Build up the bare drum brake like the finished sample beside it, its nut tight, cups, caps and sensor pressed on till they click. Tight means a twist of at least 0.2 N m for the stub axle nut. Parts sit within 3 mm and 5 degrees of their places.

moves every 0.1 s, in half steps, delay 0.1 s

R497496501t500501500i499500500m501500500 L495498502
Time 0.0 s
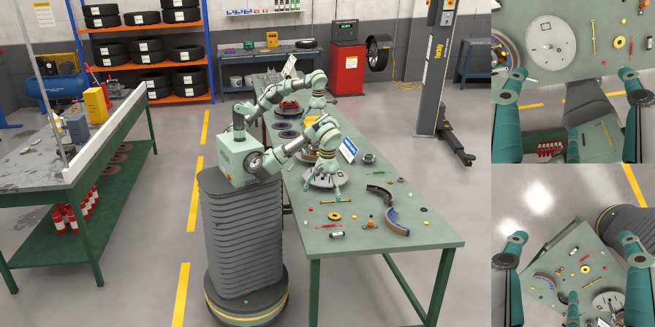C526 R571686561500600500462500592142t500418647i571541647m429541647e581642629 L588666704500600500538500408142t500582647i571459647m429459647e532633739

R498492504t500509500i492496500m508496500
R502484510500502500500t500512500i490494500m510494500
R509500521t500511500i491494500m509494500
R518530535500506500500t500508499i491495499m509495499
R525562545500508500500t500506500i491495500m509495500
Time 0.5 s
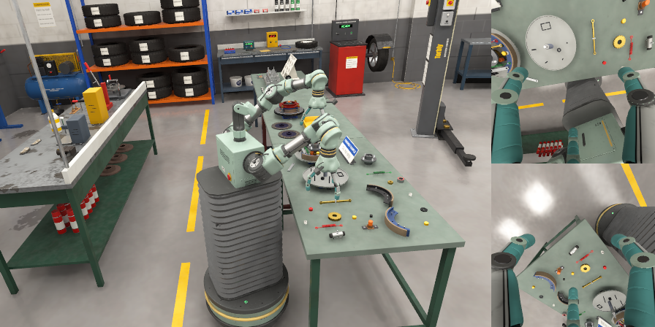C526 R573685563500600500463500593123t500431647i560535647m440535647e582644632 L588666704500600500538500408142t500582647i571459647m429459647e532633739

R527580550500508500500t500505500i491495500m509495500 L497500501
R529588551500508500500t500506500i490494500m510494500
R527592550500508500500t500507500i490494500m510494500
R526592547501508498500t500508500i490494500m510494500
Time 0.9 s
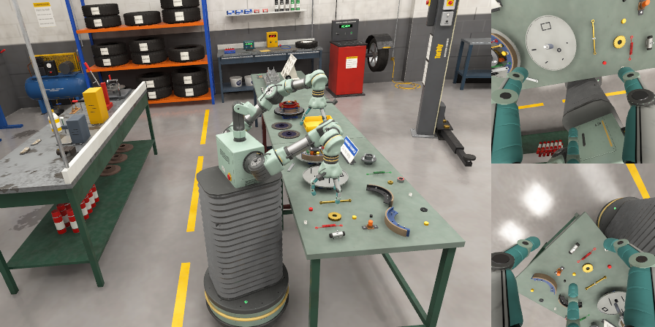C526 R578700572499600500467500594100t500438647i549528647m451528647e590657640 L588667704500600500538500408142t500582647i571459647m429459647e532633739

R524592547501508498500t500508500i496498500m504498500
R526592547500508500500t500508500i496498500m504498500
R526592547500508500500t500508500i496498500m504498500e524608547
R526592547500506500500t500508500
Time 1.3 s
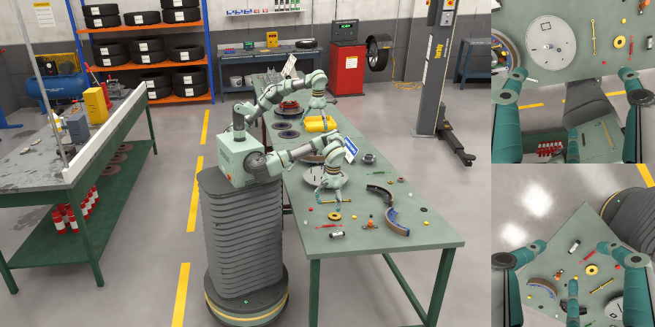C526 R583717580500600500472500596083t500448647i542524647m458524647e595674648 L588666704500600500538500408142t500582647i571459647m429459647e532633739

R525592545500506500500t500504500i491494499m509494499
R525594545501506498500t500517497i476486493m524486493
R523594544501508498500t500506499i493496499m507496499
R523594544501508498500t500499500i507504501m493504501
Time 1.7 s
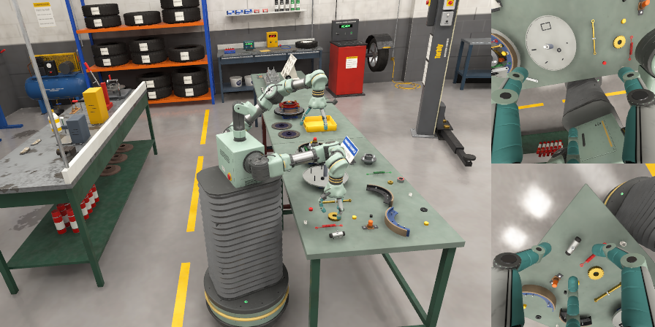C526 R588734588500600500476500597051t500461646i527515644m473515644e596692656 L588666704500600500538500408142t500582647i571459647m429459647e532633739

R524594542500506500500
R521590539500506500500
R518586535500506500500
R513574527
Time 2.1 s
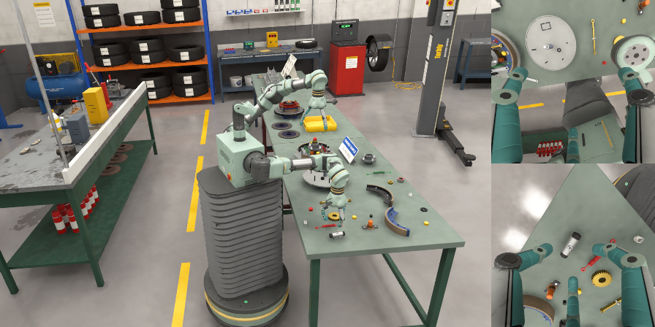C526 R592749594500600500479500598071t500456646i537521646m463521646e594706662 L588666704500600500538500408142t500582647i571459647m429459647e532633739

R507560516
R501538507
R499518502
hold
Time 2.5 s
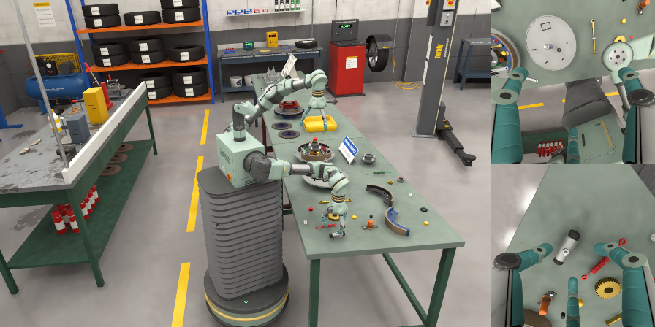C526 R594761598499600500481500598073t500456646i538522646m462522646e591720665 L588666704500600500538500408142t500582647i571459647m429459647e532633739

R497498501
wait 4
R496494500
hold
R495494502
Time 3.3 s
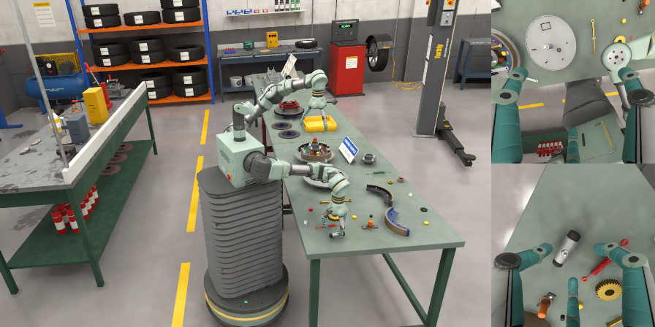C526 R594761598500600500481500598073t500456646i538522646m462522646e591720665 L588666704500600500538500408142t500582647i571459647m429459647e532633739

hold
R497496501
hold
hold
R497496501e501492503
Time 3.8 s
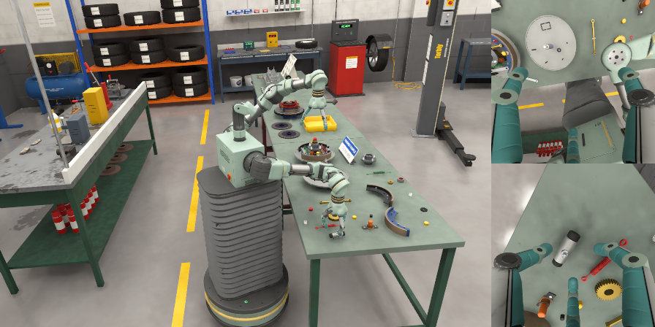C526 R594761598500600500481500598073t500456646i538522646m462522646e591719665 L588666704500600500538500408142t500582647i571459647m429459647e532633739

Re504470510
Re507450514
Re508440512
Re507438509
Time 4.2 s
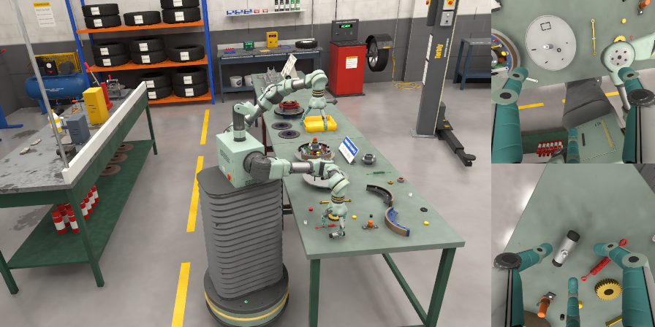C526 R594761598500600500481500598073t500456646i538522646m462522646e591715666 L588666704500600500538500408142t500582647i571459647m429459647e532633739

Re506436507
Re504444506
hold
hold
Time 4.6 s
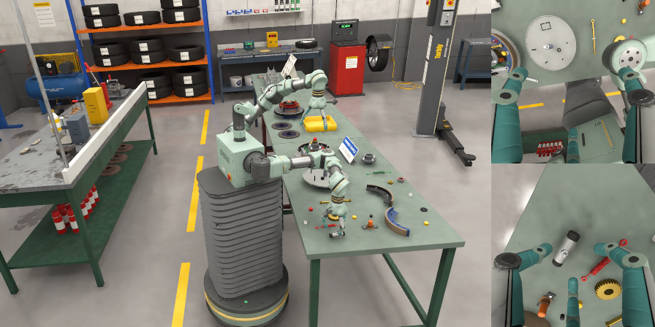C526 R594761598500600500481500598073t500456646i538522646m462522646e593702667 L588667704500600500538500408142t500582647i571459647m429459647e532633739

hold
R497500501t500501500i499500500m501500500
R498512499t500505500i496498500m504498500
R500528500
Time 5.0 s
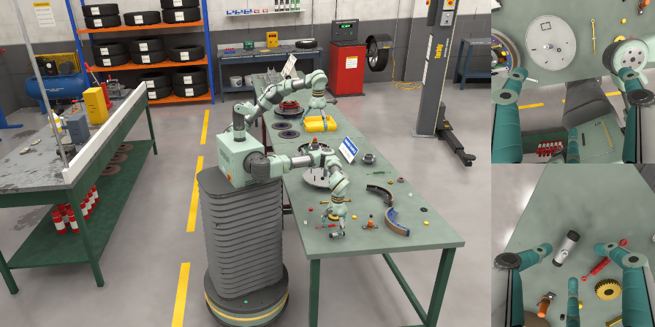C526 R594761598500600500481500598072t500456646i538522646m462522646e593701668 L588666704500600500538500408142t500582647i571459647m429459647e532633739

R500536500498502499500t500505500i496497500m504497500
R499534502t500505500i496497500m504497500
R497522501t500505500i496497500m504497500
Rt500505500i496498500m504498500
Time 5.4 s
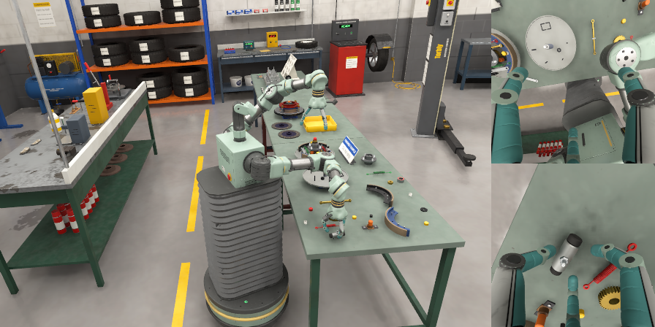C526 R595768598500600499482501598059t500463646i533519647m467519647e592708668 L588666704500600500538500408142t500582647i571459647m429459647e532633739

Rt500505500i496498500m504498500
Rt500505500i496498500m504498500
Rt500499500i496498500m504498500
Ri496498500m504498500
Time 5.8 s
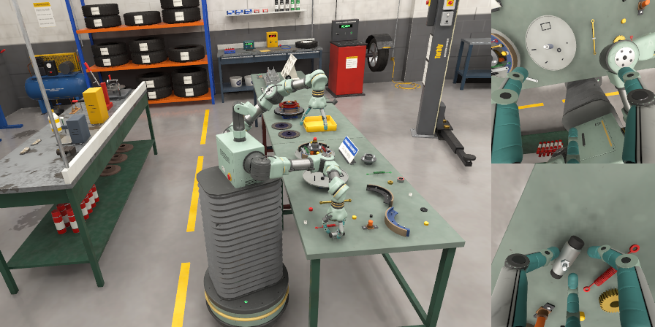C526 R594768598500600499482501598050t500468646i529517647m471517647e592709668 L588666704500600500538500408142t500582647i571459647m429459647e532633739

Ri496498500m504498500
Ri496498500m504498500
Ri496498500m504498500
Ri496498500m504498500
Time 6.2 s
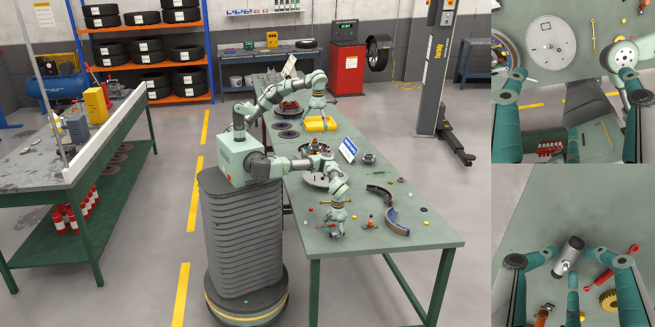C526 R595768598500600499482501598045t500465647i524514647m476514647e592709668 L588666704500600500538500408142t500582647i571459647m429459647e532633739

Ri496497500m504497500
Ri496497500m504497500
Ri496497500m504497500
Ri496498500m504498500
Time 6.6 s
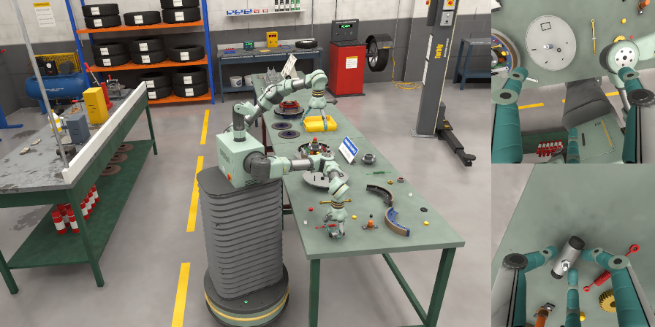C526 R595768598500600499482501598038t500465647i520511647m480511647e592709668 L588666704500600500538500408142t500582647i571459647m429459647e532633739

Ri496498500m504498500
Ri496498500m504498500
Ri496498500m504498500
Ri495498500m505498500
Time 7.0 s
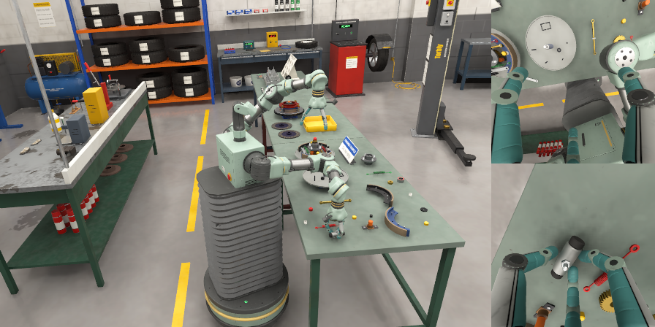C526 R595768598500600499482501598031t500465646i516509647m484509647e592709668 L588666704500600500538500408142t500582647i571459647m429459647e532633739

Ri495497500m505497500
Ri495497500m505497500
Ri495497500m505497500
Ri495497499m505497499
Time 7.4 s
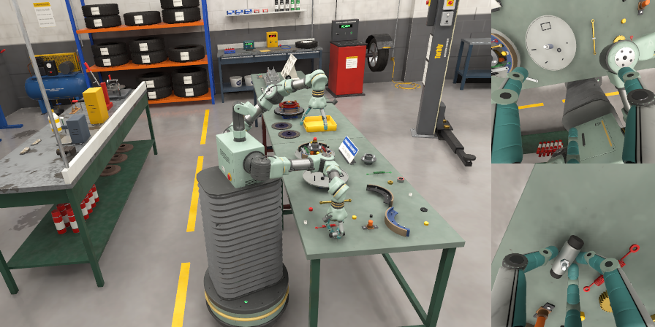C526 R595768598500600499482501598024t500465646i510506647m490506647e592709668 L588666704500600500538500408142t500582647i571459647m429459647e532633739

Ri495497499m505497499
Ri495497499m505497499
Rt500508498i491494494m509494494
Rt500517495i482489486m518489486
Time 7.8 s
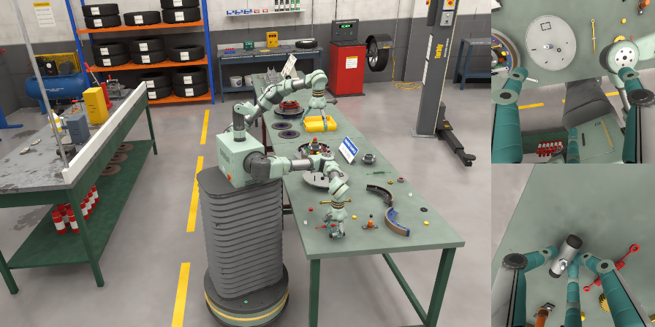C526 R595768598500600499482501598018t500465647i507504647m493504647e592709668 L588666704500600500538500408142t500582647i571459647m429459647e532633739

Rt500523492i475486479m525486479
R497492501500498500500 L493500506
R501466503500492500500t500522492 L480506522
R505434504501484498500 L463516543
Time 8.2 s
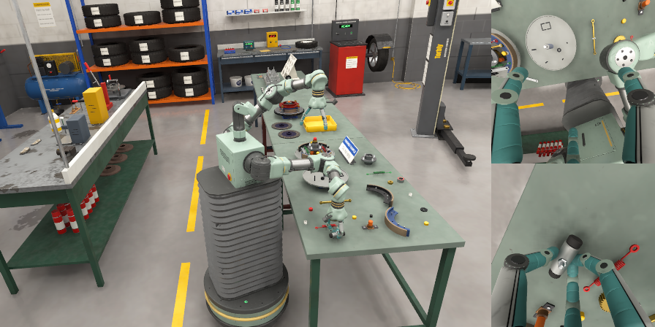C526 R595767598500600500480500598014t500467646i505502645m495502645e592708668 L588667705500600500538500408142t500582647i571459647m429459647e532633741

R514394508501464498500 L443528570
R523366512500446500500 L428538589
R531352513500432500500 L419544601
R532354511498430499500 L416544604
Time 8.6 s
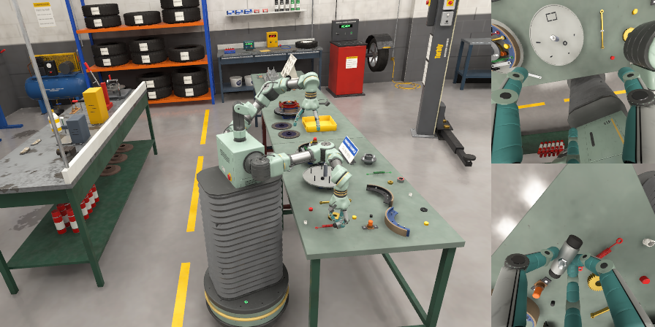C526 R598750599500600500459500591013t500467646i505502645m495502645e593693669 L579672717500600500538500408142t500582647i571459647m429459647e528633757

R528376510500438500500 L414546603
R521404507500452500500 L414546603
R512442503500472500500 L414546603
L415546606
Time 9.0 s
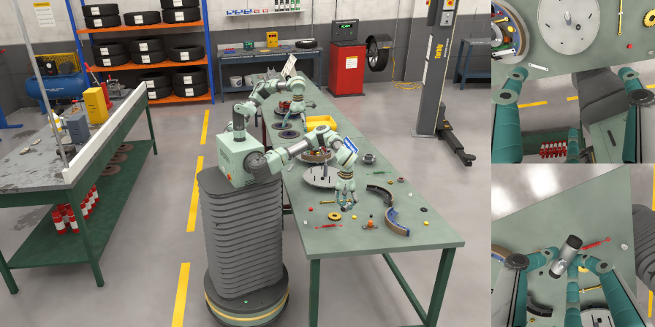C526 R603729601500600500429500570013t500467646i505502645m495502645e588668669 L563681737500600500538500408142t500582647i571459647m429459647e515639787

R500490500 L417546606
L417546606
R497496501 L416544604
L417544602
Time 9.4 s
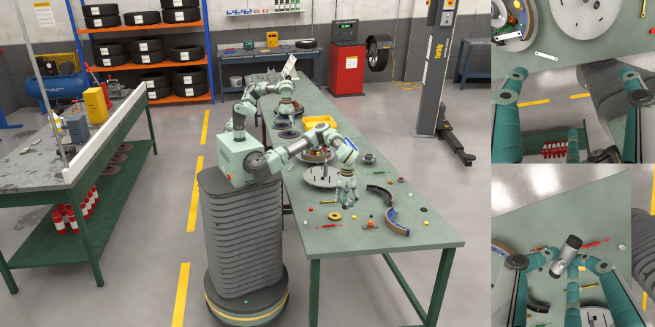C526 R604728601500600500428500569013t500467646i505502645m495502645e588667669 L550689754500600500538500408142t500582647i571459647m429459647e504644801

L417544600
L423542596
L435534579
L450526559
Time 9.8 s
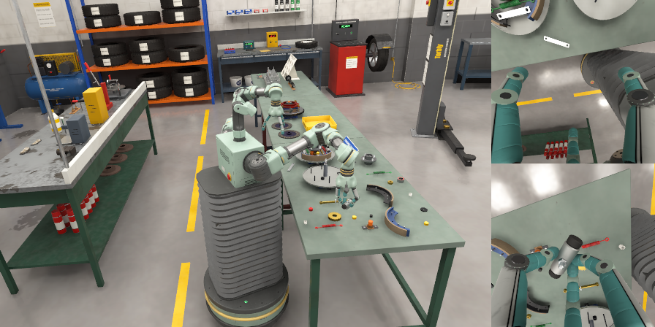C526 R603728601500600500428500569013t500467646i505502645m495502645e588667669 L537697772500600500538500408142t500582647i571459647m429459647e486653814

L469514533
R499498497500498500500 L486506514
hold
hold
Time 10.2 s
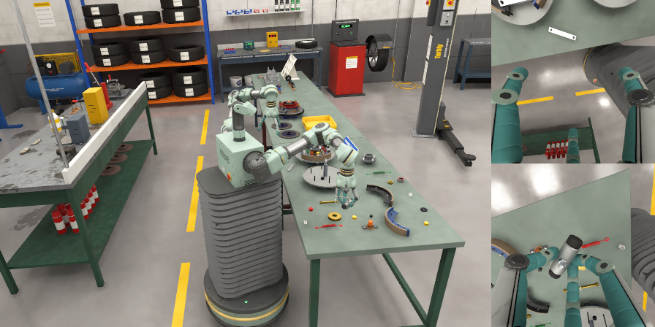C526 R603728601500600500427500569013t500467646i505502645m495502645e588668669 L532700778500600500538500408142t500582647i571459647m429459647e477658818

hold
L498496499
hold
R499498497
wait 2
B501502501
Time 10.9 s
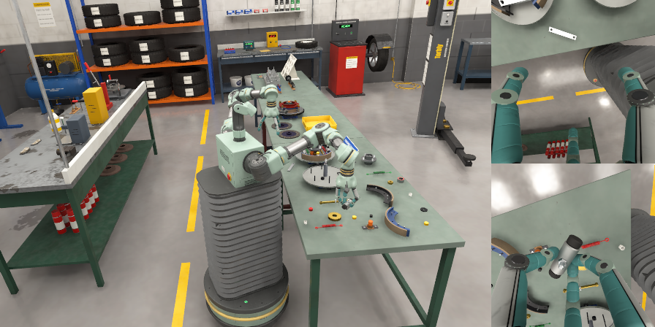C526 R603728601500600500427500569013t500467646i505502645m495502645e588668669 L532700778500600500538500408142t500582647i571459647m429459647e477658818

B504508502
B509516504
B513525507
B518534510
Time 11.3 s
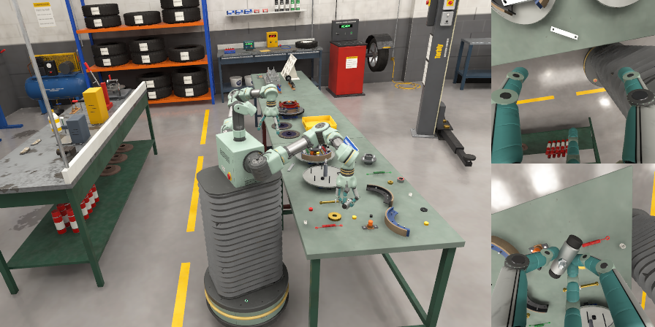C526 R604729604500600501427500568013t500467646i505502645m495502645e588668673 L532699780500600501539501408142t500582647i571459647m429459647e476658822

B521542512
B525548513
B527552515
B529556516
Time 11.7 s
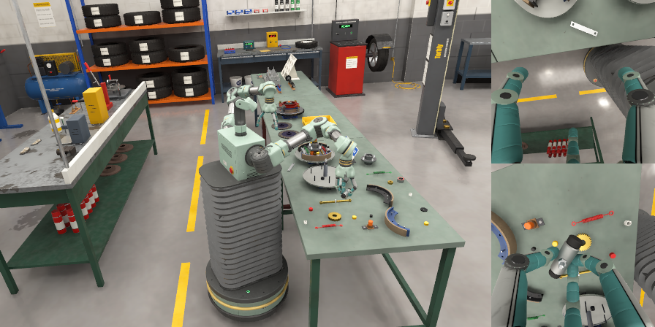C526 R608728628500600500425500566013t500467646i505502645m495502645e590668696 L530700803500600500542500409142t500582647i571459647m429459647e473658841

B530560517
B532562517
B532562518
B531561518
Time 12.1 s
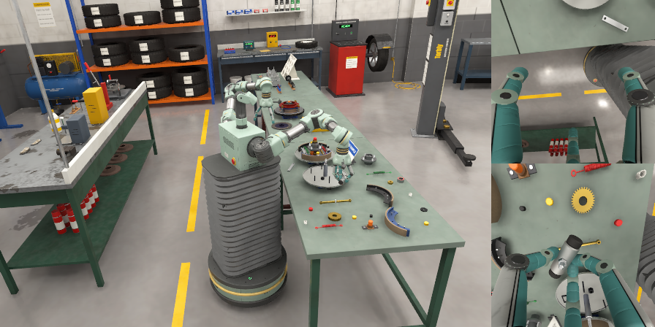C526 R613728668500600500421500561013t500467646i505502645m495502645e591668738 L525700837500600500547500412142t500582647i571459647m429459647e466658876

B530559517
B529556515
B526551514
B523545513
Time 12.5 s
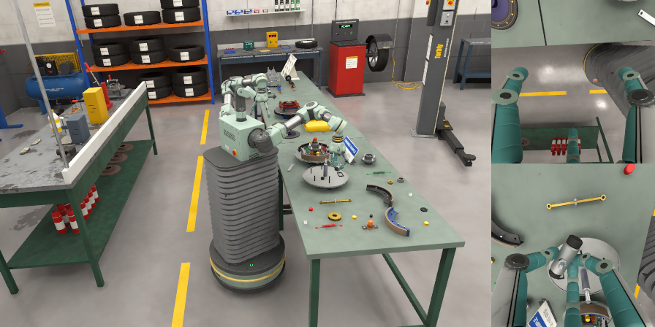C526 R616728703500600500418500558013t500467646i505502645m495502645e590667771 L519700868500600500551500414142t500582647i571459647m429459647e458658902

B520538511
B516530509
B512522506
B507513504
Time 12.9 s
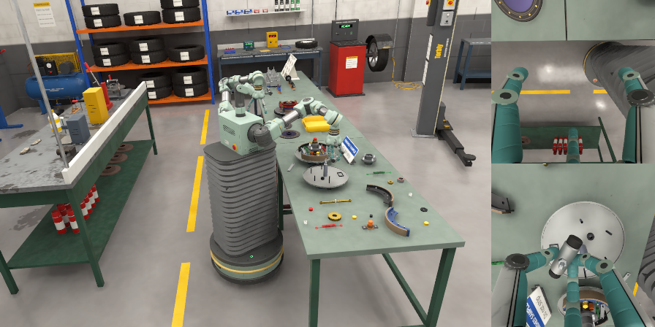C526 R616728724500600500416501555013t500467646i505502645m495502645e589668789 L515700886500600500554500416142t500582647i571459647m429459647e454658916

hold
hold
hold
hold
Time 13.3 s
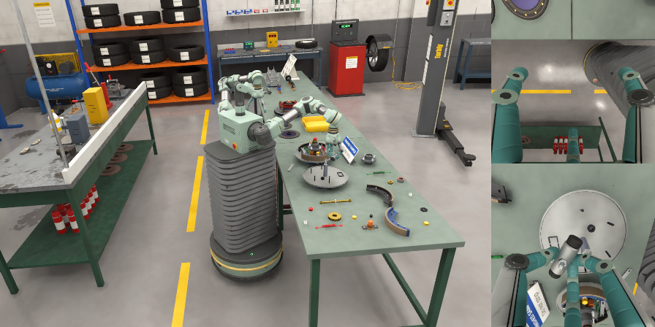C526 R617728726500600500416500555013t500467646i505502645m495502645e589668790 L514700888500600500554500416142t500582647i571459647m429459647e453658918

hold
hold
hold
hold
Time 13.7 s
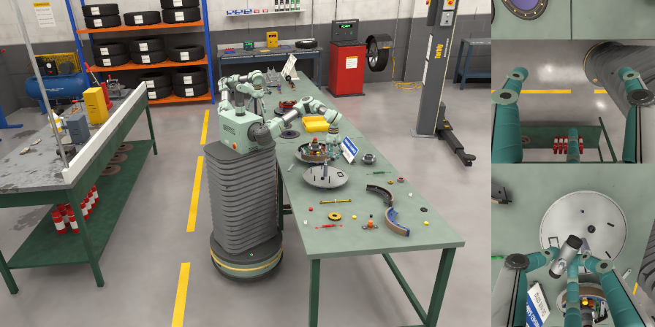C526 R617728727500600500416500555013t500467646i505502645m495502645e589668791 L514700888500600500554500416142t500582647i571459647m429459647e453658918

hold
R509518504499484497500
R520540510500466494500
R534568518499446491500
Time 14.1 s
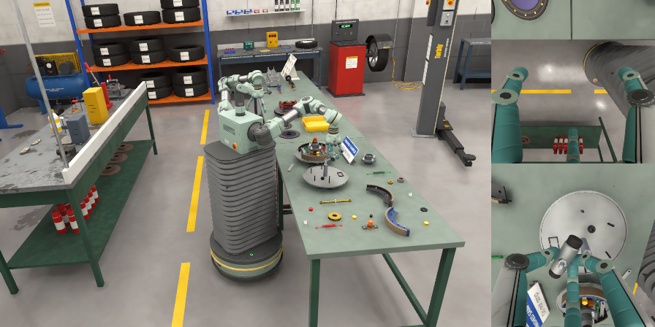C526 R618730727501600500414501551013t500467646i505502645m495502645e589669791 L514700888500600500554500416142t500582647i571459647m429459647e453658918

R541582521498436488500
R545592523496430488500
R541594521495434487500
R531582515496450490500
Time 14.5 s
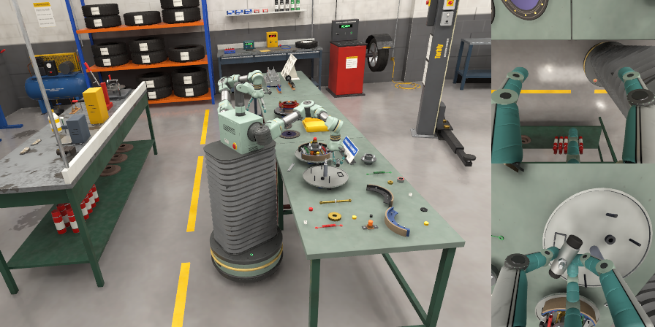C526 R624743730506600500402506520013t500467646i505502645m495502645e590676793 L514700888500600500554500416142t500582647i571459647m429459647e453658918

R518566509497468492500
R507538503
hold
R498500499500498500500
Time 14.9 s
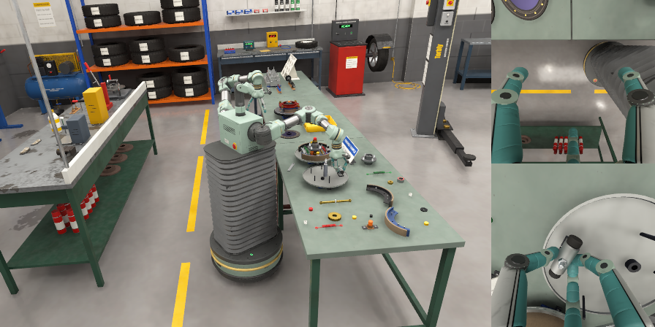C526 R629756733511599500401511495013t500467646i505502645m495502645e591685794 L514700888500600500554500416142t500582647i571459647m429459647e453658918

hold
hold
hold
R500500500
R500506500
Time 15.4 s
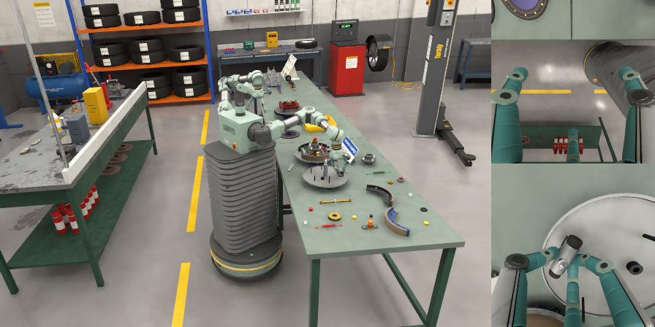C526 R629756733511599500401511494013t500467646i505502645m495502645e591685794 L514700888500600500554500416142t500582647i571459647m429459647e453658918

R498510499
R498508499
hold
hold
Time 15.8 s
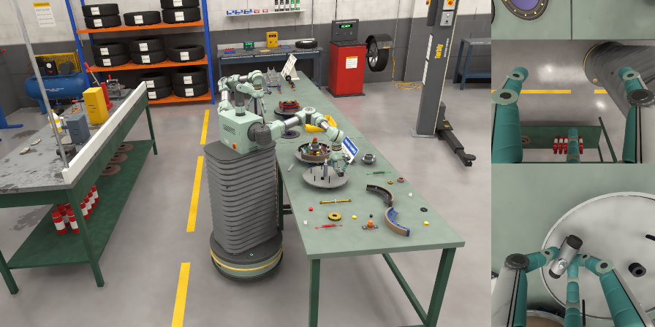C526 R629758733511599500401511494013t500467646i505502645m495502645e591686794 L514700888500600500554500416142t500582647i571459647m429459647e453658918

hold
R498500499i477487482m523487482
R499502497t500516494i487493489m513493489
Rt500505498i509506499m491506499
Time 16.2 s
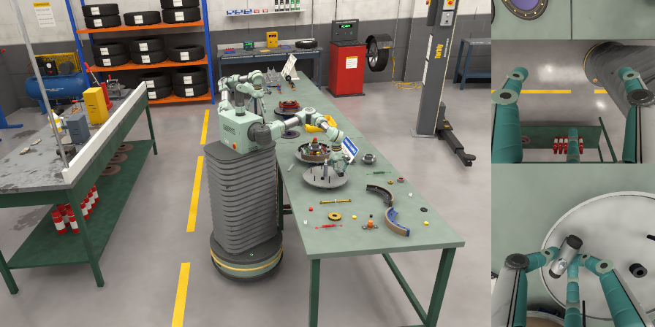C526 R629759733511599500401511494014t500467646i505503645m495503645e591687794 L514700888500600500554500416142t500582647i571459647m429459647e453658918

Rt500497500i525515501m475515501
Rt500495500i526514502m474514502
R496498498t500494501i523512502m478512502
Ri510505501m490505501
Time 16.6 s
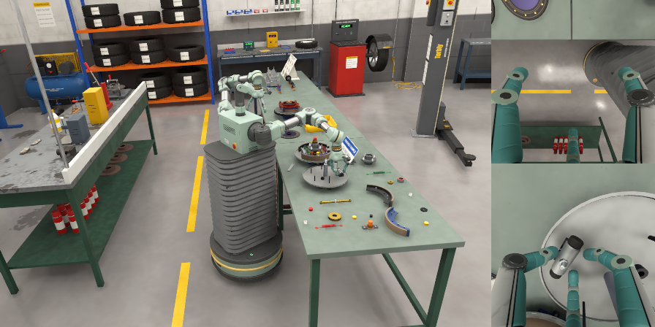C526 R629759733511599500401511494053t500464646i529517646m471517646e592687794 L514700888500600500554500416142t500582647i571459647m429459647e453658918

R498498499t500499500
hold
R498494499 L501496498t500496500i496502500m504502500
R497472497 L507480494500502500500t500488500i489506500m511506500
R494444493 L519464491500506500500t500488500i490506500m510506500
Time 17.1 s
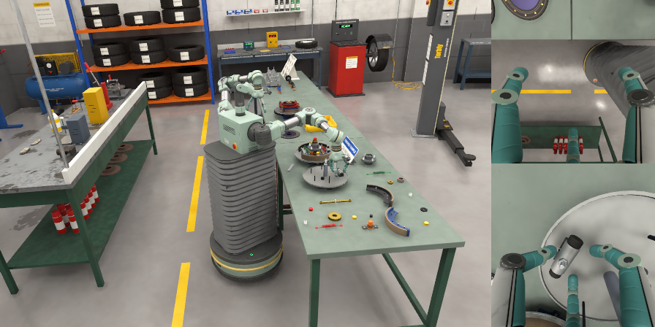C526 R629758733511599500401511494059t500463646i533519647m467519647e591686794 L515700888500600500554500416142t500580647i569460647m431460647e453658918

R485412483502502501500 L546458482500512500500t500490500i491506500m509506500
R470390473501502503500 L569464474500518500500t500494500i491506500m509506500
R459380459500504504500 L574476472500518500500t500495500i490506500m510506500
R449380451500502506500 L565486475501516498500t500495500i490505500m510505500
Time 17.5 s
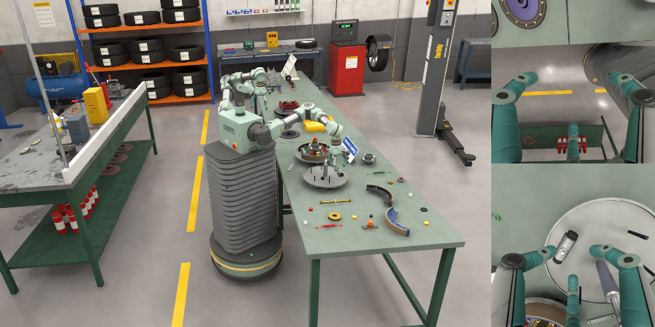C526 R625743730510599500401510495059t500463646i533519647m467519647e590672792 L523693885500600500548500412114t500566647i556468647m444468647e464652914

R440384445501502507500 L539492484t500494500i496502500m504502500
R436386441501504507500 Lt500493500i496502500m504502500
R432390439501504509500 Lt500492500i497502500m503502500
R431394437499504508500 L498498499500500500500t500499500i494504500m506504500
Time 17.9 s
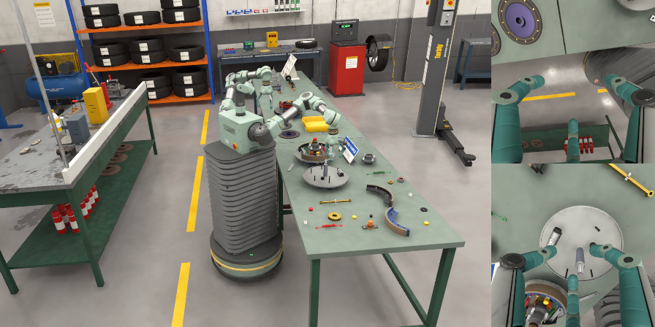C526 R617726722507600501400507497059t500463646i533519647m467519647e587657786 L530692883500600500543500410100t500560647i549472647m451472647e468650913

R431398437499502508500 L498498499t500485499i476514496m524514496
R435406438499502508500 Lt500498500i499500500m501500500
R444422447500502506500 Lt500497500i499500500m501500500
R457440458500502504500 Lt500504500i512493501m488493501
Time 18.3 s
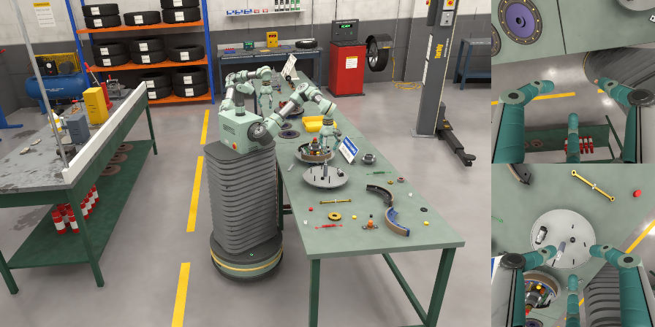C526 R605708711502600500400502499059t500463646i533519647m467519647e581642777 L530692883500600500543500410070t500549647i535480646m465480646e469650913

R471464475500502504500
hold
hold
hold
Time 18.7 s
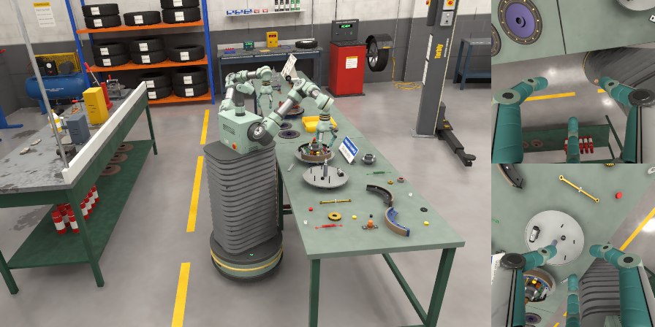C526 R599700706500600500400500500059t500463646i533519647m467518647e578636772 L530692883500600500543500410089t500553647i546474647m454474647e469650913

hold
hold
hold
L496496498
L494494498
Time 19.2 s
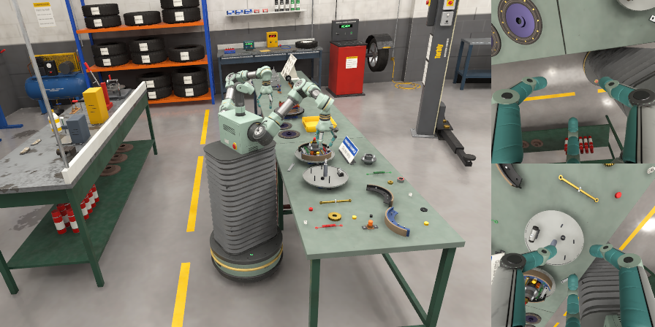C526 R599700706500600500400500500059t500463646i533519647m467518647e578636772 L530692883500600500543500410090t500553647i546473647m454473647e469650913

hold
hold
hold
hold
L498498499 B498495495
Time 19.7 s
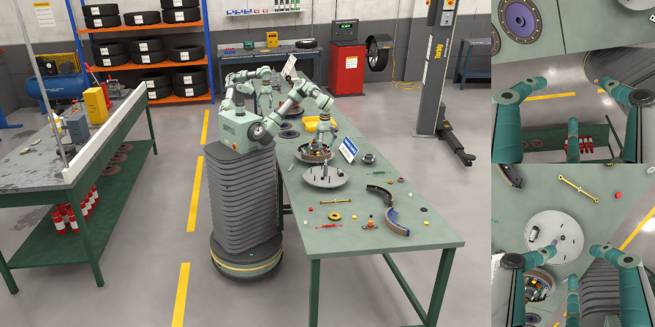C526 R599700706499600500400499500059t500463646i533519647m467518647e578636772 L530692883500600500543500410090t500553647i546473647m454473647e468650913

B495486483
B490474468
R502504484 B485463455
B481453444
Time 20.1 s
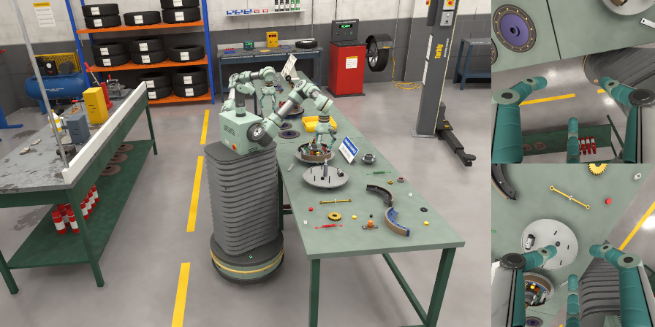C526 R594699687500600499400500508059t500463646i533519647m467518647e579636753 L540692869500600499535499406090t500553647i546473647m454473647e482650903

B478446436
B476442430
B474440428
B474441428
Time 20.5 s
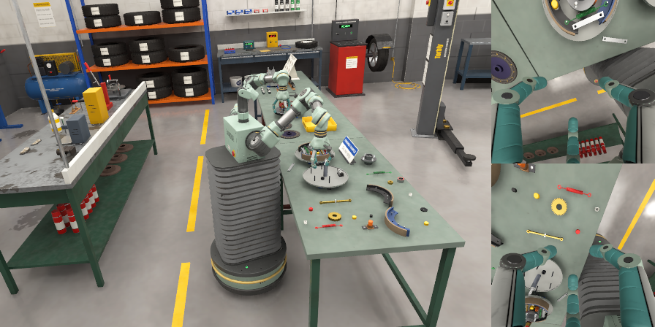C526 R576700638499600500404499528059t500463646i533519647m467518647e574635707 L559692827500600500515500401090t500553647i546473647m454473647e509650874

B476444432
B479450438
B483457447
B487466459
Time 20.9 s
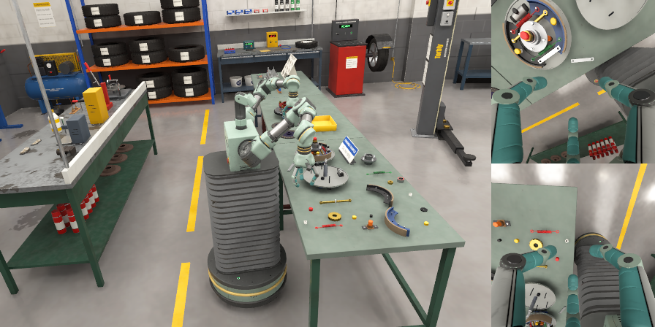C526 R550701598500600501411499545059t500463646i533519647m467518647e562635668 L569692787500600501497501400090t500553647i546473647m454473647e528650843

B491477473
B496490487
B501494492
B505487484
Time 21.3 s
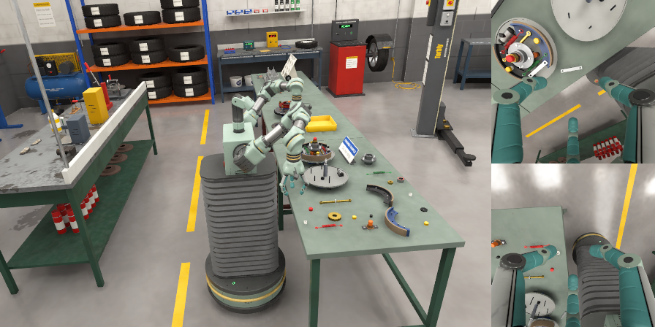C526 R542700588500600501413500550059t500463646i533519647m467518647e557636658 L570692776500600500491500400090t500553647i546473647m454473647e532650834

B509474469
B512461454
B515450443
B516443434
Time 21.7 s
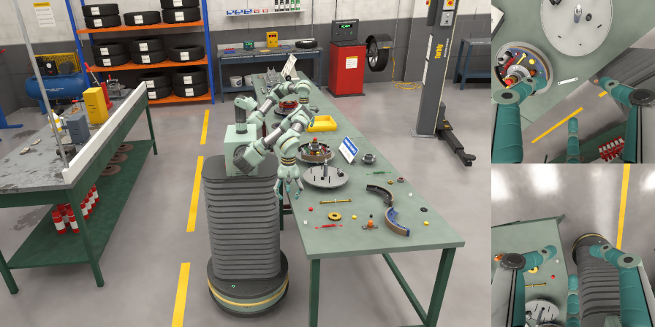C526 R531700567499600500420499561059t500463646i533519647m467519647e554636630 L583692750500600500479500402090t500553647i546473647m454473647e553650809

B517439429
B517438427
B516440428
B515443432
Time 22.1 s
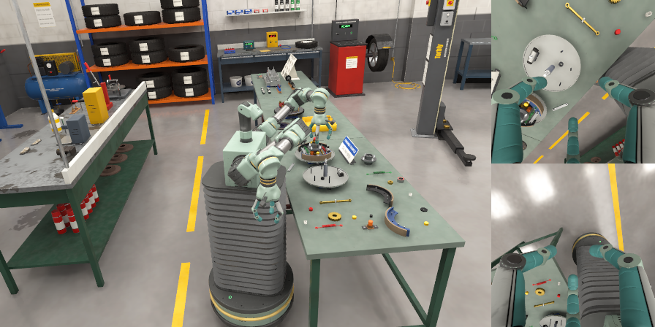C526 R509700536500600501433499574059t500463646i533519647m467519647e545635601 L594692706500600500461500408090t500553647i546473647m454473647e572650777

B514449439
B513457449
B510468461
B507479475
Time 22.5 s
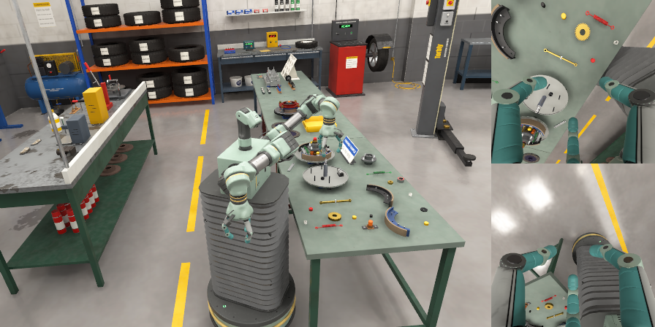C526 R481701510500600501448499585059t500463646i533519647m467518647e527635564 L596692661500600501445501417090t500553647i546473647m454473647e590650731

B503491489
hold
hold
hold
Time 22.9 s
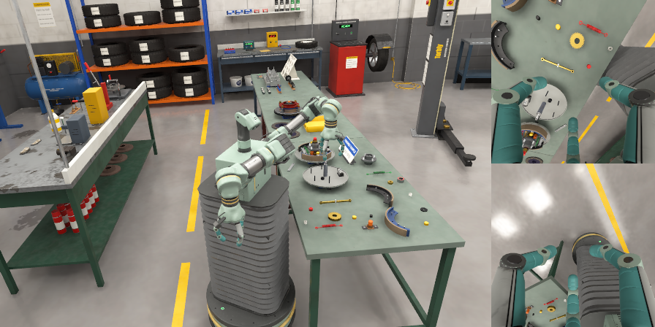C526 R478699510500600500450500586059t500463646i533519647m467519647e525635561 L596692659500600500443500418090t500553647i546473647m454473647e591650727

hold
hold
hold
hold
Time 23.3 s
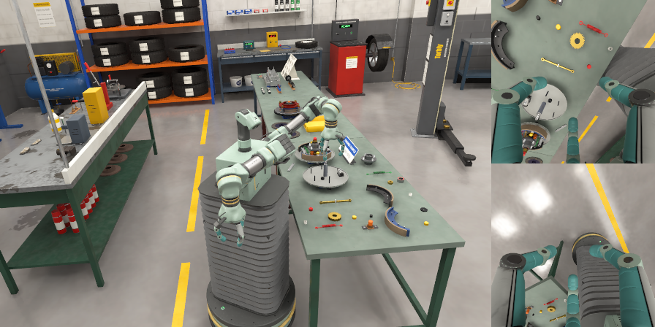C526 R478700509500600501450499586059t500463646i533519647m467519647e525636560 L596692658500600500443500418090t500553647i546473647m454473647e591650726

hold
hold
hold
hold
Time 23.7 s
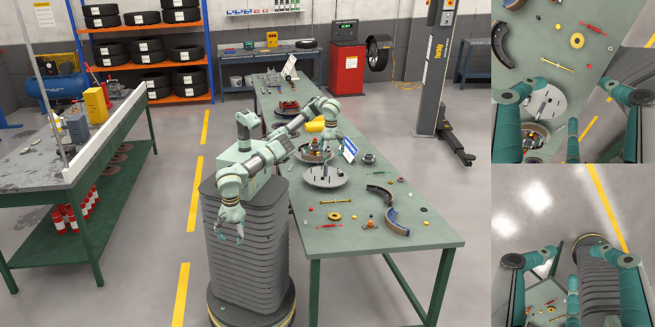C526 R478700509500600500450500586059t500463646i533519647m467519647e525636561 L596692659500600500443500418090t500553647i546473647m454473647e591650726

L499524491500504500500
L501554481500508500500
L507590468500514500500
L511612459500518500500
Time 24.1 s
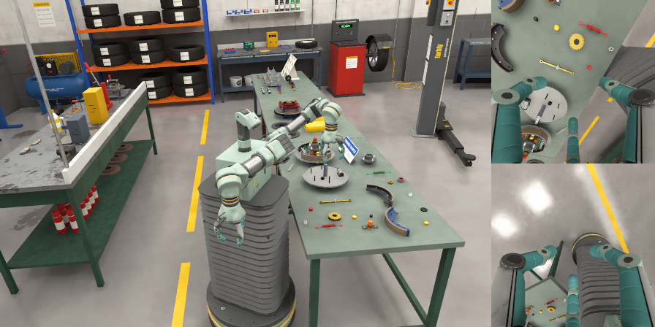C526 R478700509500600501450500586059t500463646i533519647m467519647e525636561 L596698656500600500441500419090t500553647i546473647m454473647e593652726

L510626454500520500500
L508632454498522499500
L508634454498522499500
L508634454498522499500
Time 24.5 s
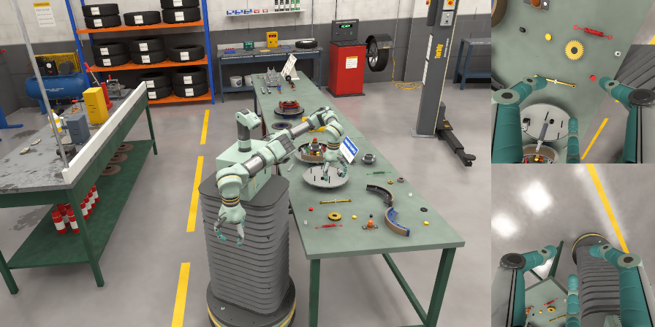C526 R478700509500600501450499586059t500463646i533519647m467519647e525636561 L599720648500600500431500427090t500553647i546473647m454473647e600663719

L508634456500520500500
L509634456498520499500
L509632458498518499500
L507628462498516499500
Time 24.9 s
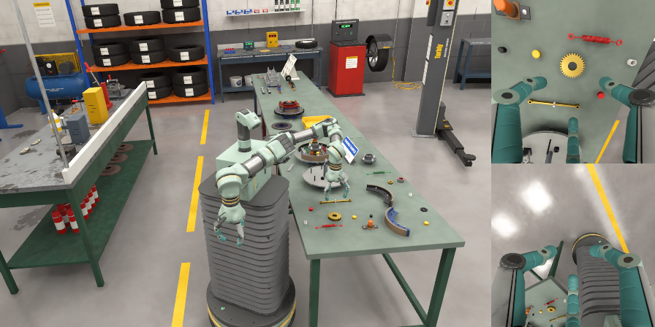C526 R478700509500600501450500586059t500463646i533519647m467519647e525636561 L601744640500600500423500436090t500553647i546473647m454473647e606676711

L504608474498512499500
L502584486
L500548496
hold
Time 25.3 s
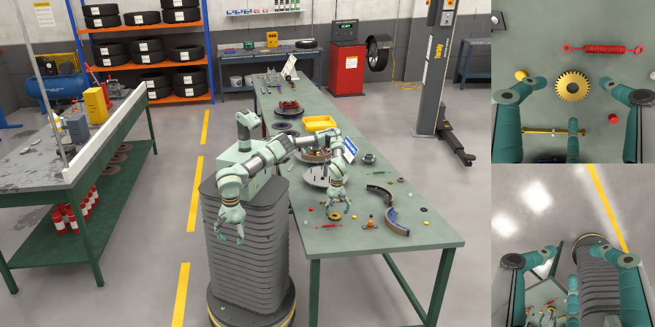C526 R478700509500600501450499586059t500463646i533519647m467519647e525636561 L602763635500600500419500442090t500553647i546473647m454473647e609688704

hold
L499498502
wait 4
L500498500
hold
hold
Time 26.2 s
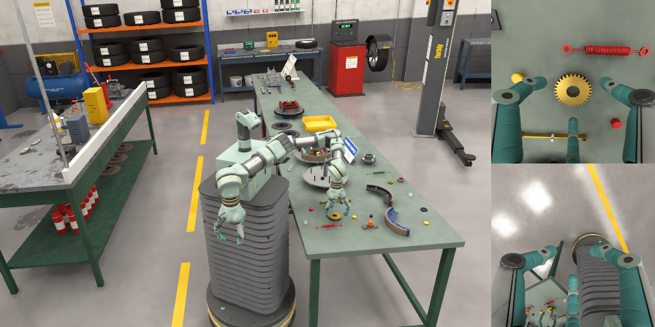C526 R478700509500600501450499586059t500463646i533519647m467519647e525636561 L602765635500600500419500442090t500553647i546473647m454473647e609690704

hold
L498510504500502500500t500496500i496502500m504502500
L498524504t500495500
L498532506t500495500i496502500m504502500
L498530504t500495500i496503500m504503500
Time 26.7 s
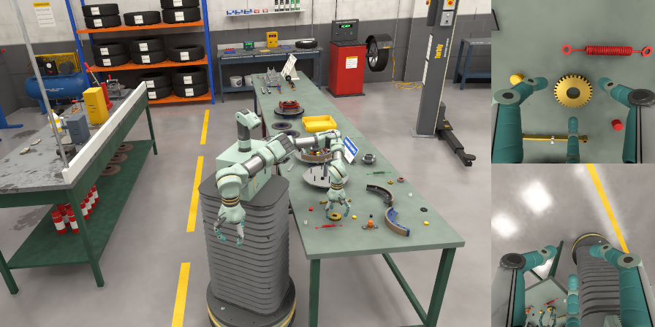C526 R478700509500600501450499586059t500463646i533519647m467519647e525636561 L602767635500600500418500442084t500549647i543475647m457475647e609692704

L497518503t500495500i496503500m504503500
Lt500495500i496503500m504503500
Lt500495500i496502500m504502500
Lt500495500i495502500m505502500
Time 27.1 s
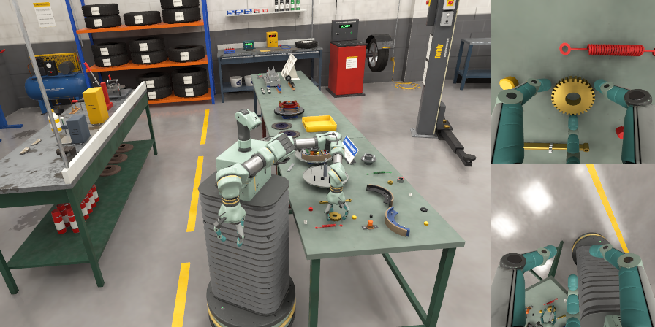C526 R478700509500600501450499586059t500463646i533519647m467519647e525636561 L602771635500600500418500442073t500544647i539478647m461478647e609694703

Lt500495500i495502500m505502500
Lt500495500i496502500m504502500
Lt500495500i496503500m504503500
Lt500499500i496503500m504503500
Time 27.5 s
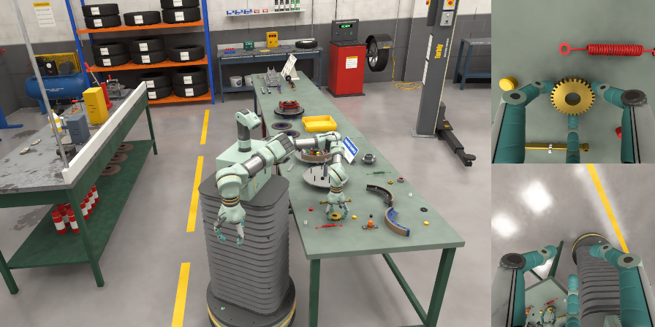C526 R478700509500600501450500586059t500463646i533519647m467519647e525636561 L602771635500600500418500442062t500538647i534480647m466480647e609694703

Li500501500m504503500
Lt500490497i489507497m511506497
Lt500480494i478513492m522512492
Lt500473490i468518486m530517486
hold
Li470518486
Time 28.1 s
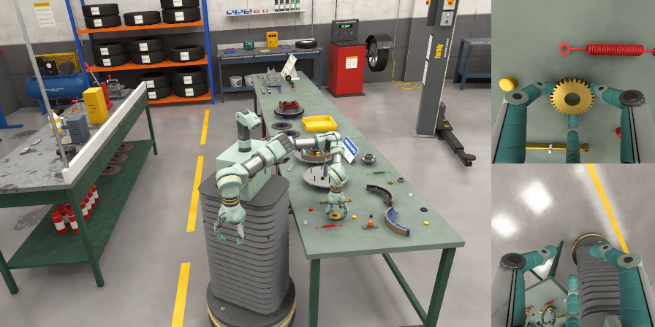C526 R478700509500600501450499586059t500463646i533519647m467519647e525636561 L602771635500600500418500442057t500536646i532481646m468481646e609694703

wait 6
L500472511502498501500
L501448524502496501500
L503424555500488500500
L503418586500482500500
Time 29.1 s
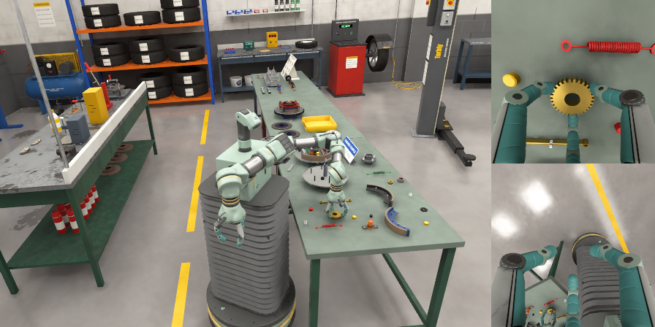C526 R478700509500600501450499586059t500463646i533519647m467518647e525636561 L602766638500600501419500441057t500536646i532481646m468481646e609690708

L506418611500476500500
L508424622500474500500
L508430627500472500500
L507434629500472500500
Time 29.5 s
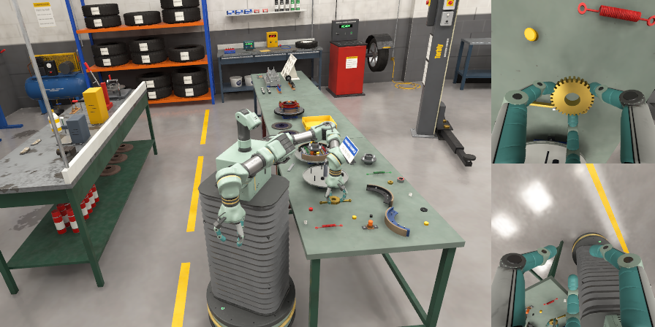C526 R478700509500600501450500586059t500463646i533519647m467519647e525636561 L604752657500600500428500430057t500536646i532481646m468481646e602683729

L507436630502472501500
L507438630502472501500
L507440630502470501500
L507442630500470500500
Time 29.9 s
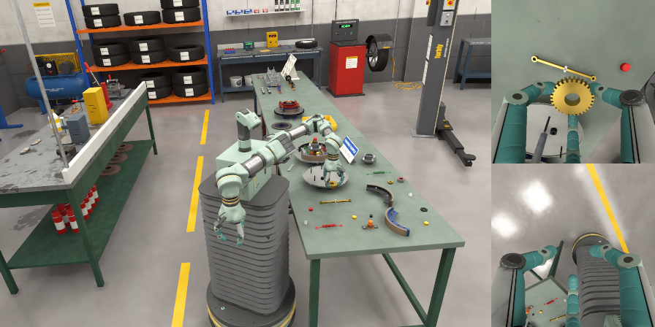C526 R478700509500600501450499586059t500463646i533519647m467518647e525636561 L605743677500600500440500420057t500536646i532481646m468481646e594681746

L508444633503470499500
L508446633503470499500
L509450636503470499500
L509454636502470501500
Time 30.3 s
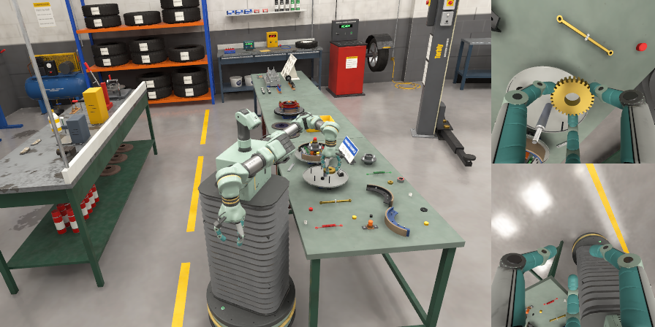C526 R478700510500600501450500586059t500463646i533519647m467519647e525636561 L607734700500600500455500411057t500536646i532481646m468481646e579684764

L509462636502470501500
L508472627502472501500
L504494599502478501500
L503514566503486499500
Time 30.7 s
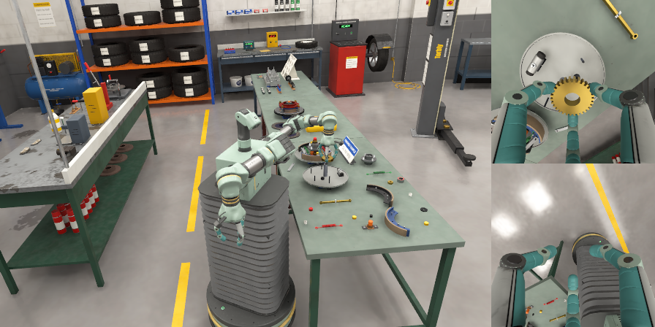C526 R478700510500600500450500586059t500463646i533519647m467519647e525636561 L609727724500600499472499404057t500536646i532481646m468481646e566692775

L501516533503492499500
hold
hold
L498496499t500476492i471520486m529518486
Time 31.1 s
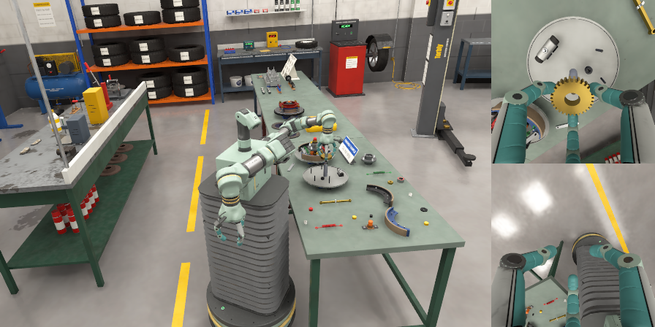C526 R479700510500600500450500586059t500463646i533519647m467519647e525636560 L609730732500600500478500402057t500535646i532481646m468481646e562697777

hold
L496498500
L494506498
L493516495
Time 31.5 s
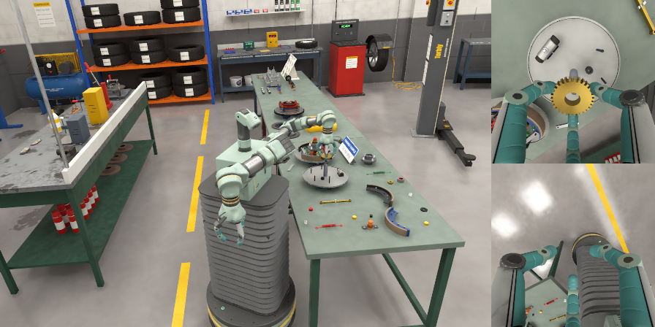C526 R478700510500600500450500586059t500463646i533519647m467519647e525636560 L609730732500600500479500402057t500536646i533481646m469482646e562697777

L493532495
L494542498
L496540498
L498530499
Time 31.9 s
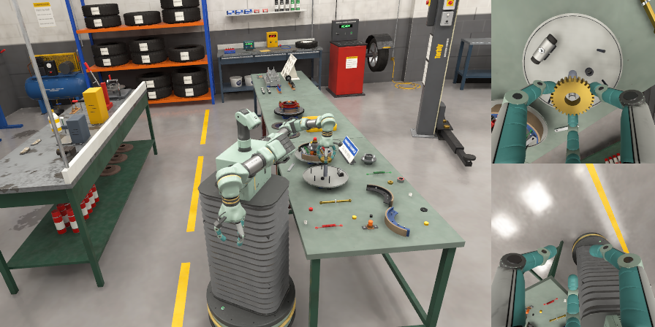C526 R478700510500600500450500586059t500463646i533519647m467518647e525636561 L609737732500600500479500402057t500536646i533481646m469482646e560699778

L496530498
L496538498e496514500
L496556500e490522502
L497568501
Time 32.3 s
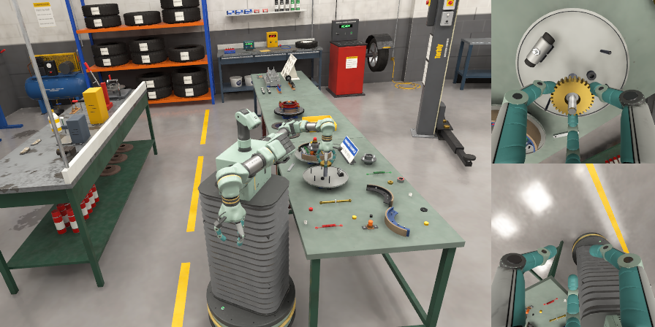C526 R478700510500600500450500586059t500463646i533519647m467519647e525636561 L609743732500600500479500402057t500536646i533481646m469482646e559700779

L498570499
L496560498
L496536498
hold
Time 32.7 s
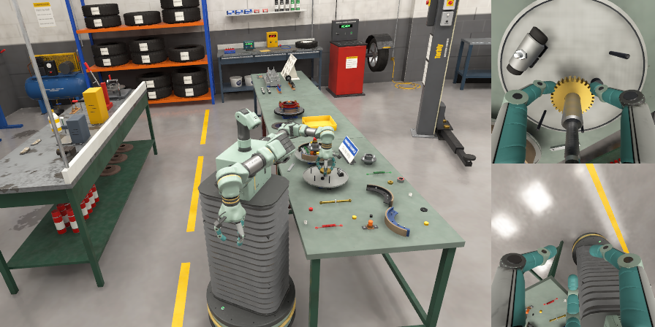C526 R478700510500600500450500586059t500463646i533519647m467519647e525636560 L609755732500600500479500402057t500536646i533482646m469482646e557703779

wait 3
Lt500475491i470518486
hold
L496494498
hold
hold
L496496498t500487497i484510495m515510495
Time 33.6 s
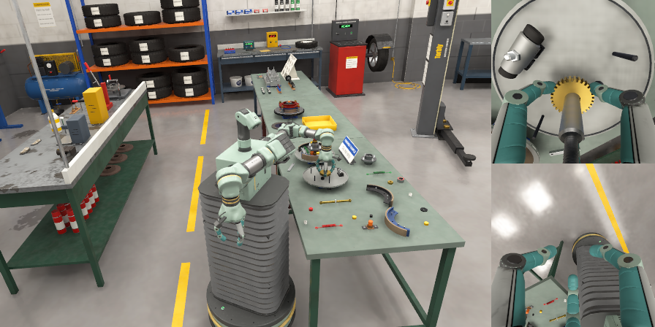C526 R479700510500600500450500586059t500463646i533519647m467519647e525636560 L609757732500600500479500402057t500536646i533481646m469482646e557704779

Lt500501500i499500500m501500500
Lt500502500i501499500m499499500
L496496498t500503500i502499500m498499500
Lt500503500i502499500m497499500
Lt500507500i505497500m493497500
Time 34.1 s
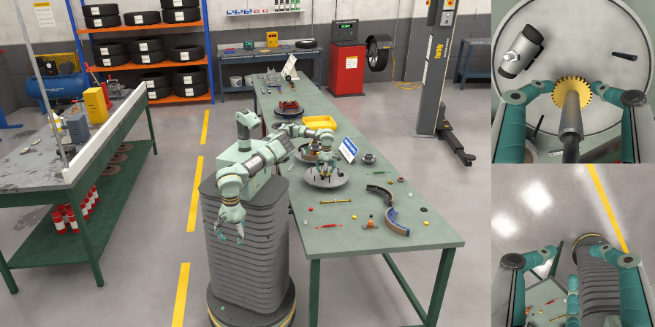C526 R478700510500600500450500586059t500463646i533519647m467519647e525636560 L609757732500600500479500402063t500539647i535480647m466480646e557704779

hold
Lt500505500
Li501499500
hold
hold
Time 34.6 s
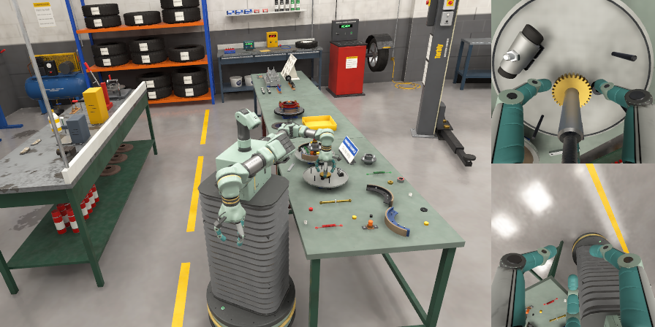C526 R478700510500600500450500586059t500463646i533519647m467519647e525636560 L609757732500600500479500402075t500546647i540477647m460477646e557704779

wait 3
L498470499t500492500i493505500m507504500
L496438498t500488500i490506500m510506500
L499400493t500488500i490506500m510506500
L501382483t500497499i496502499m504502499
L511392446t500490497i486508496m513507496
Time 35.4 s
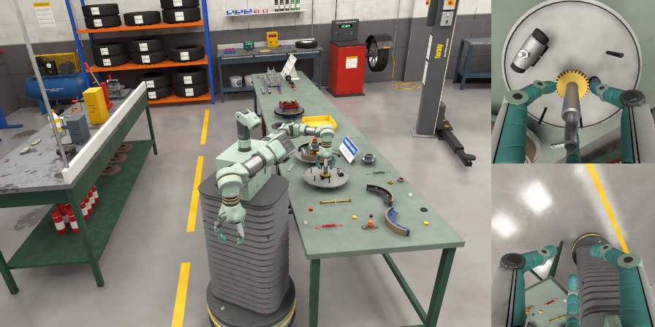C526 R478700510500600500450500586059t500463646i533519647m467519647e525636561 L609749732500600500479500402056t500536647i532482647m468482647e558702779

L522416410t500498500i497502500m502501500
L530446380t500490498i488507496m512507497
L534466367t500501502i503498502m498499502
L534484360500502500500
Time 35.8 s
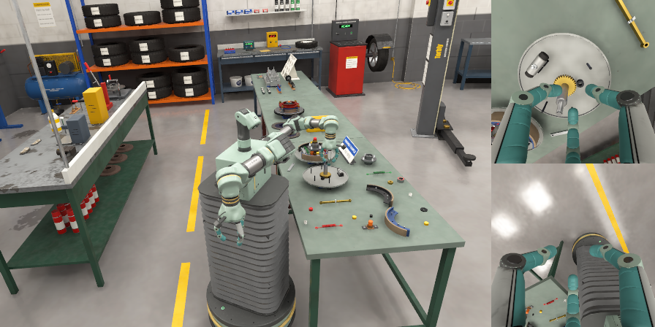C526 R478700510500600500450500586059t500463646i533519647m467519647e525636560 L613733716500600501478501402036t500528645i522487644m478487645e574687769

L532494360m495497502
L532502360
L534508360t500501500
L534512360
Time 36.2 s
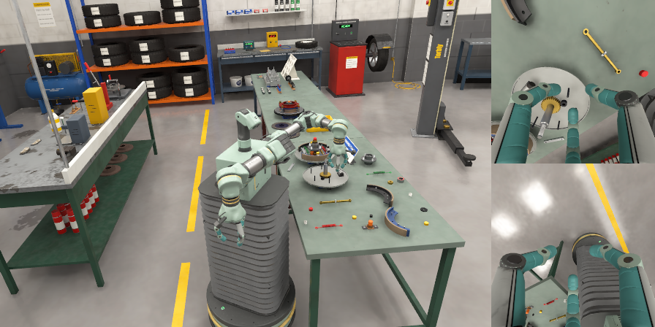C526 R478700509500600500450500586059t500463646i533519647m467518647e525636561 L619732691500600501478501403045t500530647i526485647m474485646e590678751

L534516360
L533518362
L533520362
L532524364498502499500
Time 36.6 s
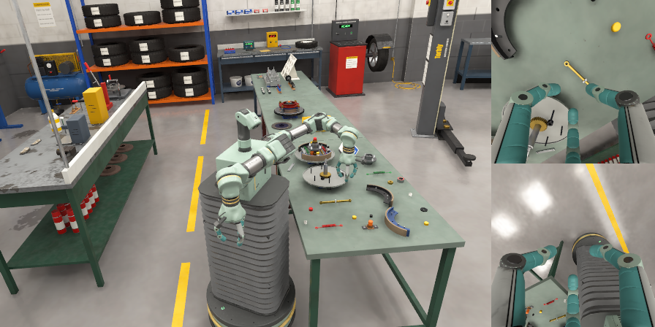C526 R478700509500600500450500586059t500463646i533519647m467519647e525636561 L625735669500600501478501403045t500531647i527484647m474485646e599676734

L534528365
L534530367
L534534367
L533538369
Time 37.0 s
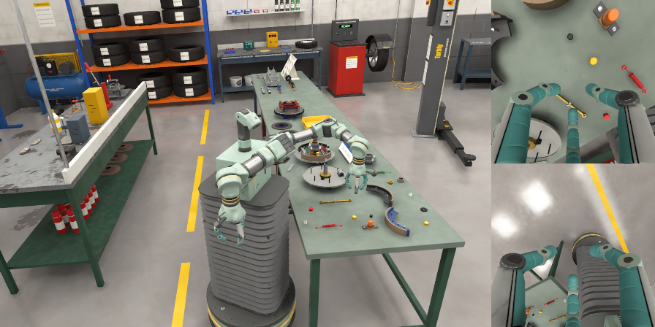C526 R478700509500600500450500586059t500463646i533519647m467519647e525636561 L632740642499600501477501403045t500531647i527484647m474485646e607679705

L532544370
L532552377
L529558389
L519562421499502497500
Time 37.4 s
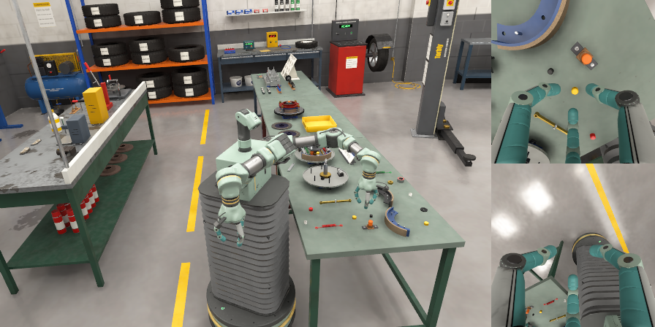C526 R478700509500600501450500586059t500463646i533519647m467519647e525635561 L638749619499600501477500403045t500531647i527484647m474485646e607685680

L512558455
L504540484
hold
hold
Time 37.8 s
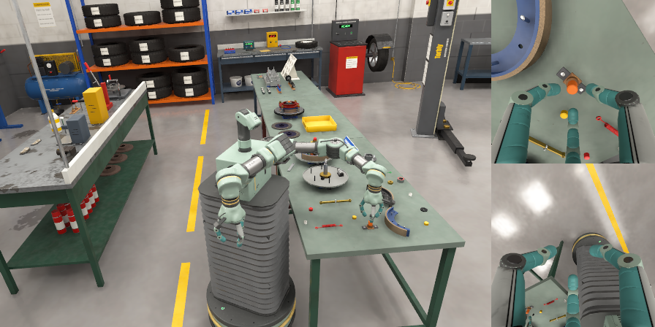C526 R478700509500600501450499586059t500463646i533519647m467519647e525635561 L640759610500600501476501403045t500531647i527484647m474485646e606691672

hold
L498498504
hold
hold
L498498506
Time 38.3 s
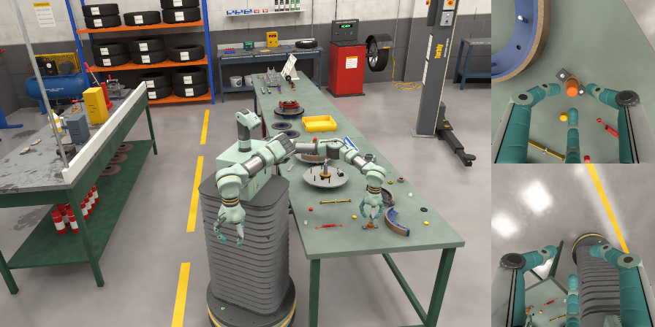C526 R478700509500600501450499586059t500463646i533519647m467519647e525635561 L640759610500600500476500403045t500531647i527484647m474485646e606691672

L500500506
hold
hold
hold
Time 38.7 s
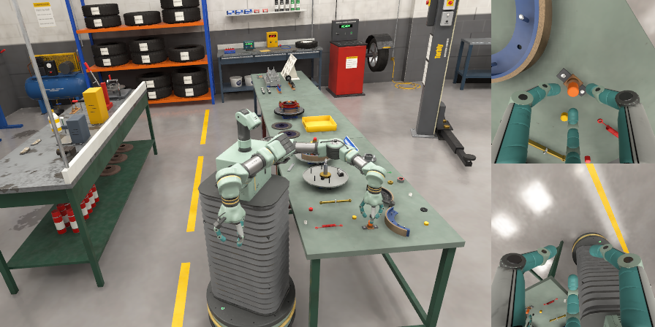C526 R478700509500600501450499586059t500463646i533519647m467519647e525635561 L640759611500600500476500403045t500531647i527484647m474485646e606691672

L497510503t500496500i497502500m503502500
L497524503t500494500i495503500m504502500
L497532503m504502500
L498528504500498500500t500494500i495503500m504502500
L498518504t500494500i495503500m504502500
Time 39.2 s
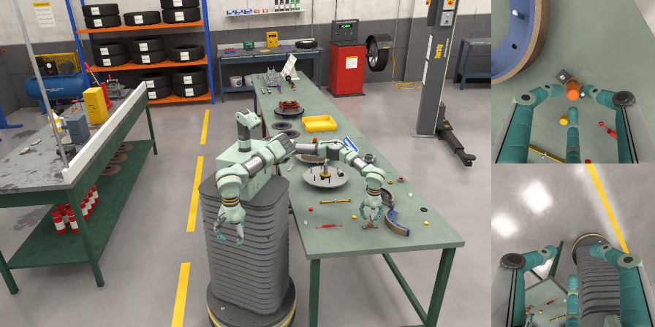C526 R478700509500600501450499586059t500463646i533519647m467519647e525635561 L640763611500600500476500403036t500525647i522487647m477487646e606694672

Lt500494500i495503500m504502500
Lt500494500i495503500m504503500
Lt500494500i495503500m504503500
Lt500494500i495503500m504503500
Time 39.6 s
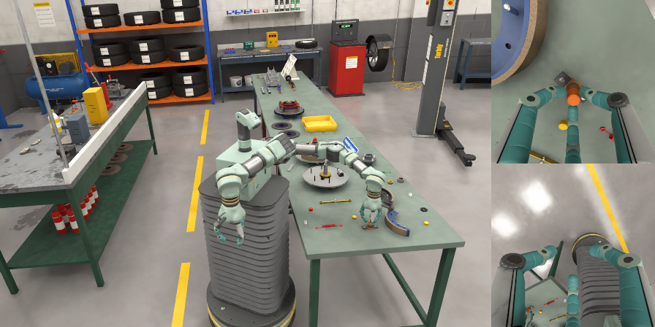C526 R478700509500600501450499586059t500463646i533519647m467519647e525635561 L640765611500600501477501403023t500518647i517490647m481489647e606695672

Lt500494500i495503500m504502500
Lt500500499i499501499m504502500
Lt500498499i497502499m501500500
Lt500492496i491506495m506504496
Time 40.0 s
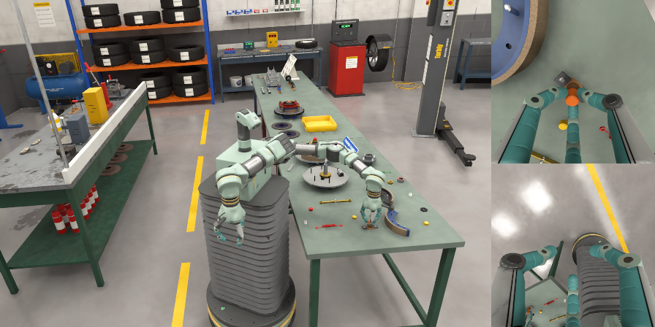C526 R478700509500600501450499586059t500463646i533519647m467518647e525635561 L640765611500600501477500403018t500515648i515491648m484491647e606695672

Lt500487494i485509492m512507493
Lt500488495
hold
hold
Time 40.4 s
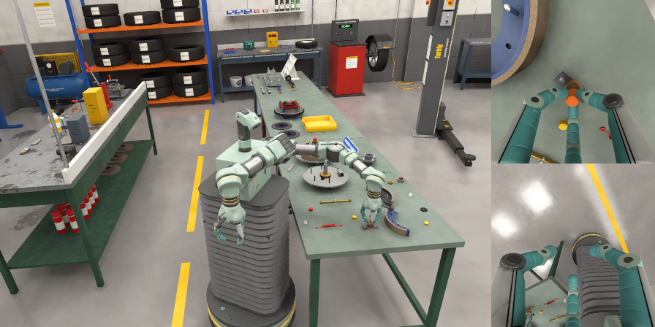C526 R478700509500600501450499586059t500463646i533519647m467519647e525635561 L640765611500600501477501403015t500514647i514491647m485492646e606695672

L496470509t500490495
L492442520
L480426554t500489495i486509492m512507494
L466428592t500490495m511506494
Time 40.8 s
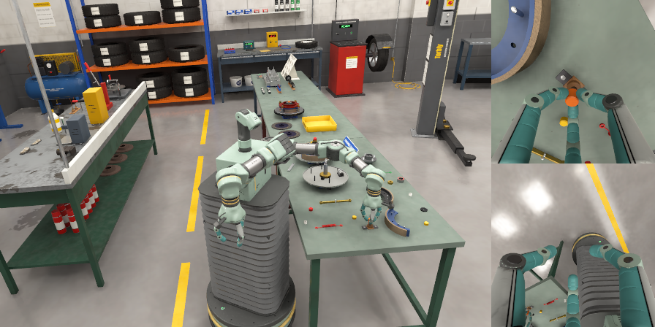C526 R478700509500600501450499586059t500463646i533519647m467518647e525635561 L640760613500600501477501403015t500514647i514491647m485492646e607690677

L458438623
L454446637t500489495i485510491m513508493
L453454641499498502500t500487494i483511490m514508492
L451460640t500486493i482512489m516509491
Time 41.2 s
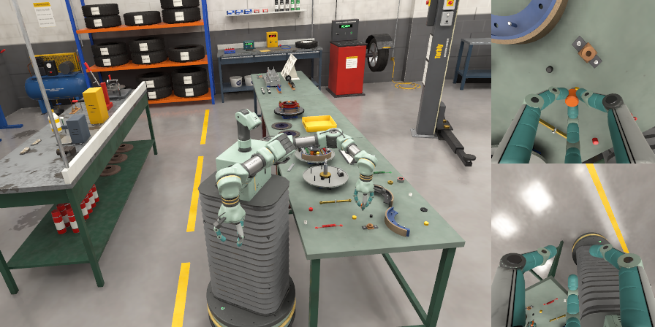C526 R478700509500600501450499586059t500463646i533519647m467519647e525635561 L634750630501600500477500403015t500514647i514491647m485491646e609684696

L451464640
L451466640
L450470642
L450474642
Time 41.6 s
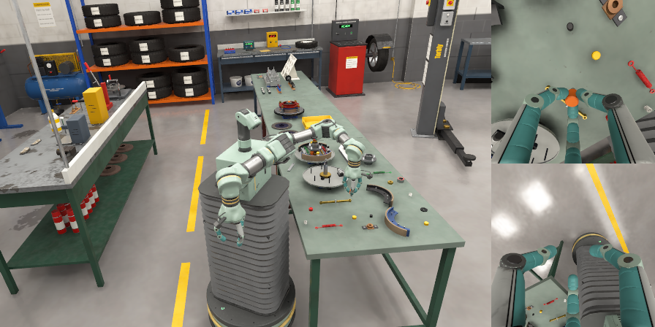C526 R478700509500600501450499586059t500463646i533519647m467519647e525636560 L626744655500600500478500402015t500514647i514491647m486492646e604680722

L450478642
L450480642
L450484642
L450490642502498501500
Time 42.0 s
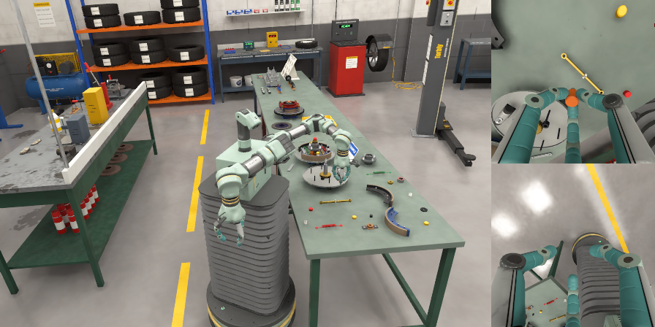C526 R478700509500600501450500586059t500463646i533519647m467518647e525636560 L616740683500600500478500402015t500514647i514492647m486491646e589682752

L448498641
L449508639
L451526634
L457542621
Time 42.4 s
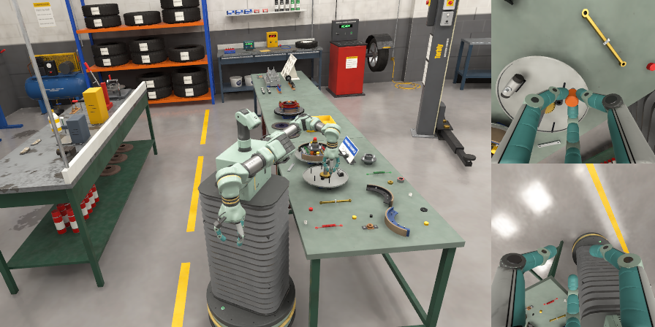C526 R478700510500600501450500586059t500463646i533519647m467518647e525636560 L608740708500600500479500402015t500514647i514492647m486491646e571691771

L469556587
L480558548
L492542518t500491496i486509493m510507495
L496520505500498500500
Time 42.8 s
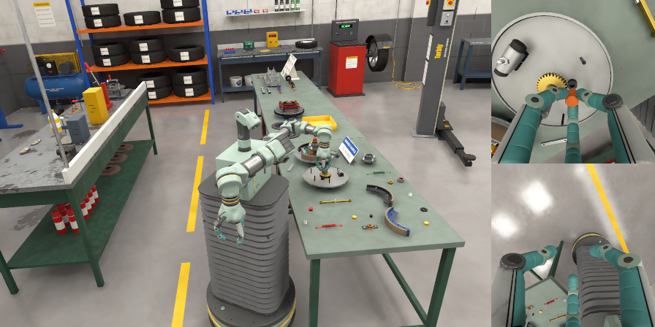C526 R478700510500600500450500586059t500463646i533519647m467519647e525636560 L603750722500600500479500402015t500514647i514492647m486491646e560699778

hold
Lm511506494
hold
hold
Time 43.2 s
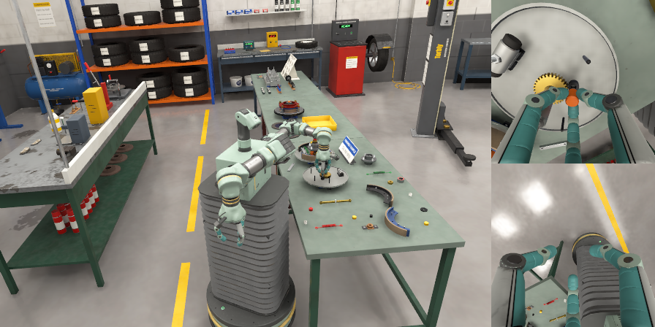C526 R478700510500600500450500586059t500463646i533519647m467519647e525636560 L603752723500600500480500402015t500514647i514492647m485492646e560699778

hold
L499496497
L498494495
hold
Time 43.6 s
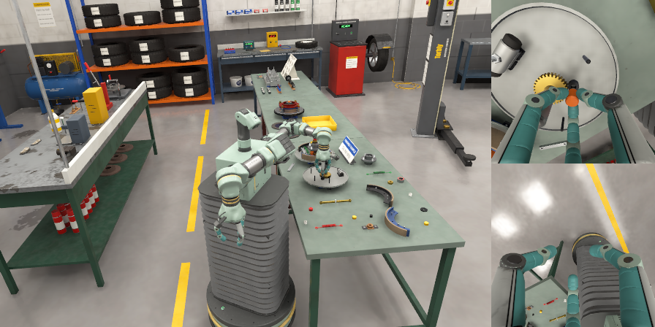C526 R478700510500600500450500586059t500463646i533519647m467518647e525636561 L603752722500600500480500402015t500514647i514492648m485492646e560699778

hold
hold
L497502497506502496500
L498506495511502494500
L498512495510500496500
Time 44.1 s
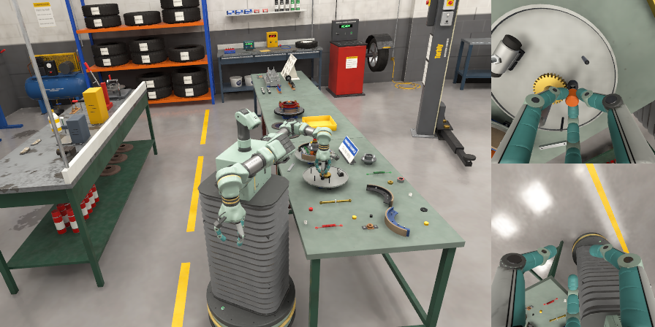C526 R478700510500600500450500586059t500463646i533519647m467519647e525636561 L603751722500600500479500402015t500514647i514492648m485492646e561699778

L497514497507500499500
L498512499
hold
hold
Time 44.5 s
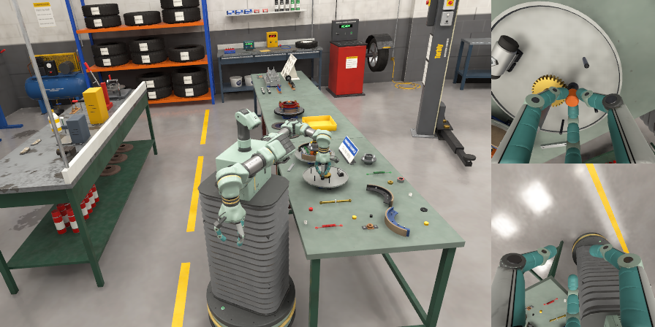C526 R478700509500600500450500586059t500463646i533519647m467519647e525636561 L603754722502600506479506402015t500514647i514492648m485492646e563698777

hold
L496500498t500492497i490507494m508505496
L498504499t500497499i496502498m503502499
Lt500501500i501500500m499500500
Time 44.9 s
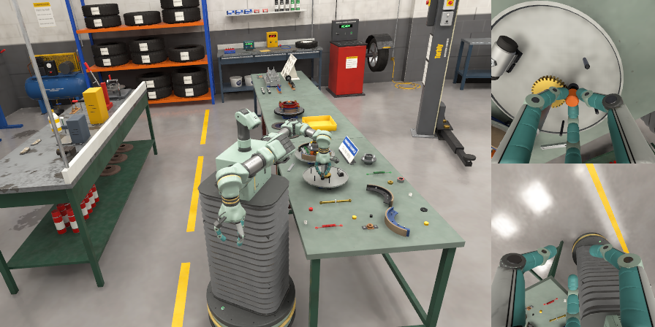C526 R478700510500600500450500586059t500463646i533519647m467519647e525636561 L603755722502600506479506402016t500515647i514491648m485492646e563698777

Lt500502500i502499500m498499500
L496488498t500503500i503499500m497498500
L496476498t500504500i503498500m497498500
L497470501493500501500t500506499i504498499m496497500
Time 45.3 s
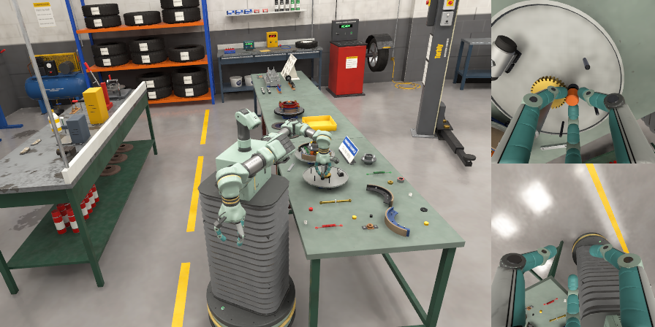C526 R478700510500600500450500586059t500463646i533519647m467518647e525636560 L603754722502600506479506402022t500518647i517490648m482490646e563698777

L498470506488500502500t500504499m498499500
L498480506488498502500i501499499m500499500
Lm501500500
L497494501497500501500
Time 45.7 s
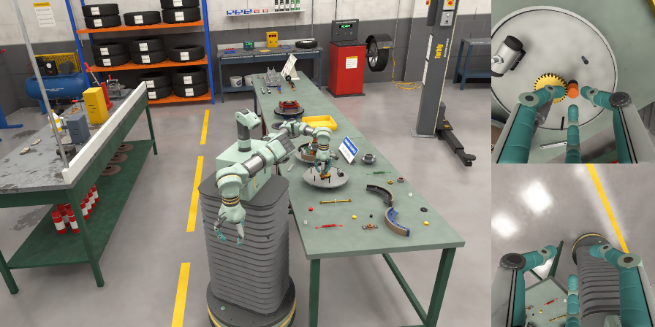C526 R478700510500600500450500586059t500463646i533519647m467518647e525636560 L603751722501600500479500402028t500522647i519489647m480489646e560698778

L498496499
hold
Lt500496500i497503500m503502500
L497498501502500501500t500495500i496503500m504502500
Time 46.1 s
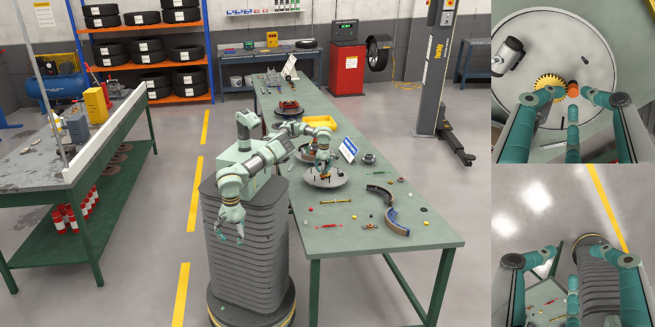C526 R478700510500600500450500586059t500463646i533519647m467518647e525636560 L603750722500600499479499402028t500522646i519488647m481489646e560699778

L497500501i496503500m504502500
Lt500495500i495503500m504502500
Lt500495500i495503500m504503500
Lt500495500i495503500m504503500
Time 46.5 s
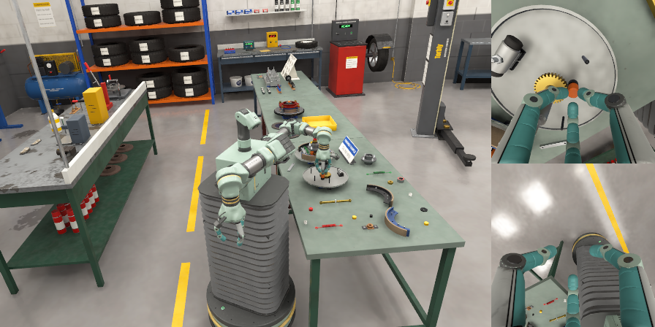C526 R478700510500600500450500586059t500463646i533519647m467519647e525636560 L603751722500600500479500402015t500515647i513492647m486492647e560698778

Lt500495500i495503500m504503500
Lt500495500i495503500m504502500
Lt500495500i495503500m504502500
L498502499t500495500i495503500m505502500
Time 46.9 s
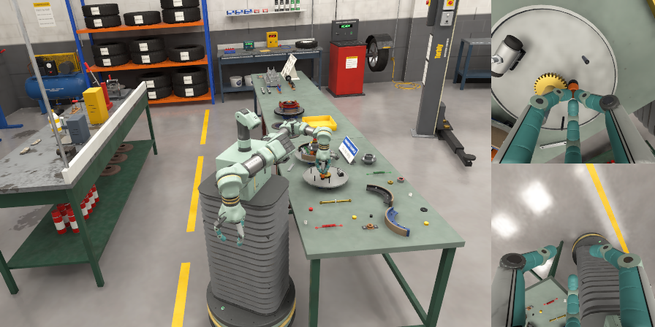C526 R478700510500600500450500586059t500463646i533519647m467519647e525636561 L603751722500600500479500402004t500509647i509495647m490494647e560698778

L498508499t500495500i496502500m505503500
L496514498i496502499m505503500
L496516500t500496498i494504497m505503497
L496522500t500482489i477514483m522513484
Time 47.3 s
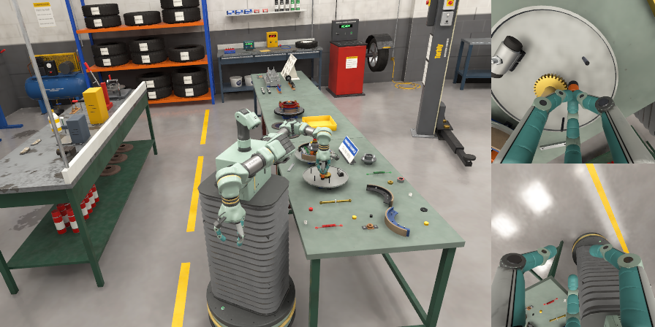C526 R478700509500600501450500586059t500463646i533519647m467519647e525636560 L603751722501600500479500402000t500507648i506496648m493495648e560698778

L497528501t500470478i464521466m534520467
L495532502t500464469i458525451m541524453
L495534502501500503500t500465470i459525452
Lt500466471i460525453m539524455
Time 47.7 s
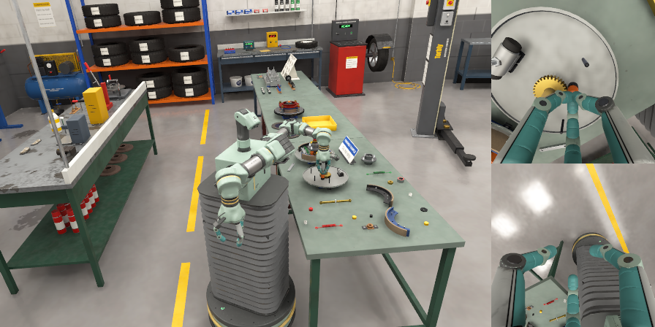C526 R478700509500600501450500586059t500463646i533519647m467518647e525636560 L603752722501600500479500402000t500504646i504496646m495496646e561698778

hold
hold
L496520505
L496504505
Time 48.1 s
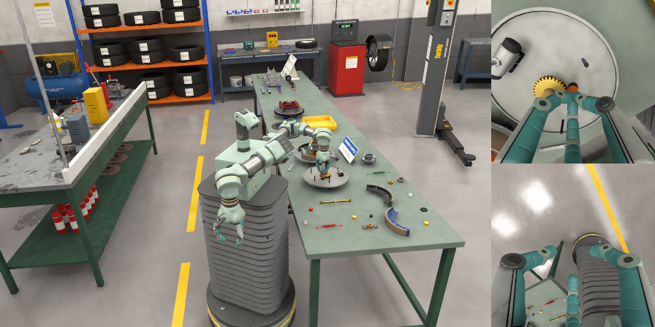C526 R478700509500600501450499586059t500463646i533519647m467518647e525636560 L603752722501600500479501402000t500504645i504496646m495496646e561698778

L494488504
L494470504
L495458502
L496454500
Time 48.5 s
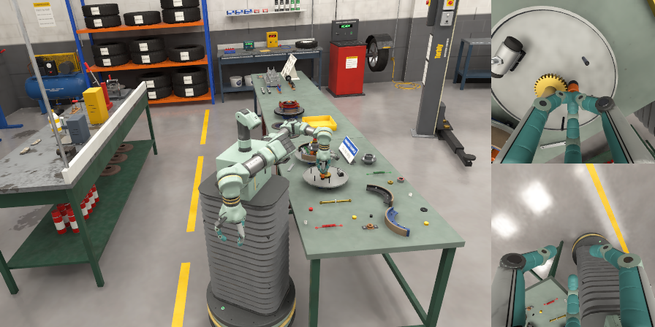C526 R479700510500600500449500586059t500463646i533519647m467518647e525636561 L603749722500600501479500402000t500504645i504496646m494496646e561698778

L496468498
hold
hold
hold
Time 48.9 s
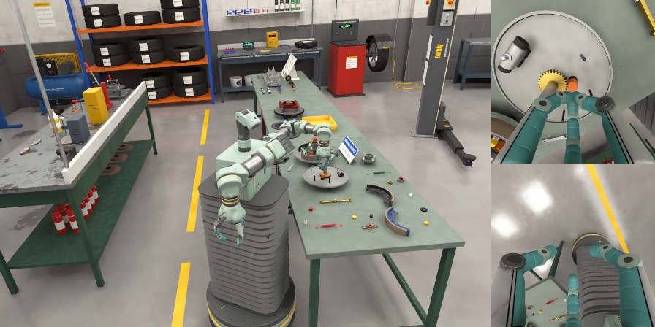C526 R478700509500600500450500586059t500463646i533519647m467519647e525636561 L603745722500600501479501402000t500504645i504496646m494496646e561697777

Lt500471477i464523462m536520464
L498494499500498500500t500474480i467520467m532518469
L506476492500490500500t500488489i480513481m520511482
L517458481500480500500t500515499i507497497m493496497
L537454457500456500500t500534501i528484501m473484501
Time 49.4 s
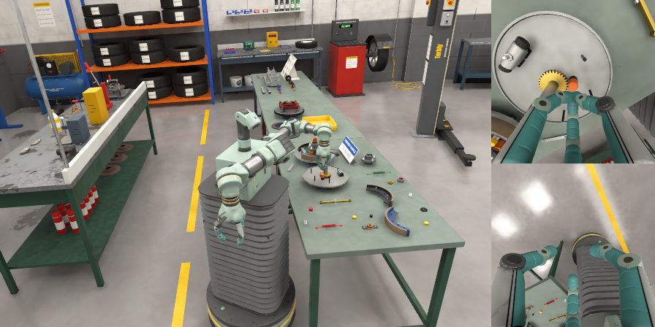C526 R478700510500600500450500586059t500463646i533519647m467519647e525636561 L604743721500600500482500402000t500506645i504496645m494497645e563696776

L555464436500434500500i530482503m471482503
L566478424500420500500t500523501m477486503e582446437
L572488420501416498500t500508500i511494500
L572492420501414498500t500502500m497498500
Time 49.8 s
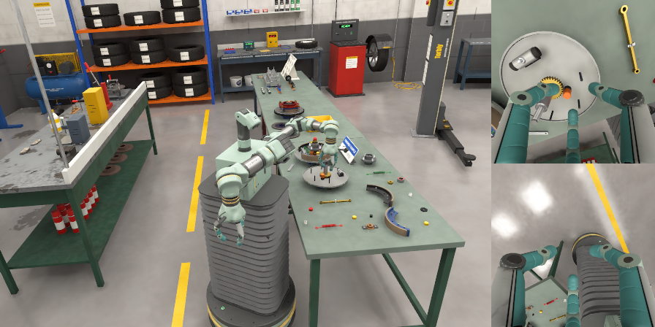C526 R478700510500600500450500586059t500463646i533519647m467518647e525636561 L612738712499600500514501401057t500537646i531481647m469482647e573690770

L570496421499416497500i501500499
L561498430499424497500t500499500i500501500
L550498443499438497500m501501500
L532498465498460499500
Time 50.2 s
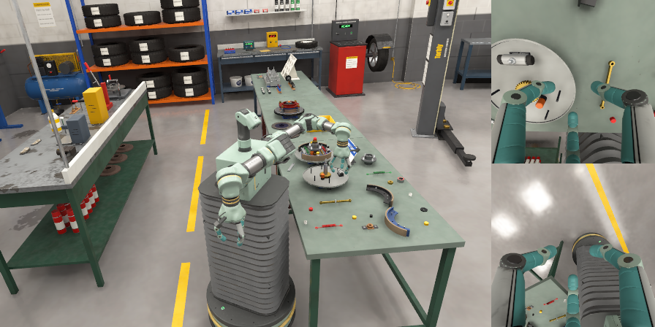C526 R478700509500600500450500586059t500463646i533519647m467519647e525636561 L626738697500600501564501423063t500539646i534480647m466480647e588684755

L513498484
L502498496t500499500i499501500
hold
hold
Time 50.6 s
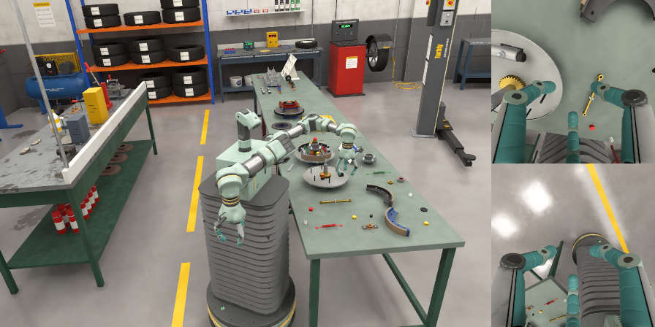C526 R478700510500600500450500586059t500463646i533519647m467519647e525636561 L629738694500600500573500432061t500539646i533481647m467481647e589684753

B500500499
B498502490
B496506473
B493510455
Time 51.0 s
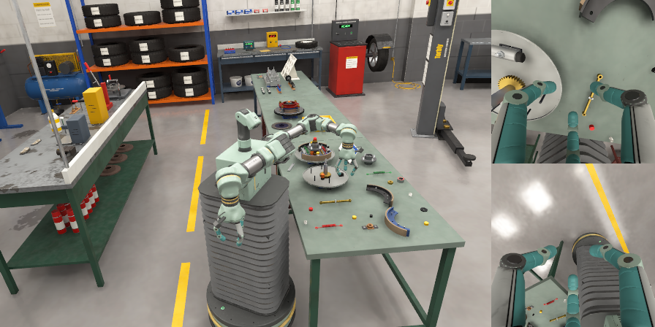C526 R476700510500600501451499587059t500463646i533519647m467518647e521636560 L630738692500600500572500431060t500538646i533481647m467481647e593684750

B491513444
B490515440
B491514442
B492511451
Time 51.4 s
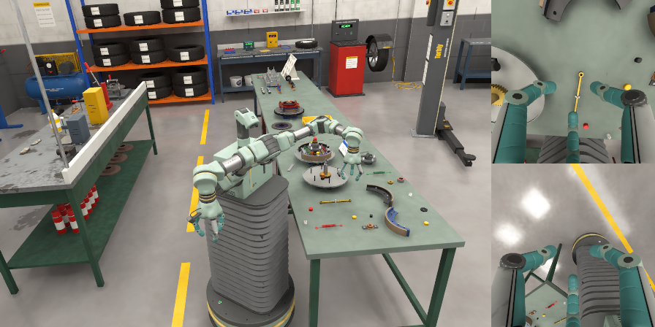C526 R454700519500600501464500593059t500463646i533519647m467518647e509635562 L633738677500600500561500421060t500538646i533481647m467481647e603684741

B495507467
B498503485
hold
hold
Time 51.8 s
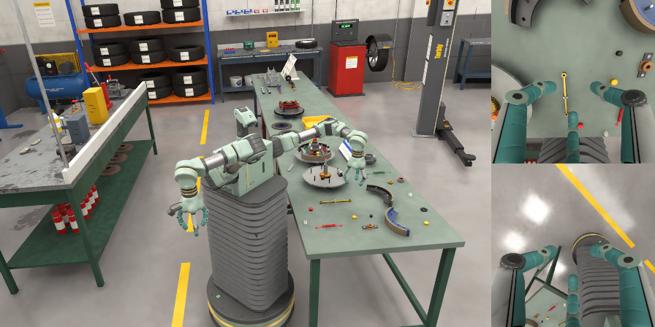C526 R440700527500600500474500597059t500463646i533519647m467518647e499636564 L634738665500600500553500415060t500538646i533481647m467481647e612684732

hold
hold
R497498503 L509502478500486500500
L526508448500470500500
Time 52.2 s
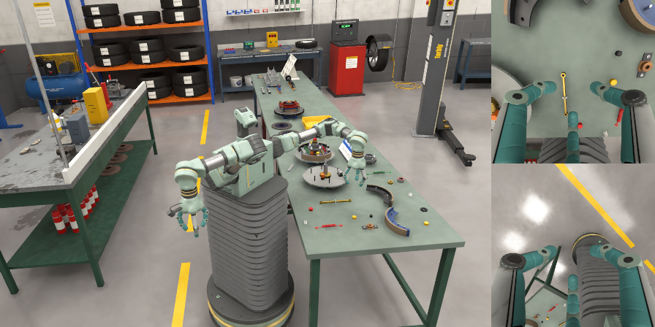C526 R440700526500600501474500597059t500463646i533519647m467518647e499636564 L634738665500600500553500415060t500538646i533481647m467481647e611684732

L545516413500450500500
L556522391500436500500
L561526378501430498500
L563530374501426498500
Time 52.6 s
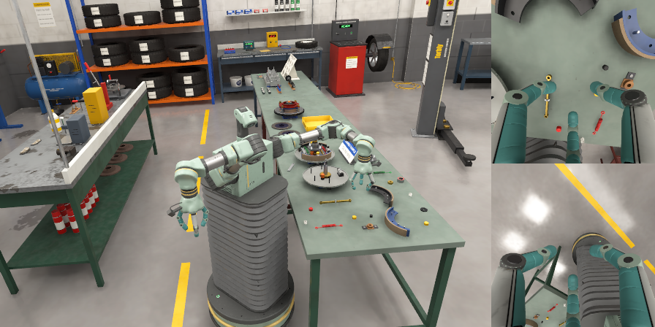C526 R441700527500600501474500597059t500463646i533519647m467518647e499636564 L642741650499600500576501435060t500538646i533481647m467481647e617684712

L562534376501426498500
L561540378499426497500
L558546386499432497500
L552552396499438497500
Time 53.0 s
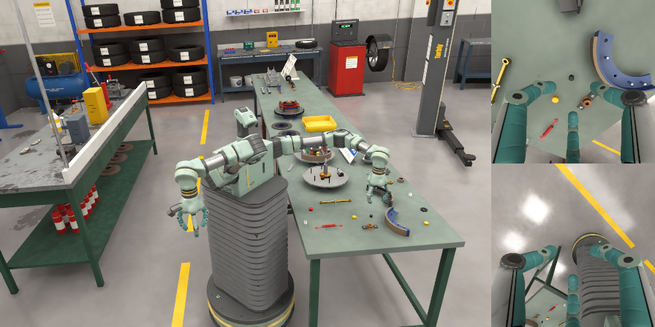C526 R440700527500600500474500597059t500463646i533519647m467518647e499636564 L654748628499600500597501475060t500538646i533481647m467481647e618689686

L538558425499454497500
L521560455499472497500
L509544482499488497500
L503522497
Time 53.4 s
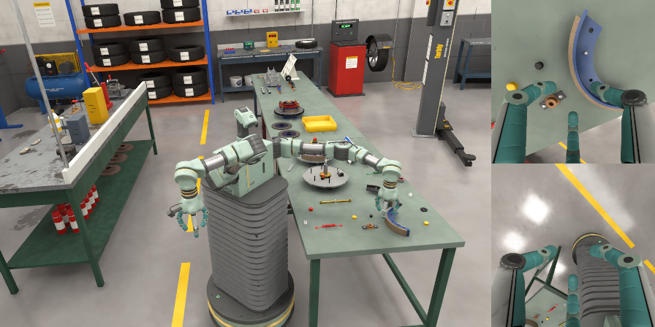C526 R440700526500600501474499597059t500463646i533519647m467518647e499636564 L660757615499600500600501500060t500538646i533481647m467481647e615695671

hold
hold
L497498501
hold
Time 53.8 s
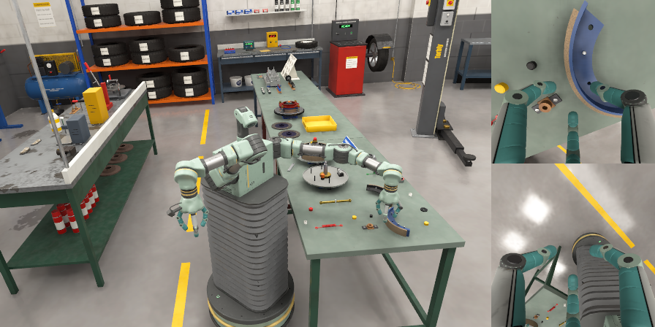C526 R440700527500600500474500597059t500463646i533519647m467518647e498635564 L661760615500600500600500501060t500538646i533481647m467481647e615697669

Lt500509500i495503500m506503500
Lt500523500i487508501m513508501
Lt500522500i487508501m513508501
Li486508500m514508500
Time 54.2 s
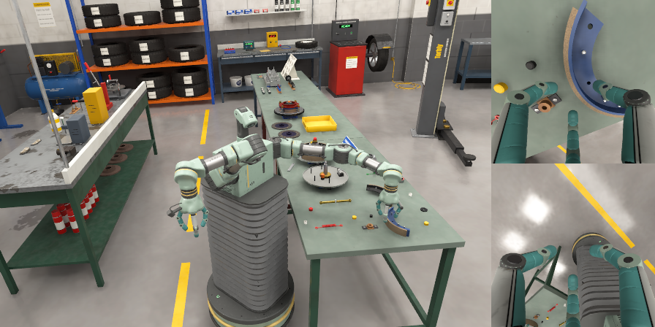C526 R440700526500600501474499597059t500463646i533519647m467518647e498636564 L661761614500600500600500501060t500547647i529483647m471483647e615697669

Li491505499m509505499
hold
hold
hold
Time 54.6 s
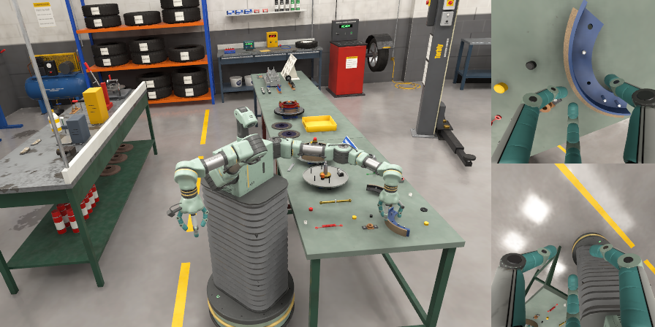C526 R440700526500600501474500597059t500463646i533519647m467518647e498636564 L661761614500600500600500501048t500561646i515491647m485491647e615697669

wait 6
L495514502500498500500
L495532502
L495544502
L497540501
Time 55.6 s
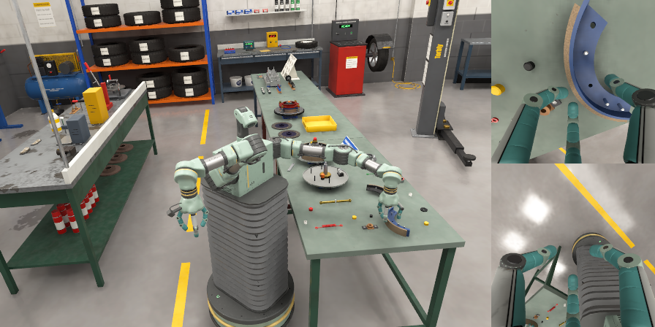C526 R440700526500600501474500597059t500463646i533519647m467518647e498636564 L660765614500600500600500502048t500561646i515491647m485491647e615699668

L496526500
hold
hold
hold
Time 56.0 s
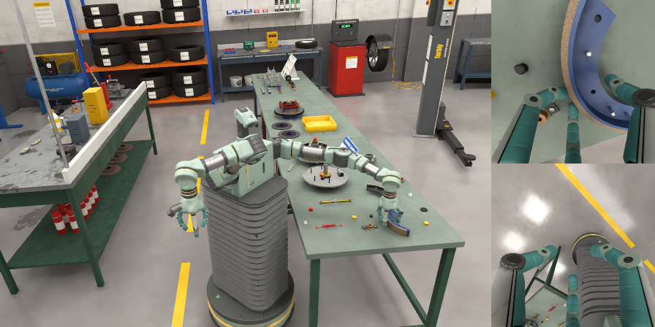C526 R440700526500600501474499597059t500463646i533519647m467518647e498636564 L660769614500600500600500502048t500561646i515491647m485491647e614702668

hold
Lt500491500i495503499m505503499
hold
Lt500492500i495503500m505503500
Lt500499500i496502500m504502500
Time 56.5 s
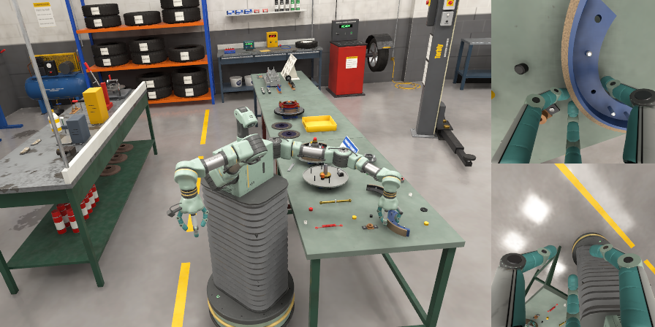C526 R440700526500600501474500597059t500463646i533519647m467518647e498636564 L660769614500600500600500502038t500555646i511494646m488493646e614702668

L497496503i496502500m504502500
Li495502500m504503500
Li496502500m504503500
Li496502500m504503500
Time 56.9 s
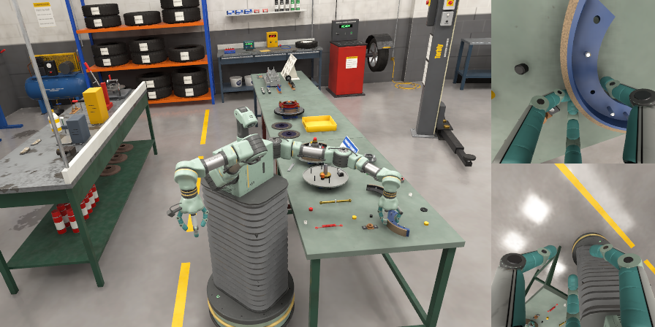C526 R440700526500600501474500597059t500463646i533519647m467518647e498635564 L660769614500600500600500502031t500554647i507496647m493496647e614702668

Lt500489500i489506493m511506493
Lt500475496i475514479m525514479
Lt500462490i465520463m535519463
Lt500462490i466520463m534519463
Lt500462489i467521464m535520463
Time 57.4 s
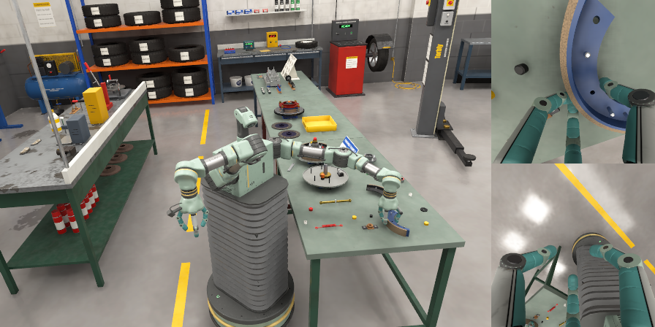C526 R440700526500600501474500597059t500463646i533519647m467518647e498636564 L660769614500600500600500502023t500550646i503497645m496497646e614702668

Lt500462489
hold
hold
hold
hold
hold
L497494503
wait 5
L492470510500496500500
L485446520500490500500
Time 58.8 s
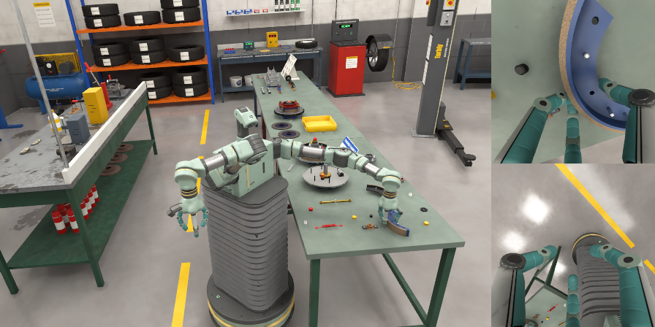C526 R440700526500600501474499597059t500463646i533519647m467518647e498635564 L660768615500600500600500502023t500550646i502497645m496497646e615701669

L473430545501478498500
L455428572501464498500
L442436597500452500500
L433442611498444499500
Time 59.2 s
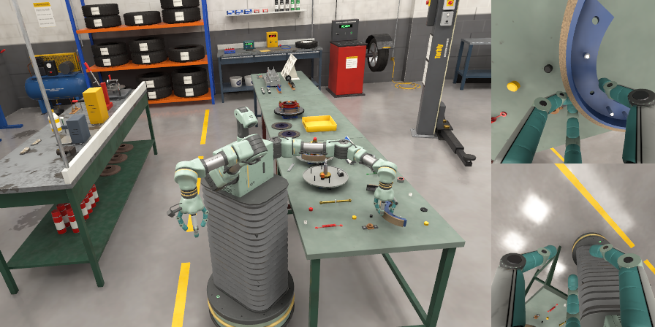C526 R440700526500600501474499597059t500463646i533519647m467518647e498635564 L654757625500600500598500521023t500550646i502497645m496497646e619694687

L430452616500440500500
L427458619500438500500
L427462619500438500500
L427466619500438500500
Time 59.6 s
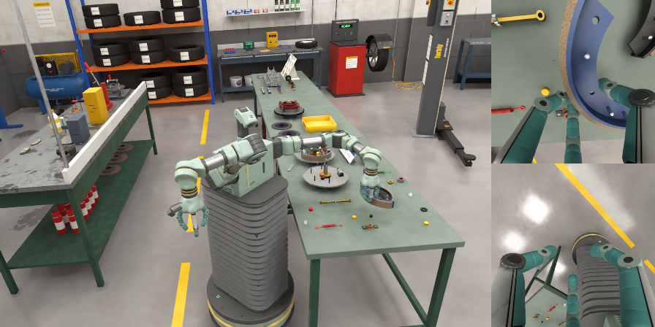C526 R440700527500600501474500597059t500463646i533519647m467518647e498636564 L642750646501600500584500555023t500550646i502497645m496497646e618692712

L426470621501438503500
L426472621501436503500
L425476623501436503500
L425480623500436500500
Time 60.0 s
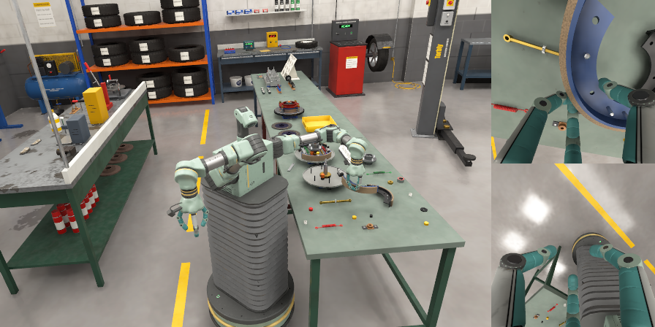C526 R440700527500600501474500597059t500463646i533519647m467518647e499636564 L631746664500600500561500579023t500550646i502497645m496497646e613693729

L425484623500436500500
L424488622502436501500
L425494618502438501500
L429504614502440501500
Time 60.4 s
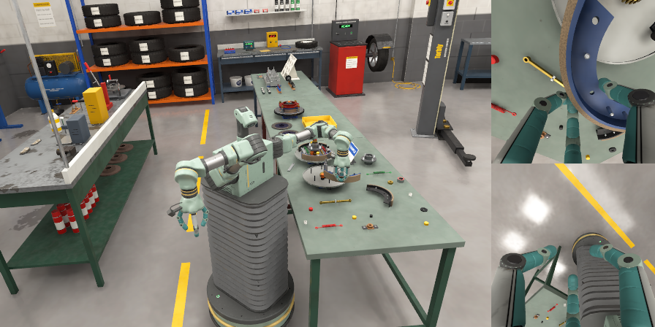C526 R440700527500600500474500597059t500463646i533519647m467518647e499636564 L619744686500600500526500596023t500550646i502497645m496497646e602694751

L443518591502452501500
L461530562502468501500
L479526530502484501500
L491514511
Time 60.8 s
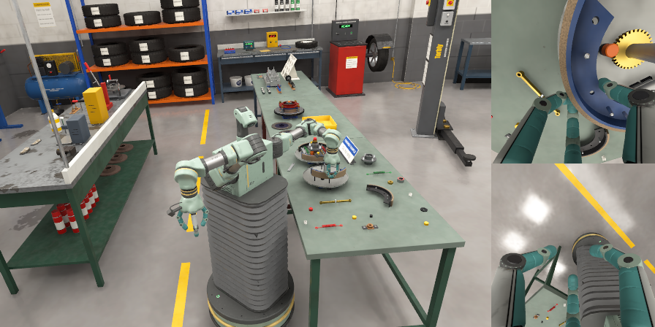C526 R440700527500600500474500597059t500463646i533519647m467518647e499636564 L609749701500600500499500600023t500550646i502497645m495497646e586695767

hold
hold
hold
hold
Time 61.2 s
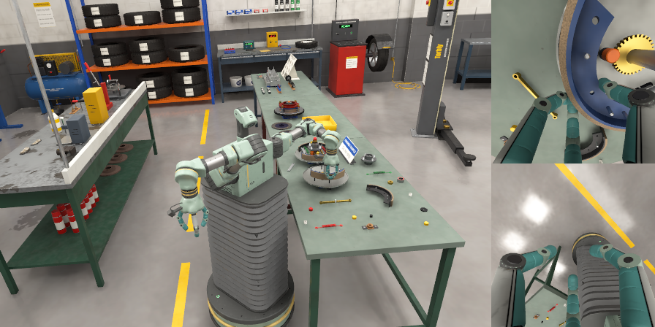C526 R441700527500600500474500597059t500463646i533519647m467518647e499636564 L609749702500600500498500600023t500550646i502497645m496497646e586695768

hold
L499496497
hold
L499496497
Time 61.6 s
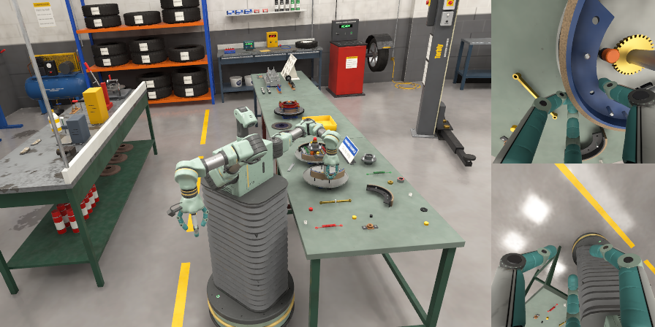C526 R441700527500600500474500597059t500463646i533519647m467518647e499636564 L609750701500600500498500600023t500550646i502497645m496497646e586695768

hold
hold
L497498501502502494500
L497500501504502491500
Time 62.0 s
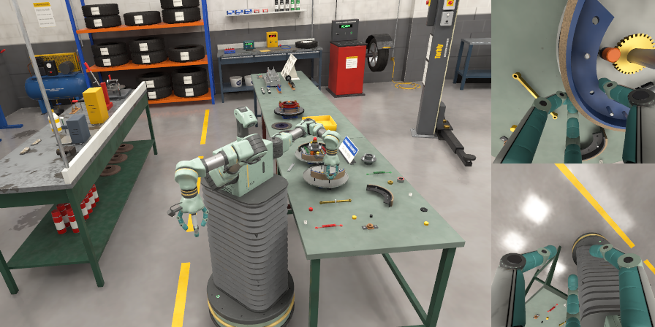C526 R441700527500600500474500597059t500463646i533519647m467518647e499636564 L610750701500600500498500600023t500550646i502497644m496497646e586695768

L497506501
L497510501
L497516501
L498522499
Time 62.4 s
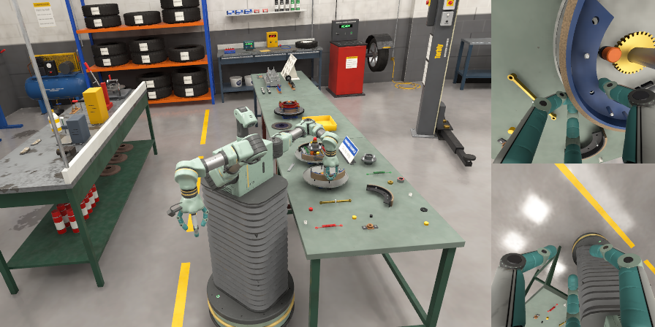C526 R440700527500600500474500597059t500463646i533519647m467518647e499636564 L610752702504600501499499600023t500550646i502497645m495497646e586696768

L496528498
L496530498
L497520501
hold
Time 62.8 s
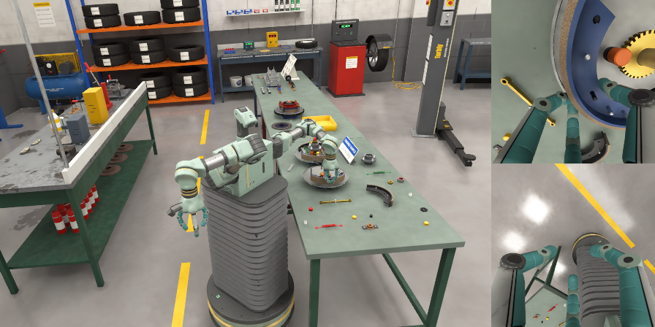C526 R441700527500600500474500597059t500463646i533519647m467518647e499636564 L610758702504600501499499600023t500550646i502497645m496497646e586696768

hold
hold
L496500498t500471493i473517475m529517474
L496502498t500490499i490507493m511506493
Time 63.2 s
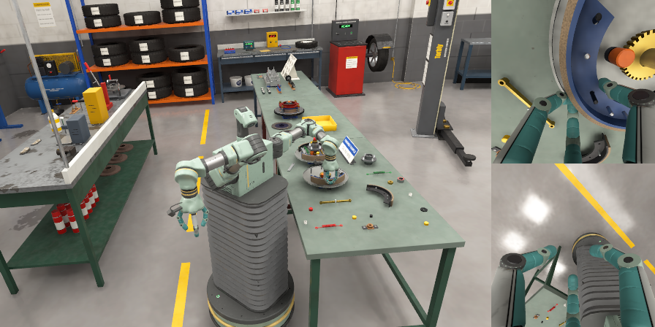C526 R440700527500600500474500597059t500463646i533519647m467518647e499636564 L610758702504600501499499600023t500550646i502497645m496497646e586696768

L496502498t500501500i501500500m499500500
Lt500502500i502499500m498499500
L497498501t500503500i503499500m497499500
Lt500503500i503498499m497498499
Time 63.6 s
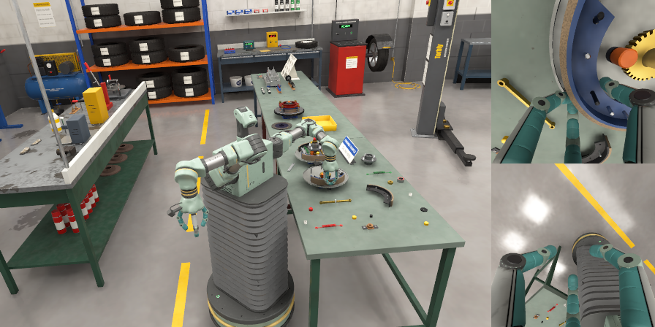C526 R440700527500600500474500597059t500463646i533519647m467518647e499636564 L610759701504600501499499600030t500553646i505495645m493495647e586696768

Lt500511500i518491501m483491500
Lt500518500i533483501m469483500
Lt500523500i541478502m460477501
Lt500519500i535481500m467481500
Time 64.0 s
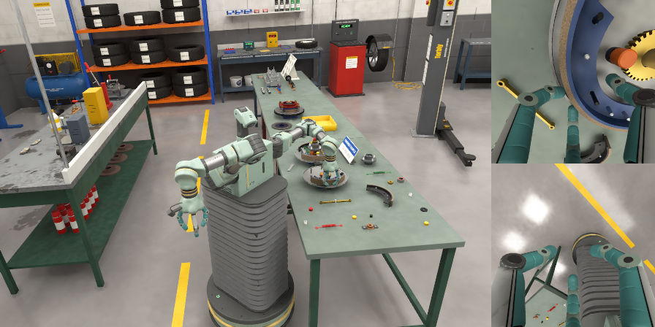C526 R440700527500600500474500597059t500463646i533519647m467518647e499636564 L610759702504600502499498600082t500571647i532481647m467481647e586696768

Lt500509500
Lt500499500
L498484499t500483500i490506499m509505499
L498458499t500478500i489506500m510506500
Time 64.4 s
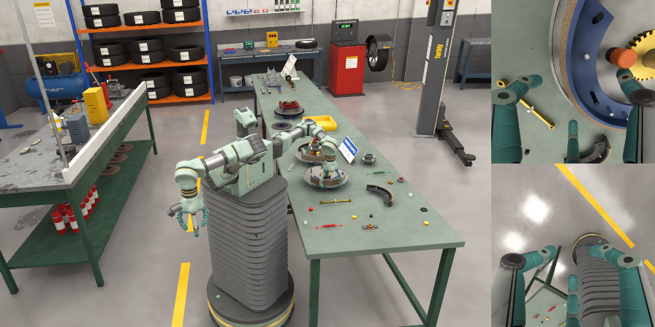C526 R440700527500600500474500597059t500463646i533519647m467518647e499636564 L610759702504600502499498600117t500578647i552470646m448470647e586696768

L510430496500506500500t500481500i489506501m510506500
L533414488502520501500t500488499i489506500m510506500
L566420477501536503500t500493500i491506500m510506500
L599446465501554503500t500494500i496503500m504502500
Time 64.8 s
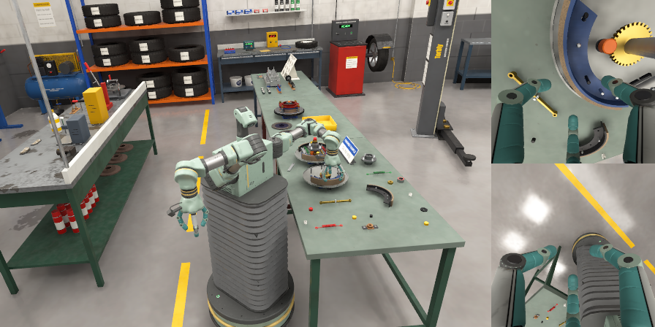C526 R440700527500600500474500597059t500463646i533519647m467518647e499636564 L613748700504600502505498600080t500555647i538478647m461477647e587695766

L623476458501566503500t500492500i497502500m505503500
Re501502498 L636498454501574503500t500490500i498501500e570498419
L638508453501574503500t500488500e568496414
L638514453500574500500t500497500i495503499m505503499e564494408
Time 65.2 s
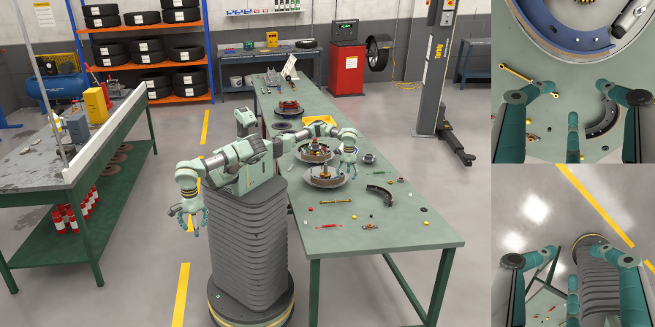C526 R441700527500600501474500597059t500463646i533519647m467518647e499636564 L638744692501600501548499588064t500544647i534481647m467481647e601695751

L636522454500574500500t500487497i482510494m518510494e560496402
L633528456501574498500t500497499i497502499m502501499
L631536457501572498500t500497500i504497501m495497501
L626544457501570498500
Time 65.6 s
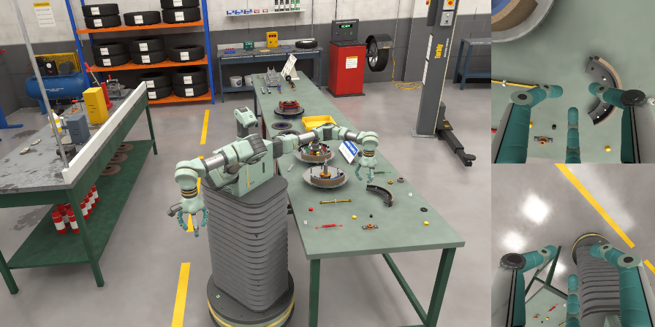C526 R440700527500600500474500597059t500463646i533519647m467518647e499636564 L662749684500600500581500558050t500537646i527485645m473484645e612694733

L605554466501558498500t500501501
L572560478501540498500
L537552489499522497500
L514532497
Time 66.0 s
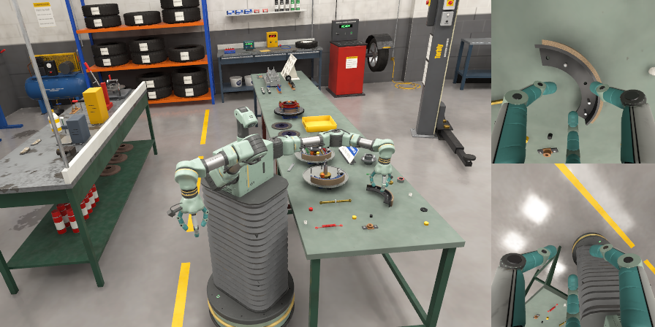C526 R441700526500600501474499597059t500463646i533519647m467518647e499636564 L676758679499600501594501535059t500538647i532481646m467481646e617696718

hold
L497500501501500498500
hold
hold
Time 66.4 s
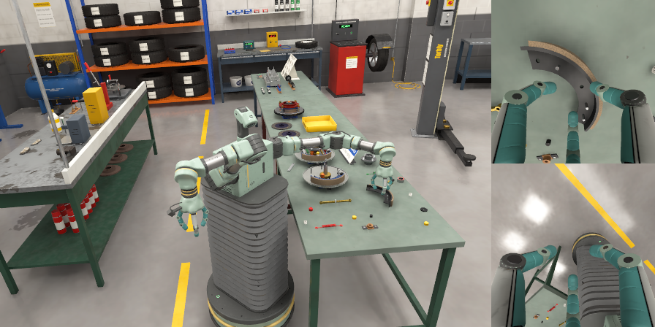C526 R440700527500600500474500597059t500463646i533519647m467518647e499636564 L677761679500600500595500532059t500538647i532481646m467481646e617698716

Lt500520500i490506501m511506501
L497496501t500524500i490506502m510506502
Li490506501m511506501
Li489507499m512507499
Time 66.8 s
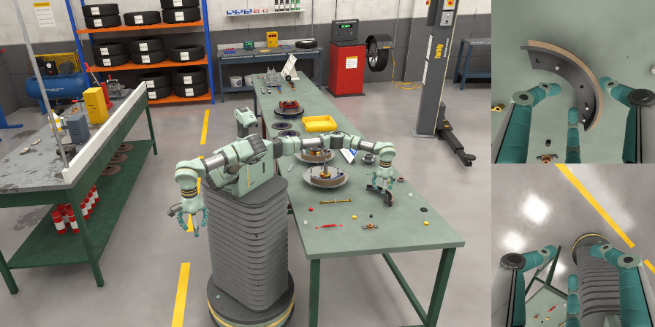C526 R440700527500600500474500597059t500463646i533519647m467518647e499636564 L677761678500600500595500532060t500557647i525485648m475485648e617698716

hold
Li494504499
hold
hold
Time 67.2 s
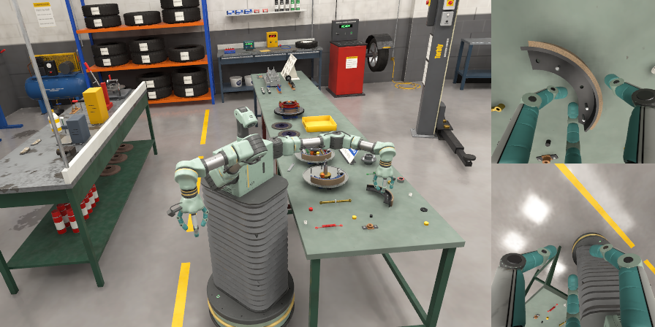C526 R440700527500600500474500597059t500463646i533519647m467518647e499636564 L677761679500600500595500533048t500562647i516491647m485491647e617698716

hold
L496514500
L496530500
L496540500
L498538499
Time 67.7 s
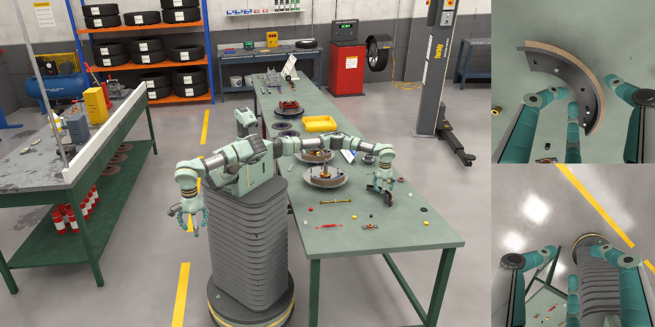C526 R440700527500600500474500597059t500463646i533519647m467518647e499636564 L677764679500600500595500532048t500562647i515491647m485491647e617699716

L498524499
hold
hold
hold
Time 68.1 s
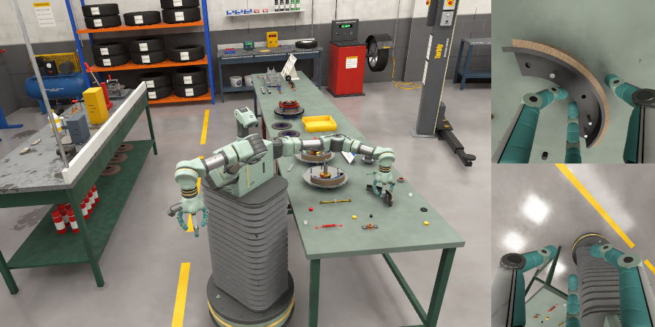C526 R440700527500600500474500597059t500463646i533519647m467518647e499636564 L677769678500600500595500533048t500562647i515491647m485491647e617702715

Lt500491500i496502500m504502500
Lm504503500
Lt500492500i495502500m505503500
Lt500494500i495503500m505503500
Lt500499500i495503500m505503500
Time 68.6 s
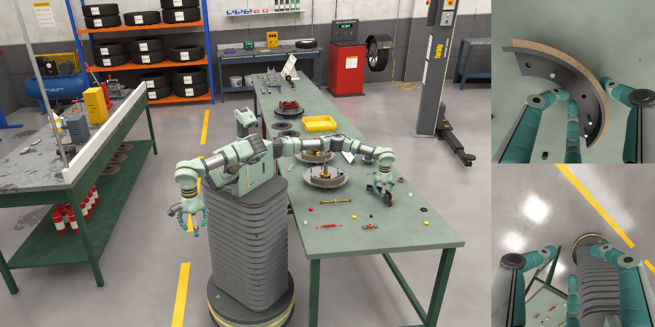C526 R440700527500600500474500597059t500463646i533519647m467518647e499636564 L677769678500600500595500533036t500553647i511493647m490493647e617702716

Li495504499m505504499
Li495504499m506504499
Lt500494499i492505495m508506495
Lt500478497i478513483m522513483
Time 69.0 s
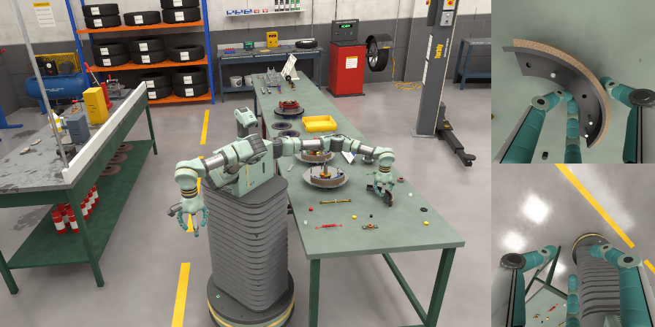C526 R440700527500600500474500597059t500463646i533519647m467518647e499636564 L677769678500600500595500533030t500554647i507495647m494496647e617702716

Lt500465492i467520468m532519467
Lt500461489i465521463m535521462
Lt500461489i464521463m535521463
Li466521464m533520465
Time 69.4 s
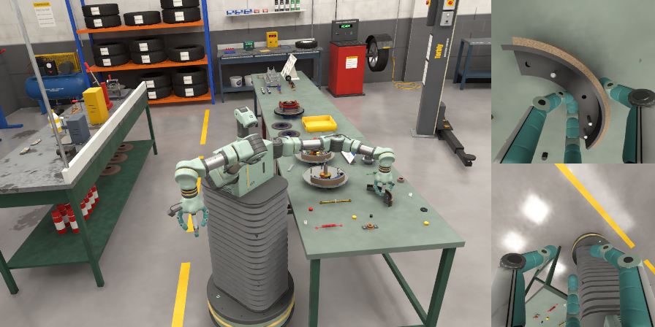C526 R441700527500600500474500597059t500463646i533519647m467518647e499636564 L677769679500600500595500533024t500550646i505496645m498497644e617702716

hold
hold
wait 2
L496492500
hold
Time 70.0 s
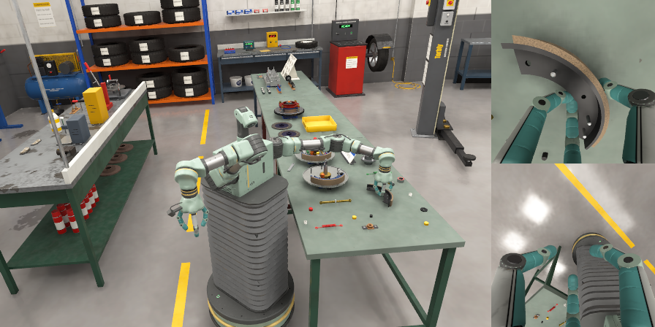C526 R441700527500600500474500597059t500463646i533519647m467518647e499636564 L677769679500600500595500533024t500550646i505496645m498497644e617702716

hold
hold
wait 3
L494466504501496498500
L490434513501492498500
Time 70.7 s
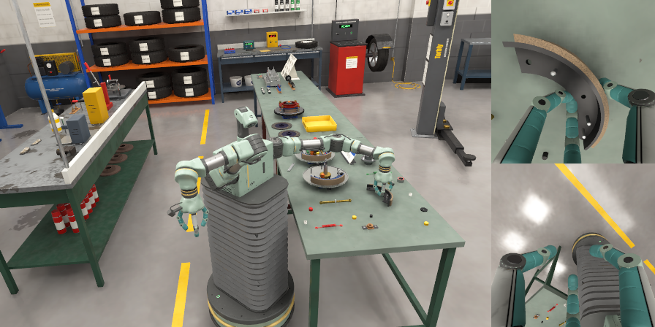C526 R441700527500600500474500597059t500463646i533519647m467518647e499636564 L677769679500600500595500533024t500550646i505496646m499497644e617702716

L484398533500480500500
L474378552500468500500
L468370567500458500500
L465368574500454500500
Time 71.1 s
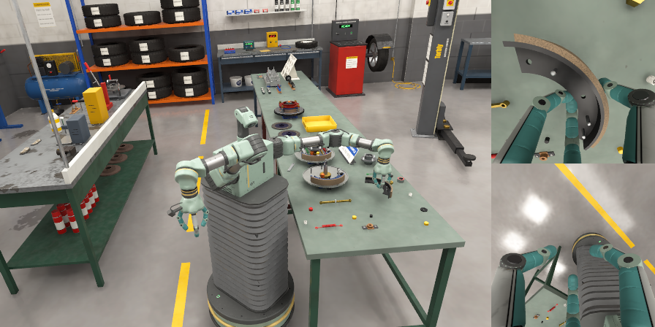C526 R441700527500600500474500597059t500463646i533519647m467518647e498636564 L675755683500600500591500542024t500550646i505496646m499497644e616695722

L464372576500454500500
L465378574500454500500
L470398563500460500500
L476420548502468501500
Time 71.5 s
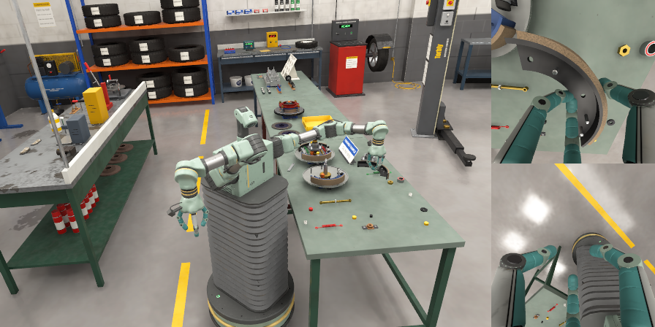C526 R440700527500600500474500597059t500463646i533519647m467518647e499636564 L669731698501600500573500568024t500550646i506497646m499497644e610686736

L483450530502480501500
hold
hold
hold
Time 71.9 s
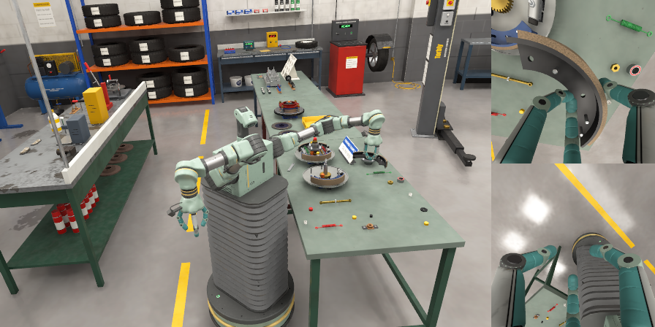C526 R440700527500600500474500597059t500463646i533519647m467518647e499636564 L667723703500600500565500576024t500550646i506497646m499496644e609684738

hold
Li463520462
B500496504
B501484516
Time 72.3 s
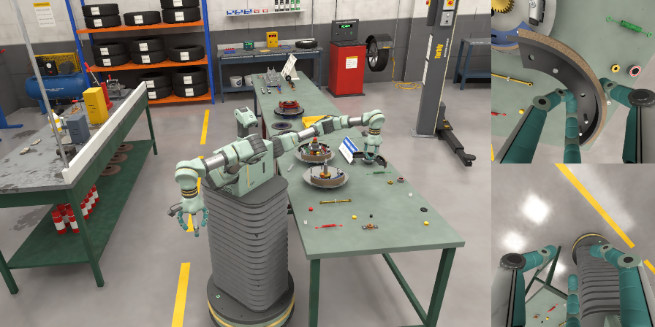C526 R441700527500600500474500597059t500463646i533519647m467518647e499636564 L667723703500600500565500576025t500550646i507497647m499496644e609683738

B503469533
B505455548
B506447557
B506445558
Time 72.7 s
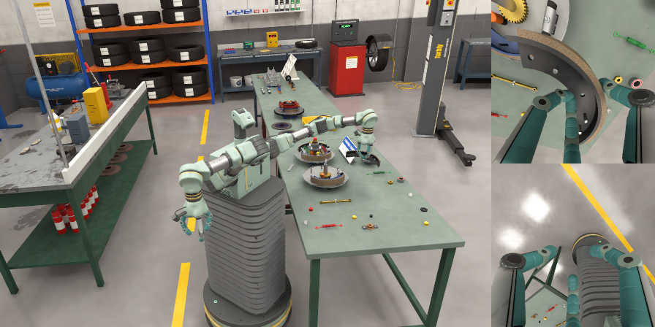C526 R447700511500600500464500593059t500463646i533519647m467518647e501636551 L653723711500600500556500583025t500550646i507497647m500496644e588683739

B505449553
B503460543
Li461521460 B502475528
hold
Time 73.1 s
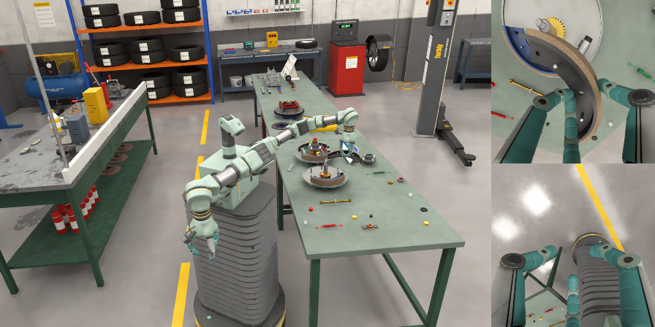C526 R458701489500600501451499587059t500463646i533519647m467518647e506636541 L632722717500600501544499590024t500547646i508496648m500497644e567684738

Lt500468489i464530459m521511480
Lt500465487i489528483m510510491
Lt500466488i482527475m512509488
Lm513509484
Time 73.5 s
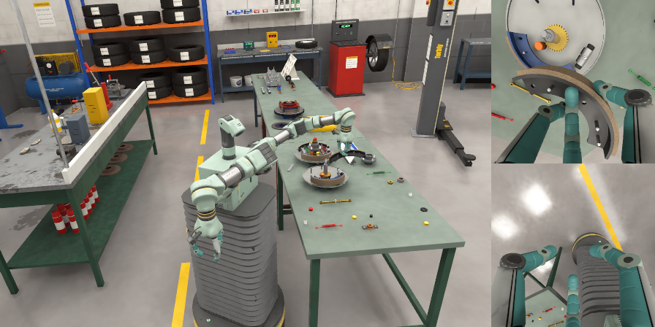C526 R460699491500600500450500587059t500463646i533519647m467518647e506636541 L632724720500600500543500590037t500543647i486492639m519509632e567683738

Li481527470m513509482
hold
Li483526471m514510480
hold
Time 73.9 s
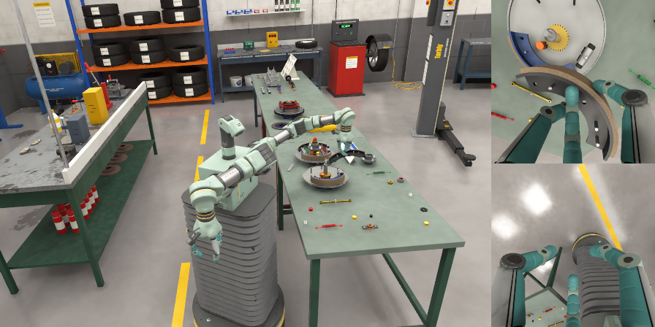C526 R459700490500600501450499587059t500463646i533519647m467518647e505636541 L632723719500600501543499590037t500542647i485493639m519509633e567683738

hold
hold
hold
L503504477502512501500
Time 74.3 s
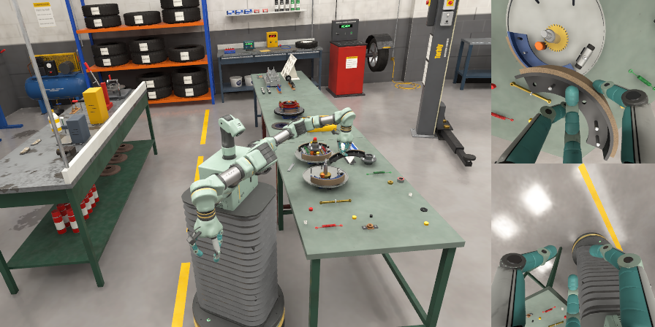C526 R459700490500600500450500587059t500463646i533519647m467518647e506636541 L632723719500600501543500590037t500542647i485493639m519509633e567683738

L512516460505524504500i483527473m514510479
L522532436507538505500
L530540423508544508500m515510478
L531546413508550508500
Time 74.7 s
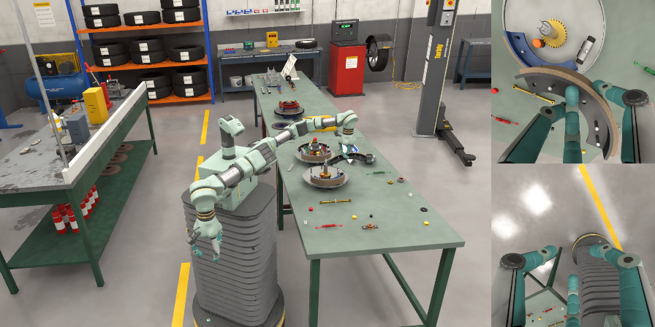C526 R459700490500600500450500587059t500463646i533519647m467518647e506636541 L634727714498600503553499585037t500542647i485492639m519509633e570683734

L531550413509550510500
L531554415507550509500
R496498500 L530558417507550509500
L528562421505548509500i483527472m515511477
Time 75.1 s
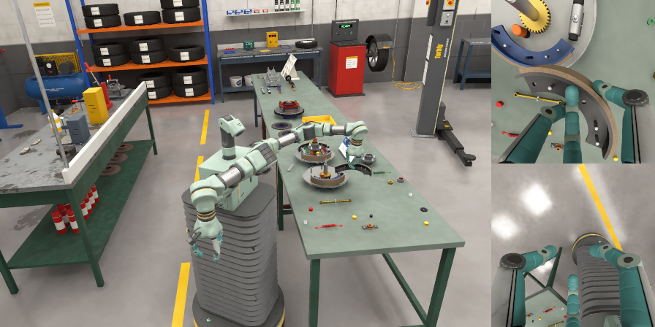C526 R459700490500600500450500587059t500463646i533519647m467518647e506636541 L641738697493599510579500562037t500542647i485492639m519509633e581686717

L528566423504546510500
L525570428504542510500
L522576436504538510500
L515578448503530508500
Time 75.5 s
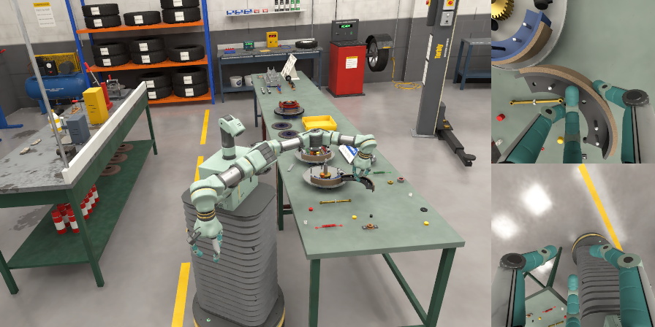C526 R459700490500600500450500587059t500463646i533519647m467518647e506636541 L646749685490598514591504540037t500542647i485493639m519509633e586690705

L509576463502520505500m516511476
L504564480499512502500
L501548492
L498526499
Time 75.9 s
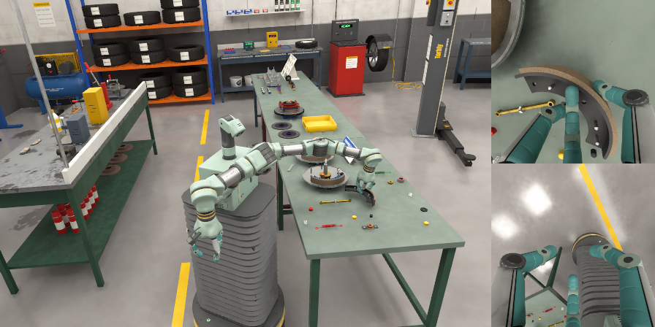C526 R459700490500600500450500587059t500463646i533519647m467518647e505636541 L648763678487598518596508527037t500542647i485493639m519509633e589698692

hold
Li484527472m516511475
hold
hold
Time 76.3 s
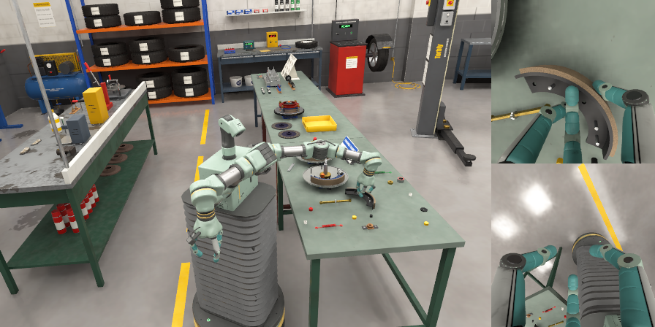C526 R459700490500600500450500587059t500463646i533519647m467518647e505636541 L649767678488598517596508526037t500542647i485493639m519509633e589700692

hold
Li484527473m516511474
L493494501
hold
Lm517511473
hold
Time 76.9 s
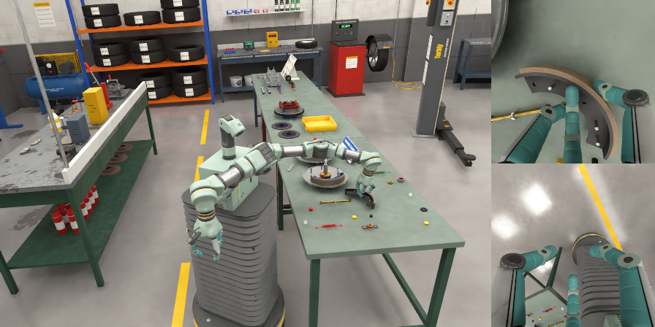C526 R459700490500600500450500587059t500463646i533519647m467518647e505636541 L648767678488598517596507526037t500542647i485493639m519509633e589700693

hold
L496496498t500482495i490515487m510507487
Lt500500501i499500500m499500500
Lt500501500i501499500m499499500
L496496500t500503500i504499501m496497502
Lt500503499i505499500m495496502
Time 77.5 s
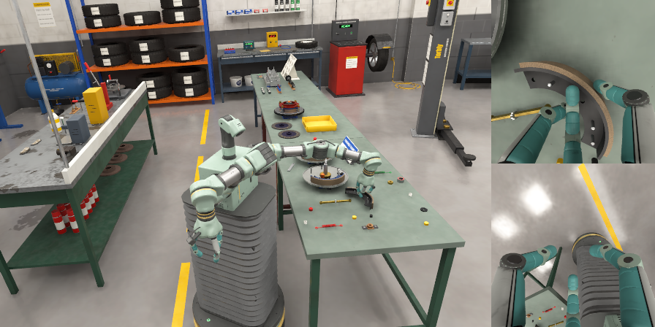C526 R459700490500600500450500587059t500463646i533519647m467518647e505636541 L648767678488598517596507526039t500544647i484491639m519510631e589700692

Lt500508499i514495503m484490507
Lt500514500i530488506m468482512
Lt500521500i546485507m449471514
Lt500523500i545484505m449471510
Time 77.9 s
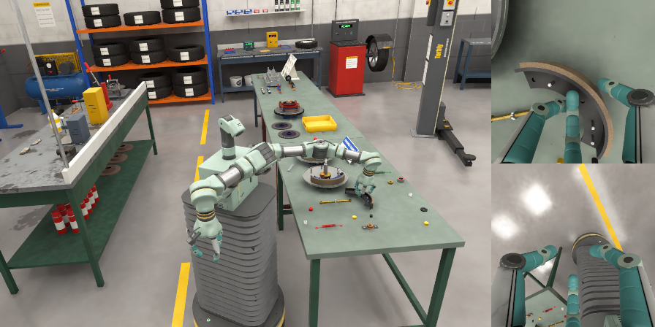C526 R459700490500600500450500587059t500463646i533519647m467518647e505636541 L648767678488598517596507526033t500555647i504484644m499499640e589700692

Lt500522500i543483501m449471505
Lt500512500i528492500m452474502
Lt500504499i515497499m480490499
Lt500497499m496499499
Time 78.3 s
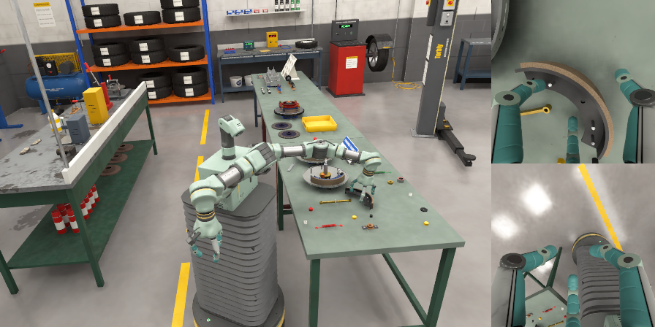C526 R459700490500600501450500587059t500463646i533519647m467518647e506636541 L648767678488598517596507526119t500579647i550468647m444468646e589700692

Lt500495500m504503501
Lt500494500
Lt500494500
Lt500493500m501500500
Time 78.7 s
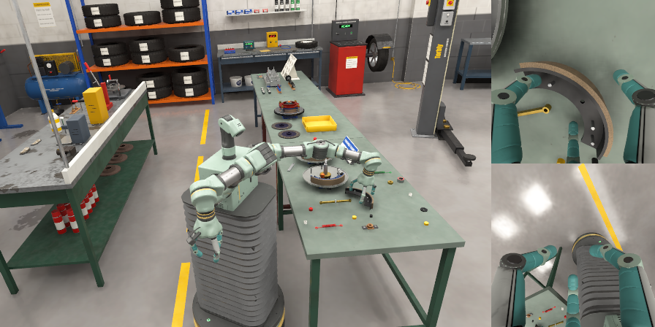C526 R459700490500600500450500587059t500463646i533519647m467518647e505636541 L648767678488598517596507526115t500573647i553469647m446469647e589700692

Lt500493500
Lt500493500
Lt500495500
Lt500497500
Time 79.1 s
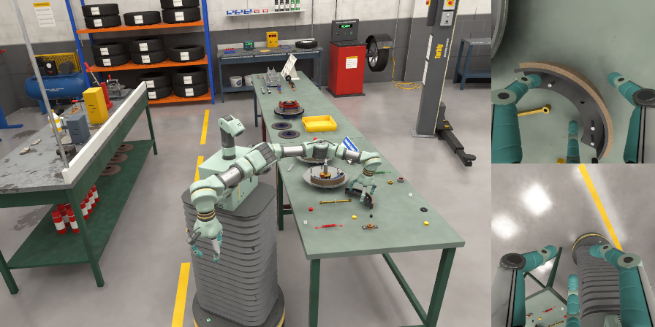C526 R459700490500600500450500587059t500463646i533519647m467518647e505636541 L648767678488598517596507526110t500565647i553469647m446469647e589700692

hold
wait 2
L496494500
L496488500
L496482500
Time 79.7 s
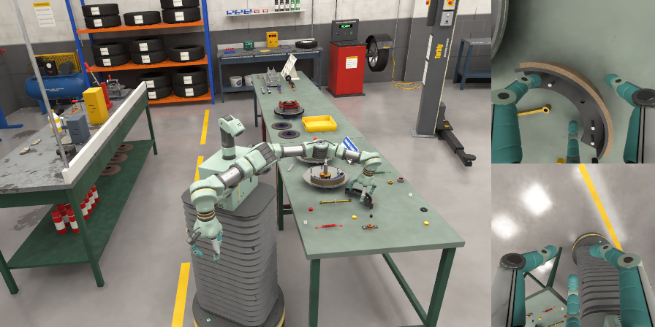C526 R459700490500600500450500587059t500463646i533519647m467518647e505636541 L648767678488598517596507526108t500562647i553469647m446469647e589700693

L497478501
L496480498
L496482498501498498500
L495482496497494497500
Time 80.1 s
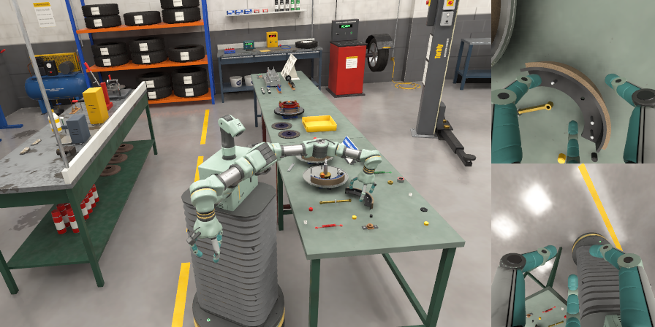C526 R459700490500600500450500587059t500463646i533519647m467518647e505636541 L648764678488598517596507526108t500562647i553469647m446469647e589699693

L495482496492486492500
L492484492489480489500
L491488490486474486500
L492490488485472485500
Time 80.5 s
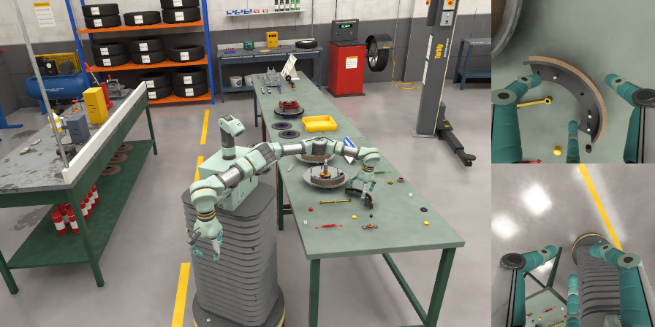C526 R459700490500600501450500587059t500463646i533519647m467518647e505636541 L648761676492599511593503536108t500562647i553469647m446469647e588697699

L494490489483470484500
L494492489486476488500
L494494493489482491500
L495496496493490495500
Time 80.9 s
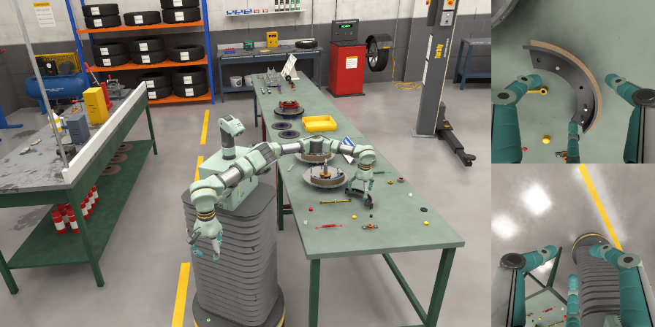C526 R459700490500600500450500587059t500463646i533519647m467518647e505636541 L647761674499600502587500549108t500562647i553469647m446469647e586699706

hold
hold
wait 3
Lt500499500i483511500m518510500
Li484510502m517510502
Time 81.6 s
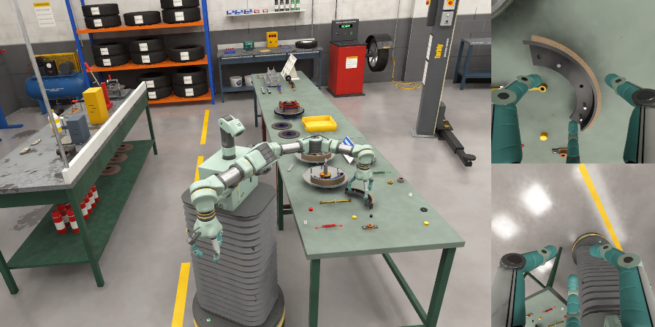C526 R459700490500600500450500587059t500463646i533519647m467518647e506636541 L647761674500600500586500551107t500562647i553469647m447469647e585699708

Li485509502m515509502
Li487507502m513507502
Li486508500m514508500
Li486508499m514508499
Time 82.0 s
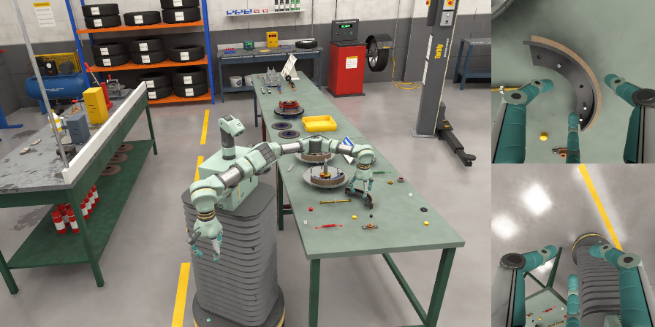C526 R459700490500600500450500587059t500463646i533519647m467518647e506636541 L647761674500600500586500551077t500562647i534480649m466480649e585699708

Li485509498m515509498
Li488507498m512507498
hold
hold
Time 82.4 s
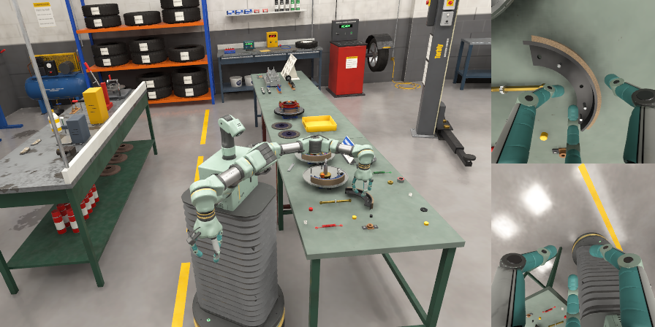C526 R459700490500600500450500587059t500463646i533519647m467518647e506636541 L647761674500600500586500551052t500562647i518490647m482490647e585699708

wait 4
L498498499
hold
hold
hold
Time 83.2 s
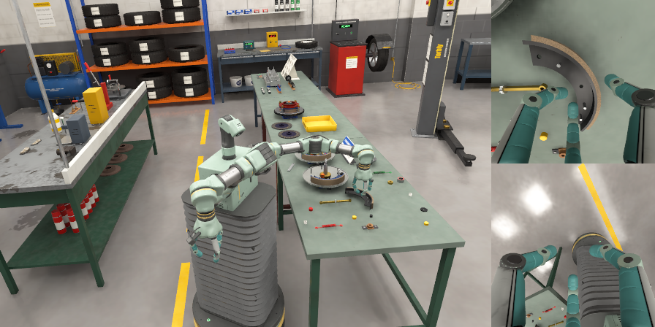C526 R459700490500600500450500587059t500463646i533519647m467518647e506636541 L648761674500600500586500551049t500562647i515491647m485491647e585699708

L496514500500504500500
L495530502500508500500
L495540502500512500500
L497538503498510499500
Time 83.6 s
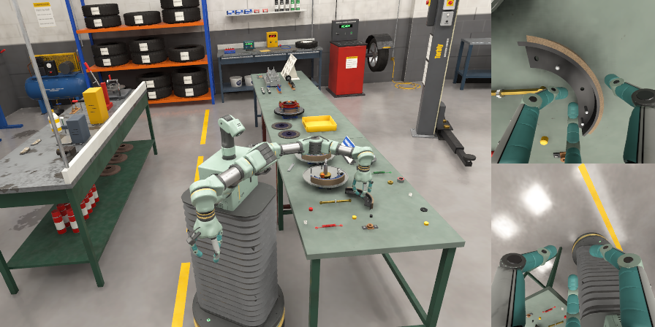C526 R459700490500600500450500587059t500463646i533519647m467518647e506636541 L647764674500600500587500549049t500562647i515491647m485491647e585701708

L497524503498508499500
L497510503
hold
hold
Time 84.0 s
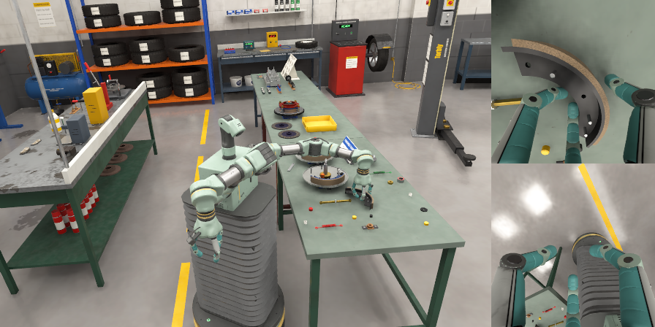C526 R459700490500600500450500587059t500463646i533519647m467518647e506636541 L647769674500600499590500545049t500562647i515491647m485491647e585704708

hold
Lt500491500i496503500m504503500
hold
Lt500492500i496503500m504503500
Lt500495500i495503500m505503500
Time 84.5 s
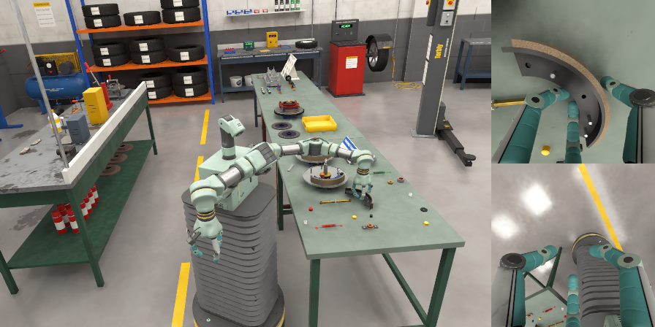C526 R459700490500600500450500587059t500463646i533519647m467518647e506636541 L647769674500600499589500545038t500554647i512493647m488493647e585704708

Lt500500499i495503500m505503500
Li495503500m505503500
Li494504499m506504499
Lt500493500i492505495m508505495
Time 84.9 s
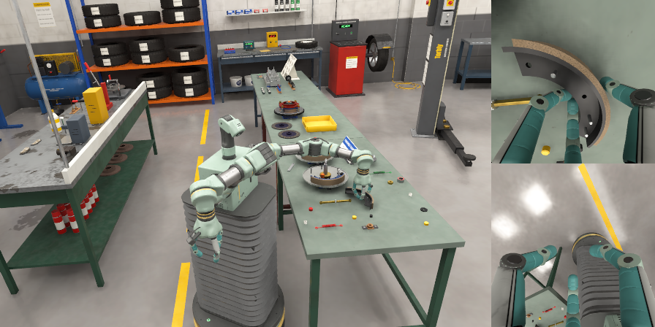C526 R459700490500600500450500587059t500463646i533519647m467518647e506636541 L647769674500600499589500545032t500554646i508495648m493495647e585704708

Lt500478498i478513483m521513483
Lt500465493i467519468m532519468
L496496498t500461490i465521463m534520464
Lt500461489i465521463m535520464
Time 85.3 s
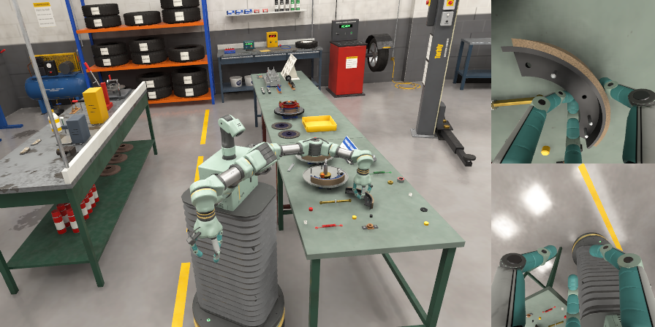C526 R459700490500600500450500587059t500463646i533519647m467518647e506636541 L647769674500600500589500545024t500551646i504496645m497497644e585704709

Li466521464m533520466
hold
hold
hold
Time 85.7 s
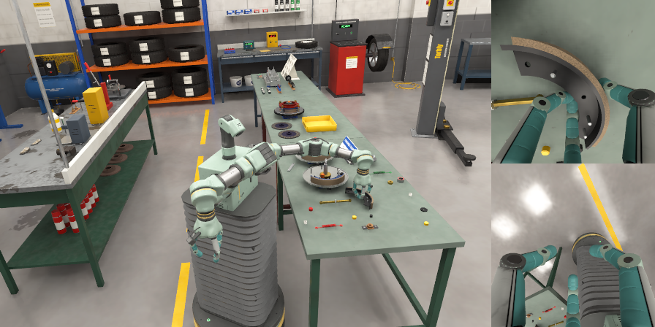C526 R459700490500600500450500587059t500463646i533519647m467518647e506636541 L647769674500600500589500545024t500550646i504496645m497497644e585704709

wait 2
L497466501500498500500
L495432507500496500500
L487394521500490500500
L475372539500482500500
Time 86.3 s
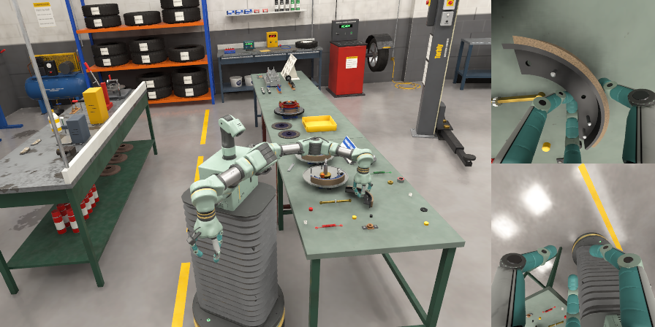C526 R459700490500600500450499587059t500463646i533519647m467518647e505636541 L647763675500600500589500546024t500550646i505496646m498497644e584699710

L461368562500472500500
L453376582500464500500
L444392598500456500500
L440408609500450500500
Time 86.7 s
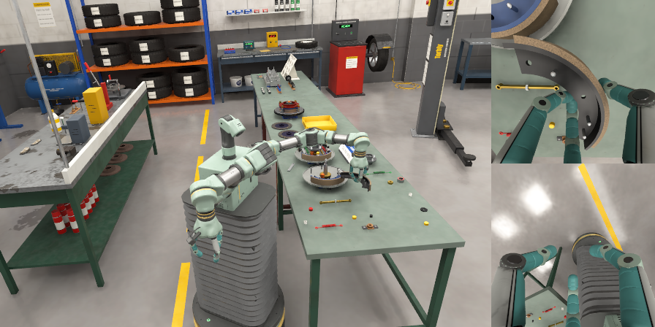C526 R459700490500600500450500587059t500463646i533519647m467518647e505636541 L641741686500600499579500561024t500550646i504496646m498497644e578689723

L435424616500446500500
L432436623502444501500
L430450627502442501500
L429464631502440501500
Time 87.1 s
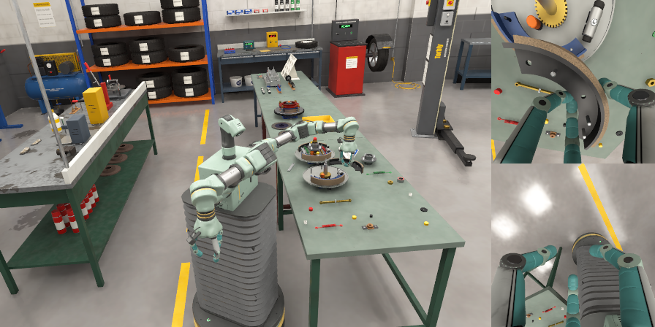C526 R459700490500600500450500587059t500463646i533519647m467518647e506636541 L632730705501600499559500581024t500550646i505496646m498497644e569686735

L426480632500438500500
L425498634500438500500
L429522631499440502500
L432544621501444503500
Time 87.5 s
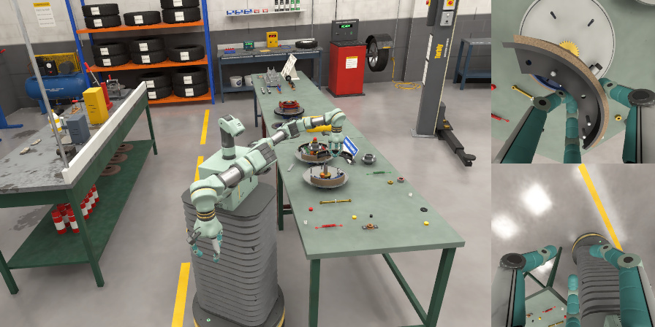C526 R459700490500600500450500587059t500463646i533519647m467518647e506636541 L619726728501600500526500597024t500550646i504496646m498496644e555690749

L443574602502454501500
L455594579502464501500
L471596549500478500500
L485580522
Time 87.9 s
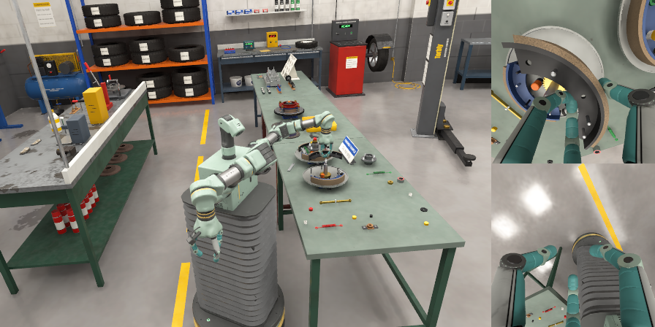C526 R459700490500600500450500587059t500463646i533519647m467518647e506636541 L609738747500600500496500600024t500550646i505496646m498497644e542697758

L493548506501496498500
hold
hold
hold
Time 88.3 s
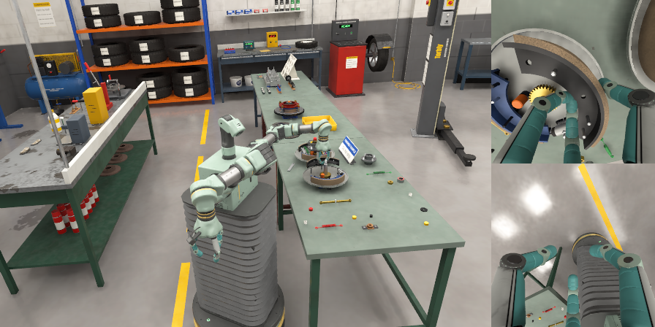C526 R459700490500600500450500587059t500463646i533519647m467518647e506636541 L608750750500600500491501600024t500550646i505496646m498496644e538699760

hold
hold
hold
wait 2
L499496497504496502500
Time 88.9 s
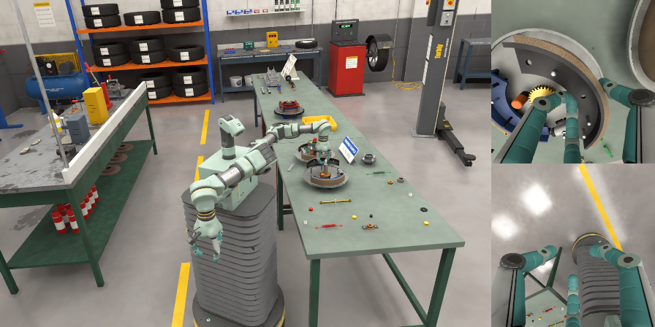C526 R459700490500600500450500587059t500463646i533519647m467518647e506636541 L608750750500600500491500600024t500550646i505496646m498496644e538699760

L501498498505492504500
L501504498505492504500
L498508499
L496516498
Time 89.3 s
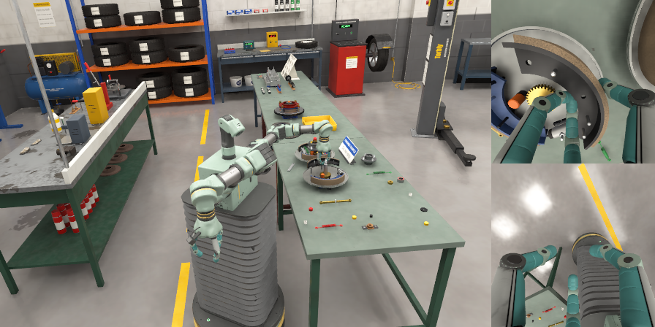C526 R459700490500600500450500587059t500463646i533519647m467518647e506636541 L608751750498600502487498599023t500550646i505496646m498496644e539698759

L496522498
L498530499
L498530499
L498520499
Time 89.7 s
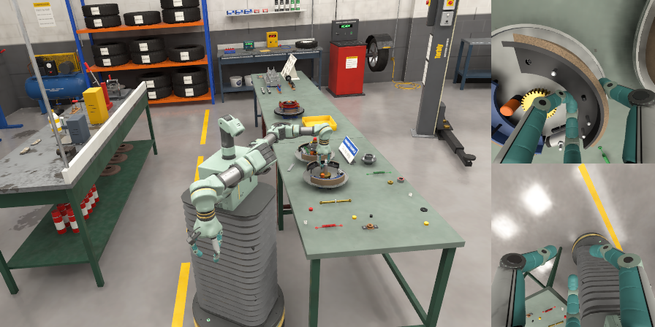C526 R459700490500600500450500587059t500463646i533519647m467518647e506636541 L608757750498600502487498599024t500550646i505496646m499496644e539699759

hold
hold
hold
L498498499t500463489i466520464m530520467
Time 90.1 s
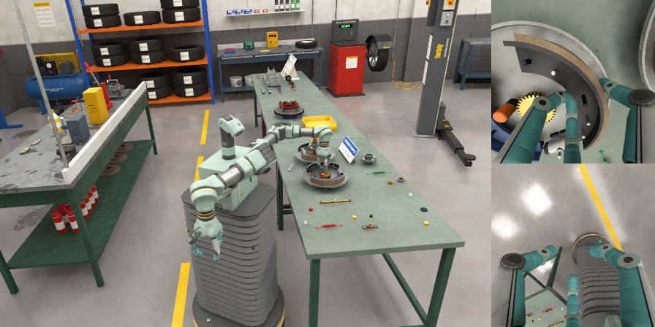C526 R459700490500600500450500587059t500463646i533519647m467518647e506636541 L608758750498600502487498599024t500550646i505496646m499496644e539699760

L498500499t500473495i480512482m515512485
Lt500495501i514492501m481492503
Lt500510501i545475502m453476504
Lt500513500i551473500m453477504
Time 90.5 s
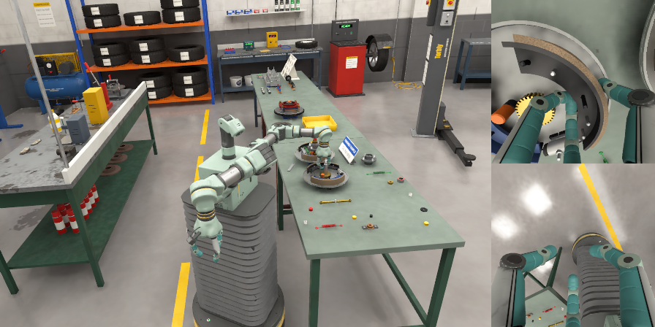C526 R459700490500600500450500587059t500463646i533519647m467518647e506636541 L608759751498600502487498599043t500551647i516489647m485489647e539699760

L497496497t500514499i542477498m454477498
Lt500506499i518490497m477488496
L497498501t500501500i505497499m484492496
Li499500500m488497497
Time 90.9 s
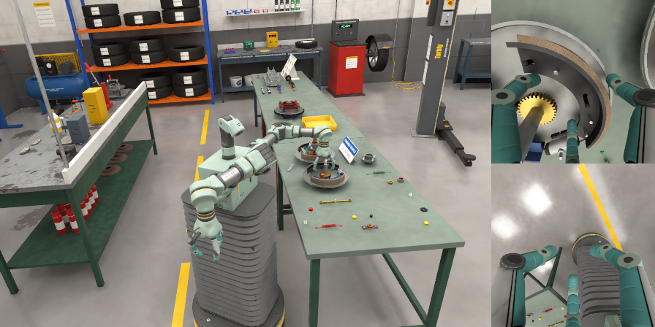C526 R459700490500600501450500587059t500463646i533519647m467518647e506636541 L608759750498600502487498599108t500563646i555468646m449468647e539699760

L499494502t500490500i495503500m499503499
L500468500t500484500i489507500m509509500
L501436498t500488500i489507500m511510501
L499402482t500502500i489507500m511509501
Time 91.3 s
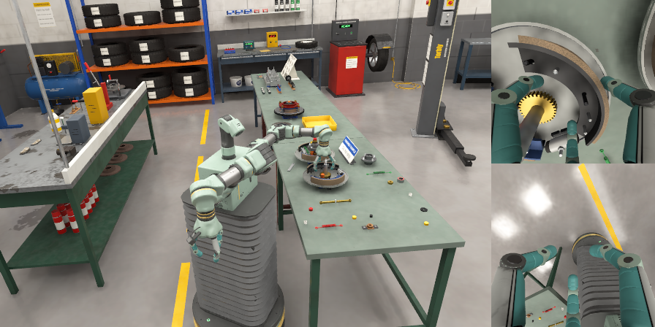C526 R459700490500600500450500587059t500463646i533519647m467518647e506636541 L608755750498600502487498599090t500552647i546474646m454473646e539698759

L498380462500500500500t500509500i489506501m511507501
L500376433500502500500t500509500i489506500m510506500
L501390408i490506500m510506500
L503418382500504500500t500491500i493504499m507504499
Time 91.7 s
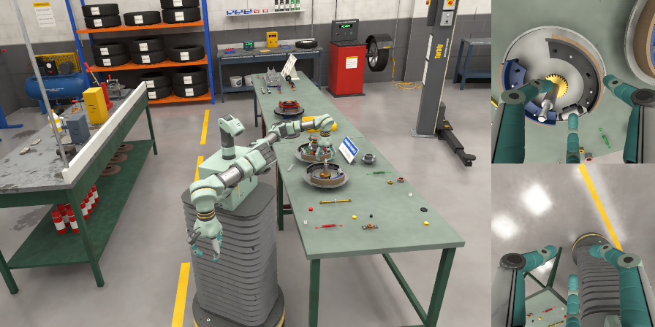C526 R459700490500600500450500587059t500463646i533519647m467518647e506636541 L608737743499600502488498599078t500560647i535480647m464479647e542696758

L504444365498504499500t500473497i478513492m523513492
L503472356498504499500t500491500i497502500m503502500
L502492354498504499500t500491500e557476456
L502514354498504499500t500496501e561478452
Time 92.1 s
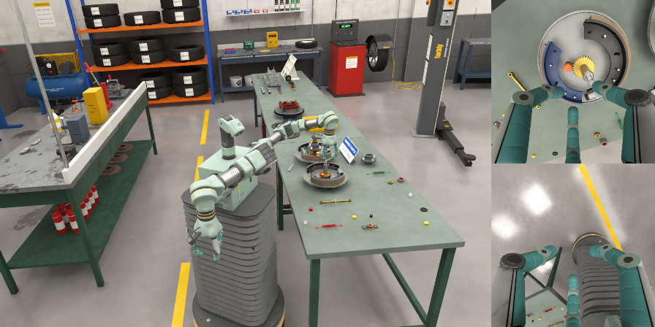C526 R459700490500600500450500587059t500463646i533519647m467518647e506636541 L610728716499600502490498600052t500544646i525486645m475486645e553692751

L503530356498504499500t500494500i499501500m501501500
L503548361498504499500t500483496i480511492m520512492
L504560365498504499500t500497500i501499501m499499501
L503574373496504498500t500499500i504497501m496497501
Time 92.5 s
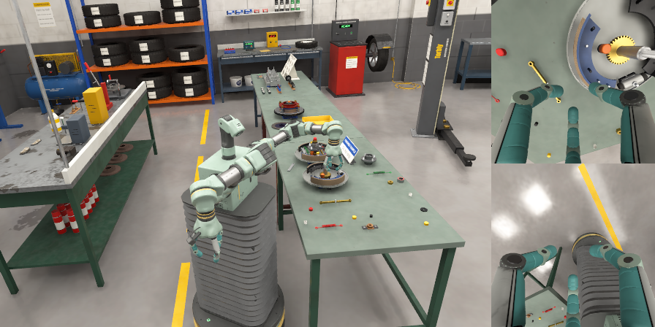C526 R459700490500600500450500587059t500463646i533519647m467518647e506636541 L611734694500600502493498600033t500532645i518490643m482490643e561690744

L502588386496504498500t500502502i512493504m488493504
L500604405
L500612426498502499500
L499602454
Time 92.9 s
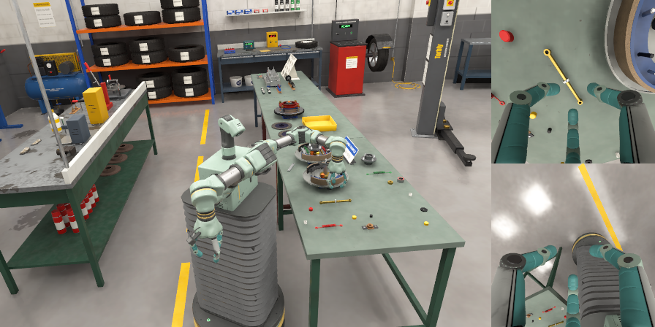C526 R459700490500600500450500587059t500463646i533519647m467518647e506636541 L611753673500600501495499600049t500533647i528484647m472484647e572697732

L498584478
L498550495
hold
L497502501
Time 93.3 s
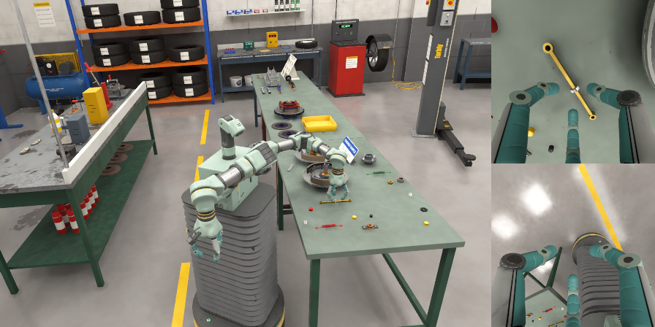C526 R459700490500600500450500587059t500463646i533519647m467518647e506636541 L611765671500600500495500600050t500533647i529483647m471484647e574701730

hold
hold
L498510499t500495500i496503500m505503500
L498524499
L496532500t500495500i496503500
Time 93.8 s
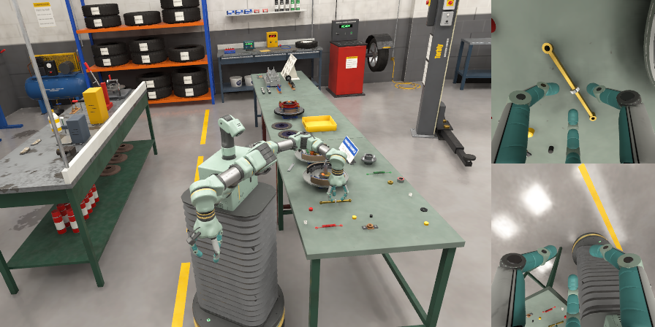C526 R459700490500600500450500587059t500463646i533519647m467518647e506636541 L611766671500600500495500600045t500530647i527485647m473485647e574702730

L496528500t500495500i495502500m505503500
L496518500t500495500i495502500m505503500
Lt500495500i495502500m505503500
L498500499t500495500i496503500m505503500
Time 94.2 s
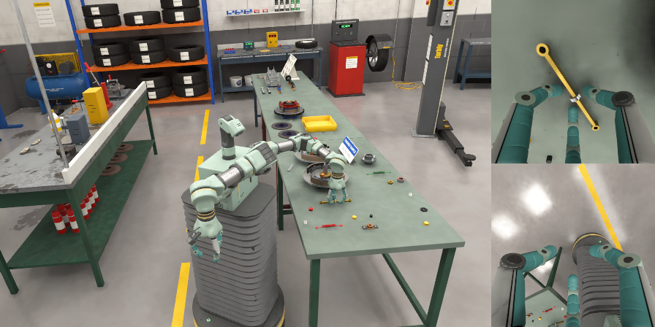C526 R459700490500600500450500587059t500463646i533519647m467518647e506636541 L611771671500600500495500600034t500525647i522487647m478487647e574704730

Lt500495500i496503500m505503500
Lt500495500i496503500m505503500
Lt500495500i496502500m505503500
Lt500495500i496502500m505503500
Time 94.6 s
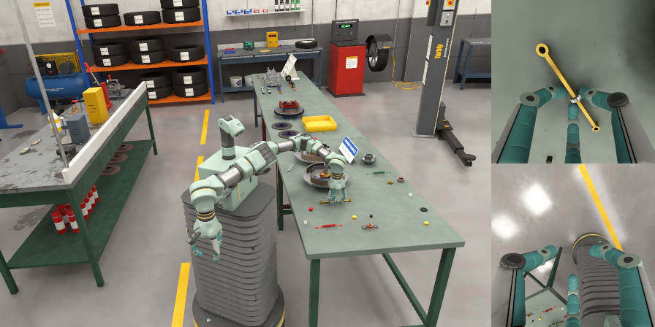C526 R459700490500600500450500587059t500463646i533519647m467518647e506636541 L611771671500600500495500600021t500519647i517490647m484491647e574704730

Lt500500499i495502500m505503500
Li495503500m500501500
Lt500501499i495503499m500500499
Li495503500
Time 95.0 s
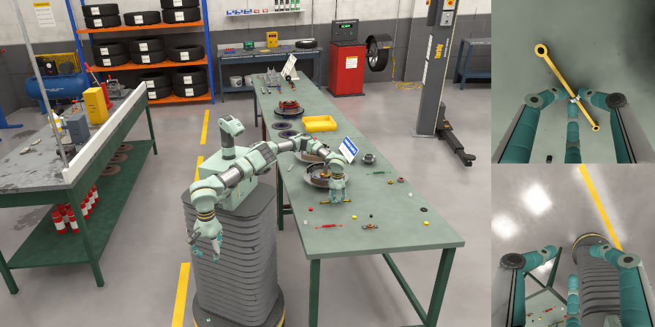C526 R459700490500600501450500587059t500463646i533519647m467518647e506636541 L611771670501600500495500600017t500519647i512492647m486492647e574704730

Li495503500
Li496503500
L499500502i495504499
Lt500496498i495504497m504503498
Lt500488494i486509490m514508492
Lt500480490i478514483m522513485
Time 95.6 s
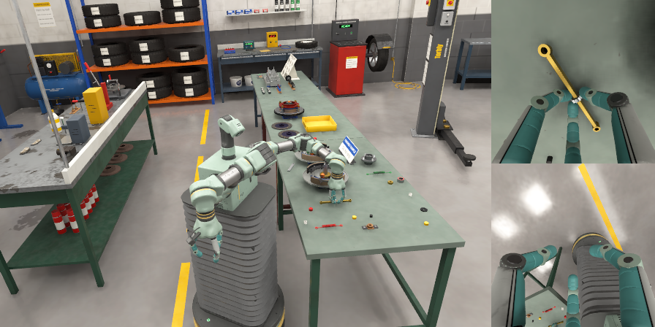C526 R459700490500600501450500587059t500463646i533519647m467518647e506636541 L611771671500600500495500600011t500519646i507494646m489493645e574704730

Lt500478489i477516481m523513484
Lt500479489m521513485
L498492499
L497468501500502500500
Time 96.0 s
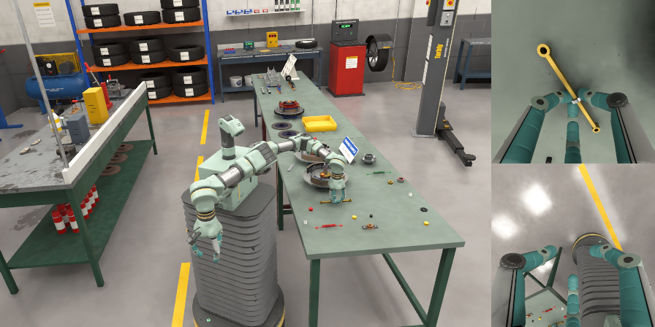C526 R459700490500600500450500587059t500463646i533519647m467518647e506636541 L611771671500600500495500600009t500517646i506495645m490494645e574704730

L500438506498506499500i479516482
L501406529498520499500
L504388554500538500500
L505382578500556500500
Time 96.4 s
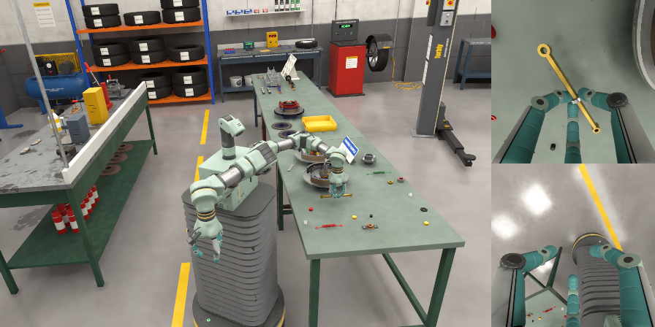C526 R459700490500600500450500587059t500463646i533519647m467518647e506636541 L612758675500600500506500600009t500517646i506495645m490494645e571699733

L507386594500568500500
L508394605500576500500
L511402610502582501500
L511414615502586501500
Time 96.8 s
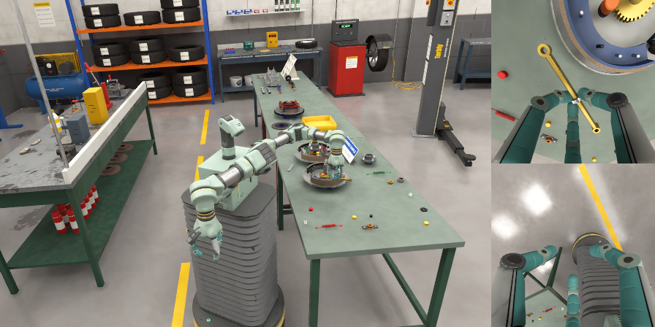C526 R459700490500600500450500587059t500463646i533519647m467518647e506636541 L614739693500600499547501588009t500517646i506495645m490494645e564691742

L510426617502588501500
L511442619500590500500i480517482m520514485
L509460619500590500500
L509492619501590498500
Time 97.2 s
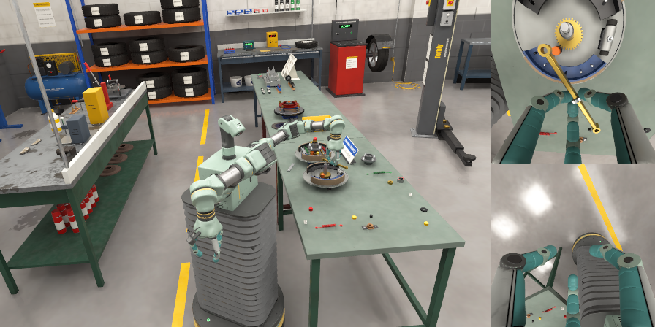C526 R459700490500600500450500587059t500463646i533519647m467518647e506636541 L616729711500600499582501557009t500518646i506495645m490494644e559689746

L510526612503586499500
L507570592503570499500
L504598562502550501500
L501602535501528498500
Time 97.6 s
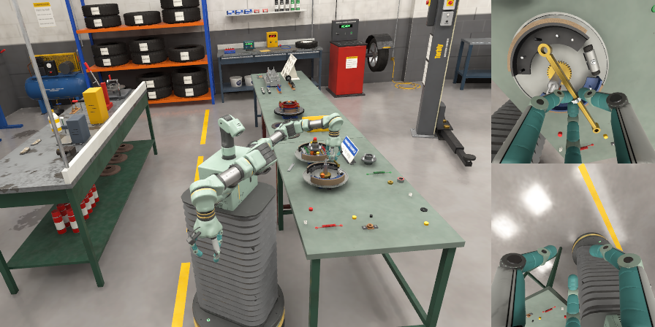C526 R459700490500600500450500587059t500463646i533519647m467518647e506636541 L618739731499600500599501510009t500518646i506495645m490494644e552693752

L498582514501512498500
L497548503i480518483
hold
hold
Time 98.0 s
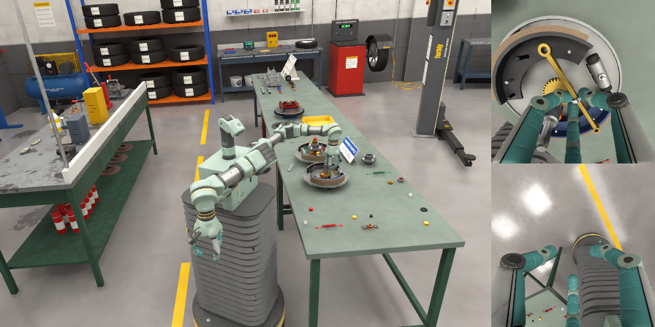C526 R459700490500600500450500587059t500463646i533519647m467518647e506636541 L618750733500600500600500505009t500518646i506495645m490494644e551695753

hold
L498498499502498501500
L497502501504496500500
L497508501
L496510500
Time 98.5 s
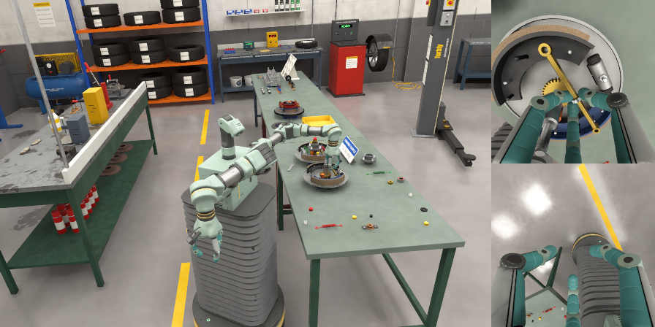C526 R459700490500600500450500587059t500463646i533519647m467518647e506636541 L618751733499600501600501506008t500518646i506495646m490494644e551695753

L496512498
L496512498i481518483
hold
hold
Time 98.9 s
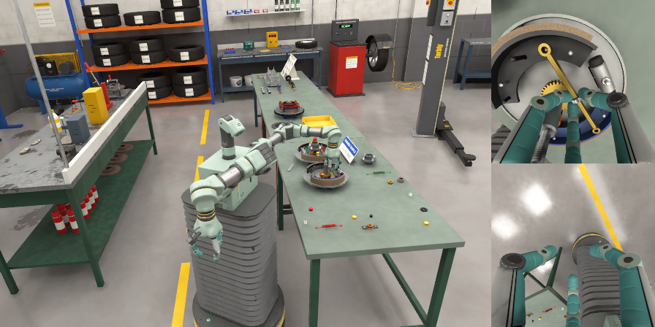C526 R459700490500600500450500587059t500463646i533519647m467518647e506636541 L618753733500600502600500507008t500518646i506495646m490494644e551695753

hold
hold
L498502499t500489495i490510493m510508494
L498506499t500499500i499500500m501500500
L498506499t500501500i501499500m499499500
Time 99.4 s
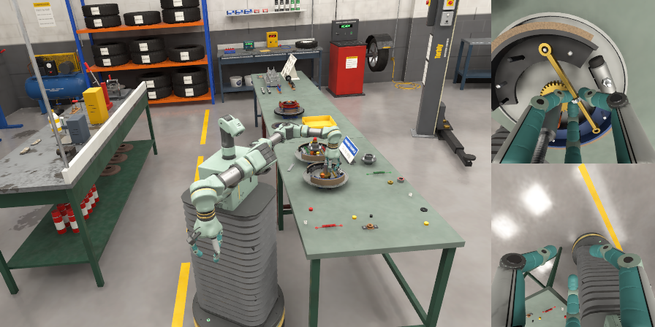C526 R459700490500600500450500587059t500463646i533519647m467518647e506636541 L618754733500600502600500507009t500518646i507495646m490494645e551695753

Lt500502500i502499500m498499500
L496498498t500503499i503499499m497499499
Lt500505499i508496499m495497500
Lt500504500i512495500m494497501
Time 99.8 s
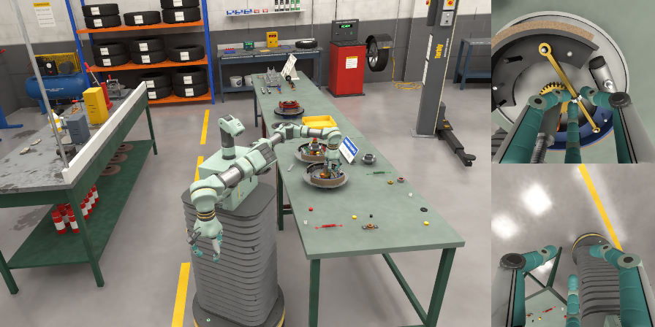C526 R459700490500600500450500587059t500463646i533519647m467518647e506636541 L618755733500600502600500507016t500522646i509493646m487493645e551695753

L497492501t500504501m494496502
L497468501t500510501i514493501m488493501
L498438499t500507501
L498402499t500505500
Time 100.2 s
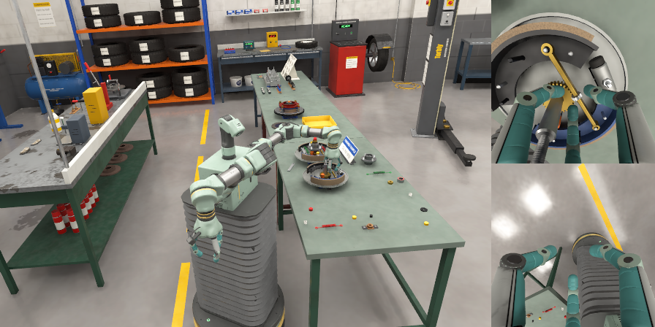C526 R459700490500600500450500587059t500463646i533519647m467518647e506636541 L618751733500600502600500507042t500531647i525486646m476486646e551695753

L497378492500502500500
L488378467500512500500e518468483
L481396431499526502500e524466479
L471432397499540502500e524470479
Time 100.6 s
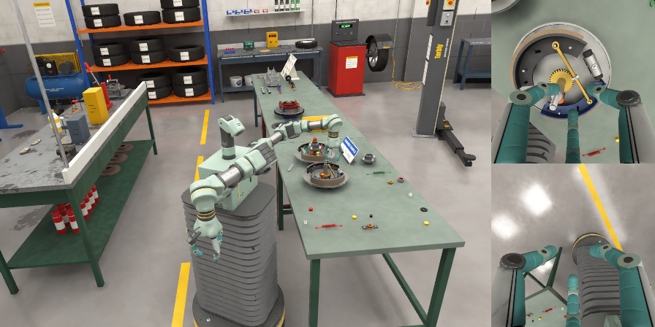C526 R459700490500600500450500587059t500463646i533519647m467518647e506636541 L618734730500600501600500503048t500532647i528484646m473484646e552692752

L465466375501548503500
L462494363500552500500
L460508360499554502500
L462518361497554501500
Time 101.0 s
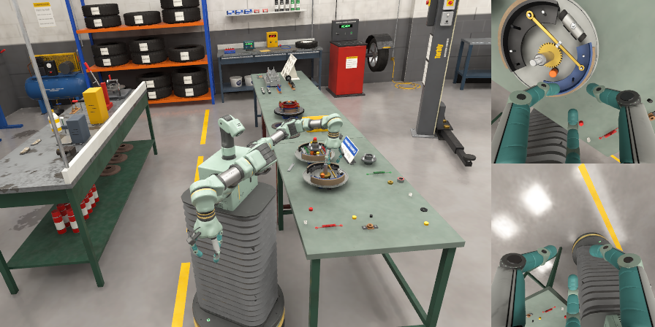C526 R459700490500600500450500587059t500463646i533519647m467518647e506636541 L611729705500600502596501470048t500532647i528484646m473484646e558687747

L462524361497554501500
L462530363497554501500
L462532363497554501500
L463536364497554501500
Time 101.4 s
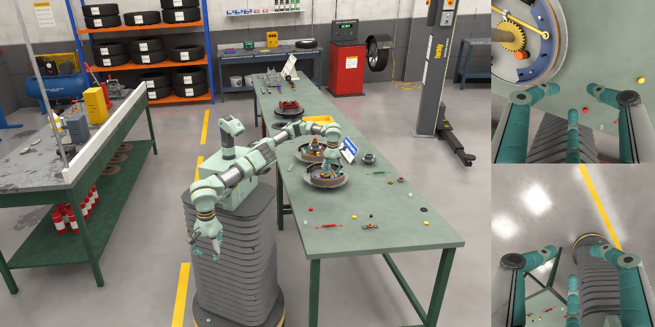C526 R459700490500600500450500587059t500463646i533519647m467518647e506636541 L605734681500600502581501441048t500532647i528484646m473484646e567686738

L463538365497552501500
L463540365497552501500e562498413
L462542367498552499500
L464546368498552499500
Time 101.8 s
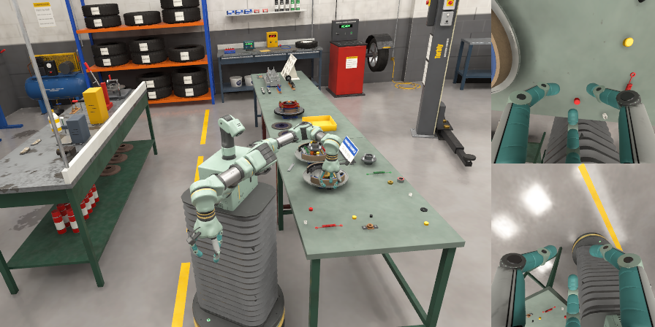C526 R459700490500600500450500587059t500463646i533519647m467518647e506636541 L599741657500600501558501418048t500532647i528484646m473484646e577686724

L463550370498552499500
L465552371497550501500
L466556373497550501500
L466560378498548499500
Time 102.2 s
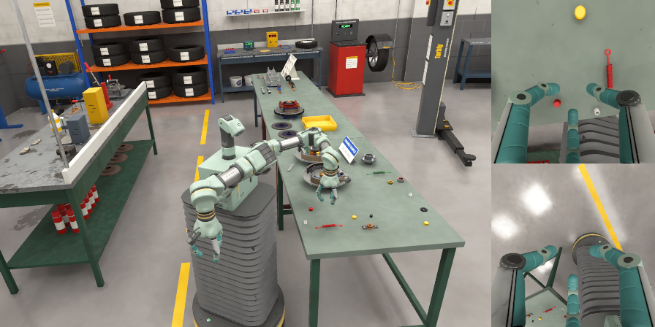C526 R459700490500600501450500587059t500463646i533519647m467518647e506636541 L593751634499600501530501404048t500532647i528484646m473484646e586689704

L468566389498544499500
L475566418498532499500
L485560453498520499500
L493538480
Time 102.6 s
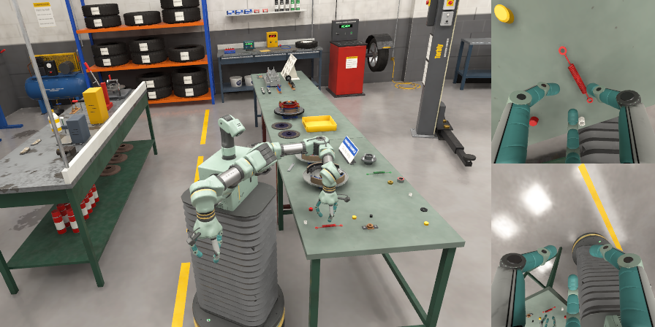C526 R459700490500600501450499587059t500463646i533519647m467518647e506636541 L588762618500600501508501400048t500532647i528484646m473484646e590695688

hold
L499502502
hold
hold
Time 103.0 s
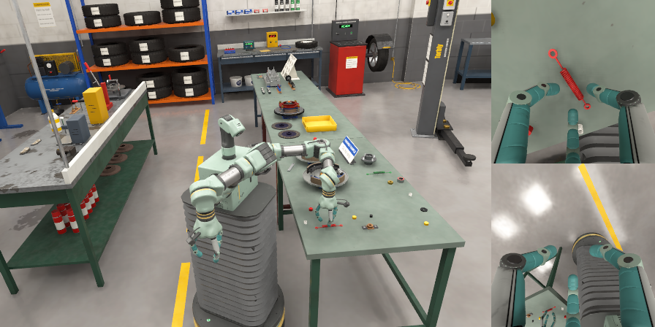C526 R459700490500600501450500587059t500463646i533519647m467518647e506636541 L588765617500600500507500400048t500532647i528484646m473484646e590697687

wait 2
L499498502
hold
L499500502
hold
L499498502
hold
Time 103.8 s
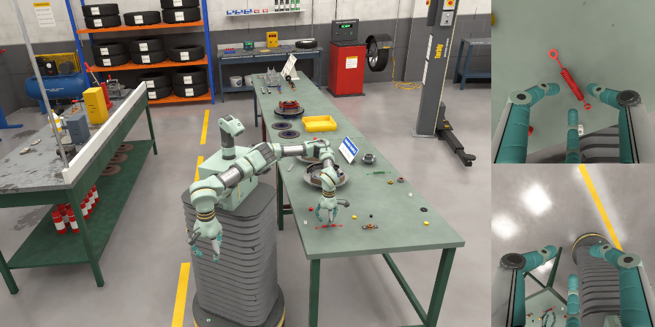C526 R459700490500600501450499587059t500463646i533519647m467518647e506636541 L588765617500600500507500400048t500532647i528484646m473484646e590697687

hold
L498510504t500495500i496502500m503502500
L498524504
L498532504t500495500i496502500m503502500
L498528504t500495500i496502500m503502500
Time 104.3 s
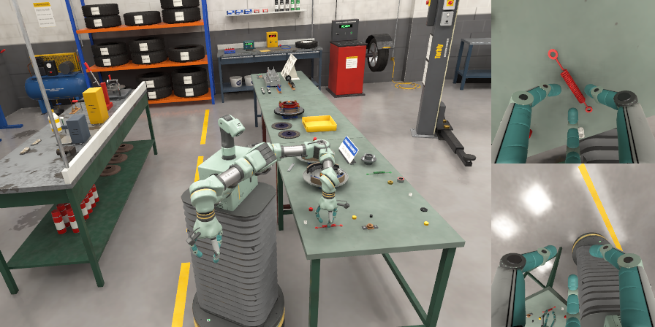C526 R459700490500600501450500587059t500463646i533519647m467518647e506636541 L588768618500600500507500400041t500528647i525485646m475485646e590698687

L497518503t500495500i496502500m503502500
L497508501t500495500i496503500m503502500
Lt500495500i496503500m503502500
Lt500495500i496503500m503502500
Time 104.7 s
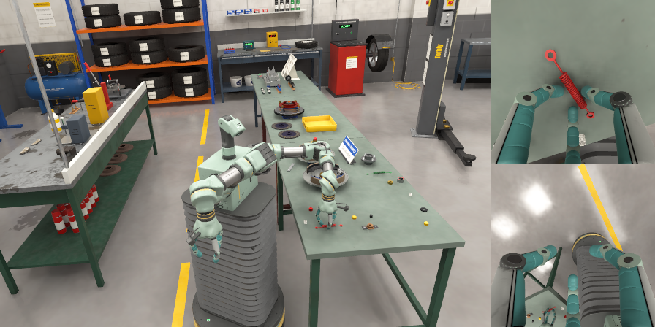C526 R459700490500600501450500587059t500463646i533519647m467518647e506636541 L588771618500600500507500400030t500522647i520488646m478488646e590700687

Lt500495500i496502500m503502500
Lt500495500i496502500m503502500
Lt500495500i496502500m503502500
Lt500499500i496503500m503502500
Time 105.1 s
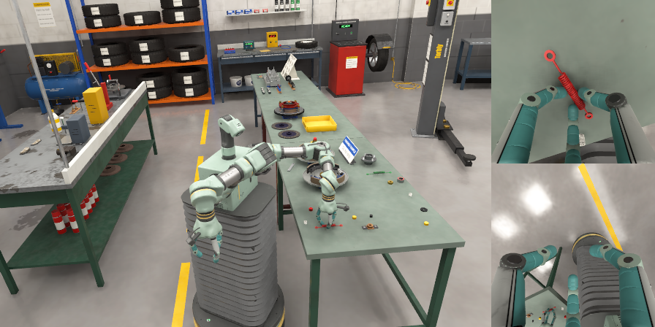C526 R459700490500600501450499587059t500463646i533519647m467518647e506636541 L588771618500600500507500400021t500517647i516490647m482490646e590700687

Li501500500m504502501
Lm504502500
Li501500500m505503500
Lm505503500
Lm505503500
Lt500498499i498501499m502502499
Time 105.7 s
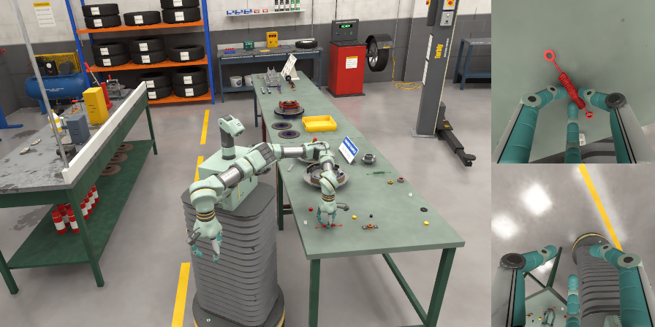C526 R459700490500600501450500587059t500463646i533519647m467518647e506636541 L588771618500600500507500400020t500518647i517490647m486491647e590700687

L501502503500500500500t500489495i488507494m510507494
Lt500481491i479512488m519512487
L499500502t500477488i476515484m524515482
Lt500478487i484514488m518515485
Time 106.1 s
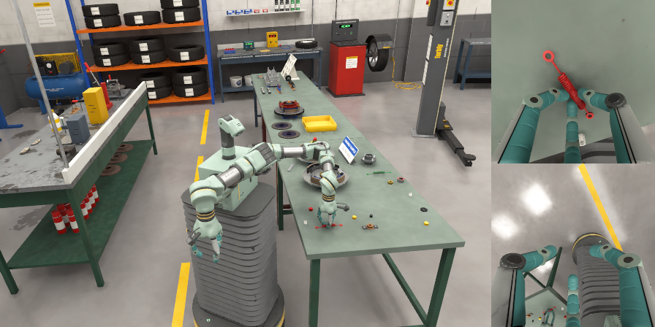C526 R459700490500600501450499587059t500463646i533519647m467518647e506636541 L588771618500600500507500400008t500516646i507492643m494492644e590701687

Lt500479488i484514487m518515485
L498494504
L501474513500496500500
L507450529500488500500
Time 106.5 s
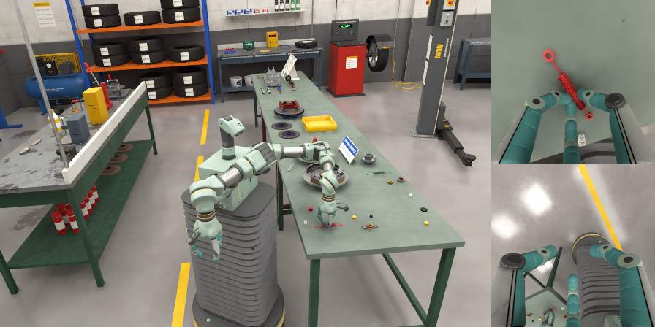C526 R459700490500600501450499587059t500463646i533519647m467518647e506636541 L588771618500600500507500400007t500515646i506492643m495492643e590700687

L520432562500474500500
L529428597500462500500
L536432623500454500500
L538438633500450500500
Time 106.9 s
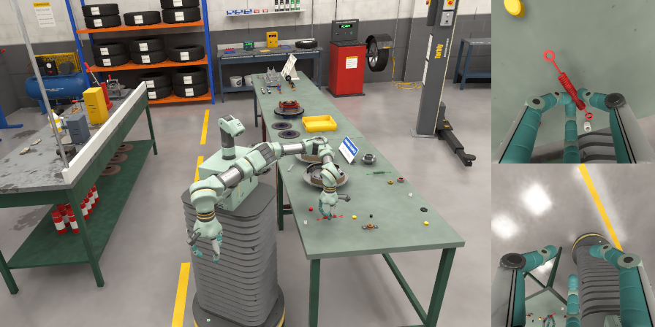C526 R459700490500600501450499587059t500463646i533519647m467518647e506636541 L592760630500600500523500403007t500515646i506492643m495492643e587693703

L538446637500446500500
L541450636500446500500
L540452638502446501500
L540456638502446501500
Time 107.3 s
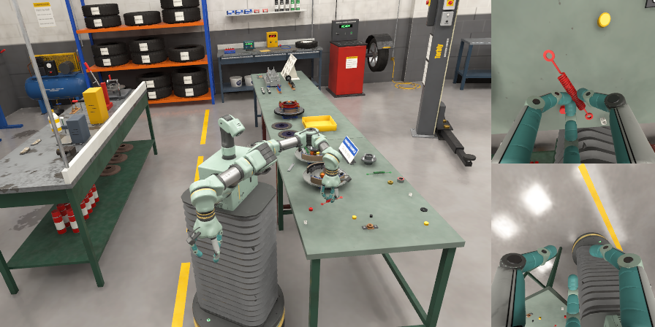C526 R459700490500600501450500587059t500463646i533519647m467518647e506636541 L600751654500600499553499415007t500515646i506492643m495492643e578690724

L541458641502446501500
L541462641500446500500
L541464641500444500500
L541468641503444499500
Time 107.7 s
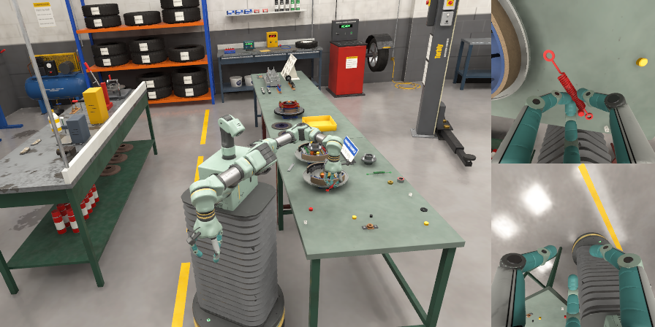C526 R459700490500600501450500587059t500463646i533519647m467518647e506636541 L608744678499600499578500437007t500515646i506492643m495492643e567690738

L543472641503444499500
L541478641503444499500
L541484642500444500500
L541494642502444501500
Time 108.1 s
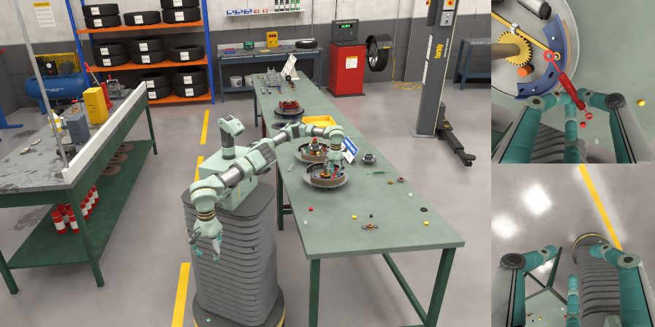C526 R459700490500600500450500587059t500463646i533519647m467518647e506636541 L616740703500600499595500467007t500515646i506492643m495492643e559691746

L540512638502446501500
L538530624503452499500
L525548591503464499500
L514554551501480498500
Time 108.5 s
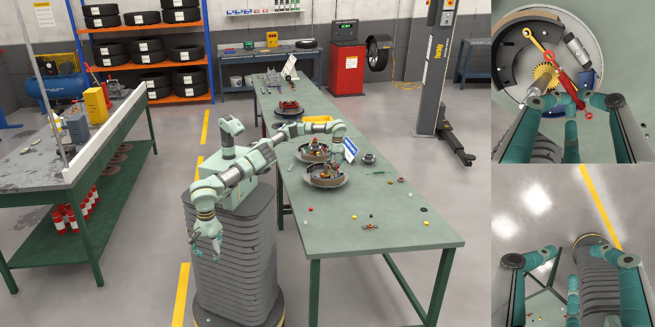C526 R459700490500600500450500587059t500463646i533519647m467518647e506636541 L623743727499600499600501499007t500515646i506492643m495492643e556693749

L504540521501492498500
hold
hold
hold
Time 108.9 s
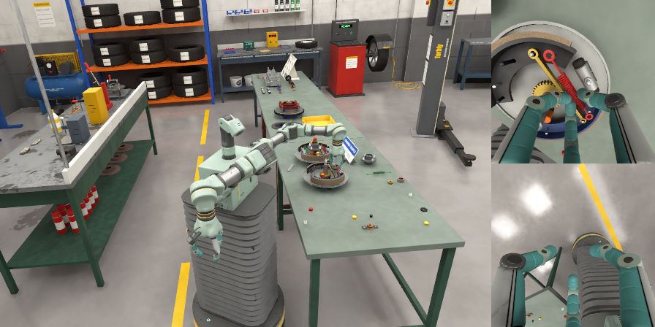C526 R459700490500600500450500587059t500463646i533519647m467518647e506636541 L624750731499600499600501505007t500515646i506492643m495492643e556694749

hold
hold
L497496497
hold
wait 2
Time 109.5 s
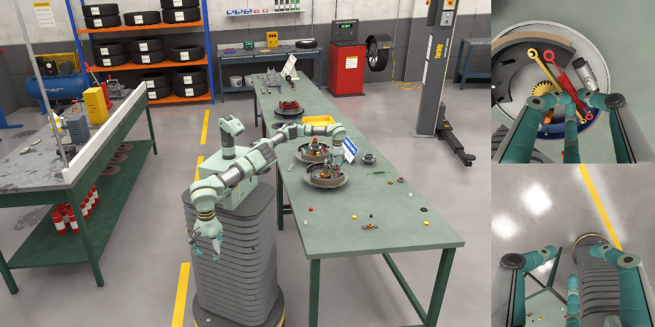C526 R459700490500600500450500587059t500463646i533519647m467518647e506636541 L624750731500600500600500505007t500515646i506492643m495492643e556694749

L496496498
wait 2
L500502496503498499500
L500508494504498500500
L500510494
L498510495
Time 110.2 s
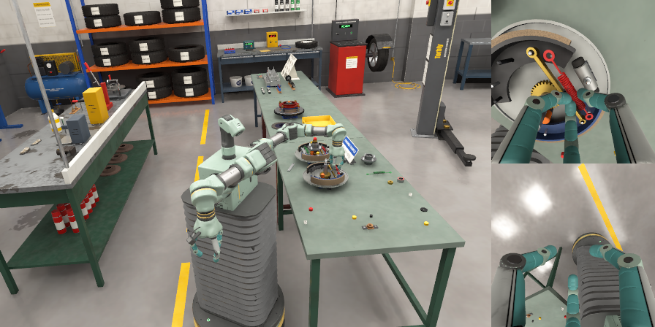C526 R459700490500600500450500587059t500463646i533519647m467518647e506636541 L625751731500600501600500506007t500515646i506492643m495492643e557694748

L497510497
L496512498
hold
L498502499
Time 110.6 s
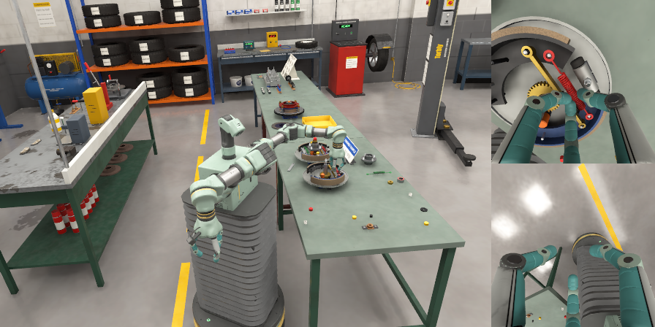C526 R459700490500600500450500587059t500463646i533519647m467518647e506636541 L625753730500600502600500505007t500516646i506492643m495492643e557695748

hold
hold
hold
Lt500489495i492507494m509508493
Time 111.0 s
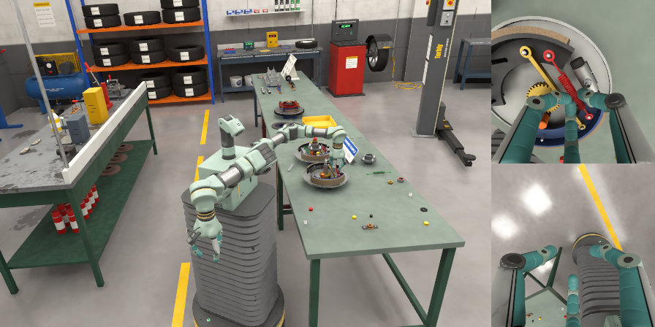C526 R459700490500600500450500587059t500463646i533519647m467518647e506636541 L625753730500600502600500505007t500516646i506492643m495492643e557695748

Lt500501500i499500500m500501500
Lt500502500i501499500m499499500
L496496498t500502500i502499500m498499500
Lt500502499i503498500m497498500
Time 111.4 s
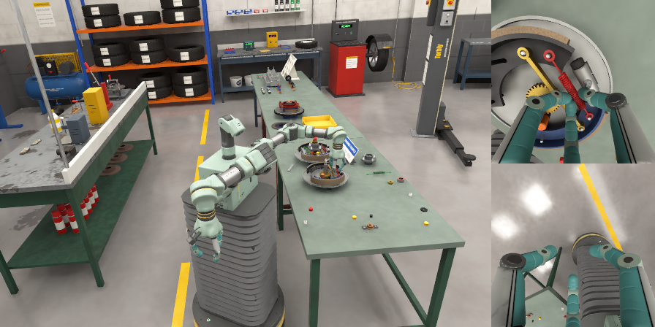C526 R459700490500600500450500587059t500463646i533519647m467518647e506636541 L625754730500600502600500505010t500518647i507492643m493492644e557695748

Li503498500
hold
Li503498501
Lt500499500i503497501
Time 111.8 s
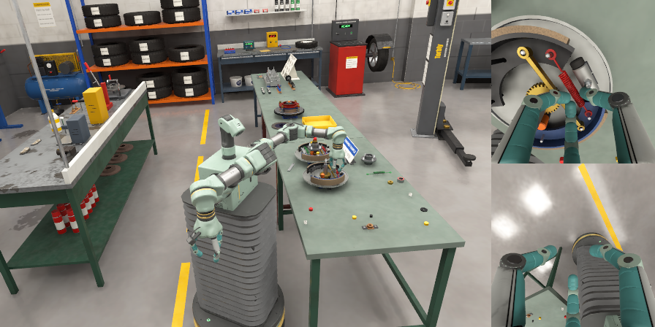C526 R459700490500600500450500587059t500463646i533519647m467518647e506636541 L625754730500600502600500505015t500520646i509491642m491490644e557695748

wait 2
L499474491t500507500i513493503m490496501
L504454476500502500500t500508501i517492505m488496502
L512446440500508500500i517492505m488497502
L520456404500514500500i506499502e546478456
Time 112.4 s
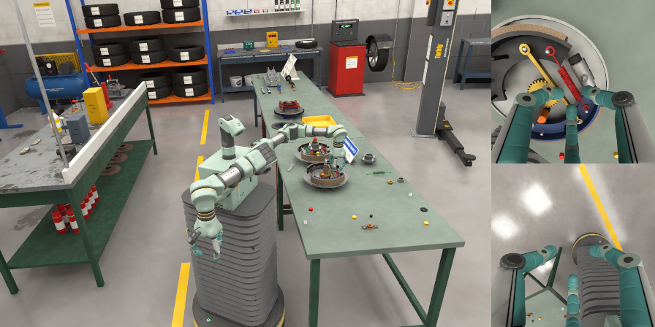C526 R459700490500600500450500587059t500463646i533519647m467518647e506636541 L626749726500600501600500504036t500526647i524484647m481487646e559693747

L527472377500516500500i500502500m496500501e561476441
L532484366500518500500
L532494364500518500500
L532500364498518499500
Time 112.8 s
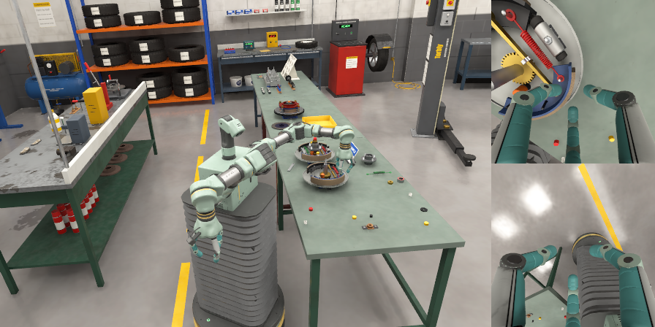C526 R459700490500600501450499587059t500463646i533519647m467518647e506636541 L631745707500600502600500495038t500527647i524486647m477487646e566690739

L531506363498518499500
L531510363498518499500
L531514363498518499500
L532516366498518499500
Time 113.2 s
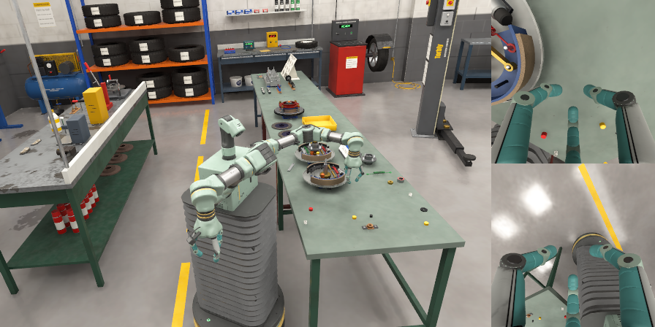C526 R459700490500600500450500587059t500463646i533519647m467518647e506636541 L637747680500600501598500482038t500527647i524486647m477487647e580689720

L530520365498518499500
L532522366500518500500
L531526368500518500500
L531530368498518499500
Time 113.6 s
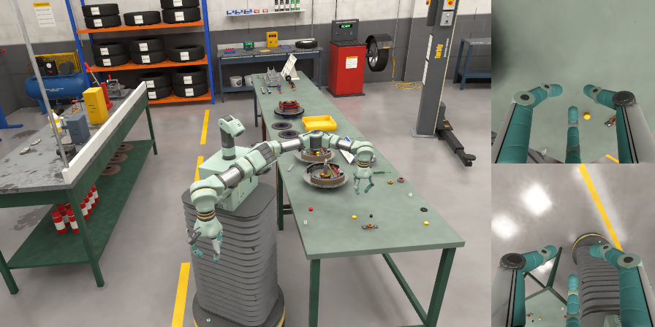C526 R459700490500600500450500587059t500463646i533519647m467518647e505636541 L643752656499600501596501472038t500527647i524486647m477487647e588691699

L529540373498518499500
L526546385499516497500
L517552418499512497500
L507550451
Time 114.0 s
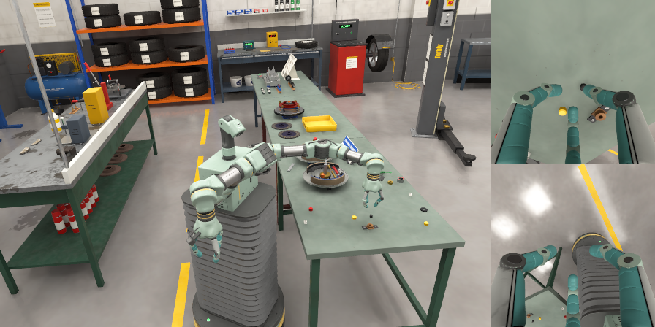C526 R459700490500600501450499587059t500463646i533519647m467518647e505636541 L648760636499600500593501462038t500527647i524486647m477487647e591696677

L501536481
hold
hold
hold
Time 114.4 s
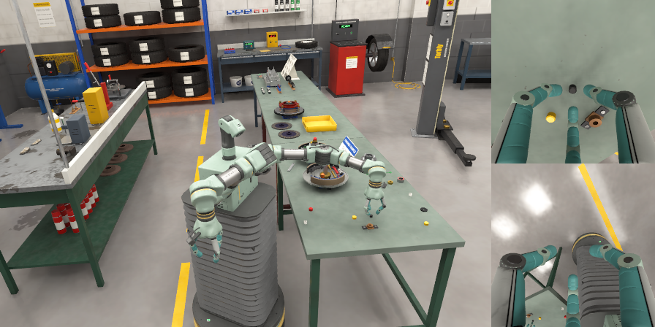C526 R459700490500600501450500587059t500463646i533519647m467518647e505636541 L649765633500600500592500462038t500527647i524486647m477487647e591699673

hold
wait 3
L496496505
hold
hold
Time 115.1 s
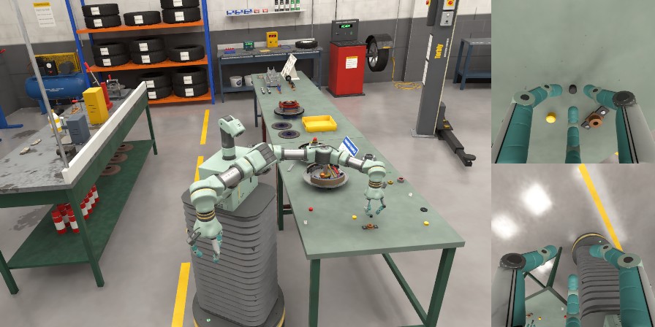C526 R459700490500600501450499587059t500463646i533519647m467518647e505636541 L649765633500600500592500462038t500527647i524486647m477487647e591699674

L497498501
L497498501
hold
L497504501t500494500i496503500m504502500
L496518500
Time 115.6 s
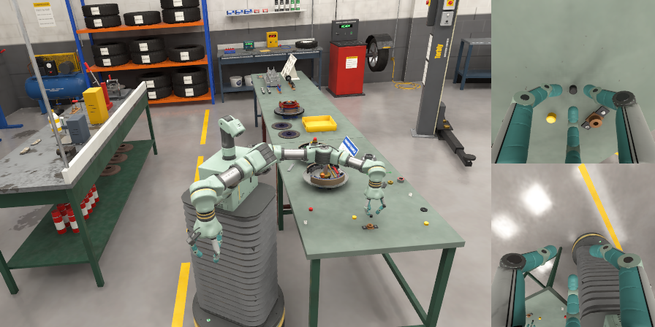C526 R459700490500600501450500587059t500463646i533519647m467518647e505636541 L649765633500600500592500462038t500527647i524486647m477487647e591699674

L496528500t500494500i496503500m504502500
L496532500t500494500i495502500m504503500
L497524501t500494500i495502500m504503500
Lt500494500i495502500m504503500
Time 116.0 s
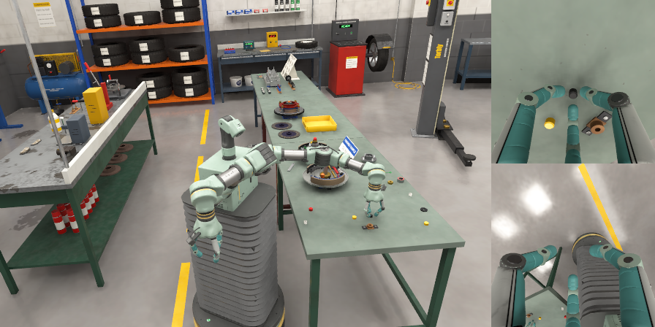C526 R459700490500600501450500587059t500463646i533519647m467518647e505636541 L649770633500600500592500462025t500519647i519489647m482490647e590703673

Lt500494500i495503500m505502500
L495500502t500495500i496503500m505502500
Lt500495500i496503500m505502500
Lt500494500i495503500m505503500
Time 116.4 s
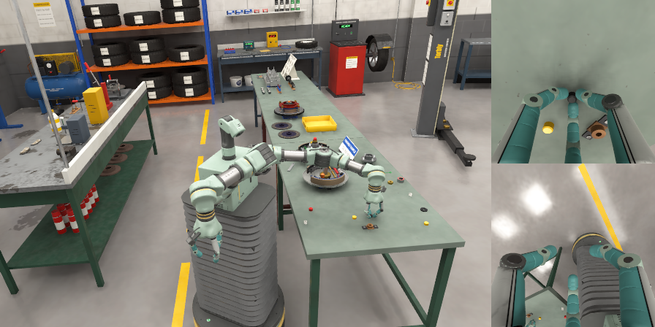C526 R459700490500600501450500587059t500463646i533519647m467518647e505636541 L649771633500600500592500462013t500512647i514492647m487492647e590703673

Lt500497498i496502498m503502498
Lt500495496i492504495m507504495
Lt500493495i489506493m510506493
Li490505494
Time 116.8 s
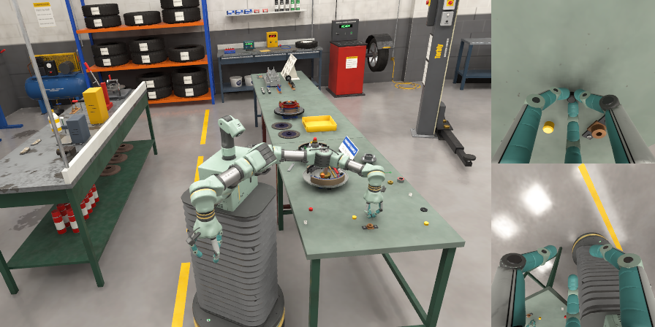C526 R459700490500600501450500587059t500463646i533519647m467518647e505636541 L649771633500600500592500462010t500511646i513493646m487493646e590703673

Li491505495m510505495
hold
hold
L494476510
L492452525
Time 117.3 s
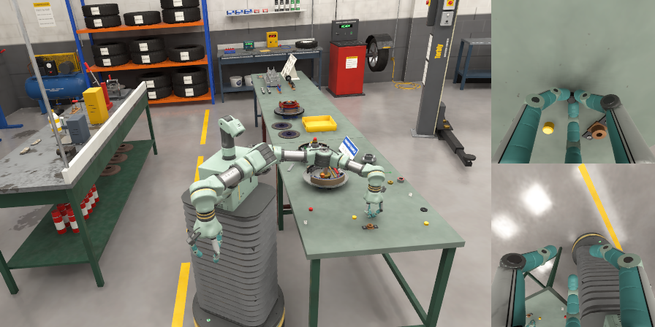C526 R459700490500600501450500587059t500463646i533519647m467518647e505636541 L649771633500600500592500462009t500510646i512493646m487493646e590703674

L488434560500498500500
L483434595500496500500
L478440621500494500500
L474446630500492500500
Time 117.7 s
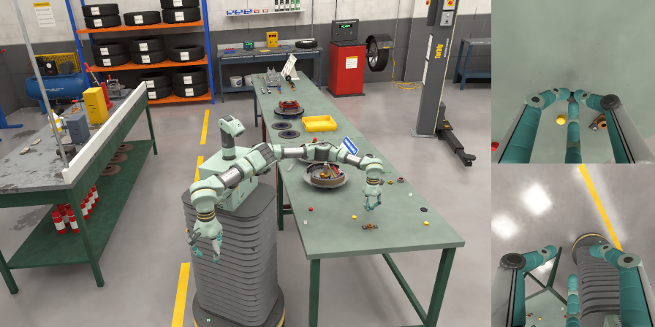C526 R459700490500600501450499587059t500463646i533519647m467518647e505636541 L647762642500600500593500462009t500510646i513493646m488494646e590697684

L474452632499492502500m510503495
L475456635499492502500
L475460635500494500500
L474462636502494501500
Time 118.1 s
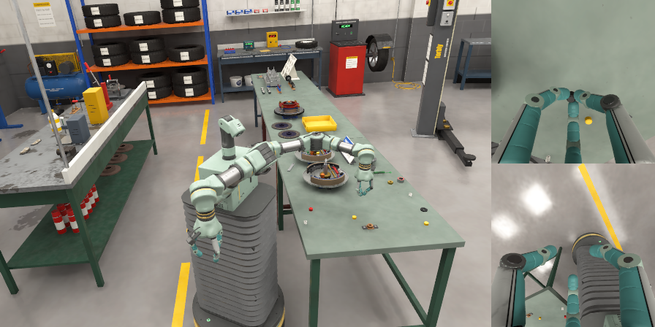C526 R459700490500600500450500587059t500463646i533519647m467518647e505636541 L644754665500600500594500467009t500510646i513493646m488494646e586692706

L474464636502492501500
L474466636500492500500
L474470636500492500500
L474474636500494500500
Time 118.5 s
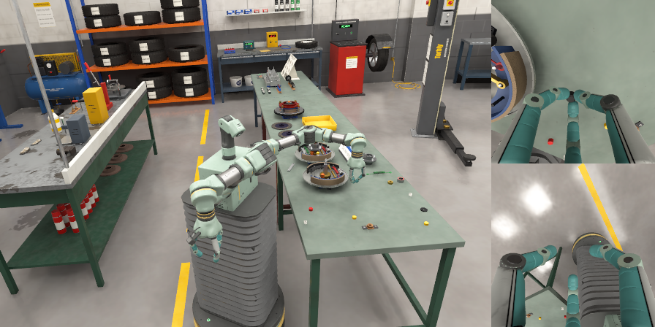C526 R459700490500600500450500587059t500463646i533519647m467518647e505636541 L639747692500600500596500472009t500510646i513493646m488493645e575689728

L476476637502492501500i489505494m509503496
L476482637502492501500
L475488635502492501500
L476498626500494500500
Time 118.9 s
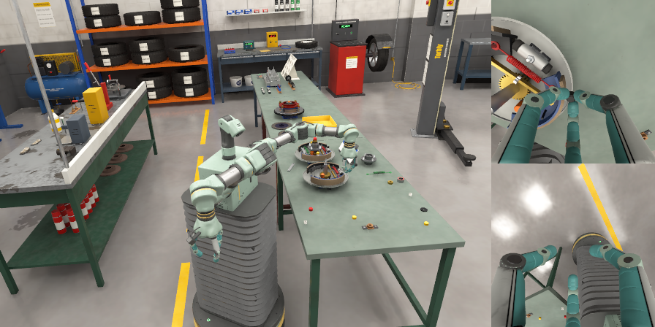C526 R459700490500600500450500587059t500463646i533519647m467518647e505636541 L635744717500600500597500476009t500510646i513492646m488493646e567689739

L480514596500496500500
L487528564
L492524529502498501500
hold
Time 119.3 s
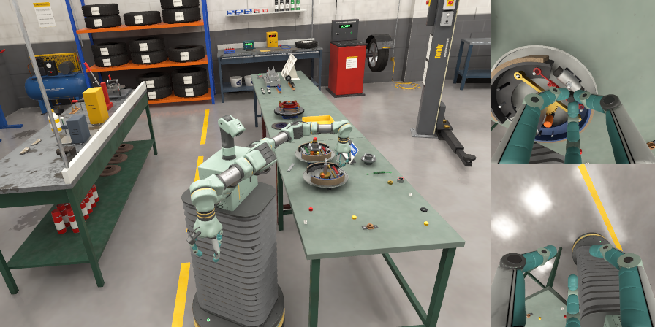C526 R459700490500600500450500587059t500463646i533519647m467518647e506636541 L633747733500600500598500478009t500510646i513492646m488493646e563691743

hold
hold
hold
Lt500495497i488506494m510502496
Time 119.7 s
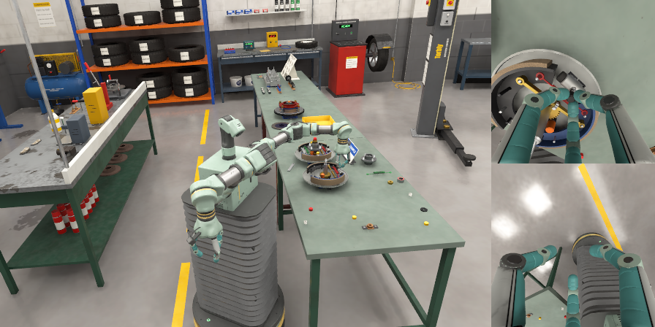C526 R459700490500600501450500587059t500463646i533519647m467518647e505636541 L633748733500600500598500479009t500510646i513492646m488493646e563691743

Li489505495
hold
L497498497
hold
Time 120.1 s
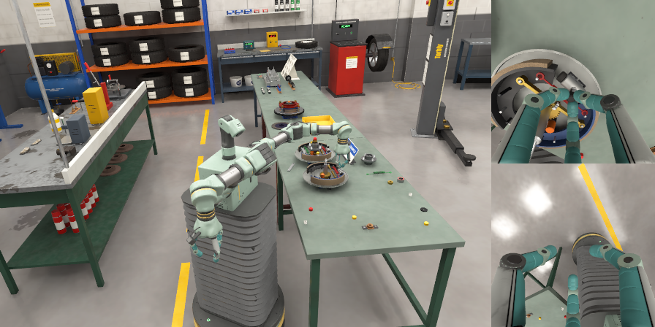C526 R459700490500600500450500587059t500463646i533519647m467518647e506636541 L633748734500600500598500479010t500510645i513492646m488493646e563691743

L497496497
hold
hold
L501496498
L503498497
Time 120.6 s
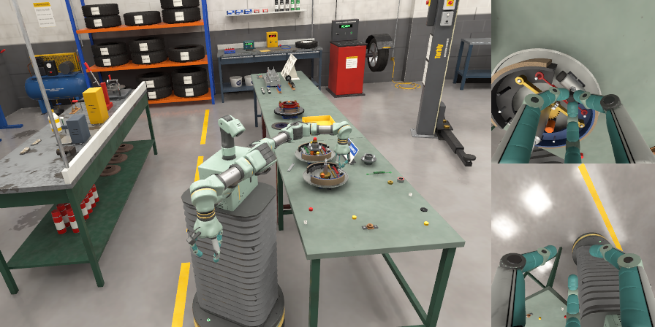C526 R459700490500600500450500587059t500463646i533519647m467518647e506636541 L633748733500600500598500479010t500510645i513492646m488493646e563691743

L503504497
L501510498
Lt500496498i489506494
L496502498
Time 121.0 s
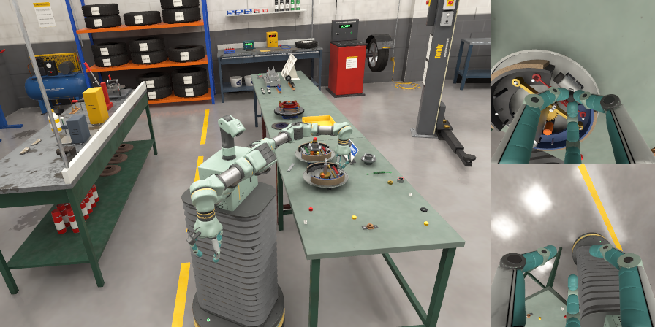C526 R459700490500600500450500587059t500463646i533519647m467518647e506636541 L634750733500600500598501479010t500510645i513492646m488493646e564692742

hold
hold
hold
L498500499t500498500i494503498m505501498
L498502499t500499500i499500500m500500501
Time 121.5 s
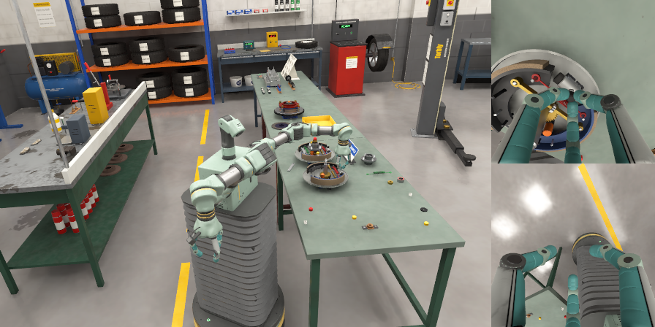C526 R459700490500600500450500587059t500463646i533519647m467518647e506636541 L633750733500600500598500479010t500510645i513492646m488493646e563692742

Lt500501500i501499500m499499500
Lt500503499i502499499m498499499
L496490498t500504499i503499499m497498499
L496482500
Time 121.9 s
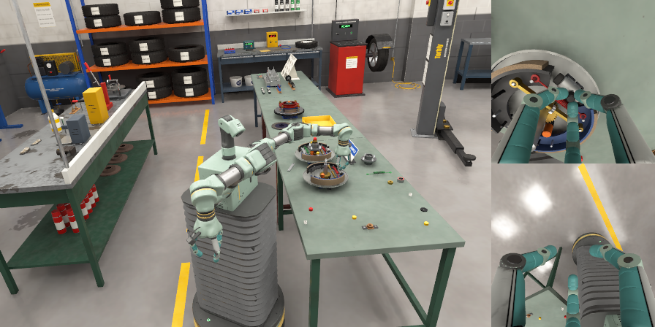C526 R459700490500600500450500587059t500463646i533519647m467518647e506636541 L634751733500600500598500479013t500511646i515491647m487492646e564692742

L493476501t500504500
L490478504t500504501i500500501
L490484502498500499500t500504501
hold
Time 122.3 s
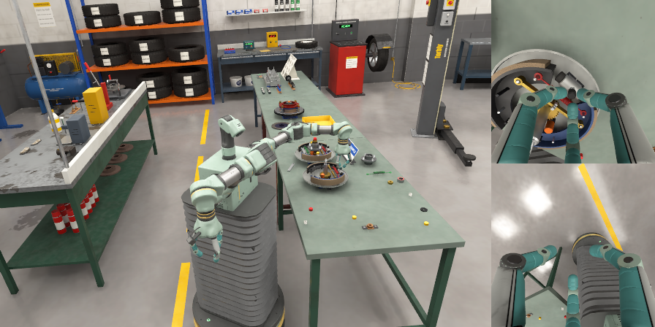C526 R459700490500600500450500587059t500463646i533519647m467518647e506636541 L633748733500600500598500479020t500516645i517490646m484490646e563691743

hold
Lt500501501
hold
Lt500497501i496503500m502502501
L496494498t500495500i495503500m503502501
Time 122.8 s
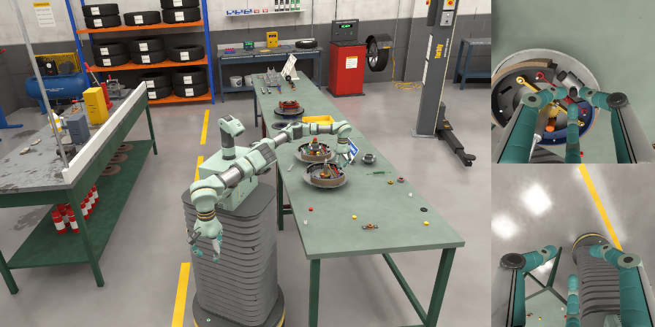C526 R459700490500600500450500587059t500463646i533519647m467518647e506636541 L633748733500600499598500479021t500518647i516491647m484490646e562691743

L496492500503500499500t500494500i495503500m503503501
Lt500494500i495503500m505503500
Lt500494500i495503500m505503500
L498496499t500494499i495503499m506503499
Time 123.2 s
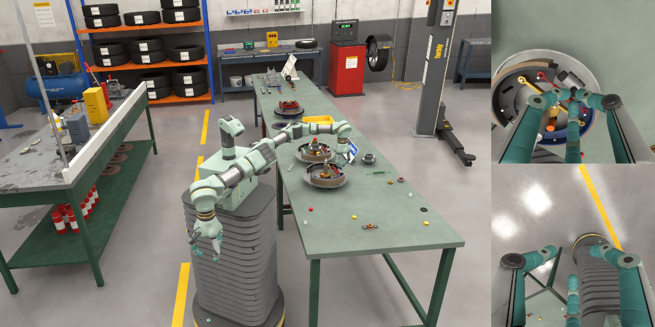C526 R459700490500600500450500587059t500463646i533519647m467518647e506636541 L632747734500600501598500479009t500512647i511494647m488493647e562691743

L498498499t500494499i495503499m506503499
L499502497t500495500i495503500m505503500
L496508498t500498500i498502500m503502500
L496512498t500496498i494504497m506504497
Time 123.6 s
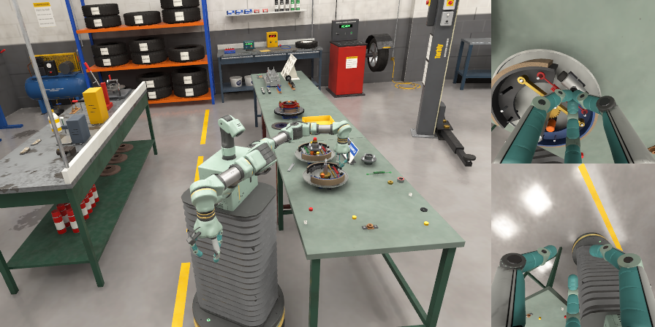C526 R459700490500600500450500587059t500463646i533519647m467518647e506636541 L633748733500600500598500479000t500507647i507496648m493495648e562691743

L496514498t500494497i493504496m507504496
L497516501t500492496i490506494m510506494
L497520501
L497526501t500492496i489507493m511507493
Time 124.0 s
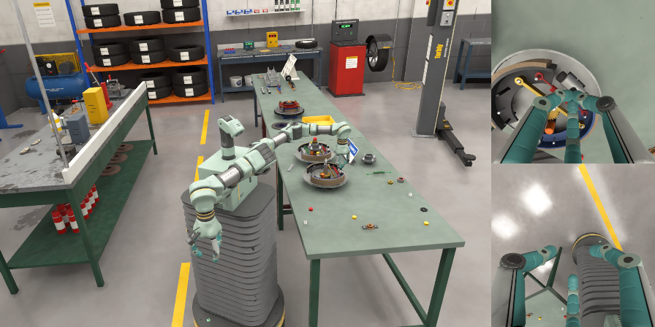C526 R458700490500600501450500587059t500463646i533519647m467518647e506636541 L632749733501600500598499479000t500506647i507496648m493495648e562692743

L497528501t500491496i488507493m512507493
Lt500490495i486508492m513508492
L497528503i485509491m514509491
Lt500489494i484510490m515510490
hold
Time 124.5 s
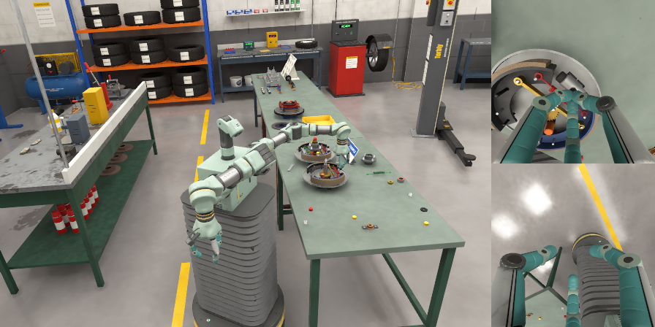C526 R458700490500600501450499587059t500463646i533519647m467518647e506636541 L633749733502600501598498479000t500506646i507495648m493495647e562692743

Lt500487493i482511488m517511488
L497526503t500486493i481512488m518512488
L497512503t500486492i480512486m519512486
L497500503t500485492i479513486m520513486
L497496503t500484491i478513484m521513485
Lt500483491i477514484m522514484
Lt500483490i476514482m523514483
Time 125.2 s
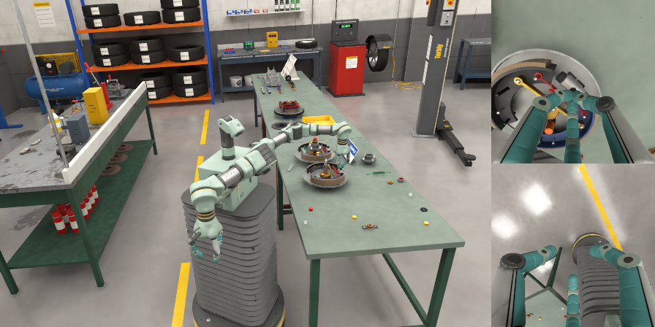C526 R459700490500600500450499587059t500463646i533519647m467518647e506636541 L633749733500600501598500479000t500505646i507495648m493495648e562692743

Lt500482489i475515481m524515481
Lt500481488i475516480m525516480
Li474516479m526516480
Lt500480487i473517478m527517478
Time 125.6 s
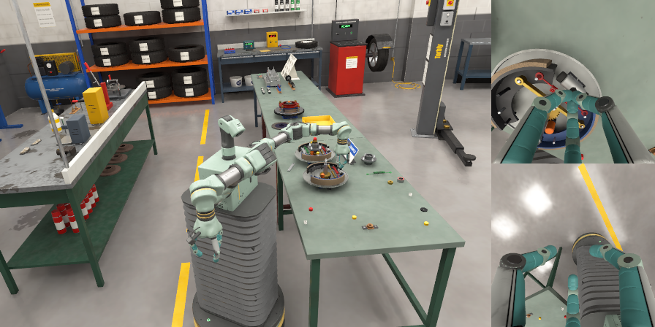C526 R459700490500600500450500587059t500463646i533519647m467518647e506636541 L632749733500600500598500479000t500505647i507495648m493495648e562692743

Lt500482489i475515481m524515481
Lt500493495i487508490m513508490
Lt500506499i501500497m499500497
Lt500510500i507497499m494497499
Lt500509501m493496500
Lm494497501
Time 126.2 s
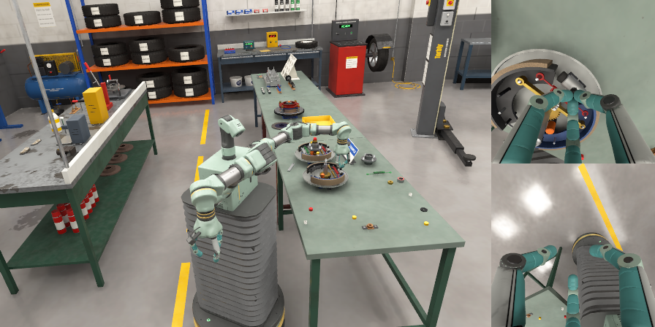C526 R459700490500600500450500587059t500463646i533519647m467518647e506636541 L632749734500600500598500479010t500514646i511494646m489493646e562692744

hold
Lm499500500
L498488499
L498476499
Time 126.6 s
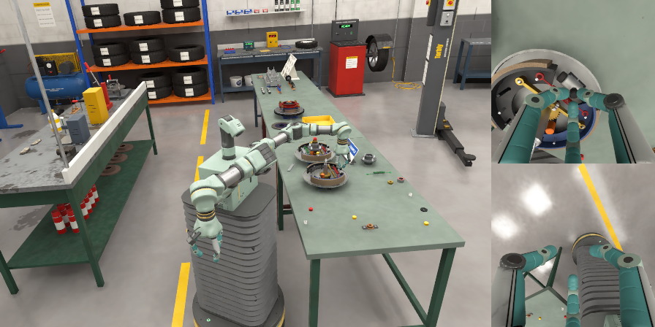C526 R459700490500600500450500587059t500463646i533519647m467518647e505636541 L632749733500600501598500479015t500515647i513492647m487492646e562692743

L498464499
L496456498
L496462498
hold
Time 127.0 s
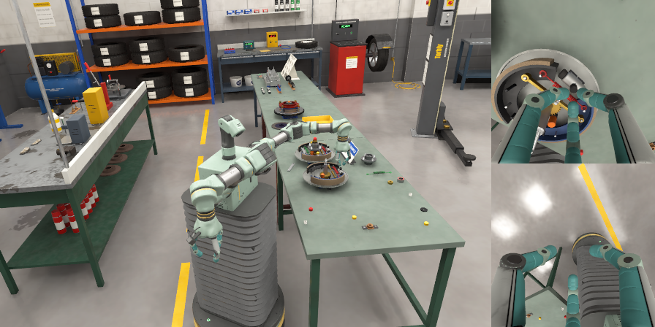C526 R459700490500600500450500587059t500463646i533519647m467518647e505636541 L632743733500600500598500479015t500515647i514492647m487492646e562690743

hold
L498496499
L498496499
hold
L492486492500502500500t500508500i507496500m493496501
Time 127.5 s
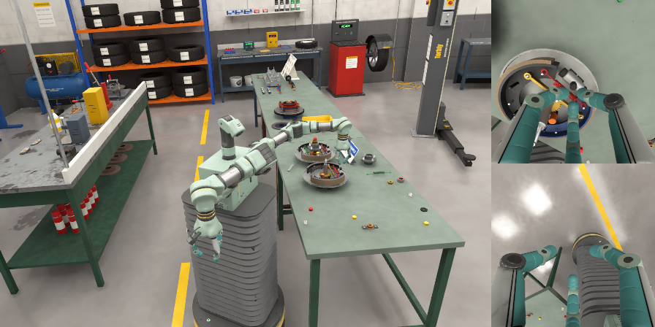C526 R459700490500600500450500587059t500463646i533519647m467518647e506636541 L633742733500600501598500479015t500515647i514492647m487492646e563690743

L486468481500506500500t500514500i512493500m487493501
L468460457500516500500m488493500
L449466425500528500500
L430482397500538500500
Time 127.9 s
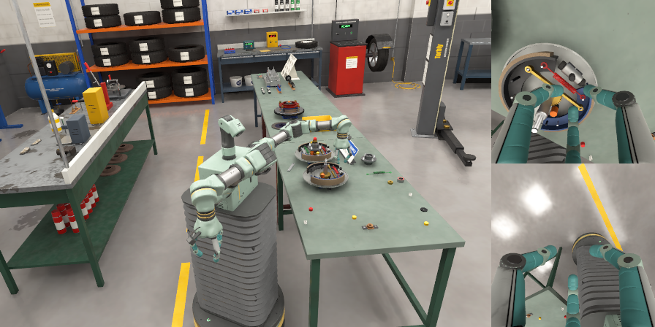C526 R459700490500600500450500587059t500463646i533519647m467518647e505636541 L628737727500600501596500471041t500529647i524486647m475486647e561689745

L423496384500544500500m499499500
L419506378499546502500
L419510378499546502500
L419514378499546502500
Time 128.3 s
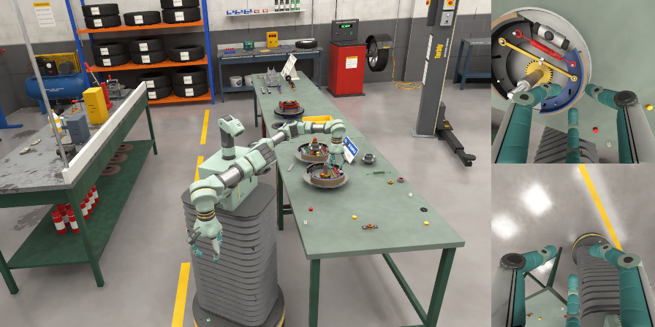C526 R459700490500600500450500587059t500463646i533519647m467518647e506636541 L615737706501600501584500446043t500529647i525485647m474485647e558690747

L420516378497546501500e518492483
L420518380497546501500
L420518380497544501500
L418522379499544502500
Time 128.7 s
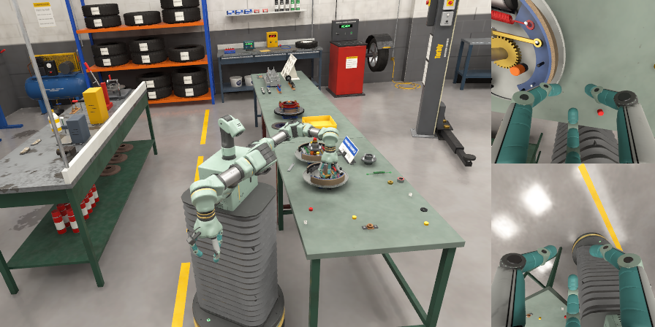C526 R459700490500600500450500587059t500463646i533519647m467518647e506636541 L601741685501600501566500425043t500529647i525485647m474485647e562689743

L420524378499544502500
L420524380499546502500
L422526381497546501500
L421528383497546501500
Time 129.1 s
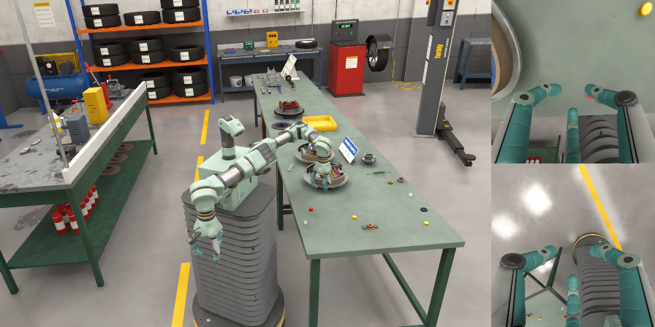C526 R459700490500600500450500587059t500463646i533519647m467518647e506636541 L587746664500600501543501410043t500529647i525485647m474485647e572688732

L421530383498544499500
L421532383500544500500
L423536384500544500500e562506370
L424540386499542502500
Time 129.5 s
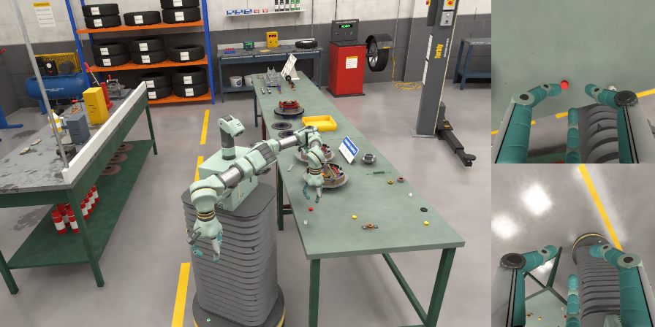C526 R459700490500600500450500587059t500463646i533519647m467518647e506636541 L574752643501600501517501401043t500529647i525485647m474485647e583689712

L428546392497540501500
L439550412497534501500
L458554439497524501500
L476544469
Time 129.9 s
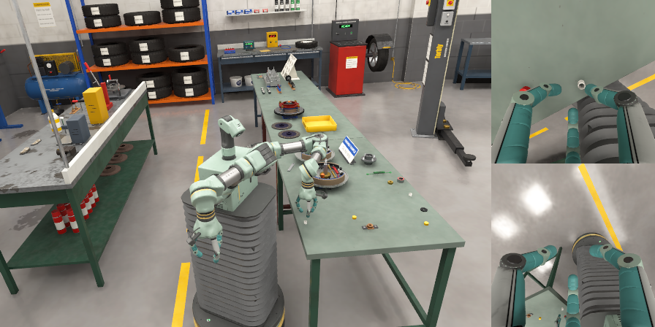C526 R459700490500600501450499587059t500463646i533519647m467518647e506636541 L564759628500600501497501400043t500529647i525485647m474485647e589692694

L489526489500506500500
hold
L499500502
hold
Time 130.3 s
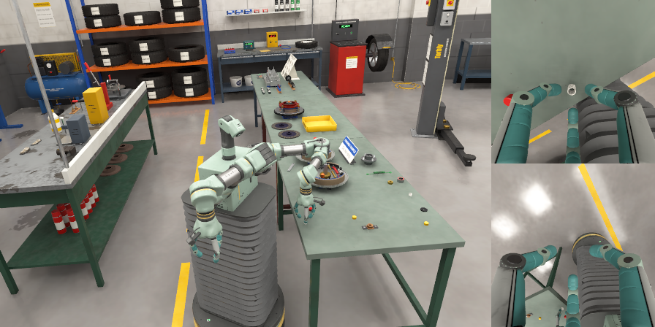C526 R459700490500600501450500587059t500463646i533519647m467518647e505636541 L562764625500600501493501400043t500529647i525485647m474485647e590696688

hold
L499498502
hold
L500498504
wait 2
L499498502
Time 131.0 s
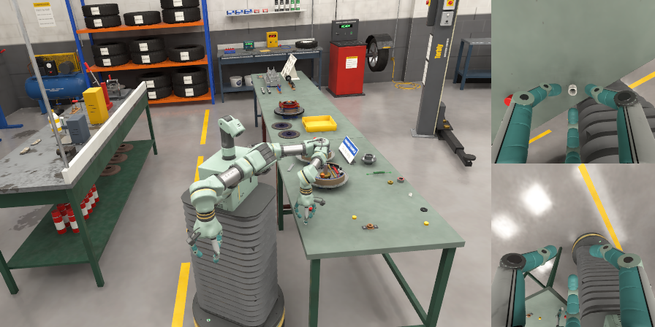C526 R459700490500600501450499587059t500463646i533519647m467518647e505636541 L562764625500600501493501400043t500529647i525485647m474485647e590696689

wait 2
L499512502498498499500t500494500i495503500m504503500
L499524502
L498532504t500494500i495503500m504503500
L498530504t500494500i495503500m505502500
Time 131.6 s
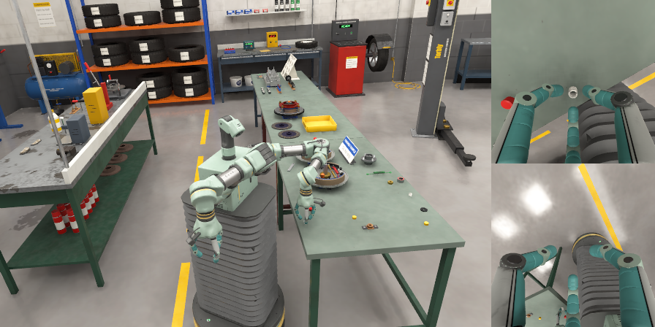C526 R459700490500600501450499587059t500463646i533519647m467518647e505636541 L562768626500600500494500400033t500524647i521488647m477487647e590698689

L498520504t500494500i495503500m505502500
Lt500494500i495503500m505502500
Lt500494500i494503500m505503500
Lt500494500i494503500m504503500
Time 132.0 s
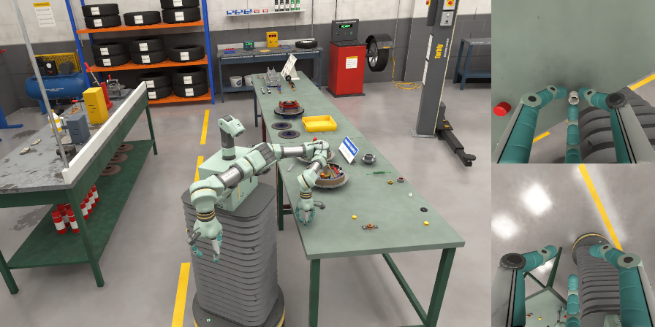C526 R459700490500600501450499587059t500463646i533519647m467518647e505636541 L562771626500600500494500400020t500517647i516491647m483490647e590700689

Lt500494500i494503500m505503500
Lt500494500i494503500m505503500
Lt500498499i498502499m502501499
Lt500495497i493505495m507504496
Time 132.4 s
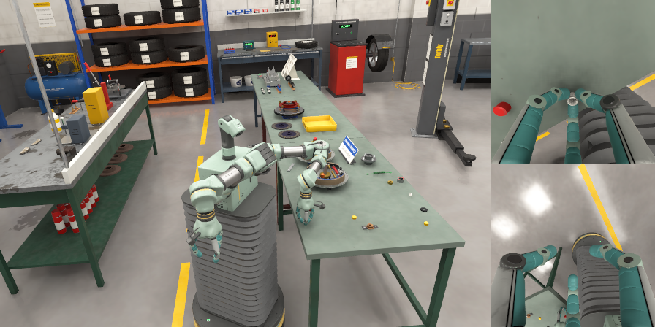C526 R459700490500600501450500587059t500463646i533519647m467518647e505636541 L562771626500600500494500400012t500512648i512493648m485491648e590700689

Lt500491495i488507492m512507493
Lt500488494i485508491m514508492
Lt500489494
Lm514508492
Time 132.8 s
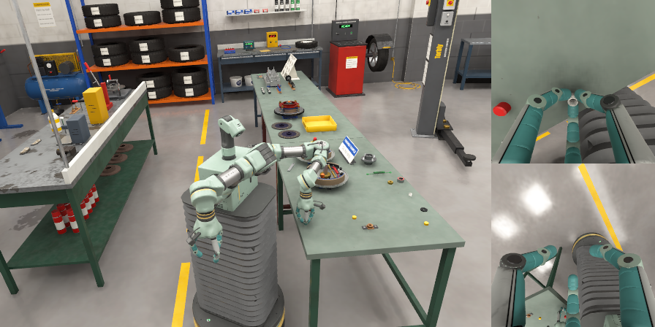C526 R459700490500600501450499587059t500463646i533519647m467518647e505636541 L562771626500600500494500400010t500511647i511494646m486492647e590700689

hold
L499494502500498500500
L504472512500494500500
L510448528500486500500
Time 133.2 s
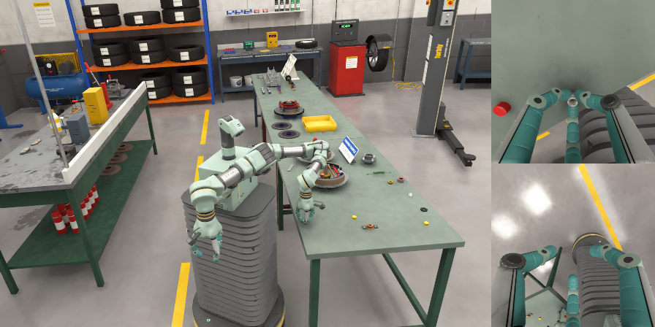C526 R459700490500600501450499587059t500463646i533519647m467518647e505636541 L562770626500600500495500400010t500511646i511494646m486492647e590699690

L522430561500470500500
L533422592500456500500
L541424615500444500500
L546428625500440500500
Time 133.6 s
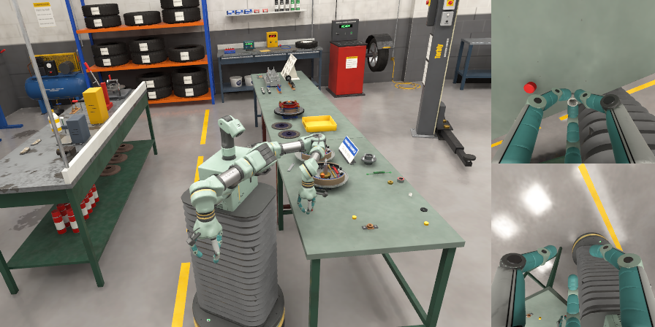C526 R459700490500600501450499587059t500463646i533519647m467518647e505636541 L568757640500600500518500402010t500511646i511494646m486492647e585692708

L546436629500436500500
L545438631500436500500i486506492m514509492
L545442631500434500500
L547444632502434501500
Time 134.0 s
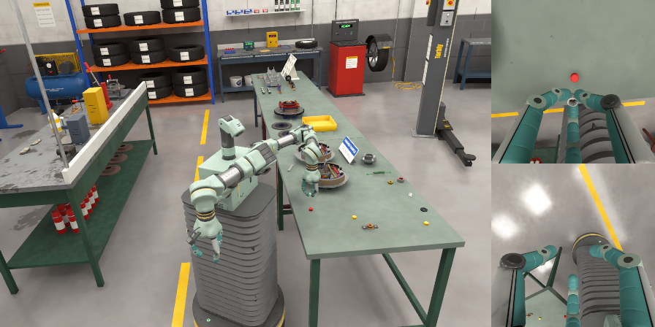C526 R459700490500600501450500587059t500463646i533519647m467518647e505636541 L577746663500600499554499416010t500511646i510494646m486492647e571689733

L546448634502434501500
L546450634502434501500
L546452636503434499500
L546454636503434499500
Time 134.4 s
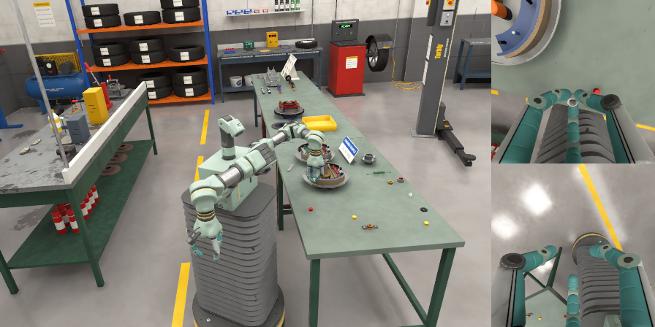C526 R459700490500600501450500587059t500463646i533519647m467518647e506636541 L584739683500600499580500440010t500511646i510494646m486492647e559691746

L545458638503432499500
L547462638503432499500
L546468640503432499500
L546472640503430499500
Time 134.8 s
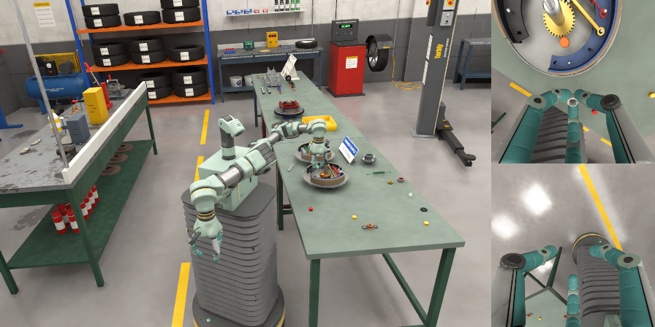C526 R459700490500600500450500587059t500463646i533519647m467518647e506636541 L594731711500600499598500482010t500511646i510494646m486492647e545695757

L546480640503430499500
L547486643503430499500
L545500642502432501500
L543518637502432501500
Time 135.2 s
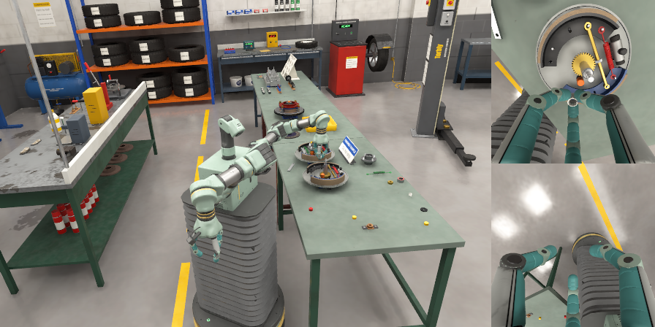C526 R459700490500600500450500587059t500463646i533519647m467518647e506636541 L602729736500600499597500525010t500511646i510494646m486492647e540696759

L537550619503442499500
L531578597504452500500
Re503502499 L519588560504470500500e497518501
L510578528
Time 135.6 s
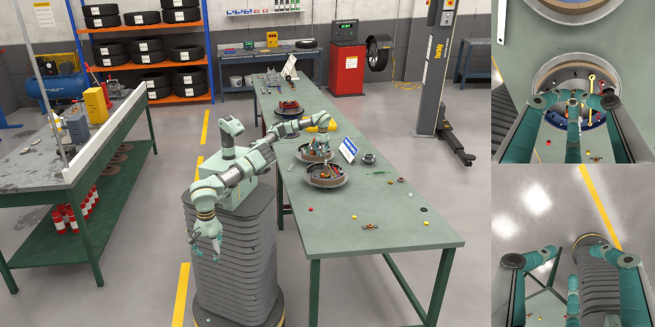C526 R459700490500600500450500587059t500463646i533519647m467518647e506636541 L607739753499600499586501552010t500511646i510494646m486492647e539697759

L504548506
L500522500
L496504498501500498500
hold
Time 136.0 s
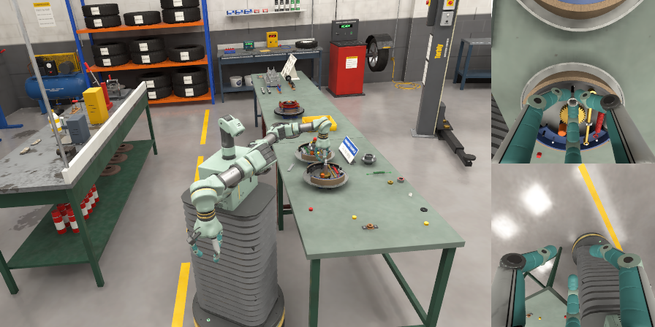C526 R459700490500600500450500587059t500463646i533519647m467518647e506636541 L608747755500600500584500555010t500511646i510494646m486492647e539699760

hold
hold
L496498500
L496502500
L496506500t499491495i486505492m515508491
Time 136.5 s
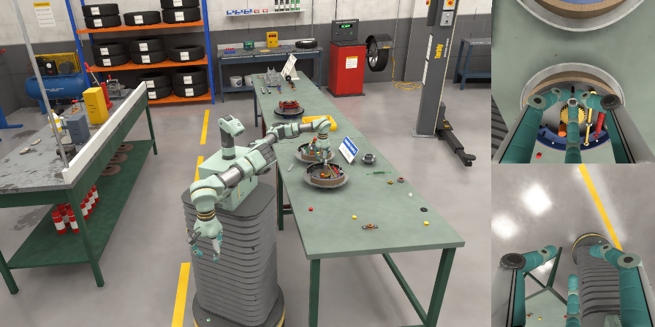C526 R459700490500600500450500587059t500463646i533519647m467518647e506636541 L608748755500600500584500555010t500511646i510494646m486492647e538699760

L497510501
L497510501
L496508498
L496502498
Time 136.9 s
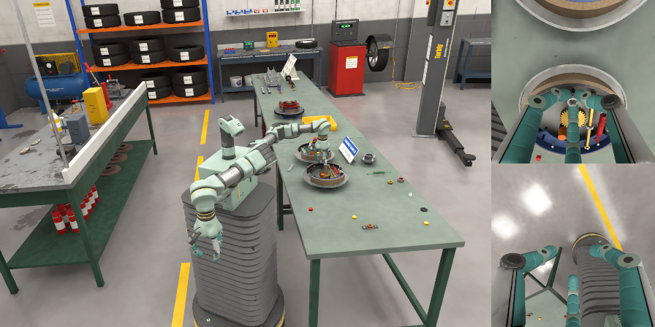C526 R459700490500600500450500587059t500463646i533519647m467518647e506636541 L608750756500600500584500555010t500511646i510493646m486492646e538700760

hold
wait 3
L496494498
hold
hold
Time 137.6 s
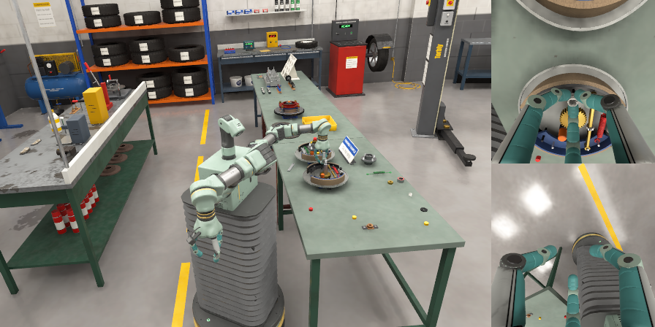C526 R459700490500600500450500587059t500463646i533519647m467518647e506636541 L608750755500600500584500555010t500511646i510493646m486492646e538700760

hold
L496506498t499491496i487506493m516508491
L496516498
hold
L496506498
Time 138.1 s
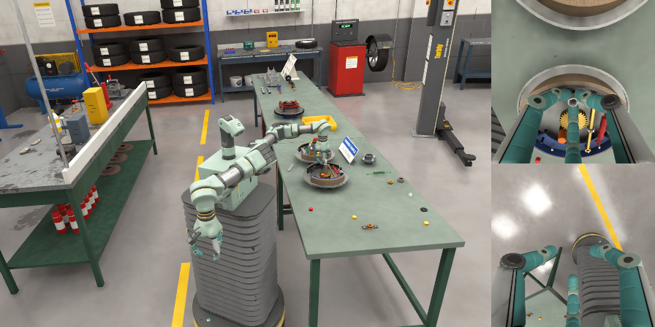C526 R459700490500600500450500587059t500463646i533519647m467518647e506636541 L608752755500600500584500555010t500511646i510494646m486492646e538700760

hold
L496498498
hold
Lt499493496i490504495m512506493
L496498498t500497499i497501499m504502498
L496500498t500501500i501500500m499500500
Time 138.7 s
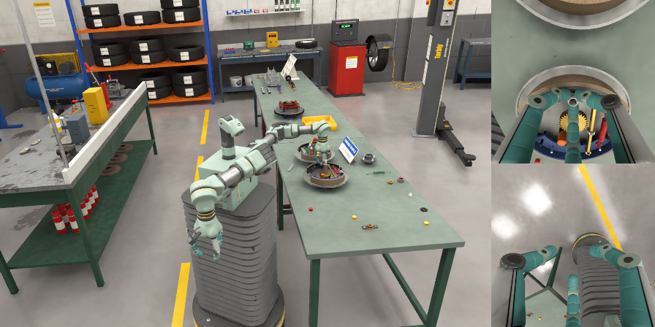C526 R459700490500600500450500587059t500463646i533519647m467518647e506636541 L608753755500600500584500555011t500512646i511494646m486492646e537700760

Lt500502500i502499500m498499500
Lt500503500i502498500m497498500
Lt500504500i503497500m497498500
Lt500504500i504497500
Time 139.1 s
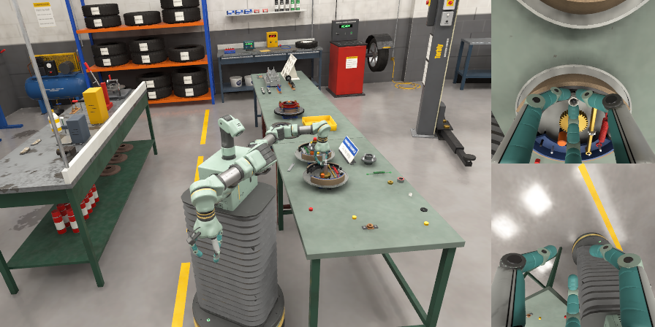C526 R459700490500600500450500587059t500463646i533519647m467518647e506636541 L608753755500600500584500555016t500514646i512493646m483491646e537700760

Lt500504500m501500500
Li504498500m502501500
Lt500503501
Lt500503501
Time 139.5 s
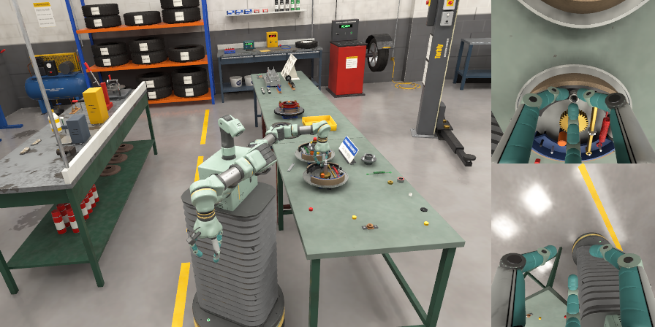C526 R459700490500600500450500587059t500463646i533519647m467518647e506636541 L607753755500600500584500555018t500516646i514491645m484491646e537700760

L497490501t500504501i503499501
L497476501i503499502
L499470502i503499502
L497476501i501500501
hold
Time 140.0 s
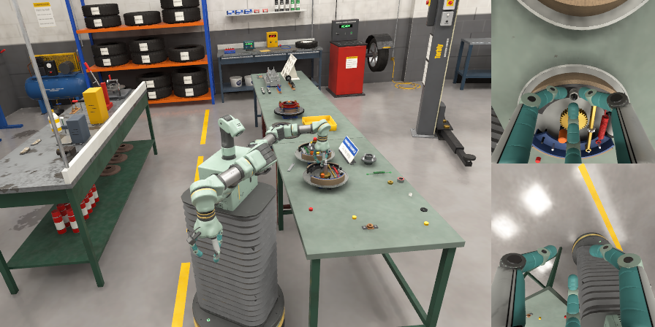C526 R459700490500600500450500587059t500463646i533519647m467518647e506636541 L608750755500600500584500555022t500520647i517490647m484491646e537700760

Lt500499500
Lm500499500
hold
L498484499500490500500t500509500i507496499m492495500
L498464499500474500500t500512500i510494499m489494500
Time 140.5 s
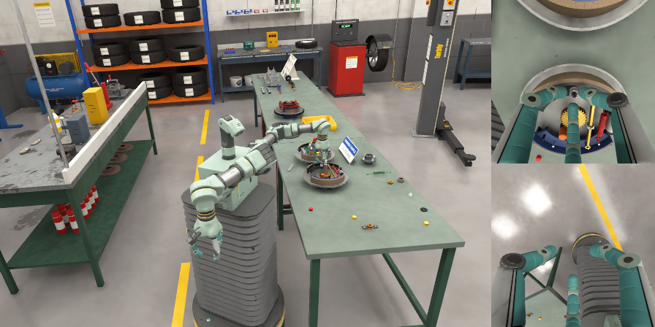C526 R459700490500600500450500587059t500463646i533519647m467518647e506636541 L607750755500600500584500555022t500519647i517490647m484491646e538700760

L499448497500460500500i509495500
L497442497500454500500
L496452498500462500500
L496470498500476500500
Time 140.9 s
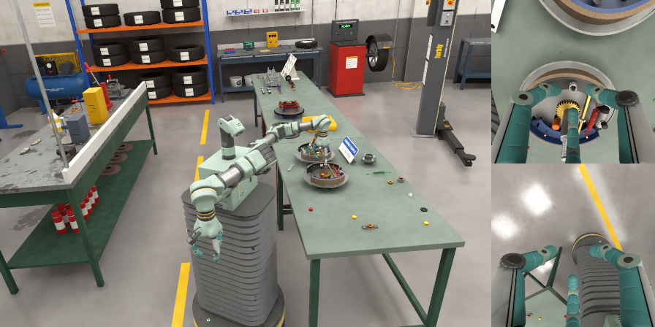C526 R459700490500600500450500587059t500463646i533519647m467518647e506636541 L608743755500600500571500570044t500530647i526485646m474485646e539698760

hold
L498494499
hold
hold
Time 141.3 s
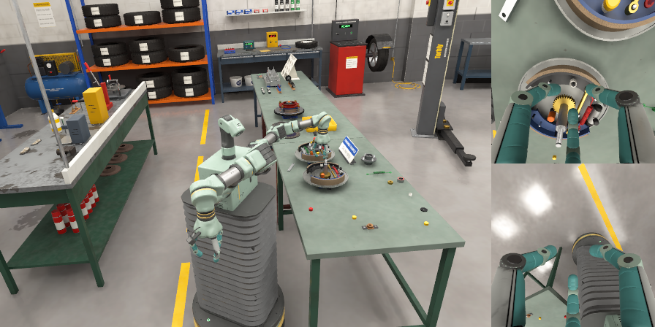C526 R459700490500600500450500587059t500463646i533519647m467518647e506636541 L608739755500600500563500577045t500531647i526485647m473485646e539698759

B500501498
B500503492
B499506482
B499510472
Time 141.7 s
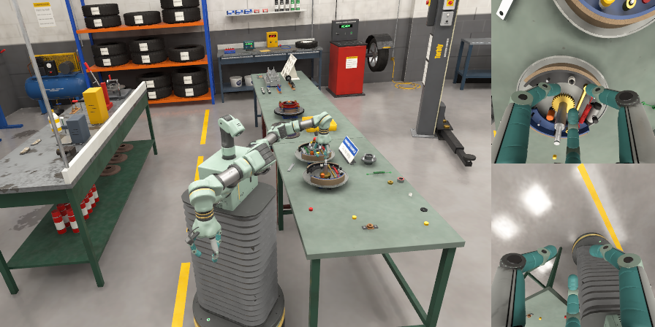C526 R456700491500600501452499588059t500463646i533519647m467518647e504636541 L611739752500600500565500576045t500531647i526485647m473485646e543698759

B499514463
B499517454
B498519446
B498522439
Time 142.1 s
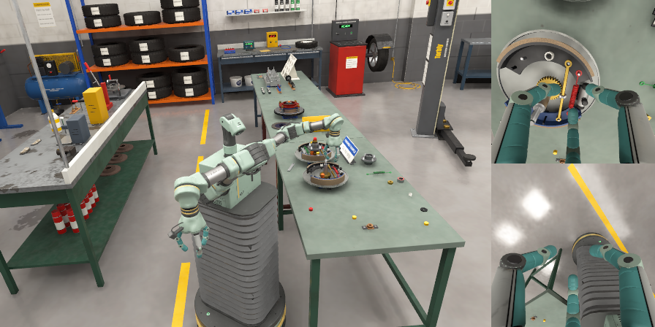C526 R443700499500600500462500593059t500463646i533519647m467518647e497636542 L626739741500600500573500568045t500531647i526485647m473485646e556698756

B498524433
B499526428
B499527424
B499529420
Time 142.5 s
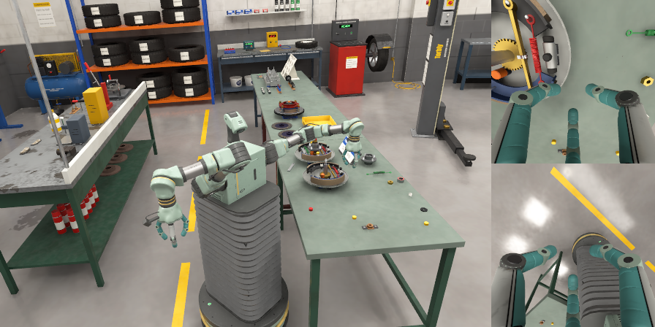C526 R420700516500600500482500598059t500463646i533519647m467518647e483636547 L648739716500600500586500552045t500531647i526485647m473485646e582698745

B498530418
B498530417
B499529418
B499529420
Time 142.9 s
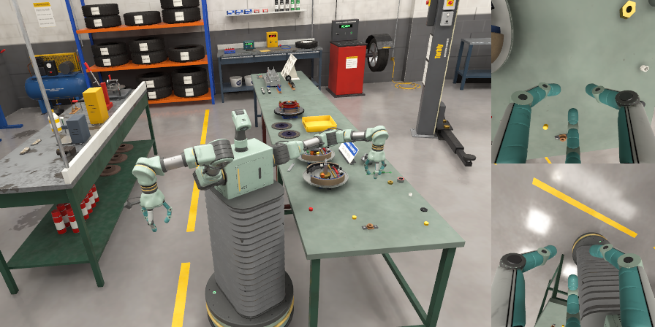C526 R397700545500600500509500600059t500463646i533519647m467518647e464636559 L671739676500600500596500527045t500531647i526485647m473485646e618698718

B499528422
B498526426
B498525431
B498523437
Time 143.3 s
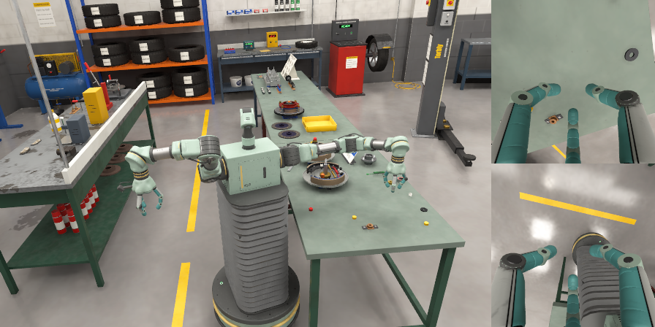C526 R384700572500600500531500595059t500463646i533519647m467518647e453636572 L680740640500600500600500505045t500531647i526485647m473485646e638698693

B499520444
B499517452
B499514460
B499511468
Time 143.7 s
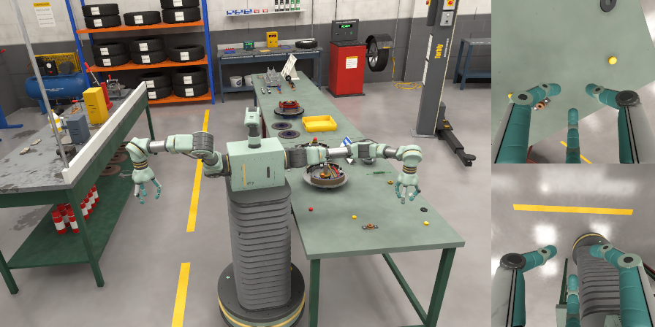C526 R379700592500600500545500590059t500463646i533519647m467518647e447636581 L682740614500600500599500490045t500531647i526485647m473485646e648698674

B499508478
B499505488
hold
hold
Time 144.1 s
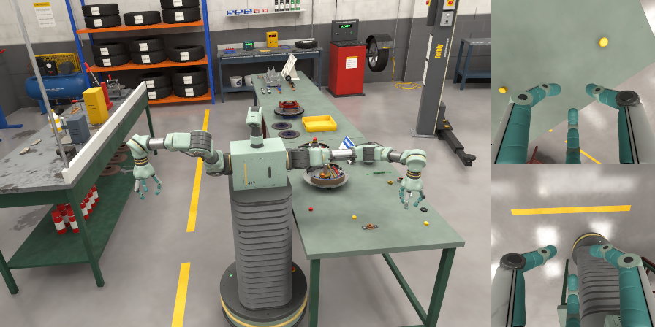C526 R378700599500600500548500587059t500463646i533519647m467518647e445636584 L682739607500600500599500485045t500531647i526485647m473485646e650698668

hold
hold
hold
hold
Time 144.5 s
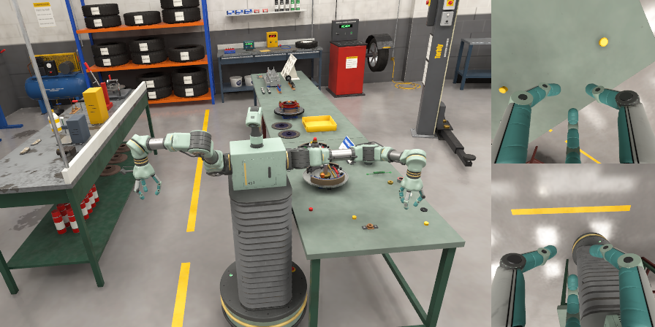C526 R378700598500600500548500588059t500463646i533519647m467518647e445636584 L682739607500600500599500485045t500531647i526485647m473485646e650698668

hold
hold
L524510505500486500500
L550528510500470500500
L585550515500454500500
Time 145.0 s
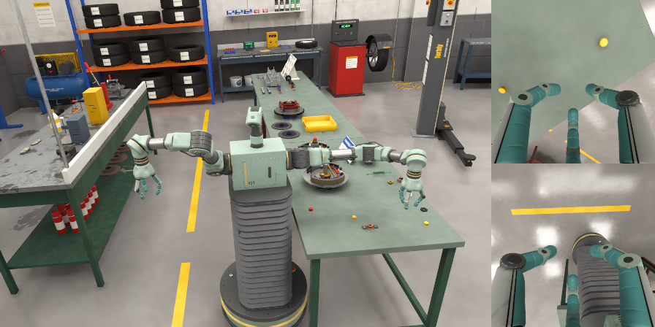C526 R378700598500600500548500588059t500463646i533519647m467518647e445636584 L684741608500600500599500490045t500531647i526485647m473485646e650697667

L603566519500444500500
L605574518499442497500
L597574516499444497500
L574570514499456497500
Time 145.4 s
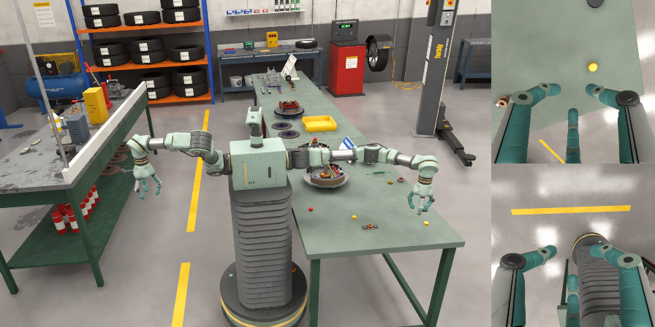C526 R378700598500600500548500588059t500463646i533519647m467518647e445636584 L701753610499600500598501522045t500531647i526485647m473485646e651696657

L550568510499472497500
L526552506500486496500
hold
L501506503
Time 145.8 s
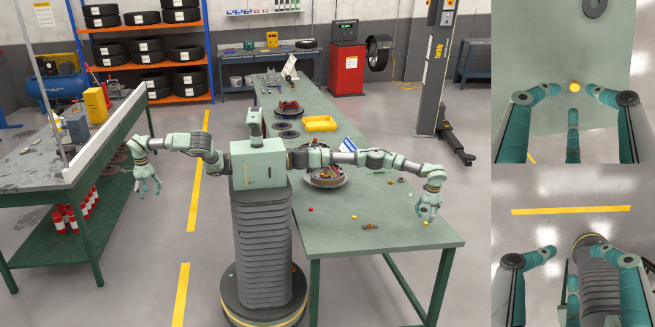C526 R378700598500600500548499588059t500463646i533519647m467518647e445636584 L710764612500600500593500538045t500531647i526485647m473485646e650698648

hold
L497496501500500500500
hold
hold
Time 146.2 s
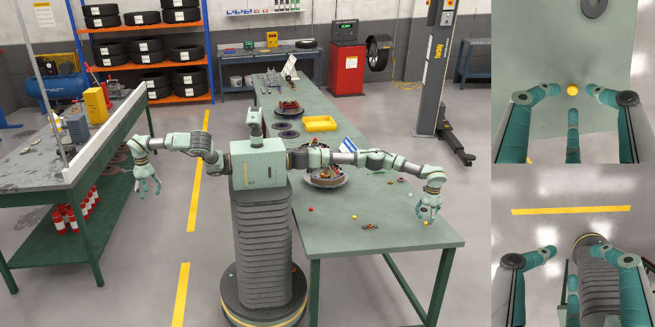C526 R378700598500600500548500588059t500463646i533519647m467518647e445636584 L710765612501600500592499538045t500531647i526485647m473485646e650698647

L497498503t500499500i499501500
L497510503t500495500i496503500m504502500
L494522504
L495530502499500502500t500495500i496502500
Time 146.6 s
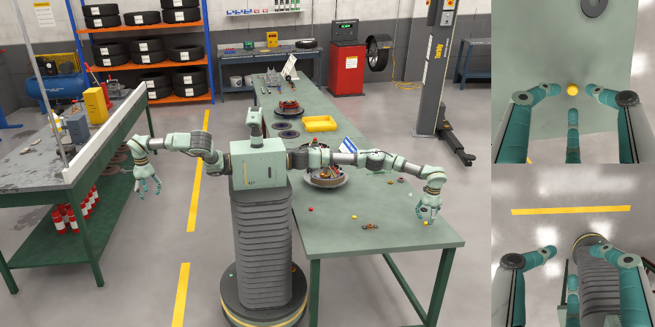C526 R378700598500600500548500588059t500463646i533519647m467518647e445636584 L710766612500600500592500538041t500528647i525486647m475485646e650698647

L495528502t500495500i495502500m504502500
L497518501t500495500i495502500m504502500
Lt500495500i496503500m504502500
Lt500495500i496503500m504502500
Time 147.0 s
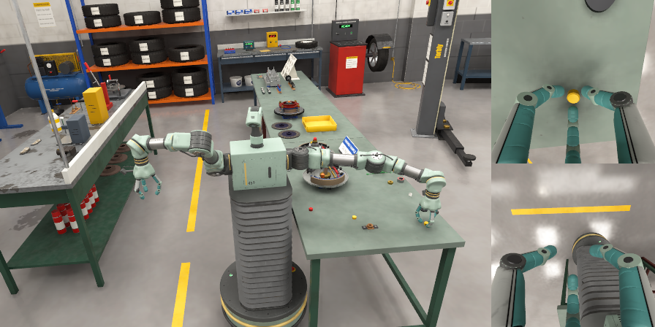C526 R378700598500600500548500588059t500463646i533519647m467518647e445636584 L710771612499600500592500538029t500522646i519488647m479488646e649700645

Lt500495500i496503500m504502500
Lt500495500i496502500m504502500
Lt500495500i496502500m504503500
Lt500495500i496502500m504503500
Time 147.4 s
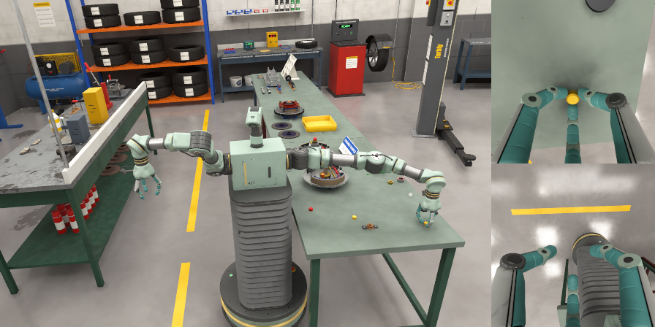C526 R378700598500600500548500588059t500463646i533519647m467518647e446636584 L710771612499600500592500538019t500516647i515491647m483490646e649700645

Lt500499499i498501499m501501499
Lt500496498i494503497m505503497
Lt500493496i490506494m510505495
hold
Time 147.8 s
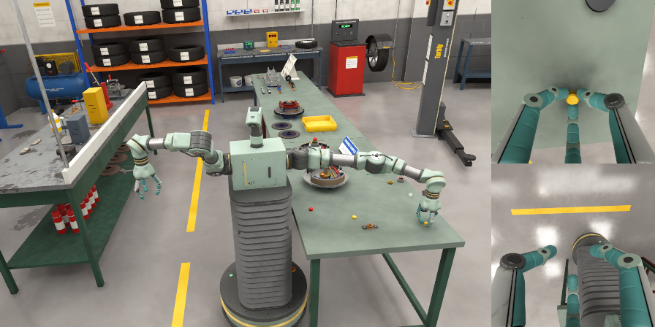C526 R378700598500600500548500588059t500463646i533519647m467518647e446636584 L710771612499600500592500538017t500515646i514492646m484491646e649700645

hold
Li491504496
L495494502
L495474502500504500500
L497450503500512500500
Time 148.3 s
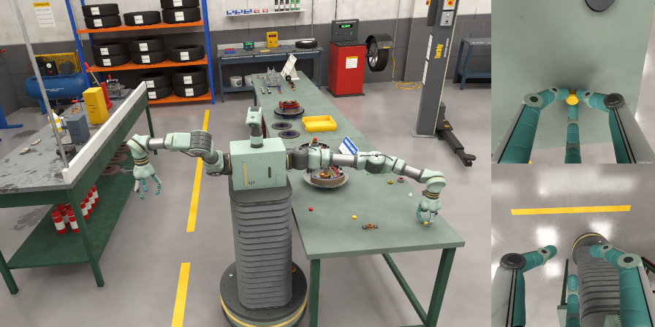C526 R378700598500600500548500588059t500463646i533519647m467518647e445636584 L710771612500600500592500538016t500514646i514492646m485491646e649700645

L497418501498526499500
L497396503498540499500
L495386502500546500500
L495388502500546500500
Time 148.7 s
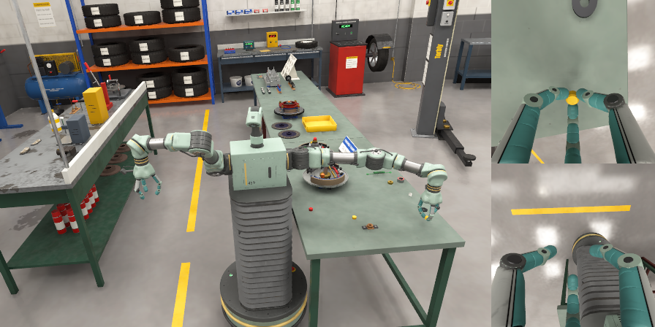C526 R378700598500600500548500588059t500463646i533519647m467518647e445636584 L710760611500600499597500526016t500514646i514492646m485491646e650696649

L497404501500540500500
L497426501500532500500
L497454503
hold
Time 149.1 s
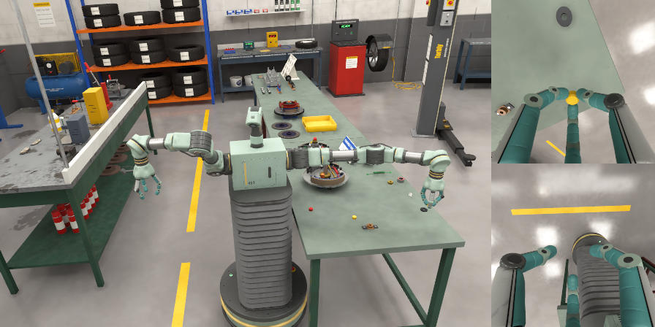C526 R378700598500600500548500588059t500463646i533519647m467518647e445636584 L710743611500600499600500501016t500514646i514492646m485491646e649690647

hold
hold
hold
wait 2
L496496500
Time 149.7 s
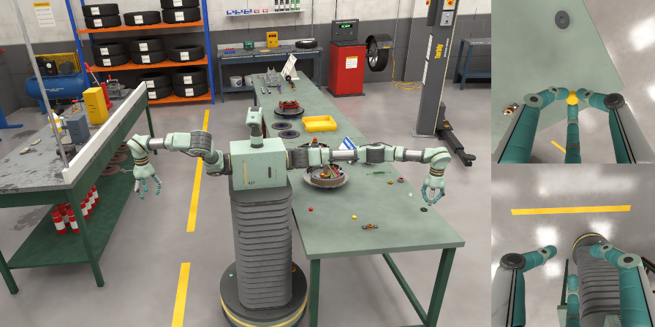C526 R378700598500600500548500588059t500463646i533519647m467518647e445636584 L710741612499600500600501498016t500514646i514492646m485491646e649689647

hold
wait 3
B497499500
B492498500
B486497500
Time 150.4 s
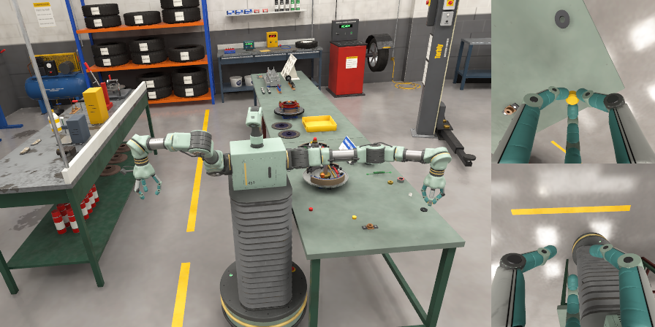C526 R378700598500600501548499588059t500463646i533519647m467518647e445636586 L710741612499600500600501498016t500514646i514492646m485491646e649689648

L494494508 B479497500
B473496500
B468494499
B463493499
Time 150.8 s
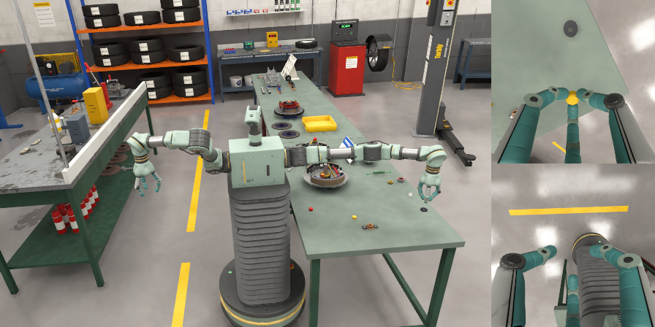C526 R376700607500600500548499588059t500463646i533519647m467518647e443636593 L708741620499600500600501498016t500514646i514492646m485491646e647690656

B458492499
B453491500
B449490500
B444490500
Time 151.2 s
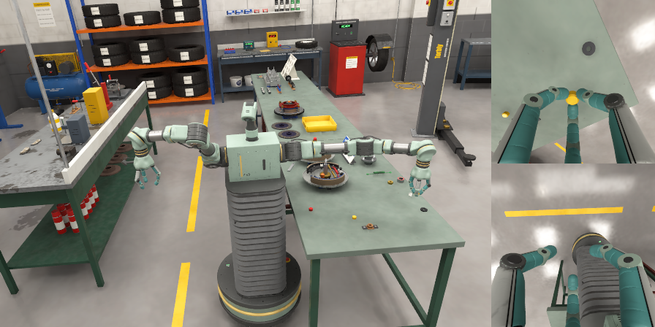C526 R371700627500600500549499587059t500463646i533519647m467518647e437636616 L702741639499600500600501497016t500514646i514492646m485491646e641690678

B440489499
B437488499
B434488499
B432487499
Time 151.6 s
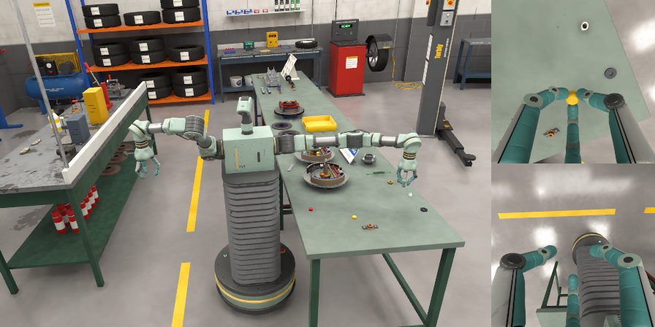C526 R365700650500600500549500587059t500463646i533519647m467518647e432636635 L697741661499600500600501497016t500514646i514492646m485491646e636690697

B430487499
B428487499
B427487499
B426486499
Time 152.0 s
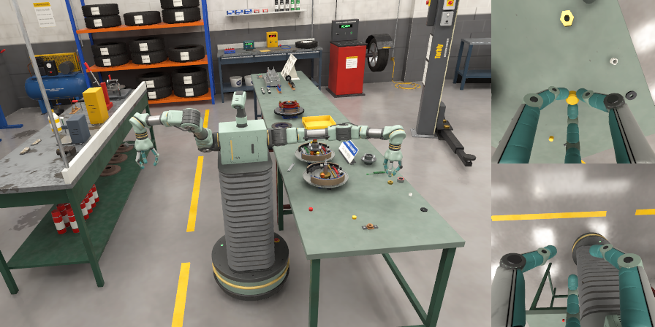C526 R356700683500600500549499587059t500463646i533519647m467518647e423636673 L688741694499600500600501497016t500514646i514492646m485491646e627690734

B426486500
B427486500
B428486499
B429487499
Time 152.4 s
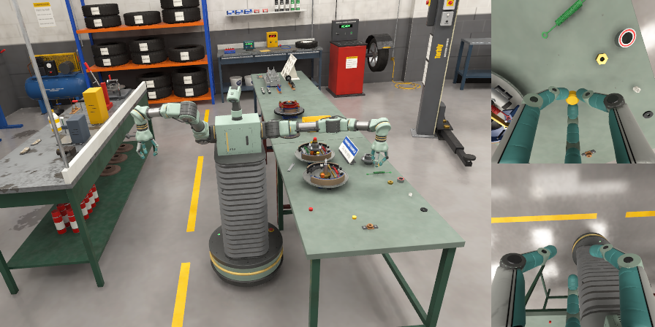C526 R348700715500600500549500587059t500463646i533519647m467518647e415636704 L680741725499600499600501497016t500514646i514492646m485491646e619690765

B431488499
B433488499
B436488499
B439488499
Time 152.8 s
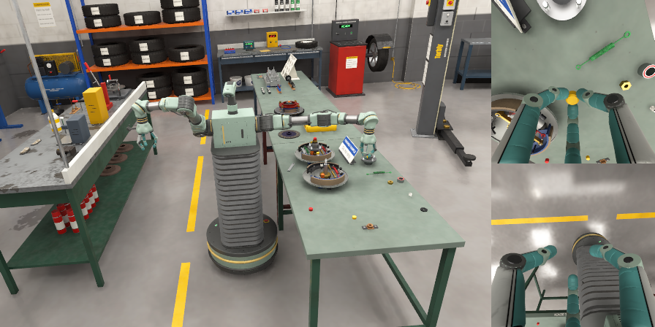C526 R341700744500600500549500587059t500463646i533519647m467518647e408636733 L673741753499600500600501496016t500514646i514492646m485491646e612689792

B443489499
B447490500
B452491500
B456492500
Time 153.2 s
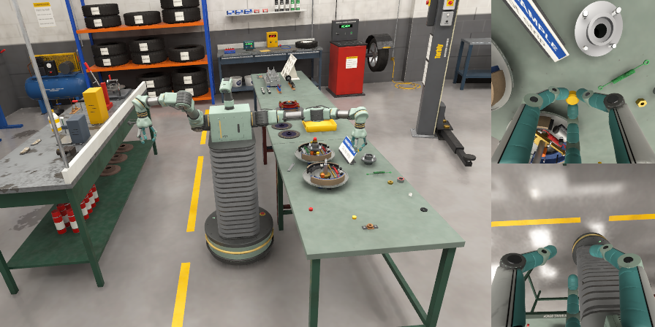C526 R336700766500600500550500587059t500463646i533519647m467518647e403636750 L667740774500600499600500496016t500514646i514492646m485491646e608689810

B461493499
B467494499
B472495499
B478496500
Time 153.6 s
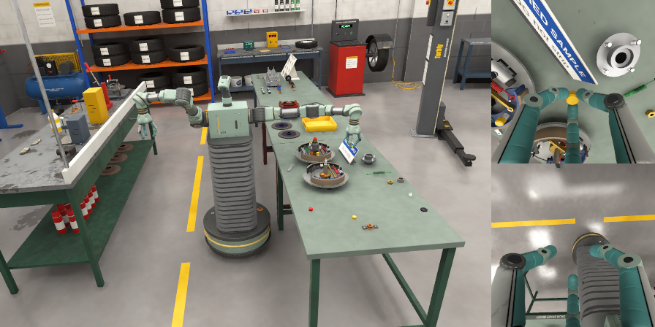C526 R332700783500600500550500587059t500463646i533519647m467518647e399636767 L663741791499600499600501496016t500514646i514492646m485491646e604689826

B484497500
B490498500
hold
hold
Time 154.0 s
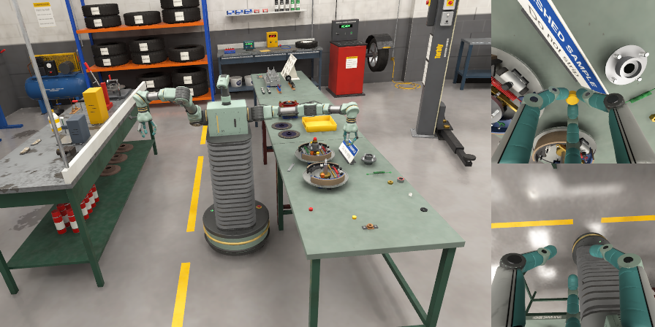C526 R330700790500600500550500587059t500463646i533519647m467518647e397636775 L662741798499600499600501496016t500514646i514492646m485491646e602689834

hold
L478494486500510500500
L454492470500522500500
L426488448498536499500
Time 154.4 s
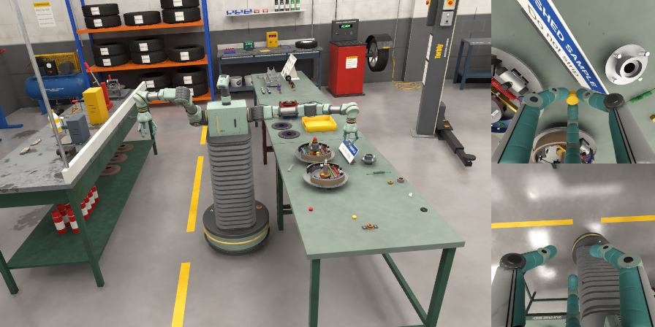C526 R330700789500600500550499587059t500463646i533519647m467518647e397636775 L660741796499600500600501493016t500514646i514492646m485491646e602690837

L408488429498546499500
L395490418500552500500
L391492414500556500500
L389494413500556500500
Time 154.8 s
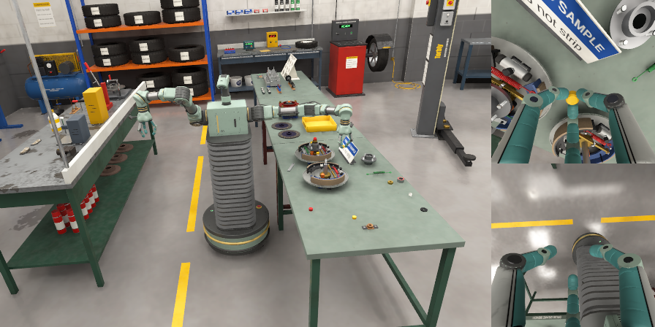C526 R330700790500600500550500587059t500463646i533519647m467518647e397636775 L645739784500600500594500466016t500514646i514492646m485491646e603692839

L391496414500556500500
L389500413499556502500
L391504414499556502500
L394514417499554502500
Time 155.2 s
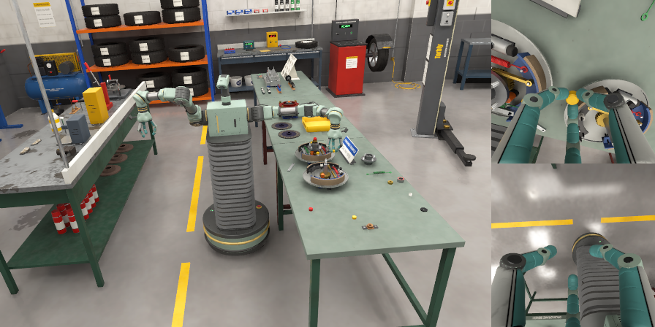C526 R330700790500600500550500587059t500463646i533519647m467518647e397636775 L625740768500600500577500436016t500514646i514492646m485491646e602690833

L402522423500548500500
L428534444500536500500
L454540466499522502500
L479532487497510501500t500495498i491504496m510505495
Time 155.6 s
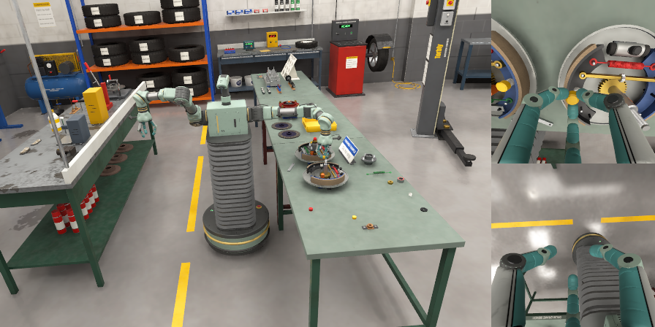C526 R330700790500600500550500587059t500463646i533519647m467518647e397636775 L610744755500600501557500418016t500514646i514492646m485491646e600690825

hold
hold
L498496504500500500500
hold
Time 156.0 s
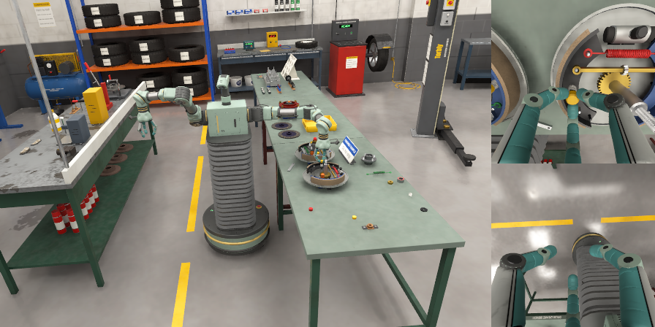C526 R330700790500600500550500587059t500463646i533519647m467518647e397636775 L608748754500600500554500416016t500515646i514492646m485491646e600691825

L497496501
hold
hold
L498500504
L498506506
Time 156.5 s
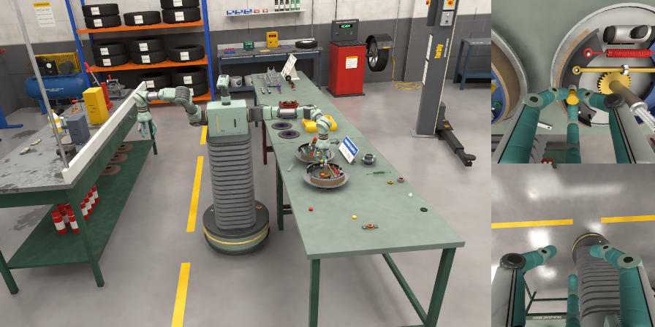C526 R330700790500600500550500587059t500463646i533519647m467518647e397636775 L608748754500600500554500416016t500515646i514492646m485491646e600691824

L498510506
L497508503
hold
hold
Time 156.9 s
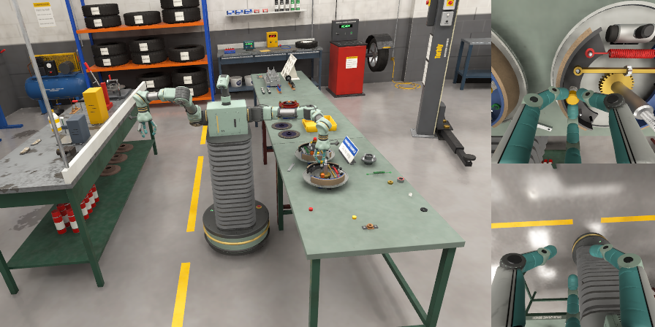C526 R330700790500600500550500587059t500463646i533519647m467518647e397636775 L608750754500600500554500416016t500515646i514492646m485491646e600692825

hold
hold
hold
L499496502
hold
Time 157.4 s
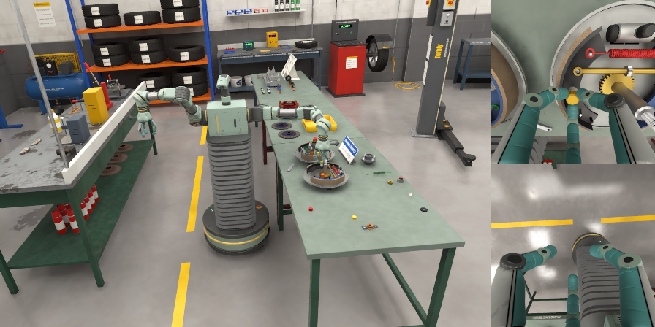C526 R330700790500600500550500587059t500463646i533519647m467518647e397636775 L608750754500600500554500416016t500515646i514492646m485491646e600692825

hold
L499498502t500497499i495502498m505503498
L498500504t500501500i499500500m501500500
Lt500502500i501499500m499499500
Lt500503500i502499500m498499500
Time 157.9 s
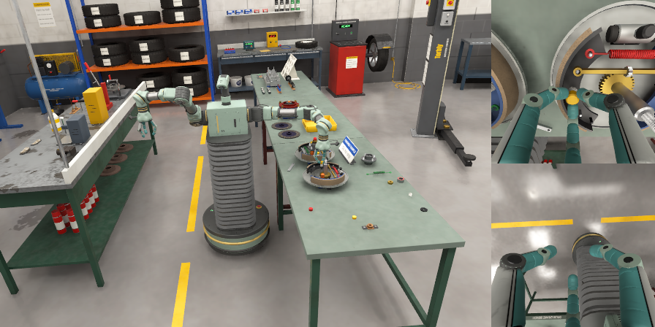C526 R330700790500600500550500587059t500463646i533519647m467518647e397636775 L608750754500600500554500416018t500516647i515492647m484490646e600692825

L497488501t500503500i503498500m497498500
L497478501t500503500
L497472503t500503500e497482497
L496474505t500503500i501499500m500501500e498486499
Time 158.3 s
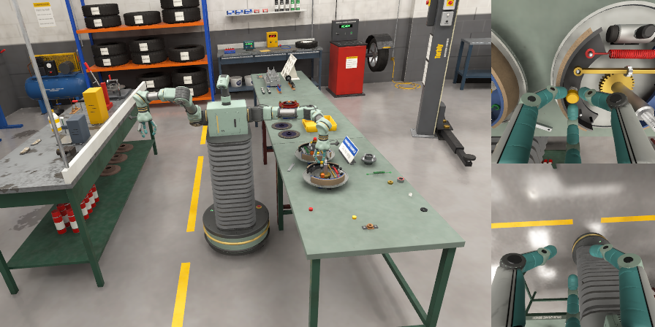C526 R330700790500600500550500587059t500463646i533519647m467518647e397636775 L608749754500600500554500416025t500519646i518490647m482489646e600691825

L496482505i501499500m500501500
L496490505
hold
hold
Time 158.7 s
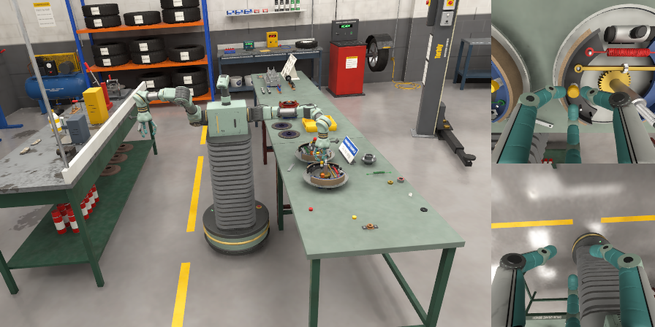C526 R330700790500600500550500587059t500463646i533519647m467518647e397636775 L608746755500600500554500416027t500522647i519489647m481489646e600690825

hold
L497496501t500495500i496503500m504502500
hold
Lt500495500i495503500m504502500
Lt500495500i495503500m504502500
Lt500495500i495503500m504502500
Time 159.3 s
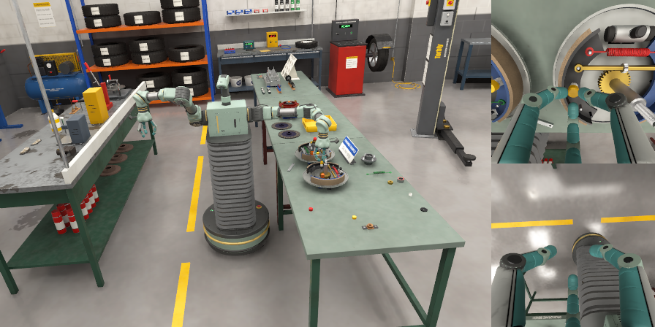C526 R330700790500600500550500587059t500463646i533519647m467518647e397636775 L608746755500600500554500416018t500517647i515492647m485491647e600690825

Lt500495500i495503500m504502500
Lt500495500i495503500m504503500
L497498501t500495500i495503500m504503500
L497502501t500495500i495503500m504503500
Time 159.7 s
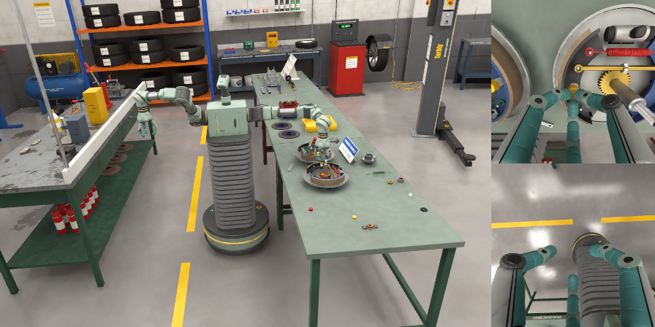C526 R330700790500600500550500587059t500463646i533519647m467518647e397636775 L608746755500600500554500416007t500511647i510495647m489494647e600690825

L497508501t500495500i495503499m505502500
L497512503t500496500i496502499m505502500
L497514503t500497499i496503498m503502499
L498520504t500495497i492504496m506503496
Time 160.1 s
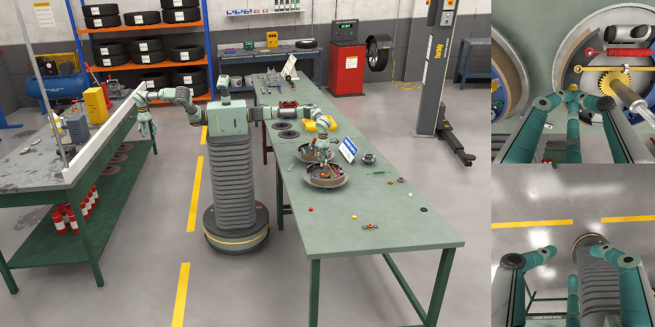C526 R330700790500600500550500587059t500463646i533519647m467518647e397636775 L608747755500600500554500416000t500507648i507496648m493496648e600690825

L499526502500500500500t500492496i489506495m509505495
L499530502
L499534502
L499534502
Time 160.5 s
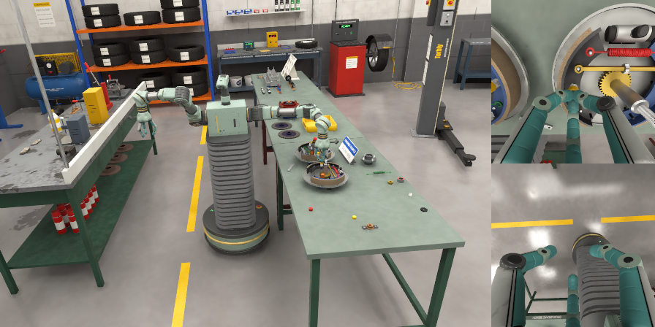C526 R329700790501600500550500587059t500463646i533519647m467518647e397636775 L608748755501600499555499416000t500507647i506496647m494497647e600690825

hold
hold
hold
L499520502
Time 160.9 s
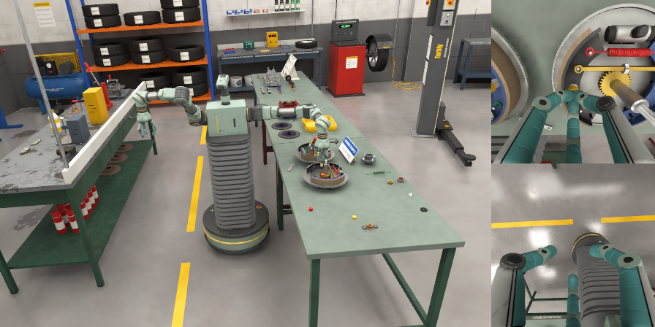C526 R329700790501600500550500587059t500463646i533519647m467518647e397636775 L608748755501600499555498416000t500507647i506496647m494497647e600691825

L499506502
L499488502
L499472502i490506495
L497460503t500492496i490506494m509505495
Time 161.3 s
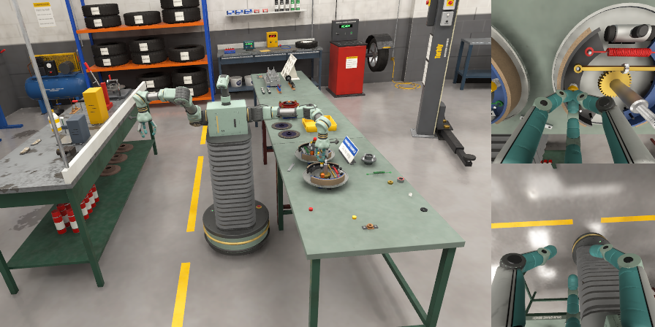C526 R330700790500600500550499587059t500463646i533519647m467518647e397636775 L608747754500600500554500416000t500507647i506497648m493496647e600690825

L498454506t500491496i489507493m510505494
L496466505t500490495i487507492m511506493
Lt500489494i486508491m512507492
Lt500489494m513507492
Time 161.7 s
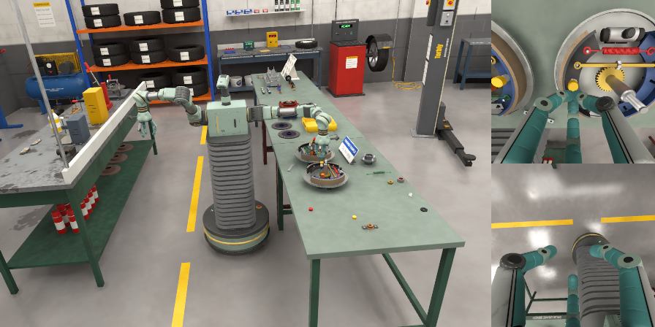C526 R330700790500600500550500587059t500463646i533519647m467518647e397636775 L608741755500600499554499416000t500506647i505496648m494496647e600688825

Lt500488493i484509489m514508491
Lt500494497i492505495m507504496
L497494503t500496497i494504496m505503497
L497482503i494503496m504503497
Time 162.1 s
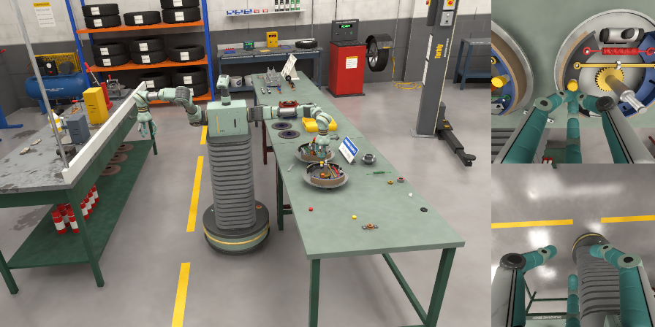C526 R330700790500600500550500587059t500463646i533519647m467518647e397636775 L608741755500600500554500416000t500507647i506496648m493496647e600688825

L498470504
L499472502t500495498
hold
Lt500496498i494503497
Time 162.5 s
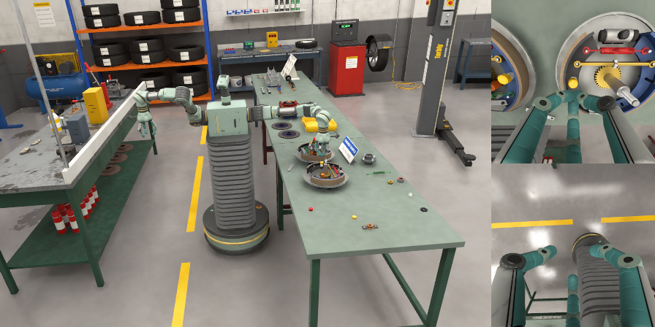C526 R330700790500600500550500587059t500463646i533519647m467518647e397636775 L608737755500600500554500416000t500507647i506496647m493496647e600687825

hold
L497496503
hold
Li495503497
Lt500507503i504497502m495497502
Lt500533508i528484507m479488507
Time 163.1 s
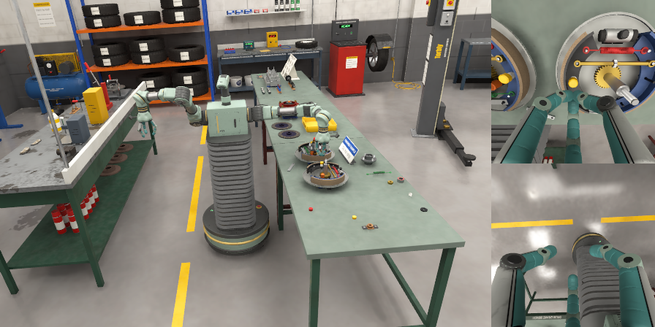C526 R330700790500600500550500587059t500463646i533519647m467518647e397636775 L608737755500600500554500416000t500507647i506496648m493496647e600687825

Lt500553506i543475506m452472505
Lt500558499i555468499m450471501
Lt500545493i541477495m461477496
Lt500526493i526485493m474485493
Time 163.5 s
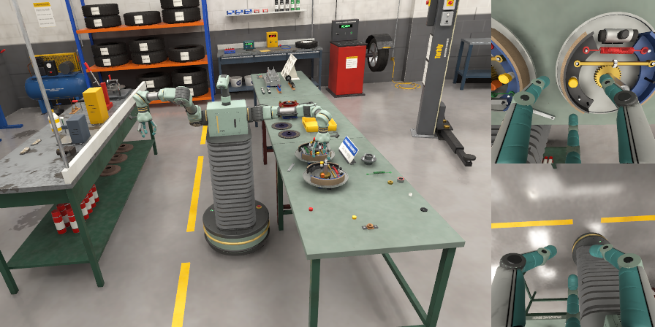C526 R330700790500600500550500587059t500463646i533519647m467518647e397636775 L608737755500600500554500416119t500570651i558466652m443468652e600687825

Lt500513495i513493494
Lt500504498
L497496503500504500500t500496499i499501498m501500498
L485494509500522500500t500486500i491506499m509505499
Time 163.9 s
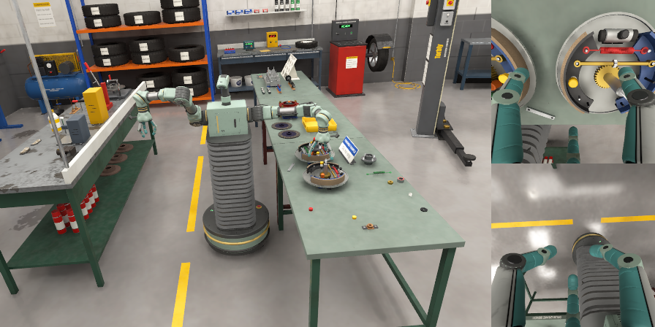C526 R330700790500600500550500587059t500463646i533519647m467518647e397636775 L608737755500600500554500416142t500582647i570459647m430460647e600687825

L473490519500542500500t500486500i490506500
L463492526500558500500t500489499i491506499m509505499
L458494528500566500500t500494500i490506500m509505500
L457500530500570500500t500496500i490506500m510506500
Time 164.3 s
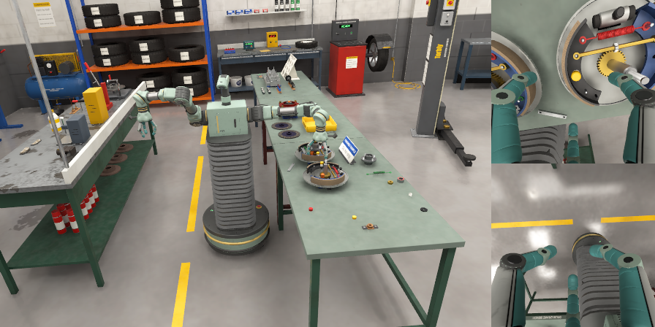C526 R330700790500600500550500587059t500463646i533519647m467518647e397636775 L603737758500600500526500404115t500566647i557467647m443467647e601687828

L457502530500570500500t500496500i489506500m510506500
L457504530500570500500t500494500i490506500m510506500
L457506530500570500500t500493500i490506500m510506500
L455508529500570500500t500492500i489506499m510506500
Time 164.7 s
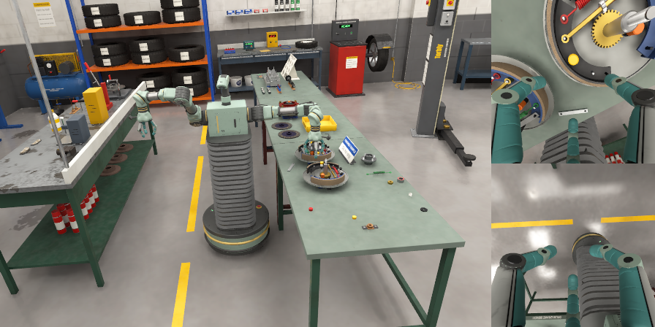C526 R330700790500600500550500587059t500463646i533519647m467518647e397636775 L596737763500600500489500401095t500560647i546474647m453473647e601689832

L457508530500570500500t500492500i490506495m510506496
L456508527500570500500t500491500i490506491m510506492
L458508528500570500500t500491500i490506487m511506488
L457510530502570501500t500489496i496502494m504502494
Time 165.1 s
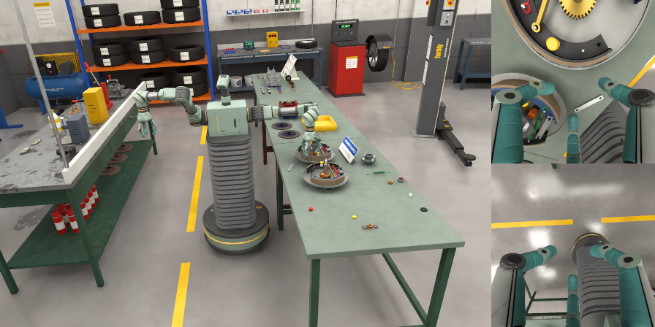C526 R330700790500600500550500587059t500463646i533519647m467518647e397636775 L588740768500600499444500417065t500549647i531482638m468482639e602691837

L457510530502568501500t500488491i497502494m504502494
L457512530502568501500t500488488m502501496
L455512529500570500500t500489491i496502498m504502498
L455514529500570500500t500486496i486508492m514508492
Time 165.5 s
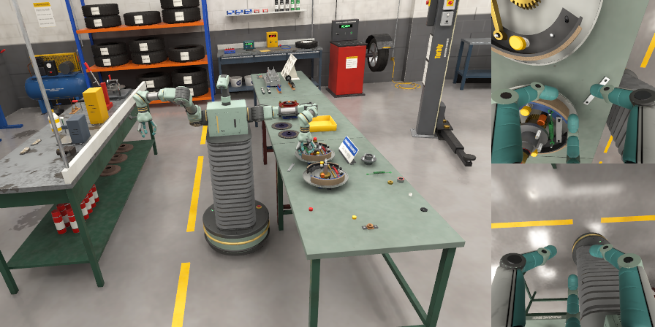C526 R330700790500600500550500587059t500463646i533519647m467518647e397636775 L582742772500600500418500443050t500535637i528484633m472484633e603692839

L455516529500570500500t500501501i500499500m500500499
L458518528500568500500t500501498i502499501m499499500
L458520528499570502500t500505498i507496503m493496502
L458524528499570502500m496498501
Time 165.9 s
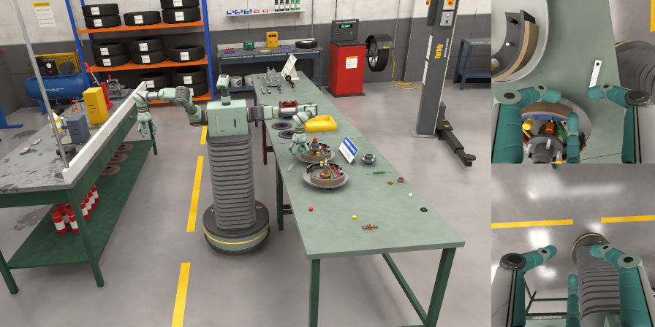C526 R330700790500600500550500587059t500463646i533519647m467518647e397636775 L574746778500600500401500488044t500531634i526485632m474485632e603694841

L457528530500570500500t500501499
L457540530500568500500
L460552529502564501500
L470570520502546501500
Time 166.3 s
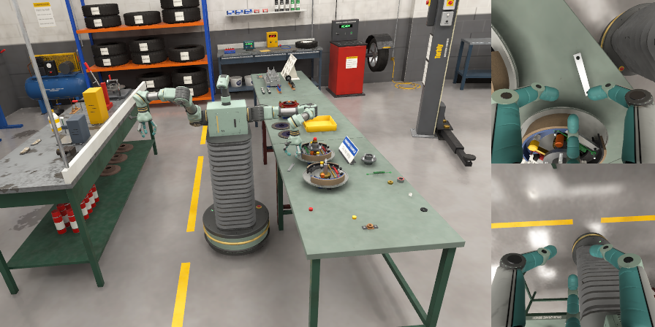C526 R330700790500600500550500587059t500463646i533519647m467518647e397636775 L566753782500600500405500530047t500532633i527484632m472484632e603695842

L484582513500526500500
L493576506
L498560504e499502491
L499534502e499498491
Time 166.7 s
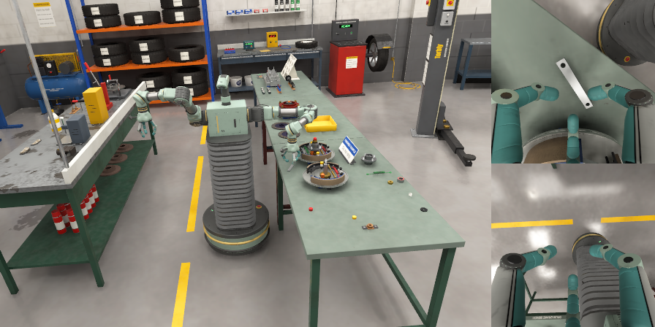C526 R330700790500600500550500587059t500463646i533519647m467518647e397636775 L564767784500600500409500541047t500532633i527484632m472484632e603697842

L499514502e499496493
L497502501500500500500
hold
hold
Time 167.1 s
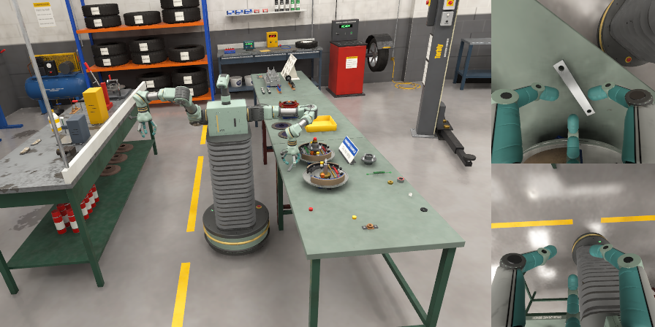C526 R330700790500600500550500587059t500463646i533519647m467518647e397636775 L564769784500600500409500541047t500532633i527484632m472484632e603696841

L499510502t500496500i497502500m504502500
L499524502t500495500i496502500
L499532502t500496500
L497530501t500494500i496502501m504502501
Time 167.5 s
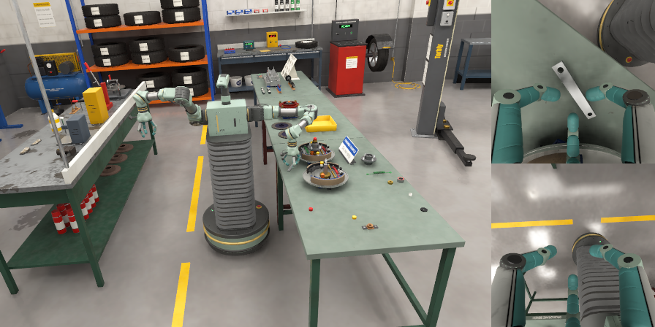C526 R330700790500600500550500587059t500463646i533519647m467518647e397636775 L564772784500600500409500541040t500528633i524486632m476486632e603697840

L497518503t500495500i496502501m504502501
L498508504t500495500i496502500m504502500
Lt500497500i495503500m505503500
Lt500497500i496503500m504503500
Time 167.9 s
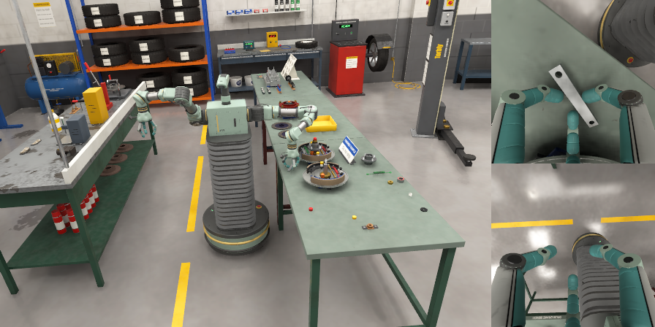C526 R330700790500600500550500587059t500463646i533519647m467518647e397636775 L564775784500600500409500541029t500522633i520488632m480488633e603697839

Li496503500m504503500
Lt500497500i496502500m504503500
Lt500502500i500499500m504503500
Li501500500m504503500
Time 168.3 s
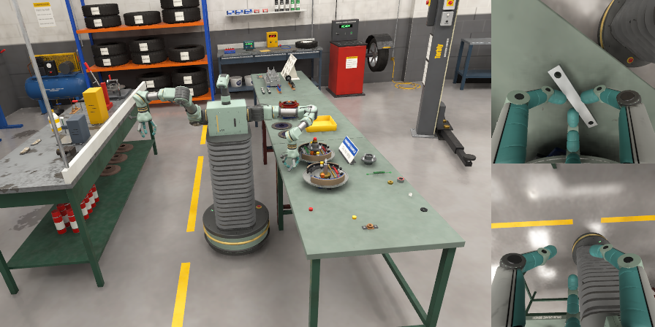C526 R330700790500600500550500587059t500463646i533519647m467518647e397636775 L564775784500600500409500541023t500521633i516490633m484491633e603697840

Lm505503500
Lt500494497i493504496m505503496
Lt500488494i487508491m510506492
Lt500484491i482510487m514509487
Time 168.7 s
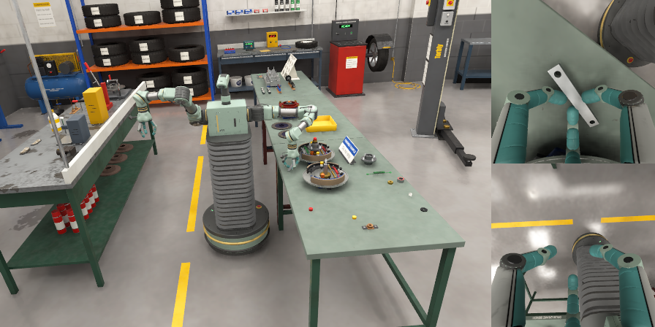C526 R330700790500600500550500587059t500463646i533519647m467518647e397636775 L564775784500600500409500541019t500521632i514491631m488492632e603697840

Lt500486493i488509491m512510490
Lt500485492i493510494m508511492
Lt500486492i495510495m506511494
Li495511495m505512494
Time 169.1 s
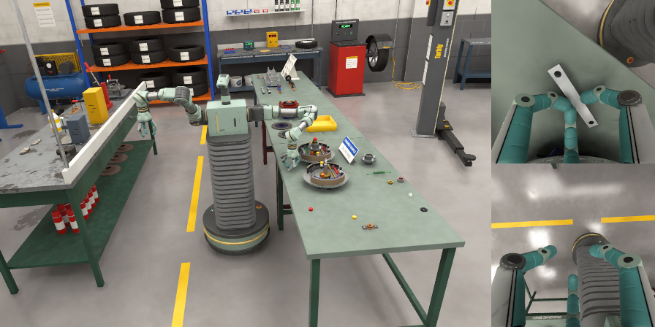C526 R330700790500600500550500587059t500463646i533519647m467518647e397636775 L564775784500600500409500541011t500520632i507491628m494492629e603697840

hold
L499494502
L502474496t500485490i496512494m505513493
L505448487497498501500
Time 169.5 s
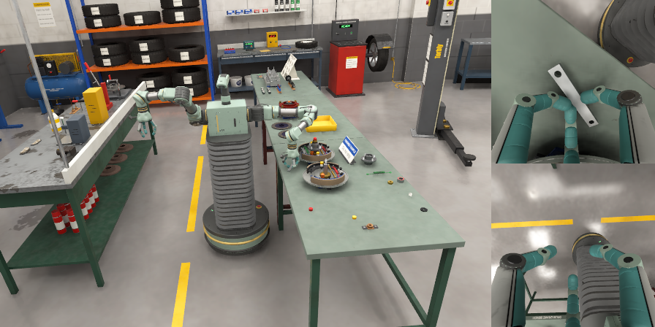C526 R330700790500600500550500587059t500463646i533519647m467518647e397636775 L564774784500600500409500541011t500520633i506492629m494492630e603697840

L518424462497490501500
L533416436500482500500i497512494m504513493
L546418411500476500500
L554428397500474500500t500484489i498512494m503513493
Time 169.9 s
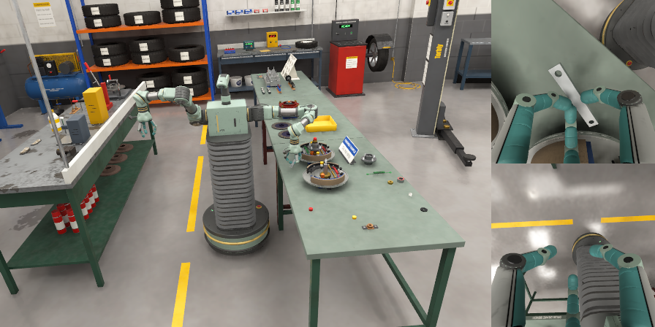C526 R330700790500600500550500587059t500463646i533519647m467518647e397636775 L568763776500600500406500535011t500521633i506492629m494492630e603695839

L557438389500472500500t500485491i492509491m509509490
L558446386501470498500e477466410
L562456383501470498500
L562464383499470497500
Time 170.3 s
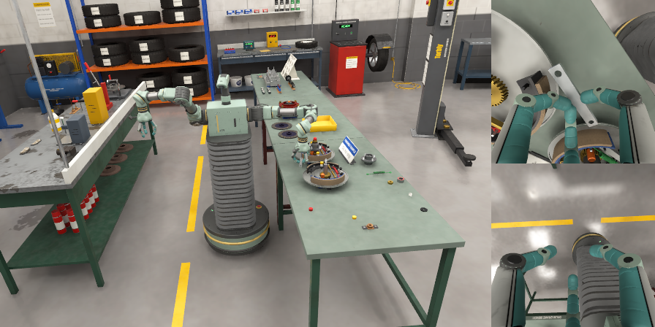C526 R330700790500600500550500587059t500463646i533519647m467518647e397636775 L580752754499600501401499516011t500520633i506492629m494492630e599689821

L561478384498468499500
L558492392498470499500
L543514418498478499500
L528532449499486497500
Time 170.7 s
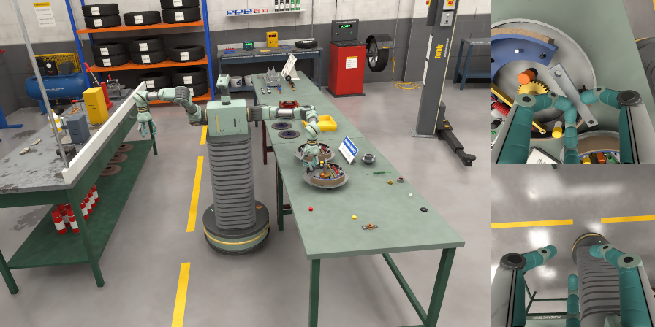C526 R330700790500600500550500587059t500463646i533519647m467518647e397636775 L590750734499600500400499498011t500520633i506492629m494492630e592687805

L513530479
hold
hold
hold
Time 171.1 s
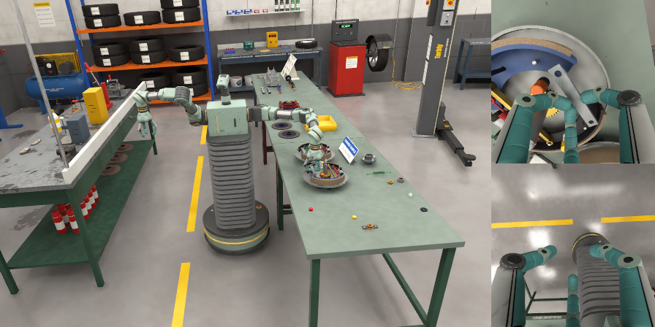C526 R330700790500600500550500587059t500463646i533519647m467518647e397635775 L592754731500600500400500495011t500520633i506492629m494492630e590689802

L497496501
hold
L497500501
L495502502
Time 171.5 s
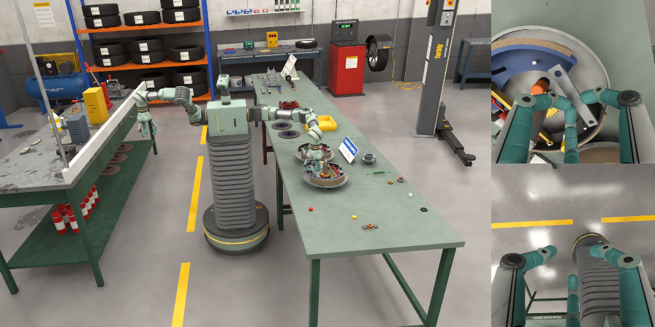C526 R330700790500600500550500587059t500463646i533519647m467518647e397635775 L592754731500600500400500495011t500520633i506492629m494492630e590689802

L495506502
L497508503
L499510502
L499512502
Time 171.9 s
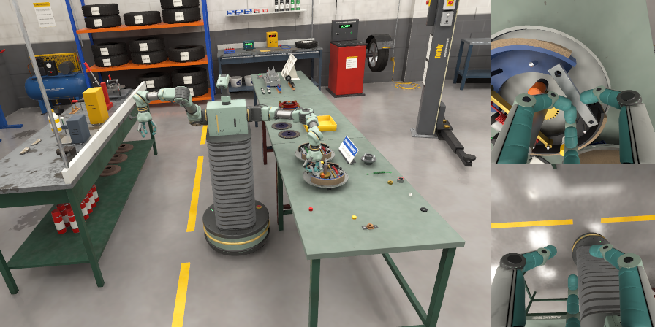C526 R330700790500600500550500587059t500463646i533519647m467518647e397635775 L591756731500600500400500495011t500520633i506492629m494492630e590690802

hold
hold
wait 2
L497502503t500493496i496505496m505505496
L497506503t500499500i499500500m501500500
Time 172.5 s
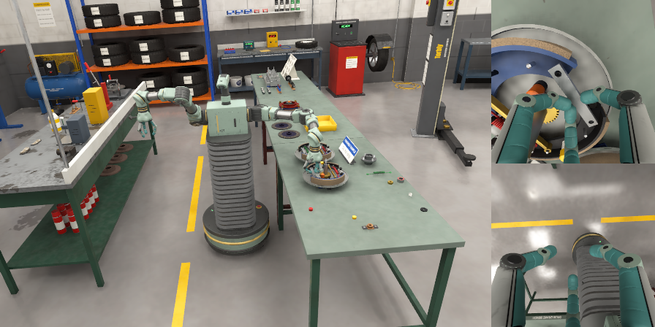C526 R330700790500600500550500587059t500463646i533519647m467518647e397635775 L592758731500600500400500495011t500520633i506492629m494492630e590691802

Lt500502500i501499500m499499500
L499500502t500503500i503499500m497499500
Lt500504500i504498500m496498500
Lt500507500i510496501m489495501
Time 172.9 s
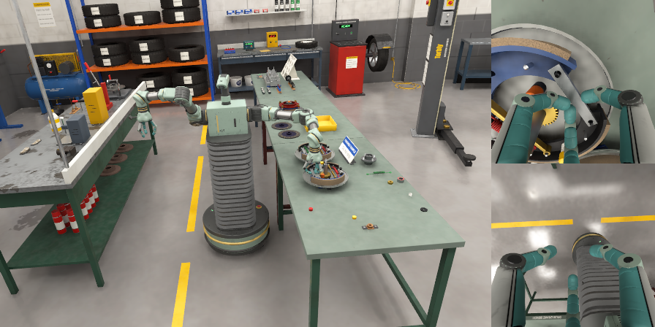C526 R330700790500600500550500587059t500463646i533519647m467518647e397635775 L591759731500600500400500495015t500523633i508491630m492491630e590691802

Lt500504500i511496502m488496502
Lt500501499i510498502
L498492504m494500501
L498470504t500498500i504500502
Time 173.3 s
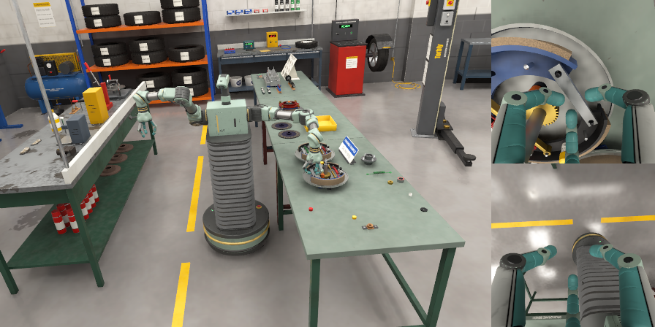C526 R330700790500600500550500587059t500463646i533519647m467518647e397635775 L592759731500600500400500495033t500527633i519487631m481487632e590691802

L500442504500498500500t500499500i502500501
L509408515500490500500m499500500
L520390530500480500500
L538390555498464499500
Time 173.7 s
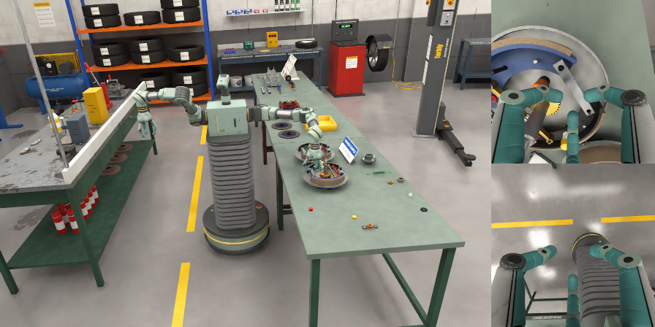C526 R330700790500600500550500587059t500463646i533519647m467518647e397635775 L593748732500600500400500492034t500526632i522487633m479487632e591685804

L554406574498450499500
L569436594500436500500
L577464606501430498500
L582490610501426498500
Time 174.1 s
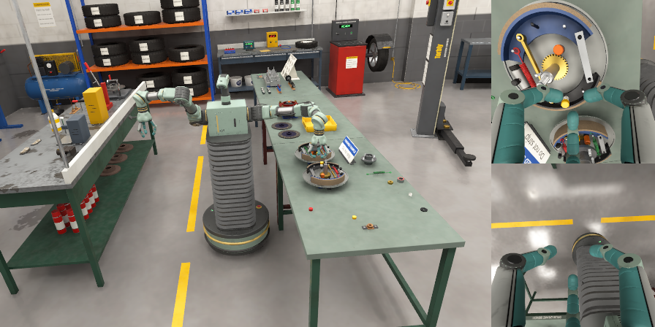C526 R330700790500600500550500587059t500463646i533519647m467518647e397635775 L603734745500600499408500462034t500526632i522487633m478487632e597682818

L582508610501426498500
L579524606500426500500
L573534600500432500500
L560536581501444498500
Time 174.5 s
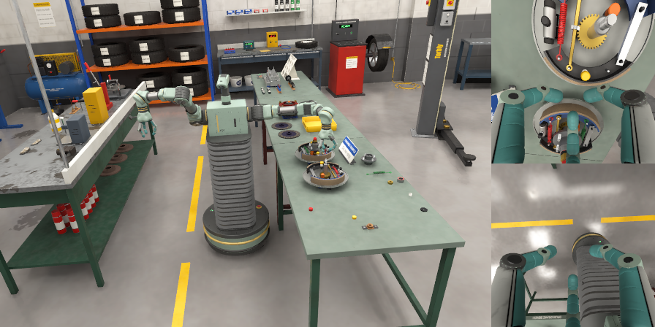C526 R330700790500600500550500587059t500463646i533519647m467518647e397636775 L616735762501600499430500429034t500526632i522487633m478487632e601686831

L542534561501460498500
L520522534501478498500
hold
L500498504
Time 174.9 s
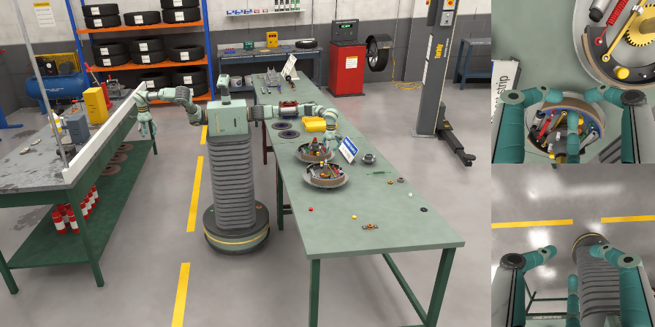C526 R330700790500600500550500587059t500463646i533519647m467518647e397636775 L625742774502600500453501412034t500526632i522487633m478487632e603692841

hold
L499496502500500500500
Li501500500m499500500
Lt500506506i506497506m494497506
Lt500520513i521488514m479488515
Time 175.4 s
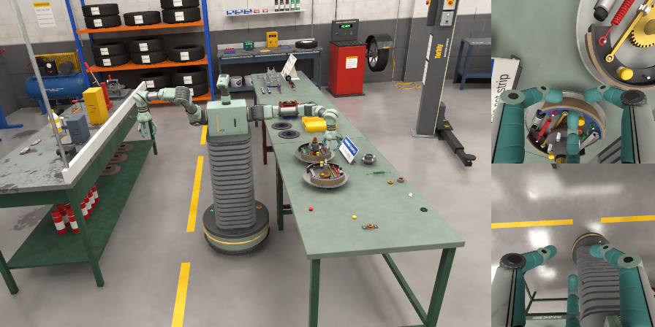C526 R330700790500600500550500587059t500463646i533519647m467518647e397636775 L625742774502600500453501412035t500526633i522487633m478487632e603692841

Lt500542515i533481515m467481515
Lt500546509i539478509m461478509
Lt500534501i529483501m470483501
Lt500518498i518489498m482489498
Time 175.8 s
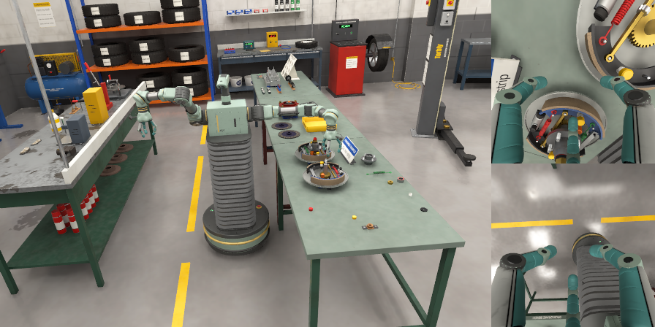C526 R330700790500600500550500587059t500463646i533519647m467518647e397636775 L625742774502600500453501412121t500570649i559466649m441466649e603692841

Lt500507498i508495498
Lt500503499m497498499
hold
B502500500
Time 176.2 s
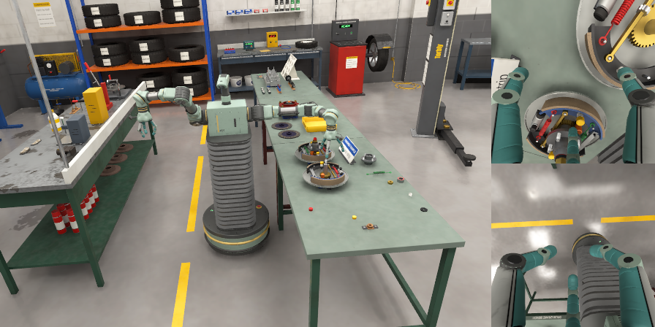C526 R330700790500600500550500587059t500463646i533519647m467518647e397636775 L625742774502600500453501412142t500582647i571459647m430459647e603692841

B506501500
B512503500
B518505500
B523506500
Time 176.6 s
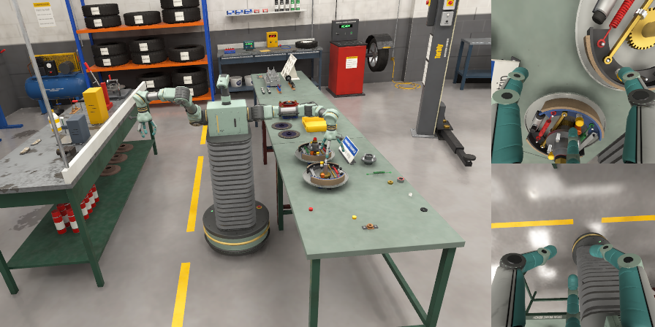C526 R330700787500600500550500587059t500463646i533519647m467519647e398636770 L626741771502600500453501412142t500582646i571459647m429459647e604692836

B527506500
B531507500
B536508500
L497494503 B540509499
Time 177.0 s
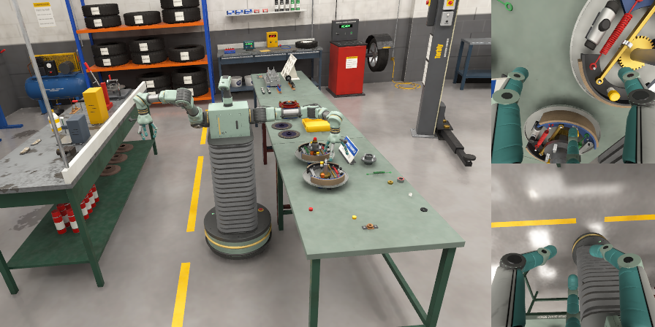C526 R334700776500600500550500587059t500463646i533519647m467518647e401636761 L629742760502600500453501412142t500582646i571459647m429459647e607692827

B544510499
B547511500
B551512500
B554513500
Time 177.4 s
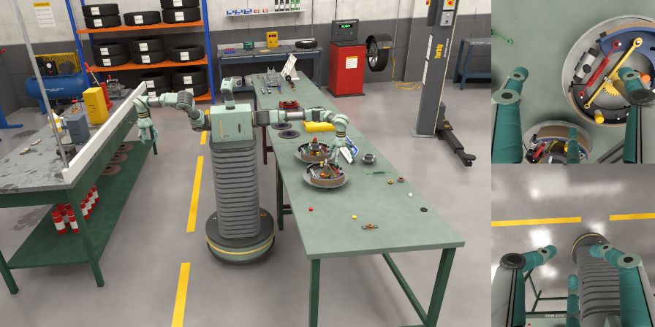C526 R339700758500600500550500587059t500463646i533519647m467518647e406636743 L634742742502600500453501412142t500582646i571459647m429459647e612692808

B556513500
B558513500
B560514499
B561514499
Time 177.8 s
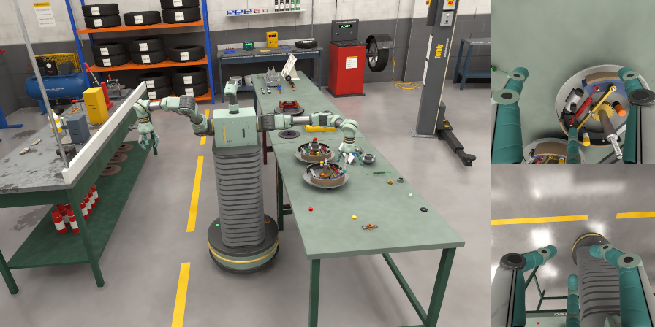C526 R346700735500600500550500587059t500463646i533519647m467518647e413636719 L641742718502600500453501412142t500582646i571459647m429459647e619692785

B562514500
B563515500
B563515500
B562515499
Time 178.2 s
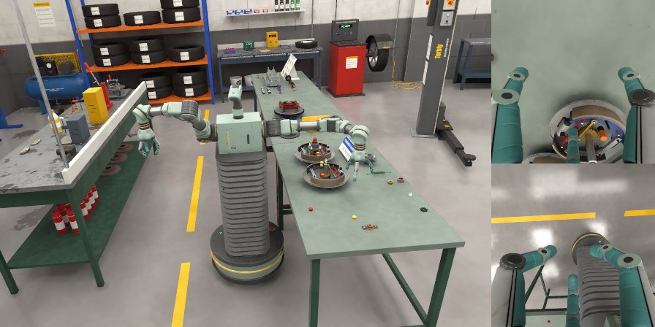C526 R353700709500600500550500587059t500463646i533519647m467518647e420636693 L648742692502600500453501412142t500582646i571459647m429459647e626692759

B561514500
B560514500
B559514500
B557513499
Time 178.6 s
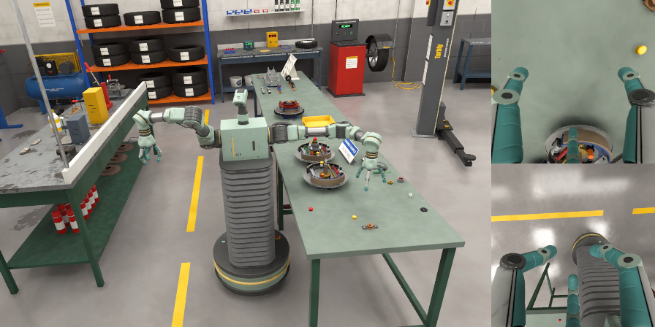C526 R361700680500600500550500587059t500463646i533519647m467518647e429636661 L656742663502600500453501412142t500582646i571459647m429459647e635692727

B555512499
B552512500
B548512500
B545510500
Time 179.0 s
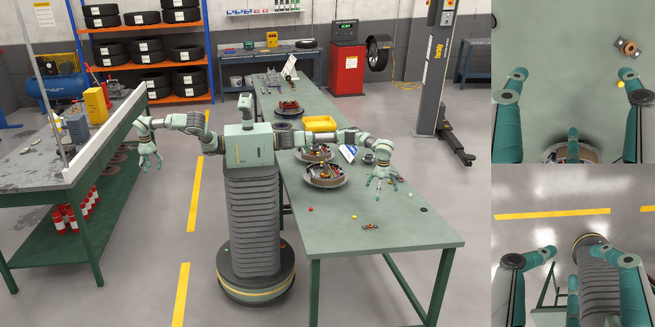C526 R367700659500600500550499586059t500463646i533519647m467518647e434636644 L662742642502600500453501412142t500582646i571459647m429459647e640692709

B541509500
B537509500
B533508499
B529507499
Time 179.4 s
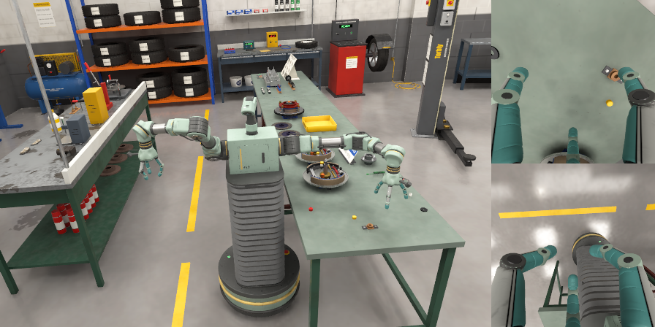C526 R372700640500600500550499586059t500463646i533519647m467518647e439635623 L667742622502600500453501412142t500582646i571459647m429459647e646692688

B524505500
B519504500
B514503500
B508502500
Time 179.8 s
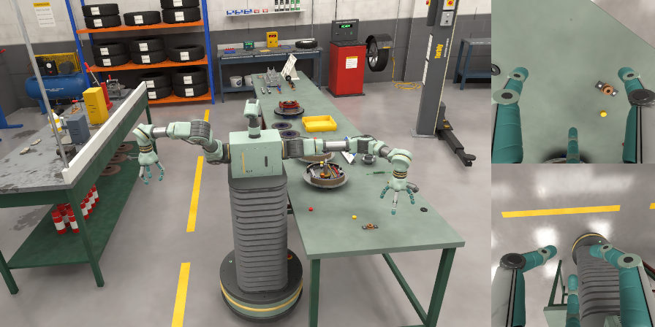C526 R375700631500600500550499586059t500463646i533519647m467518647e442635615 L670742612502600500452501412142t500582646i571459647m429459647e648692679

B503501500
hold
hold
hold
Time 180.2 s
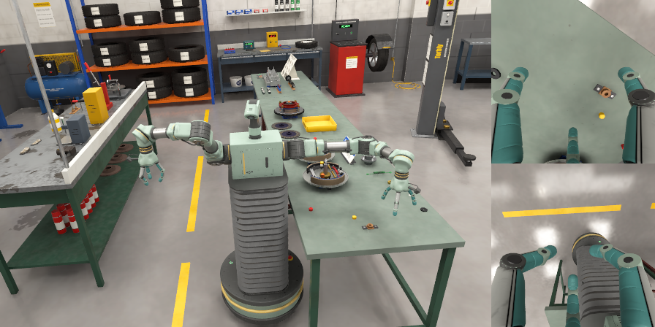C526 R375700630500600500550500586059t500463646i533519647m467518647e442635614 L670742612502600500452501412142t500582646i571459647m429459647e649692679

hold
L505498509500496500500t500496500i497502500m503502500
L513500521500492500500t500488500i490506500m510506500
L525500534500486500500t500488500
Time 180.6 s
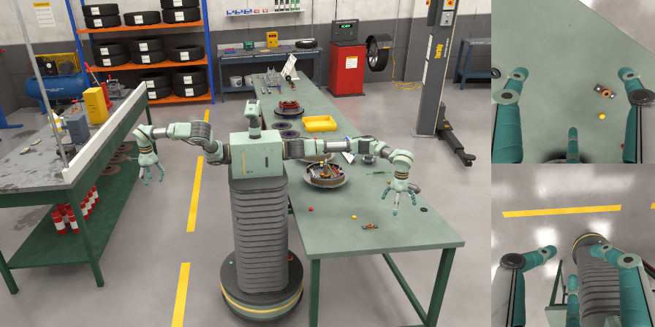C526 R375700629500600500550499586059t500463646i533519647m467518647e442636614 L671742612502600500453501411142t500580647i569460647m431460647e649692679

R498498506 L531502541498482499500t500490500i491505499m509505499
L538504548498478499500t500493500i492505499m509505499
L542506554500476500500t500495500i491505500m509506500
L545506558500474500500t500495500i490506500m510506500
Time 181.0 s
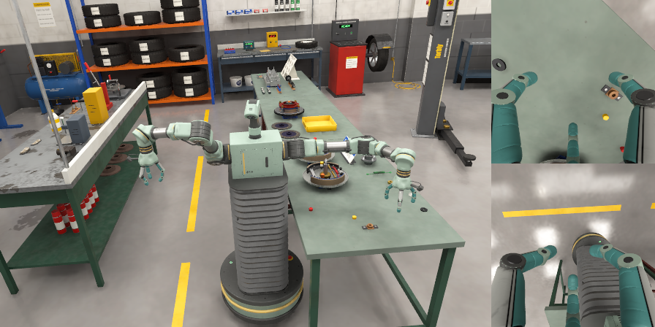C526 R375700630500600500550500586059t500463646i533519647m467518647e442636614 L676743618502600499462500408117t500567647i558467647m442467647e649694683

L546506560500472500500t500494500i490506500m511506500
L546506562500472500500t500493500i490506500m510506500
L546506562500472500500t500492500i490506500m510506500
L544508561500472500500t500492500i490506500m510506500
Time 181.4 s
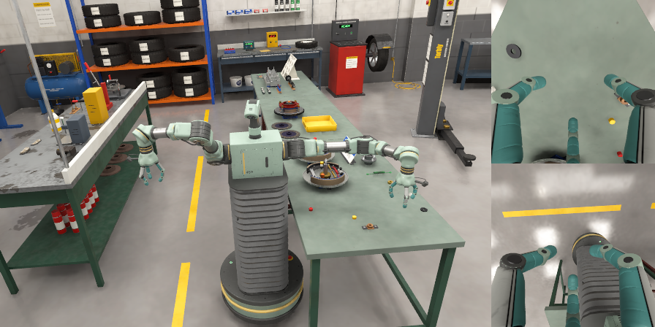C526 R375700630500600500550500586059t500463646i533519647m467518647e442636614 L685745629501600500480500402091t500559647i545474647m456475647e649697690

L544508561501472498500t500492500i490506500m510506500
L543510563501472498500t500492500i490506500m511506500
L543508563500472500500t500491500i489506500m511506500
L542510565500472500500t500488500i495503500m505503500
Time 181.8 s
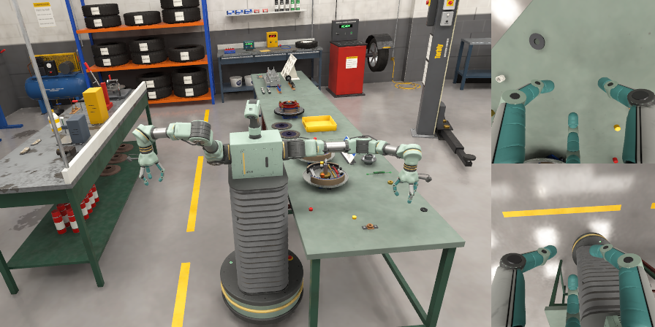C526 R375700630500600500550500586059t500463646i533519647m467518647e442636614 L694747640502600500497500400067t500549647i533481647m468481647e649699694

L542510565500472500500t500488500i495503500m505503500
L540510564499474497500t500488500i497502500e498514514
L540512566499474497500t500498499i495503499m505503499
L538512565500472500500t500491497i486508495m513507495
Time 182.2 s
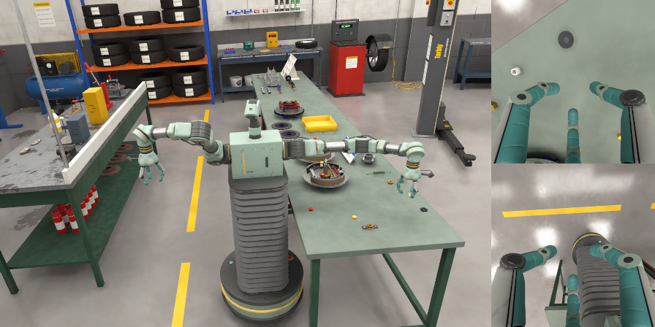C526 R375700630500600500550500586059t500463646i533519647m467518647e442636614 L701749649501600500512500401049t500536647i528484647m473485647e648700697

L540514566500472500500t500498499i498501499m502501499
L538514565500472500500t500489498i491505497m509505497
L538516565501474498500t500500502i507496503m493496503
L536518565501474498500
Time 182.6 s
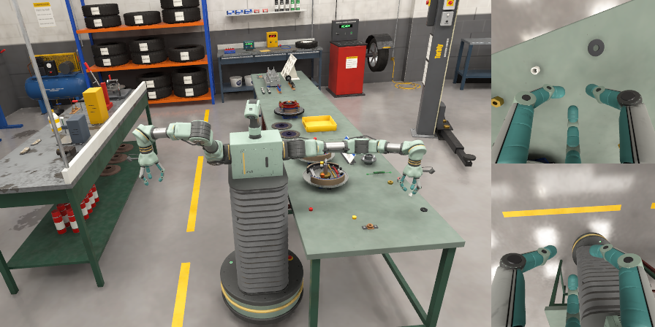C526 R375700630500600500550500586059t500463646i533519647m467518647e442636614 L709752662501600500530500405031t500528645i519489644m482489644e648701699

L536520565500474500500i507496502
L532522563500474500500t500501500
L530524558500476500500
L522528546501482498500
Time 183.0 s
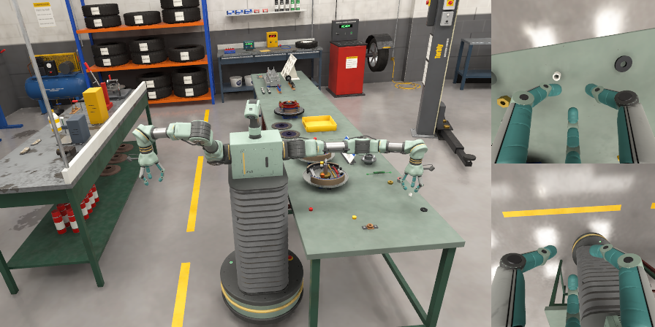C526 R375700630500600500550500586059t500463646i533519647m467518647e442636614 L715756672501600500543500410043t500530647i526485647m475485647e648701697

L516532535499486497500
L509530521
L502524510
L498514504
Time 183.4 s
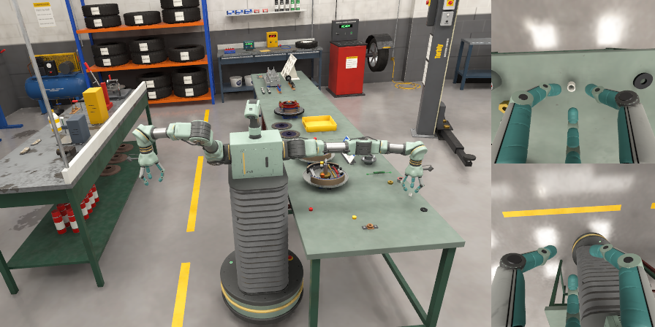C526 R375700630500600500550500586059t500463646i533519647m467518647e442636614 L718763679501600500552499415043t500530646i526485646m474485647e649701693

hold
hold
hold
hold
hold
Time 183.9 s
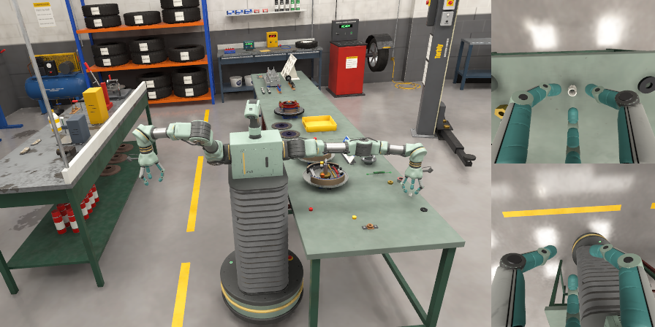C526 R375700630500600500550500586059t500463646i533519647m467518647e442636614 L719765679502600500552499415043t500530646i526485646m474485647e649701693

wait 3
L495510502t500495500i496502500m505503500
L494522504
L494530504i496502500
L494526504500500500500t500495500i496502500m505503499
L497516503i496502500m505503499
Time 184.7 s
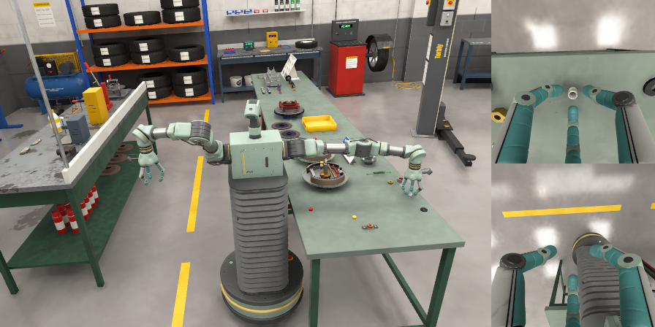C526 R375700630500600500550500586059t500463646i533519647m467518647e442636614 L718769679502600500552499415034t500525646i522487646m479488647e649703693

Lt500496500i496502500m505503500
Lt500495500i496503500m504502500
Li496503500m504502500
Lt500495500i496503500m504503500
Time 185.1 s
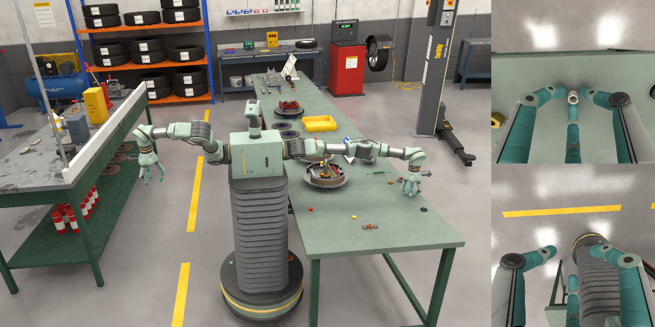C526 R375700630500600500550500586059t500463646i533519647m467518647e442636614 L718771679502600500552499415023t500519646i518490647m484491647e649704692

Lt500495500i496502500m504503500
Lt500495500i495502500m504503500
Lt500495500i495502500m505503500
Lt500499499i498501499m502501499
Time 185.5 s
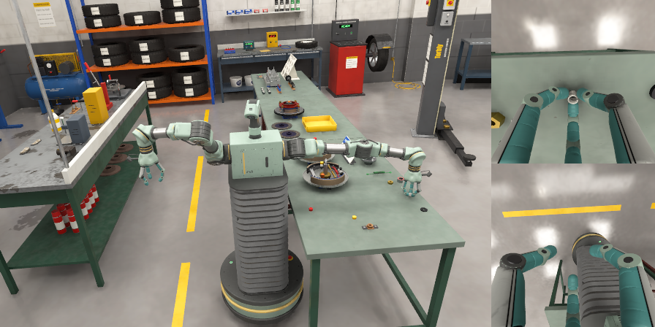C526 R375700630500600500550500586059t500463646i533519647m467518647e442636614 L718771679502600500552499415014t500515647i514492647m488493647e649704692

Lt500495497i494504496m507504496
Lt500491495i489507493m512507492
Lt500489495i487508492m514508491
Lm513508492
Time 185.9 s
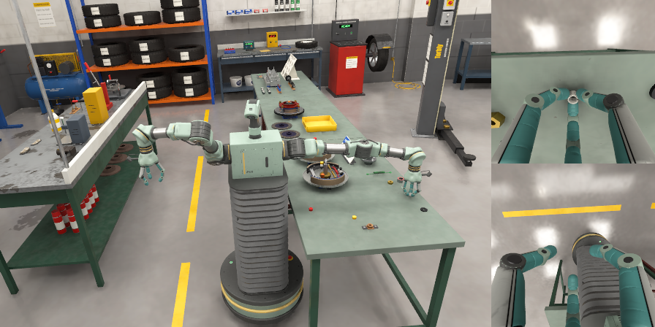C526 R375700630500600500550500586059t500463646i533519647m467518647e442636614 L718771679502600500552499415012t500514646i513493646m489493646e649704693

L496492500m512508493
L493476495500504500500
L489456489500506500500
L481438468500518500500
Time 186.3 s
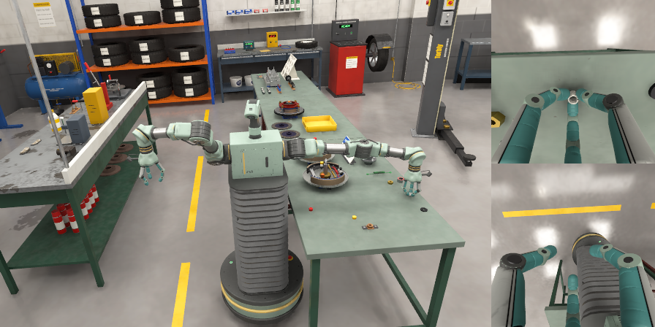C526 R375700630500600500550500586059t500463646i533519647m467518647e442636614 L718769678501600500551499414011t500514646i512493646m490493646e649703694

L465426438500534500500
L449424410500548500500
L435428391500558500500
L424438386502562501500e500490496
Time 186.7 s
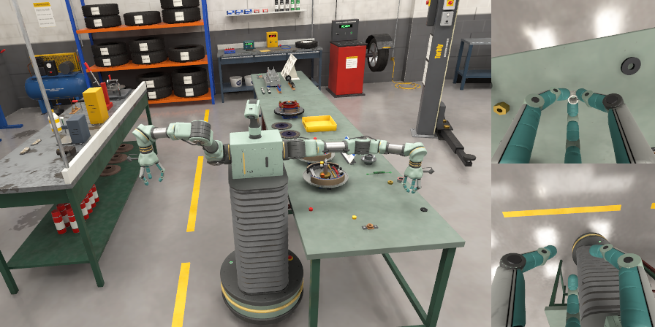C526 R375700630500600500550500586059t500463646i533519647m467518647e442636614 L713759669501600500536499407011t500514646i512493646m490493646e648701698

L417444388502566501500e501492487
L410448393500566500500e502496484
L405452400499566502500m511509493
L410460415499558502500
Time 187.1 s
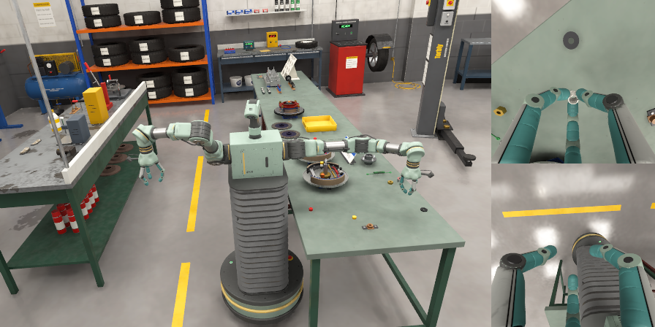C526 R375700629500600500550500586059t500463646i533519647m467518647e442636614 L697748647502600500493501400011t500514646i512493646m490493646e648699697

L424468434501548503500
L446478458499532502500
L470486479
hold
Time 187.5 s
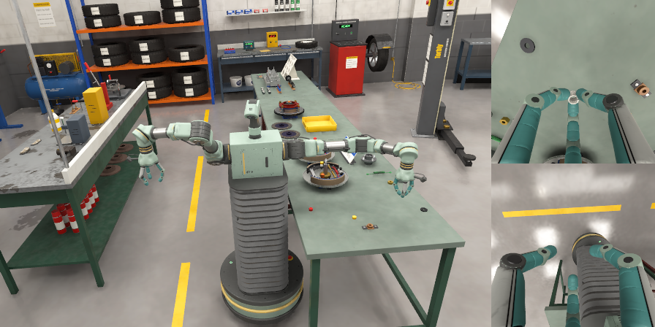C526 R375700630500600500550500586059t500463646i533519647m467518647e442636614 L685743636501600500466501406011t500514646i512493646m489494646e649698695

L496496500
L497496501500500500500
Lt500489494i489508494
B496499502
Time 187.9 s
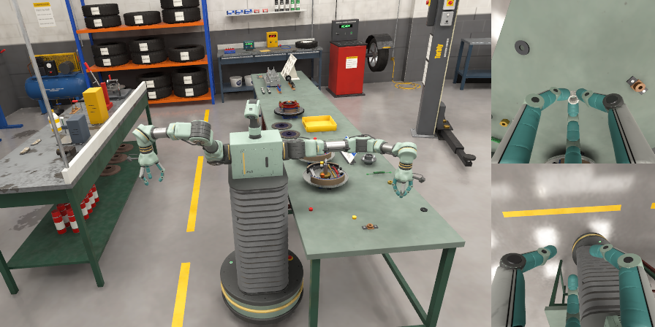C526 R375700630500600500550500586059t500463646i533519647m467518647e442636614 L684743635501600500465500406011t500514646i512493646m489494646e649698695

B484498510
B469495520
B456493528
B449491531
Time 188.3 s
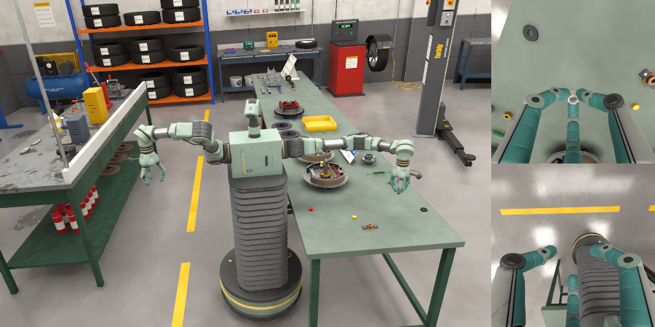C526 R377700633500600501546499589059t500463646i533519647m467518647e444635623 L685743655501600501470501405011t500514646i513493646m489494646e646698714

B448492531
B456493527
B470495519
B486498509
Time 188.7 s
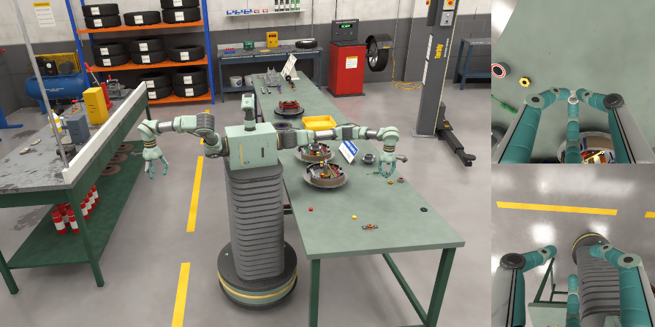C526 R377699645500600500539500592059t500463646i533519647m467518647e446636636 L683742691501600499478500403011t500514646i513493646m489494646e640698743

L501502487 B490500507
B480501514
B463501524
B451501530
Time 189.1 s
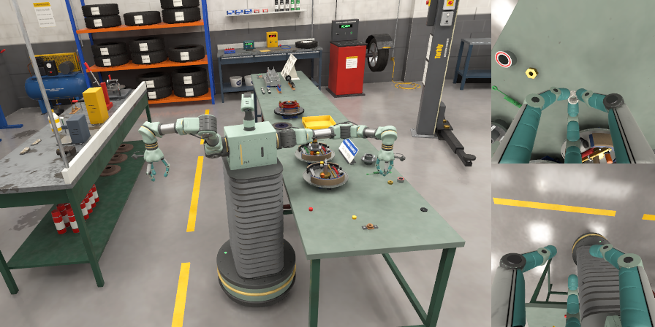C526 R379701642500600502536498593059t500463646i533519647m467518647e447636639 L684744698501600502480502402011t500514646i513493646m489494646e639697750

Lm510509493 B446501532
B451501530
B462501523
B479501513
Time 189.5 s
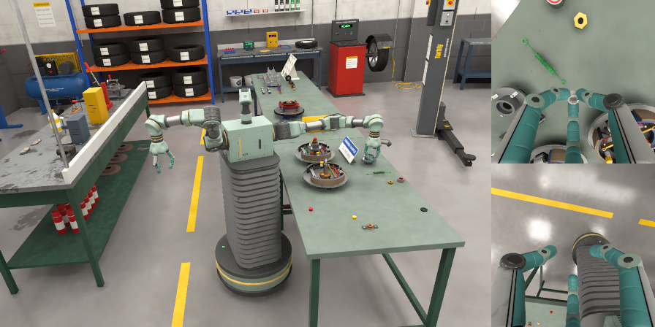C526 R382699660501600499527501596059t500463646i533519647m467518647e452636659 L680742745501600499490499400011t500514646i512493646m489494646e631698790

hold
hold
hold
hold
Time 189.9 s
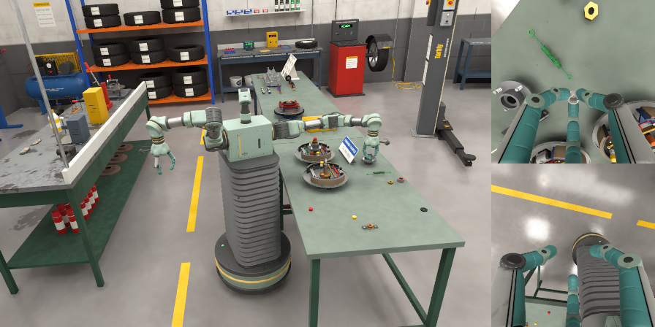C526 R384700656500600501526499597059t500463646i533519647m467518647e452636660 L681743743501600501491501400011t500514646i512493646m489494646e630698792

hold
hold
hold
hold
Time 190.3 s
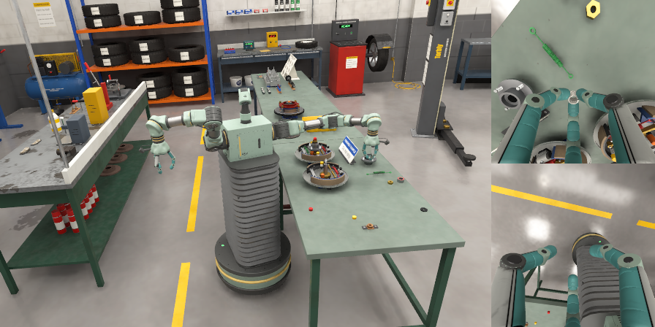C526 R383700659500600500526500597059t500463646i533519647m467518647e452636661 L680743745501600500491500400011t500514646i512493646m489494646e630698793

hold
hold
hold
hold
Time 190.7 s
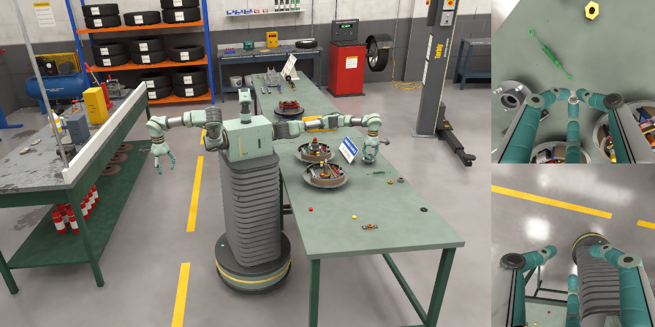C526 R383700658500600500526500597059t500463646i533519647m467518647e452636660 L680743745501600500491501400011t500514646i512493646m489494646e630698793

L472494484500510500500
L443490466500522500500
L409486443500534500500
L387484434500542500500i490509493
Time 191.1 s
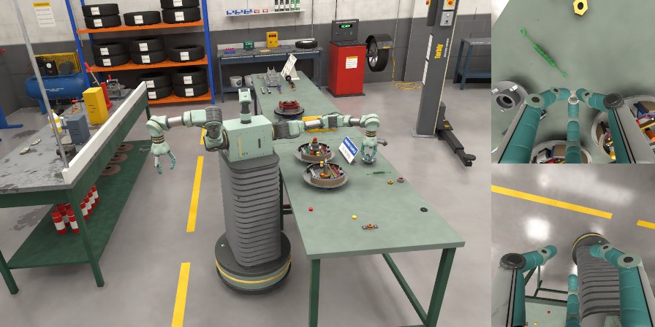C526 R383700658500600500526500597059t500463646i533519647m467518647e452636660 L675742741501600500483501401011t500514646i512493646m489494646e630698793

L370486427499548502500
L363488428499552502500
L360490429499552502500
L360492431499552502500
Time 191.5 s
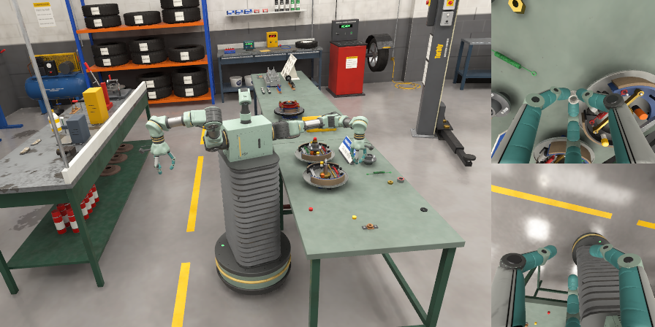C526 R383700658500600500526500597059t500463646i533519647m467518647e452636660 L650740727501600500452501412011t500514646i513494646m489494646e630697793

L358494435499552502500
L357498439499552502500
L357506443499550502500
L364516448499546502500
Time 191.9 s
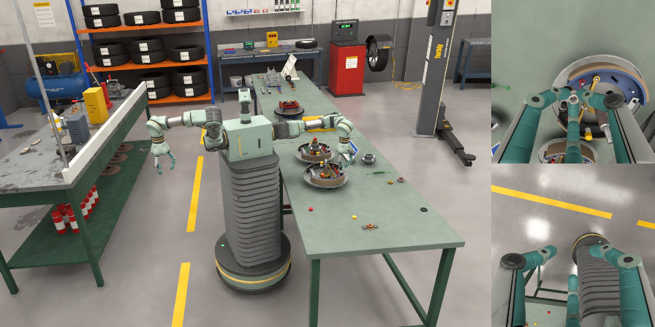C526 R383700658500600500526500597059t500463646i533519647m467518647e452636660 L625741715501600500427501432011t500514646i513494646m489494646e633695784

L395530461499536502500
Re501502498 L430540475499524502500e507490457
L463532489498512504500
hold
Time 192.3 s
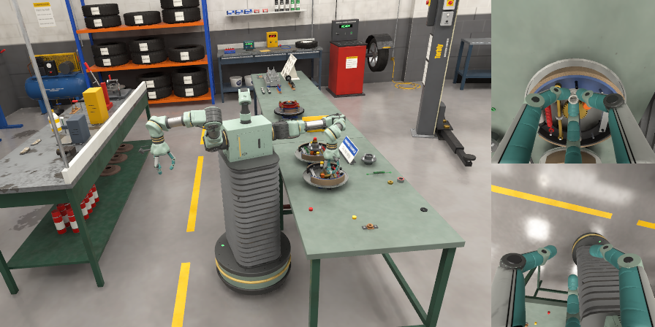C526 R383700658500600500526500597059t500463646i533519647m467518647e452636661 L611747710501600500416500445011t500514646i513494646m489494646e635693776

Li489507494m510509494
L499498502500500500500
hold
hold
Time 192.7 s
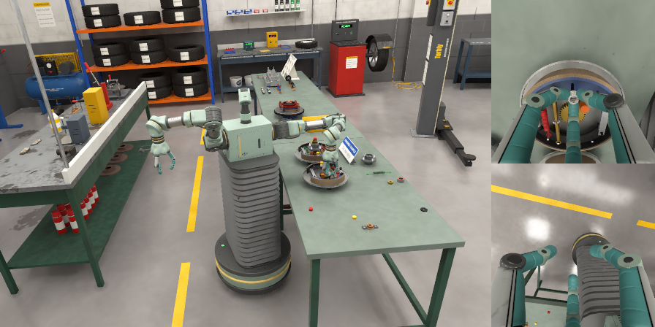C526 R383700658500600500526500597059t500463646i533519647m467518647e452636661 L610747710500600500416500446011t500514646i512494646m489495646e635693776

hold
hold
L499498502
L502498501
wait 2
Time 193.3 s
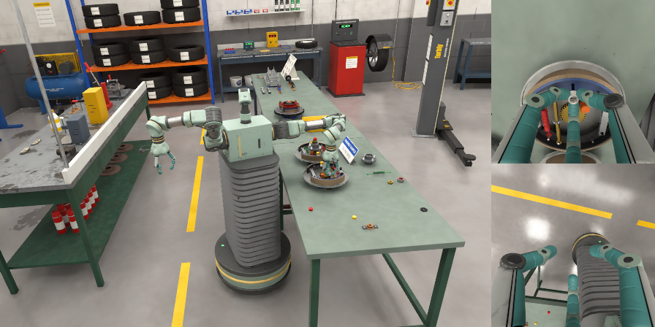C526 R383700658500600500526500597059t500463646i533519647m467518647e452636661 L610747710500600500416500446011t500514646i512494646m489495646e635693776

L499498502
Lt500488494i490508494
hold
L497498501
L497500501
L497504501
L497508501
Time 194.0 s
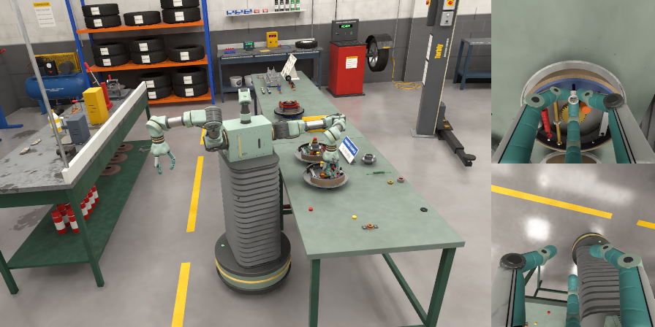C526 R383700658500600500526500597059t500463646i533519647m467518647e452636661 L611748710500600500416500446011t500514646i512494646m489495646e635693776

L497510501
L497512501
L497510501
hold
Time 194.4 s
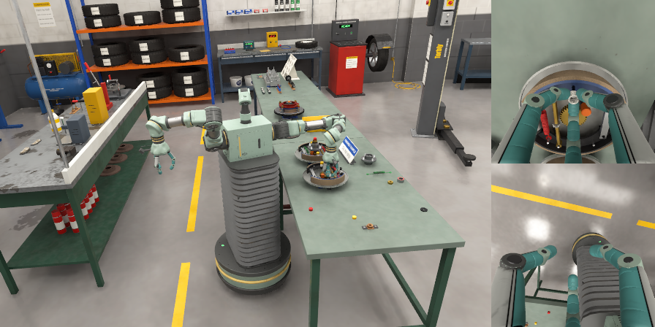C526 R383700658500600500526500597059t500463646i533519647m467518647e452636661 L610750710500600500416500446011t500514646i512494646m489495646e635693776

hold
hold
L499508502
L498516504
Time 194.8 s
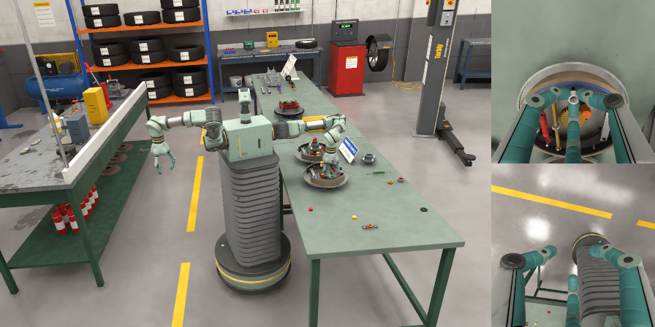C526 R383700658500600500526500597059t500463646i533519647m467518647e452636661 L610751710500600500416500446011t500514646i512494646m489495646e635693776

L498516504i491508495
hold
hold
hold
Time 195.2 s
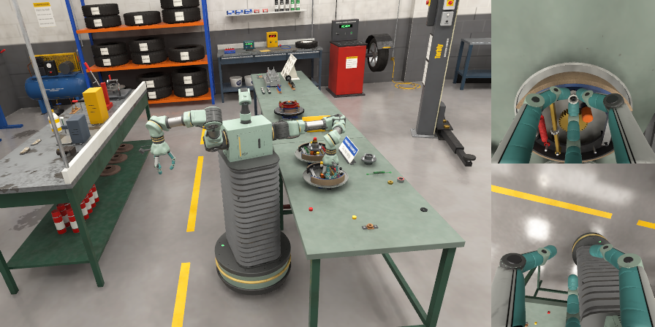C526 R383700658500600500526500597059t500463646i533519647m467518647e452636661 L610754710500600500416500446011t500514646i513494646m489495646e635694776

L497498501t500491496i492506496m508507495
L498500499t500497499i497502499m503502499
Lt500501500i501500500m499500500
Lt500502500i502499500m498499500
L499498502t500503500i503498500m497499500
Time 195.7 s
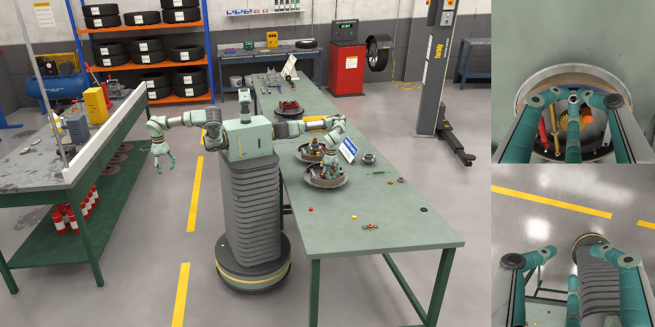C526 R383700658500600500526500597059t500463646i533519647m467518647e452636661 L610754710500600500416500446013t500516647i513493646m488494647e635694776

hold
Li503499500
Lt500500499i503499500
L497490501i504499500
L497476501i504499501
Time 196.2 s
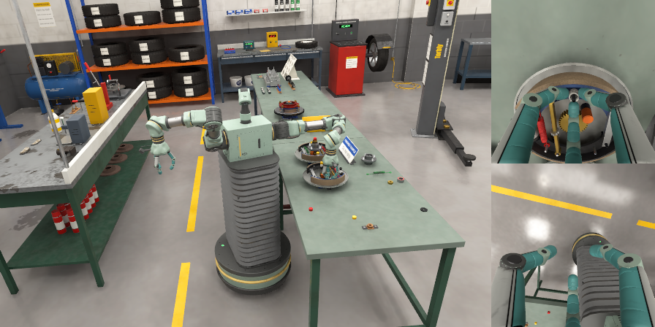C526 R383700658500600500526500597059t500463646i533519647m467518647e452636661 L611754710500600500416500446018t500518646i515492646m485493647e635694776

L497470501
Li500500501m498498500
Lt500501501
Li498500500
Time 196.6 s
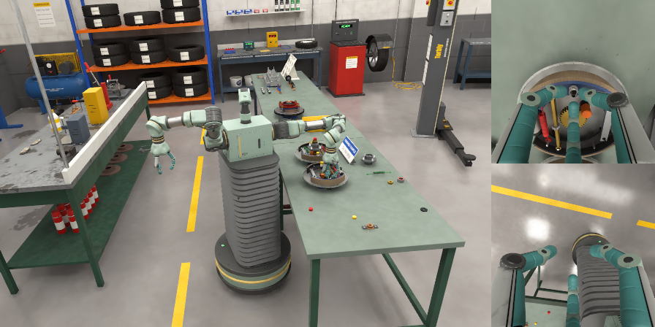C526 R383700658500600500526500597059t500463646i533519647m467518647e452636661 L610750710500600500416500446020t500518646i518491647m485492647e635693776

hold
Li499499500
L502488490500498500500t500508500i507495500m493495500
L506476470500494500500t500512500i510494500m490493500
L513468438500486500500
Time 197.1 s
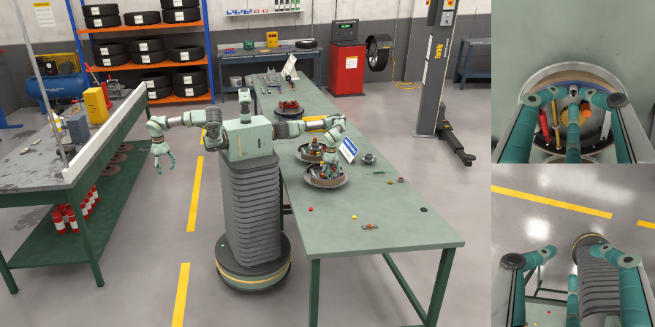C526 R383700658500600500526500597059t500463646i533519647m467518647e452636661 L611750709500600500416500445028t500523647i519489647m481489647e635693774

L518474404500478500500
L524486380500472500500
L525498367500470500500m499500500
L528504364499470497500
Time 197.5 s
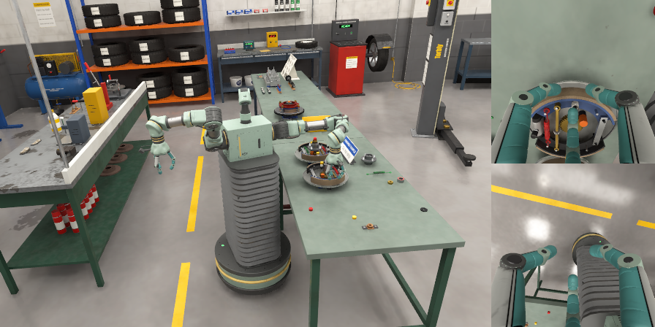C526 R383700658500600500526500597059t500463646i533519647m467518647e452636660 L614746692499600500424500434045t500531647i526485647m474484647e635689756

L528510364499470497500
L528516364498470499500
L528520364498468499500
L528526364498470499500
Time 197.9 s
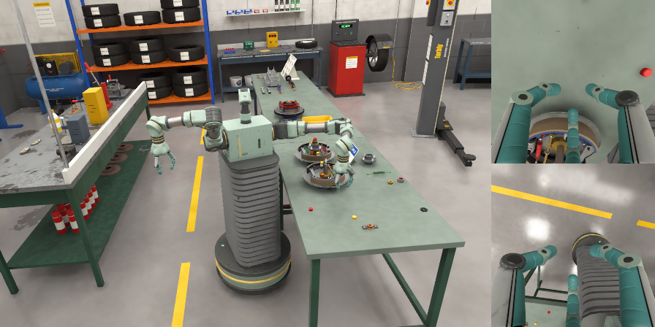C526 R383700658500600500526500597059t500463646i533519647m467518647e452635661 L619749668499600501438500422045t500531647i526485647m474485647e631689734

L528530364499470497500
L527536373499472497500
L525542383499472497500
L521550403498478499500
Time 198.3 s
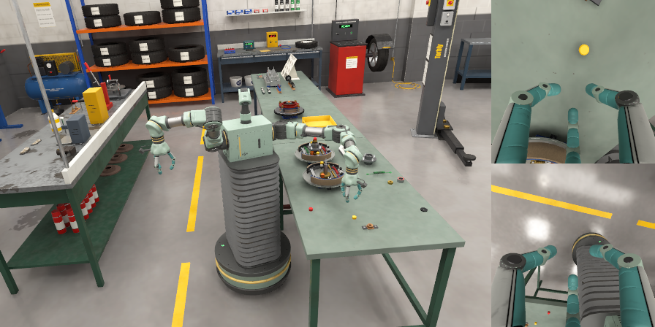C526 R383700658500600500526500597059t500463646i533519647m467518647e452635661 L624755644499600501453501412045t500531647i526485647m474485647e621692712

L514554434496484498500
L507550466
L505532489
hold
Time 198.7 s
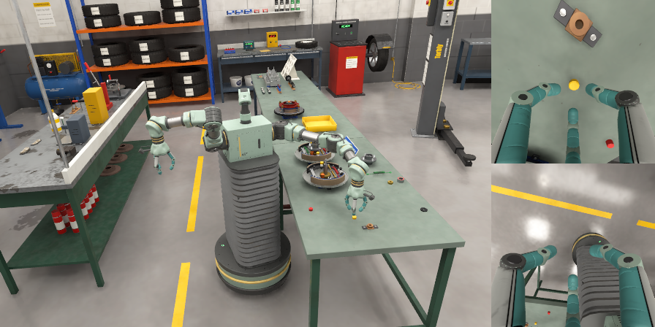C526 R383700658500600500526499597059t500463646i533519647m467518647e452635661 L627764632500600500462500408045t500531647i526485647m474485647e613698702

L499500502
hold
hold
hold
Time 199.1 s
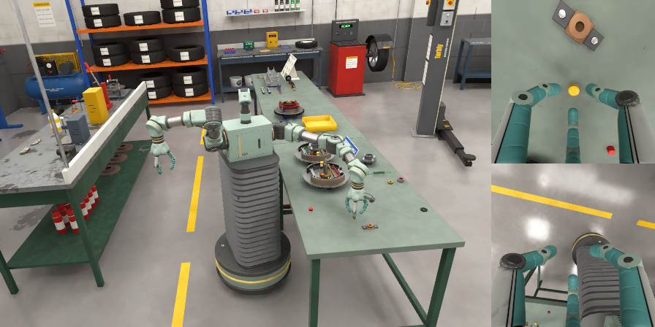C526 R383700658500600500526500597059t500463646i533519647m467518647e452635661 L627765632500600499461499408045t500531647i526485647m474485647e613698702

hold
R499498502
L498496504
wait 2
L497510503t500495500i495503500m505503500
L497524503502500501500
L496532505t500495500m505503500
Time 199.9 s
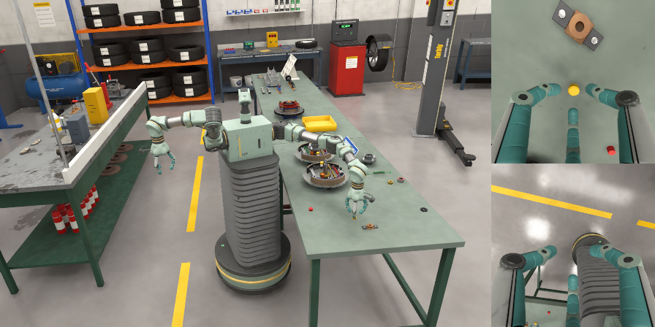C526 R383700658500600500526500597059t500463646i533519647m467518647e452635661 L627766632500600500461500408041t500528647i525486647m475486647e613699702

L497528503t500495500i495503500m505503500
L497518503t500495500i495503500m505503500
Lt500495500i495503500m505503500
L498500504t500495500i495503500m505503500
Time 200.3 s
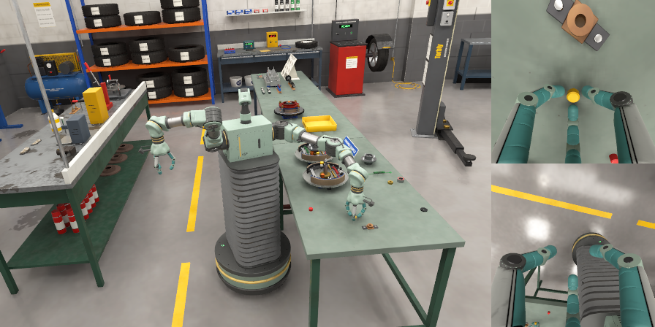C526 R383700658500600500526499597059t500463646i533519647m467518647e452635661 L626771632500600500461500408027t500522647i519489647m481489647e612702701

Lt500495500i495503500m505503500
Lt500495500i495503500m505503500
Lt500495500i495503500m505503500
Lt500498499i497502499m503502499
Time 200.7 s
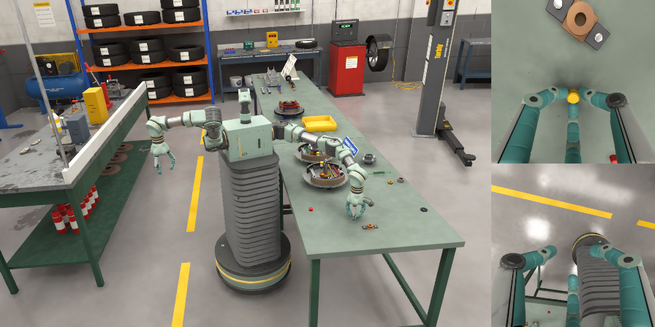C526 R383700658500600500526500597059t500463646i533519647m467518647e452635661 L626771632500600500461500408018t500518647i515491647m485492647e612702701

Lt500495497i493504496m507504496
Lt500492495i489506493m511506493
hold
Li490506495m510505495
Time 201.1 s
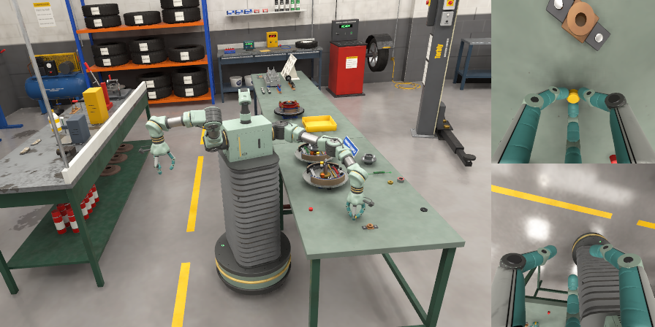C526 R383700658500600500526499597059t500463646i533519647m467518647e452635661 L627771632500600500461500408016t500517646i514492646m487493647e612702701

hold
hold
L497472512
L494448526500504500500
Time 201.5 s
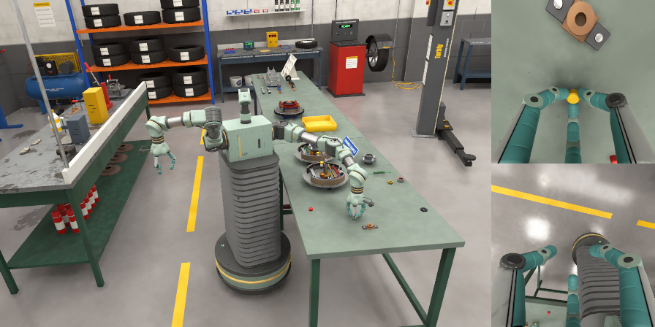C526 R383700658500600500526500597059t500463646i533519647m467518647e452635661 L626771632500600500461500408016t500517646i514492646m487492646e613701701

L488430556500512500500
L480430585500518500500
L476434611500524500500
L474438626500526500500
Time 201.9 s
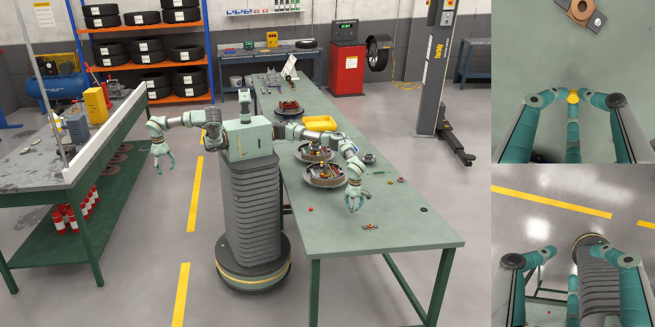C526 R383700658500600500526499597059t500463646i533519647m467518647e452635661 L624760642500600500455500411016t500517646i514492647m487492646e623693716

L471442633500530500500
L469446637502530501500
L468452640502532501500
L468456640502532501500
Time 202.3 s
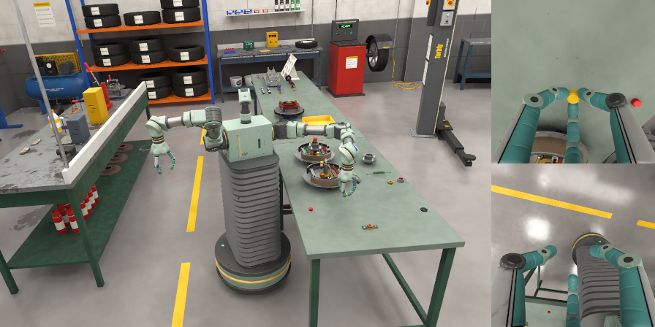C526 R383700658500600500526500597059t500463646i533519647m467518647e452635661 L620750665501600500440500420016t500517646i514492647m487492646e632689738

L469462643502532501500
L469466643502532501500
L469474643502532501500
L468484640502532501500
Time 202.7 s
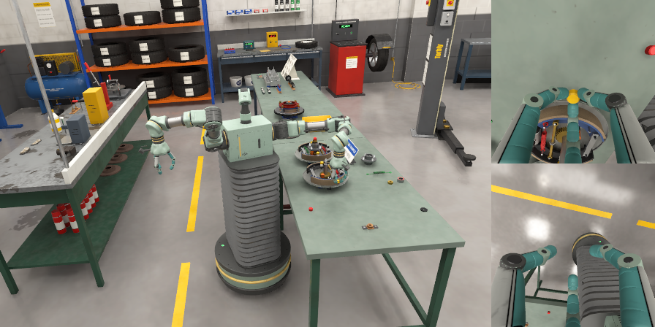C526 R383700658500600500526500597059t500463646i533519647m467518647e452635661 L615744690501600500426500433016t500517646i514492647m487492646e635689760

L472504614502526501500
L480524580502518501500
L489528543
hold
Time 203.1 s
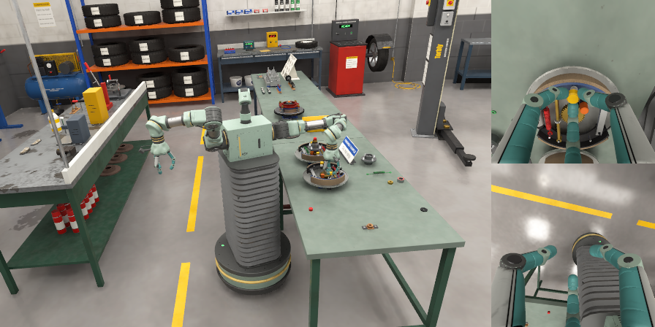C526 R383700658500600500526500597059t500463646i533519647m467518647e452636661 L611745708501600499417500444016t500517646i514492647m487492646e635692773

L498504506
hold
hold
L499500502
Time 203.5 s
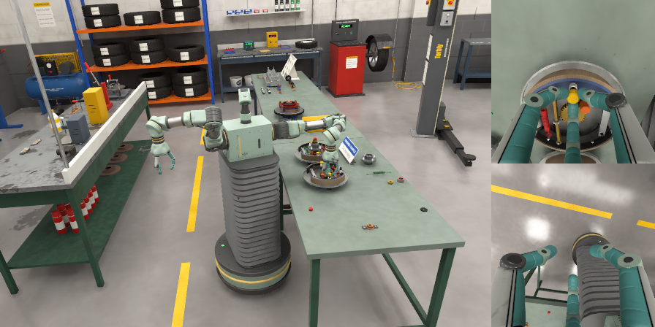C526 R383700658500600500526499597059t500463646i533519647m467518647e452636660 L610748710501600500416501445016t500517646i514492647m487492646e635693775

L499504502
L499510502
L497512501
L497508501
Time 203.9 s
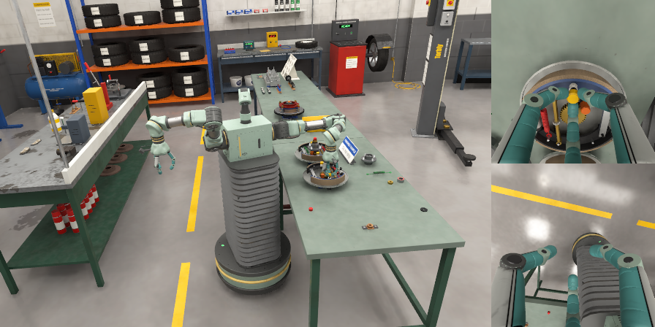C526 R383700658500600500526500597059t500463646i533519647m467518647e452636660 L610749710501600500416501445016t500517646i514492647m487492646e635693776

L497504501
hold
hold
hold
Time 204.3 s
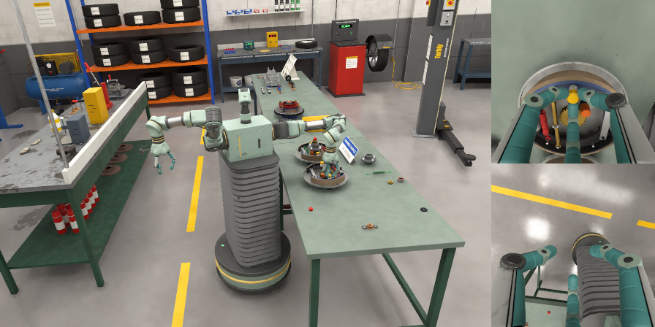C526 R383700658500600500526500597059t500463646i533519647m467518647e452636660 L610750710501600500416501445016t500516646i514492647m487492646e635693775

L499498502t500495498i492505496m507504496
L499500502t500498500i497502499m502501499
Lt500501500i501500500m499500500
Lt500502500i502499500m498499500
L497490501t500503499i503498500m497498500
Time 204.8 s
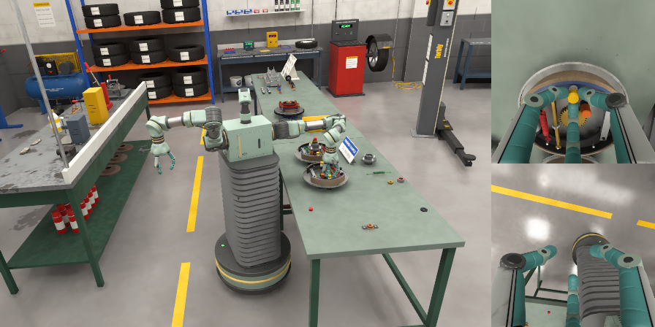C526 R383700658500600500526500597059t500463646i533519647m467518647e452636660 L610750710501600500416501445018t500518647i515492647m486492647e635693776

L497480501t500503500i503498500m497498500
L498474499499502502500t500502500m497498500
L498474499m497498500
L498482499m498499500
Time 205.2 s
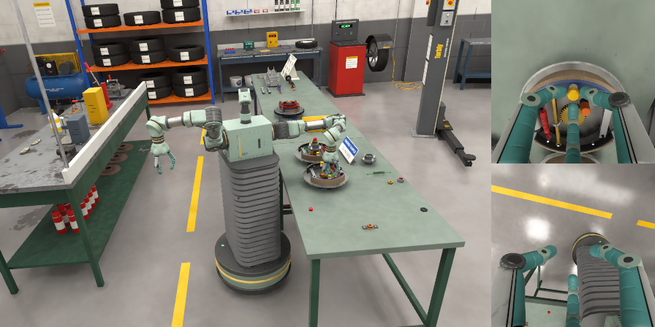C526 R383700658500600500526500597059t500463646i533519647m467518647e452636660 L610748710500600500416500446025t500521646i518490647m482490647e635693775

Lt500501500
hold
hold
Lt500496500i495502500m504502500
Li495503500
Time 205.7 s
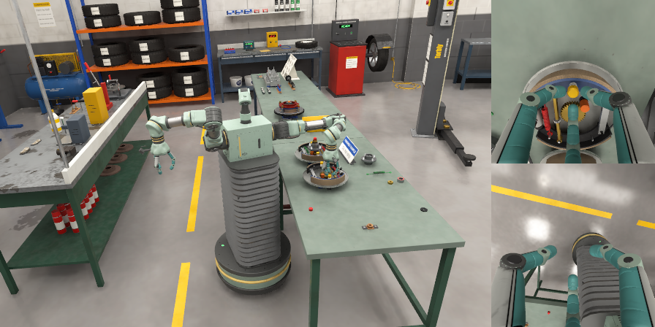C526 R383700658500600500526500597059t500463646i533519647m467518647e452636660 L610746709500600500416500446027t500522646i519490647m481489647e635693775

Lt500495500i495503500m505503500
Lt500495500i494503499m505503500
Lt500495500i494503499m505503500
Lt500495500m505503500
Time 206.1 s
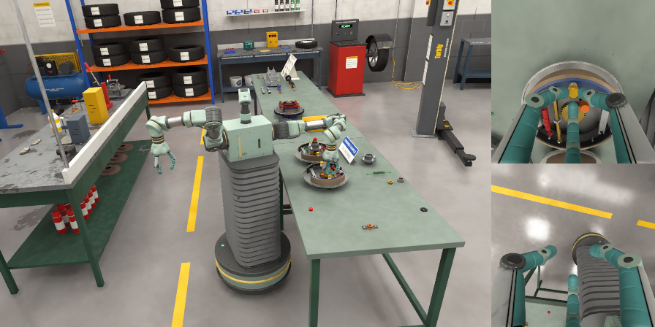C526 R383700658500600500526500597059t500463646i533519647m467518647e452636660 L610746709500600500416500446014t500516646i512493647m487492647e635693775

Lt500495500i496503500m505503500
Lt500495500i496502500m505503500
L497502503t500495500i496502500m505503499
L497508503t500495500i496502500m505503499
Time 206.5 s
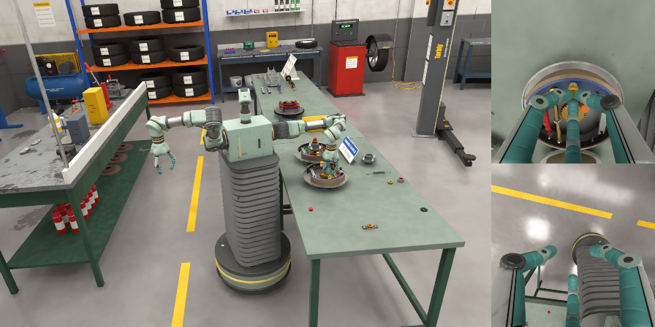C526 R383700658500600500526500597059t500463646i533519647m467518647e452636660 L610746709500600500416500446002t500509647i507496647m492495647e635693775

L499514502i498501500m503501499
L499516502t500496498i494503497m506504497
L499520502t500495498i494503497m507504497
L499524502
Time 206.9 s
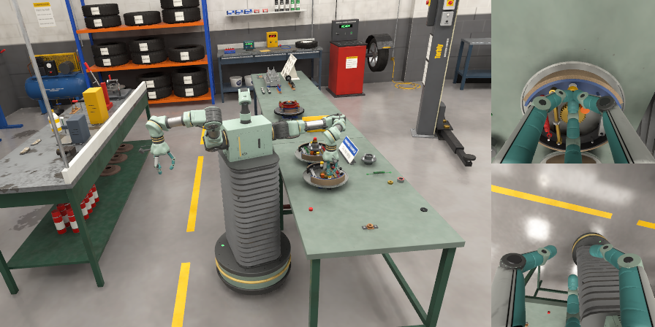C526 R383700658500600500526500597059t500463646i533519647m467518647e452636660 L610747709500600499416500446000t500508647i506497647m494497647e635693775

L499528502t500496498
L499532502502500501500
L499532502
Lt500483489i479512485m521512485
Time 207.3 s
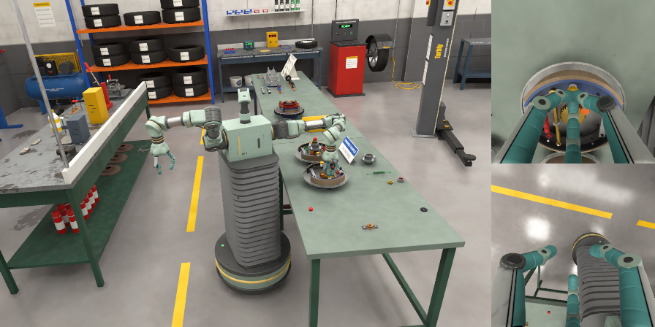C526 R383700658501600500526500597059t500463646i533519647m467518647e452636660 L610748709501600499416500446000t500508647i506497646m494497646e635693775

Lt500471478i465520467m535520467
L501532503t500470478i465520466m535520466
Lt500475483i469518473m531518473
L502526505t500479486i473516479m527516479
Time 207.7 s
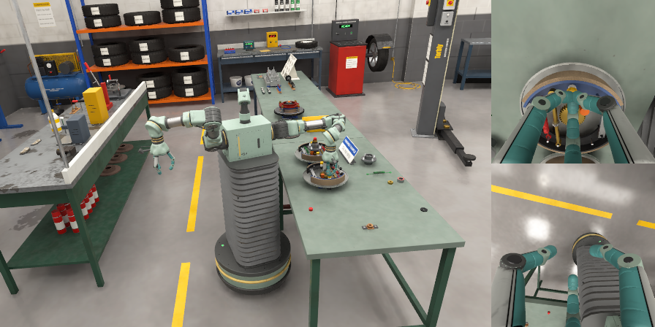C526 R382700658501600500526499597059t500463646i533519647m467518647e452636660 L610748709501600499416500446000t500506646i505497645m495497645e635693775

L502516505t500483489i478513484m523513484
L502500505t500487493i482511489m518511489
L502484505t500491495i487508493m513508493
L500468504t500492496i490506495m510506495
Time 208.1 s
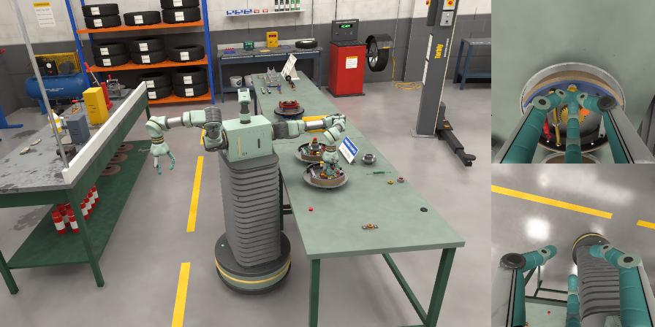C526 R383700658500600501526499597059t500463646i533519647m467518647e452636660 L610748709500600500416500446000t500507647i506497646m494497646e635693775

L498456504t500491495i488506493m512506493
L497456503t500489495i487507492m514507492
L497470503t500489494i486508491m515508491
L497484501t500488493i485508490m516508490
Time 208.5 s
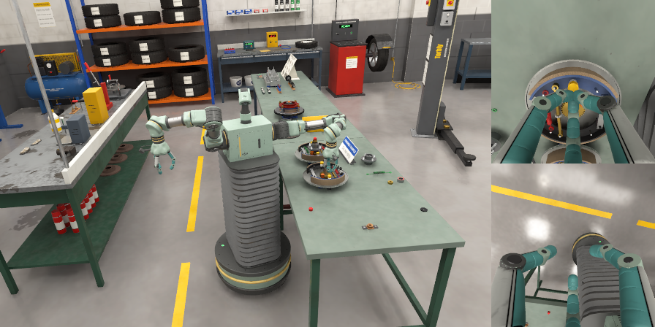C526 R383700658500600500526500597059t500463646i533519647m467518647e452636661 L610741710500600500416500446000t500507647i506497647m494497647e635692775

Lt500487493i484509489m517509489
Lt500489494i486507491m514508491
Lt500496498i495503497m505503497
L501494503t500497499i496502498m504502498
L512478507500496500500t500504499i503499499m497499499
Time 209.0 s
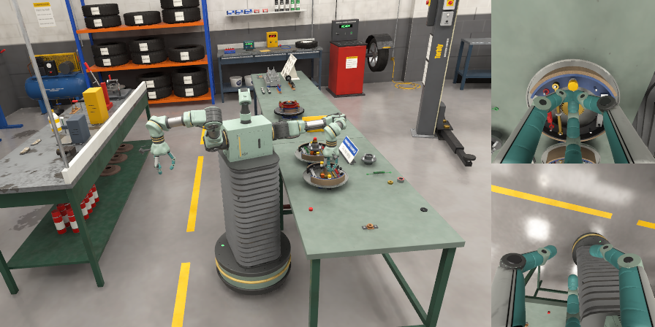C526 R383700658500600500526500597059t500463646i533519647m467518647e452636661 L610741709500600500416500446000t500508647i506497647m494497647e635692775

L533462516500488500500t500516500i514492500m486492500
L569466531500476500500t500523499i521488500m479488500
L602482547500464500500t500520500i520488501m480488501
L625502558501456498500i512492500
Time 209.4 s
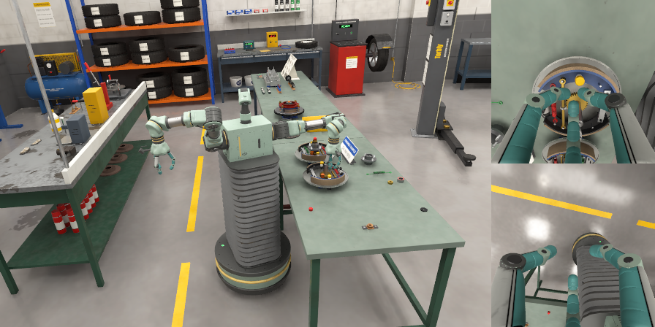C526 R383700658500600500526499597059t500463646i533519647m467518647e452636661 L616736712500600500420500441022t500522647i516492646m484492647e634692778

L634514564501452498500
Re503502499 L636524565501452498500m498499500e486528550
L633528566501452498500t500499500m500500499
L631532565501454498500t500499500
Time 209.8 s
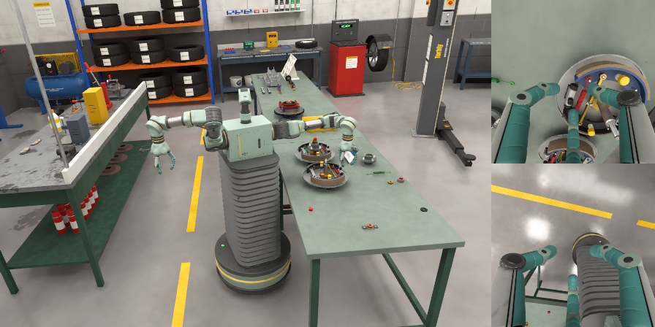C526 R383700658500600500526500597059t500463646i533519647m467518647e452636661 L639738722499600500439500421049t500533647i528484646m471484647e631696790

L631534565501454498500
L628538566501454498500i499500500
L628540566501454498500
L626544567501454498500
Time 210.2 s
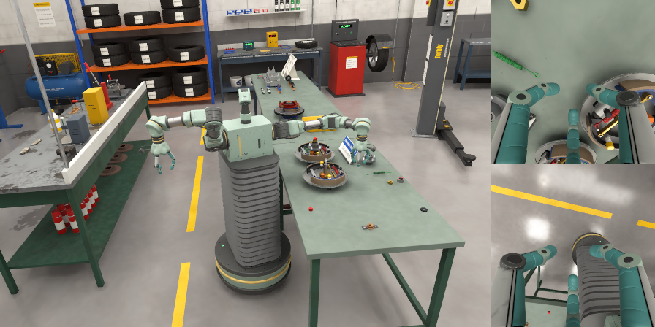C526 R383700658500600500526500597059t500463646i533519647m467518647e452636661 L662745733499600500464500407048t500532647i528484646m472484646e630699794

L625548565501454498500
L621554563502456496500
L610562558502460496500
L581562544500470496500
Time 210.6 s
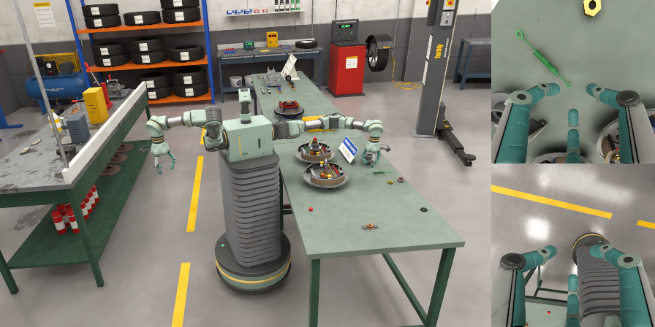C526 R383700658500600500526500597059t500463646i533519647m467518647e452636661 L687755746498600501494500400048t500532647i527484646m472484646e632697787

L549558527500482496500
L523538512
L507518503
hold
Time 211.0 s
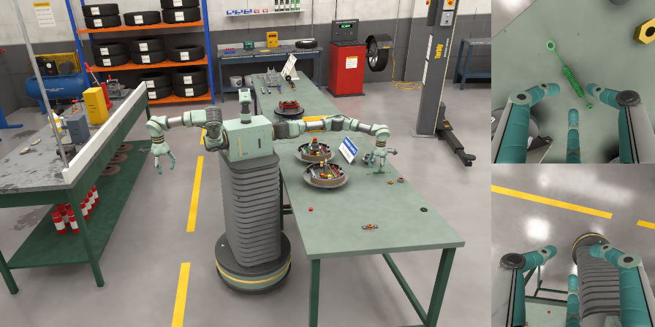C526 R383700658500600500526500597059t500463646i533519647m467518647e452636661 L696764751499600501505501400047t500532647i527484646m472484646e634697782

hold
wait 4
L496496500
hold
hold
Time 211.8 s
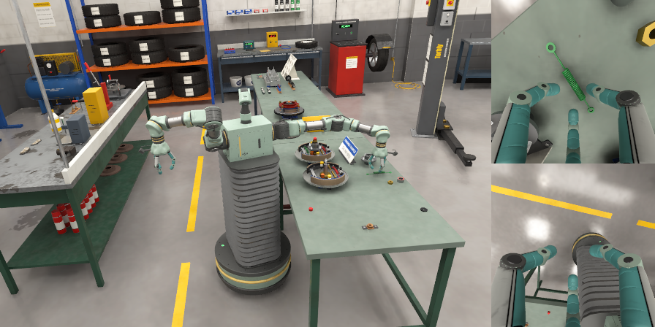C526 R383700658500600500526500597059t500463646i533519647m467518647e452636661 L696765750500600501505501400047t500532647i527484646m472484646e634697781

hold
L497508501t500496500i497502500m503501500
L496522498t500495500i496503500m504502500
L496530498498498499500t500495500
L497528501t500495500i496502500m504502500
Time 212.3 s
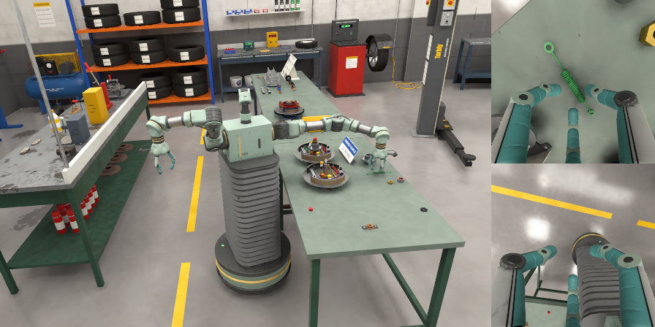C526 R383700658500600500526500597059t500463646i533519647m467518647e452636661 L696769750500600500505500400040t500527647i524486646m475486646e634697781

L497516501t500495500i496502500m504502500
L497506501t500495500i496502500
Lt500495500i496502500m504502500
Lt500495500i496503500m504502500
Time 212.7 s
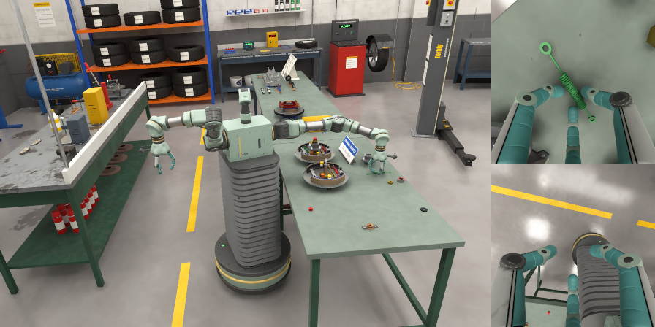C526 R383700658500600500526500597059t500463646i533519647m467518647e452636661 L696771750500600500506500400030t500521647i520488646m479488646e634698780

Lt500495500i496503500
Lt500495500i496503500m504502500
Lt500495500i496502500m504502500
Lt500501500i501500500
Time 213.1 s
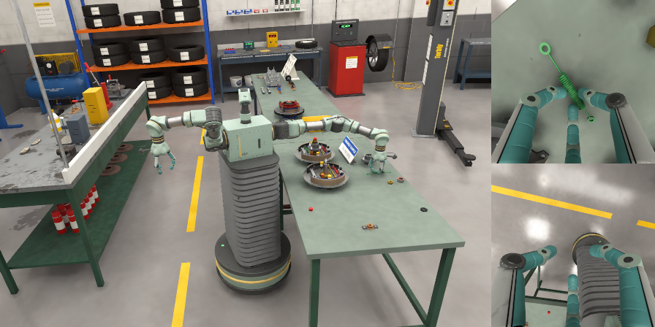C526 R383700658500600500526500597059t500463646i533519647m467518647e452636661 L696771750500600499506499400021t500517647i516490647m483489647e634698780

Lt500501500i501500500m504503500
Lm504503500
Lm504503500
Lm505503500
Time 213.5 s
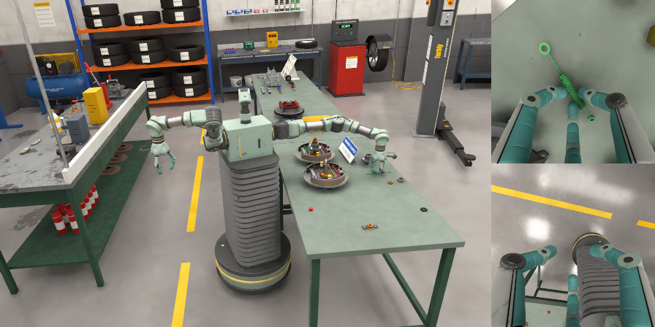C526 R383700658500600500526500597059t500463646i533519647m467518647e452636661 L696771750500600500506500400020t500518647i517490647m486491647e634698780

Lt500491496i490506495m509506495
Lt500483492i481511489m517511489
Lt500477487i475515483m523515482
Lt500479488i480513486m520514484
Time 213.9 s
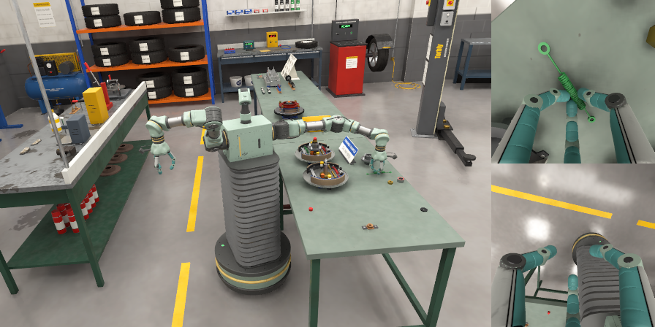C526 R383700658500600500526500597059t500463646i533519647m467518647e452636661 L696771750500600499506499400009t500516646i508492643m493492644e634698780

Lt500478488i486513489m516514487
Lt500479489i485513488m515515487
Lm516514486
L496492500
L488470497500506500500
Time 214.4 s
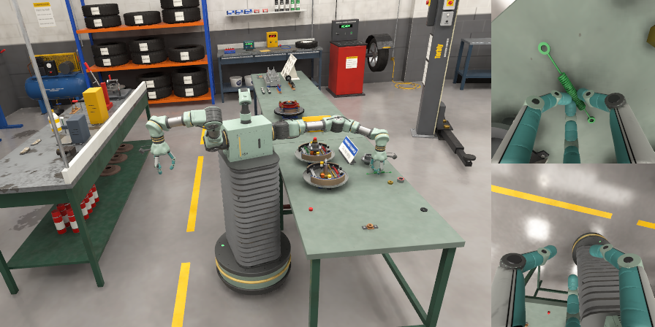C526 R383700658500600500526500597059t500463646i533519647m467518647e452636661 L696771750500600500506500400007t500516646i506492642m495492643e634698780

L477442488500512500500
L447422472500530500500
L416414452500546500500
L391420440500562500500
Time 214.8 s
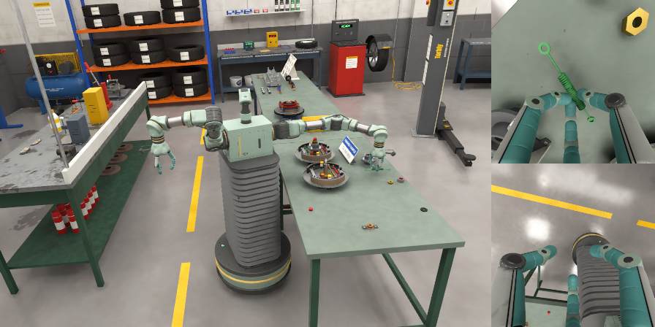C526 R383700658500600500526500597059t500463646i533519647m467518647e452636661 L689760746500600500490500400007t500516646i506492642m495492643e632697788

L379428432500568500500
L375440431500570500500
L377448432502568501500
L394458443501560503500
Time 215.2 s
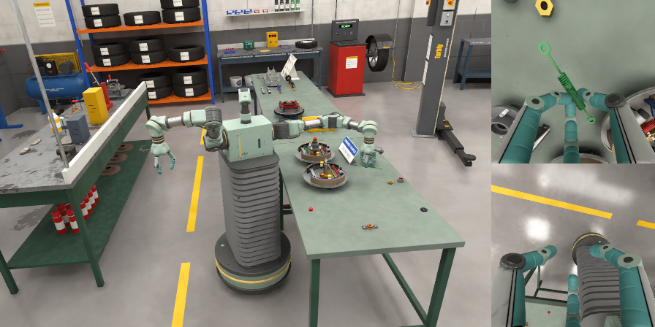C526 R383700658500600500526500597059t500463646i533519647m467518647e452636661 L668749734501600500451500413007t500516646i506492642m495492643e630697794

L415468454501546503500
L449482472499528502500
hold
L492496499499504502500
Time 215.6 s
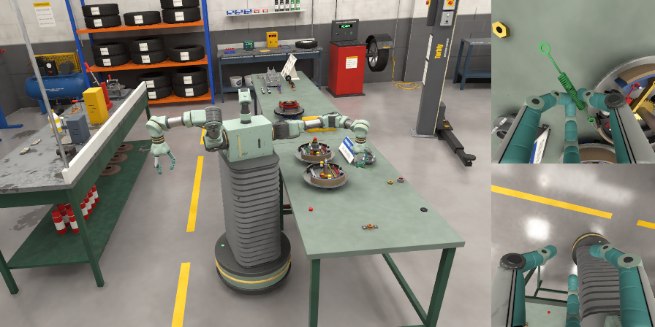C526 R383700658500600500526500597059t500463646i533519647m467518647e452636661 L657746728501600500434500425007t500516646i506492642m495492643e630696792

hold
hold
B499500500
B492502500
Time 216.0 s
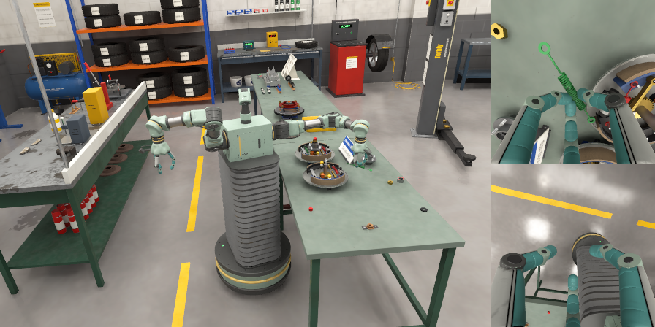C526 R383700658500600500526500597059t500463646i533519647m467518647e452636661 L657746728500600500433500425007t500516646i506492642m495492643e630696792

B479506500
B464511500
B452514500
B446516500
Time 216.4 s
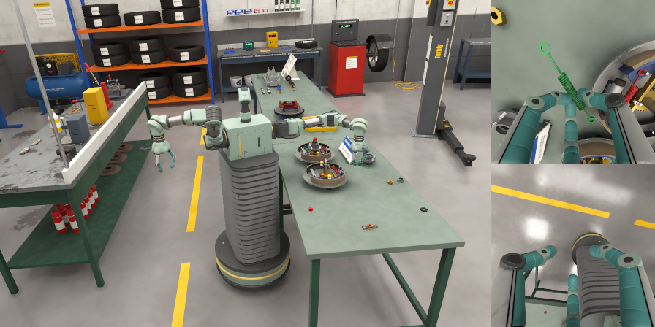C526 R383700668500600501526499597059t500463646i533519647m467518647e452635669 L656745738500600500434500425007t500516646i506492642m495492643e630696801

B445516500
B450515500
B459512500
B472508500
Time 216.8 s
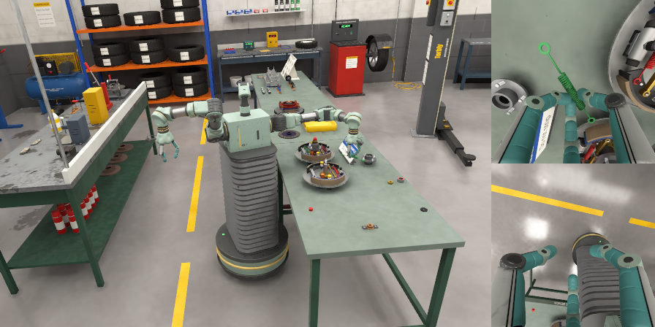C526 R382699696500600500526500597059t500463646i533519647m467518647e451636697 L656745765500600499434499425007t500515646i506492642m495492643e630696828

B486504500
hold
hold
hold
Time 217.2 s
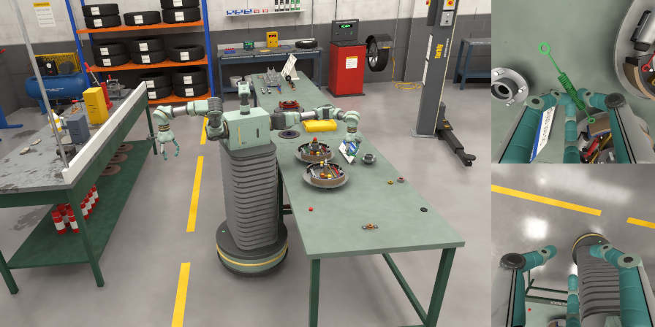C526 R382700698500600500526499597059t500463646i533519647m467518647e451636700 L656745767500600500434500425007t500516646i506492642m495492643e630696832

hold
hold
hold
hold
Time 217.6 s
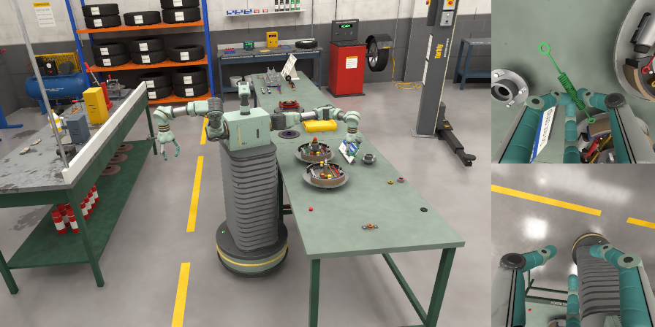C526 R382700699500600500526500597059t500463646i533519647m467518647e451635701 L656746768500600500434500425007t500515646i506492642m495492643e629696833

hold
L479480489500506500500
L457462478500516500500
L429444462500526500500
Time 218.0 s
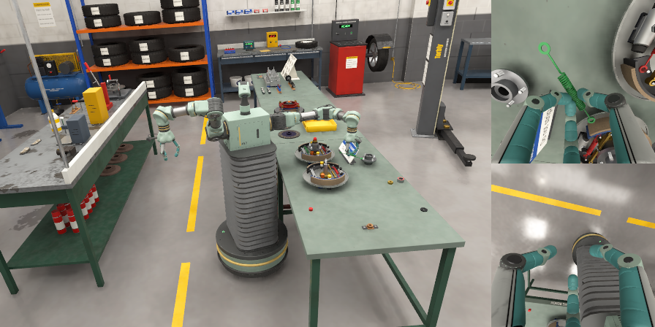C526 R382700698500600500526499597059t500463646i533519647m467518647e451636701 L653743766500600500431500428007t500515646i506492642m495492643e630696832

L408438449500534500500
R497498503 L392438438500540500500
L384444435500544500500
L381450431500546500500
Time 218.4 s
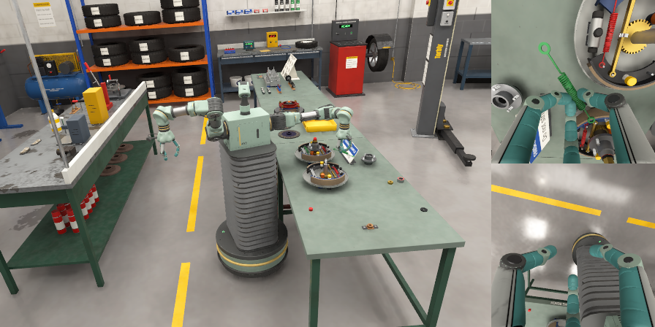C526 R382700698500600500526500597059t500463646i533519647m467518647e451636701 L639734758500600500418500442007t500515646i506492642m495492643e631694827

L379458432500546500500
L377470432500546500500
L375486431500546500500e508474397
L379514432500544500500e504484396
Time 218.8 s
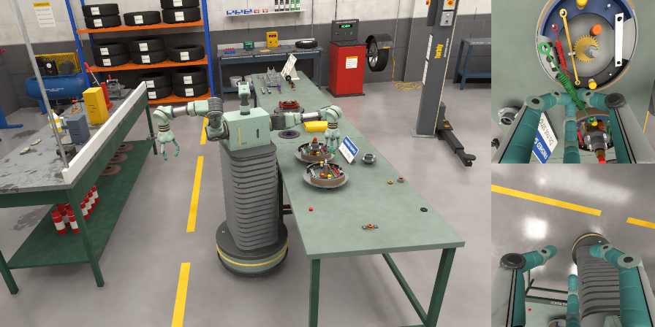C526 R382700698500600500526500597059t500463646i533519647m467518647e451635701 L615728744501600500404501471007t500516646i506492642m495492643e634690808

L388540436499542502500
L411576453499532502500
L439598468499522502500
L467600484499512502500
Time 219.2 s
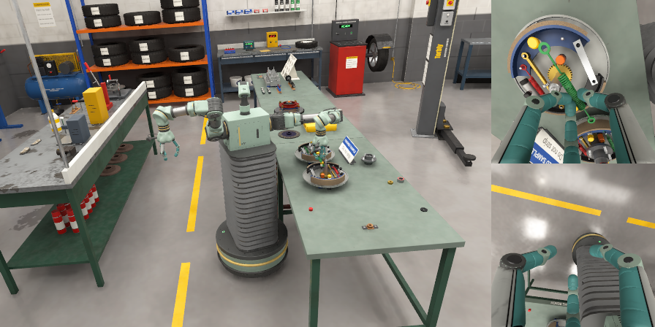C526 R382700698500600500526499597059t500463646i533519647m467518647e451635701 L598739734501600500400501492007t500516646i506492642m495492643e634692793

L487582495
L496548500
L498520504
hold
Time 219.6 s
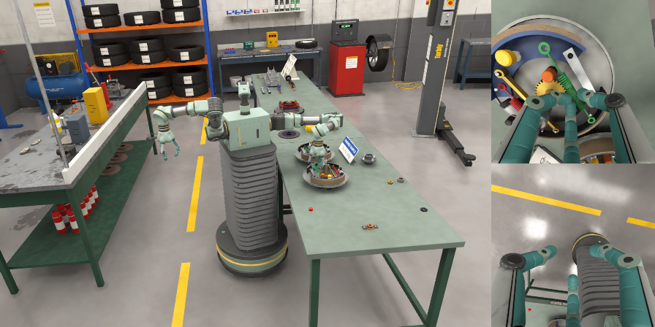C526 R382700698500600500526500597059t500463646i533519647m467518647e451635701 L597750733500600500400500494007t500515646i506492642m495492643e634696792

hold
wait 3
L502498501
hold
hold
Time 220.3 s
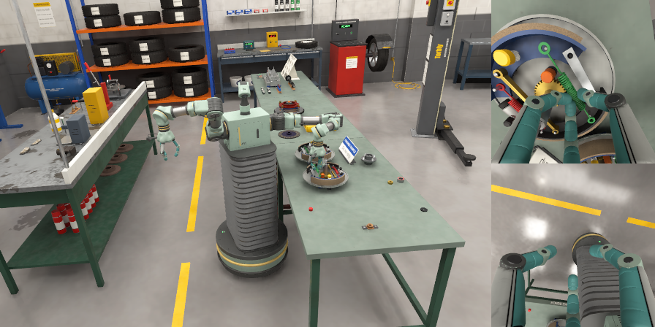C526 R382700698500600500526500597059t500463646i533519647m467518647e451635701 L597750733500600500400500494007t500515646i506492642m495492643e634697793

hold
L498500504498500499500
L496504505
L496506505498498499500
L497508503
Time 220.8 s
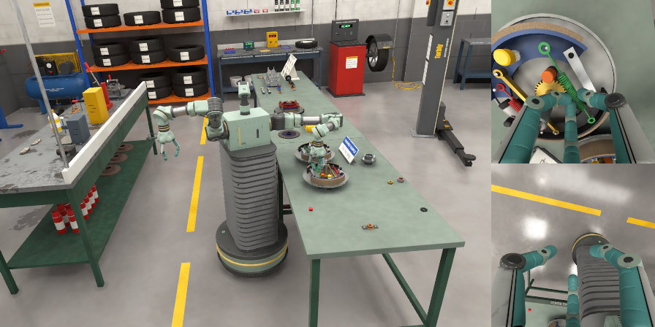C526 R382700698500600500526500597059t500463646i533519647m467518647e451635701 L597751734500600499400500494007t500515646i506492642m495492643e634697793

L499510502
L499512502
hold
hold
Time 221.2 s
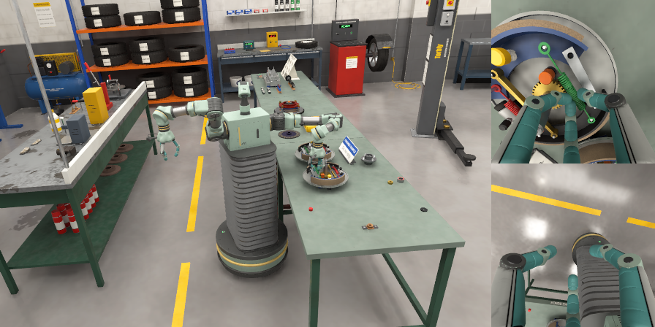C526 R382700698500600500526500597059t500463646i533519647m467518647e451635701 L597753734500600499400500493007t500515646i506492642m495492643e634698794

hold
hold
L497498501t500489495i492507495m509508494
Lt500501500i499500500m501500500
L497500501t500501500i501499500m499499500
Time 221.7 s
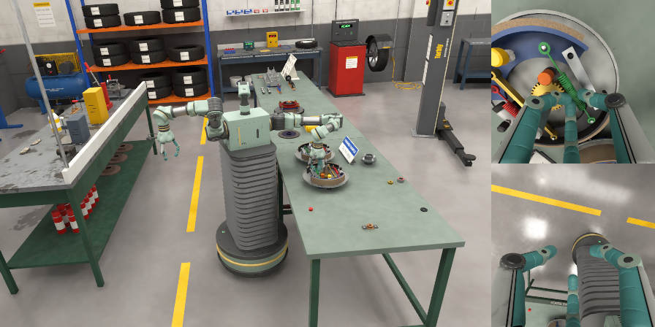C526 R382700698500600500526500597059t500463646i533519647m467518647e451635701 L597754734500600499400500493007t500516646i506492642m495492643e634698794

Lt500502500i502499500m498499500
Lt500502499m498499499
hold
Lt500502500m498500500
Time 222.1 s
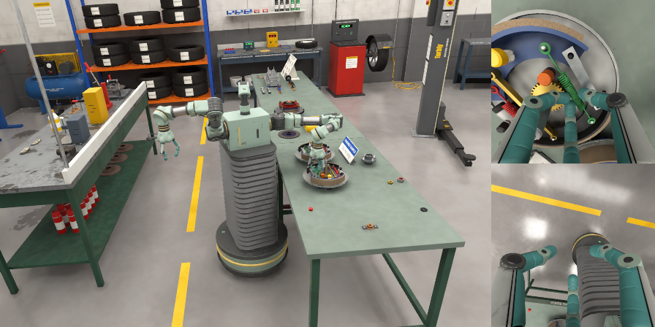C526 R382700698500600500526500597059t500463646i533519647m467518647e451635701 L597754734500600499400500493012t500518646i508490643m492490643e634698793

Lt500502500
Lt500503501m499500500
hold
hold
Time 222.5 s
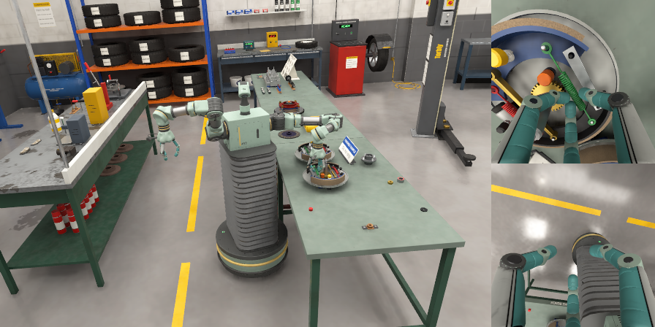C526 R382700698500600500526500597059t500463646i533519647m467518647e451635701 L597754734500600499400500493014t500519645i508490643m491490643e634698793

hold
hold
L498480504t500513502i511495502m489495502
L498462504t500525501i521491503m479491503
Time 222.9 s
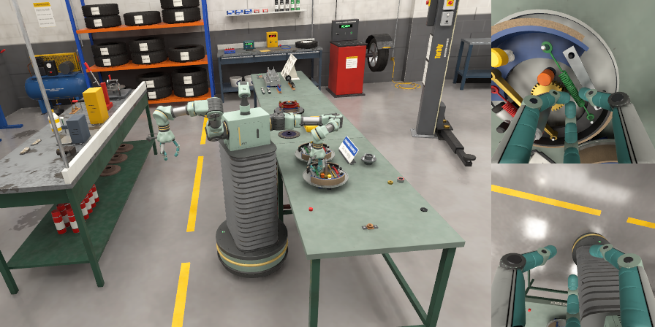C526 R382700698500600500526500597059t500463646i533519647m467518647e451635701 L597753734500600499400500493017t500521646i510490643m489489644e634698794

L501438503t500531500i528487503m472488503
L505424504t500526499i529486502m471487501
L515414511500498500500t500522500i528485501m472486501
L529412519500496500500t500522500i527486500m473486500
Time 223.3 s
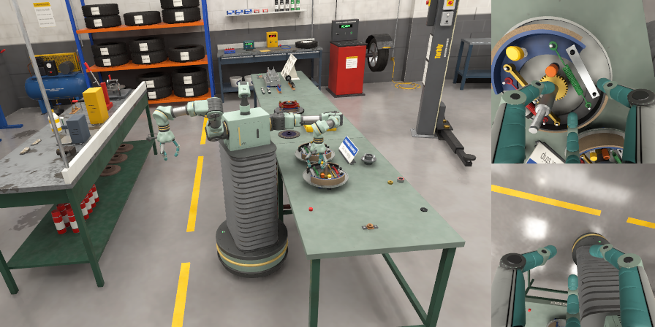C526 R382700698500600500526500597059t500463646i533519647m467518647e451635701 L598742734500600499400500493087t500556646i542475647m457475647e634693794

L545416527500492500500t500516500i520489500m481489500
L558426533500490500500
L570442540500490500500
L577456545500488500500t500501500
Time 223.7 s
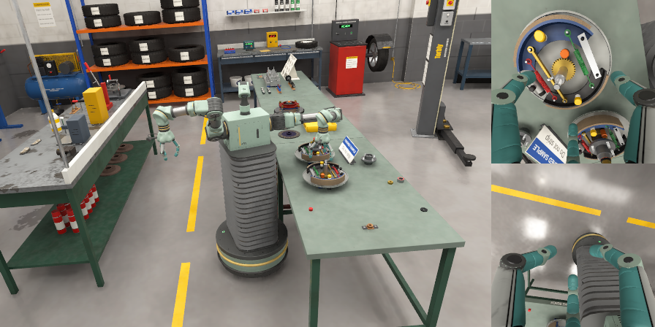C526 R382700698500600500526500597059t500463646i533519647m467518647e451635701 L606730739500600499401500489126t500571646i562464647m439464647e635690800

L582468547500488500500
L584478548501488498500
L586486549501488498500
L586494549501486498500
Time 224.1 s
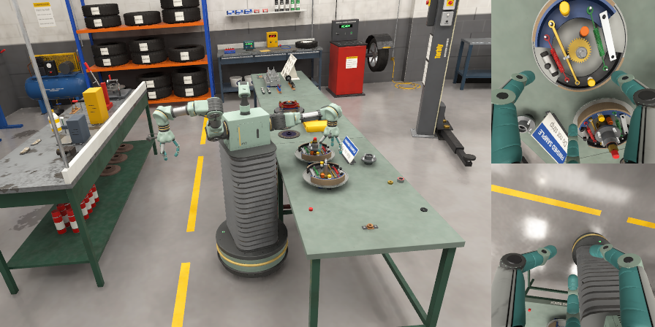C526 R382700698500600500526500597059t500463646i533519647m467518647e451635701 L623724748500600499402500481127t500572646i562464647m438464647e634690813

L587500551503486499500
L587504551503486499500
L585508550501488498500
L584510548500488500500
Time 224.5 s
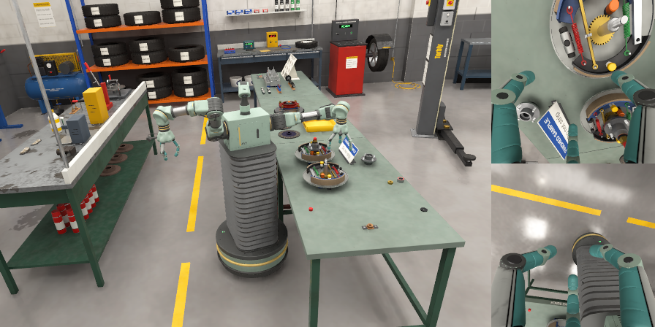C526 R382700698500600500526500597059t500463646i533519647m467518647e451635701 L636725755500600499404500473127t500572646i562464647m438464647e633692820

L584514548500488500500
L584518548501486498500
L584522548501486498500
L584524548501486498500
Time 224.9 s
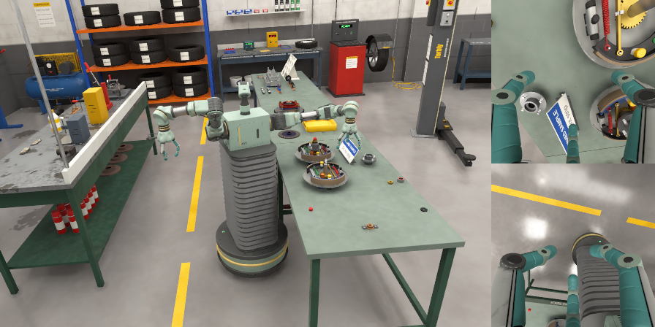C526 R382700698500600500526500597059t500463646i533519647m467518647e451635701 L652728763500600499406499466127t500572646i562464647m438464647e632694826

L582526547501488498500
L582526549501488498500
L580530546501488498500
L580532546501488498500
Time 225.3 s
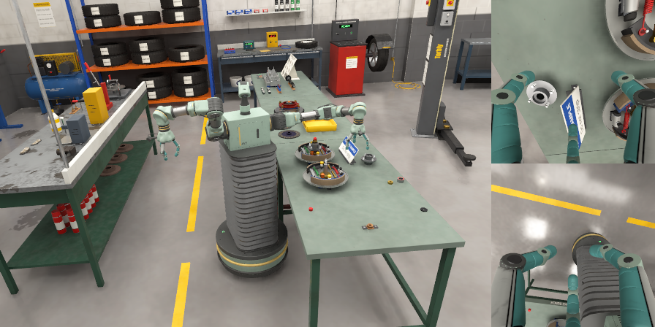C526 R382700698500600500526500597059t500463646i533519647m467518647e451635701 L669734772500600500409500458127t500572646i562464647m438464647e631695829

L579536545501488498500
L577540545501488498500
L573544543501488498500
L572548541501490498500
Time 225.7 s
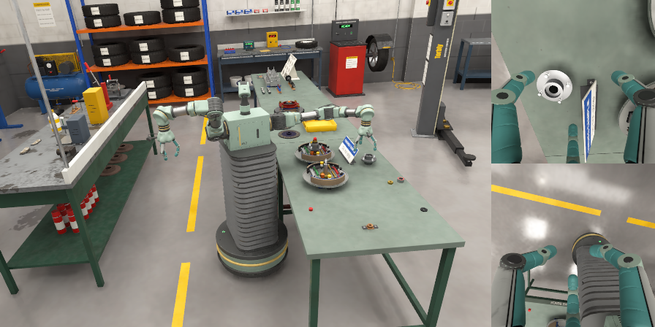C526 R382700698500600500526500597059t500463646i533519647m467518647e451635701 L683742780500600500413500451127t500572646i562464647m438464647e631695826

L561552536499490497500
L549554529
L529548519
L513540510500498500500
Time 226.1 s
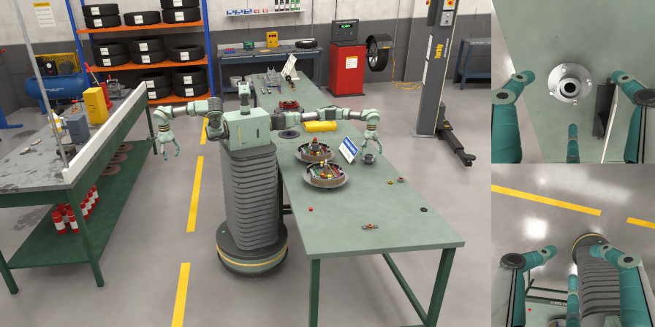C526 R382700698500600500526500597059t500463646i533519647m467518647e451635701 L692751785500600500415500447127t500572646i562464647m438464647e632695823

L501524503
hold
hold
hold
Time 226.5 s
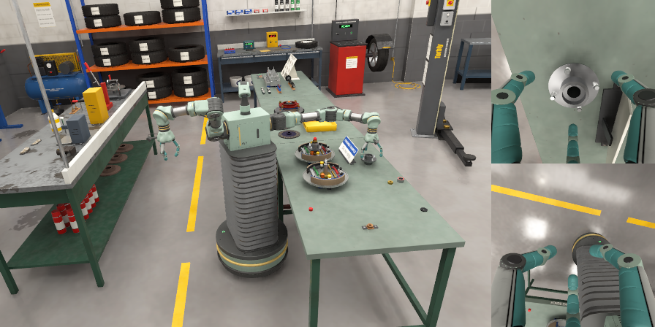C526 R382700698500600500526500597059t500463646i533519647m467518647e451635701 L693755785500600500415500447127t500572646i562464647m438464647e633696821

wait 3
L495494502
hold
hold
L497496501
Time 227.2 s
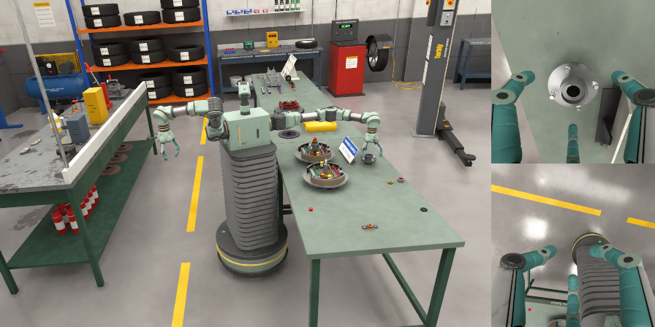C526 R382700698500600500526500597059t500463646i533519647m467518647e451635701 L693755786500600500415500447127t500572646i562464647m438464647e633696822

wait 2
L497518501t500494500i497502499m503502499
L497538501
L497552501501498498500i496502500m504502500
L497548501t500498500i495503500m505503500
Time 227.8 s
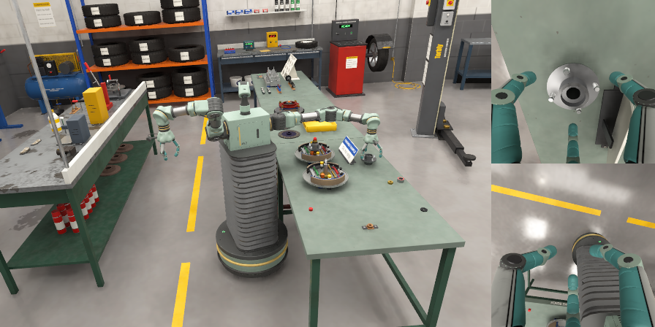C526 R382700698500600500526500597059t500463646i533519647m467518647e451635701 L693759786500600500415500447119t500567646i559466646m441466646e633696822

L497532503i495503500m505503500
Lt500498500i495503500
Lt500497500i495503500m505503500
L497496501t500497500i495503500m505503500
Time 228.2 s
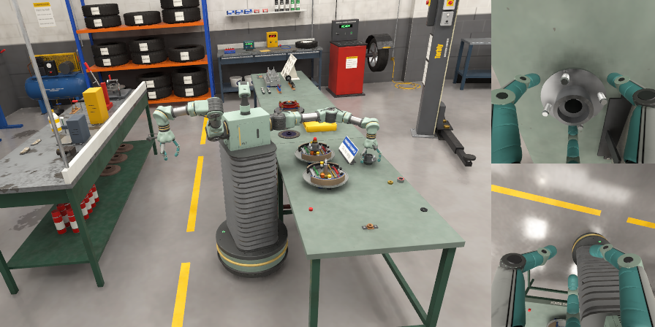C526 R382700698500600500526500597059t500463646i533519647m467518647e451635701 L693765786500600500416501446110t500565646i554469646m446469646e633697822

Lt500497500i495503500m505503500
Lt500496500i495503500m505503500
Lt500496500i495503500m505503500
Lt500496500i499501500m501501500
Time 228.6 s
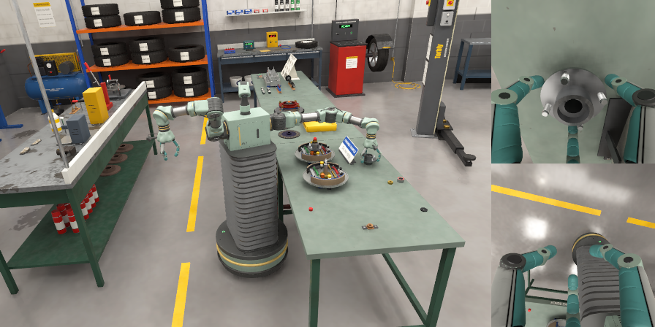C526 R382700698500600500526500597059t500463646i533519647m467518647e451635701 L693765786500600500416501446100t500561646i549472646m451471646e633697822

Lt500496500
Lt500496500
Lt500499500i498501500m502501500
Lt500484500i478513498m523513498
Lt500468495i459524488m542524488
Lt500457489i447531477m553531477
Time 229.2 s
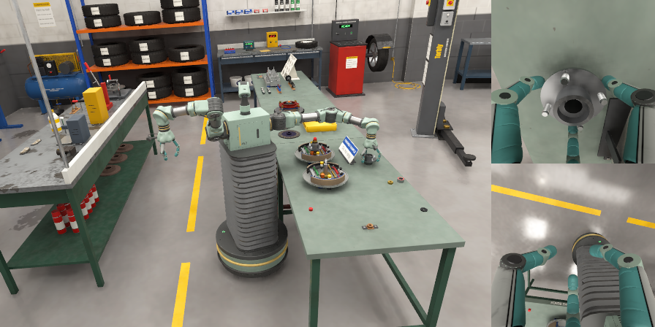C526 R382700698500600500526500597059t500463646i533519647m467518647e451635701 L693765786500600500416501446095t500556647i548472646m452472646e633697822

Lt500457488i449530477
hold
Lm550532477
Lt500458489
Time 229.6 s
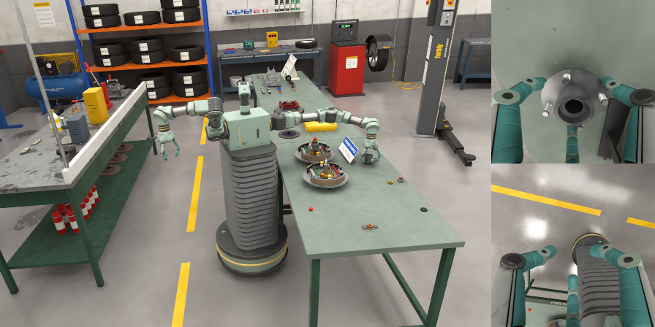C526 R382700698500600500526500597059t500463646i533519647m467518647e451635701 L693765786500600500416500446092t500555646i545473646m454471646e633697822

hold
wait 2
L499468502
L497436501m550533477
L487396495498504499500
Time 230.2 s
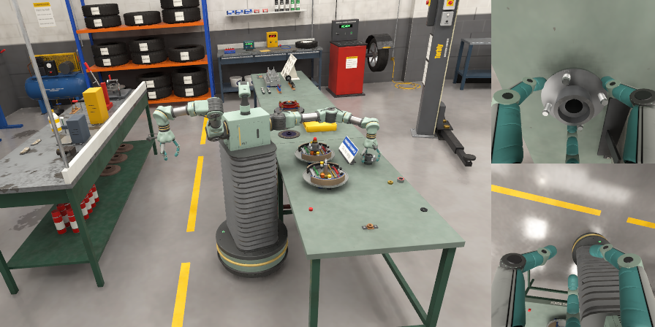C526 R383700698500600500526500597059t500463646i533519647m467518647e451635701 L693764786500600501416501446091t500555646i545473646m454471646e633697822

L471364486498508499500
L449356470498514499500
L429366458500520500500m549534477
L413386444500528500500
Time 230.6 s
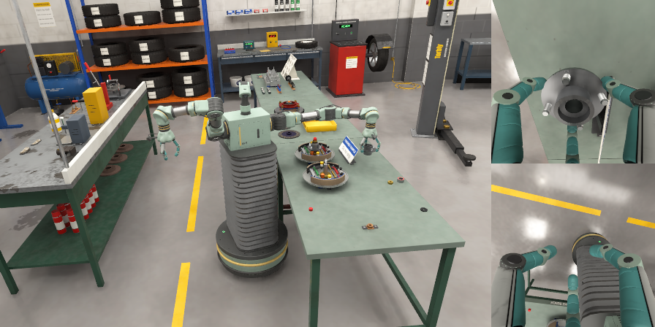C526 R382700699500600500526500597059t500463646i533519647m467518647e451635701 L688743783501600500413500451091t500555646i545473646m454471646e632695825

L401404435500532500500
L392420432500536500500
L385432428499538502500
L381442427499540502500
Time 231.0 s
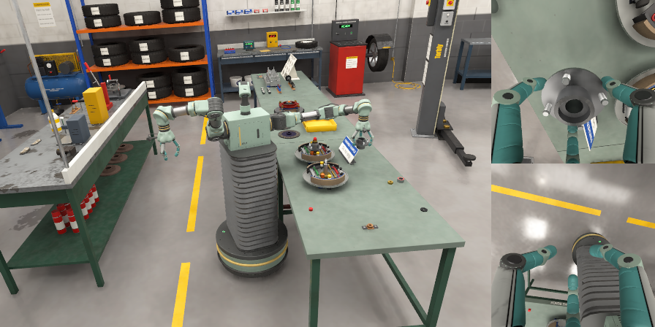C526 R383700698500600500526500597059t500463646i533519647m467518647e451635701 L672728772501600500405501469091t500555646i545473647m454472646e632693826

L378448424499540502500
L376456423500540500500
Re503502499 L376462423500540500500e511484448
L376470423500540500500e508478445
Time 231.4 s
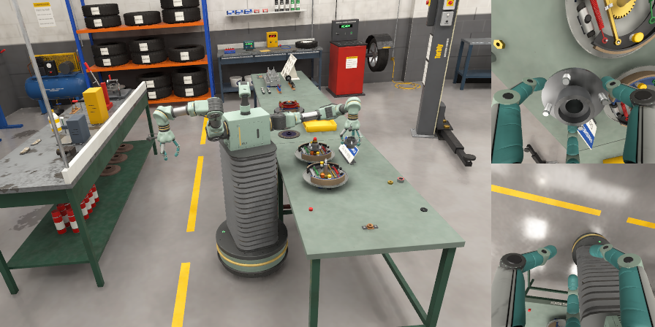C526 R382700698500600500526500597059t500463646i533519647m467518647e451635701 L648720757501600500400501496091t500555646i545473647m454472646e633692819

L376474423499540502500e506466438
L374480424501540503500m549535476e506466433
L375486425501540503500e504470422
L377496425500540500500e502478412
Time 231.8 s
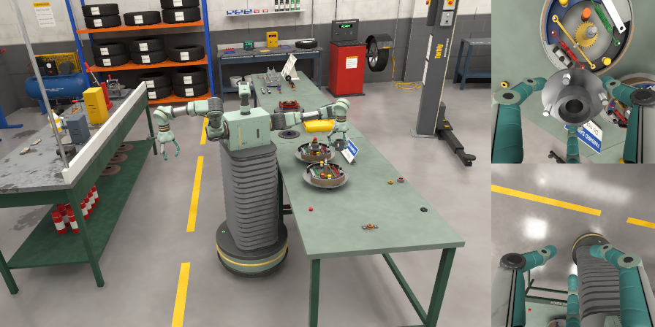C526 R382700698500600500526500597059t500463646i533519647m467518647e451635701 L627718743501600500402501520091t500555646i544473647m453473646e634686807

L386508429500538500500e500488411
L412522446499528502500e499500430
L440532467499518502500e499512454
L471524486e500514478
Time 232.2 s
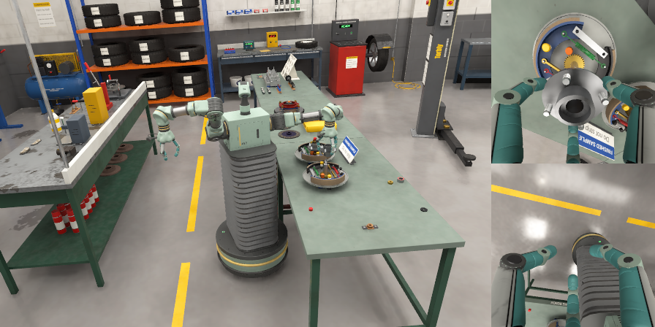C526 R382700698500600501526499597059t500463646i533519647m467518647e451635701 L610723733501600500408501538091t500556646i544473647m453473646e634686795

L486508496e500506489
Le500498496
hold
L497490501i452530478
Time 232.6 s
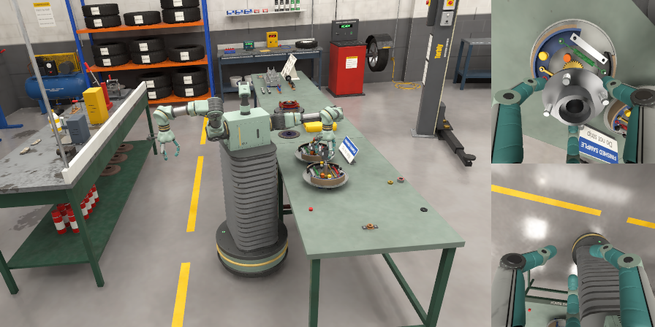C526 R383700698500600500526500597059t500463646i533519647m467518647e451635701 L609725732500600500408501539091t500556646i544473647m453473646e634687794

hold
L497492501
L500500500500502500500
L501510498
L498526499
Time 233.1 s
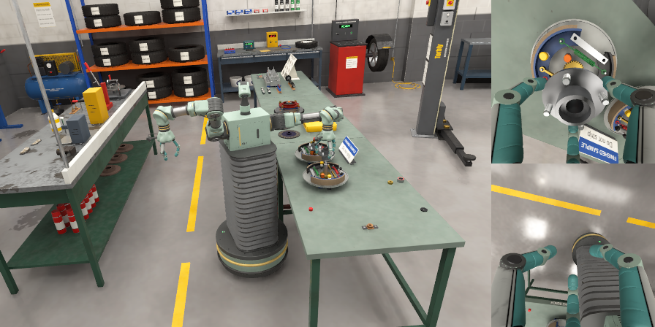C526 R382700698500600500526500597059t500463646i533519647m467518647e451635701 L610726732500600500408500540091t500556646i544473647m453473646e634687795

L497534501
L497532503
L497524501
L496524500i453530478
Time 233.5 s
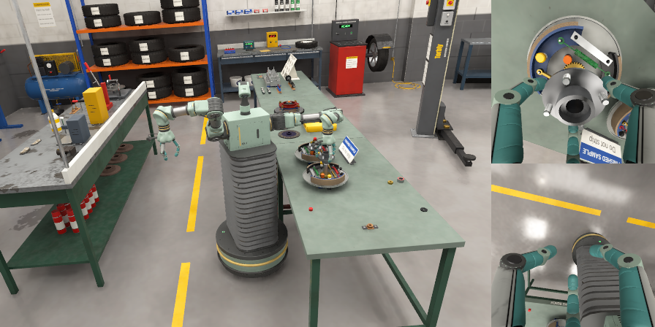C526 R382700698500600500526500597059t500463646i533519647m467518647e451635701 L610733731500600500408500540091t500556646i544473647m453473646e634690795

L495532502
L497552503
L499564502
L499564502
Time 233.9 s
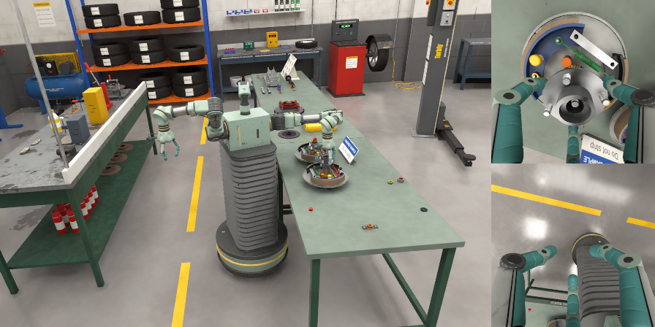C526 R382700698500600500526500597059t500463646i533519647m467518647e451635701 L610741731500600500408500540091t500556646i544474647m453473646e635694797

L497554501
L497530501
L497510501
hold
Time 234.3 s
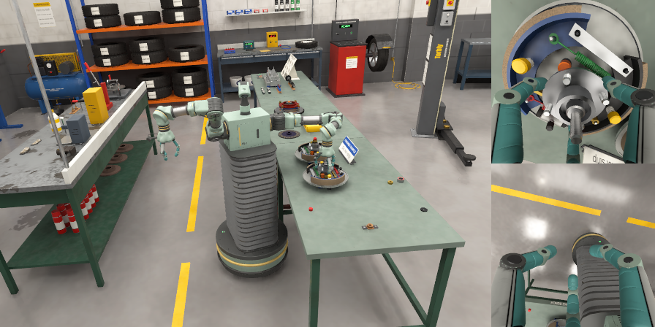C526 R382700698500600500526500597059t500463646i533519647m467518647e451635701 L610751731500600500408500540091t500556646i544474647m453473646e635697797

hold
Li454529478
L497494503t500466494i464523487m540526486
L497496501t500488500i487509499m514510499
L497498501t500501500i501500500m499500500
Lt500502500i501499500m498499500
Lt500503500i502499500m498499500
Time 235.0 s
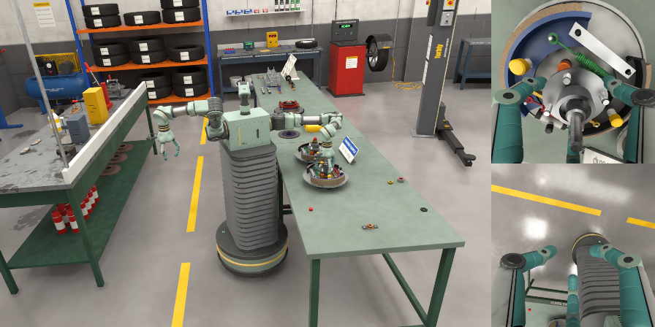C526 R382700698500600500526500597059t500463646i533519647m467518647e451635701 L610752731501600500408501540094t500558646i546474647m452473647e635697797

Lt500503500i503498500m497498500
Lt500507500i510494500m493496500
Lt500505500i508495500m494496500
Lt500502500
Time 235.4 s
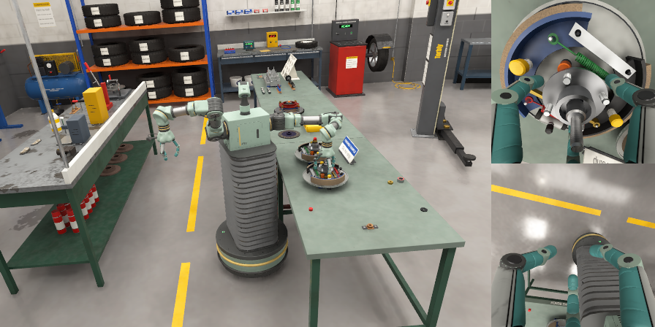C526 R382700698500600500526500597059t500463646i533519647m467518647e451635701 L610752731500600500408500540111t500565646i554469647m445469647e635697797

Lm499499500
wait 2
L498472504t500489500i494504500m507504500
L502444505500498500500t500487500i491506500m510506500
L517414516500490500500i491506500m510506500
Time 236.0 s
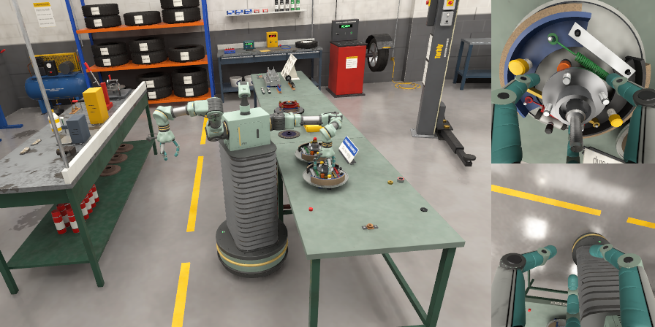C526 R382700698500600500526500597059t500463646i533519647m467518647e451635701 L610750732500600500408500540104t500559646i553469647m447470647e635696797

L540406529501478498500t500507500i490506500m510506500
L568420550499466497500t500510500i490505500m510506500
L590444565500454496500i490506500m510505500
L603472575500448496500t500493500i494503499m506503499
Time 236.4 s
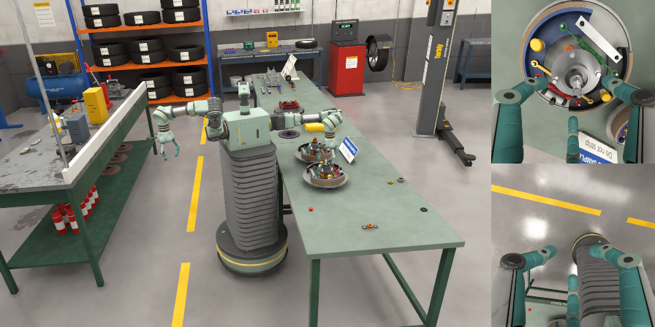C526 R382700698500600500526500597059t500463646i533519647m467518647e451635701 L618735737501600499404501527087t500561647i541476647m460477647e635692806

L609492577500446496500t500475498i479512494m521512494
L609508577500446496500t500490500i498501500m501501500
L607520577500446496500t500489500
L604530573500448494500
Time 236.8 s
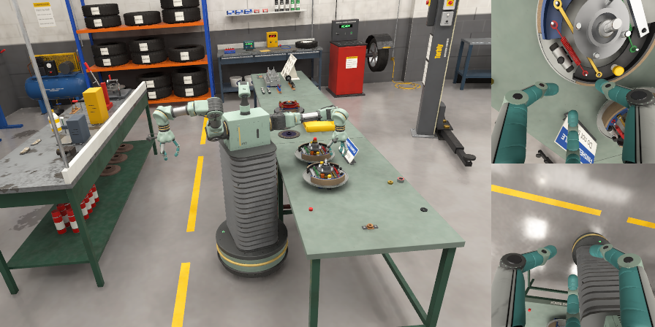C526 R382700699500600500526500597059t500463646i533519647m467518647e451635701 L635734748503600500400503498056t500544646i528484644m473484644e634693817

L595538569500452494500
L575542555500462496500
L551540538499474497500
L527526520499486497500
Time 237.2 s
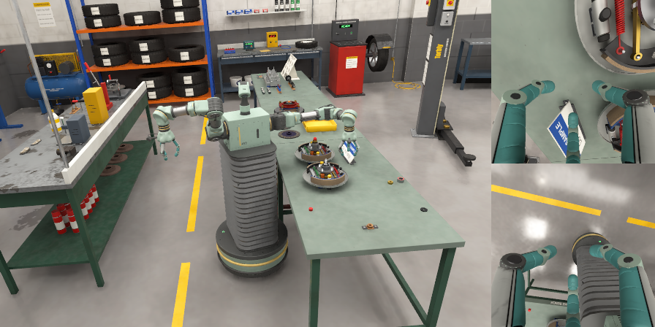C526 R382700698500600500526500597059t500463646i533519647m467518647e451635701 L653741761505600501406505467066t500541647i535480647m465480646e631695828

hold
L499500502
hold
hold
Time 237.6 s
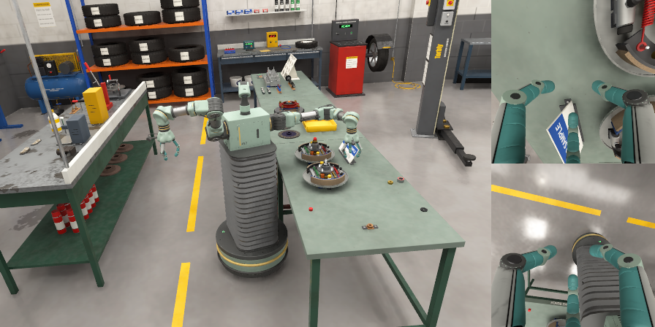C526 R382700698500600500526500597059t500463646i533519647m467518647e451635701 L656744763506600501407506463066t500541647i535480647m465480646e631695829

B501500499
B508500495
L497496501 B520499486
B534499476
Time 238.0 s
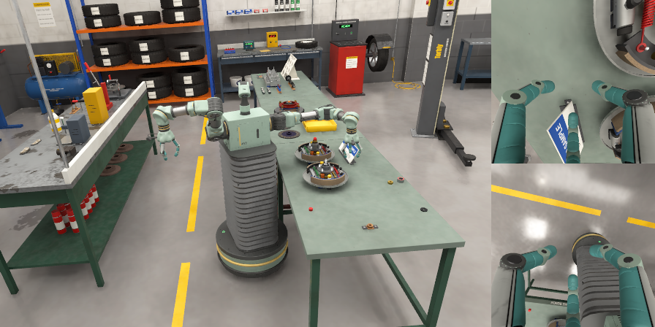C526 R382699699500600500527500596059t500463646i533519647m467518647e451636698 L656744760506600500407506464066t500541647i535480647m464480646e632695823

B542498470
B545498469
B541498472
B531499478
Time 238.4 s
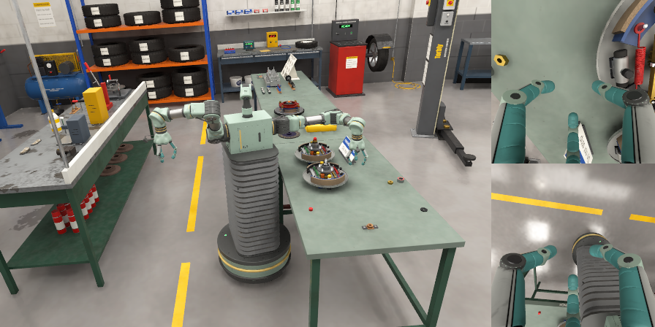C526 R379700689500600501535499594059t500463646i533519647m467518647e447636684 L657745727506600501404506472066t500541647i535480647m464480646e639695792

B516499488
B508500493
B513502490
B526503481
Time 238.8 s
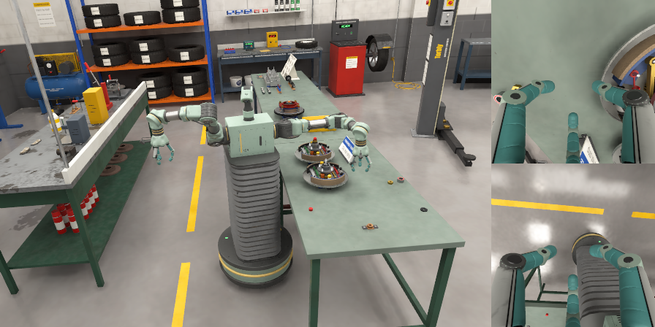C526 R376700687500600500538500592059t500463646i533519647m467518647e445635681 L656744715506600500403506475066t500541647i535480647m464480646e640695785

B538504473
B544505469
B544505470
B536504475
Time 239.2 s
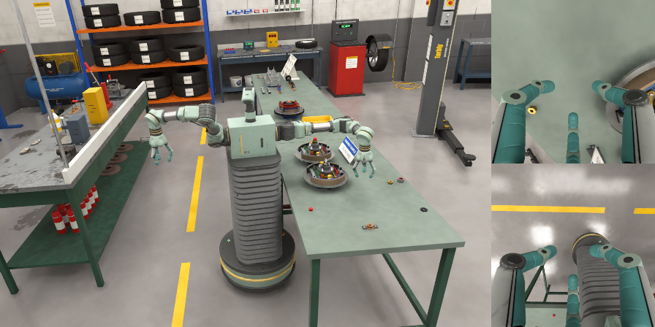C526 R375700682500600500545500589059t500463646i533519647m467518647e443636670 L656744690506600500402506483066t500541647i535480647m464480646e645695759

B523502483
hold
hold
hold
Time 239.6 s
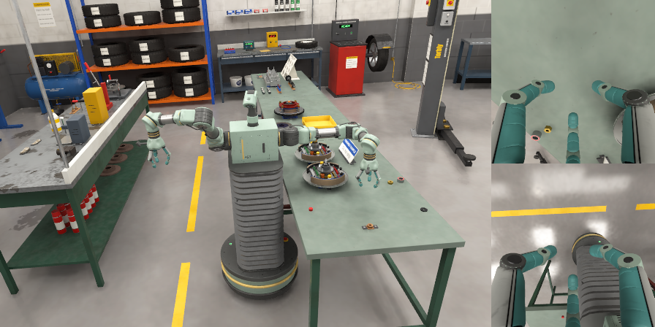C526 R373700678500600500550499587059t500463646i533519647m467518647e440635664 L654744671506600500401506488066t500541647i535480647m464480646e647695743

hold
hold
hold
hold
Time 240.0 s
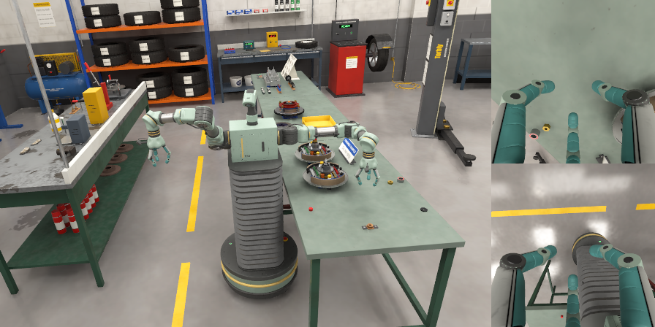C526 R373700679500600500549500587059t500463646i533519647m467518647e441636663 L654744672506600499401506488066t500541647i535480647m464480646e647695742

hold
hold
hold
hold
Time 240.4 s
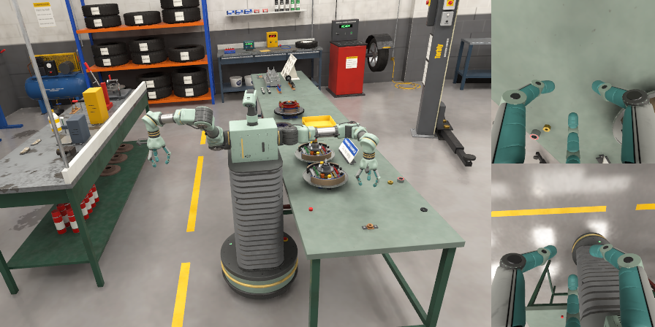C526 R373700679500600500549500587059t500463646i533519647m467518647e441635663 L654744672506600499401506488066t500541647i535480647m464480646e647695742

hold
L501498503
L522498515498492499500
L549500529498484499500
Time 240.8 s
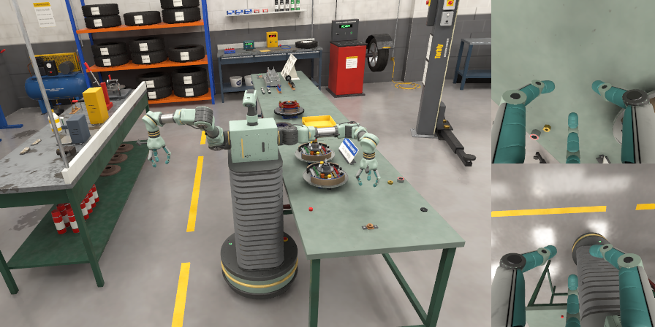C526 R373700678500600500549499587059t500463646i533519647m467518647e441635663 L655744672506600499401506488066t500541647i535480647m464480646e647695743

L582504547499474497500
L603506560497468497500
L616510570497464497500
L618510575495462496500
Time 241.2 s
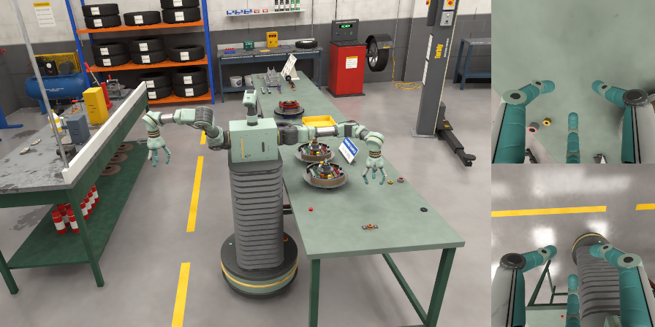C526 R373700679500600500549500587059t500463646i533519647m467518647e441635663 L669745680507600499404507472066t500541647i535480647m464480646e646695749

L617512579495462496500e499504523
L615514582495460496500e499506517
L612516585497460497500e501506509
L610518589498460495500e501504503
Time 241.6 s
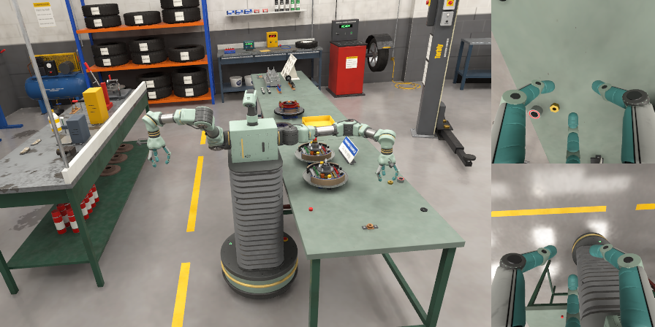C526 R373700678500600500549500587059t500463646i533519647m467518647e441636663 L690748693509600498414507450066t500541647i535480647m464480646e646695753

L607522592496462494500e500504494
L603526592496462494500e502504484
L594532591495464496500e504506469
L586538585497468497500
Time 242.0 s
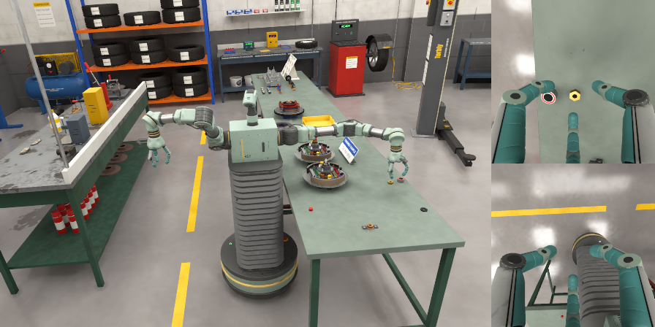C526 R373700678500600500549500587059t500463646i533519647m467518647e441636664 L710753709511599499428507431066t500541647i535480647m464480646e646696750

L564546565497476497500
L539548542497486497500
L517534522499492497500
L504516510
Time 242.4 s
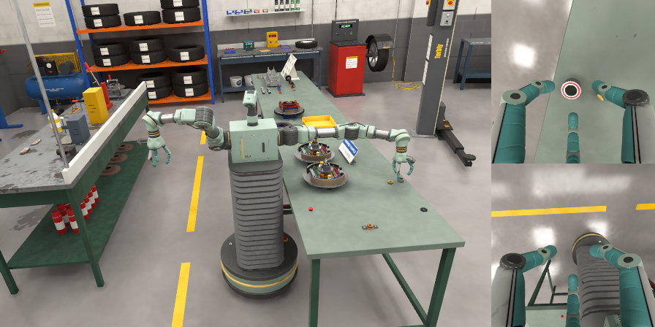C526 R374700678500600500549500587059t500463646i533519647m467518647e441636664 L721762719512599498438506422066t500541647i535480647m464480646e647698742

hold
hold
hold
hold
L497510501t500497500i497502500m503501500
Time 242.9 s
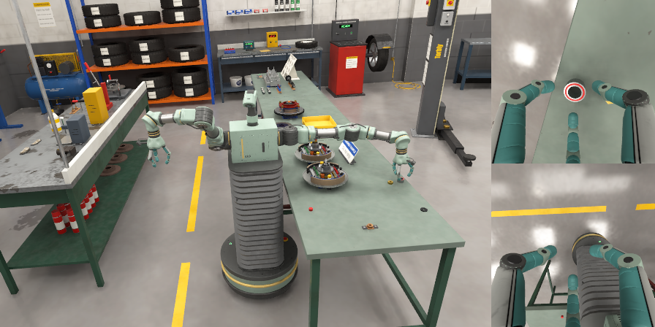C526 R373700678500600500549500587059t500463646i533519647m467518647e441636664 L721763720513599499439507421066t500541647i535480647m464480646e647698742

L497522501t500495500i496503500m504502500
L495530502501502498500t500495500i496503500
L495528502t500495500i495503500m504503500
L497516503t500495500i495502500m504503500
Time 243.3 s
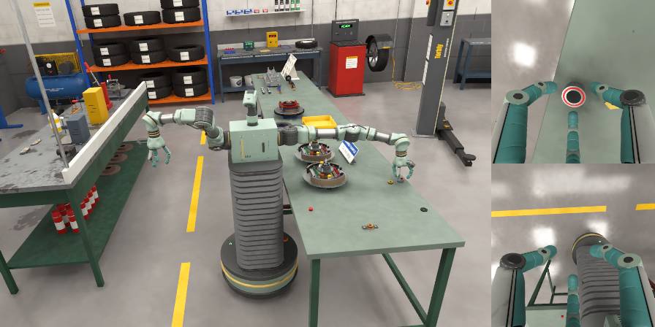C526 R373700678500600500549500587059t500463646i533519647m467518647e441636664 L721768720513599499438507422056t500536647i531482647m468482646e647699742

Lt500495500i495502500m504502500
L497498501t500495500i495502500m504502500
Lt500495500i495503500m504502500
Lt500495500i496503500m504502500
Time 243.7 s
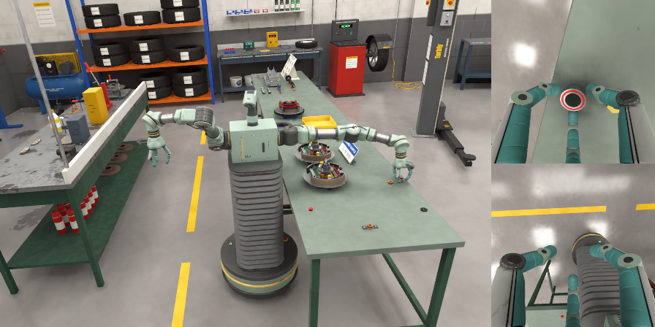C526 R373700678500600500549500587059t500463646i533519647m467518647e441636664 L721770720513599499438507422045t500530647i526485647m472484646e647699741

Lt500495500i496503500m504502500
Lt500495500i495503500m504502500
Lt500500499i499500500m504502500
Lt500498499i498501499m501501500
Lt500493498i492505496m507504497
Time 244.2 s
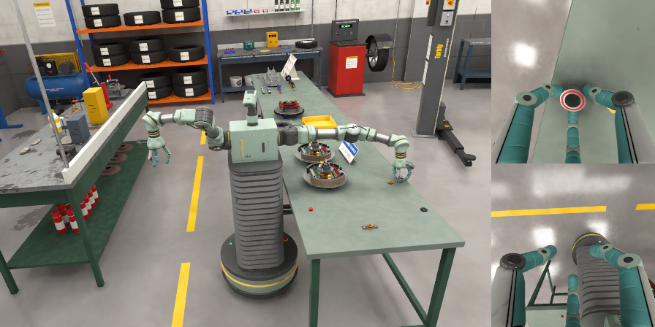C526 R373700678500600500549500587059t500463646i533519647m467518647e441636664 L721770720513599499438507422038t500527647i523486647m476486647e647699741

Lt500488496i486509493m512507494
Lt500490497i487508495m511507495
hold
hold
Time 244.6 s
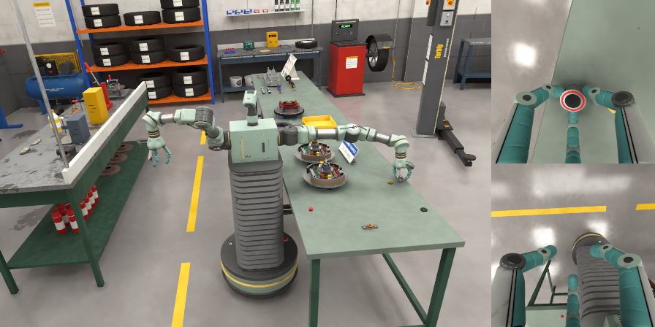C526 R373700678500600500549500587059t500463646i533519647m467518647e441636664 L721770720513599499438507422035t500525646i522488646m477487646e647699741

hold
hold
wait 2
L489470495500504500500
L481444488500508500500
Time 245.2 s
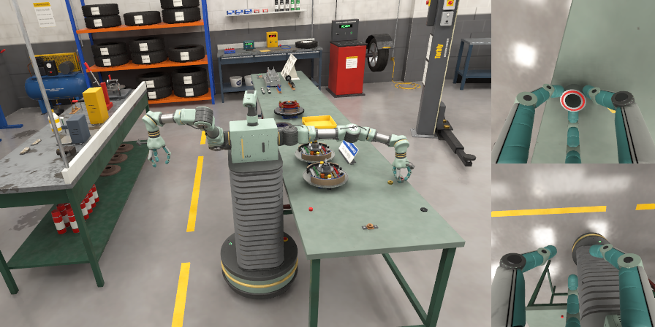C526 R373700678500600500549500587059t500463646i533519647m467518647e441636664 L721770720513599499438507422035t500525647i521488647m477487646e647699741

L464416472499520502500
L449400457502532501500
L432392444502542501500t500489496i487508494m513507495e495486543
L426392437502546501500t500488495i486509493m515508494e497488529
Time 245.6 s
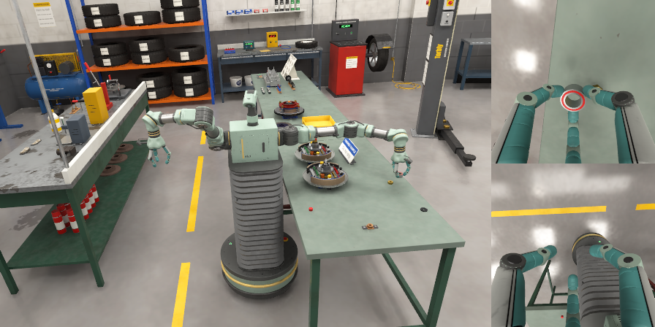C526 R373700679500600500549500587059t500463646i533519647m467518647e441636664 L714756714512599498428507431035t500525647i521488647m477487646e646696749

L424396434502548501500t500486494i484510492m516508493
L422398431502548501500
L422404431502548501500m516509493
L424410434501546503500t500487495i484509492
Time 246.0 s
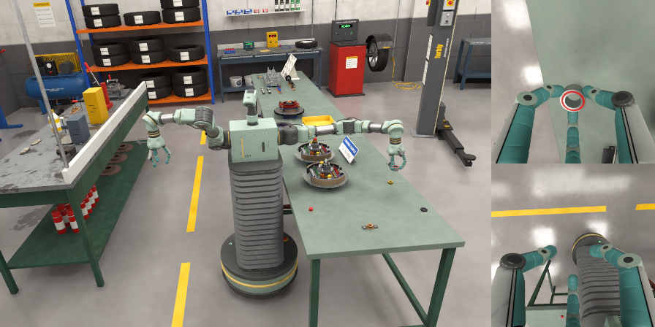C526 R373700678500600500549500587059t500463646i533519647m467518647e441636663 L700736701511599495410508458034t500525646i521488646m477486646e645693753

L434424445501540503500
L449442457501532503500e501482477
L469464476
L485482489500508500500
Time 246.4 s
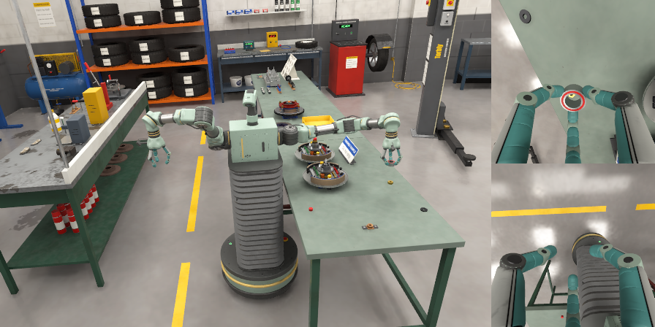C526 R373700678500600500549500587059t500463646i533519647m467518647e441635663 L691726693509599494403507476034t500525646i521488646m477486646e646690750

hold
hold
hold
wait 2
B494498500
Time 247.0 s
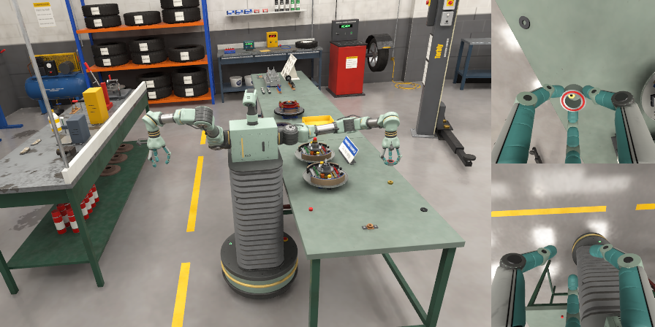C526 R373700678500600500549500587059t500463646i533519647m467518647e440635663 L690725692509599494403507478034t500525646i521488646m477486646e646689750

B482495500
B469491499
B458488499
B450485499
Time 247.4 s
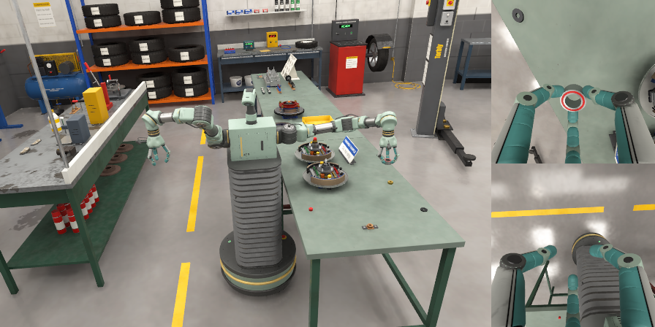C526 R371700686500600501550499587059t500463646i533519647m467518647e438635670 L687725699509599494403507478034t500525646i521488646m477486646e643689757

B443483499
B439482499
Li484508493m516510493 B438482499
B441482499
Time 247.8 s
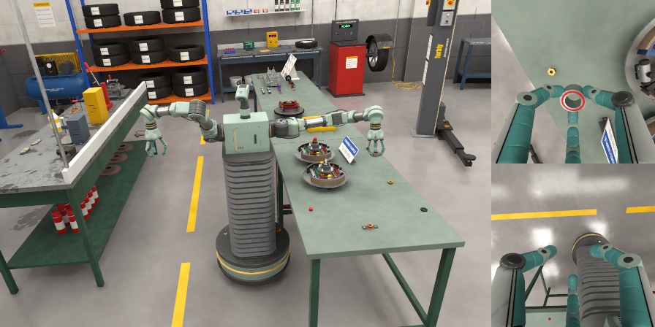C526 R361700712500600500550500587059t500463646i533519647m467518647e429635693 L678725724509599494403507478034t500525646i521488646m477486646e635689779

B445484499
B452486500
B462489500
B473492500
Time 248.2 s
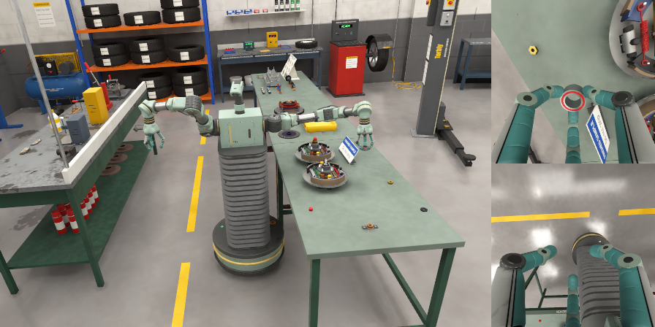C526 R353700737500600500550500587059t500463646i533519647m467518647e420635720 L669724748509599493403507479034t500525646i521487646m477487646e626689805

B485495500
L500500496
hold
hold
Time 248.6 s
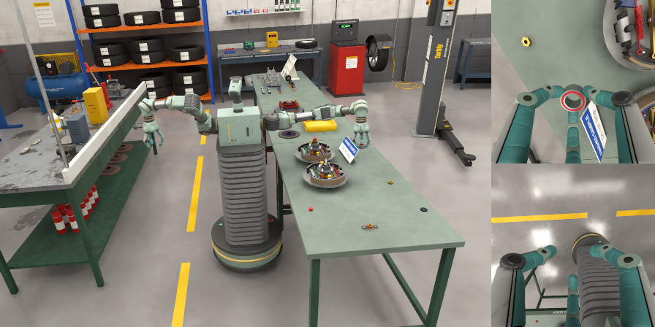C526 R352700740500600500550500587059t500463646i533519647m467518647e419635724 L668725751509599494403507479034t500525646i521487646m477487646e624689809

hold
Li485510493m517510492
hold
hold
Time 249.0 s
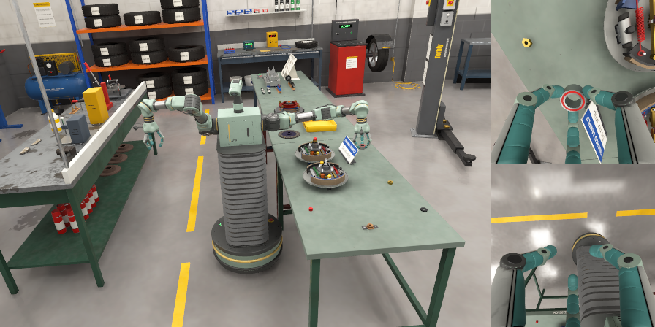C526 R352700740500600500550500587059t500463646i533519647m467518647e418635724 L668725752509599494403507479034t500525646i521488646m477487646e624689810

hold
hold
L472492489500512500500
L443488476500526500500e498486506
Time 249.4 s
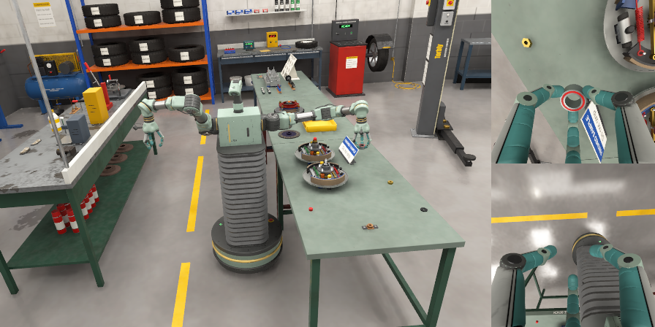C526 R352700740500600500550500587059t500463646i533519647m467518647e419635724 L668725751509599494403507479034t500525646i521488646m477487646e624689809

L406484461501544503500e497478507
R496500505 L381484453501556503500e498476499
L365484449501562503500e500492496
L360488451499566502500
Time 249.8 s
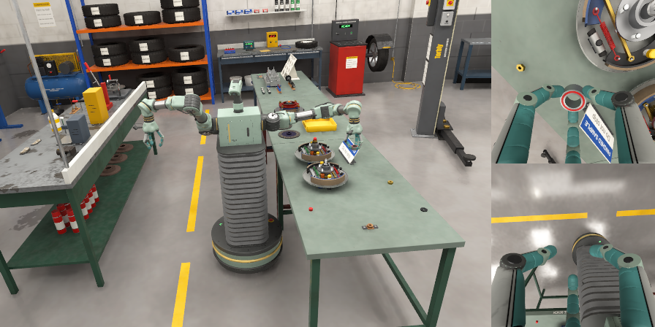C526 R352700740500600500550500587059t500463646i533519647m467518647e418635724 L652723744506600492400507506034t500525646i521488646m477487646e624686811

L357490454498566504500
L357496458498566504500
L357506465498564504500
L363516469497562503500
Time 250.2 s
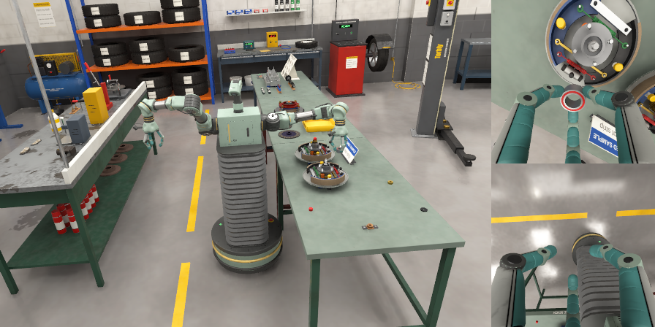C526 R352700740500600500550500587059t500463646i533519647m467518647e419635724 L627722736502600491410506544034t500525646i521488646m477487646e624687808

L395530481497546503500
L433540490497530501500
L468532498
L487516501499506502500
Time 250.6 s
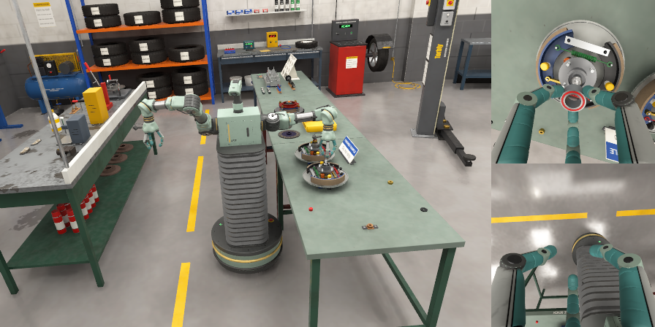C526 R352700740500600500550500587059t500463646i533519647m467518647e419635724 L610728732498599489425506566034t500525646i521488646m477487646e625688804

hold
hold
hold
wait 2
L499498502
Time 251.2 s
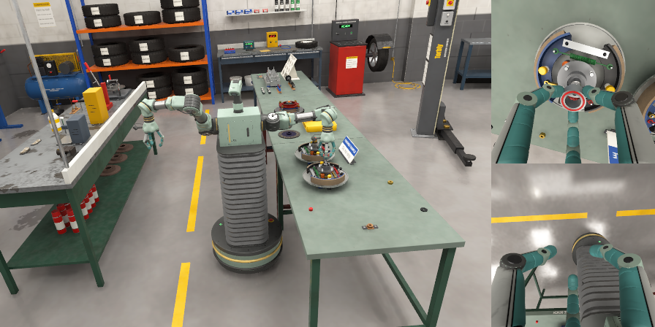C526 R352700740500600500550500587059t500463646i533519647m467518647e419635724 L609730732497599489426505567034t500525646i521488646m477487646e625688805

hold
hold
L498496504
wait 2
L498504504
L497516503
L497534503
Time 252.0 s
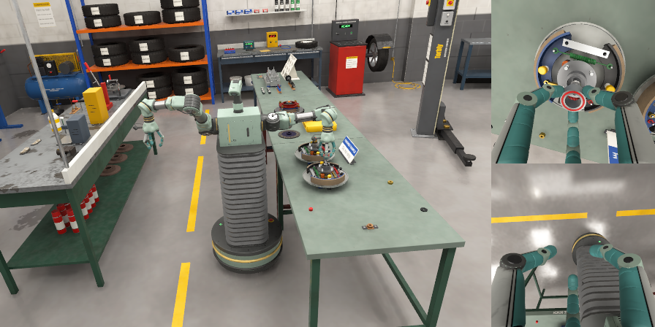C526 R352700740500600500550500587059t500463646i533519647m467518647e419635724 L609730732497599489426505567034t500525646i521488646m477487646e625688805

L497544503
L498544504
L498538504
L497528503
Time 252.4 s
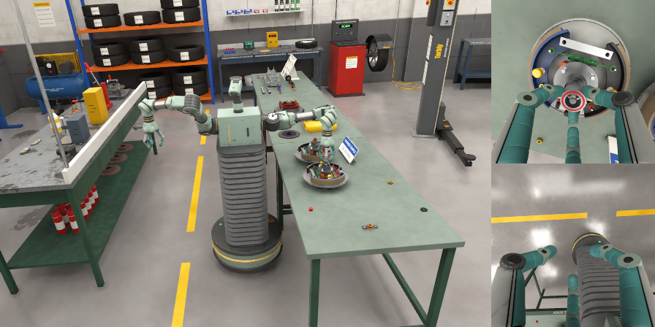C526 R352700740500600500550500587059t500463646i533519647m467518647e419635724 L609738732497599489426505567034t500525646i521488646m477487646e625688807

L497520503
L499510502
hold
hold
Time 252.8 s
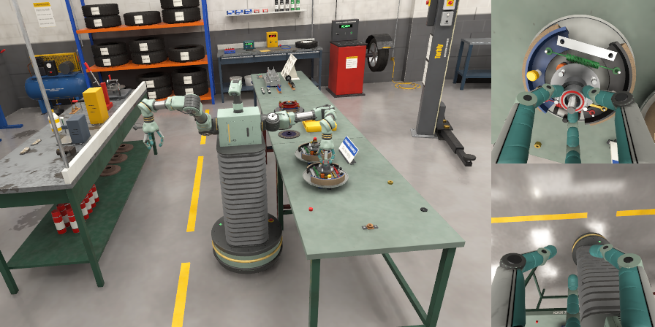C526 R352700740500600500550500587059t500463646i533519647m467518647e419635724 L609741732497599489426505567034t500524646i522488647m477486646e625688807

hold
L499500502
L498498504t499488495i483508492
hold
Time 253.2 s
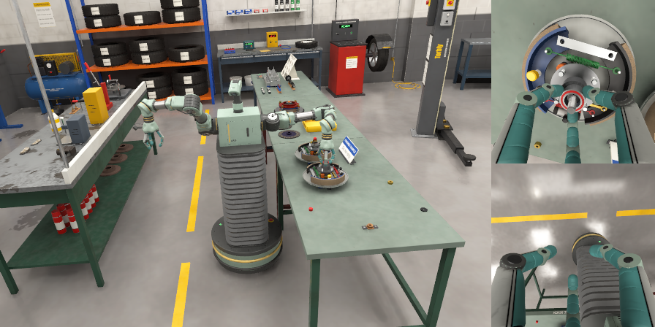C526 R351700740500600500550500587059t500463646i533519647m467518647e419635724 L609741732497599489426505567034t500524646i522488647m478486646e625688807

L498498504
hold
L497498503
L497498501
hold
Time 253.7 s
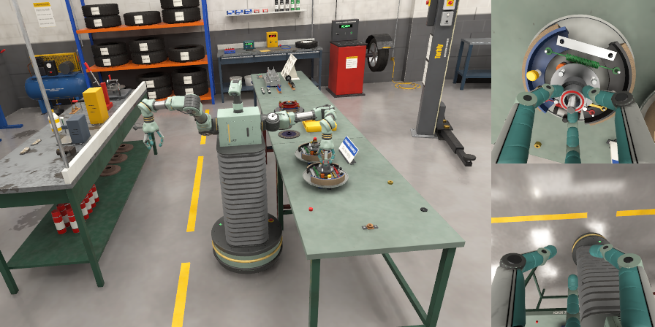C526 R352700740500600500550500587059t500463646i533519647m467518647e419635724 L609741732497599489426505567034t500524646i522487647m478486646e625688807

L500498500
L502498501
L501498503
L500498504
hold
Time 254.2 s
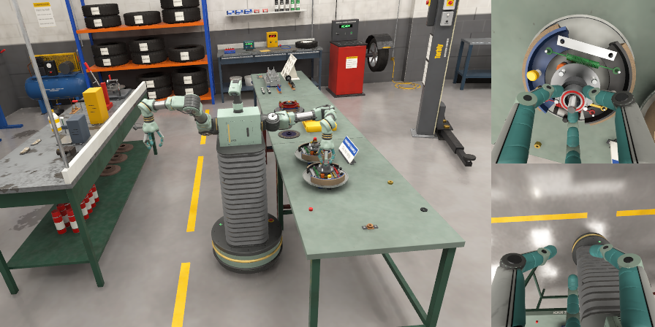C526 R351700740500600500550500587059t500463646i533519647m467518647e419635724 L609741732497599489426505567034t500525646i521488647m477487646e625688807

L498498506
L498500504
hold
L499502502
L499504502
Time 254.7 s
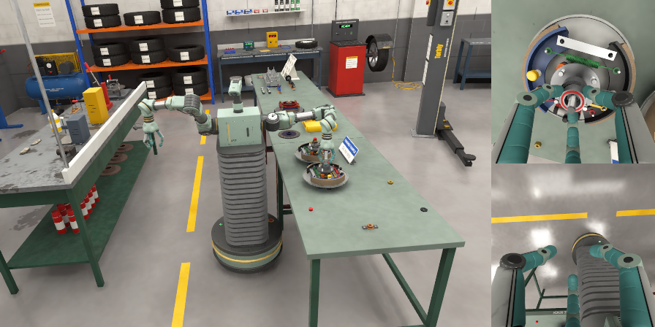C526 R352700740500600500550500587059t500463646i533519647m467518647e419635724 L609741732497599489426505567034t500525646i522487647m478486646e625688808

hold
hold
hold
L499490502
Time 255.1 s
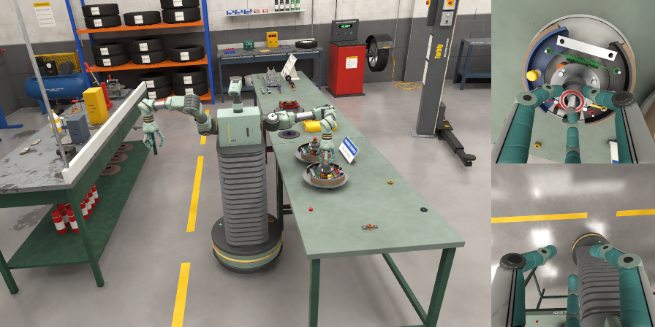C526 R351700740500600500550500587059t500463646i533519647m467518647e419635724 L609741732498599489426505567034t500524646i522487647m478486646e625688807

L498480504e502506496
L499478502e501508492
hold
hold
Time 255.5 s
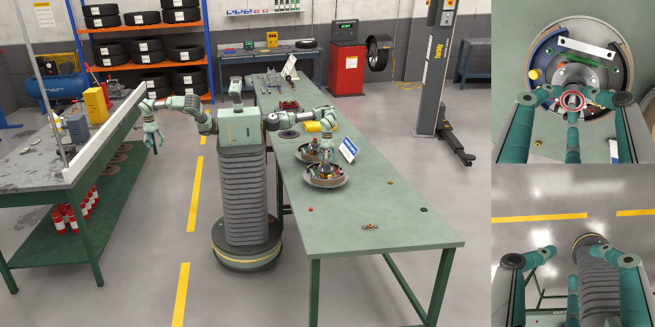C526 R352700740500600500550500587059t500463646i533519647m467518647e419635724 L609739732497599489426505567034t500525646i521488647m477487646e625689807

hold
hold
L497502503
L495508502
L497514503
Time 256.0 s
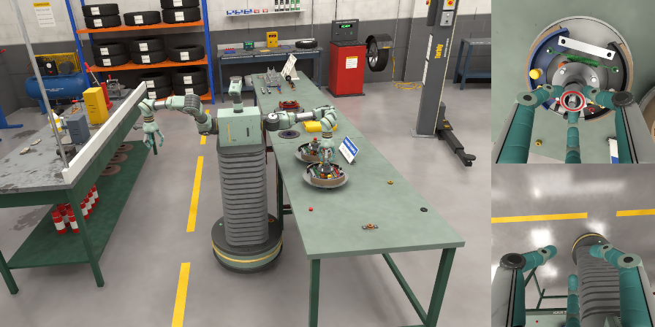C526 R352700740500600500550500587059t500463646i533519647m467518647e419635724 L609739732497599489426505567034t500525646i521487646m477487646e625689807

L497516501
hold
hold
hold
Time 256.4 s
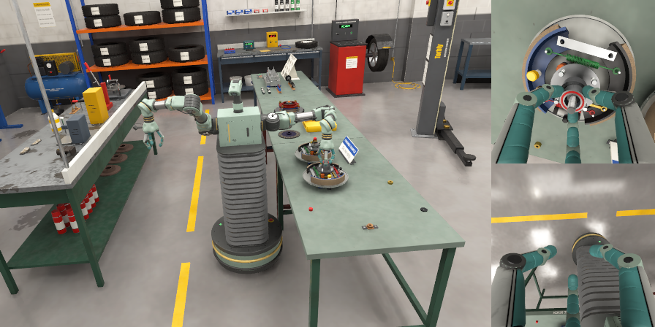C526 R351700740500600500550500587059t500463646i533519647m467518647e419635724 L609741732498599489426505567034t500524646i521487646m477486646e625689807

L499504502
hold
hold
L499500502
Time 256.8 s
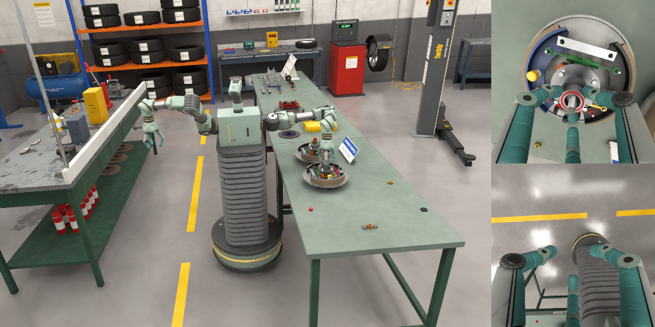C526 R351700740500600500550500587059t500463646i533519647m467518647e419635724 L609741732498599489426505567034t500524646i521487646m477486646e625689807

hold
L498498504
hold
L497500503
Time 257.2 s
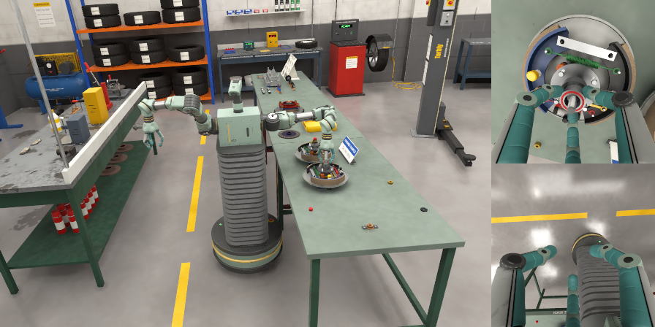C526 R352700740500600500550500587059t500463646i533519647m467518647e419635724 L609741732497599489426505567034t500524646i521487646m477486646e625689807

hold
L497500501
L498500499t499489496i483510492m516511492
hold
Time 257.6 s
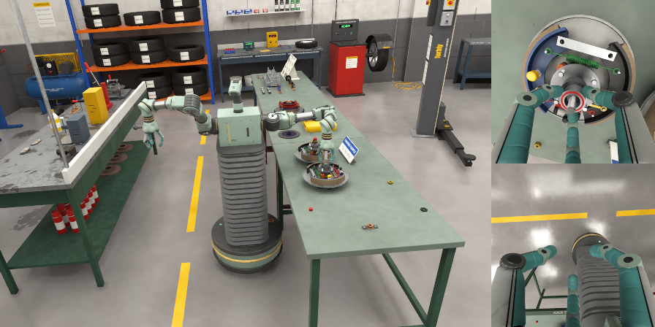C526 R352700740500600500550500587059t500463646i533519647m467518647e419635724 L609741732498599489426505567034t500524646i521487646m477486646e625689807

L500498500
L501498503
L500500504
L498500506
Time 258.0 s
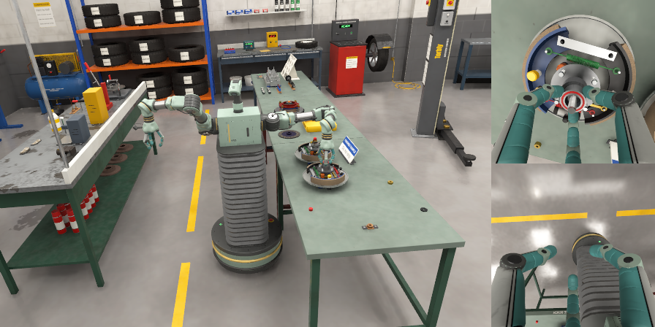C526 R352700740500600500550500587059t500463646i533519647m467518647e419635724 L609741732497599489426505567034t500525646i521488646m477487646e625689807

hold
L497500503
hold
L497502501
L497504501
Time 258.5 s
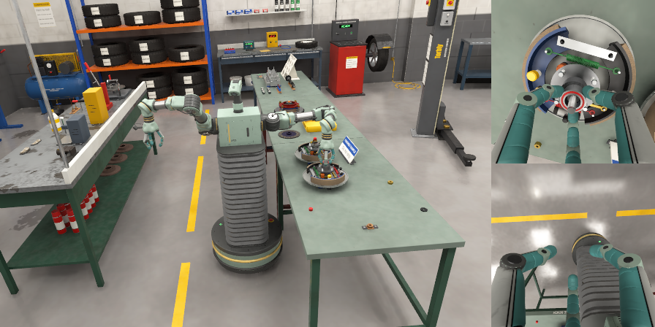C526 R352700740500600500550500587059t500463646i533519647m467518647e419635724 L609741732497599489426505567034t500525646i521488646m477487646e625689807

hold
L498504504
hold
hold
L498492504
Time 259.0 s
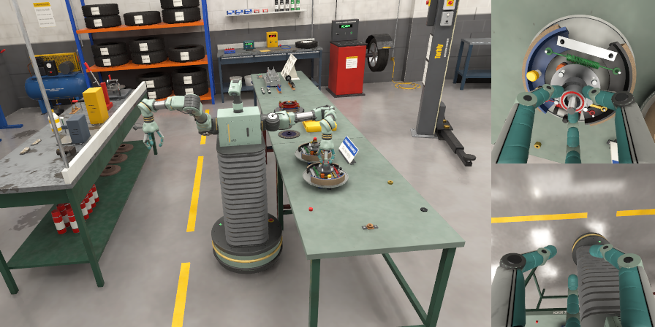C526 R351700740500600500550500587059t500463646i533519647m467518647e419635724 L609741732497599489426505567034t500524646i521487646m477487646e625689807

L498480504
L499480502
hold
L497492503
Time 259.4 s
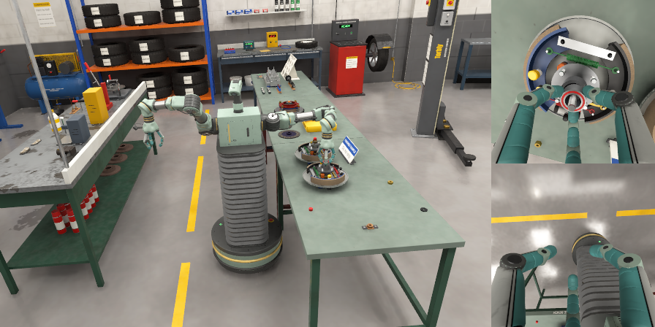C526 R352700740500600500550500587059t500463646i533519647m467518647e419635724 L609739732497599489426505567034t500525646i521488646m477487646e625688807

L497494503i484509492m517509492
hold
hold
L497500501
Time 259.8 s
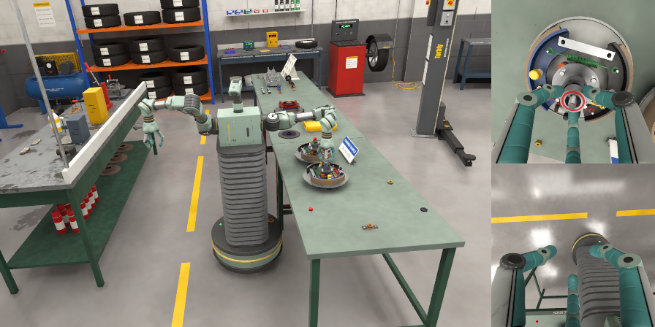C526 R352700740500600500550500587059t500463646i533519647m467518647e419635724 L609739732497599489426505567034t500525646i521488646m477487646e625688807

L497504501
L497510501
L497514501
hold
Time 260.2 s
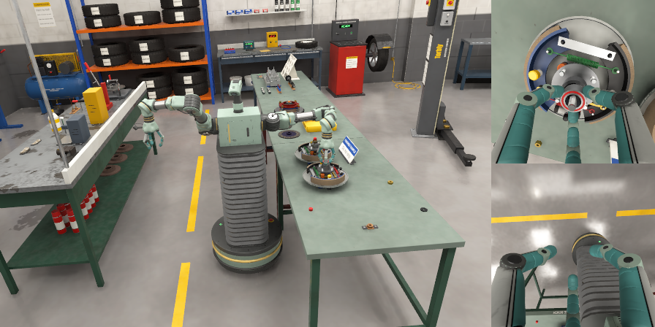C526 R352700740500600500550500587059t500463646i533519647m467518647e419635724 L609740732497599489426505567034t500525646i521488646m477487646e625689807

L498504504
hold
hold
hold
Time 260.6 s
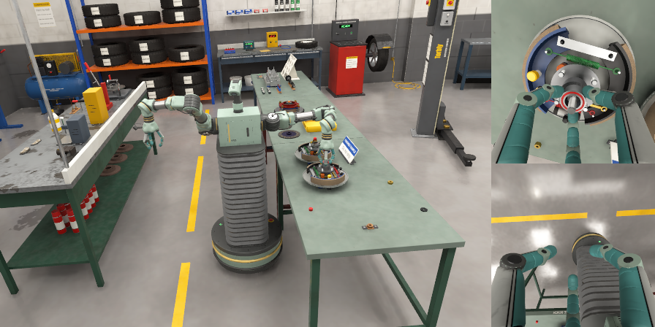C526 R352700740500600500550500587059t500463646i533519647m467518647e419635724 L609741732497599489426505567034t500524646i521488646m477487646e625688807

L499500502
L499498502
hold
L498498504
L497498503
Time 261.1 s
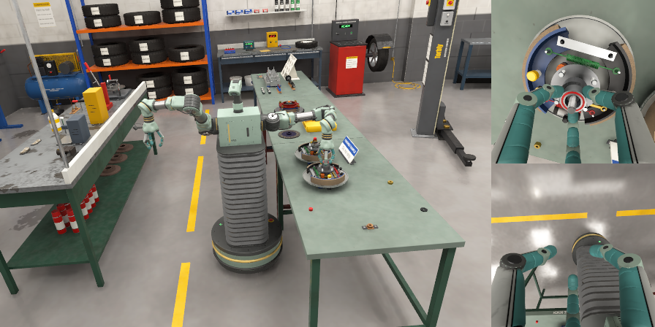C526 R352700740500600500550500587059t500463646i533519647m467518647e419635724 L609741732497599489426505567034t500525646i521488646m477487646e625688807

hold
L497498501
L498498499t499489496i485510493
hold
L500498500
L501498503
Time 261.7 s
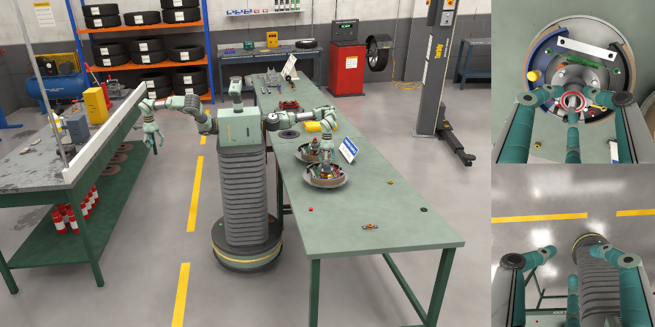C526 R352700740500600500550500587059t500463646i533519647m467518647e419635724 L609741732497599489426505567034t500525646i521488646m477487646e625689807

L500498504
L498498506
L496496505
L497496503
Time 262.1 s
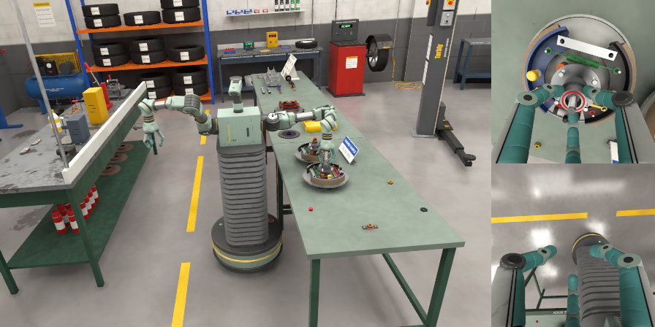C526 R352700740500600500550500587059t500463646i533519647m467518647e419635724 L609741732497599489426505567034t500525646i521489646m477487646e625688807

L497496501
L497498501
L497500501t499488496i485508493m517511492
L497502501
hold
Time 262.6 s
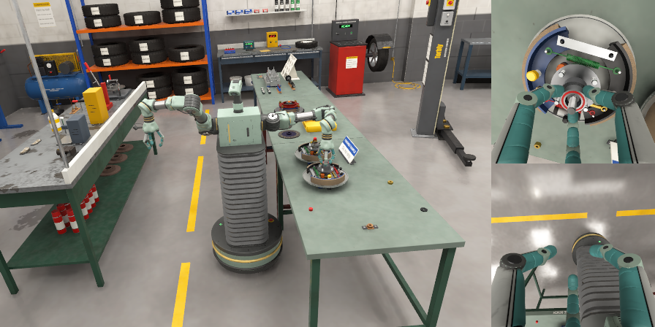C526 R352700740500600500550500587059t500463646i533519647m467518647e419635724 L609742732497599489426505567034t500525646i521489646m477487646e625688807

hold
L497500503t499490496i489506495m513507494
L497502503t500497499i496502499m504503499
Lt500501500i501500500m499500500
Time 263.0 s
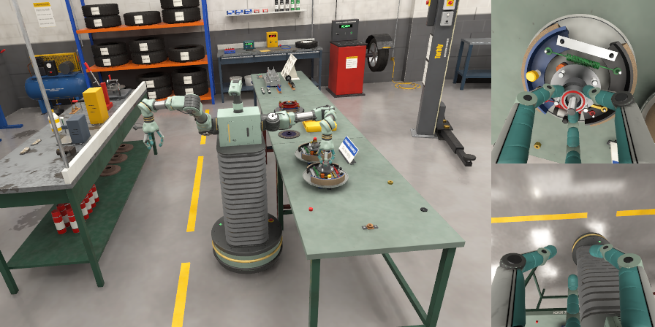C526 R352700740500600500550500587059t500463646i533519647m467518647e419635724 L609742732498599489426506567035t500525647i522488646m477487645e625688807

Lt500502500i502499500m498499500
Lt500503500i502499500m497498501
Lt500504500i503498500m496498501
Lt500505500i505497500m493497502
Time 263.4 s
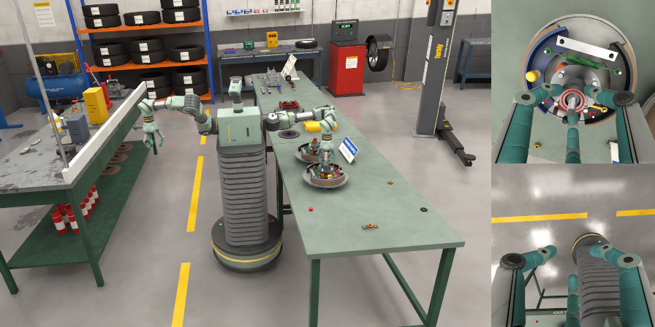C526 R352700740500600500550500587059t500463646i533519647m467518647e419635724 L609742732498599489426506567040t500529647i524487647m476486645e625688807

L499500502i504497500m492496502
Lm491496502
L503488503500498500500t500505500i505497500m486493502
L507462503500496500500m494497501
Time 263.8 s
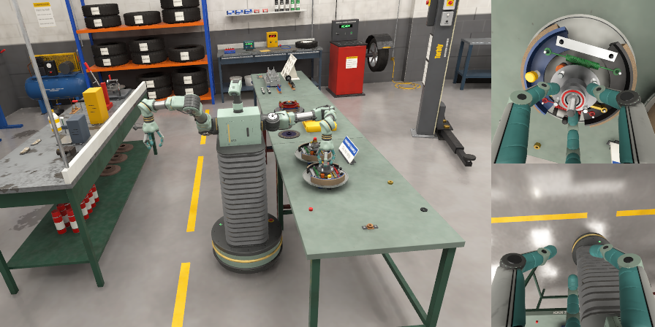C526 R352700740500600500550500587059t500463646i533519647m467518647e419635724 L609742732498599490426505567053t500533647i529484647m467482647e625688807

L527440509500482500500m500499500
L561434521501462503500m503502500
L597446532503442503500e496490524
L623466538505428504500m502501500e496494524
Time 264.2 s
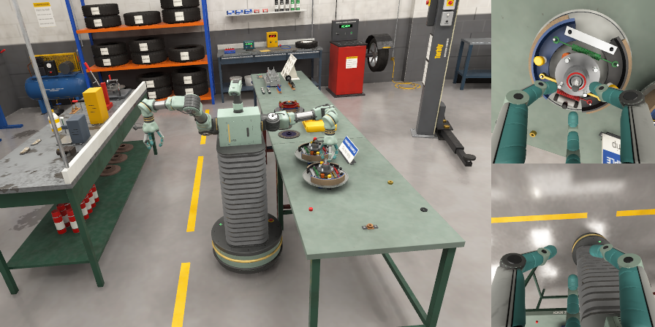C526 R351700740500600500550500587059t500463646i533519647m467518647e419635724 L618732735498599490414504552058t500537647i532482647m467481647e624687810

L630486541506424502500e497496518
L630502541504422502500e498494510
L617514537504430502500e499502508
L594520530503444499500e500502500
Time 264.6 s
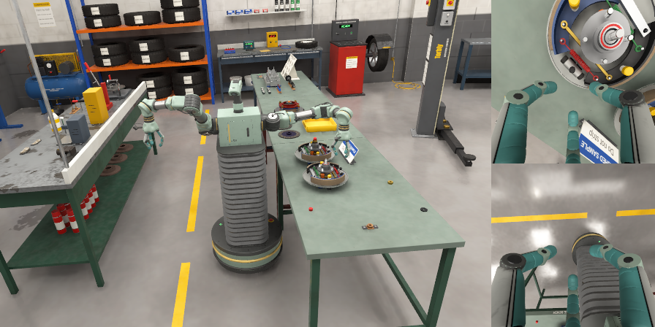C526 R352700740500600500550500587059t500463646i533519647m467518647e419635724 L641732741500600492400501508058t500537647i532482647m468481647e624686813

L563520522501462498500e502504496
L531512513
hold
hold
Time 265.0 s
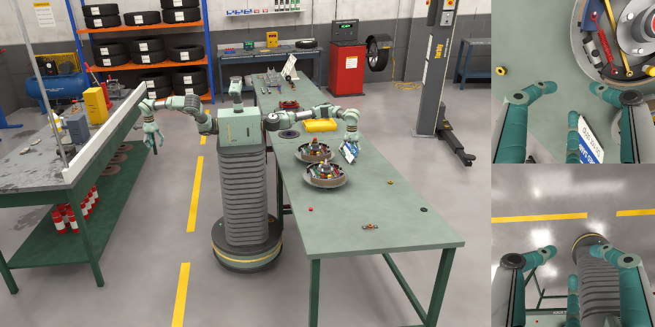C526 R352700740500600500550500587059t500463646i533519647m467518647e419635724 L650735744502600493400501491058t500537647i532482647m468481647e624686813

hold
L497498501
L497498501500500500500
B501500500
B505501500
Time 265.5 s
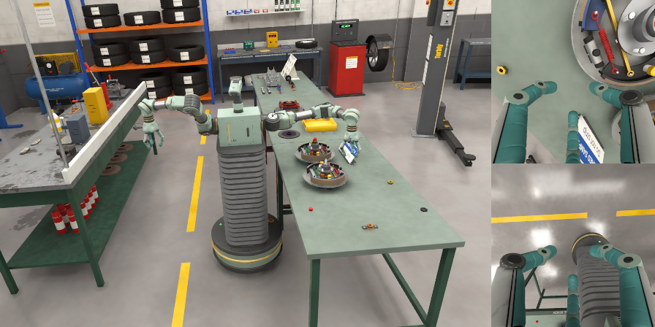C526 R352700740500600500550500587059t500463646i533519647m467518647e419635724 L650735744502600493400501491058t500537647i532482647m468481647e624686813

B510501500
B516502500
B522503500
B528503500
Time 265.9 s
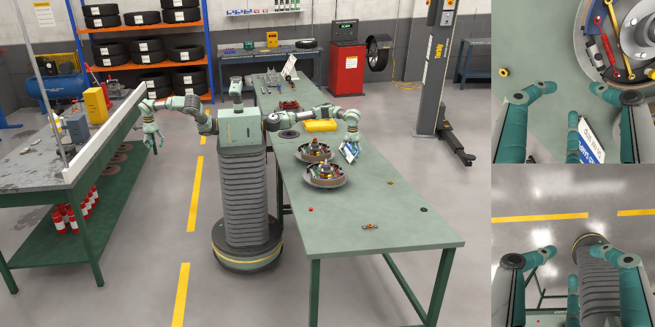C526 R352700735500600500550500587059t500463646i533519647m467518647e420635717 L650735739502600493400501491058t500537647i532482647m468481647e625686806

B534504500
B538504500
B542505500
B547505500
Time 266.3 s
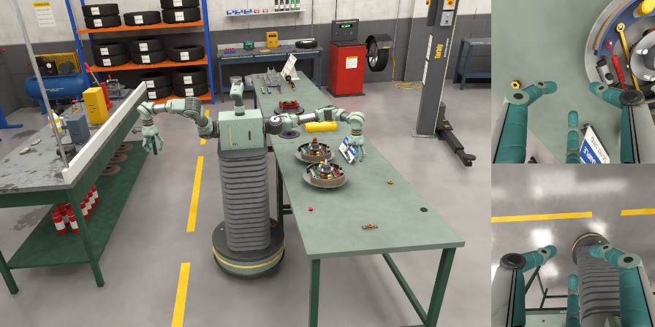C526 R355700720500600500550500587059t500463646i533519647m467518647e422635702 L653735724502600493400501491058t500537647i532482647m468481647e627686791

B551506500
B554507500
B557507500
B559507500
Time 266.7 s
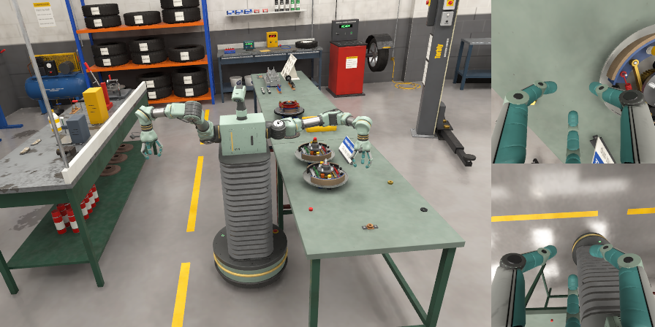C526 R359700698500600500550500587059t500463646i533519647m467518647e426635679 L657735702502600493400501491058t500537647i532482647m468481647e631686768

B561507500
B563508500
B564508500
B563507500
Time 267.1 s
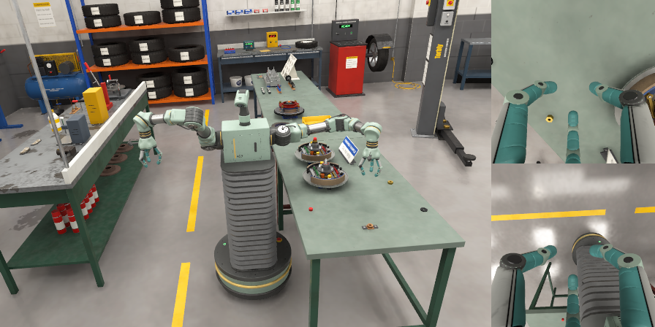C526 R362700675500600500550500587059t500463646i533519647m467518647e430635659 L660735679502600493400501491058t500537647i532482647m468481647e635686748

B563507500
B562507500
B561508500
B559507500
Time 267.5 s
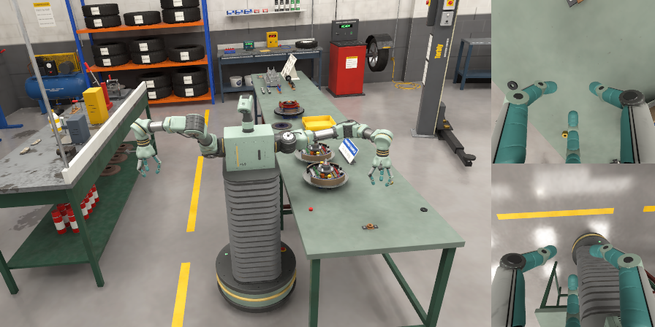C526 R367700645500600500550500587059t500463646i533519647m467518647e435635626 L665735649502600493400501491058t500537647i532482647m468481647e640686715

B557507500
B554506500
B550506500
B546505500
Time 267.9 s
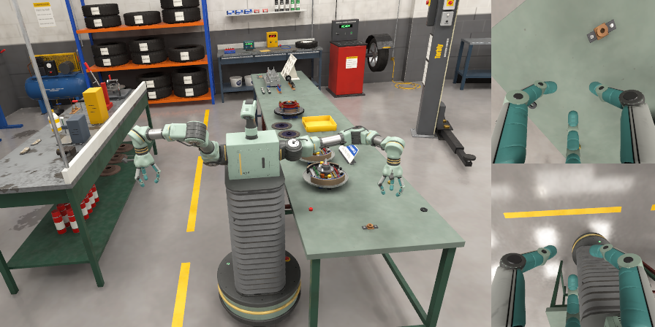C526 R371700624500600500550499587059t500463646i533519647m467518647e438635608 L669735628502600493400501491058t500537647i532482647m468481647e643686697

B541505500
B537504500
B532504500
B527503500
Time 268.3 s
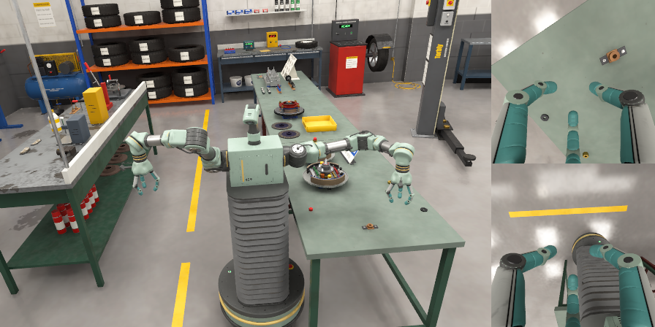C526 R374700604500600500550500587059t500463646i533519647m467518647e441635587 L672735608502600493400501491058t500537647i532482647m468481647e647686676

B521503500
B515502500
B510501500
hold
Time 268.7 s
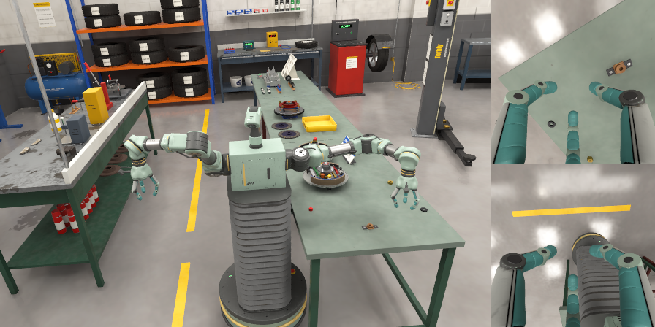C526 R376700596500600501550499587059t500463646i533519647m467518647e443635580 L674735600502600493400501491058t500537647i532482647m468481647e648686669

hold
hold
hold
hold
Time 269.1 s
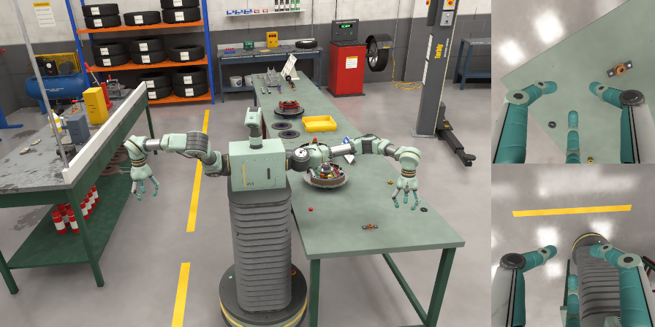C526 R376700596500600500550500587059t500463646i533519647m467518647e443635580 L674735600502600493400501491058t500537647i532482647m468481647e648686669

hold
hold
hold
hold
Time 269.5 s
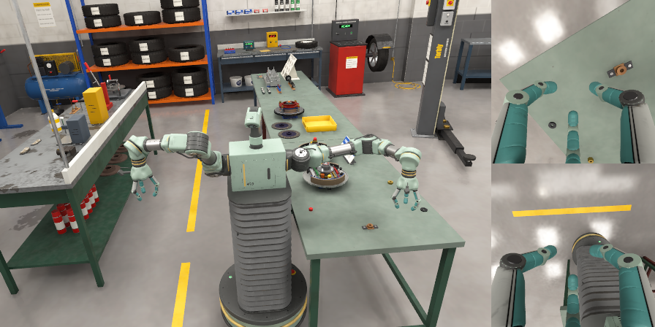C526 R376700595500600500550500587059t500463646i533519647m467518647e443635580 L674735599502600493400501491058t500537647i532482647m468481647e648686669

L519504517500490500500
L546512530500480500500
L574522550503468499500
L592528564503458499500
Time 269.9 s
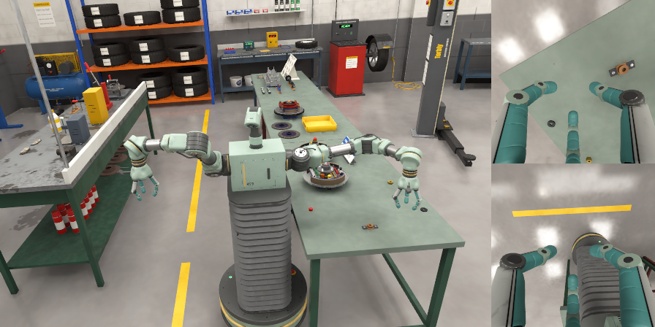C526 R376700595500600500550500587059t500463646i533519647m467518647e443635580 L679737602502600493401501484058t500537647i532482647m468481647e648686670

L600534578502452496500
L603536586502450496500
L599540591502450496500e503514499
L595542594502450496500e503516493
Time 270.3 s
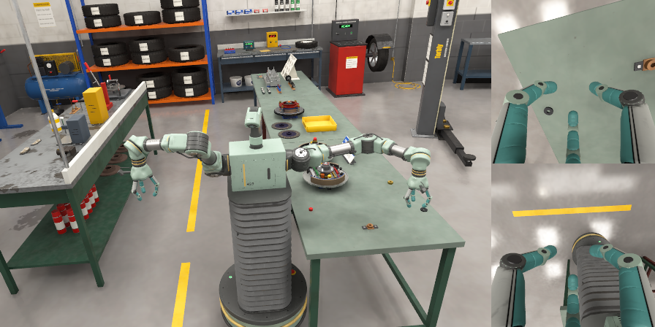C526 R376700595500600500550500587059t500463646i533519647m467518647e443635580 L697743615504600496410502457058t500537647i532482647m468481647e647686671

L590546596500452496500e504522491
L585550598500452496500
L577556597500456496500
L565562588502460496500
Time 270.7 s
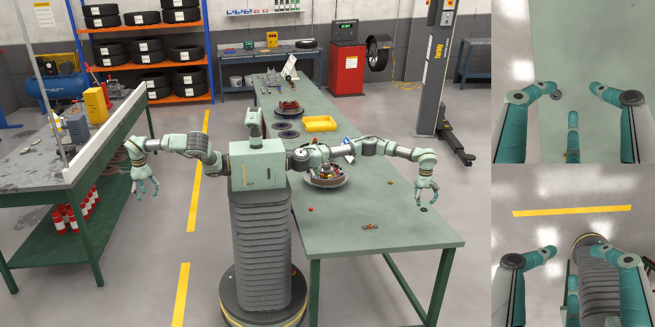C526 R376700595500600500550500587059t500463646i533519647m467518647e443635580 L713752632507600497427503432058t500537647i532482647m468481647e648690668

L546562567502472496500
L525558539502482496500
L509536519
L501516507
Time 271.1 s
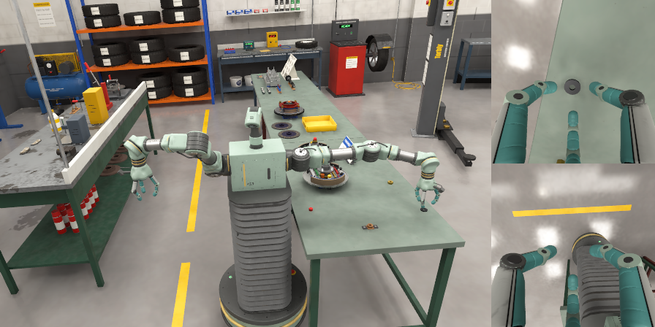C526 R376700595500600500550500587059t500463646i533519647m467518647e443635580 L721763642508600499438504422058t500537647i532482647m468481647e649694663

hold
hold
L497496501
L497498501t500495500i496502500m504502500
L497510501t500494500i495502500m505503500
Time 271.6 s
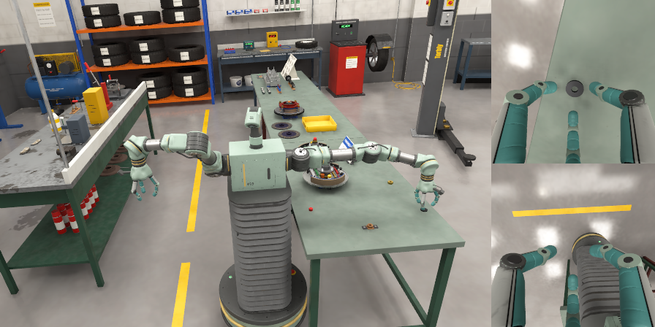C526 R376700595500600500550500587059t500463646i533519647m467518647e443635580 L721765643509600500439505421058t500537647i532482647m468481647e649695663

L497522501t500494500i495502500m505503500
L497530501498500499500t500494500i495503500m505503500
L497528501t500494500i495503500m505503500
L497516503t500494500i495503500m505503500
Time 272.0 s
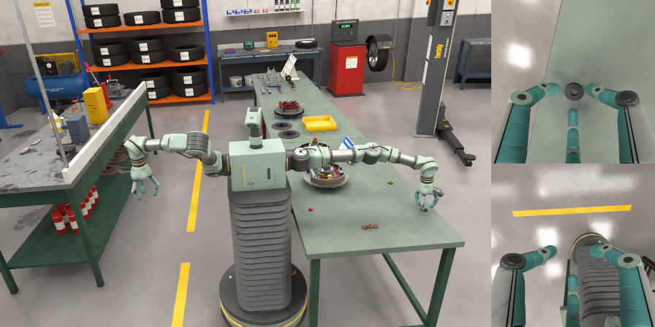C526 R376700595500600500550500587059t500463646i533519647m467518647e443635580 L721769643509600500439505421045t500530647i527484647m473484647e649696661

Lt500494500i495503500m505503500
Lt500495500i495503500m505503500
Lt500495500i495503500m505503500
Lt500495500i495503500m505503500
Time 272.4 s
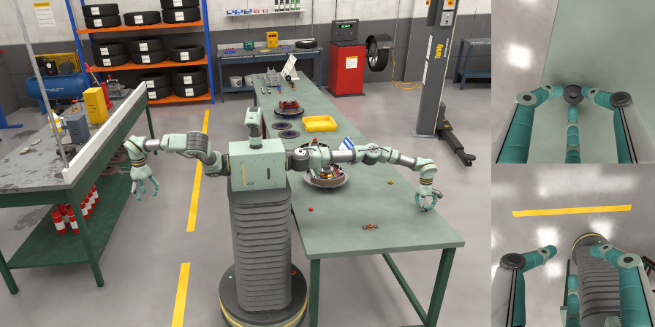C526 R376700595500600500550500587059t500463646i533519647m467518647e443635580 L721771643509600499439505421032t500523647i521488647m479488647e649697661

Lt500495500i495503500m504503500
Lt500500499i495503500m500501500
Lt500501499i494503499
Li494504499m500500499
Li493504499
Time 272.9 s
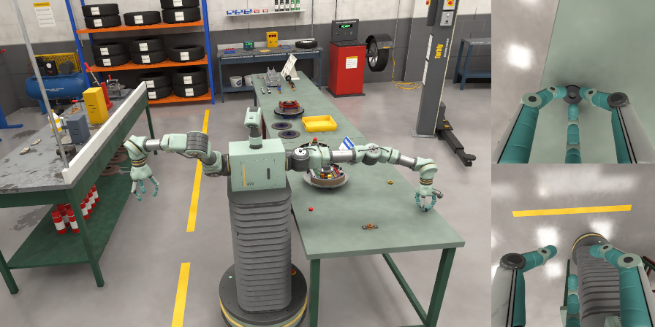C526 R376700595500600500550500587059t500463646i533519647m467518647e443635580 L721770643510600499439505421025t500521646i516491648m481490647e649697661

hold
L496502500i493504499
Li493504499
Lt500499500i496502498m502501499
L494500500501502503500t500496498i492504495m507503497
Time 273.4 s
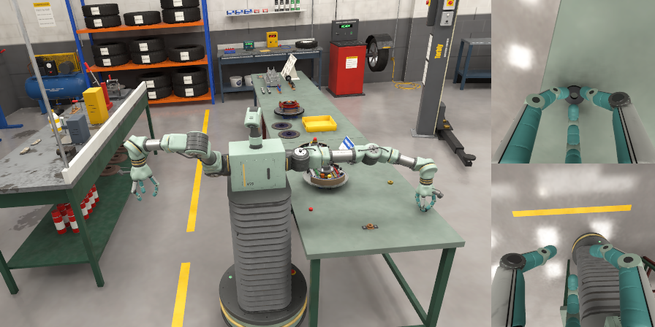C526 R376700595500600500550500587059t500463646i533519647m467518647e443635580 L721770643510599499440505421023t500521646i514493648m481489646e649697661

L490478494501504503500t500493497i488506493m510505496
L482450486501510503500t500492497i487507493m510506496
L465416468499520502500
R495500502 L449396451500532500500t500496498i492504496m507503497
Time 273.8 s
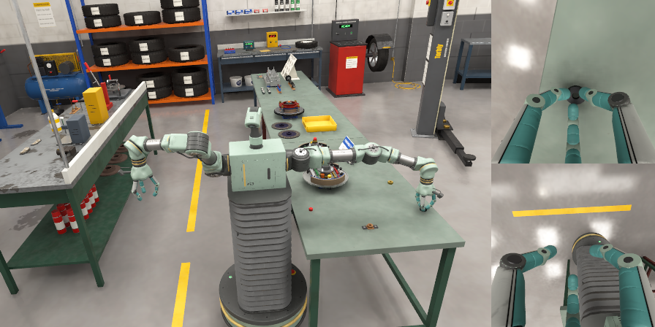C526 R376700595500600500550500587059t500463646i533519647m467518647e443635580 L720768642509600499437505422019t500519646i512493646m482490646e649695663

L438386435500542500500t500494498i493505496m507504497e490462546
L433388427502546501500t500493497i493505495m507505496e492470525
L431392422501548503500t500492497i492506495m508505496
L429398421501550503500m509506496
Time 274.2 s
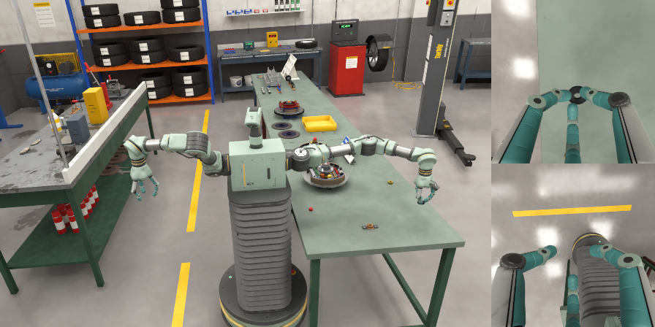C526 R376700595500600500550500587059t500463646i533519647m467518647e443635579 L709747630508600497419505441018t500521646i509493645m484490646e647687672

L428402423499550502500i492506495
L429406425500548500500
L439420438500540500500
L452438450500532500500
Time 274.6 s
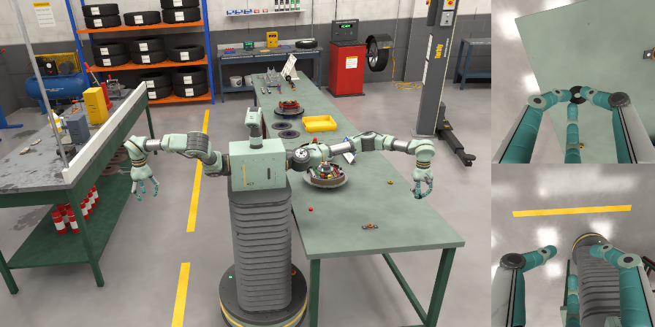C526 R376700595500600500550500587059t500463646i533519647m467518647e443635579 L699732617506600496407505464017t500521647i509494645m484490646e647683671

L471464471499518502500
L486482488
Lt500493497i493505496m506505496
L498496504t500494497i495504497m505504497
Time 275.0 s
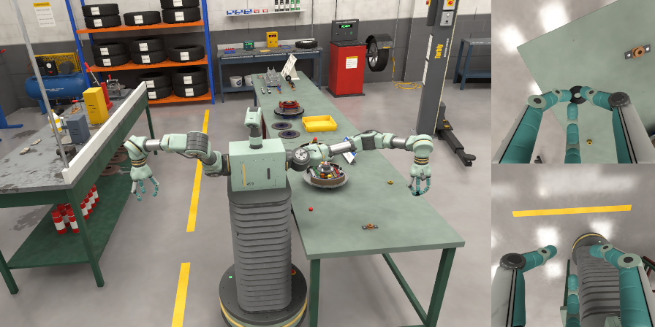C526 R376700595500600500550500587059t500463646i533519647m467518647e443635579 L692725610505600495403504478017t500521647i509494645m484490646e647681668

hold
hold
Lt500494498 B496500500
B489499500
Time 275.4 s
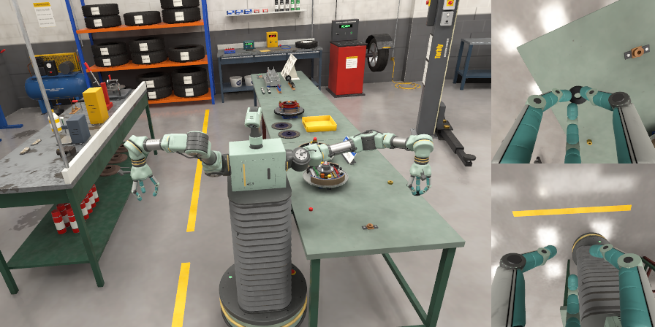C526 R376700595500600500550500587059t500463646i533519647m467518647e443635580 L692725611505600495403504478018t500521646i509494645m484490646e647681668

B481498500
B474497500
B466496500
B459495500
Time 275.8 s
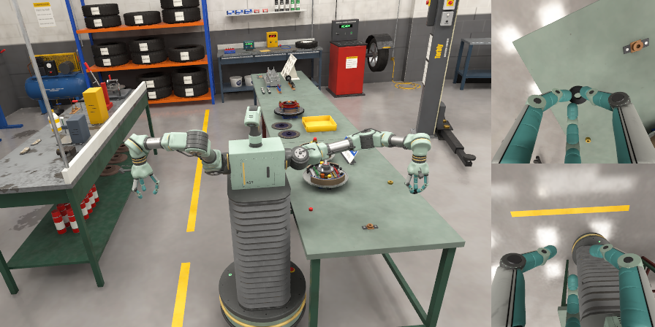C526 R375700604500600500550499587059t500463646i533519647m467518647e441635591 L691725619505600495403504478018t500521647i509494645m484490646e645681680

B453494500
B448494500
B443494500
B439493500
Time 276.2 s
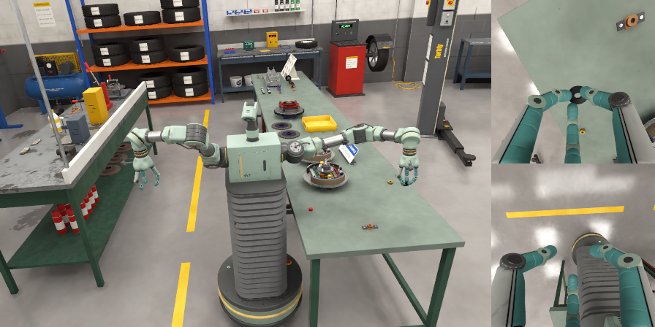C526 R371700625500600500550499587059t500463646i533519647m467518647e437635612 L688725640505600495403504478018t500521647i509494645m484490646e642681701

B435492500
B431492500
B429492500
B428492500
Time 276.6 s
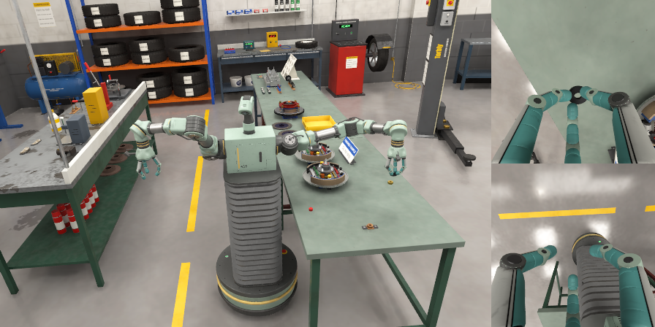C526 R366700653500600500550499587059t500463646i533519647m467518647e433635641 L683725668505600495403504478018t500521647i509494645m484490646e637681730

B428491501
B428491501
B429492500
B432493499
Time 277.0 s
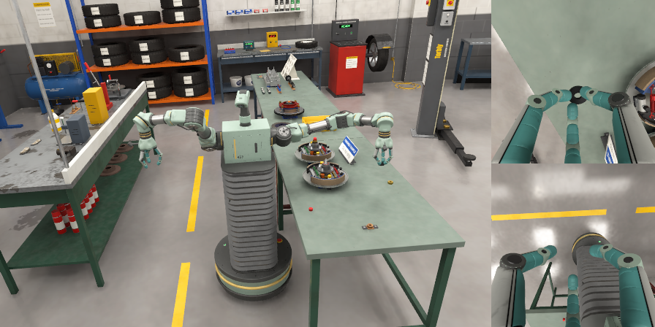C526 R361700684500600500550500587059t500463646i533519647m467518647e428635672 L678725699505600495403504477018t500521647i509494645m484490646e632681760

B435493500
B438493500
B443493500
B448494500
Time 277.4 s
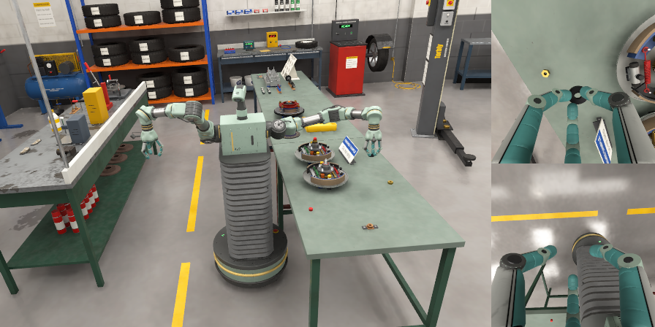C526 R357700711500600500550500587059t500463646i533519647m467518647e423635698 L674725727505600495403504478018t500521647i509494645m484490646e628681786

B454495501
B460495500
B467496500
B474497500
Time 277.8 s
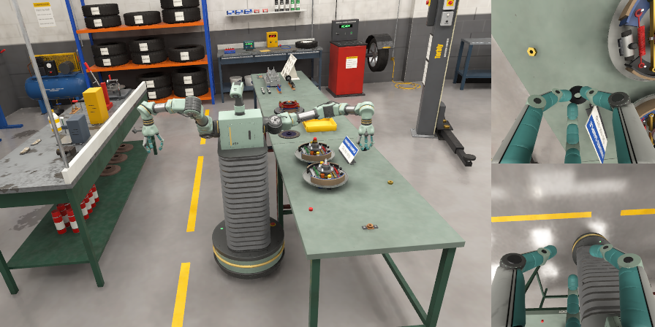C526 R354700728500600500550500587059t500463646i533519647m467518647e421635712 L671725744505600495403504477018t500521647i509494645m484490646e625681801

B482498500
B490499500
hold
hold
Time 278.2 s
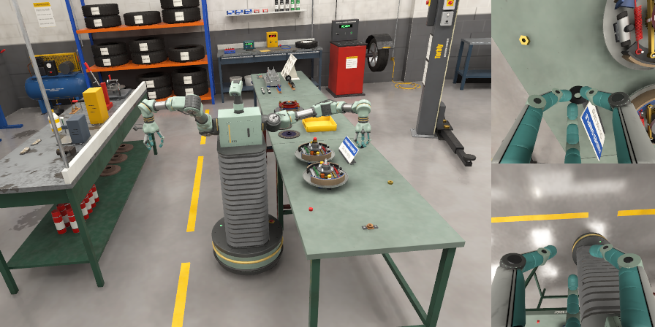C526 R353700737500600500550500587059t500463646i533519647m467518647e420635721 L669724753505600495403504478018t500521647i509494645m484490646e624681809

hold
hold
hold
hold
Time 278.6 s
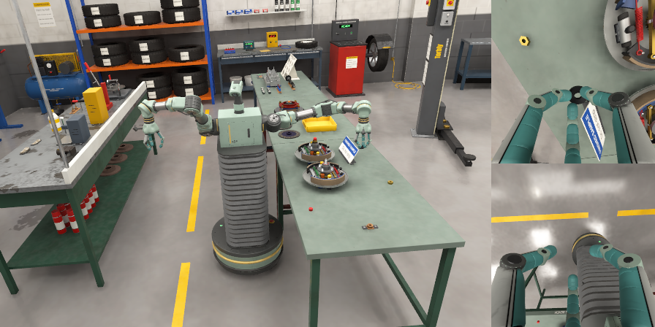C526 R353700736500600501550499587059t500463646i533519647m467518647e420635720 L669725751505600495403504478018t500521647i509494645m484490646e624681809

hold
hold
hold
hold
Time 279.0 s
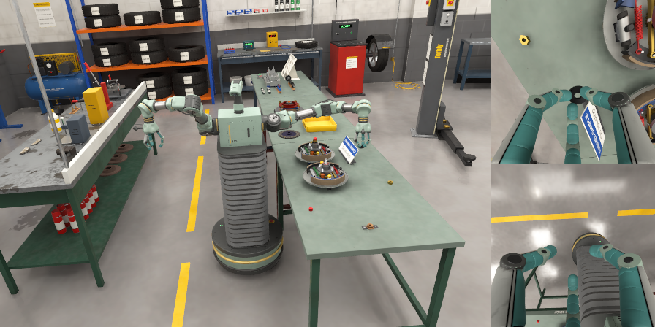C526 R353700736500600500550500587059t500463646i533519647m467518647e420635721 L669725752505600495403504478018t500521647i509494645m484490646e624681809

hold
hold
L472494484500512500500
L445490464502526501500
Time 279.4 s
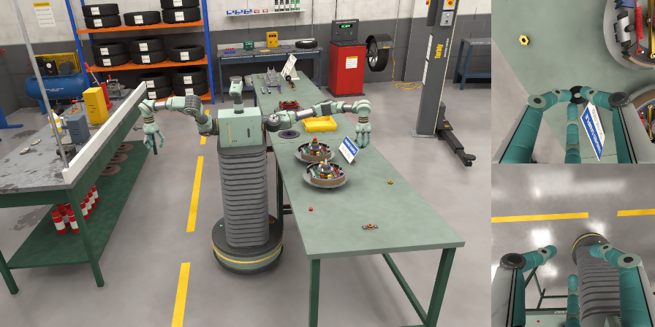C526 R353700736500600500550500587059t500463646i533519647m467518647e420635721 L668725751505600495402504479018t500521647i509494645m484490646e624681809

L409486443504544500500
L387484434506556500500
L368486432506564502500e505512472
L358488439506566502500e506510466
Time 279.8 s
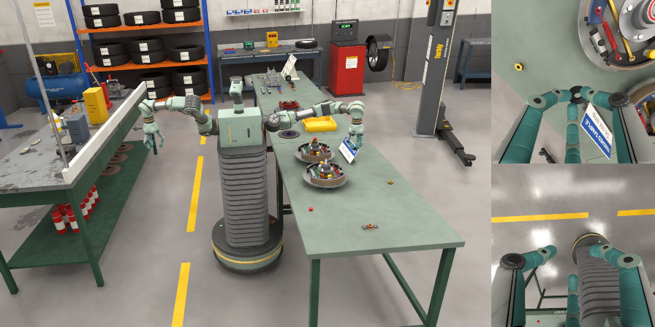C526 R353700736500600500550500587059t500463646i533519647m467518647e420635721 L651723740504600497401504510018t500521647i509494645m484490646e624681806

L353492448503566503500t500492497i493505496m506505497e505510467
L353498459503566503500i492505495m507505496e504506465
L353506467503564503500t500491496i492506495m508506496e504506465
L360516477503560503500e503504462
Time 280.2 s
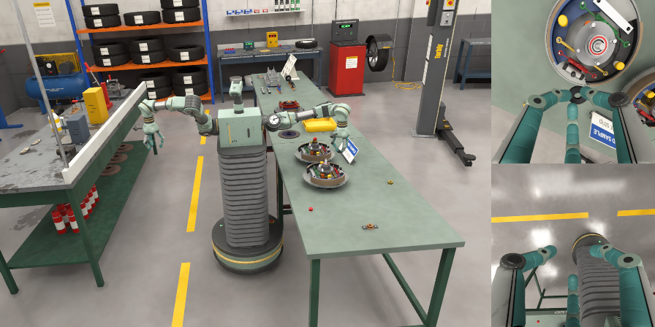C526 R353700736500600500550500587059t500463646i533519647m467518647e420635721 L625722732502600499412502548017t500521647i509494645m484490646e625682801

L389530486503546503500e503510471
L426542495501530503500
L461536499500516504500
Lt500494497i495504497m505504497
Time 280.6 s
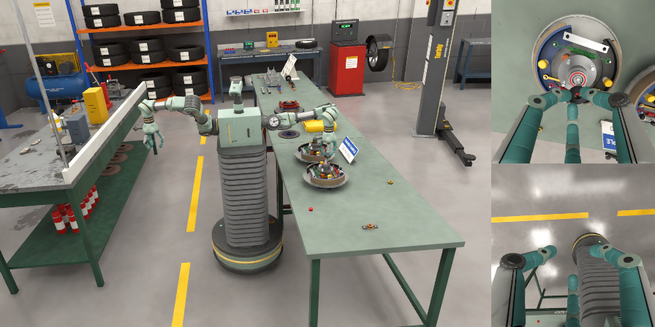C526 R353700736500600500550500587059t500463646i533519647m467518647e420635721 L610729730501600500425500566017t500521647i509494645m484490646e626684797

L497504503499502502500
L498498504
Lt500494498
hold
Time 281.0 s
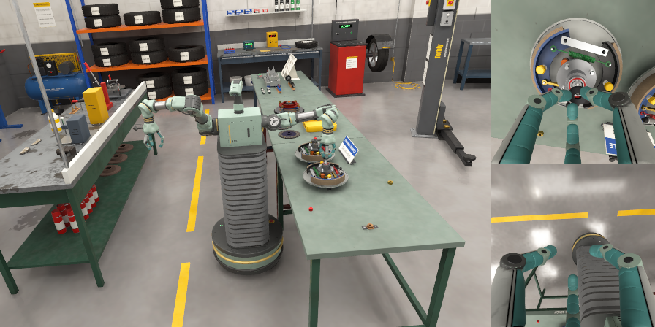C526 R353700736500600500550500587059t500463646i533519647m467518647e420635721 L609730730500600500426500567018t500521646i509494645m484490646e626684797

L500500504
L500502504
L500508506
L498512506
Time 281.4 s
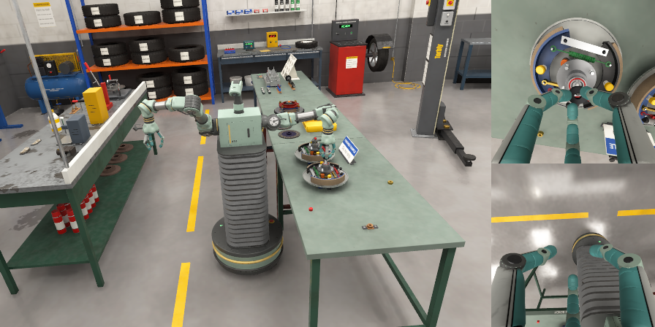C526 R353700736500600500550500587059t500463646i533519647m467518647e420635721 L609730730500600500426500567018t500521647i509494645m484490646e626684798

L498510504
hold
hold
L498498504
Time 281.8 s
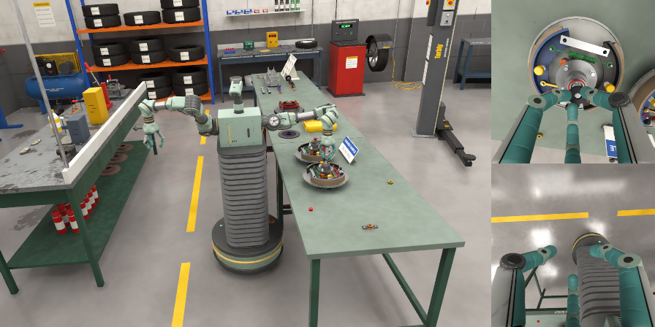C526 R353700736500600500550500587059t500463646i533519647m467518647e420635721 L609732730500600500426500567018t500521647i509494645m484490646e626683798

hold
L498498504
L498508504
L498522504
L498528504
L498528504
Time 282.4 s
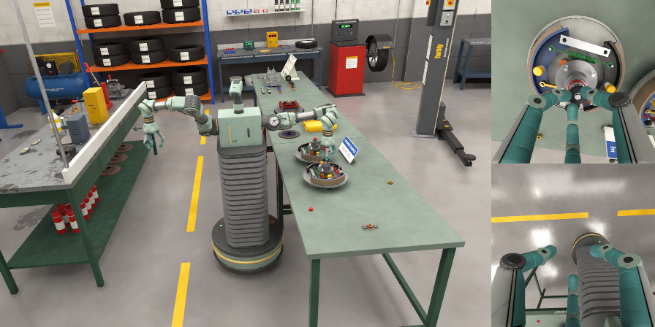C526 R353700736500600500550500587059t500463646i533519647m467518647e420635721 L609734730500600500426500567018t500521647i509494645m484490646e626683798

hold
hold
L497500503
hold
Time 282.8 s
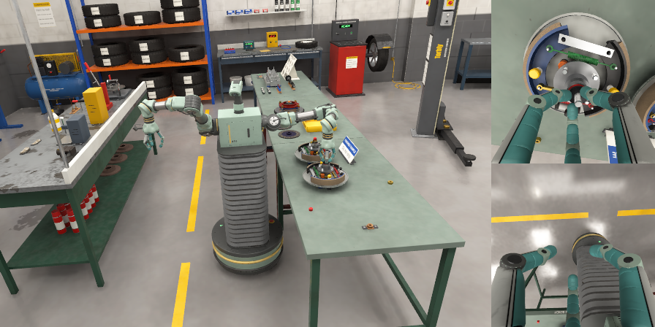C526 R353700736500600500550500587059t500463646i533519647m467518647e420635721 L610738730500600500426500567018t500521647i509494645m484490646e625683799

hold
L498498504
L498500504t500497498i499501498m502502498
Lt500503499i508496500m496499500
Lt500507500i515492501m491496501
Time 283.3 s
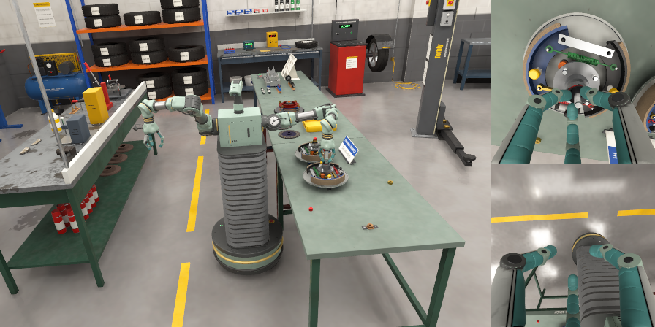C526 R353700736500600500550500587059t500463646i533519647m467518647e420635721 L609738730500600500426500567018t500521646i509494645m484490645e625683799

L499498502t500508501i515492502m491496502
hold
hold
L503472503500494500500t500503500i504498500m496498500
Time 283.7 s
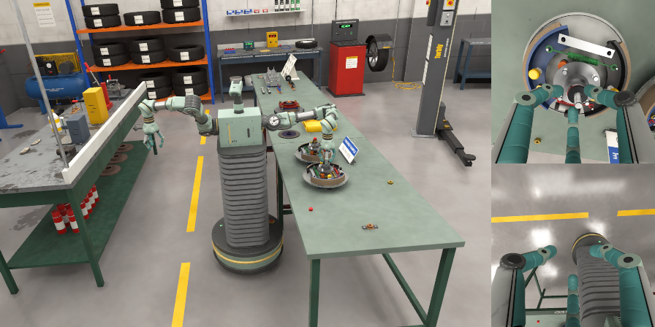C526 R353700736500600500550500587059t500463646i533519647m467518647e420635721 L609738730500600500426500567040t500529647i524486647m476486647e625683799

L511446505500486500500t500505500i505497500m495497500
L531436509500462500500e499494502
L549448512500438500500
L564466513500422500500
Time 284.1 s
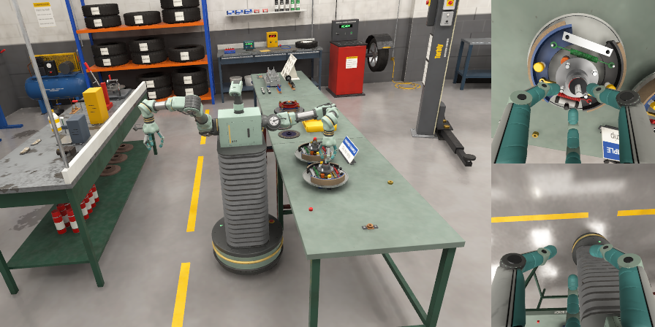C526 R353700736500600500550500587059t500463646i533519647m467518647e420635721 L612732730500600500420500560049t500533647i528484647m472484647e625682799

L568482513501416498500
L569494511501414498500
L569500511501414498500
L569506511498416499500e501508503
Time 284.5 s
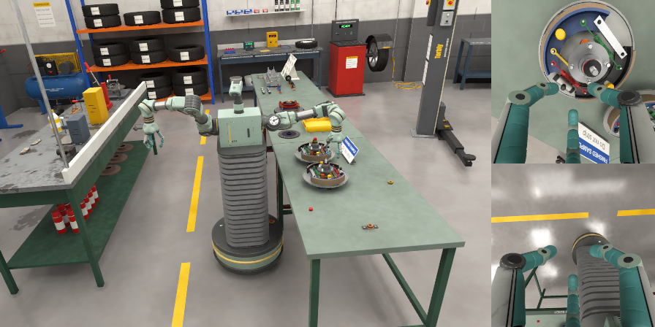C526 R353700736500600500550500587059t500463646i533519647m467518647e420635721 L623728732500600500401500515051t500534647i529483647m471483647e625680801

L568510513499416497500e502510501
L564512512499420497500e503514499
L558512511501428498500e502512494
L538508507500452500500e502512496
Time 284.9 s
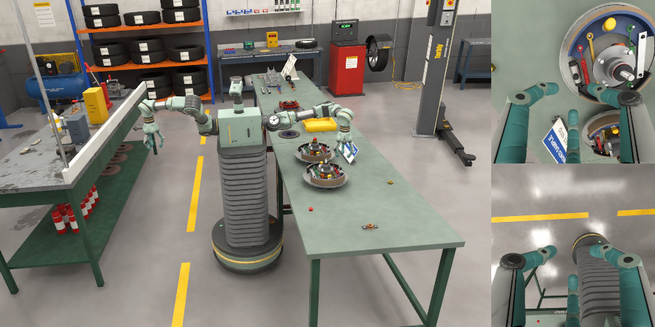C526 R353700736500600500550500587059t500463646i533519647m467518647e420635721 L637730734500600500409500459051t500534647i529483647m471483647e625681802

L517502505
hold
hold
hold
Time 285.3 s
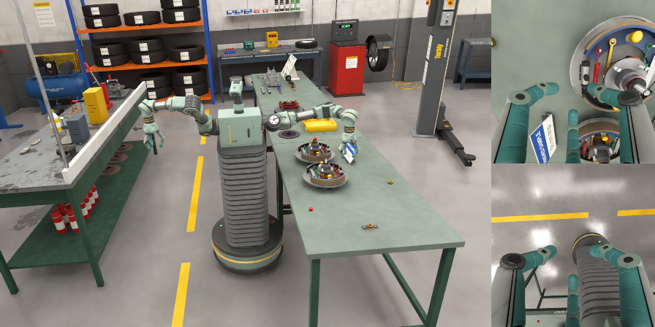C526 R353700736500600500550500587059t500463646i533519647m467518647e420635721 L641731734500600500416500445051t500534647i529483647m471483647e625682802

B503501500
B512506500
B525512500
B537518500
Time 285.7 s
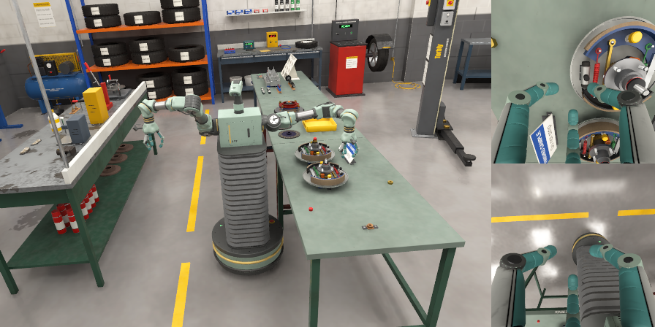C526 R353700736501600500550500587059t500463646i533519647m467518647e421635719 L641730733500600500416500446051t500534647i529483647m471483647e626682800

B545522500
B549524500
B549524500
B544521500
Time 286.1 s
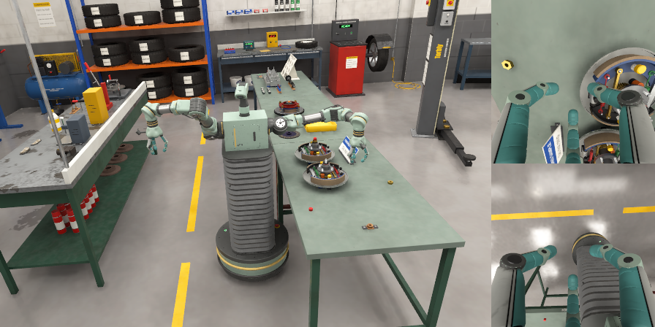C526 R365700713500600501550499587059t500463646i533519647m467518647e433635696 L653732711500600500416500446051t500534647i529483647m471483647e639682777

B535517500
B523511500
B511505500
hold
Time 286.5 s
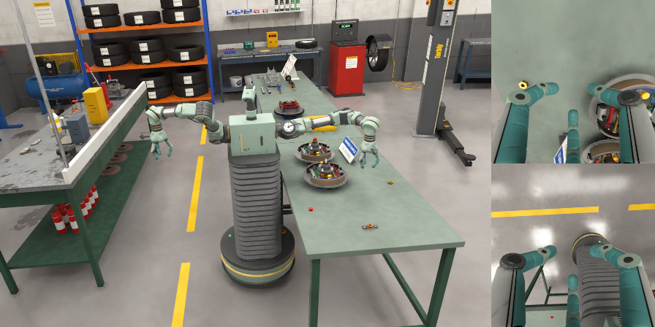C526 R372700701500600501550499587059t500463646i533519647m467518647e438635686 L661731698500600500416500446051t500534647i529483647m471483647e644681768

hold
hold
hold
hold
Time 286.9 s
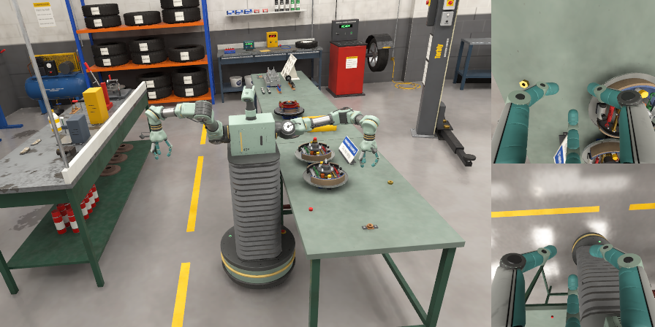C526 R371700702501600500550500587059t500463646i533519647m467518647e439635686 L660730700500600500416500446051t500534647i529483647m471483647e644682767

hold
hold
hold
hold
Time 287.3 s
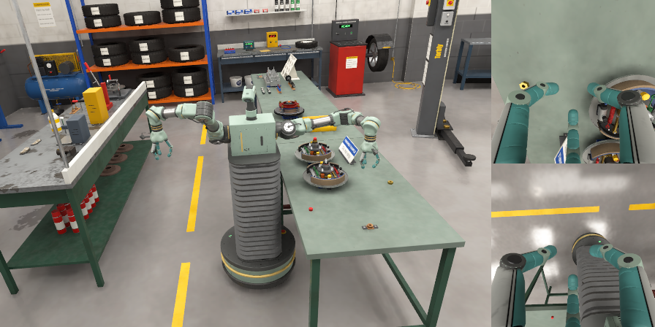C526 R372700701500600500550499587059t500463646i533519647m467518647e439635686 L660731699500600500416500446051t500534647i529483647m471483647e644682767

hold
hold
L508502506500470500500
L518506509500440500500
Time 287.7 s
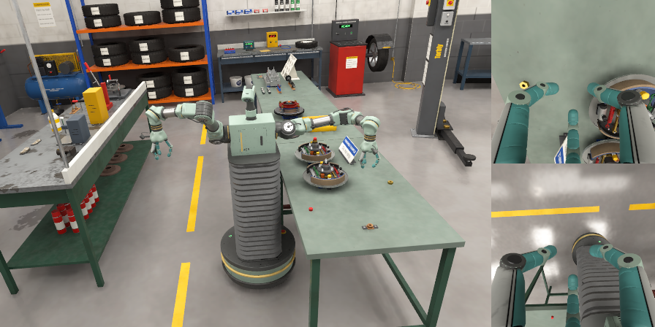C526 R372700701500600500550500587059t500463646i533519647m467518647e439635686 L660731699500600500416500446051t500534647i529483647m471483647e644682767

L524510514500416500500
L526510515500410500500
L526510515500410500500
L527512513501410498500
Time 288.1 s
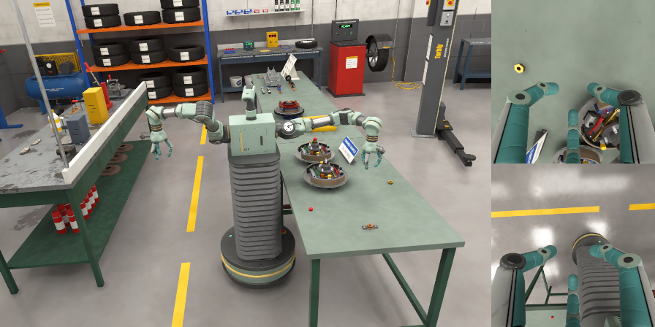C526 R372700701500600500550500587059t500463646i533519647m467518647e439635686 L664733701499600500446500416051t500534647i529483647m471483647e644683768

L527512513501410498500
L527512513501410498500
L527512513498412499500e503514499
L525512513498412499500e502518501
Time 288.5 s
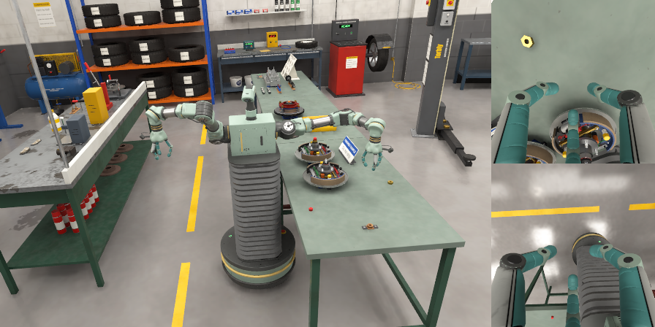C526 R372700701500600500550500587059t500463646i533519647m467518647e439635686 L669735703500600500498500400051t500534647i529483647m471483647e644683768

L525512513500410500500
L525512513500410500500
L527512513500410500500
L527512513501410498500
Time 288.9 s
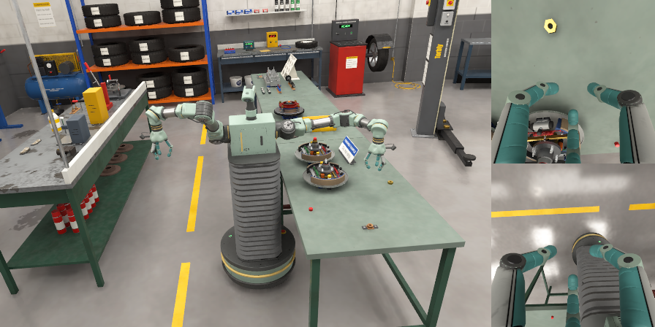C526 R372700701500600500550500587059t500463646i533519647m467518647e439635686 L675738705500600500556500417051t500534647i529483647m471483647e645686768

L526514515501410498500
L524514514501410498500
L527514513500412500500
L525512513500412500500
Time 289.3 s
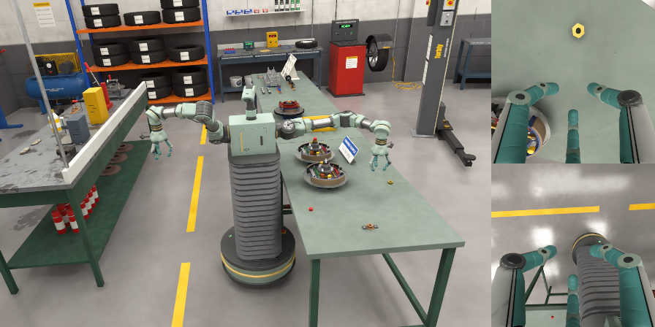C526 R372700701500600500550500587059t500463646i533519647m467518647e439635686 L680741707500600500591500458051t500534647i529483647m471483647e645687768

L527514513500410500500
L527514513500410500500
L527514513500410500500
L525514513501410498500
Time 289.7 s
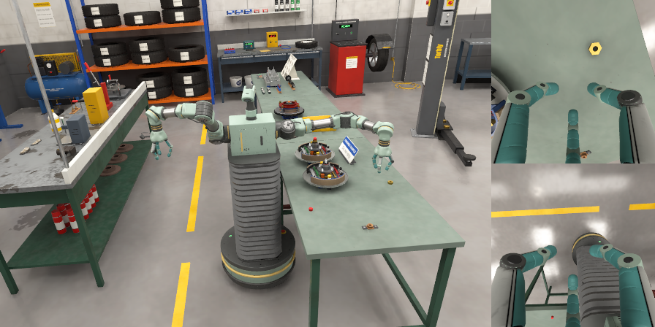C526 R372700701500600500550500587059t500463646i533519647m467518647e439635686 L685744709499600500599501511051t500534647i529483647m471483647e645688766

L525514513501410498500
L527516513501410498500
L527516513500410500500
L527518513500410500500
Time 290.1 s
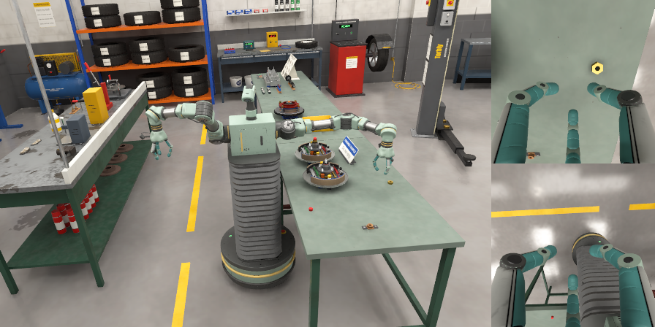C526 R372700701500600500550500587059t500463646i533519647m467518647e439635686 L690747710500600500583500556051t500534647i529483647m471483647e645689765

L525518513498412499500
L525518513499412497500
L526518515501410498500
L526520515500410500500
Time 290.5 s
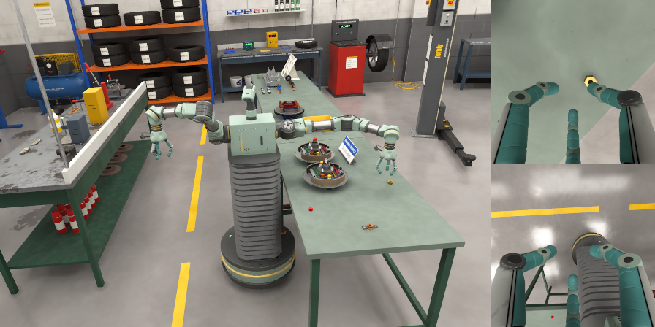C526 R372700701500600500550500587059t500463646i533519647m467518647e439635686 L695751712500600500542500591051t500534647i529483647m471483647e645691763

L527522513500410500500
L525524513500410500500
L527528513500410500500
L525532513501414498500
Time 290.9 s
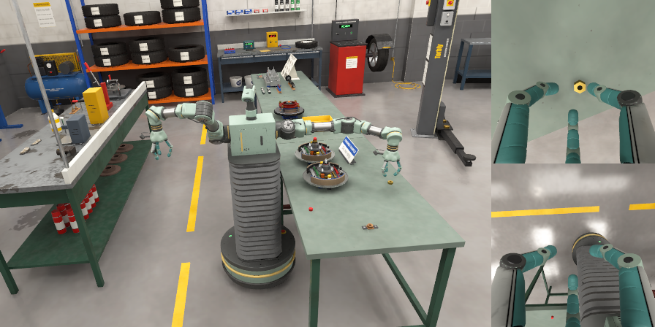C526 R372700701500600500550500587059t500463646i533519647m467518647e439635686 L700755714499600500488500599051t500534647i529483647m471483647e645694759

L521542511501430498500
L512548507501450498500
L506536507500472500500
hold
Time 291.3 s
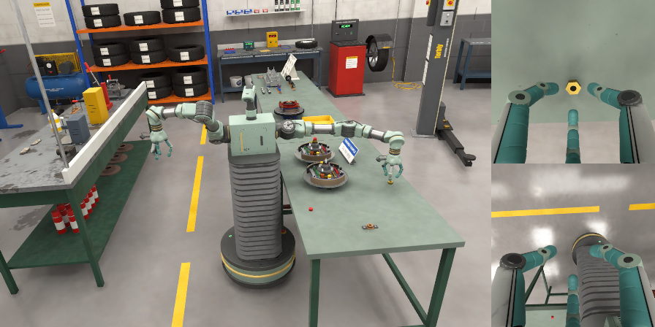C526 R372700701500600500550500587059t500463646i533519647m467518647e439635686 L704763716500600500446500584051t500534647i529483647m471483647e645698754

hold
hold
hold
hold
hold
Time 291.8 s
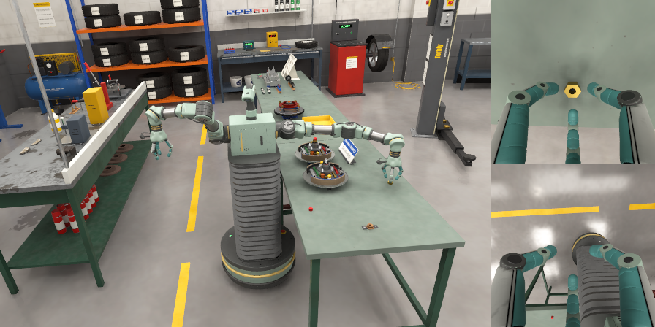C526 R372700701500600500550500587059t500463646i533519647m467518647e439635686 L704765716500600500442499581051t500534647i529483647m471483647e645699753

L496498500
hold
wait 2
L497508503t500495500i496502500m504502500
L497520503i496503500m505503500
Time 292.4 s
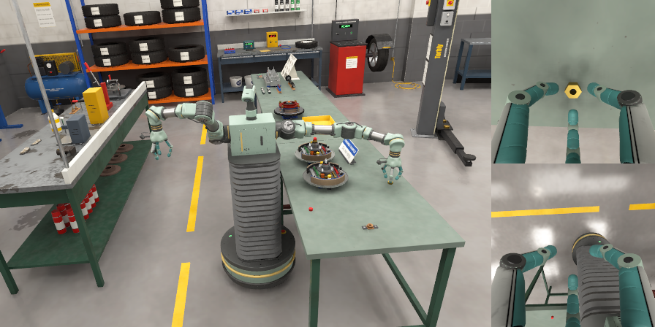C526 R372700701500600500550500587059t500463646i533519647m467518647e439635686 L704765716500600500442500581051t500534647i529483647m471483647e645699753

L497528503499500497500t500495500i496503500
L497528503t500495500i496503500m505503500
L497516503t500495500i496502500m505503500
L497506503t500495500i495502500m505503500
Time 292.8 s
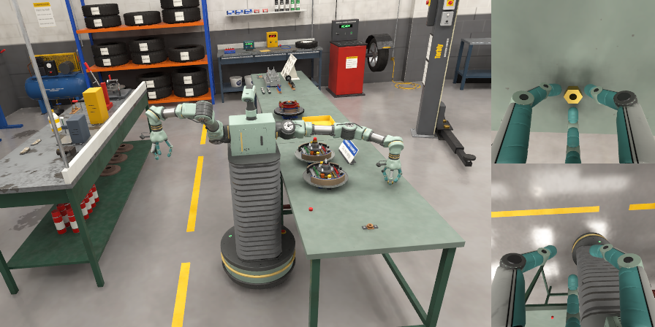C526 R372700701500600500550500587059t500463646i533519647m467518647e439635686 L704771716501600500442500581038t500527647i524486647m476486647e645700754

Lt500495500i495502500m505503500
Lt500495500i496502500m505503500
Lt500495500i496503500m505503500
Lt500495500i496503500m505503500
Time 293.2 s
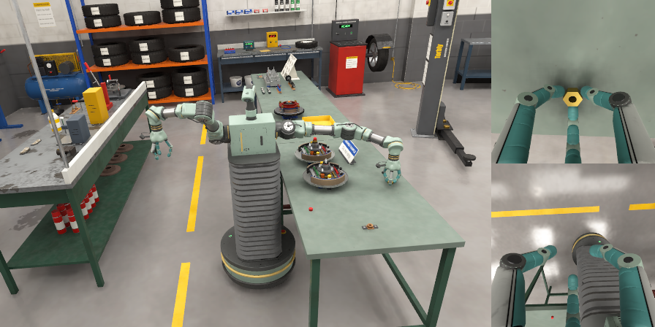C526 R372700701500600500550500587059t500463646i533519647m467518647e439635686 L704771716501600500442501581026t500521647i519489647m482490647e645700754

Lt500499500i496503500m501501500
Lt500496498i496502498m505503497
Lt500493496i491505495m510506494
Lt500489495i488507493m514508493
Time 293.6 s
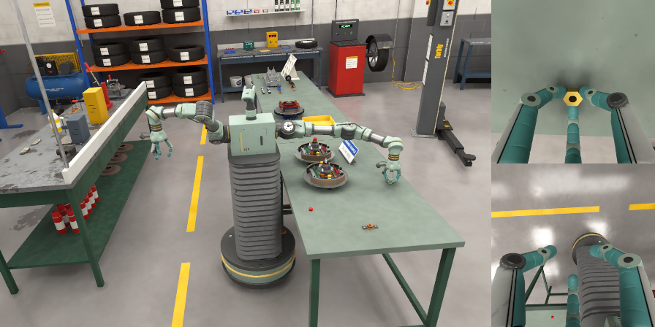C526 R372700701500600500550500587059t500463646i533519647m467518647e439635686 L704771716501600500442501581023t500519647i518490647m483491647e645700754

hold
hold
L490468498500504500500m512507494
L481436494500508500500
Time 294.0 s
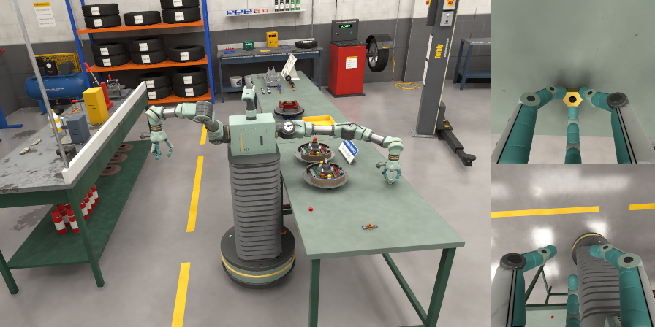C526 R372700701500600500550500587059t500463646i533519647m467518647e439635686 L704770716500600500442500582022t500519646i517490646m484491646e645700754

L458400487500516500500
L434380481500524500500
L416372474500532500500
L408372471500536500500
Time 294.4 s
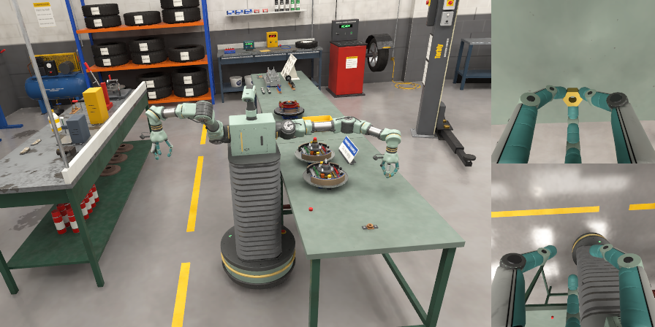C526 R372700701500600500550500587059t500463646i533519647m467518647e439635686 L695752712501600500453500588022t500518646i517490646m484491646e645690763

L406376470499536502500
L408384471499536502500
L421402476499532502500
L437422480500524500500
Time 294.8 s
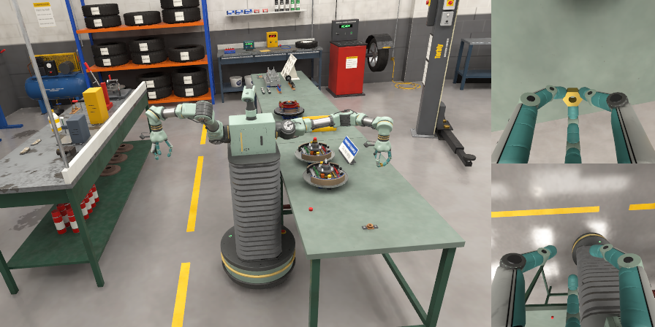C526 R372700701500600500550500587059t500463646i533519647m467518647e439635686 L679732707501600500473500596022t500518646i517490646m484491646e644684768

L461454490500514500500
L482478497
L495494502499502502500
hold
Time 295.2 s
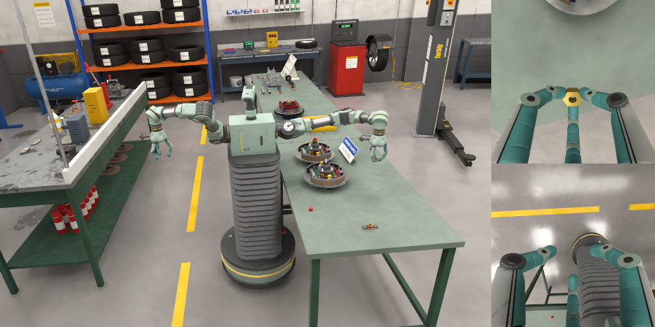C526 R372700701500600500550500587059t500463646i533519647m467518647e439635686 L674726705501600500480500598022t500518646i517490646m484491646e644683768

hold
L497496501
hold
B497498500
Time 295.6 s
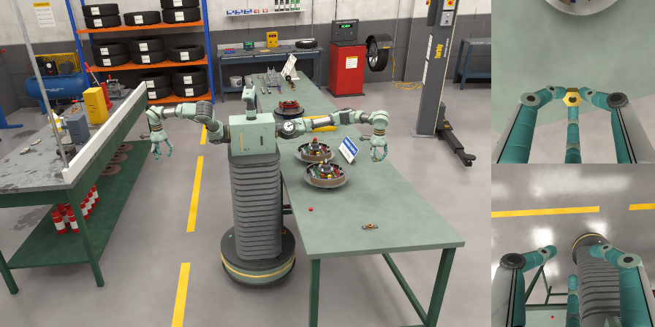C526 R372700701500600500550500587059t500463646i533519647m467518647e439635686 L675726705500600500480500598022t500518646i517490646m484491646e644683767

B487494500
B473488500
B460482499
B451478499
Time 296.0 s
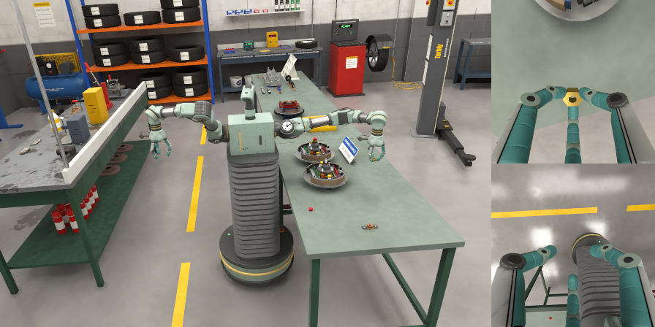C526 R367700710500600501550499587059t500463646i533519647m467518647e433635696 L670727714500600500480500598022t500518646i517490646m484491646e639682778

B447476499
B448477499
L500506496 B454479499
B464483500
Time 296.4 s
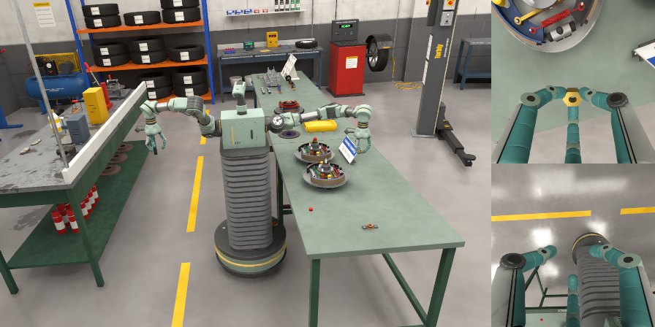C526 R356700732501600500550500586059t500463646i533519647m467518647e425635712 L659725735500600499480501598022t500518646i517490646m484491646e631682794

B477489500
B490496500
L502500494
hold
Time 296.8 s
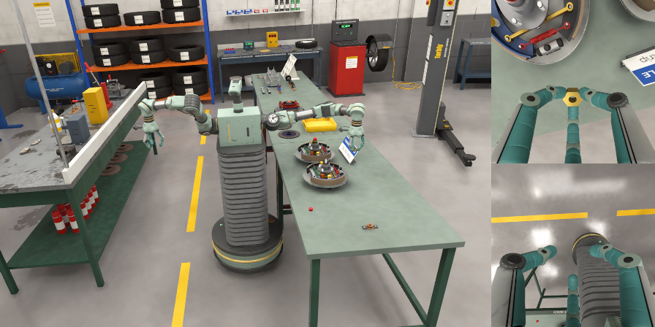C526 R352700739501600500550500587059t500463646i533519647m467518647e420635723 L655726742500600499480501598022t500518646i517490646m484491646e625683804

hold
hold
hold
hold
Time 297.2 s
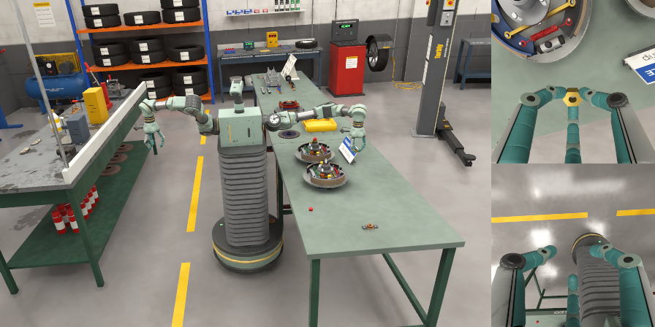C526 R353700738500600500550499587059t500463646i533519647m467518647e420635723 L656726741500600500480500598022t500518646i517490646m484491646e625683804

hold
hold
L473494493500506500500
L441488484500514500500
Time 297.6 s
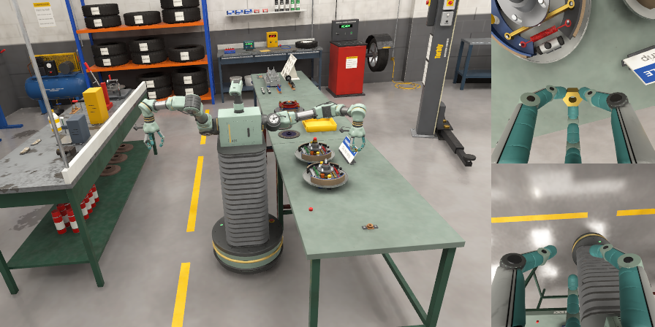C526 R353700739500600500550500587059t500463646i533519647m467518647e420635723 L655726741500600500481500598022t500518646i517490646m484491646e625683804

R496500505 L403482477500524500500
L378482471500532500500
L363484469500536500500
L358492472500538500500
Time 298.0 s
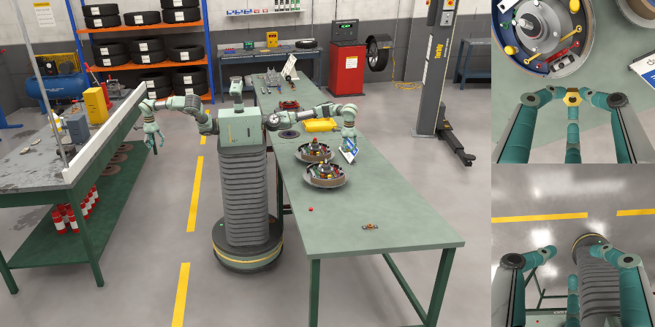C526 R352700739500600500550500587059t500463646i533519647m467518647e419635723 L636723736500600500498500600022t500518646i517490646m484491646e625683804

L360504477500536500500
L369516482499534502500
L401532487499524502500
L438542494499516502500
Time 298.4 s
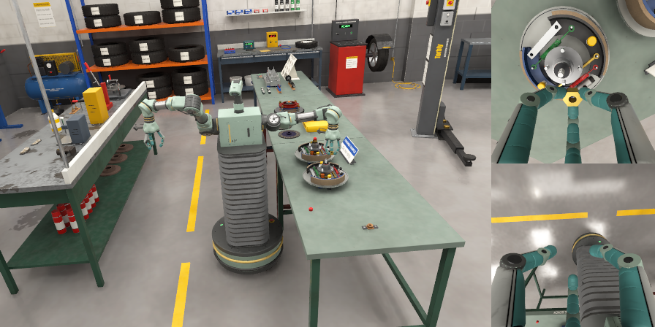C526 R353700739500600500550500587059t500463646i533519647m467518647e420635723 L613726732501600500518500598022t500518646i517490646m484491646e626688798

L470534499
hold
hold
L497498503
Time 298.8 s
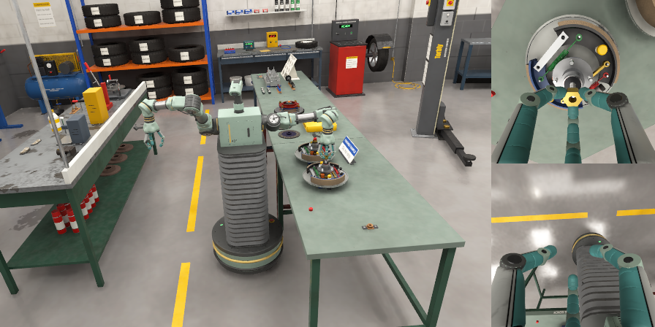C526 R353700739500600500550500587059t500463646i533519647m467518647e420635723 L610731732500600500521500598022t500518646i517490646m484491646e626688798

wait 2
L498500504
L498502506
L498508506
L497512503500500500500
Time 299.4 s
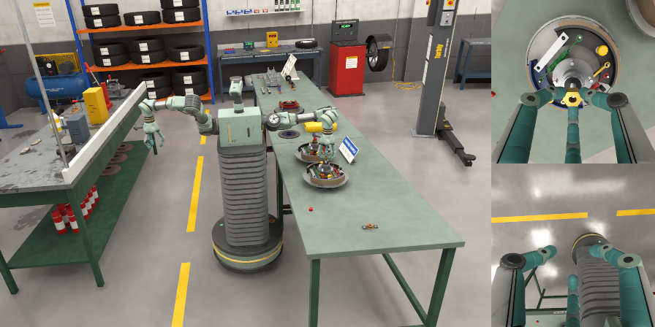C526 R353700739500600500550500587059t500463646i533519647m467518647e420635723 L609731732500600500521500598022t500518646i517490646m484491646e626688799

L497510503
hold
hold
hold
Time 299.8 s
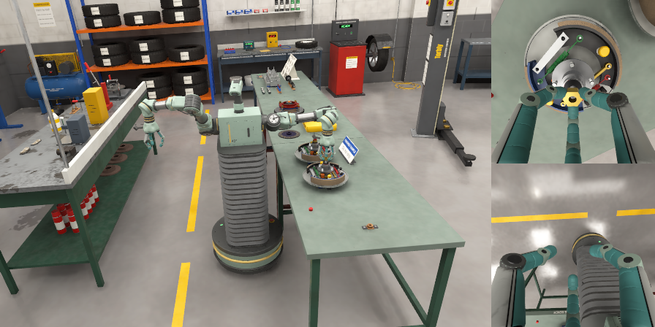C526 R353700739500600500550500587059t500463646i533519647m467518647e420635723 L609733732500600500521500598022t500518646i517490646m484491646e626688799

hold
hold
L500498504
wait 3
L498510504
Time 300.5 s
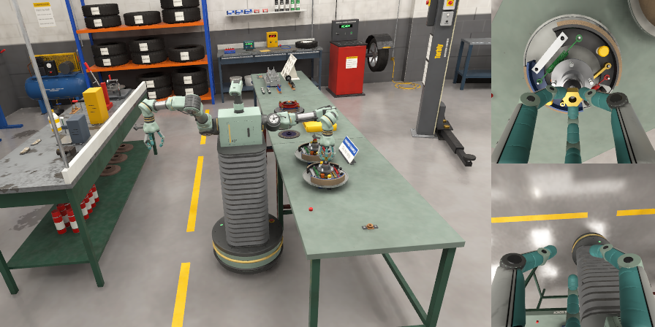C526 R353700739500600500550500587059t500463646i533519647m467518647e420635723 L610733732500600500521500598022t500518646i517490646m484491646e626687800

L498522504500508500500
L499522502500550500500
L499512502500596500500
L500502500500630500500
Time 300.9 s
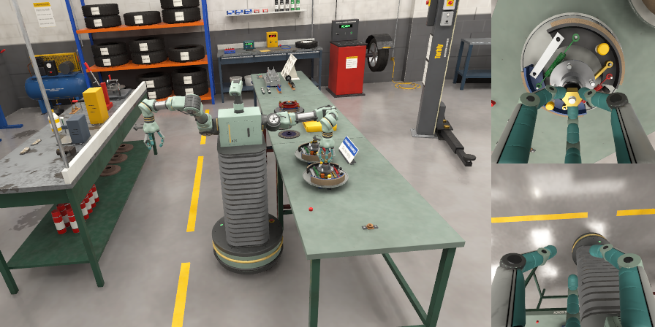C526 R352700739500600500550500587059t500463646i533519647m467518647e420635723 L609736732500600500544500590022t500518646i517490646m484491646e626686800

L498500499500642500500
L498500499500646500500
L497500501500648500500e500504494
L497500501500648500500
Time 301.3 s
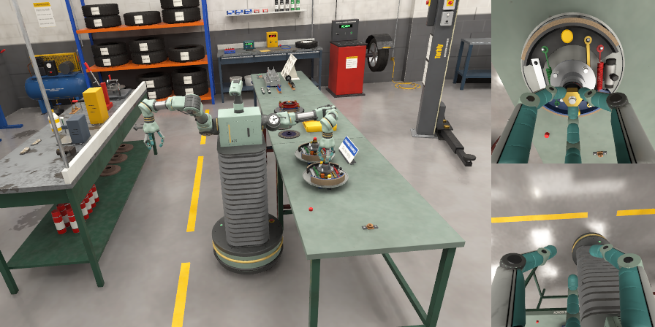C526 R352700739500600500550500587059t500463646i533519647m467518647e420635723 L609737732500600500594500535022t500518646i517490646m484491646e626686800

L497500501500648500500
L497500501500648500500
L497500501500648500500
L495500502498648499500e500496500
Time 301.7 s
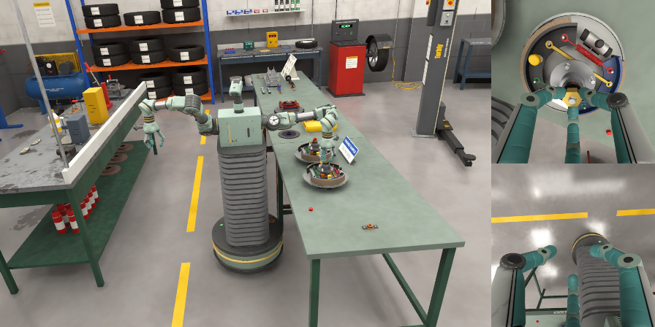C526 R352700739500600500550500587059t500463646i533519647m467518647e420635723 L609737732500600500580500440022t500518646i517489646m484491646e626685799

L497500503500648500500
L497500503500648500500
L497500503500646500500
L496500505500646500500
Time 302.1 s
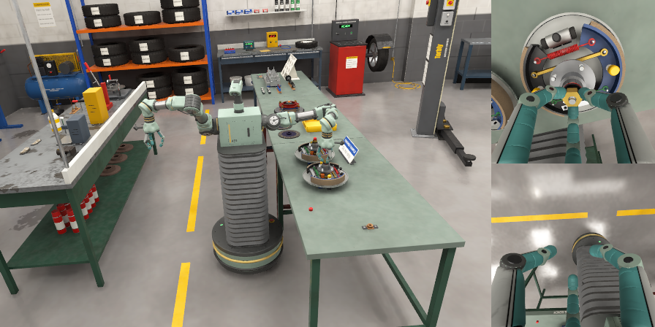C526 R353700739500600500550500587059t500463646i533519647m467518647e420635723 L609737732500600500515500401022t500518646i517489646m484491646e626683800

L496500505500648500500
L496500505500648500500
L498500506499648502500
L498500506499648502500e495476502
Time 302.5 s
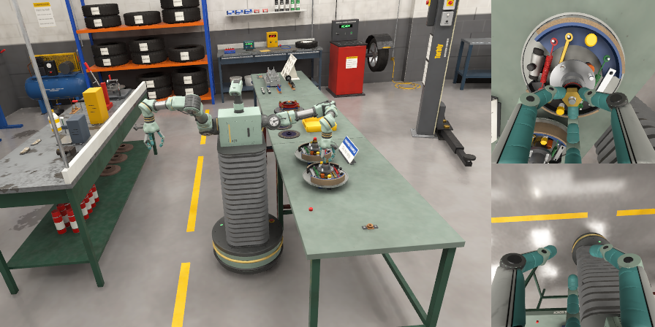C526 R353700739500600500550500587059t500463646i533519647m467518647e420635723 L609737732500600500425500434022t500518646i517489646m484491646e625677801

L498500506500648500500
L498500506500646500500
L500500504500646500500e494476498
L500500504500648500500
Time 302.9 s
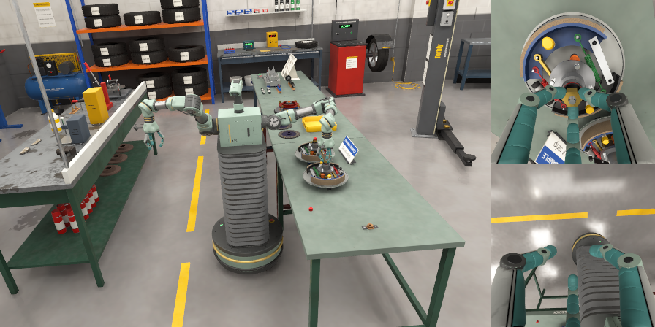C526 R353700739500600500550500587059t500463646i533519647m467518647e420635723 L609737732500600500400500505022t500518646i517489646m484491646e624673801

L500500504500640500500
L498500504500598500500
L498500504500550500500
hold
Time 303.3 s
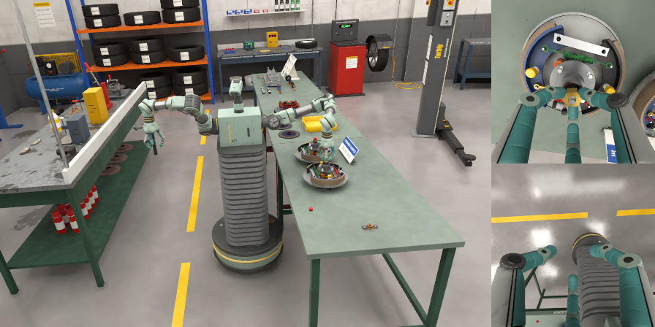C526 R352700739500600500550500587059t500463646i533519647m467518647e420635723 L609737732500600500430500572022t500518646i517489646m484491646e622668801

hold
hold
L499500502502500501500t500494497i491507496m509505496
L498502499502492501500t500498499i497502499m503502499
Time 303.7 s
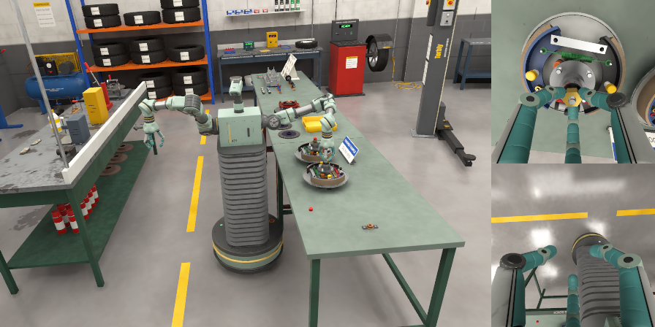C526 R352700739500600500550500587059t500463646i533519647m467518647e420635723 L609737732500600500432500573022t500518646i517489646m484491646e622668801

L498502499502450501500t500501500i501500500m499500500e506522490
L497500501500404500500t500502500i502498500m498499500
L499500502500370500500t500503500i503498500m497498500
L499498502500358500500t500504500i503497500m497498500e508532497
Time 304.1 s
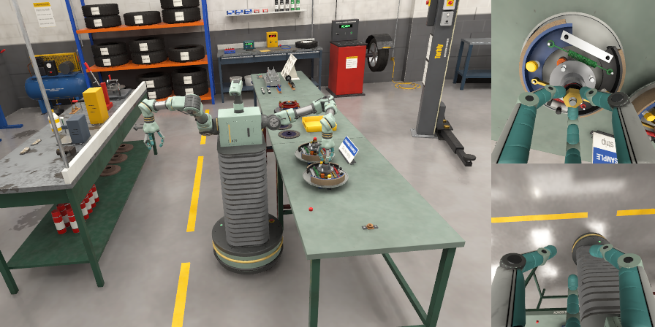C526 R353700739500600500550500587059t500463646i533519647m467518647e420635723 L609737732500600500407499536028t500521647i520488646m481489647e623671801

L499498502500354500500t500505500i505497500m495498500
L498496504500354500500t500505500i503498500
L498496504500354500500t500503500i501500500
L498496504501356498500t500501500m499500500e507532499
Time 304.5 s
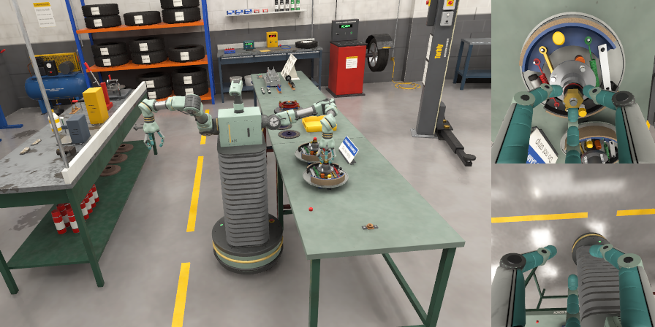C526 R353700739500600500550500587059t500463646i533519647m467518647e420635723 L609737732499600500413499451038t500527647i523486646m477487647e624676801

L497498503501356498500
L497498503500356500500
L498498504500354500500
L498498504500354500500
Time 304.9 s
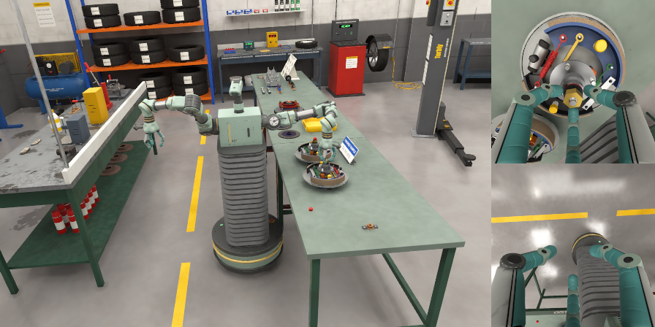C526 R353700739500600500550500587059t500463646i533519647m467518647e420635723 L609737732499600500482500402037t500527647i523487646m477487647e625680801

L498496504501354498500
L498496504501356498500
L497498503500356500500
L497498501500356500500
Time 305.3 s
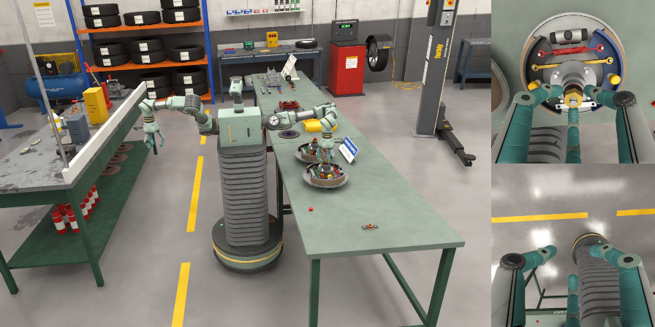C526 R353700739500600500550500587059t500463646i533519647m467518647e420635723 L609737732500600500564500423037t500527647i523487646m477487647e625683801

L499498502500354500500
L499498502500354500500
L498498504500354500500
L498498504501356498500
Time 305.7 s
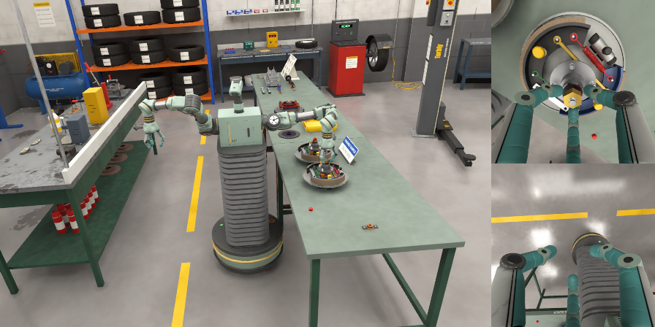C526 R353700739500600500550500587059t500463646i533519647m467518647e420635723 L609737732500600500600500501037t500527647i523487646m477487647e626685800

L498496504501356498500
L497498503500356500500
L498498504500354500500
L498498504500362500500
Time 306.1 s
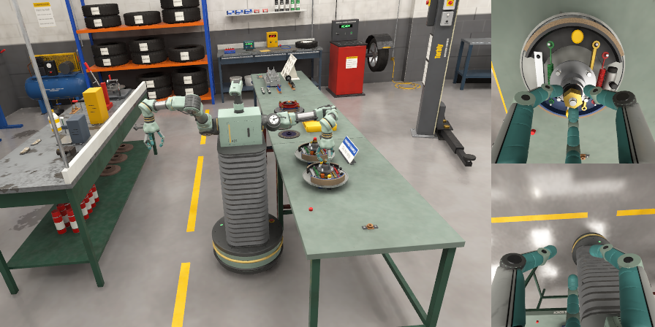C526 R353700739500600500550500587059t500463646i533519647m467518647e420635723 L609737732500600500563500577037t500527647i523487646m477487647e626686800

L499496502500404500500
L497496501500452500500
hold
hold
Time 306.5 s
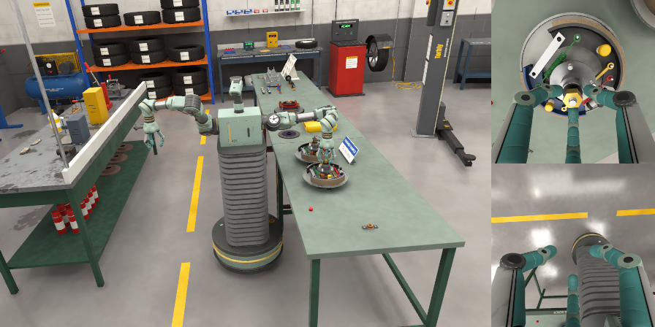C526 R353700739500600500550500587059t500463646i533519647m467518647e420635723 L609737732500600501526499597037t500527647i523487646m477487647e626687800

L498498504
hold
hold
L497496501t500496500i497502500m504502500
L497494501t500495500m505502500
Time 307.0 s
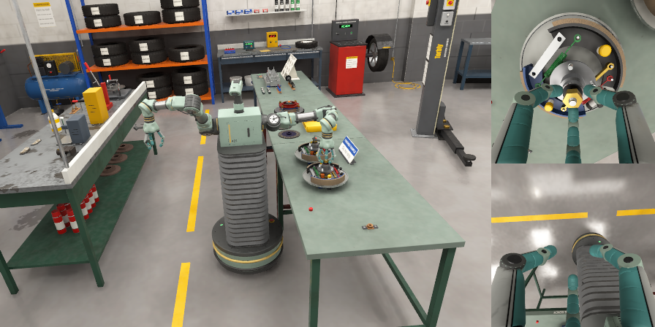C526 R353700739500600500550500587059t500463646i533519647m467518647e420635723 L609737732500600501526499597037t500527647i523487646m477487647e626687800

Lt500495500i496502500m505502500
L498496504500508500500t500495500i496502500m505503500
L498498504500548500500t500495500i496502500m505503500
L498498504498594499500t500495500i496502500m505503500e501506498
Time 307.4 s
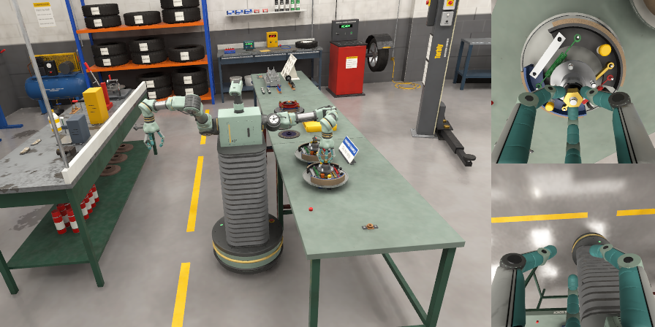C526 R353700739500600500550500587059t500463646i533519647m467518647e420635723 L609737732500600501534499594025t500520647i518489646m482490647e626687800

L497498501498630499500t500499500i500501500m502501499
L497498501500642500500t500493497i493506496m510505495
L497498501500646500500t500487493i485510491m518509489
L498498504500646500500t500483491i480512488m522512487
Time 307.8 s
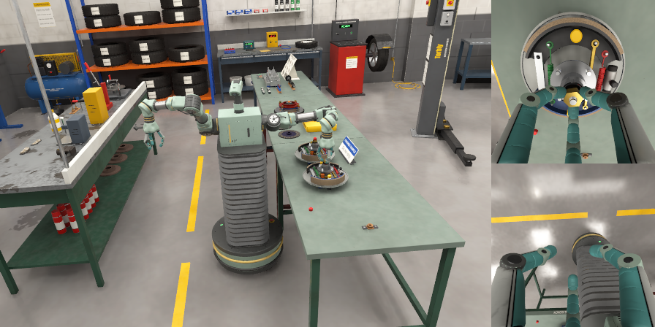C526 R353700739500600500550500587059t500463646i533519647m467518647e420635723 L609737732500600500586500550023t500520647i517490646m483491647e626687800

L498496504500648500500i481511489
L498496504500648500500m520512488
L498496504500646500500
L498496504498646499500
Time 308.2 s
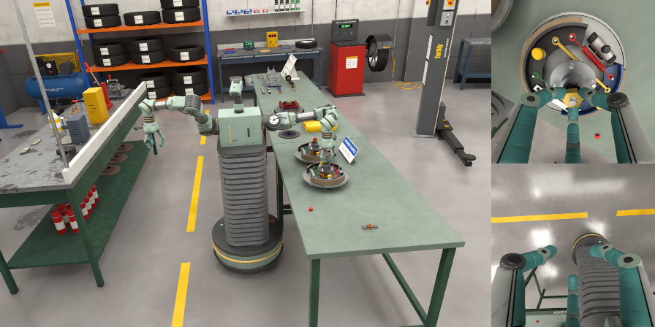C526 R353700739500600500550500587059t500463646i533519647m467518647e420635723 L609737732500600500593500464021t500518646i517490646m484491646e626685800

L498496504498646499500
L498496504498646499500e499492502
L498496504500646500500
L498496504500646500500
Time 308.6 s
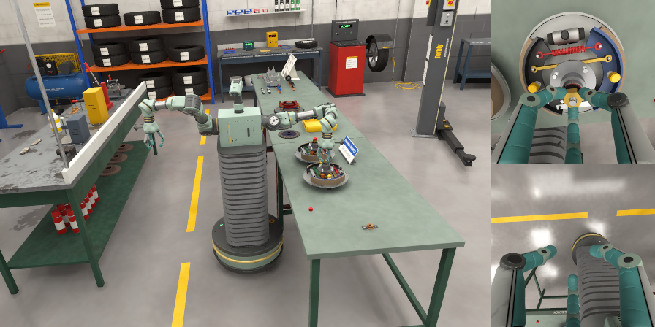C526 R353700739500600500550500587059t500463646i533519647m467518647e420635723 L609737732500600500521500402021t500518646i516490646m484491646e625682801

L499496502500646500500
L499496502500646500500
L499496502500648500500
L499496502498648499500e496480498
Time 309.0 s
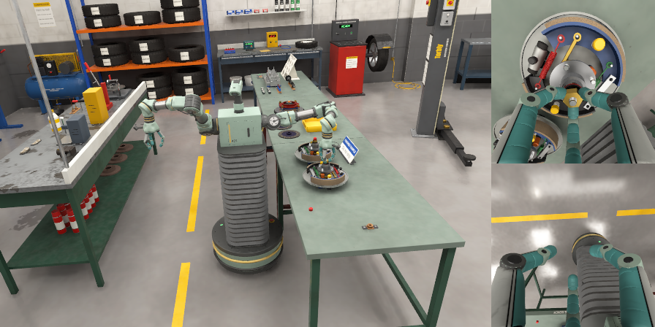C526 R353700739500600500550500587059t500463646i533519647m467518647e420635723 L609737732500600500438500422021t500519646i516490646m484491646e625679801

L499496502498646499500
L499496502500646500500
L499496502500646500500
L499496502500648500500e494476493
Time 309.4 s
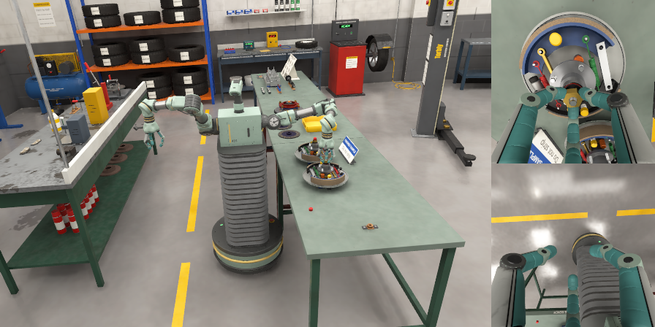C526 R353700739500600500550500587059t500463646i533519647m467518647e420635723 L609737732500600500401500488021t500519646i516490646m484491646e624675801

L499496502499646502500
L499496502499638502500
L499496502500598500500
Lt500487494i485509492m518509491
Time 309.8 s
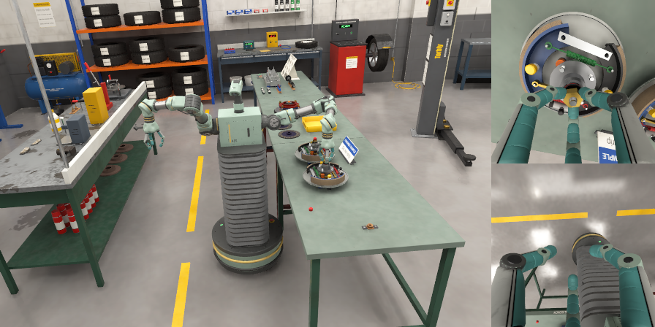C526 R353700739500600500550500587059t500463646i533519647m467518647e420635723 L609738732500600501430499571021t500519646i516490646m484491646e623669800

Lt500485493i483510490m520510489
Lt500484492i482511489m521511488
hold
Lt500488495i486508493m516508492
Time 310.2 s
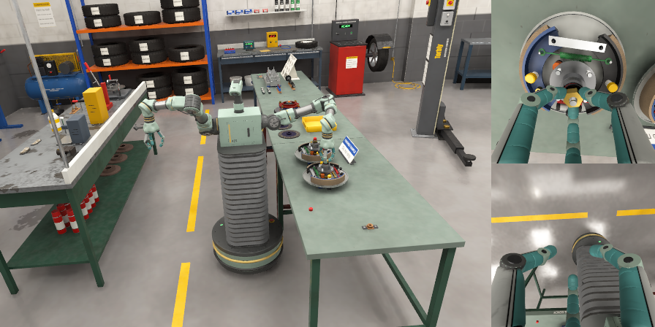C526 R353700739500600500550500587059t500463646i533519647m467518647e420635723 L609738732500600501435499576021t500519646i516491646m484491646e623669800

L497496501498500499500t500496498i495503498m505503498
L497494501497492501500t500501500i501500500m499500500
L497496503497454501500t500502500i502499500m498499500e504516502
L497496503500410500500t500503500i503498500m498498500
L497496503500378500500t500503500i504497500m497498500
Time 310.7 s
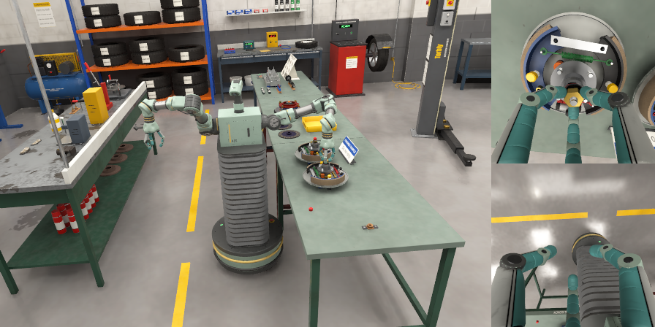C526 R353700739500600500550500587059t500463646i533519647m467518647e420635723 L609737732500600500425500566026t500522647i518490646m482490647e623671801

L497496503500368500500t500504499m495497499e508530497
L498498504500364500500t500503500i503498500m495497499
L498498504500364500500m496497499
L498498504500364500500m499499500
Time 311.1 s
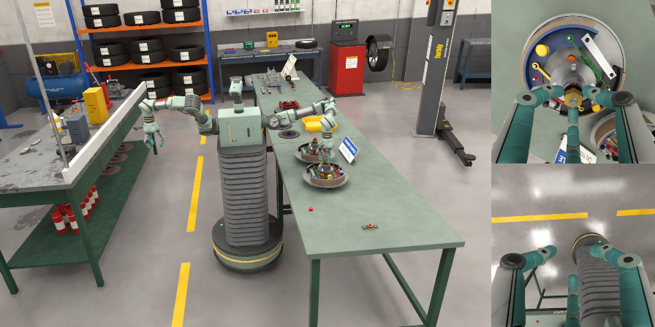C526 R353700739500600500550500587059t500463646i533519647m467518647e420635723 L609737732500600500400500493035t500526646i522487646m477487646e624675801

L498496504501364498500e507532494
L497498503500364500500i501500501
L498498504500364500500m501501500
L499498502500364500500
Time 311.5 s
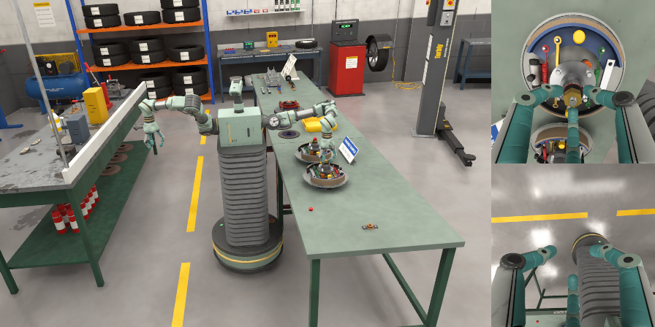C526 R353700739500600500550500587059t500463646i533519647m467518647e420635723 L609737732500600500438500422037t500526647i523487646m476486646e625680801

L498496504501364498500
L498498504501364498500
L497498503500364500500
L498498504500364500500
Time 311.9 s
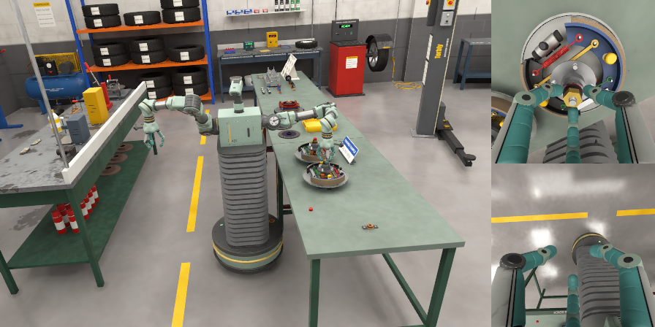C526 R353700739500600500550500587059t500463646i533519647m467518647e420635723 L609737732500600500505500400037t500526647i523487647m477487646e625682800

L498496504500364500500
L498498504500364500500
L497498503500364500500
L498498504500364500500
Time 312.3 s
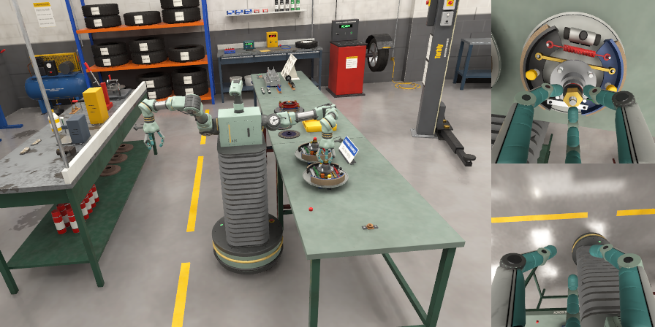C526 R353700739500600500550500587059t500463646i533519647m467518647e420635723 L609737732500600500583500444037t500526647i523487647m477487646e626684800

L499496502501364498500
L499498502501364498500
L497498503500364500500
L498498504500364500500
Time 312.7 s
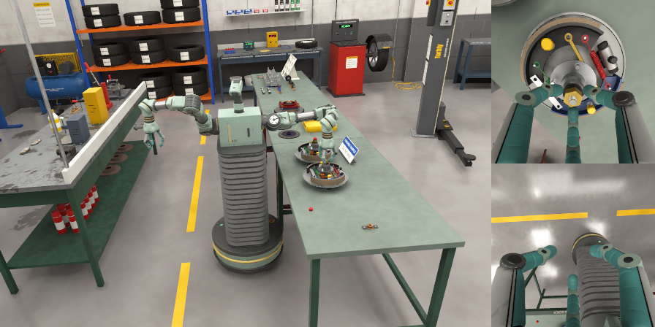C526 R353700739500600500550500587059t500463646i533519647m467518647e420635723 L609737732500600501597500523037t500526647i523487647m477487646e626686800

L498496504500364500500
L498496504500362500500
L499496502500370500500
L498498504500410500500
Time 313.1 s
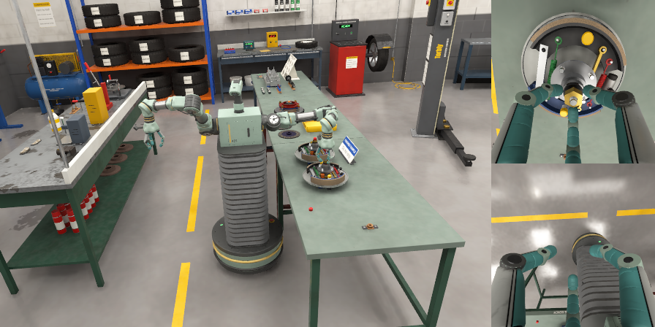C526 R353700739500600500550500587059t500463646i533519647m467518647e420635723 L609737732500600500557500582037t500526647i523487647m477487646e626686800

L497498501500454500500
hold
hold
hold
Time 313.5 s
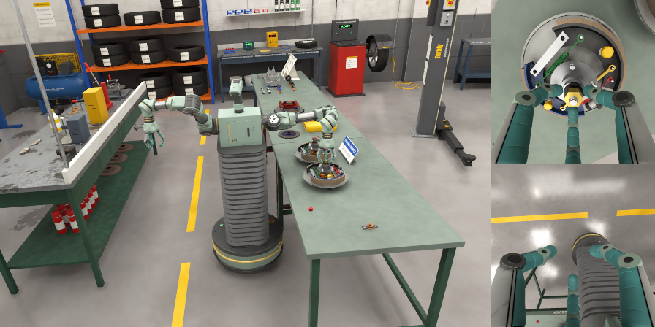C526 R353700739500600500550500587059t500463646i533519647m467518647e420635723 L609737732499600500521500598037t500526647i523487647m477487646e626687800

L498498504t500496500i495502500m503502501
Lt500495500i495503500
L500498504t500495500i495503500m504502500
L498498504500508500500t500495500i495503500m505503500
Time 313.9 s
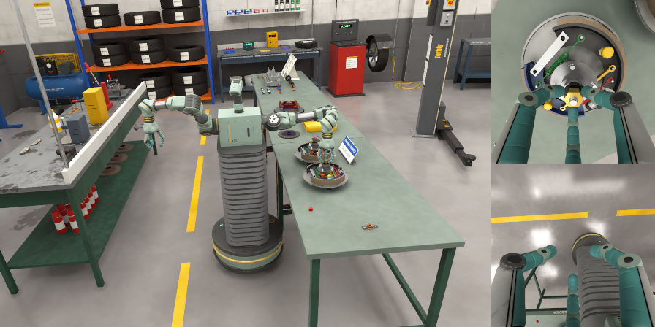C526 R353700739500600500550500587059t500463646i533519647m467518647e420635723 L609737732499600500521500598028t500522647i519489647m480488647e626687800

L498498504500546500500t500495500i495503500m505503500
L498498504500590500500t500499500i494503500m505503500e502508496
L499498502498622499500t500497499i495503498m504502498
L499498502498632499500t500491495i488508493m512506493
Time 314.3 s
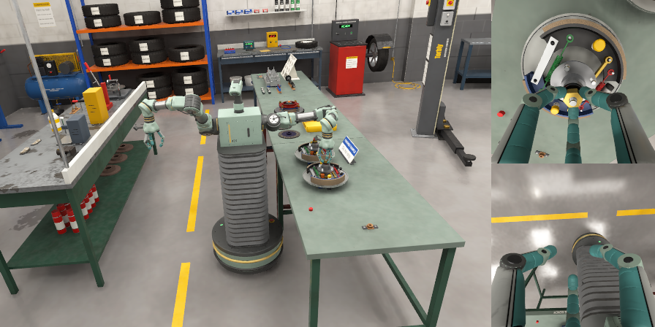C526 R352700739500600500550500587059t500463646i533519647m467518647e420635723 L609737732499600500560500580024t500520647i516490648m482491648e626687800

L499500502500636500500t500484492i481512487m519510488
L499498502500636500500t500482491i479513486m521511487
L499496502500636500500m521510488
L499496502498636499500t500484492
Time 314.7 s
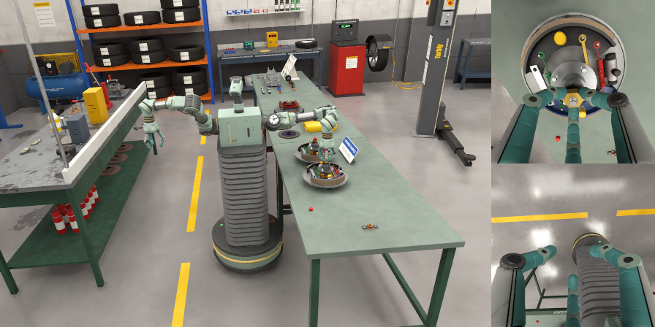C526 R353700739500600500550500587059t500463646i533519647m467518647e420635723 L609738732499600501598501521021t500519646i516490647m483491646e626686800

L499496502498636499500
L498496504498638499500
L497496503500638500500e500498496
L497496503500636500500
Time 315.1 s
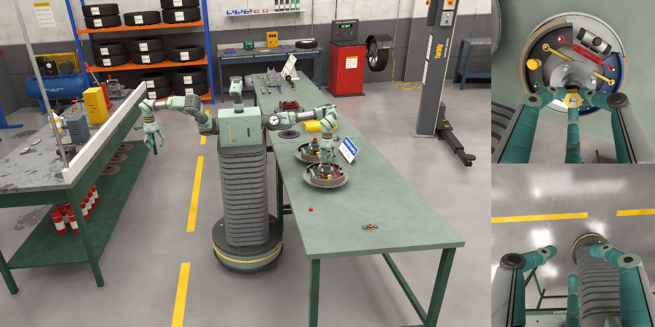C526 R353700739500600500550500587059t500463646i533519647m467518647e420635723 L609738732500600500575500434021t500518646i516490647m484491646e626684800

L497496503500636500500
L498496504500636500500
L498496504500636500500e498488499
L498496504500636500500
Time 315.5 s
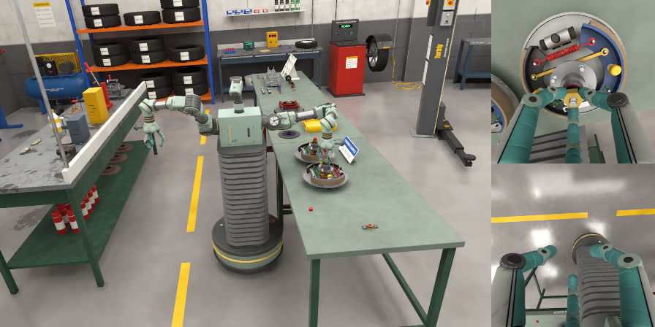C526 R353700739500600500550500587059t500463646i533519647m467518647e420635723 L609738732500600501503501400021t500519646i516491647m483491646e625682800

L498496504500636500500
L498496504500638500500i480514487
L498496504500638500500e497482501
L498496504499636502500
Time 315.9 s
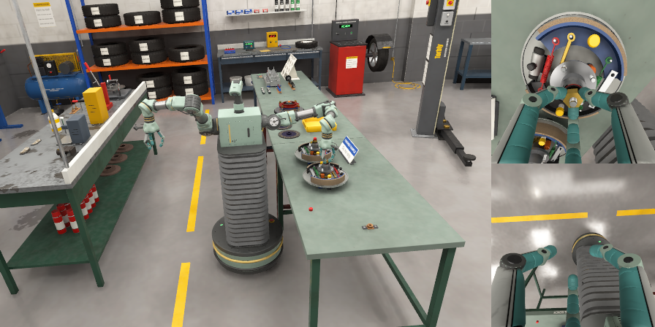C526 R353700739500600500550500587059t500463646i533519647m467518647e420635723 L609738732501600500436501423021t500519646i516491647m484491646e625679801

L498496504499636502500
L498496504500636500500
L498496504500636500500e496478500
L498496504500636500500
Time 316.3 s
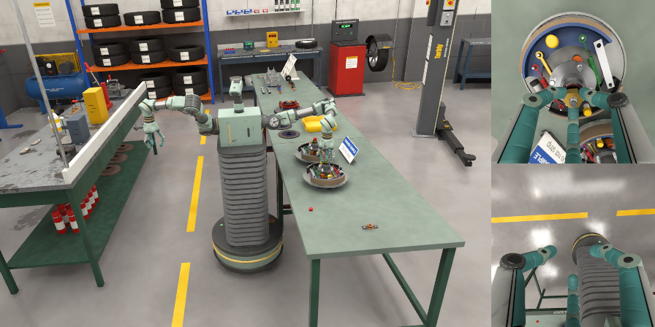C526 R353700739500600500550500587059t500463646i533519647m467518647e420635723 L609738732500600500400500506021t500519646i516491647m484491646e624673801

L498496504500636500500
L498496504500630500500
L498496504500592500500e497490497
hold
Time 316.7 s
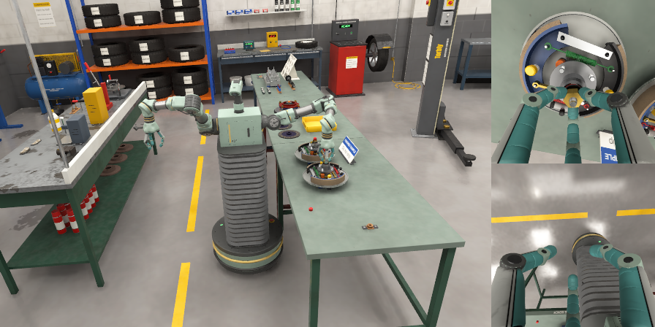C526 R353700739500600500550500587059t500463646i533519647m467518647e420635723 L609738732500600500431500572021t500519646i516491647m484491646e623669801

hold
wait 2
Lt500488495i484511491m515508492
L499494502500492500500t500496499i494504498m505503498
L499494502500452500500t500501500i501500500m499500500
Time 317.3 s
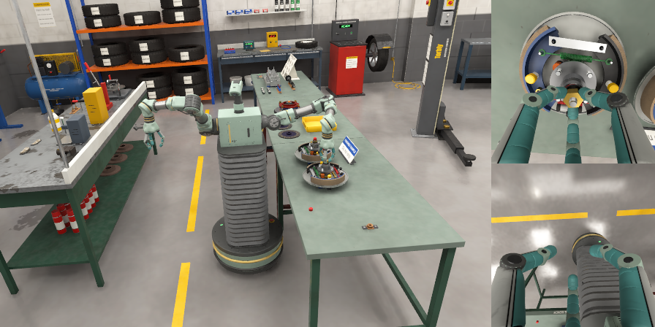C526 R353700739500600500550500587059t500463646i533519647m467518647e420635723 L609738732500600500436500576021t500519646i516491647m484491646e623670801

L499496502500406500500t500502500i502499500m498499500
L497496503500370500500t500503499i502498499m497499499
L497496503500358500500t500503499i503497499m496498499e508530497
L497498503501354498500t500505499i505496499m495497500
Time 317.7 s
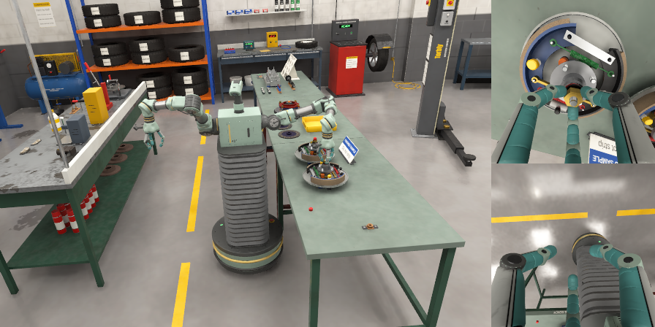C526 R353700739500600500550500587059t500463646i533519647m467518647e420635723 L609738732500600500405500530028t500523646i520490647m481489646e623672801

L499498502501354498500t500505500i505496499m495498500
L499498502500354500500t500502501i502498500m498499501
L498496504500354500500e507532499
L498496504500354500500
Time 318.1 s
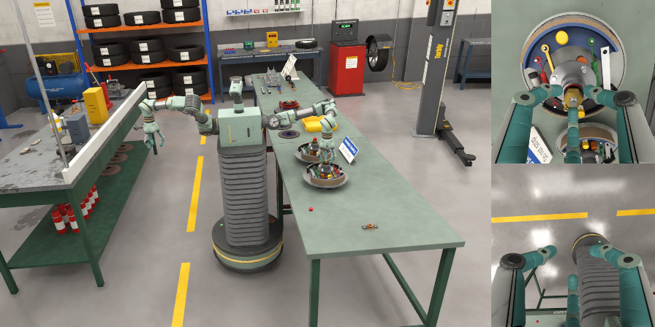C526 R353700739500600500550500587059t500463646i533519647m467518647e420635723 L609738732500600500416500446038t500527647i524486646m476487646e625677801

L498498504501354498500
L498498504501354498500
L497498503500354500500
L498496504500356500500
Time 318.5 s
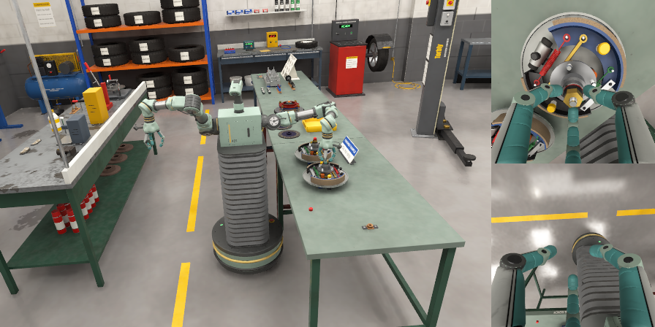C526 R353700739500600500550500587059t500463646i533519647m467518647e420635723 L609738732500600501478500402037t500526647i523486646m477487647e625681800

L498498504500356500500
L498498504500354500500
L498498504501354498500
L498498504501354498500
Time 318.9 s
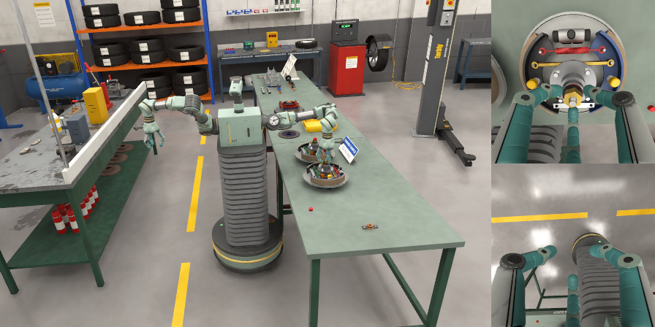C526 R353700739500600500550500587059t500463646i533519647m467518647e420635723 L609738732499600500570501428037t500526647i523486646m477487647e626683800

L497498503500354500500
L497498503500354500500
L498496504500354500500
L499496502500354500500
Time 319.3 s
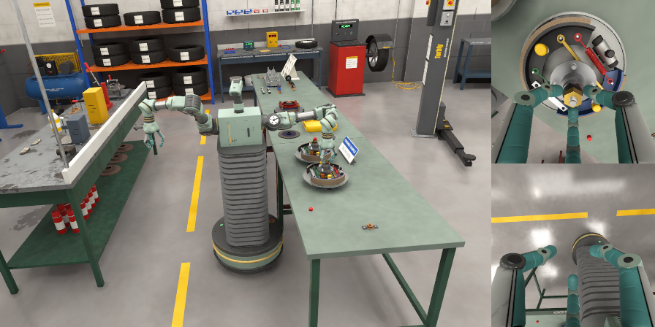C526 R353700739500600500550500587059t500463646i533519647m467518647e420635723 L609738732500600500600500509037t500526647i523486646m477487647e626685800

L499498502500354500500
L497498501500354500500
L498498504500362500500
L498496504500404500500
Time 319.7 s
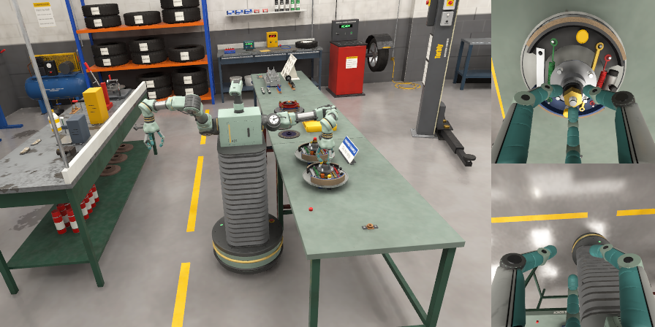C526 R353700739500600500550500587059t500463646i533519647m467518647e420635723 L609738732499600500557500582037t500526647i523486646m477487647e626686800

L498496504500450500500
hold
hold
hold
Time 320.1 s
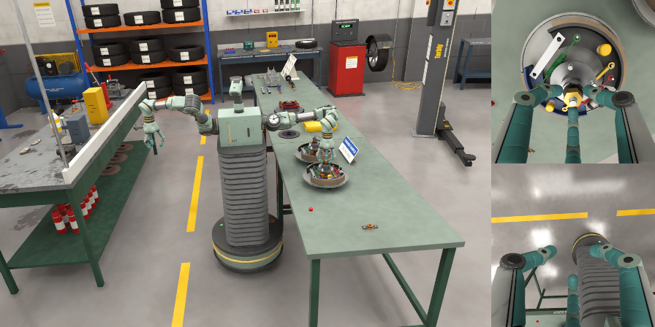C526 R353700739500600500550500587059t500463646i533519647m467518647e420635723 L609738732499600500527500596037t500526647i523486646m477487647e626686800

Lt500495500i497502500m504502500
L497500501t500494500i496502500m505503500
Lt500494500i496502500m505503500
L499500502501508498500t500494500i496503500m505503500
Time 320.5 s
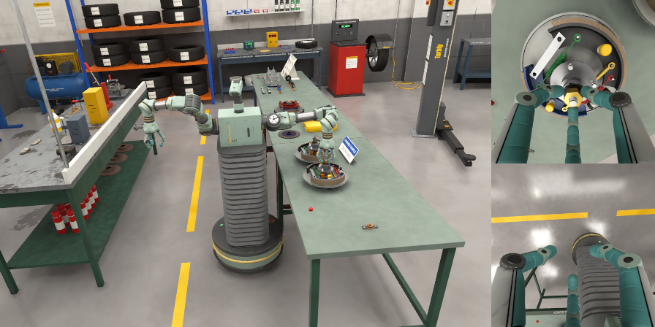C526 R353700739500600500550500587059t500463646i533519647m467518647e420635723 L609738732499600500528500596028t500521647i520488646m481489647e626686800

L499498502501550498500t500499500i496503500m505503500e502512494
L497498501500596500500i496503500m505503499
L497498501500630500500t500495498i497502499m504502498
L498498504500642500500t500487495i490506495m512506494
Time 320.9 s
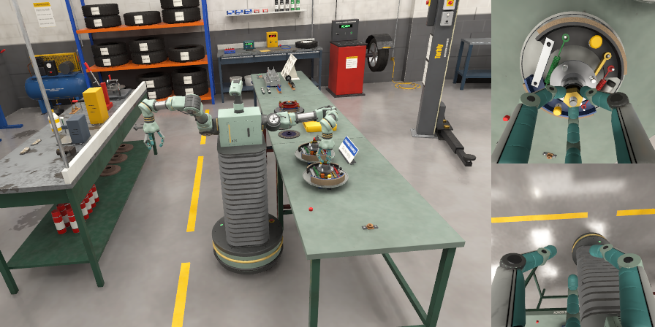C526 R353700739500600500550500587059t500463646i533519647m467518647e420635723 L609738732500600500559500581024t500521648i518490647m483491647e626687800

L498498504500646500500t500482492i484509490m518509490
L497498503500646500500t500481491i480512488m521511488
L497496503500646500500
L497496503500646500500m520512488
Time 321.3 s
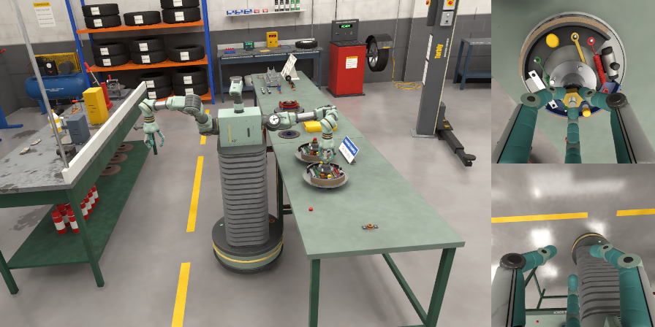C526 R353700739500600500550500587059t500463646i533519647m467518647e420635723 L609738732500600500600500495021t500518647i517490646m484491647e626686800

L498496504500648500500e500496500
L498496504500648500500i482512489
L498496504500646500500
L498496504500646500500
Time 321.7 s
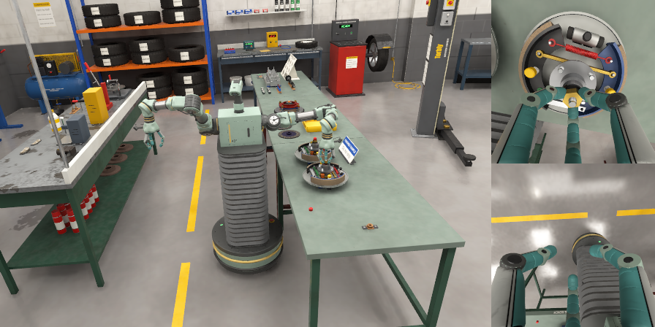C526 R353700739500600500550500587059t500463646i533519647m467518647e420635723 L609738732500600500559500419021t500518647i517490646m484491647e626684800

L498496504500646500500
L498496504500646500500e498488499
L499496502500646500500
L499496502500646500500
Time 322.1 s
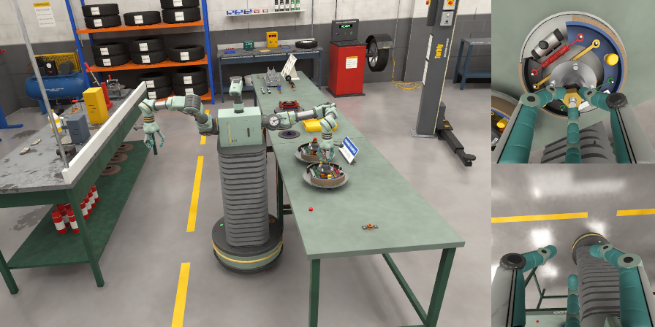C526 R353700739500600500550500587059t500463646i533519647m467518647e420635723 L609738732500600501475501403021t500518647i517490646m484491647e625681800

L499496502499646502500e497480501
L499496502500646500500
L499496502500646500500
L499496502498646499500e496478500
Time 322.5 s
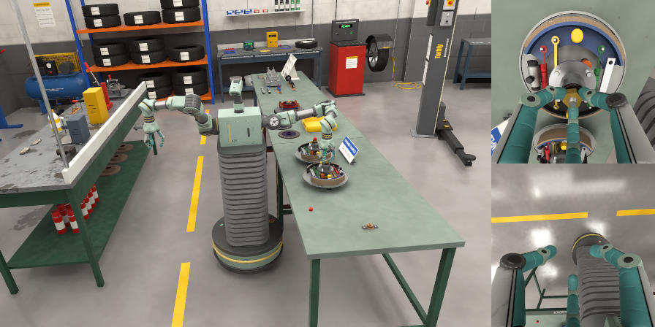C526 R353700739500600500550500587059t500463646i533519647m467518647e420635723 L609738732500600501409500458021t500518647i517490646m484491647e624677800

L499496502499648502500
L499496502499648502500
L500496500500646500500e494476493
L500496500498638499500
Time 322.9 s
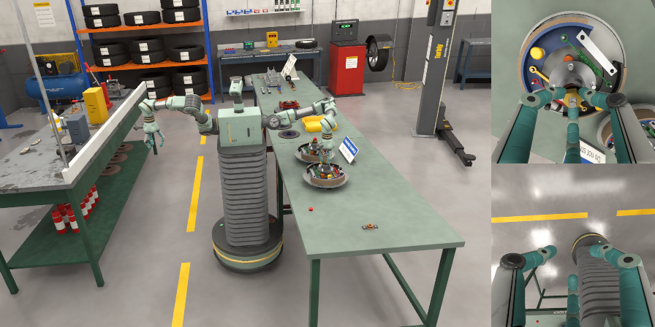C526 R353700739500600500550500587059t500463646i533519647m467518647e420635723 L609738732500600501406500534021t500518647i517490646m484491647e624673801

L497496501498598499500
Li483513489
hold
hold
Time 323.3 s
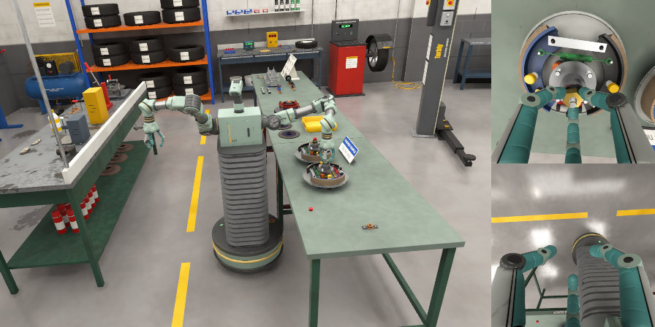C526 R353700739500600500550500587059t500463646i533519647m467518647e420635723 L609738732500600500436500577021t500518647i517490646m484491647e623670801

hold
L498494499t500487494i486510492m516509491
L498494499500492500500t500495499i495504498m506503498
L498494499500454500500t500501500i501500500m499500500
L498494499500410500500t500502500i502499500m498499500e507522499
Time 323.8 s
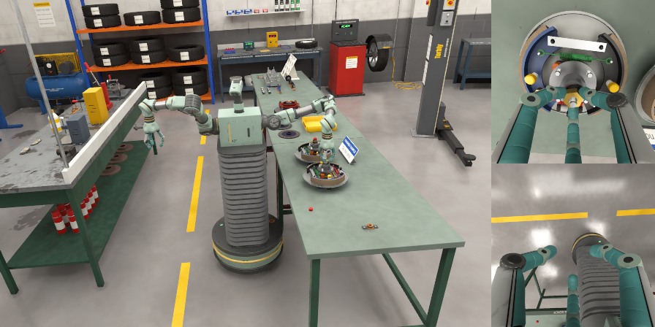C526 R353700739500600500550500587059t500463646i533519647m467518647e420635723 L609738732500600500435500576023t500520648i517491646m483491647e623670800

L497496501498376499500t500502499i503497500m497498500
L497496501498364499500t500503499i504497500m497498499
L497498503500364500500t500505499i504497500m495497499e507530499
L497498503500364500500t500505499m495498499
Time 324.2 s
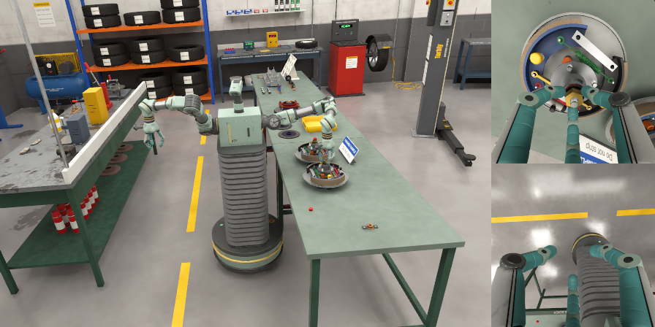C526 R353700739500600500550500587059t500463646i533519647m467518647e420635723 L609738731500600500401500515031t500524647i520488646m480487647e624674800

L498498504500364500500t500503499
L498496504500362500500t500501500m499500500e506530496
L498496504500364500500t500499500
L498496504500364500500
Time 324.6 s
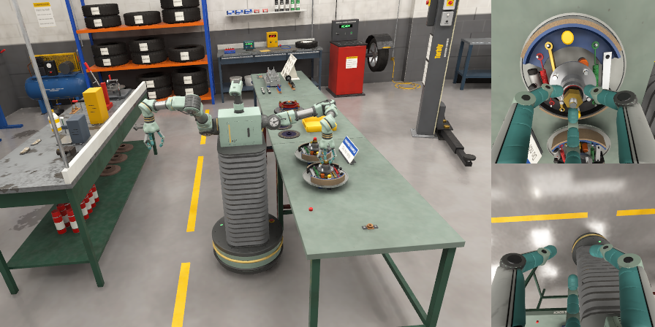C526 R353700739500600500550500587059t500463646i533519647m467518647e420635723 L609738732500600500416500446038t500528646i522487646m476486646e625677800

L498498504501364498500m501500500
L498498504501364498500
L497498503500364500500
L497498503500364500500e504528495
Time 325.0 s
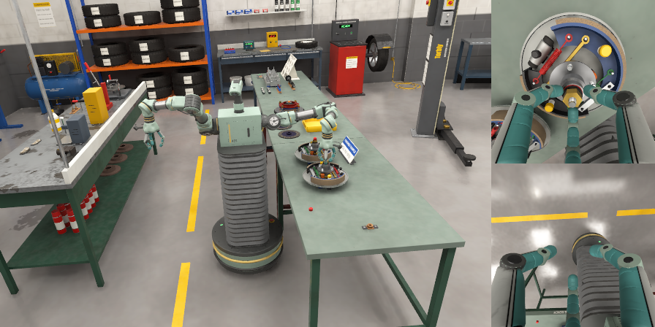C526 R353700739500600500550500587059t500463646i533519647m467518647e420635723 L609738732500600501493501400037t500527646i522487646m477486646e625682800

L498498504500362500500
L498498504501362498500
L498498504501364498500
L498498504500364500500
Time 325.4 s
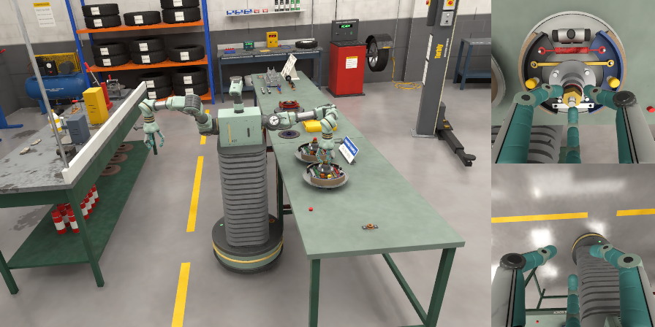C526 R353700739500600500550500587059t500463646i533519647m467518647e420635723 L609738732500600501569501428037t500527646i522487646m477486646e626685800

L498496504498364499500
L498496504500364500500
L498496504500364500500
L499498502500362500500
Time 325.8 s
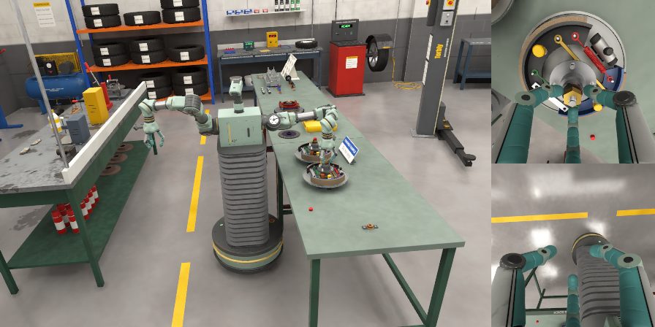C526 R353700739500600500550500587059t500463646i533519647m467518647e420635723 L609738732500600500600500502037t500527646i522487646m477486646e626686800

L499498502500362500500
L497498503500364500500
L497498503500364500500
L497498503500372500500
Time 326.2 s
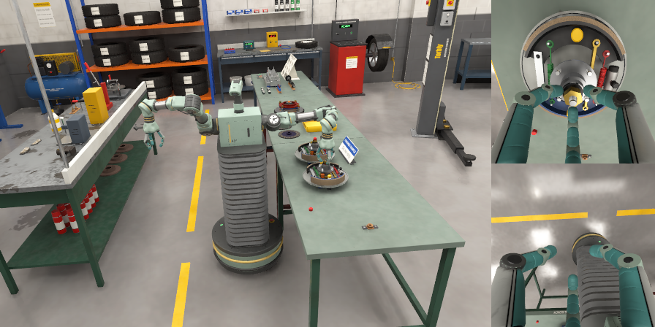C526 R353700739500600500550500587059t500463646i533519647m467518647e420635723 L609738732500600500573500568037t500527646i522487646m477486646e626686800

L499496502500410500500
L499496502500454500500
hold
L497498503500496500500
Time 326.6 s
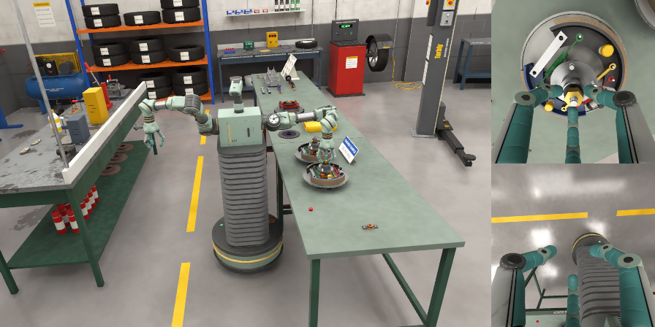C526 R353700739500600500550500587059t500463646i533519647m467518647e420635723 L609738732500600500522500598037t500527646i522487646m477486646e626687800

hold
hold
L498498504t500496500i497502500m503502500
Lm504502500
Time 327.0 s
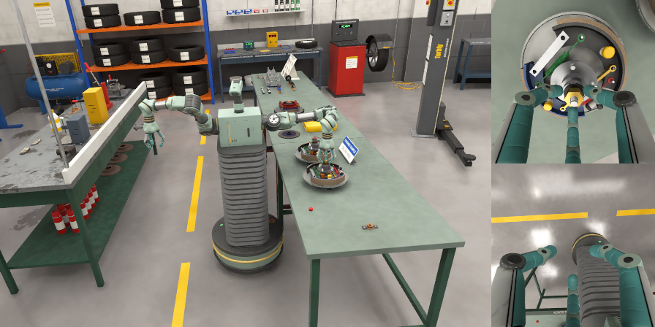C526 R353700739500600500550500587059t500463646i533519647m467518647e420635723 L609738732500600500521500598037t500527646i522487646m477486646e626687800

L500498504t500496500i497502500m504502500
L498498504500508500500t500496500i496502500m504502500
L498498504500548500500t500496500i496502500m504502500
L498498504500596500500t500496500i496502500m504503500
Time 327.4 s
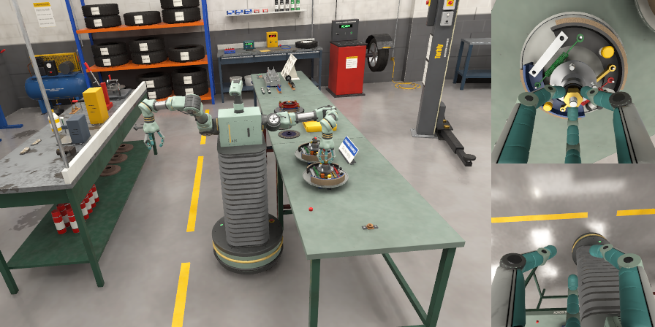C526 R353700739500600500550500587059t500463646i533519647m467518647e420635723 L609738732499600500524500597027t500521646i519489646m481489646e626687800

L498498504498628499500t500501500i496502500m501501500
L499498502498640499500t500496498i496503498m505503498e501504498
L499498502500642500500t500490495i489508493m513507493
L499498502500644500500t500484493i482512489m520510489
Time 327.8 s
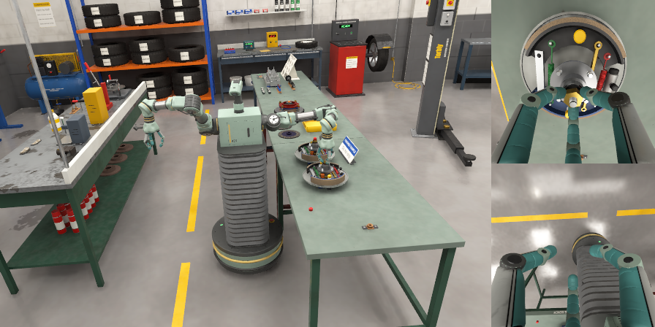C526 R352700739500600500550500587059t500463646i533519647m467518647e420635723 L609738732499600500589500546023t500520646i516490646m483491646e626686800

L499498502500644500500t500484492i481512488m520510488
L498496504498644499500t500485493m519510489
L497496503498644499500
L497496503500644500500
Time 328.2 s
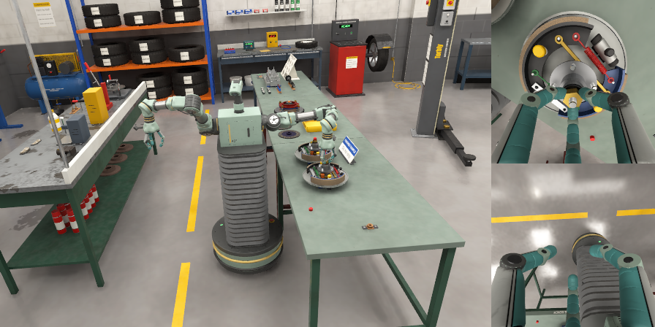C526 R353700739500600500550500587059t500463646i533519647m467518647e420635723 L609738732500600500596501472021t500519646i516490646m484490646e626685800

L498496504500644500500i482512489
L498496504500644500500
L498496504498644499500e499492502
L498496504498644499500
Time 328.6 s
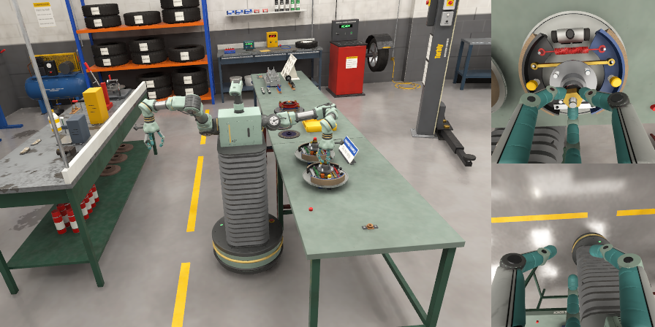C526 R353700739500600500550500587059t500463646i533519647m467518647e420635723 L609738732500600501540501408021t500519646i516490646m484490646e626683800

L499496502500644500500
L499496502500644500500
L499496502500644500500
L499496502498644499500
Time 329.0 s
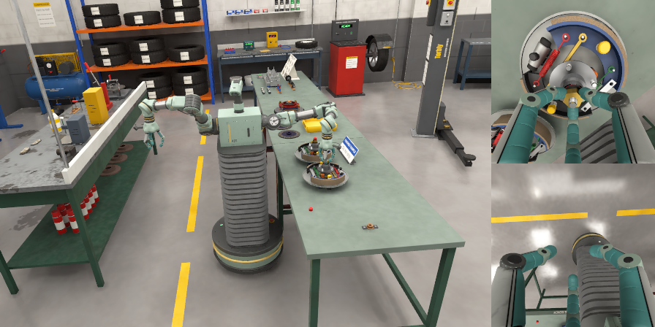C526 R353700739500600500550500587059t500463646i533519647m467518647e420635723 L609739732500600501456500410021t500519646i516490646m484490646e625681800

L499496502500644500500
L499496502500644500500e496480498
L499496502500644500500
L499496502499644502500
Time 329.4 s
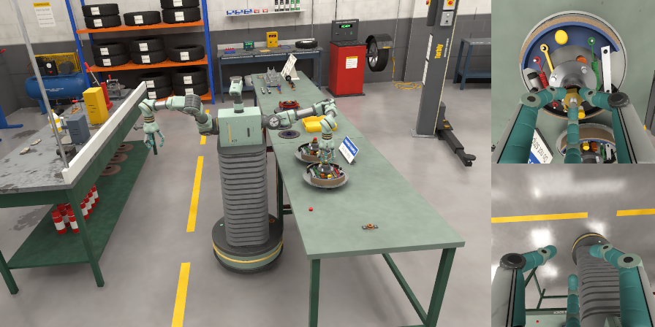C526 R353700739500600500550500587059t500463646i533519647m467518647e420635723 L609739732500600500401500487021t500519646i516490646m484491646e624675801

L499496502500644500500
L499496502500636500500e494478498
L497496503500596500500i483513489m520509489
L498496504500550500500
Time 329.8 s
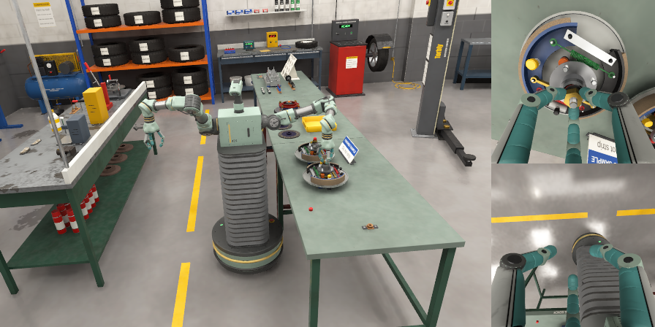C526 R352700739500600500550499587059t500463646i533519647m467518647e420635723 L609739732500600500421500561022t500519646i514487646m482492646e623671801

L498496504i486517489m522507489
hold
Li487520489m522505489
Lt500488495i488512492m516506492
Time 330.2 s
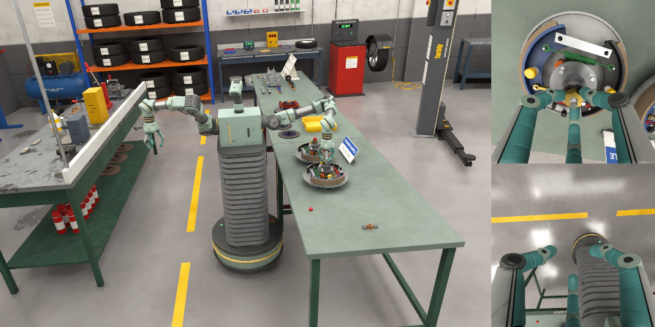C526 R353700739500600500550500587059t500463646i533519647m467518647e420635723 L609739732500600500425500566022t500519646i514488646m482492646e623670801

Lt500496499i496504498m506502498
L498496504499494502500t500501500i500498500m499500500
L498496504499456502500t500502500i501498500m498499500
L498496504500412500500t500503500i503497500m497499500
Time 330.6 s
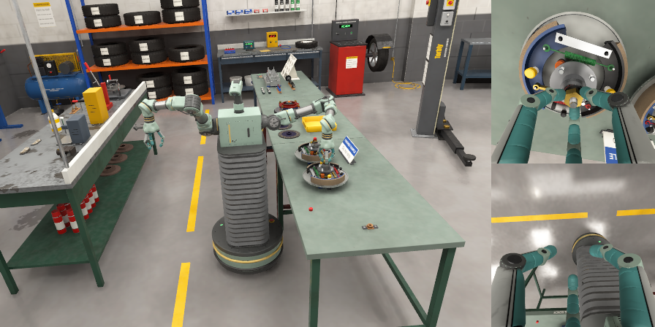C526 R353700739500600500550500587059t500463646i533519647m467518647e420635723 L609738732499600500420500560026t500521647i515486646m480491647e623671801

L498496504500382500500t500504500i503497500m497498500e507524499
L498498504500370500500i503498500
L498498504500366500500i503499500m498498500
L498498504500366500500i503501500m499498500
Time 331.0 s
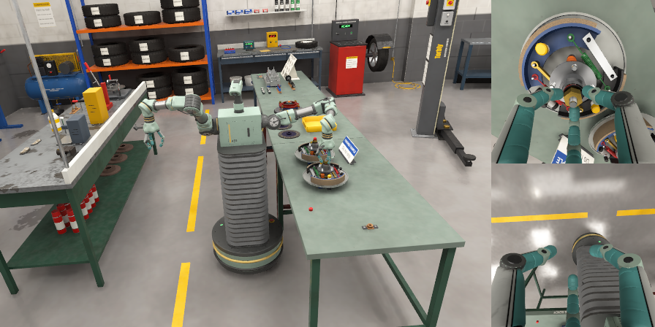C526 R353700739500600500550500587059t500463646i533519647m467518647e420635723 L609738732499600500400499490033t500525647i518484646m478490647e624674801

L499496502501366498500t500501500i503502500m499498500e507530499
L499496502501374498500i503502501
L497498503500410500500m500499500
Lm500499500
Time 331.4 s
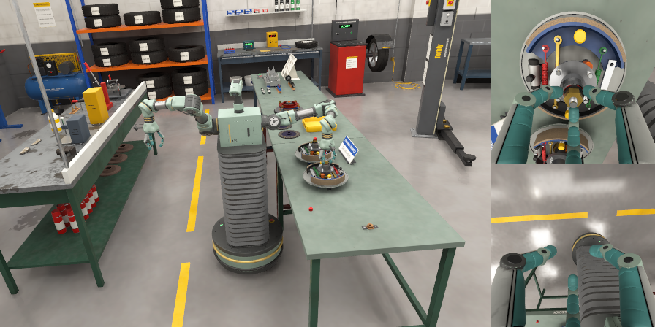C526 R353700739500600500550500587059t500463646i533519647m467518647e420635723 L609738732500600500433500426036t500526647i522486647m477488647e625678801

Li501501500
hold
hold
Lt500496500i496503500m504502500
L499498502t500495500
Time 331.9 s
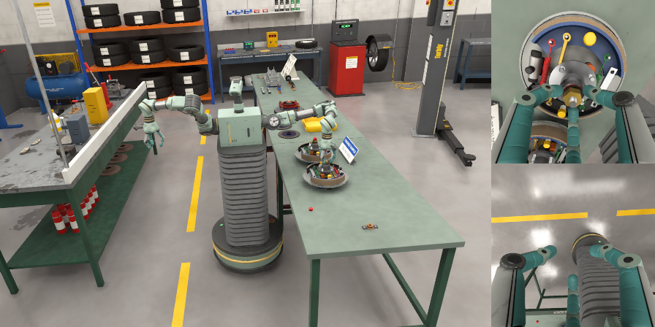C526 R353700739500600500550500587059t500463646i533519647m467518647e420635723 L609738732500600500438500422035t500525647i522487647m477487647e625678801

Lt500495500i495503500m505502500
Lt500495500i495503500m505502500
Lt500495500i495503500m504502500
Lt500496498i494503497m505503497
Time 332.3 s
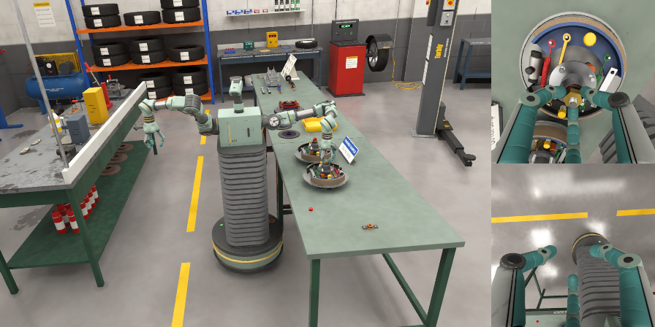C526 R353700739500600500550500587059t500463646i533519647m467518647e420635723 L609738732500600500438500422026t500521647i518490647m481489647e625678801

Lt500488494i484509491m516510491
Lt500480489i474515482m526515483
Lt500477487i472516480m528516481
Lt500478488
Lm526516482
hold
L499496502500502500500
L499496502500516500500
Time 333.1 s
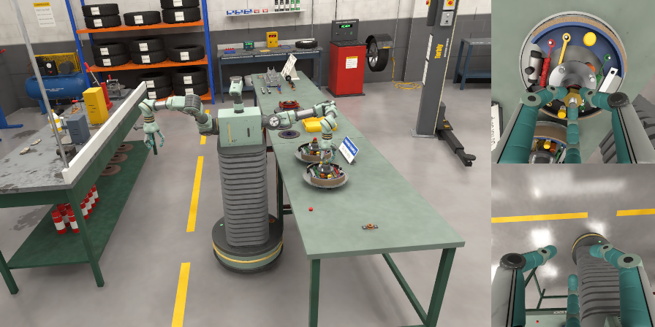C526 R353700739500600500550500587059t500463646i533519647m467518647e420635723 L609739732500600500437500422021t500519646i517491646m484490646e625679801

L499496502500534500500
L498496504498548499500
L498496504498554499500
L498496504500554500500i476517482
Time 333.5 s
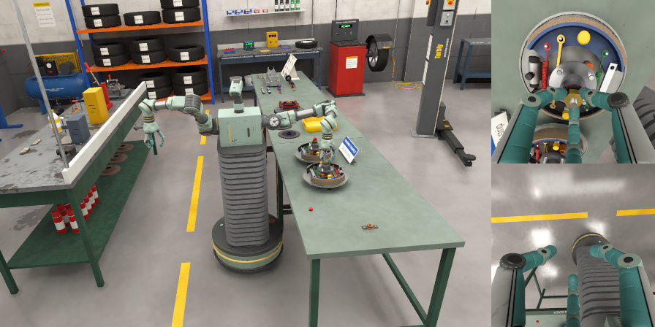C526 R353700739500600500550500587059t500463646i533519647m467518647e420635723 L609739732500600500423500436021t500519646i514489646m482493646e625677801

L498496504501552498500m530511481
L497496503500542500500i478519482m531509481
L497496503498530499500i480521483m532507481
L498496504498516499500i481523483m533505481
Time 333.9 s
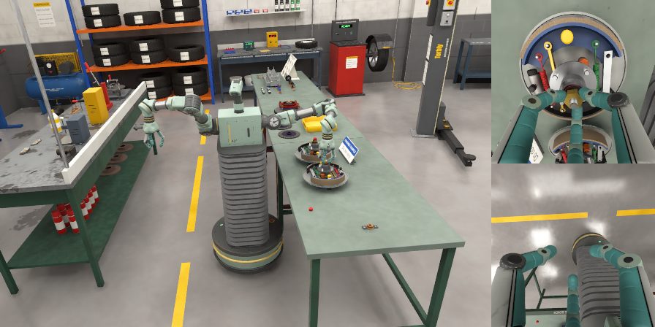C526 R353700739500600500550500587059t500463646i533519647m467518647e420635723 L609739732500600500409500459021t500518646i512487645m480496646e624676801

hold
Li482525483m534503481
hold
Li482526483m535501481
Li483527482
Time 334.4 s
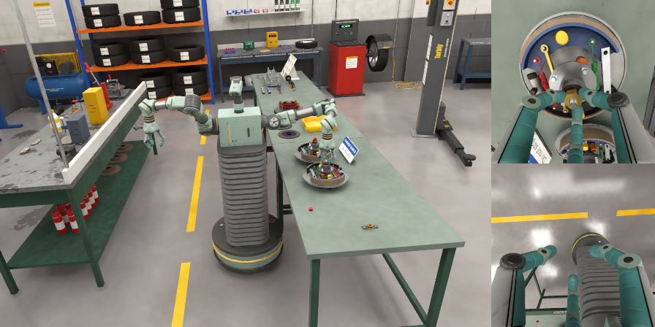C526 R353700739500600500550500587059t500463646i533519647m467518647e420635723 L609739732500600500407500464021t500518646i512486645m480497646e624675801

Lt499479489i483528482m536500481
hold
Lt499479488i483529481m537499480
L498496504498504499500
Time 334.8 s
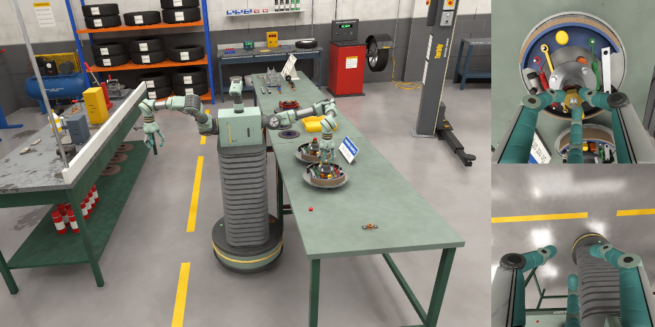C526 R353700739500600500550500587059t500463646i533519647m467518647e420635723 L609739732500600500407500464021t500518646i512487646m480496646e624675801

L498496504498510499500t499479489i483530481m537498480
L498496504498514499500t499479489i483530481m537498480e501506498
L498496504498516499500t499479489m537497480
L498496504498516499500t499479489i483531481
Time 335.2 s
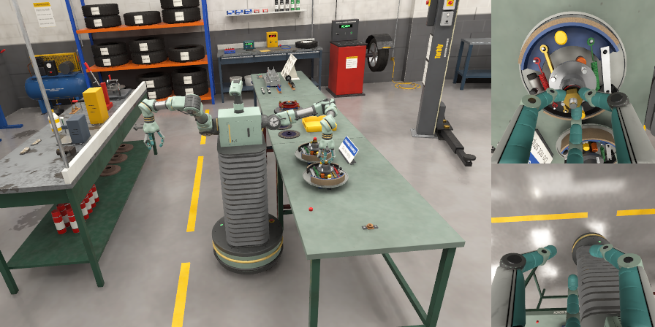C526 R353700739500600500550500587059t500463646i533519647m467518647e420635723 L609739732500600500406500467021t500518646i513488646m480496646e624675801

Lt498479489i484532480
Lt498479489m537497480
Lt499478488i479526480m527508483
L498496499500504500500t499478488i476521481m522512486
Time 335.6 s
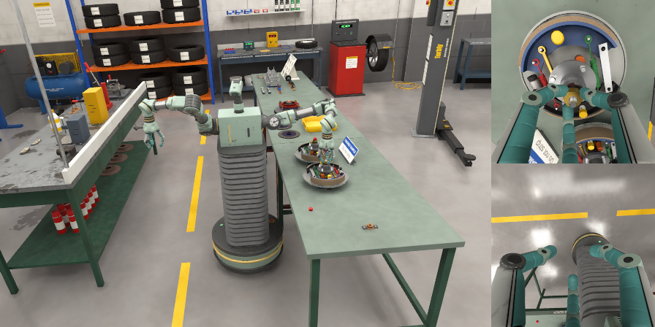C526 R353700739500600500550500587059t500463646i533519647m467518647e420635723 L609739732500600500404500472022t500519646i519495646m491484644e624675801

Lt499477486i473517480m493512504
Lt499478488i476515483m493513503
Lt500479489i472502485m497513500
Li481494493
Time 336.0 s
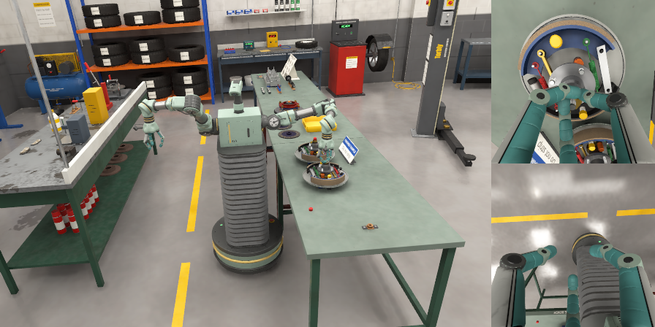C526 R352700739500600500550499587059t500463646i533519647m467518647e420635723 L608738731500600499403499474013t500515644i509512637m510491633e624676801

R500496504
Lt500479488i481497492m500512497
Lt500486492i488493497m494509502
Lt500499497i503485505m480500509
Lt500512500i515478509m468493512
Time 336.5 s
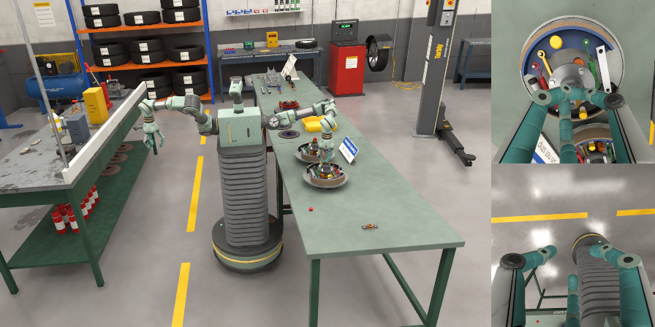C526 R352700739500600500550499587059t500463646i533519647m467518647e420635723 L608738731499600499403499475013t500515646i509512638m510491634e624676801

Lt500514500i519475509m464492512
Lt500513501i519476507m462491511
Lt500506501i511484503m463491510
Lt500501501i502495501m464491510
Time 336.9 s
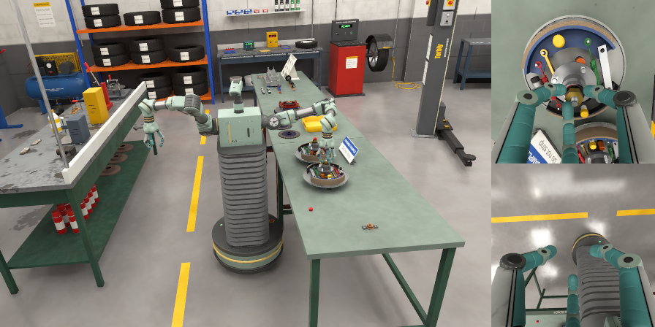C526 R352700739500600500550500587059t500463646i533519647m467518647e420635723 L609737732500600499403500474034t500530646i527486647m490488639e624675801

Lt500499500i497501500m465490509
Lm493499502
Lm511504499
Lm516505498
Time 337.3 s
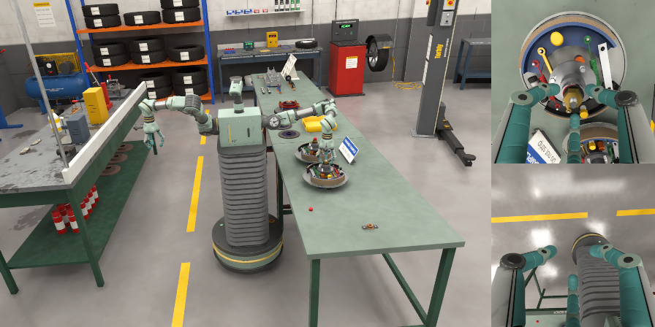C526 R353700739500600500550500587059t500463646i533519647m467518647e420635723 L609739732500600500403500474055t500529647i526484647m458480649e624675801

Lm511504498
hold
hold
L499498502t500497500i497502500m504502500
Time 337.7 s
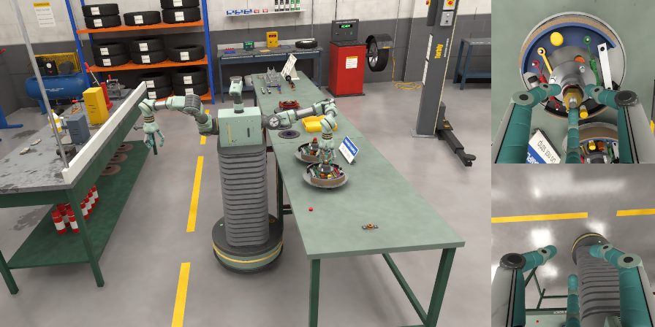C526 R352700739500600500550500587059t500463646i533519647m467518647e420635723 L609738732500600500403500474043t500529646i525485647m474485647e624675801

L499498502501492498500t500495498i492505497m507504497
L499498502501452498500t500498500i498502500m503501500
L499496502501408498500t500493498i491506496m509505497
L498496504500374500500t500501501i502499501m498499501
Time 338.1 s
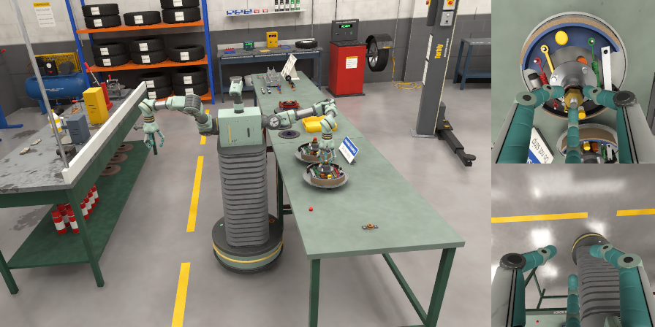C526 R353700739500600500550500587059t500463646i533519647m467518647e420635723 L609739732500600500409500460034t500526646i521488646m479488645e624676801

L498496504500362500500e506530496
L498498504500360500500i505496502
L497498501500368500500i503498501m498499501
L499498502500406500500
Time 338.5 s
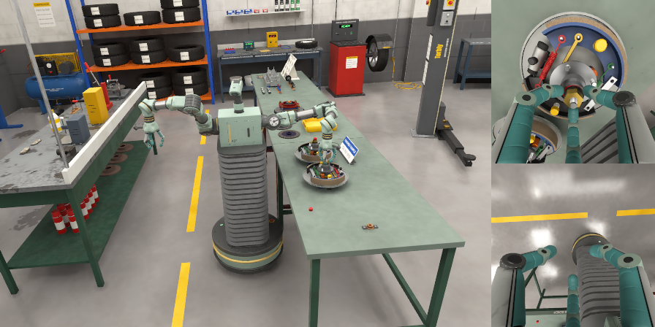C526 R353700739500600500550500587059t500463646i533519647m467518647e420635723 L609738732500600500476500403036t500526646i523487646m477487646e625681800

L498498504
hold
hold
hold
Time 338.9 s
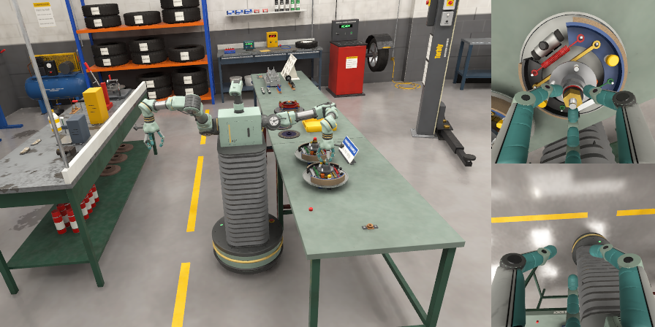C526 R353700739500600500550500587059t500463646i533519647m467518647e420635723 L609739732500600500497500400037t500526646i523487647m476486647e625681800

L497496503t500496500i496502500m504502500
hold
Lt500496500i496503500m505503500
Lt500496500i496503500m505503500
Lt500496500i496503500m505503500
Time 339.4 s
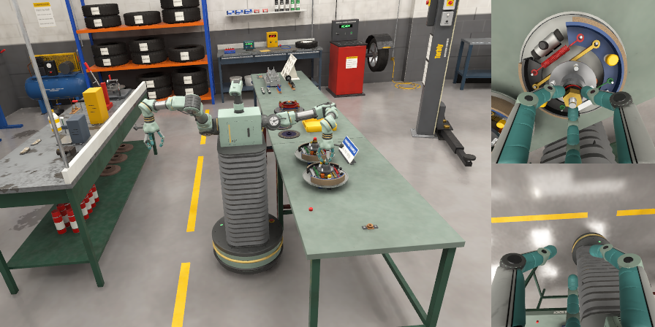C526 R353700739500600500550500587059t500463646i533519647m467518647e420635723 L609738732500600500497500400029t500522646i519489647m480489647e625681800

L498498504500502500500t500496500i495502500m501500500
L498498504500518500500t500499500i498501499m503502499
L498498504500536500500t500491496i487507493m513508493
L497498503500550500500t500483491i478513486m523514486
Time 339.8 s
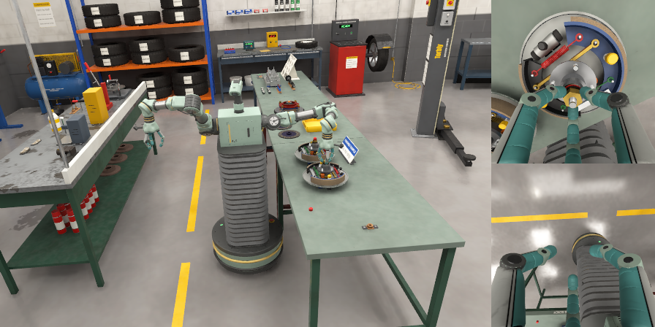C526 R353700739500600500550500587059t500463646i533519647m467518647e420635723 L609738732500600501488501401024t500520647i517490647m482490647e625681800

L497498503498554499500i479512487m522512487
L497496503498556499500i480513488
L498496504500554500500t500483491i479516486m526510485e501502498
L497496503500544500500t500481490i478519484m530509483
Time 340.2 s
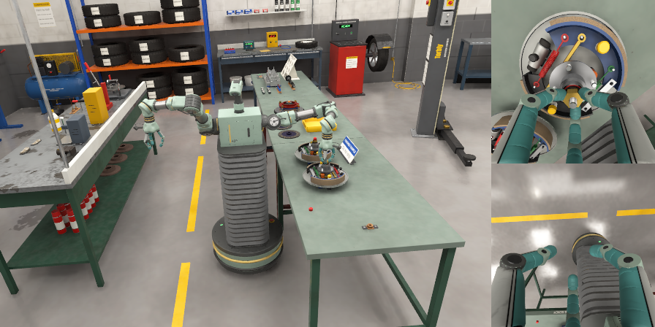C526 R353700739500600500550500587059t500463646i533519647m467518647e420635723 L609739732500600500456500410022t500518646i513487646m481495646e625679800

L497496503500530500500t500479488i478522482m533508480
Li479523482m534507480
Li480524482m535506480
Li481525482m535505480
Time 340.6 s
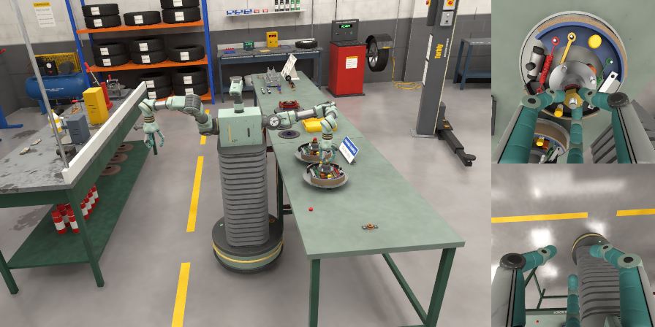C526 R353700739500600500550500587059t500463646i533519647m467518647e419635723 L609739732500600501446500416021t500518645i512487645m480496646e625680800

hold
Li481526482m536504480
Lt499480489i481527482m536503480
hold
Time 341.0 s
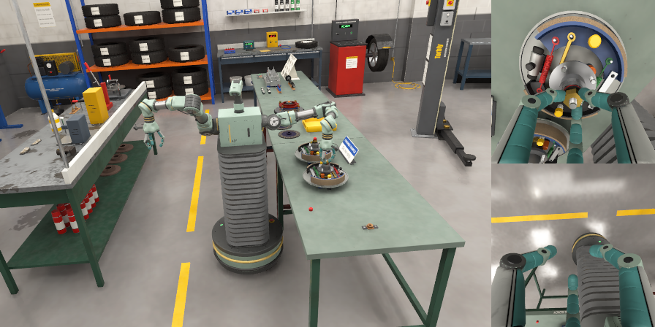C526 R353700739500600500550500587059t500463646i533519647m467518647e419635723 L609739732499600501446501416021t500518645i513487646m480496646e625680800

Lt499480489i481528481m537502479
hold
L498496504498504499500t499480489i481529481m537501480
L498496504498508499500
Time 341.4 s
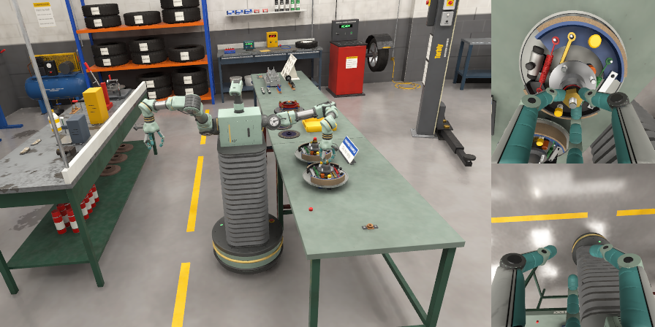C526 R353700739500600500550500587059t500463646i533519647m467518647e419635723 L609739732499600501446500416021t500518645i514488646m481495646e625680800

L498496504498512499500t499480489i481529480m537500479
L498496504499512497500t499480489i481530480
L498496504499512497500t499480489i482530480m537499479
Lt499479489
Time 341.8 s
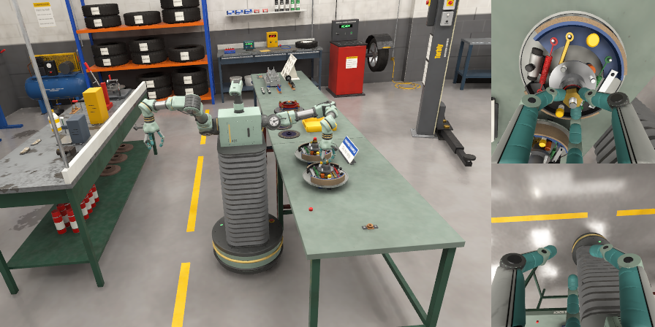C526 R353700739500600500550500587059t500463646i533519647m467518647e419635723 L609739732500600500442500418021t500518645i514488646m481495646e625679801

Lt499479489i482531480m538498479
Lt498480489
L498496504500504500500t498479488i482531479
Lt498479488i482531479
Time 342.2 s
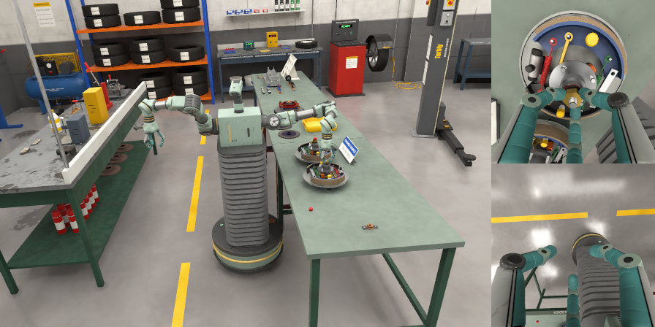C526 R353700739500600500550500587059t500463646i533519647m467518647e420635723 L609739732500600501441500419021t500518645i515489646m482494646e625679801

Lt498479488
Lt498479489
Lt498479489
Lt498479489
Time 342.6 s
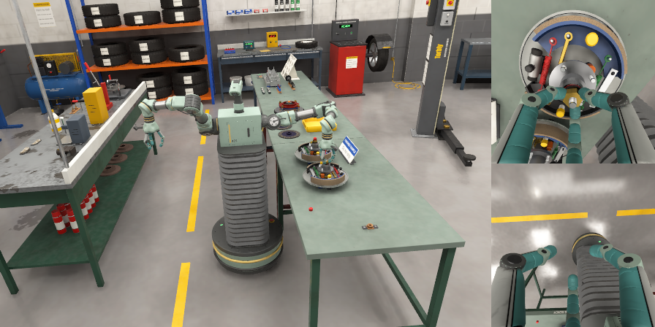C526 R353700739500600500550500587059t500463646i533519647m467518647e420635723 L609739732500600501441500419021t500518645i516490646m482494646e625679800

L499496502498506499500t498479489
L499496502498510499500t498479489
L499496502498514499500t498480489
L499496502500514500500t498480489
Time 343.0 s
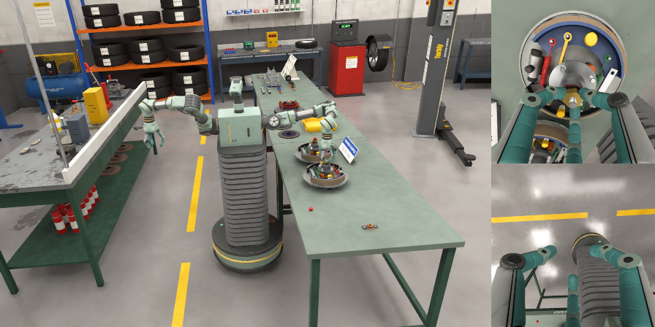C526 R352700739500600500550500587059t500463646i533519647m467518647e420635723 L609739732500600500439500421021t500518645i516490646m482494646e625679801

Lt498480489
Lt498479488
Lt498479488m533506479
Lt498479489m533506480
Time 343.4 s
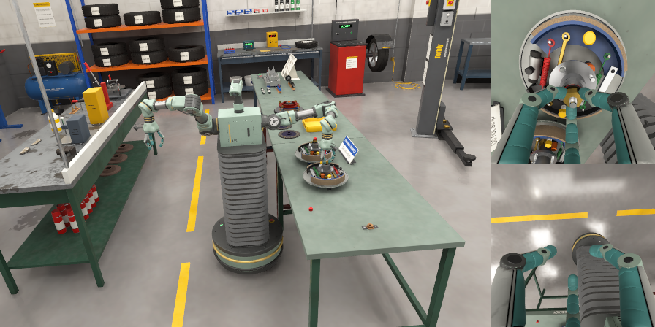C526 R353700739500600500550500587059t500463646i533519647m467518647e420635723 L609739732500600501436500423021t500518646i517491646m485488646e625679800

Lt498479489m532507480
Lt498479489
Lt498479489i479527480m532508480
Lt499479488
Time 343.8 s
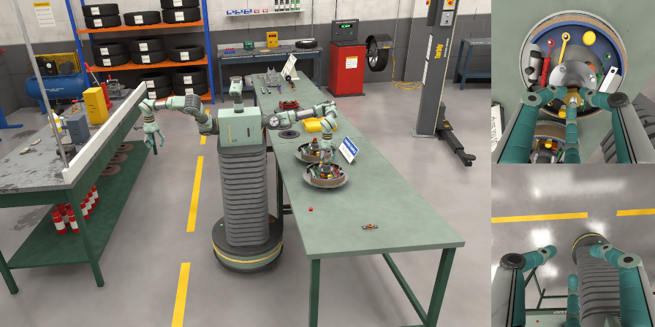C526 R353700739500600500550500587059t500463646i533519647m467518647e420635723 L609739732500600501436500423021t500518646i517492646m486488646e625679800

Lt499479488
L497496501498508499500t499479488m531509480
L497496501498514499500t499479489i479526480
Lt499479489
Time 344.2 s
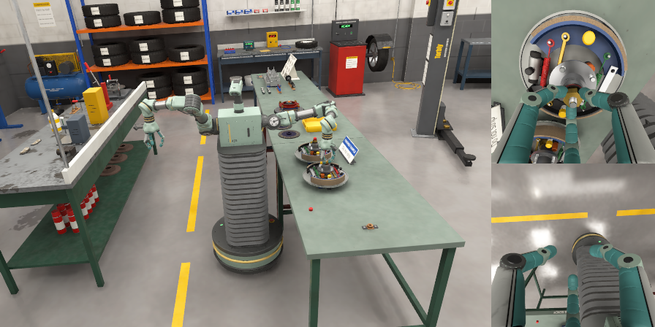C526 R353700739500600500550500587059t500463646i533519647m467518647e420635723 L609739732500600501435500424021t500518646i517492646m486488646e625679800

Lt499479489i478525480m531510481
Lt499479489
Lt499479489
Lt499479488m530510480
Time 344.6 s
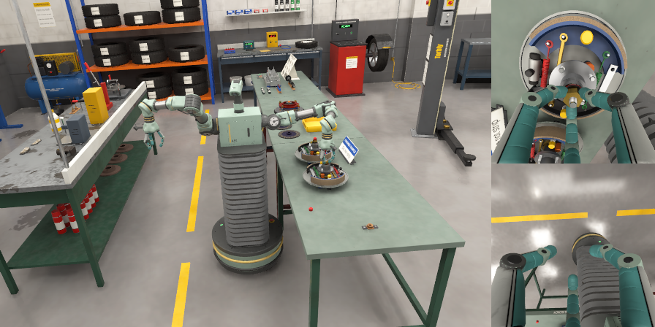C526 R353700739500600500550500587059t500463646i533519647m467518647e420635723 L609739732500600500433500426021t500518646i517492646m485488646e625679801

hold
Lt499479488m530511480
hold
Lt499479488i478524480m529512481
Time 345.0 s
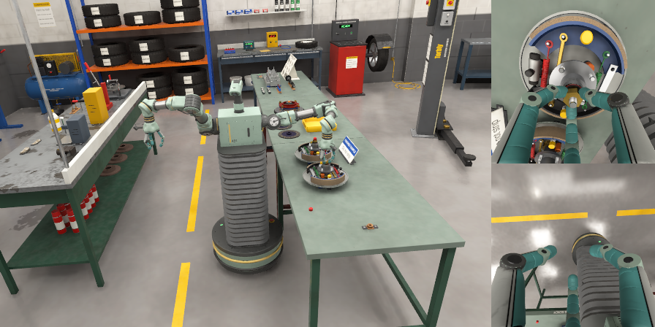C526 R353700739500600500550500587059t500463646i533519647m467518647e420635723 L609739732500600500432500426021t500518646i517492646m485488646e625679800

L497496501500506500500
L497496501500518500500
L497496501500530500500
L497496501498530499500
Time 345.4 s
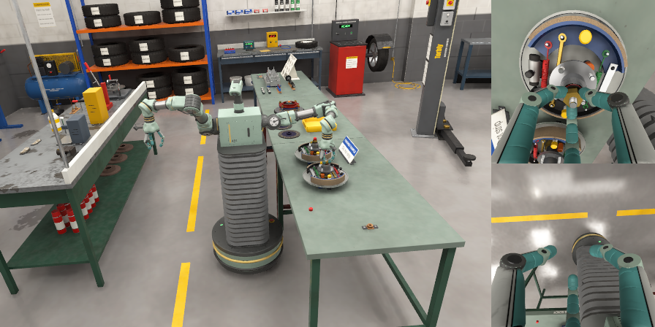C526 R353700739500600500550500587059t500463646i533519647m467518647e420635723 L609739732500600501429501430021t500519646i517492646m485489646e625679800

L497496503498522499500
L497496503
hold
hold
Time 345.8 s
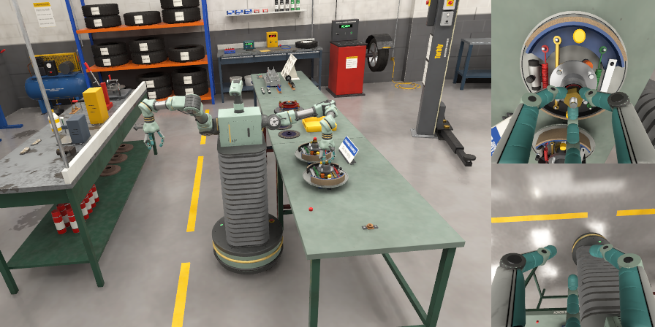C526 R353700739500600500550500587059t500463646i533519647m467518647e419635723 L609739732500600500422501437021t500519646i516491646m484490646e625678801

hold
hold
L497496503500486500500t499489495i487511492m517506492
L497496503500468500500t500501500i499500500m501500500
L497496503500470500500t500502500i501499500m499499500
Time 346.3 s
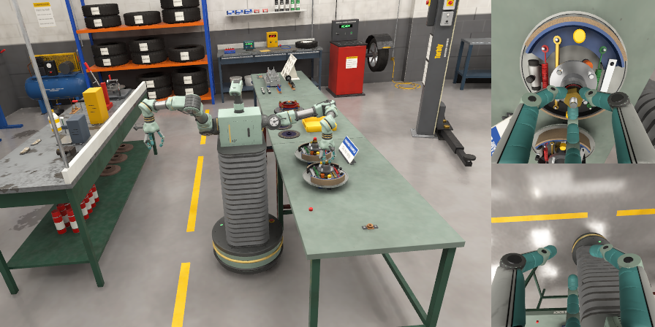C526 R353700739500600500550500587059t500463646i533519647m467518647e419635723 L609739732500600500423500436021t500519646i516491646m484490646e625678801

Lt500503500i502499500m497499500
Lt500503500i503499500m497499500
Lt500507500i507496500m493497500
Li507496500
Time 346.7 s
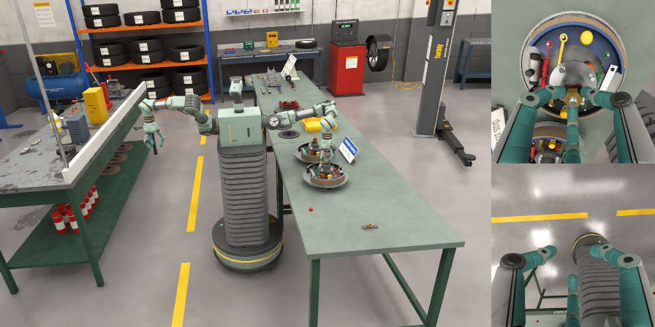C526 R352700739500600500550500587059t500463646i533519647m467518647e419635723 L609738732500600500433500426029t500523646i519489647m481488647e625678800

Li505497500m495498500
Lt500502501
hold
Le504524495
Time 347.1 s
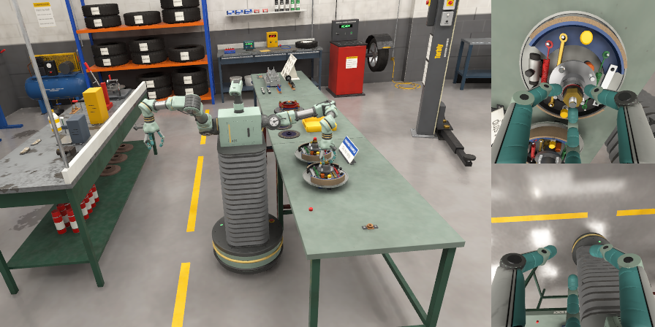C526 R353700739500600500550500587059t500463646i533519647m467518647e420635723 L609738732500600501432500426041t500529647i525486647m475486647e625678801

Le506536496
Le507544494
Le506540496
Le505536493
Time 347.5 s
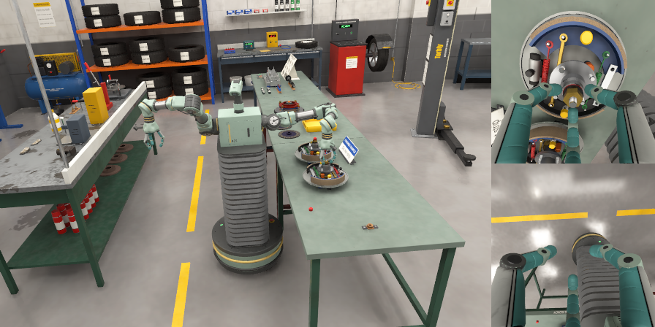C526 R353700739500600500550500587059t500463646i533519647m467518647e420635723 L609738732500600500432500426041t500529647i525486647m475485647e626684800

Le504530491
hold
Le504522495
hold
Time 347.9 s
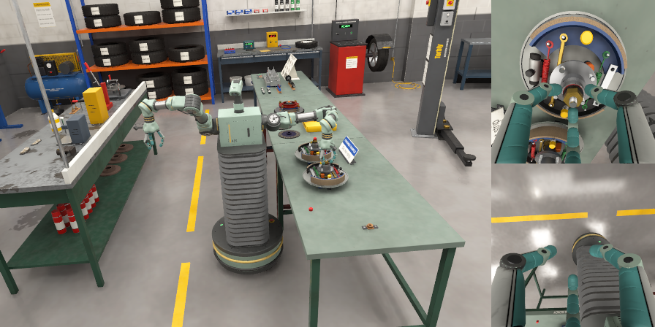C526 R353700739500600500550500587059t500463646i533519647m467518647e420635723 L609738732500600500432500426041t500529647i525486647m475485647e626688800

Le503522493
hold
hold
Re501500498 Le500514494
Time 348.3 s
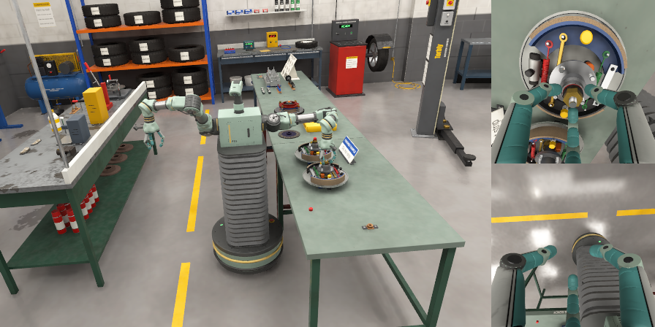C526 R353700739500600500550500587059t500463646i533519647m467518647e420635723 L609738732500600500432500426041t500529647i525486647m475485647e626690799

hold
hold
Le502510494
hold
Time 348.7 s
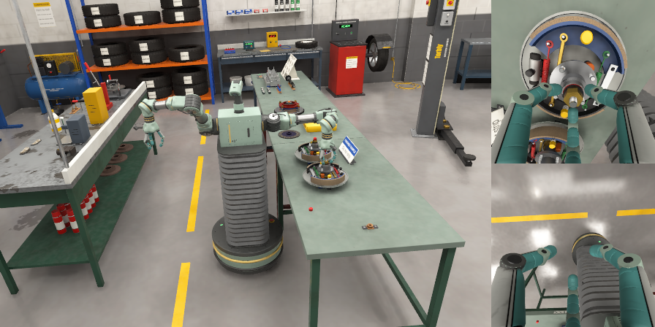C526 R353700739500600500550500587059t500463646i533519647m467518647e420635723 L609738732500600500432500426041t500529647i525486647m475485647e626691799

hold
Re501500498 Le500512494
hold
hold
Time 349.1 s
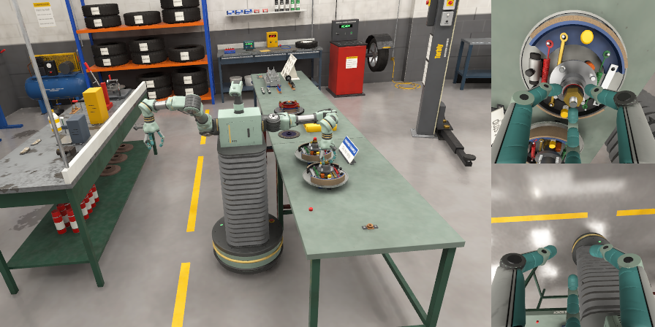C526 R353700739500600500550500587059t500463646i533519647m467518647e420635723 L609738732500600500432500426041t500529647i525486647m475485647e626693799

L497494501i500499500
L496472498t500503500i502498500m498499500
L492450488
L476452453500498500500m498499500e498492432
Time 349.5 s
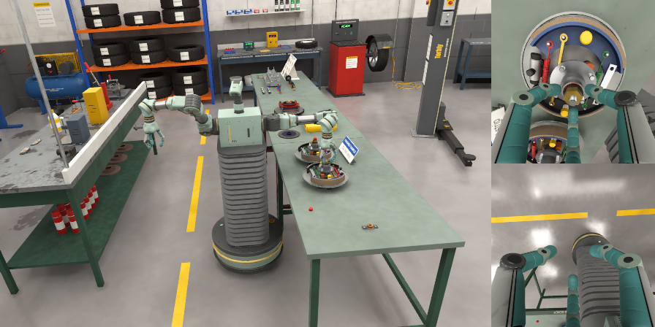C526 R353700739500600500550500587059t500463646i533519647m467518647e420635723 L609736732500600500432500426044t500530647i526485647m474485647e626693798

Re500500494 L458474413500496500500e494480400
L446500385500496500500e485472379
L441516372498494499500e477478367
L440526367e469486366
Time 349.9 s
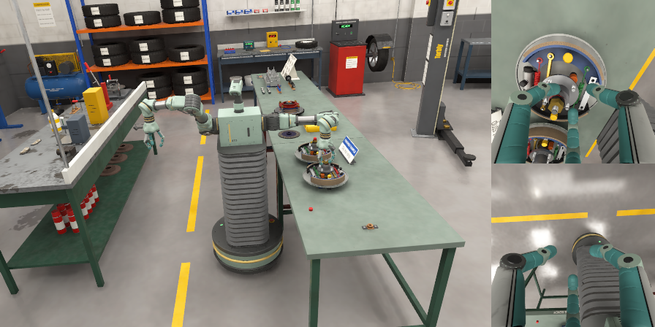C526 R353700739500600500550500587059t500463646i533519647m467518647e420635723 L602733717500600501434500425047t500532647i527484647m473484647e626691785

L441534376498494499500
L442540379
L441542380498496499500
L443548381500496500500
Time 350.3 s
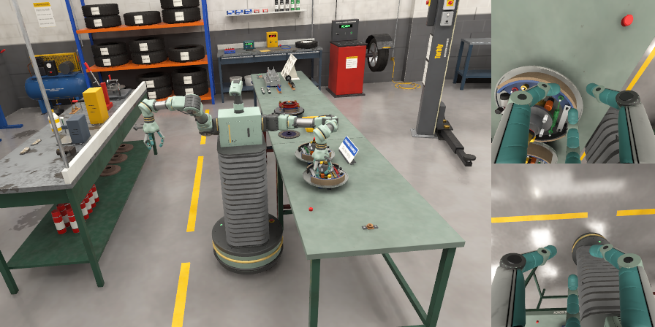C526 R352700739500600500550500587059t500463646i533519647m467518647e420635723 L591740692500600501436501423047t500532647i527484647m473484647e617690757

L443550381498496499500
L445554382497496501500
L446558385497496501500
L450564391498496499500
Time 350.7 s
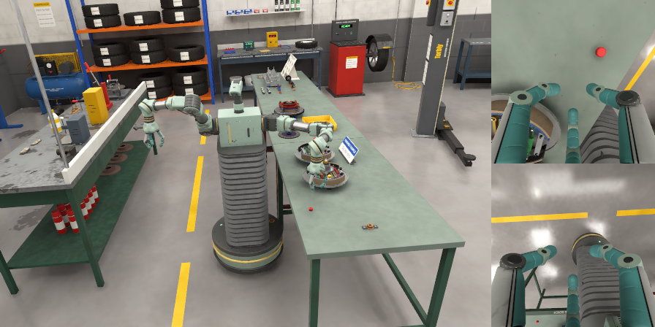C526 R352700739500600500550500587059t500463646i533519647m467518647e420635723 L581750671500600501438500421047t500532647i527484647m473484647e604694737

L454568401498496499500
L466568430
L479562461
L493540486
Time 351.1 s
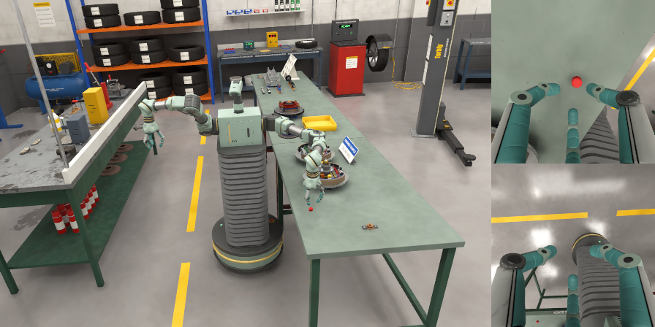C526 R352700739500600500550499587059t500463646i533519647m467518647e420635723 L575762656500600501440501420047t500532647i527484647m473484647e591700725

hold
hold
hold
hold
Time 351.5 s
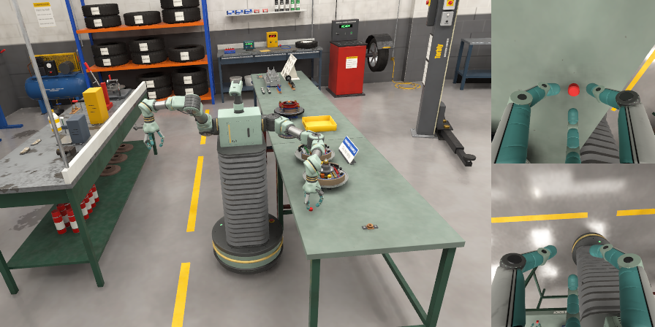C526 R352700739500600500550500587059t500463646i533519647m467518647e419635723 L574765656500600500440500420047t500532647i527484647m473484647e591702725

L499510502t500495500i496502500m504502500
L497524503t500494500i496503500m505503500
L497532503t500494500i496503500
L497528503t500494500i495503500m505503500
L498518504t500494500i495502500m505503500
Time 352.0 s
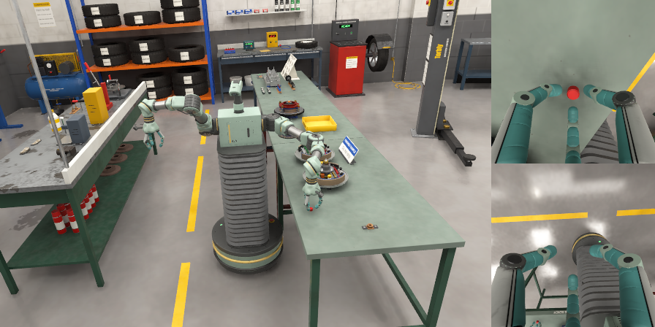C526 R352700739500600500550500587059t500463646i533519647m467518647e419635723 L574768656500600500440500420037t500526647i524486647m477487647e590704724

Lt500494500i495502500m505503500
Lt500494500i495503500m505503500
Lt500494500i496503500m505503500
Lt500494500i495503500m505503500
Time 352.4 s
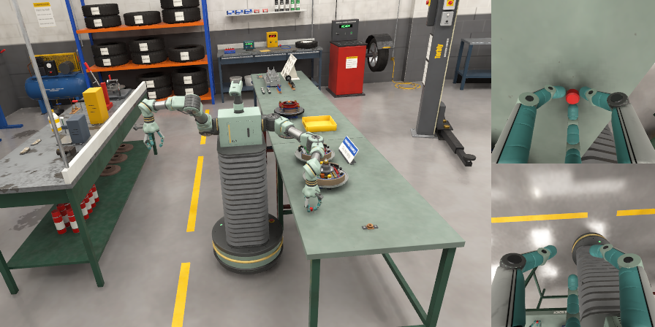C526 R352700739500600500550500587059t500463646i533519647m467518647e419635723 L574771656500600500440500420025t500519647i518489647m482490647e590705725

Lt500494500i495503500m505503500
Lt500498499i497502499m503502499
Lt500495497i493504496m507504496
Lt500492495i489506493m511506493
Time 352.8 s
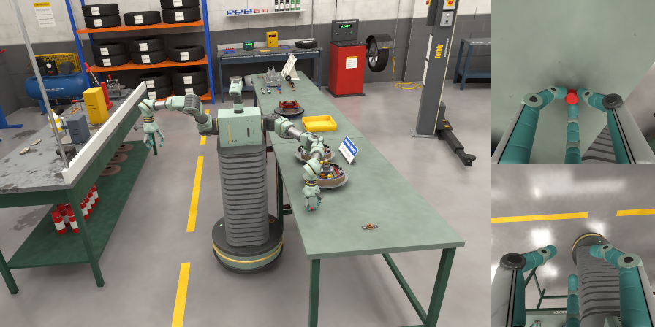C526 R352700739500600500550500587059t500463646i533519647m467518647e419635723 L574771656500600500440500420018t500515648i516490648m485491648e590705725

Li490506494
Lm509505495
hold
hold
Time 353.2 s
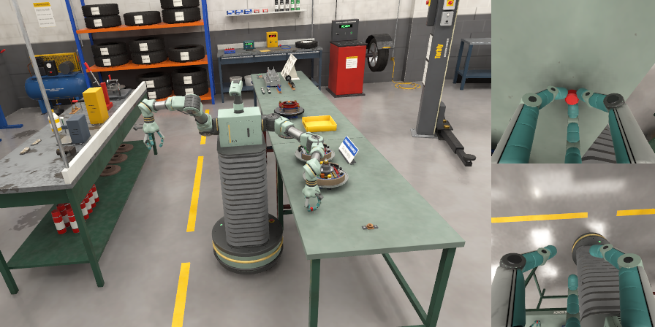C526 R352700739500600500550499587059t500463646i533519647m467518647e419635723 L574771656500600500440500420017t500515646i516491646m486492646e590705725

L504472510
L509446521
L521422548
L533414577500502500500
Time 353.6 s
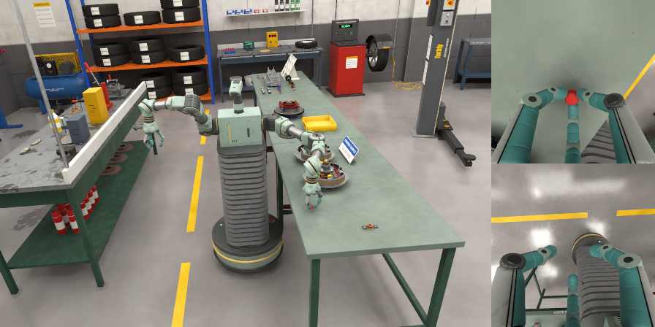C526 R352700739500600500550499587059t500463646i533519647m467518647e419635723 L575764659500600500439500420017t500515646i516491646m486492646e594701727

L545414601500504500500
L549418611
L550424616502504501500
L550428616502504501500
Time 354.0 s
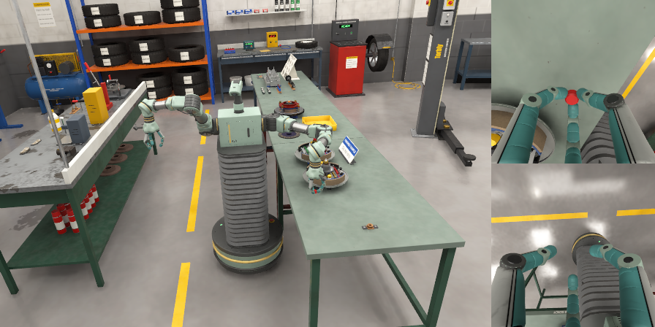C526 R352700739500600500550500587059t500463646i533519647m467518647e419635723 L584750677500600499438500422017t500515646i515491646m486492646e609694743

L551430618502504501500
L552432619500504500500
L554436622500504500500
L554438622502504501500
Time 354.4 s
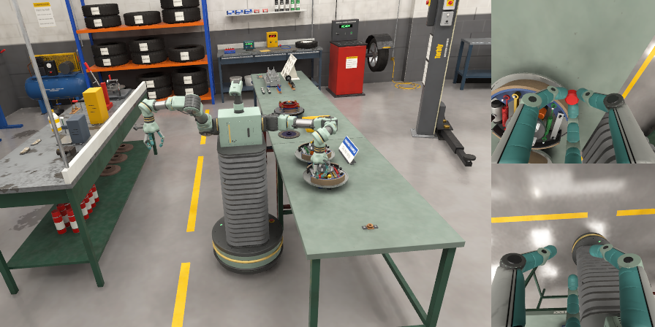C526 R352700739500600500550500587059t500463646i533519647m467518647e419635723 L593738697500600499436499423017t500515646i515491646m486492646e620689763

L553442624502504501500
L553446624502504501500
L553454624
L551466618503504499500
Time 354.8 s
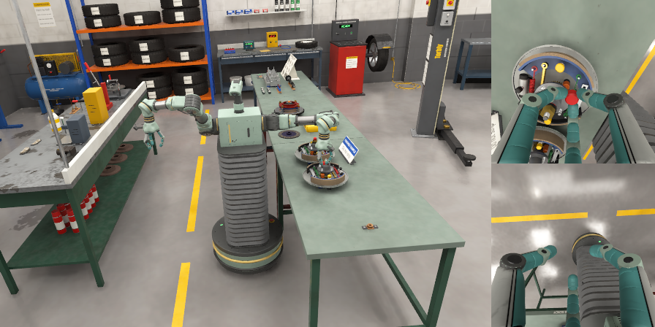C526 R352700739500600500550500587059t500463646i533519647m467518647e420635723 L603729719500600499434499425017t500515646i515491646m486492646e625689784

L540492592
L526514563
L511518531m510504496
L504510512
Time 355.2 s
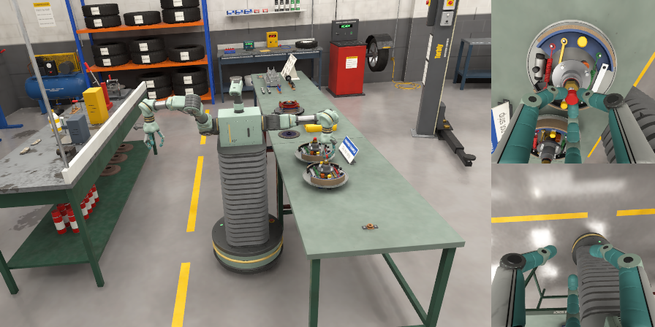C526 R353700739500600500550500587059t500463646i533519647m467518647e420635723 L609730732500600500433500426017t500515646i515491646m486492646e626693796

hold
hold
hold
L495500502
L493504501
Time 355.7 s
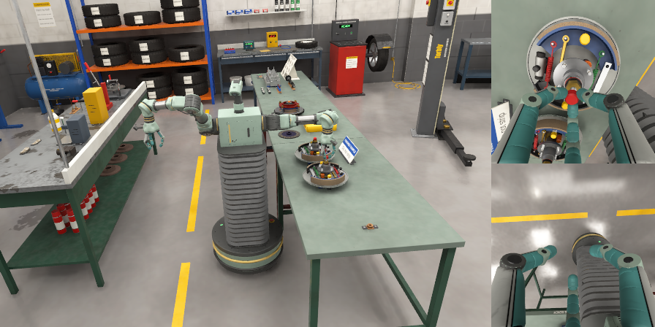C526 R353700739500600500550500587059t500463646i533519647m467518647e420635723 L609730732500600500433500426017t500515646i516491646m486491647e626693797

L493510501
L495512502
L497510503
hold
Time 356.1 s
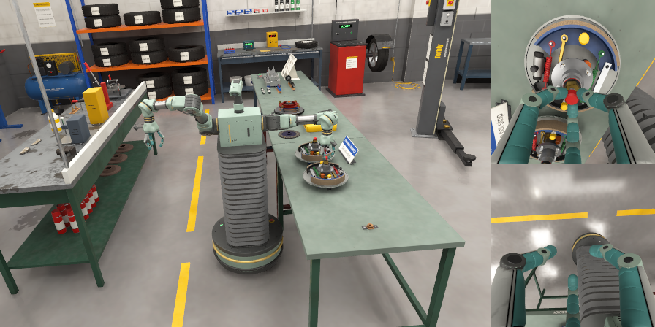C526 R353700739500600500550500587059t500463646i533519647m467518647e420635723 L608732732500600500433500426017t500515646i516491646m486491647e626694797

hold
L499496502
hold
hold
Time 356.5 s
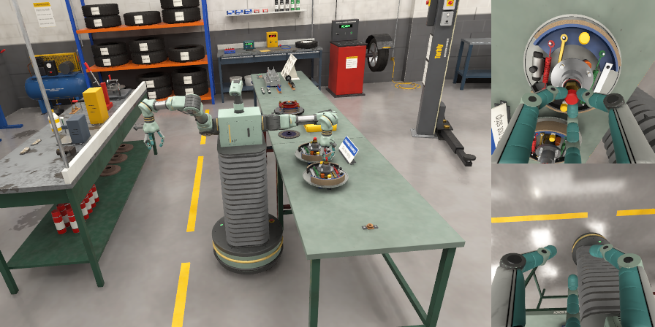C526 R353700739500600500550500587059t500463646i533519647m467518647e420635723 L609733732500600500433500426017t500515646i516491646m486491647e626694797

L497500501t500495498i493505497m507504497
L497504501t500498499i498502499m503501499
Lt500501500i501500500m499500500
L498498504t500502500i502499500m498499500
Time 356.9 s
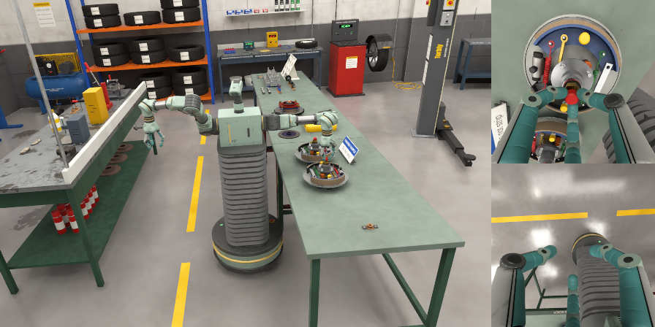C526 R353700739500600500550500587059t500463646i533519647m467518647e420635723 L609734732500600500433500426018t500515647i517491647m486491647e626694797

L498488504t500503500i502498500m497498500
L499478502t500504500i503498500m496498500
L499472502
L501472503497500501500t500504500i501500500
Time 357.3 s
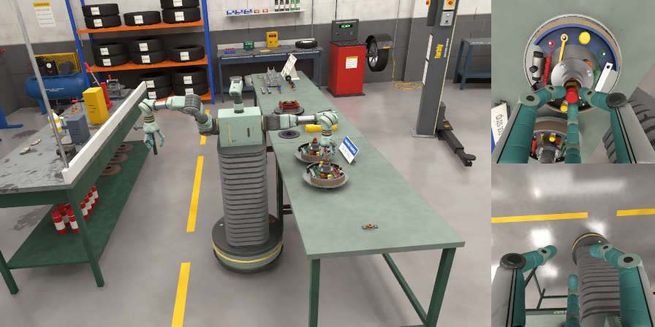C526 R353700739500600500550500587059t500463646i533519647m467518647e420635723 L609733732500600500433500426024t500519647i519489647m483490647e626694797

L501480503
hold
hold
hold
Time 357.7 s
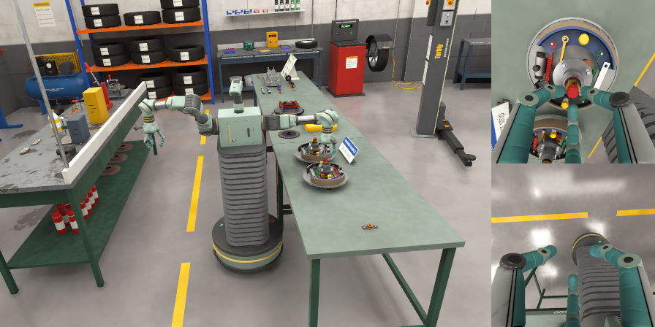C526 R353700739500600500550500587059t500463646i533519647m467518647e420635723 L609729732500600499433499426029t500522647i520489647m481489647e626693797

L497496501503502499500t500496500i496502500m504503500
Lt500495500i495502500m505503500
Lt500495500i495502500
L499498502t500495500i495503500m505503500
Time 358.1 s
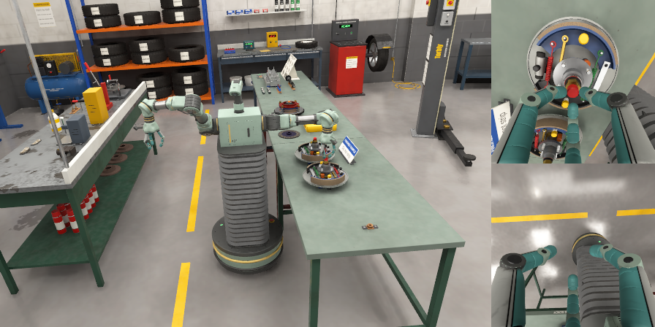C526 R353700739500600500550500587059t500463646i533519647m467518647e420635723 L609729732500600500432500426020t500518647i516491647m485491647e626693796

Lt500495500i495503500m505503500
Lt500495500i495503500m505503500
Lt500495500i495503500m506503500
Lt500495500i495503500m506503500
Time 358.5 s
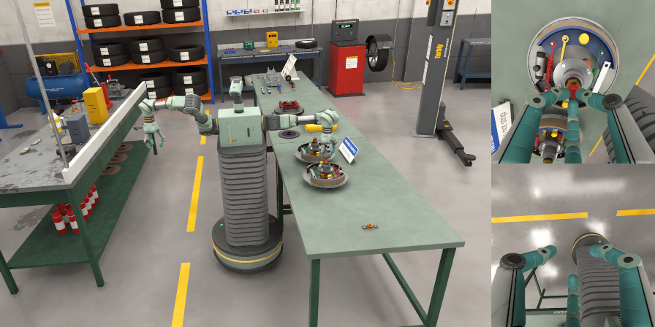C526 R353700739500600500550500587059t500463646i533519647m467518647e420635723 L609729732500600500432500426008t500512647i511494647m490494647e626693796

L497502503t500495500i495503500m506503500
L497508503t500495500i495503500m505503499
L498514504t500498500i498501499m503502499
L499516502t500495498i493504496m507504496
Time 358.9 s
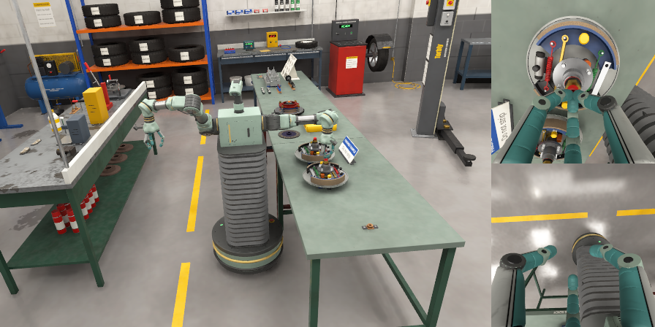C526 R352700739500600500550500587059t500463646i533519647m467518647e420635723 L609730732500600500433500426000t500508648i507496648m494496648e626693797

L499522502m507504496
L500526500m507504497
L500530500t500493496i491505495m509506495
L502534501
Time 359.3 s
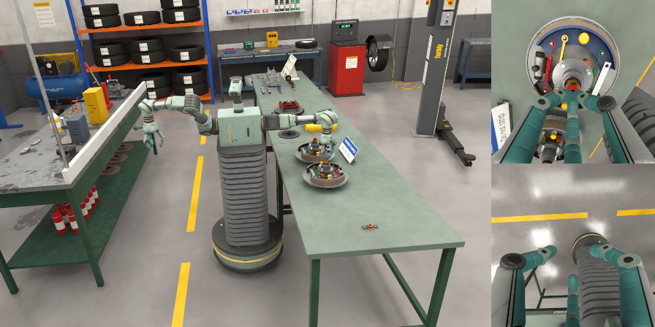C526 R352700739501600500550500587059t500463646i533519647m467518647e420635723 L609731732500600499433500426000t500508647i507496647m495496647e626693797

L502534501
hold
Li491505496
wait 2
L504518502
L504504502
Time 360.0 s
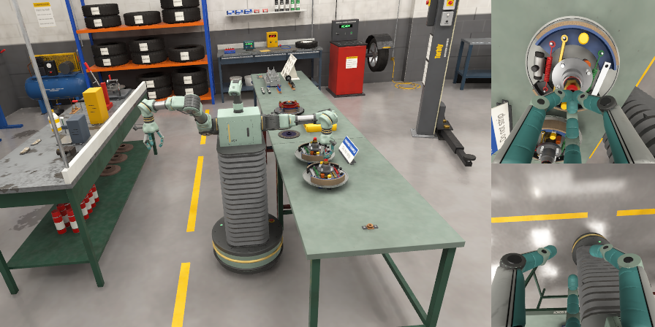C526 R352700739501600500550500587059t500463646i533519647m467518647e420635723 L608731732501600499433500426000t500507646i507496646m495496646e626693797

L502488501
L502470501
L499458502i490505495m510506495
L498454506t500492496i489506494m511507493
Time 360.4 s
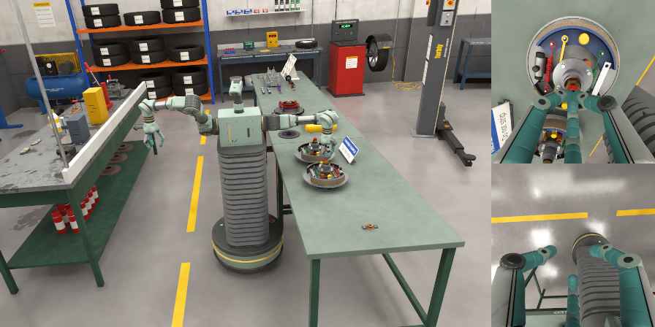C526 R353700738500600500550499587059t500463646i533519647m467518647e420635723 L609730732500600501432501426000t500507647i507497647m495496647e626693796

L496468505t500491496i488506494m512507493
Li487507493m513508492
Lt500490495i486507492m514508491
Lt500489494i485508490m515509490
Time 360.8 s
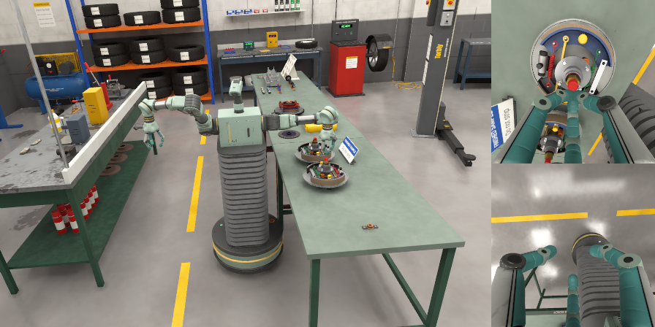C526 R352700739500600500550500587059t500463646i533519647m467518647e420635723 L609724732500600500432500426000t500507647i506497647m495497647e626692795

Lt500495497i493503496m508505496
L498492504t500497498i496502497m505503497
L497472503t500515505i512493504m489494504
L497450503t500544506i542475506m457476506
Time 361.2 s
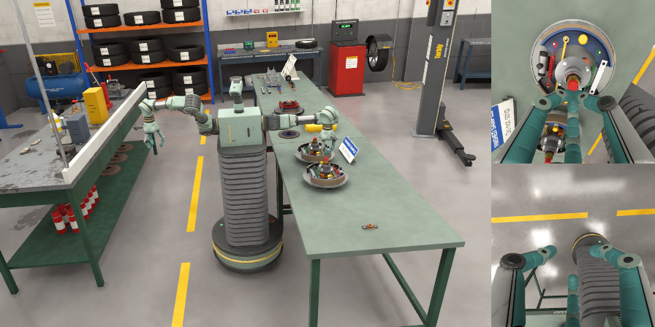C526 R353700739500600500550500587059t500463646i533519647m467518647e420635723 L609723732500600500433500426000t500508647i507497647m494497648e626692794

L497448501t500563502i561464500m437464500
L497458501t500558495i553469495m445468495
L499470502t500536493
L497476501t500515495
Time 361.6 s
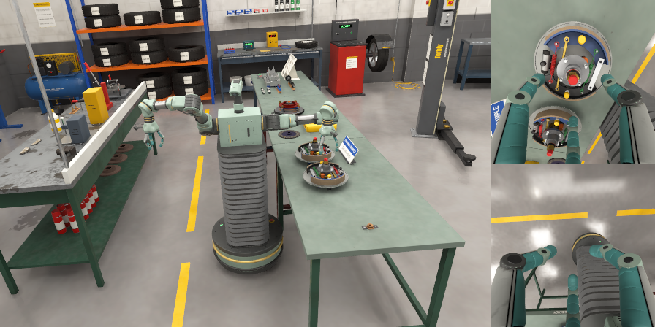C526 R352700739500600500550500587059t500463646i533519647m467518647e420635723 L609716732500600500433500426130t500573650i564464650m436463650e626690791

L497478501
L497476501m499499499
L498476504
L498474504
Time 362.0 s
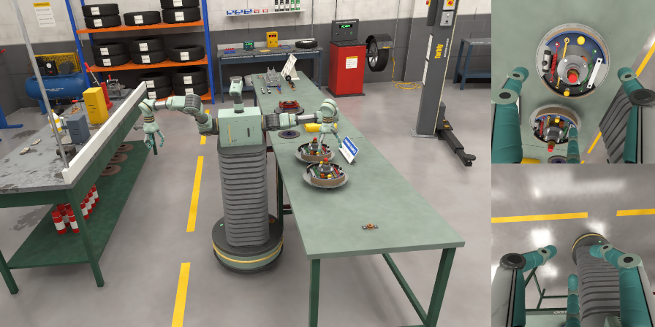C526 R353700739500600500550500587059t500463646i533519647m467518647e420635723 L609712732500600500432500426142t500582646i571460646m429459647e626687791

L498476504
L498476504
L498476504
L498476504
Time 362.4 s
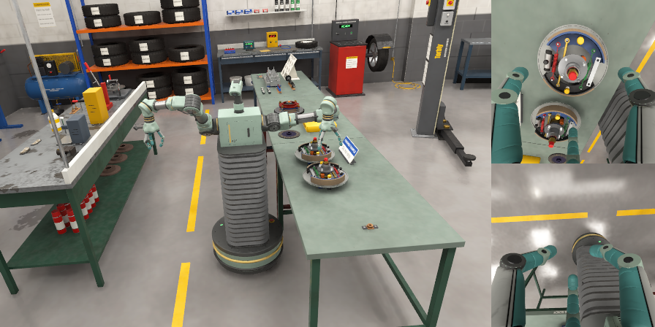C526 R353700739500600500550500587059t500463646i533519647m467518647e420635723 L609709732500600500433500426142t500582646i571459646m429459647e626684791

L498464504
L498432504
L499412502
L499428502
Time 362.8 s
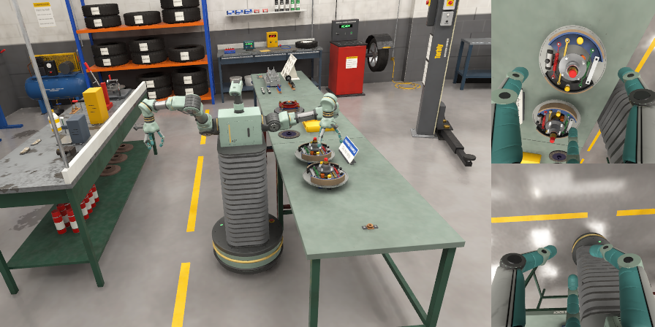C526 R353700739500600500550500587059t500463646i533519647m467518647e420635723 L609703732500600501432500426142t500582646i571459646m429459647e625679791

hold
hold
hold
hold
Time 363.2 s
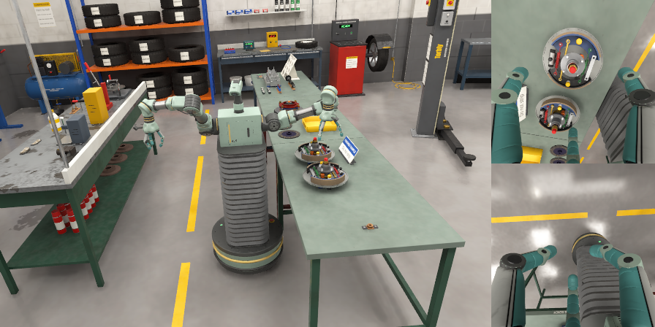C526 R352700739500600500550500587059t500463646i533519647m467518647e420635723 L609695732500600500433500426142t500582646i571459646m429459647e623671791

hold
L497496503
hold
hold
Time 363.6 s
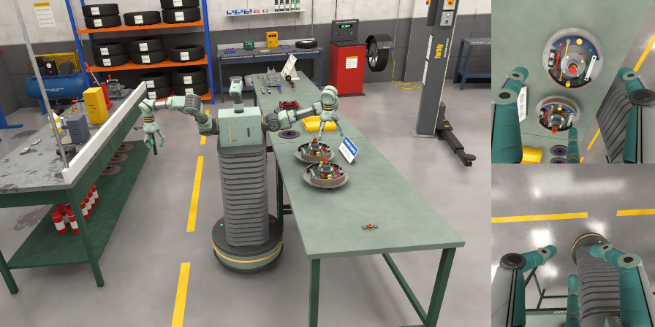C526 R352700739500600500550500587059t500463646i533519647m467518647e420635723 L609695732500600500433500426142t500582646i571459646m429459647e623671791

hold
hold
hold
hold
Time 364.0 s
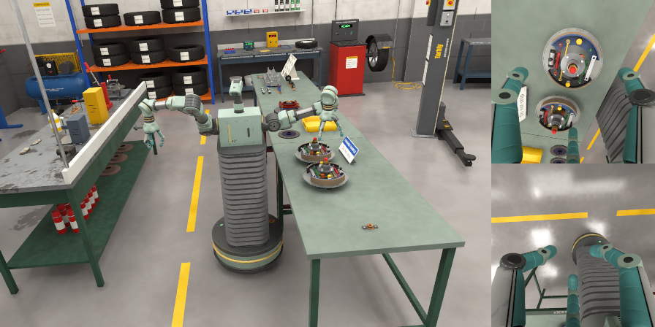C526 R353700739500600500550500587059t500463646i533519647m467518647e420635723 L609695732500600500433500426142t500582646i571459646m429459647e623671791

hold
hold
hold
hold
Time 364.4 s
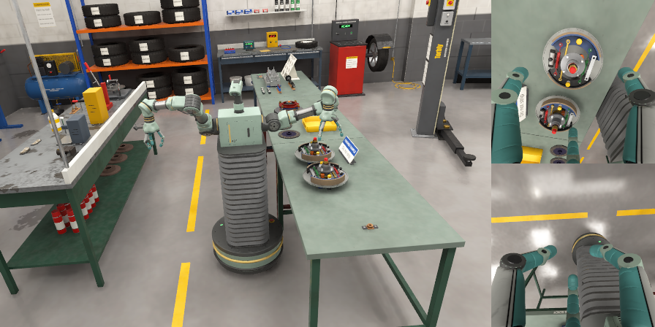C526 R353700739500600500550500587059t500463646i533519647m467518647e420635723 L609695732500600500433500426142t500582646i571459646m429459647e623671791

done
